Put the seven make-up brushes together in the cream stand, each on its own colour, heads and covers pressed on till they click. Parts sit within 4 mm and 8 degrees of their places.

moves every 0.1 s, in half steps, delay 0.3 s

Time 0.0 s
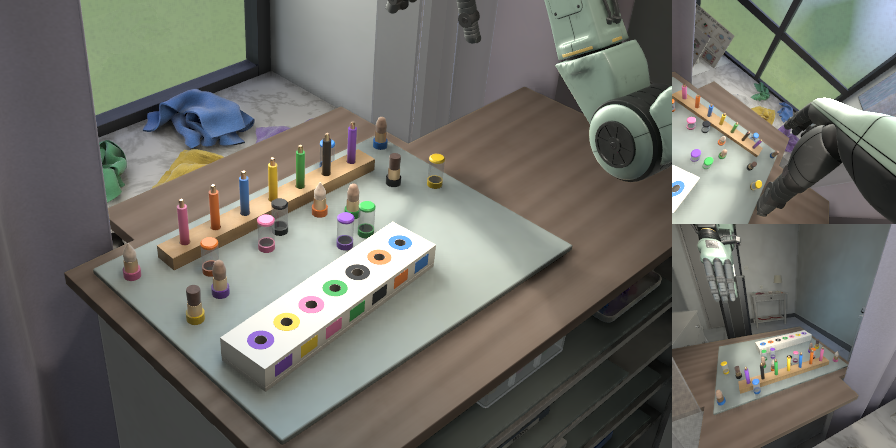C536 R538636560500600500429500571115t519487648i527625649m505626650r484626645e596643496

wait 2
Ri501500500m501500500r500488501
Ri502500500m502500500r500451492
Ri503500500m502500500r502431465
Rm502500500r503443438
Rr504475447
hold
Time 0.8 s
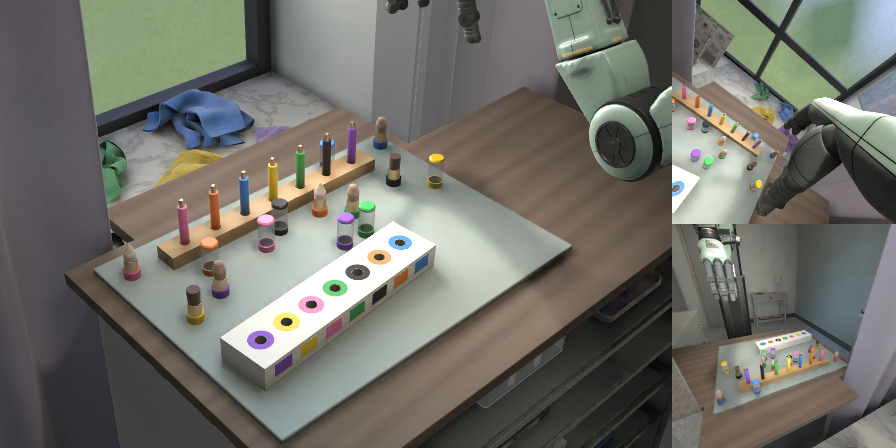C536 R538636560500600500429500571115t519487648i529625649m507626650r483589642e596643496

Rr500500492
hold
B505500500
B516500500
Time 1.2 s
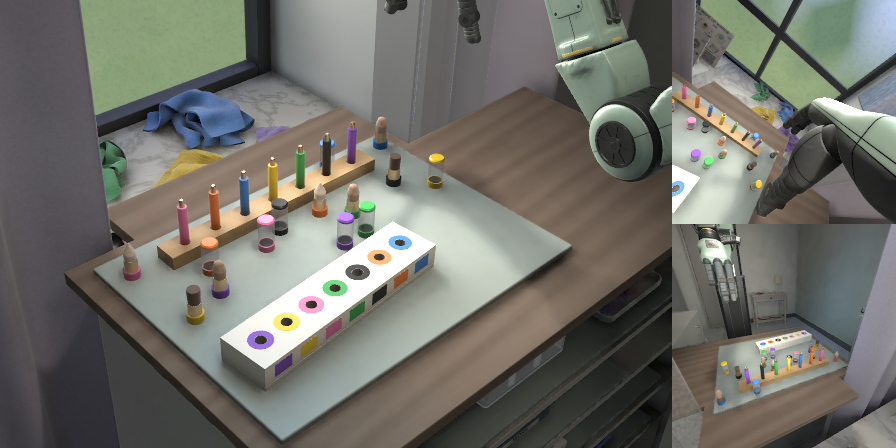C536 R538636560500600500429500571115t519487647i530625649m508626650r487548581e596643496

B527500500
B531500500
B524500500
B511500500
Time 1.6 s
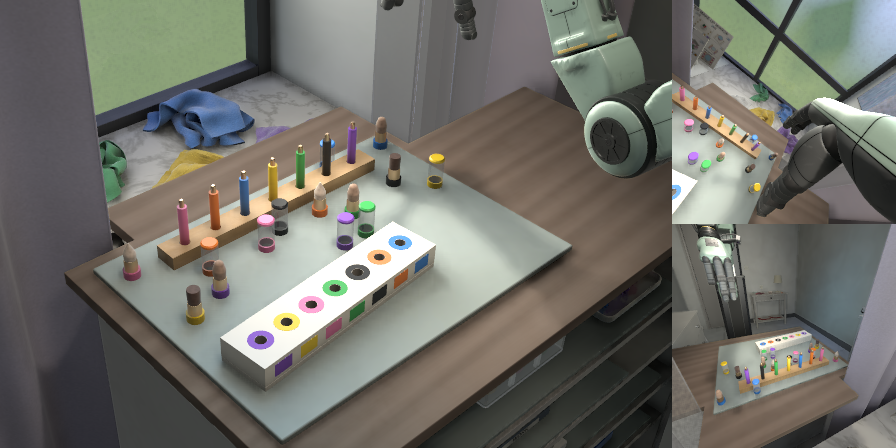C536 R535635562500600500429499571115t519487647i530625649m508626650r487548580e594643498

hold
hold
hold
hold
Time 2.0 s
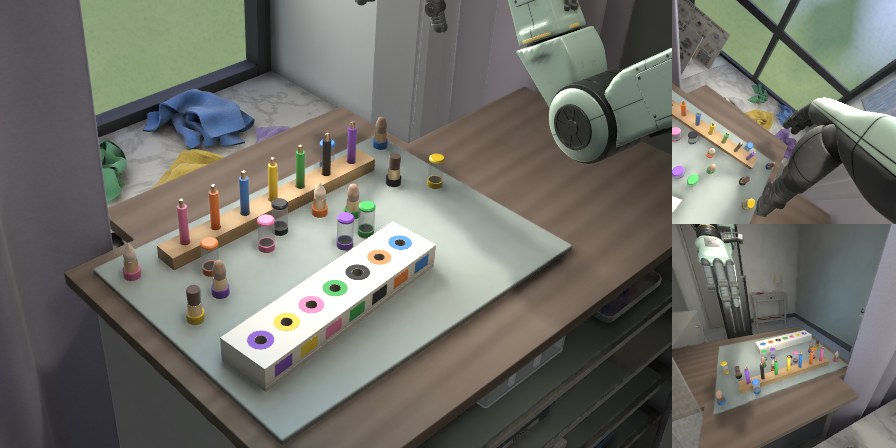C536 R528637570501600499429501571115t519487647i530625649m508626650r487548580e587643505

hold
hold
hold
hold
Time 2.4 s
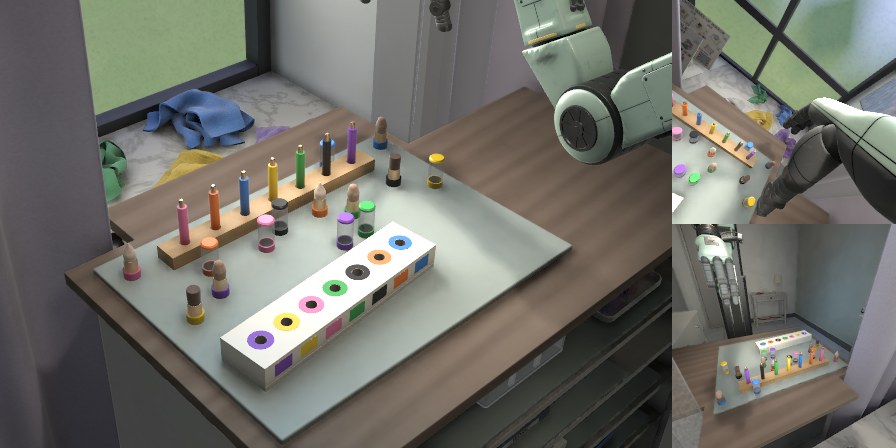C536 R529636569500600500429500571115t519487647i530625649m508626650r487548580e587643505

hold
R492514507t500502501i500495501m500498500
R489528509500498500500t500505501i500492501m500494500
R485544514501496502500t500508501i500490500m500491500
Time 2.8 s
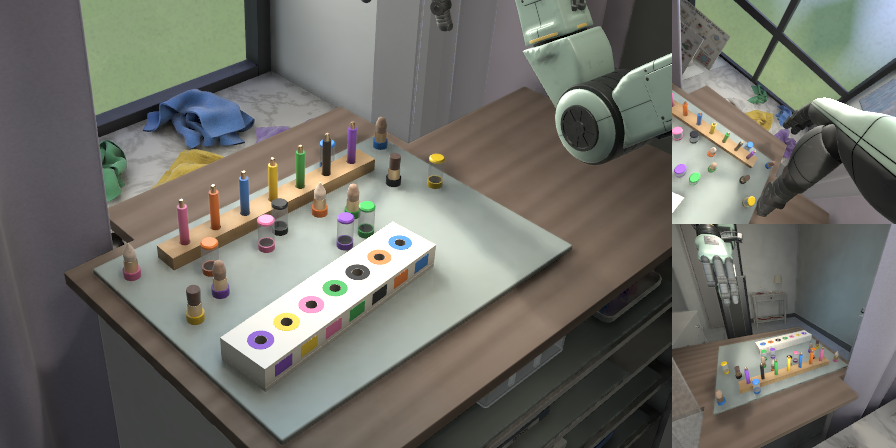C536 R529636569500600500429500571115t519487647i530625649m508626650r487548580e587643505

R479556519t500510501i500490500m500490500
R475562524501498502500t500509501i500491500m500490500
R474564522504496502500t500506500i500490500m500490500
R476566521504496502500t500504498i500490500m500490500
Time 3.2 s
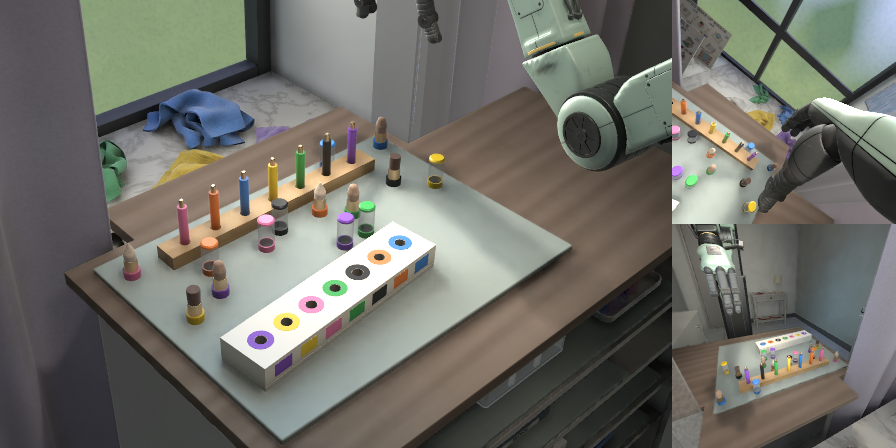C536 R526643571500600500428500569104t519493648i530614650m508618650r487548580e588645504

R476566521502496503500t500503498i500490500m500489500
R474566522502496503500t500506500i500490500m500489500
R476568521504496502500t500509500i500489500m500489500
R476568521t500511500i500489500m500490500
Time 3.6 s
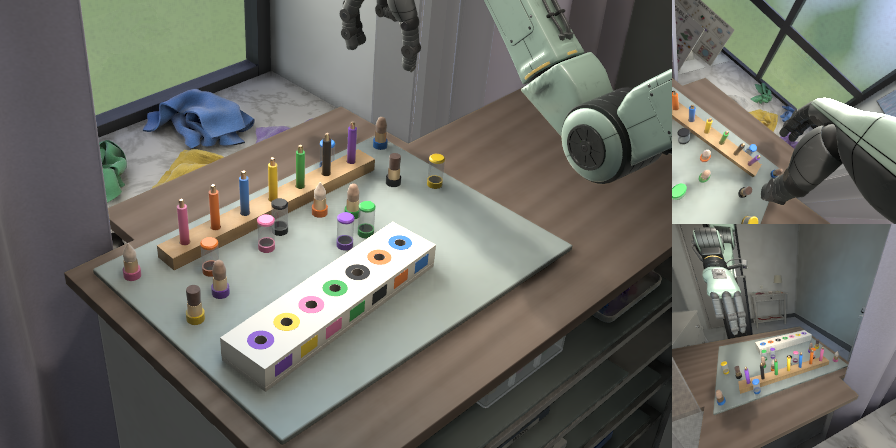C536 R520658577499600501426499567082t520502649i530601650m508605650r487548580e589647501

R479566519501496502500t500511500i500489500m500490500
R483554515t500511500i500495500m500490500
R488542512504498502500t500511500i500496500m500495500
R492526507t500511500m500496500
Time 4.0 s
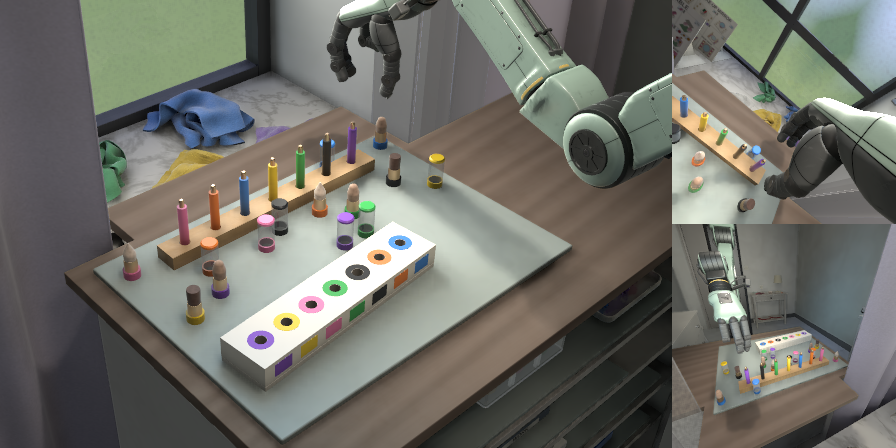C536 R515673581498600502424497565057t520513649i530587650m508591650r487548580e590648500

R497514502t500502500i500497500
Rt501510498i500493498m500492498r500500497
Rt500502500i501500500m500499500r499500500
Rt500502500i500501500m501500500r500500501
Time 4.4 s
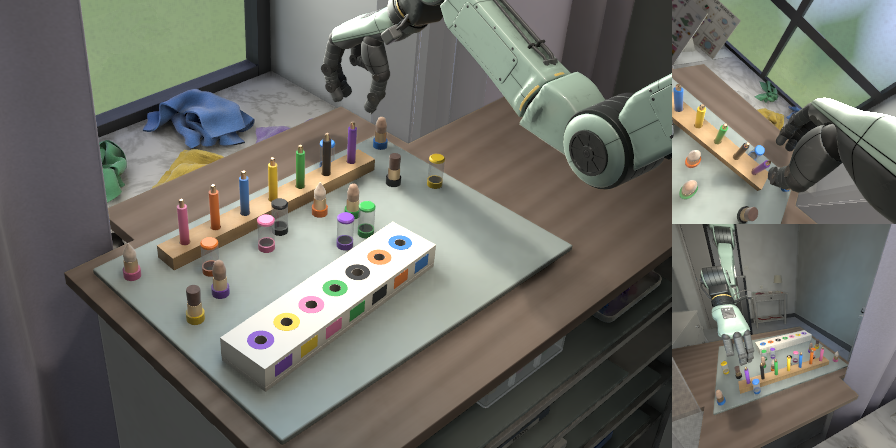C536 R513681584497600503423496564037t520526649i530582650m508583650r487548580e590648500

Rt499500501i500504501m500503501
R500502500t499501500i500499500m500499500
R501508502t500504500i500497500m500497500
R500516504i500498500m500499500r500500499
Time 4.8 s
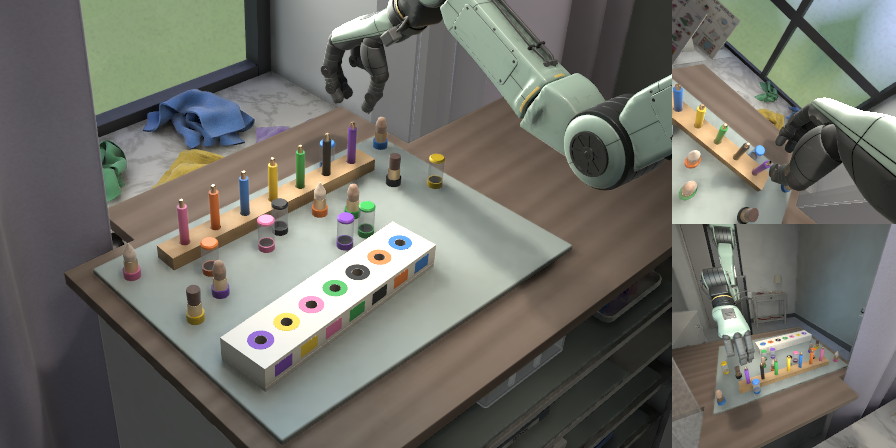C536 R513681583497600503423496564031t520530648i531580650m508580650r486548580e590649500

R500526504t501511498i499496499m500496499r500500497
R499534503t500502500i500499500m500499500r499500500
R500536500t500503499i500498499m500498499r499500500
R500536500t499497501i501501501m500500501r500500502
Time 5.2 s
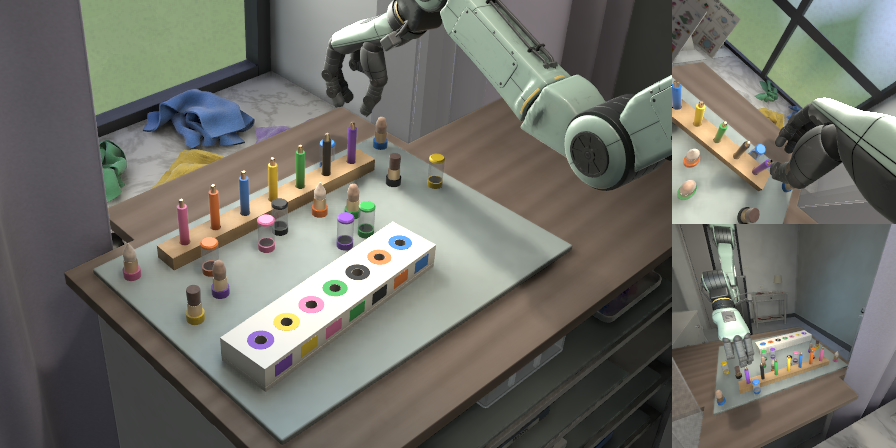C536 R513684584497600503423496564026t520534649i531578650m508578650r487548579e590649500

R500534500t499501501i500497501m500497501
R500530500t499502501m500496501
R501526497t500504500i500494500m500495500
R501522497t500505500i500493500m500494500
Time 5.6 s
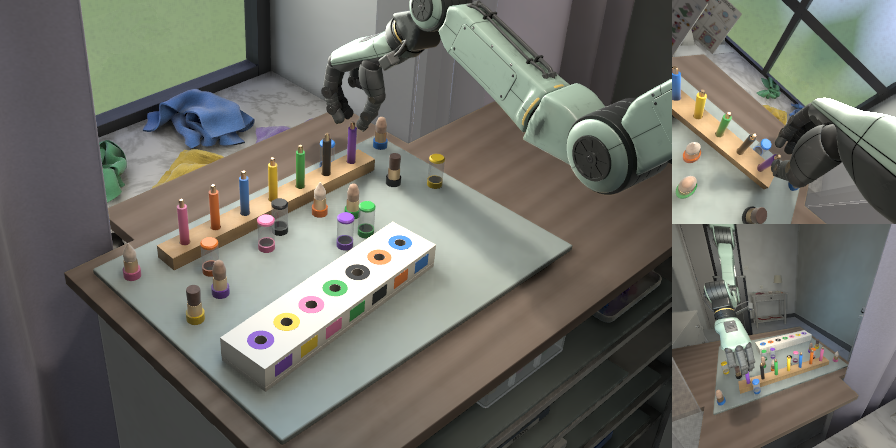C536 R512692584497600503423496564021t520536648i531577650m508577650r486548580e591650499

R500514500t500505500m500495500
R500506500t500505500
R500502500t501506498i500496498m500497498r500500499
Rt501510496i499493497m500495497r500500496
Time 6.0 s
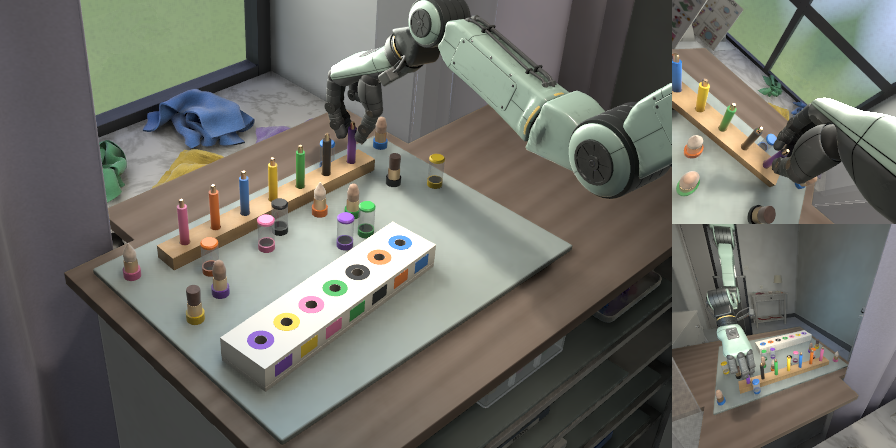C536 R513697584497600503423496564010t519541649i531570651m508570650r486548580e591651498

Rt501509497
Rr500500496
R500496500t501511497i498494498m499496498r500500497
R500490500r500500497
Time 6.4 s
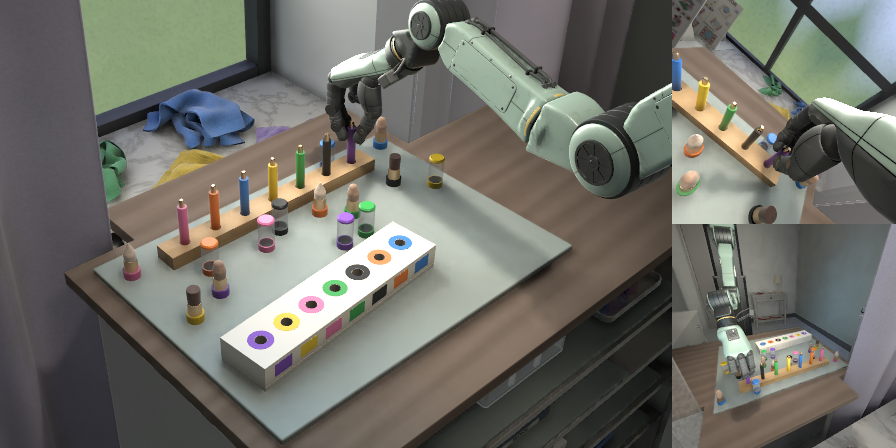C536 R513698584497600503423496564004t520544648i531567650m508567649r486548577e591651498

R500472500i499493498r500501497
R500454496t501510497r500501497
R493442476
R488444452t501509497m500496499r500501497
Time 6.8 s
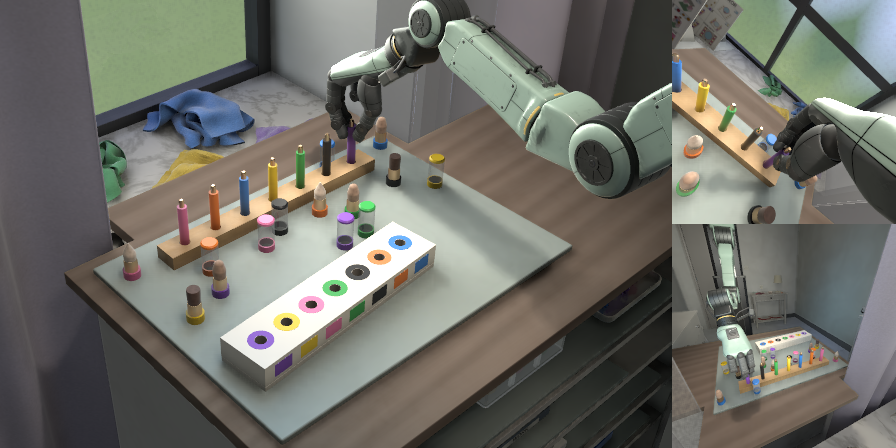C536 R513696584497600503423496564004t519544648i530568650m508567649r486549573e591651498

R481454428t501508497i498495498r500501497
R475468410t501507498m500497499
R472480402r500501498
R473486400
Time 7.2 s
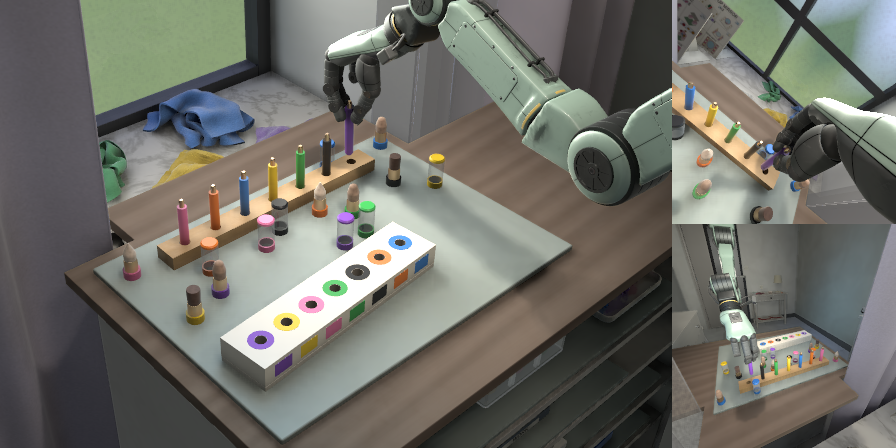C536 R511684577496600504423495564003t519545648i531567650m508567649r486550570e591652496

R473490400r500501499
R472492398498500501500
R472496398m500498499
R471498401
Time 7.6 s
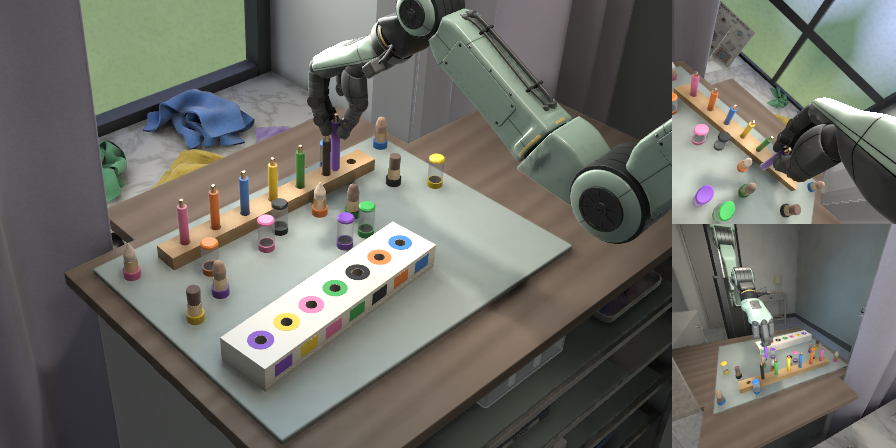C536 R505680556496600504424495564004t519544648i530567650m508567649r486551567e590657485

R471500401
R473500400
R473502400
R474504401
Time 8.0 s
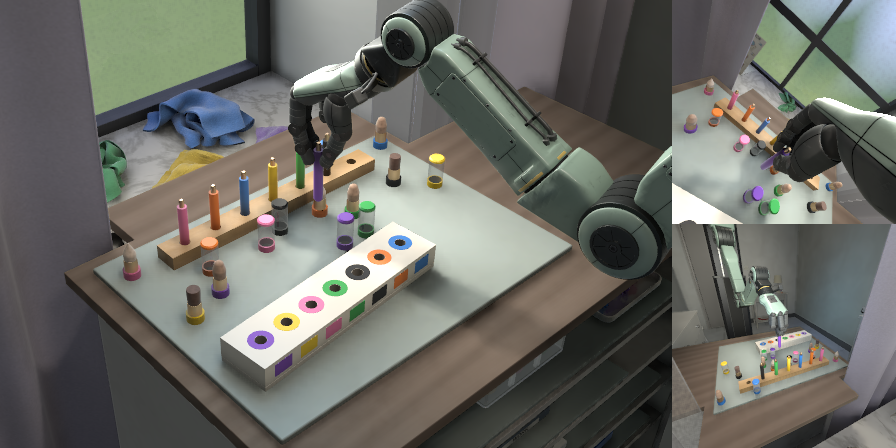C536 R499679534496600504424495564004t519544648i530567650m508567649r486552567e590662474

R474504401500498500500
R474506401
R471508401
R471508401
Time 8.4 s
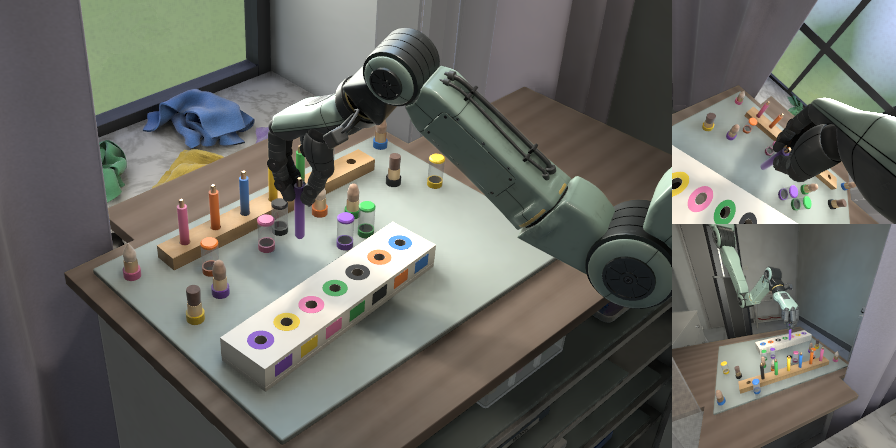C536 R493679511496600504424495564004t519544648i530567650m508567649r486552567e590664464

R474510401
R476514405
R479516417
R482516434
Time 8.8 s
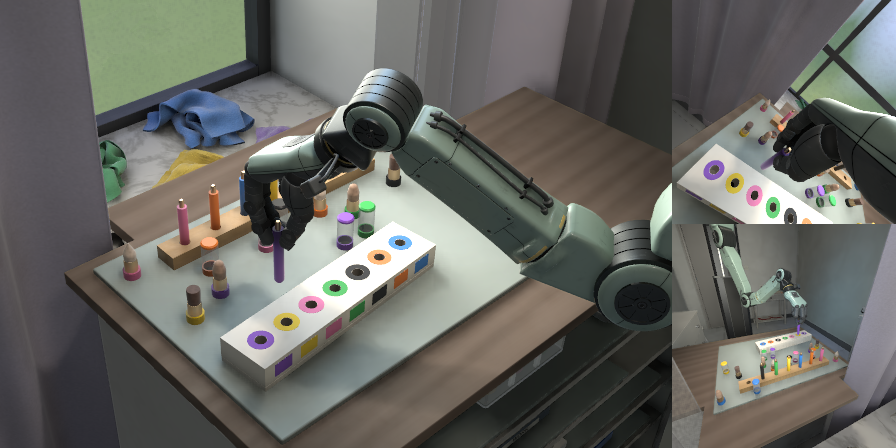C536 R487681489496600504423494564004t519544648i530567650m508567649r486552567e590665456

R488512460499500503500
R495508484
R501502497500500500500
R500500500
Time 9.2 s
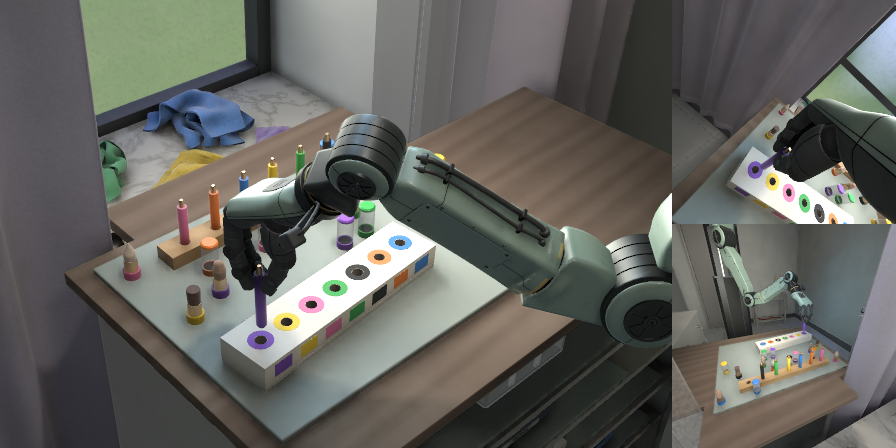C536 R482684472496600504423494564004t519544648i530567650m508567649r486552567e589665449

hold
hold
R502506499
R503512498498500501500
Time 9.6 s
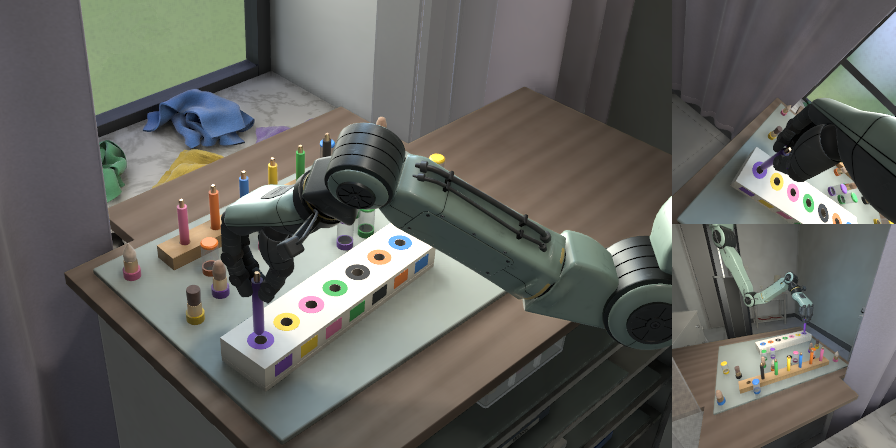C536 R482685472495600504423494564004t519544648i530567650m508567649r486552567e589665448

R503512498
R501510502
R500512500
R500516500
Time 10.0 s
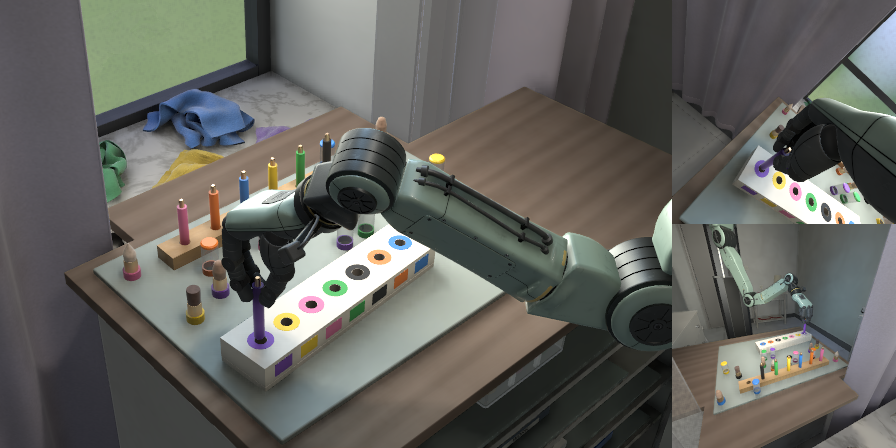C536 R482687471495600503423494564004t519544648i530567650m508567649r486552567e590665448

R500522500
R500528500
R500526500
R500522500t500506498i500496499m500499500
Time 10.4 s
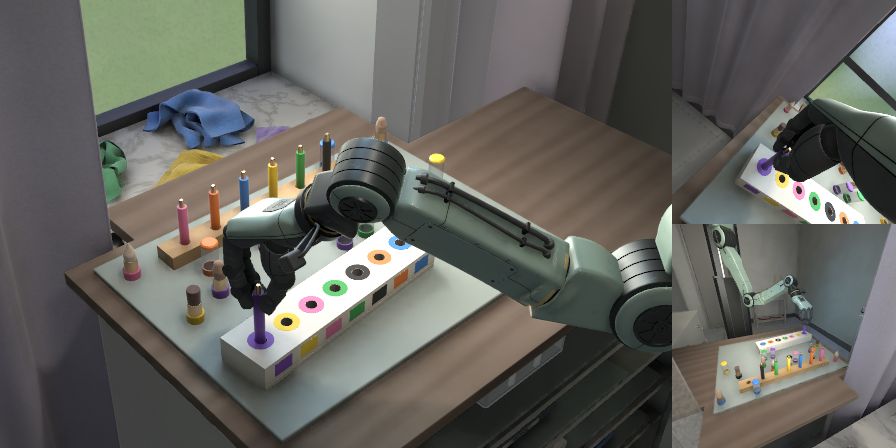C536 R482690471495600503423494564004t519544648i530567650m508567649r486552567e591666448

R502516499t500502500i500499500
R500508500t500499500i499500500m500501500
Ri499501500
Rt500499500m500501500
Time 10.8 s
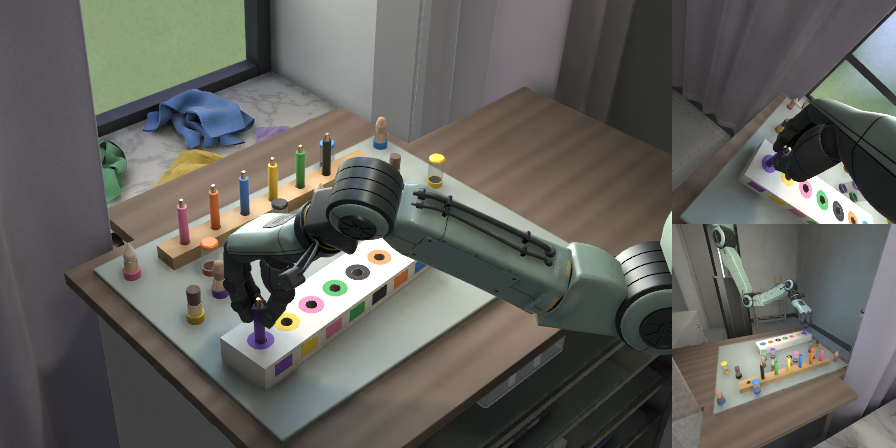C536 R482695471495600503423494564004t519544648i531567650m508567649r486552567e593667448

Rt500499500i500501500m500502500
Rt500497500i500503500m500504500
Rt500493500i500509499m500509500r500499504
Rt500490500i500512499m500512500r500499506
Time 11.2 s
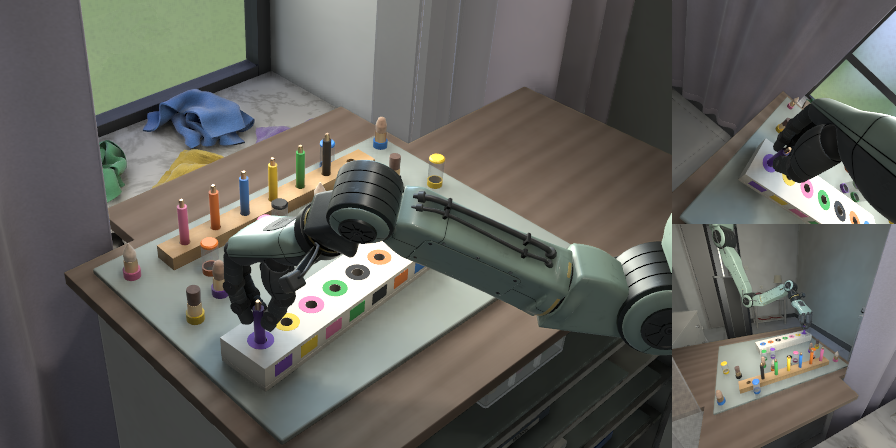C536 R482696471495600503423494564007t519542648i530569650m508568649r486552567e593667448

Rt501491500i500510500r500499506
Rr500499506
R500496500r500499506
R502494499r500498505
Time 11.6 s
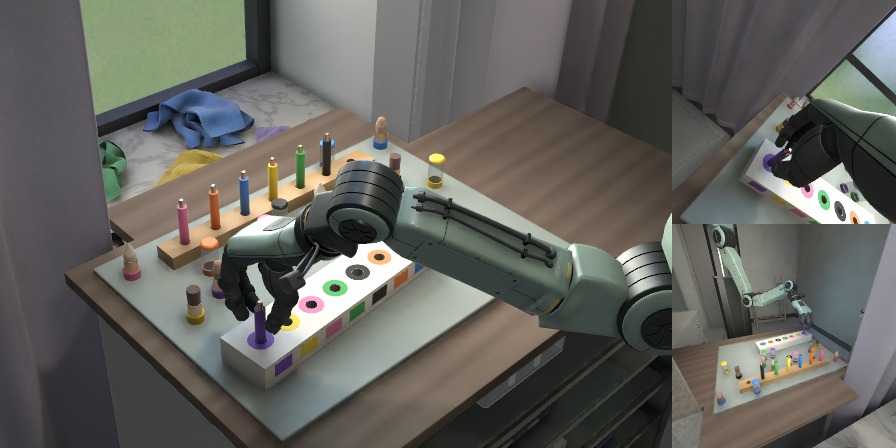C536 R482696471495600503423494564026t519534648i530579649m508579649r486551572e593667448

R500476500r500499503
R501454502
R500444516
R500448535
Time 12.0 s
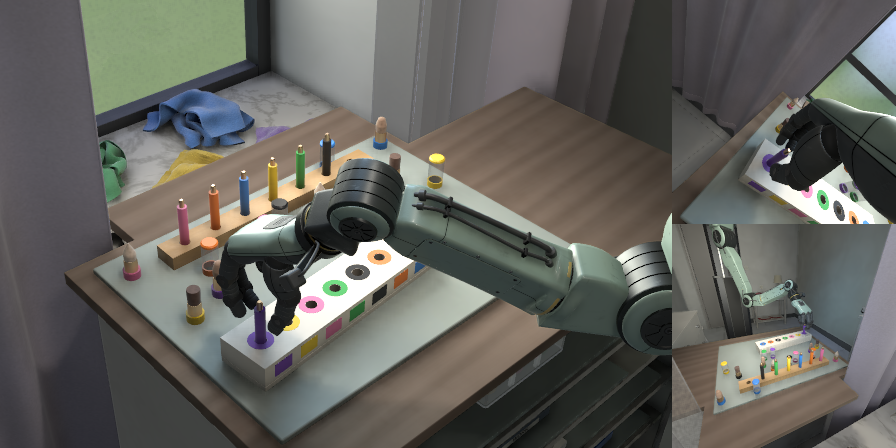C536 R483695471495600503423494564032t520531648i530582650m508581649r487548579e593667448

R498458564
R498472592
R499486605
R499492608
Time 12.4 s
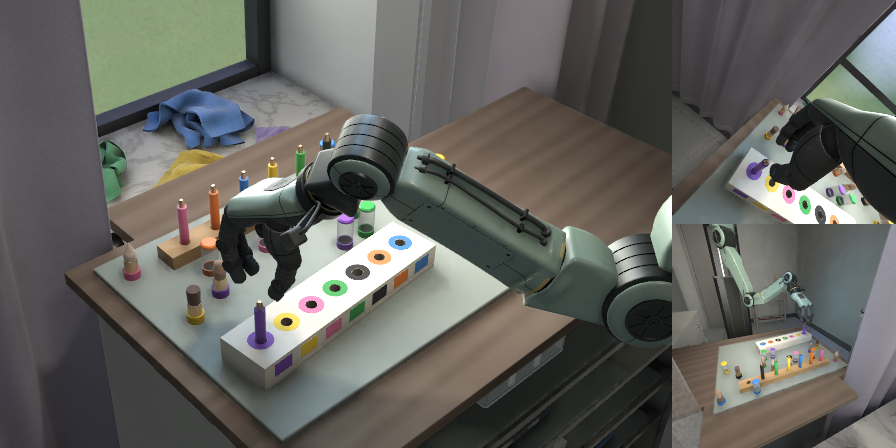C536 R482683476495600503423494564032t520530648i530582650m508582649r487548579e589665450

R499496608
R499498608502500499500
R499502608
R499504608500500500500
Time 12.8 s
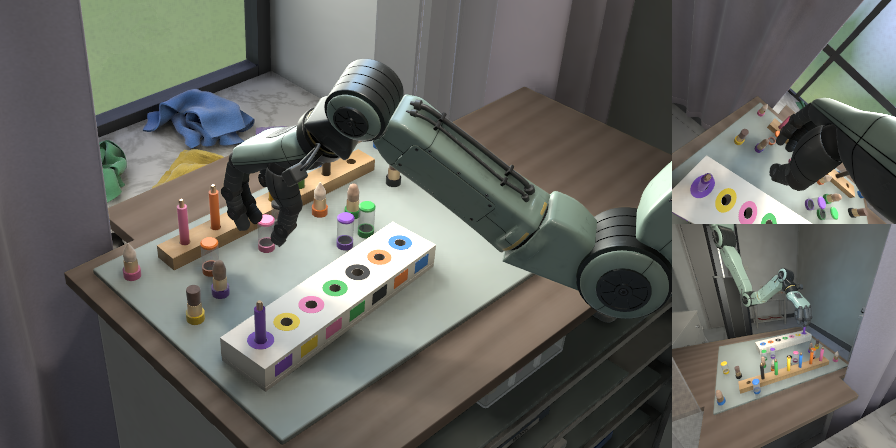C536 R482680499495600503423494564032t520530648i530582650m508582649r487548580e585663458

R500506607
R500508607
R499510608
R498512606502502499500
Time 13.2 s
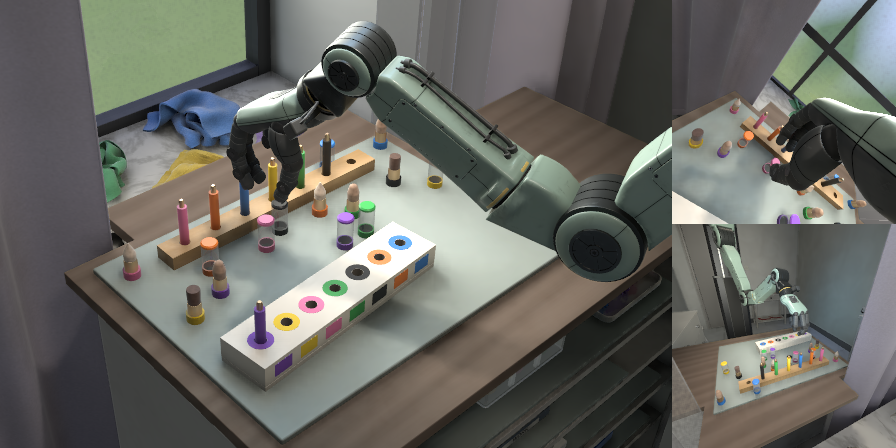C536 R482681523496600502423496564032t520530648i530582650m508582649r487548580e581659469

R499516593
R499518577
R499516549501500502500
R500510519
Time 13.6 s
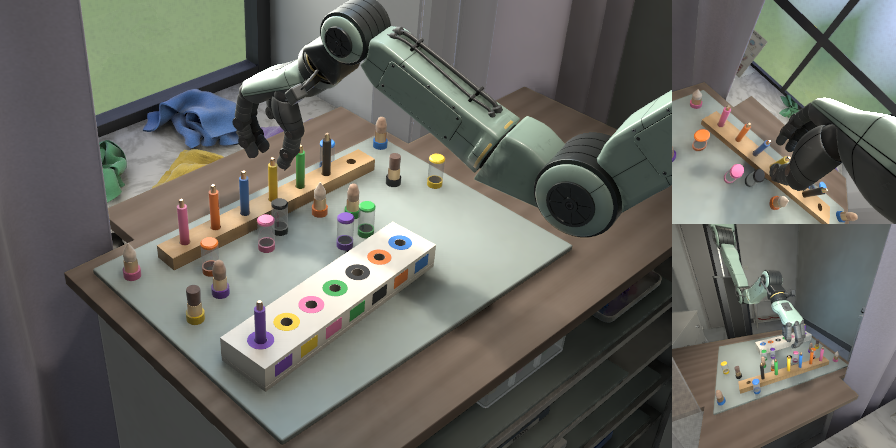C536 R482683547497600502423496564032t520530648i530582650m508582649r487549580e578652481

hold
hold
hold
hold
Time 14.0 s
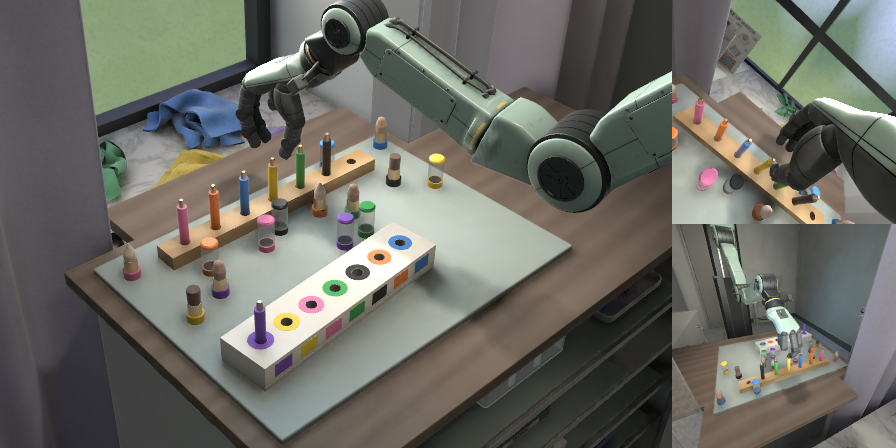C536 R482686556497600502423496564032t520530648i530582650m508582649r487549580e576648487

R500514500i500499500
R502526499t500503500i500496500m501497500
R502536499t500504500i500495500
R500538500i500495500m500496500
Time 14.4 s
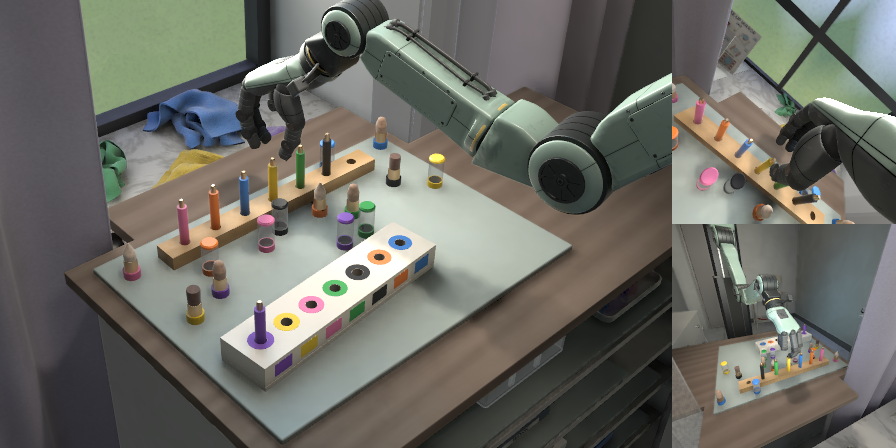C536 R482686556496600503423495564032t520530648i530582650m508582649r487549580e576648487

R500534500t500503500i500495500m500496500
R500526500t500503500i500495500m500496500
R502516499t499503500i500495500m500496500
R500508500t499503500i500495500m500496500
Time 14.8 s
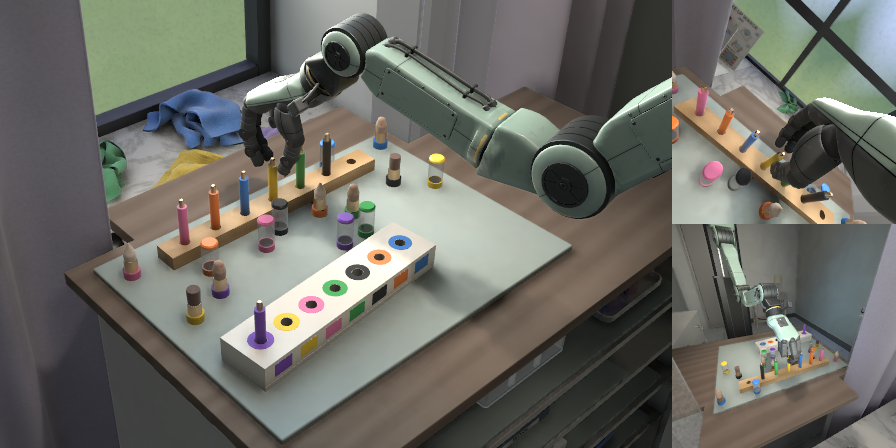C536 R482694556497600503423496564024t520534648i530576650m508578649r487549580e577649486

Rt500503501i500495500m500496501
Rt500504501m500496501
Rt500505500m500496500
Rt500502499m500499499
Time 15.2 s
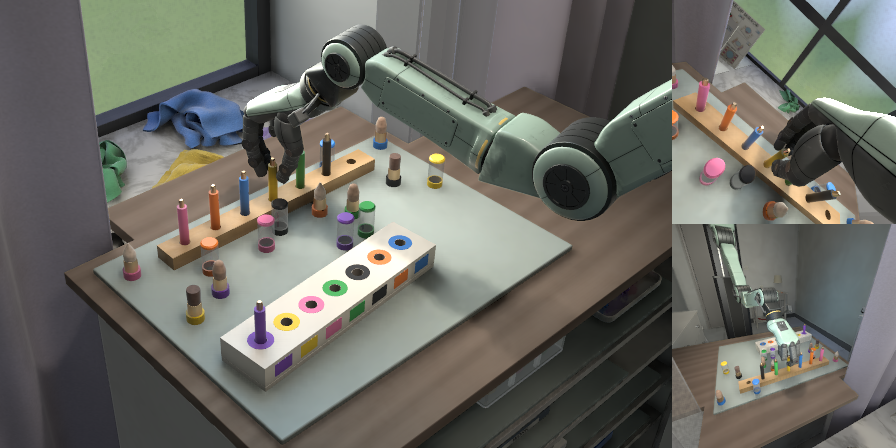C536 R482698556497600503423496564014t519538648i530570650m508572649r487549580e578650486

R502498499t501507498i500495499m500497499r500500499
R502492499t501508497i499494498m500496498r500500496
R499470498t501507498i499495498m500497499
R499448494r500500496
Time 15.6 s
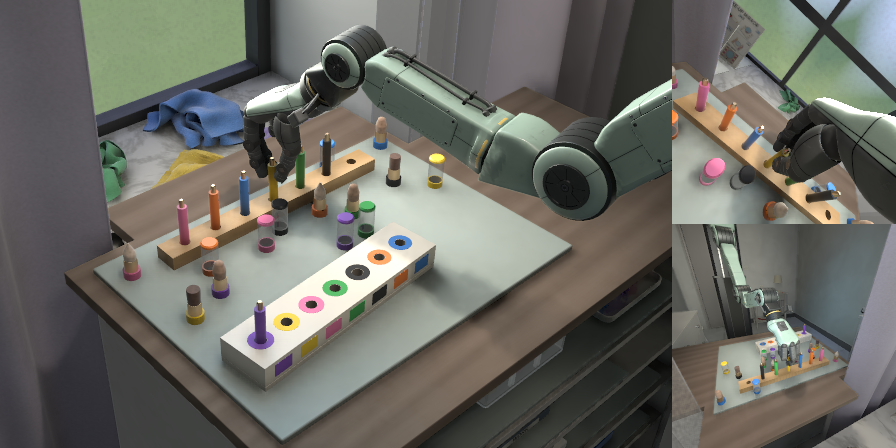C536 R482698556497600503423496564008t519541649i531568650m508569649r487549580e578650486

R503434473t501508498i499495498m499498499r500500497
R508436447t501510497i499494498m499497499r500500497
R509450420t502511497m500496499r500501497
R509466402t502511497i499493498r500501497
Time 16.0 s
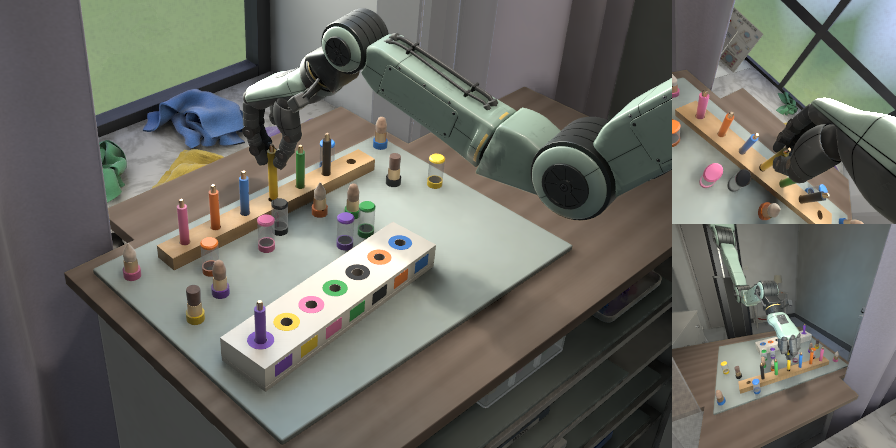C536 R482690554496600503423495564005t519543648i531567650m508567649r487549575e577650486

R511480393t502512496i498492497m500496498r500501497
R513490392500500500500t501511497r500501497
R514496390t501509497i498493497m499497498
R514502390i499494498r500501498
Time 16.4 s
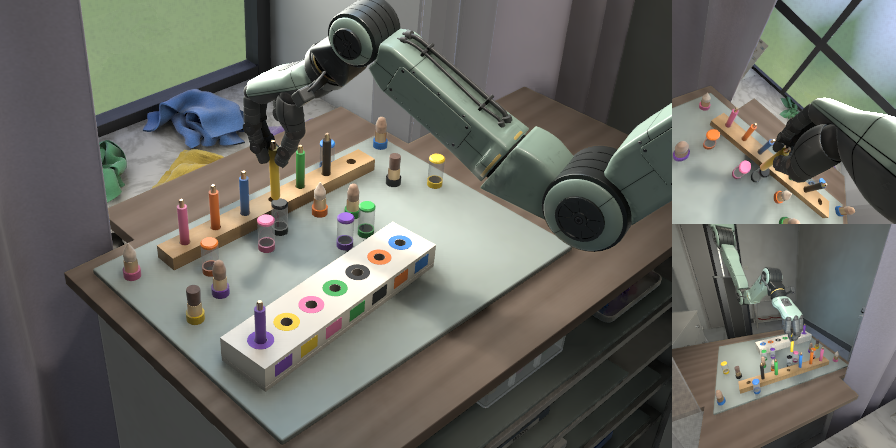C536 R484679536496600503423495564004t519544648i531566650m508567649r487550571e580655478

R512506391t502508498m500498499r500501499
R512508391t502509498
R512512391m500497499
R510516392
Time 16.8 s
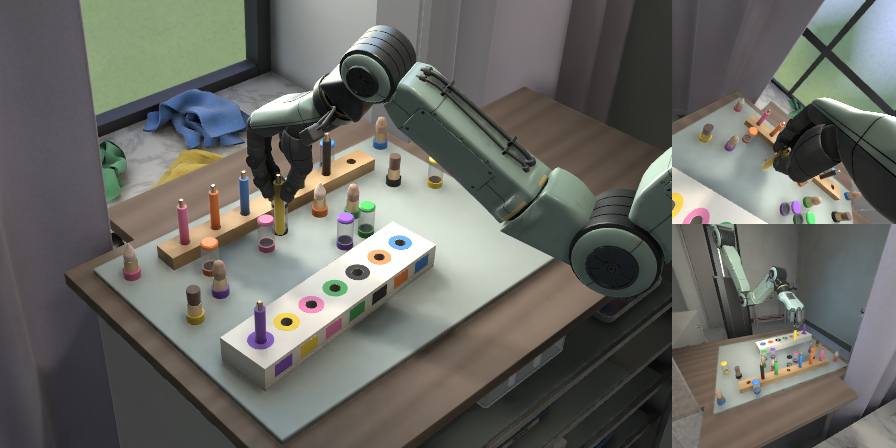C536 R487679512495600504424494564003t519544648i531566650m507566649r486551568e585661466

R509520406500500500500t501507498
R509522425t501506498m500498499
R506518455t501505498i498495498
R501510483m500499499
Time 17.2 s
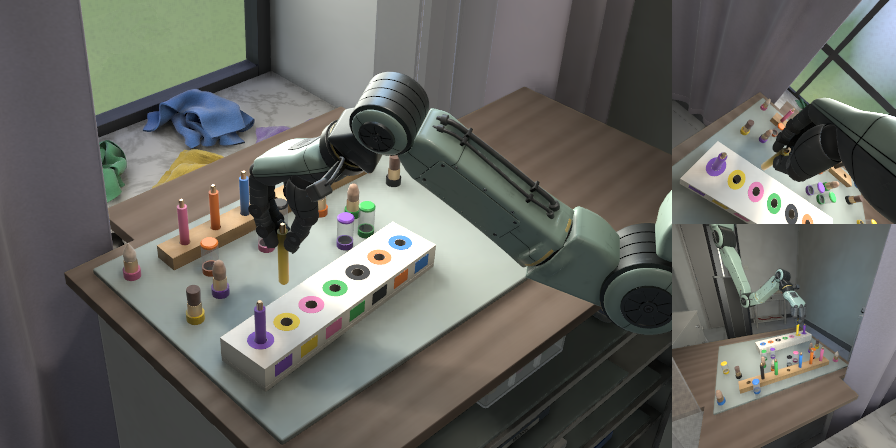C536 R489681489495600504424494564003t519544648i531566650m508567649r486551567e591666455

R501506497t501505499i499496499m500499500
R500502500r500500501
Rt501506498i499495498
Rt501506498i499495498
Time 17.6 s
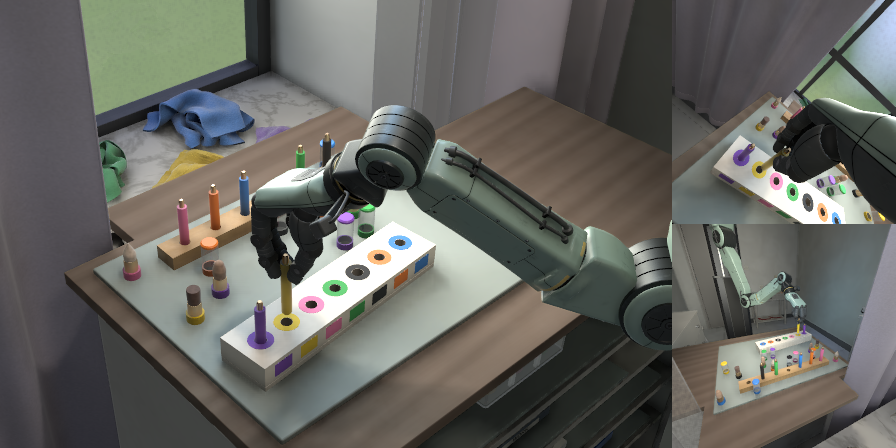C536 R490684480495600504424494564004t519543648i530566650m508566649r486551567e595667451

R500500500t501504499i499496498
R500506500497500502500i499496499
R502512499495500503500t501505499
R503514501
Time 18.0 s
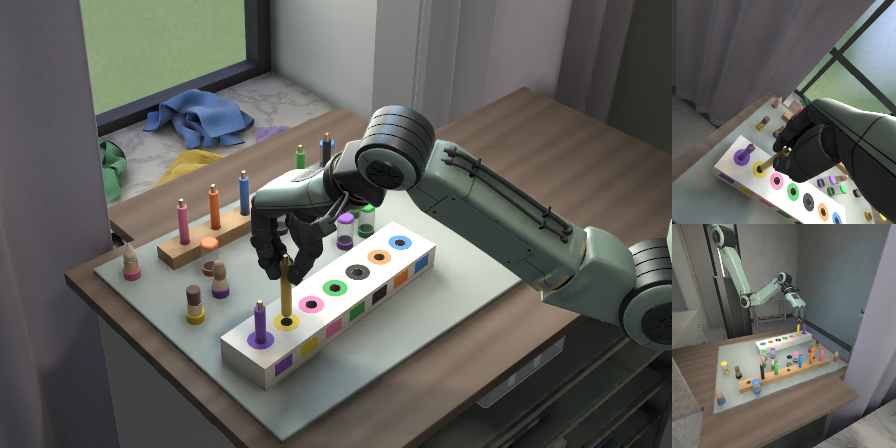C536 R490685480495600504424494564004t519543648i531566650m508567649r486551568e595667451

R501510502
R500512500t501504499r500500501
R499516498m500500499
R500522500t501503499r500499502
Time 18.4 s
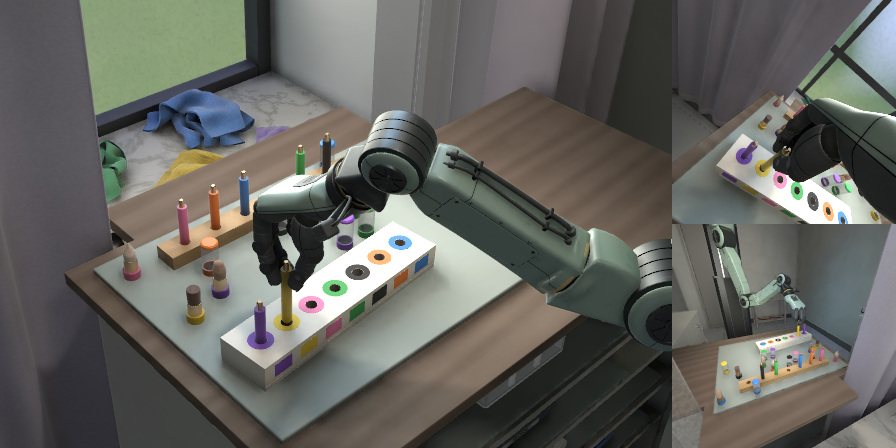C536 R490687480494600502424495564004t519543648i531566650m508567649r486551568e597668451

R500526500i499497499
R500526500
R500522500
R502516499t500501500i500499500
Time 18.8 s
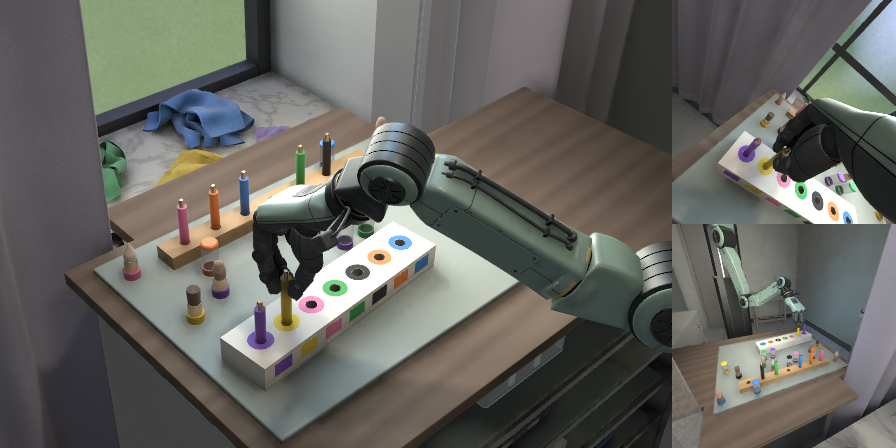C536 R490691480494600502424495564005t519543648i531566650m508567649r486551570e598668451

R500508500t500499500i500501500m500501500
hold
Rt500499500i500501500m500501500
Rt500499500i500501500m500502500
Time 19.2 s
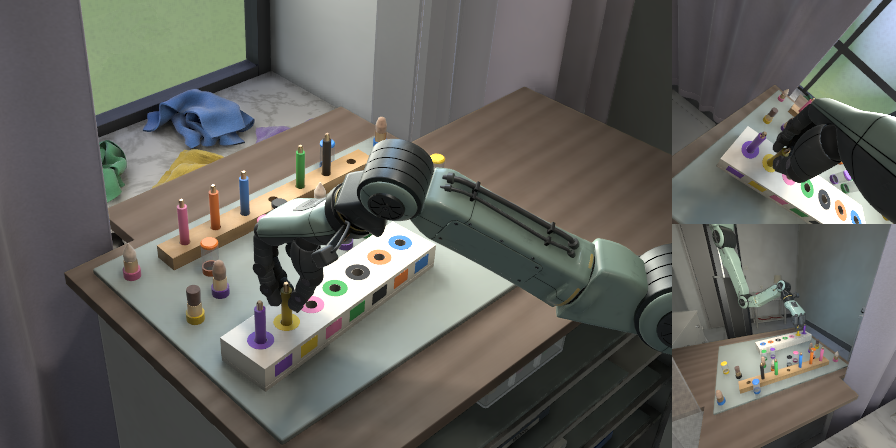C536 R490696480494600502424495564006t519542649i531567650m508567649r486550571e600669451

Rt500497500i500503500m500504500
Rt500493500i500510500m500509501r500499502
Rt501491500i500512500m500511501r500499505
Rt501492500i500510500m500509501r500499506
Rt500496500r500499506
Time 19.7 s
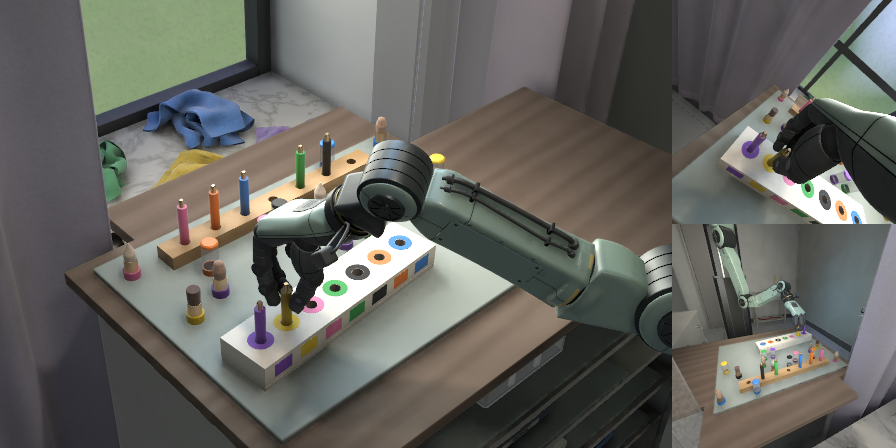C536 R490696480494600502424494564010t519540648i531569650m508570649r486550571e600669451

R500498500
R500494500r500500502
R500476500r500500501
R501452502
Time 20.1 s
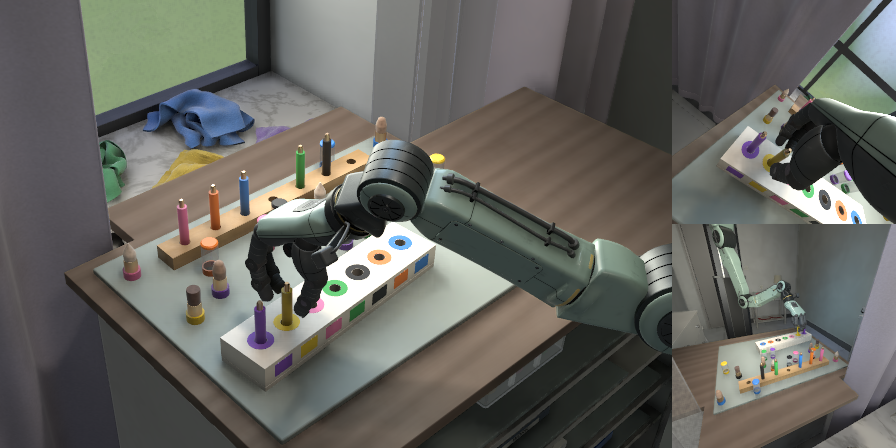C536 R490696480494600502424494564031t519531648i531581650m508581650r487549577e600669451

R491442512
R479444527
R457458549
R440474571
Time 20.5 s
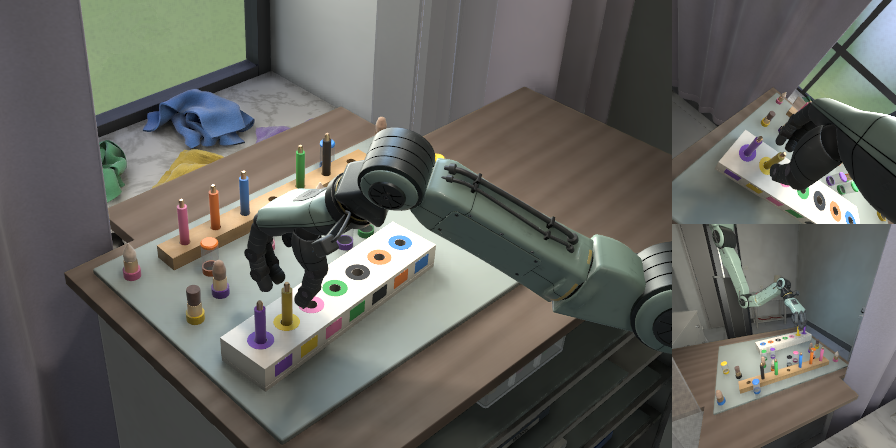C536 R490690480494600502424494564032t519531649i531582650m508582650r487548579e598668451

R431486583502500499500
R430494586502500499500
R432502585
R431506583500500500500
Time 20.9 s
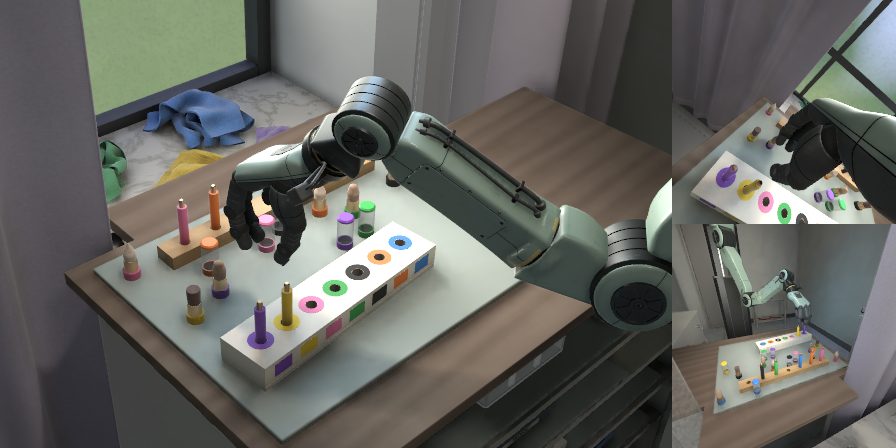C536 R482681490494600502424495564032t519531649i531582650m508582650r487548579e586663456

R432510582
R435512578503500501500
R441518570
R448522561
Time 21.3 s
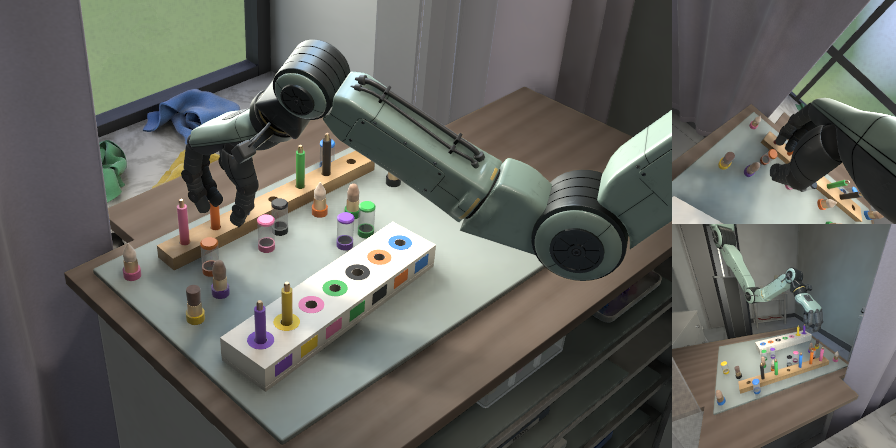C536 R466681509496600501423496564032t519531649i531582650m508582650r487548579e571653466

R466520541
R484514521
R496508505
hold
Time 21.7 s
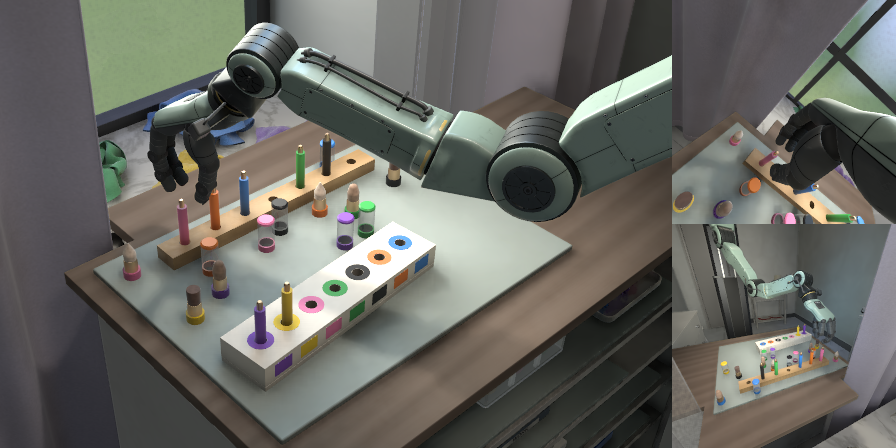C536 R453684525497600502423497564032t519531649i531582650m508582650r487548579e560640475

hold
hold
R500504500i500498500
R501512502t500504500i500496500m500496500
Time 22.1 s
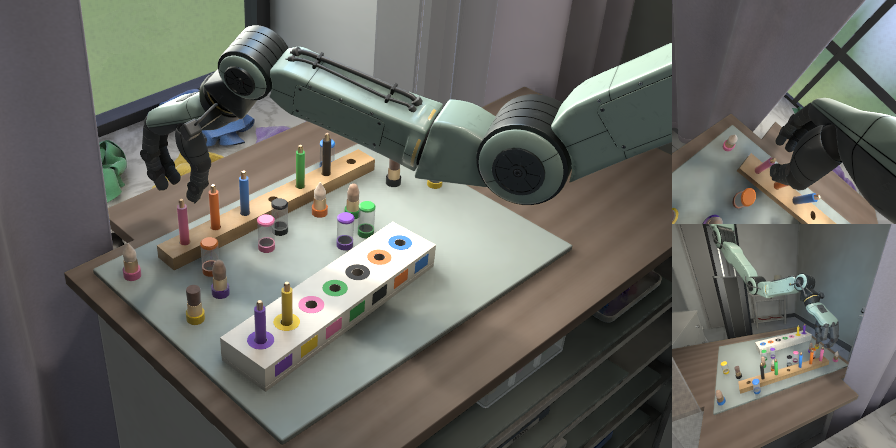C536 R451686527496600502423496564032t519531648i531582650m508582650r487548579e558638476

R501524502t501504499i500497499m500498499
R500534500t501514497i499493498m500493498r500500498
R502540499t500501500i500497500m500498500r500500501
R502536499t500500501i500498501m500497501r500500501
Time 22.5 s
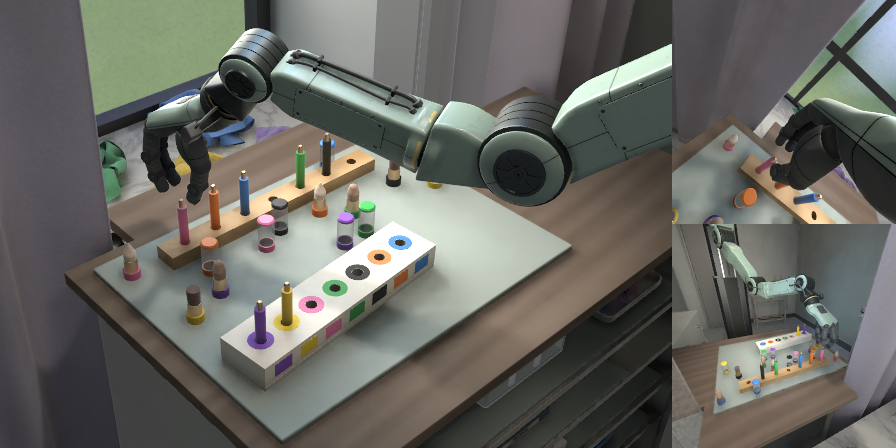C536 R451687527496600503423495564030t519532649i531580650m508581650r487548579e558638476

R500526500500500500500t499498502i500498501m500497501
R500516500t500502501i500495500m500496500
R500508500t500504500i500494500m500495500
Rt500505500i500495500m500495500
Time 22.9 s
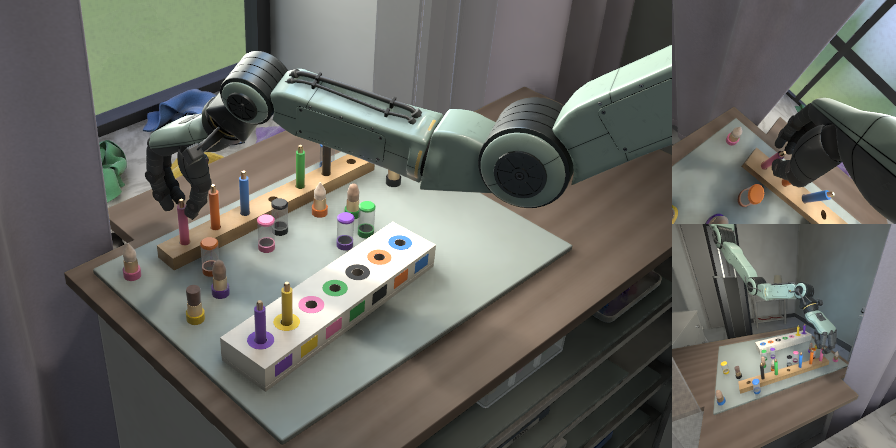C536 R451695527496600503423496564019t520537648i531575650m508576649r487548580e559638476

Rt500505500m500495500
Rt500504500
Rt501507498i499495499m500498499r500500498
R500498500t501508497i499494498m500497498r500500496
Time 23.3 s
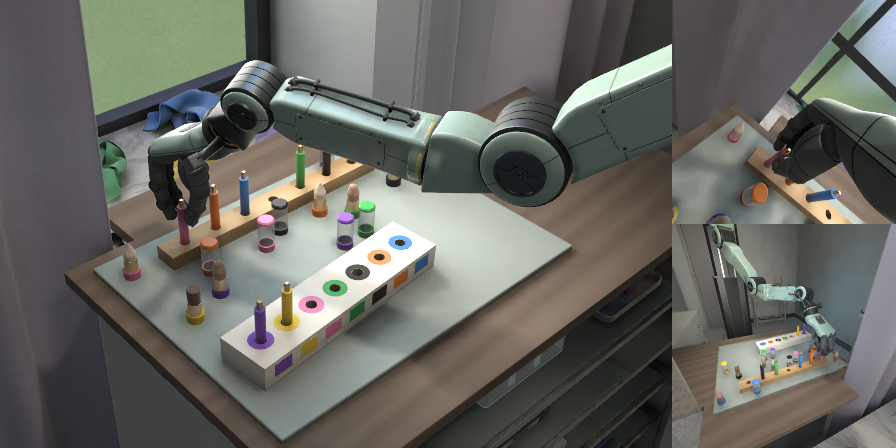C536 R451698527497600503423496564010t520541649i531569650m508570650r487548580e558638476

R500492500
R500472500t501507498i499493498m500496499r500500496
R503454498m500497499r500500497
R519448484r500500497
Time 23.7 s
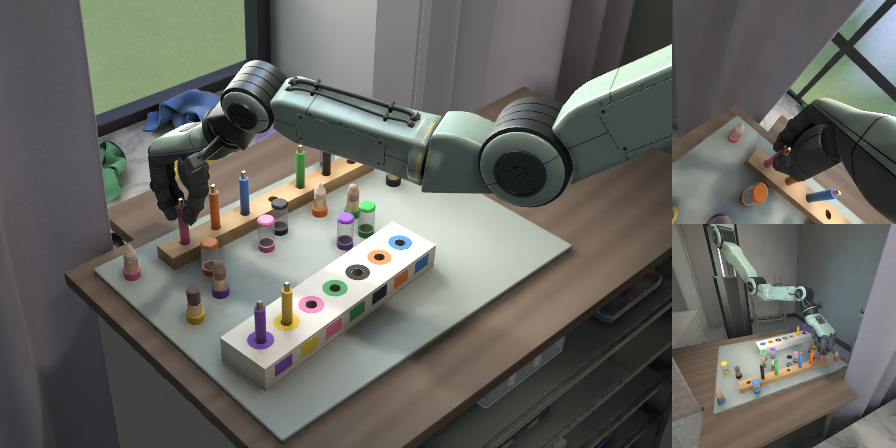C536 R451698527496600503423496564005t520544648i530568650m508567649r487548578e558638476

R536450470i499495498m500498499r500501497
R552462458
R562474452r500501497
R571484444t501507498r500501497
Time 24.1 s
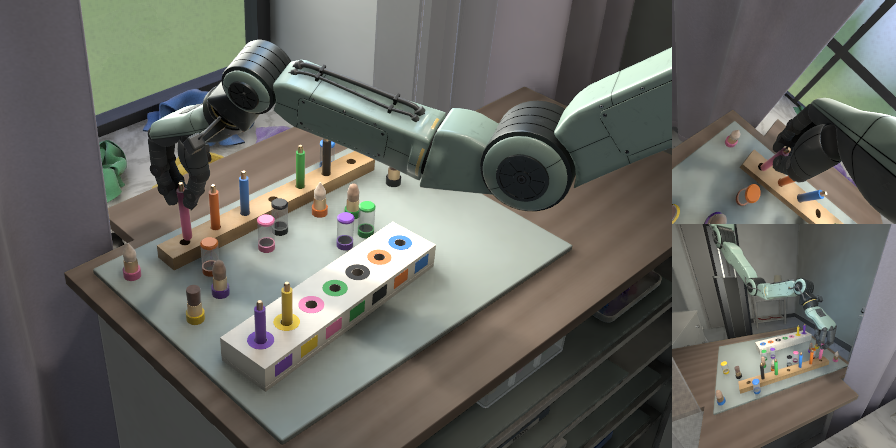C536 R453689526496600503423495564004t519543648i531567650m508566649r487549573e560640475

R576488436
R580494434502500499500m500499500r500502498
R581496433r500501499
R583502432
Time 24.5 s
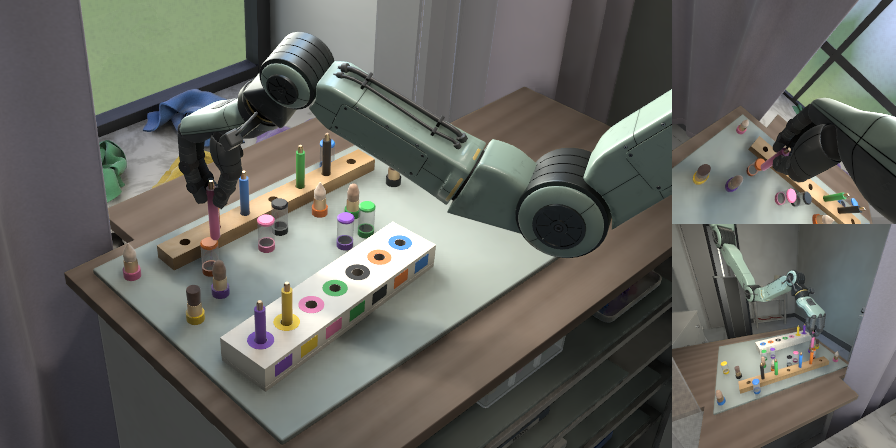C536 R466682515495600503423495564004t519543648i531567650m508566649r487550569e571652468

R581506433
R575510439m500498499r500500501
R564516448499500498500i499496499
R546518464t501506499
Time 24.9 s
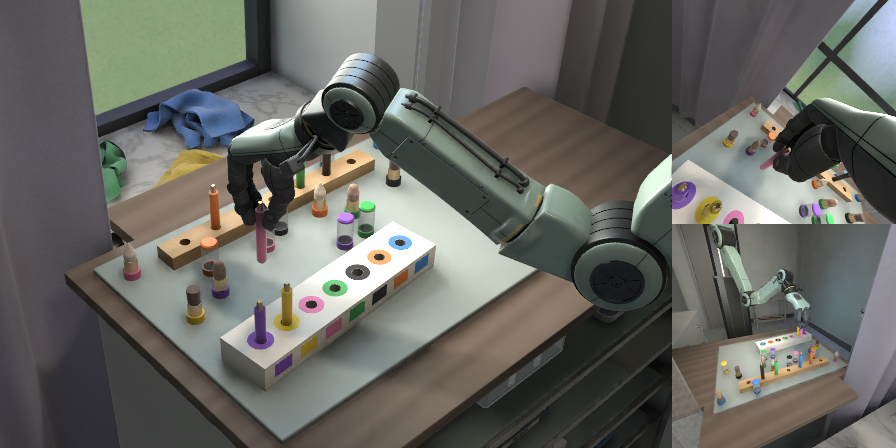C536 R483681501495600504424493564005t519543648i531567650m508567650r486551568e586663459

R522512482
R506508494
R500504500t501505499m500499500r500499501
Rt501504499i499496499r500499502
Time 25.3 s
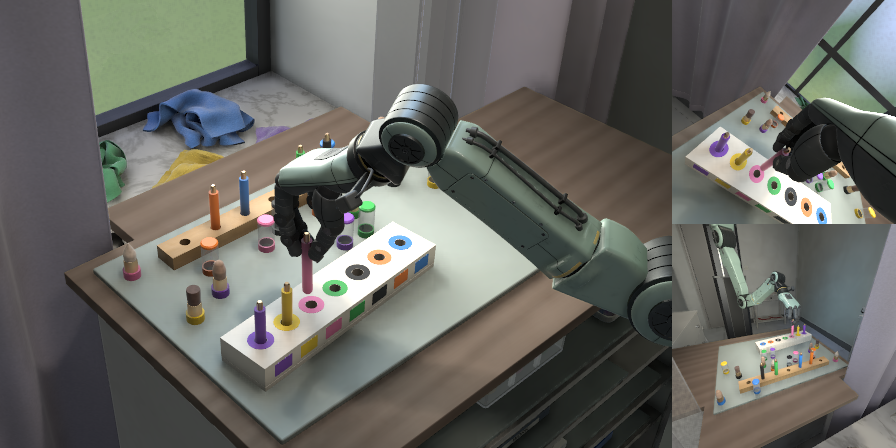C536 R497684490495600504423493564005t519543648i531567650m508567649r486551569e600669453

Rt501503499i500497499m500500499r500499503
Rt501502499m500500499r500499504
R500504500498500501500r500499504
R500510500496500500500i499498499r500499503
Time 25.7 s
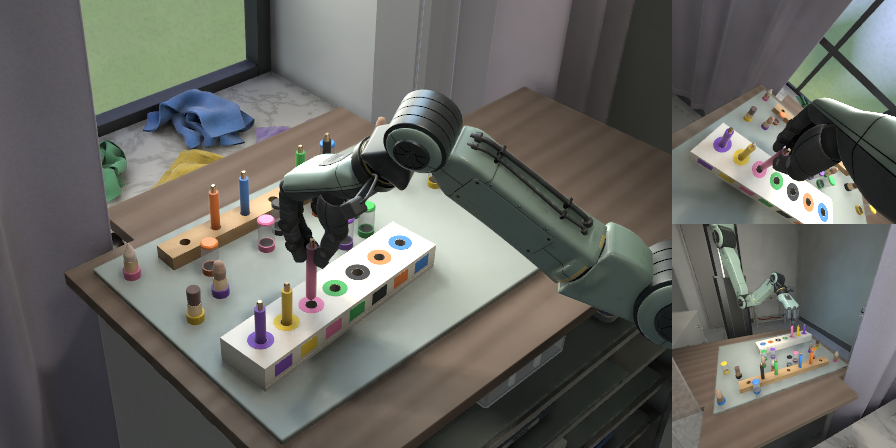C536 R498685489496600504423494564005t519543649i531567651m508567650r487551570e601669453

R500514500t501505499i499497499m500499500
R500512500r500500499
R500510500t502506499i499496499r500501498
R500512500r500501498
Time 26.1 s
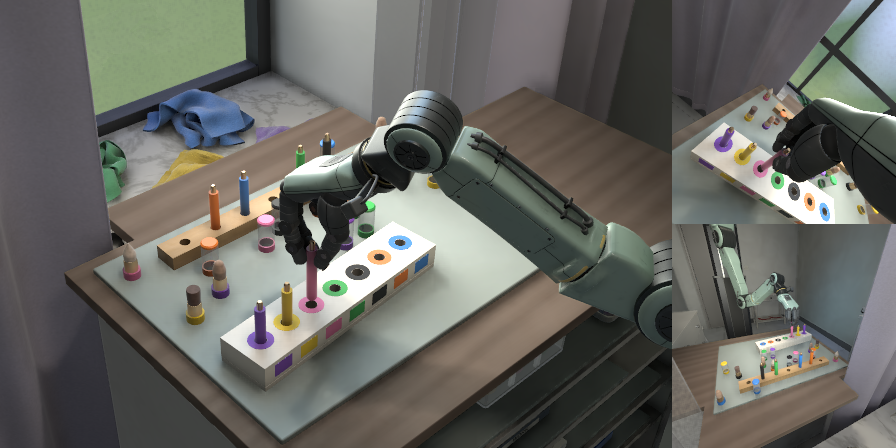C536 R498686489495600502423495564006t519542649i531567650m508567649r487549574e601669453

R502518499t501504499
R502526499
R500528500
R500526500t501503499i499497499r500500501
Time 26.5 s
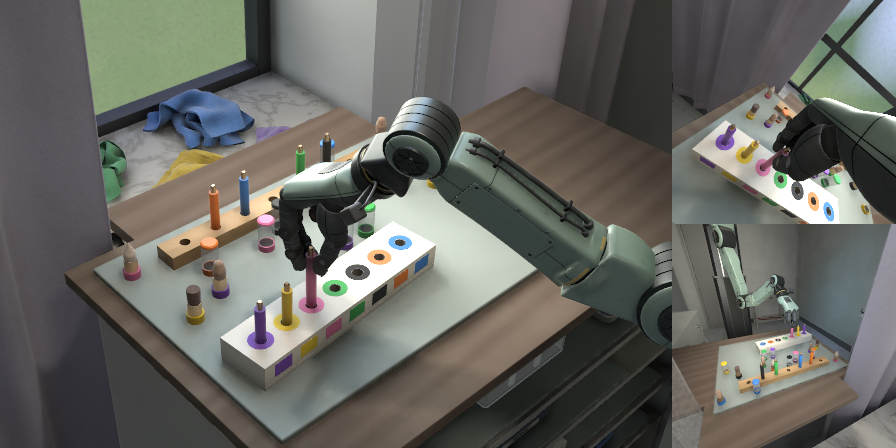C536 R498688489496600502423495564005t520543649i531567651m508567649r487550573e602669453

R500518500t501502499i500498499m500499500
R500512500t500501500i501500500m500501500r500500499
Rt500499500i500501500r500500499
hold
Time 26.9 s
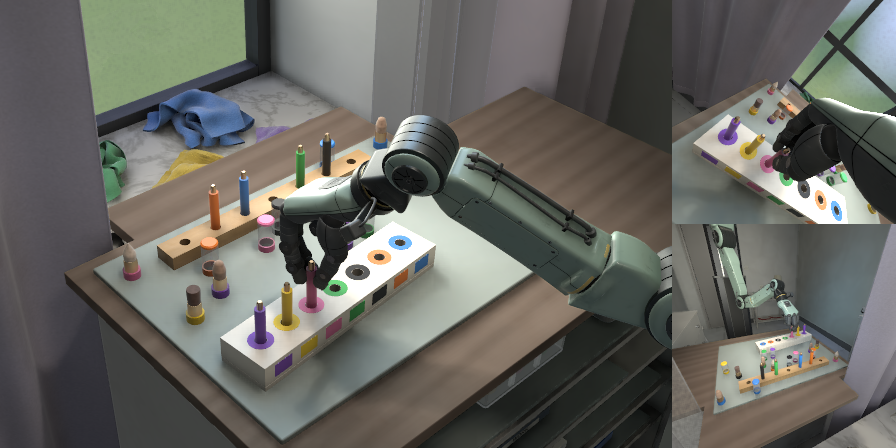C536 R498694489496600502423495564005t520543649i531567651m508567649r487550573e604670452

Rt500499500i499501500m500501500
Rt500499500i500502500m500502500
Rt500495500i500506500m500506500r500500501
Rt500492500i500510499m500509500r500499504
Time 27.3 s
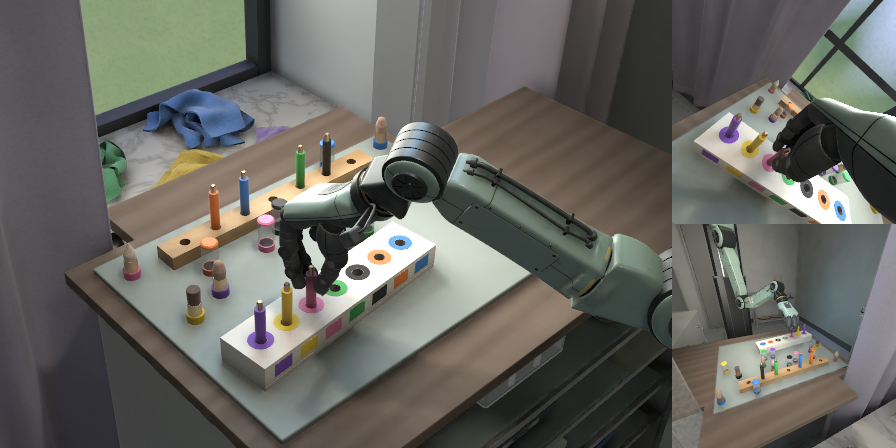C536 R498696489495600502423495564008t519541649i531568651m508568649r487550572e605670452

Rt500491500i500511500m500510501r500499505
Rt500493500i500508500m500508501r500499505
Rt500497500m500504500
R500496500
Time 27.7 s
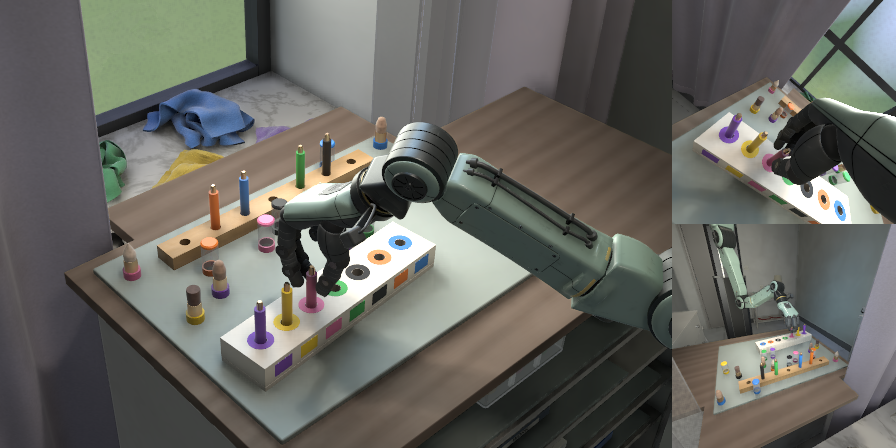C536 R498696489495600502423495564018t519537649i531574650m508574649r487550574e605670452

R500486500r500500501
R500464500
R500448507
R499444526
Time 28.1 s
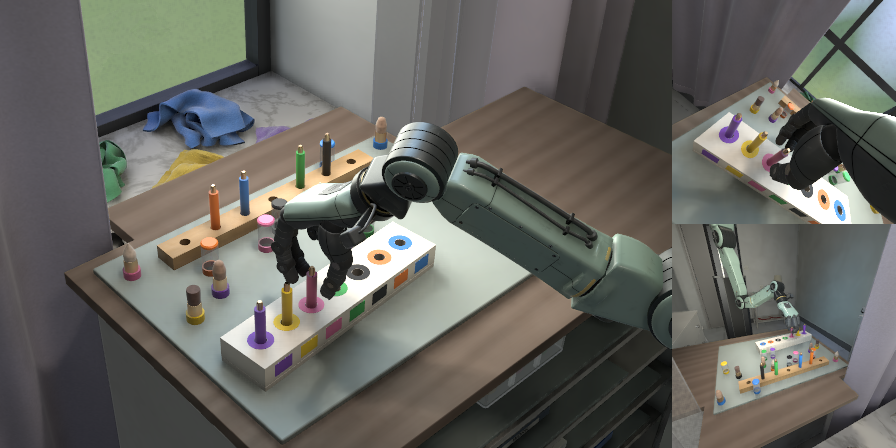C536 R498695489495600502423495564032t519531649i531582650m508581650r487549579e605670452

R496452551
R492466581
R492480600
R491488607
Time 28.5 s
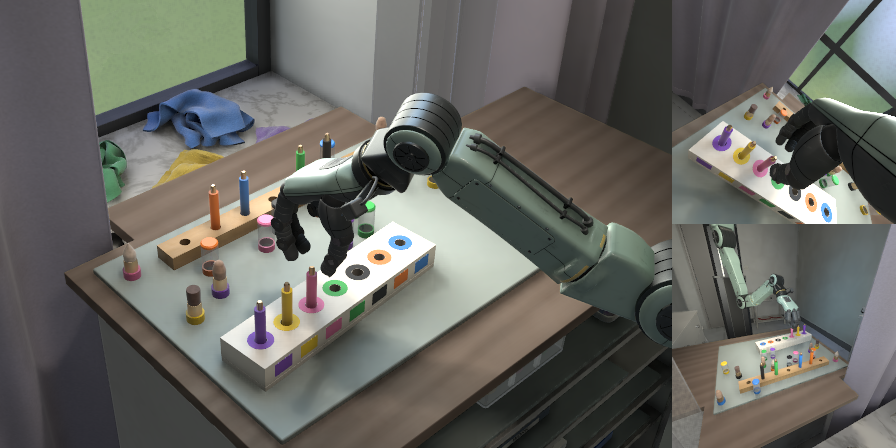C536 R498686491495600502423495564032t519531649i531582650m508581650r487549579e601669454

R491494610502500499500
R491498610
R492502607
R491506607
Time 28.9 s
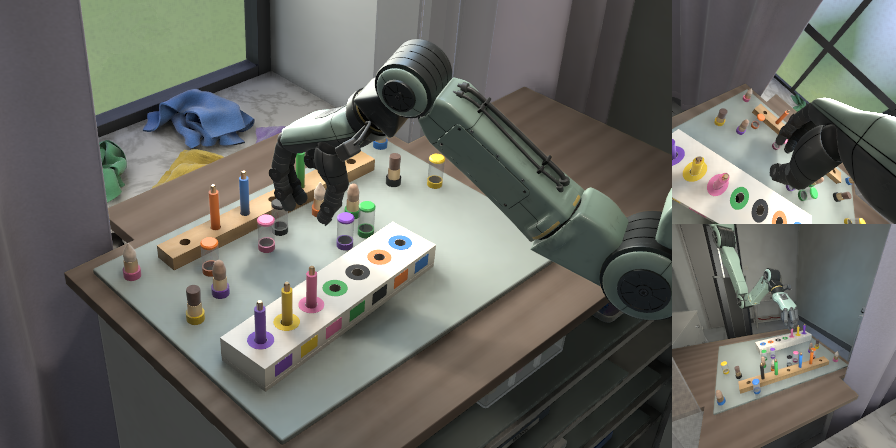C536 R496680512496600501423496564032t519531649i531582650m508581650r487549580e593665463

R493510609
R491512607
R489514604
R492518596
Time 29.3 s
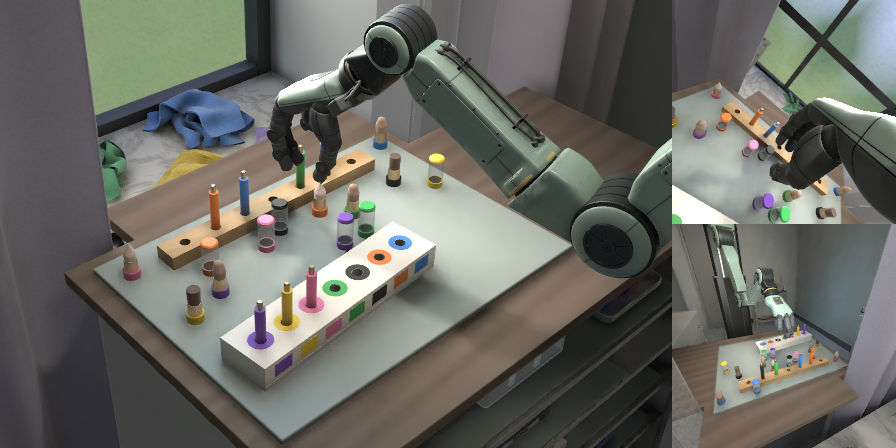C536 R494681536497600502423496564032t519531649i531582650m508582650r487549580e587660475

R495518577503500501500
R496516544
R497510518
R499506503
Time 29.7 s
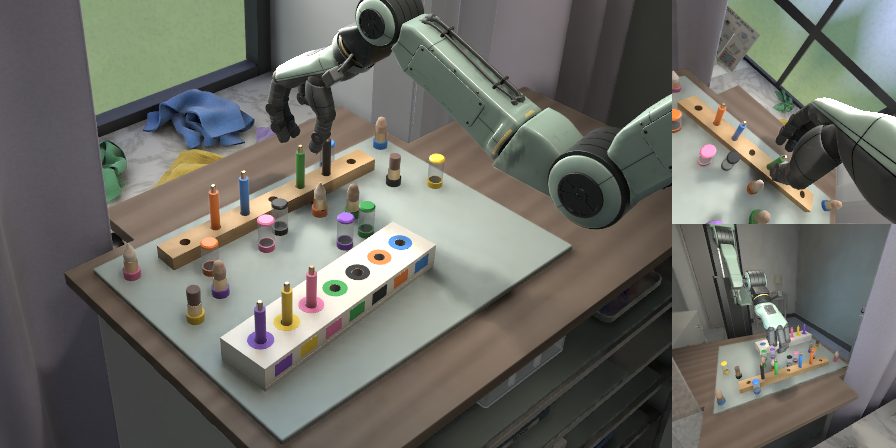C536 R493684559497600501423497564032t519531649i531582650m508582650r487549580e582652487

hold
hold
R499514498t500502500i500498500m500499500
R499526498t500505500i500494500m500496500
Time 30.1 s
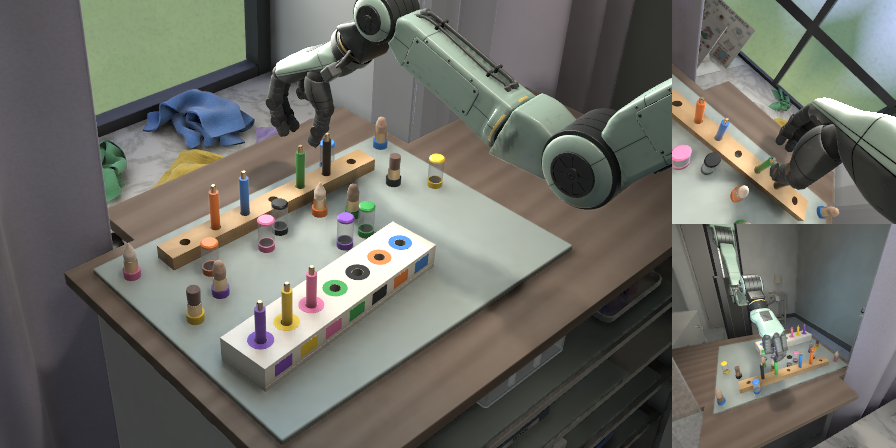C536 R492686565497600502423496564032t519531649i531582650m508582650r487549580e581650491

R501536497t500506500m500495500
R500538500t500505500i500494500m500495500
R502534499t500505500i500494500m500495500
R500526500t500505500i500494500m500495500
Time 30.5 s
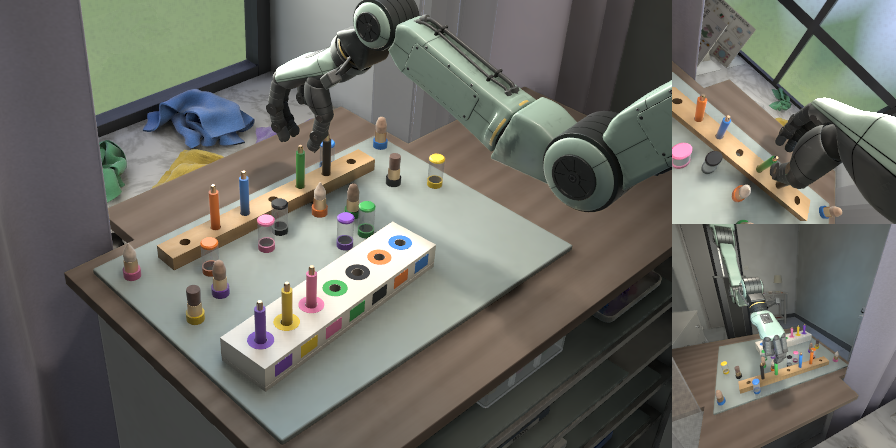C536 R492689565497600503423496564028t519533649i531580650m508580650r487549580e582650490

R500516500t500505500i500494500m500495500
R500508500t500505500m500495500
Rt500503499i499497499m500499499
Rt501509497i499495498m500496498r500500498
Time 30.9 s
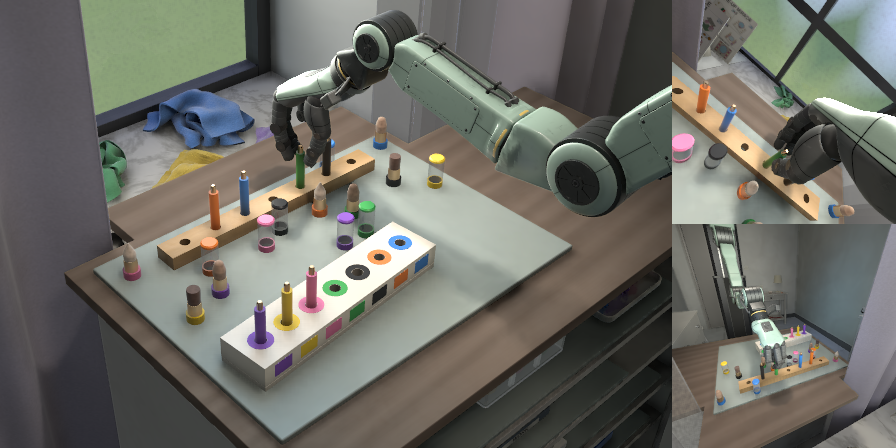C536 R492697565496600503423496564014t519539649i531572650m508573650r487549580e583651490

Rt501513495i499493497m499494497r500500496
Rt501511496m499495498
R500498500t501511497i498493498m500495498r500500497
R500492500t501512496m500494498r500500497
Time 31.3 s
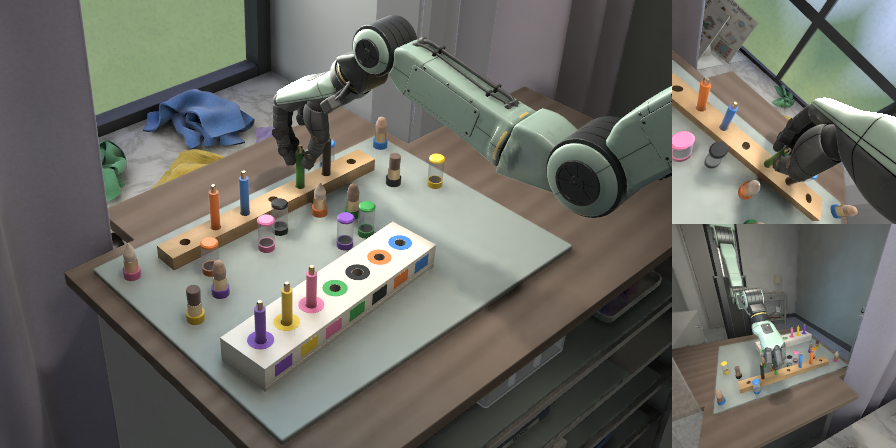C536 R492698565496600503423496564006t520544648i531568650m508570649r487549579e583651489

R500472500t501513496i498493498r500500497
R500454496t501512496r500501497
R504448479r500501497
R508452455t501510497i499494498r500501497
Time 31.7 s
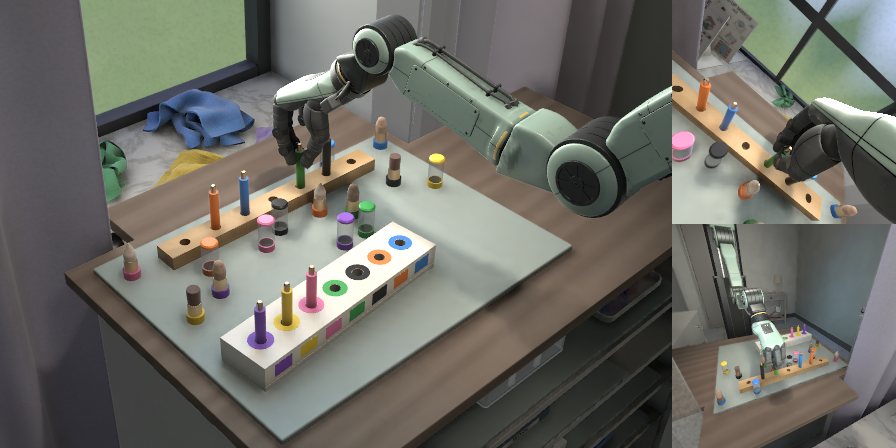C536 R492697565496600503423495564003t520546648i531566650m508569649r487549574e583651489

R515462431m500495498r500501497
R520474412t501509497
R521482402t501509497i499495498m500496498r500501498
R520488400500500500500t501508497i499496498r500501499
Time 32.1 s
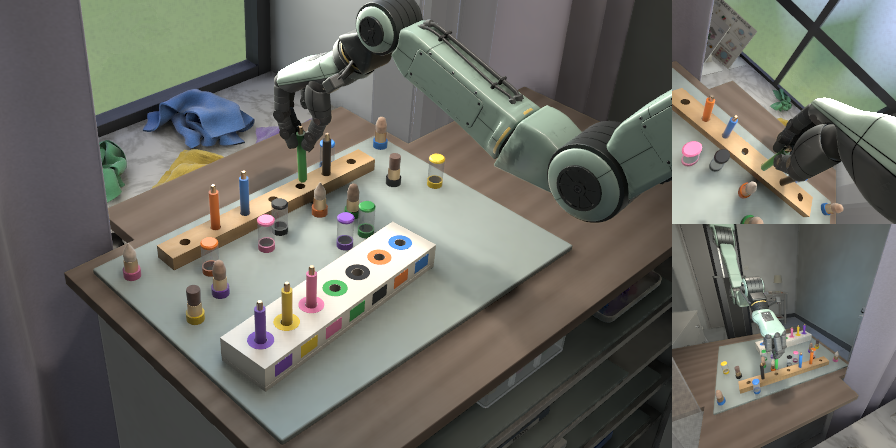C536 R493687560496600503423495564003t519546648i531566650m508569649r487550570e583653487

R521494402t500507498
R520498400
R520500400t501510497i499495498
R520502400t501511497
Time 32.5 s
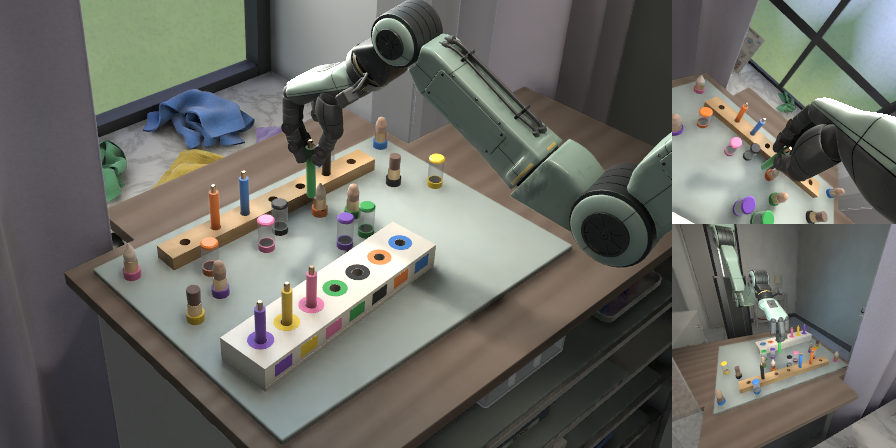C536 R497682540495600504423494564003t519545648i531566650m508569649r487551568e589661475

R520506400
R519508403m500495498
R519514414
R514516434500500500500t500508497
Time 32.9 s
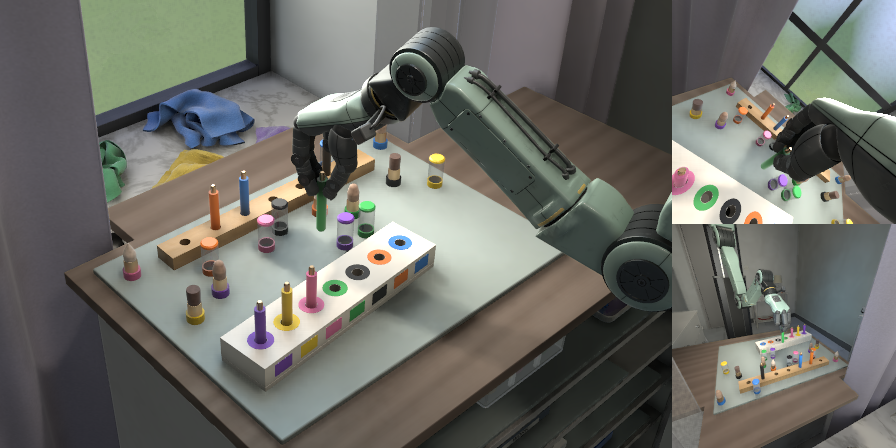C536 R502681518495600504424494564003t519545648i531566649m508569649r487551568e597667464

R509514460
R502508485i499496499
R501506497m500496498
R500502500t501509497i499495498m500495498
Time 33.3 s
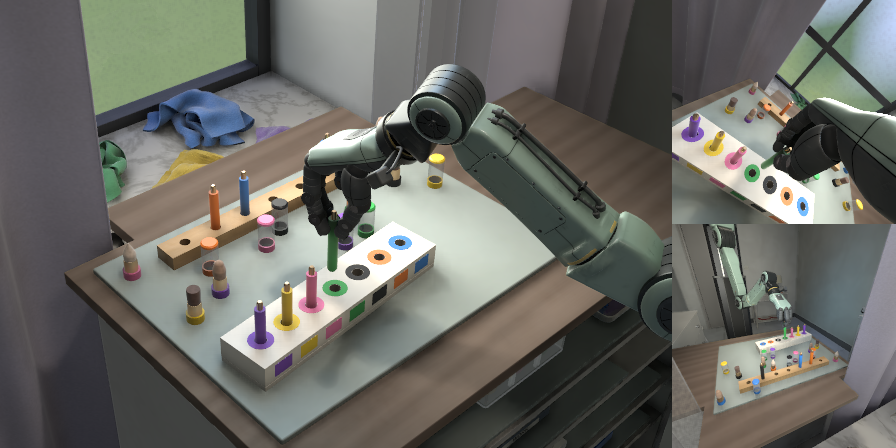C536 R506683500495600505424493564003t519546648i531566649m508569649r487551568e605670455

R500500500
hold
R500502500i498495499
R502508496501500502500
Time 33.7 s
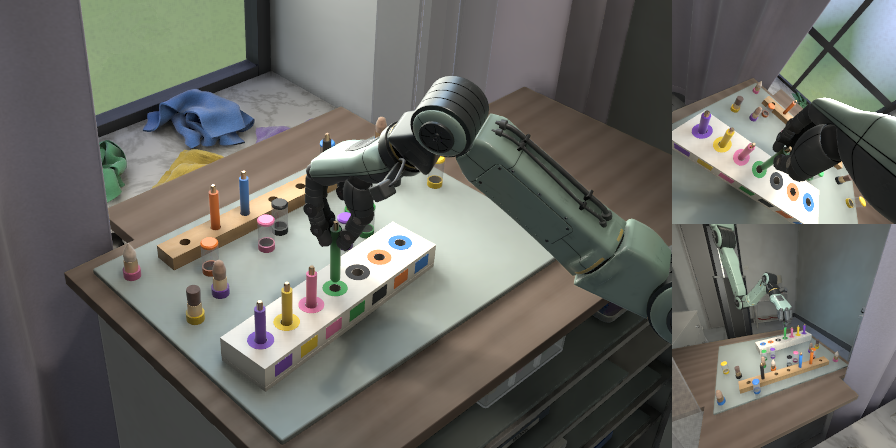C536 R506685498495600504424494564003t519545648i531566649m508569649r487551568e606670454

R503512494
R502512496499500503500
R502510499
R500512500t500508497i499496498m499496498
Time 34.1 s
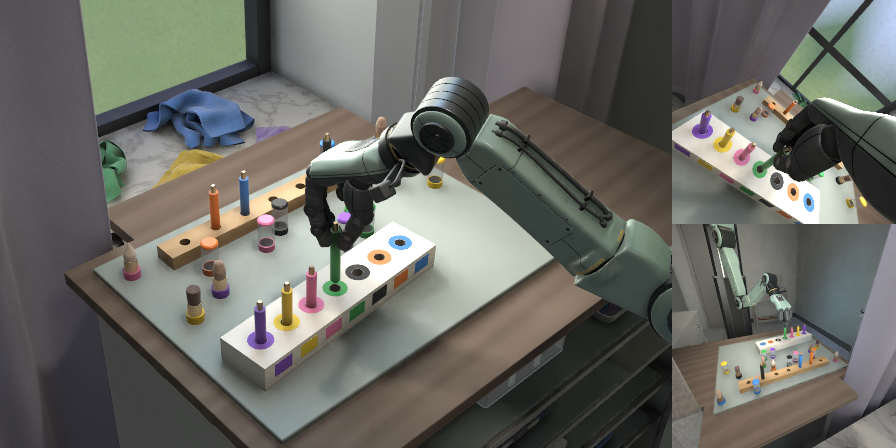C536 R506685497495600504424493564003t519545648i531566650m508569649r487551568e607671454

R500516500t500508498
R500524500
R500528500t501510497i499495498
R500526500m500495498
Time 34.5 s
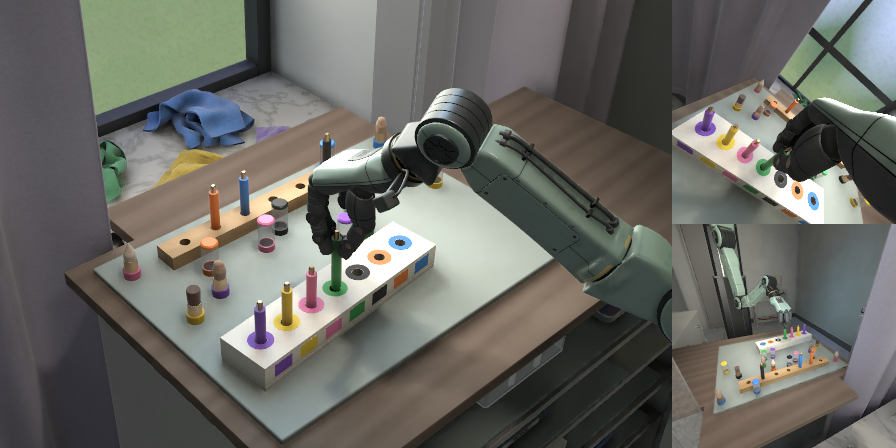C536 R506688497494600504424493564003t519545648i531566650m508569649r487551568e609671453

R500522500t501507498i499496499m500497499
R500514500t500502500i500499500m500499500
R500508500t500499500i500501500m500501500
hold
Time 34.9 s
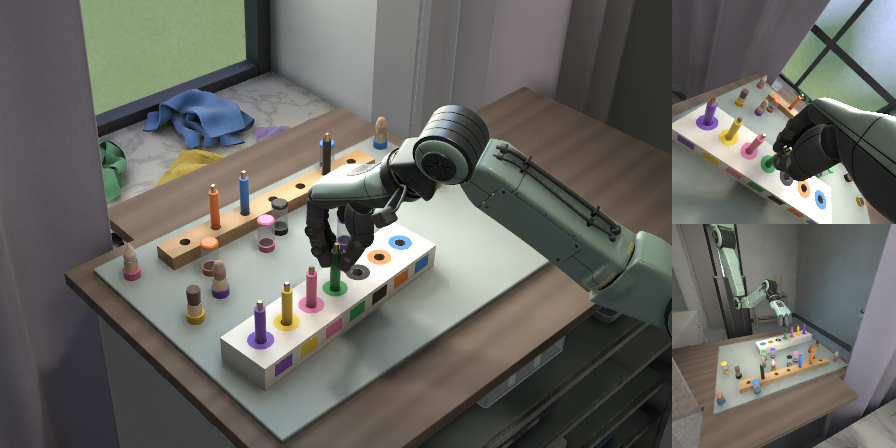C536 R506694497494600504424493564003t519545648i531566649m507568649r487551568e611672452

Rt500499500i500501500
Rt500499500i500501500m500501500
Rt500497500i500503500m500503500
Rt500493500i500509500m500508500r500499503
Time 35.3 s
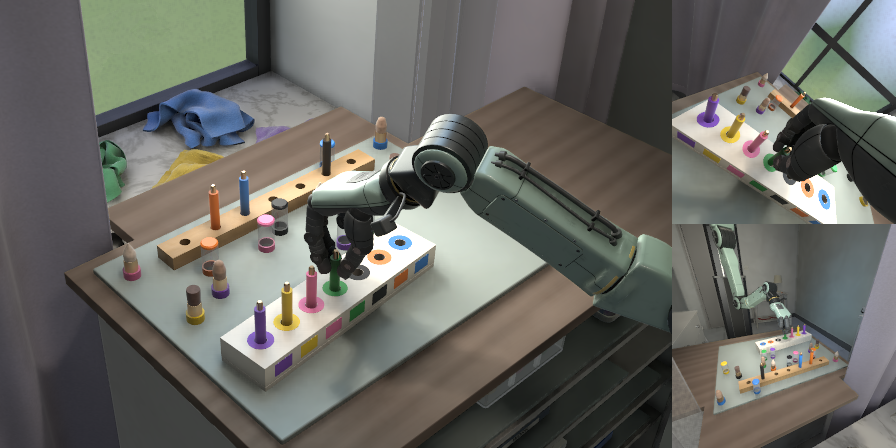C536 R506696497494600504424493564006t519544648i531568650m507570649r487551568e612672452

Rt500490500i500514499m500513500r500498507
Rt500490500i500515499m501514500r500497508
Ri500507500m501506500r500499507
R500498500i500500501m501499501r500499505
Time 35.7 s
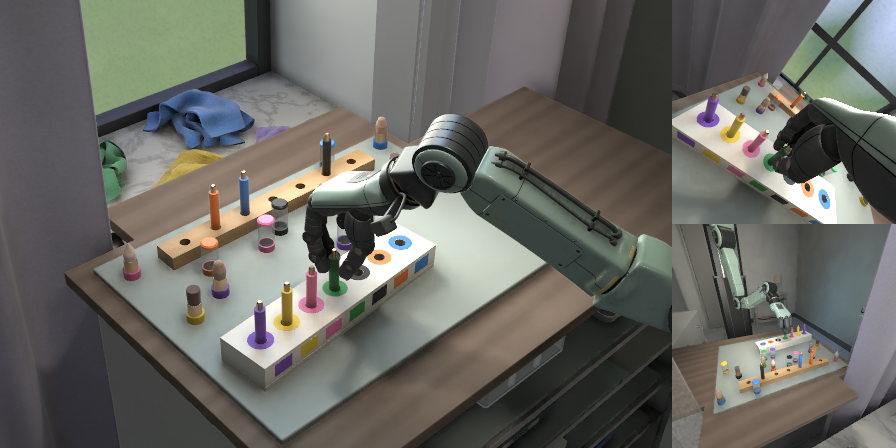C536 R506696497494600504424493564013t519541648i531572650m507574649r487551568e612672452

R500494500m500496501r500500503
R500480500
R500460500r500500501
R499448510
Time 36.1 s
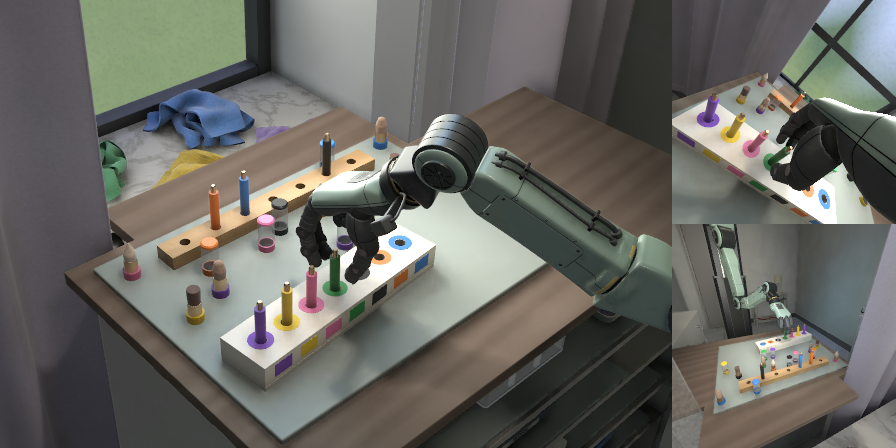C536 R506696497494600504424493564034t519531648i531584650m508584649r487548578e612672452

R498446524
R497456550
R496470579
R496482595501500497500
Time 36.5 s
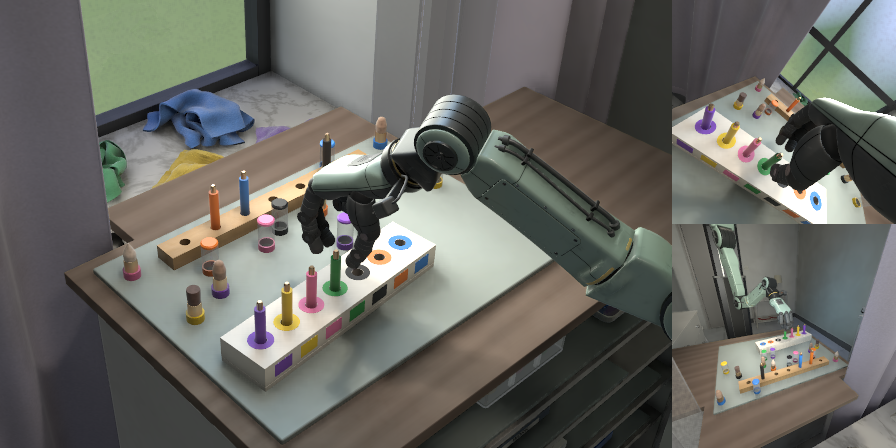C536 R506688498494600504424492564032t519531648i531582650m508582650r487548580e609671453

R495488601
R495494601
R495498601500500500500
R495500601
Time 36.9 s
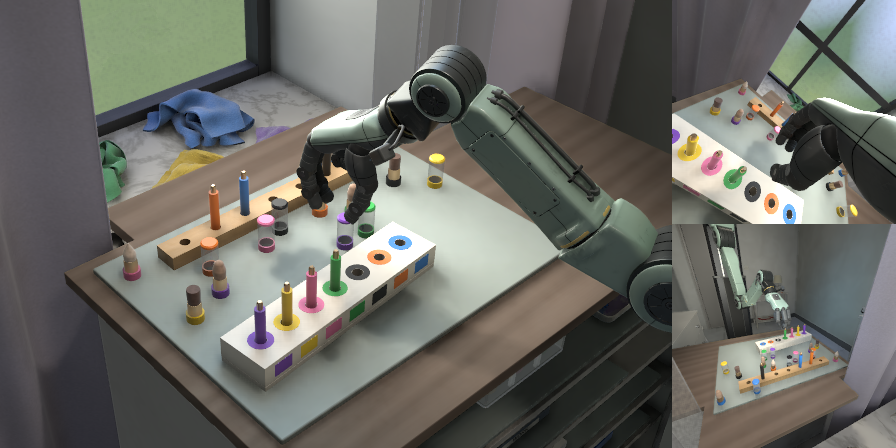C536 R505681513494600504423493564032t519531648i531582650m508582650r487548580e601668461

R495502601500500500500
R495506601
R495508598500502500500
R495510598502502499500
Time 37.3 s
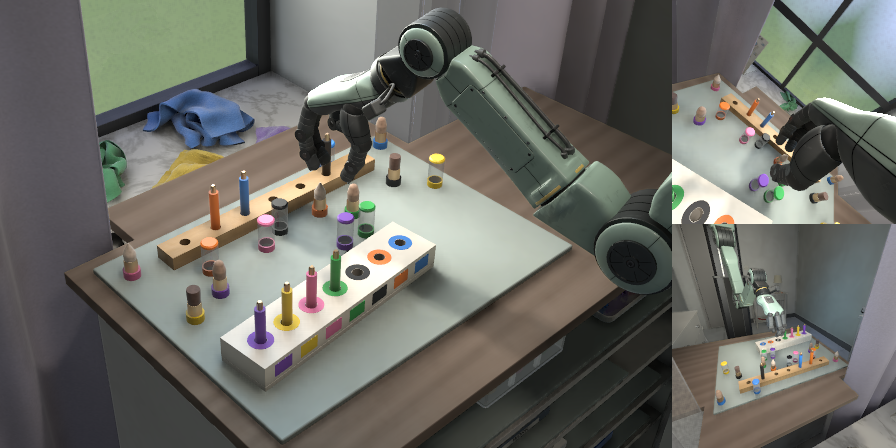C536 R504680535495600503423494564032t519531648i531582650m508582650r487548580e594664472

R494514599502500499500
R495516589
R496518572
R497516546
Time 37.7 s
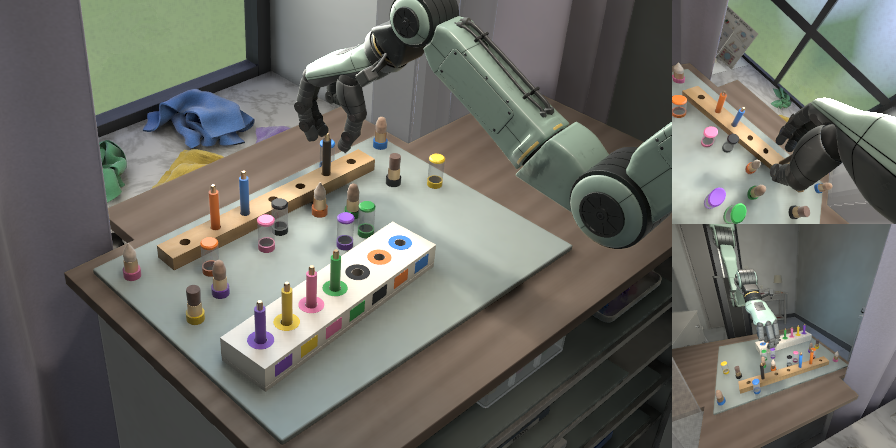C536 R503682558496600502423496564032t519531648i531582650m508582650r487548580e589657485

R498510520
R499506503
hold
hold
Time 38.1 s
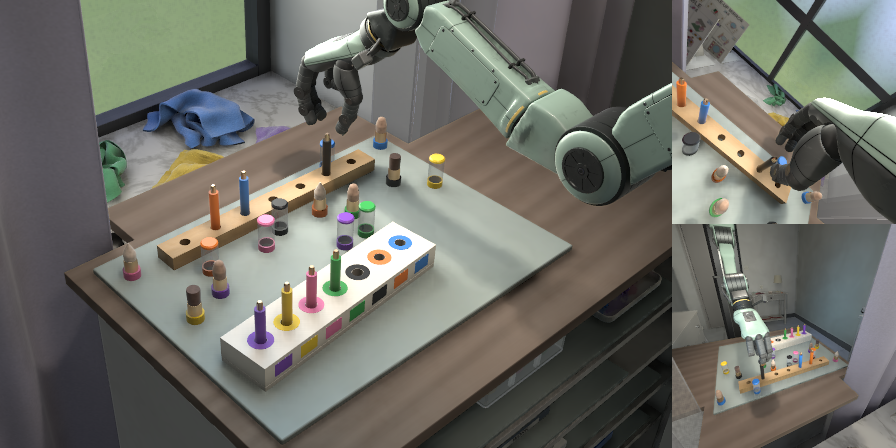C536 R502686574497600502423496564032t519531648i531582650m508582650r487548580e586650495

hold
R500512500t501501501i500497500m500497500
R499524498t501504501i500495500m500494500
R499536498i500495500
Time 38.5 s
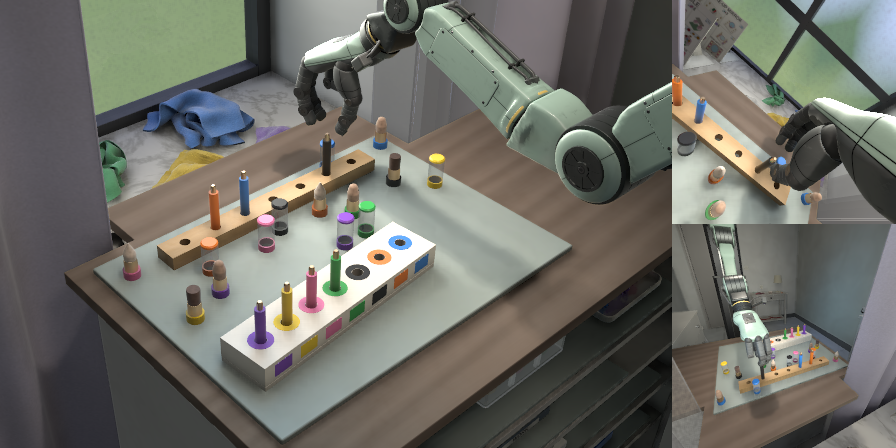C536 R502686574496600503423495564032t519531648i531582650m508582650r487548580e586650494

R500540500t500506500i500495500m500494500
R500534500t500506500i500495500m500494500
R502526499t500506500i500495500m500494500
R502516499t500506500i500495500m500495500
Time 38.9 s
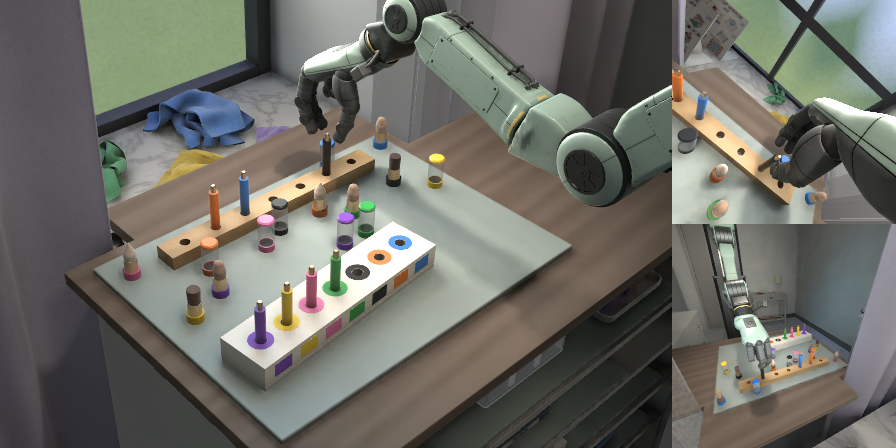C536 R502691574497600503423495564024t520534649i531578650m508577650r487548580e587651494

R500508500t500506500i500494500
Rt500507498i499496499m500496498r500500499
Rt501512496i499495498m500493497r500500496
Rt500508497i499497499m500495498
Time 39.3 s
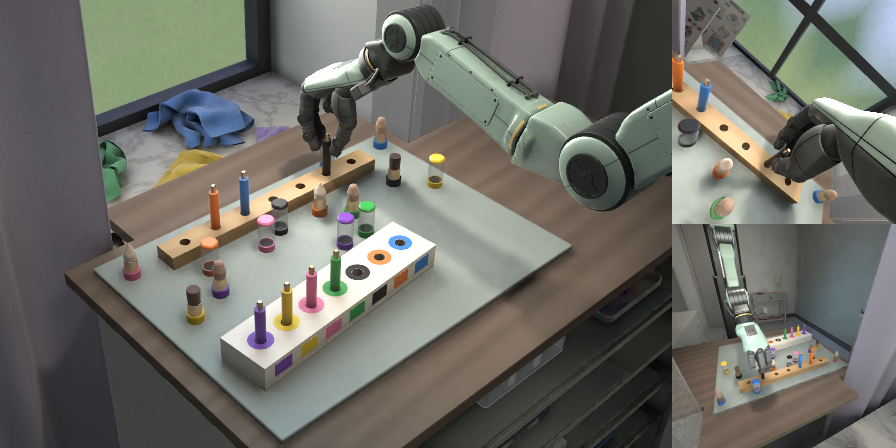C536 R502697574496600503423495564010t520541649i531571650m508569650r487548580e587652493

Rt500506498r500500496
R500498500t500505498r500500497
R500492500i499498499m499497499r500500497
R500472500r500501497
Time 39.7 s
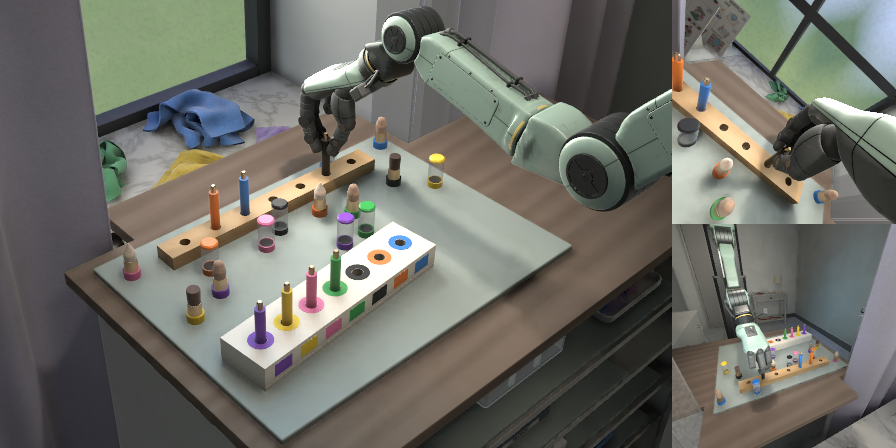C536 R502698574496600503423495564004t520545648i531569650m508568650r487548576e587652493

R502450496r500501497
R504438479r500501497
R507436456t500507498i500496499m500496498r500501497
R510448431t500509498m500495498
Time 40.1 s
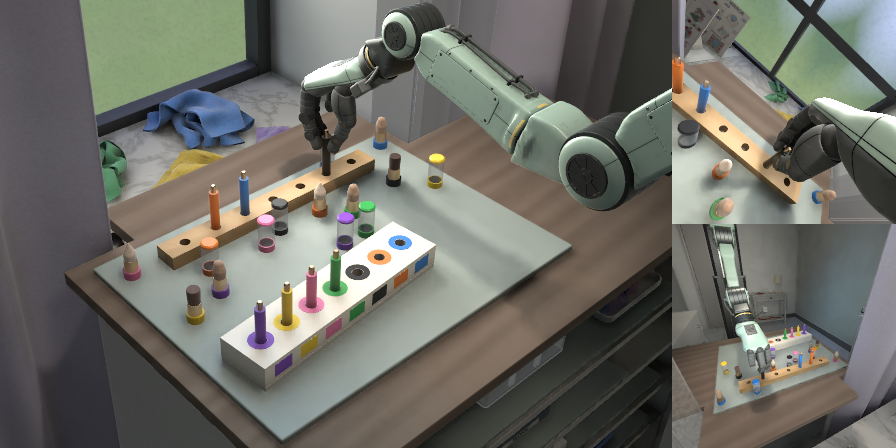C536 R502695574496600503423495564005t520544648i530569650m508567650r487549572e587652493

R515464412t500510497i499495498r500501498
R515480400m500495498r500502499
R516488398t500509497
R518496397t500508498i499496499m500496498
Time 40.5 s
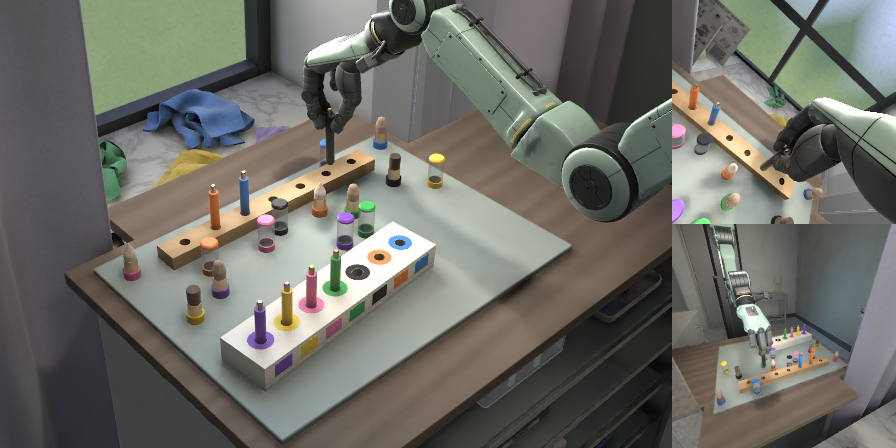C536 R504682565496600504423494564004t520544648i531568650m508567650r487550569e588654489

R517502399
R516506398498500501500
R516508398t499507497
R516514398t499506498i500497499
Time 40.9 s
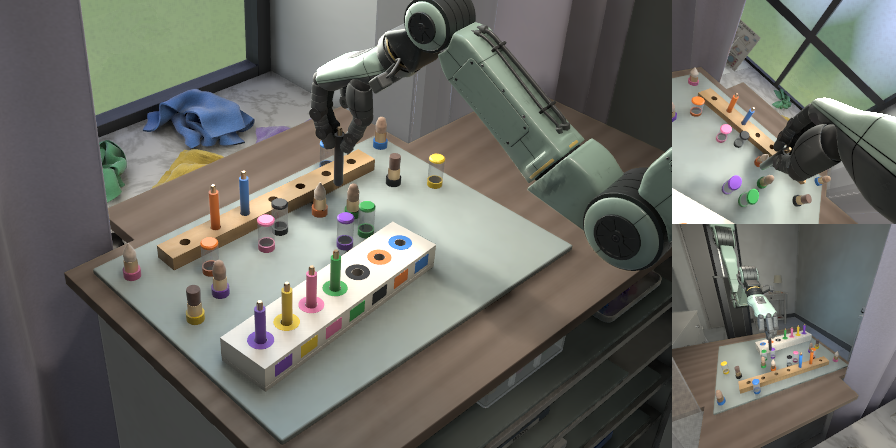C536 R508678543496600504423494564004t520545648i530568650m508567650r487552568e594662476

R516518402m500497499
R515522415
R511522433t500508498
R507516461m500496498
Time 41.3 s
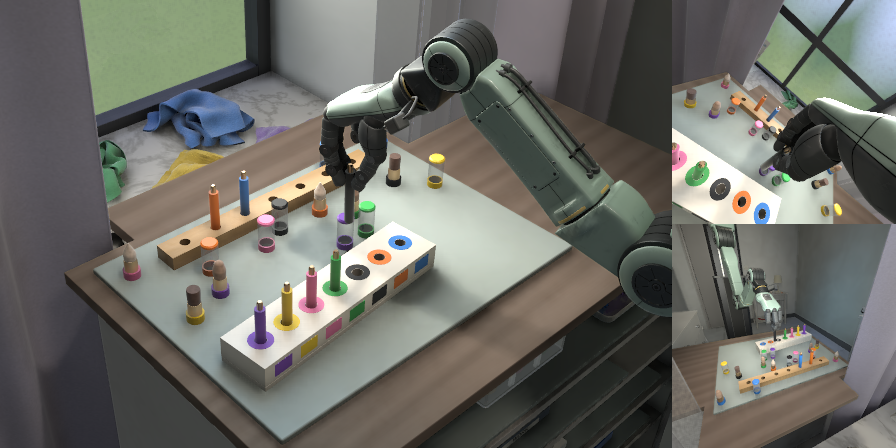C536 R511680521495600504424494564004t520544648i530568650m508567650r487552568e602668463

R502510485500500500500t499507498
Rt499505498i499498499m500497498
Rt499503499i500499500m500498499r500499501
Rr500499502
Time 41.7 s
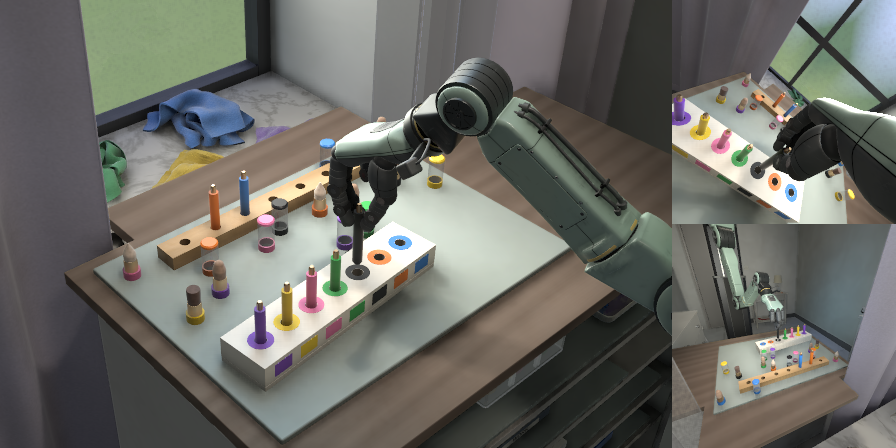C536 R514684507495600504424494564004t520544648i531568650m508567650r487552568e610671456

Rt499505499i500498499m500497499
R500502500i499498499
R502508499
R502512496
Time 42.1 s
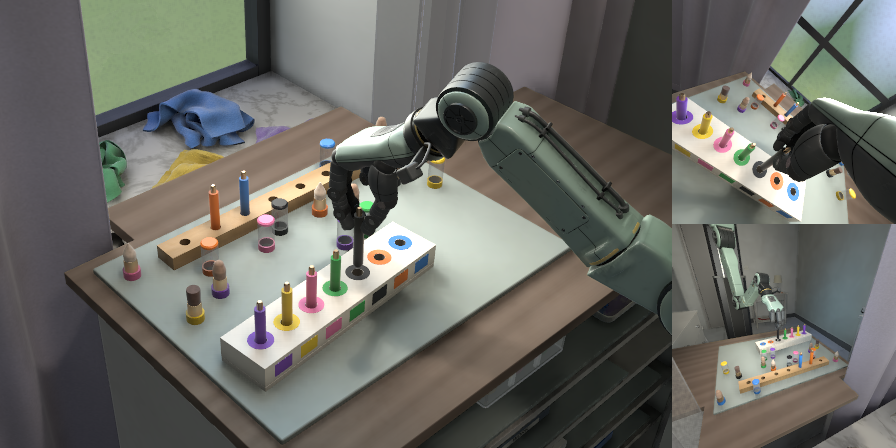C536 R514685506495600504424494564005t520544648i531569650m508568650r487551569e610671455

R501512497501500502500t500504499
R500510500i500499500
R500512500
R500516500m500498499r500499501
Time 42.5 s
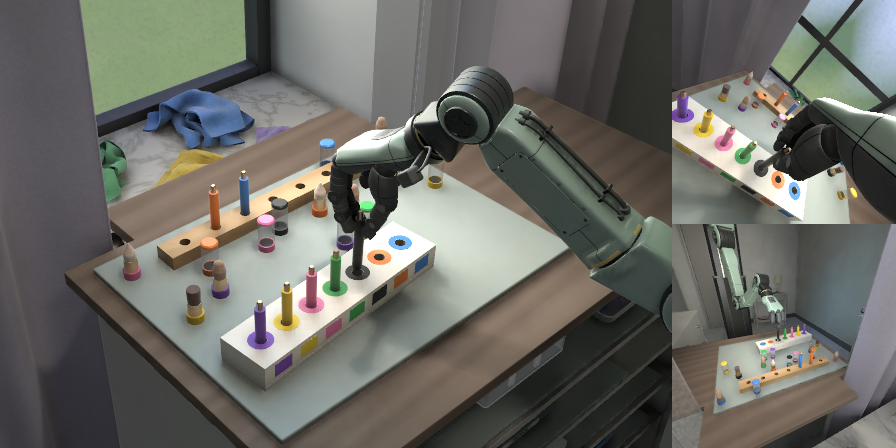C536 R514686506495600504424494564005t519544649i531568650m508568650r487551570e611671455

R500524500t499503499
R500528500
R502526499r500500501
R502522499t499502499
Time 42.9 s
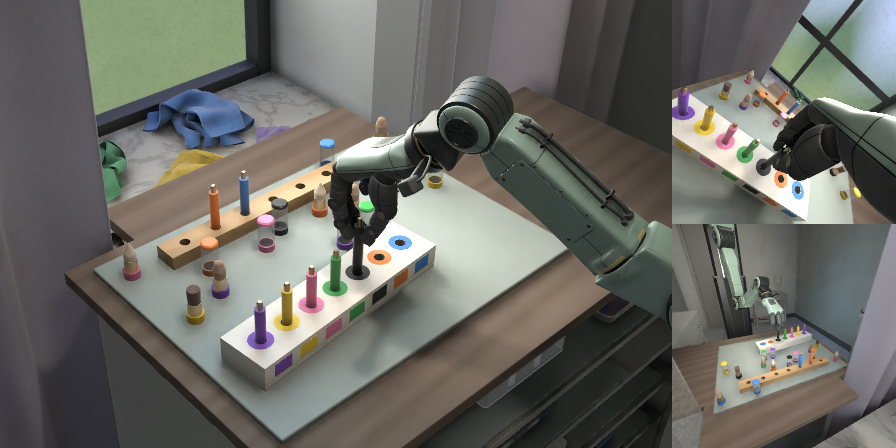C536 R514689506495600504424493564005t520544649i531569650m508568650r487551570e613672454

R500514500t500501500i500499500m500499500
R500508500t501500500i500501500m500501500r500500499
Rt500499500
Ri500502500m500501500
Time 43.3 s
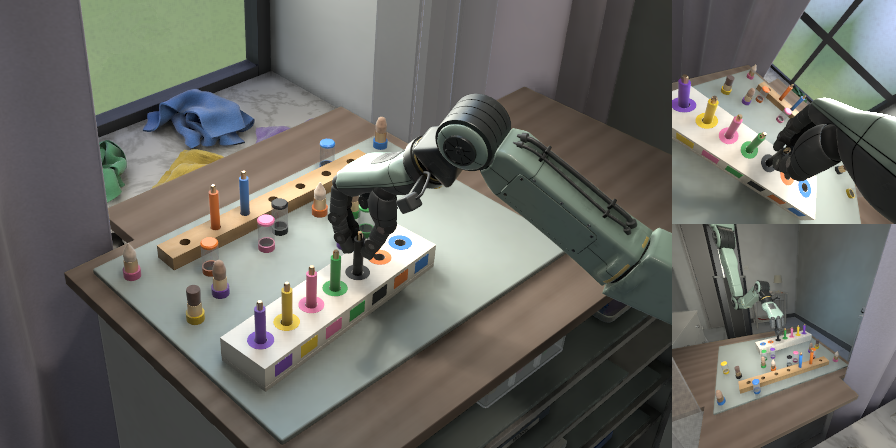C536 R514695506495600504424493564006t519543649i531569650m508568650r487550571e615672453

Rt500499500m500502500
Rt500497500i500503500m500504500
Rt500494500i500506500m500508500r500499503
Rt500491500i500509500m500509500r500499506
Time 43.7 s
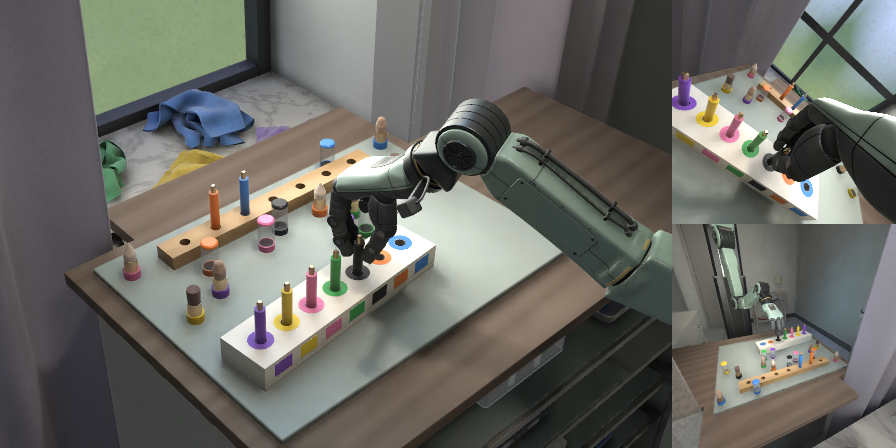C536 R514696506494600504424493564008t520542649i531570650m508569650r487550570e615672453

Rt500491500i500509500m500509500r500499507
R500498500r500499505
Ri500502500r500500503
R500494500r500500502
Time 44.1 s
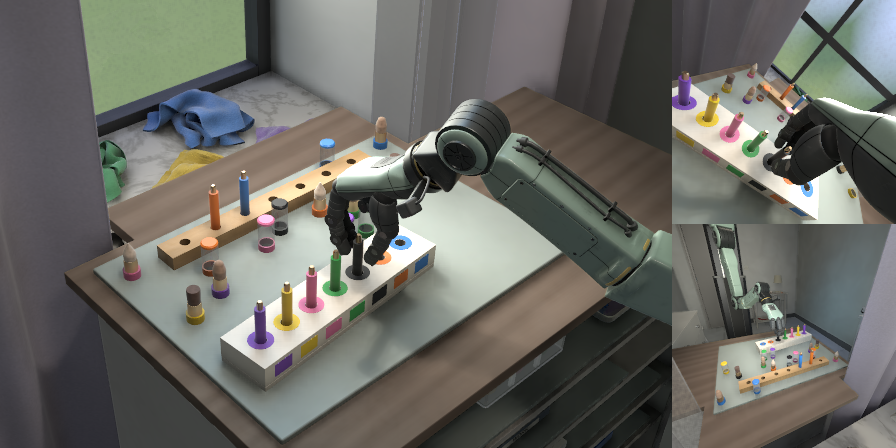C536 R514696506495600504424493564021t520536649i531576650m508577650r487549573e615672453

R500476500
R498452501
R486442508
R469444518
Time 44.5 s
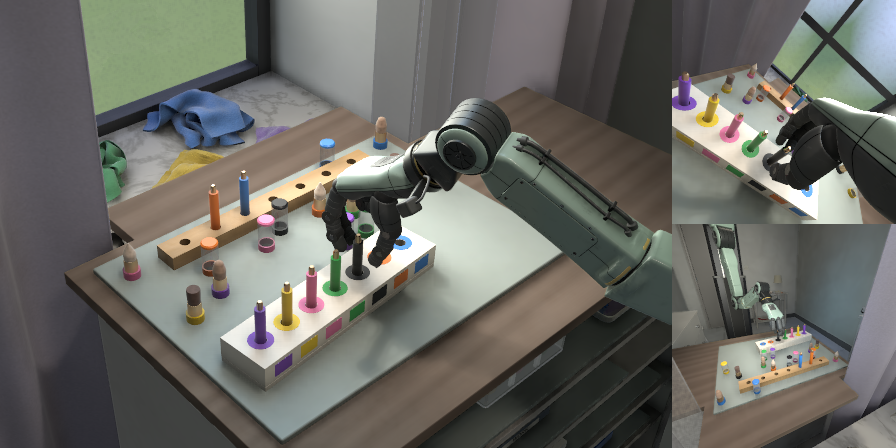C536 R514695506494600504424493564032t520531649i531582650m508582650r487549579e615672453

R443458534499500498500
R421472547
R409486554499500498500
R407494555
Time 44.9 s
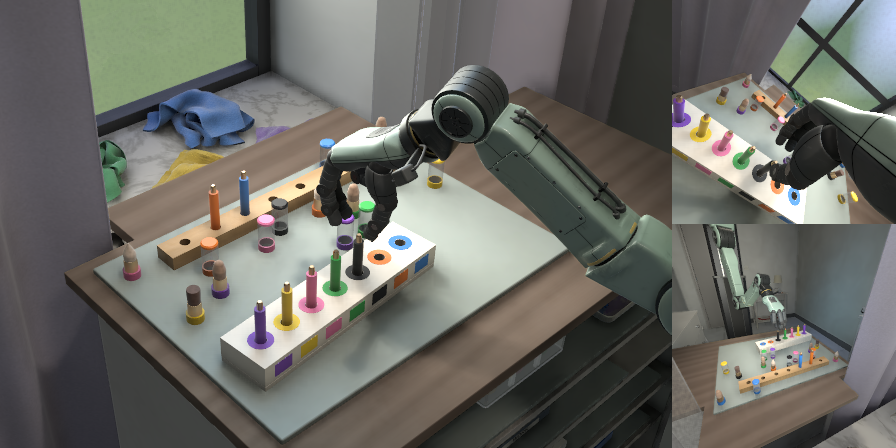C536 R511684507494600505424493564032t519530649i531582650m508582650r487549579e608671456

R405500556500500500500
R404506554
R409510551
R417514549501500502500
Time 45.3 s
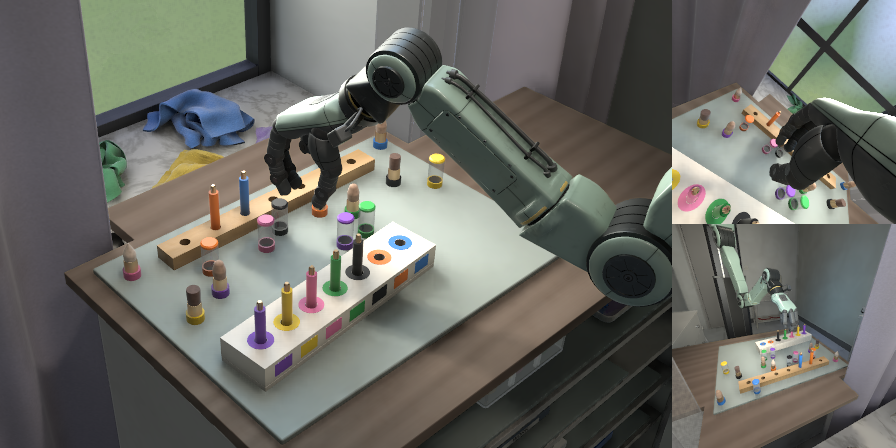C536 R492680519496600503424495564032t519530649i531582650m508582650r487549579e589663466

R424516545
R431520541501500502500
R450520530
R476516514
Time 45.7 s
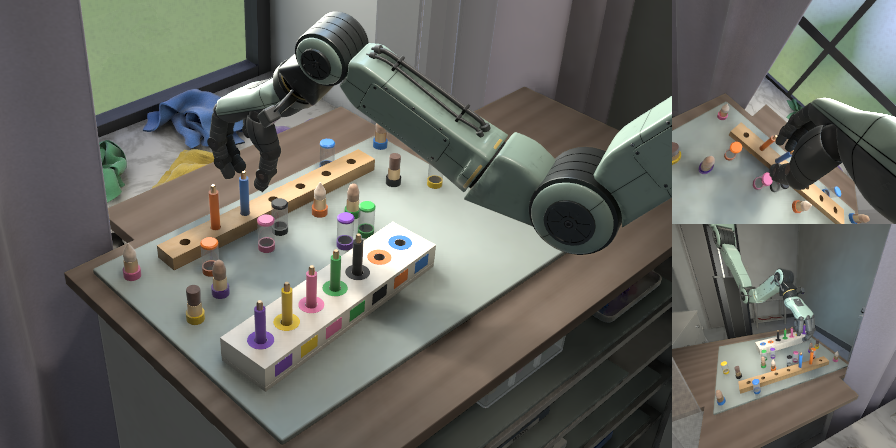C536 R472682530497600503423496564032t519530649i531582650m508582650r487549579e573651475

hold
R500502500
hold
hold
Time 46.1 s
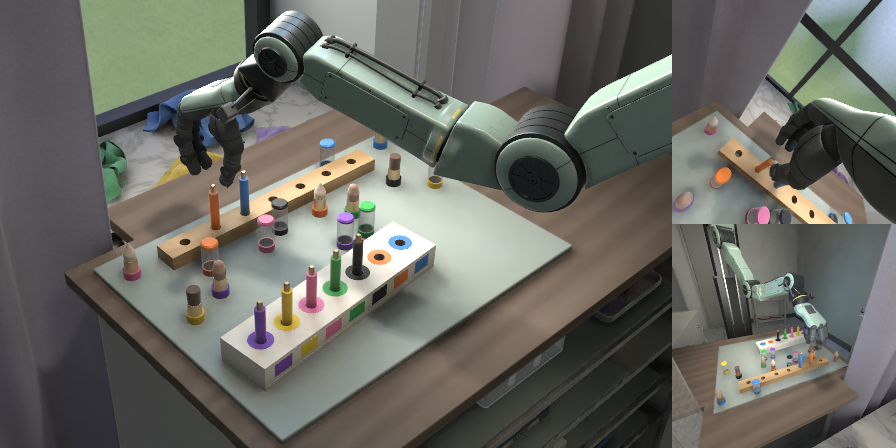C536 R461686537498600502423497564032t519530649i531582650m508582650r487549579e564642480

hold
hold
R502512499t500504500i500496500m500496500
R502526499t500505499i500498499m500498499
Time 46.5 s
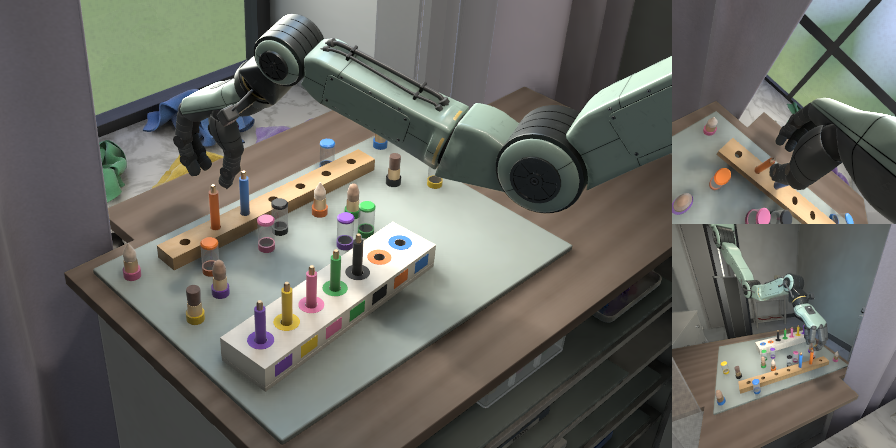C536 R461686537497600503423496564032t519530649i531582650m508582650r487549579e565643480

R502536499t501515497i499493499m499494498r500500498
R500540500t500502500i500498500m500498500r500500501
R500536500t500501501i500497501m500497501r500500501
R502526499t499499501i500497500m500498501
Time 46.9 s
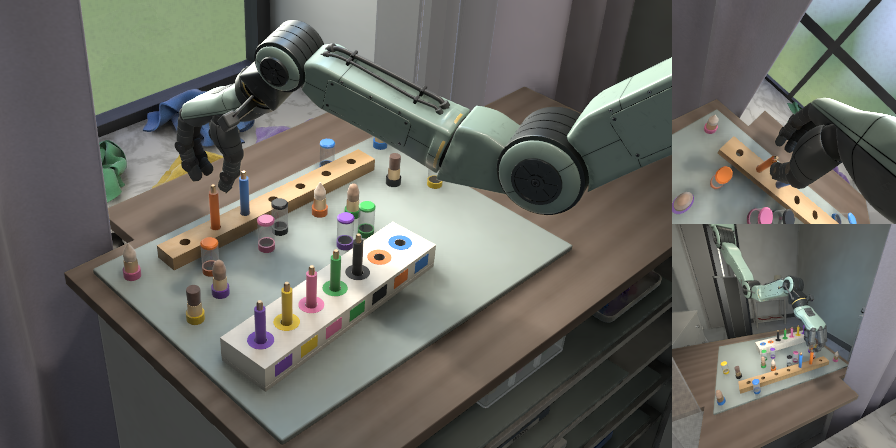C536 R461689536497600503423496564027t520533649i531579650m508580650r487549579e565643479

R502516499t500502500i500496500m500496500
R500508500t500504500i500495500m500495500
Rm500496500
Rt500503500i500495500m500495500
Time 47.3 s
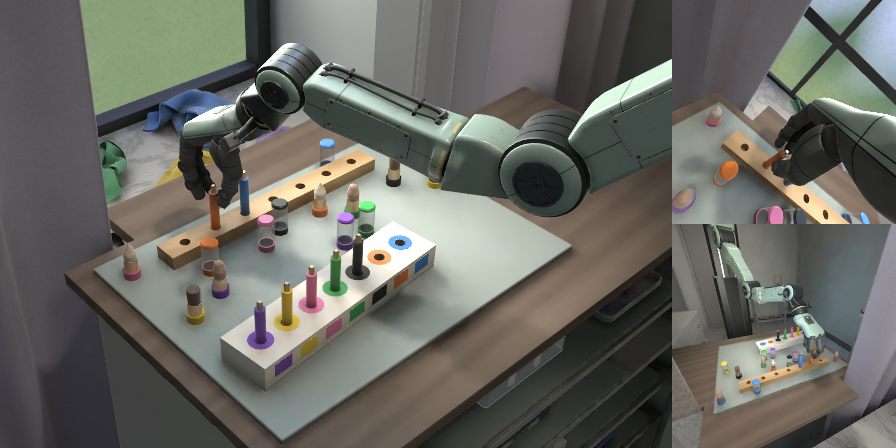C536 R461696536497600503423496564018t520538649i531575650m508576650r487549580e566644479

R500500500t500502500i500499500m500498500
Rt501512497i499494498m500495498r500500498
R500498500t502520493i498491496m499492496r500500496
R500492500m499491496
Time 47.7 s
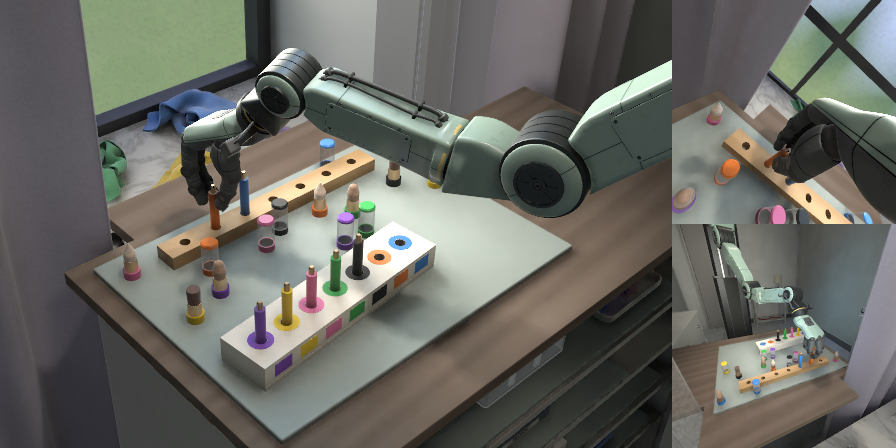C536 R461697536497600503423496564009t520542648i531569650m508570650r487549580e566644479

R500474500t501515494i499491497r500500496
R503454498t501514495r500500497
R518440494m500493497r500500497
R534438487t501513495i498492497r500501497
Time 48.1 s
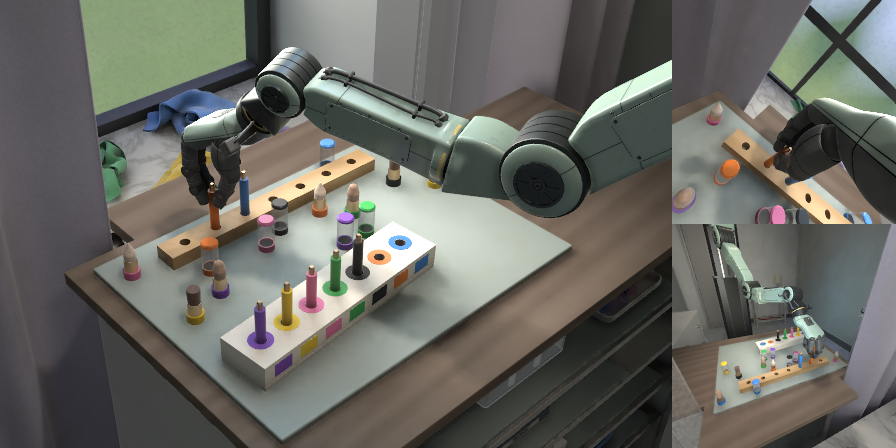C536 R461697536497600503423496564003t520546648i530568649m508569649r487549576e566644479

R554448482t501512496i498493498m500494498r500501497
R572462476t501511497m500495498r500501497
R583476472t501510497r500501497
R588486469t501509497i498494498m500496498
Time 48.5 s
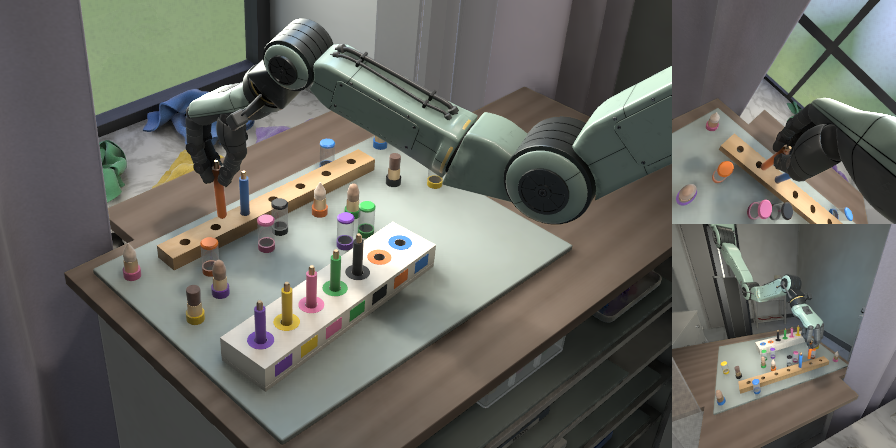C536 R465685535496600503423495564002t520546647i531567649m508567649r487549572e568646478

R590496468500500500500t501508497i498495498r500501498
R592500467t501507498i499496499m500497499r500501499
R593504466t501507498i499496498
R595508467m500498499
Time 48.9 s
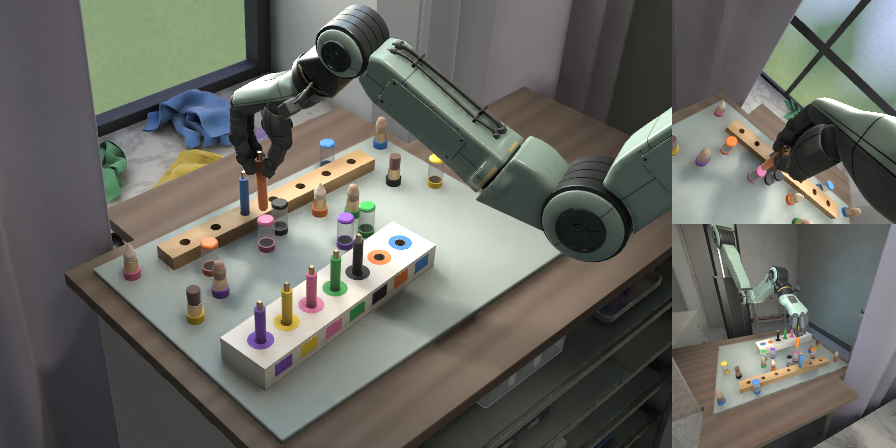C536 R482679529496600504424494564002t519546648i531567650m508567649r487550569e580657473

R593514468i499495498m500496498
R588518469t501508498
R579520472i499494498
R564522478
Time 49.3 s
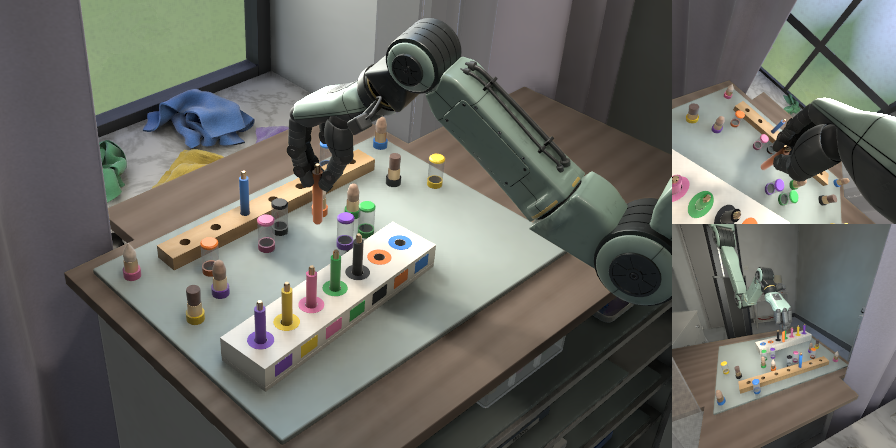C536 R502679521495600504424493564003t519545648i531567649m508568649r487551568e596666465

R541520487
R518512494i498495499
R503506498t501507498m500497499
Rt501506498i498496499
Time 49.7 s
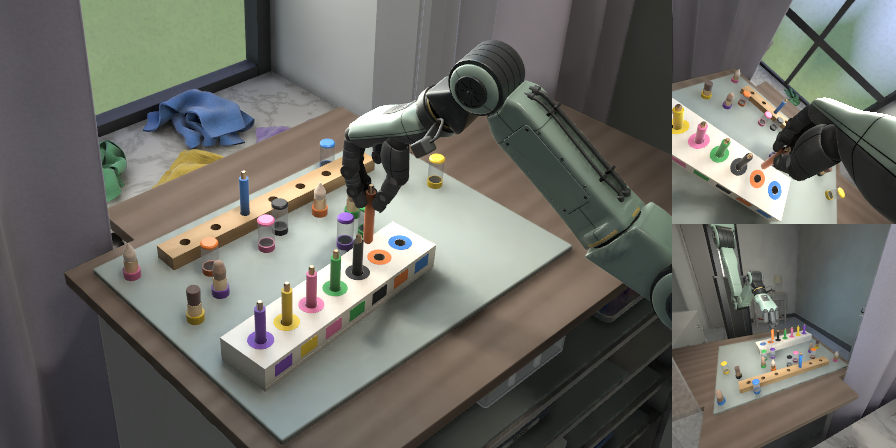C536 R519683515495600504424494564003t519545648i531567649m508567649r487551568e611671458

Rm500498499
Rt501505499
Rt501504499i500497499r500500501
R503504501499500503500m500499500
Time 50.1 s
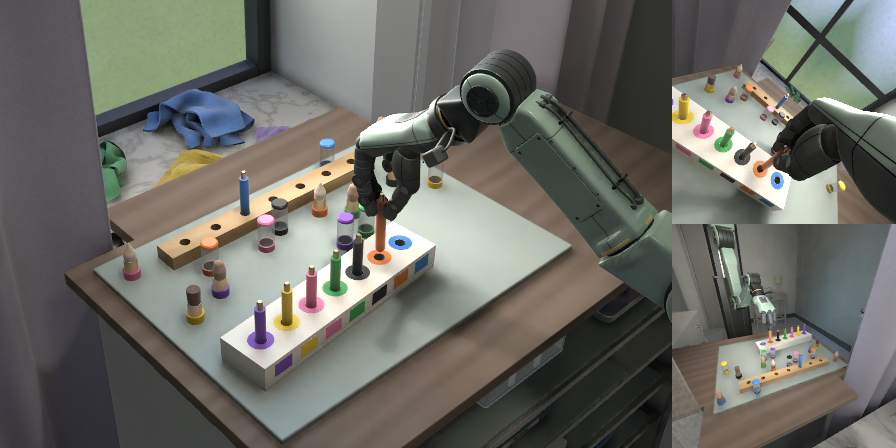C536 R522685515496600504423494564003t519545648i531567650m508568649r487551568e613672456

R504510500497500506500r500499502
R503512498496500505500t501504499i499497499
R500510500t501503499r500499502
R500512500
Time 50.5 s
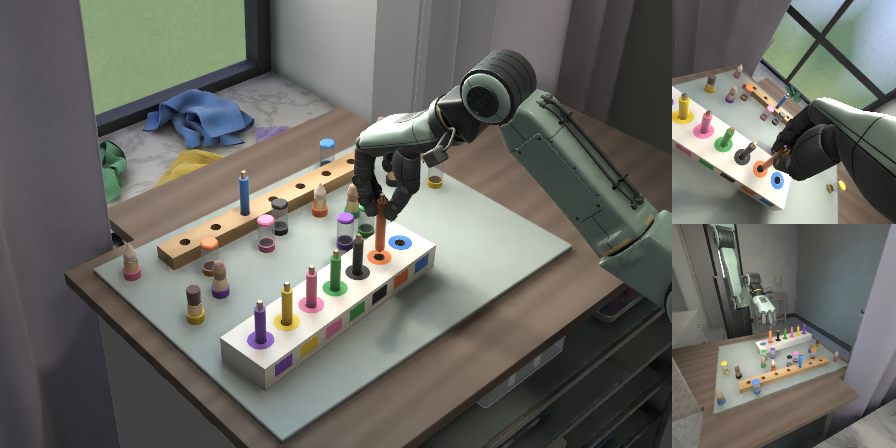C536 R522685515495600503423494564004t519545648i531567650m508568649r487551568e614672456

R500516500t501502499r500500502
R500522500t501503499
R500528500t501504499
R500528500501500502500t501505499
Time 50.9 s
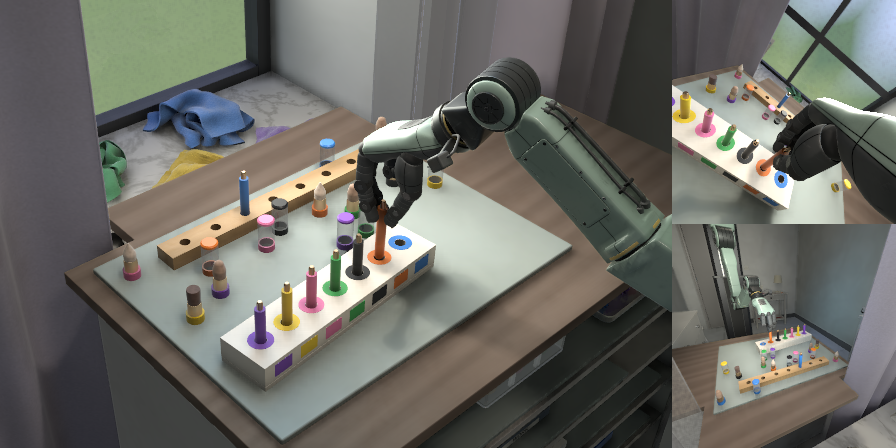C536 R522688514493600501424494564004t520544648i531567650m508568650r487550571e616672455

R500524500r500500499
R500516500t500502500i500499500
R502508499t500499500i500501500m500501500r500500501
Rr500500501
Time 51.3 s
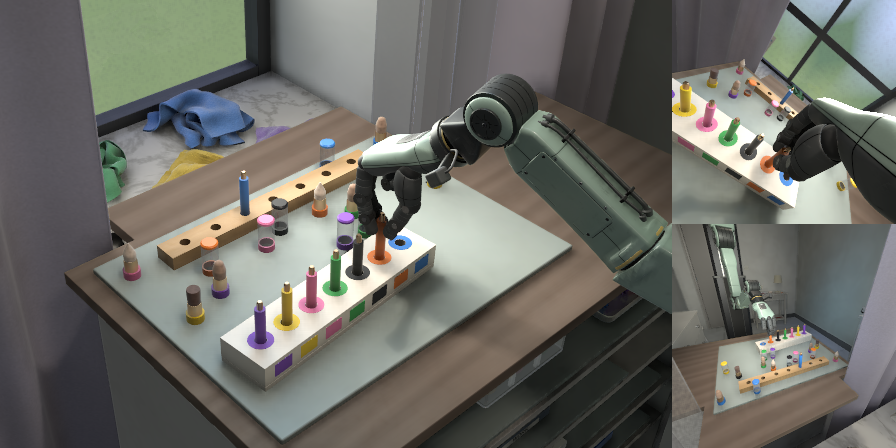C536 R522693514493600502424493564004t520545648i531567650m508568650r487550572e618673454

R500502500t500499500i500501500m500501500
Rt500498500i500501500m500501500
Rt500497500i500503500m500503500
Rt500494500i500508500m500508500r500499501
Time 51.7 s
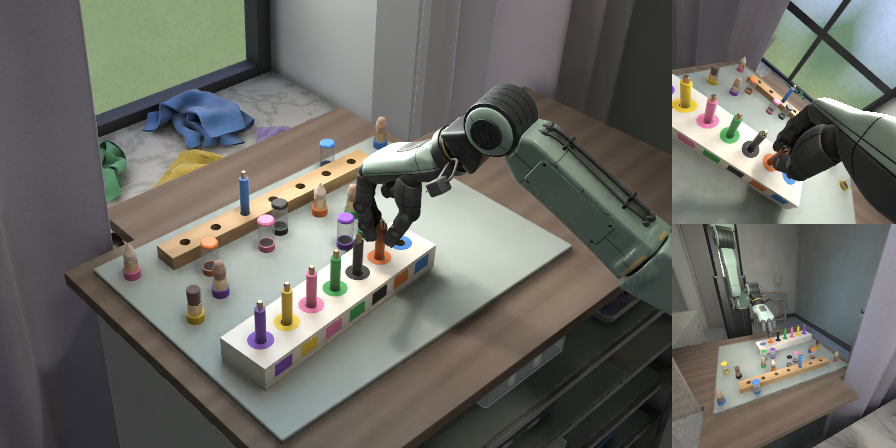C536 R522695514492600502424493564006t520544649i531568650m508568650r487550572e619673453

Rt500491500i500512499m500512500r500499504
Rt500490500i499512499m500512500r500499505
R500498500i499506500m500506500r500499505
hold
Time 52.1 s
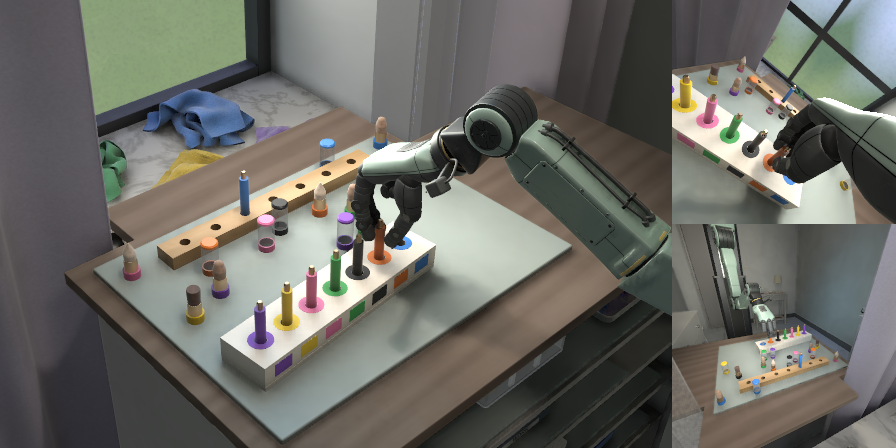C536 R522696514492600502424493564013t519540648i531572650m508572649r487550572e619673453

R500496500i500499500m501499500r500500502
R500482500i500499500
R500460500r500500501
R491444505
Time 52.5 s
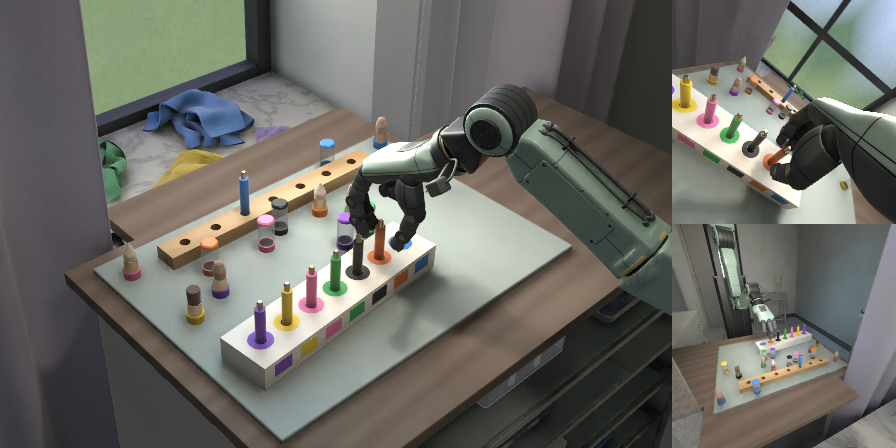C536 R522696514492600502424493564033t519531648i530583650m508583649r487548578e619673453

R478442513499500498500
R456452528
R430470544501500497500
R413482554501500497500
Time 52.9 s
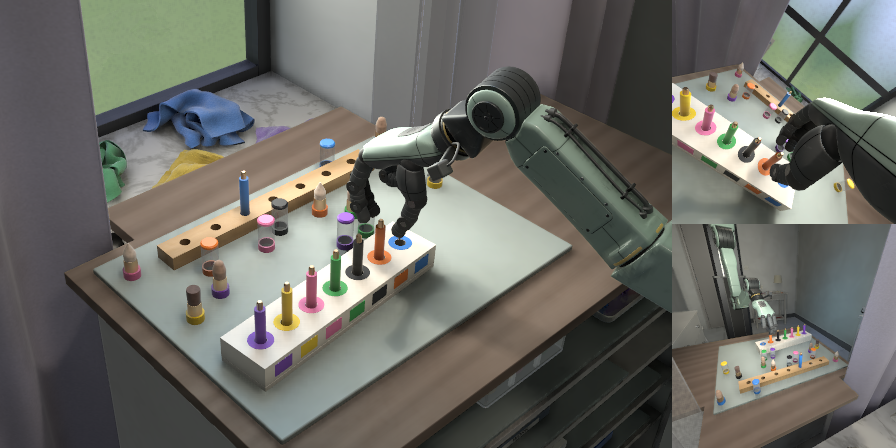C536 R521688515492600502424492564032t519530648i530582650m509582649r487548580e616672455

R410492556
R408498557502500499500
R410504556502500499500
R410508556502500499500
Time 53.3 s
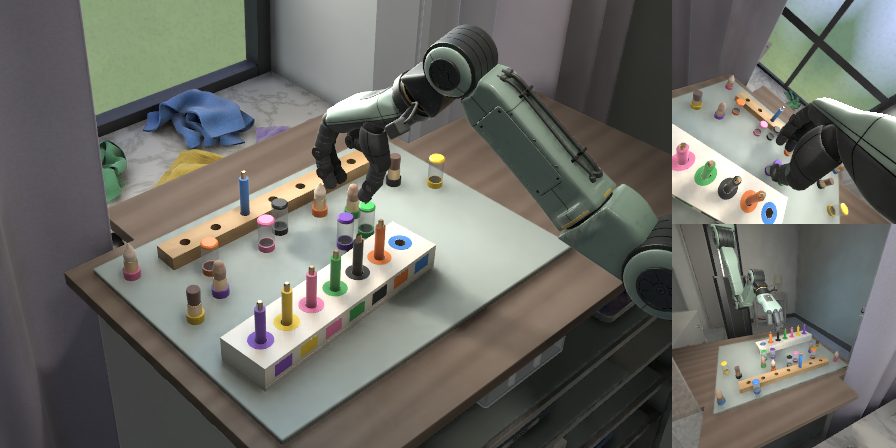C536 R508680523494600502424494564032t519530648i530582650m509582649r487548580e600667465

R412514555
R418518551503500501500
R430522544
R449520532
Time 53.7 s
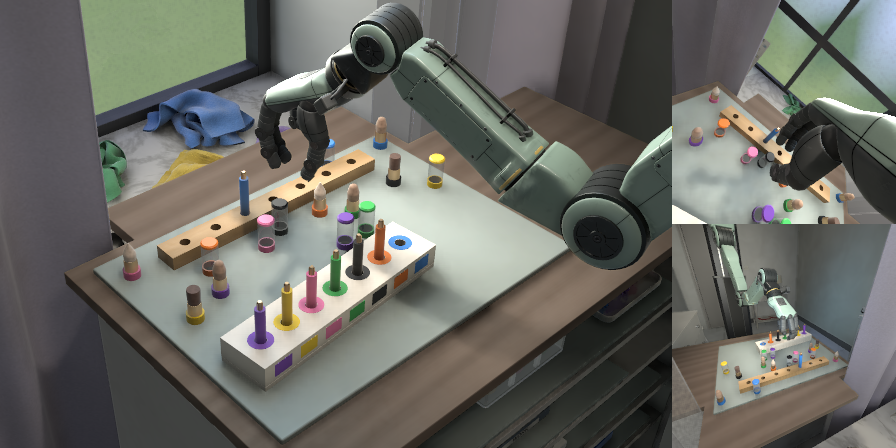C536 R488681536496600502423496564032t519530648i530582650m509582649r487548580e583657476

R474514515
R493508504
hold
R500502500
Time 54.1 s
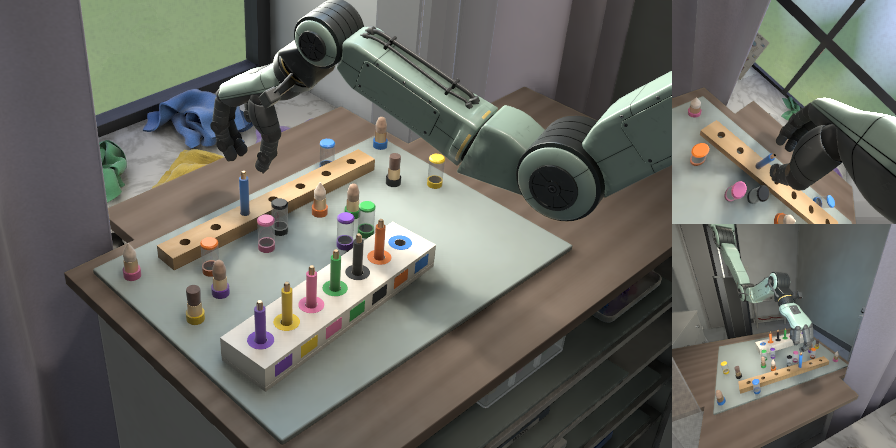C536 R473685545497600502423497564032t519530648i530582650m509582649r487548580e571647483

R500502500500500500500
hold
R500506500t500503500i500497500m500498500
R500516500t500502500i500499500m499500500
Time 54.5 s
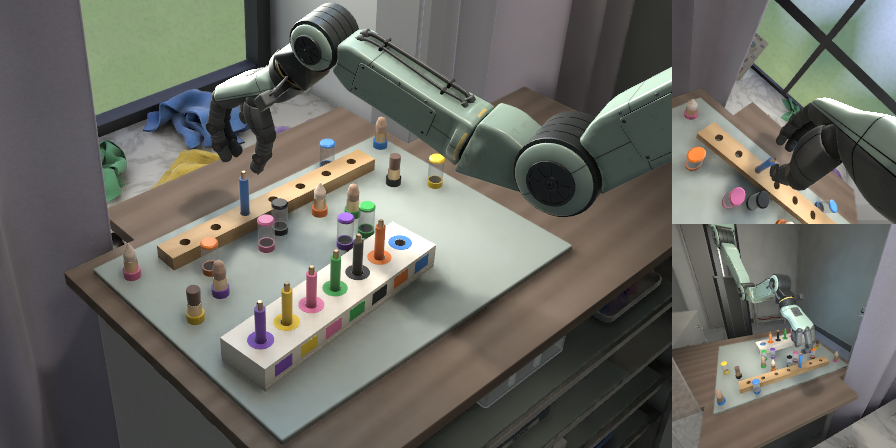C536 R472686546496600503423495564032t519530648i530582650m509582649r487548580e571646483

R500528500t501510498i500496499m499496499r500500498
R500538500t500501500i500498500m500498500r500500501
R500538500t500502501i500496501m500496501r500500501
R500532500t500500501i500497501m500497501r500500501
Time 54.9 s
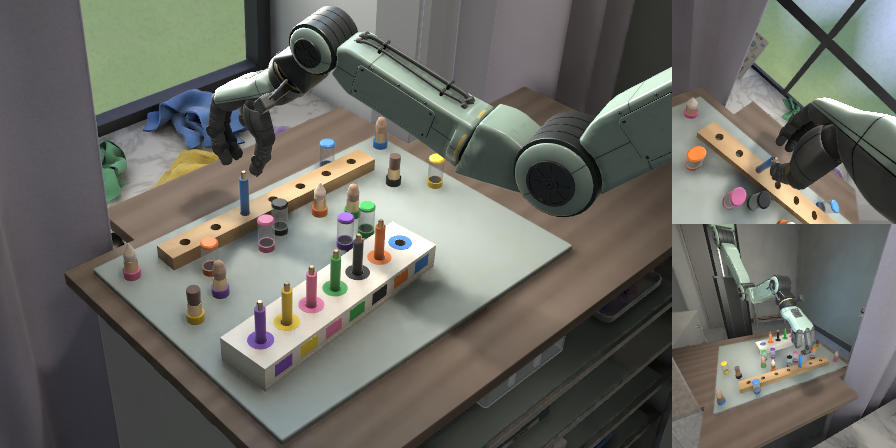C536 R472688546497600503423496564029t519532648i530580650m508581649r487548580e571647483

R500522500t500503500i500495500m500495500
R502512499t500505500i500493500m500495500
R502506499i500494500m500495500
R500502500t500504500i500495500m500495500
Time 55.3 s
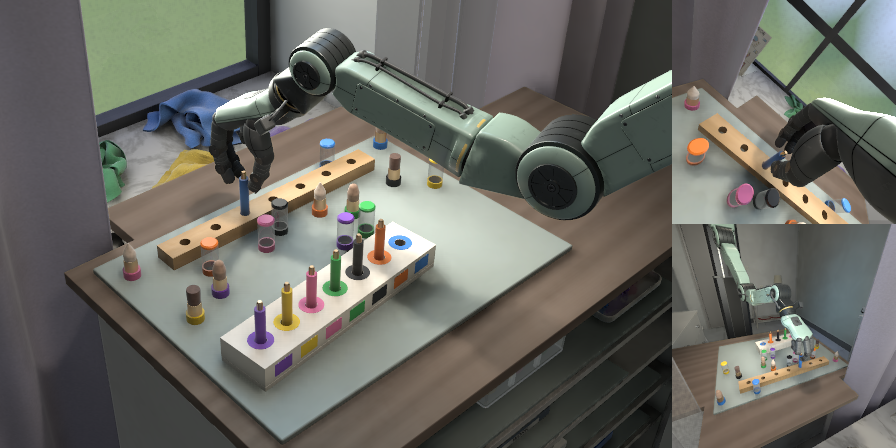C536 R471696546497600503423496564022t520536649i530576650m508577650r487548580e572647483

Rt500504500m500495500
Rt500505499i500496499m500497499
Rt501513496i499492497m500495497r500500497
R500496500t501516495i498491497m500494497r500500496
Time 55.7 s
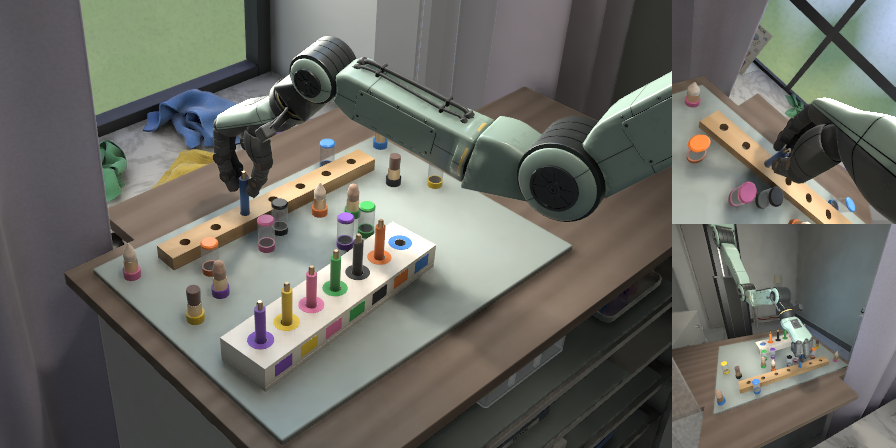C536 R472698546497600503423496564010t520541649i530569650m508570650r487548580e572648483

R500484500t501512496i499493498
R500460500r500500496
R511440496t501510497
R534432487t501508497i498495498m499496498r500500497
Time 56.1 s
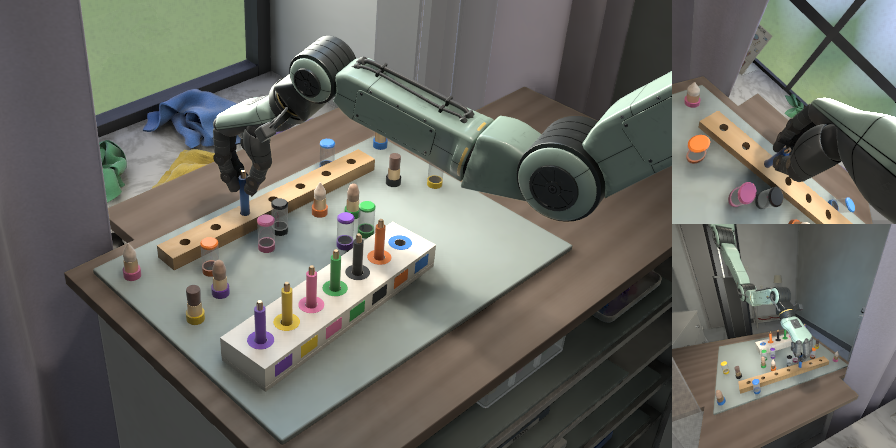C536 R472697546497600503423496564004t520544648i531567650m508568649r487549577e572648483

R557440478r500501497
R576456471t501507498m500497499r500501497
R589474466500500500500r500501497
R597486464t502509497m500496498r500501497
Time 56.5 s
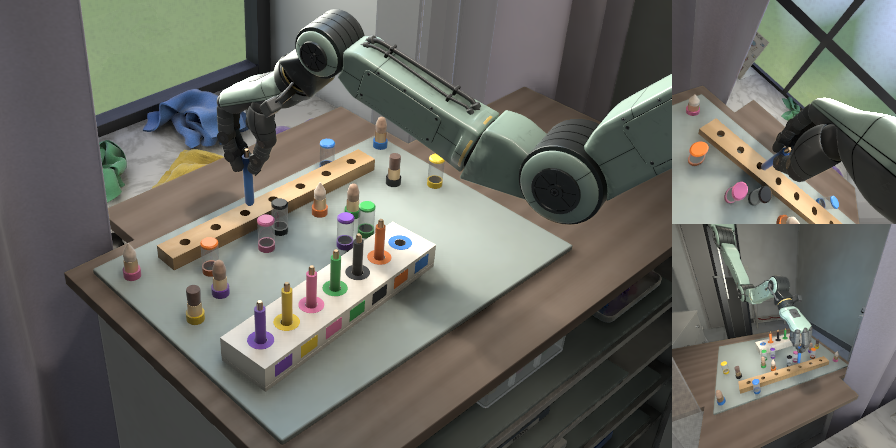C536 R475686545496600503423495564004t520544648i531566650m508568649r487549573e574649482

R600494461m500496498
R602502460r500501498
R604510459r500501499
R602514460499500498500t501510497i499494498
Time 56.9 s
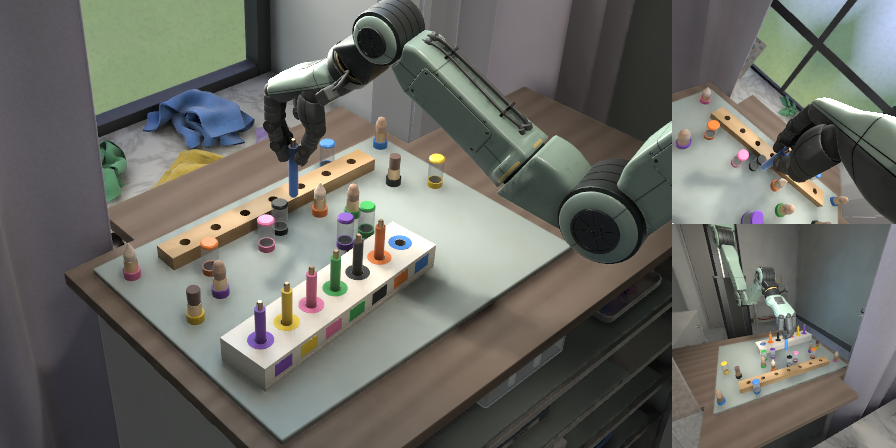C536 R493679538495600504423494564004t519544648i530566650m508568649r487550569e587659475

R597518464
R586524468
R565524476
R536518486
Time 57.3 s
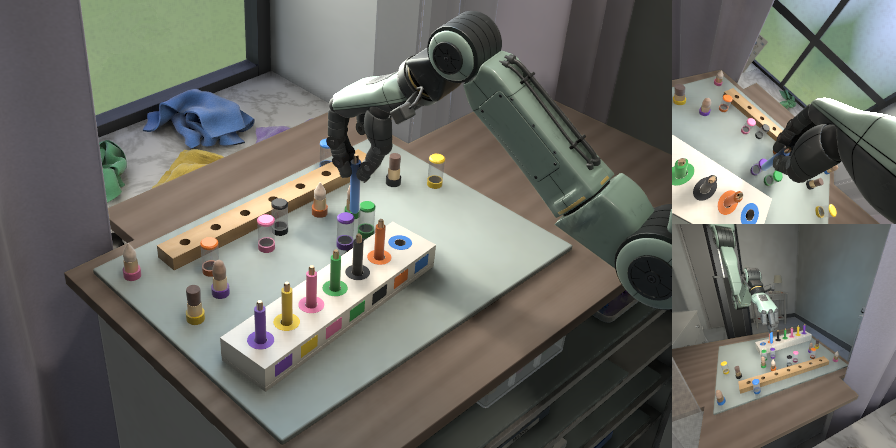C536 R515680529495600504423493564004t520544648i530566650m508567649r487551567e603668466

R511512496
hold
R500502500
hold
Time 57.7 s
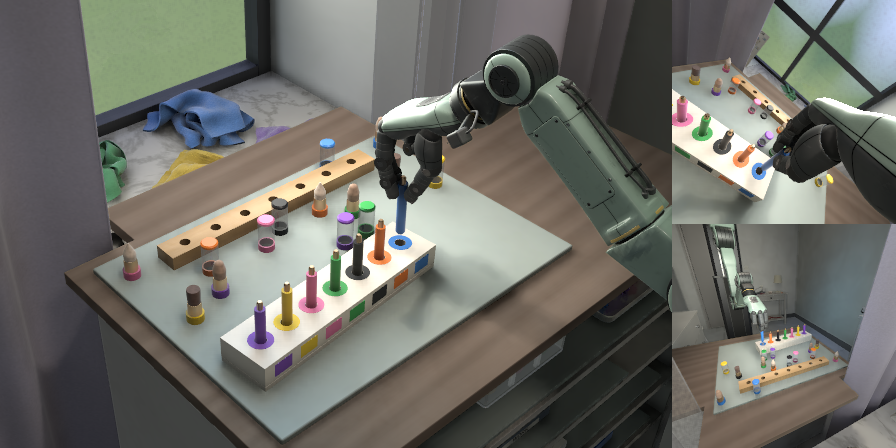C536 R529684523495600504423493564004t520544648i531566650m508567649r487551567e615672458

hold
R502506499499500503500
R503512498500500504500
R503514498500500504500
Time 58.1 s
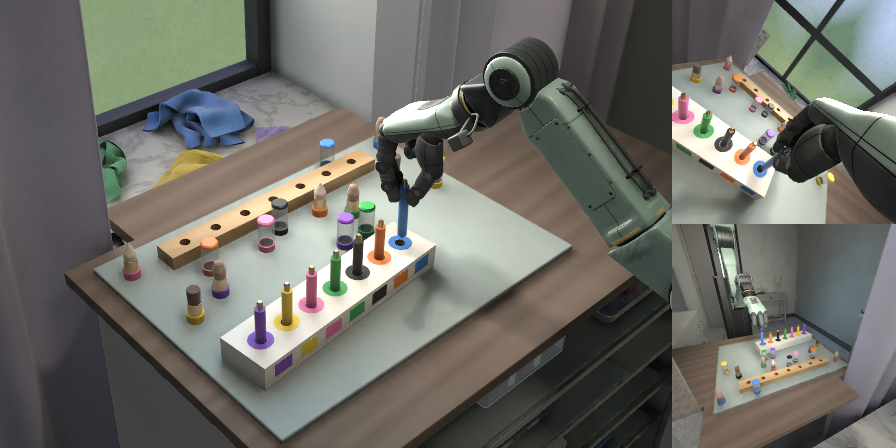C536 R530685523495600503423494564004t520544648i531566650m508567649r487551567e615672458

R500512500
R500512500
R500514500
R500522500
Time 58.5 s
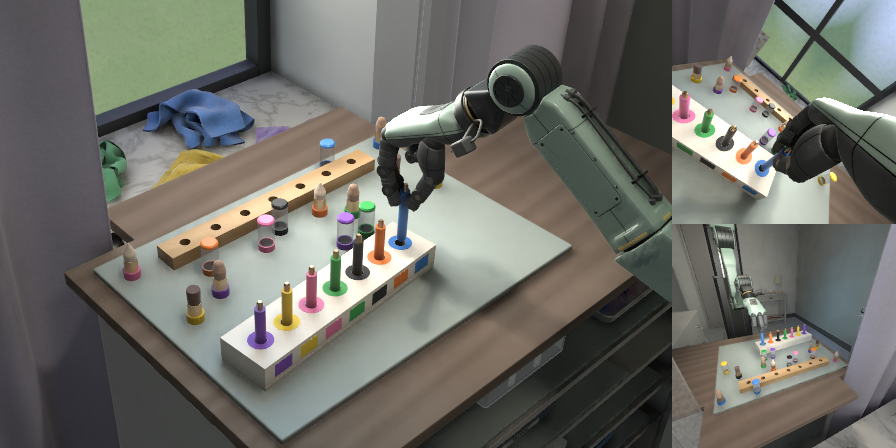C536 R530687523493600503423492564004t520544648i531566650m508567649r487551567e618672456

R500528500
R500528500
R500522500t501507498i499496498m500497499
R500514500t500502500i500498500m500499500
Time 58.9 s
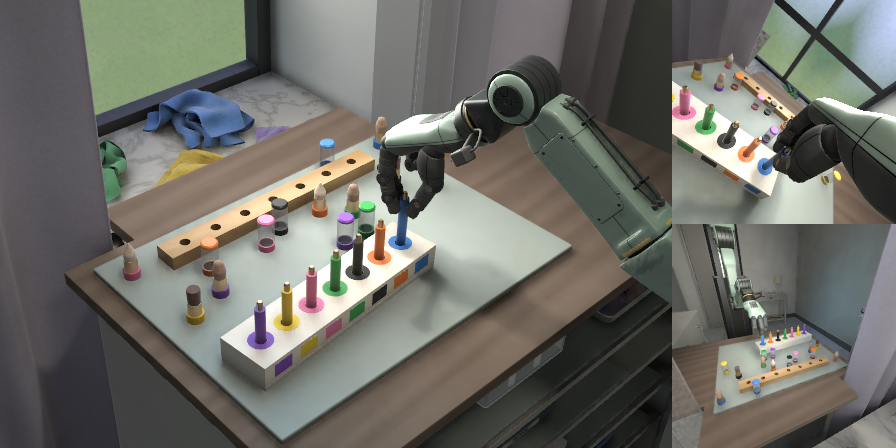C536 R530690523493600503423492564004t520544648i531566650m508567649r487551567e619673455

R500508500t500499500i500501500m500501500
hold
Ri500501500m500501500
Rt500499500i500501500m500501500
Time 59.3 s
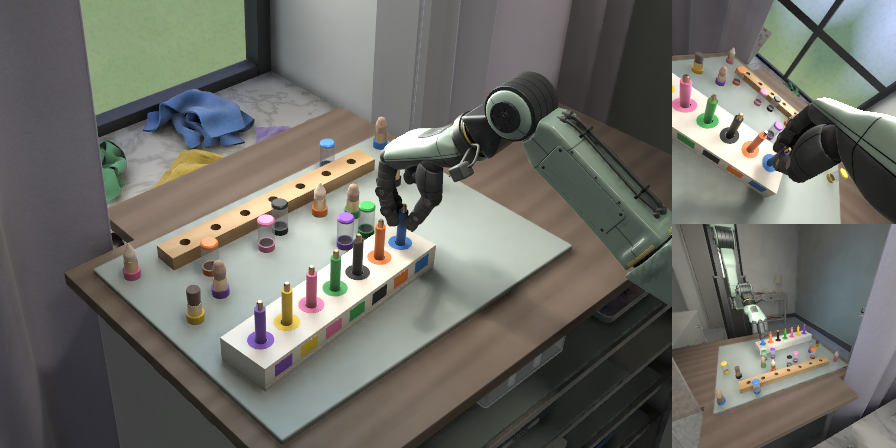C536 R530695523493600503423492564005t520543648i531567650m508568649r487551567e620673454

Rt500497500i500503500m500503500
Rt500493500i500510500m500508500r500499503
Rt500490500i500513500m500511500r500498507
Rt500491501r500497508
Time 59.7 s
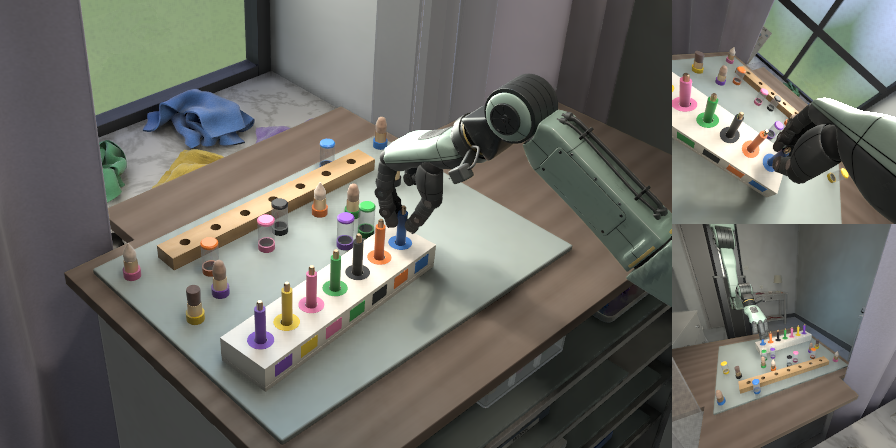C536 R530696523493600503423492564008t520542648i531568650m508569649r487551567e621673453

Rt500495501m500505501r500499507
Rt500498500r500500505
R500498500m500501500r500500503
R500492500r500500502
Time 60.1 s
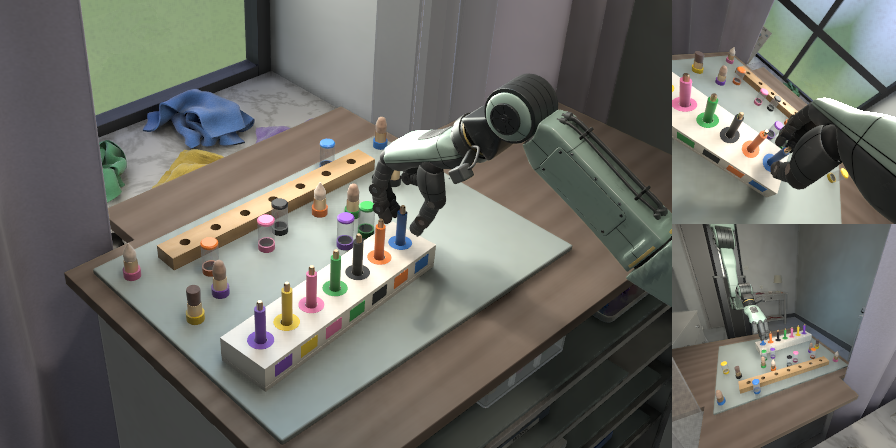C536 R530696523493600503423492564029t519532648i531580650m508580649r487549574e621673453

R500474500
R499454498t500501500i500498500m500499500
R492434498500494500500t500503500
R479420496499484498500t500501500i500499500
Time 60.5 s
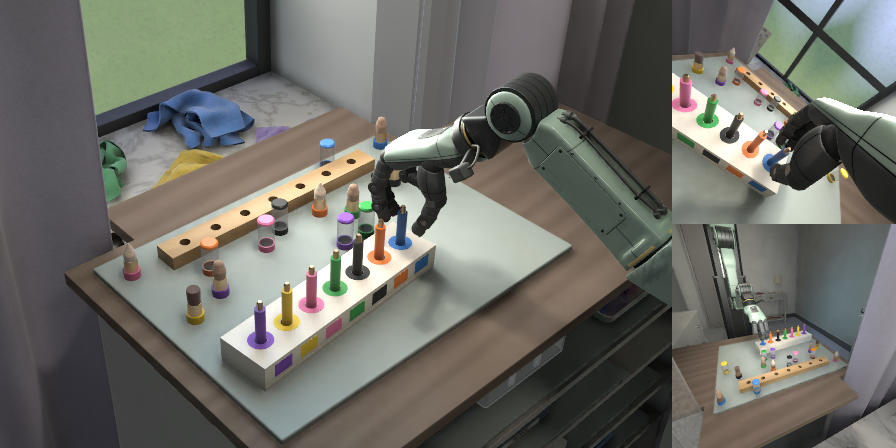C536 R530695523493600503423492564032t519530648i531582650m508582650r487548579e620673454

R456432489501476497500
R433454481501470497500
R418478479499466498500
R415498478499466498500
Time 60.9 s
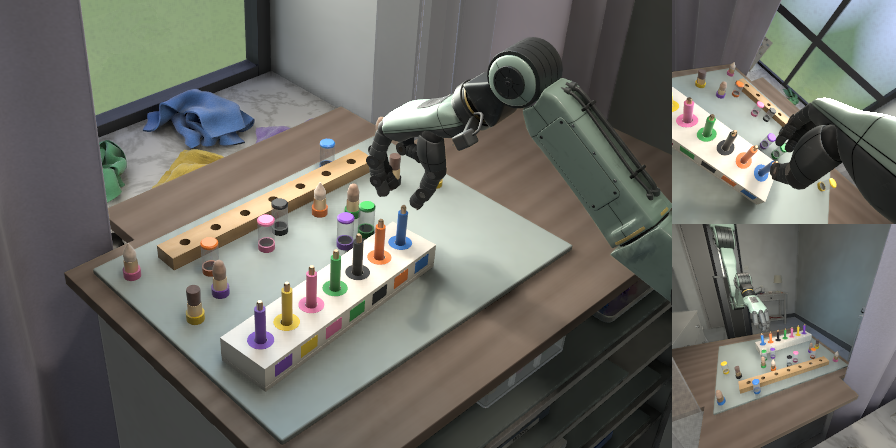C536 R528681522492600503420492560029t519532648i531580650m508581650r487549580e614672459

R414512477500466500500
R414518477500466500500
R414526477500466500500
R415532478500466500500
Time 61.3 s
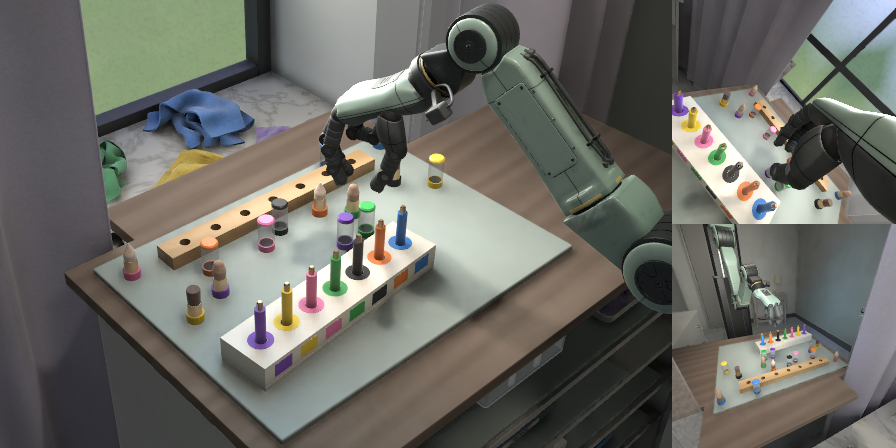C536 R511676518494600502408494539030t519532648i531580650m508581650r487549580e602667467

R415536478500464500500
R418538479500464500500
R420542478500466500500
R422544479501468502500
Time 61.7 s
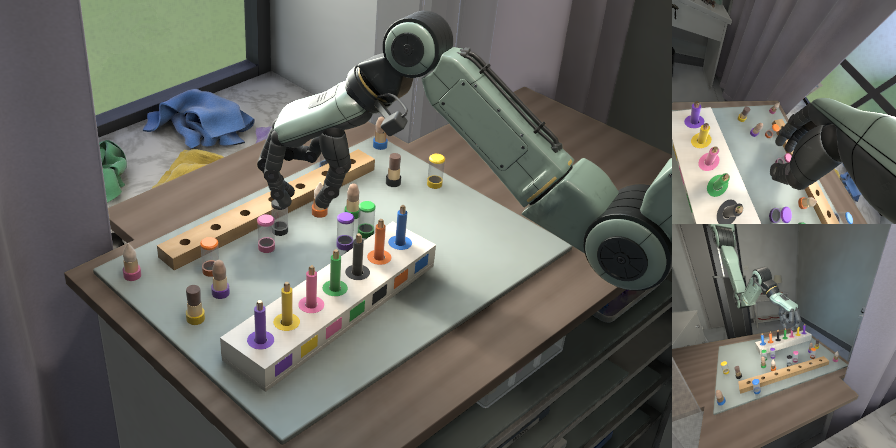C536 R492681513496600500401496513030t519532648i531580650m508581650r487549580e590662471

R430544481501472502500
R443542487501476502500
R465532493499484503500
R486518496
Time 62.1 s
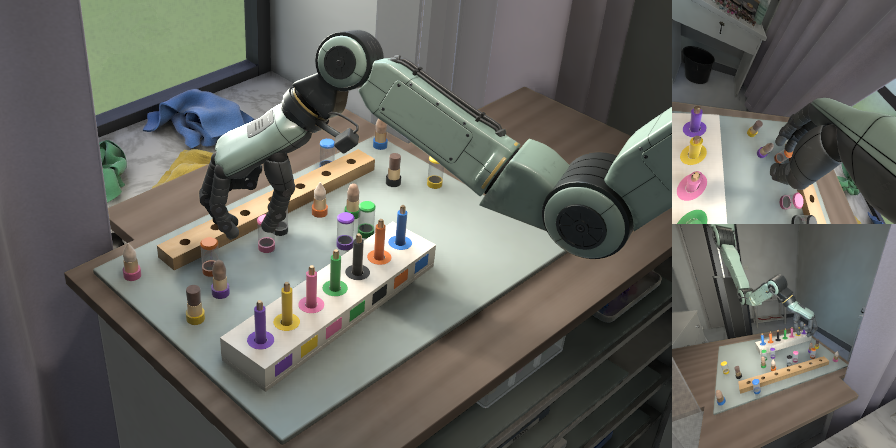C536 R474690508497600500401497486030t519532648i531580650m508581650r487549580e578654476

R497508499
R500502500500500500500
hold
hold
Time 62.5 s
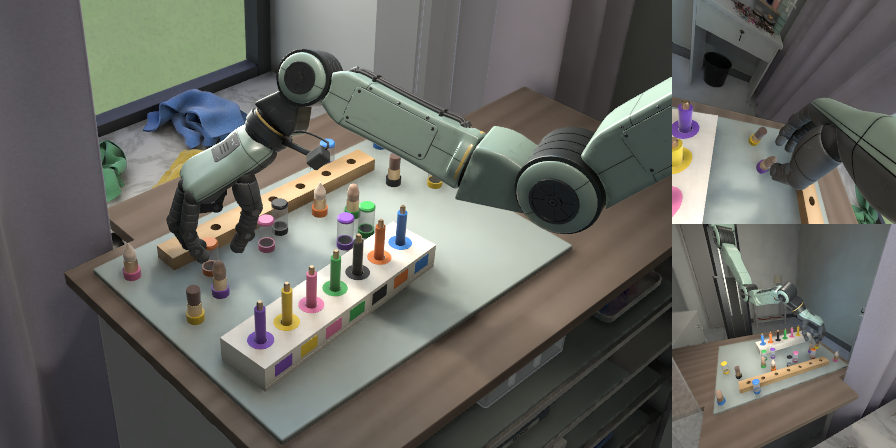C536 R466696506497600499403497474030t519532648i531580650m508581650r487549580e571649478

R500512500
R500524500
R502534499
R500538500
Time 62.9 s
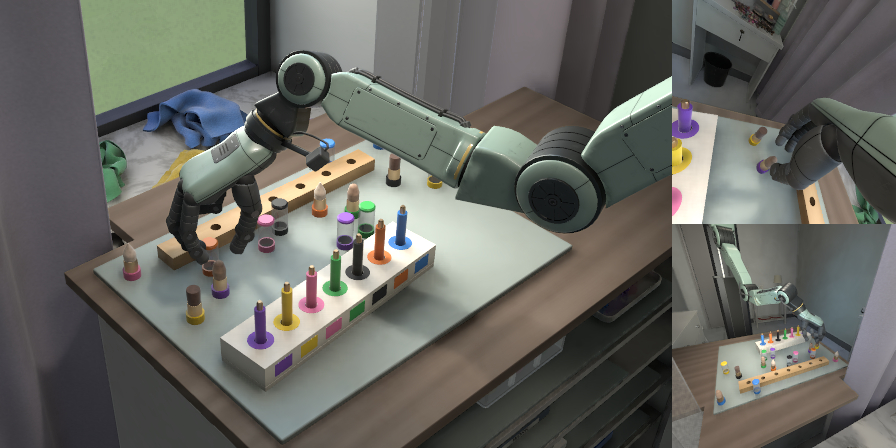C536 R466697506497600499403497474030t519532648i531580650m508581650r487549580e571649478

R500534500
R500524500t500501500i500498500m500499500
R500516500t500504500i500494500m500495500
R500508500t500508500i500491500m500492500
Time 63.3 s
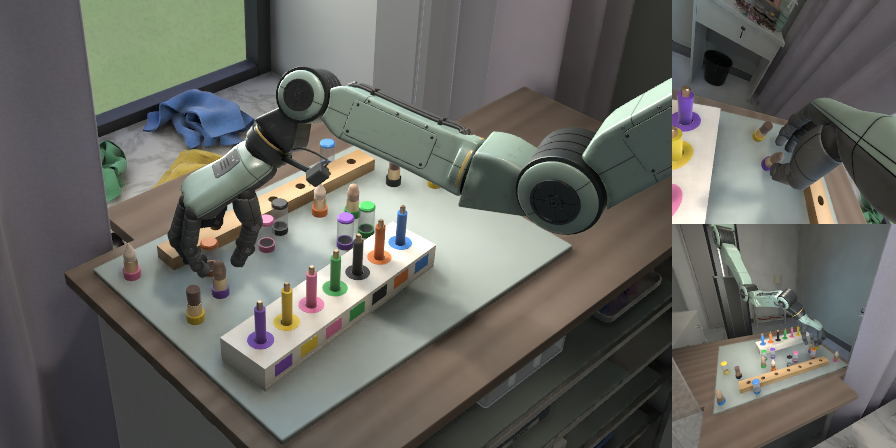C536 R466703506497600499403497474030t519532648i531580650m508581650r487549580e571649478

R500502500t500510500i500494500m500490500
Rt500503500i500494500m500495500
Rt500503500m500496500
Rt500504499i499497499m500498499
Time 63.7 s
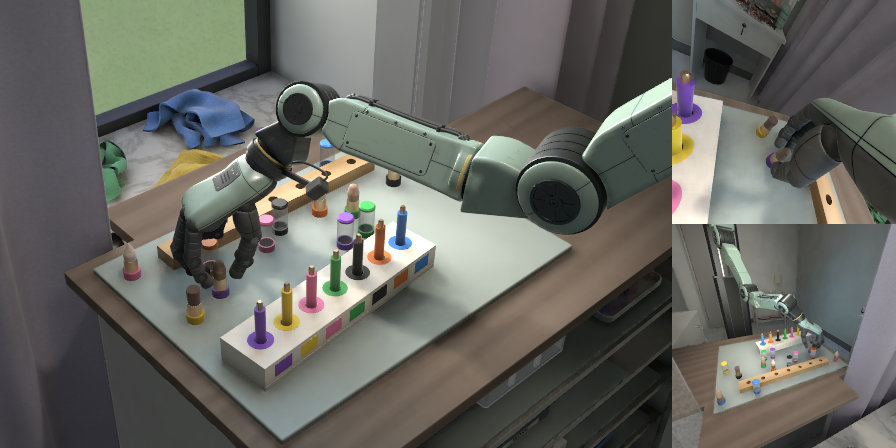C536 R466707506497600499403497474021t519536649i531575650m508576650r487549580e571649478

R500498500t501511497i499495498m499495498r500500497
R502494499t502516495i499494497m499494497r500500496
R505478492501506502500t501513496
R509464483501514502500i499493498m500493497r500500497
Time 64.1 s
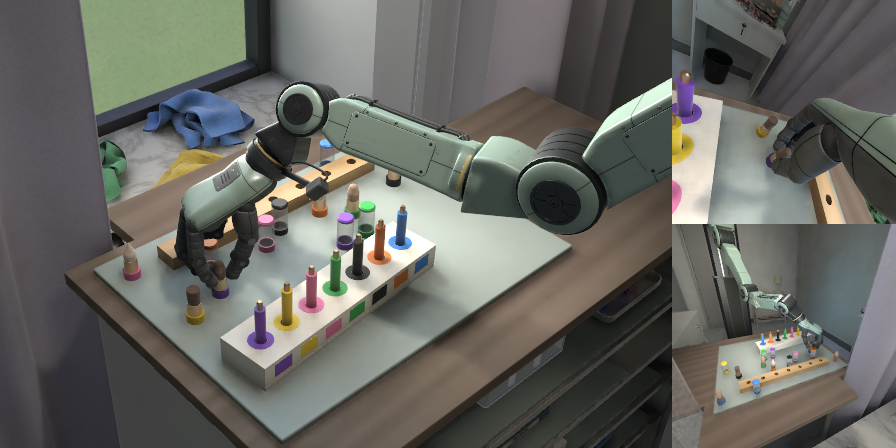C536 R466707506497600499403497474011t519540649i531569650m508570650r487549580e571649478

R515454470500522500500r500500497
R519450461500528500500t501514496m500492497r500500497
R521452453499530503500t502516495i498493498r500501497
R524454451499532503500t502515496r500501497
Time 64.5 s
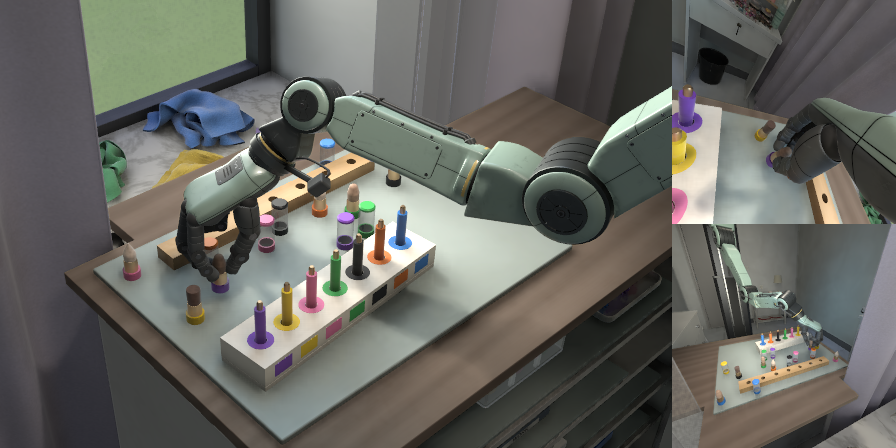C536 R467703504496600500402496479008t519542648i531569649m508570649r487549575e574652475

R525456448500532500500t501513496i498494498m499493497r500501497
R525456448500532500500t501511496m500494497r500501497
R525458448501534502500t501510497i499495498
R525462448501534502500t501509497m500495498r500501498
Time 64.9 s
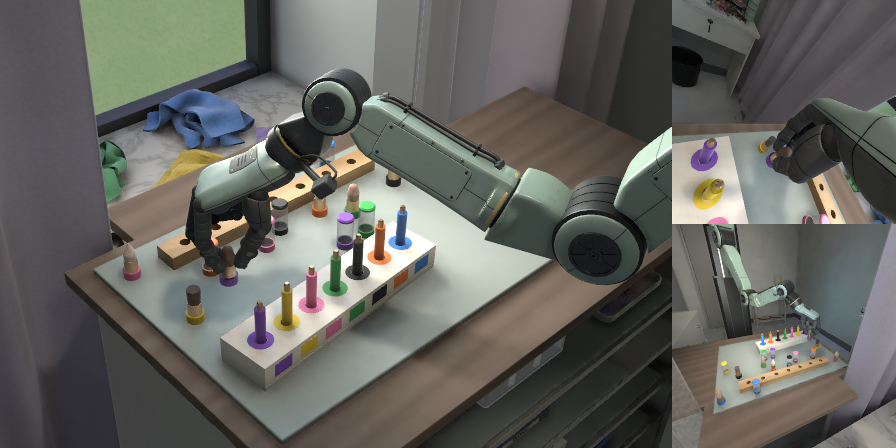C536 R471692494494600500400494502008t520542648i531569650m508570650r487550571e581659466

R524464446500532500500
R524464446500532500500t501510497
R523474452500528500500
R518484459500522500500t501512496m500494497
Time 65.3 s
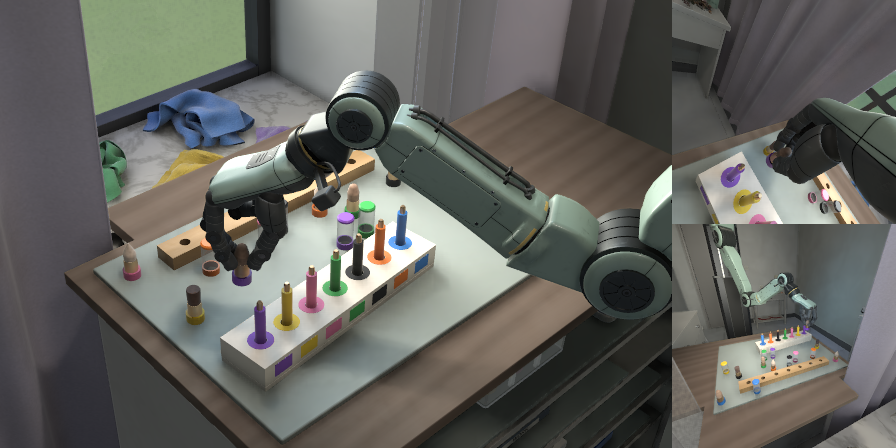C536 R477683483493600503404492527009t519542648i531569650m508570650r487551568e587664457

R511494475500514500500
R504502491499506498500
R501504497499502498500i499494498m499493497
R500502500t501513496
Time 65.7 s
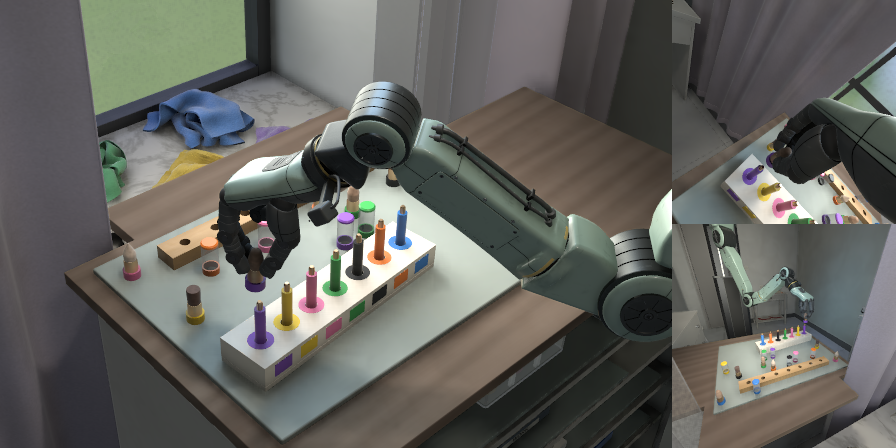C536 R482677473492600504412491547009t519542648i531569650m508570650r487551567e589665451

hold
hold
R499510498500500496500
R499518498499500494500
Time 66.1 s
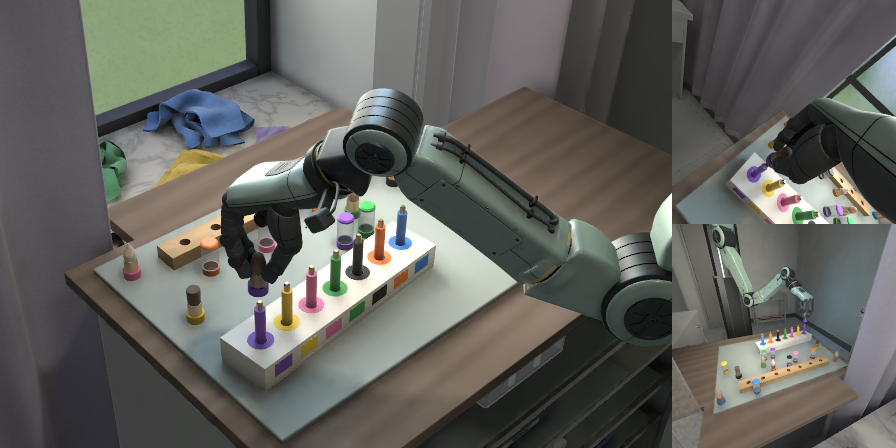C536 R483677471493600504414492550008t519542648i531569650m508570650r487551567e589665450

R499518498
R500512500
R502510499
R503510501
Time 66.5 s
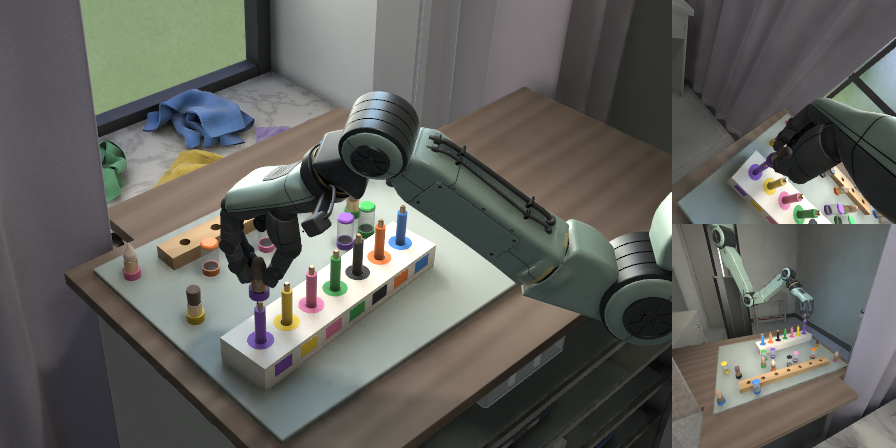C536 R483679471495600504414494550008t519542648i531569650m508570650r487551567e589665450

R501514502
R498518501
R500530500
R501542502
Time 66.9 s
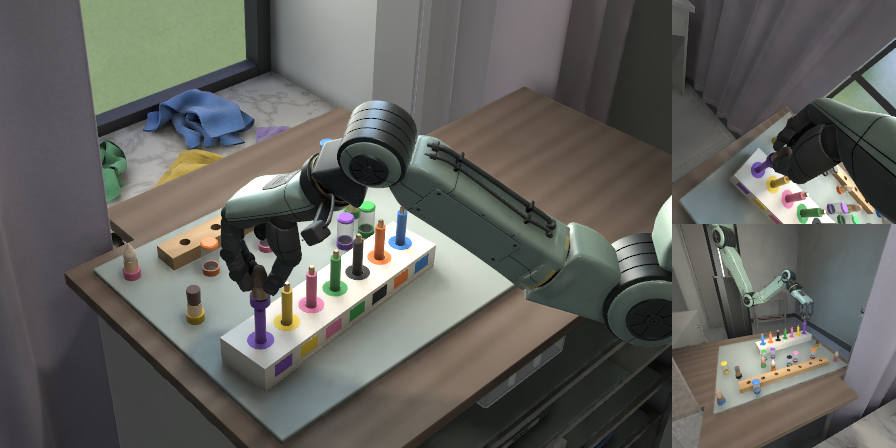C536 R483682471495600503413494550008t519542648i531569650m508570650r487551567e590665450

R501544502t502514496i498493498m500493497
R503546501500500496500t502515496m500492497
R500538500t502516495i498492497m500491497
hold
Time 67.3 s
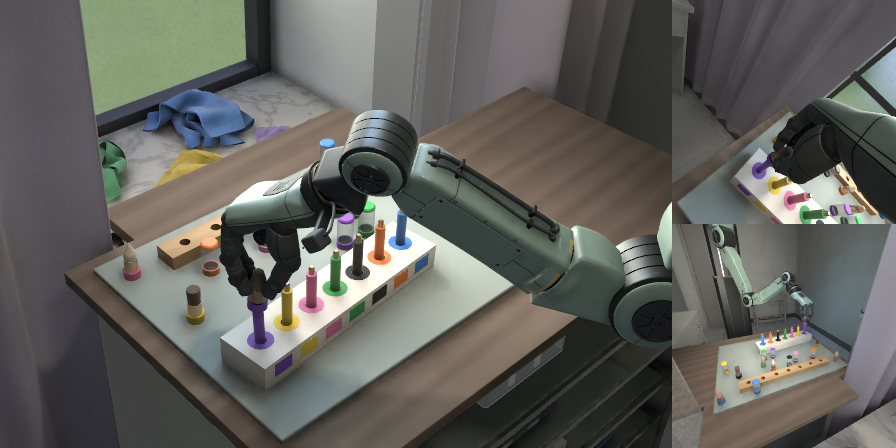C536 R482684471494600504414492550007t519543648i531568649m508570649r487551567e591666450

hold
R502524499t501508498i499496499m500495499
R502510499t500499500i500500501m500499500
R500506500i500501500m500501500
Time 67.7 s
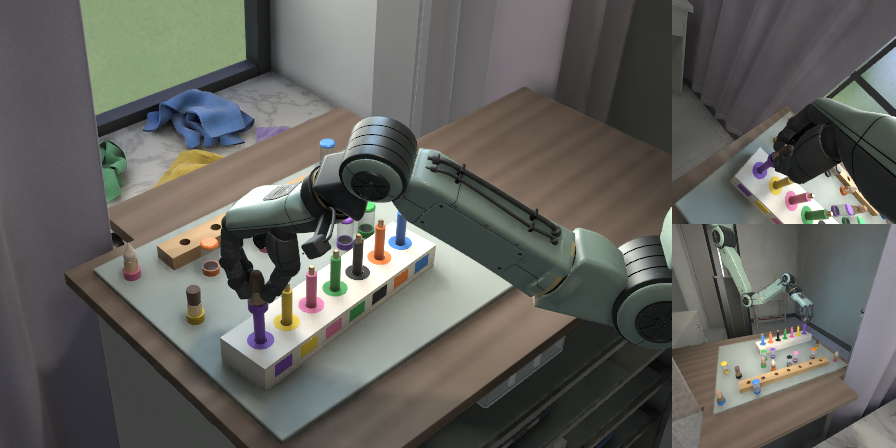C536 R482685471493600504414492550007t519544647i531569650m508571649r487551567e592666450

R503506501
R503502501t500499500i500501500m500501500
R502498499i500502500m500502500
R500496500t500495500i499506500m500505500r500500501
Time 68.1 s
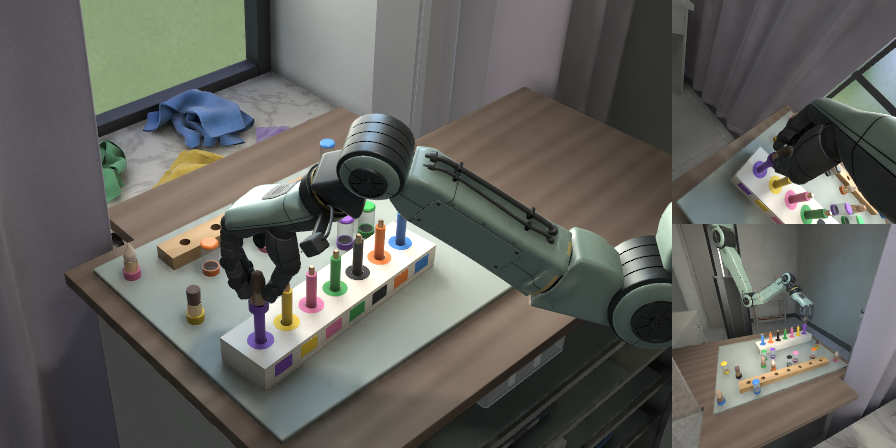C536 R482685471495600504414494550009t519542648i531569650m508571649r487551567e591666450

R498494501t500490501i500512500m500510500r500498506
Rt500487501i500514500m500512500
Ri500509500r500499507
Rm501504500r500499507
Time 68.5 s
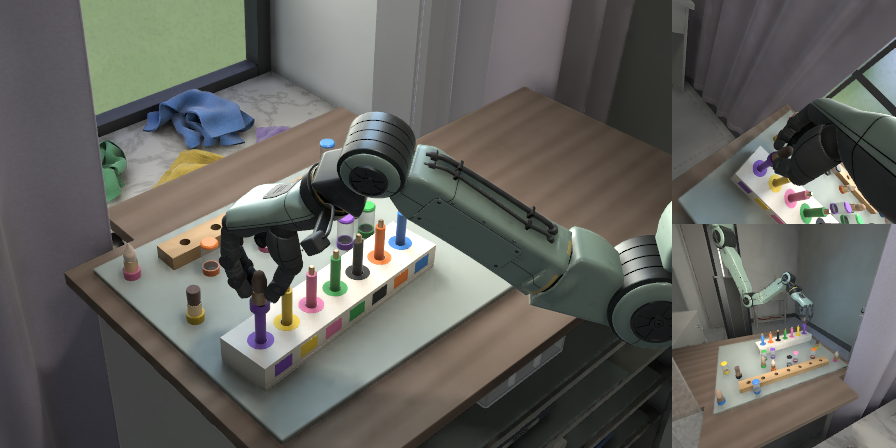C536 R483684471496600504414494550014t519540648i531573650m508574649r487551567e591666450

hold
Rt501499500
R500498500r500500501
R500480500
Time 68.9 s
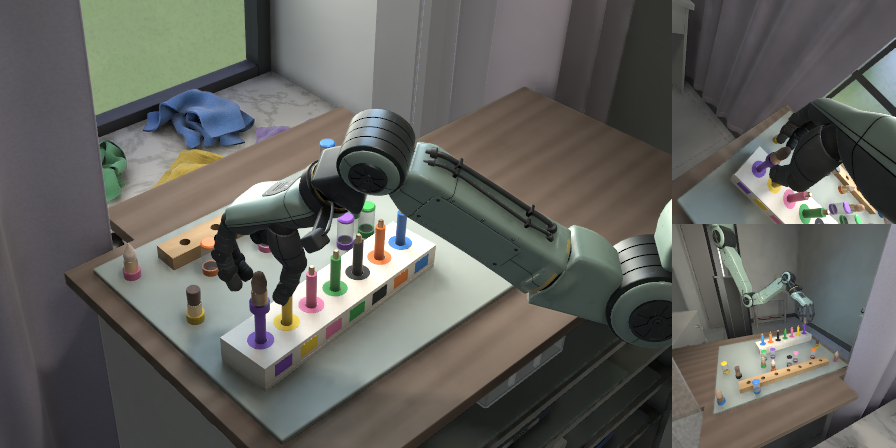C536 R483684471495600504414494550039t519528648i531586650m508586649r487549576e591666450

R500458500t500501500i500499500
R494446506500502500500t500504500i500495500m500496500
R485448514499504498500
R463470531499506498500t500504500i500496500m500496500
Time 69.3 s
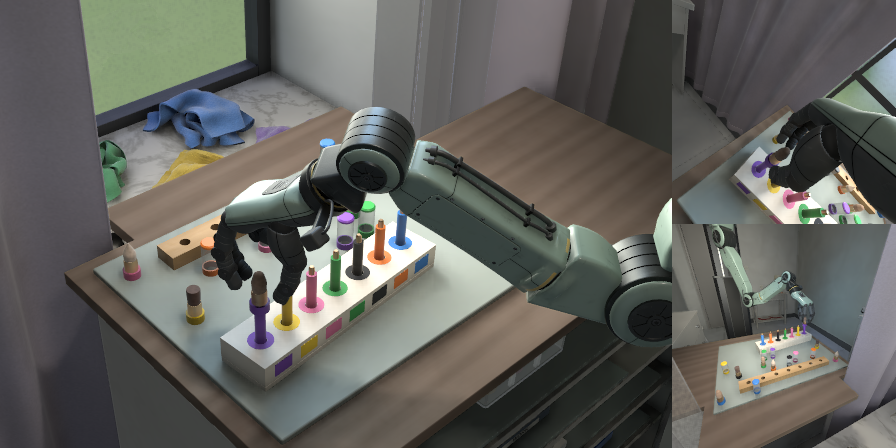C536 R483682471495600504413494550040t520527648i531586650m508586649r487548579e590665450

R443498550499510498500t500503500m500499500
R434526558499512498500t500499500
R433546556498512501500t500501500i500499500
R440564552498512501500t500506499i500496499m500497499r500500499
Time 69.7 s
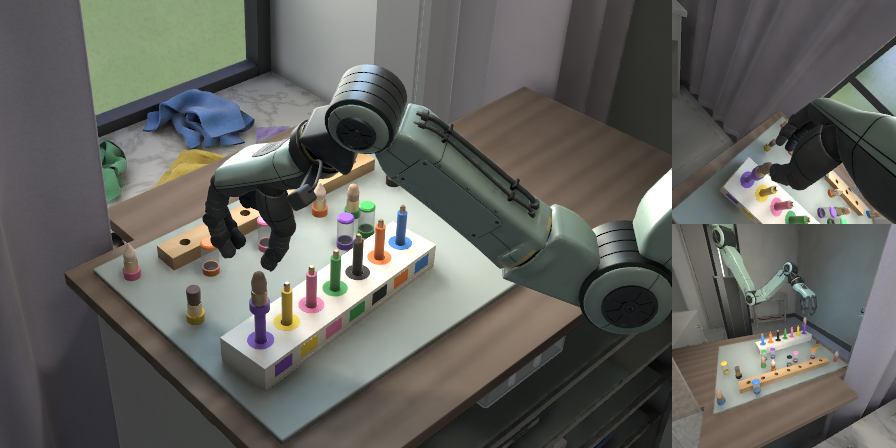C536 R478672475496600503415495552031t520531648i531581650m508582649r487548579e582661452

R449574544501512502500t500501500i500501500m500499500r500500501
R464576530501510502500i500502500r500500501
R478572518499506503500
R491548508
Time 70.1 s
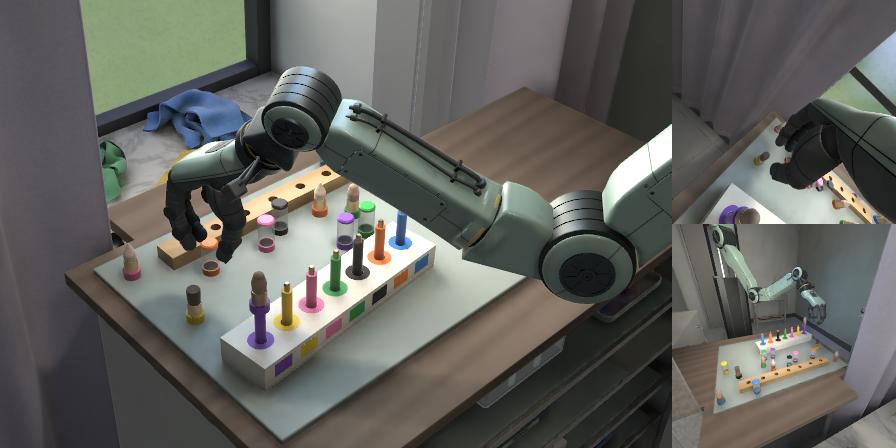C536 R464681487498600502420497560027t520533648i531579650m508581649r487548579e572655457

R499522503501502502500
R500508500t500499500
hold
hold
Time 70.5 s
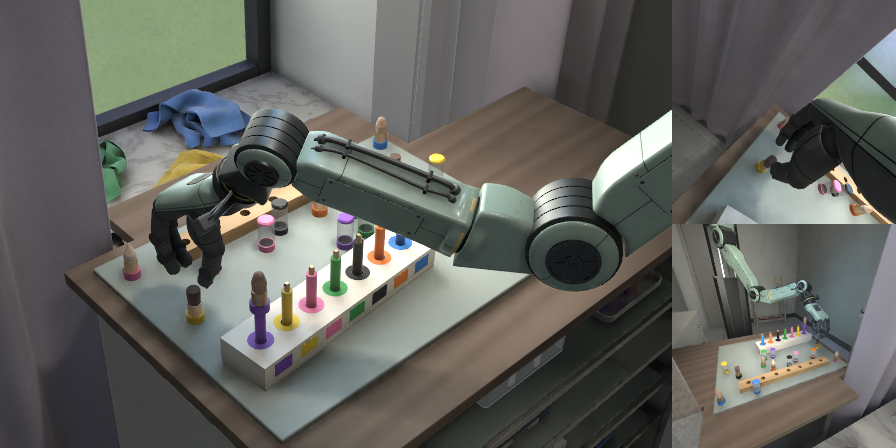C536 R459695492498600502423497564029t520533648i531580650m508580649r487548580e569653458

hold
R501516502
R501532502
R500544500
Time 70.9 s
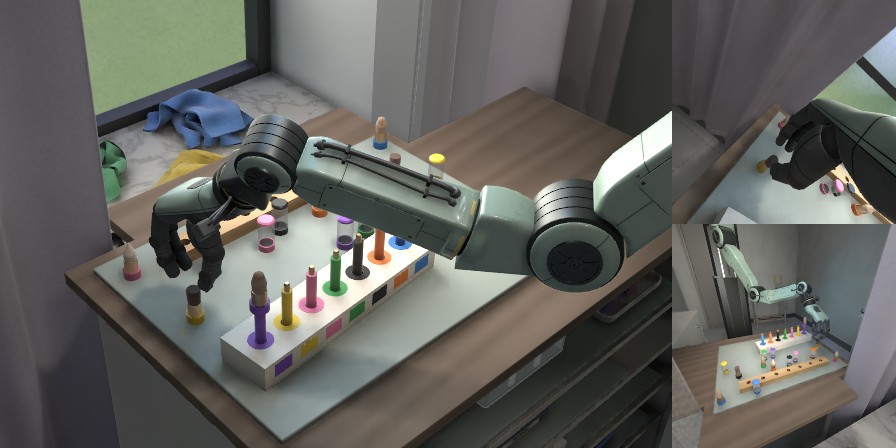C536 R459696492498600502423497564029t519532648i531581650m508580649r487548580e570653458

R500548500
R502544499
R502534499t500501500i500499500m500499500
R500520500t500504500i500495500m500496500
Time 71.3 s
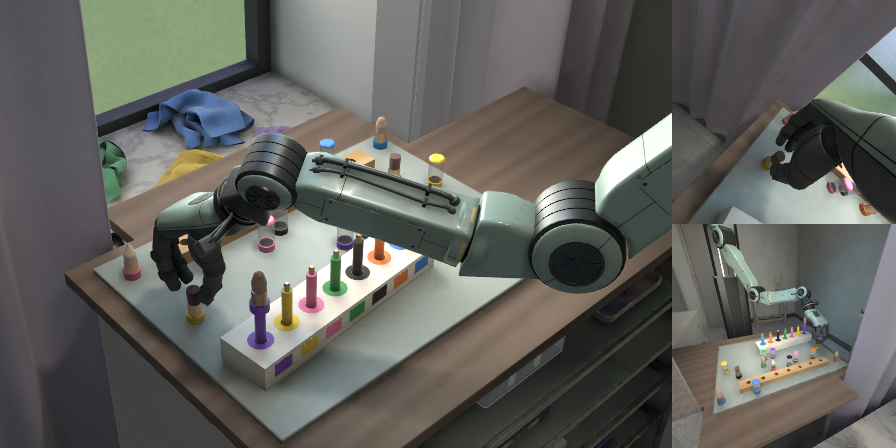C536 R459704492498600502423497564029t519532648i531581650m508580649r487548580e570654458

R500510500t500508500i500492500m500492500
Rt500510500i500490500m500490500
Rt500503500i500499500m500499500r500500499
Rt501513496i499494498m499495498r500500497
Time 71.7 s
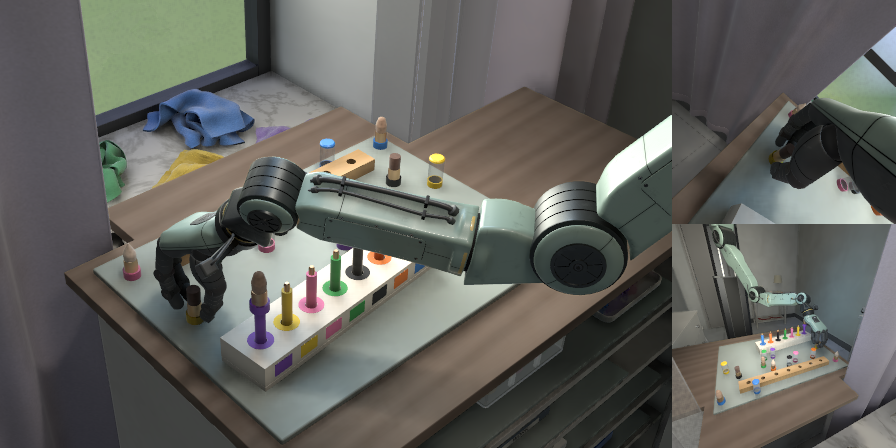C536 R459710492498600502423497564024t520534648i531577650m508578649r487548580e571654458

Rt502524491i498490496m499490495r500500496
R500498500t503528489i498486495m499486494r500500496
R500492500t502519493i498489496m499490495r500500496
R502472499t501517494r500500497
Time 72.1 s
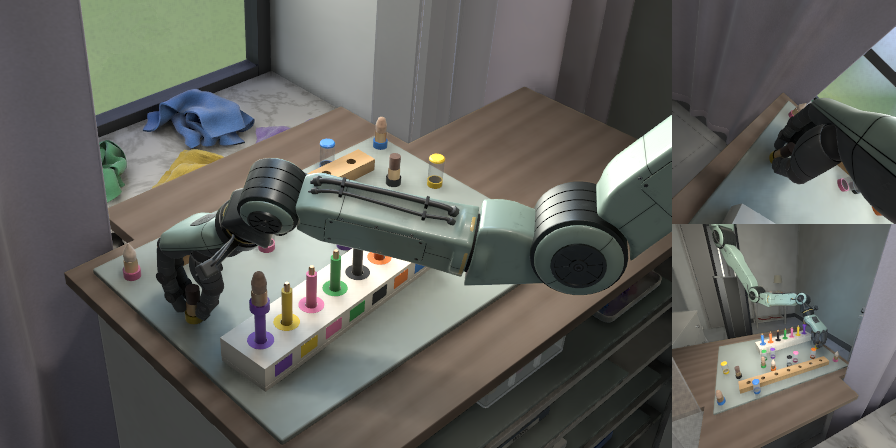C536 R459710492497600502423497564011t520542648i531572650m508573649r487548578e571654458

R508450498m500490496r500500497
R525432492501500502500t501517494m500491497r500501497
R544424483t502519493i498488496m500490496r500501497
R561426478501500502500t502522492i498487496m500488495r500501497
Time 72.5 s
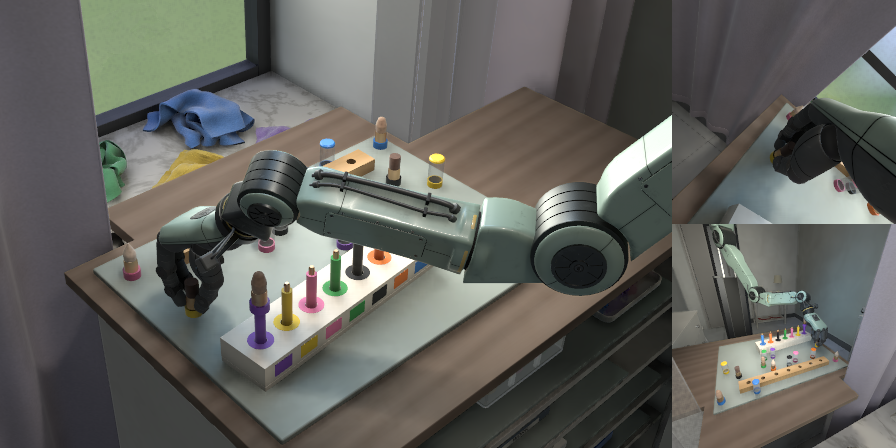C536 R459706492497600502423497564009t520543648i530572649m507572649r487548573e571654458

R573432473503500501500t502524490i498486495m500487494
R579442469503500501500t502523491r500501498
R584448469i498487495m499488494r500502499
R579462472500500500500t502522492i498488496m499488495r500502499
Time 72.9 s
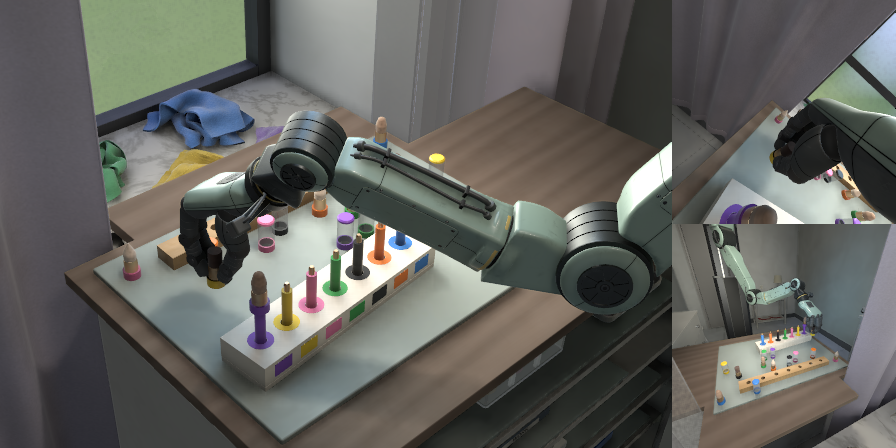C536 R470690488495600503424494564009t520543648i530571650m508572649r487550569e578659456

R565476476500500500500
R539492484502500499500t501521492i498489496m499489495
R518502494t501520493
Rt501517494i498490496m500491496
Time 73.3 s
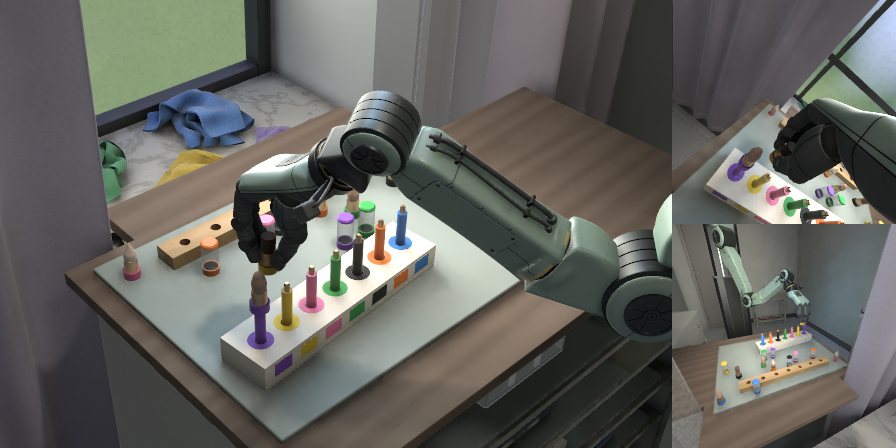C536 R487680482493600505424492564009t520543648i531571650m508572649r487552568e590666452

R500504500t500512496i498493497m500494497
R500502500
Ri499493498
Rt501514495i499492498m500493497
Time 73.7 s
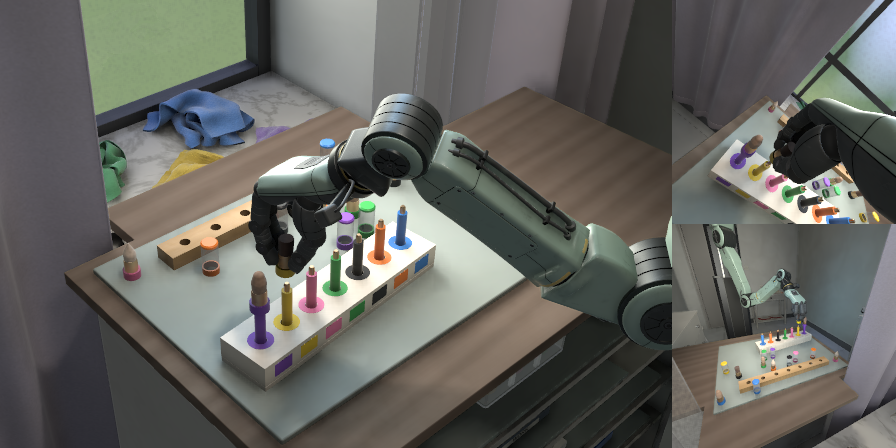C536 R490680480493600506424491564009t519543648i531571649m508571649r487552568e595667451

R500508500498500497500t501515495m500492497
R501518497499500494500t501516495i498491497m500491497
R501518497500500496500
R502512499
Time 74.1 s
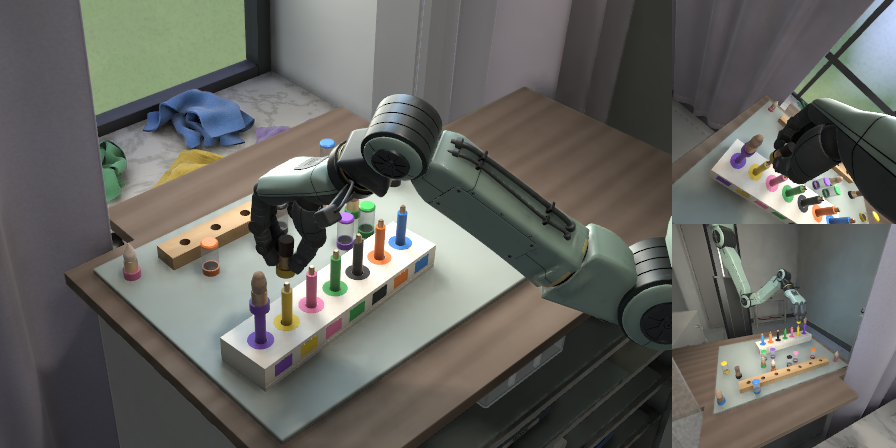C536 R491680480494600505424492564010t519542648i531571650m508572649r487552568e595667451

R500510500t501515495m500492496
R500510500
R500514500
R500520500t501514495i499493497m499493497
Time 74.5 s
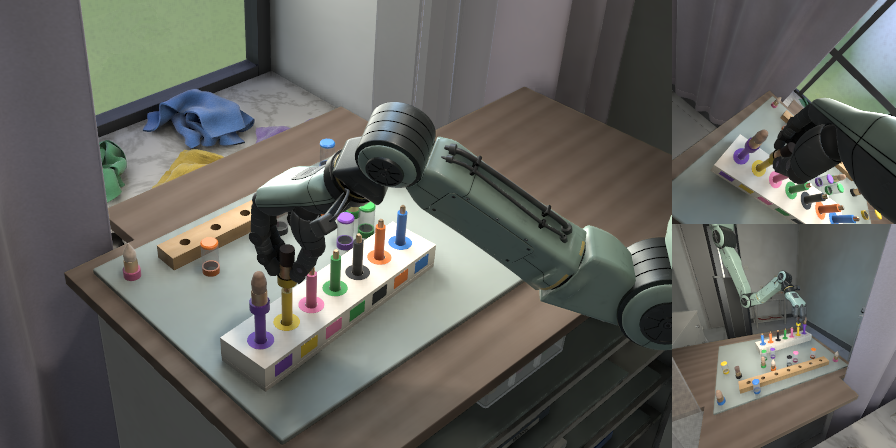C536 R491684480497600505424494564010t519542648i531571650m508571649r487552568e594667451

R500530500t501515495i499492497m499492497
R502542499t502519494i498491497m499491497
R502544499t503525491i498488496m500489496
R502544499t504528489i498487495m500487495
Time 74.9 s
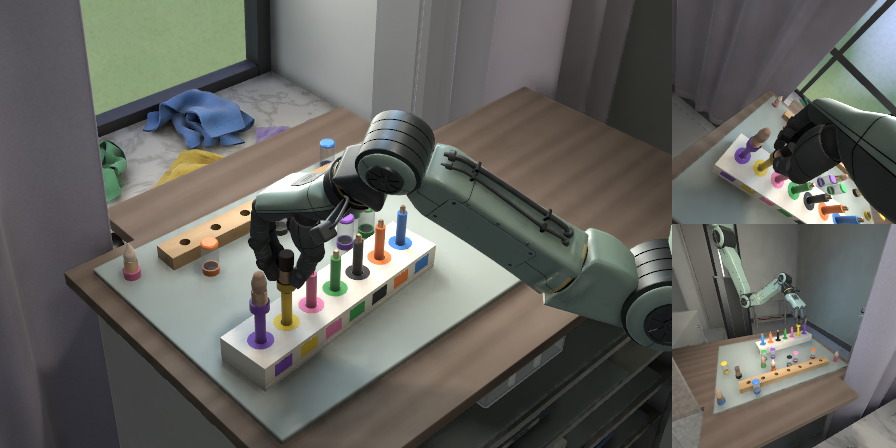C536 R490686480496600505424494564010t519542648i531570649m508571649r487552568e595668451

R502540499
R503538498t502522492i498489497m499490497
R503524498t501508498i499496499m499496499
R503508498t500499500i499500500m500500501
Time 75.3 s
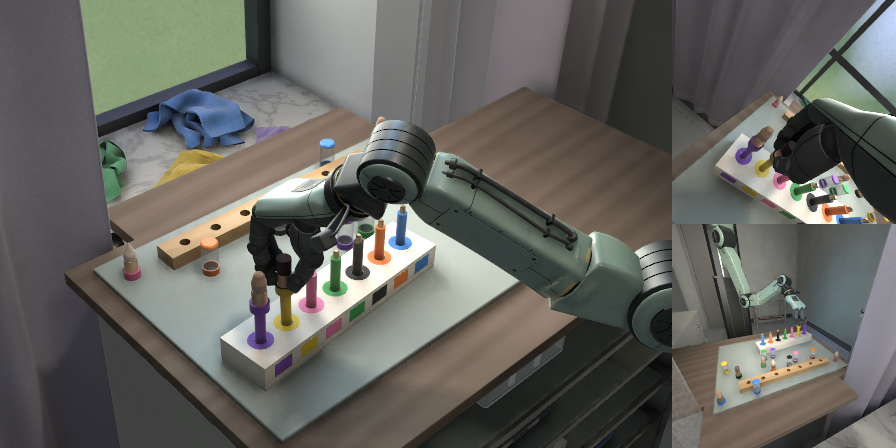C536 R490688480494600506424492564009t520543647i531570649m508571648r487552568e597668450

R500504500i500501500m500501500
R500502500t500499500
R503498501i500501500m500502500
R502496499t500498500i500503500m501503500
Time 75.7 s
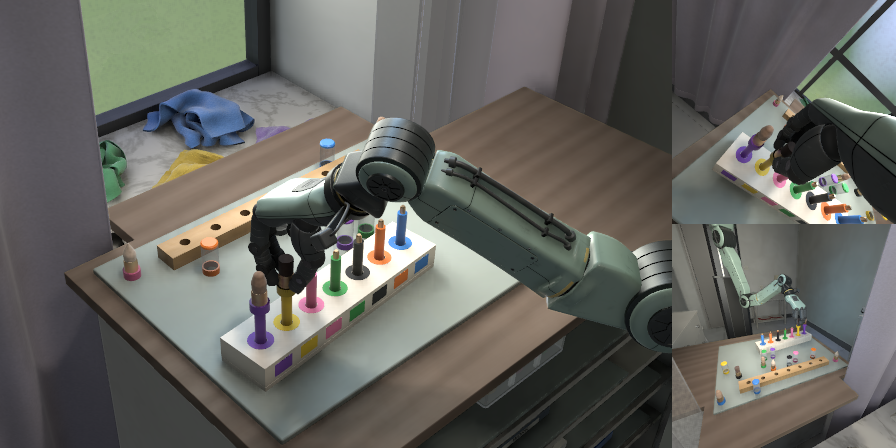C536 R490687480496600505424494564011t520541648i531571650m508571648r487552568e596668450

R500494500t500493500i500508500m501508501r500499503
R498492501t500488500i499513499m501512501r500497507
R500494500t500489501i499510500m500510501r500497508
Rm500505501r500498507
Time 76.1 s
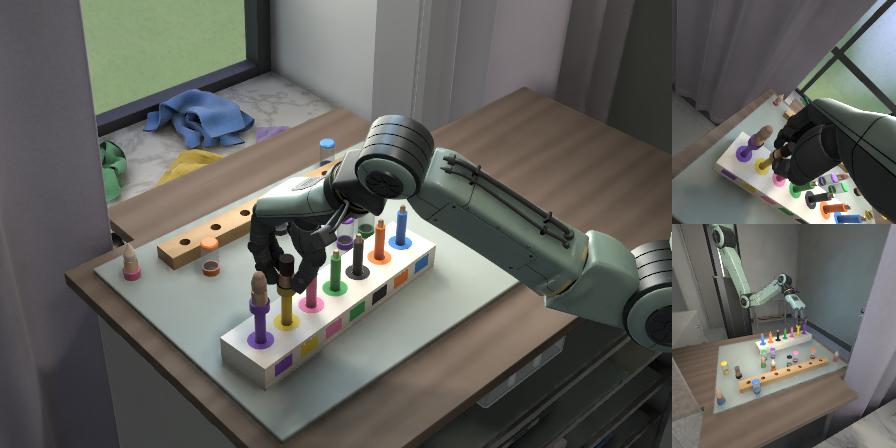C536 R491687480497600505423494564016t520539648i531574650m508575648r487552568e596668450

Rr500499505
Rr500500503
R500498500
R500478500r500500501
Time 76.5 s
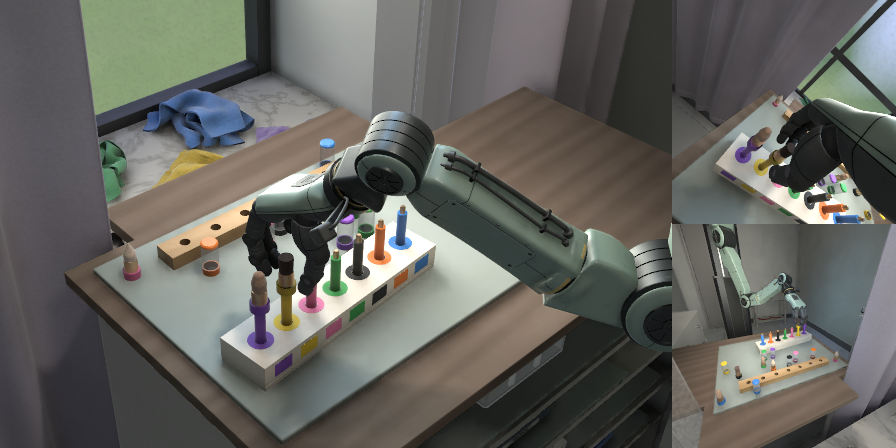C536 R491686480497600505423494564039t519527649i531585650m509586650r487548577e595668451

R498456501t500502500m500498500
R490444506t500505500i500496500m500495500
R479442515t500505500
R455452529499500498500i500496500
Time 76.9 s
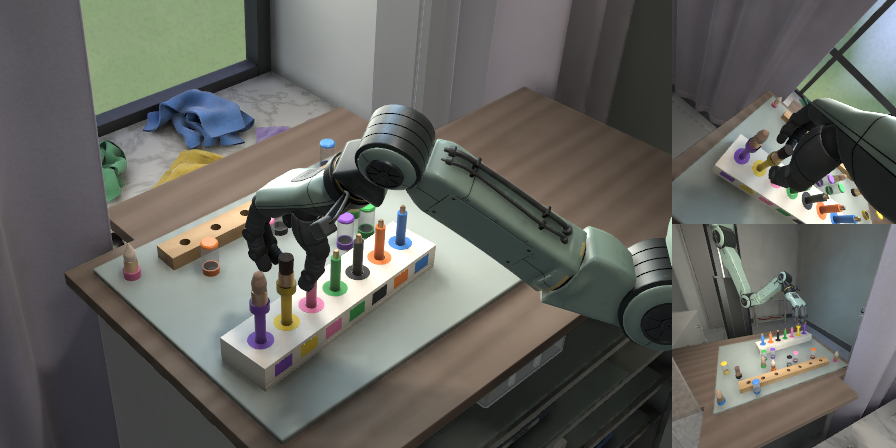C536 R491683480496600505424494564040t519527649i531585650m509586650r487548579e595667451

R429464542t500504499i500499500m499498499
R417476549t500501500m500499500
R415484553t500501500m500499500
R413490554498500501500t500505499i500498500m500497500r500500498
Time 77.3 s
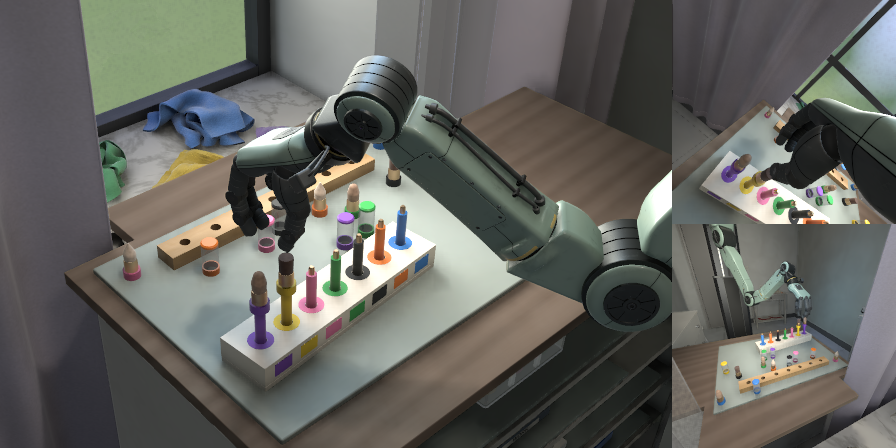C536 R483671484497600504423495564030t520532649i530581650m509581650r487548580e585663453

R413492554t500499500i500499500m500501500r499500500
R414496551m500501500r500500501
R416500550r500500501
R423504546
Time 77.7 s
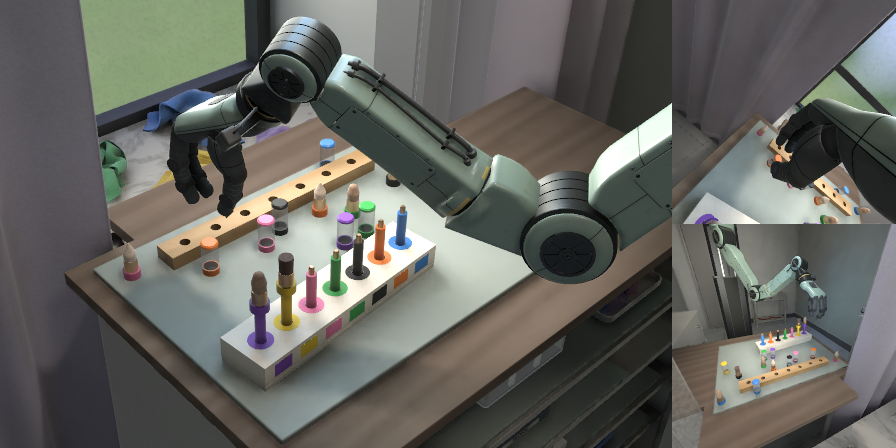C536 R464668496498600503423497564025t520535648i530580650m508578649r487548579e568652460

R431506541499500503500
R437508539
R446510534
R452514529
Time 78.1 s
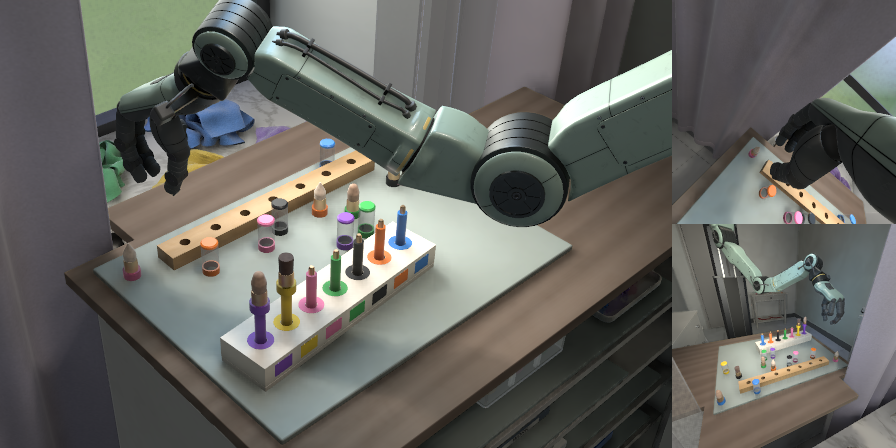C536 R447668506499600503423497564029t519532649i530580650m508580650r487548580e554638466

R465512519
R482508508
R495508503
hold
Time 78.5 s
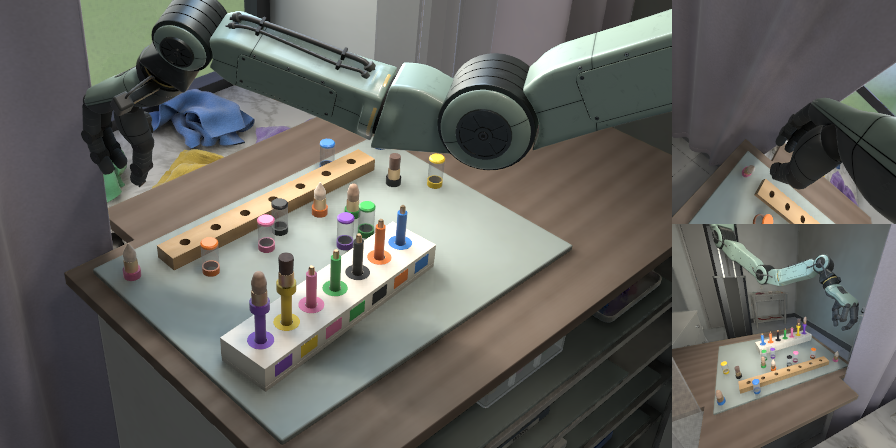C536 R435670514499600502423498564029t519532649i530580650m508580650r487548580e545623471

hold
hold
R500504500
R500516500e500518500
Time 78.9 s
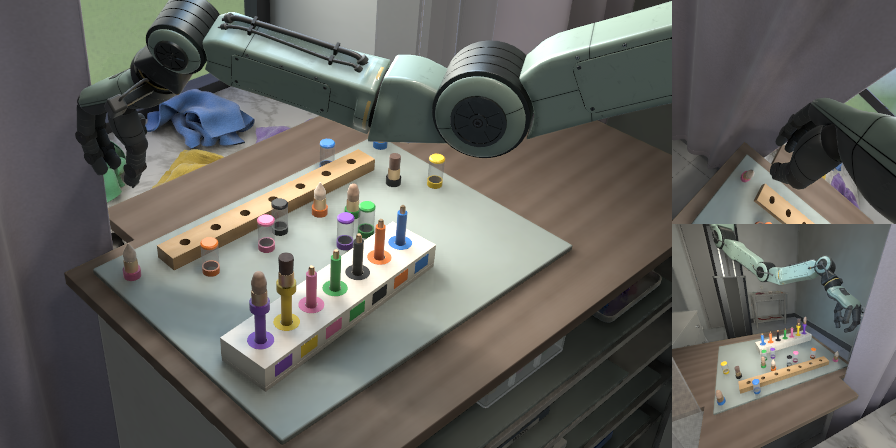C536 R434671514498600502423497564029t519532649i530580650m508580650r487548580e543620472

R502532499e500536500
R500546500e502544499
R498554501e500544500
R500550500e500544500
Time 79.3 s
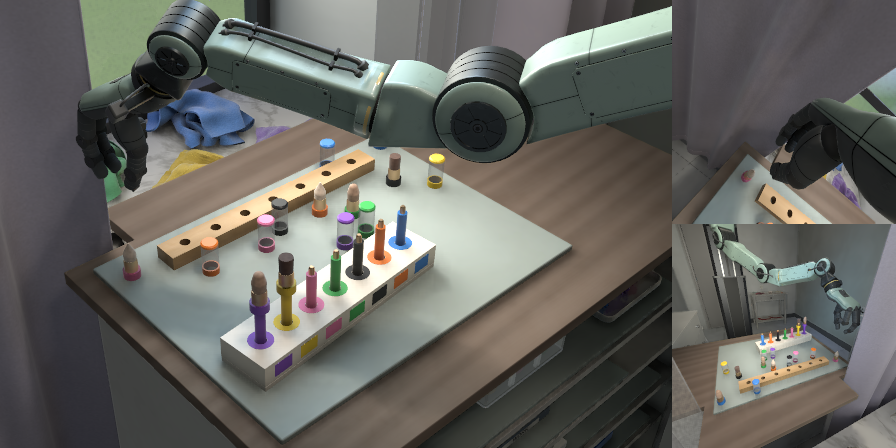C536 R434674514497600503423496564029t519532649i530580650m508580650r487548580e543621472

R502544499e500544500
R502540499e500542500
R500538500e500540500
R500538500e500540500
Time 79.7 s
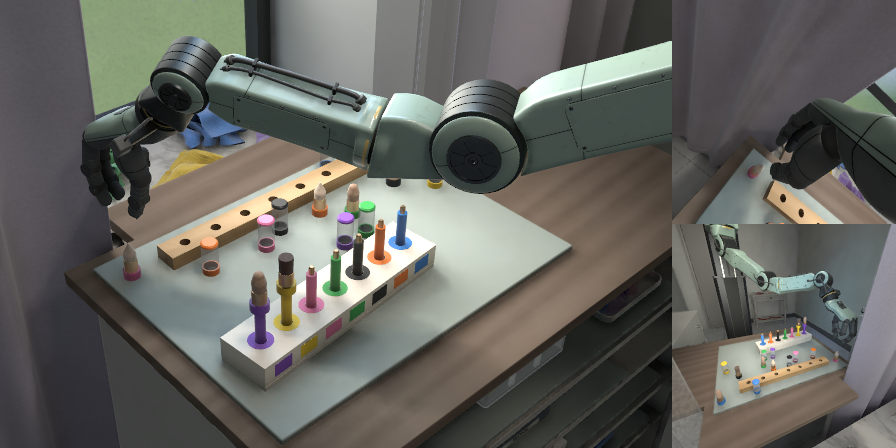C536 R433685514497600503423496564029t519532649i530580650m508580650r487548580e543631472

R500536500e500540500
R500526500e500540500
R500510500
hold
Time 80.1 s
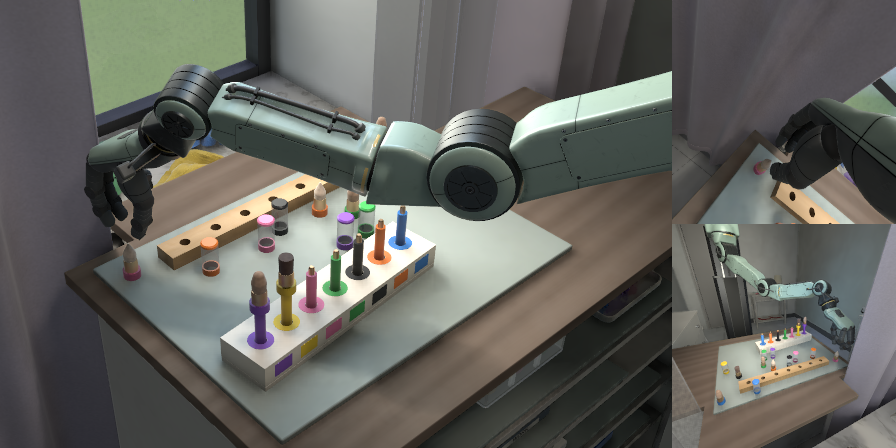C536 R434694514497600503423496564029t519532649i530580650m508580650r487548580e544640472

hold
hold
hold
R500518500
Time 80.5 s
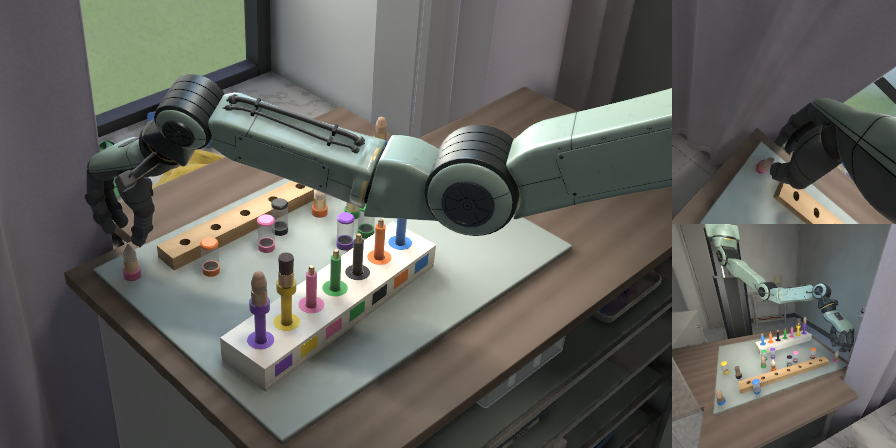C536 R434696514497600503423496564029t519532649i530580650m508580650r487548580e543645472

R500534500
R500544500
R500548500
R502544499
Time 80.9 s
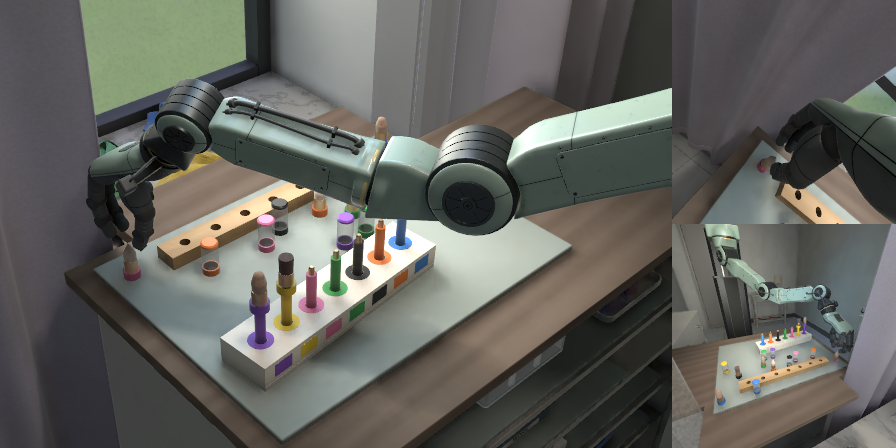C536 R434699514498600503423497564029t519532649i530580650m508580650r487548580e543645472

R500534500t500502500i500499500m500499500
R500520500t500505500i500496500m500495500
R500510500t500508500i500492500m500492500
Rt500509500i500490500
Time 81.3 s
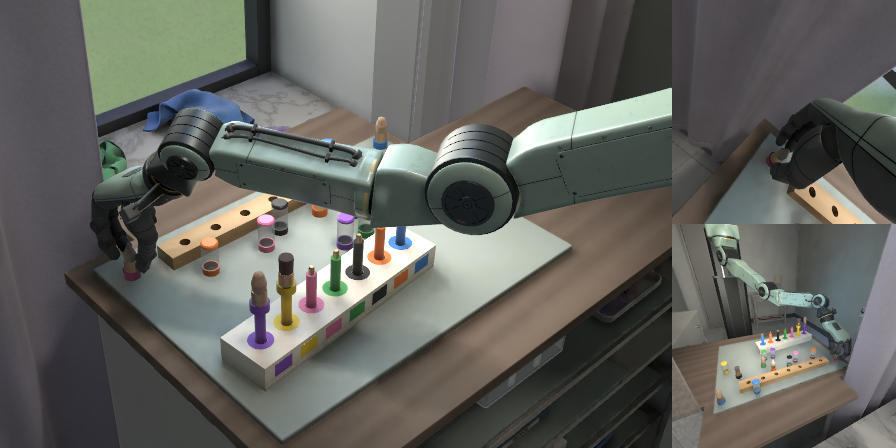C536 R434708514498600502423497564029t519532649i530580650m508580650r487548580e543645472

Rt500504500i500495500m500495500
Rt500499500i500499500m500499500
Rt501510496i499496498m499495497r500500498
Rt502521492i498491496m499491495r500500496
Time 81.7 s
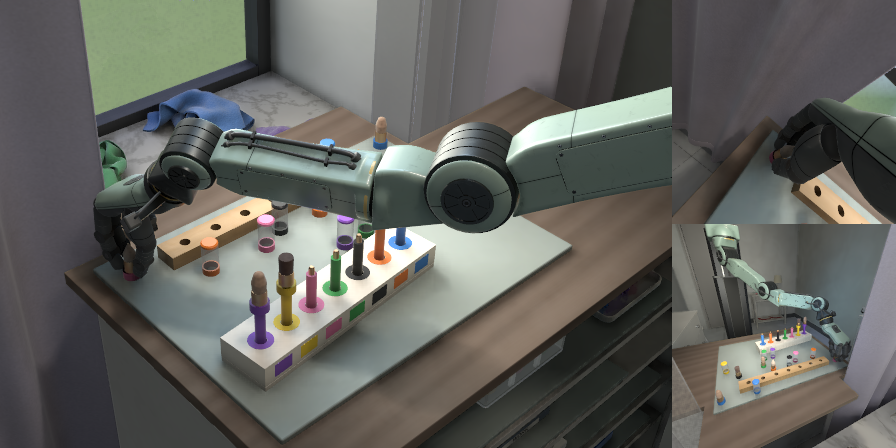C536 R434711514497600503423496564014t519540649i531572650m508573650r487548580e543644472

Rt502518494i499492497m500492497
Rt502518494i499491497m500491496r500500496
Rt502518494i498490497m500490496r500500497
Rr500500497
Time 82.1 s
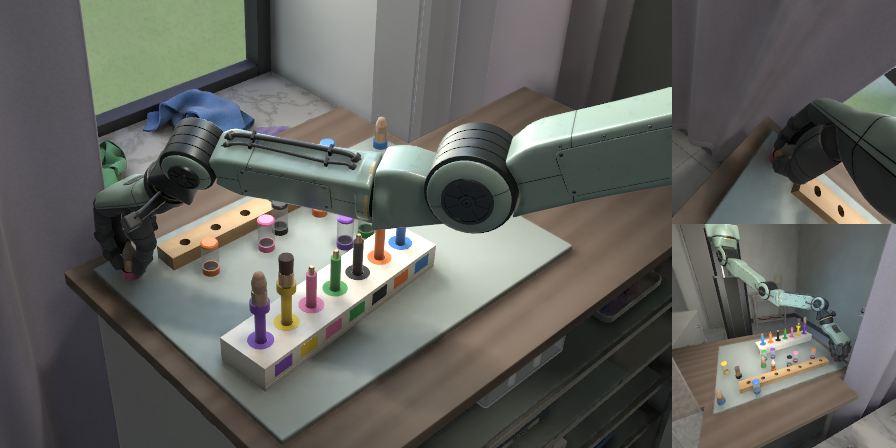C536 R434711514497600503423496564010t520542647i530571649m508572649r487548577e543644472

R500492500r500501497e501492502
R500476500r500501497e501478502
R500462500t502517495i499491497m499491496r500501497e501466502
R502450499e503464501
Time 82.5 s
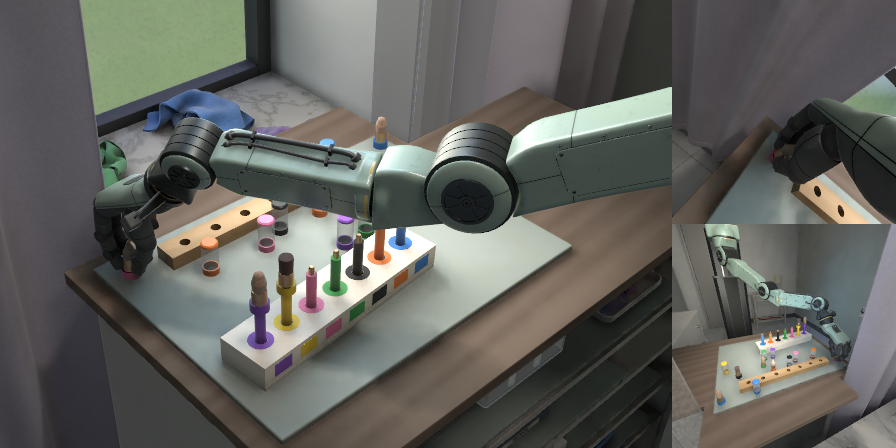C536 R434710514497600503423496564010t520542648i531571650m508572650r487548573e543644472

R502452499t502516495r500501498e503462501
R500456500t502515495i498492497e501458502
R500460500t502514495m500492496r500502498e501458502
R500458500e501460502
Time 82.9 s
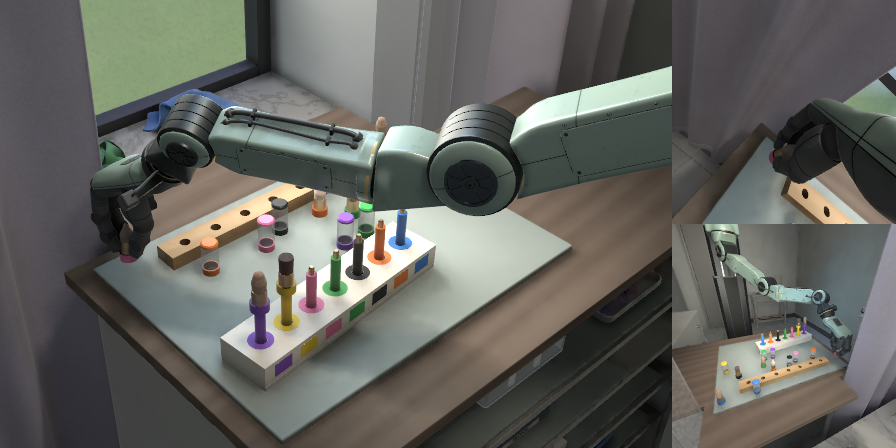C536 R434701514497600503423496564010t520543648i531571650m508572650r487550569e543638472

R500462500e501460502
R500464500i498493498e501460502
R501466502e501460502
R501474502i499492497e498458501
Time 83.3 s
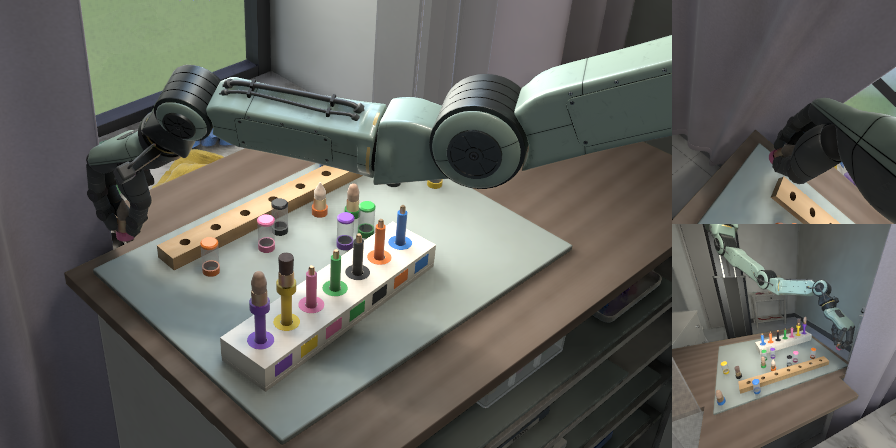C536 R434692514497600503423496564010t520542648i531571649m508571649r486552567e543629472

R500488500e498474501
hold
hold
hold
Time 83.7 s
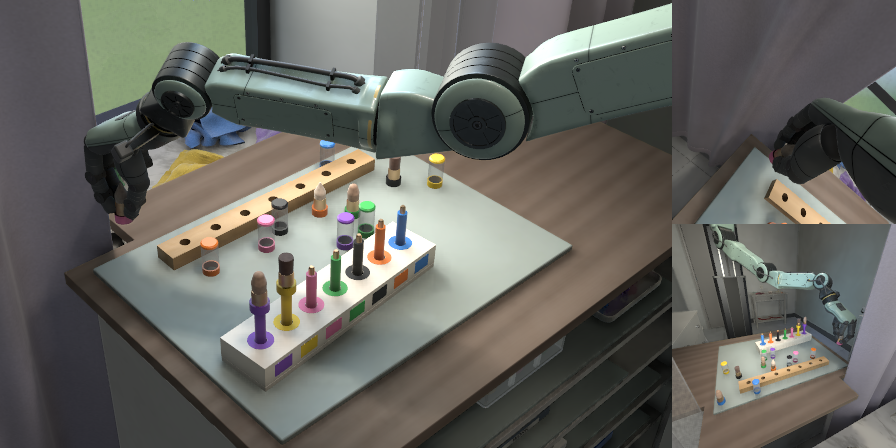C536 R434686514497600503423496564010t520542648i531571649m508571649r486552567e543620472

hold
R515494494
R531492489
R540494485t501517494i498491497
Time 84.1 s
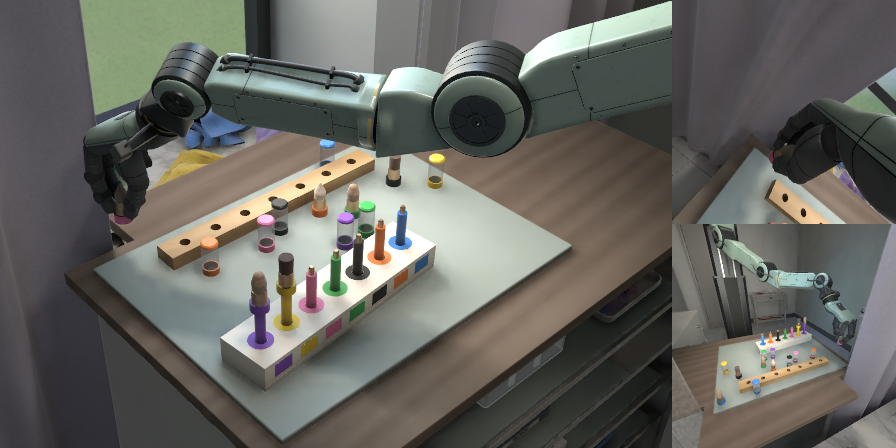C536 R434686514497600503423496564010t520542648i531571649m508571649r486552567e543620472

R545490482t502520493i498490497m499491496
R552492478501500502500t502522492i497489496m499489495
R556492476t502523491i497488496
R564490474m500488495
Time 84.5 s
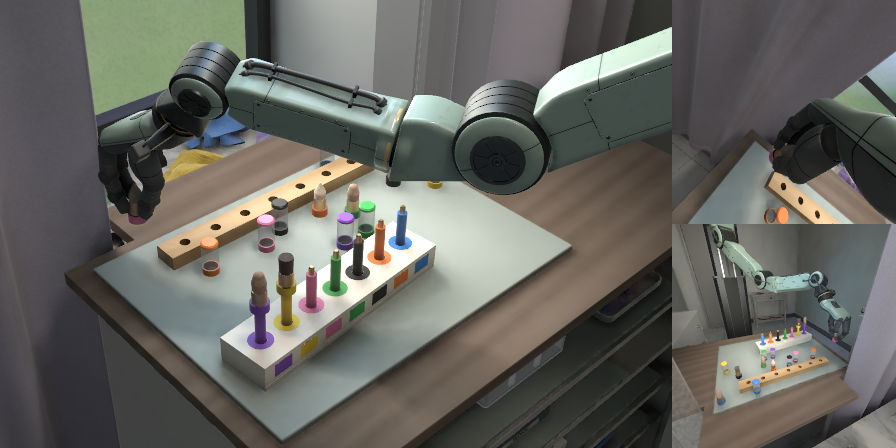C536 R440684512497600503423496564010t520542648i531571649m508571649r486552567e549630470

R572488472
R578488470500500500500
R586488465t502522492m499489495
R592488464t502521493
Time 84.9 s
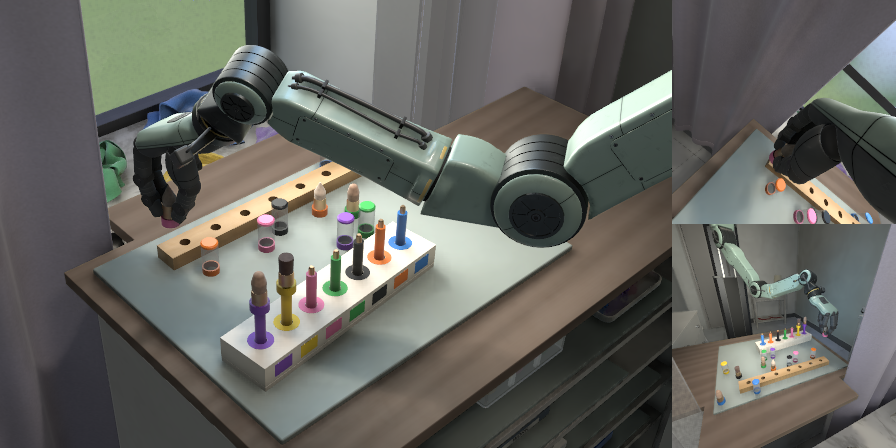C536 R453682507495600503424494564009t520543648i530571650m508571649r486552567e560644466

R596488462502500499500
R596490462t502520493i498489496m500490496
R596494462t502519493
R592498464500500500500m500491496
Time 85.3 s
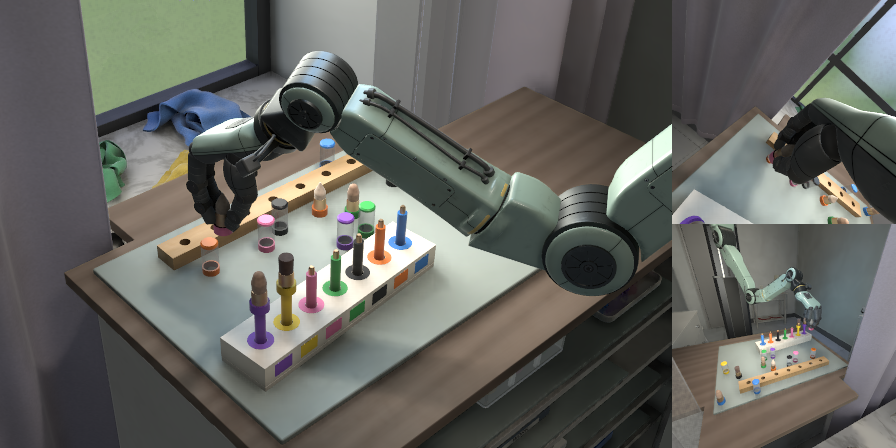C536 R472679499494600504424493564009t519543648i530571650m508571649r486552567e575657461

R579506469t502518494i499490497
R561512478
R532512488
R511510496t501517494
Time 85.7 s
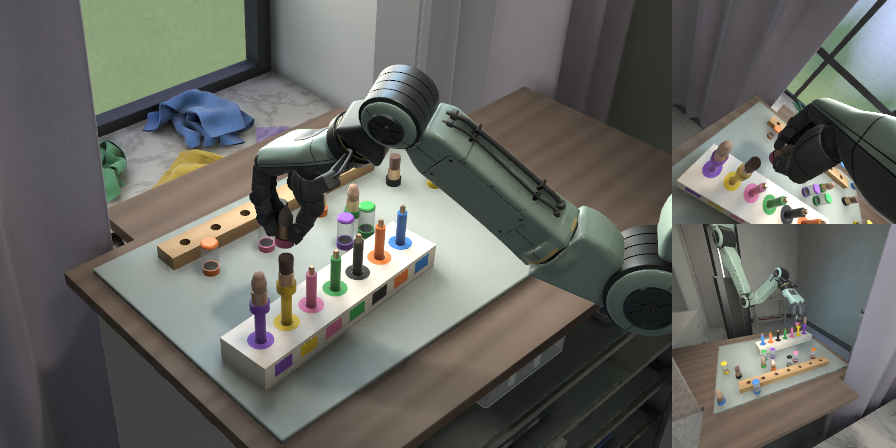C536 R492678491493600505424491564009t519542648i530571650m508571649r486552567e592666455

Ri498491497m499492497
Rt501516495i498492497
Rt501515495
Rt501513496i498493497m500493497
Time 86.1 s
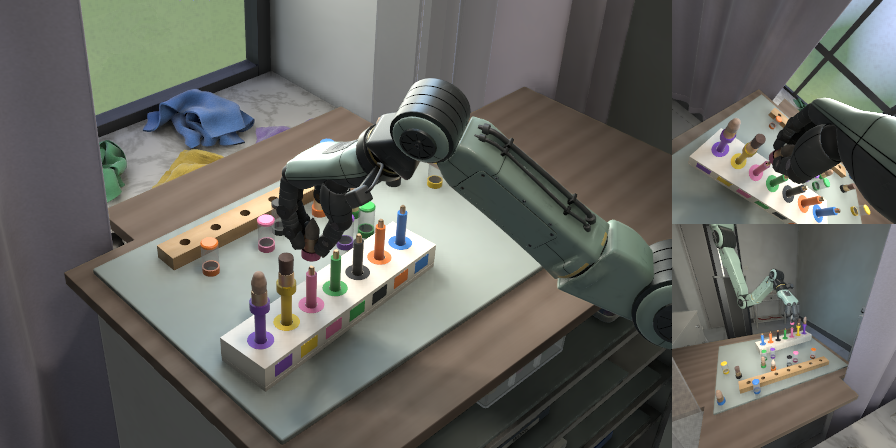C536 R498680489493600505424492564009t520542648i531570650m508571649r486552567e600669453

R500502500502500499500m500494497
R501512497507500496500
R499520494511500496500m500493497
R500516496t502515495
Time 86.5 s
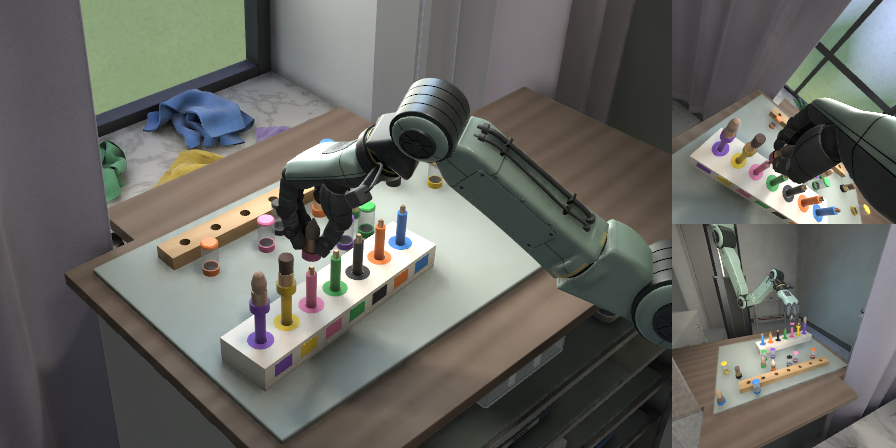C536 R498680489494600505424492564010t519542648i531570650m508571649r486552567e600669453

R502512499i498492497
R500510500
R500512500
R500516500t502516495
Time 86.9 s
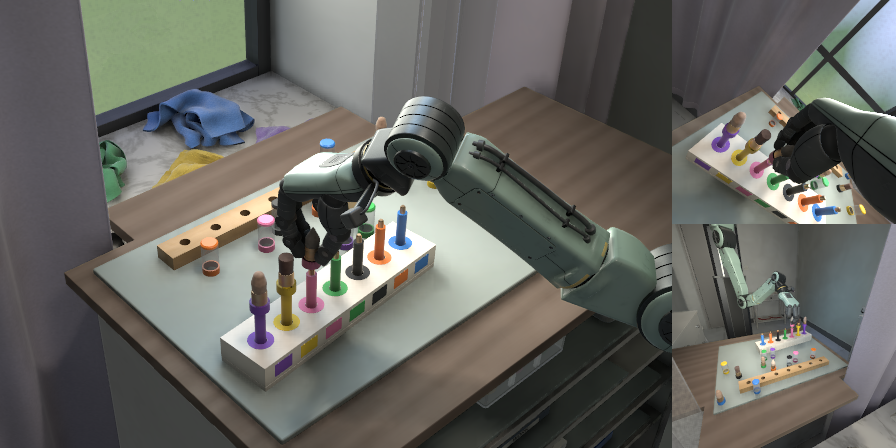C536 R498683488496599511424490564010t519542648i531571649m508571649r486552567e601669452

R501522502
R503532501t502518494i498490497m499491497
R503542501t502520493m499491496
R502544499t502521492
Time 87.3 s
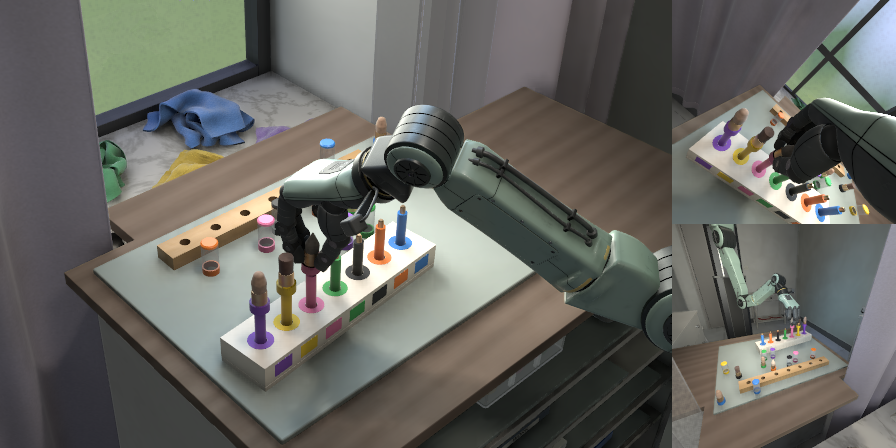C536 R498686488495599511424490564010t519542648i530571649m508571649r486552567e602670451

R502544499t503521492m500490496
Rt503522492i498488496m500489497
R504532500t502515495i499492497m500492498
R504516500t500503499i500498499m500498499
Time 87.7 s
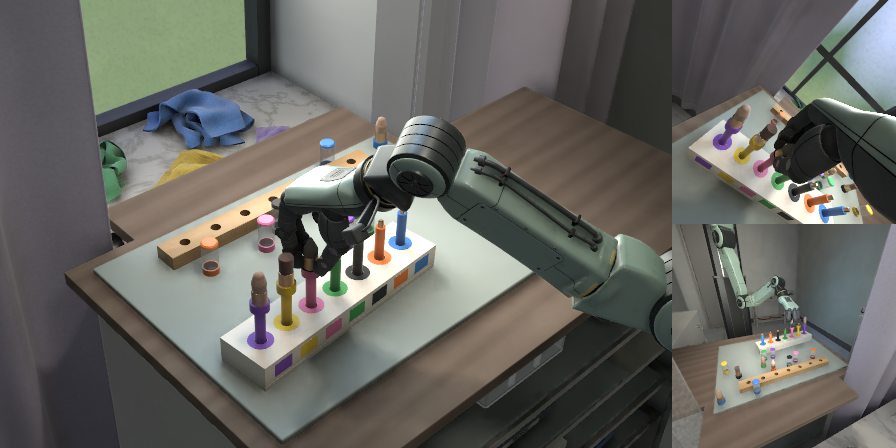C536 R498688488494599512424488564009t519543647i530571650m507572648r486552567e604670451

R503504501t500499500i500501500m500501500
R500502500
R500498500t500499500i499501500m500501500
R502496499i499501500m500501500
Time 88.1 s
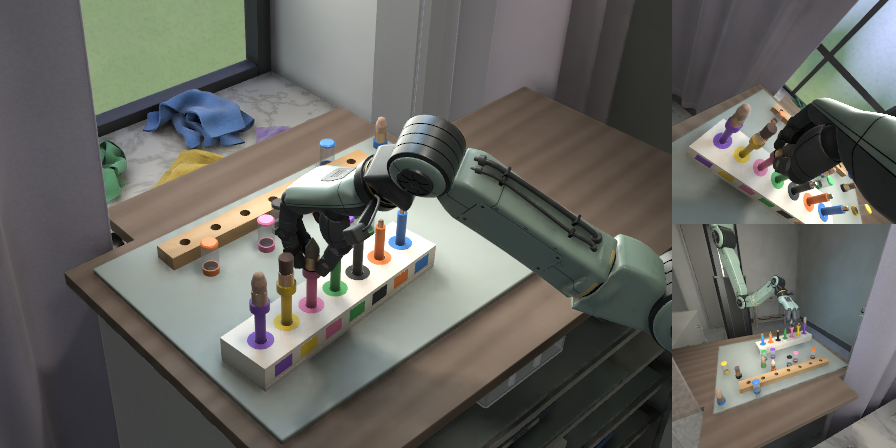C536 R499688488495599511424489564010t519542648i531572650m507572648r486552567e604670451

R500494500t500497500i500504500m500504500
R498492501t500491501i500509500m500509501r500498504
R498492501t500488501i500513500m500514501r500499506
Rt500490501i500509500m501509501r500499506
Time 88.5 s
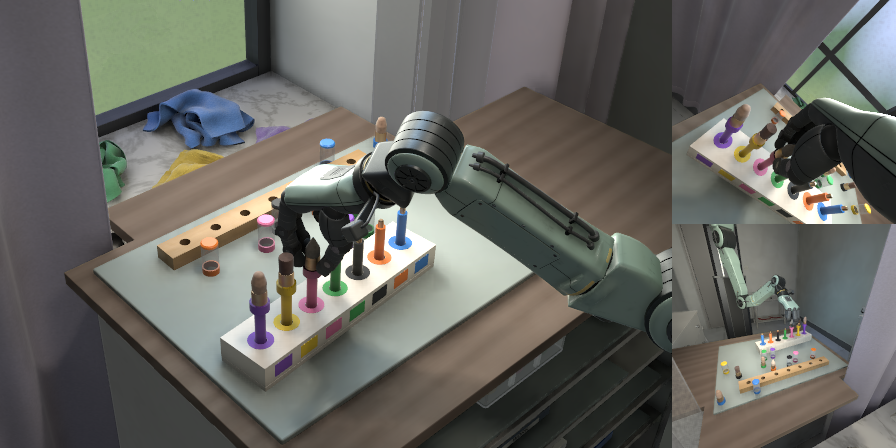C536 R499687488496599511424490564014t519541648i530574650m507574648r486552567e603670451

Rm501503500r500499507
Rt501497500i501500500m501499500r500499506
Rr500499505
R500492500
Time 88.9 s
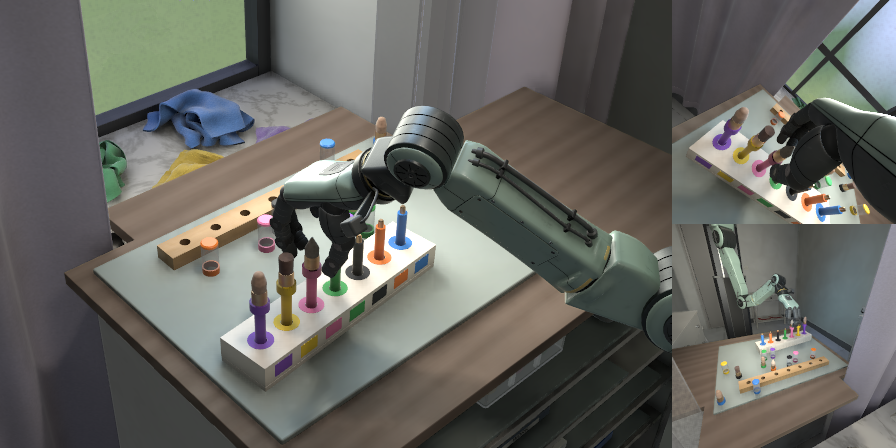C536 R498686488496599511424490564039t519529649i530586650m508587649r487550574e602670451

R502470499
R501444502500502500500t500503500i500498500m500499500
R502422511500508500500t500505500i500495500m500496500
R504420523500518500500
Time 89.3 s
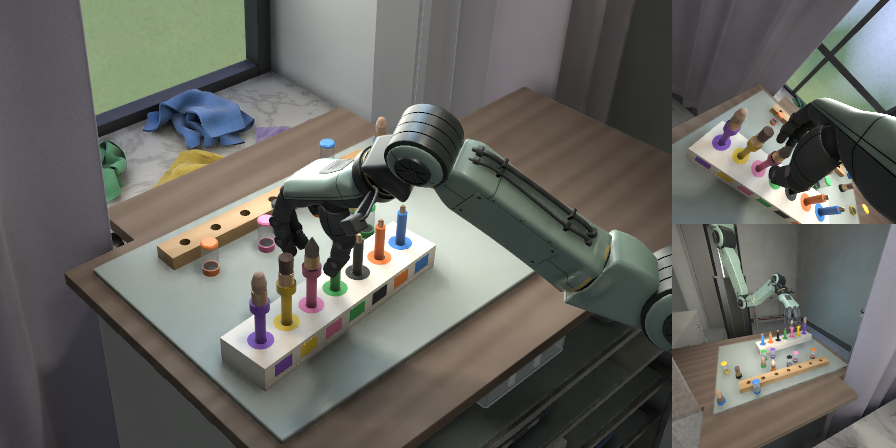C536 R498684488496599511424490564040t520527649i531586650m509586649r487549580e602670451

R510442545497526499500m500496500
R513468565497532499500t500503499i499499500m500499500r500500499
R515492577497534499500t500499500m500501500r500499500
R516510579498536501500t499500500m500500501
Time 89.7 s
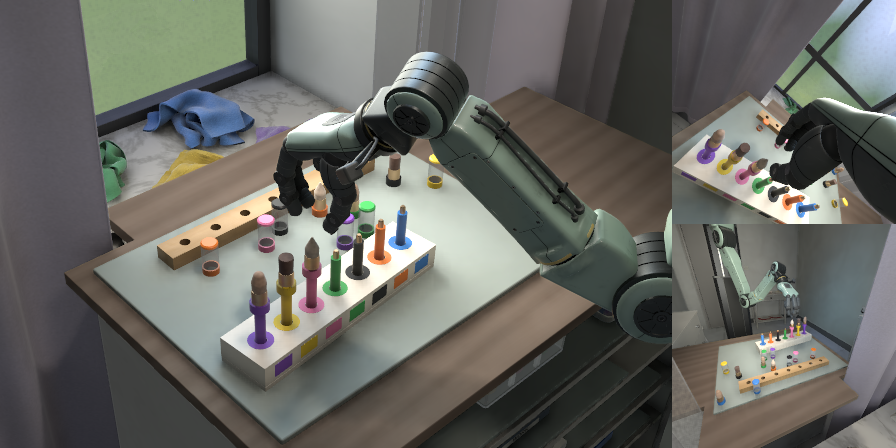C536 R499669492496599511430490571031t520531649i531581650m509582649r487549580e594667453

R516522579498536501500t500504499i500497499m500497499r500500499
R515526577498536501500t501510498i500495499m499495499r500500496
R517532576498536501500t500498500i501501500m499500500r500500501
R517538576498536501500t499495501m500502501r500500502
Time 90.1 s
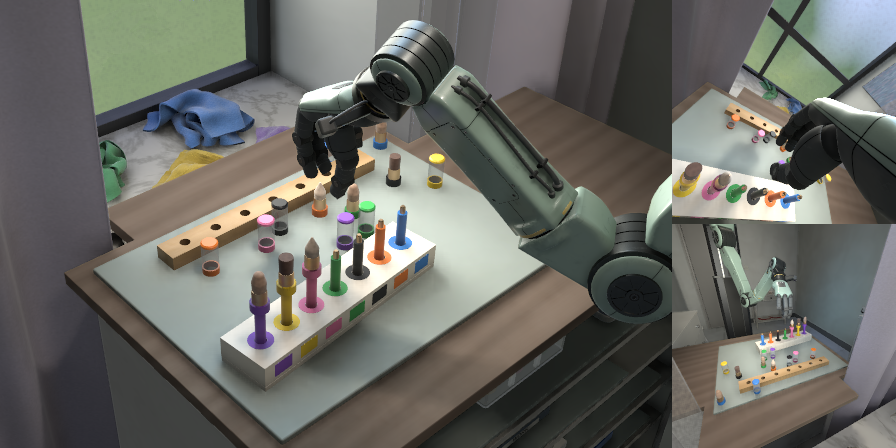C536 R503668509498600509451492587030t520532648i530580650m509581650r487548580e589664458

R515540577498536501500i500503501
R516542574500536500500
R515546572498536501500
R515548572499536503500
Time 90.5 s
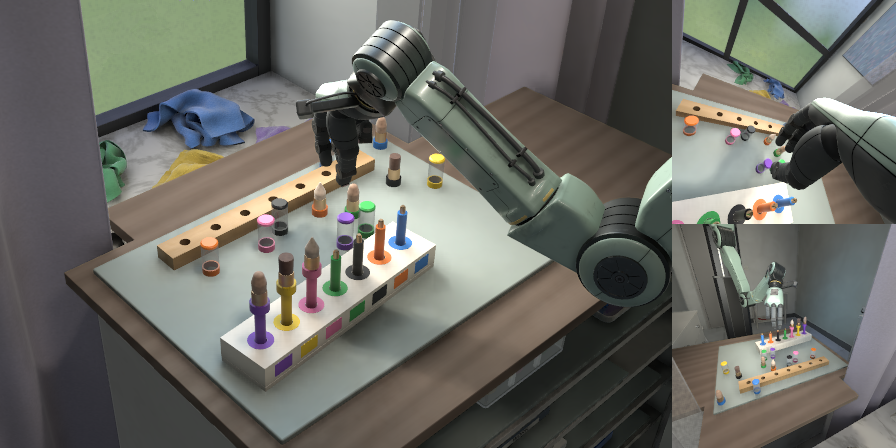C536 R506675525500600506477494597028t519533648i531580649m508580650r487548580e587663463

R515550572499536503500
R515550568498534501500
R514548559500530500500
R510542545500524500500
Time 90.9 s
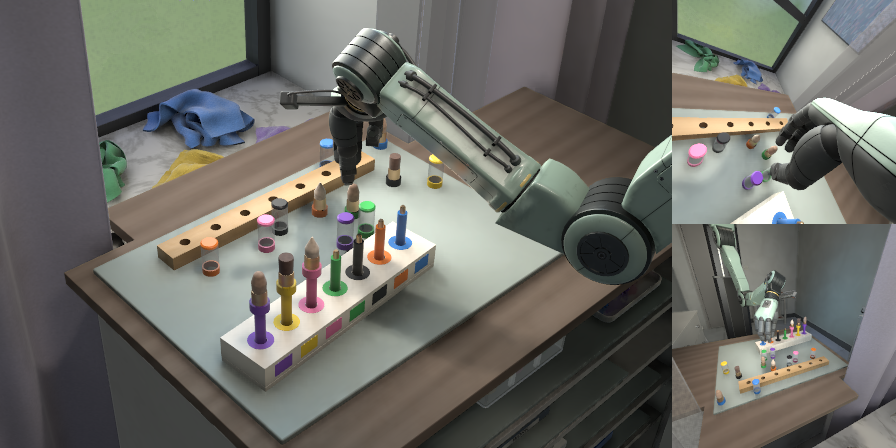C536 R510686542500600504504496600030t519532648i530581650m508581650r487548580e584660470

R504526523500512500500
R502510508501504502500
R500504500
hold
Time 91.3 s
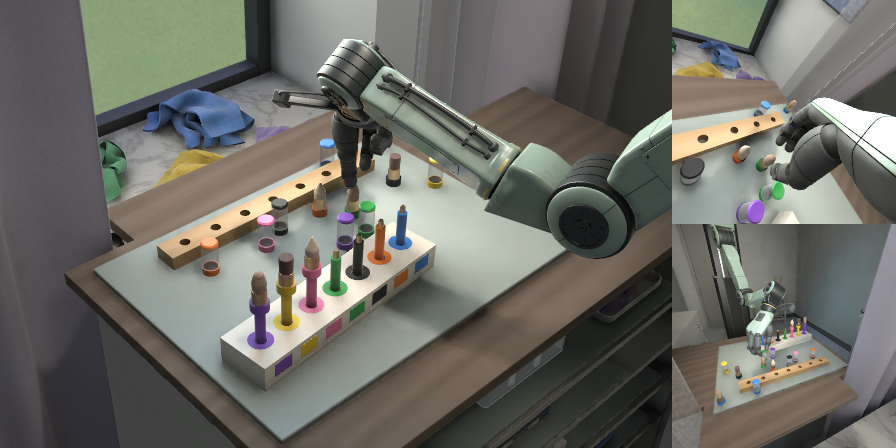C536 R513696553501600503525497597030t519532648i530581650m508581650r487548580e581656476

hold
hold
R502514499
R502530499
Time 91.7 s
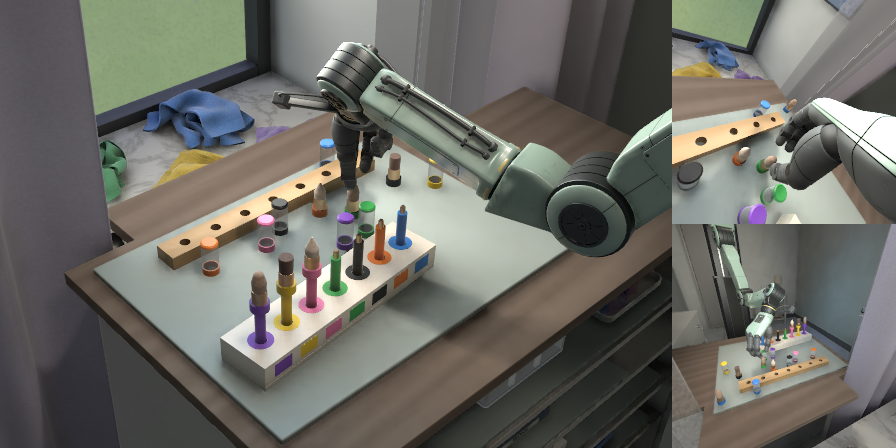C536 R513696554500600503526497597030t519532648i530581650m508581650r487548580e580656477

R502544499
R500550500
R500544500
R500532500t500501500i500498500m500499500
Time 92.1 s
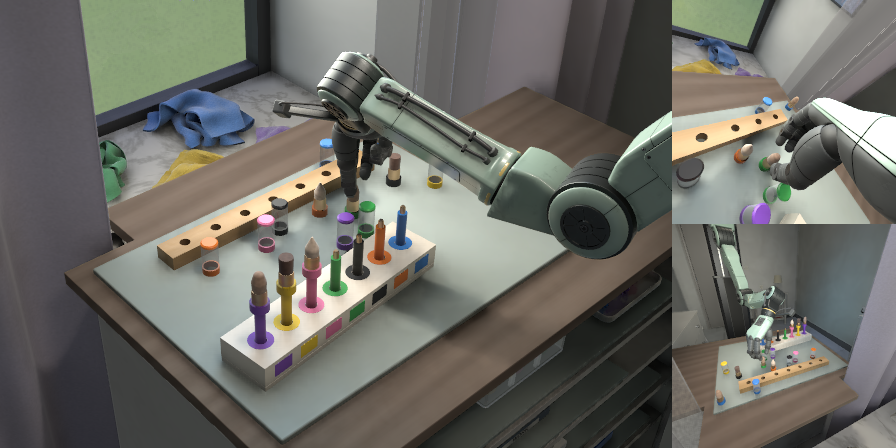C536 R513701554500600503526497597030t519532648i530581650m508581650r487548580e581656476

R500518500t500505500i500495500m500495500
R500510500t500508500i500492500m500492500
Rt500510500i500495500m500490500
Rt500503500i500494500m500495500
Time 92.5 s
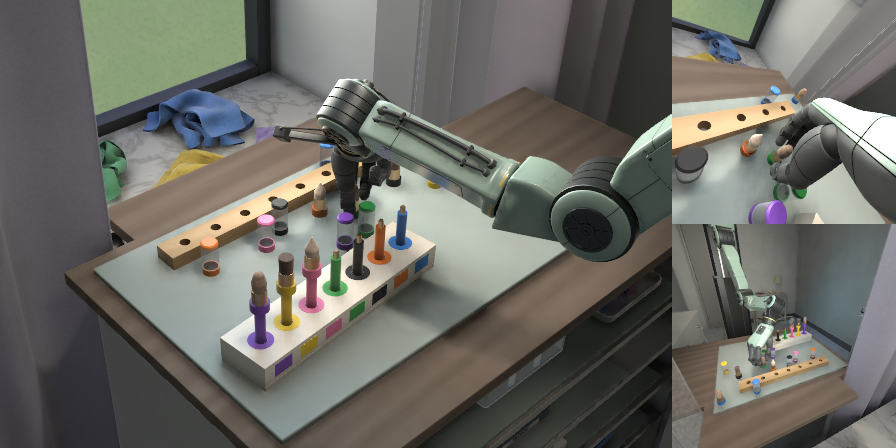C536 R513710554501600503526497597028t519532648i530579650m508580650r487548580e582657476

Ri500495500m500496500
Rt501509497i499494498m500496498r500500498
R500498500t503521492i498491496m499491495r500500496
R500492500t502519494i499494497m499493496
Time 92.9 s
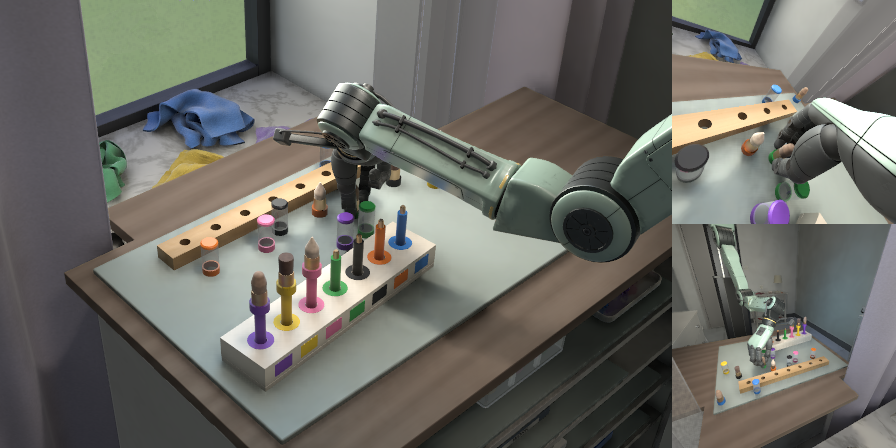C536 R513710554500600503526497597014t519539649i531572650m508571650r487548580e582657476

R500470500500498500500i499492497m499492496r500500496
R499448494500494500500i499490497m500492497r500500497
R497430472502486499500r500500497
R494424447502476499500t503517495i498489497m500492497r500501497
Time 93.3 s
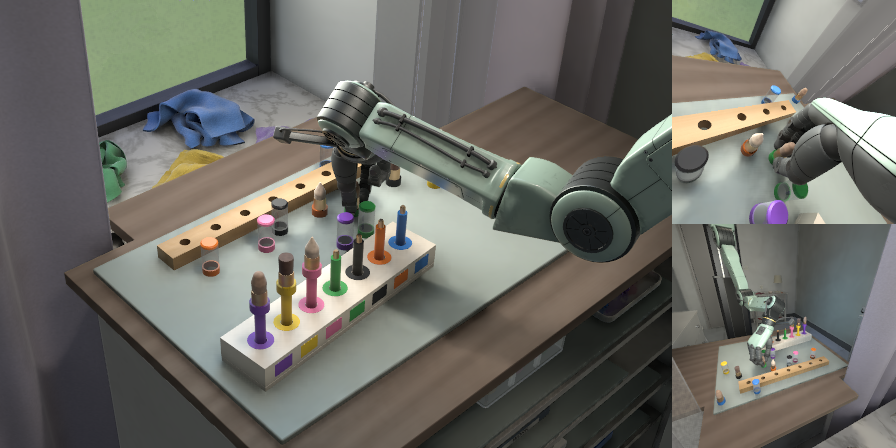C536 R513709554500600503525497597010t519542647i531572650m508570649r487548576e582657476

R492432428502468499500t503519494i497489496m499491496r500501497
R490442416502466499500t503521493i497488496r500501497
R490454408502464499500m500490496r500501497
R489462407500464500500t503519493m500491496
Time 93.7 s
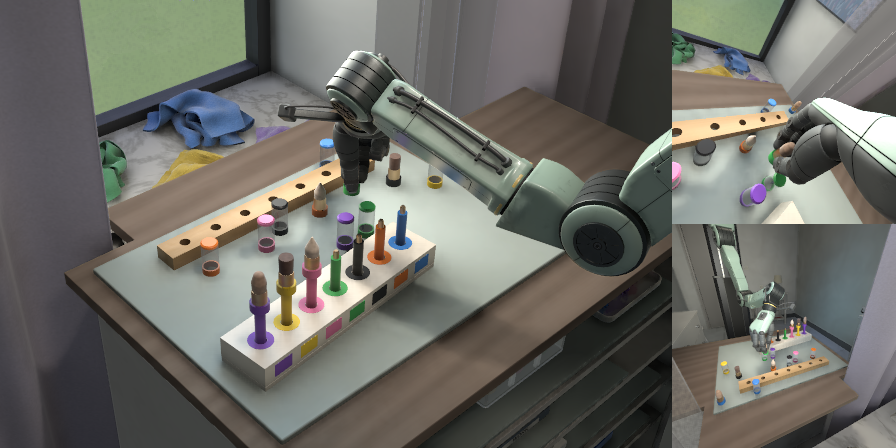C536 R512693546500600505512495599009t519542648i531571650m508569649r487549572e584659472

R490468404500464500500t503518494i498488496r500501498
R489474402500464500500t503517494i498489496m500492496r500502499
R489480402502464499500t503516495m500493497
R488484405502464499500t503515495
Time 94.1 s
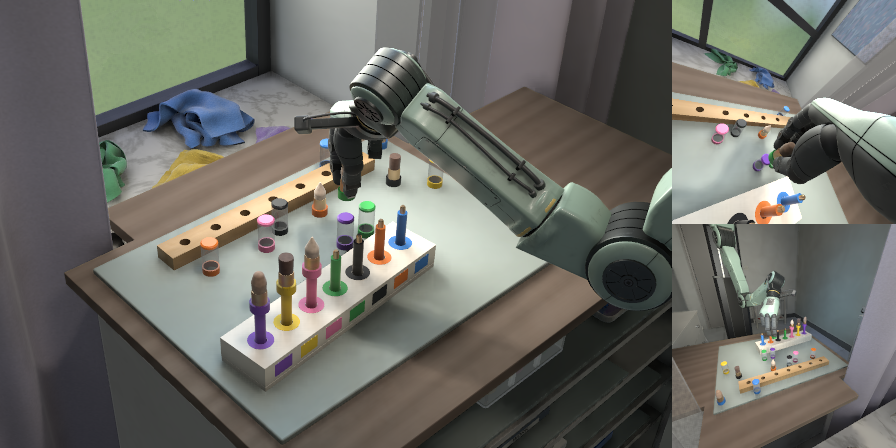C536 R509683526498600506485493599009t519542648i531571650m508569649r487550568e590664463

R490492416500468500500i498490496
R491500431500474500500i498490497
R493506457498484501500i498491497
R497508483497492499500
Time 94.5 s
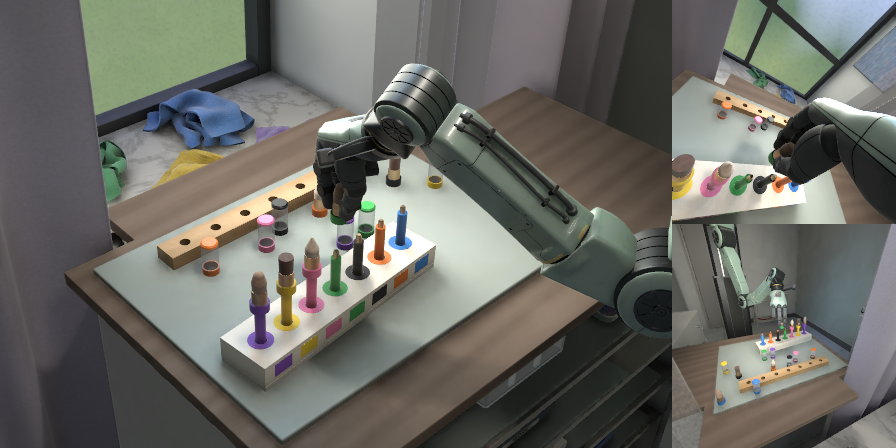C536 R507679505496600508459491591009t519542648i531571650m508569649r487552567e596668456

hold
R500502500
hold
hold
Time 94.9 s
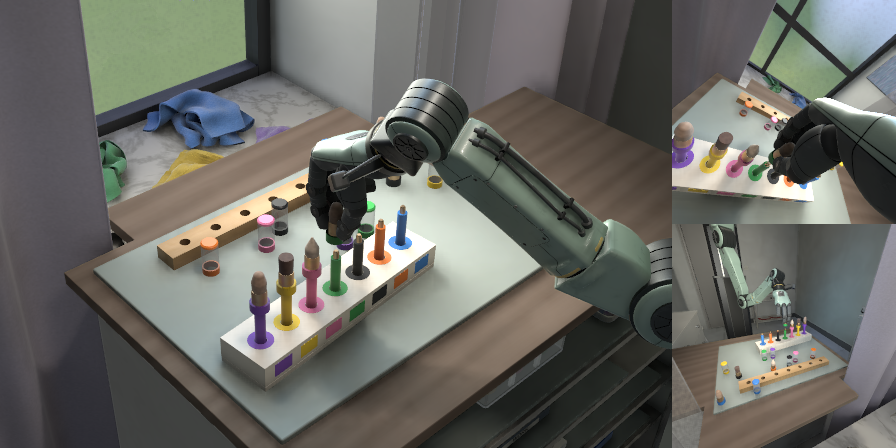C536 R506680497496600507450492586009t519542648i531571650m508569649r487552567e599669453

R502510499
R503520498501500502500
R503518498
R502512499t503514496i498490497m499494498
R500510500
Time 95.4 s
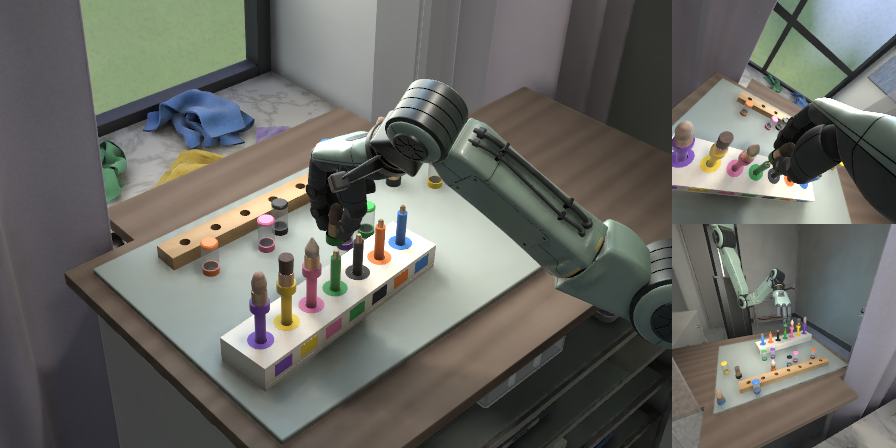C536 R506681497496600507450492586009t519542648i531571650m508569649r487552567e600669453

R500510500
R500514500m500495498
R500520500t503514496i498491497
R500532500t503513496
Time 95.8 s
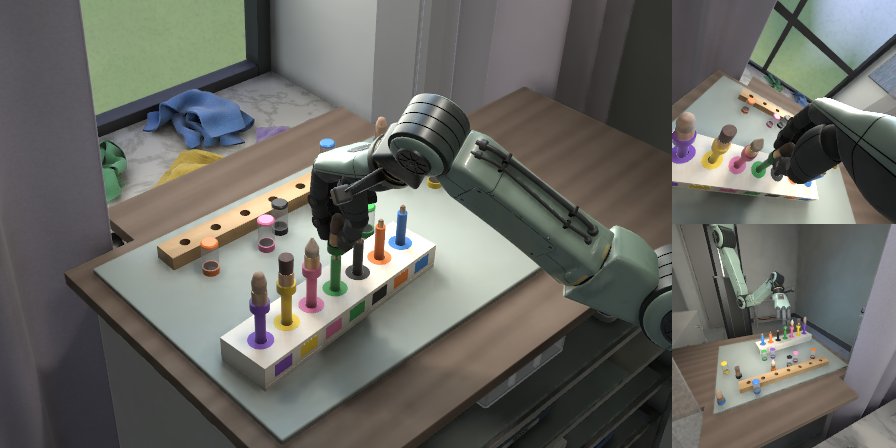C536 R506684497495600507450491586009t519542648i531571650m507569649r487552567e602670452

R500542500m500496498
R501544502t502513496i499493497m500495498
R503544501t502515496i499492497m500494498
R502538499t502518495i498490497m500492498
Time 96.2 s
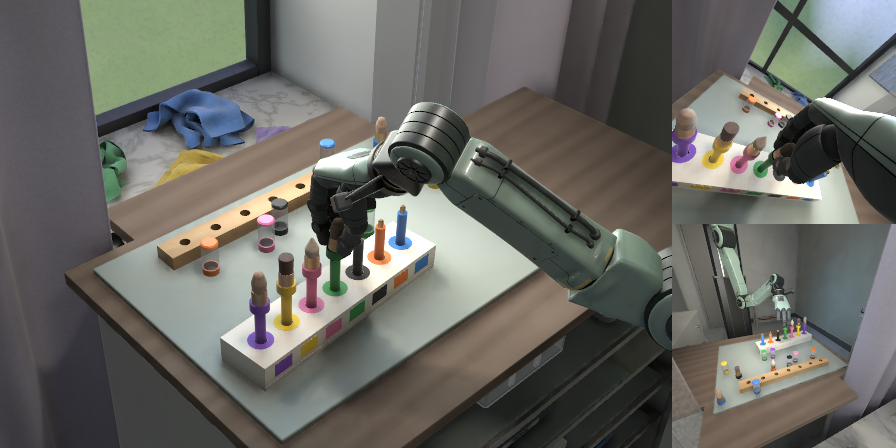C536 R506686497494600508450490586009t519542648i531571650m508568649r487552567e603670452

R503536498t502515495i498492497m500493498
R502522499t501505498i499497499m500498499
R502508499t500499500i500501500m499500500
R500502500m500501500
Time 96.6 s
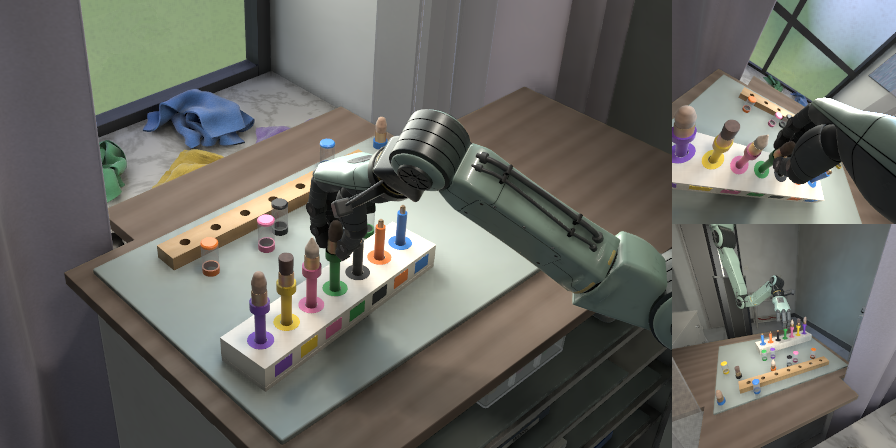C536 R506688497493599509450489586009t519542648i531571650m508569648r487552567e604670452

R500500500t500499500i500501500
R500498500t500499500i500501500m500501500
R500496500t500497500i500503500m500503500
R500492500t500492501i500508500m500509501r500498503
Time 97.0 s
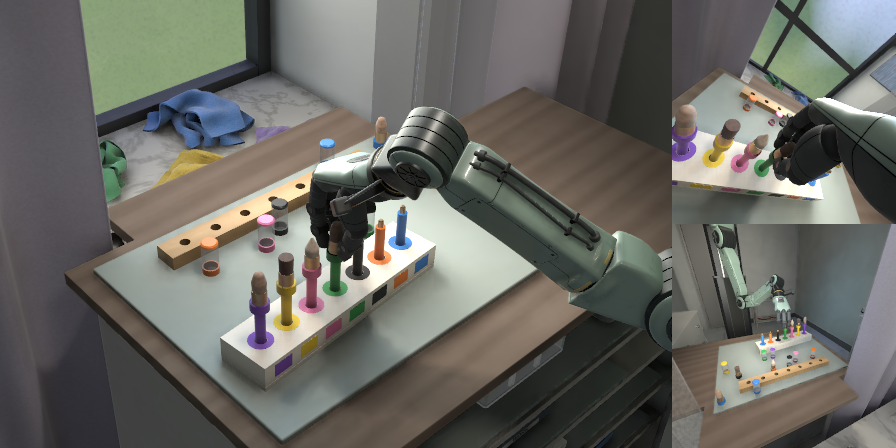C536 R506687497495600508450491586011t519541648i531573650m507570648r487552567e604670452

R500492500t501489501i500510500m501513502r500497507
R500494500t501490500i499509500m501511501r500497508
Rr500499507
Rt500497500r500500505
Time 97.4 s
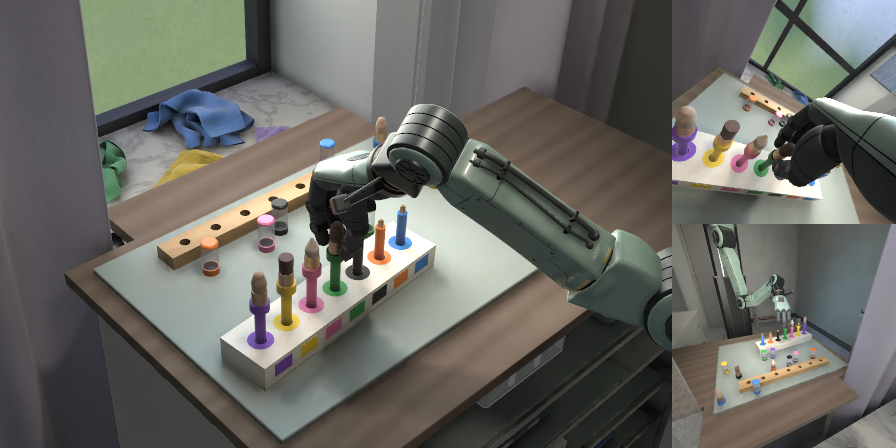C536 R506687497495600507450491586020t519537648i531577650m508574648r487551568e603670452

Rm500501500r500500503
R500496500
R500474500r500500501
R501450502t500502500i500498500m500499500
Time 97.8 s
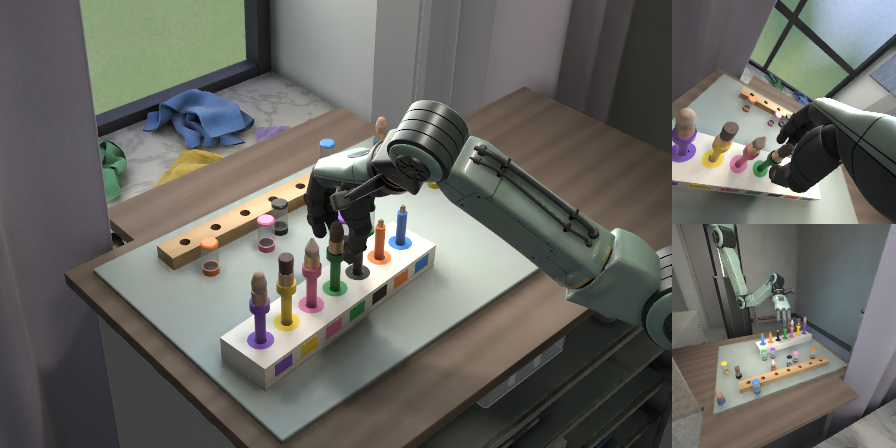C536 R506686497495600507450491586039t519527648i530586650m508585649r487549578e603670452

R504442511t500505500i500495500m500496500
R508450525501498497500t500505500i500495500
R515472556499496498500t500501500i500499500m499500500
R525494585499494498500t500506499i500497499m500498499r500500499
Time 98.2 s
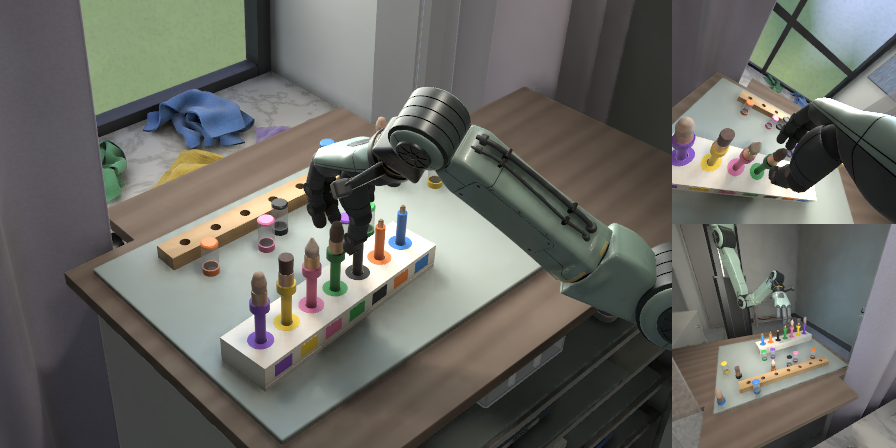C536 R506680497495600507450491586039t519527649i530585650m508585649r487549579e600669453

R531508603499494498500t500501500i500499500m500499500r500499500
R532518604497494499500t500502500i500499500m500499500
R531524603498494501500t501507498i500496499m500497499r500500498
R531526600500494500500t500499500i501500500m500501500r500501500
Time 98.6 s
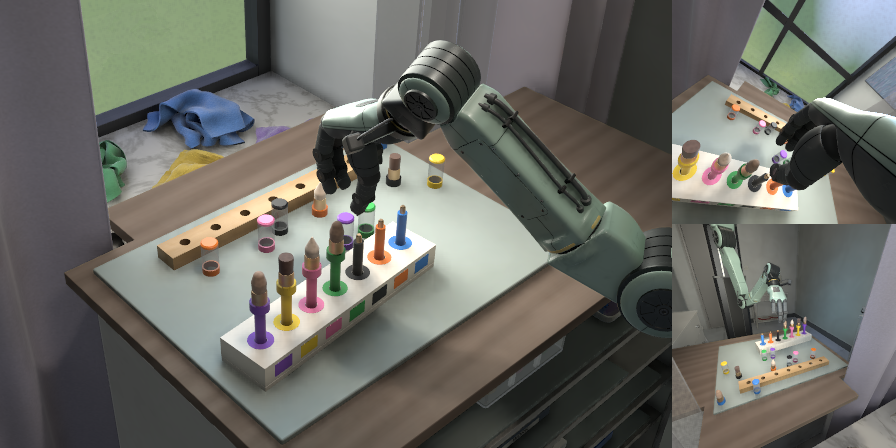C536 R510673509496600507447492585031t519531648i530581650m508582649r487549579e598668457

R531528600500494500500i500501501m500500501r500500501
R530532601500494500500
R530534601500496500500i500501500
R530534601500496500500
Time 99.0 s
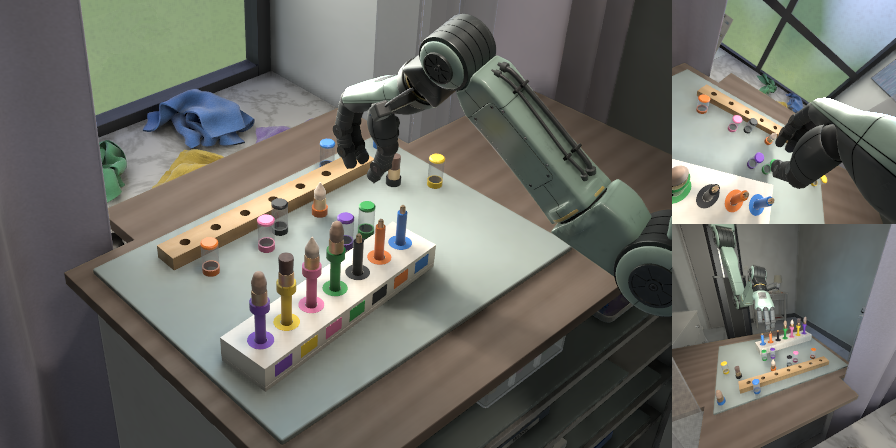C536 R517678532497600505443494582023t520537647i531578649m508580649r487548578e600667466

R530536598502494499500
R529538597502494499500
R527542589500494500500
R523540577500496500500
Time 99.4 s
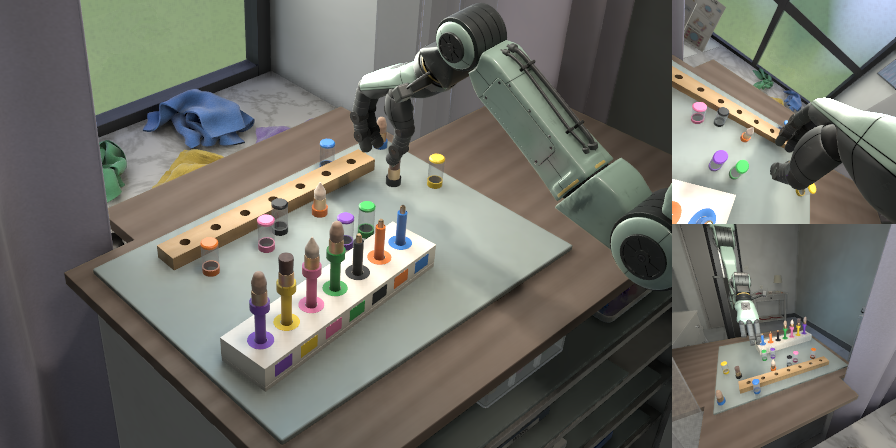C536 R523685554497600503440496580029t519532648i531580650m508581650r487548580e601665475

R514530552
R507520524502498499500
R501510506
hold
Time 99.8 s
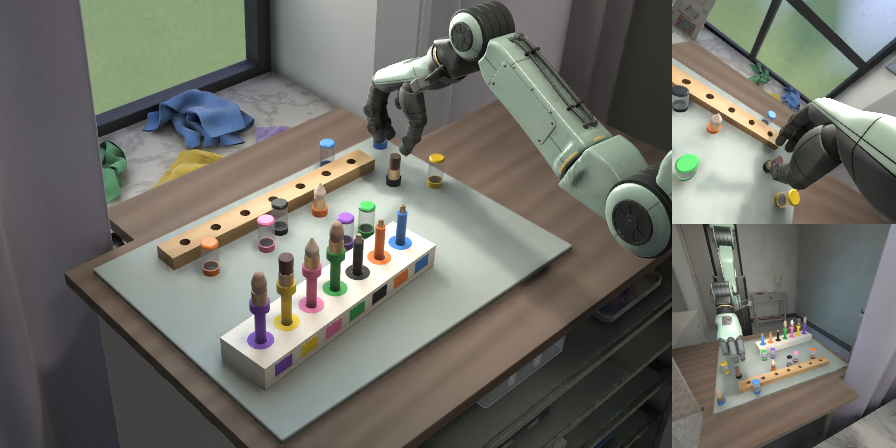C536 R529694573498600502436497577029t519532648i531580650m508581650r487548580e602662485

hold
hold
hold
R499514498
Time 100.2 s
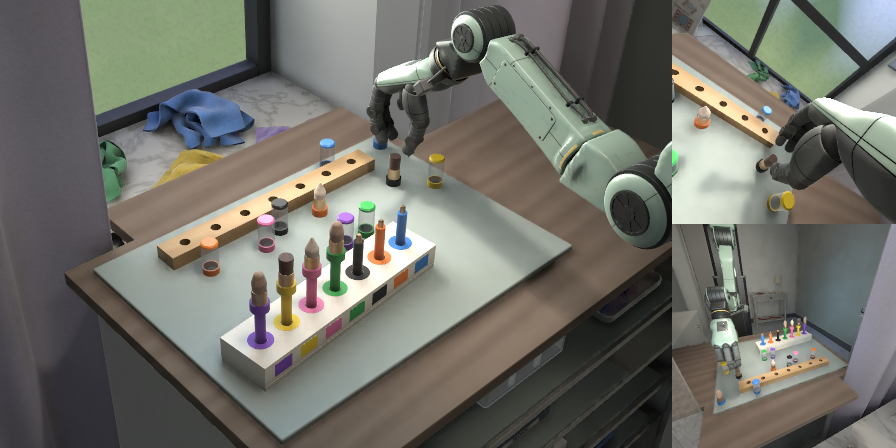C536 R530696577498600503435497576029t519532648i531580650m508581650r487548580e602661487

R499532498
R499544498
R500548500
R500542500
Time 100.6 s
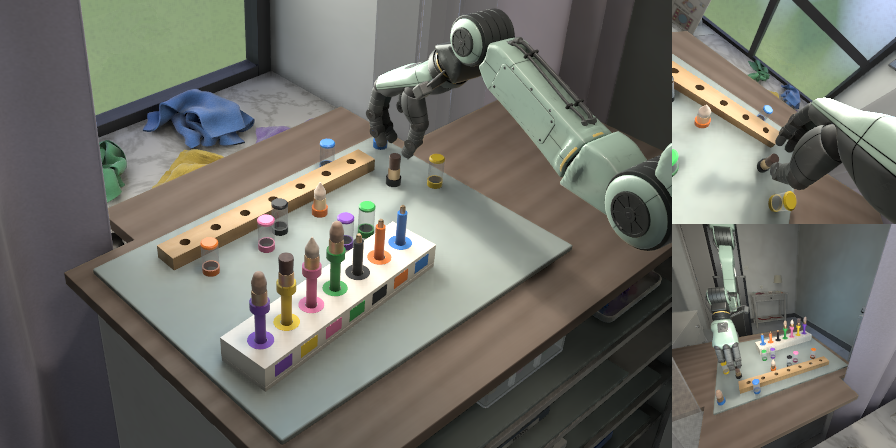C536 R530699577498600503435497576029t519532648i531580650m508581650r487548580e602661486

R500532500t500501500i500498500m500498500
R500520500t500504500i500495500m500495500
R500510500t500508500i500492500m500492500
R500504500t500510500i500495500m500495500
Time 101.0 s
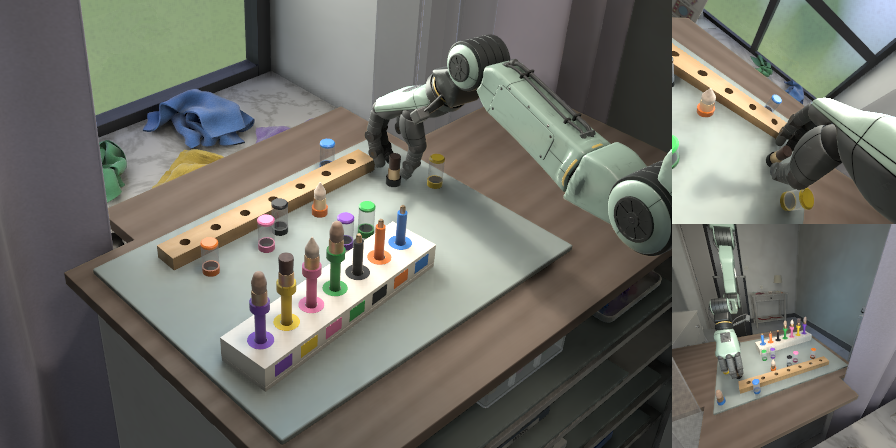C536 R530708577498600503435497576029t519532648i531580650m508580650r487548580e603662485

Rt500503500i500495500m500495500
Rt500503500i500495500m500495500
Rt501509497i499494498m500495498r500501499
R500498500t503522492i498491496m499491495r500500496
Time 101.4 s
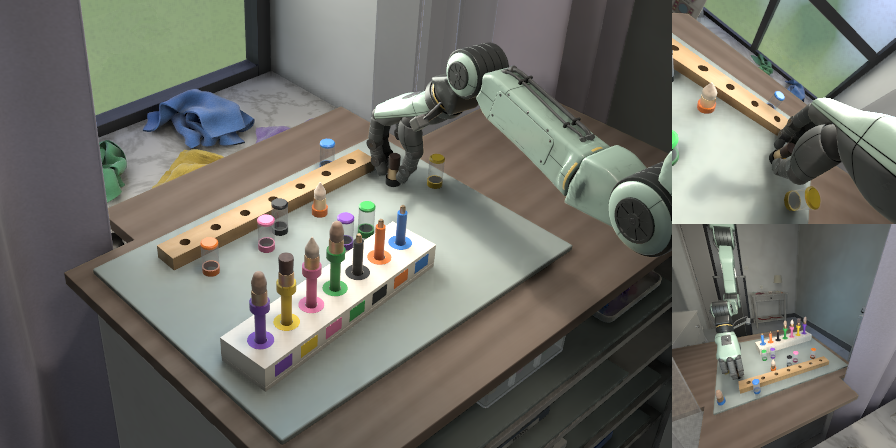C536 R530710577498600503435497576014t519540649i531573650m508573650r487548580e603662485

R501494497t503526490i498490496m499490494
R497480488t502522492i498490496r500500496
R494466474t502522492i498488496m500489495r500500497
R488458449501498502500r500500497
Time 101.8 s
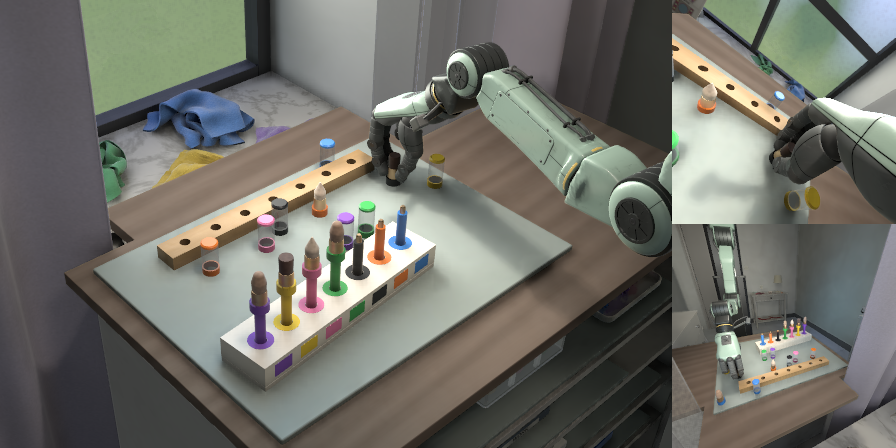C536 R530710577498600503435497576010t520542648i531571650m508571649r487548577e603662485

R484454426r500501497
R481456413500496500500i498489496r500501497
R479458410500496500500
R479460410500496500500t502520493i497490497m499490496r500501497
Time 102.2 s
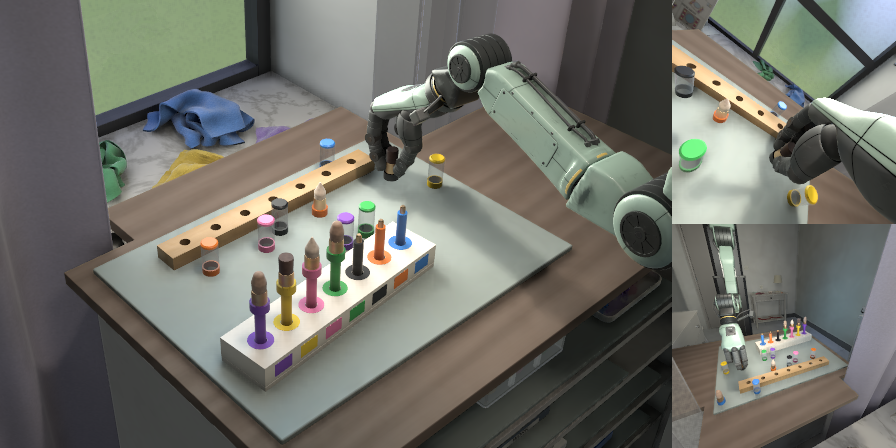C536 R528703568497600503435495576009t519542648i531570650m508571649r487548573e604664481

R479462410
R479464410499496503500r500501498
R478464408t502519493i498490496r500502498
R477466407500496500500t502518494m500491496
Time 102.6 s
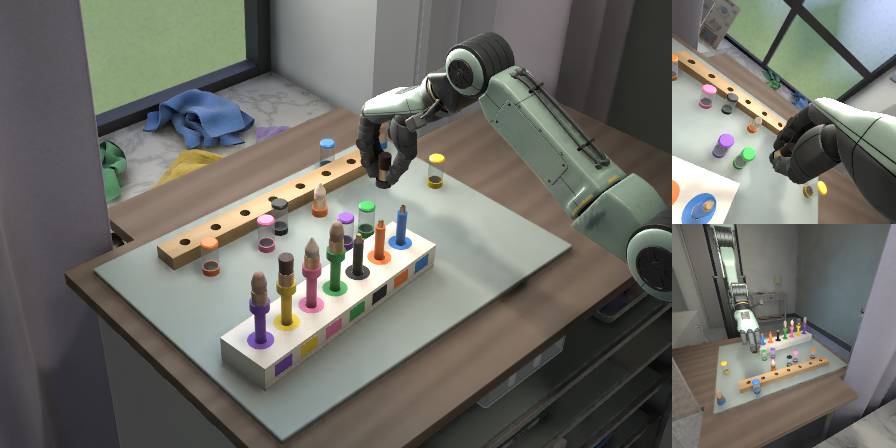C536 R524693549496600505433494574009t519542648i531570650m508571649r487550569e606668471

R477466407500496500500
R477468407500496500500
R478472408500496500500
R482480418
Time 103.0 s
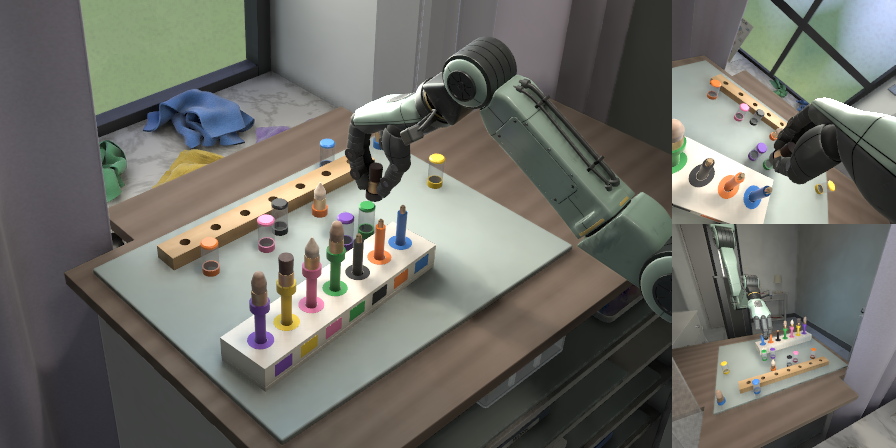C536 R519685528495600506431492572009t519542648i530570650m508571649r487552567e608670463

R484488433498498501500
R490496459498498501500
R495502484
hold
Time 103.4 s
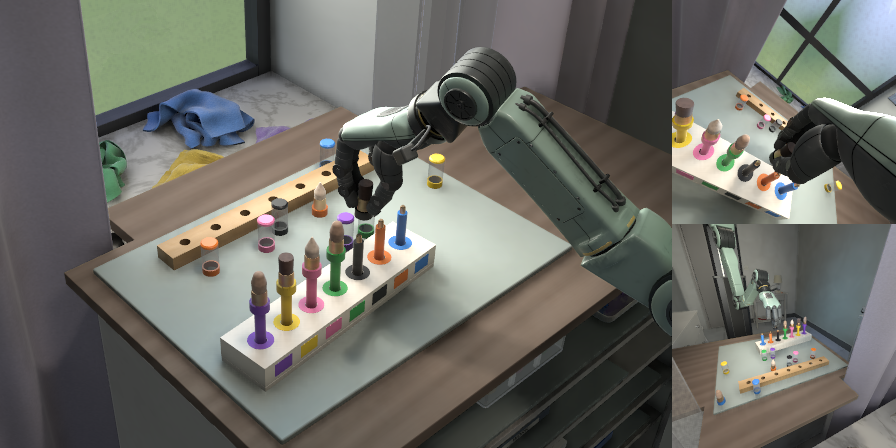C536 R515680510494600506430492571010t519542648i530570650m508571649r487552567e608671457

hold
hold
R499510498499500498500
R499518498499500494500
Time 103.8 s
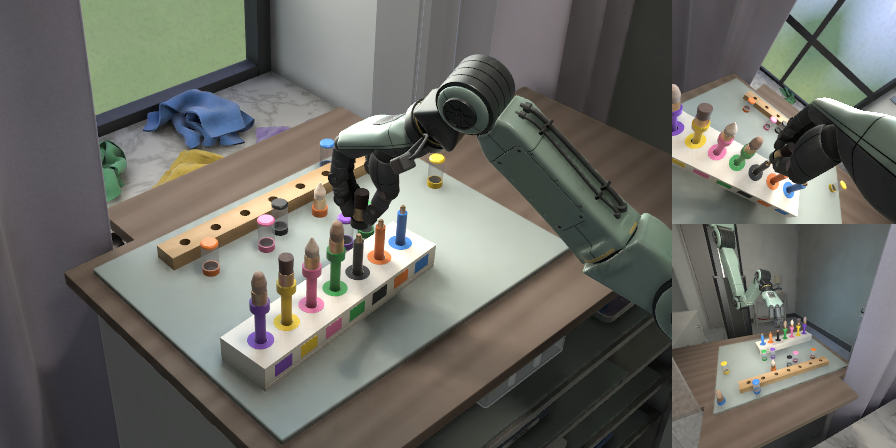C536 R514680506494600506430492571010t519542648i530570650m508571649r487552567e608671455

R499518498
R497512499
R500510500
R500510500i499491497
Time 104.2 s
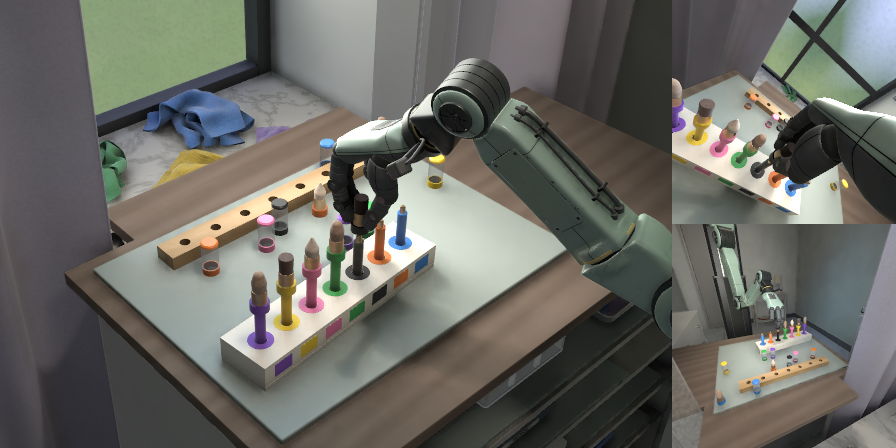C536 R514682506497600505430494571010t519542648i530570650m508571649r487552567e608671455

R500514500
R502520499
R502532499
R502542499
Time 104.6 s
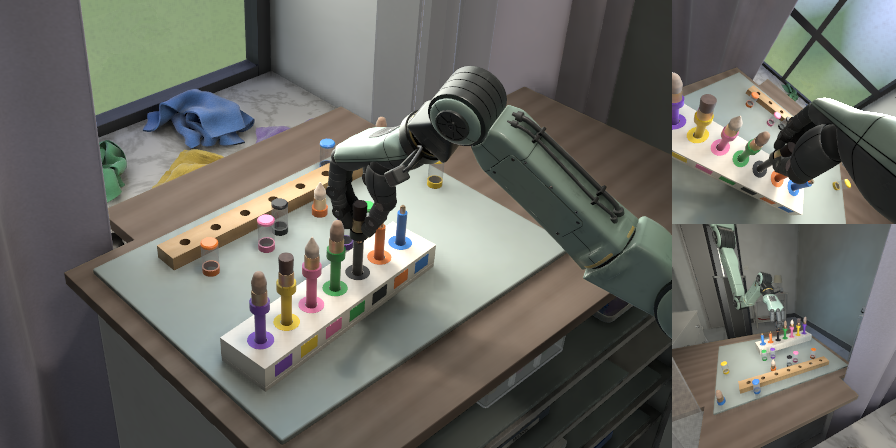C536 R514685506497600505429494571009t519542648i531570650m508571649r487552567e609671455

R502544499
R500540500t503521492i498490496m499490496
R502540499t503523492i498489496m499489496
R502536499t502518494i498492497m499491497
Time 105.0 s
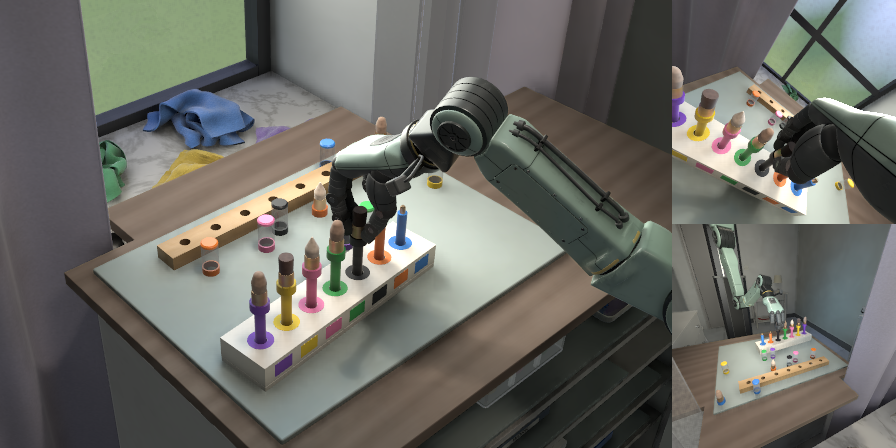C536 R514687506495600506430492571009t519542648i531570649m508571648r487552567e611671454

R502522499t501506498i499498499m500497499
R502508499t500499500i500501500m501500500
R502502499m501500500
R500500500t500499500i500501500m500501500
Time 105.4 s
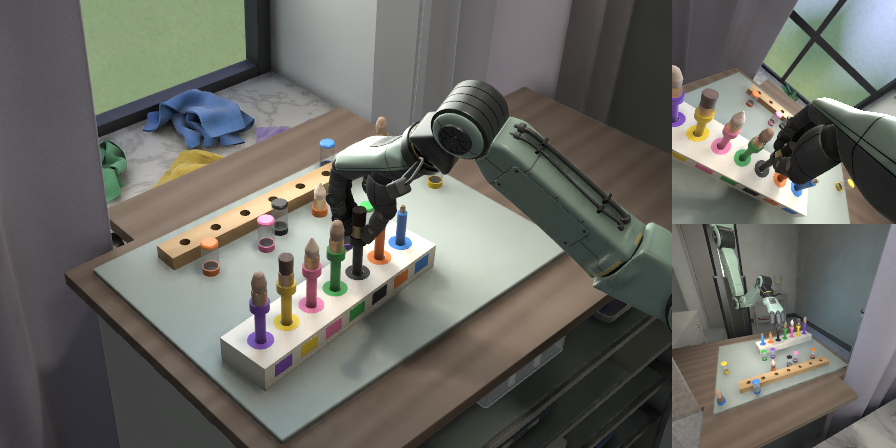C536 R514688506495600506430492571009t519542647i531570649m508571648r487552567e611672454

R502498499i500501500m500501500
R500496500t500497500i500503500m500503500
R500494500t500492500i500509500m500508500r500498504
R500492500t500489501i499514500m500513501r500497507
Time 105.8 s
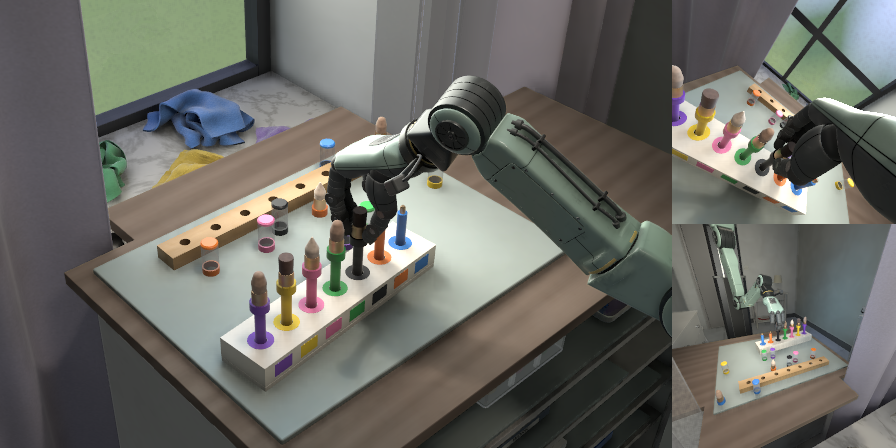C536 R514687506497600505429494571013t519540648i531572649m508573648r487552567e610672454

R500494500t500490501i499511501r500497508
Ri500505501m500505501r500499507
Rr500500505
Rr500500503
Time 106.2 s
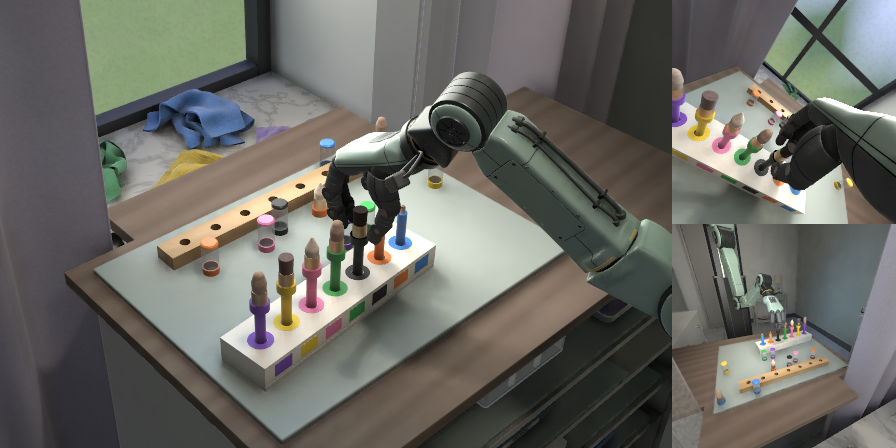C536 R514686506497600505429494571033t519531648i531583649m508584649r487549572e610671454

R500496500r500500502
R500474500
R499450503500498500500t501502500i500497499m500499500
R498428508500488500500t501505500i500494499m500496500
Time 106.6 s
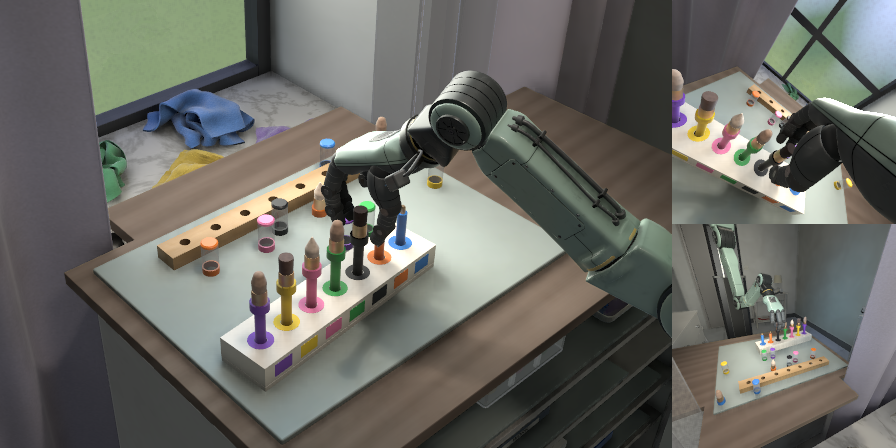C536 R514686506497600505429494571040t519527649i531586650m508586649r487549579e610671454

R496416516500476500500i500495500m500496500
R492432533499470498500t500503500m500496500
R488456547499466498500t500505499i499499500r500500499
R486480555499464498500t499500500m500499500r500499500
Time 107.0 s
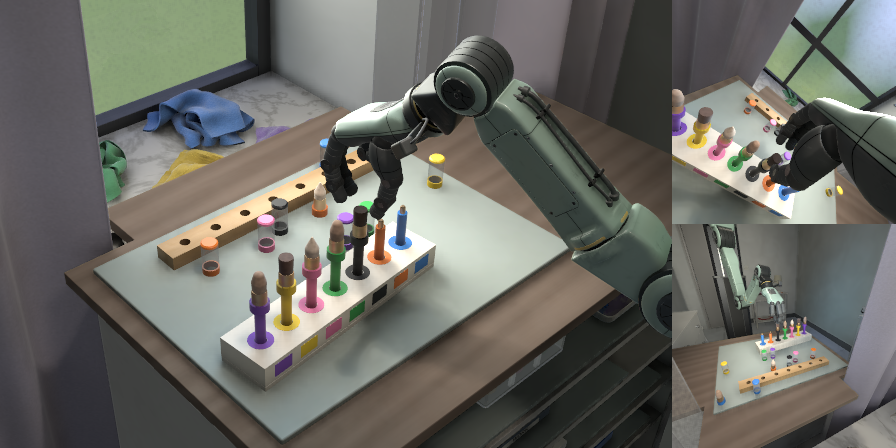C536 R513673507496600505425494566033t520530649i531581649m508584650r487549580e605670457

R485492558500464500500t500502500i500498500m500499500
R486504555500466500500t500498500i501500500r500500501
R486512555500466500500t500499500i500501500
R485518553500464500500i500501500
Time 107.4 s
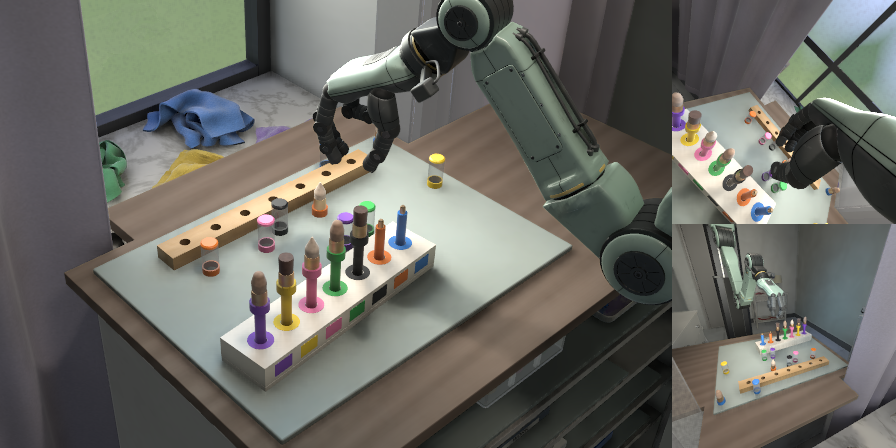C536 R511665517496600504410495544028t519533648i530580650m508581649r487548579e596666468

R485522553498464501500
R486528555498466501500
R487530552500466500500
R486534550500466500500
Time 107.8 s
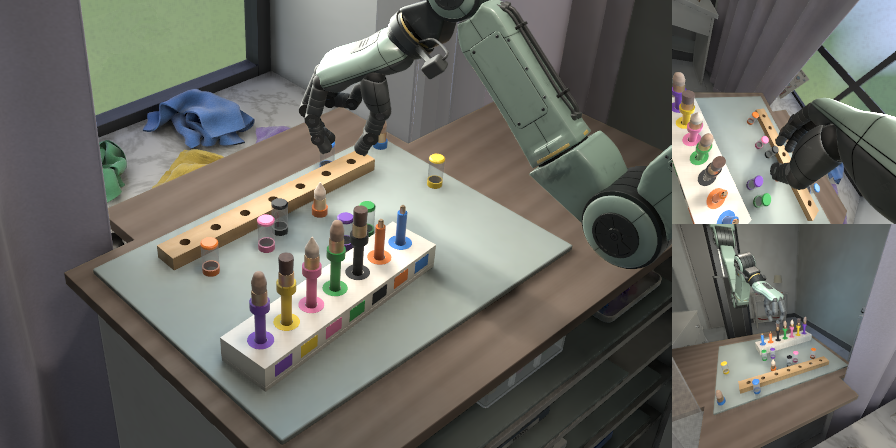C536 R507668529496600502402496518029t519532648i531580650m508580649r487548580e593661478

R486538550500466500500
R487540549500466500500
R488542547500466500500
R488544539501468502500
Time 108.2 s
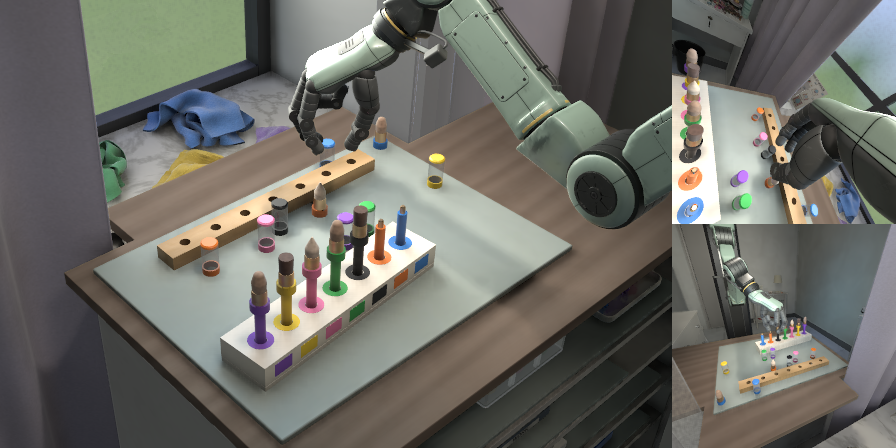C536 R504675540496600500400496491029t519532648i531580650m508580649r487548580e589655489

R491546536501472502500
R492546530502476499500
R493548523502478499500
R494548517500480500500
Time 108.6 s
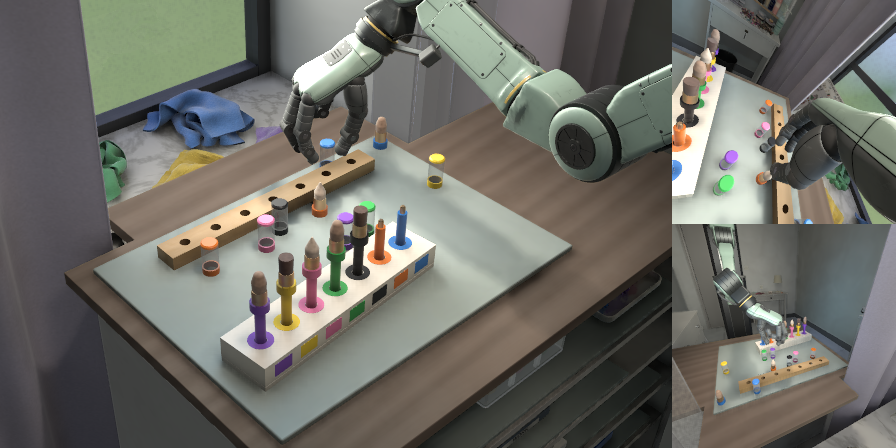C536 R501685550496600499406496466029t519532648i531580650m508580649r487548580e585646500

R499534510500486500500
R500516504
hold
hold
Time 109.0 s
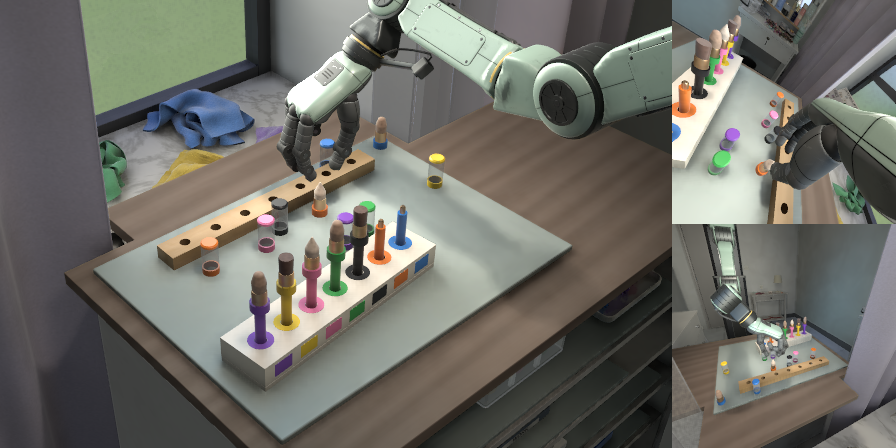C536 R500695555497600498413496451029t519532648i531580650m508580649r487548580e580636508

hold
hold
R500516500
R499532498
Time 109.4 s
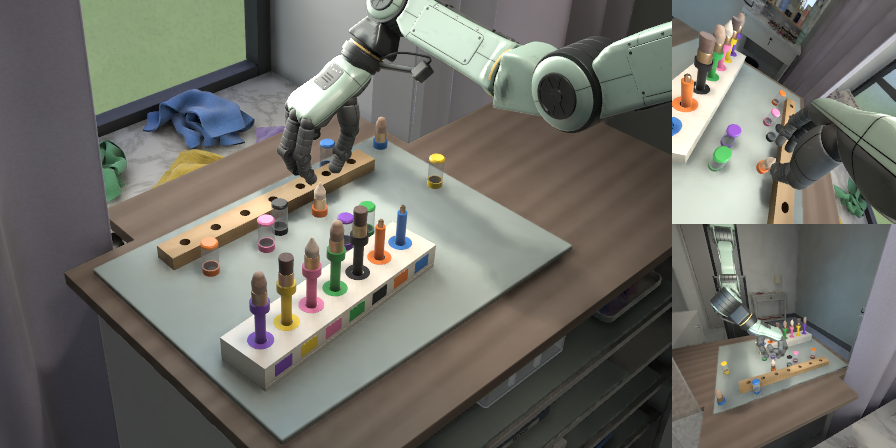C536 R500696555497600498413496450029t519532648i531580650m508580649r487548580e579634509

R499544498
R500548500
R500542500
R498532501t500501500i500499500m500499500
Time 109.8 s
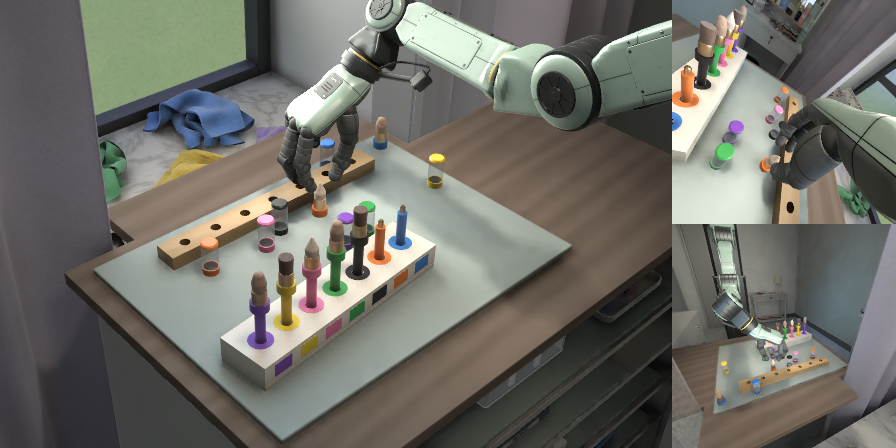C536 R500701555497600498413497450029t519532648i531580650m508580649r487548580e579634509

R500520500t500504500i500495500m500495500
R500510500t500508500i500492500m500492500
Rt500510500i500493500m500490500
R500500500t501506499i499497499m500497499r500500499
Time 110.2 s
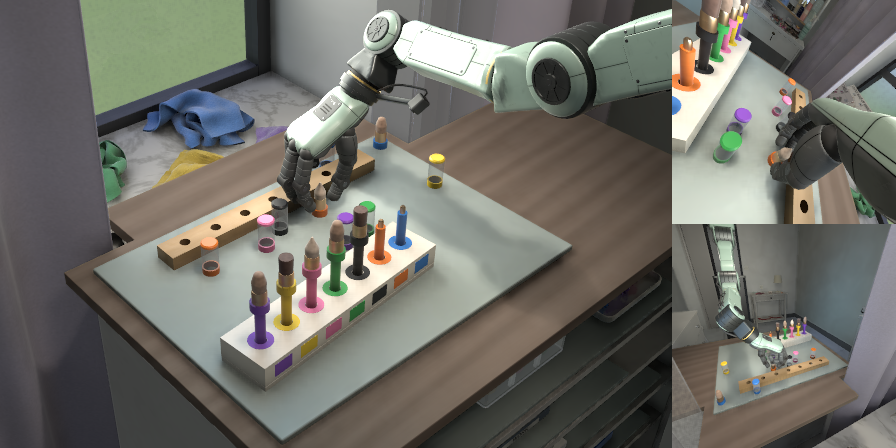C536 R500710555497600498413497450027t519533648i531579650m508579649r487548580e577631511

Rt502517494i499492497m499493496r500500496
Rt503527489i498487495m499488493
R500496500t502524491i498488496r500500496
R500492500t501517494i498490497m500490496r500500497
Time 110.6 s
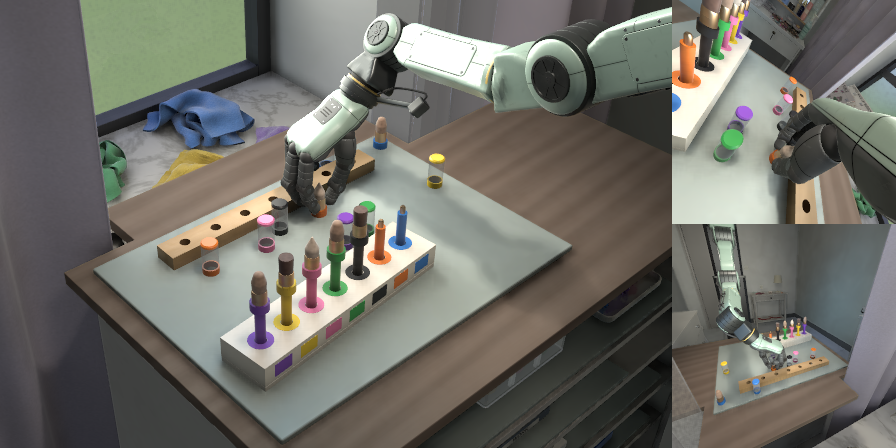C536 R500711555497600498413497450013t520540648i530572649m508573650r487548579e577630511

R501482497500504500500r500500497
R503472494500508500500r500500497
R507468489500510500500r500501497
R510468482501514502500t501520493i498489497m499490496r500501497
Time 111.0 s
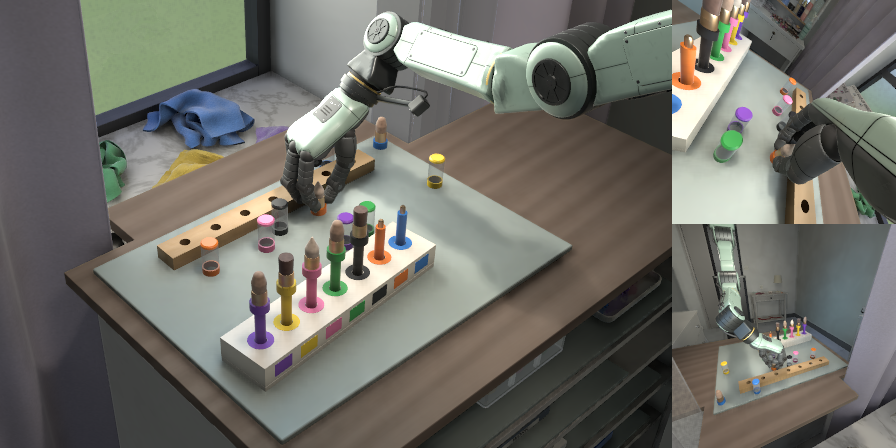C536 R500709555497600498413497451010t520543647i531571649m508572649r487548574e577631511

R512470477499518503500t502523491i498488496m499488495r500501497
R514472476498518501500t502525490i498487495m499487494r500501497
R516470472500518500500t502524491i498488495m499488495r500501498
R517470466500522500500t502523491r500502499
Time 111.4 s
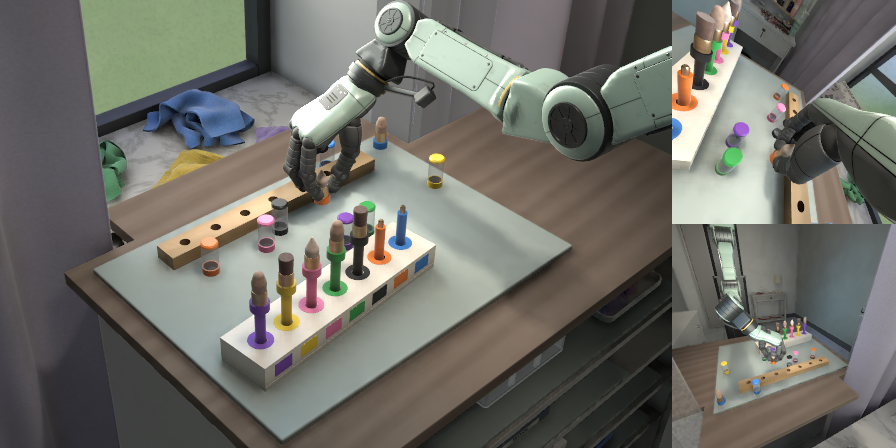C536 R502702552496600499409496459009t520543647i531571650m508572649r487549570e583641504

R520470463498526501500
R523466456498528501500t502522491i498490496m500489495
R527466451498532501500
R528468449498534501500t502521492
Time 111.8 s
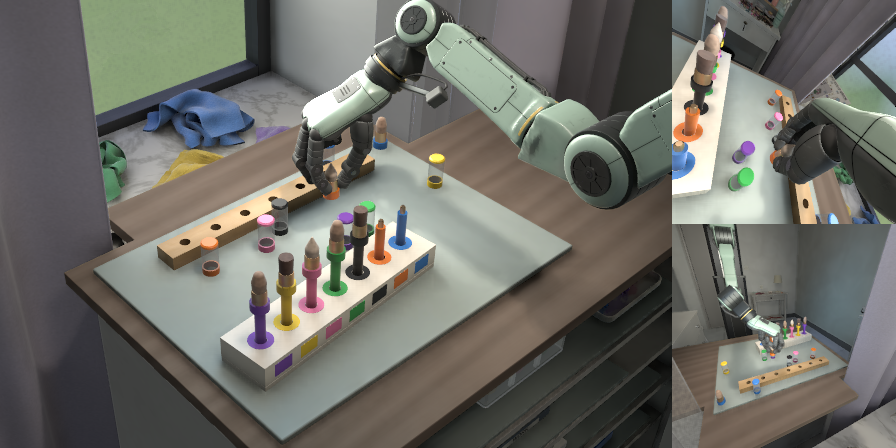C536 R505695545495600500403495474009t519543648i531570649m508571649r487551568e589652494

R527468447498534501500
R527470447498534501500
R529472448500534500500
R528474446500532500500
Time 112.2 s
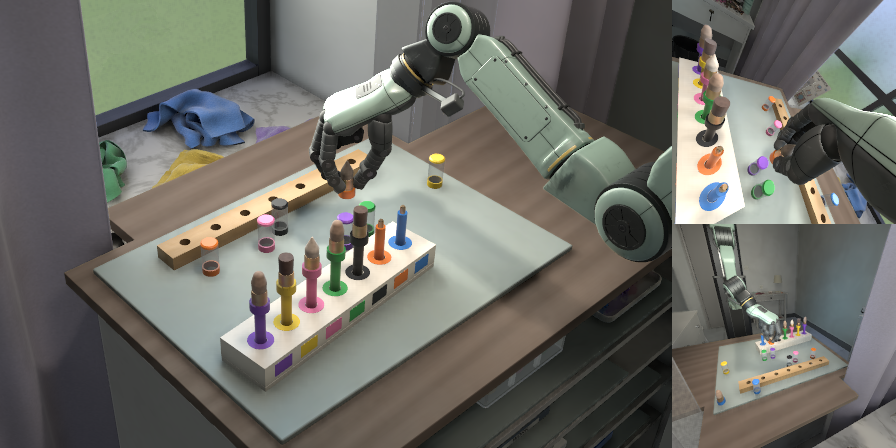C536 R511688535494600501400494499009t519543647i531570649m508571649r487552568e598662482

R528476446499532503500
R527482451499532503500
R523490456500526500500
R515498470499518498500
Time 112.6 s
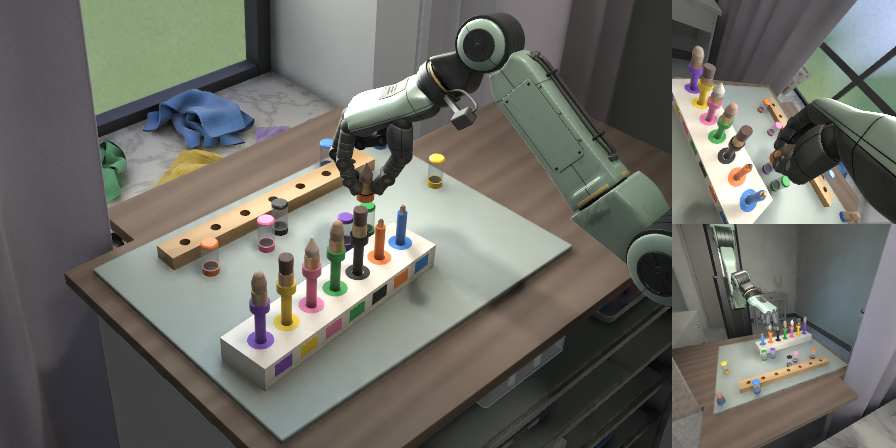C536 R517681523493600502403492525009t519543647i531570649m508571649r487552568e605668469

R508504486
R502506496499502498500
Rt502518494i498492497m499491496r500500499
R500500500500500500500t501514496i499494498m499493497
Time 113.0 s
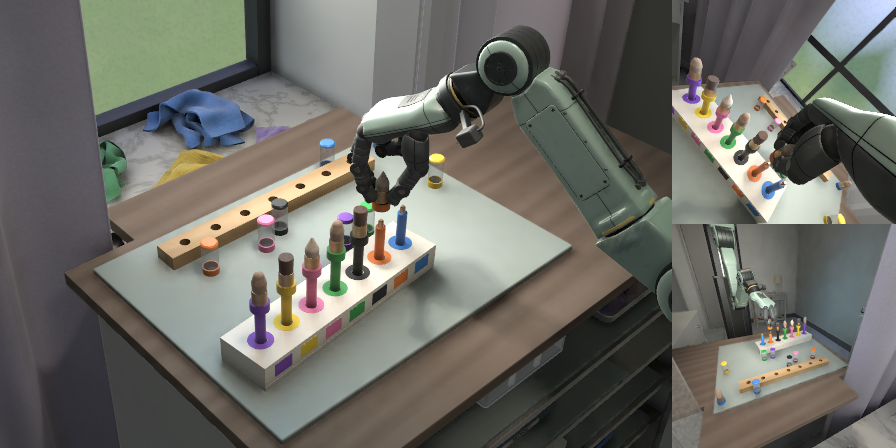C536 R522679515492600504409491542009t519543647i531570649m508571649r487552568e612671460

hold
hold
R500506500
R500516500
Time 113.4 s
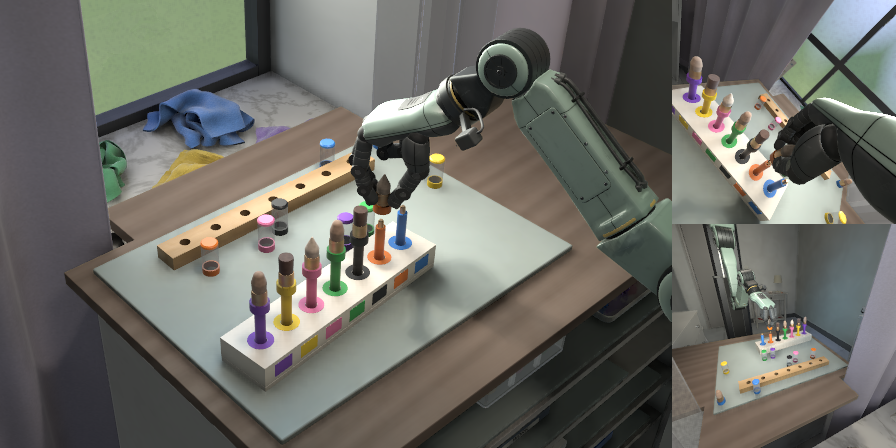C536 R522680515493600504410492542010t519542648i531570649m508571649r487552567e612671459

R499518498
R499514498501500502500
R500510500
R500510500
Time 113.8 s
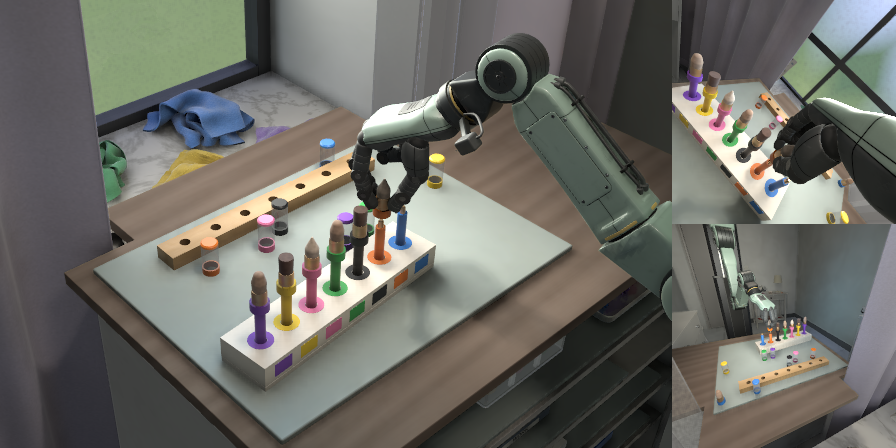C536 R522682515493600503410492542010t519542648i531570649m508571649r487552567e613671459

R500512500
R502518499
R502526499
R502538499t502516494i498493497
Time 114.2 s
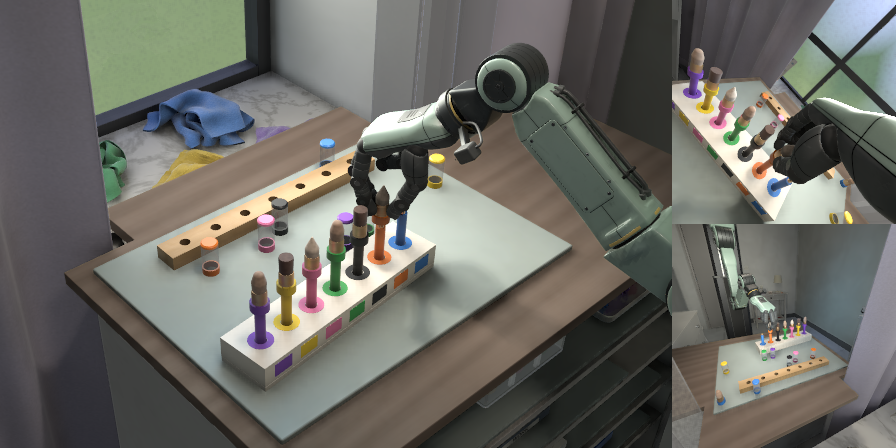C536 R522685515492600504410491542010t519542648i531570649m508571649r487552567e614672458

R502542499t502519493i498491497m500491497
R502544499t503524490i498489496m500489496
R500538500t504526489i498487495m500487495
Rt503525490i498488496m499488496
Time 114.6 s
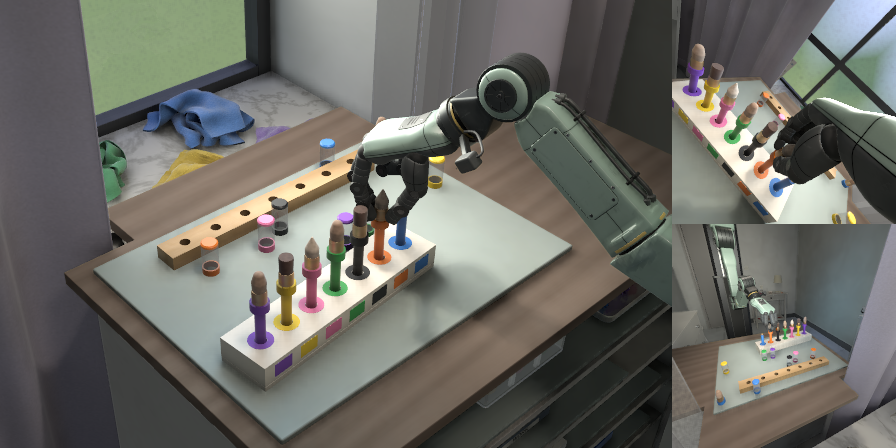C536 R522687515490599505410489542009t519543647i531571649m508572648r487552567e616672456

R502526499t501512496i499494498m499494498
R502510499t500499500i499500500m500499500
R500502500i500501500m501500500
R500500500t500499500m500501500
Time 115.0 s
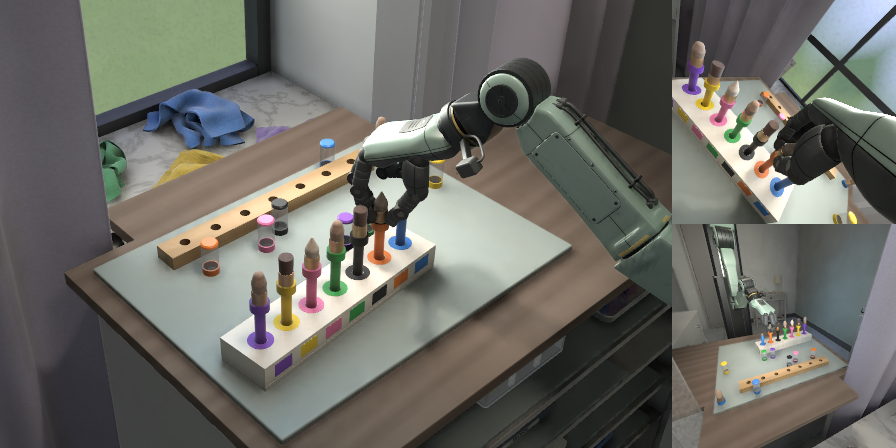C536 R522688515490599505410489542008t520544647i531570649m508572648r487552567e617672456

R502498499i500501500m500501500
R500496500t500499500i500502500m500502500
R498494501t500494500i499507500m500506500r500499501
R500492500t500488501i500512500m500512501r500498506
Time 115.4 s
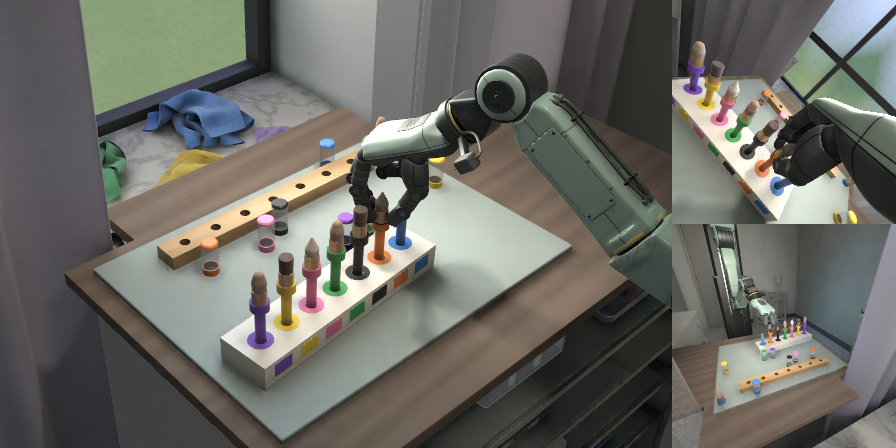C536 R522688515492600504410491542012t519541647i531572649m508573648r487552567e616672456

R500492500t500488502i500512501m500511502r500497509
Rt500492501i500506501m500505502r500497508
Rr500499506
Rr500500504
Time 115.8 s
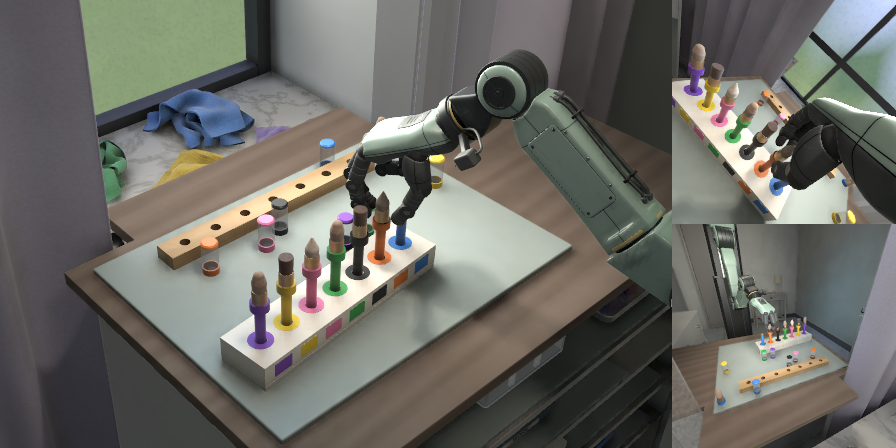C536 R522686514492600504410491542031t519533648i531582649m508583649r487550571e616672457

Rt500499500
R500484500
R500460500i500499500m500499500
R501450506t500503500i500496500m500496500
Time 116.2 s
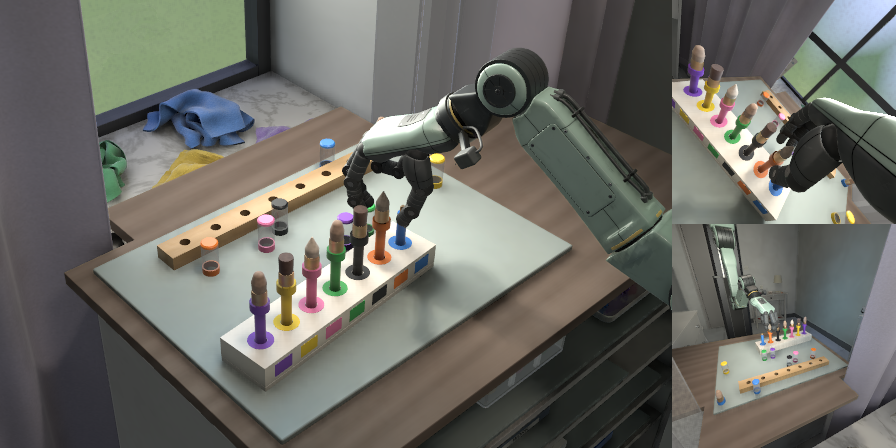C536 R522686515492600504410491542039t519527648i531585650m508585650r487548579e615672457

R502456515499502498500t500504500i500495500m500495500
R501472541499504498500t500504500
R503492575499506498500m500498499
R503506596499508498500t501508499i499496499m500496499r500500497
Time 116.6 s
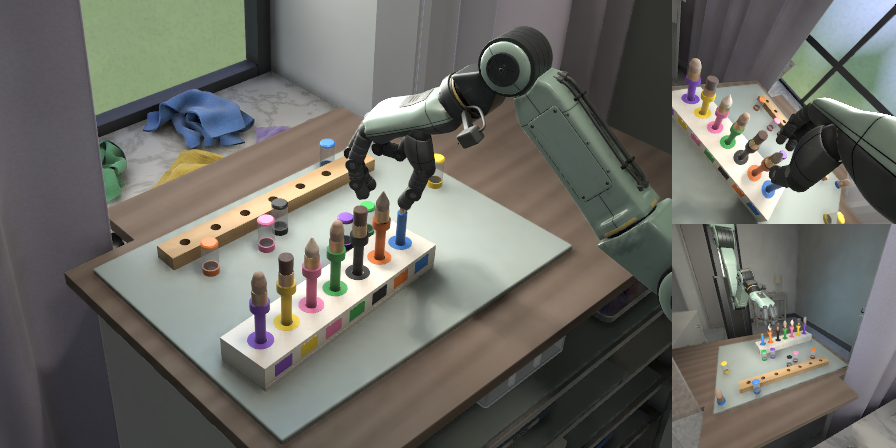C536 R522678515492600504410491542035t519529648i531583650m508583650r487548579e612671459

R504514605499508498500t500499500i500499500m501500500r500500501
R505518606500508500500t500499500i500501500r500500501
R505520606502510499500
R505522606502510499500m500501500
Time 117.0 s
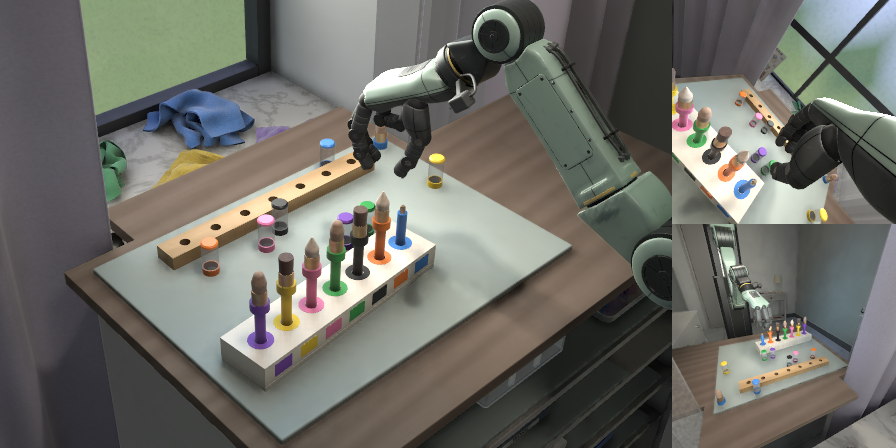C536 R522676532493600503412493547024t520535648i530578650m508578649r487548578e607669468

R505522606502510499500
R504524605500510500500
R504526605500508500500
R504526605502508499500
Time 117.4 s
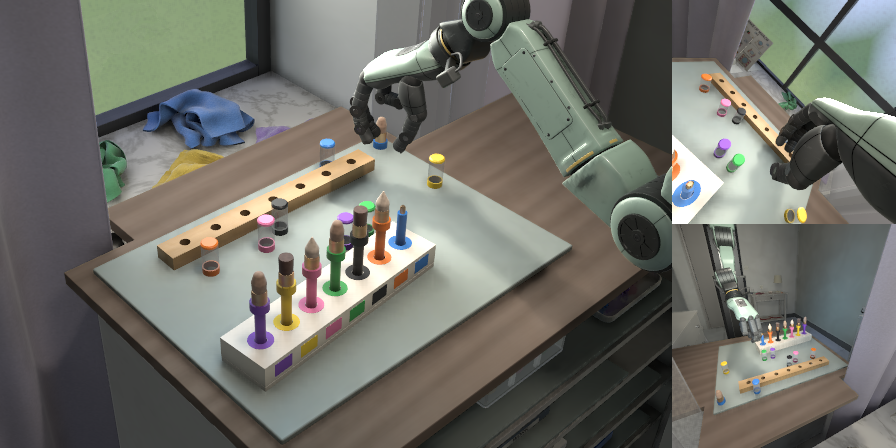C536 R524681556495600503415494552029t520532648i531580650m509580650r487548580e603664480

R504528605502510499500
R504530600502510499500
R503530596502508499500
R504528589502508499500
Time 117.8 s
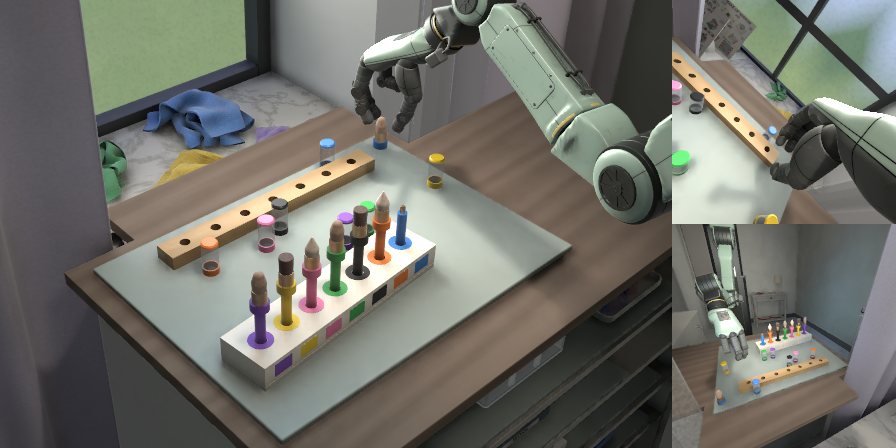C536 R525687579496600502418496558029t520532648i531580650m508580650r487548580e599657493

R502530578502508499500
R501526557
R500516528503502501500
R499508510
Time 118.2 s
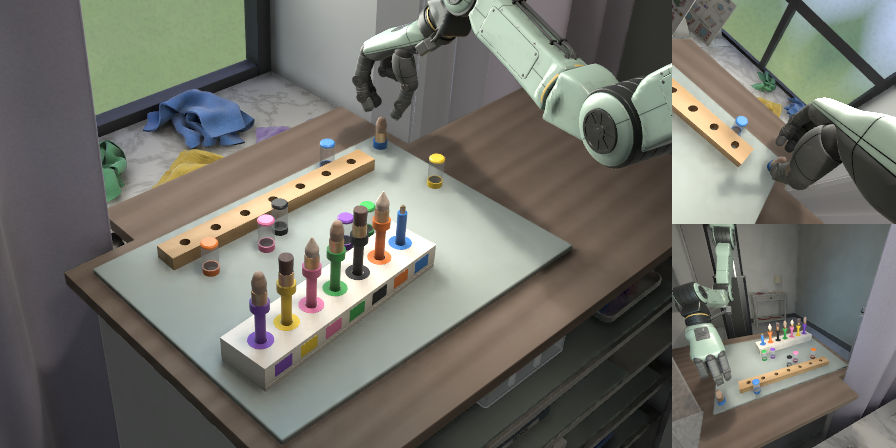C536 R526693599497600501422497563029t520532648i531580650m508580650r487548580e595646507

hold
hold
hold
hold
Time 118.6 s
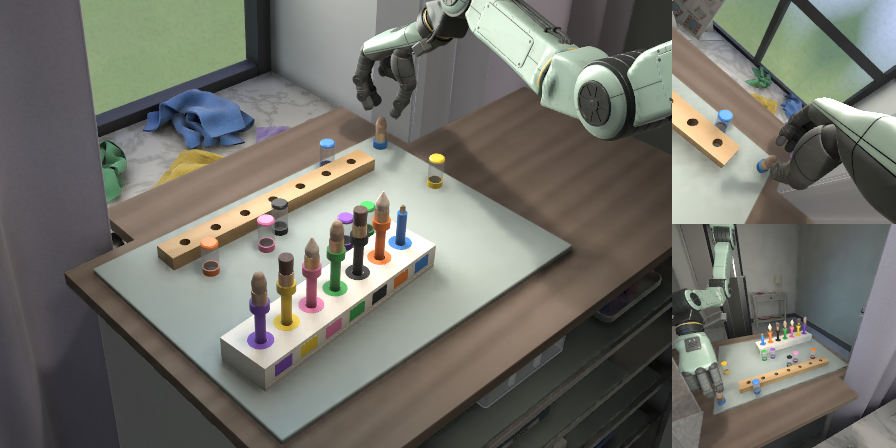C536 R526696606497600502423497564029t520532648i531580650m508580650r487548580e594640513

R501516497
R501532497
R499544498
R500546500
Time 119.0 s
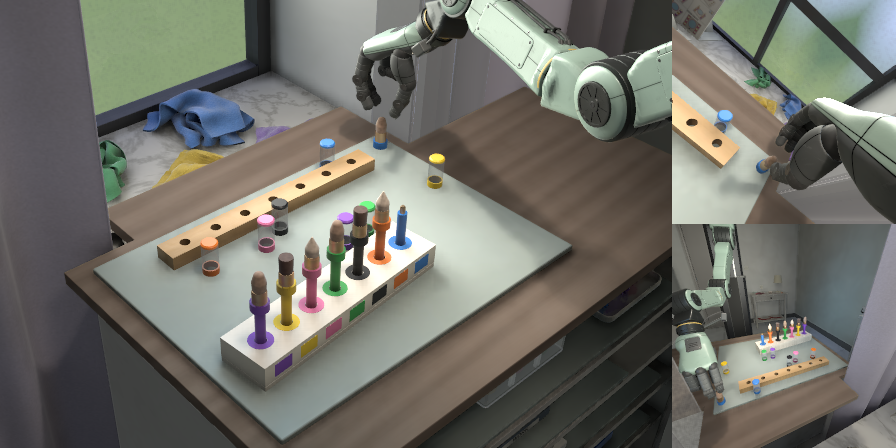C536 R526697606497600502423496564029t520532648i531580650m508580650r487548580e594640513

R500542500
R500532500i500499500m500499500
R500520500t500504500i500495500m500495500
R500512500t500507500i500492500m500492500
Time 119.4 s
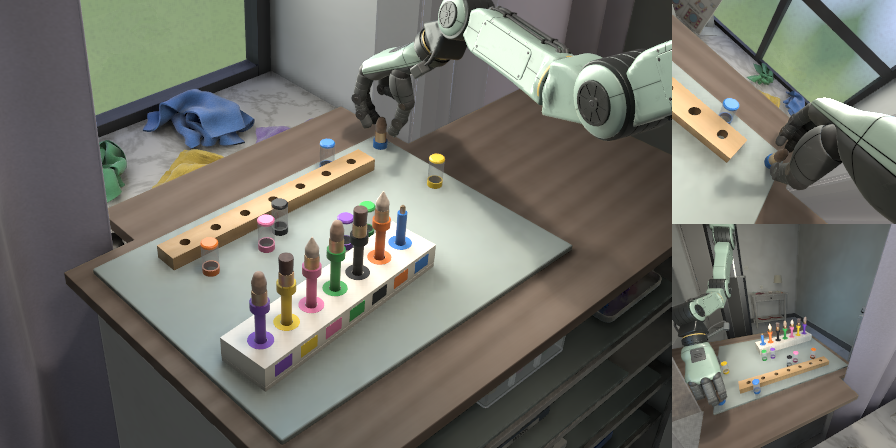C536 R526707605497600502423497564029t520532648i531580650m508580650r487548580e594640513

R500504500t500510500i500490500
Rt500505500i500495500m500495500
Rt500499500i500497500m500496500
Rt501509497i499495498m499495498r500500499
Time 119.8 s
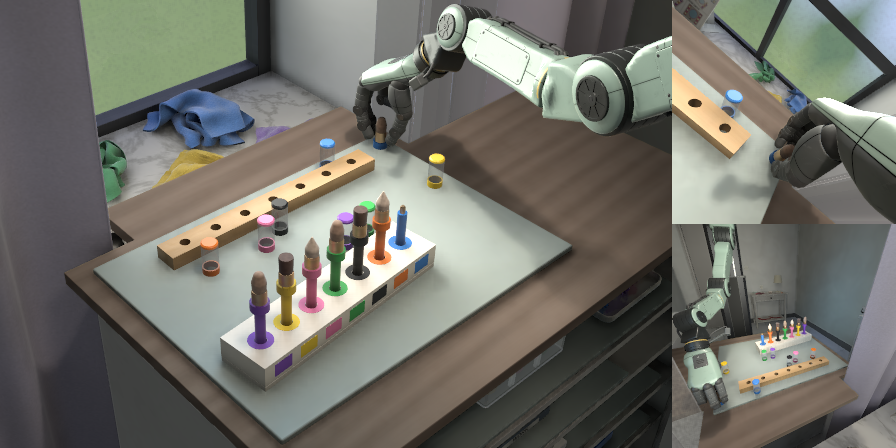C536 R526710605497600502423497564018t520537648i531574650m508574650r487548580e593639514

R500498500t502521493i498491496m499491495r500500496
R501494497t502519494m499493496
R500482488t502518494i499491497m500492496r500500496
R501470474m500492497r500500497
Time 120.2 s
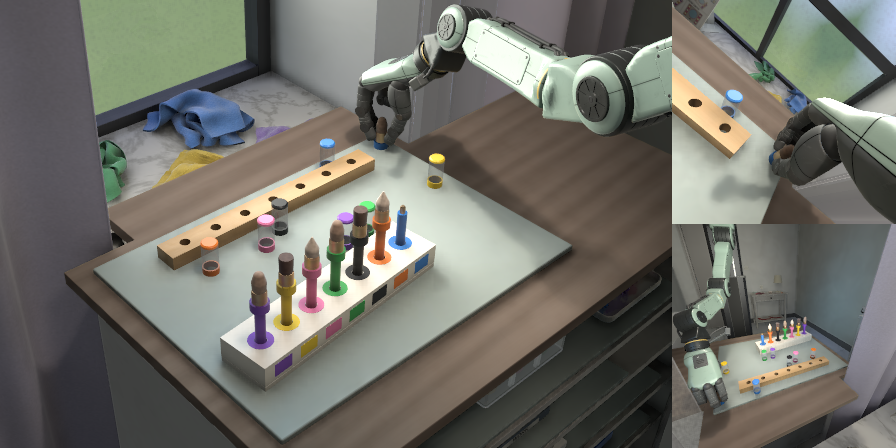C536 R526710605497600502423496564012t520540648i531570650m508571650r487548579e593639514

R502464457t502519494i498490497m500491497r500500497
R503468442500500500500t502521493i497489497m499490496r500501497
R502470436501500502500t502524491i497488496m499489495r500501497
R502470429t502522492r500501497
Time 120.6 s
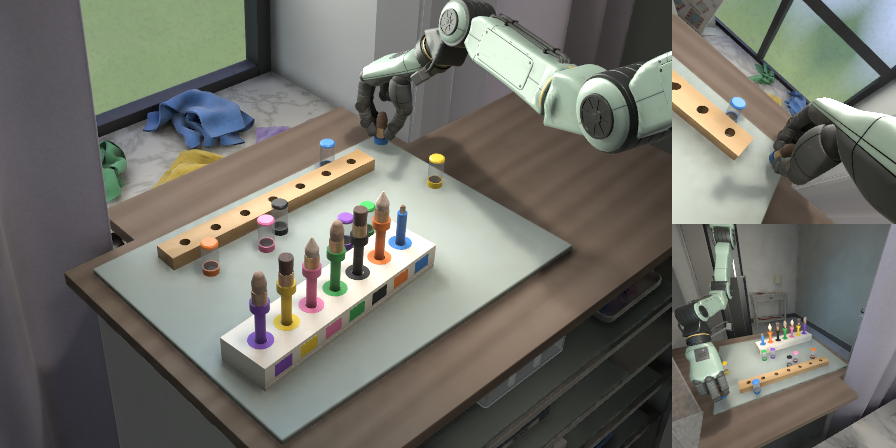C536 R526706601497600502423496564010t520541648i531570649m508571649r487548574e595643510

R503468419t502520493i498489496m500490496r500501497
R504466412500500500500t502519494m500491496
R504466409t502518494i499490496r500501498
R503466407t502517494m499492496r500502499
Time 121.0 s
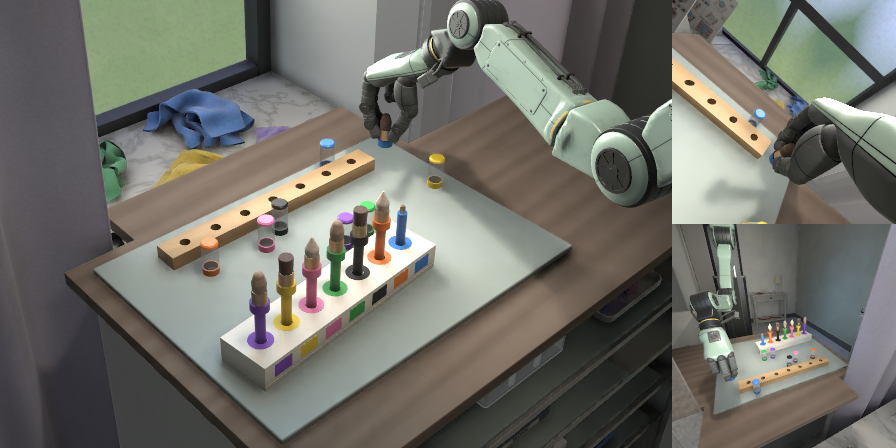C536 R527699587496600504423495564009t519542648i530570650m508570649r487550570e599654498

R503468407498500501500t502516495i499491497
R503470407i498492497
R502470406500498500500
R502470406m500493497
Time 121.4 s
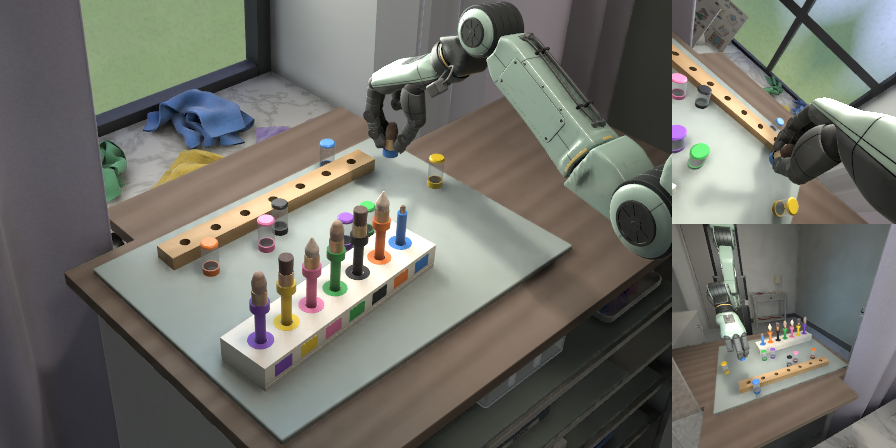C536 R527691567495600505424493564009t519541648i531569650m508570649r487552567e603663484

R504472405
R504476405498500501500
R502478406
R502484417
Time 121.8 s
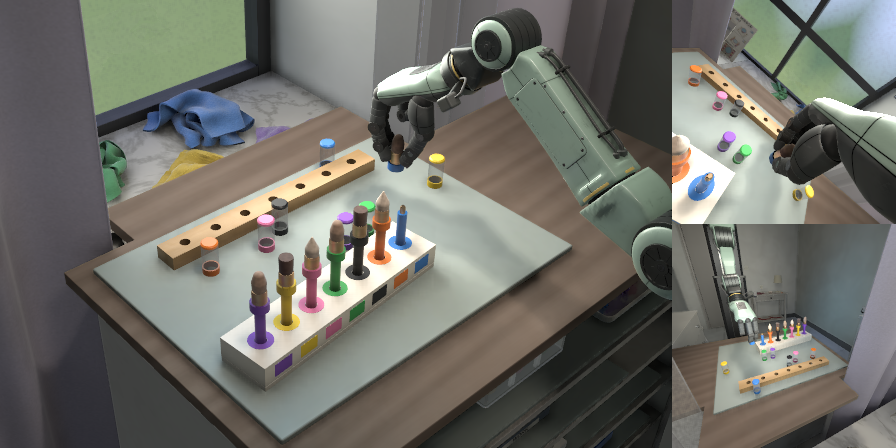C536 R528684546494600506424492564010t520541648i531570650m508570649r487552568e608668471

R502490433
R502498460500500500500
R500504484
hold
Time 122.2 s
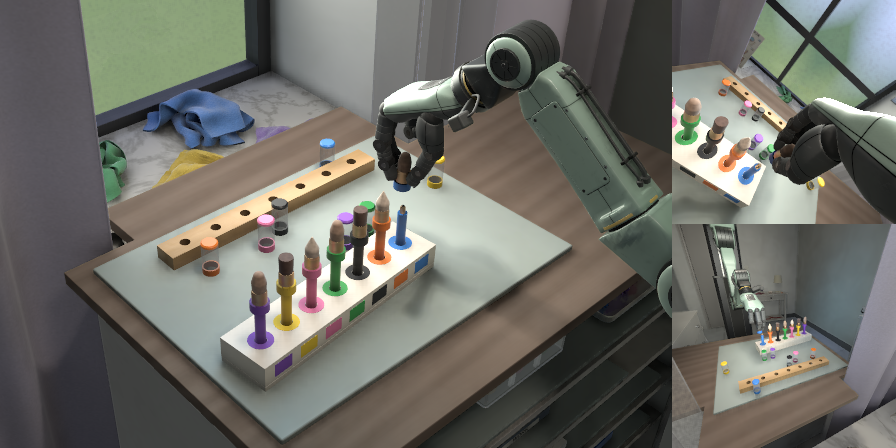C536 R529680527494600506424492564010t520541648i531570650m508570649r487552568e613671461

hold
R500500500
hold
R499502498
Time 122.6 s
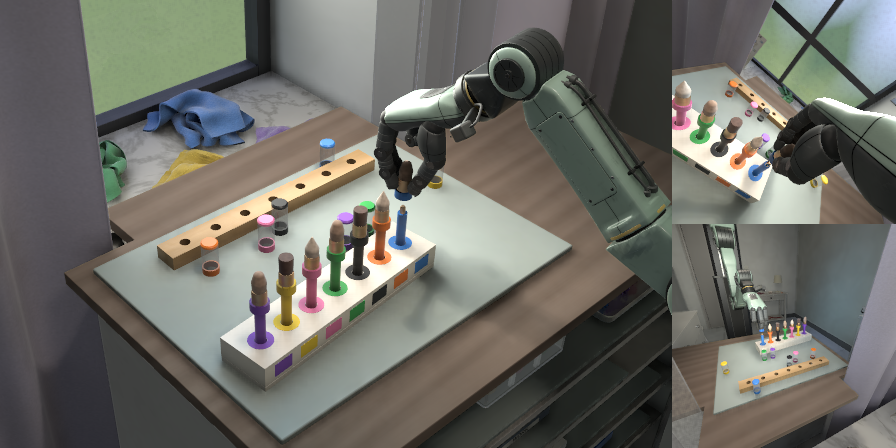C536 R529680524494600506424491564010t520541648i531570650m508570649r487552568e615672458

R499510498498498497500
R499518498496500493500
R500516500
R500510500
R500508500
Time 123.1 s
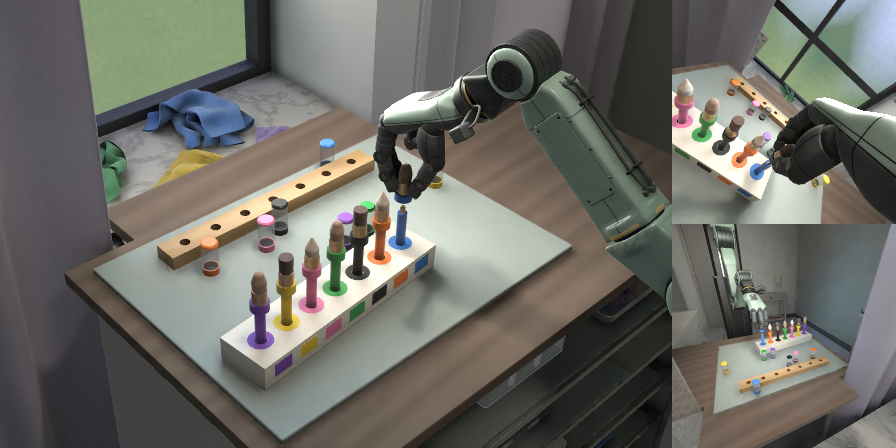C536 R529682523495600505423494564010t520541648i531570650m508570649r487552568e614672458

R500510500
R500516500
R500522500t501517494i498491497
R502532499
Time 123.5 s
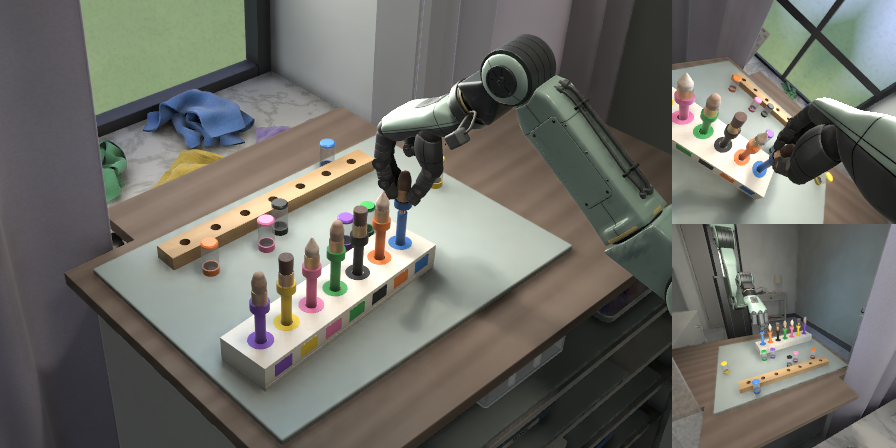C536 R529684523497600504424495564010t520541648i531570650m508570649r487552568e614672458

R502542499
R502544499t502519493i498490496m500491496
R500540500t503522492i498488496m500490496
Rt503524491i498487495m499489496
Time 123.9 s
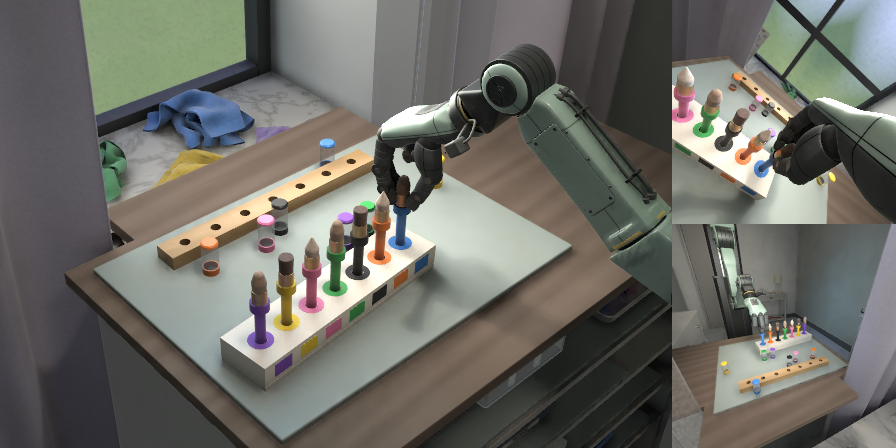C536 R529687523495600505424493564009t519542648i530570650m508570649r487552568e616672457

R503536498t502520493i498490496m499491497
R503522498t501507498i499497499m500497499
R502506499t500499500i500501500m501500500
R500502500m501501500
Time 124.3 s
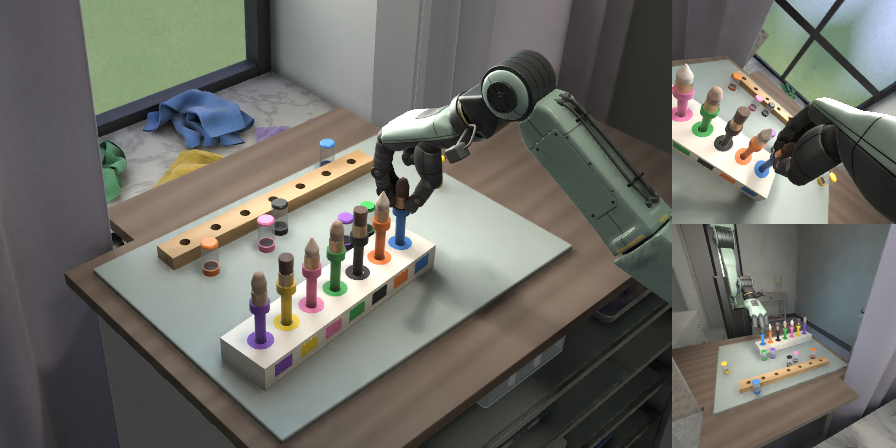C536 R529688523495600505424492564009t519542647i531569649m507570647r487552568e617672456

R500500500t500499500i500501500m500501500
R502498499m500501500
R500496500t500497500i500503500m500503500
R500492500t500492500i500510500m500508501r500498503
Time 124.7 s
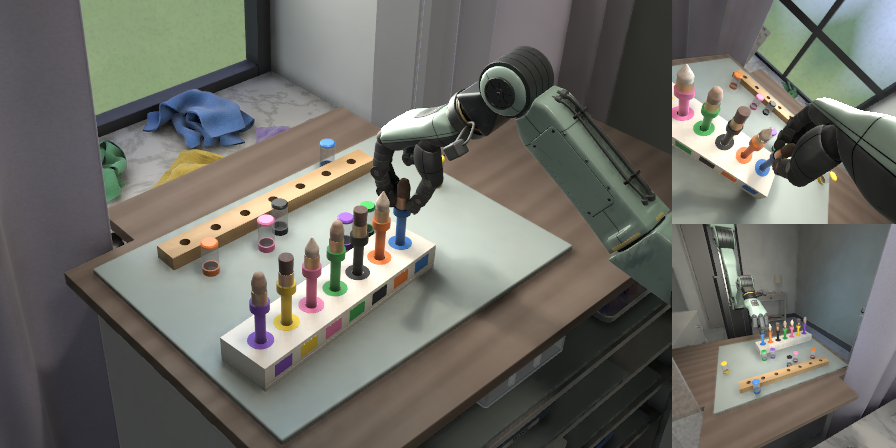C536 R529687523497600504424495564012t519540647i531571649m508571647r487552568e616672457

R498490501t500488501i500515500m500514502r500497507
Ri500511500m500510501r500497508
Ri500505500m500505501r500499507
Rr500500505
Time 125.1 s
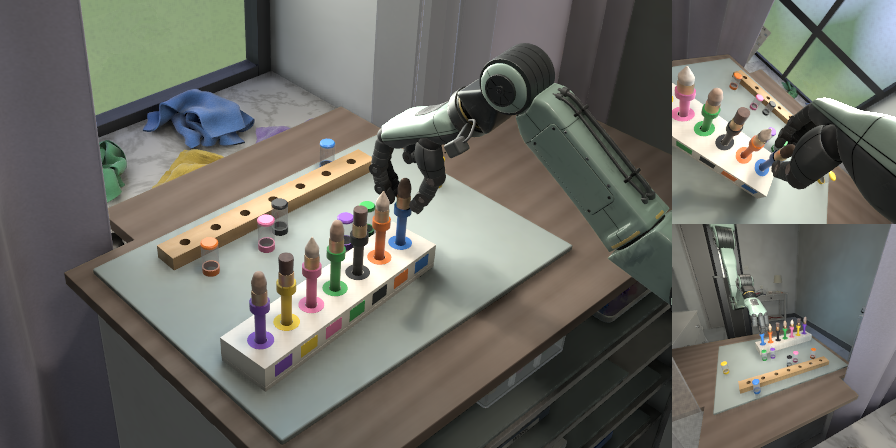C536 R529686523497600504424495564025t519534648i531578650m508578648r487551569e616672457

Rr500500503
R500496500
R502476499
R500452500500498500500t501502500m500498500r500500501
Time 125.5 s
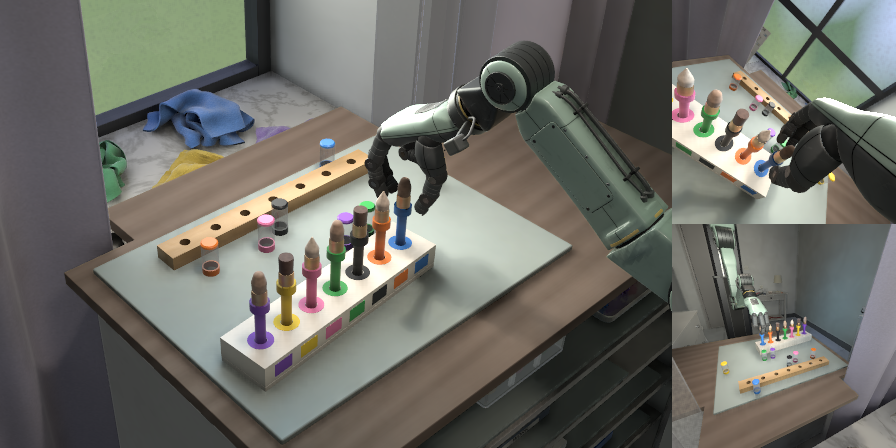C536 R529686523497600504424495564040t519527648i531586650m508585650r487549578e615672457

R494436506500494500500t501500500i500501500m500499500
R485432509499490498500t501506499i500498500m500498499r500500499
R467454519496482498500t500501500i500500501m500499500r500499500
R448484531498474497500t500499500m500501500r500500501
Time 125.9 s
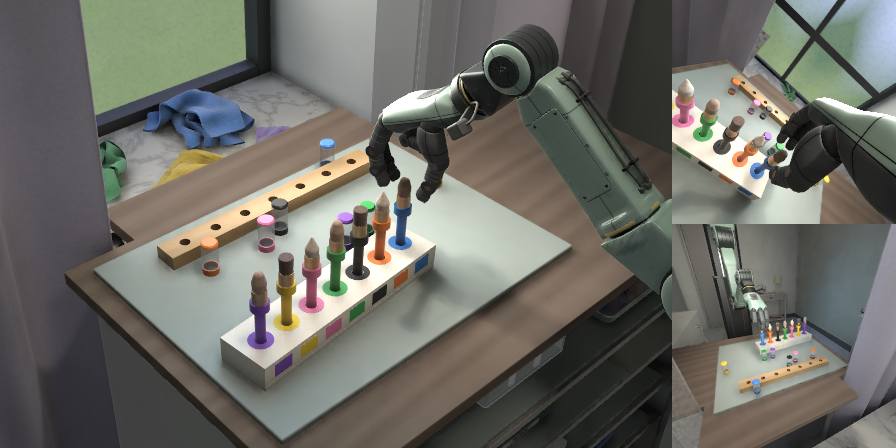C536 R529679523496600504423495563039t519527648i531586650m508584650r487549580e613671459

R440522536498468497500t500505500i500498500m500497500r500500499
R437552535496468498500t500500501m500500501r500501500
R449576528497470499500t500502500i500496499m500499500
R464588521500474500500t500498500i500499500m500501500r500500501
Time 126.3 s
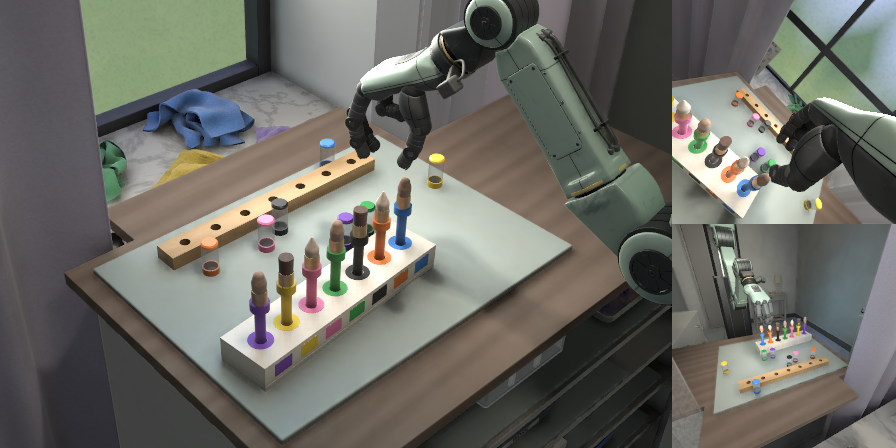C536 R521671528498600502414497550037t520529648i531586650m508584650r487548580e603667469

R479584512500480500500
R490572506500486500500
R497548502t500499500
R500522500501498502500
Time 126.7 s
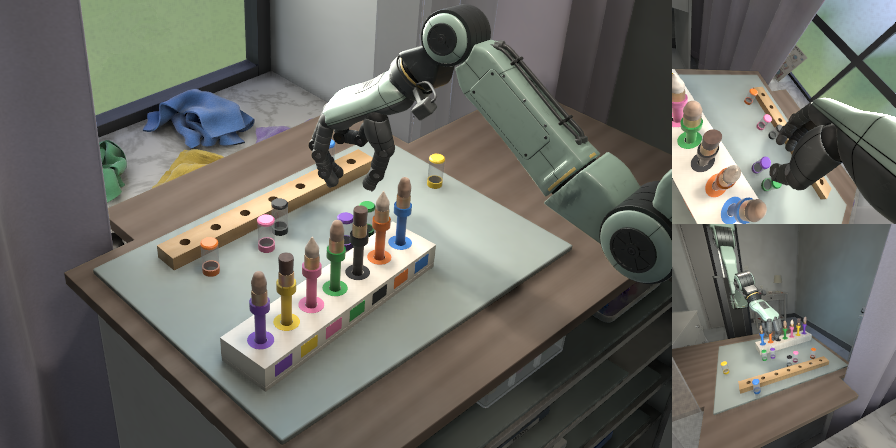C536 R511688534500600500405500530033t520530648i531583650m508583650r487549580e598664475

hold
hold
R500500500
hold
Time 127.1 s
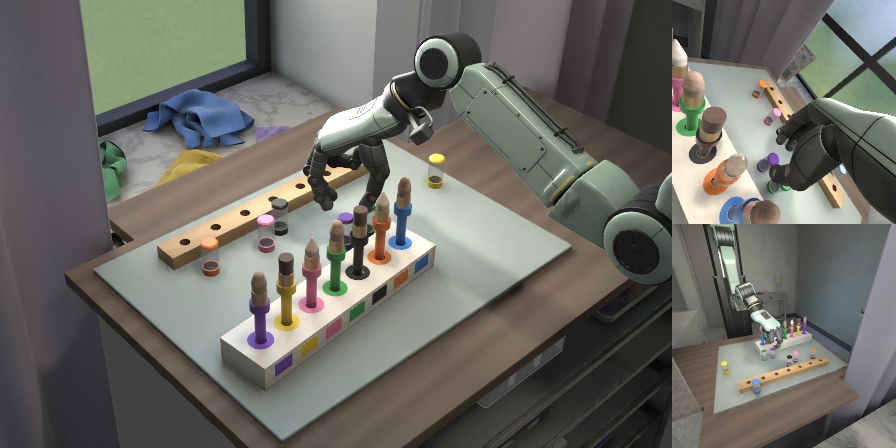C536 R510696534500600500403500526035t520529648i531583650m508583650r487549580e599665475

R500502500
R500510500
R500520500
R500530500
R500534500t500501500i500498500m500498500
R500530500t500504500i500495500m500495500
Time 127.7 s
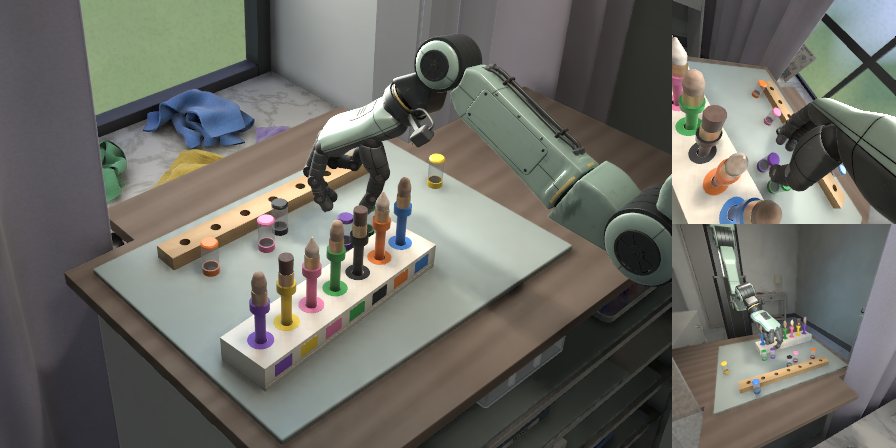C536 R510697534500600500403500526035t520529648i531583650m508583650r487549580e600665474

R502522499i500495500
R502514499t500504500i500495500m500495500
R500508500t500503500i500495500m500495500
Rt500503500i500495500m500495500
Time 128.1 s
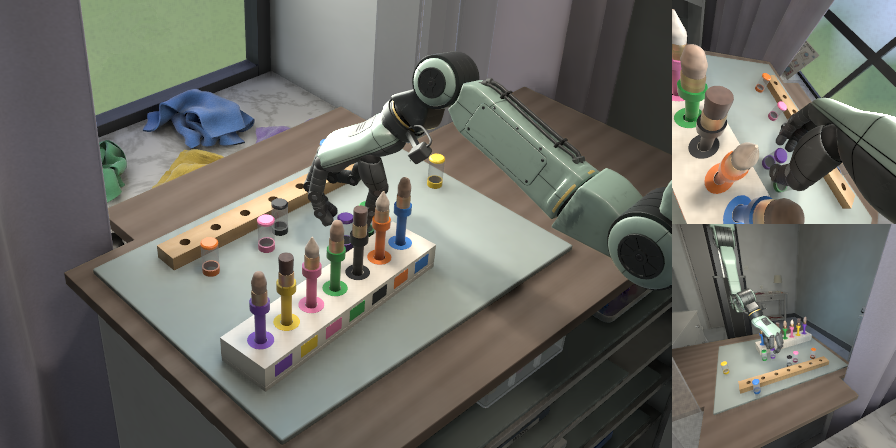C536 R510704534500600500403500526031t520531648i531581650m508581650r487549580e601665474

Rt500503500i500494500m500495500
Rt500504500i500494500m500495500
Rt500504499i499497499m500498499
R500498500t501517495i498493497m500493497r500500497
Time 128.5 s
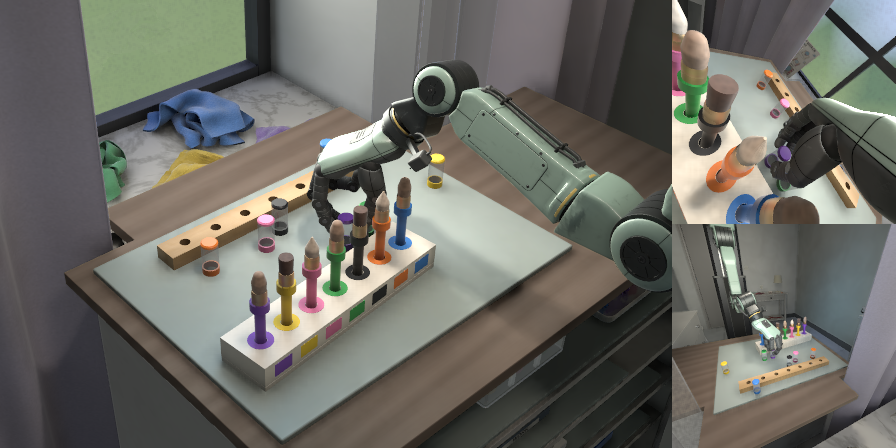C536 R510706534500600500403500526021t520535648i531574650m508574650r487549580e601666473

R499492498t503529490i498488495m499488494r500500496
R498468497500502500500t503532488i498485494m499486493
R495444491500504500500t503531488i497483494m499485493r500500497
R489424474500508500500r500500497
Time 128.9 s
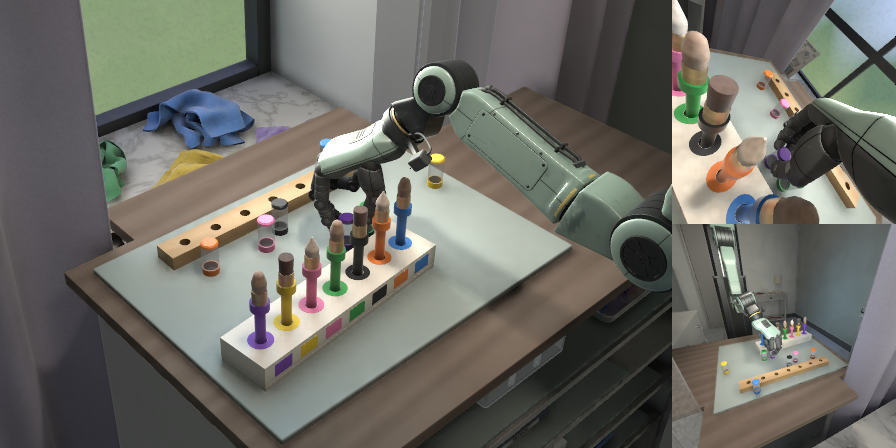C536 R510706534500600500403500526017t520536648i530572650m508572650r487549579e601666473

R481414456500512500500r500500497
R474416441500514500500r500500497
R470422430500514500500r500501497
R468432422500514500500
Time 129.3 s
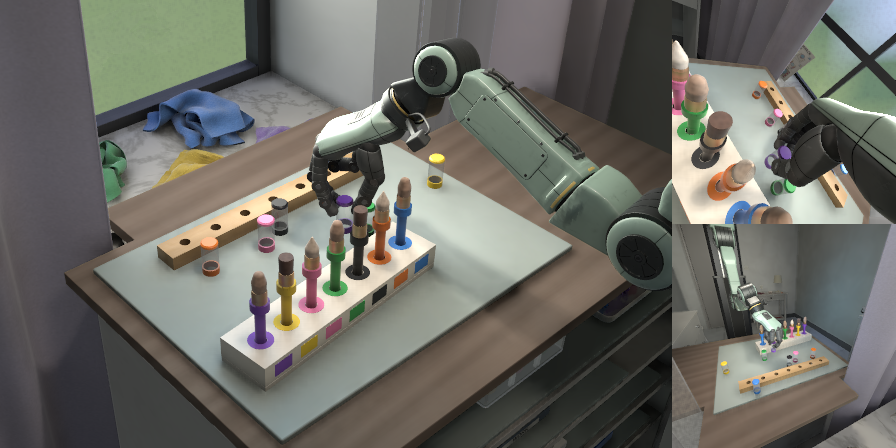C536 R508695532500600500404500529015t520538648i531572650m508572649r487549574e599665473

R463440417500516500500r500501497
R461446414498516501500
R460452410498516501500
R461458407500516500500r500502498
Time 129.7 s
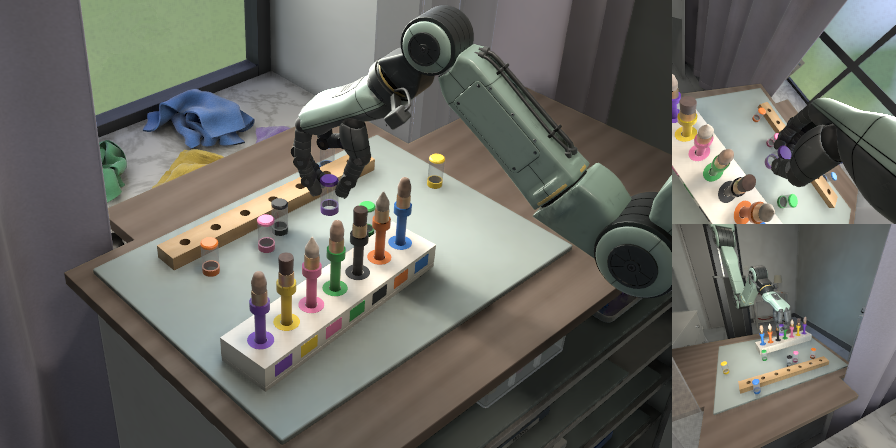C536 R502677517499600501408499539015t520538648i530572650m508572649r487549571e594665469

R458464406500516500500
R457470404500516500500
R459480403500516500500
R463496415499514503500
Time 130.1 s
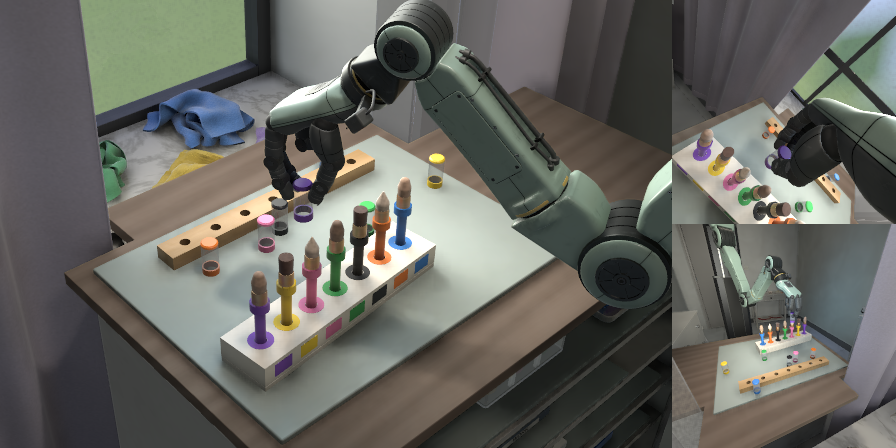C536 R494667497499600501414498551015t520538648i530572650m508572649r487551568e586663462

R471510431498512501500
R482512462500508500500
R493512488
R500508500
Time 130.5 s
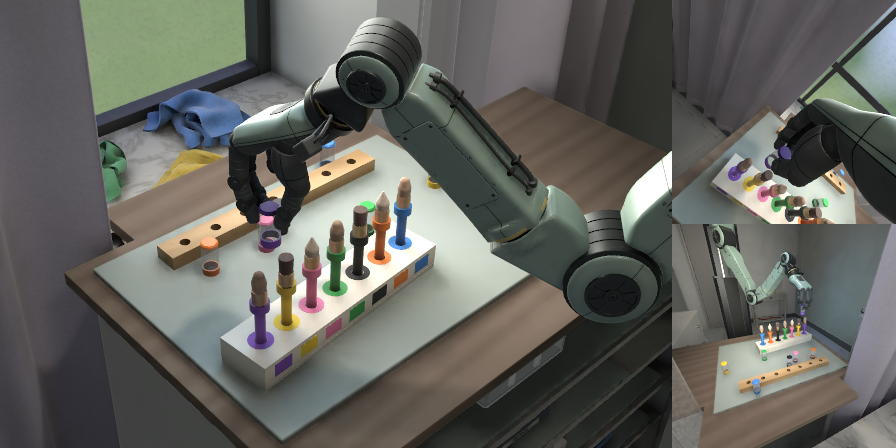C536 R485662477498600502421497561015t520538648i530572650m508572649r487552567e579660452

hold
hold
hold
R500508500499500503500
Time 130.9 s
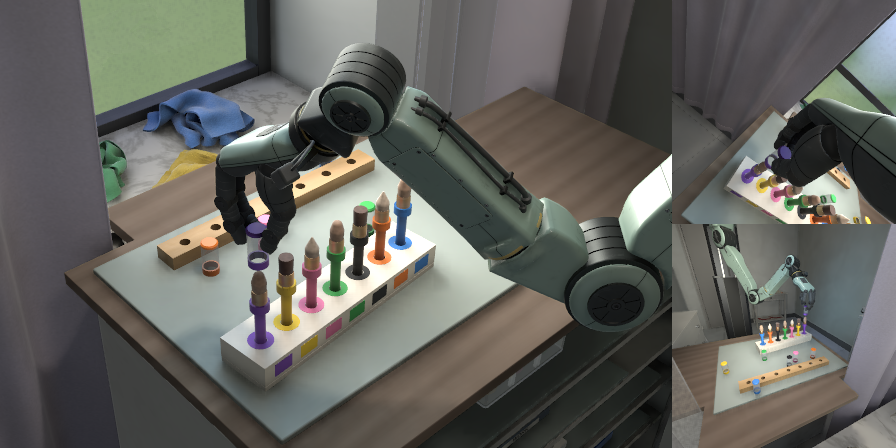C536 R482665471498600502423497564015t520538648i530572650m508572649r487552567e578660450

R502516499498500504500
R502518499
R501518502
R501526502
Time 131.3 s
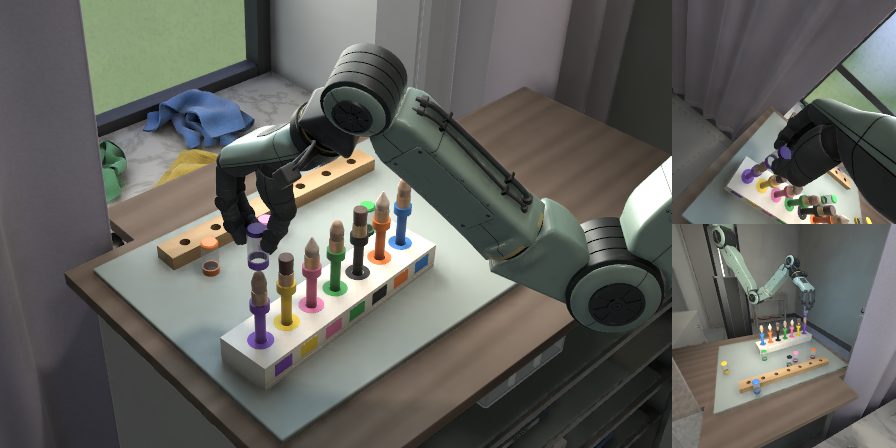C536 R482665471497600502423497564015t520538648i530572650m508572649r487552567e579660450

R498534501t502530488i497482493
R498542501
R501548502
R501544502
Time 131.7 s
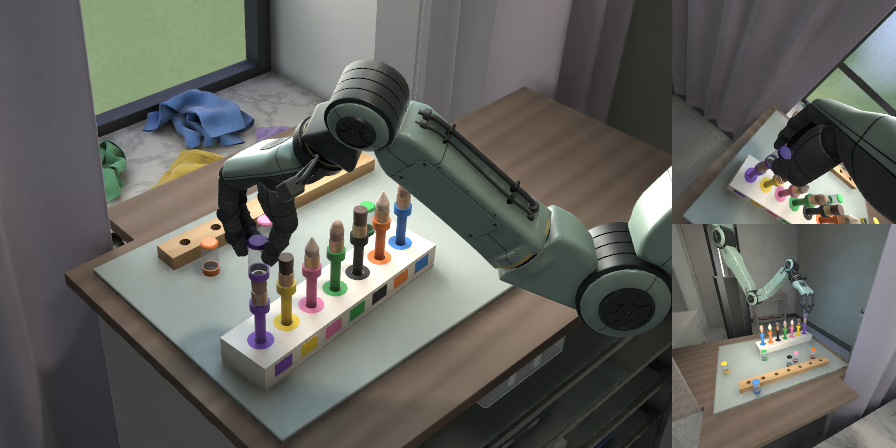C536 R482670471496600501423497564015t520538648i530572650m508572649r487552567e582662450

R500536500
R502534499
R504540500
R503542501
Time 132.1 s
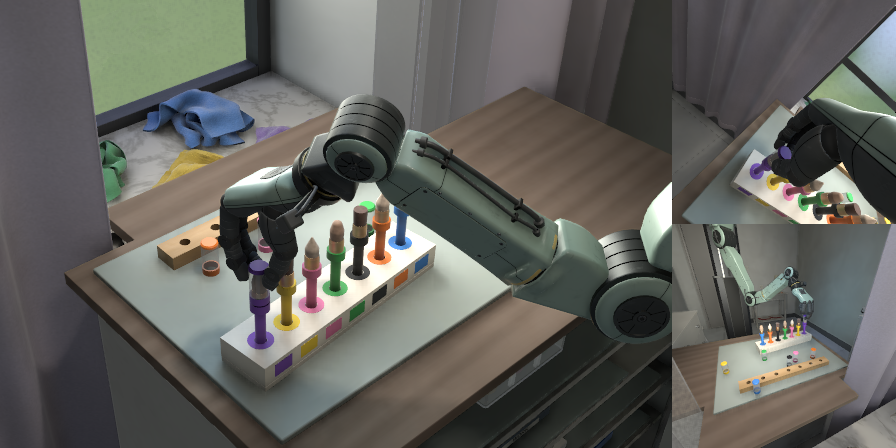C536 R482679472496600501423497564014t520538648i530572650m508572649r487552567e586664449

hold
R502540499
R502538499
R503524501
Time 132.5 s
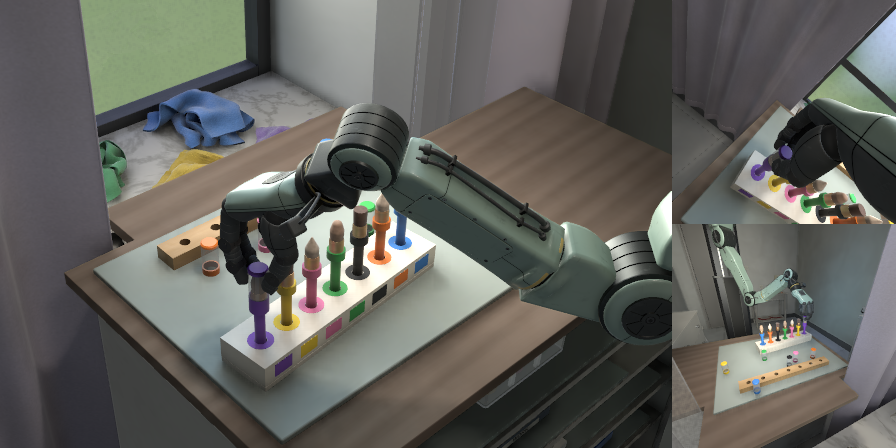C536 R482680472494600501423495564014t519538648i530571650m507571648r487552567e587664449

R503506501
R502484499
R502466499
R502466499
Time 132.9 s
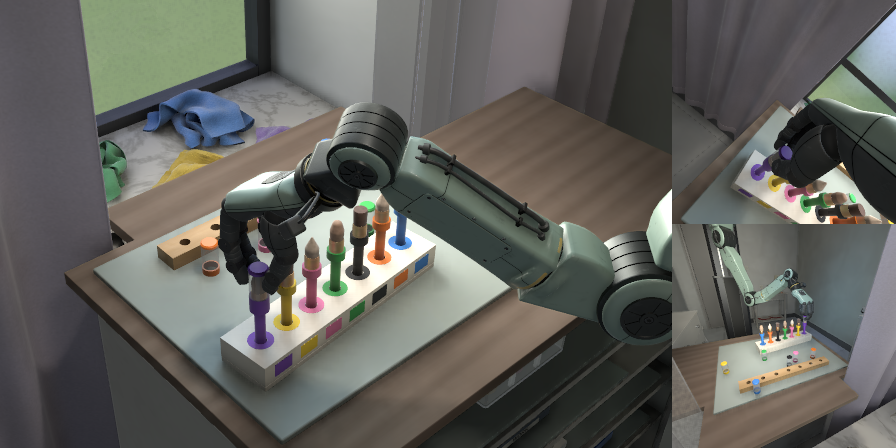C536 R482680472495600501423495564014t519537648i530571650m507571648r487552567e587664449

hold
hold
hold
hold
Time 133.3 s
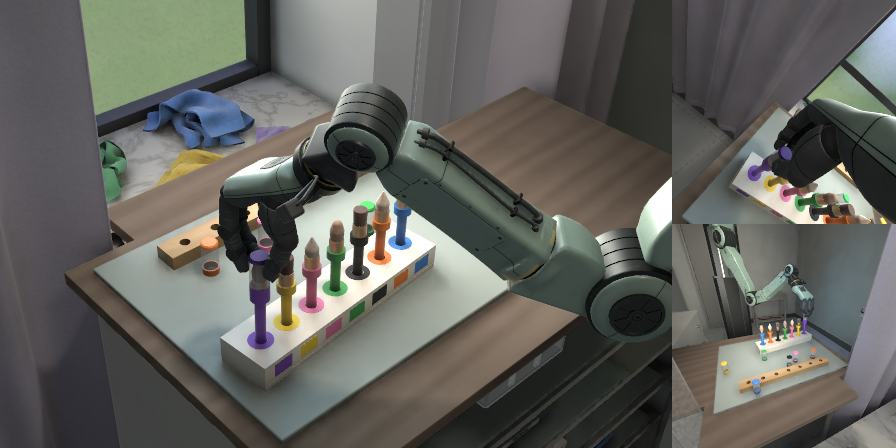C536 R482675472496600501423496564015t519537648i530571650m507571649r487552567e584663449

R500516500
R498530501499500498500t503524492i498488496m500489495
R498524501t501508498i499496499m500496499
R498512501t500499500i500501500m499500500
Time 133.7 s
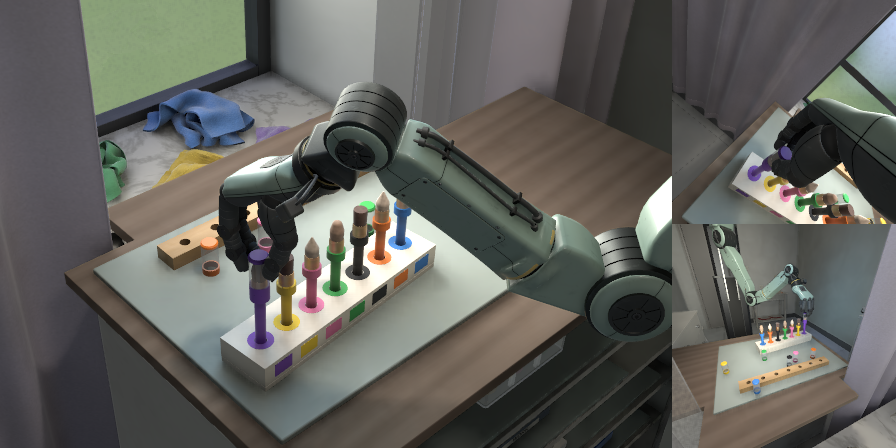C536 R482675472496600501423496564015t519537648i530571650m507571649r487552567e584663449

Rm500501500
Ri500501500m500501500
Rt500500499m500501500
Rt500498500i500503500m500503500
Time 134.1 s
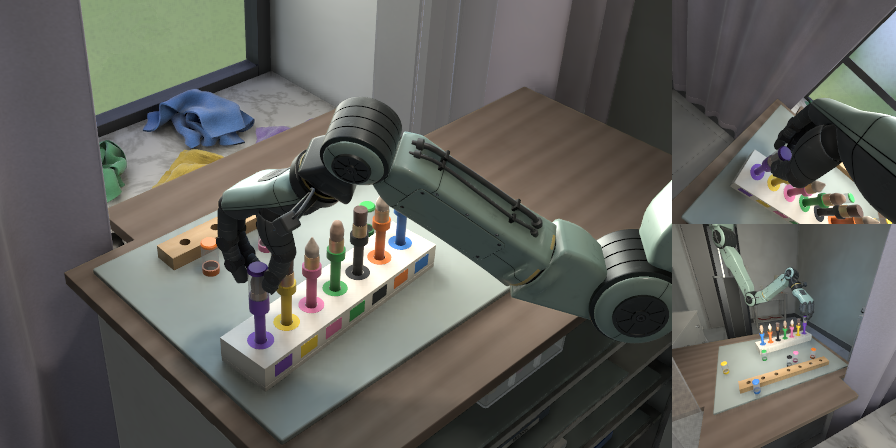C536 R482680472497600501423497564018t520535648i530572650m507571649r487552567e585664449

R500498500t500494500i500509500m500509500r500498504
R500492500t500498500i500505499m501505500r500498505
R500474500t500497501i500505500m501505501r500498507
R503458505t500498500i500504500m501504500r500499507
R513456522m500504500r500499506
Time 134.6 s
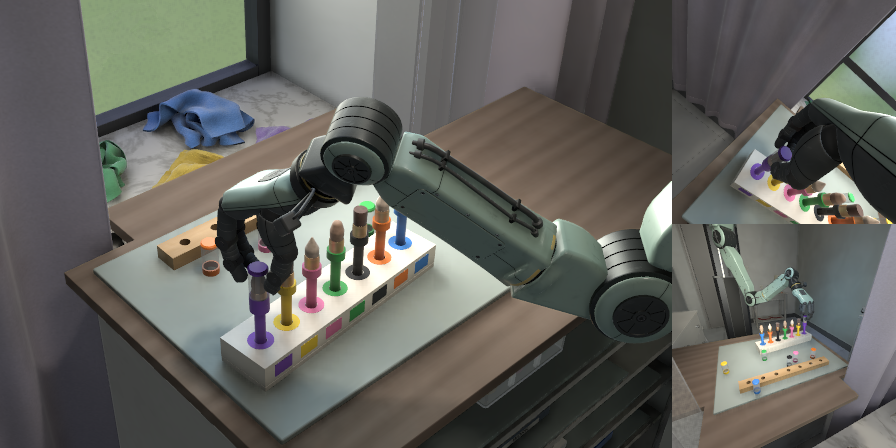C536 R482680472497600500423497564025t520532648i530576650m507576649r487551568e585664449

R527466542m500502500r500499504
R540480564
R551490582501500497500r500500501
R555498588r500500501
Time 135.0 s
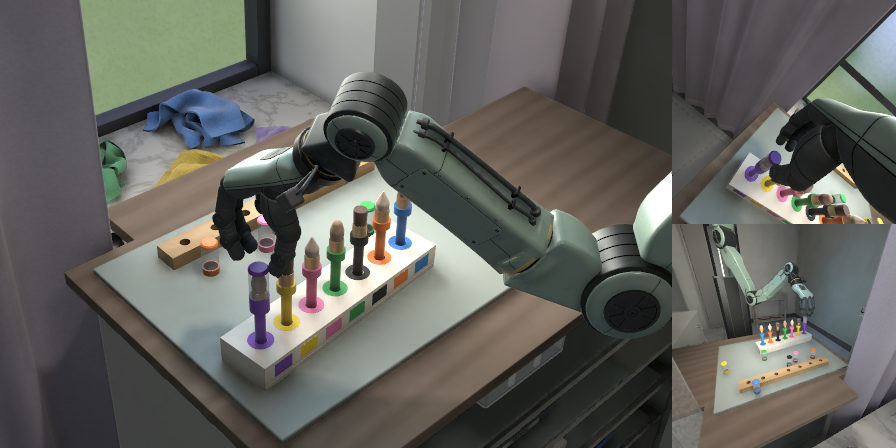C536 R483672474497600501423497564035t519529648i530583650m508582649r487549577e583662450

R555502588
R554506587
R554506587
R555510586
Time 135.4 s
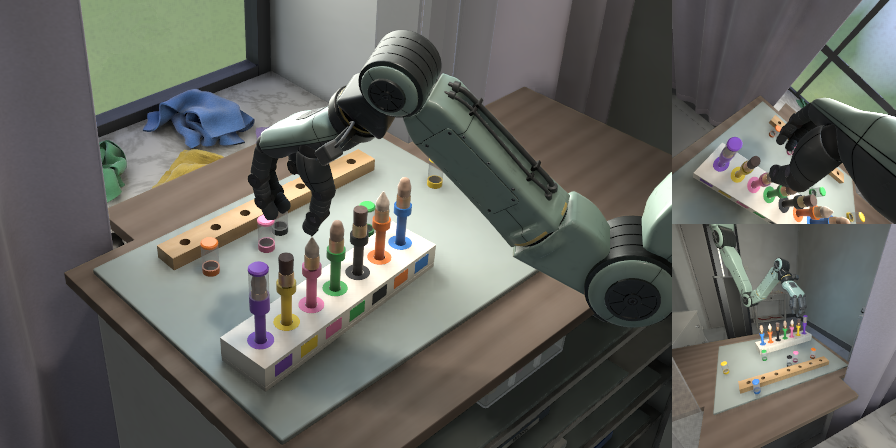C536 R493669490498600501423498564035t519529648i530583650m508583650r487548579e588664457

R556514587
R554514587
R554514587499502498500
R554516587
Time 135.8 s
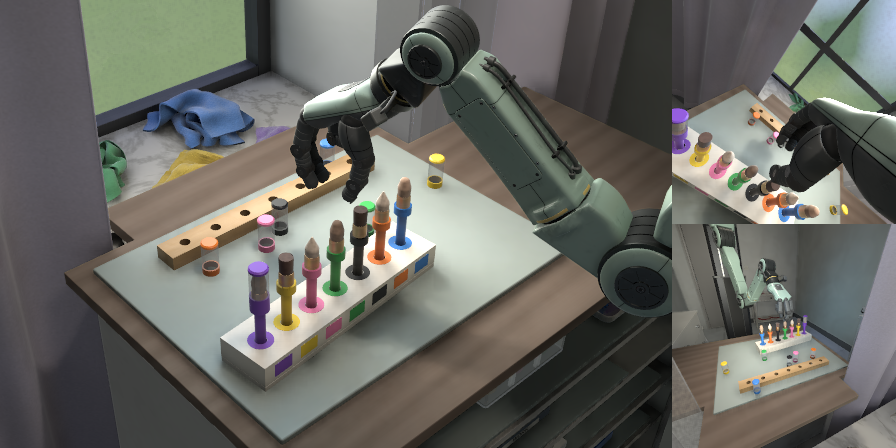C536 R506671509498600500423498564035t519529648i530583650m508583650r487548580e595666463

R554518587502500499500
R553520585502500499500
R553522585
R553524585
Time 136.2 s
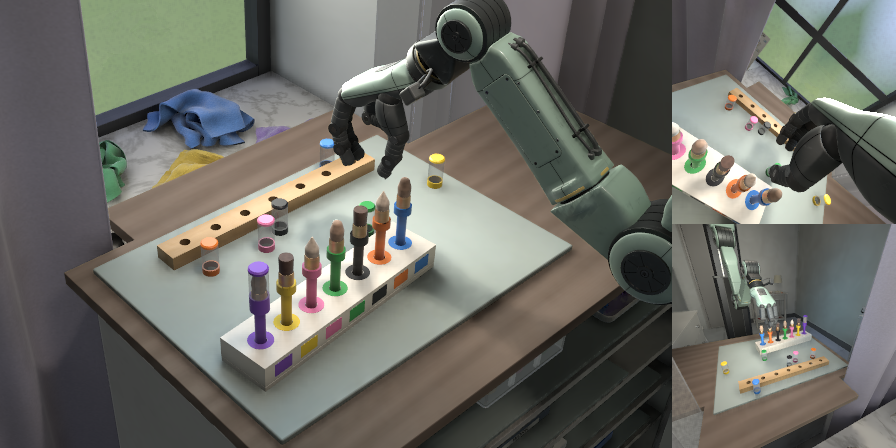C536 R518674529498600499423499564035t519529648i530583650m508583650r487548580e600666469

R553526585502500499500
R552528583
R551532582
R550538580
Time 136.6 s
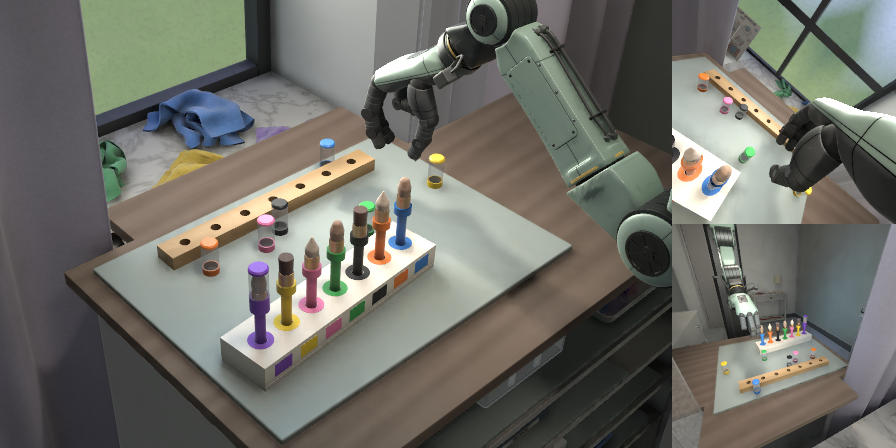C536 R529679548499600499423499564035t519529648i530583650m508583650r487548580e604666476

R548542576
R538548561
R527548542501500497500
R512532521
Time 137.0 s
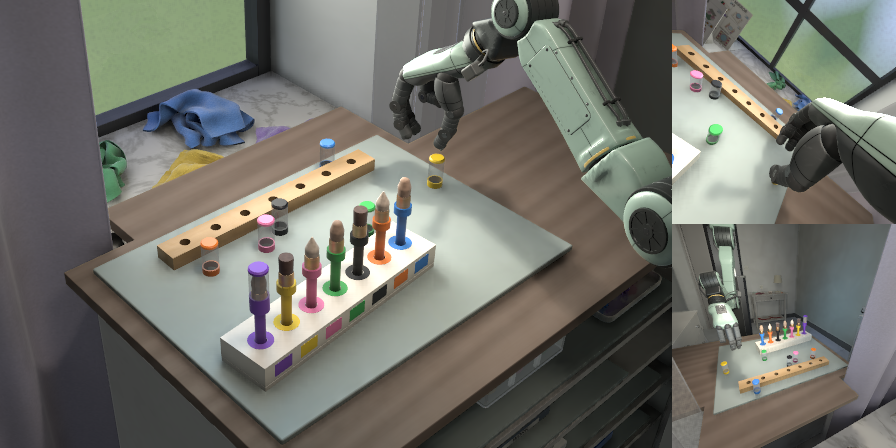C536 R541687566499600500423499564035t519529648i530583650m508583650r487548580e608664483

R503514505
hold
hold
R500500500
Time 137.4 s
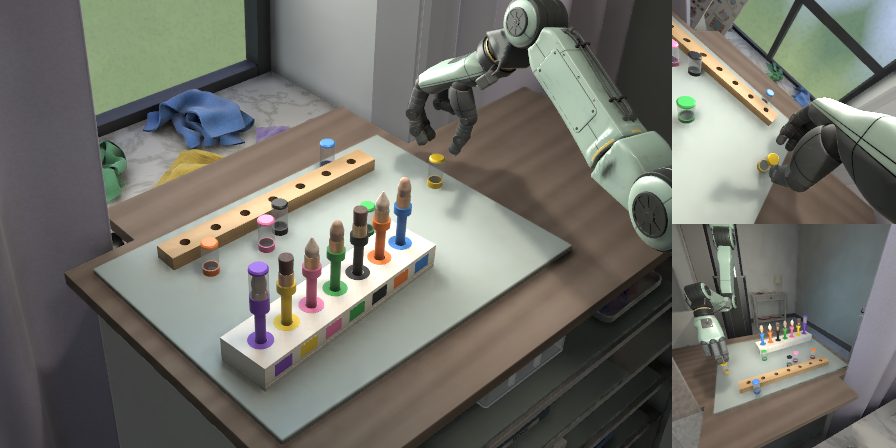C536 R547696576500600499423501564035t519529648i530583650m508583650r487548580e609663487

hold
R500502500
R500510500
R498520501
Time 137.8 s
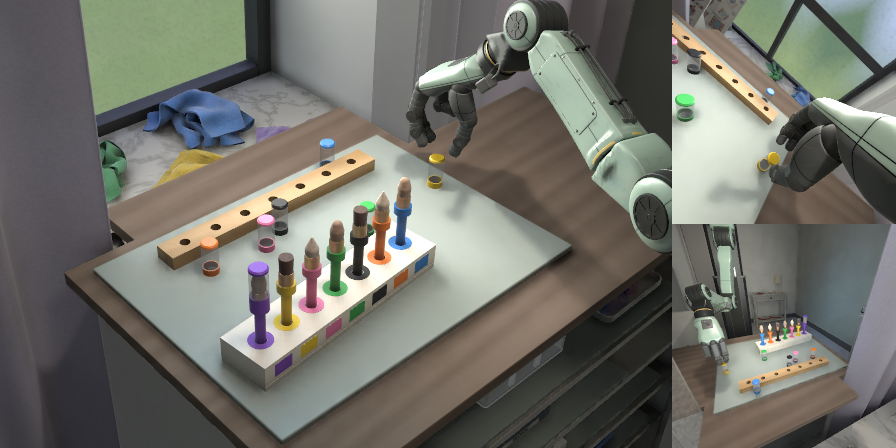C536 R547696576500600500423500564035t519529648i530583650m508583650r487548580e610663486

R498528501
R500532500i500499500m500499500
R500530500t500504500i500496500m500495500
R500522500
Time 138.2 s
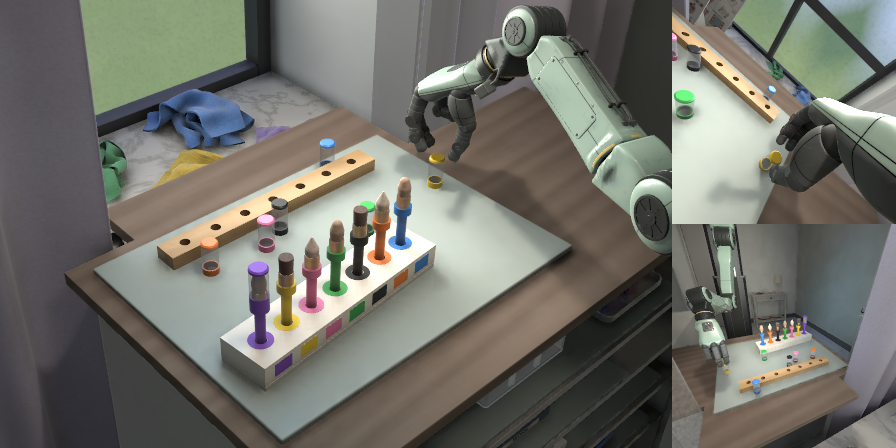C536 R547700576500600500423500564035t519529648i530583650m508583650r487548580e610663486

R501514497i500496500m500495500
R502508499t500503500i500496500m500495500
R500504500i500496500m500495500
Rt500503500i500496500m500495500
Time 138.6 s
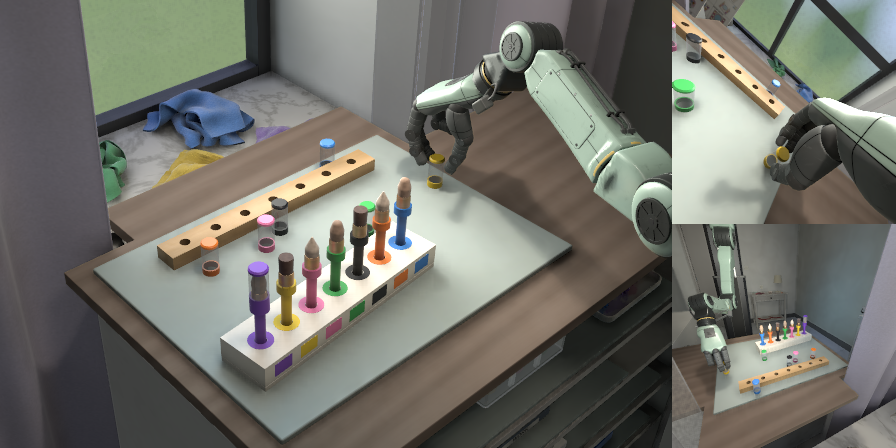C536 R547705576500600500423500564028t520532648i530580650m508579650r487548580e610664485

Rt500503500i500495500m500495500
R500498500t500499500i500495500m500499500
R500496500i501500500m500499500
R499492498t501512497i499496498m500495497r500500498
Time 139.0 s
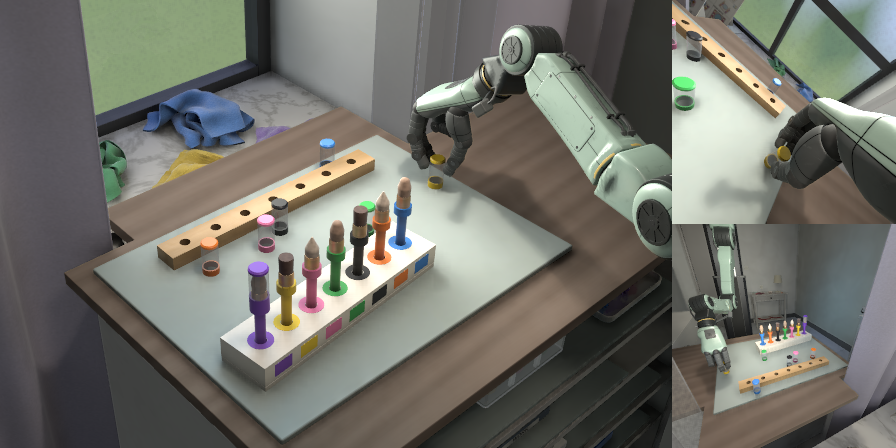C536 R547706576500600500423500564020t520534648i530575650m508573650r487548580e610664485

R493474488t502523494i498492497m499490496r500500496
R485456474t502520494
R471444452t502521494i499490497m499490496r500500496
R459440431501500502500t502522493i499488496m500489495r500500497
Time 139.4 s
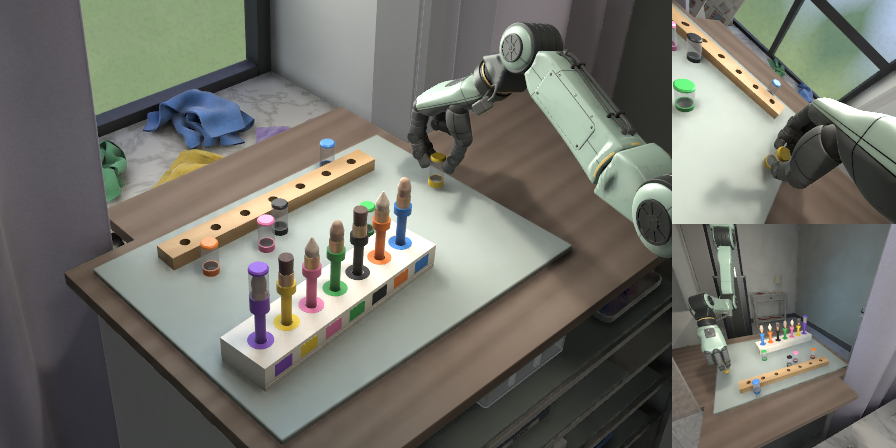C536 R547704576500600500423500564017t520535648i531573650m508571649r487548578e610664485

R453442421t502524492i498486495m500488494r500500497
R451448417t502527490i497485494m499487493r500501497
R450452416t502529489i497485494m499486493r500501497
R449454414r500501497
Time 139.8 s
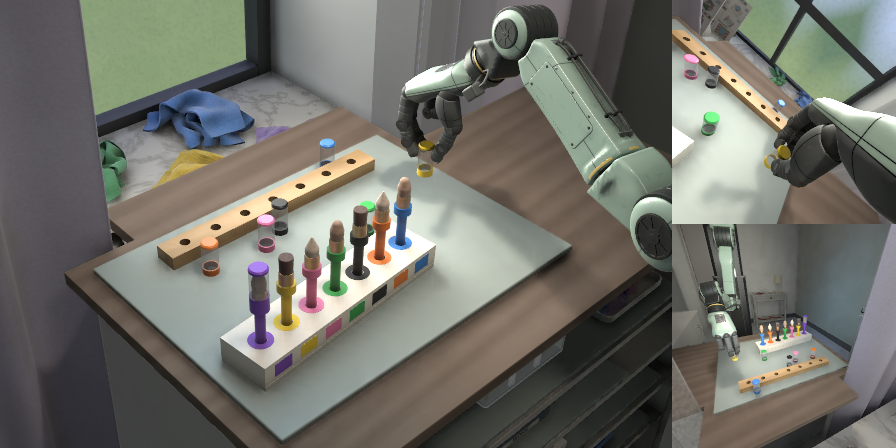C536 R540692564499600501423499564015t520537648i531573650m508570649r487548574e609665480

R448456412r500501497
R448458412
R448458412498500501500
R446460413r499502499
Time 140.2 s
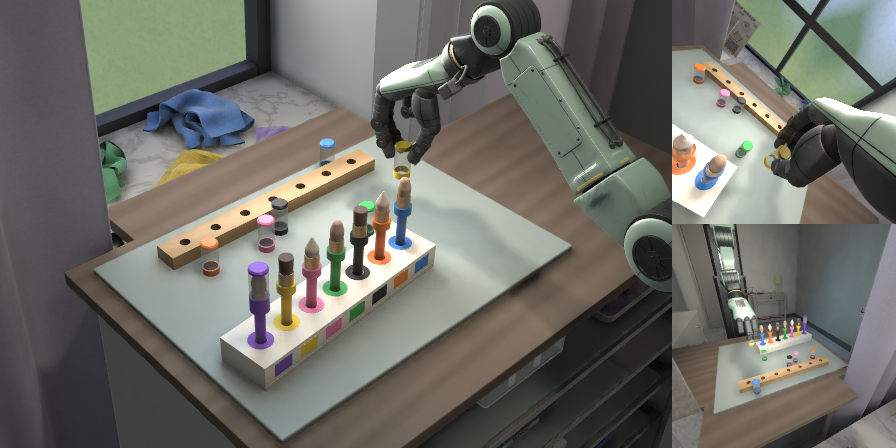C536 R529681545499600501423499564015t520538648i531573650m508570649r487549570e606667474

R446462413
R448464412500500500500
R447468411
R447470411
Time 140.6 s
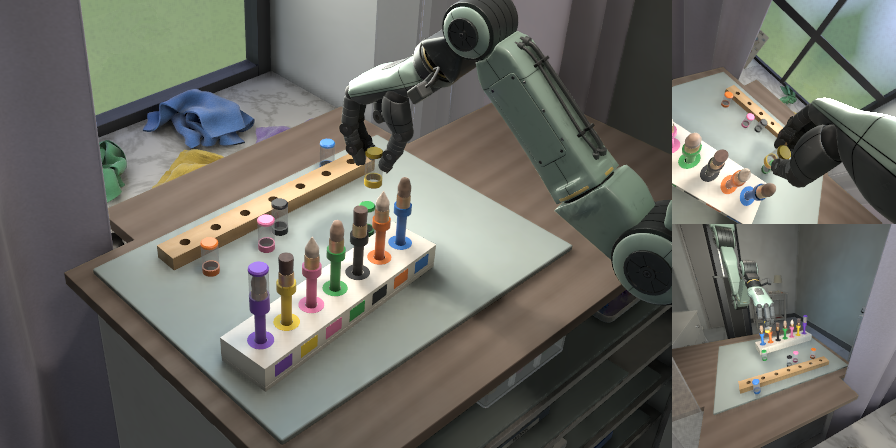C536 R517672526499600501424498564014t520538648i531573650m508570649r486551568e600667469

R447470411
R446474409
R445482407
R447492411499498503500
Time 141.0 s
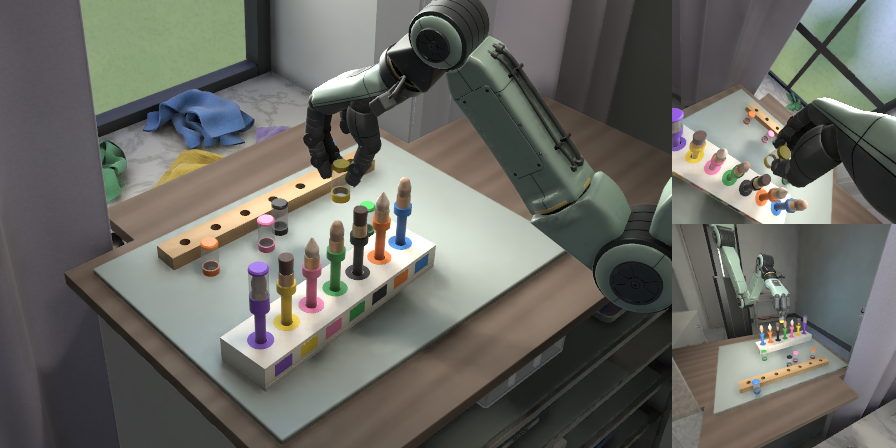C536 R505665506499600502424498565014t520538648i531573650m508570649r486552567e593665463

R455508424
R466522443
R482522469
R494512490500500500500
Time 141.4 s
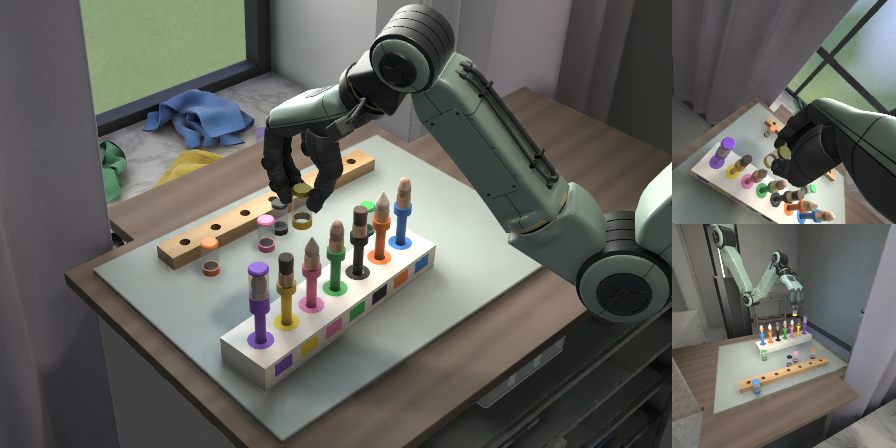C536 R494662486498600502423497564014t520538648i531573650m508570649r486552567e585663457

Rt501528489i497484494
R501502502
hold
R500500500
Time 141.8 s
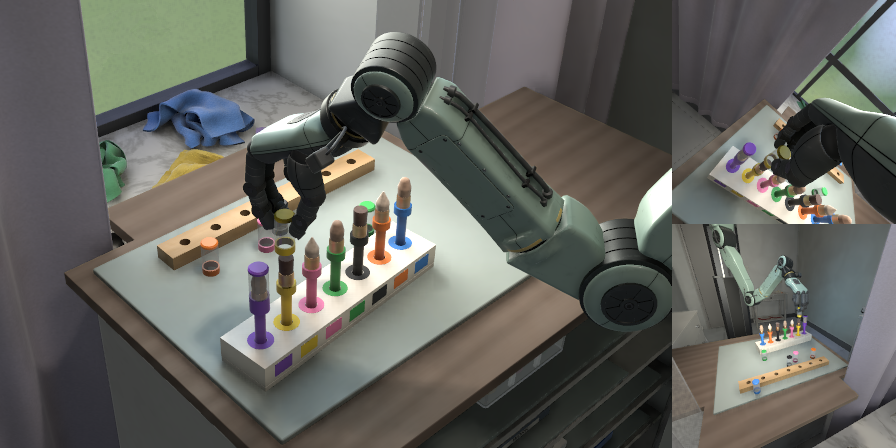C536 R490666480498600502423497564014t520538648i531573650m508570649r486552567e584663453

R500500500
R501506502
R504514502501500502500
R502518503
R500518500
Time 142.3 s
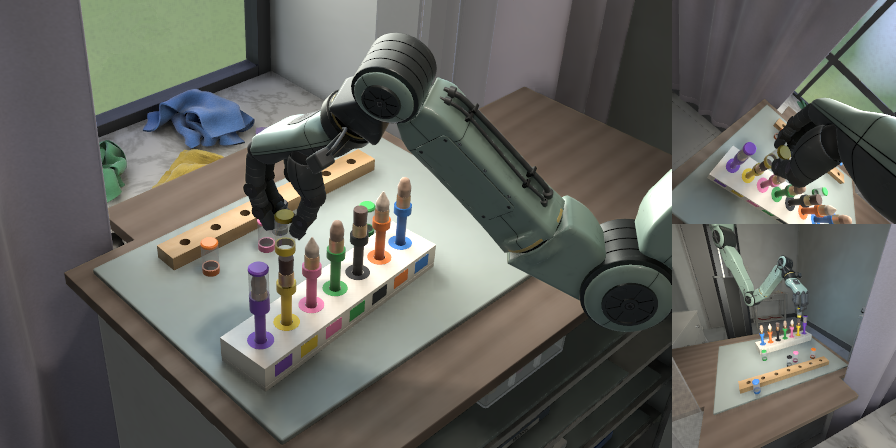C536 R490666480498600502423497564014t520538648i531573650m508570649r486552567e584663453

R500526500
R500534500
R502538499
R501538497
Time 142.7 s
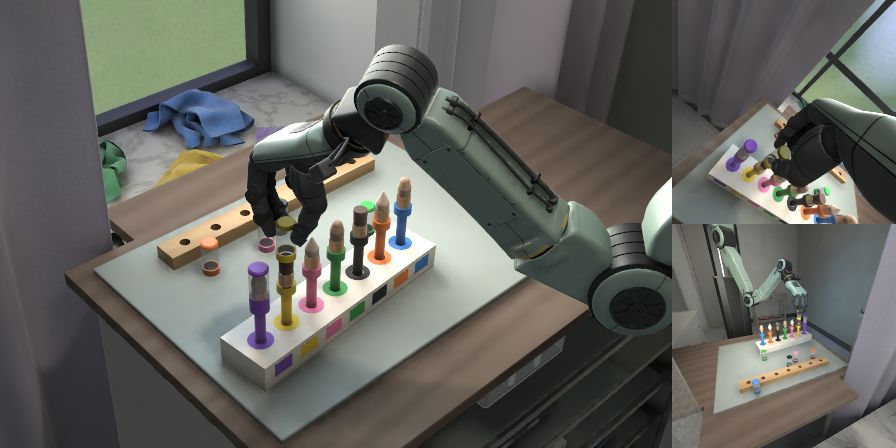C536 R490670481497600502423497564014t520538648i531573650m508570649r486552567e587664453

R499538498
R500534500
R502532499
R502540499t503528490i497485495
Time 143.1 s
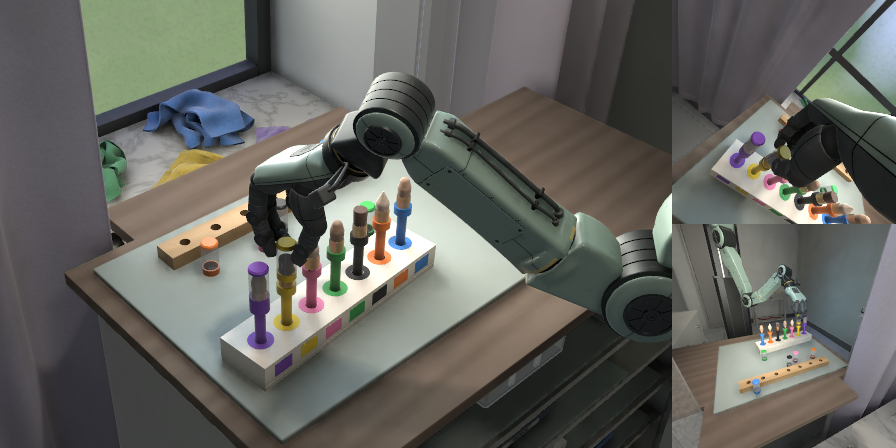C536 R490678480497600502423497564014t520538648i531573650m508570649r486552567e591666452

R502542499
hold
R502540499499500494500
R503536501
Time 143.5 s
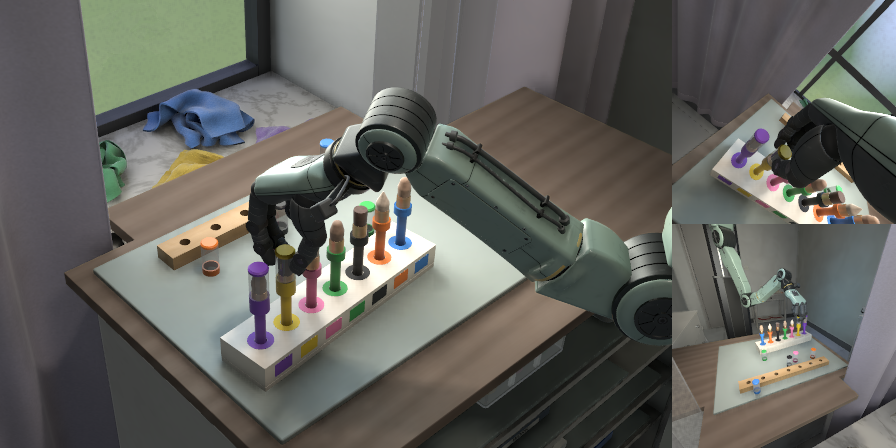C536 R490680480495600503423494564014t520538647i531572649m508570648r486552567e593666452

R504522500
R503504498
R502482499
R501464502
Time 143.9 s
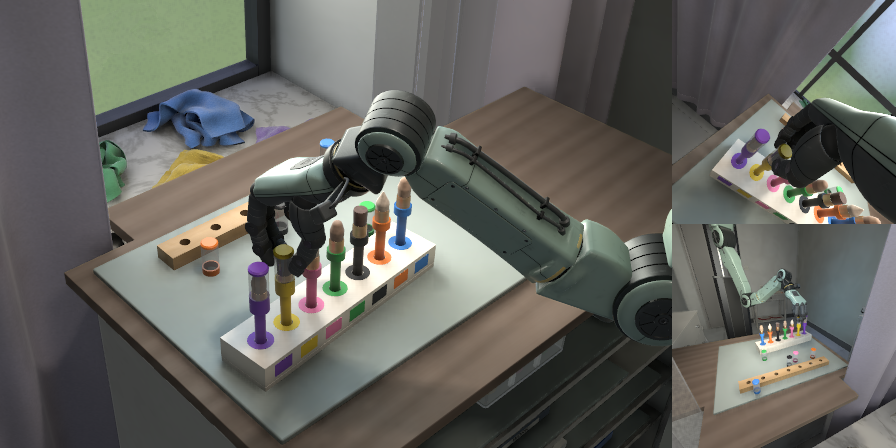C536 R490681481495600503423494564014t520538647i531573649m507569648r486552567e593667452

R501466502
R502484499
hold
hold
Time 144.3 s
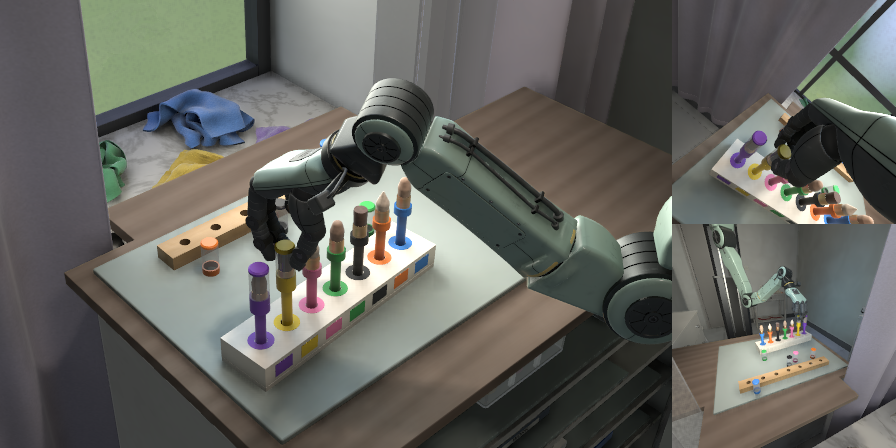C536 R490677481497600503423496564014t521538648i531573650m507569649r486552567e590666452

hold
R501518502498500501500
R502534503499500503500t501522493i498488496m500491496
R502528503t500508498i499496499m500497499
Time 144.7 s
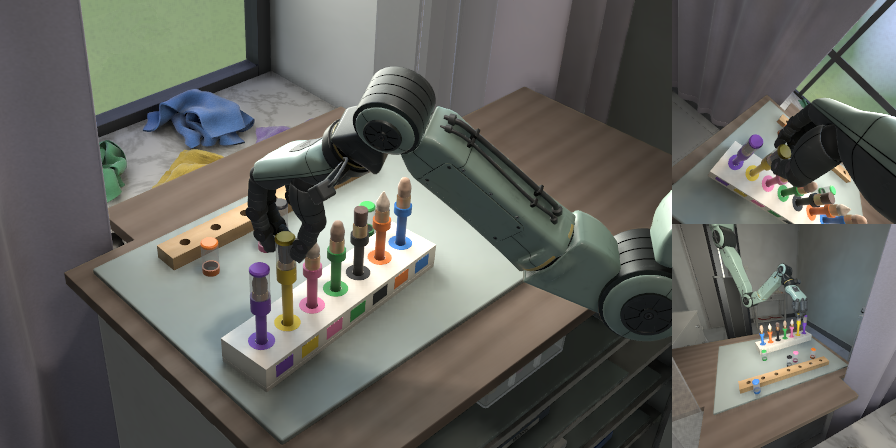C536 R490675480497600503423496564014t521538648i531573650m507569649r486552567e589665452

R500512500t500499500i500501500m500501500
hold
Ri500501500m500501500
Rt500500499
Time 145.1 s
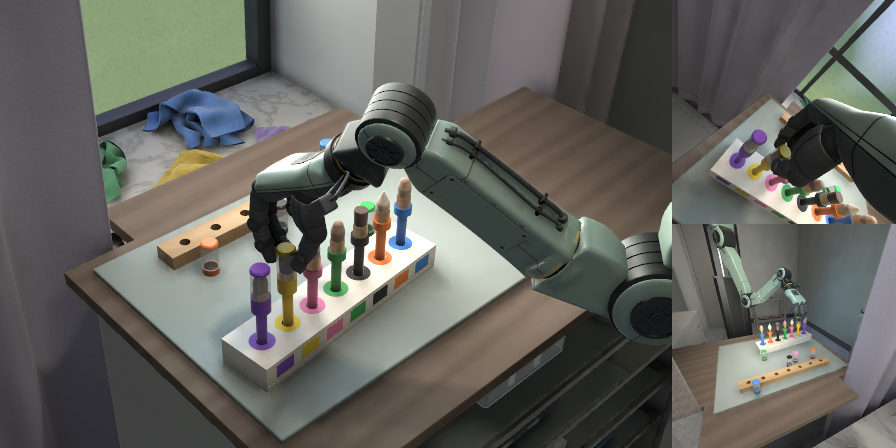C536 R490680481496600502423496564015t521537648i531573650m508569649r486552567e592667452

Rt500498500i500503500m500503500
Rt500493500i500507500m500510500r500498503
R500494500t499497500i500503499m500508500r500498505
R500472500t499496501i500503500m500507501r500499506
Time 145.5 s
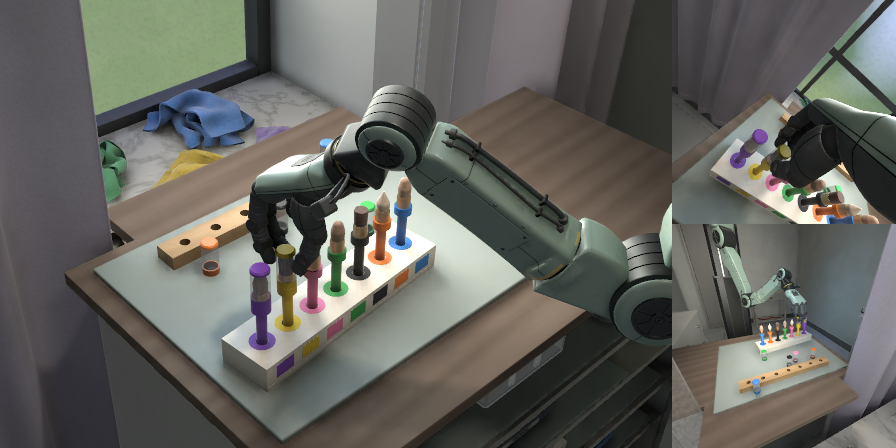C536 R490680481496600502423496564019t521536648i531576650m507571649r486552567e593667452

R500454504t499497501i500503500m501504501r501499507
R498454520t499498500r501499506
R491466540r500499505
R485490569499500498500m500501500
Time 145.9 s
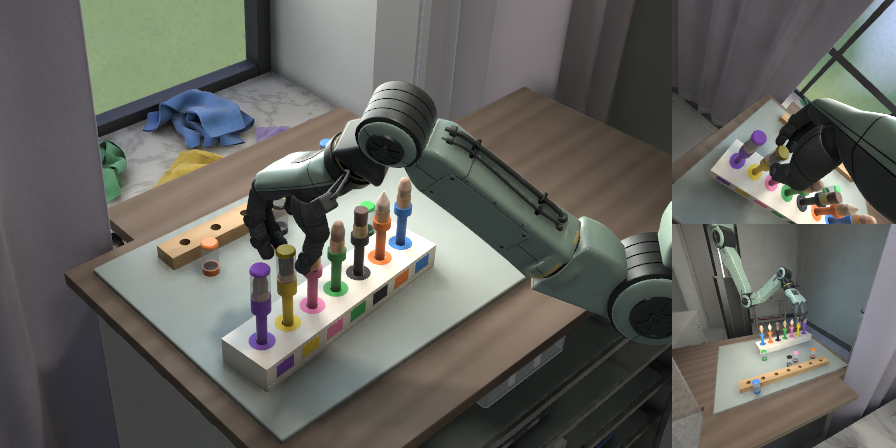C536 R490678481496600502423496564030t520531648i531580650m508580649r486550572e592666452

R481512590
R481528597499500498500
R481536597499500498500
R481544597
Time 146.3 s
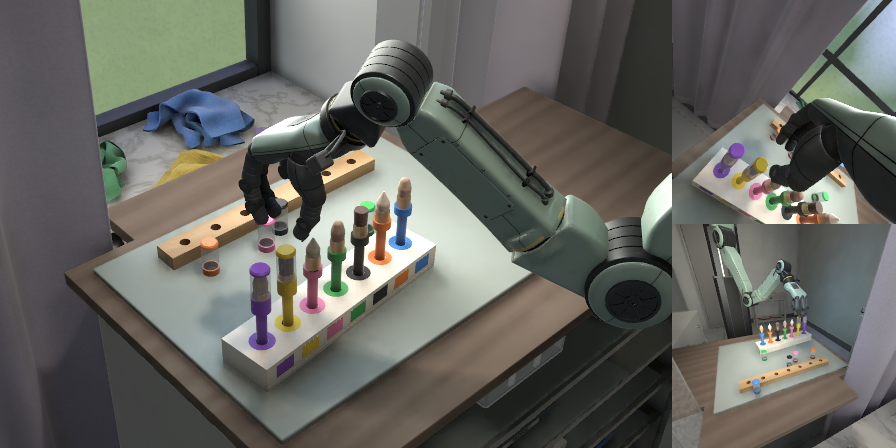C536 R489671490497600502423496564035t519529648i531583650m508583650r486549579e586663456

R482550592500502500500
R483556589499500498500
R483560582
R486560566
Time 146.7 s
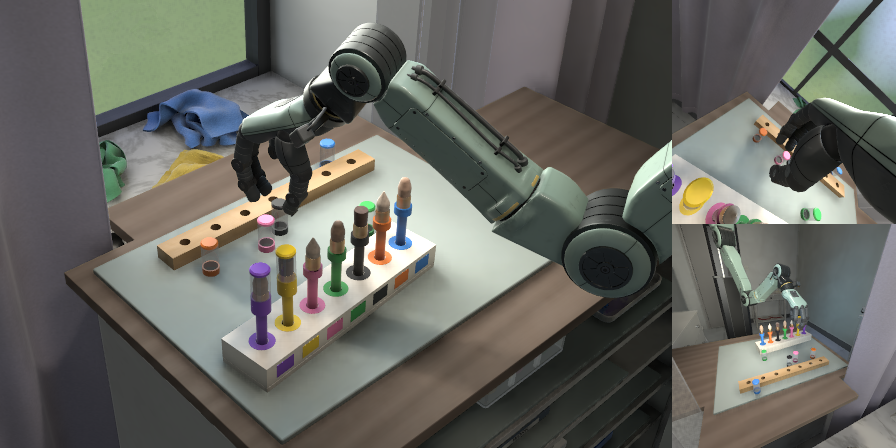C536 R484678511499600501423498564035t519529648i531583650m508583650r486549579e582660465

R491556547
R495536524501502502500
R499518505
hold
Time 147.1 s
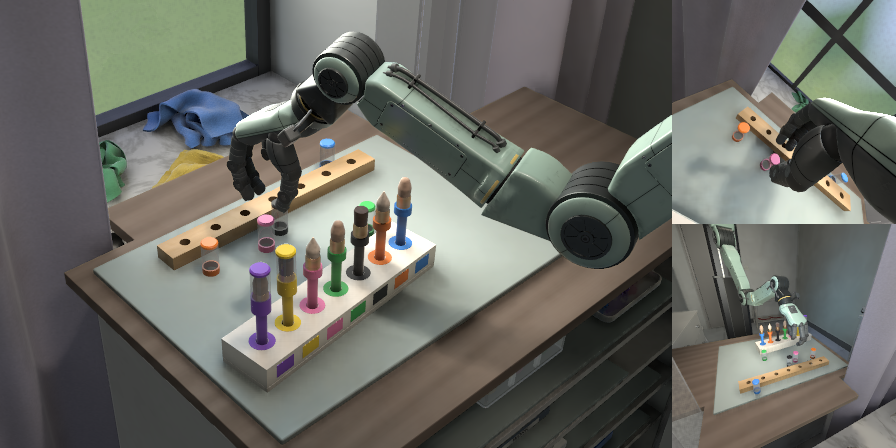C536 R481691529500600499423501564036t519529648i531583650m508583650r486549579e580657473

hold
R500500500
hold
R500502500
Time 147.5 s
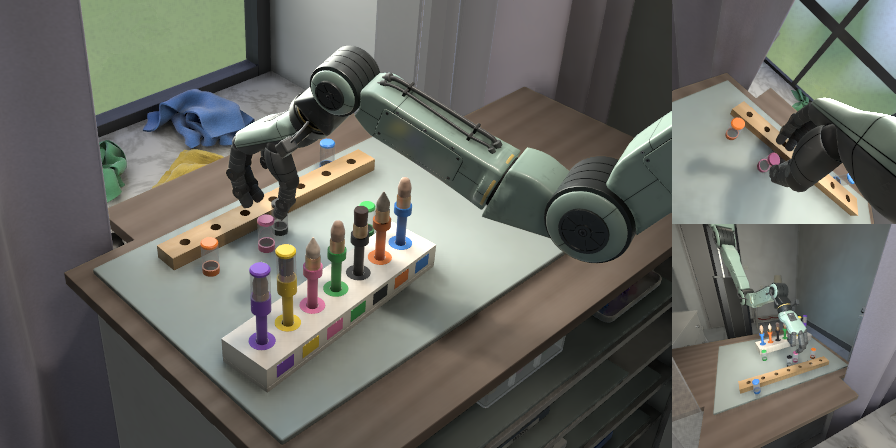C536 R480696532500600500423500564036t519529648i531583650m508583650r486549579e580656474

R501510502
R501522502
R500530500
R500532500i500498500m500498500
R500528500t500504500i500495500m500495500
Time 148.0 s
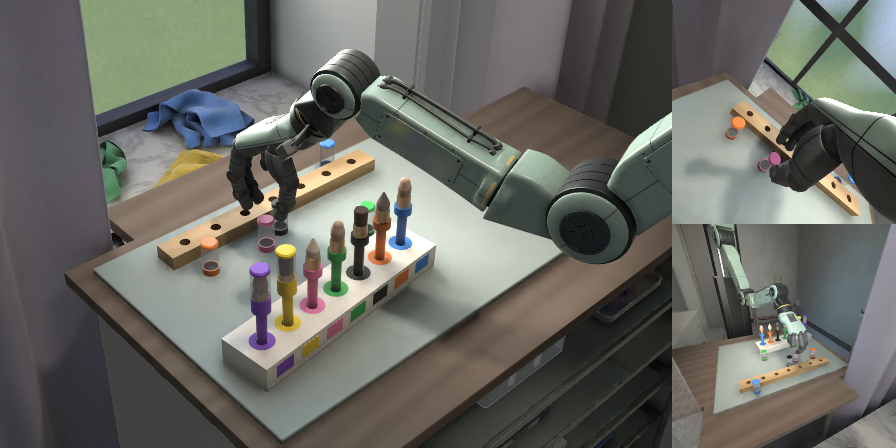C536 R480698532500600500424500564036t519529648i531583650m508583650r486549579e580656474

R500522500m500495500
R500514500i500495500m500495500
R500508500t500503501i500495500m500495500
Ri500495500m500495500
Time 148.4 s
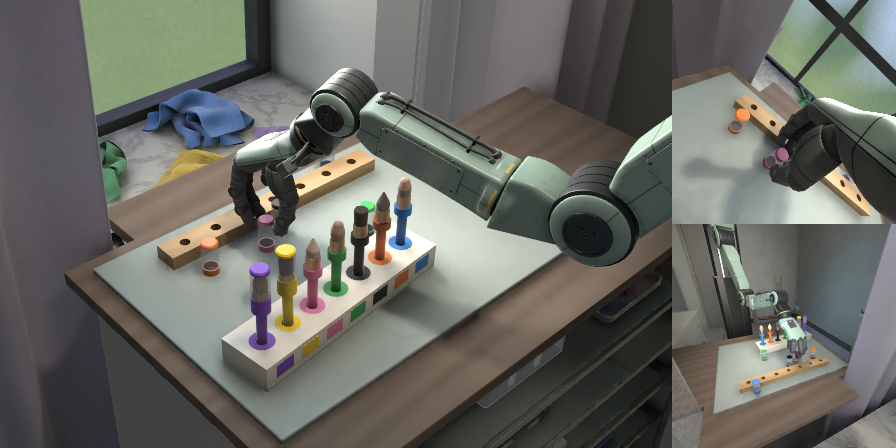C536 R480704532500600500424500564030t519531648i531580650m508580650r486549579e581657474

Rt500504500i500495500m500495500
Rt500506500i500495500m500495500
Rt500501500i500495500m500499500
R500498500t500508498i499497499m500497498
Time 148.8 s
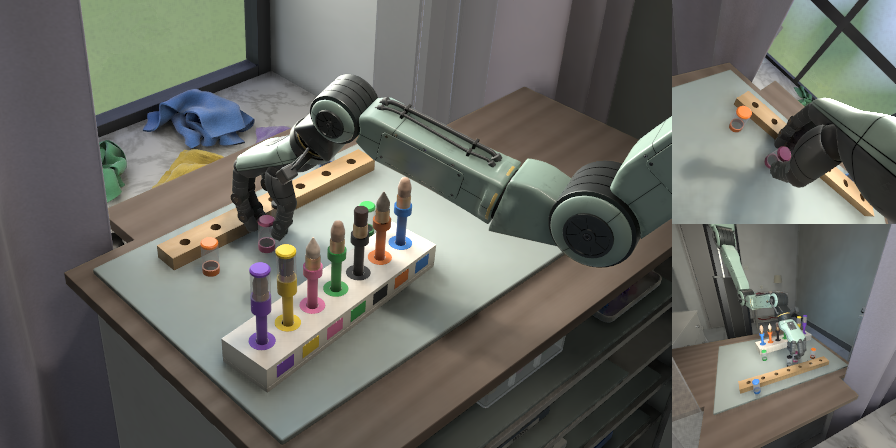C536 R480706532500600500424500564021t520534649i531574650m508574650r486549579e581657474

R502492499t502520493i498492496m499491495r500500497
R505476492t503530489i497488495m499487494
R508458482t502523492i498489496m499489495r500500496
R514442464i498488496r500500497
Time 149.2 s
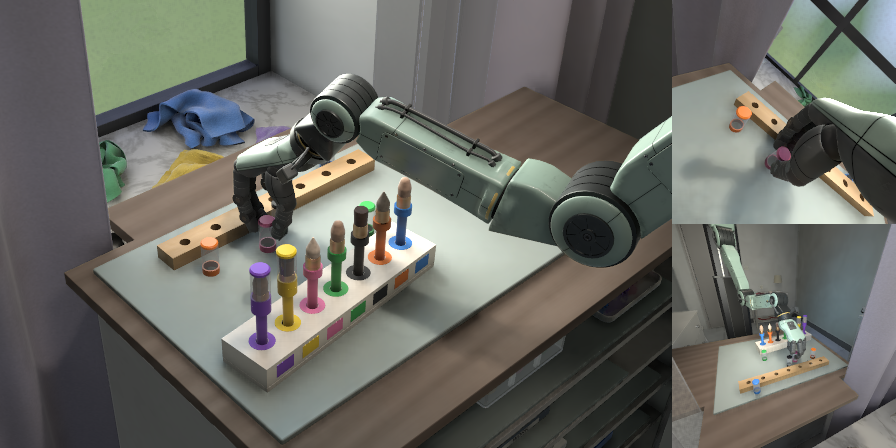C536 R480706532500600500424500564018t519535649i531572650m508572650r486549579e581657474

R521432448t502523492i498486495m500488495r500500497
R524428439500500500500t502526491i497485495m500487494r500501497
R525430436t503529489i497484494m499485493r500501497
R527432435500500500500t503530489i497483494r500501497
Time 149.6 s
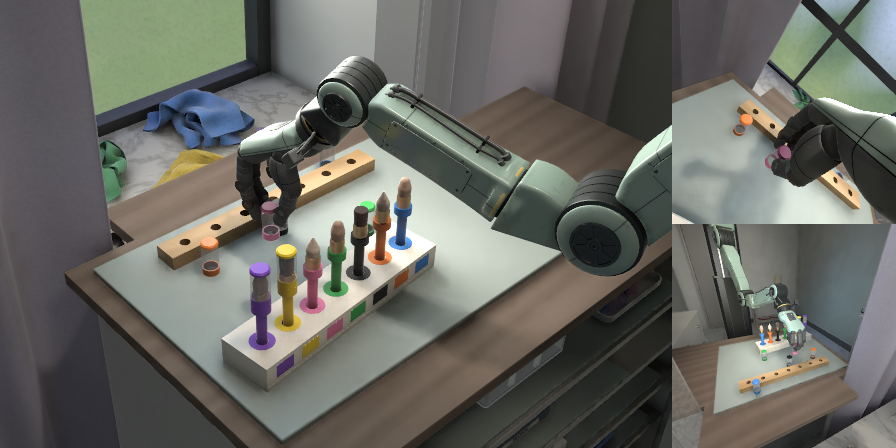C536 R483695526499600500424499565015t520538648i531572650m508572649r486549575e583659471

R527434435r500501497
R526436431r500501497
R527438428499498498500
R529442427
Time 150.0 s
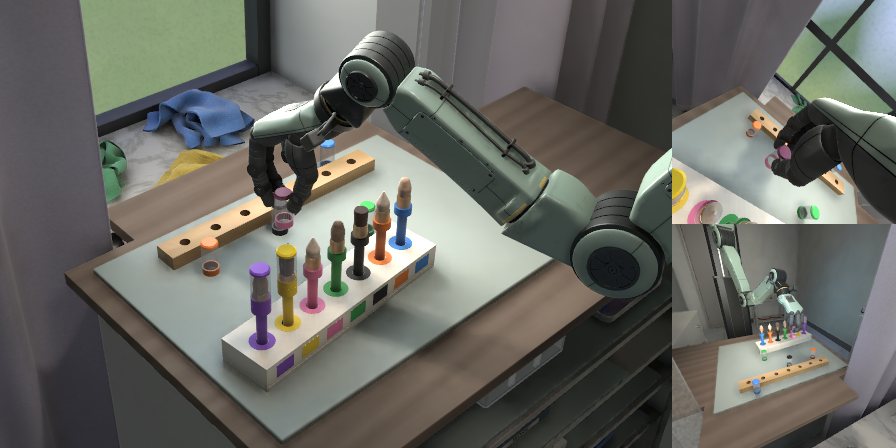C536 R489680512498600501424498565014t520538648i531572650m507571649r486550571e586662466

R528450430500500500500
R524470442
R518490457
R510502473
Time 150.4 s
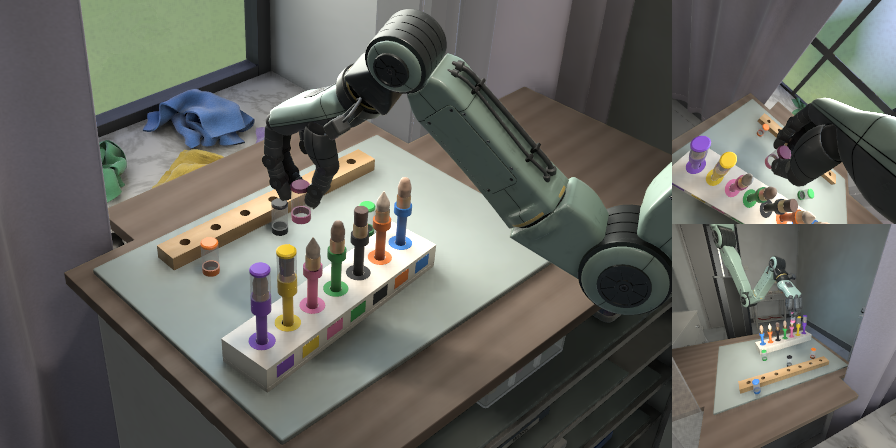C536 R495667497497600502423497564014t520538648i532572650m507571649r486551568e587663460

R502506492
R499504498
hold
hold
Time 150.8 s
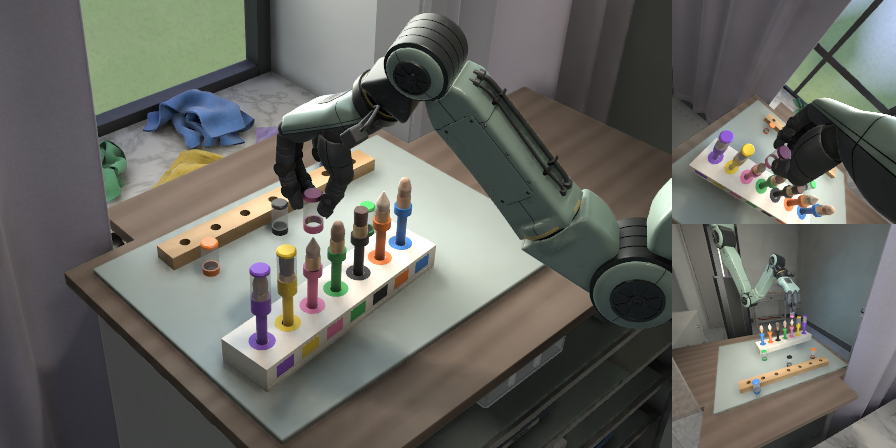C536 R498665489497600502424497564014t520538648i532572650m507571649r486551568e589665456

hold
R503506501498500501500
R504514502496500505500
R504518502
R503518501
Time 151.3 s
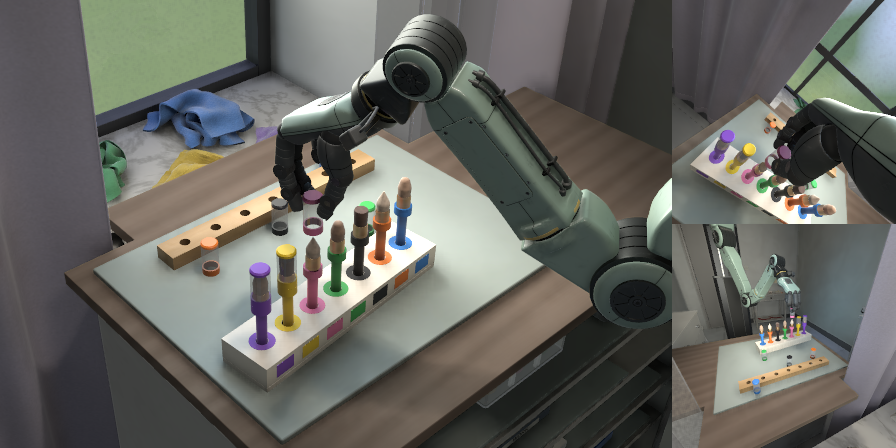C536 R498665489498600501423497564014t520538648i532572650m507571649r486551568e589665456

R500524500
R499536498t502530488i496483493r500501499
R501546497
R502548499
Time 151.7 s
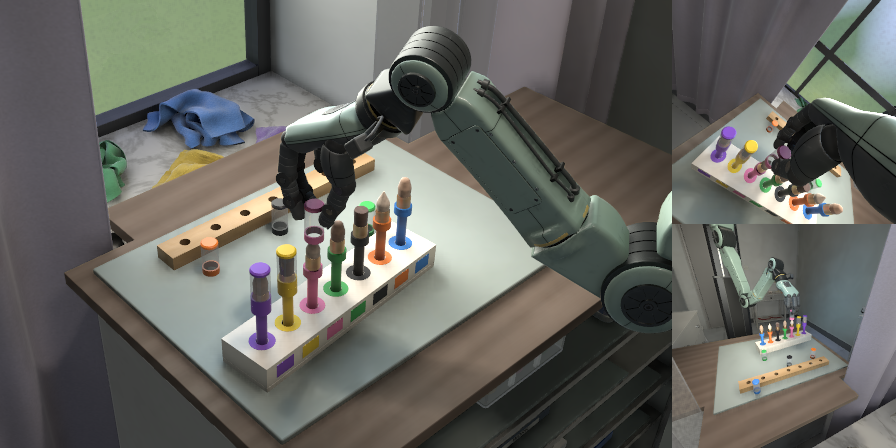C536 R499669489495600500423497564014t520538648i532572650m507571649r486551568e592666456

R500542500
R500536500
R500530500
R502538499
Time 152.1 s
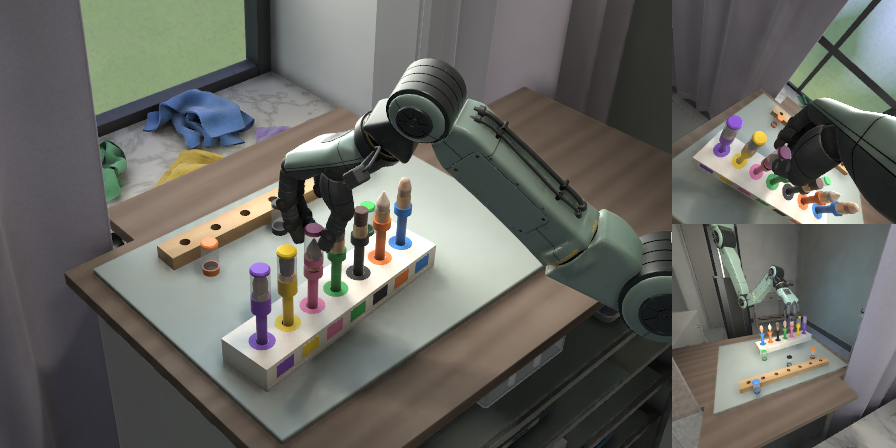C536 R499679489496600499423497564014t519538648i531572650m507571649r486552567e597668455

R502538499t504531488i497485494
R502538499498500497500
hold
R504534500
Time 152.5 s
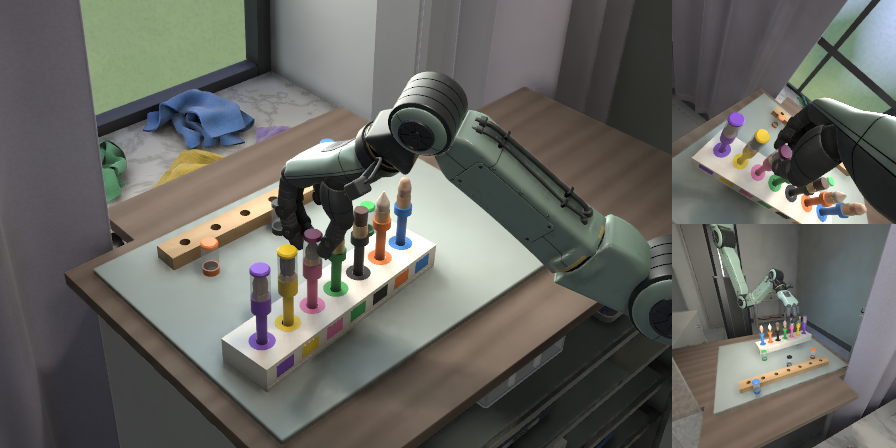C536 R498681489494600500424495564014t519538648i531571649m507571649r486552567e599668454

R504520500
R503504498
R502482499
R500462500
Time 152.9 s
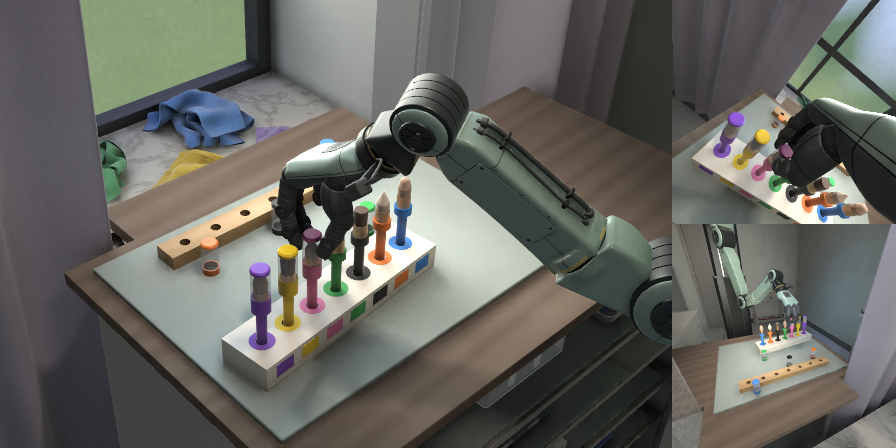C536 R498681489493600500424495564014t519538648i530572649m507571649r486552567e599669454

R500466500
R502486499
hold
hold
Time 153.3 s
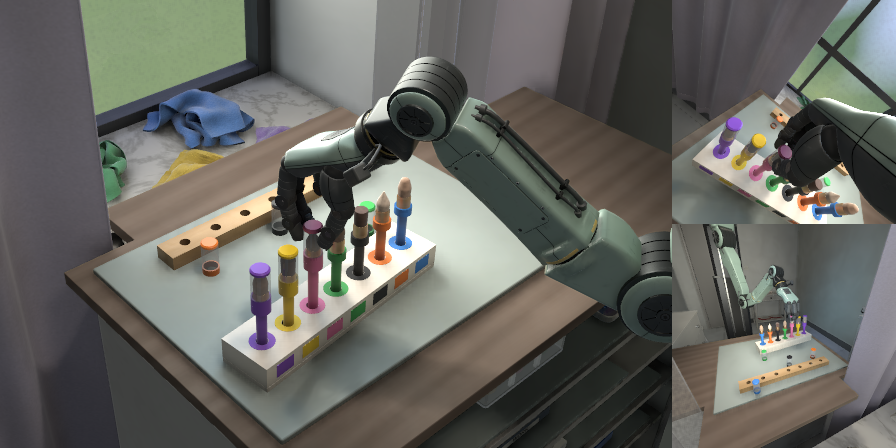C536 R498676489495600499424496564014t519538648i530572649m507571649r486552567e597668455

R500518500
R500534500t503523492i498488496m500489495
R501528502t501508498i500496499m500496499
R500510500t500499500i500501500m500501500
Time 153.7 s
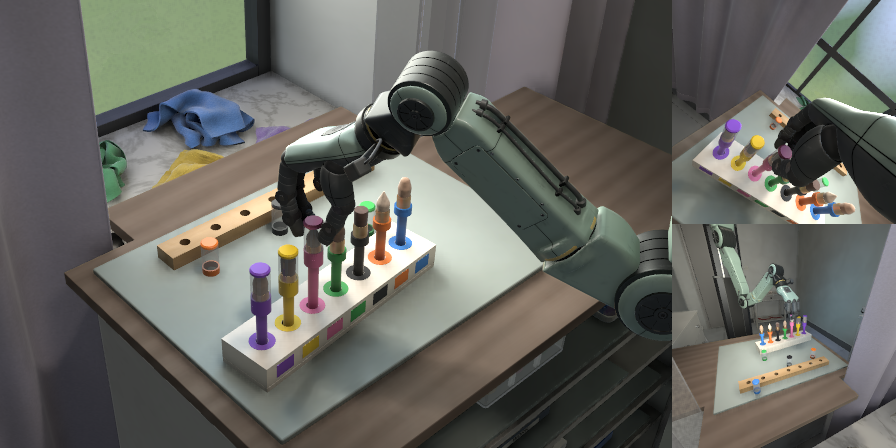C536 R498675489495600500424496564014t519538648i530572649m507571649r486552567e596668455

R500502500
Ri499501500m500501500
Rt500500499m500501500
Rt500498500i500503500m500503500
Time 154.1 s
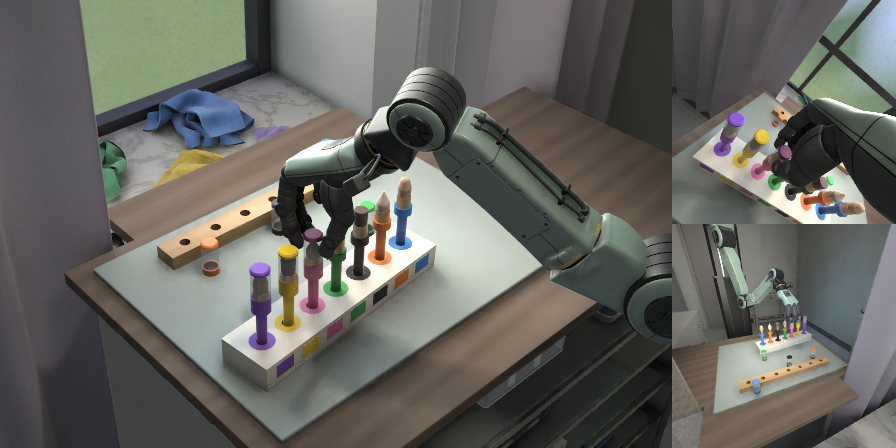C536 R498680489495600499423497564018t519536648i531574650m507572649r486552567e598668454

R500500500t500494500i500507500m500509500r500499503
R500494500t500491501i500512500m501514500r500497507
R500476500t500489500i500512500m501513500r501497508
R502460503t500499500i500501500m501501500r500498508
R506458518500496500500m501497500
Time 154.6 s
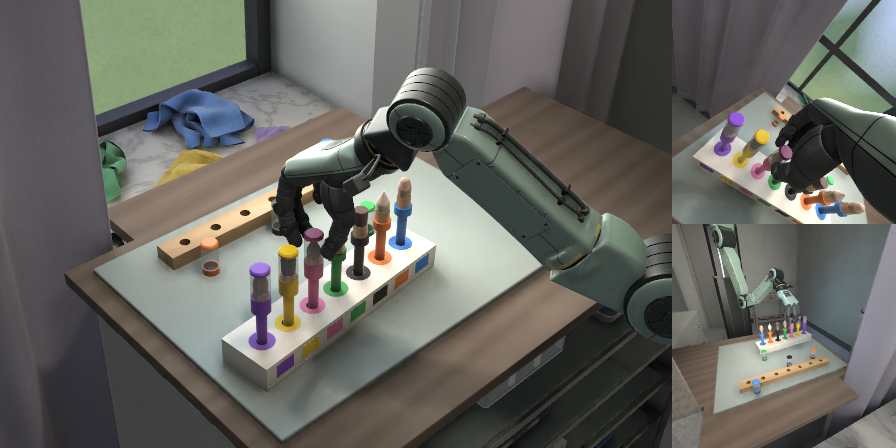C536 R498680489495600499424497564028t519532648i530580650m507579649r486551569e598668454

R511468535500490500500r500500503
R522482561502484499500
R531492584501478497500
R534502593501476497500r500500501
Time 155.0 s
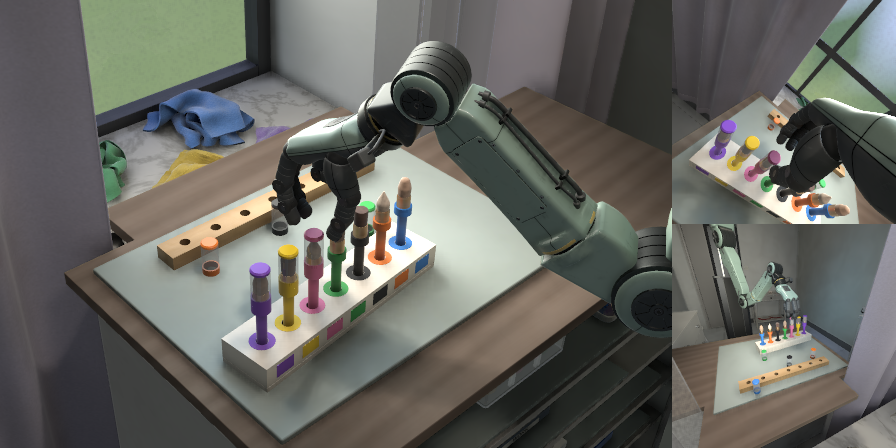C536 R499672491495600499422497563036t519528648i530584650m508584649r486548578e595667456

R534510596501476497500
R534520593501476497500
R532526590502476499500
R531534588502478499500
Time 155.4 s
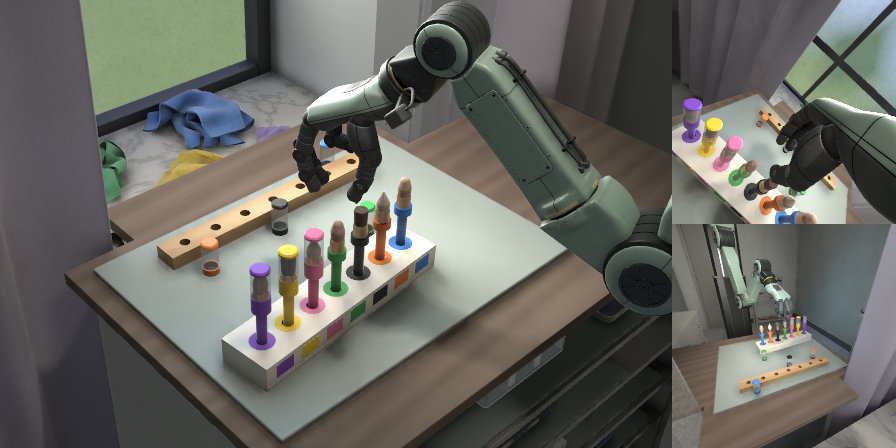C536 R506671509497600499413498549035t519529648i530583650m508583649r487548580e596666464

R531544584502478499500
R528558574502480499500
R523568563502482499500
R516570542502484499500
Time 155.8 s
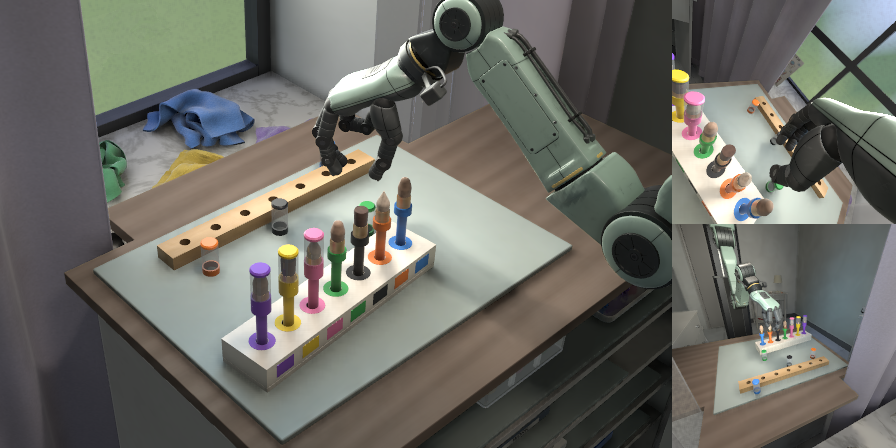C536 R513678529499600499405499532035t519529648i530583650m508583649r487548580e598665473

R509562523502490499500
R504540507502496499500
R501518502502498499500
hold
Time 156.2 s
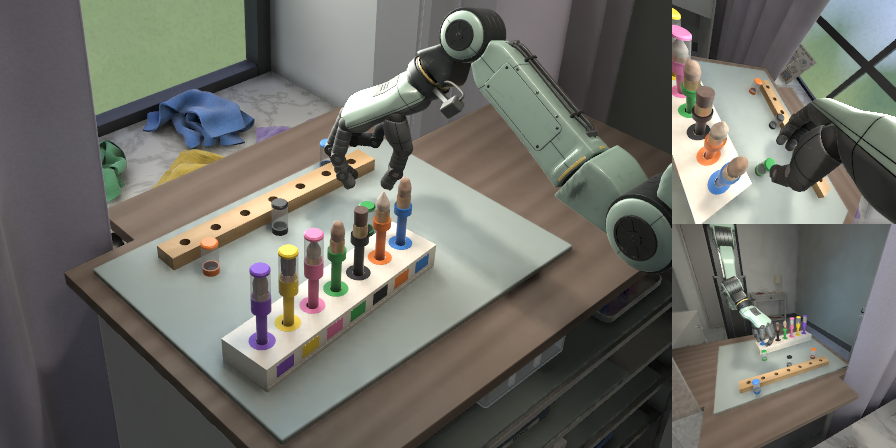C536 R518692541499600499402500519035t519529648i530583650m508583649r487548580e601664479

hold
hold
hold
R499510498
R499522498
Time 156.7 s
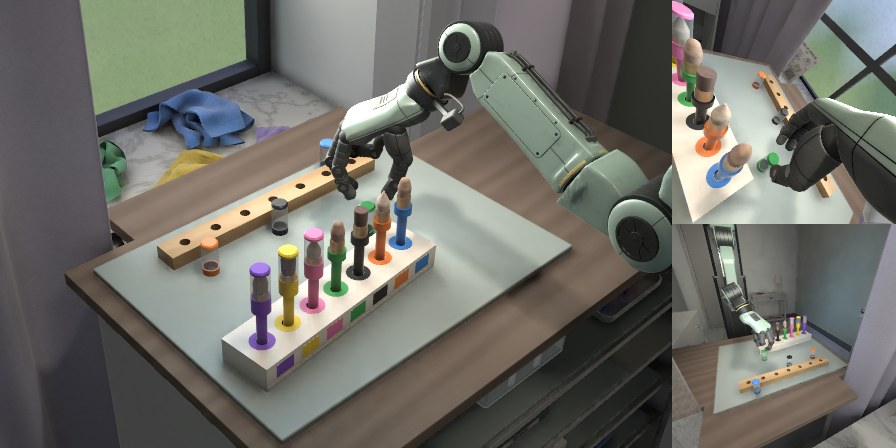C536 R518696542500600500401500517035t519529648i530583650m508583649r487548580e602664479

R500530500
R499532503i500499500m500499500
R500530500t500504500i500495500m500496500
R500522500
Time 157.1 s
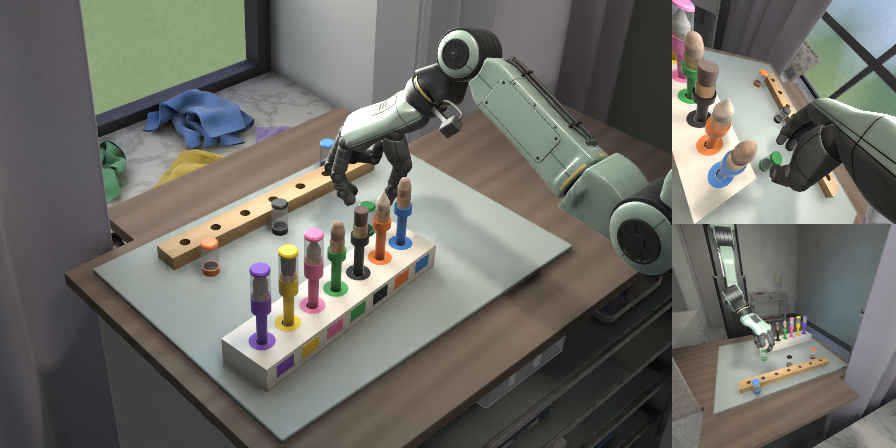C536 R518699542500600500401500517035t519529648i530583650m508583649r487548580e602664478

R500514500i500495500m500496500
R500506500t500503500i500495500m500496500
Ri500495500m500496500
Rt500503500i500495500m500496500
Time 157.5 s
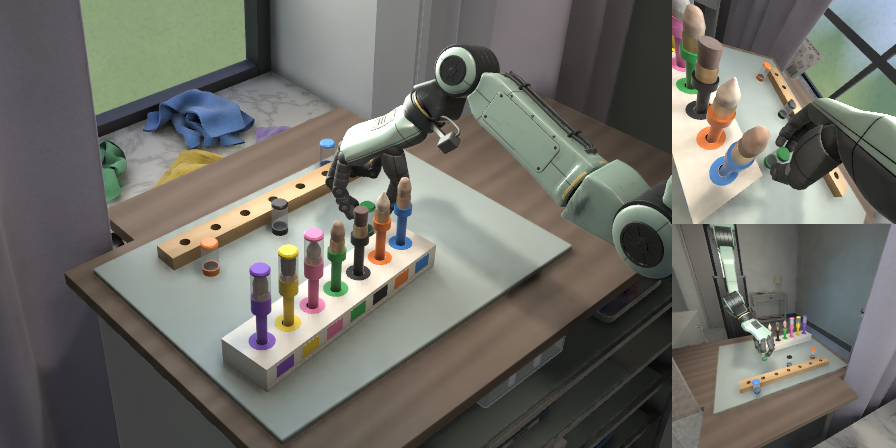C536 R518705542500600500401500517028t519533648i530578650m508580649r487548580e603665477

Rt500503500i500495500m500496500
Rt500499501i500499500m500496501
R500498500m500496500
R500494500t501506499i500496499m500499499
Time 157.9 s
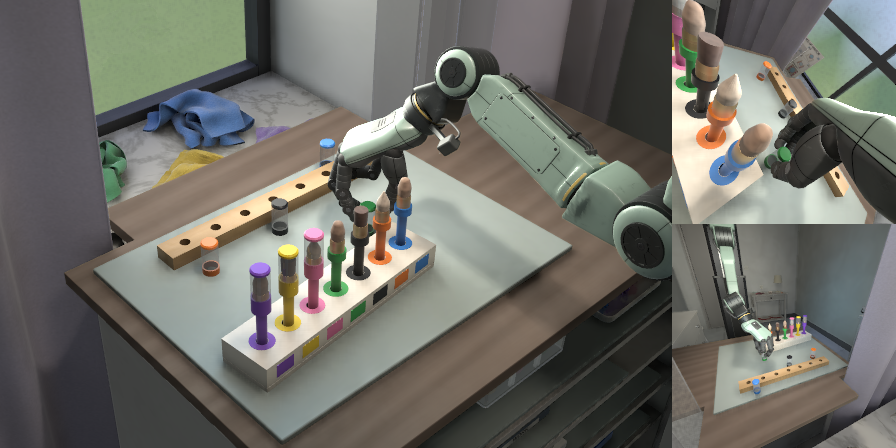C536 R518706542500600500401500517020t519535648i530573650m508575649r487548580e603665477

R500474500t502520494i499490497m499495497r500500497
R501450497500504500500t502521494i499490497m499494497r500500496
R498428489500508500500t502521493i498489496m499491496
R494414478500514500500t503523492i497487495m500490495r500500496
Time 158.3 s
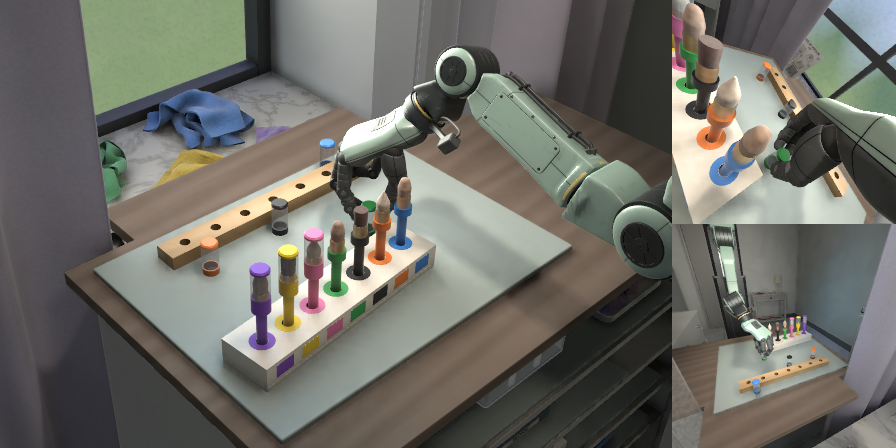C536 R518705542500600500401500517018t519535649i531571650m508572650r487548580e603665477

R489410462500518500500t503526491i497485495m500488495
R485418446500520500500t504529489i497484494m499487494r500500497
R482428434500522500500t504530489i497483494r500501497
R482436427498522501500i497483493r500501497
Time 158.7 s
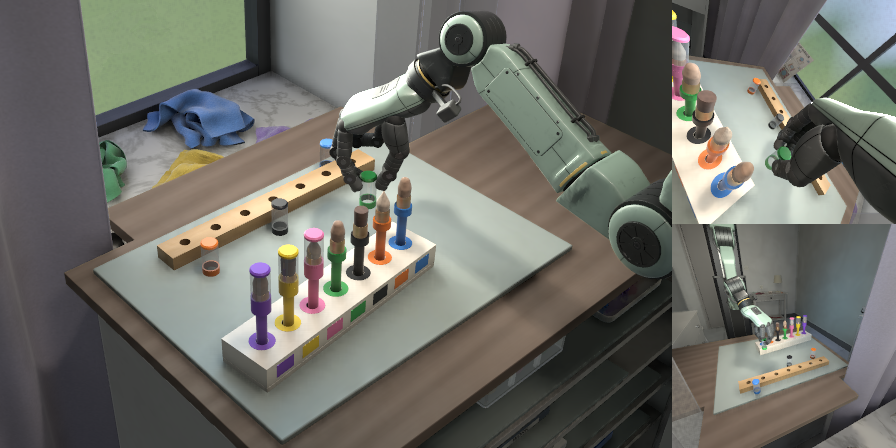C536 R517688538500600500403499525015t519537648i531571650m508572649r487548574e601665477

R481444421499524503500m500487494r500501497
R478452415500526500500
R476462412500526500500r500501498
R475468410500524500500
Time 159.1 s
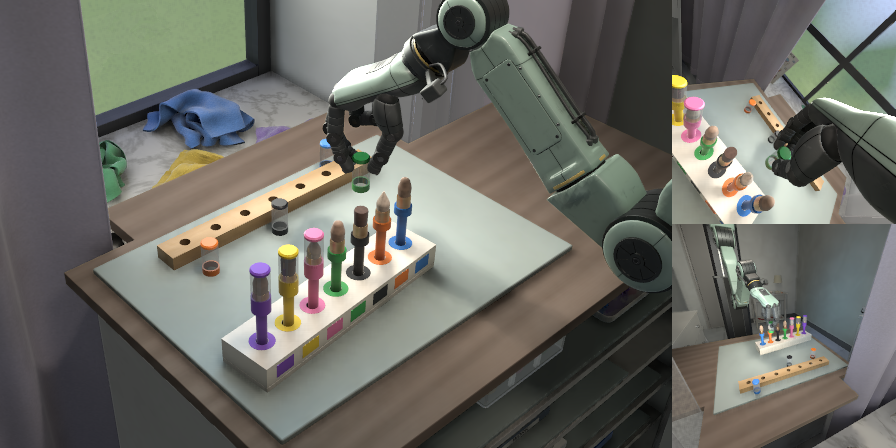C536 R513672524498600501409498541014t519538648i531571650m507572649r487549571e598665472

R480482419500522500500
R483494436500518500500r500501499
R489502462498510501500
R495504484498504501500
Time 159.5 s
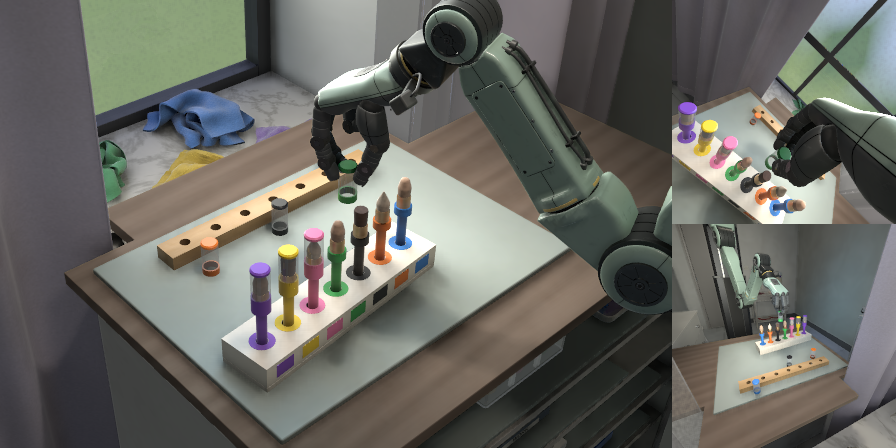C536 R508664504498600502419497558015t519538648i531570650m508572649r487550568e594666464

hold
R500502500
hold
hold
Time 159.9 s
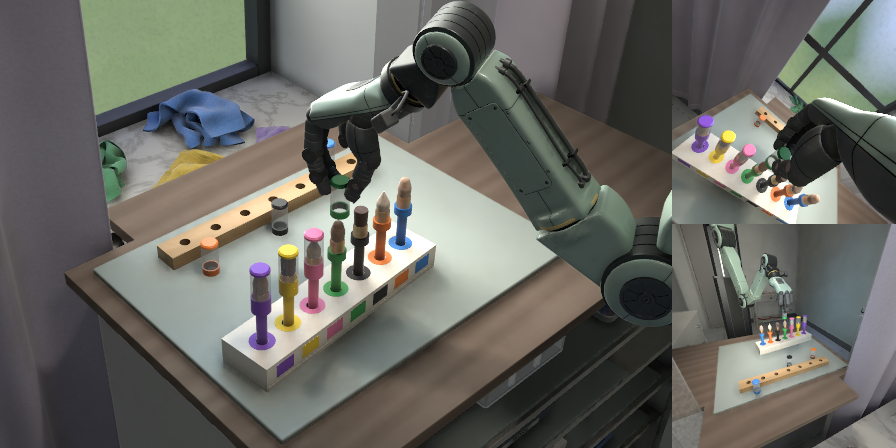C536 R506665497497600502424497564015t519538648i531570650m508572649r486551567e593666459

R500508504496500500500
R500516507491500501500
R500518507
R499518503
R499526498
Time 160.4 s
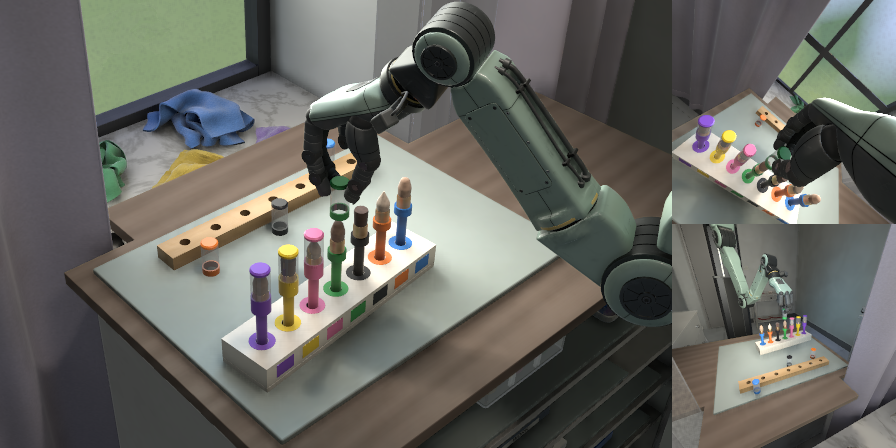C536 R506665497497600500423498564015t519538648i531570650m508572649r486551567e594666459

R501534497
R501542497
R501548497
R499544498t505530488
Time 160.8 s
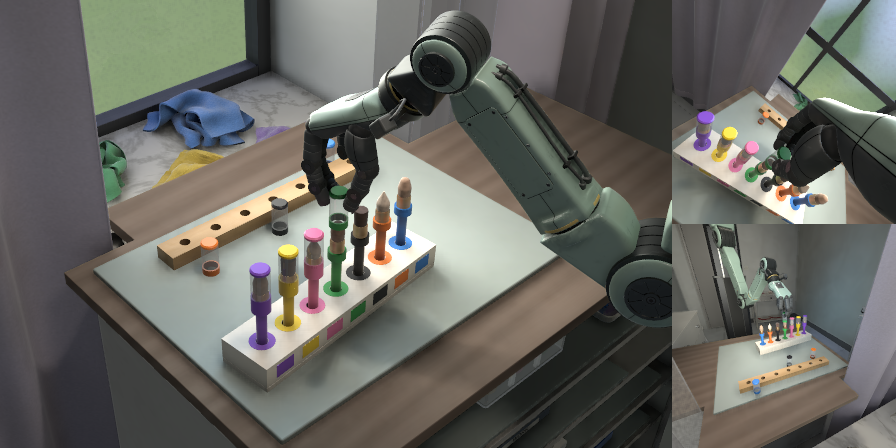C536 R506670498497600497423500564015t519538648i531570650m508572649r486551567e596667459

R500536500
R502534499
R502538499
R501540502
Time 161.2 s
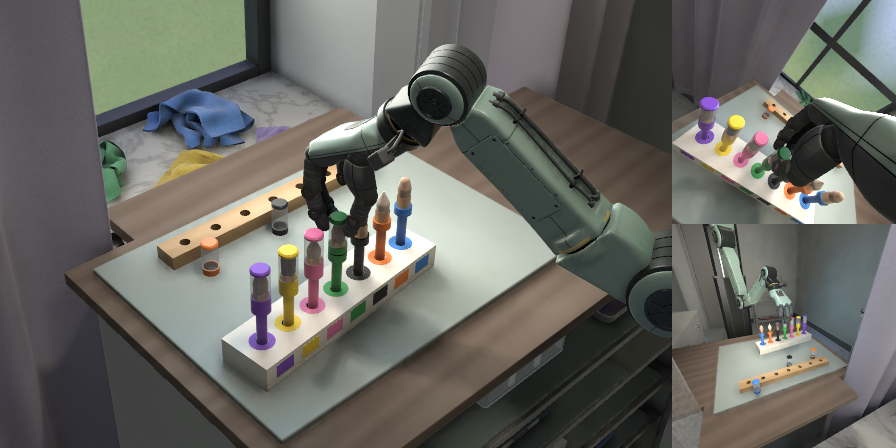C536 R506679498497600498423499564014t519538648i531570650m508572649r486551567e601669457

R503542501
hold
R503536498
R502522499
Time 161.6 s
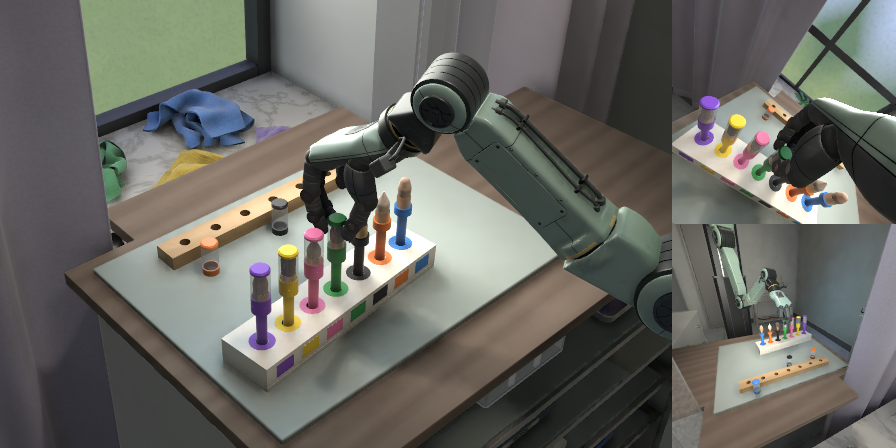C536 R505680498495600499423497564014t519537648i531569649m508571648r486551567e602669456

R502504499
R502482499
R503464501
R503468501
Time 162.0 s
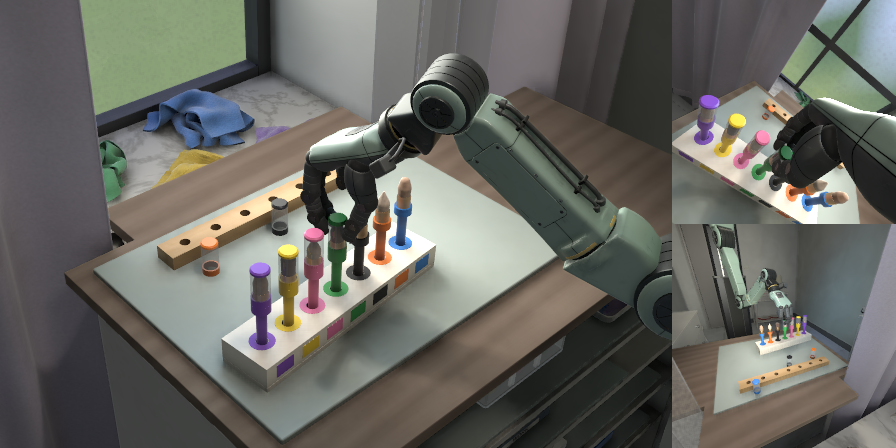C536 R506680498495600498423498564014t519537648i531569649m508571648r486551567e602669457

R502486499
hold
hold
R498516501
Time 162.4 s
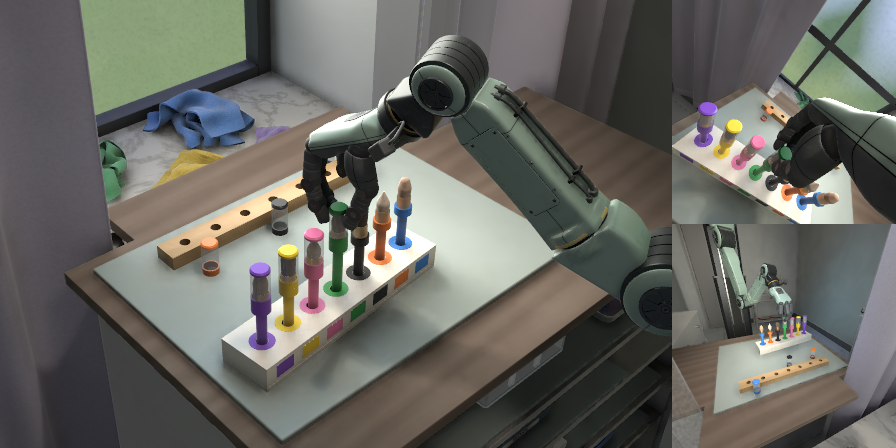C536 R506675498497600498423499564015t519537648i531569649m508571648r486551567e599668458

R498530501498500501500t503524492i497489496m499491496
R500524500t501508498i499496499m500497499
R500512500t500499500i501500500m501500500
Rm500501500
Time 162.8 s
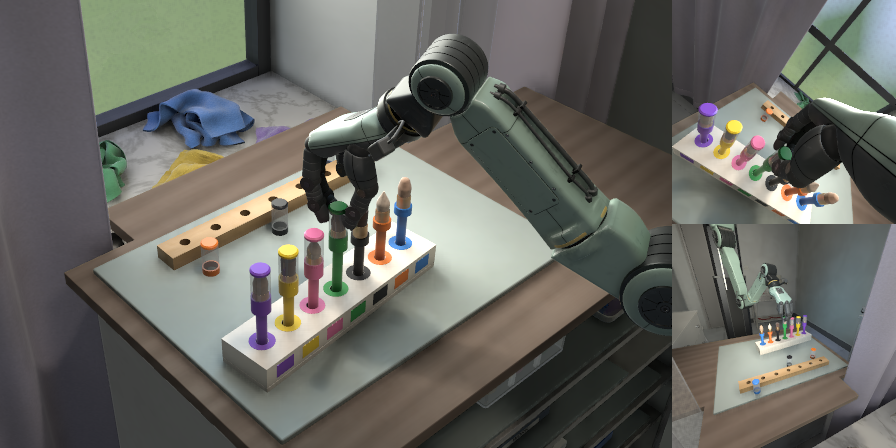C536 R506676498497600498423499564015t519537648i531569649m508571648r486551567e599668457

Ri500501500m500501500
Rt500500499i499501500m500501500
Rt500498500i499503500m500503500
R500498500t500494500i500510500m500508500r500499503
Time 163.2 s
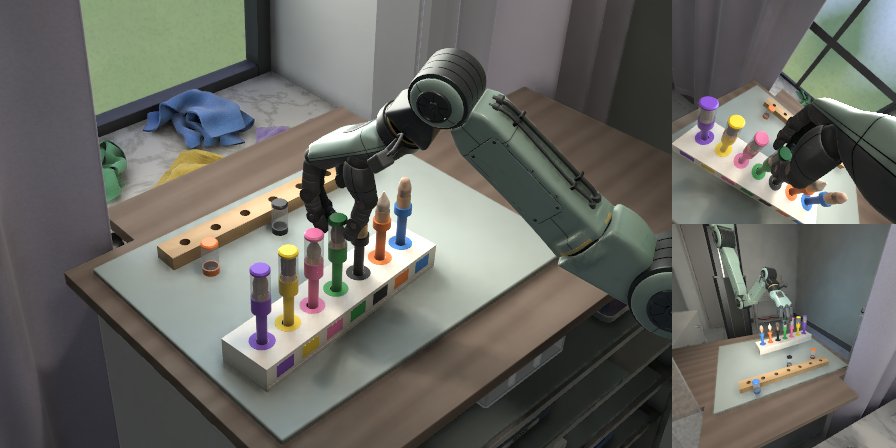C536 R506680498496600497423499564018t519534648i532570650m508572648r486551567e601669457

R500492500t501498501i500507500m500505501r500498506
R500474500t501497500i500507500m500505501r500498507
R499458503i500504500m500504501r500499507
R491458517t500499500r500499505
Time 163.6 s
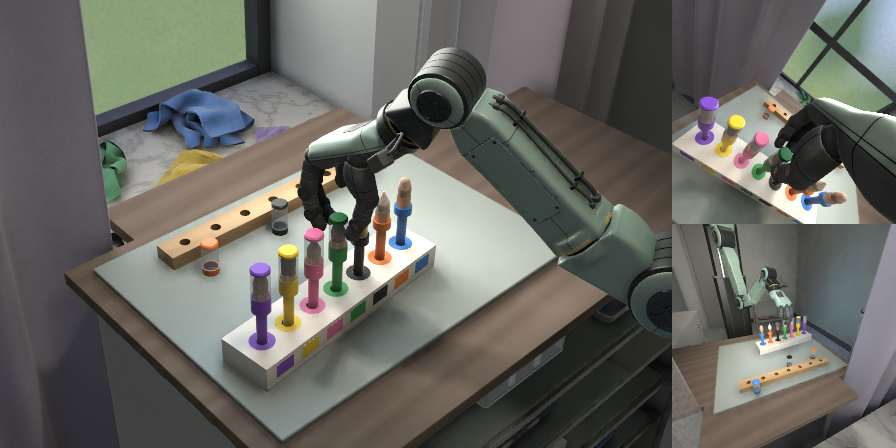C536 R506679498497600497423499564028t519530648i531578650m508578649r487550569e601669457

R484468535502500499500r500500504
R473490560i499501500r500500502
R464512580501500497500
R460528586r500500501
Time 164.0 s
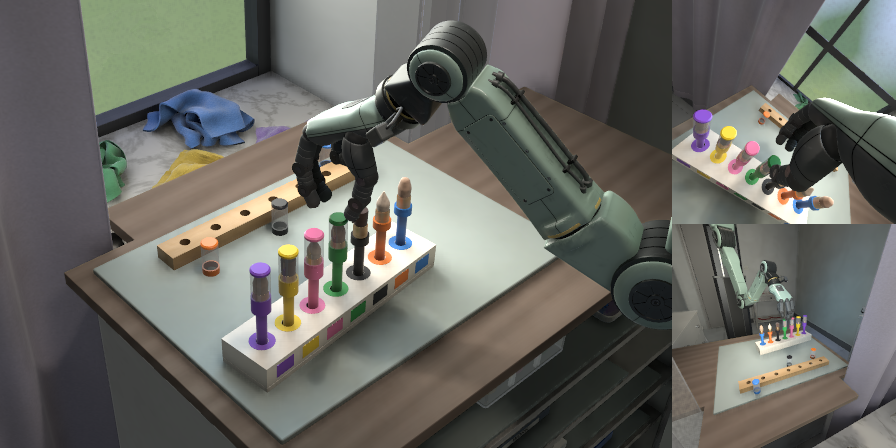C536 R504671500496600497423499564035t519529648i531583650m508583650r487548578e597667459

R459538587502500499500
R462544585
R463550582503500501500
R464556580504500500500
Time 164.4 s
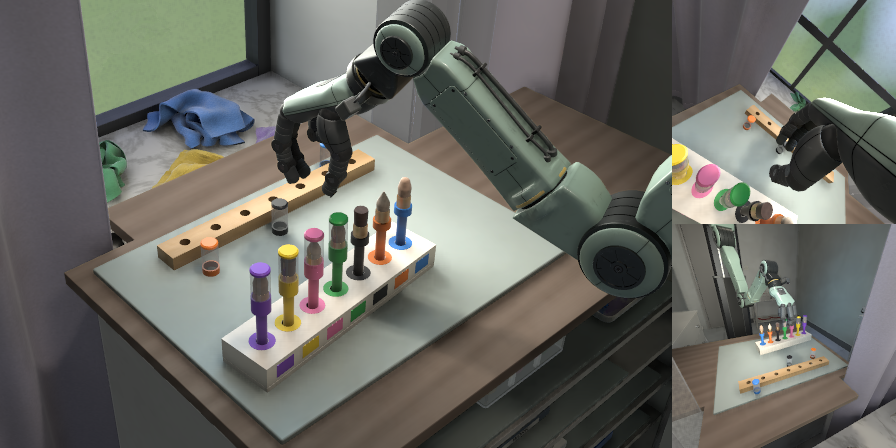C536 R497675517499600497423501564035t519529648i530583650m508583650r487549580e589663467

R467562573
R474562557
R481556539
R491536519
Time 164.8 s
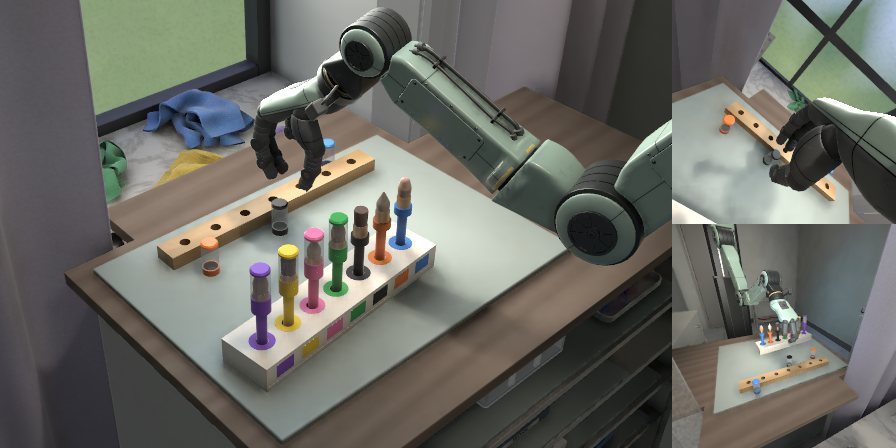C536 R488686535500600499423501564035t519529648i530583650m508583650r487549580e583658475

R499518505
R500506500503500501500
hold
hold
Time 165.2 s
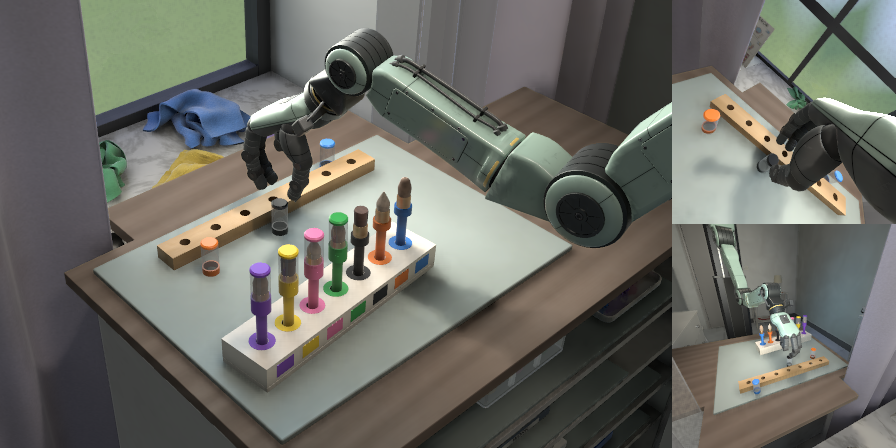C536 R485696542500600499423501564035t519529648i530583650m508583650r487549580e581655479

hold
R500510500
R500522500
R500532500
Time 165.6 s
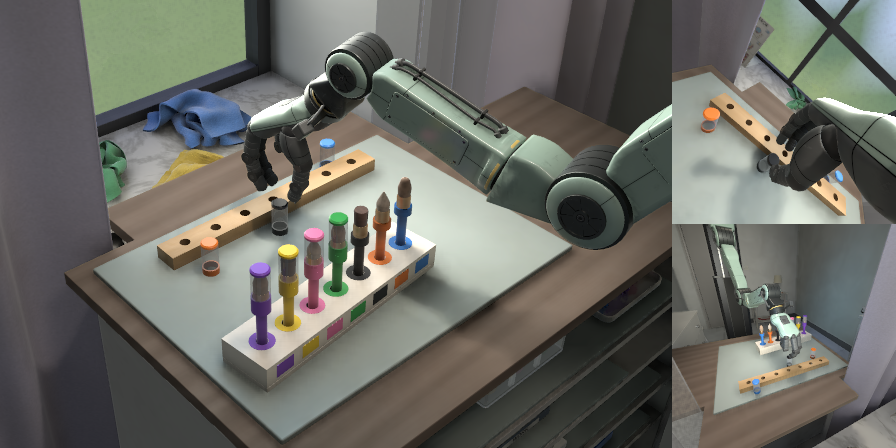C536 R485696543500600500423500564035t519529648i530583650m508583650r487549580e581655479

R500534500t500501500i500499500m500498500
R500530500t500505500i500496500m500495500
R500522500m500495500
R502514499t500504500i500496500m500495500
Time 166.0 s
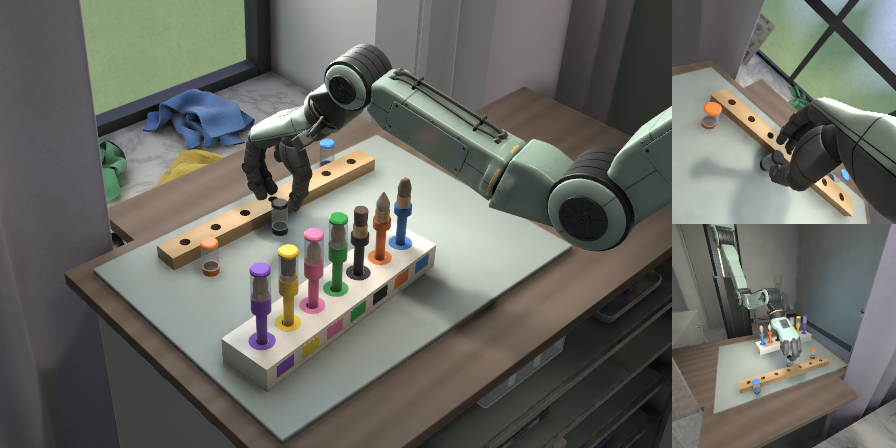C536 R485701543500600500423500564035t519529648i530583650m508583650r487549580e581655479

R502508499t500504500i500496500m500495500
Ri500496500m500495500
Rt500504500i500496500m500495500
Rt500499500i500496500m500500499
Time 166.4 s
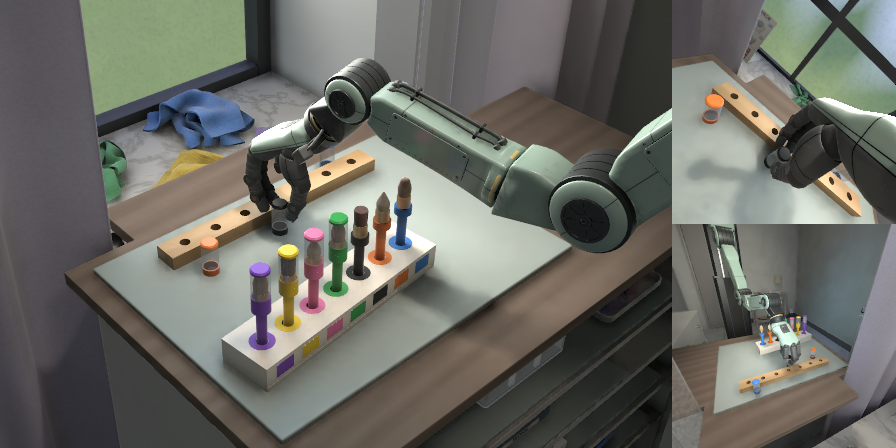C536 R485706543500600500423500564024t519534648i530579650m508577650r487549580e582656478

Ri500496500m500501500
R500498500t500501500i501500500m500499500
R501492497t501514497i499496499m499493498r500500498
R507472491t502524493i498491497m499489496r500500496
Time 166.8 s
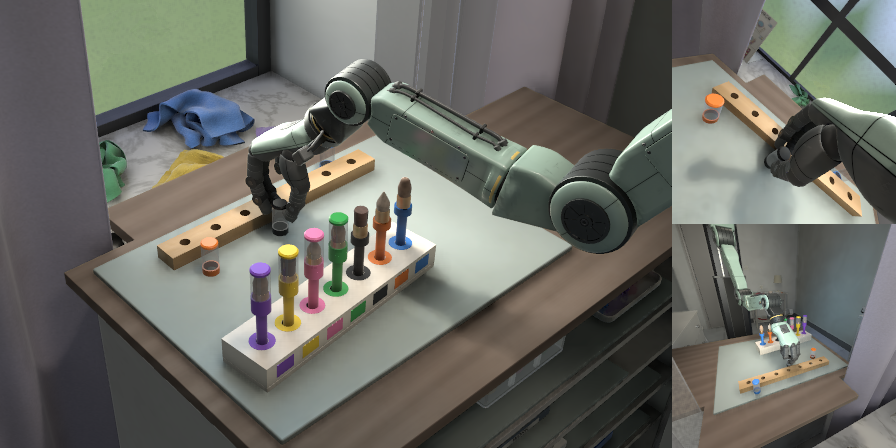C536 R485706543500600500423500564020t519535649i530574650m508574650r487549580e582656478

R515452482t502520494
R528436465t502521493i499489496m500489495r500500496
R538426450500500500500t503526491i498486495m500486494r500500497
R545424443500500500500t503529489i498485495m499485493r500500497
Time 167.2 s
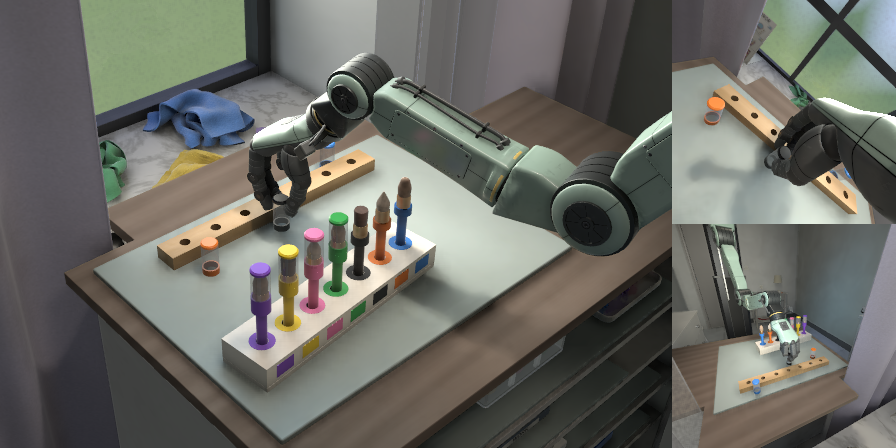C536 R486702541500600500423500564016t520538648i530574650m508573650r487549577e583656478

R550424440500500500500t503530488r500501497
R551426437i497485495m499485493r500501497
R552428434i497485494r500501497
R554432433499500498500
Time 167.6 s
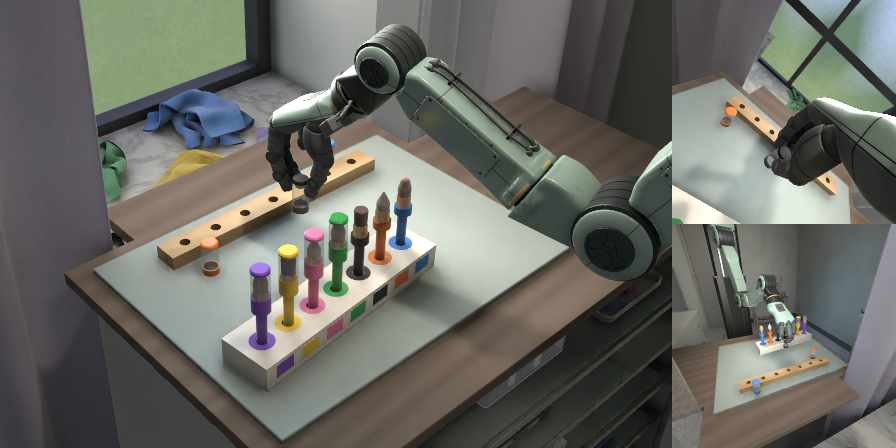C536 R495686530498600501423498564015t520539648i531573650m508572650r487549573e588661472

R554438431500500500500r500501497
R551452437
R543472447
R526492466
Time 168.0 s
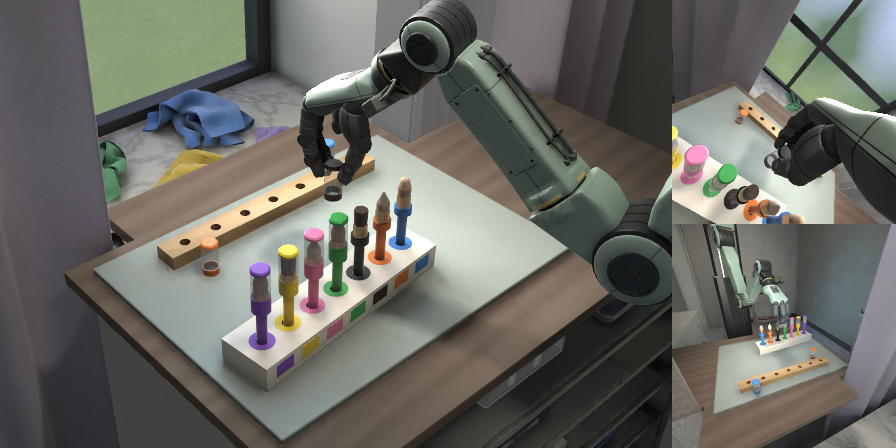C536 R506670516497600502423497564015t520539648i531573650m508572650r487550569e593665466

R510506485
R502508496
hold
hold
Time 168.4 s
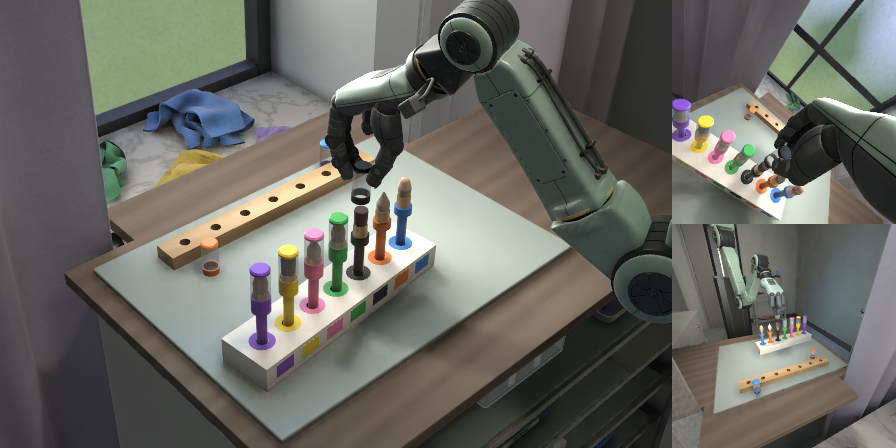C536 R514665506497600502423497564015t520539648i531573650m508572650r487551567e598667462

hold
R501508502502500499500
R499516503503500498500
R500518500
R500516500
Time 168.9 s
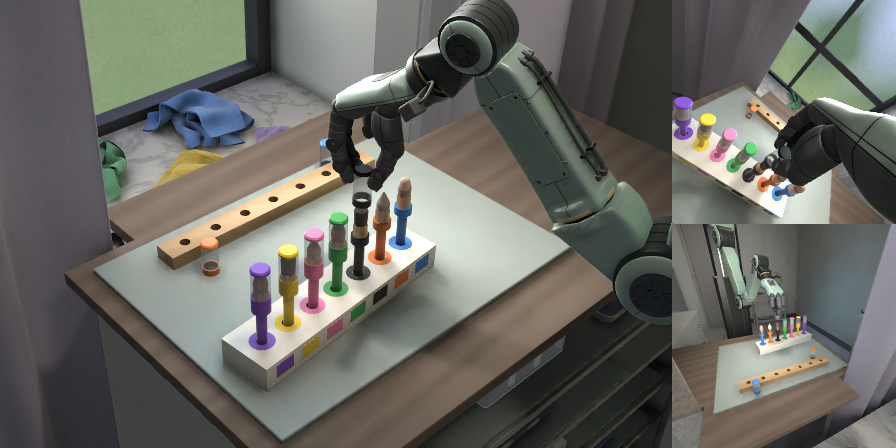C536 R514666506498600501423497564015t520539648i531573650m508572650r487551567e598668461

R500524500
R500534500
R501540497
R501538497501500502500
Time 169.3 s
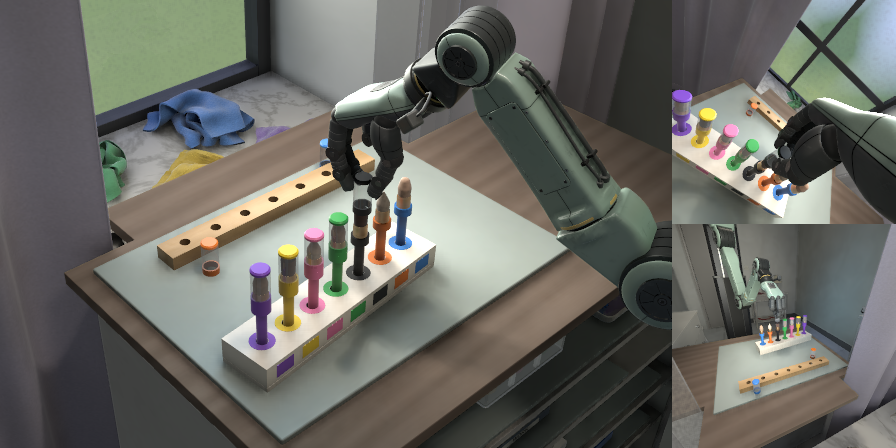C536 R514670506499600503423497564015t520539648i531573650m508572650r487551567e600668460

R500536500
R500534500
R502534499
R502538499
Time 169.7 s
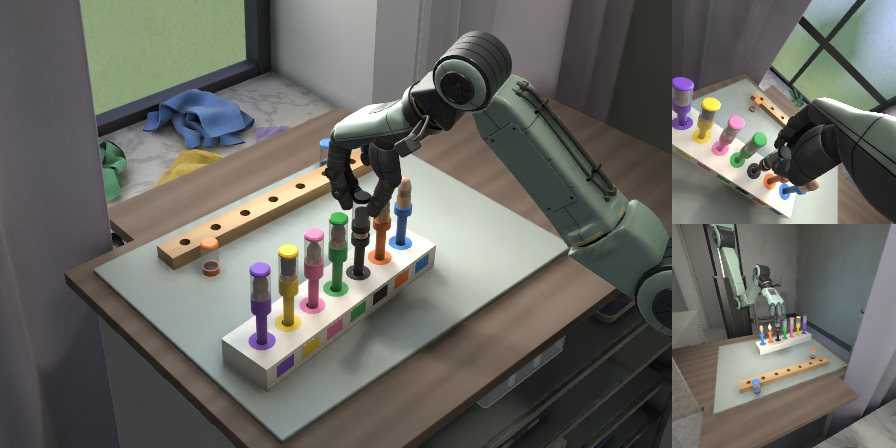C536 R514678506499600503423497564015t520539648i531573650m508572650r487551567e605670458

R502540499
R502540499
R502540499
R502536499
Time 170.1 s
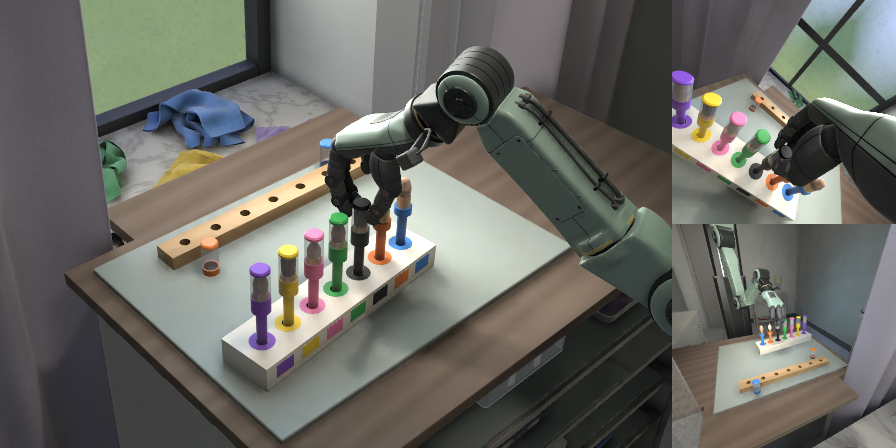C536 R514680506496600504423494564014t519539648i531572649m508572649r487551567e607670457

R503524498
R502506499
R500484500
R501466502
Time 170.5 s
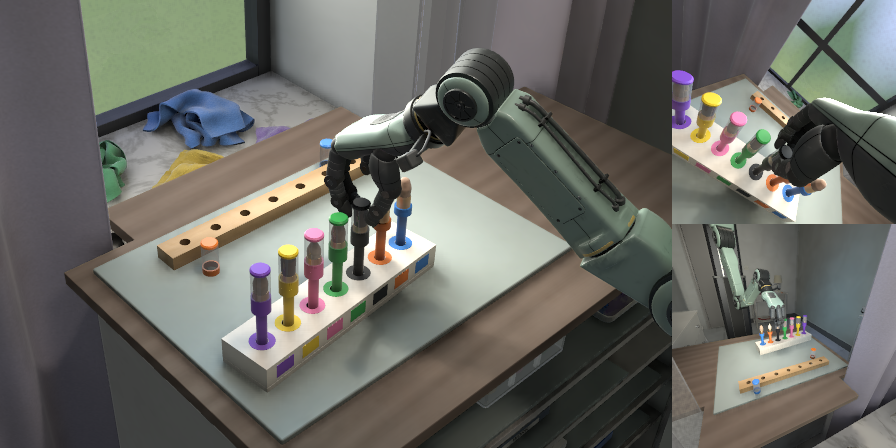C536 R514680506496600505423494564014t519538648i531572649m508571648r487551567e607671457

R503468501
R502486499
hold
R500500500
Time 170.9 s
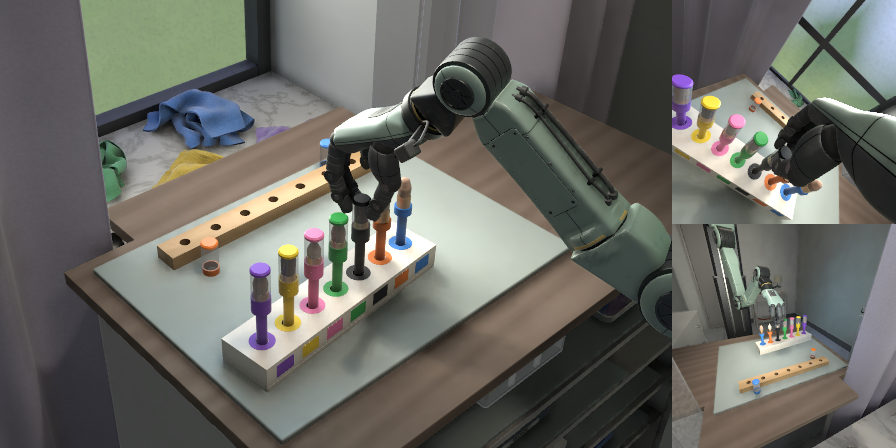C536 R514677506498600503423496564015t519538648i531572649m508572649r487551567e605670458

R500502500
R500516500499500498500
R499528498t503524492i498490497m499489496r500501500
R499524498t501508498i499497499m500496499
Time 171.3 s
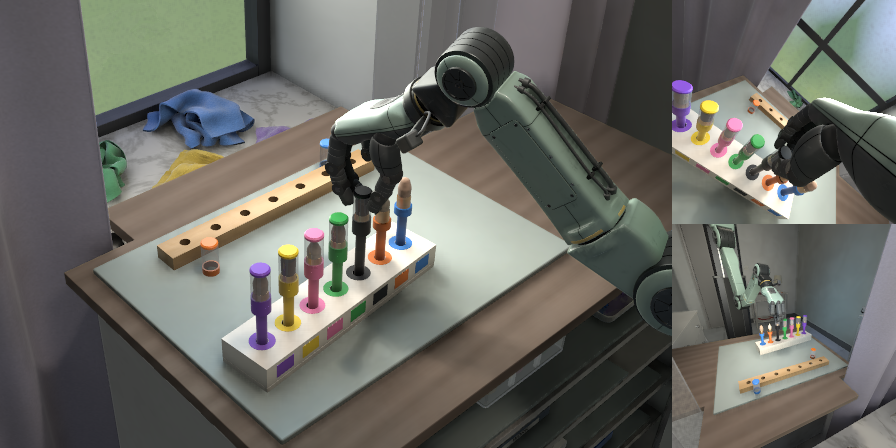C536 R514675506498600503423496564015t519538648i531572649m508572649r487551567e604670458

R500512500t500499500i500500499m501500500r500499500
Ri500501500m500501500r500499500
hold
Rt500500499i500501500m500501499
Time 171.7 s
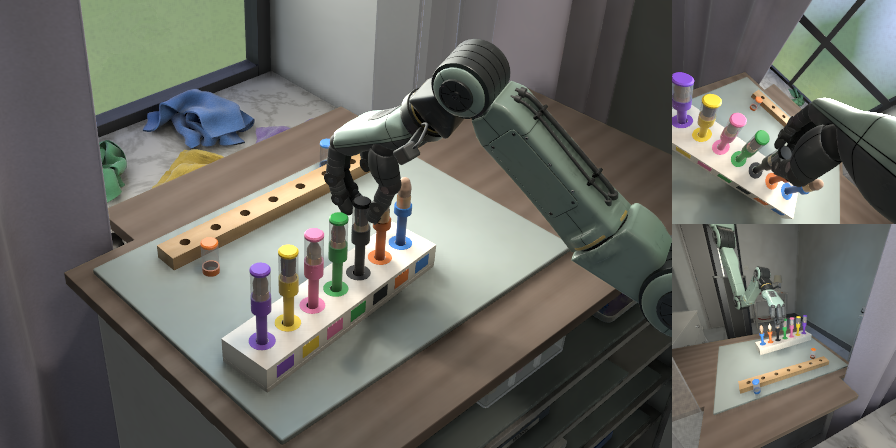C536 R514679506499600503423497564016t520537648i530573649m508572649r487552567e605670457

Rt500498500i500503500m500503500
R500498500t500494500i500508500m500509500r500499503
R500492500t500498500i500505500m500506500r500499506
R500474500t500496500i500505500m500506500r500499506
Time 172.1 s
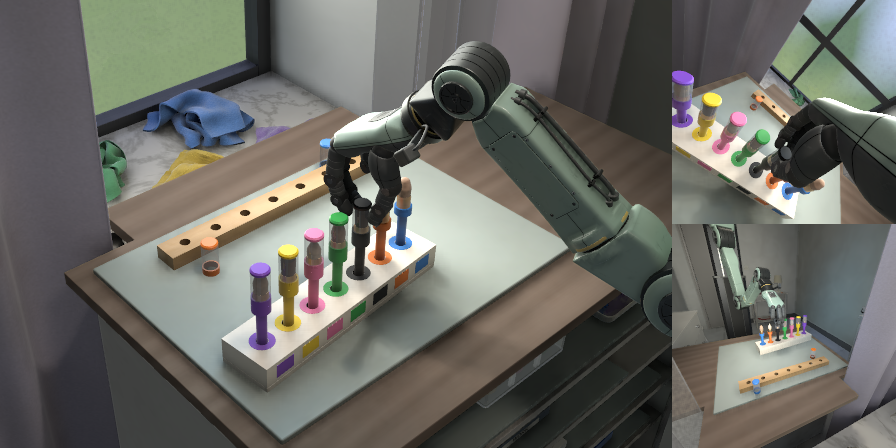C536 R514680506499600503423497564019t519535648i531574649m508573649r487551567e606670457

R496456500i500503501m500503501r500499507
R477456504r500499506
R454470509
R426494516499500498500r500500502
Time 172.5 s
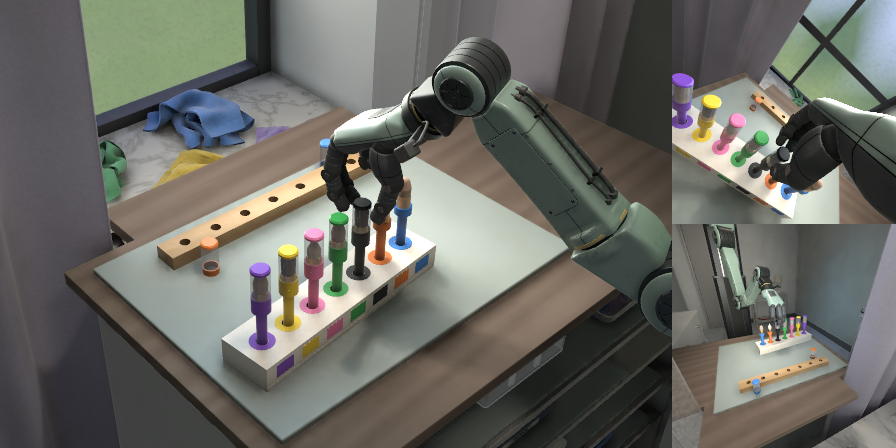C536 R514677506499600503423497564030t519531648i531581649m508581649r487549573e604670458

R407514520497500499500r500500501
R402528523
R402536523
R403544520498500501500
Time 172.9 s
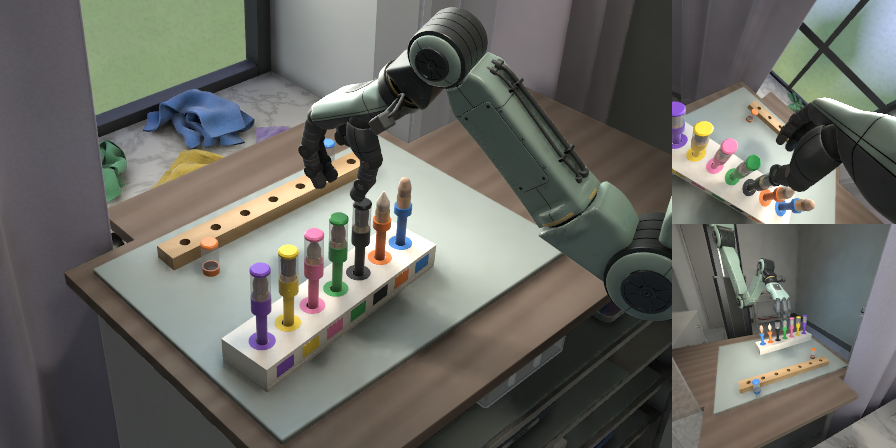C536 R504671508499600503423498564035t519529648i531583650m508583650r487548579e593666462

R407548520
R413552519
R420554517
R434556514
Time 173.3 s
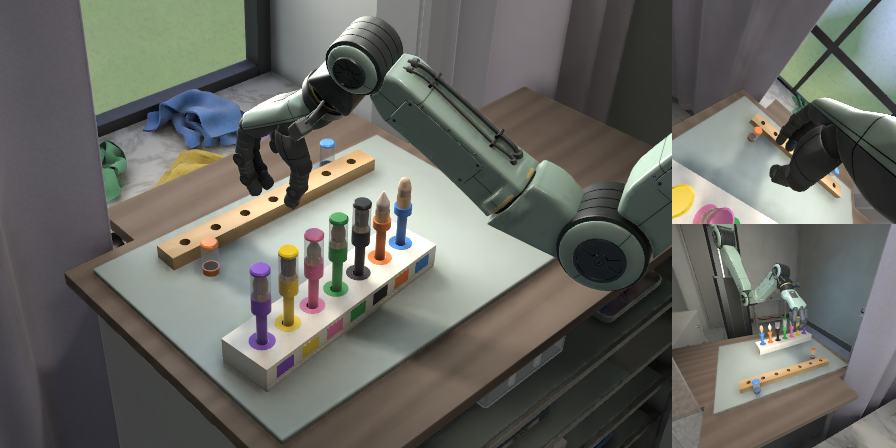C536 R483678513501600501423500564035t519529648i531583650m508583650r487548579e580658467

R451558511499500503500
R472544507
R490522503
R498508501
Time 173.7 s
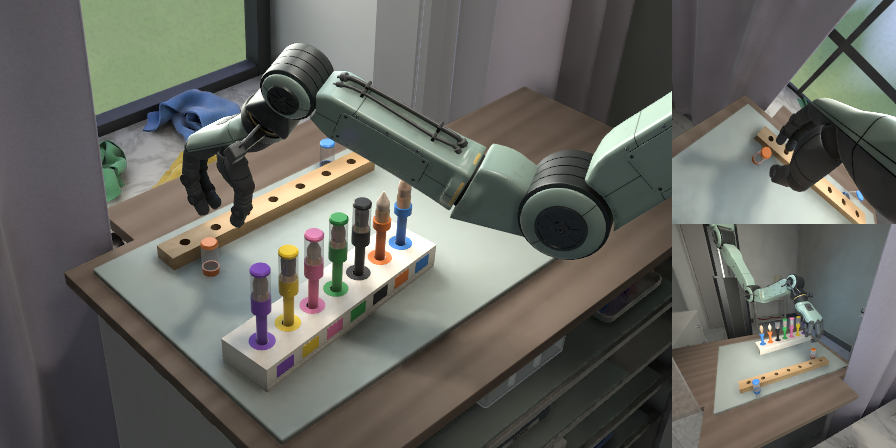C536 R465690517501600500423501564035t519529648i531583650m508583650r487548579e569650470

hold
hold
R502510499
R502522499
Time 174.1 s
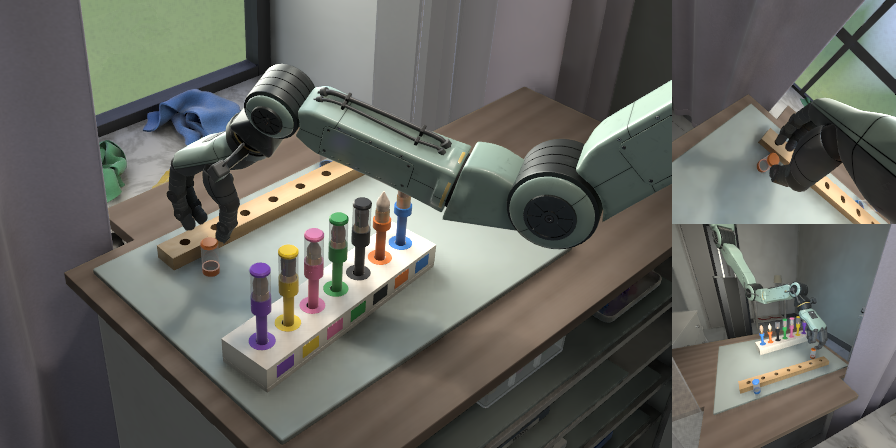C536 R461696517500600500423500564035t519529648i531583650m508583650r487548579e567648471

R500530500
R500532500t500501501i500498500m500498500
R500528500t500504501i500495500m500495500
R500522500t500505500i500494500m500495500
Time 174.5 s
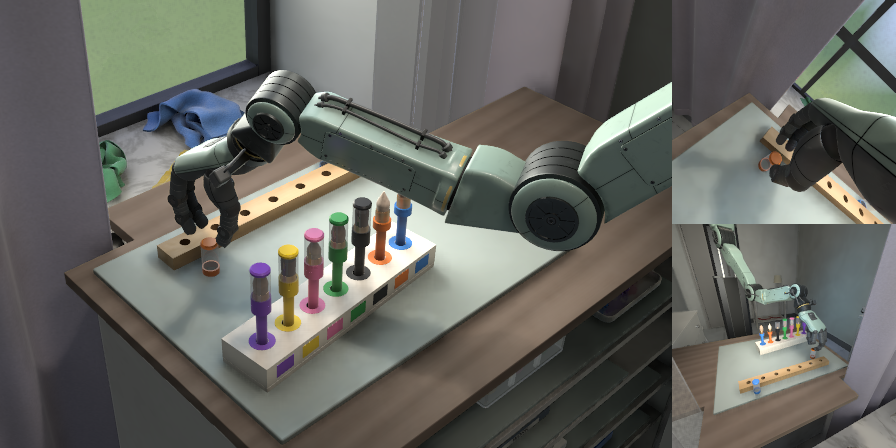C536 R461699517500600500423500564035t519529648i531583650m508583650r487548579e567649470

R500514500t500506500i500494500m500495500
Rt500506500i500494500m500495500
R500502500i500494500m500495500
Rt500501500i500494500m500494500
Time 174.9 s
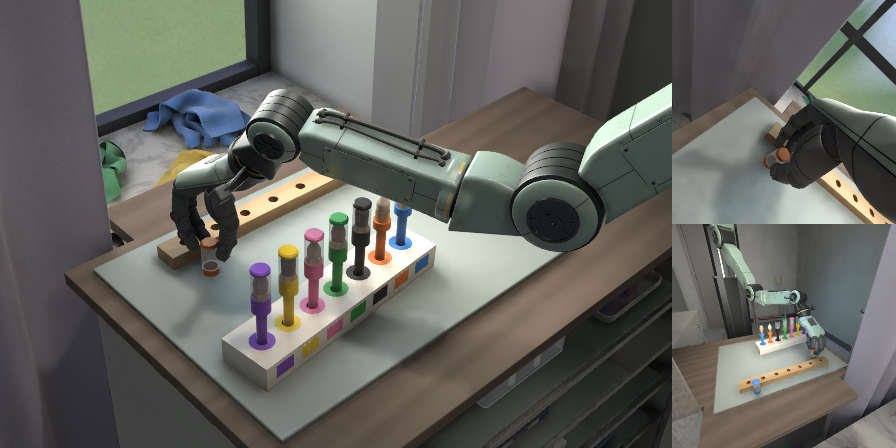C536 R461705517500600500423500564027t519532649i531579650m508579650r487548579e568649470

Rt501508498i499497499m500497499
Rt502521494i498492497m500493496r500500497
R500500500t504532488i498487495m499488494r500500496
R503492501t504533487i498485494m499486493
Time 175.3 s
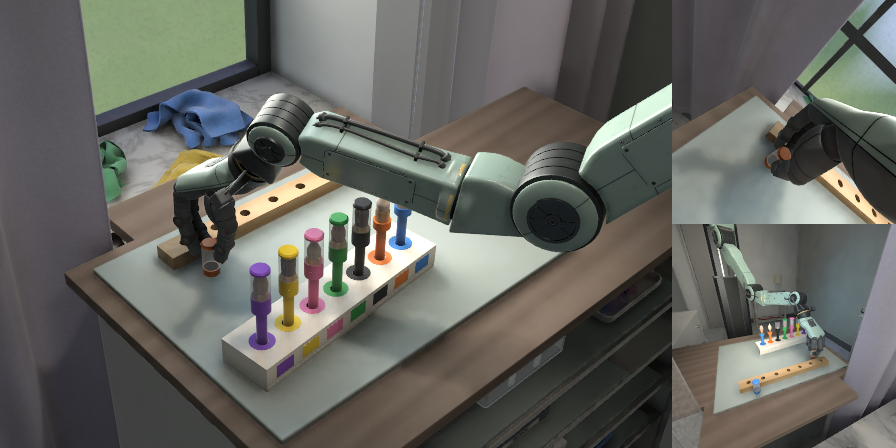C536 R461706517500600500423500564019t519535649i531573651m508574651r487548579e568649470

R514474501t503532487i497483494m499484493r500500497
R530456499r500500497
R547444498r500500497
R561440497500500500500r500501497
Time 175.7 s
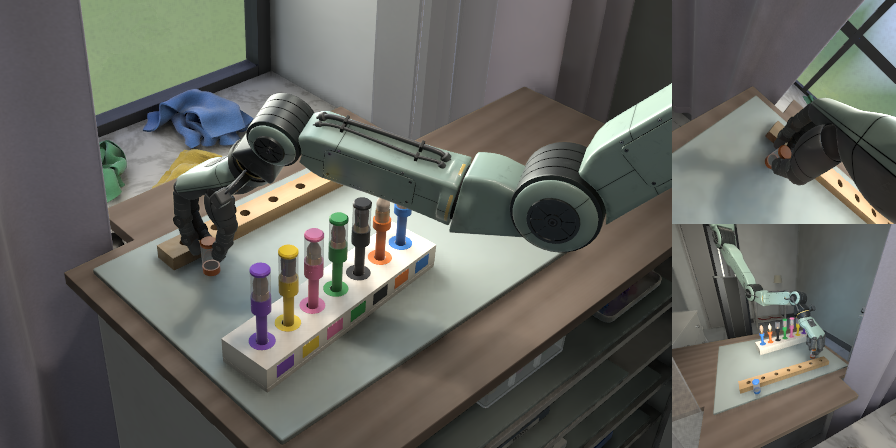C536 R461705517500600500423500564014t520540648i531572650m507574650r487548576e568649470

R572438497
R582436498500500500500i497483493r500501497
R589436496
R590436495r500501498
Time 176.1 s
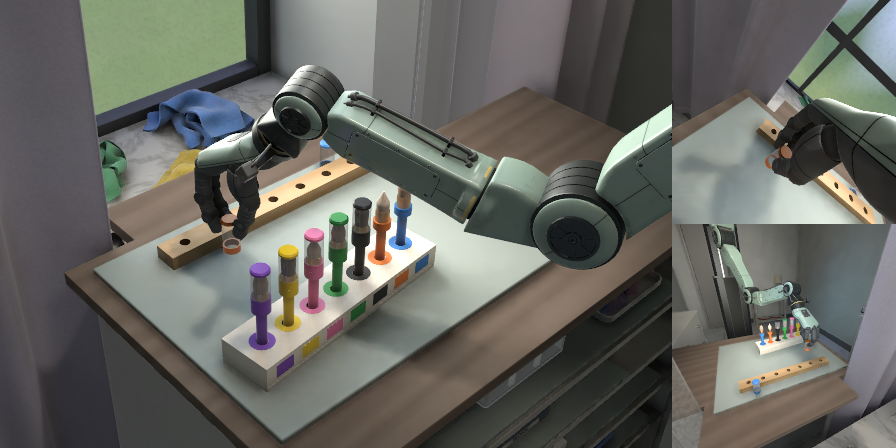C536 R471694517499600500423499564014t519540648i531572650m507574650r487549572e575655469

R590438495501500497500
R591440497r500502499
R594444498499500498500
R596446497
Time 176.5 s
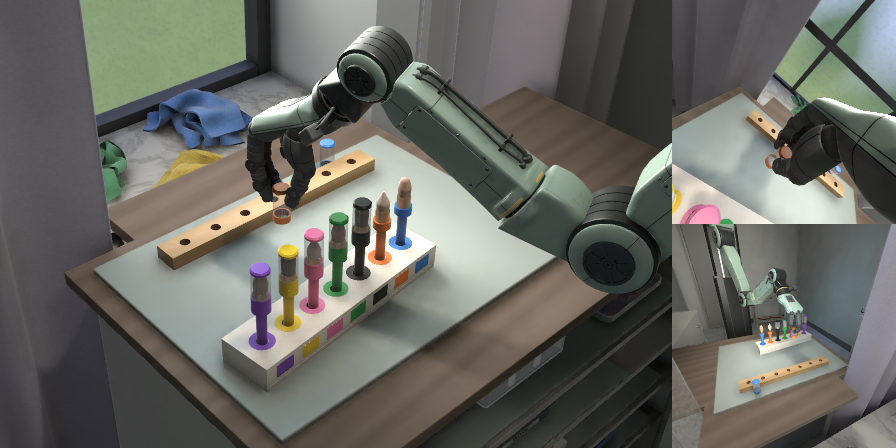C536 R490679516498600501423498564014t519540648i531572650m507574650r487550569e586662467

R590460495499500498500
R577478496
R552494497
R525506499
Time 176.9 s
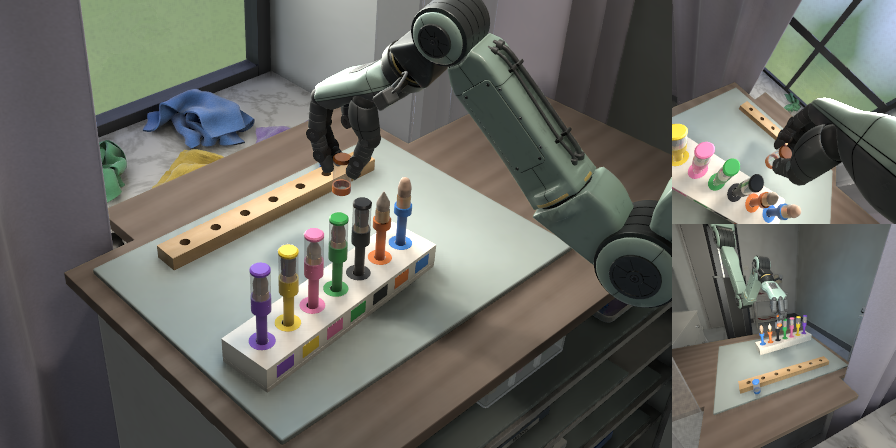C536 R510667515497600501423497564014t519540648i531572650m507574650r487552568e595666466

R507508500t504527490i497485495m500485493r500500499
R501504502t503522493i498488496m501488495
hold
hold
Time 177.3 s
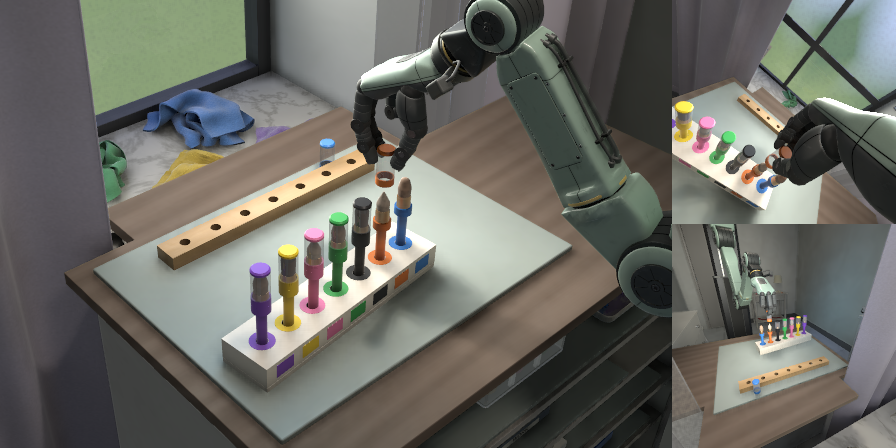C536 R522664514497600501423497564014t519540648i531572650m507574650r487552568e601668464

R498508501501500502500
R498516501502500503500
R500518500
R500518500
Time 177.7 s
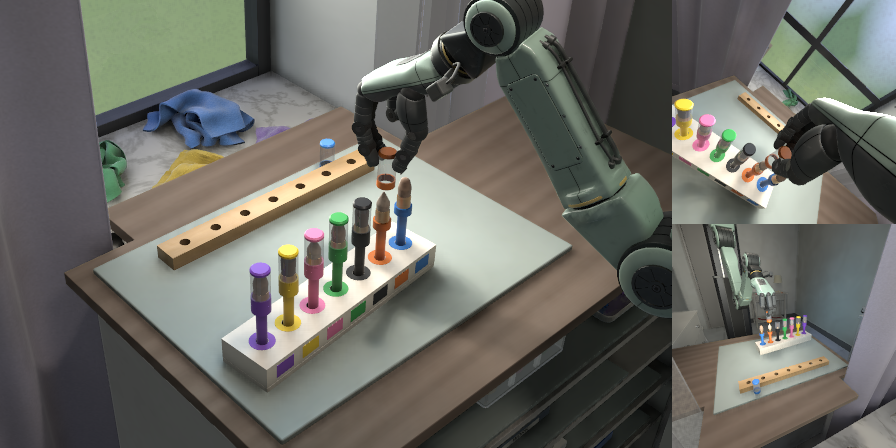C536 R522665515498600501423498564015t519538649i531572650m508574650r487552567e601668464

R500526500
R499534498
R501544497
R501548497
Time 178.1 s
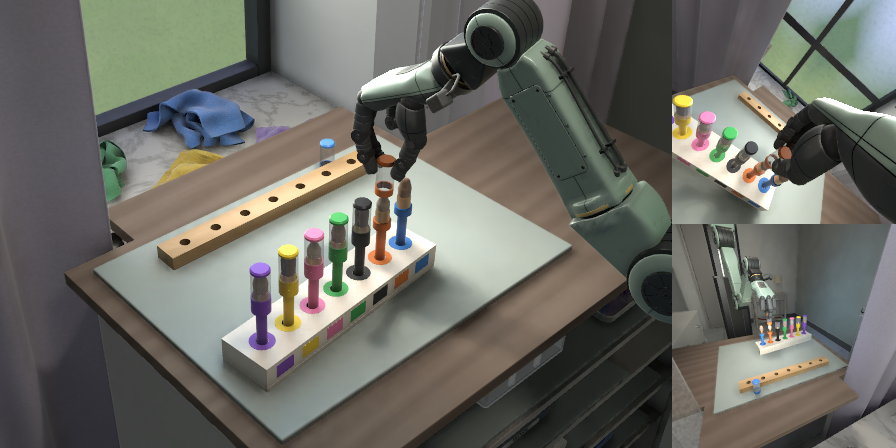C536 R522669515497600502423496564015t519538649i531572650m508574650r487552567e604669463

R500542500
R500536500
R502534499t504525491m499487494
R502540499t504528489i497487495m499486494
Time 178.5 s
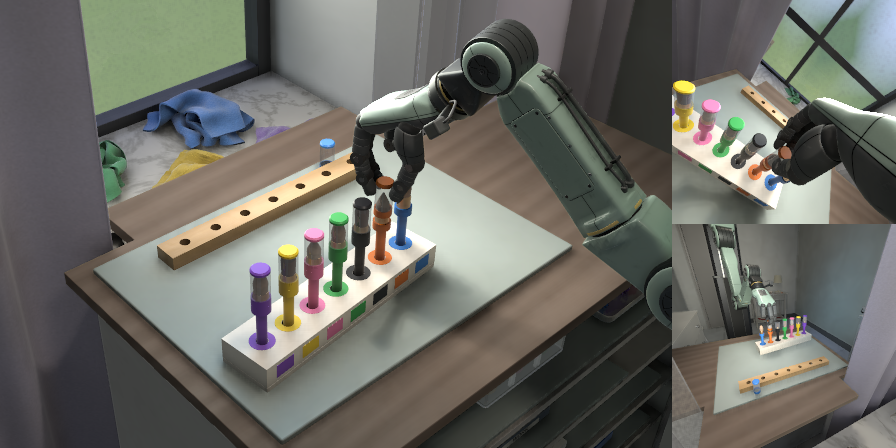C536 R522678514497600502423496564015t519538649i531572650m508574650r487552567e609671459

R502540499t504531488i497485495m499485494
R502540499t504532487i497485494
R502540499m499484494
R502534499
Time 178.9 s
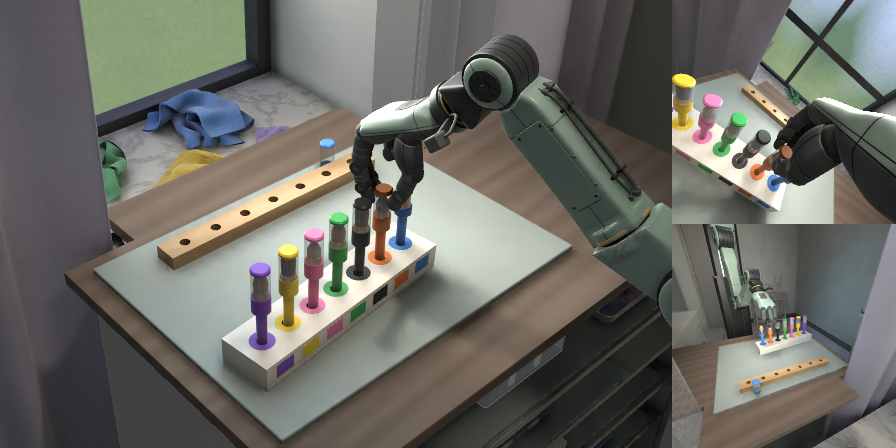C536 R521680514495600503423494564014t519539648i531571650m508574649r487552567e611671458

R502522499
R502504499
R501482502
R501464502
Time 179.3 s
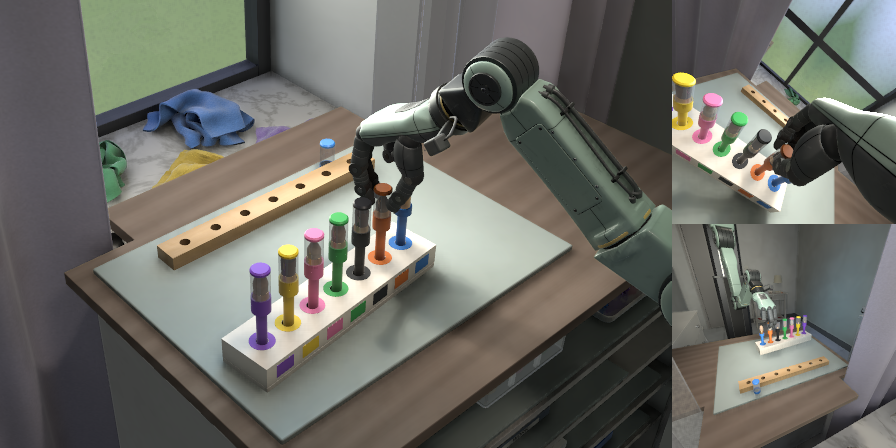C536 R521681514495600503423494564013t519540648i531571649m508574649r487552567e611671458

R502466499
hold
R500498500
hold
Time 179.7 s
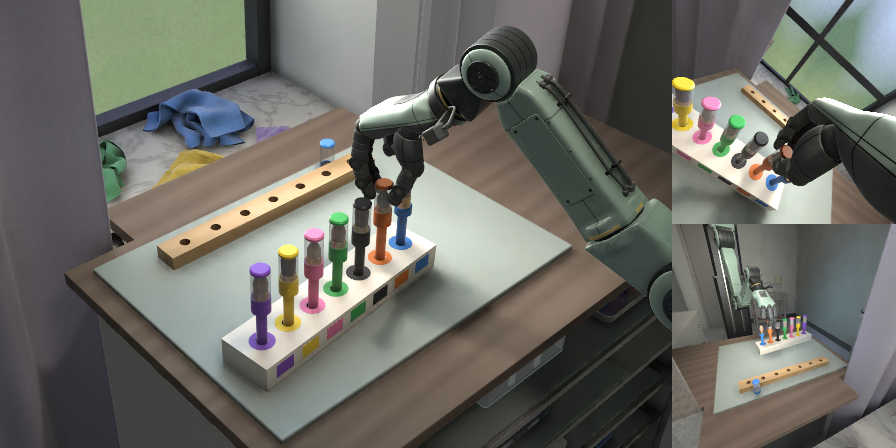C536 R521677515496600502423496564014t519539648i531571649m508574650r487552567e609671459

hold
hold
R501516497502500499500
R499532498504500500500t503524492i498489497m500488495
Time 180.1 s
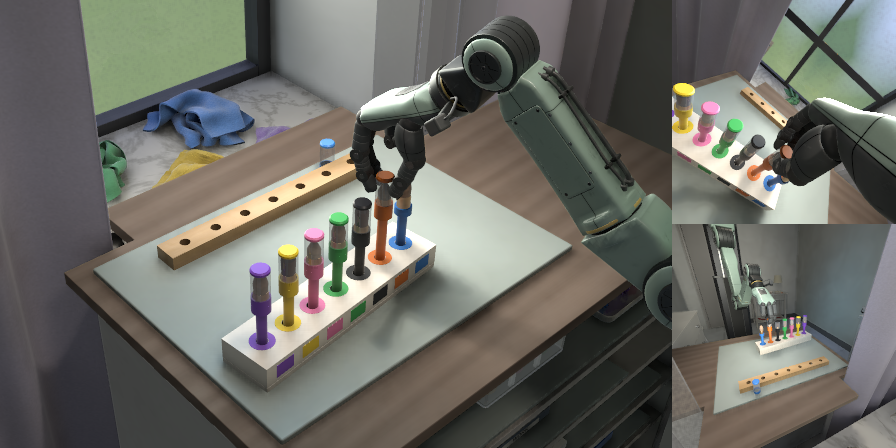C536 R522675515496600502423496564014t519539648i531571649m508574650r487552567e608670460

R499528498t501508498i499496499m500496499
R500512500t500499500i500500499m499500500
Ri500501500m500501500
Ri500501500
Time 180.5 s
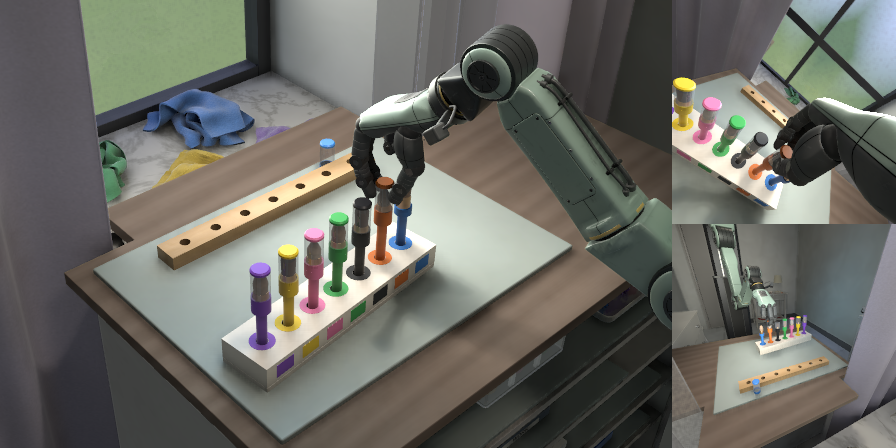C536 R522679514497600504423495564014t519539648i532571650m508574650r487552567e610671458

Rt500500499i500501500m500501500
Rt500498500i499503500m500503500
R499500498t500494500i500508500m500507500r500498504
R500494500t501491500i500513500m501511499r500497507
R500474500t501489500i499512500m501511499r500498509
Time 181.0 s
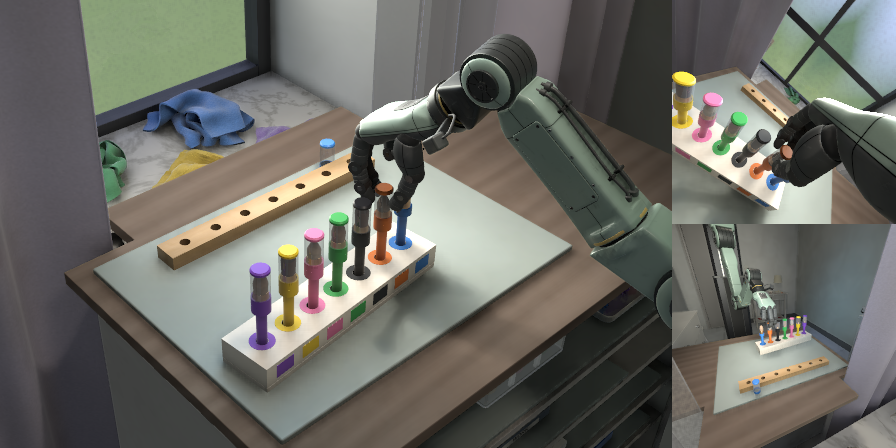C536 R522680514497600504423495564018t518537648i532573650m507576650r487552567e611671458

R499458503t501499500i499501500m501500500r500499507
R496458516t500501500i499498500r500500505
R491468536499500498500m500496500
R482486564r500500502
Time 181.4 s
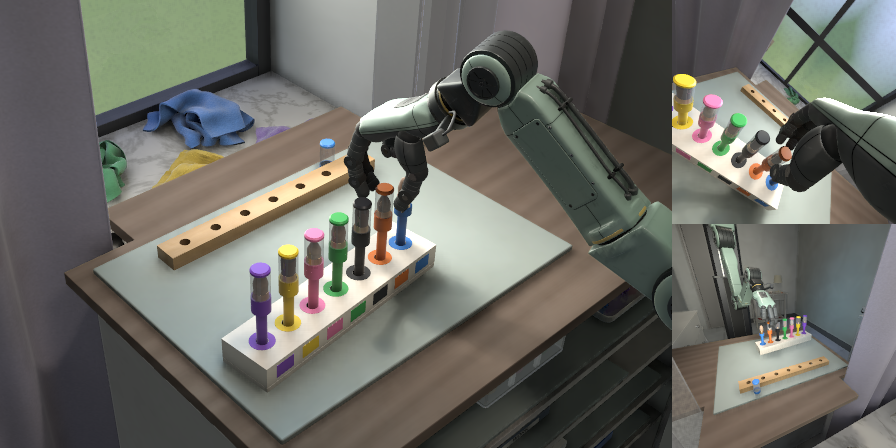C536 R522678514496600504423495564039t519528648i531586650m508587649r487549574e610671458

R477506586499500498500
R474518594497500499500
R475524596
R477528595500502500500
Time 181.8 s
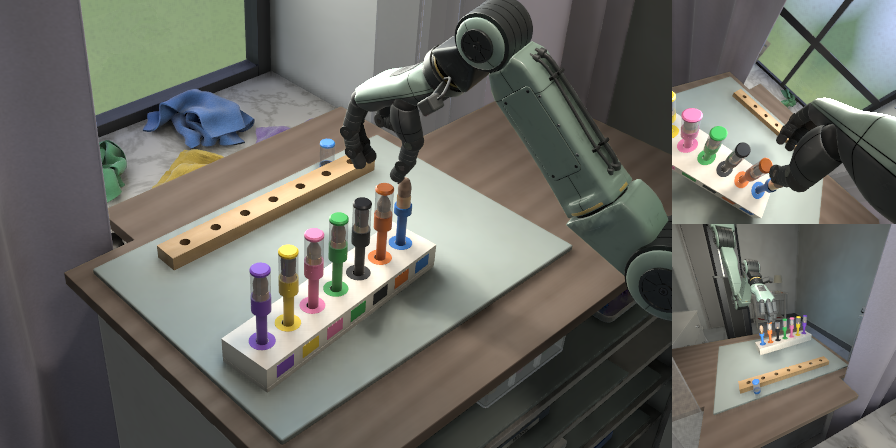C536 R519671522497600504423495564036t519529648i530584650m508583650r487549579e602668465

R476532593
R476534593500500500500
R476536593
R475538591
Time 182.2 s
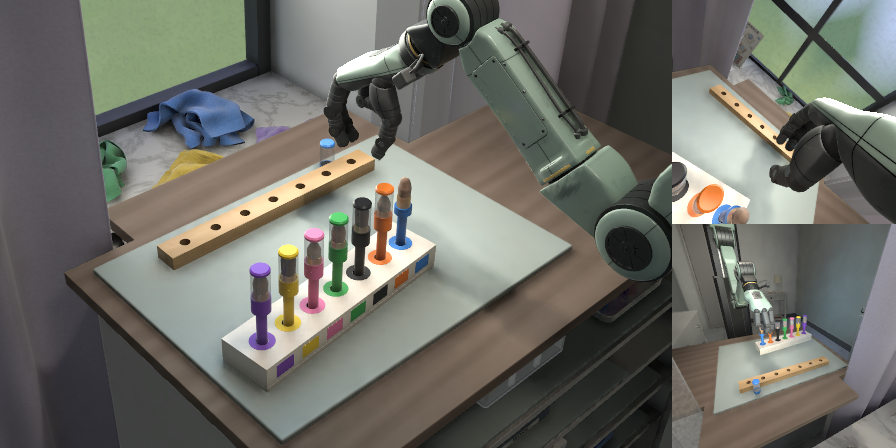C536 R514676543498600502423498564036t519529648i530584650m508583650r487549580e596663477

R476538589500500500500
R477540586
R479540582
R482540571
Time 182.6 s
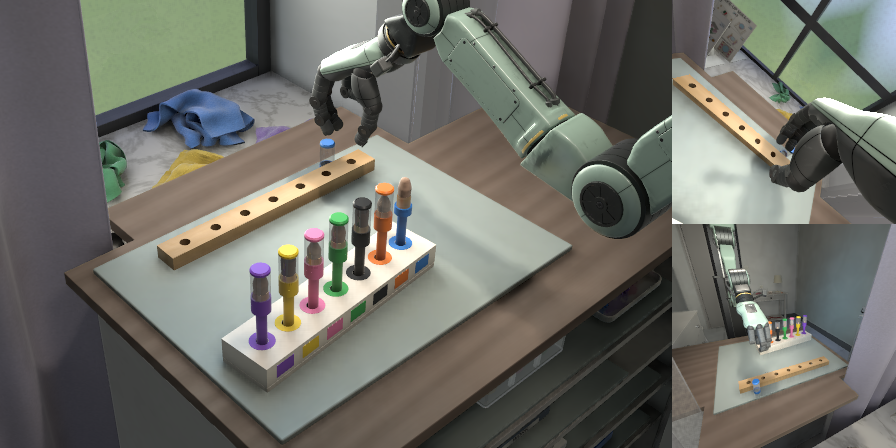C536 R509684563499600500423499564036t519529648i530584650m508583650r487549580e590656488

R485538560
R489528537
R495514515
R499506503
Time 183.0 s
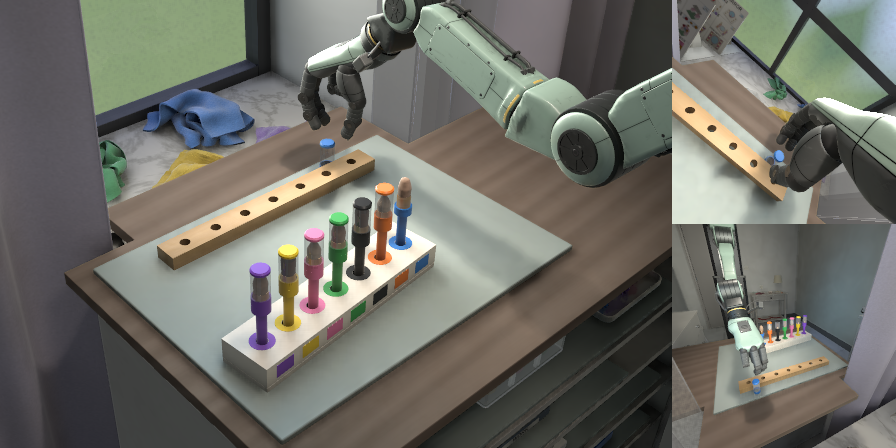C536 R504692581500600499423500564036t519529648i530584650m508583650r487549580e585646500

R500502500500500500500
hold
hold
hold
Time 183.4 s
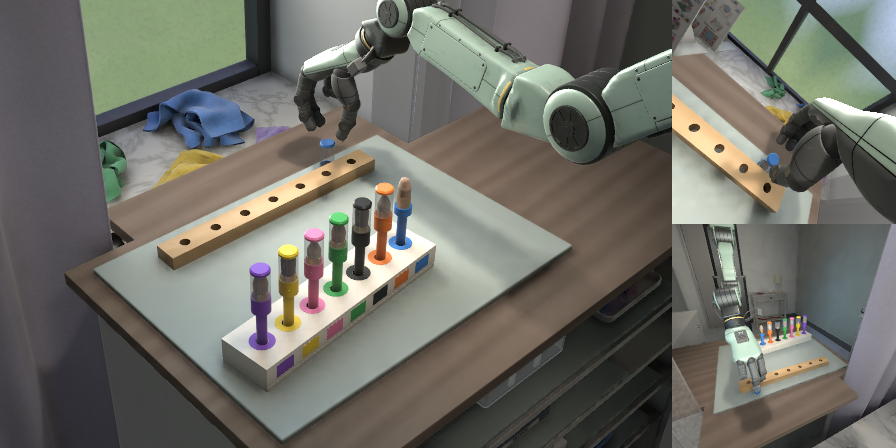C536 R503696586499600500423500564036t519529648i530584650m508583650r487549580e583642503

hold
R502510499
R502522499
R502530499
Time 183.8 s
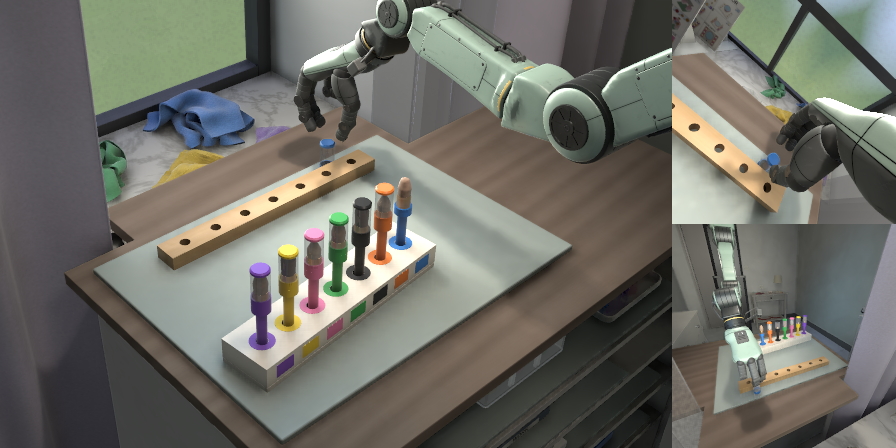C536 R503696586500600500423500564036t519529648i530584650m508583650r487549580e583642504

R500532500m500499500
R500530500t500503500i500496500m500496500
R500522500m500496500
R500512500t500503500i500496500m500495500
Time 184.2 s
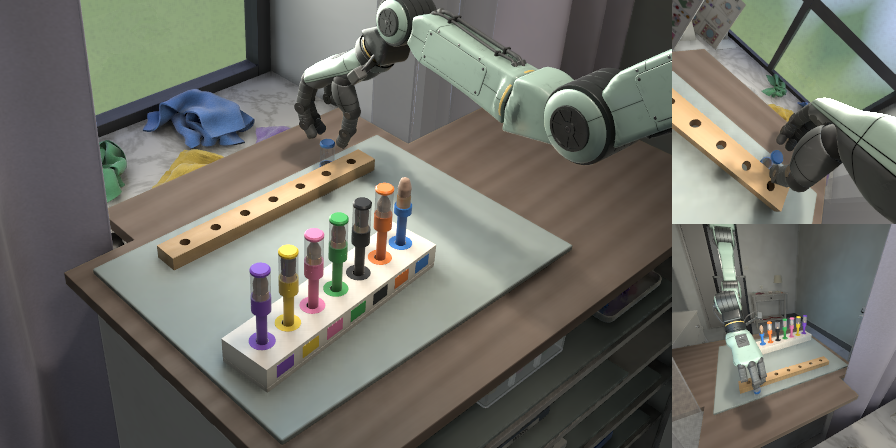C536 R503700586500600500423500564036t519529648i530584650m508583650r487549580e583642503

R500506500t500503500i500496500m500495500
Ri500496500m500495500
Rt500503500i500496500m500495500
Rt500503500i500496500m500495500
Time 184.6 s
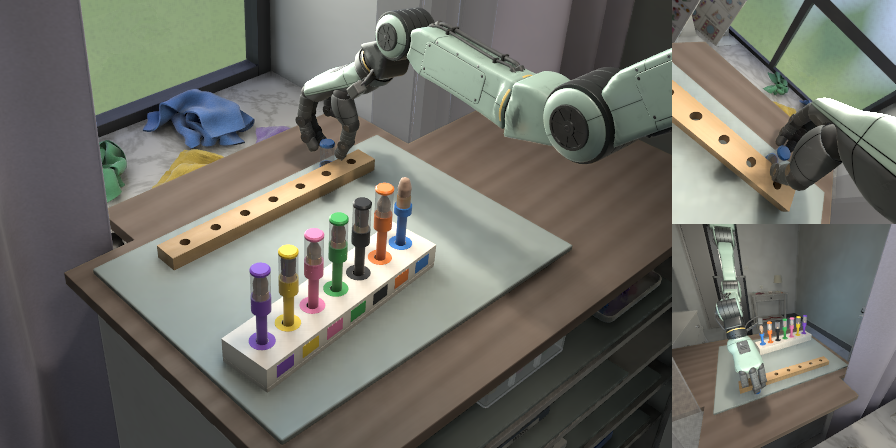C536 R503705586500600500423500564029t519531648i530580650m508579650r487549580e583642504

Rt500503500i500496500m500501500
R499498498t500503500i500496500
R501494497t500504499i500498499m500496498
R501472497t501514496i499494497m499490497r500500497
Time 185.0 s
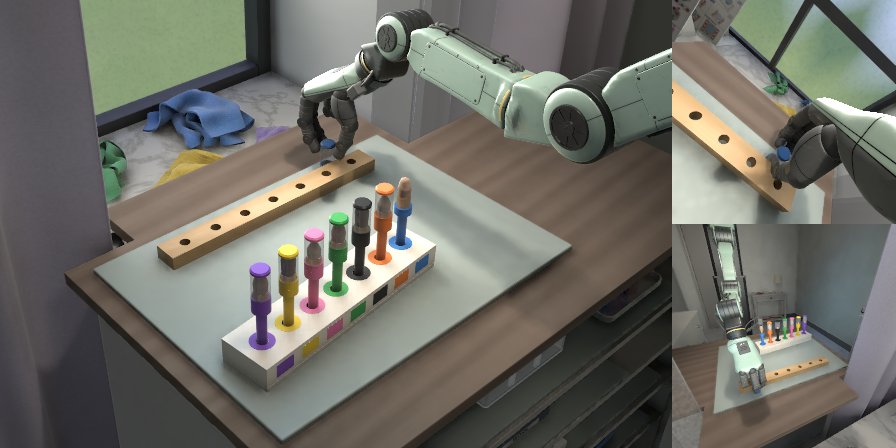C536 R503706586500600500423500564020t520535648i530575650m508573650r487549580e583642504

R502450496r500500496
R509438481t502516495i499493498
R516436465t502519494i498491497m500491496r500500497
R521438453500500500500t502523493i498489497m500488495r500500497
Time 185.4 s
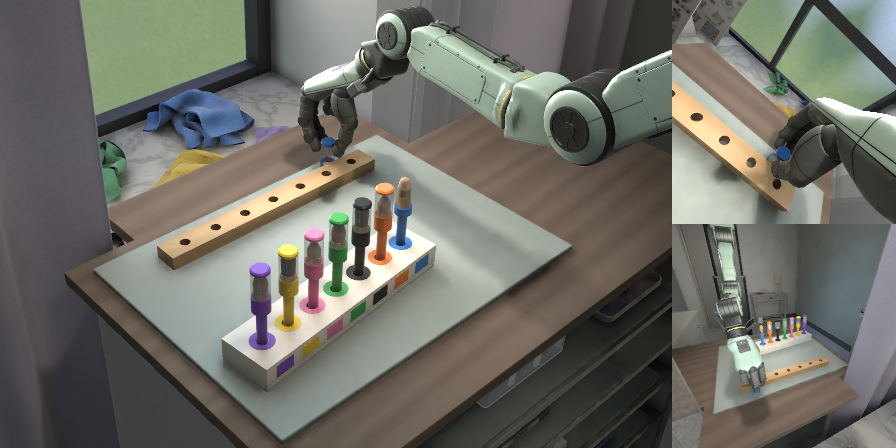C536 R503703586500600500423500564017t519537648i531573649m508572649r487549579e583642503

R524442442t503525491i498487496m499487494r500500497
R528448430t503528489i498485495m499485493r500501497
R533448422r500501497
R536450416500500500500t503529489i497484494m499484493r500501497
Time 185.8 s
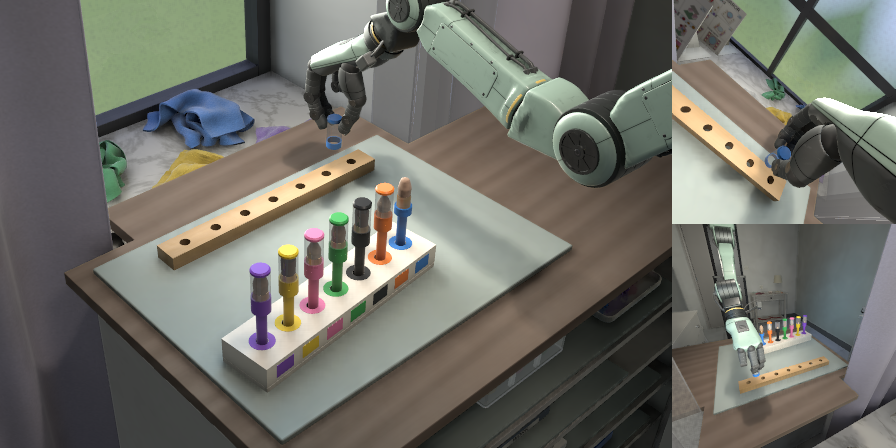C536 R506689579499600501423499564016t520538648i530573649m508572650r487549574e587648498

R537454413r500501497
R538458410
R538462410r500501498
R538466408
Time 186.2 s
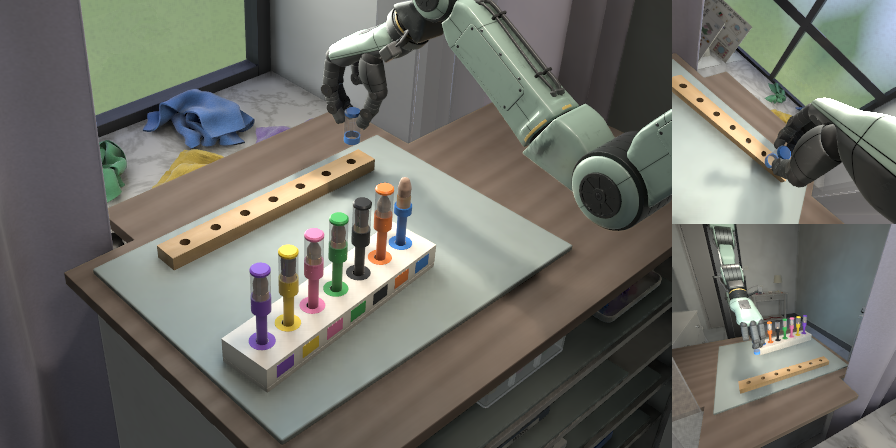C536 R513677563498600502423497564015t520539648i531573650m508572650r487550570e592657488

R538470408
R538474410499500498500
R534482420
R528490434
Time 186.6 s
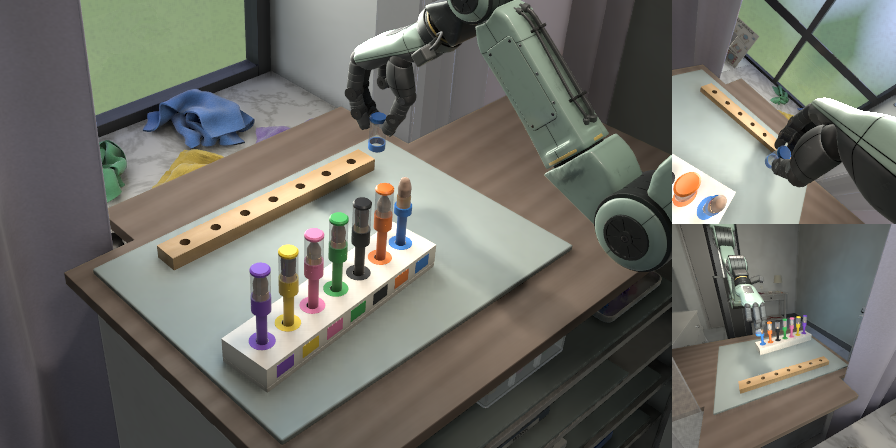C536 R521669543498600502423497564014t520539648i530573650m507571650r487551568e598663477

R516500460497498499500
R505504485
R501504497t501525491i498485495m500486494r500501500
Rt500519494i499488496m501489495
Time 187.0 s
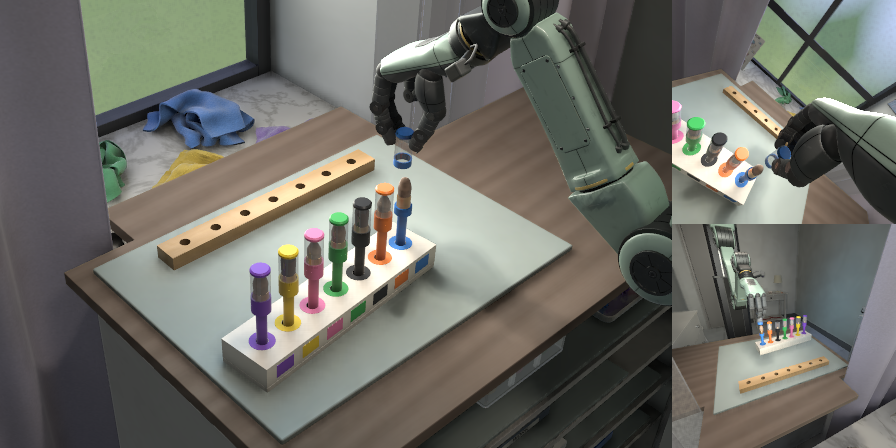C536 R529664525498600503424497564014t520539648i530573650m507571650r487551567e603668468

hold
Rt501520494
R498502501t501521493i498490497
R498508504496500500500
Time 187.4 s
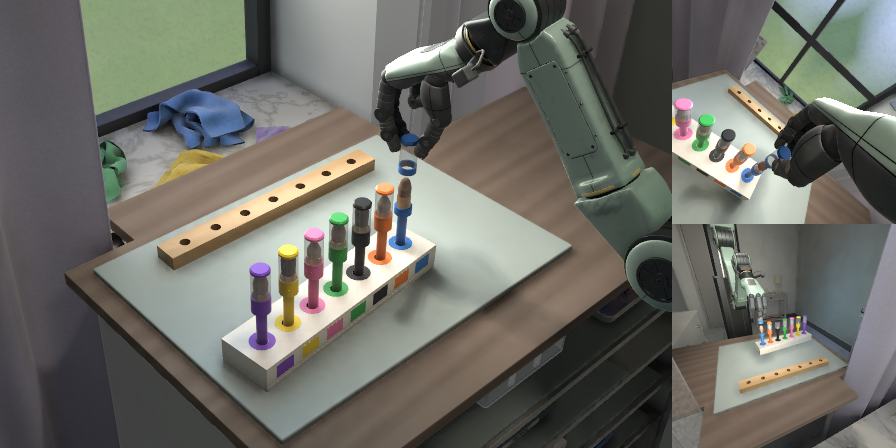C536 R530665523498600502423497564015t519538648i531572650m507572650r487552567e604668467

R498514504493500500500
R499516503
R500518500
R499528498
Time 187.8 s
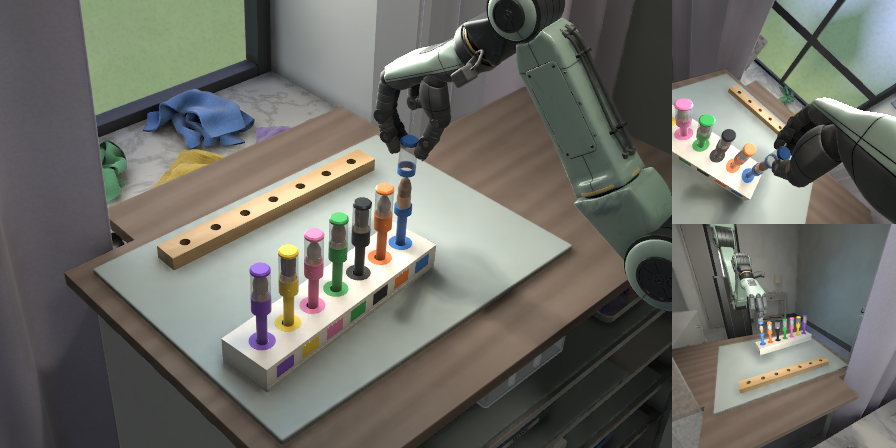C536 R529666524498600500423498564015t519537648i531572650m509571650r487552567e604668467

R499536498
R502544499
R502548499
R501544497
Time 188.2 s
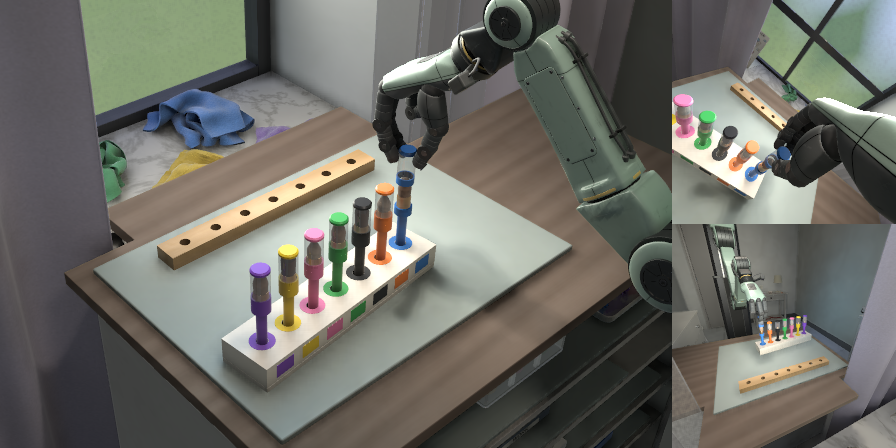C536 R529670524498600498423500564015t519537648i531572650m509571650r487552567e606669466

R499534498
R500534500t502523492i498489496m499488494
R502540499t503526491i498488496m499486494
R502540499t504529489i497487495m499485494
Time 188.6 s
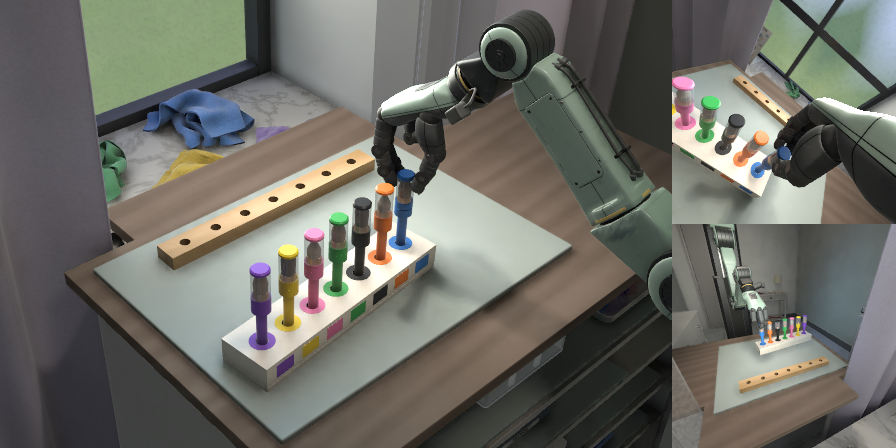C536 R529679524498600498423499564015t519537648i531572650m509571650r487552567e610670462

R502536499t504531488i497487495
hold
R502520499
R502508499
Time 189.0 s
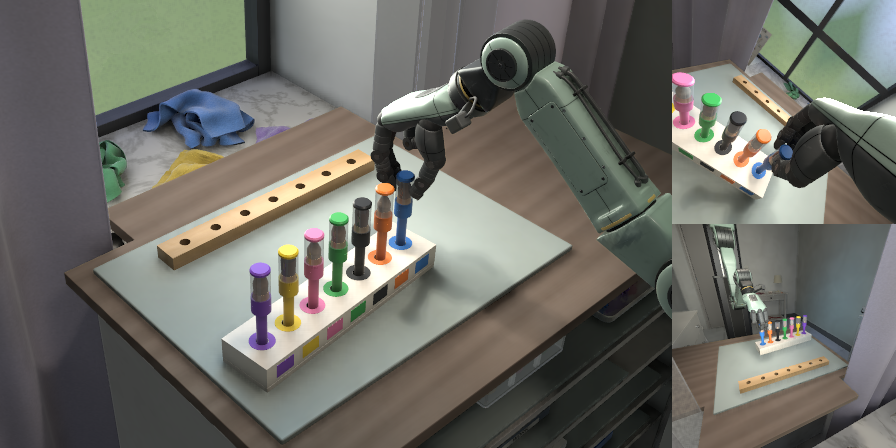C536 R529682524497600499423498564015t519537648i531571649m508571649r487552567e612671461

R501490497
R500468500
R500452500t503527491i498487496m499486494
R502466499t502521493i498490497m499489495
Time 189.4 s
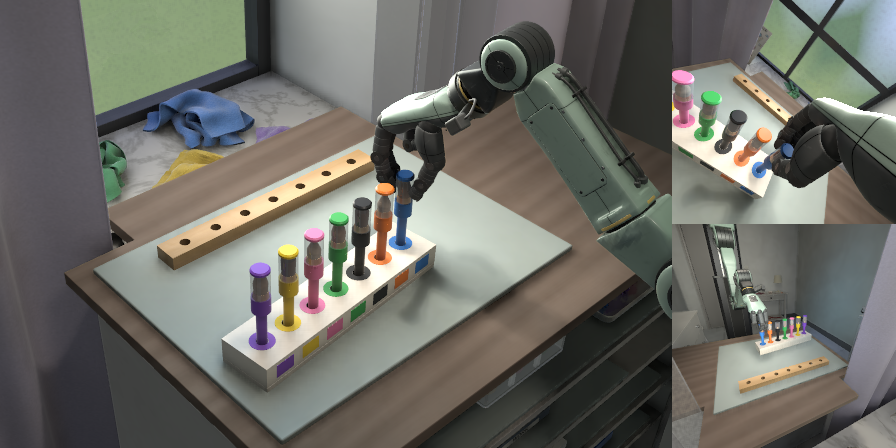C536 R529682524497600499423499564015t519538648i531572649m509571649r487552567e612671461

hold
hold
R498500501499500498500
R500500500
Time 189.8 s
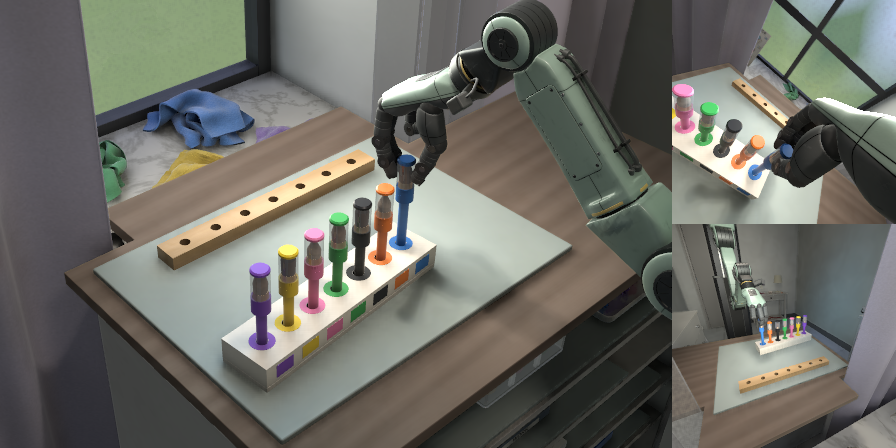C536 R529675523498600499423499564015t520537648i531572650m509571650r487552567e609670464

hold
hold
R500504500
R501524502501500502500
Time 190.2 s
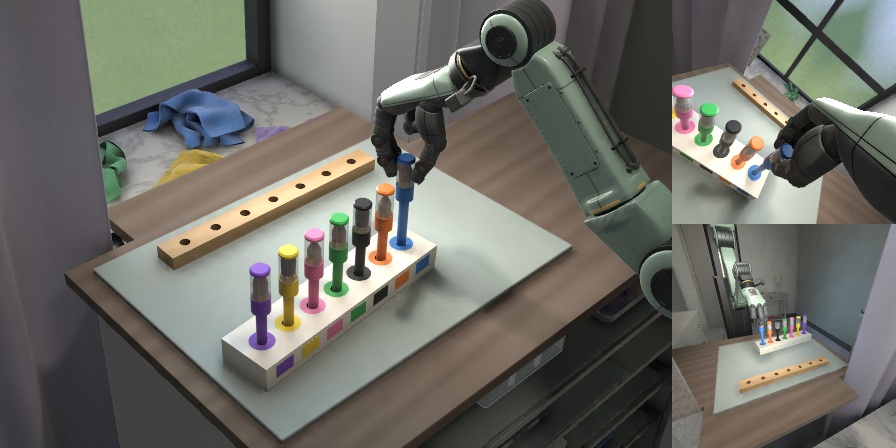C536 R529675524498600498423500564015t520537648i531572650m508571649r487552567e608670464

R503542501503500505500t501516496i499492498m499492497
R502532499t500506499i500497499m500497499
R502514499t500500499i500501500m501500500
Rt500500499m500501500
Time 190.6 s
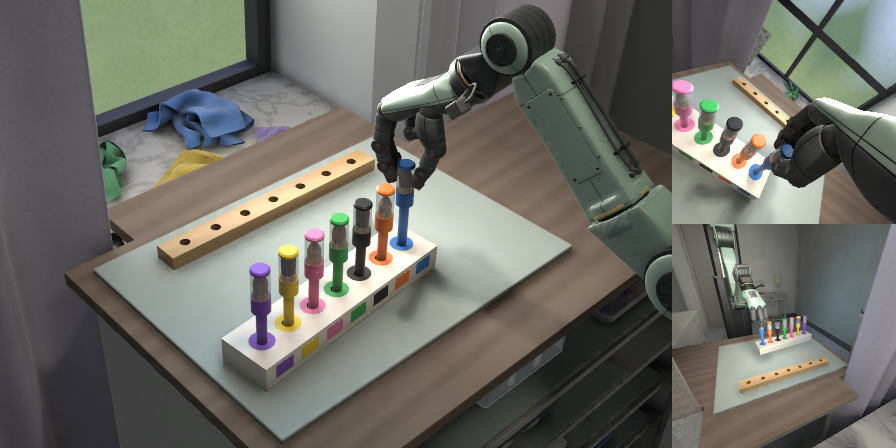C536 R529679524498600499423499564015t520537648i531572650m508571649r487552567e609670463

Rt500500499i499501500
Rt500499500i500501500m500501500
Rt500498500i500503500m500503500
R500498500t500494501i500509500m500510500r500498503
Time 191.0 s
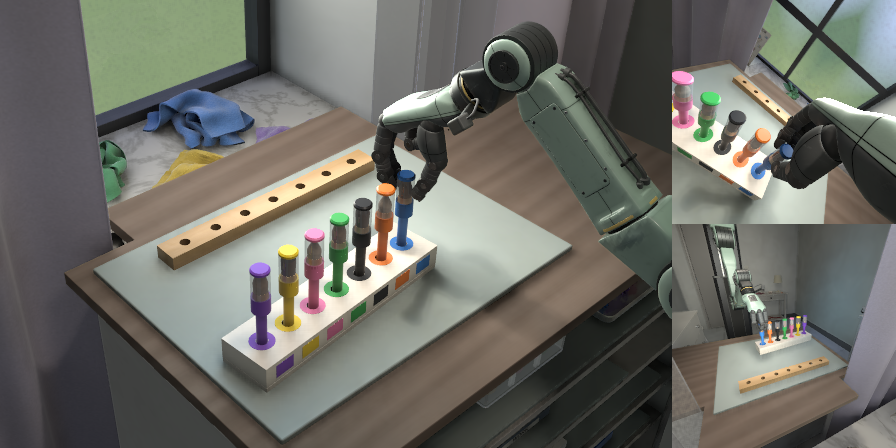C536 R529682524496600500423497564019t520535648i531573650m508572650r487552567e613671461

R500492500t500491501i500511500m500513500r500497507
R500470500t500489501i500511500m500512500r500497508
R500444500t500499500i499500500m500501500r500499507
R500416500t500499500i499500500m499500500r500500505
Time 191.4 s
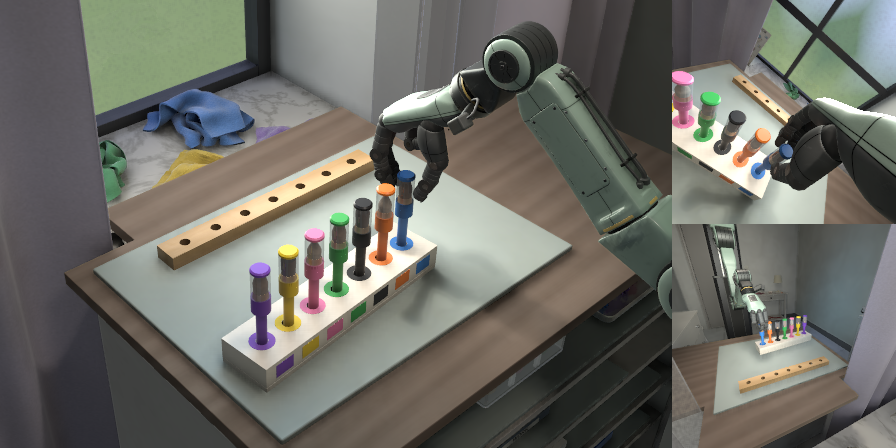C536 R530681524496600500423497564030t519531648i531580650m508579650r487551569e613671461

R500402500t500497500i500503500m500503500r500500503
R498406501t500492500i501508500m500508500
R500420500t500491500i500510500m500509500r500500501
R500450500t500494500i500507500
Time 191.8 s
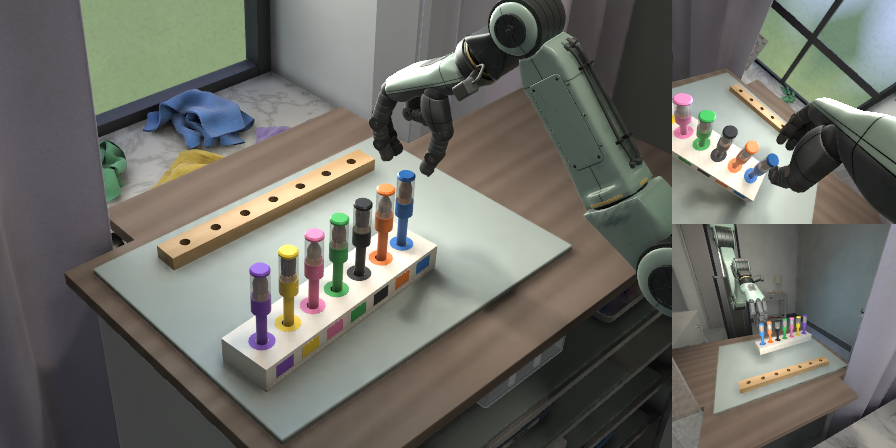C536 R530667524496600500423497564040t519525649i530585650m508585650r487549578e607669465

R500478500t500498500m500503500
hold
hold
hold
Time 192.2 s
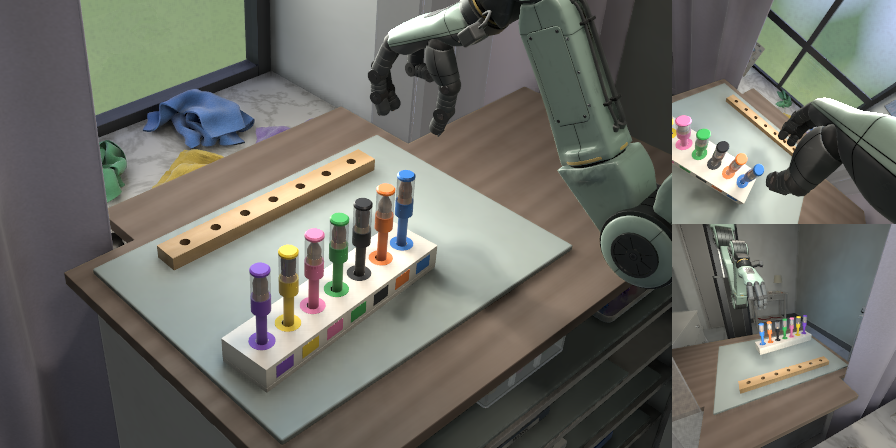C536 R530653524496600500423497564060t519516649i531595650m508595650r487549579e598665473

hold
hold
hold
hold
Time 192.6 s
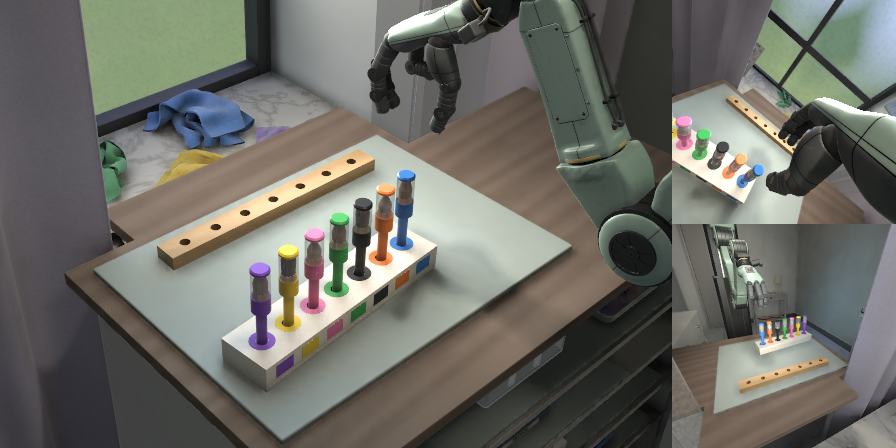C536 R530653524496600500423497564060t519517649i531596650m508595650r487549579e597664474

hold
hold
hold
hold
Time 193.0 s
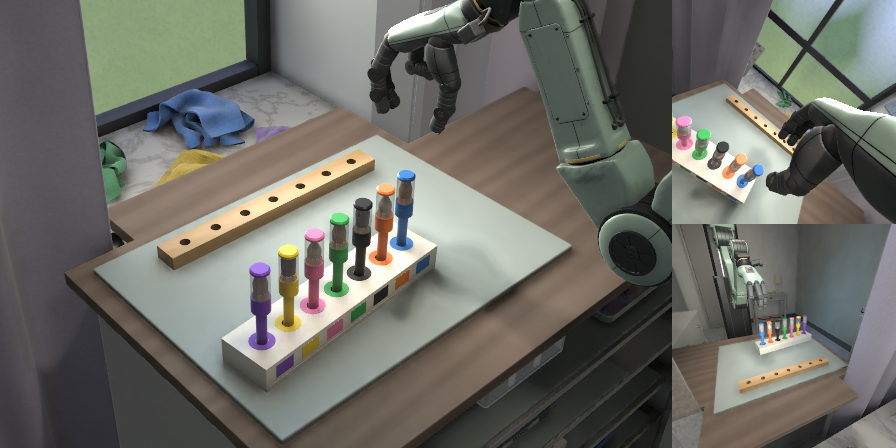C536 R530653524496600500423497564060t519517649i531596650m508595650r487549579e597664474

done
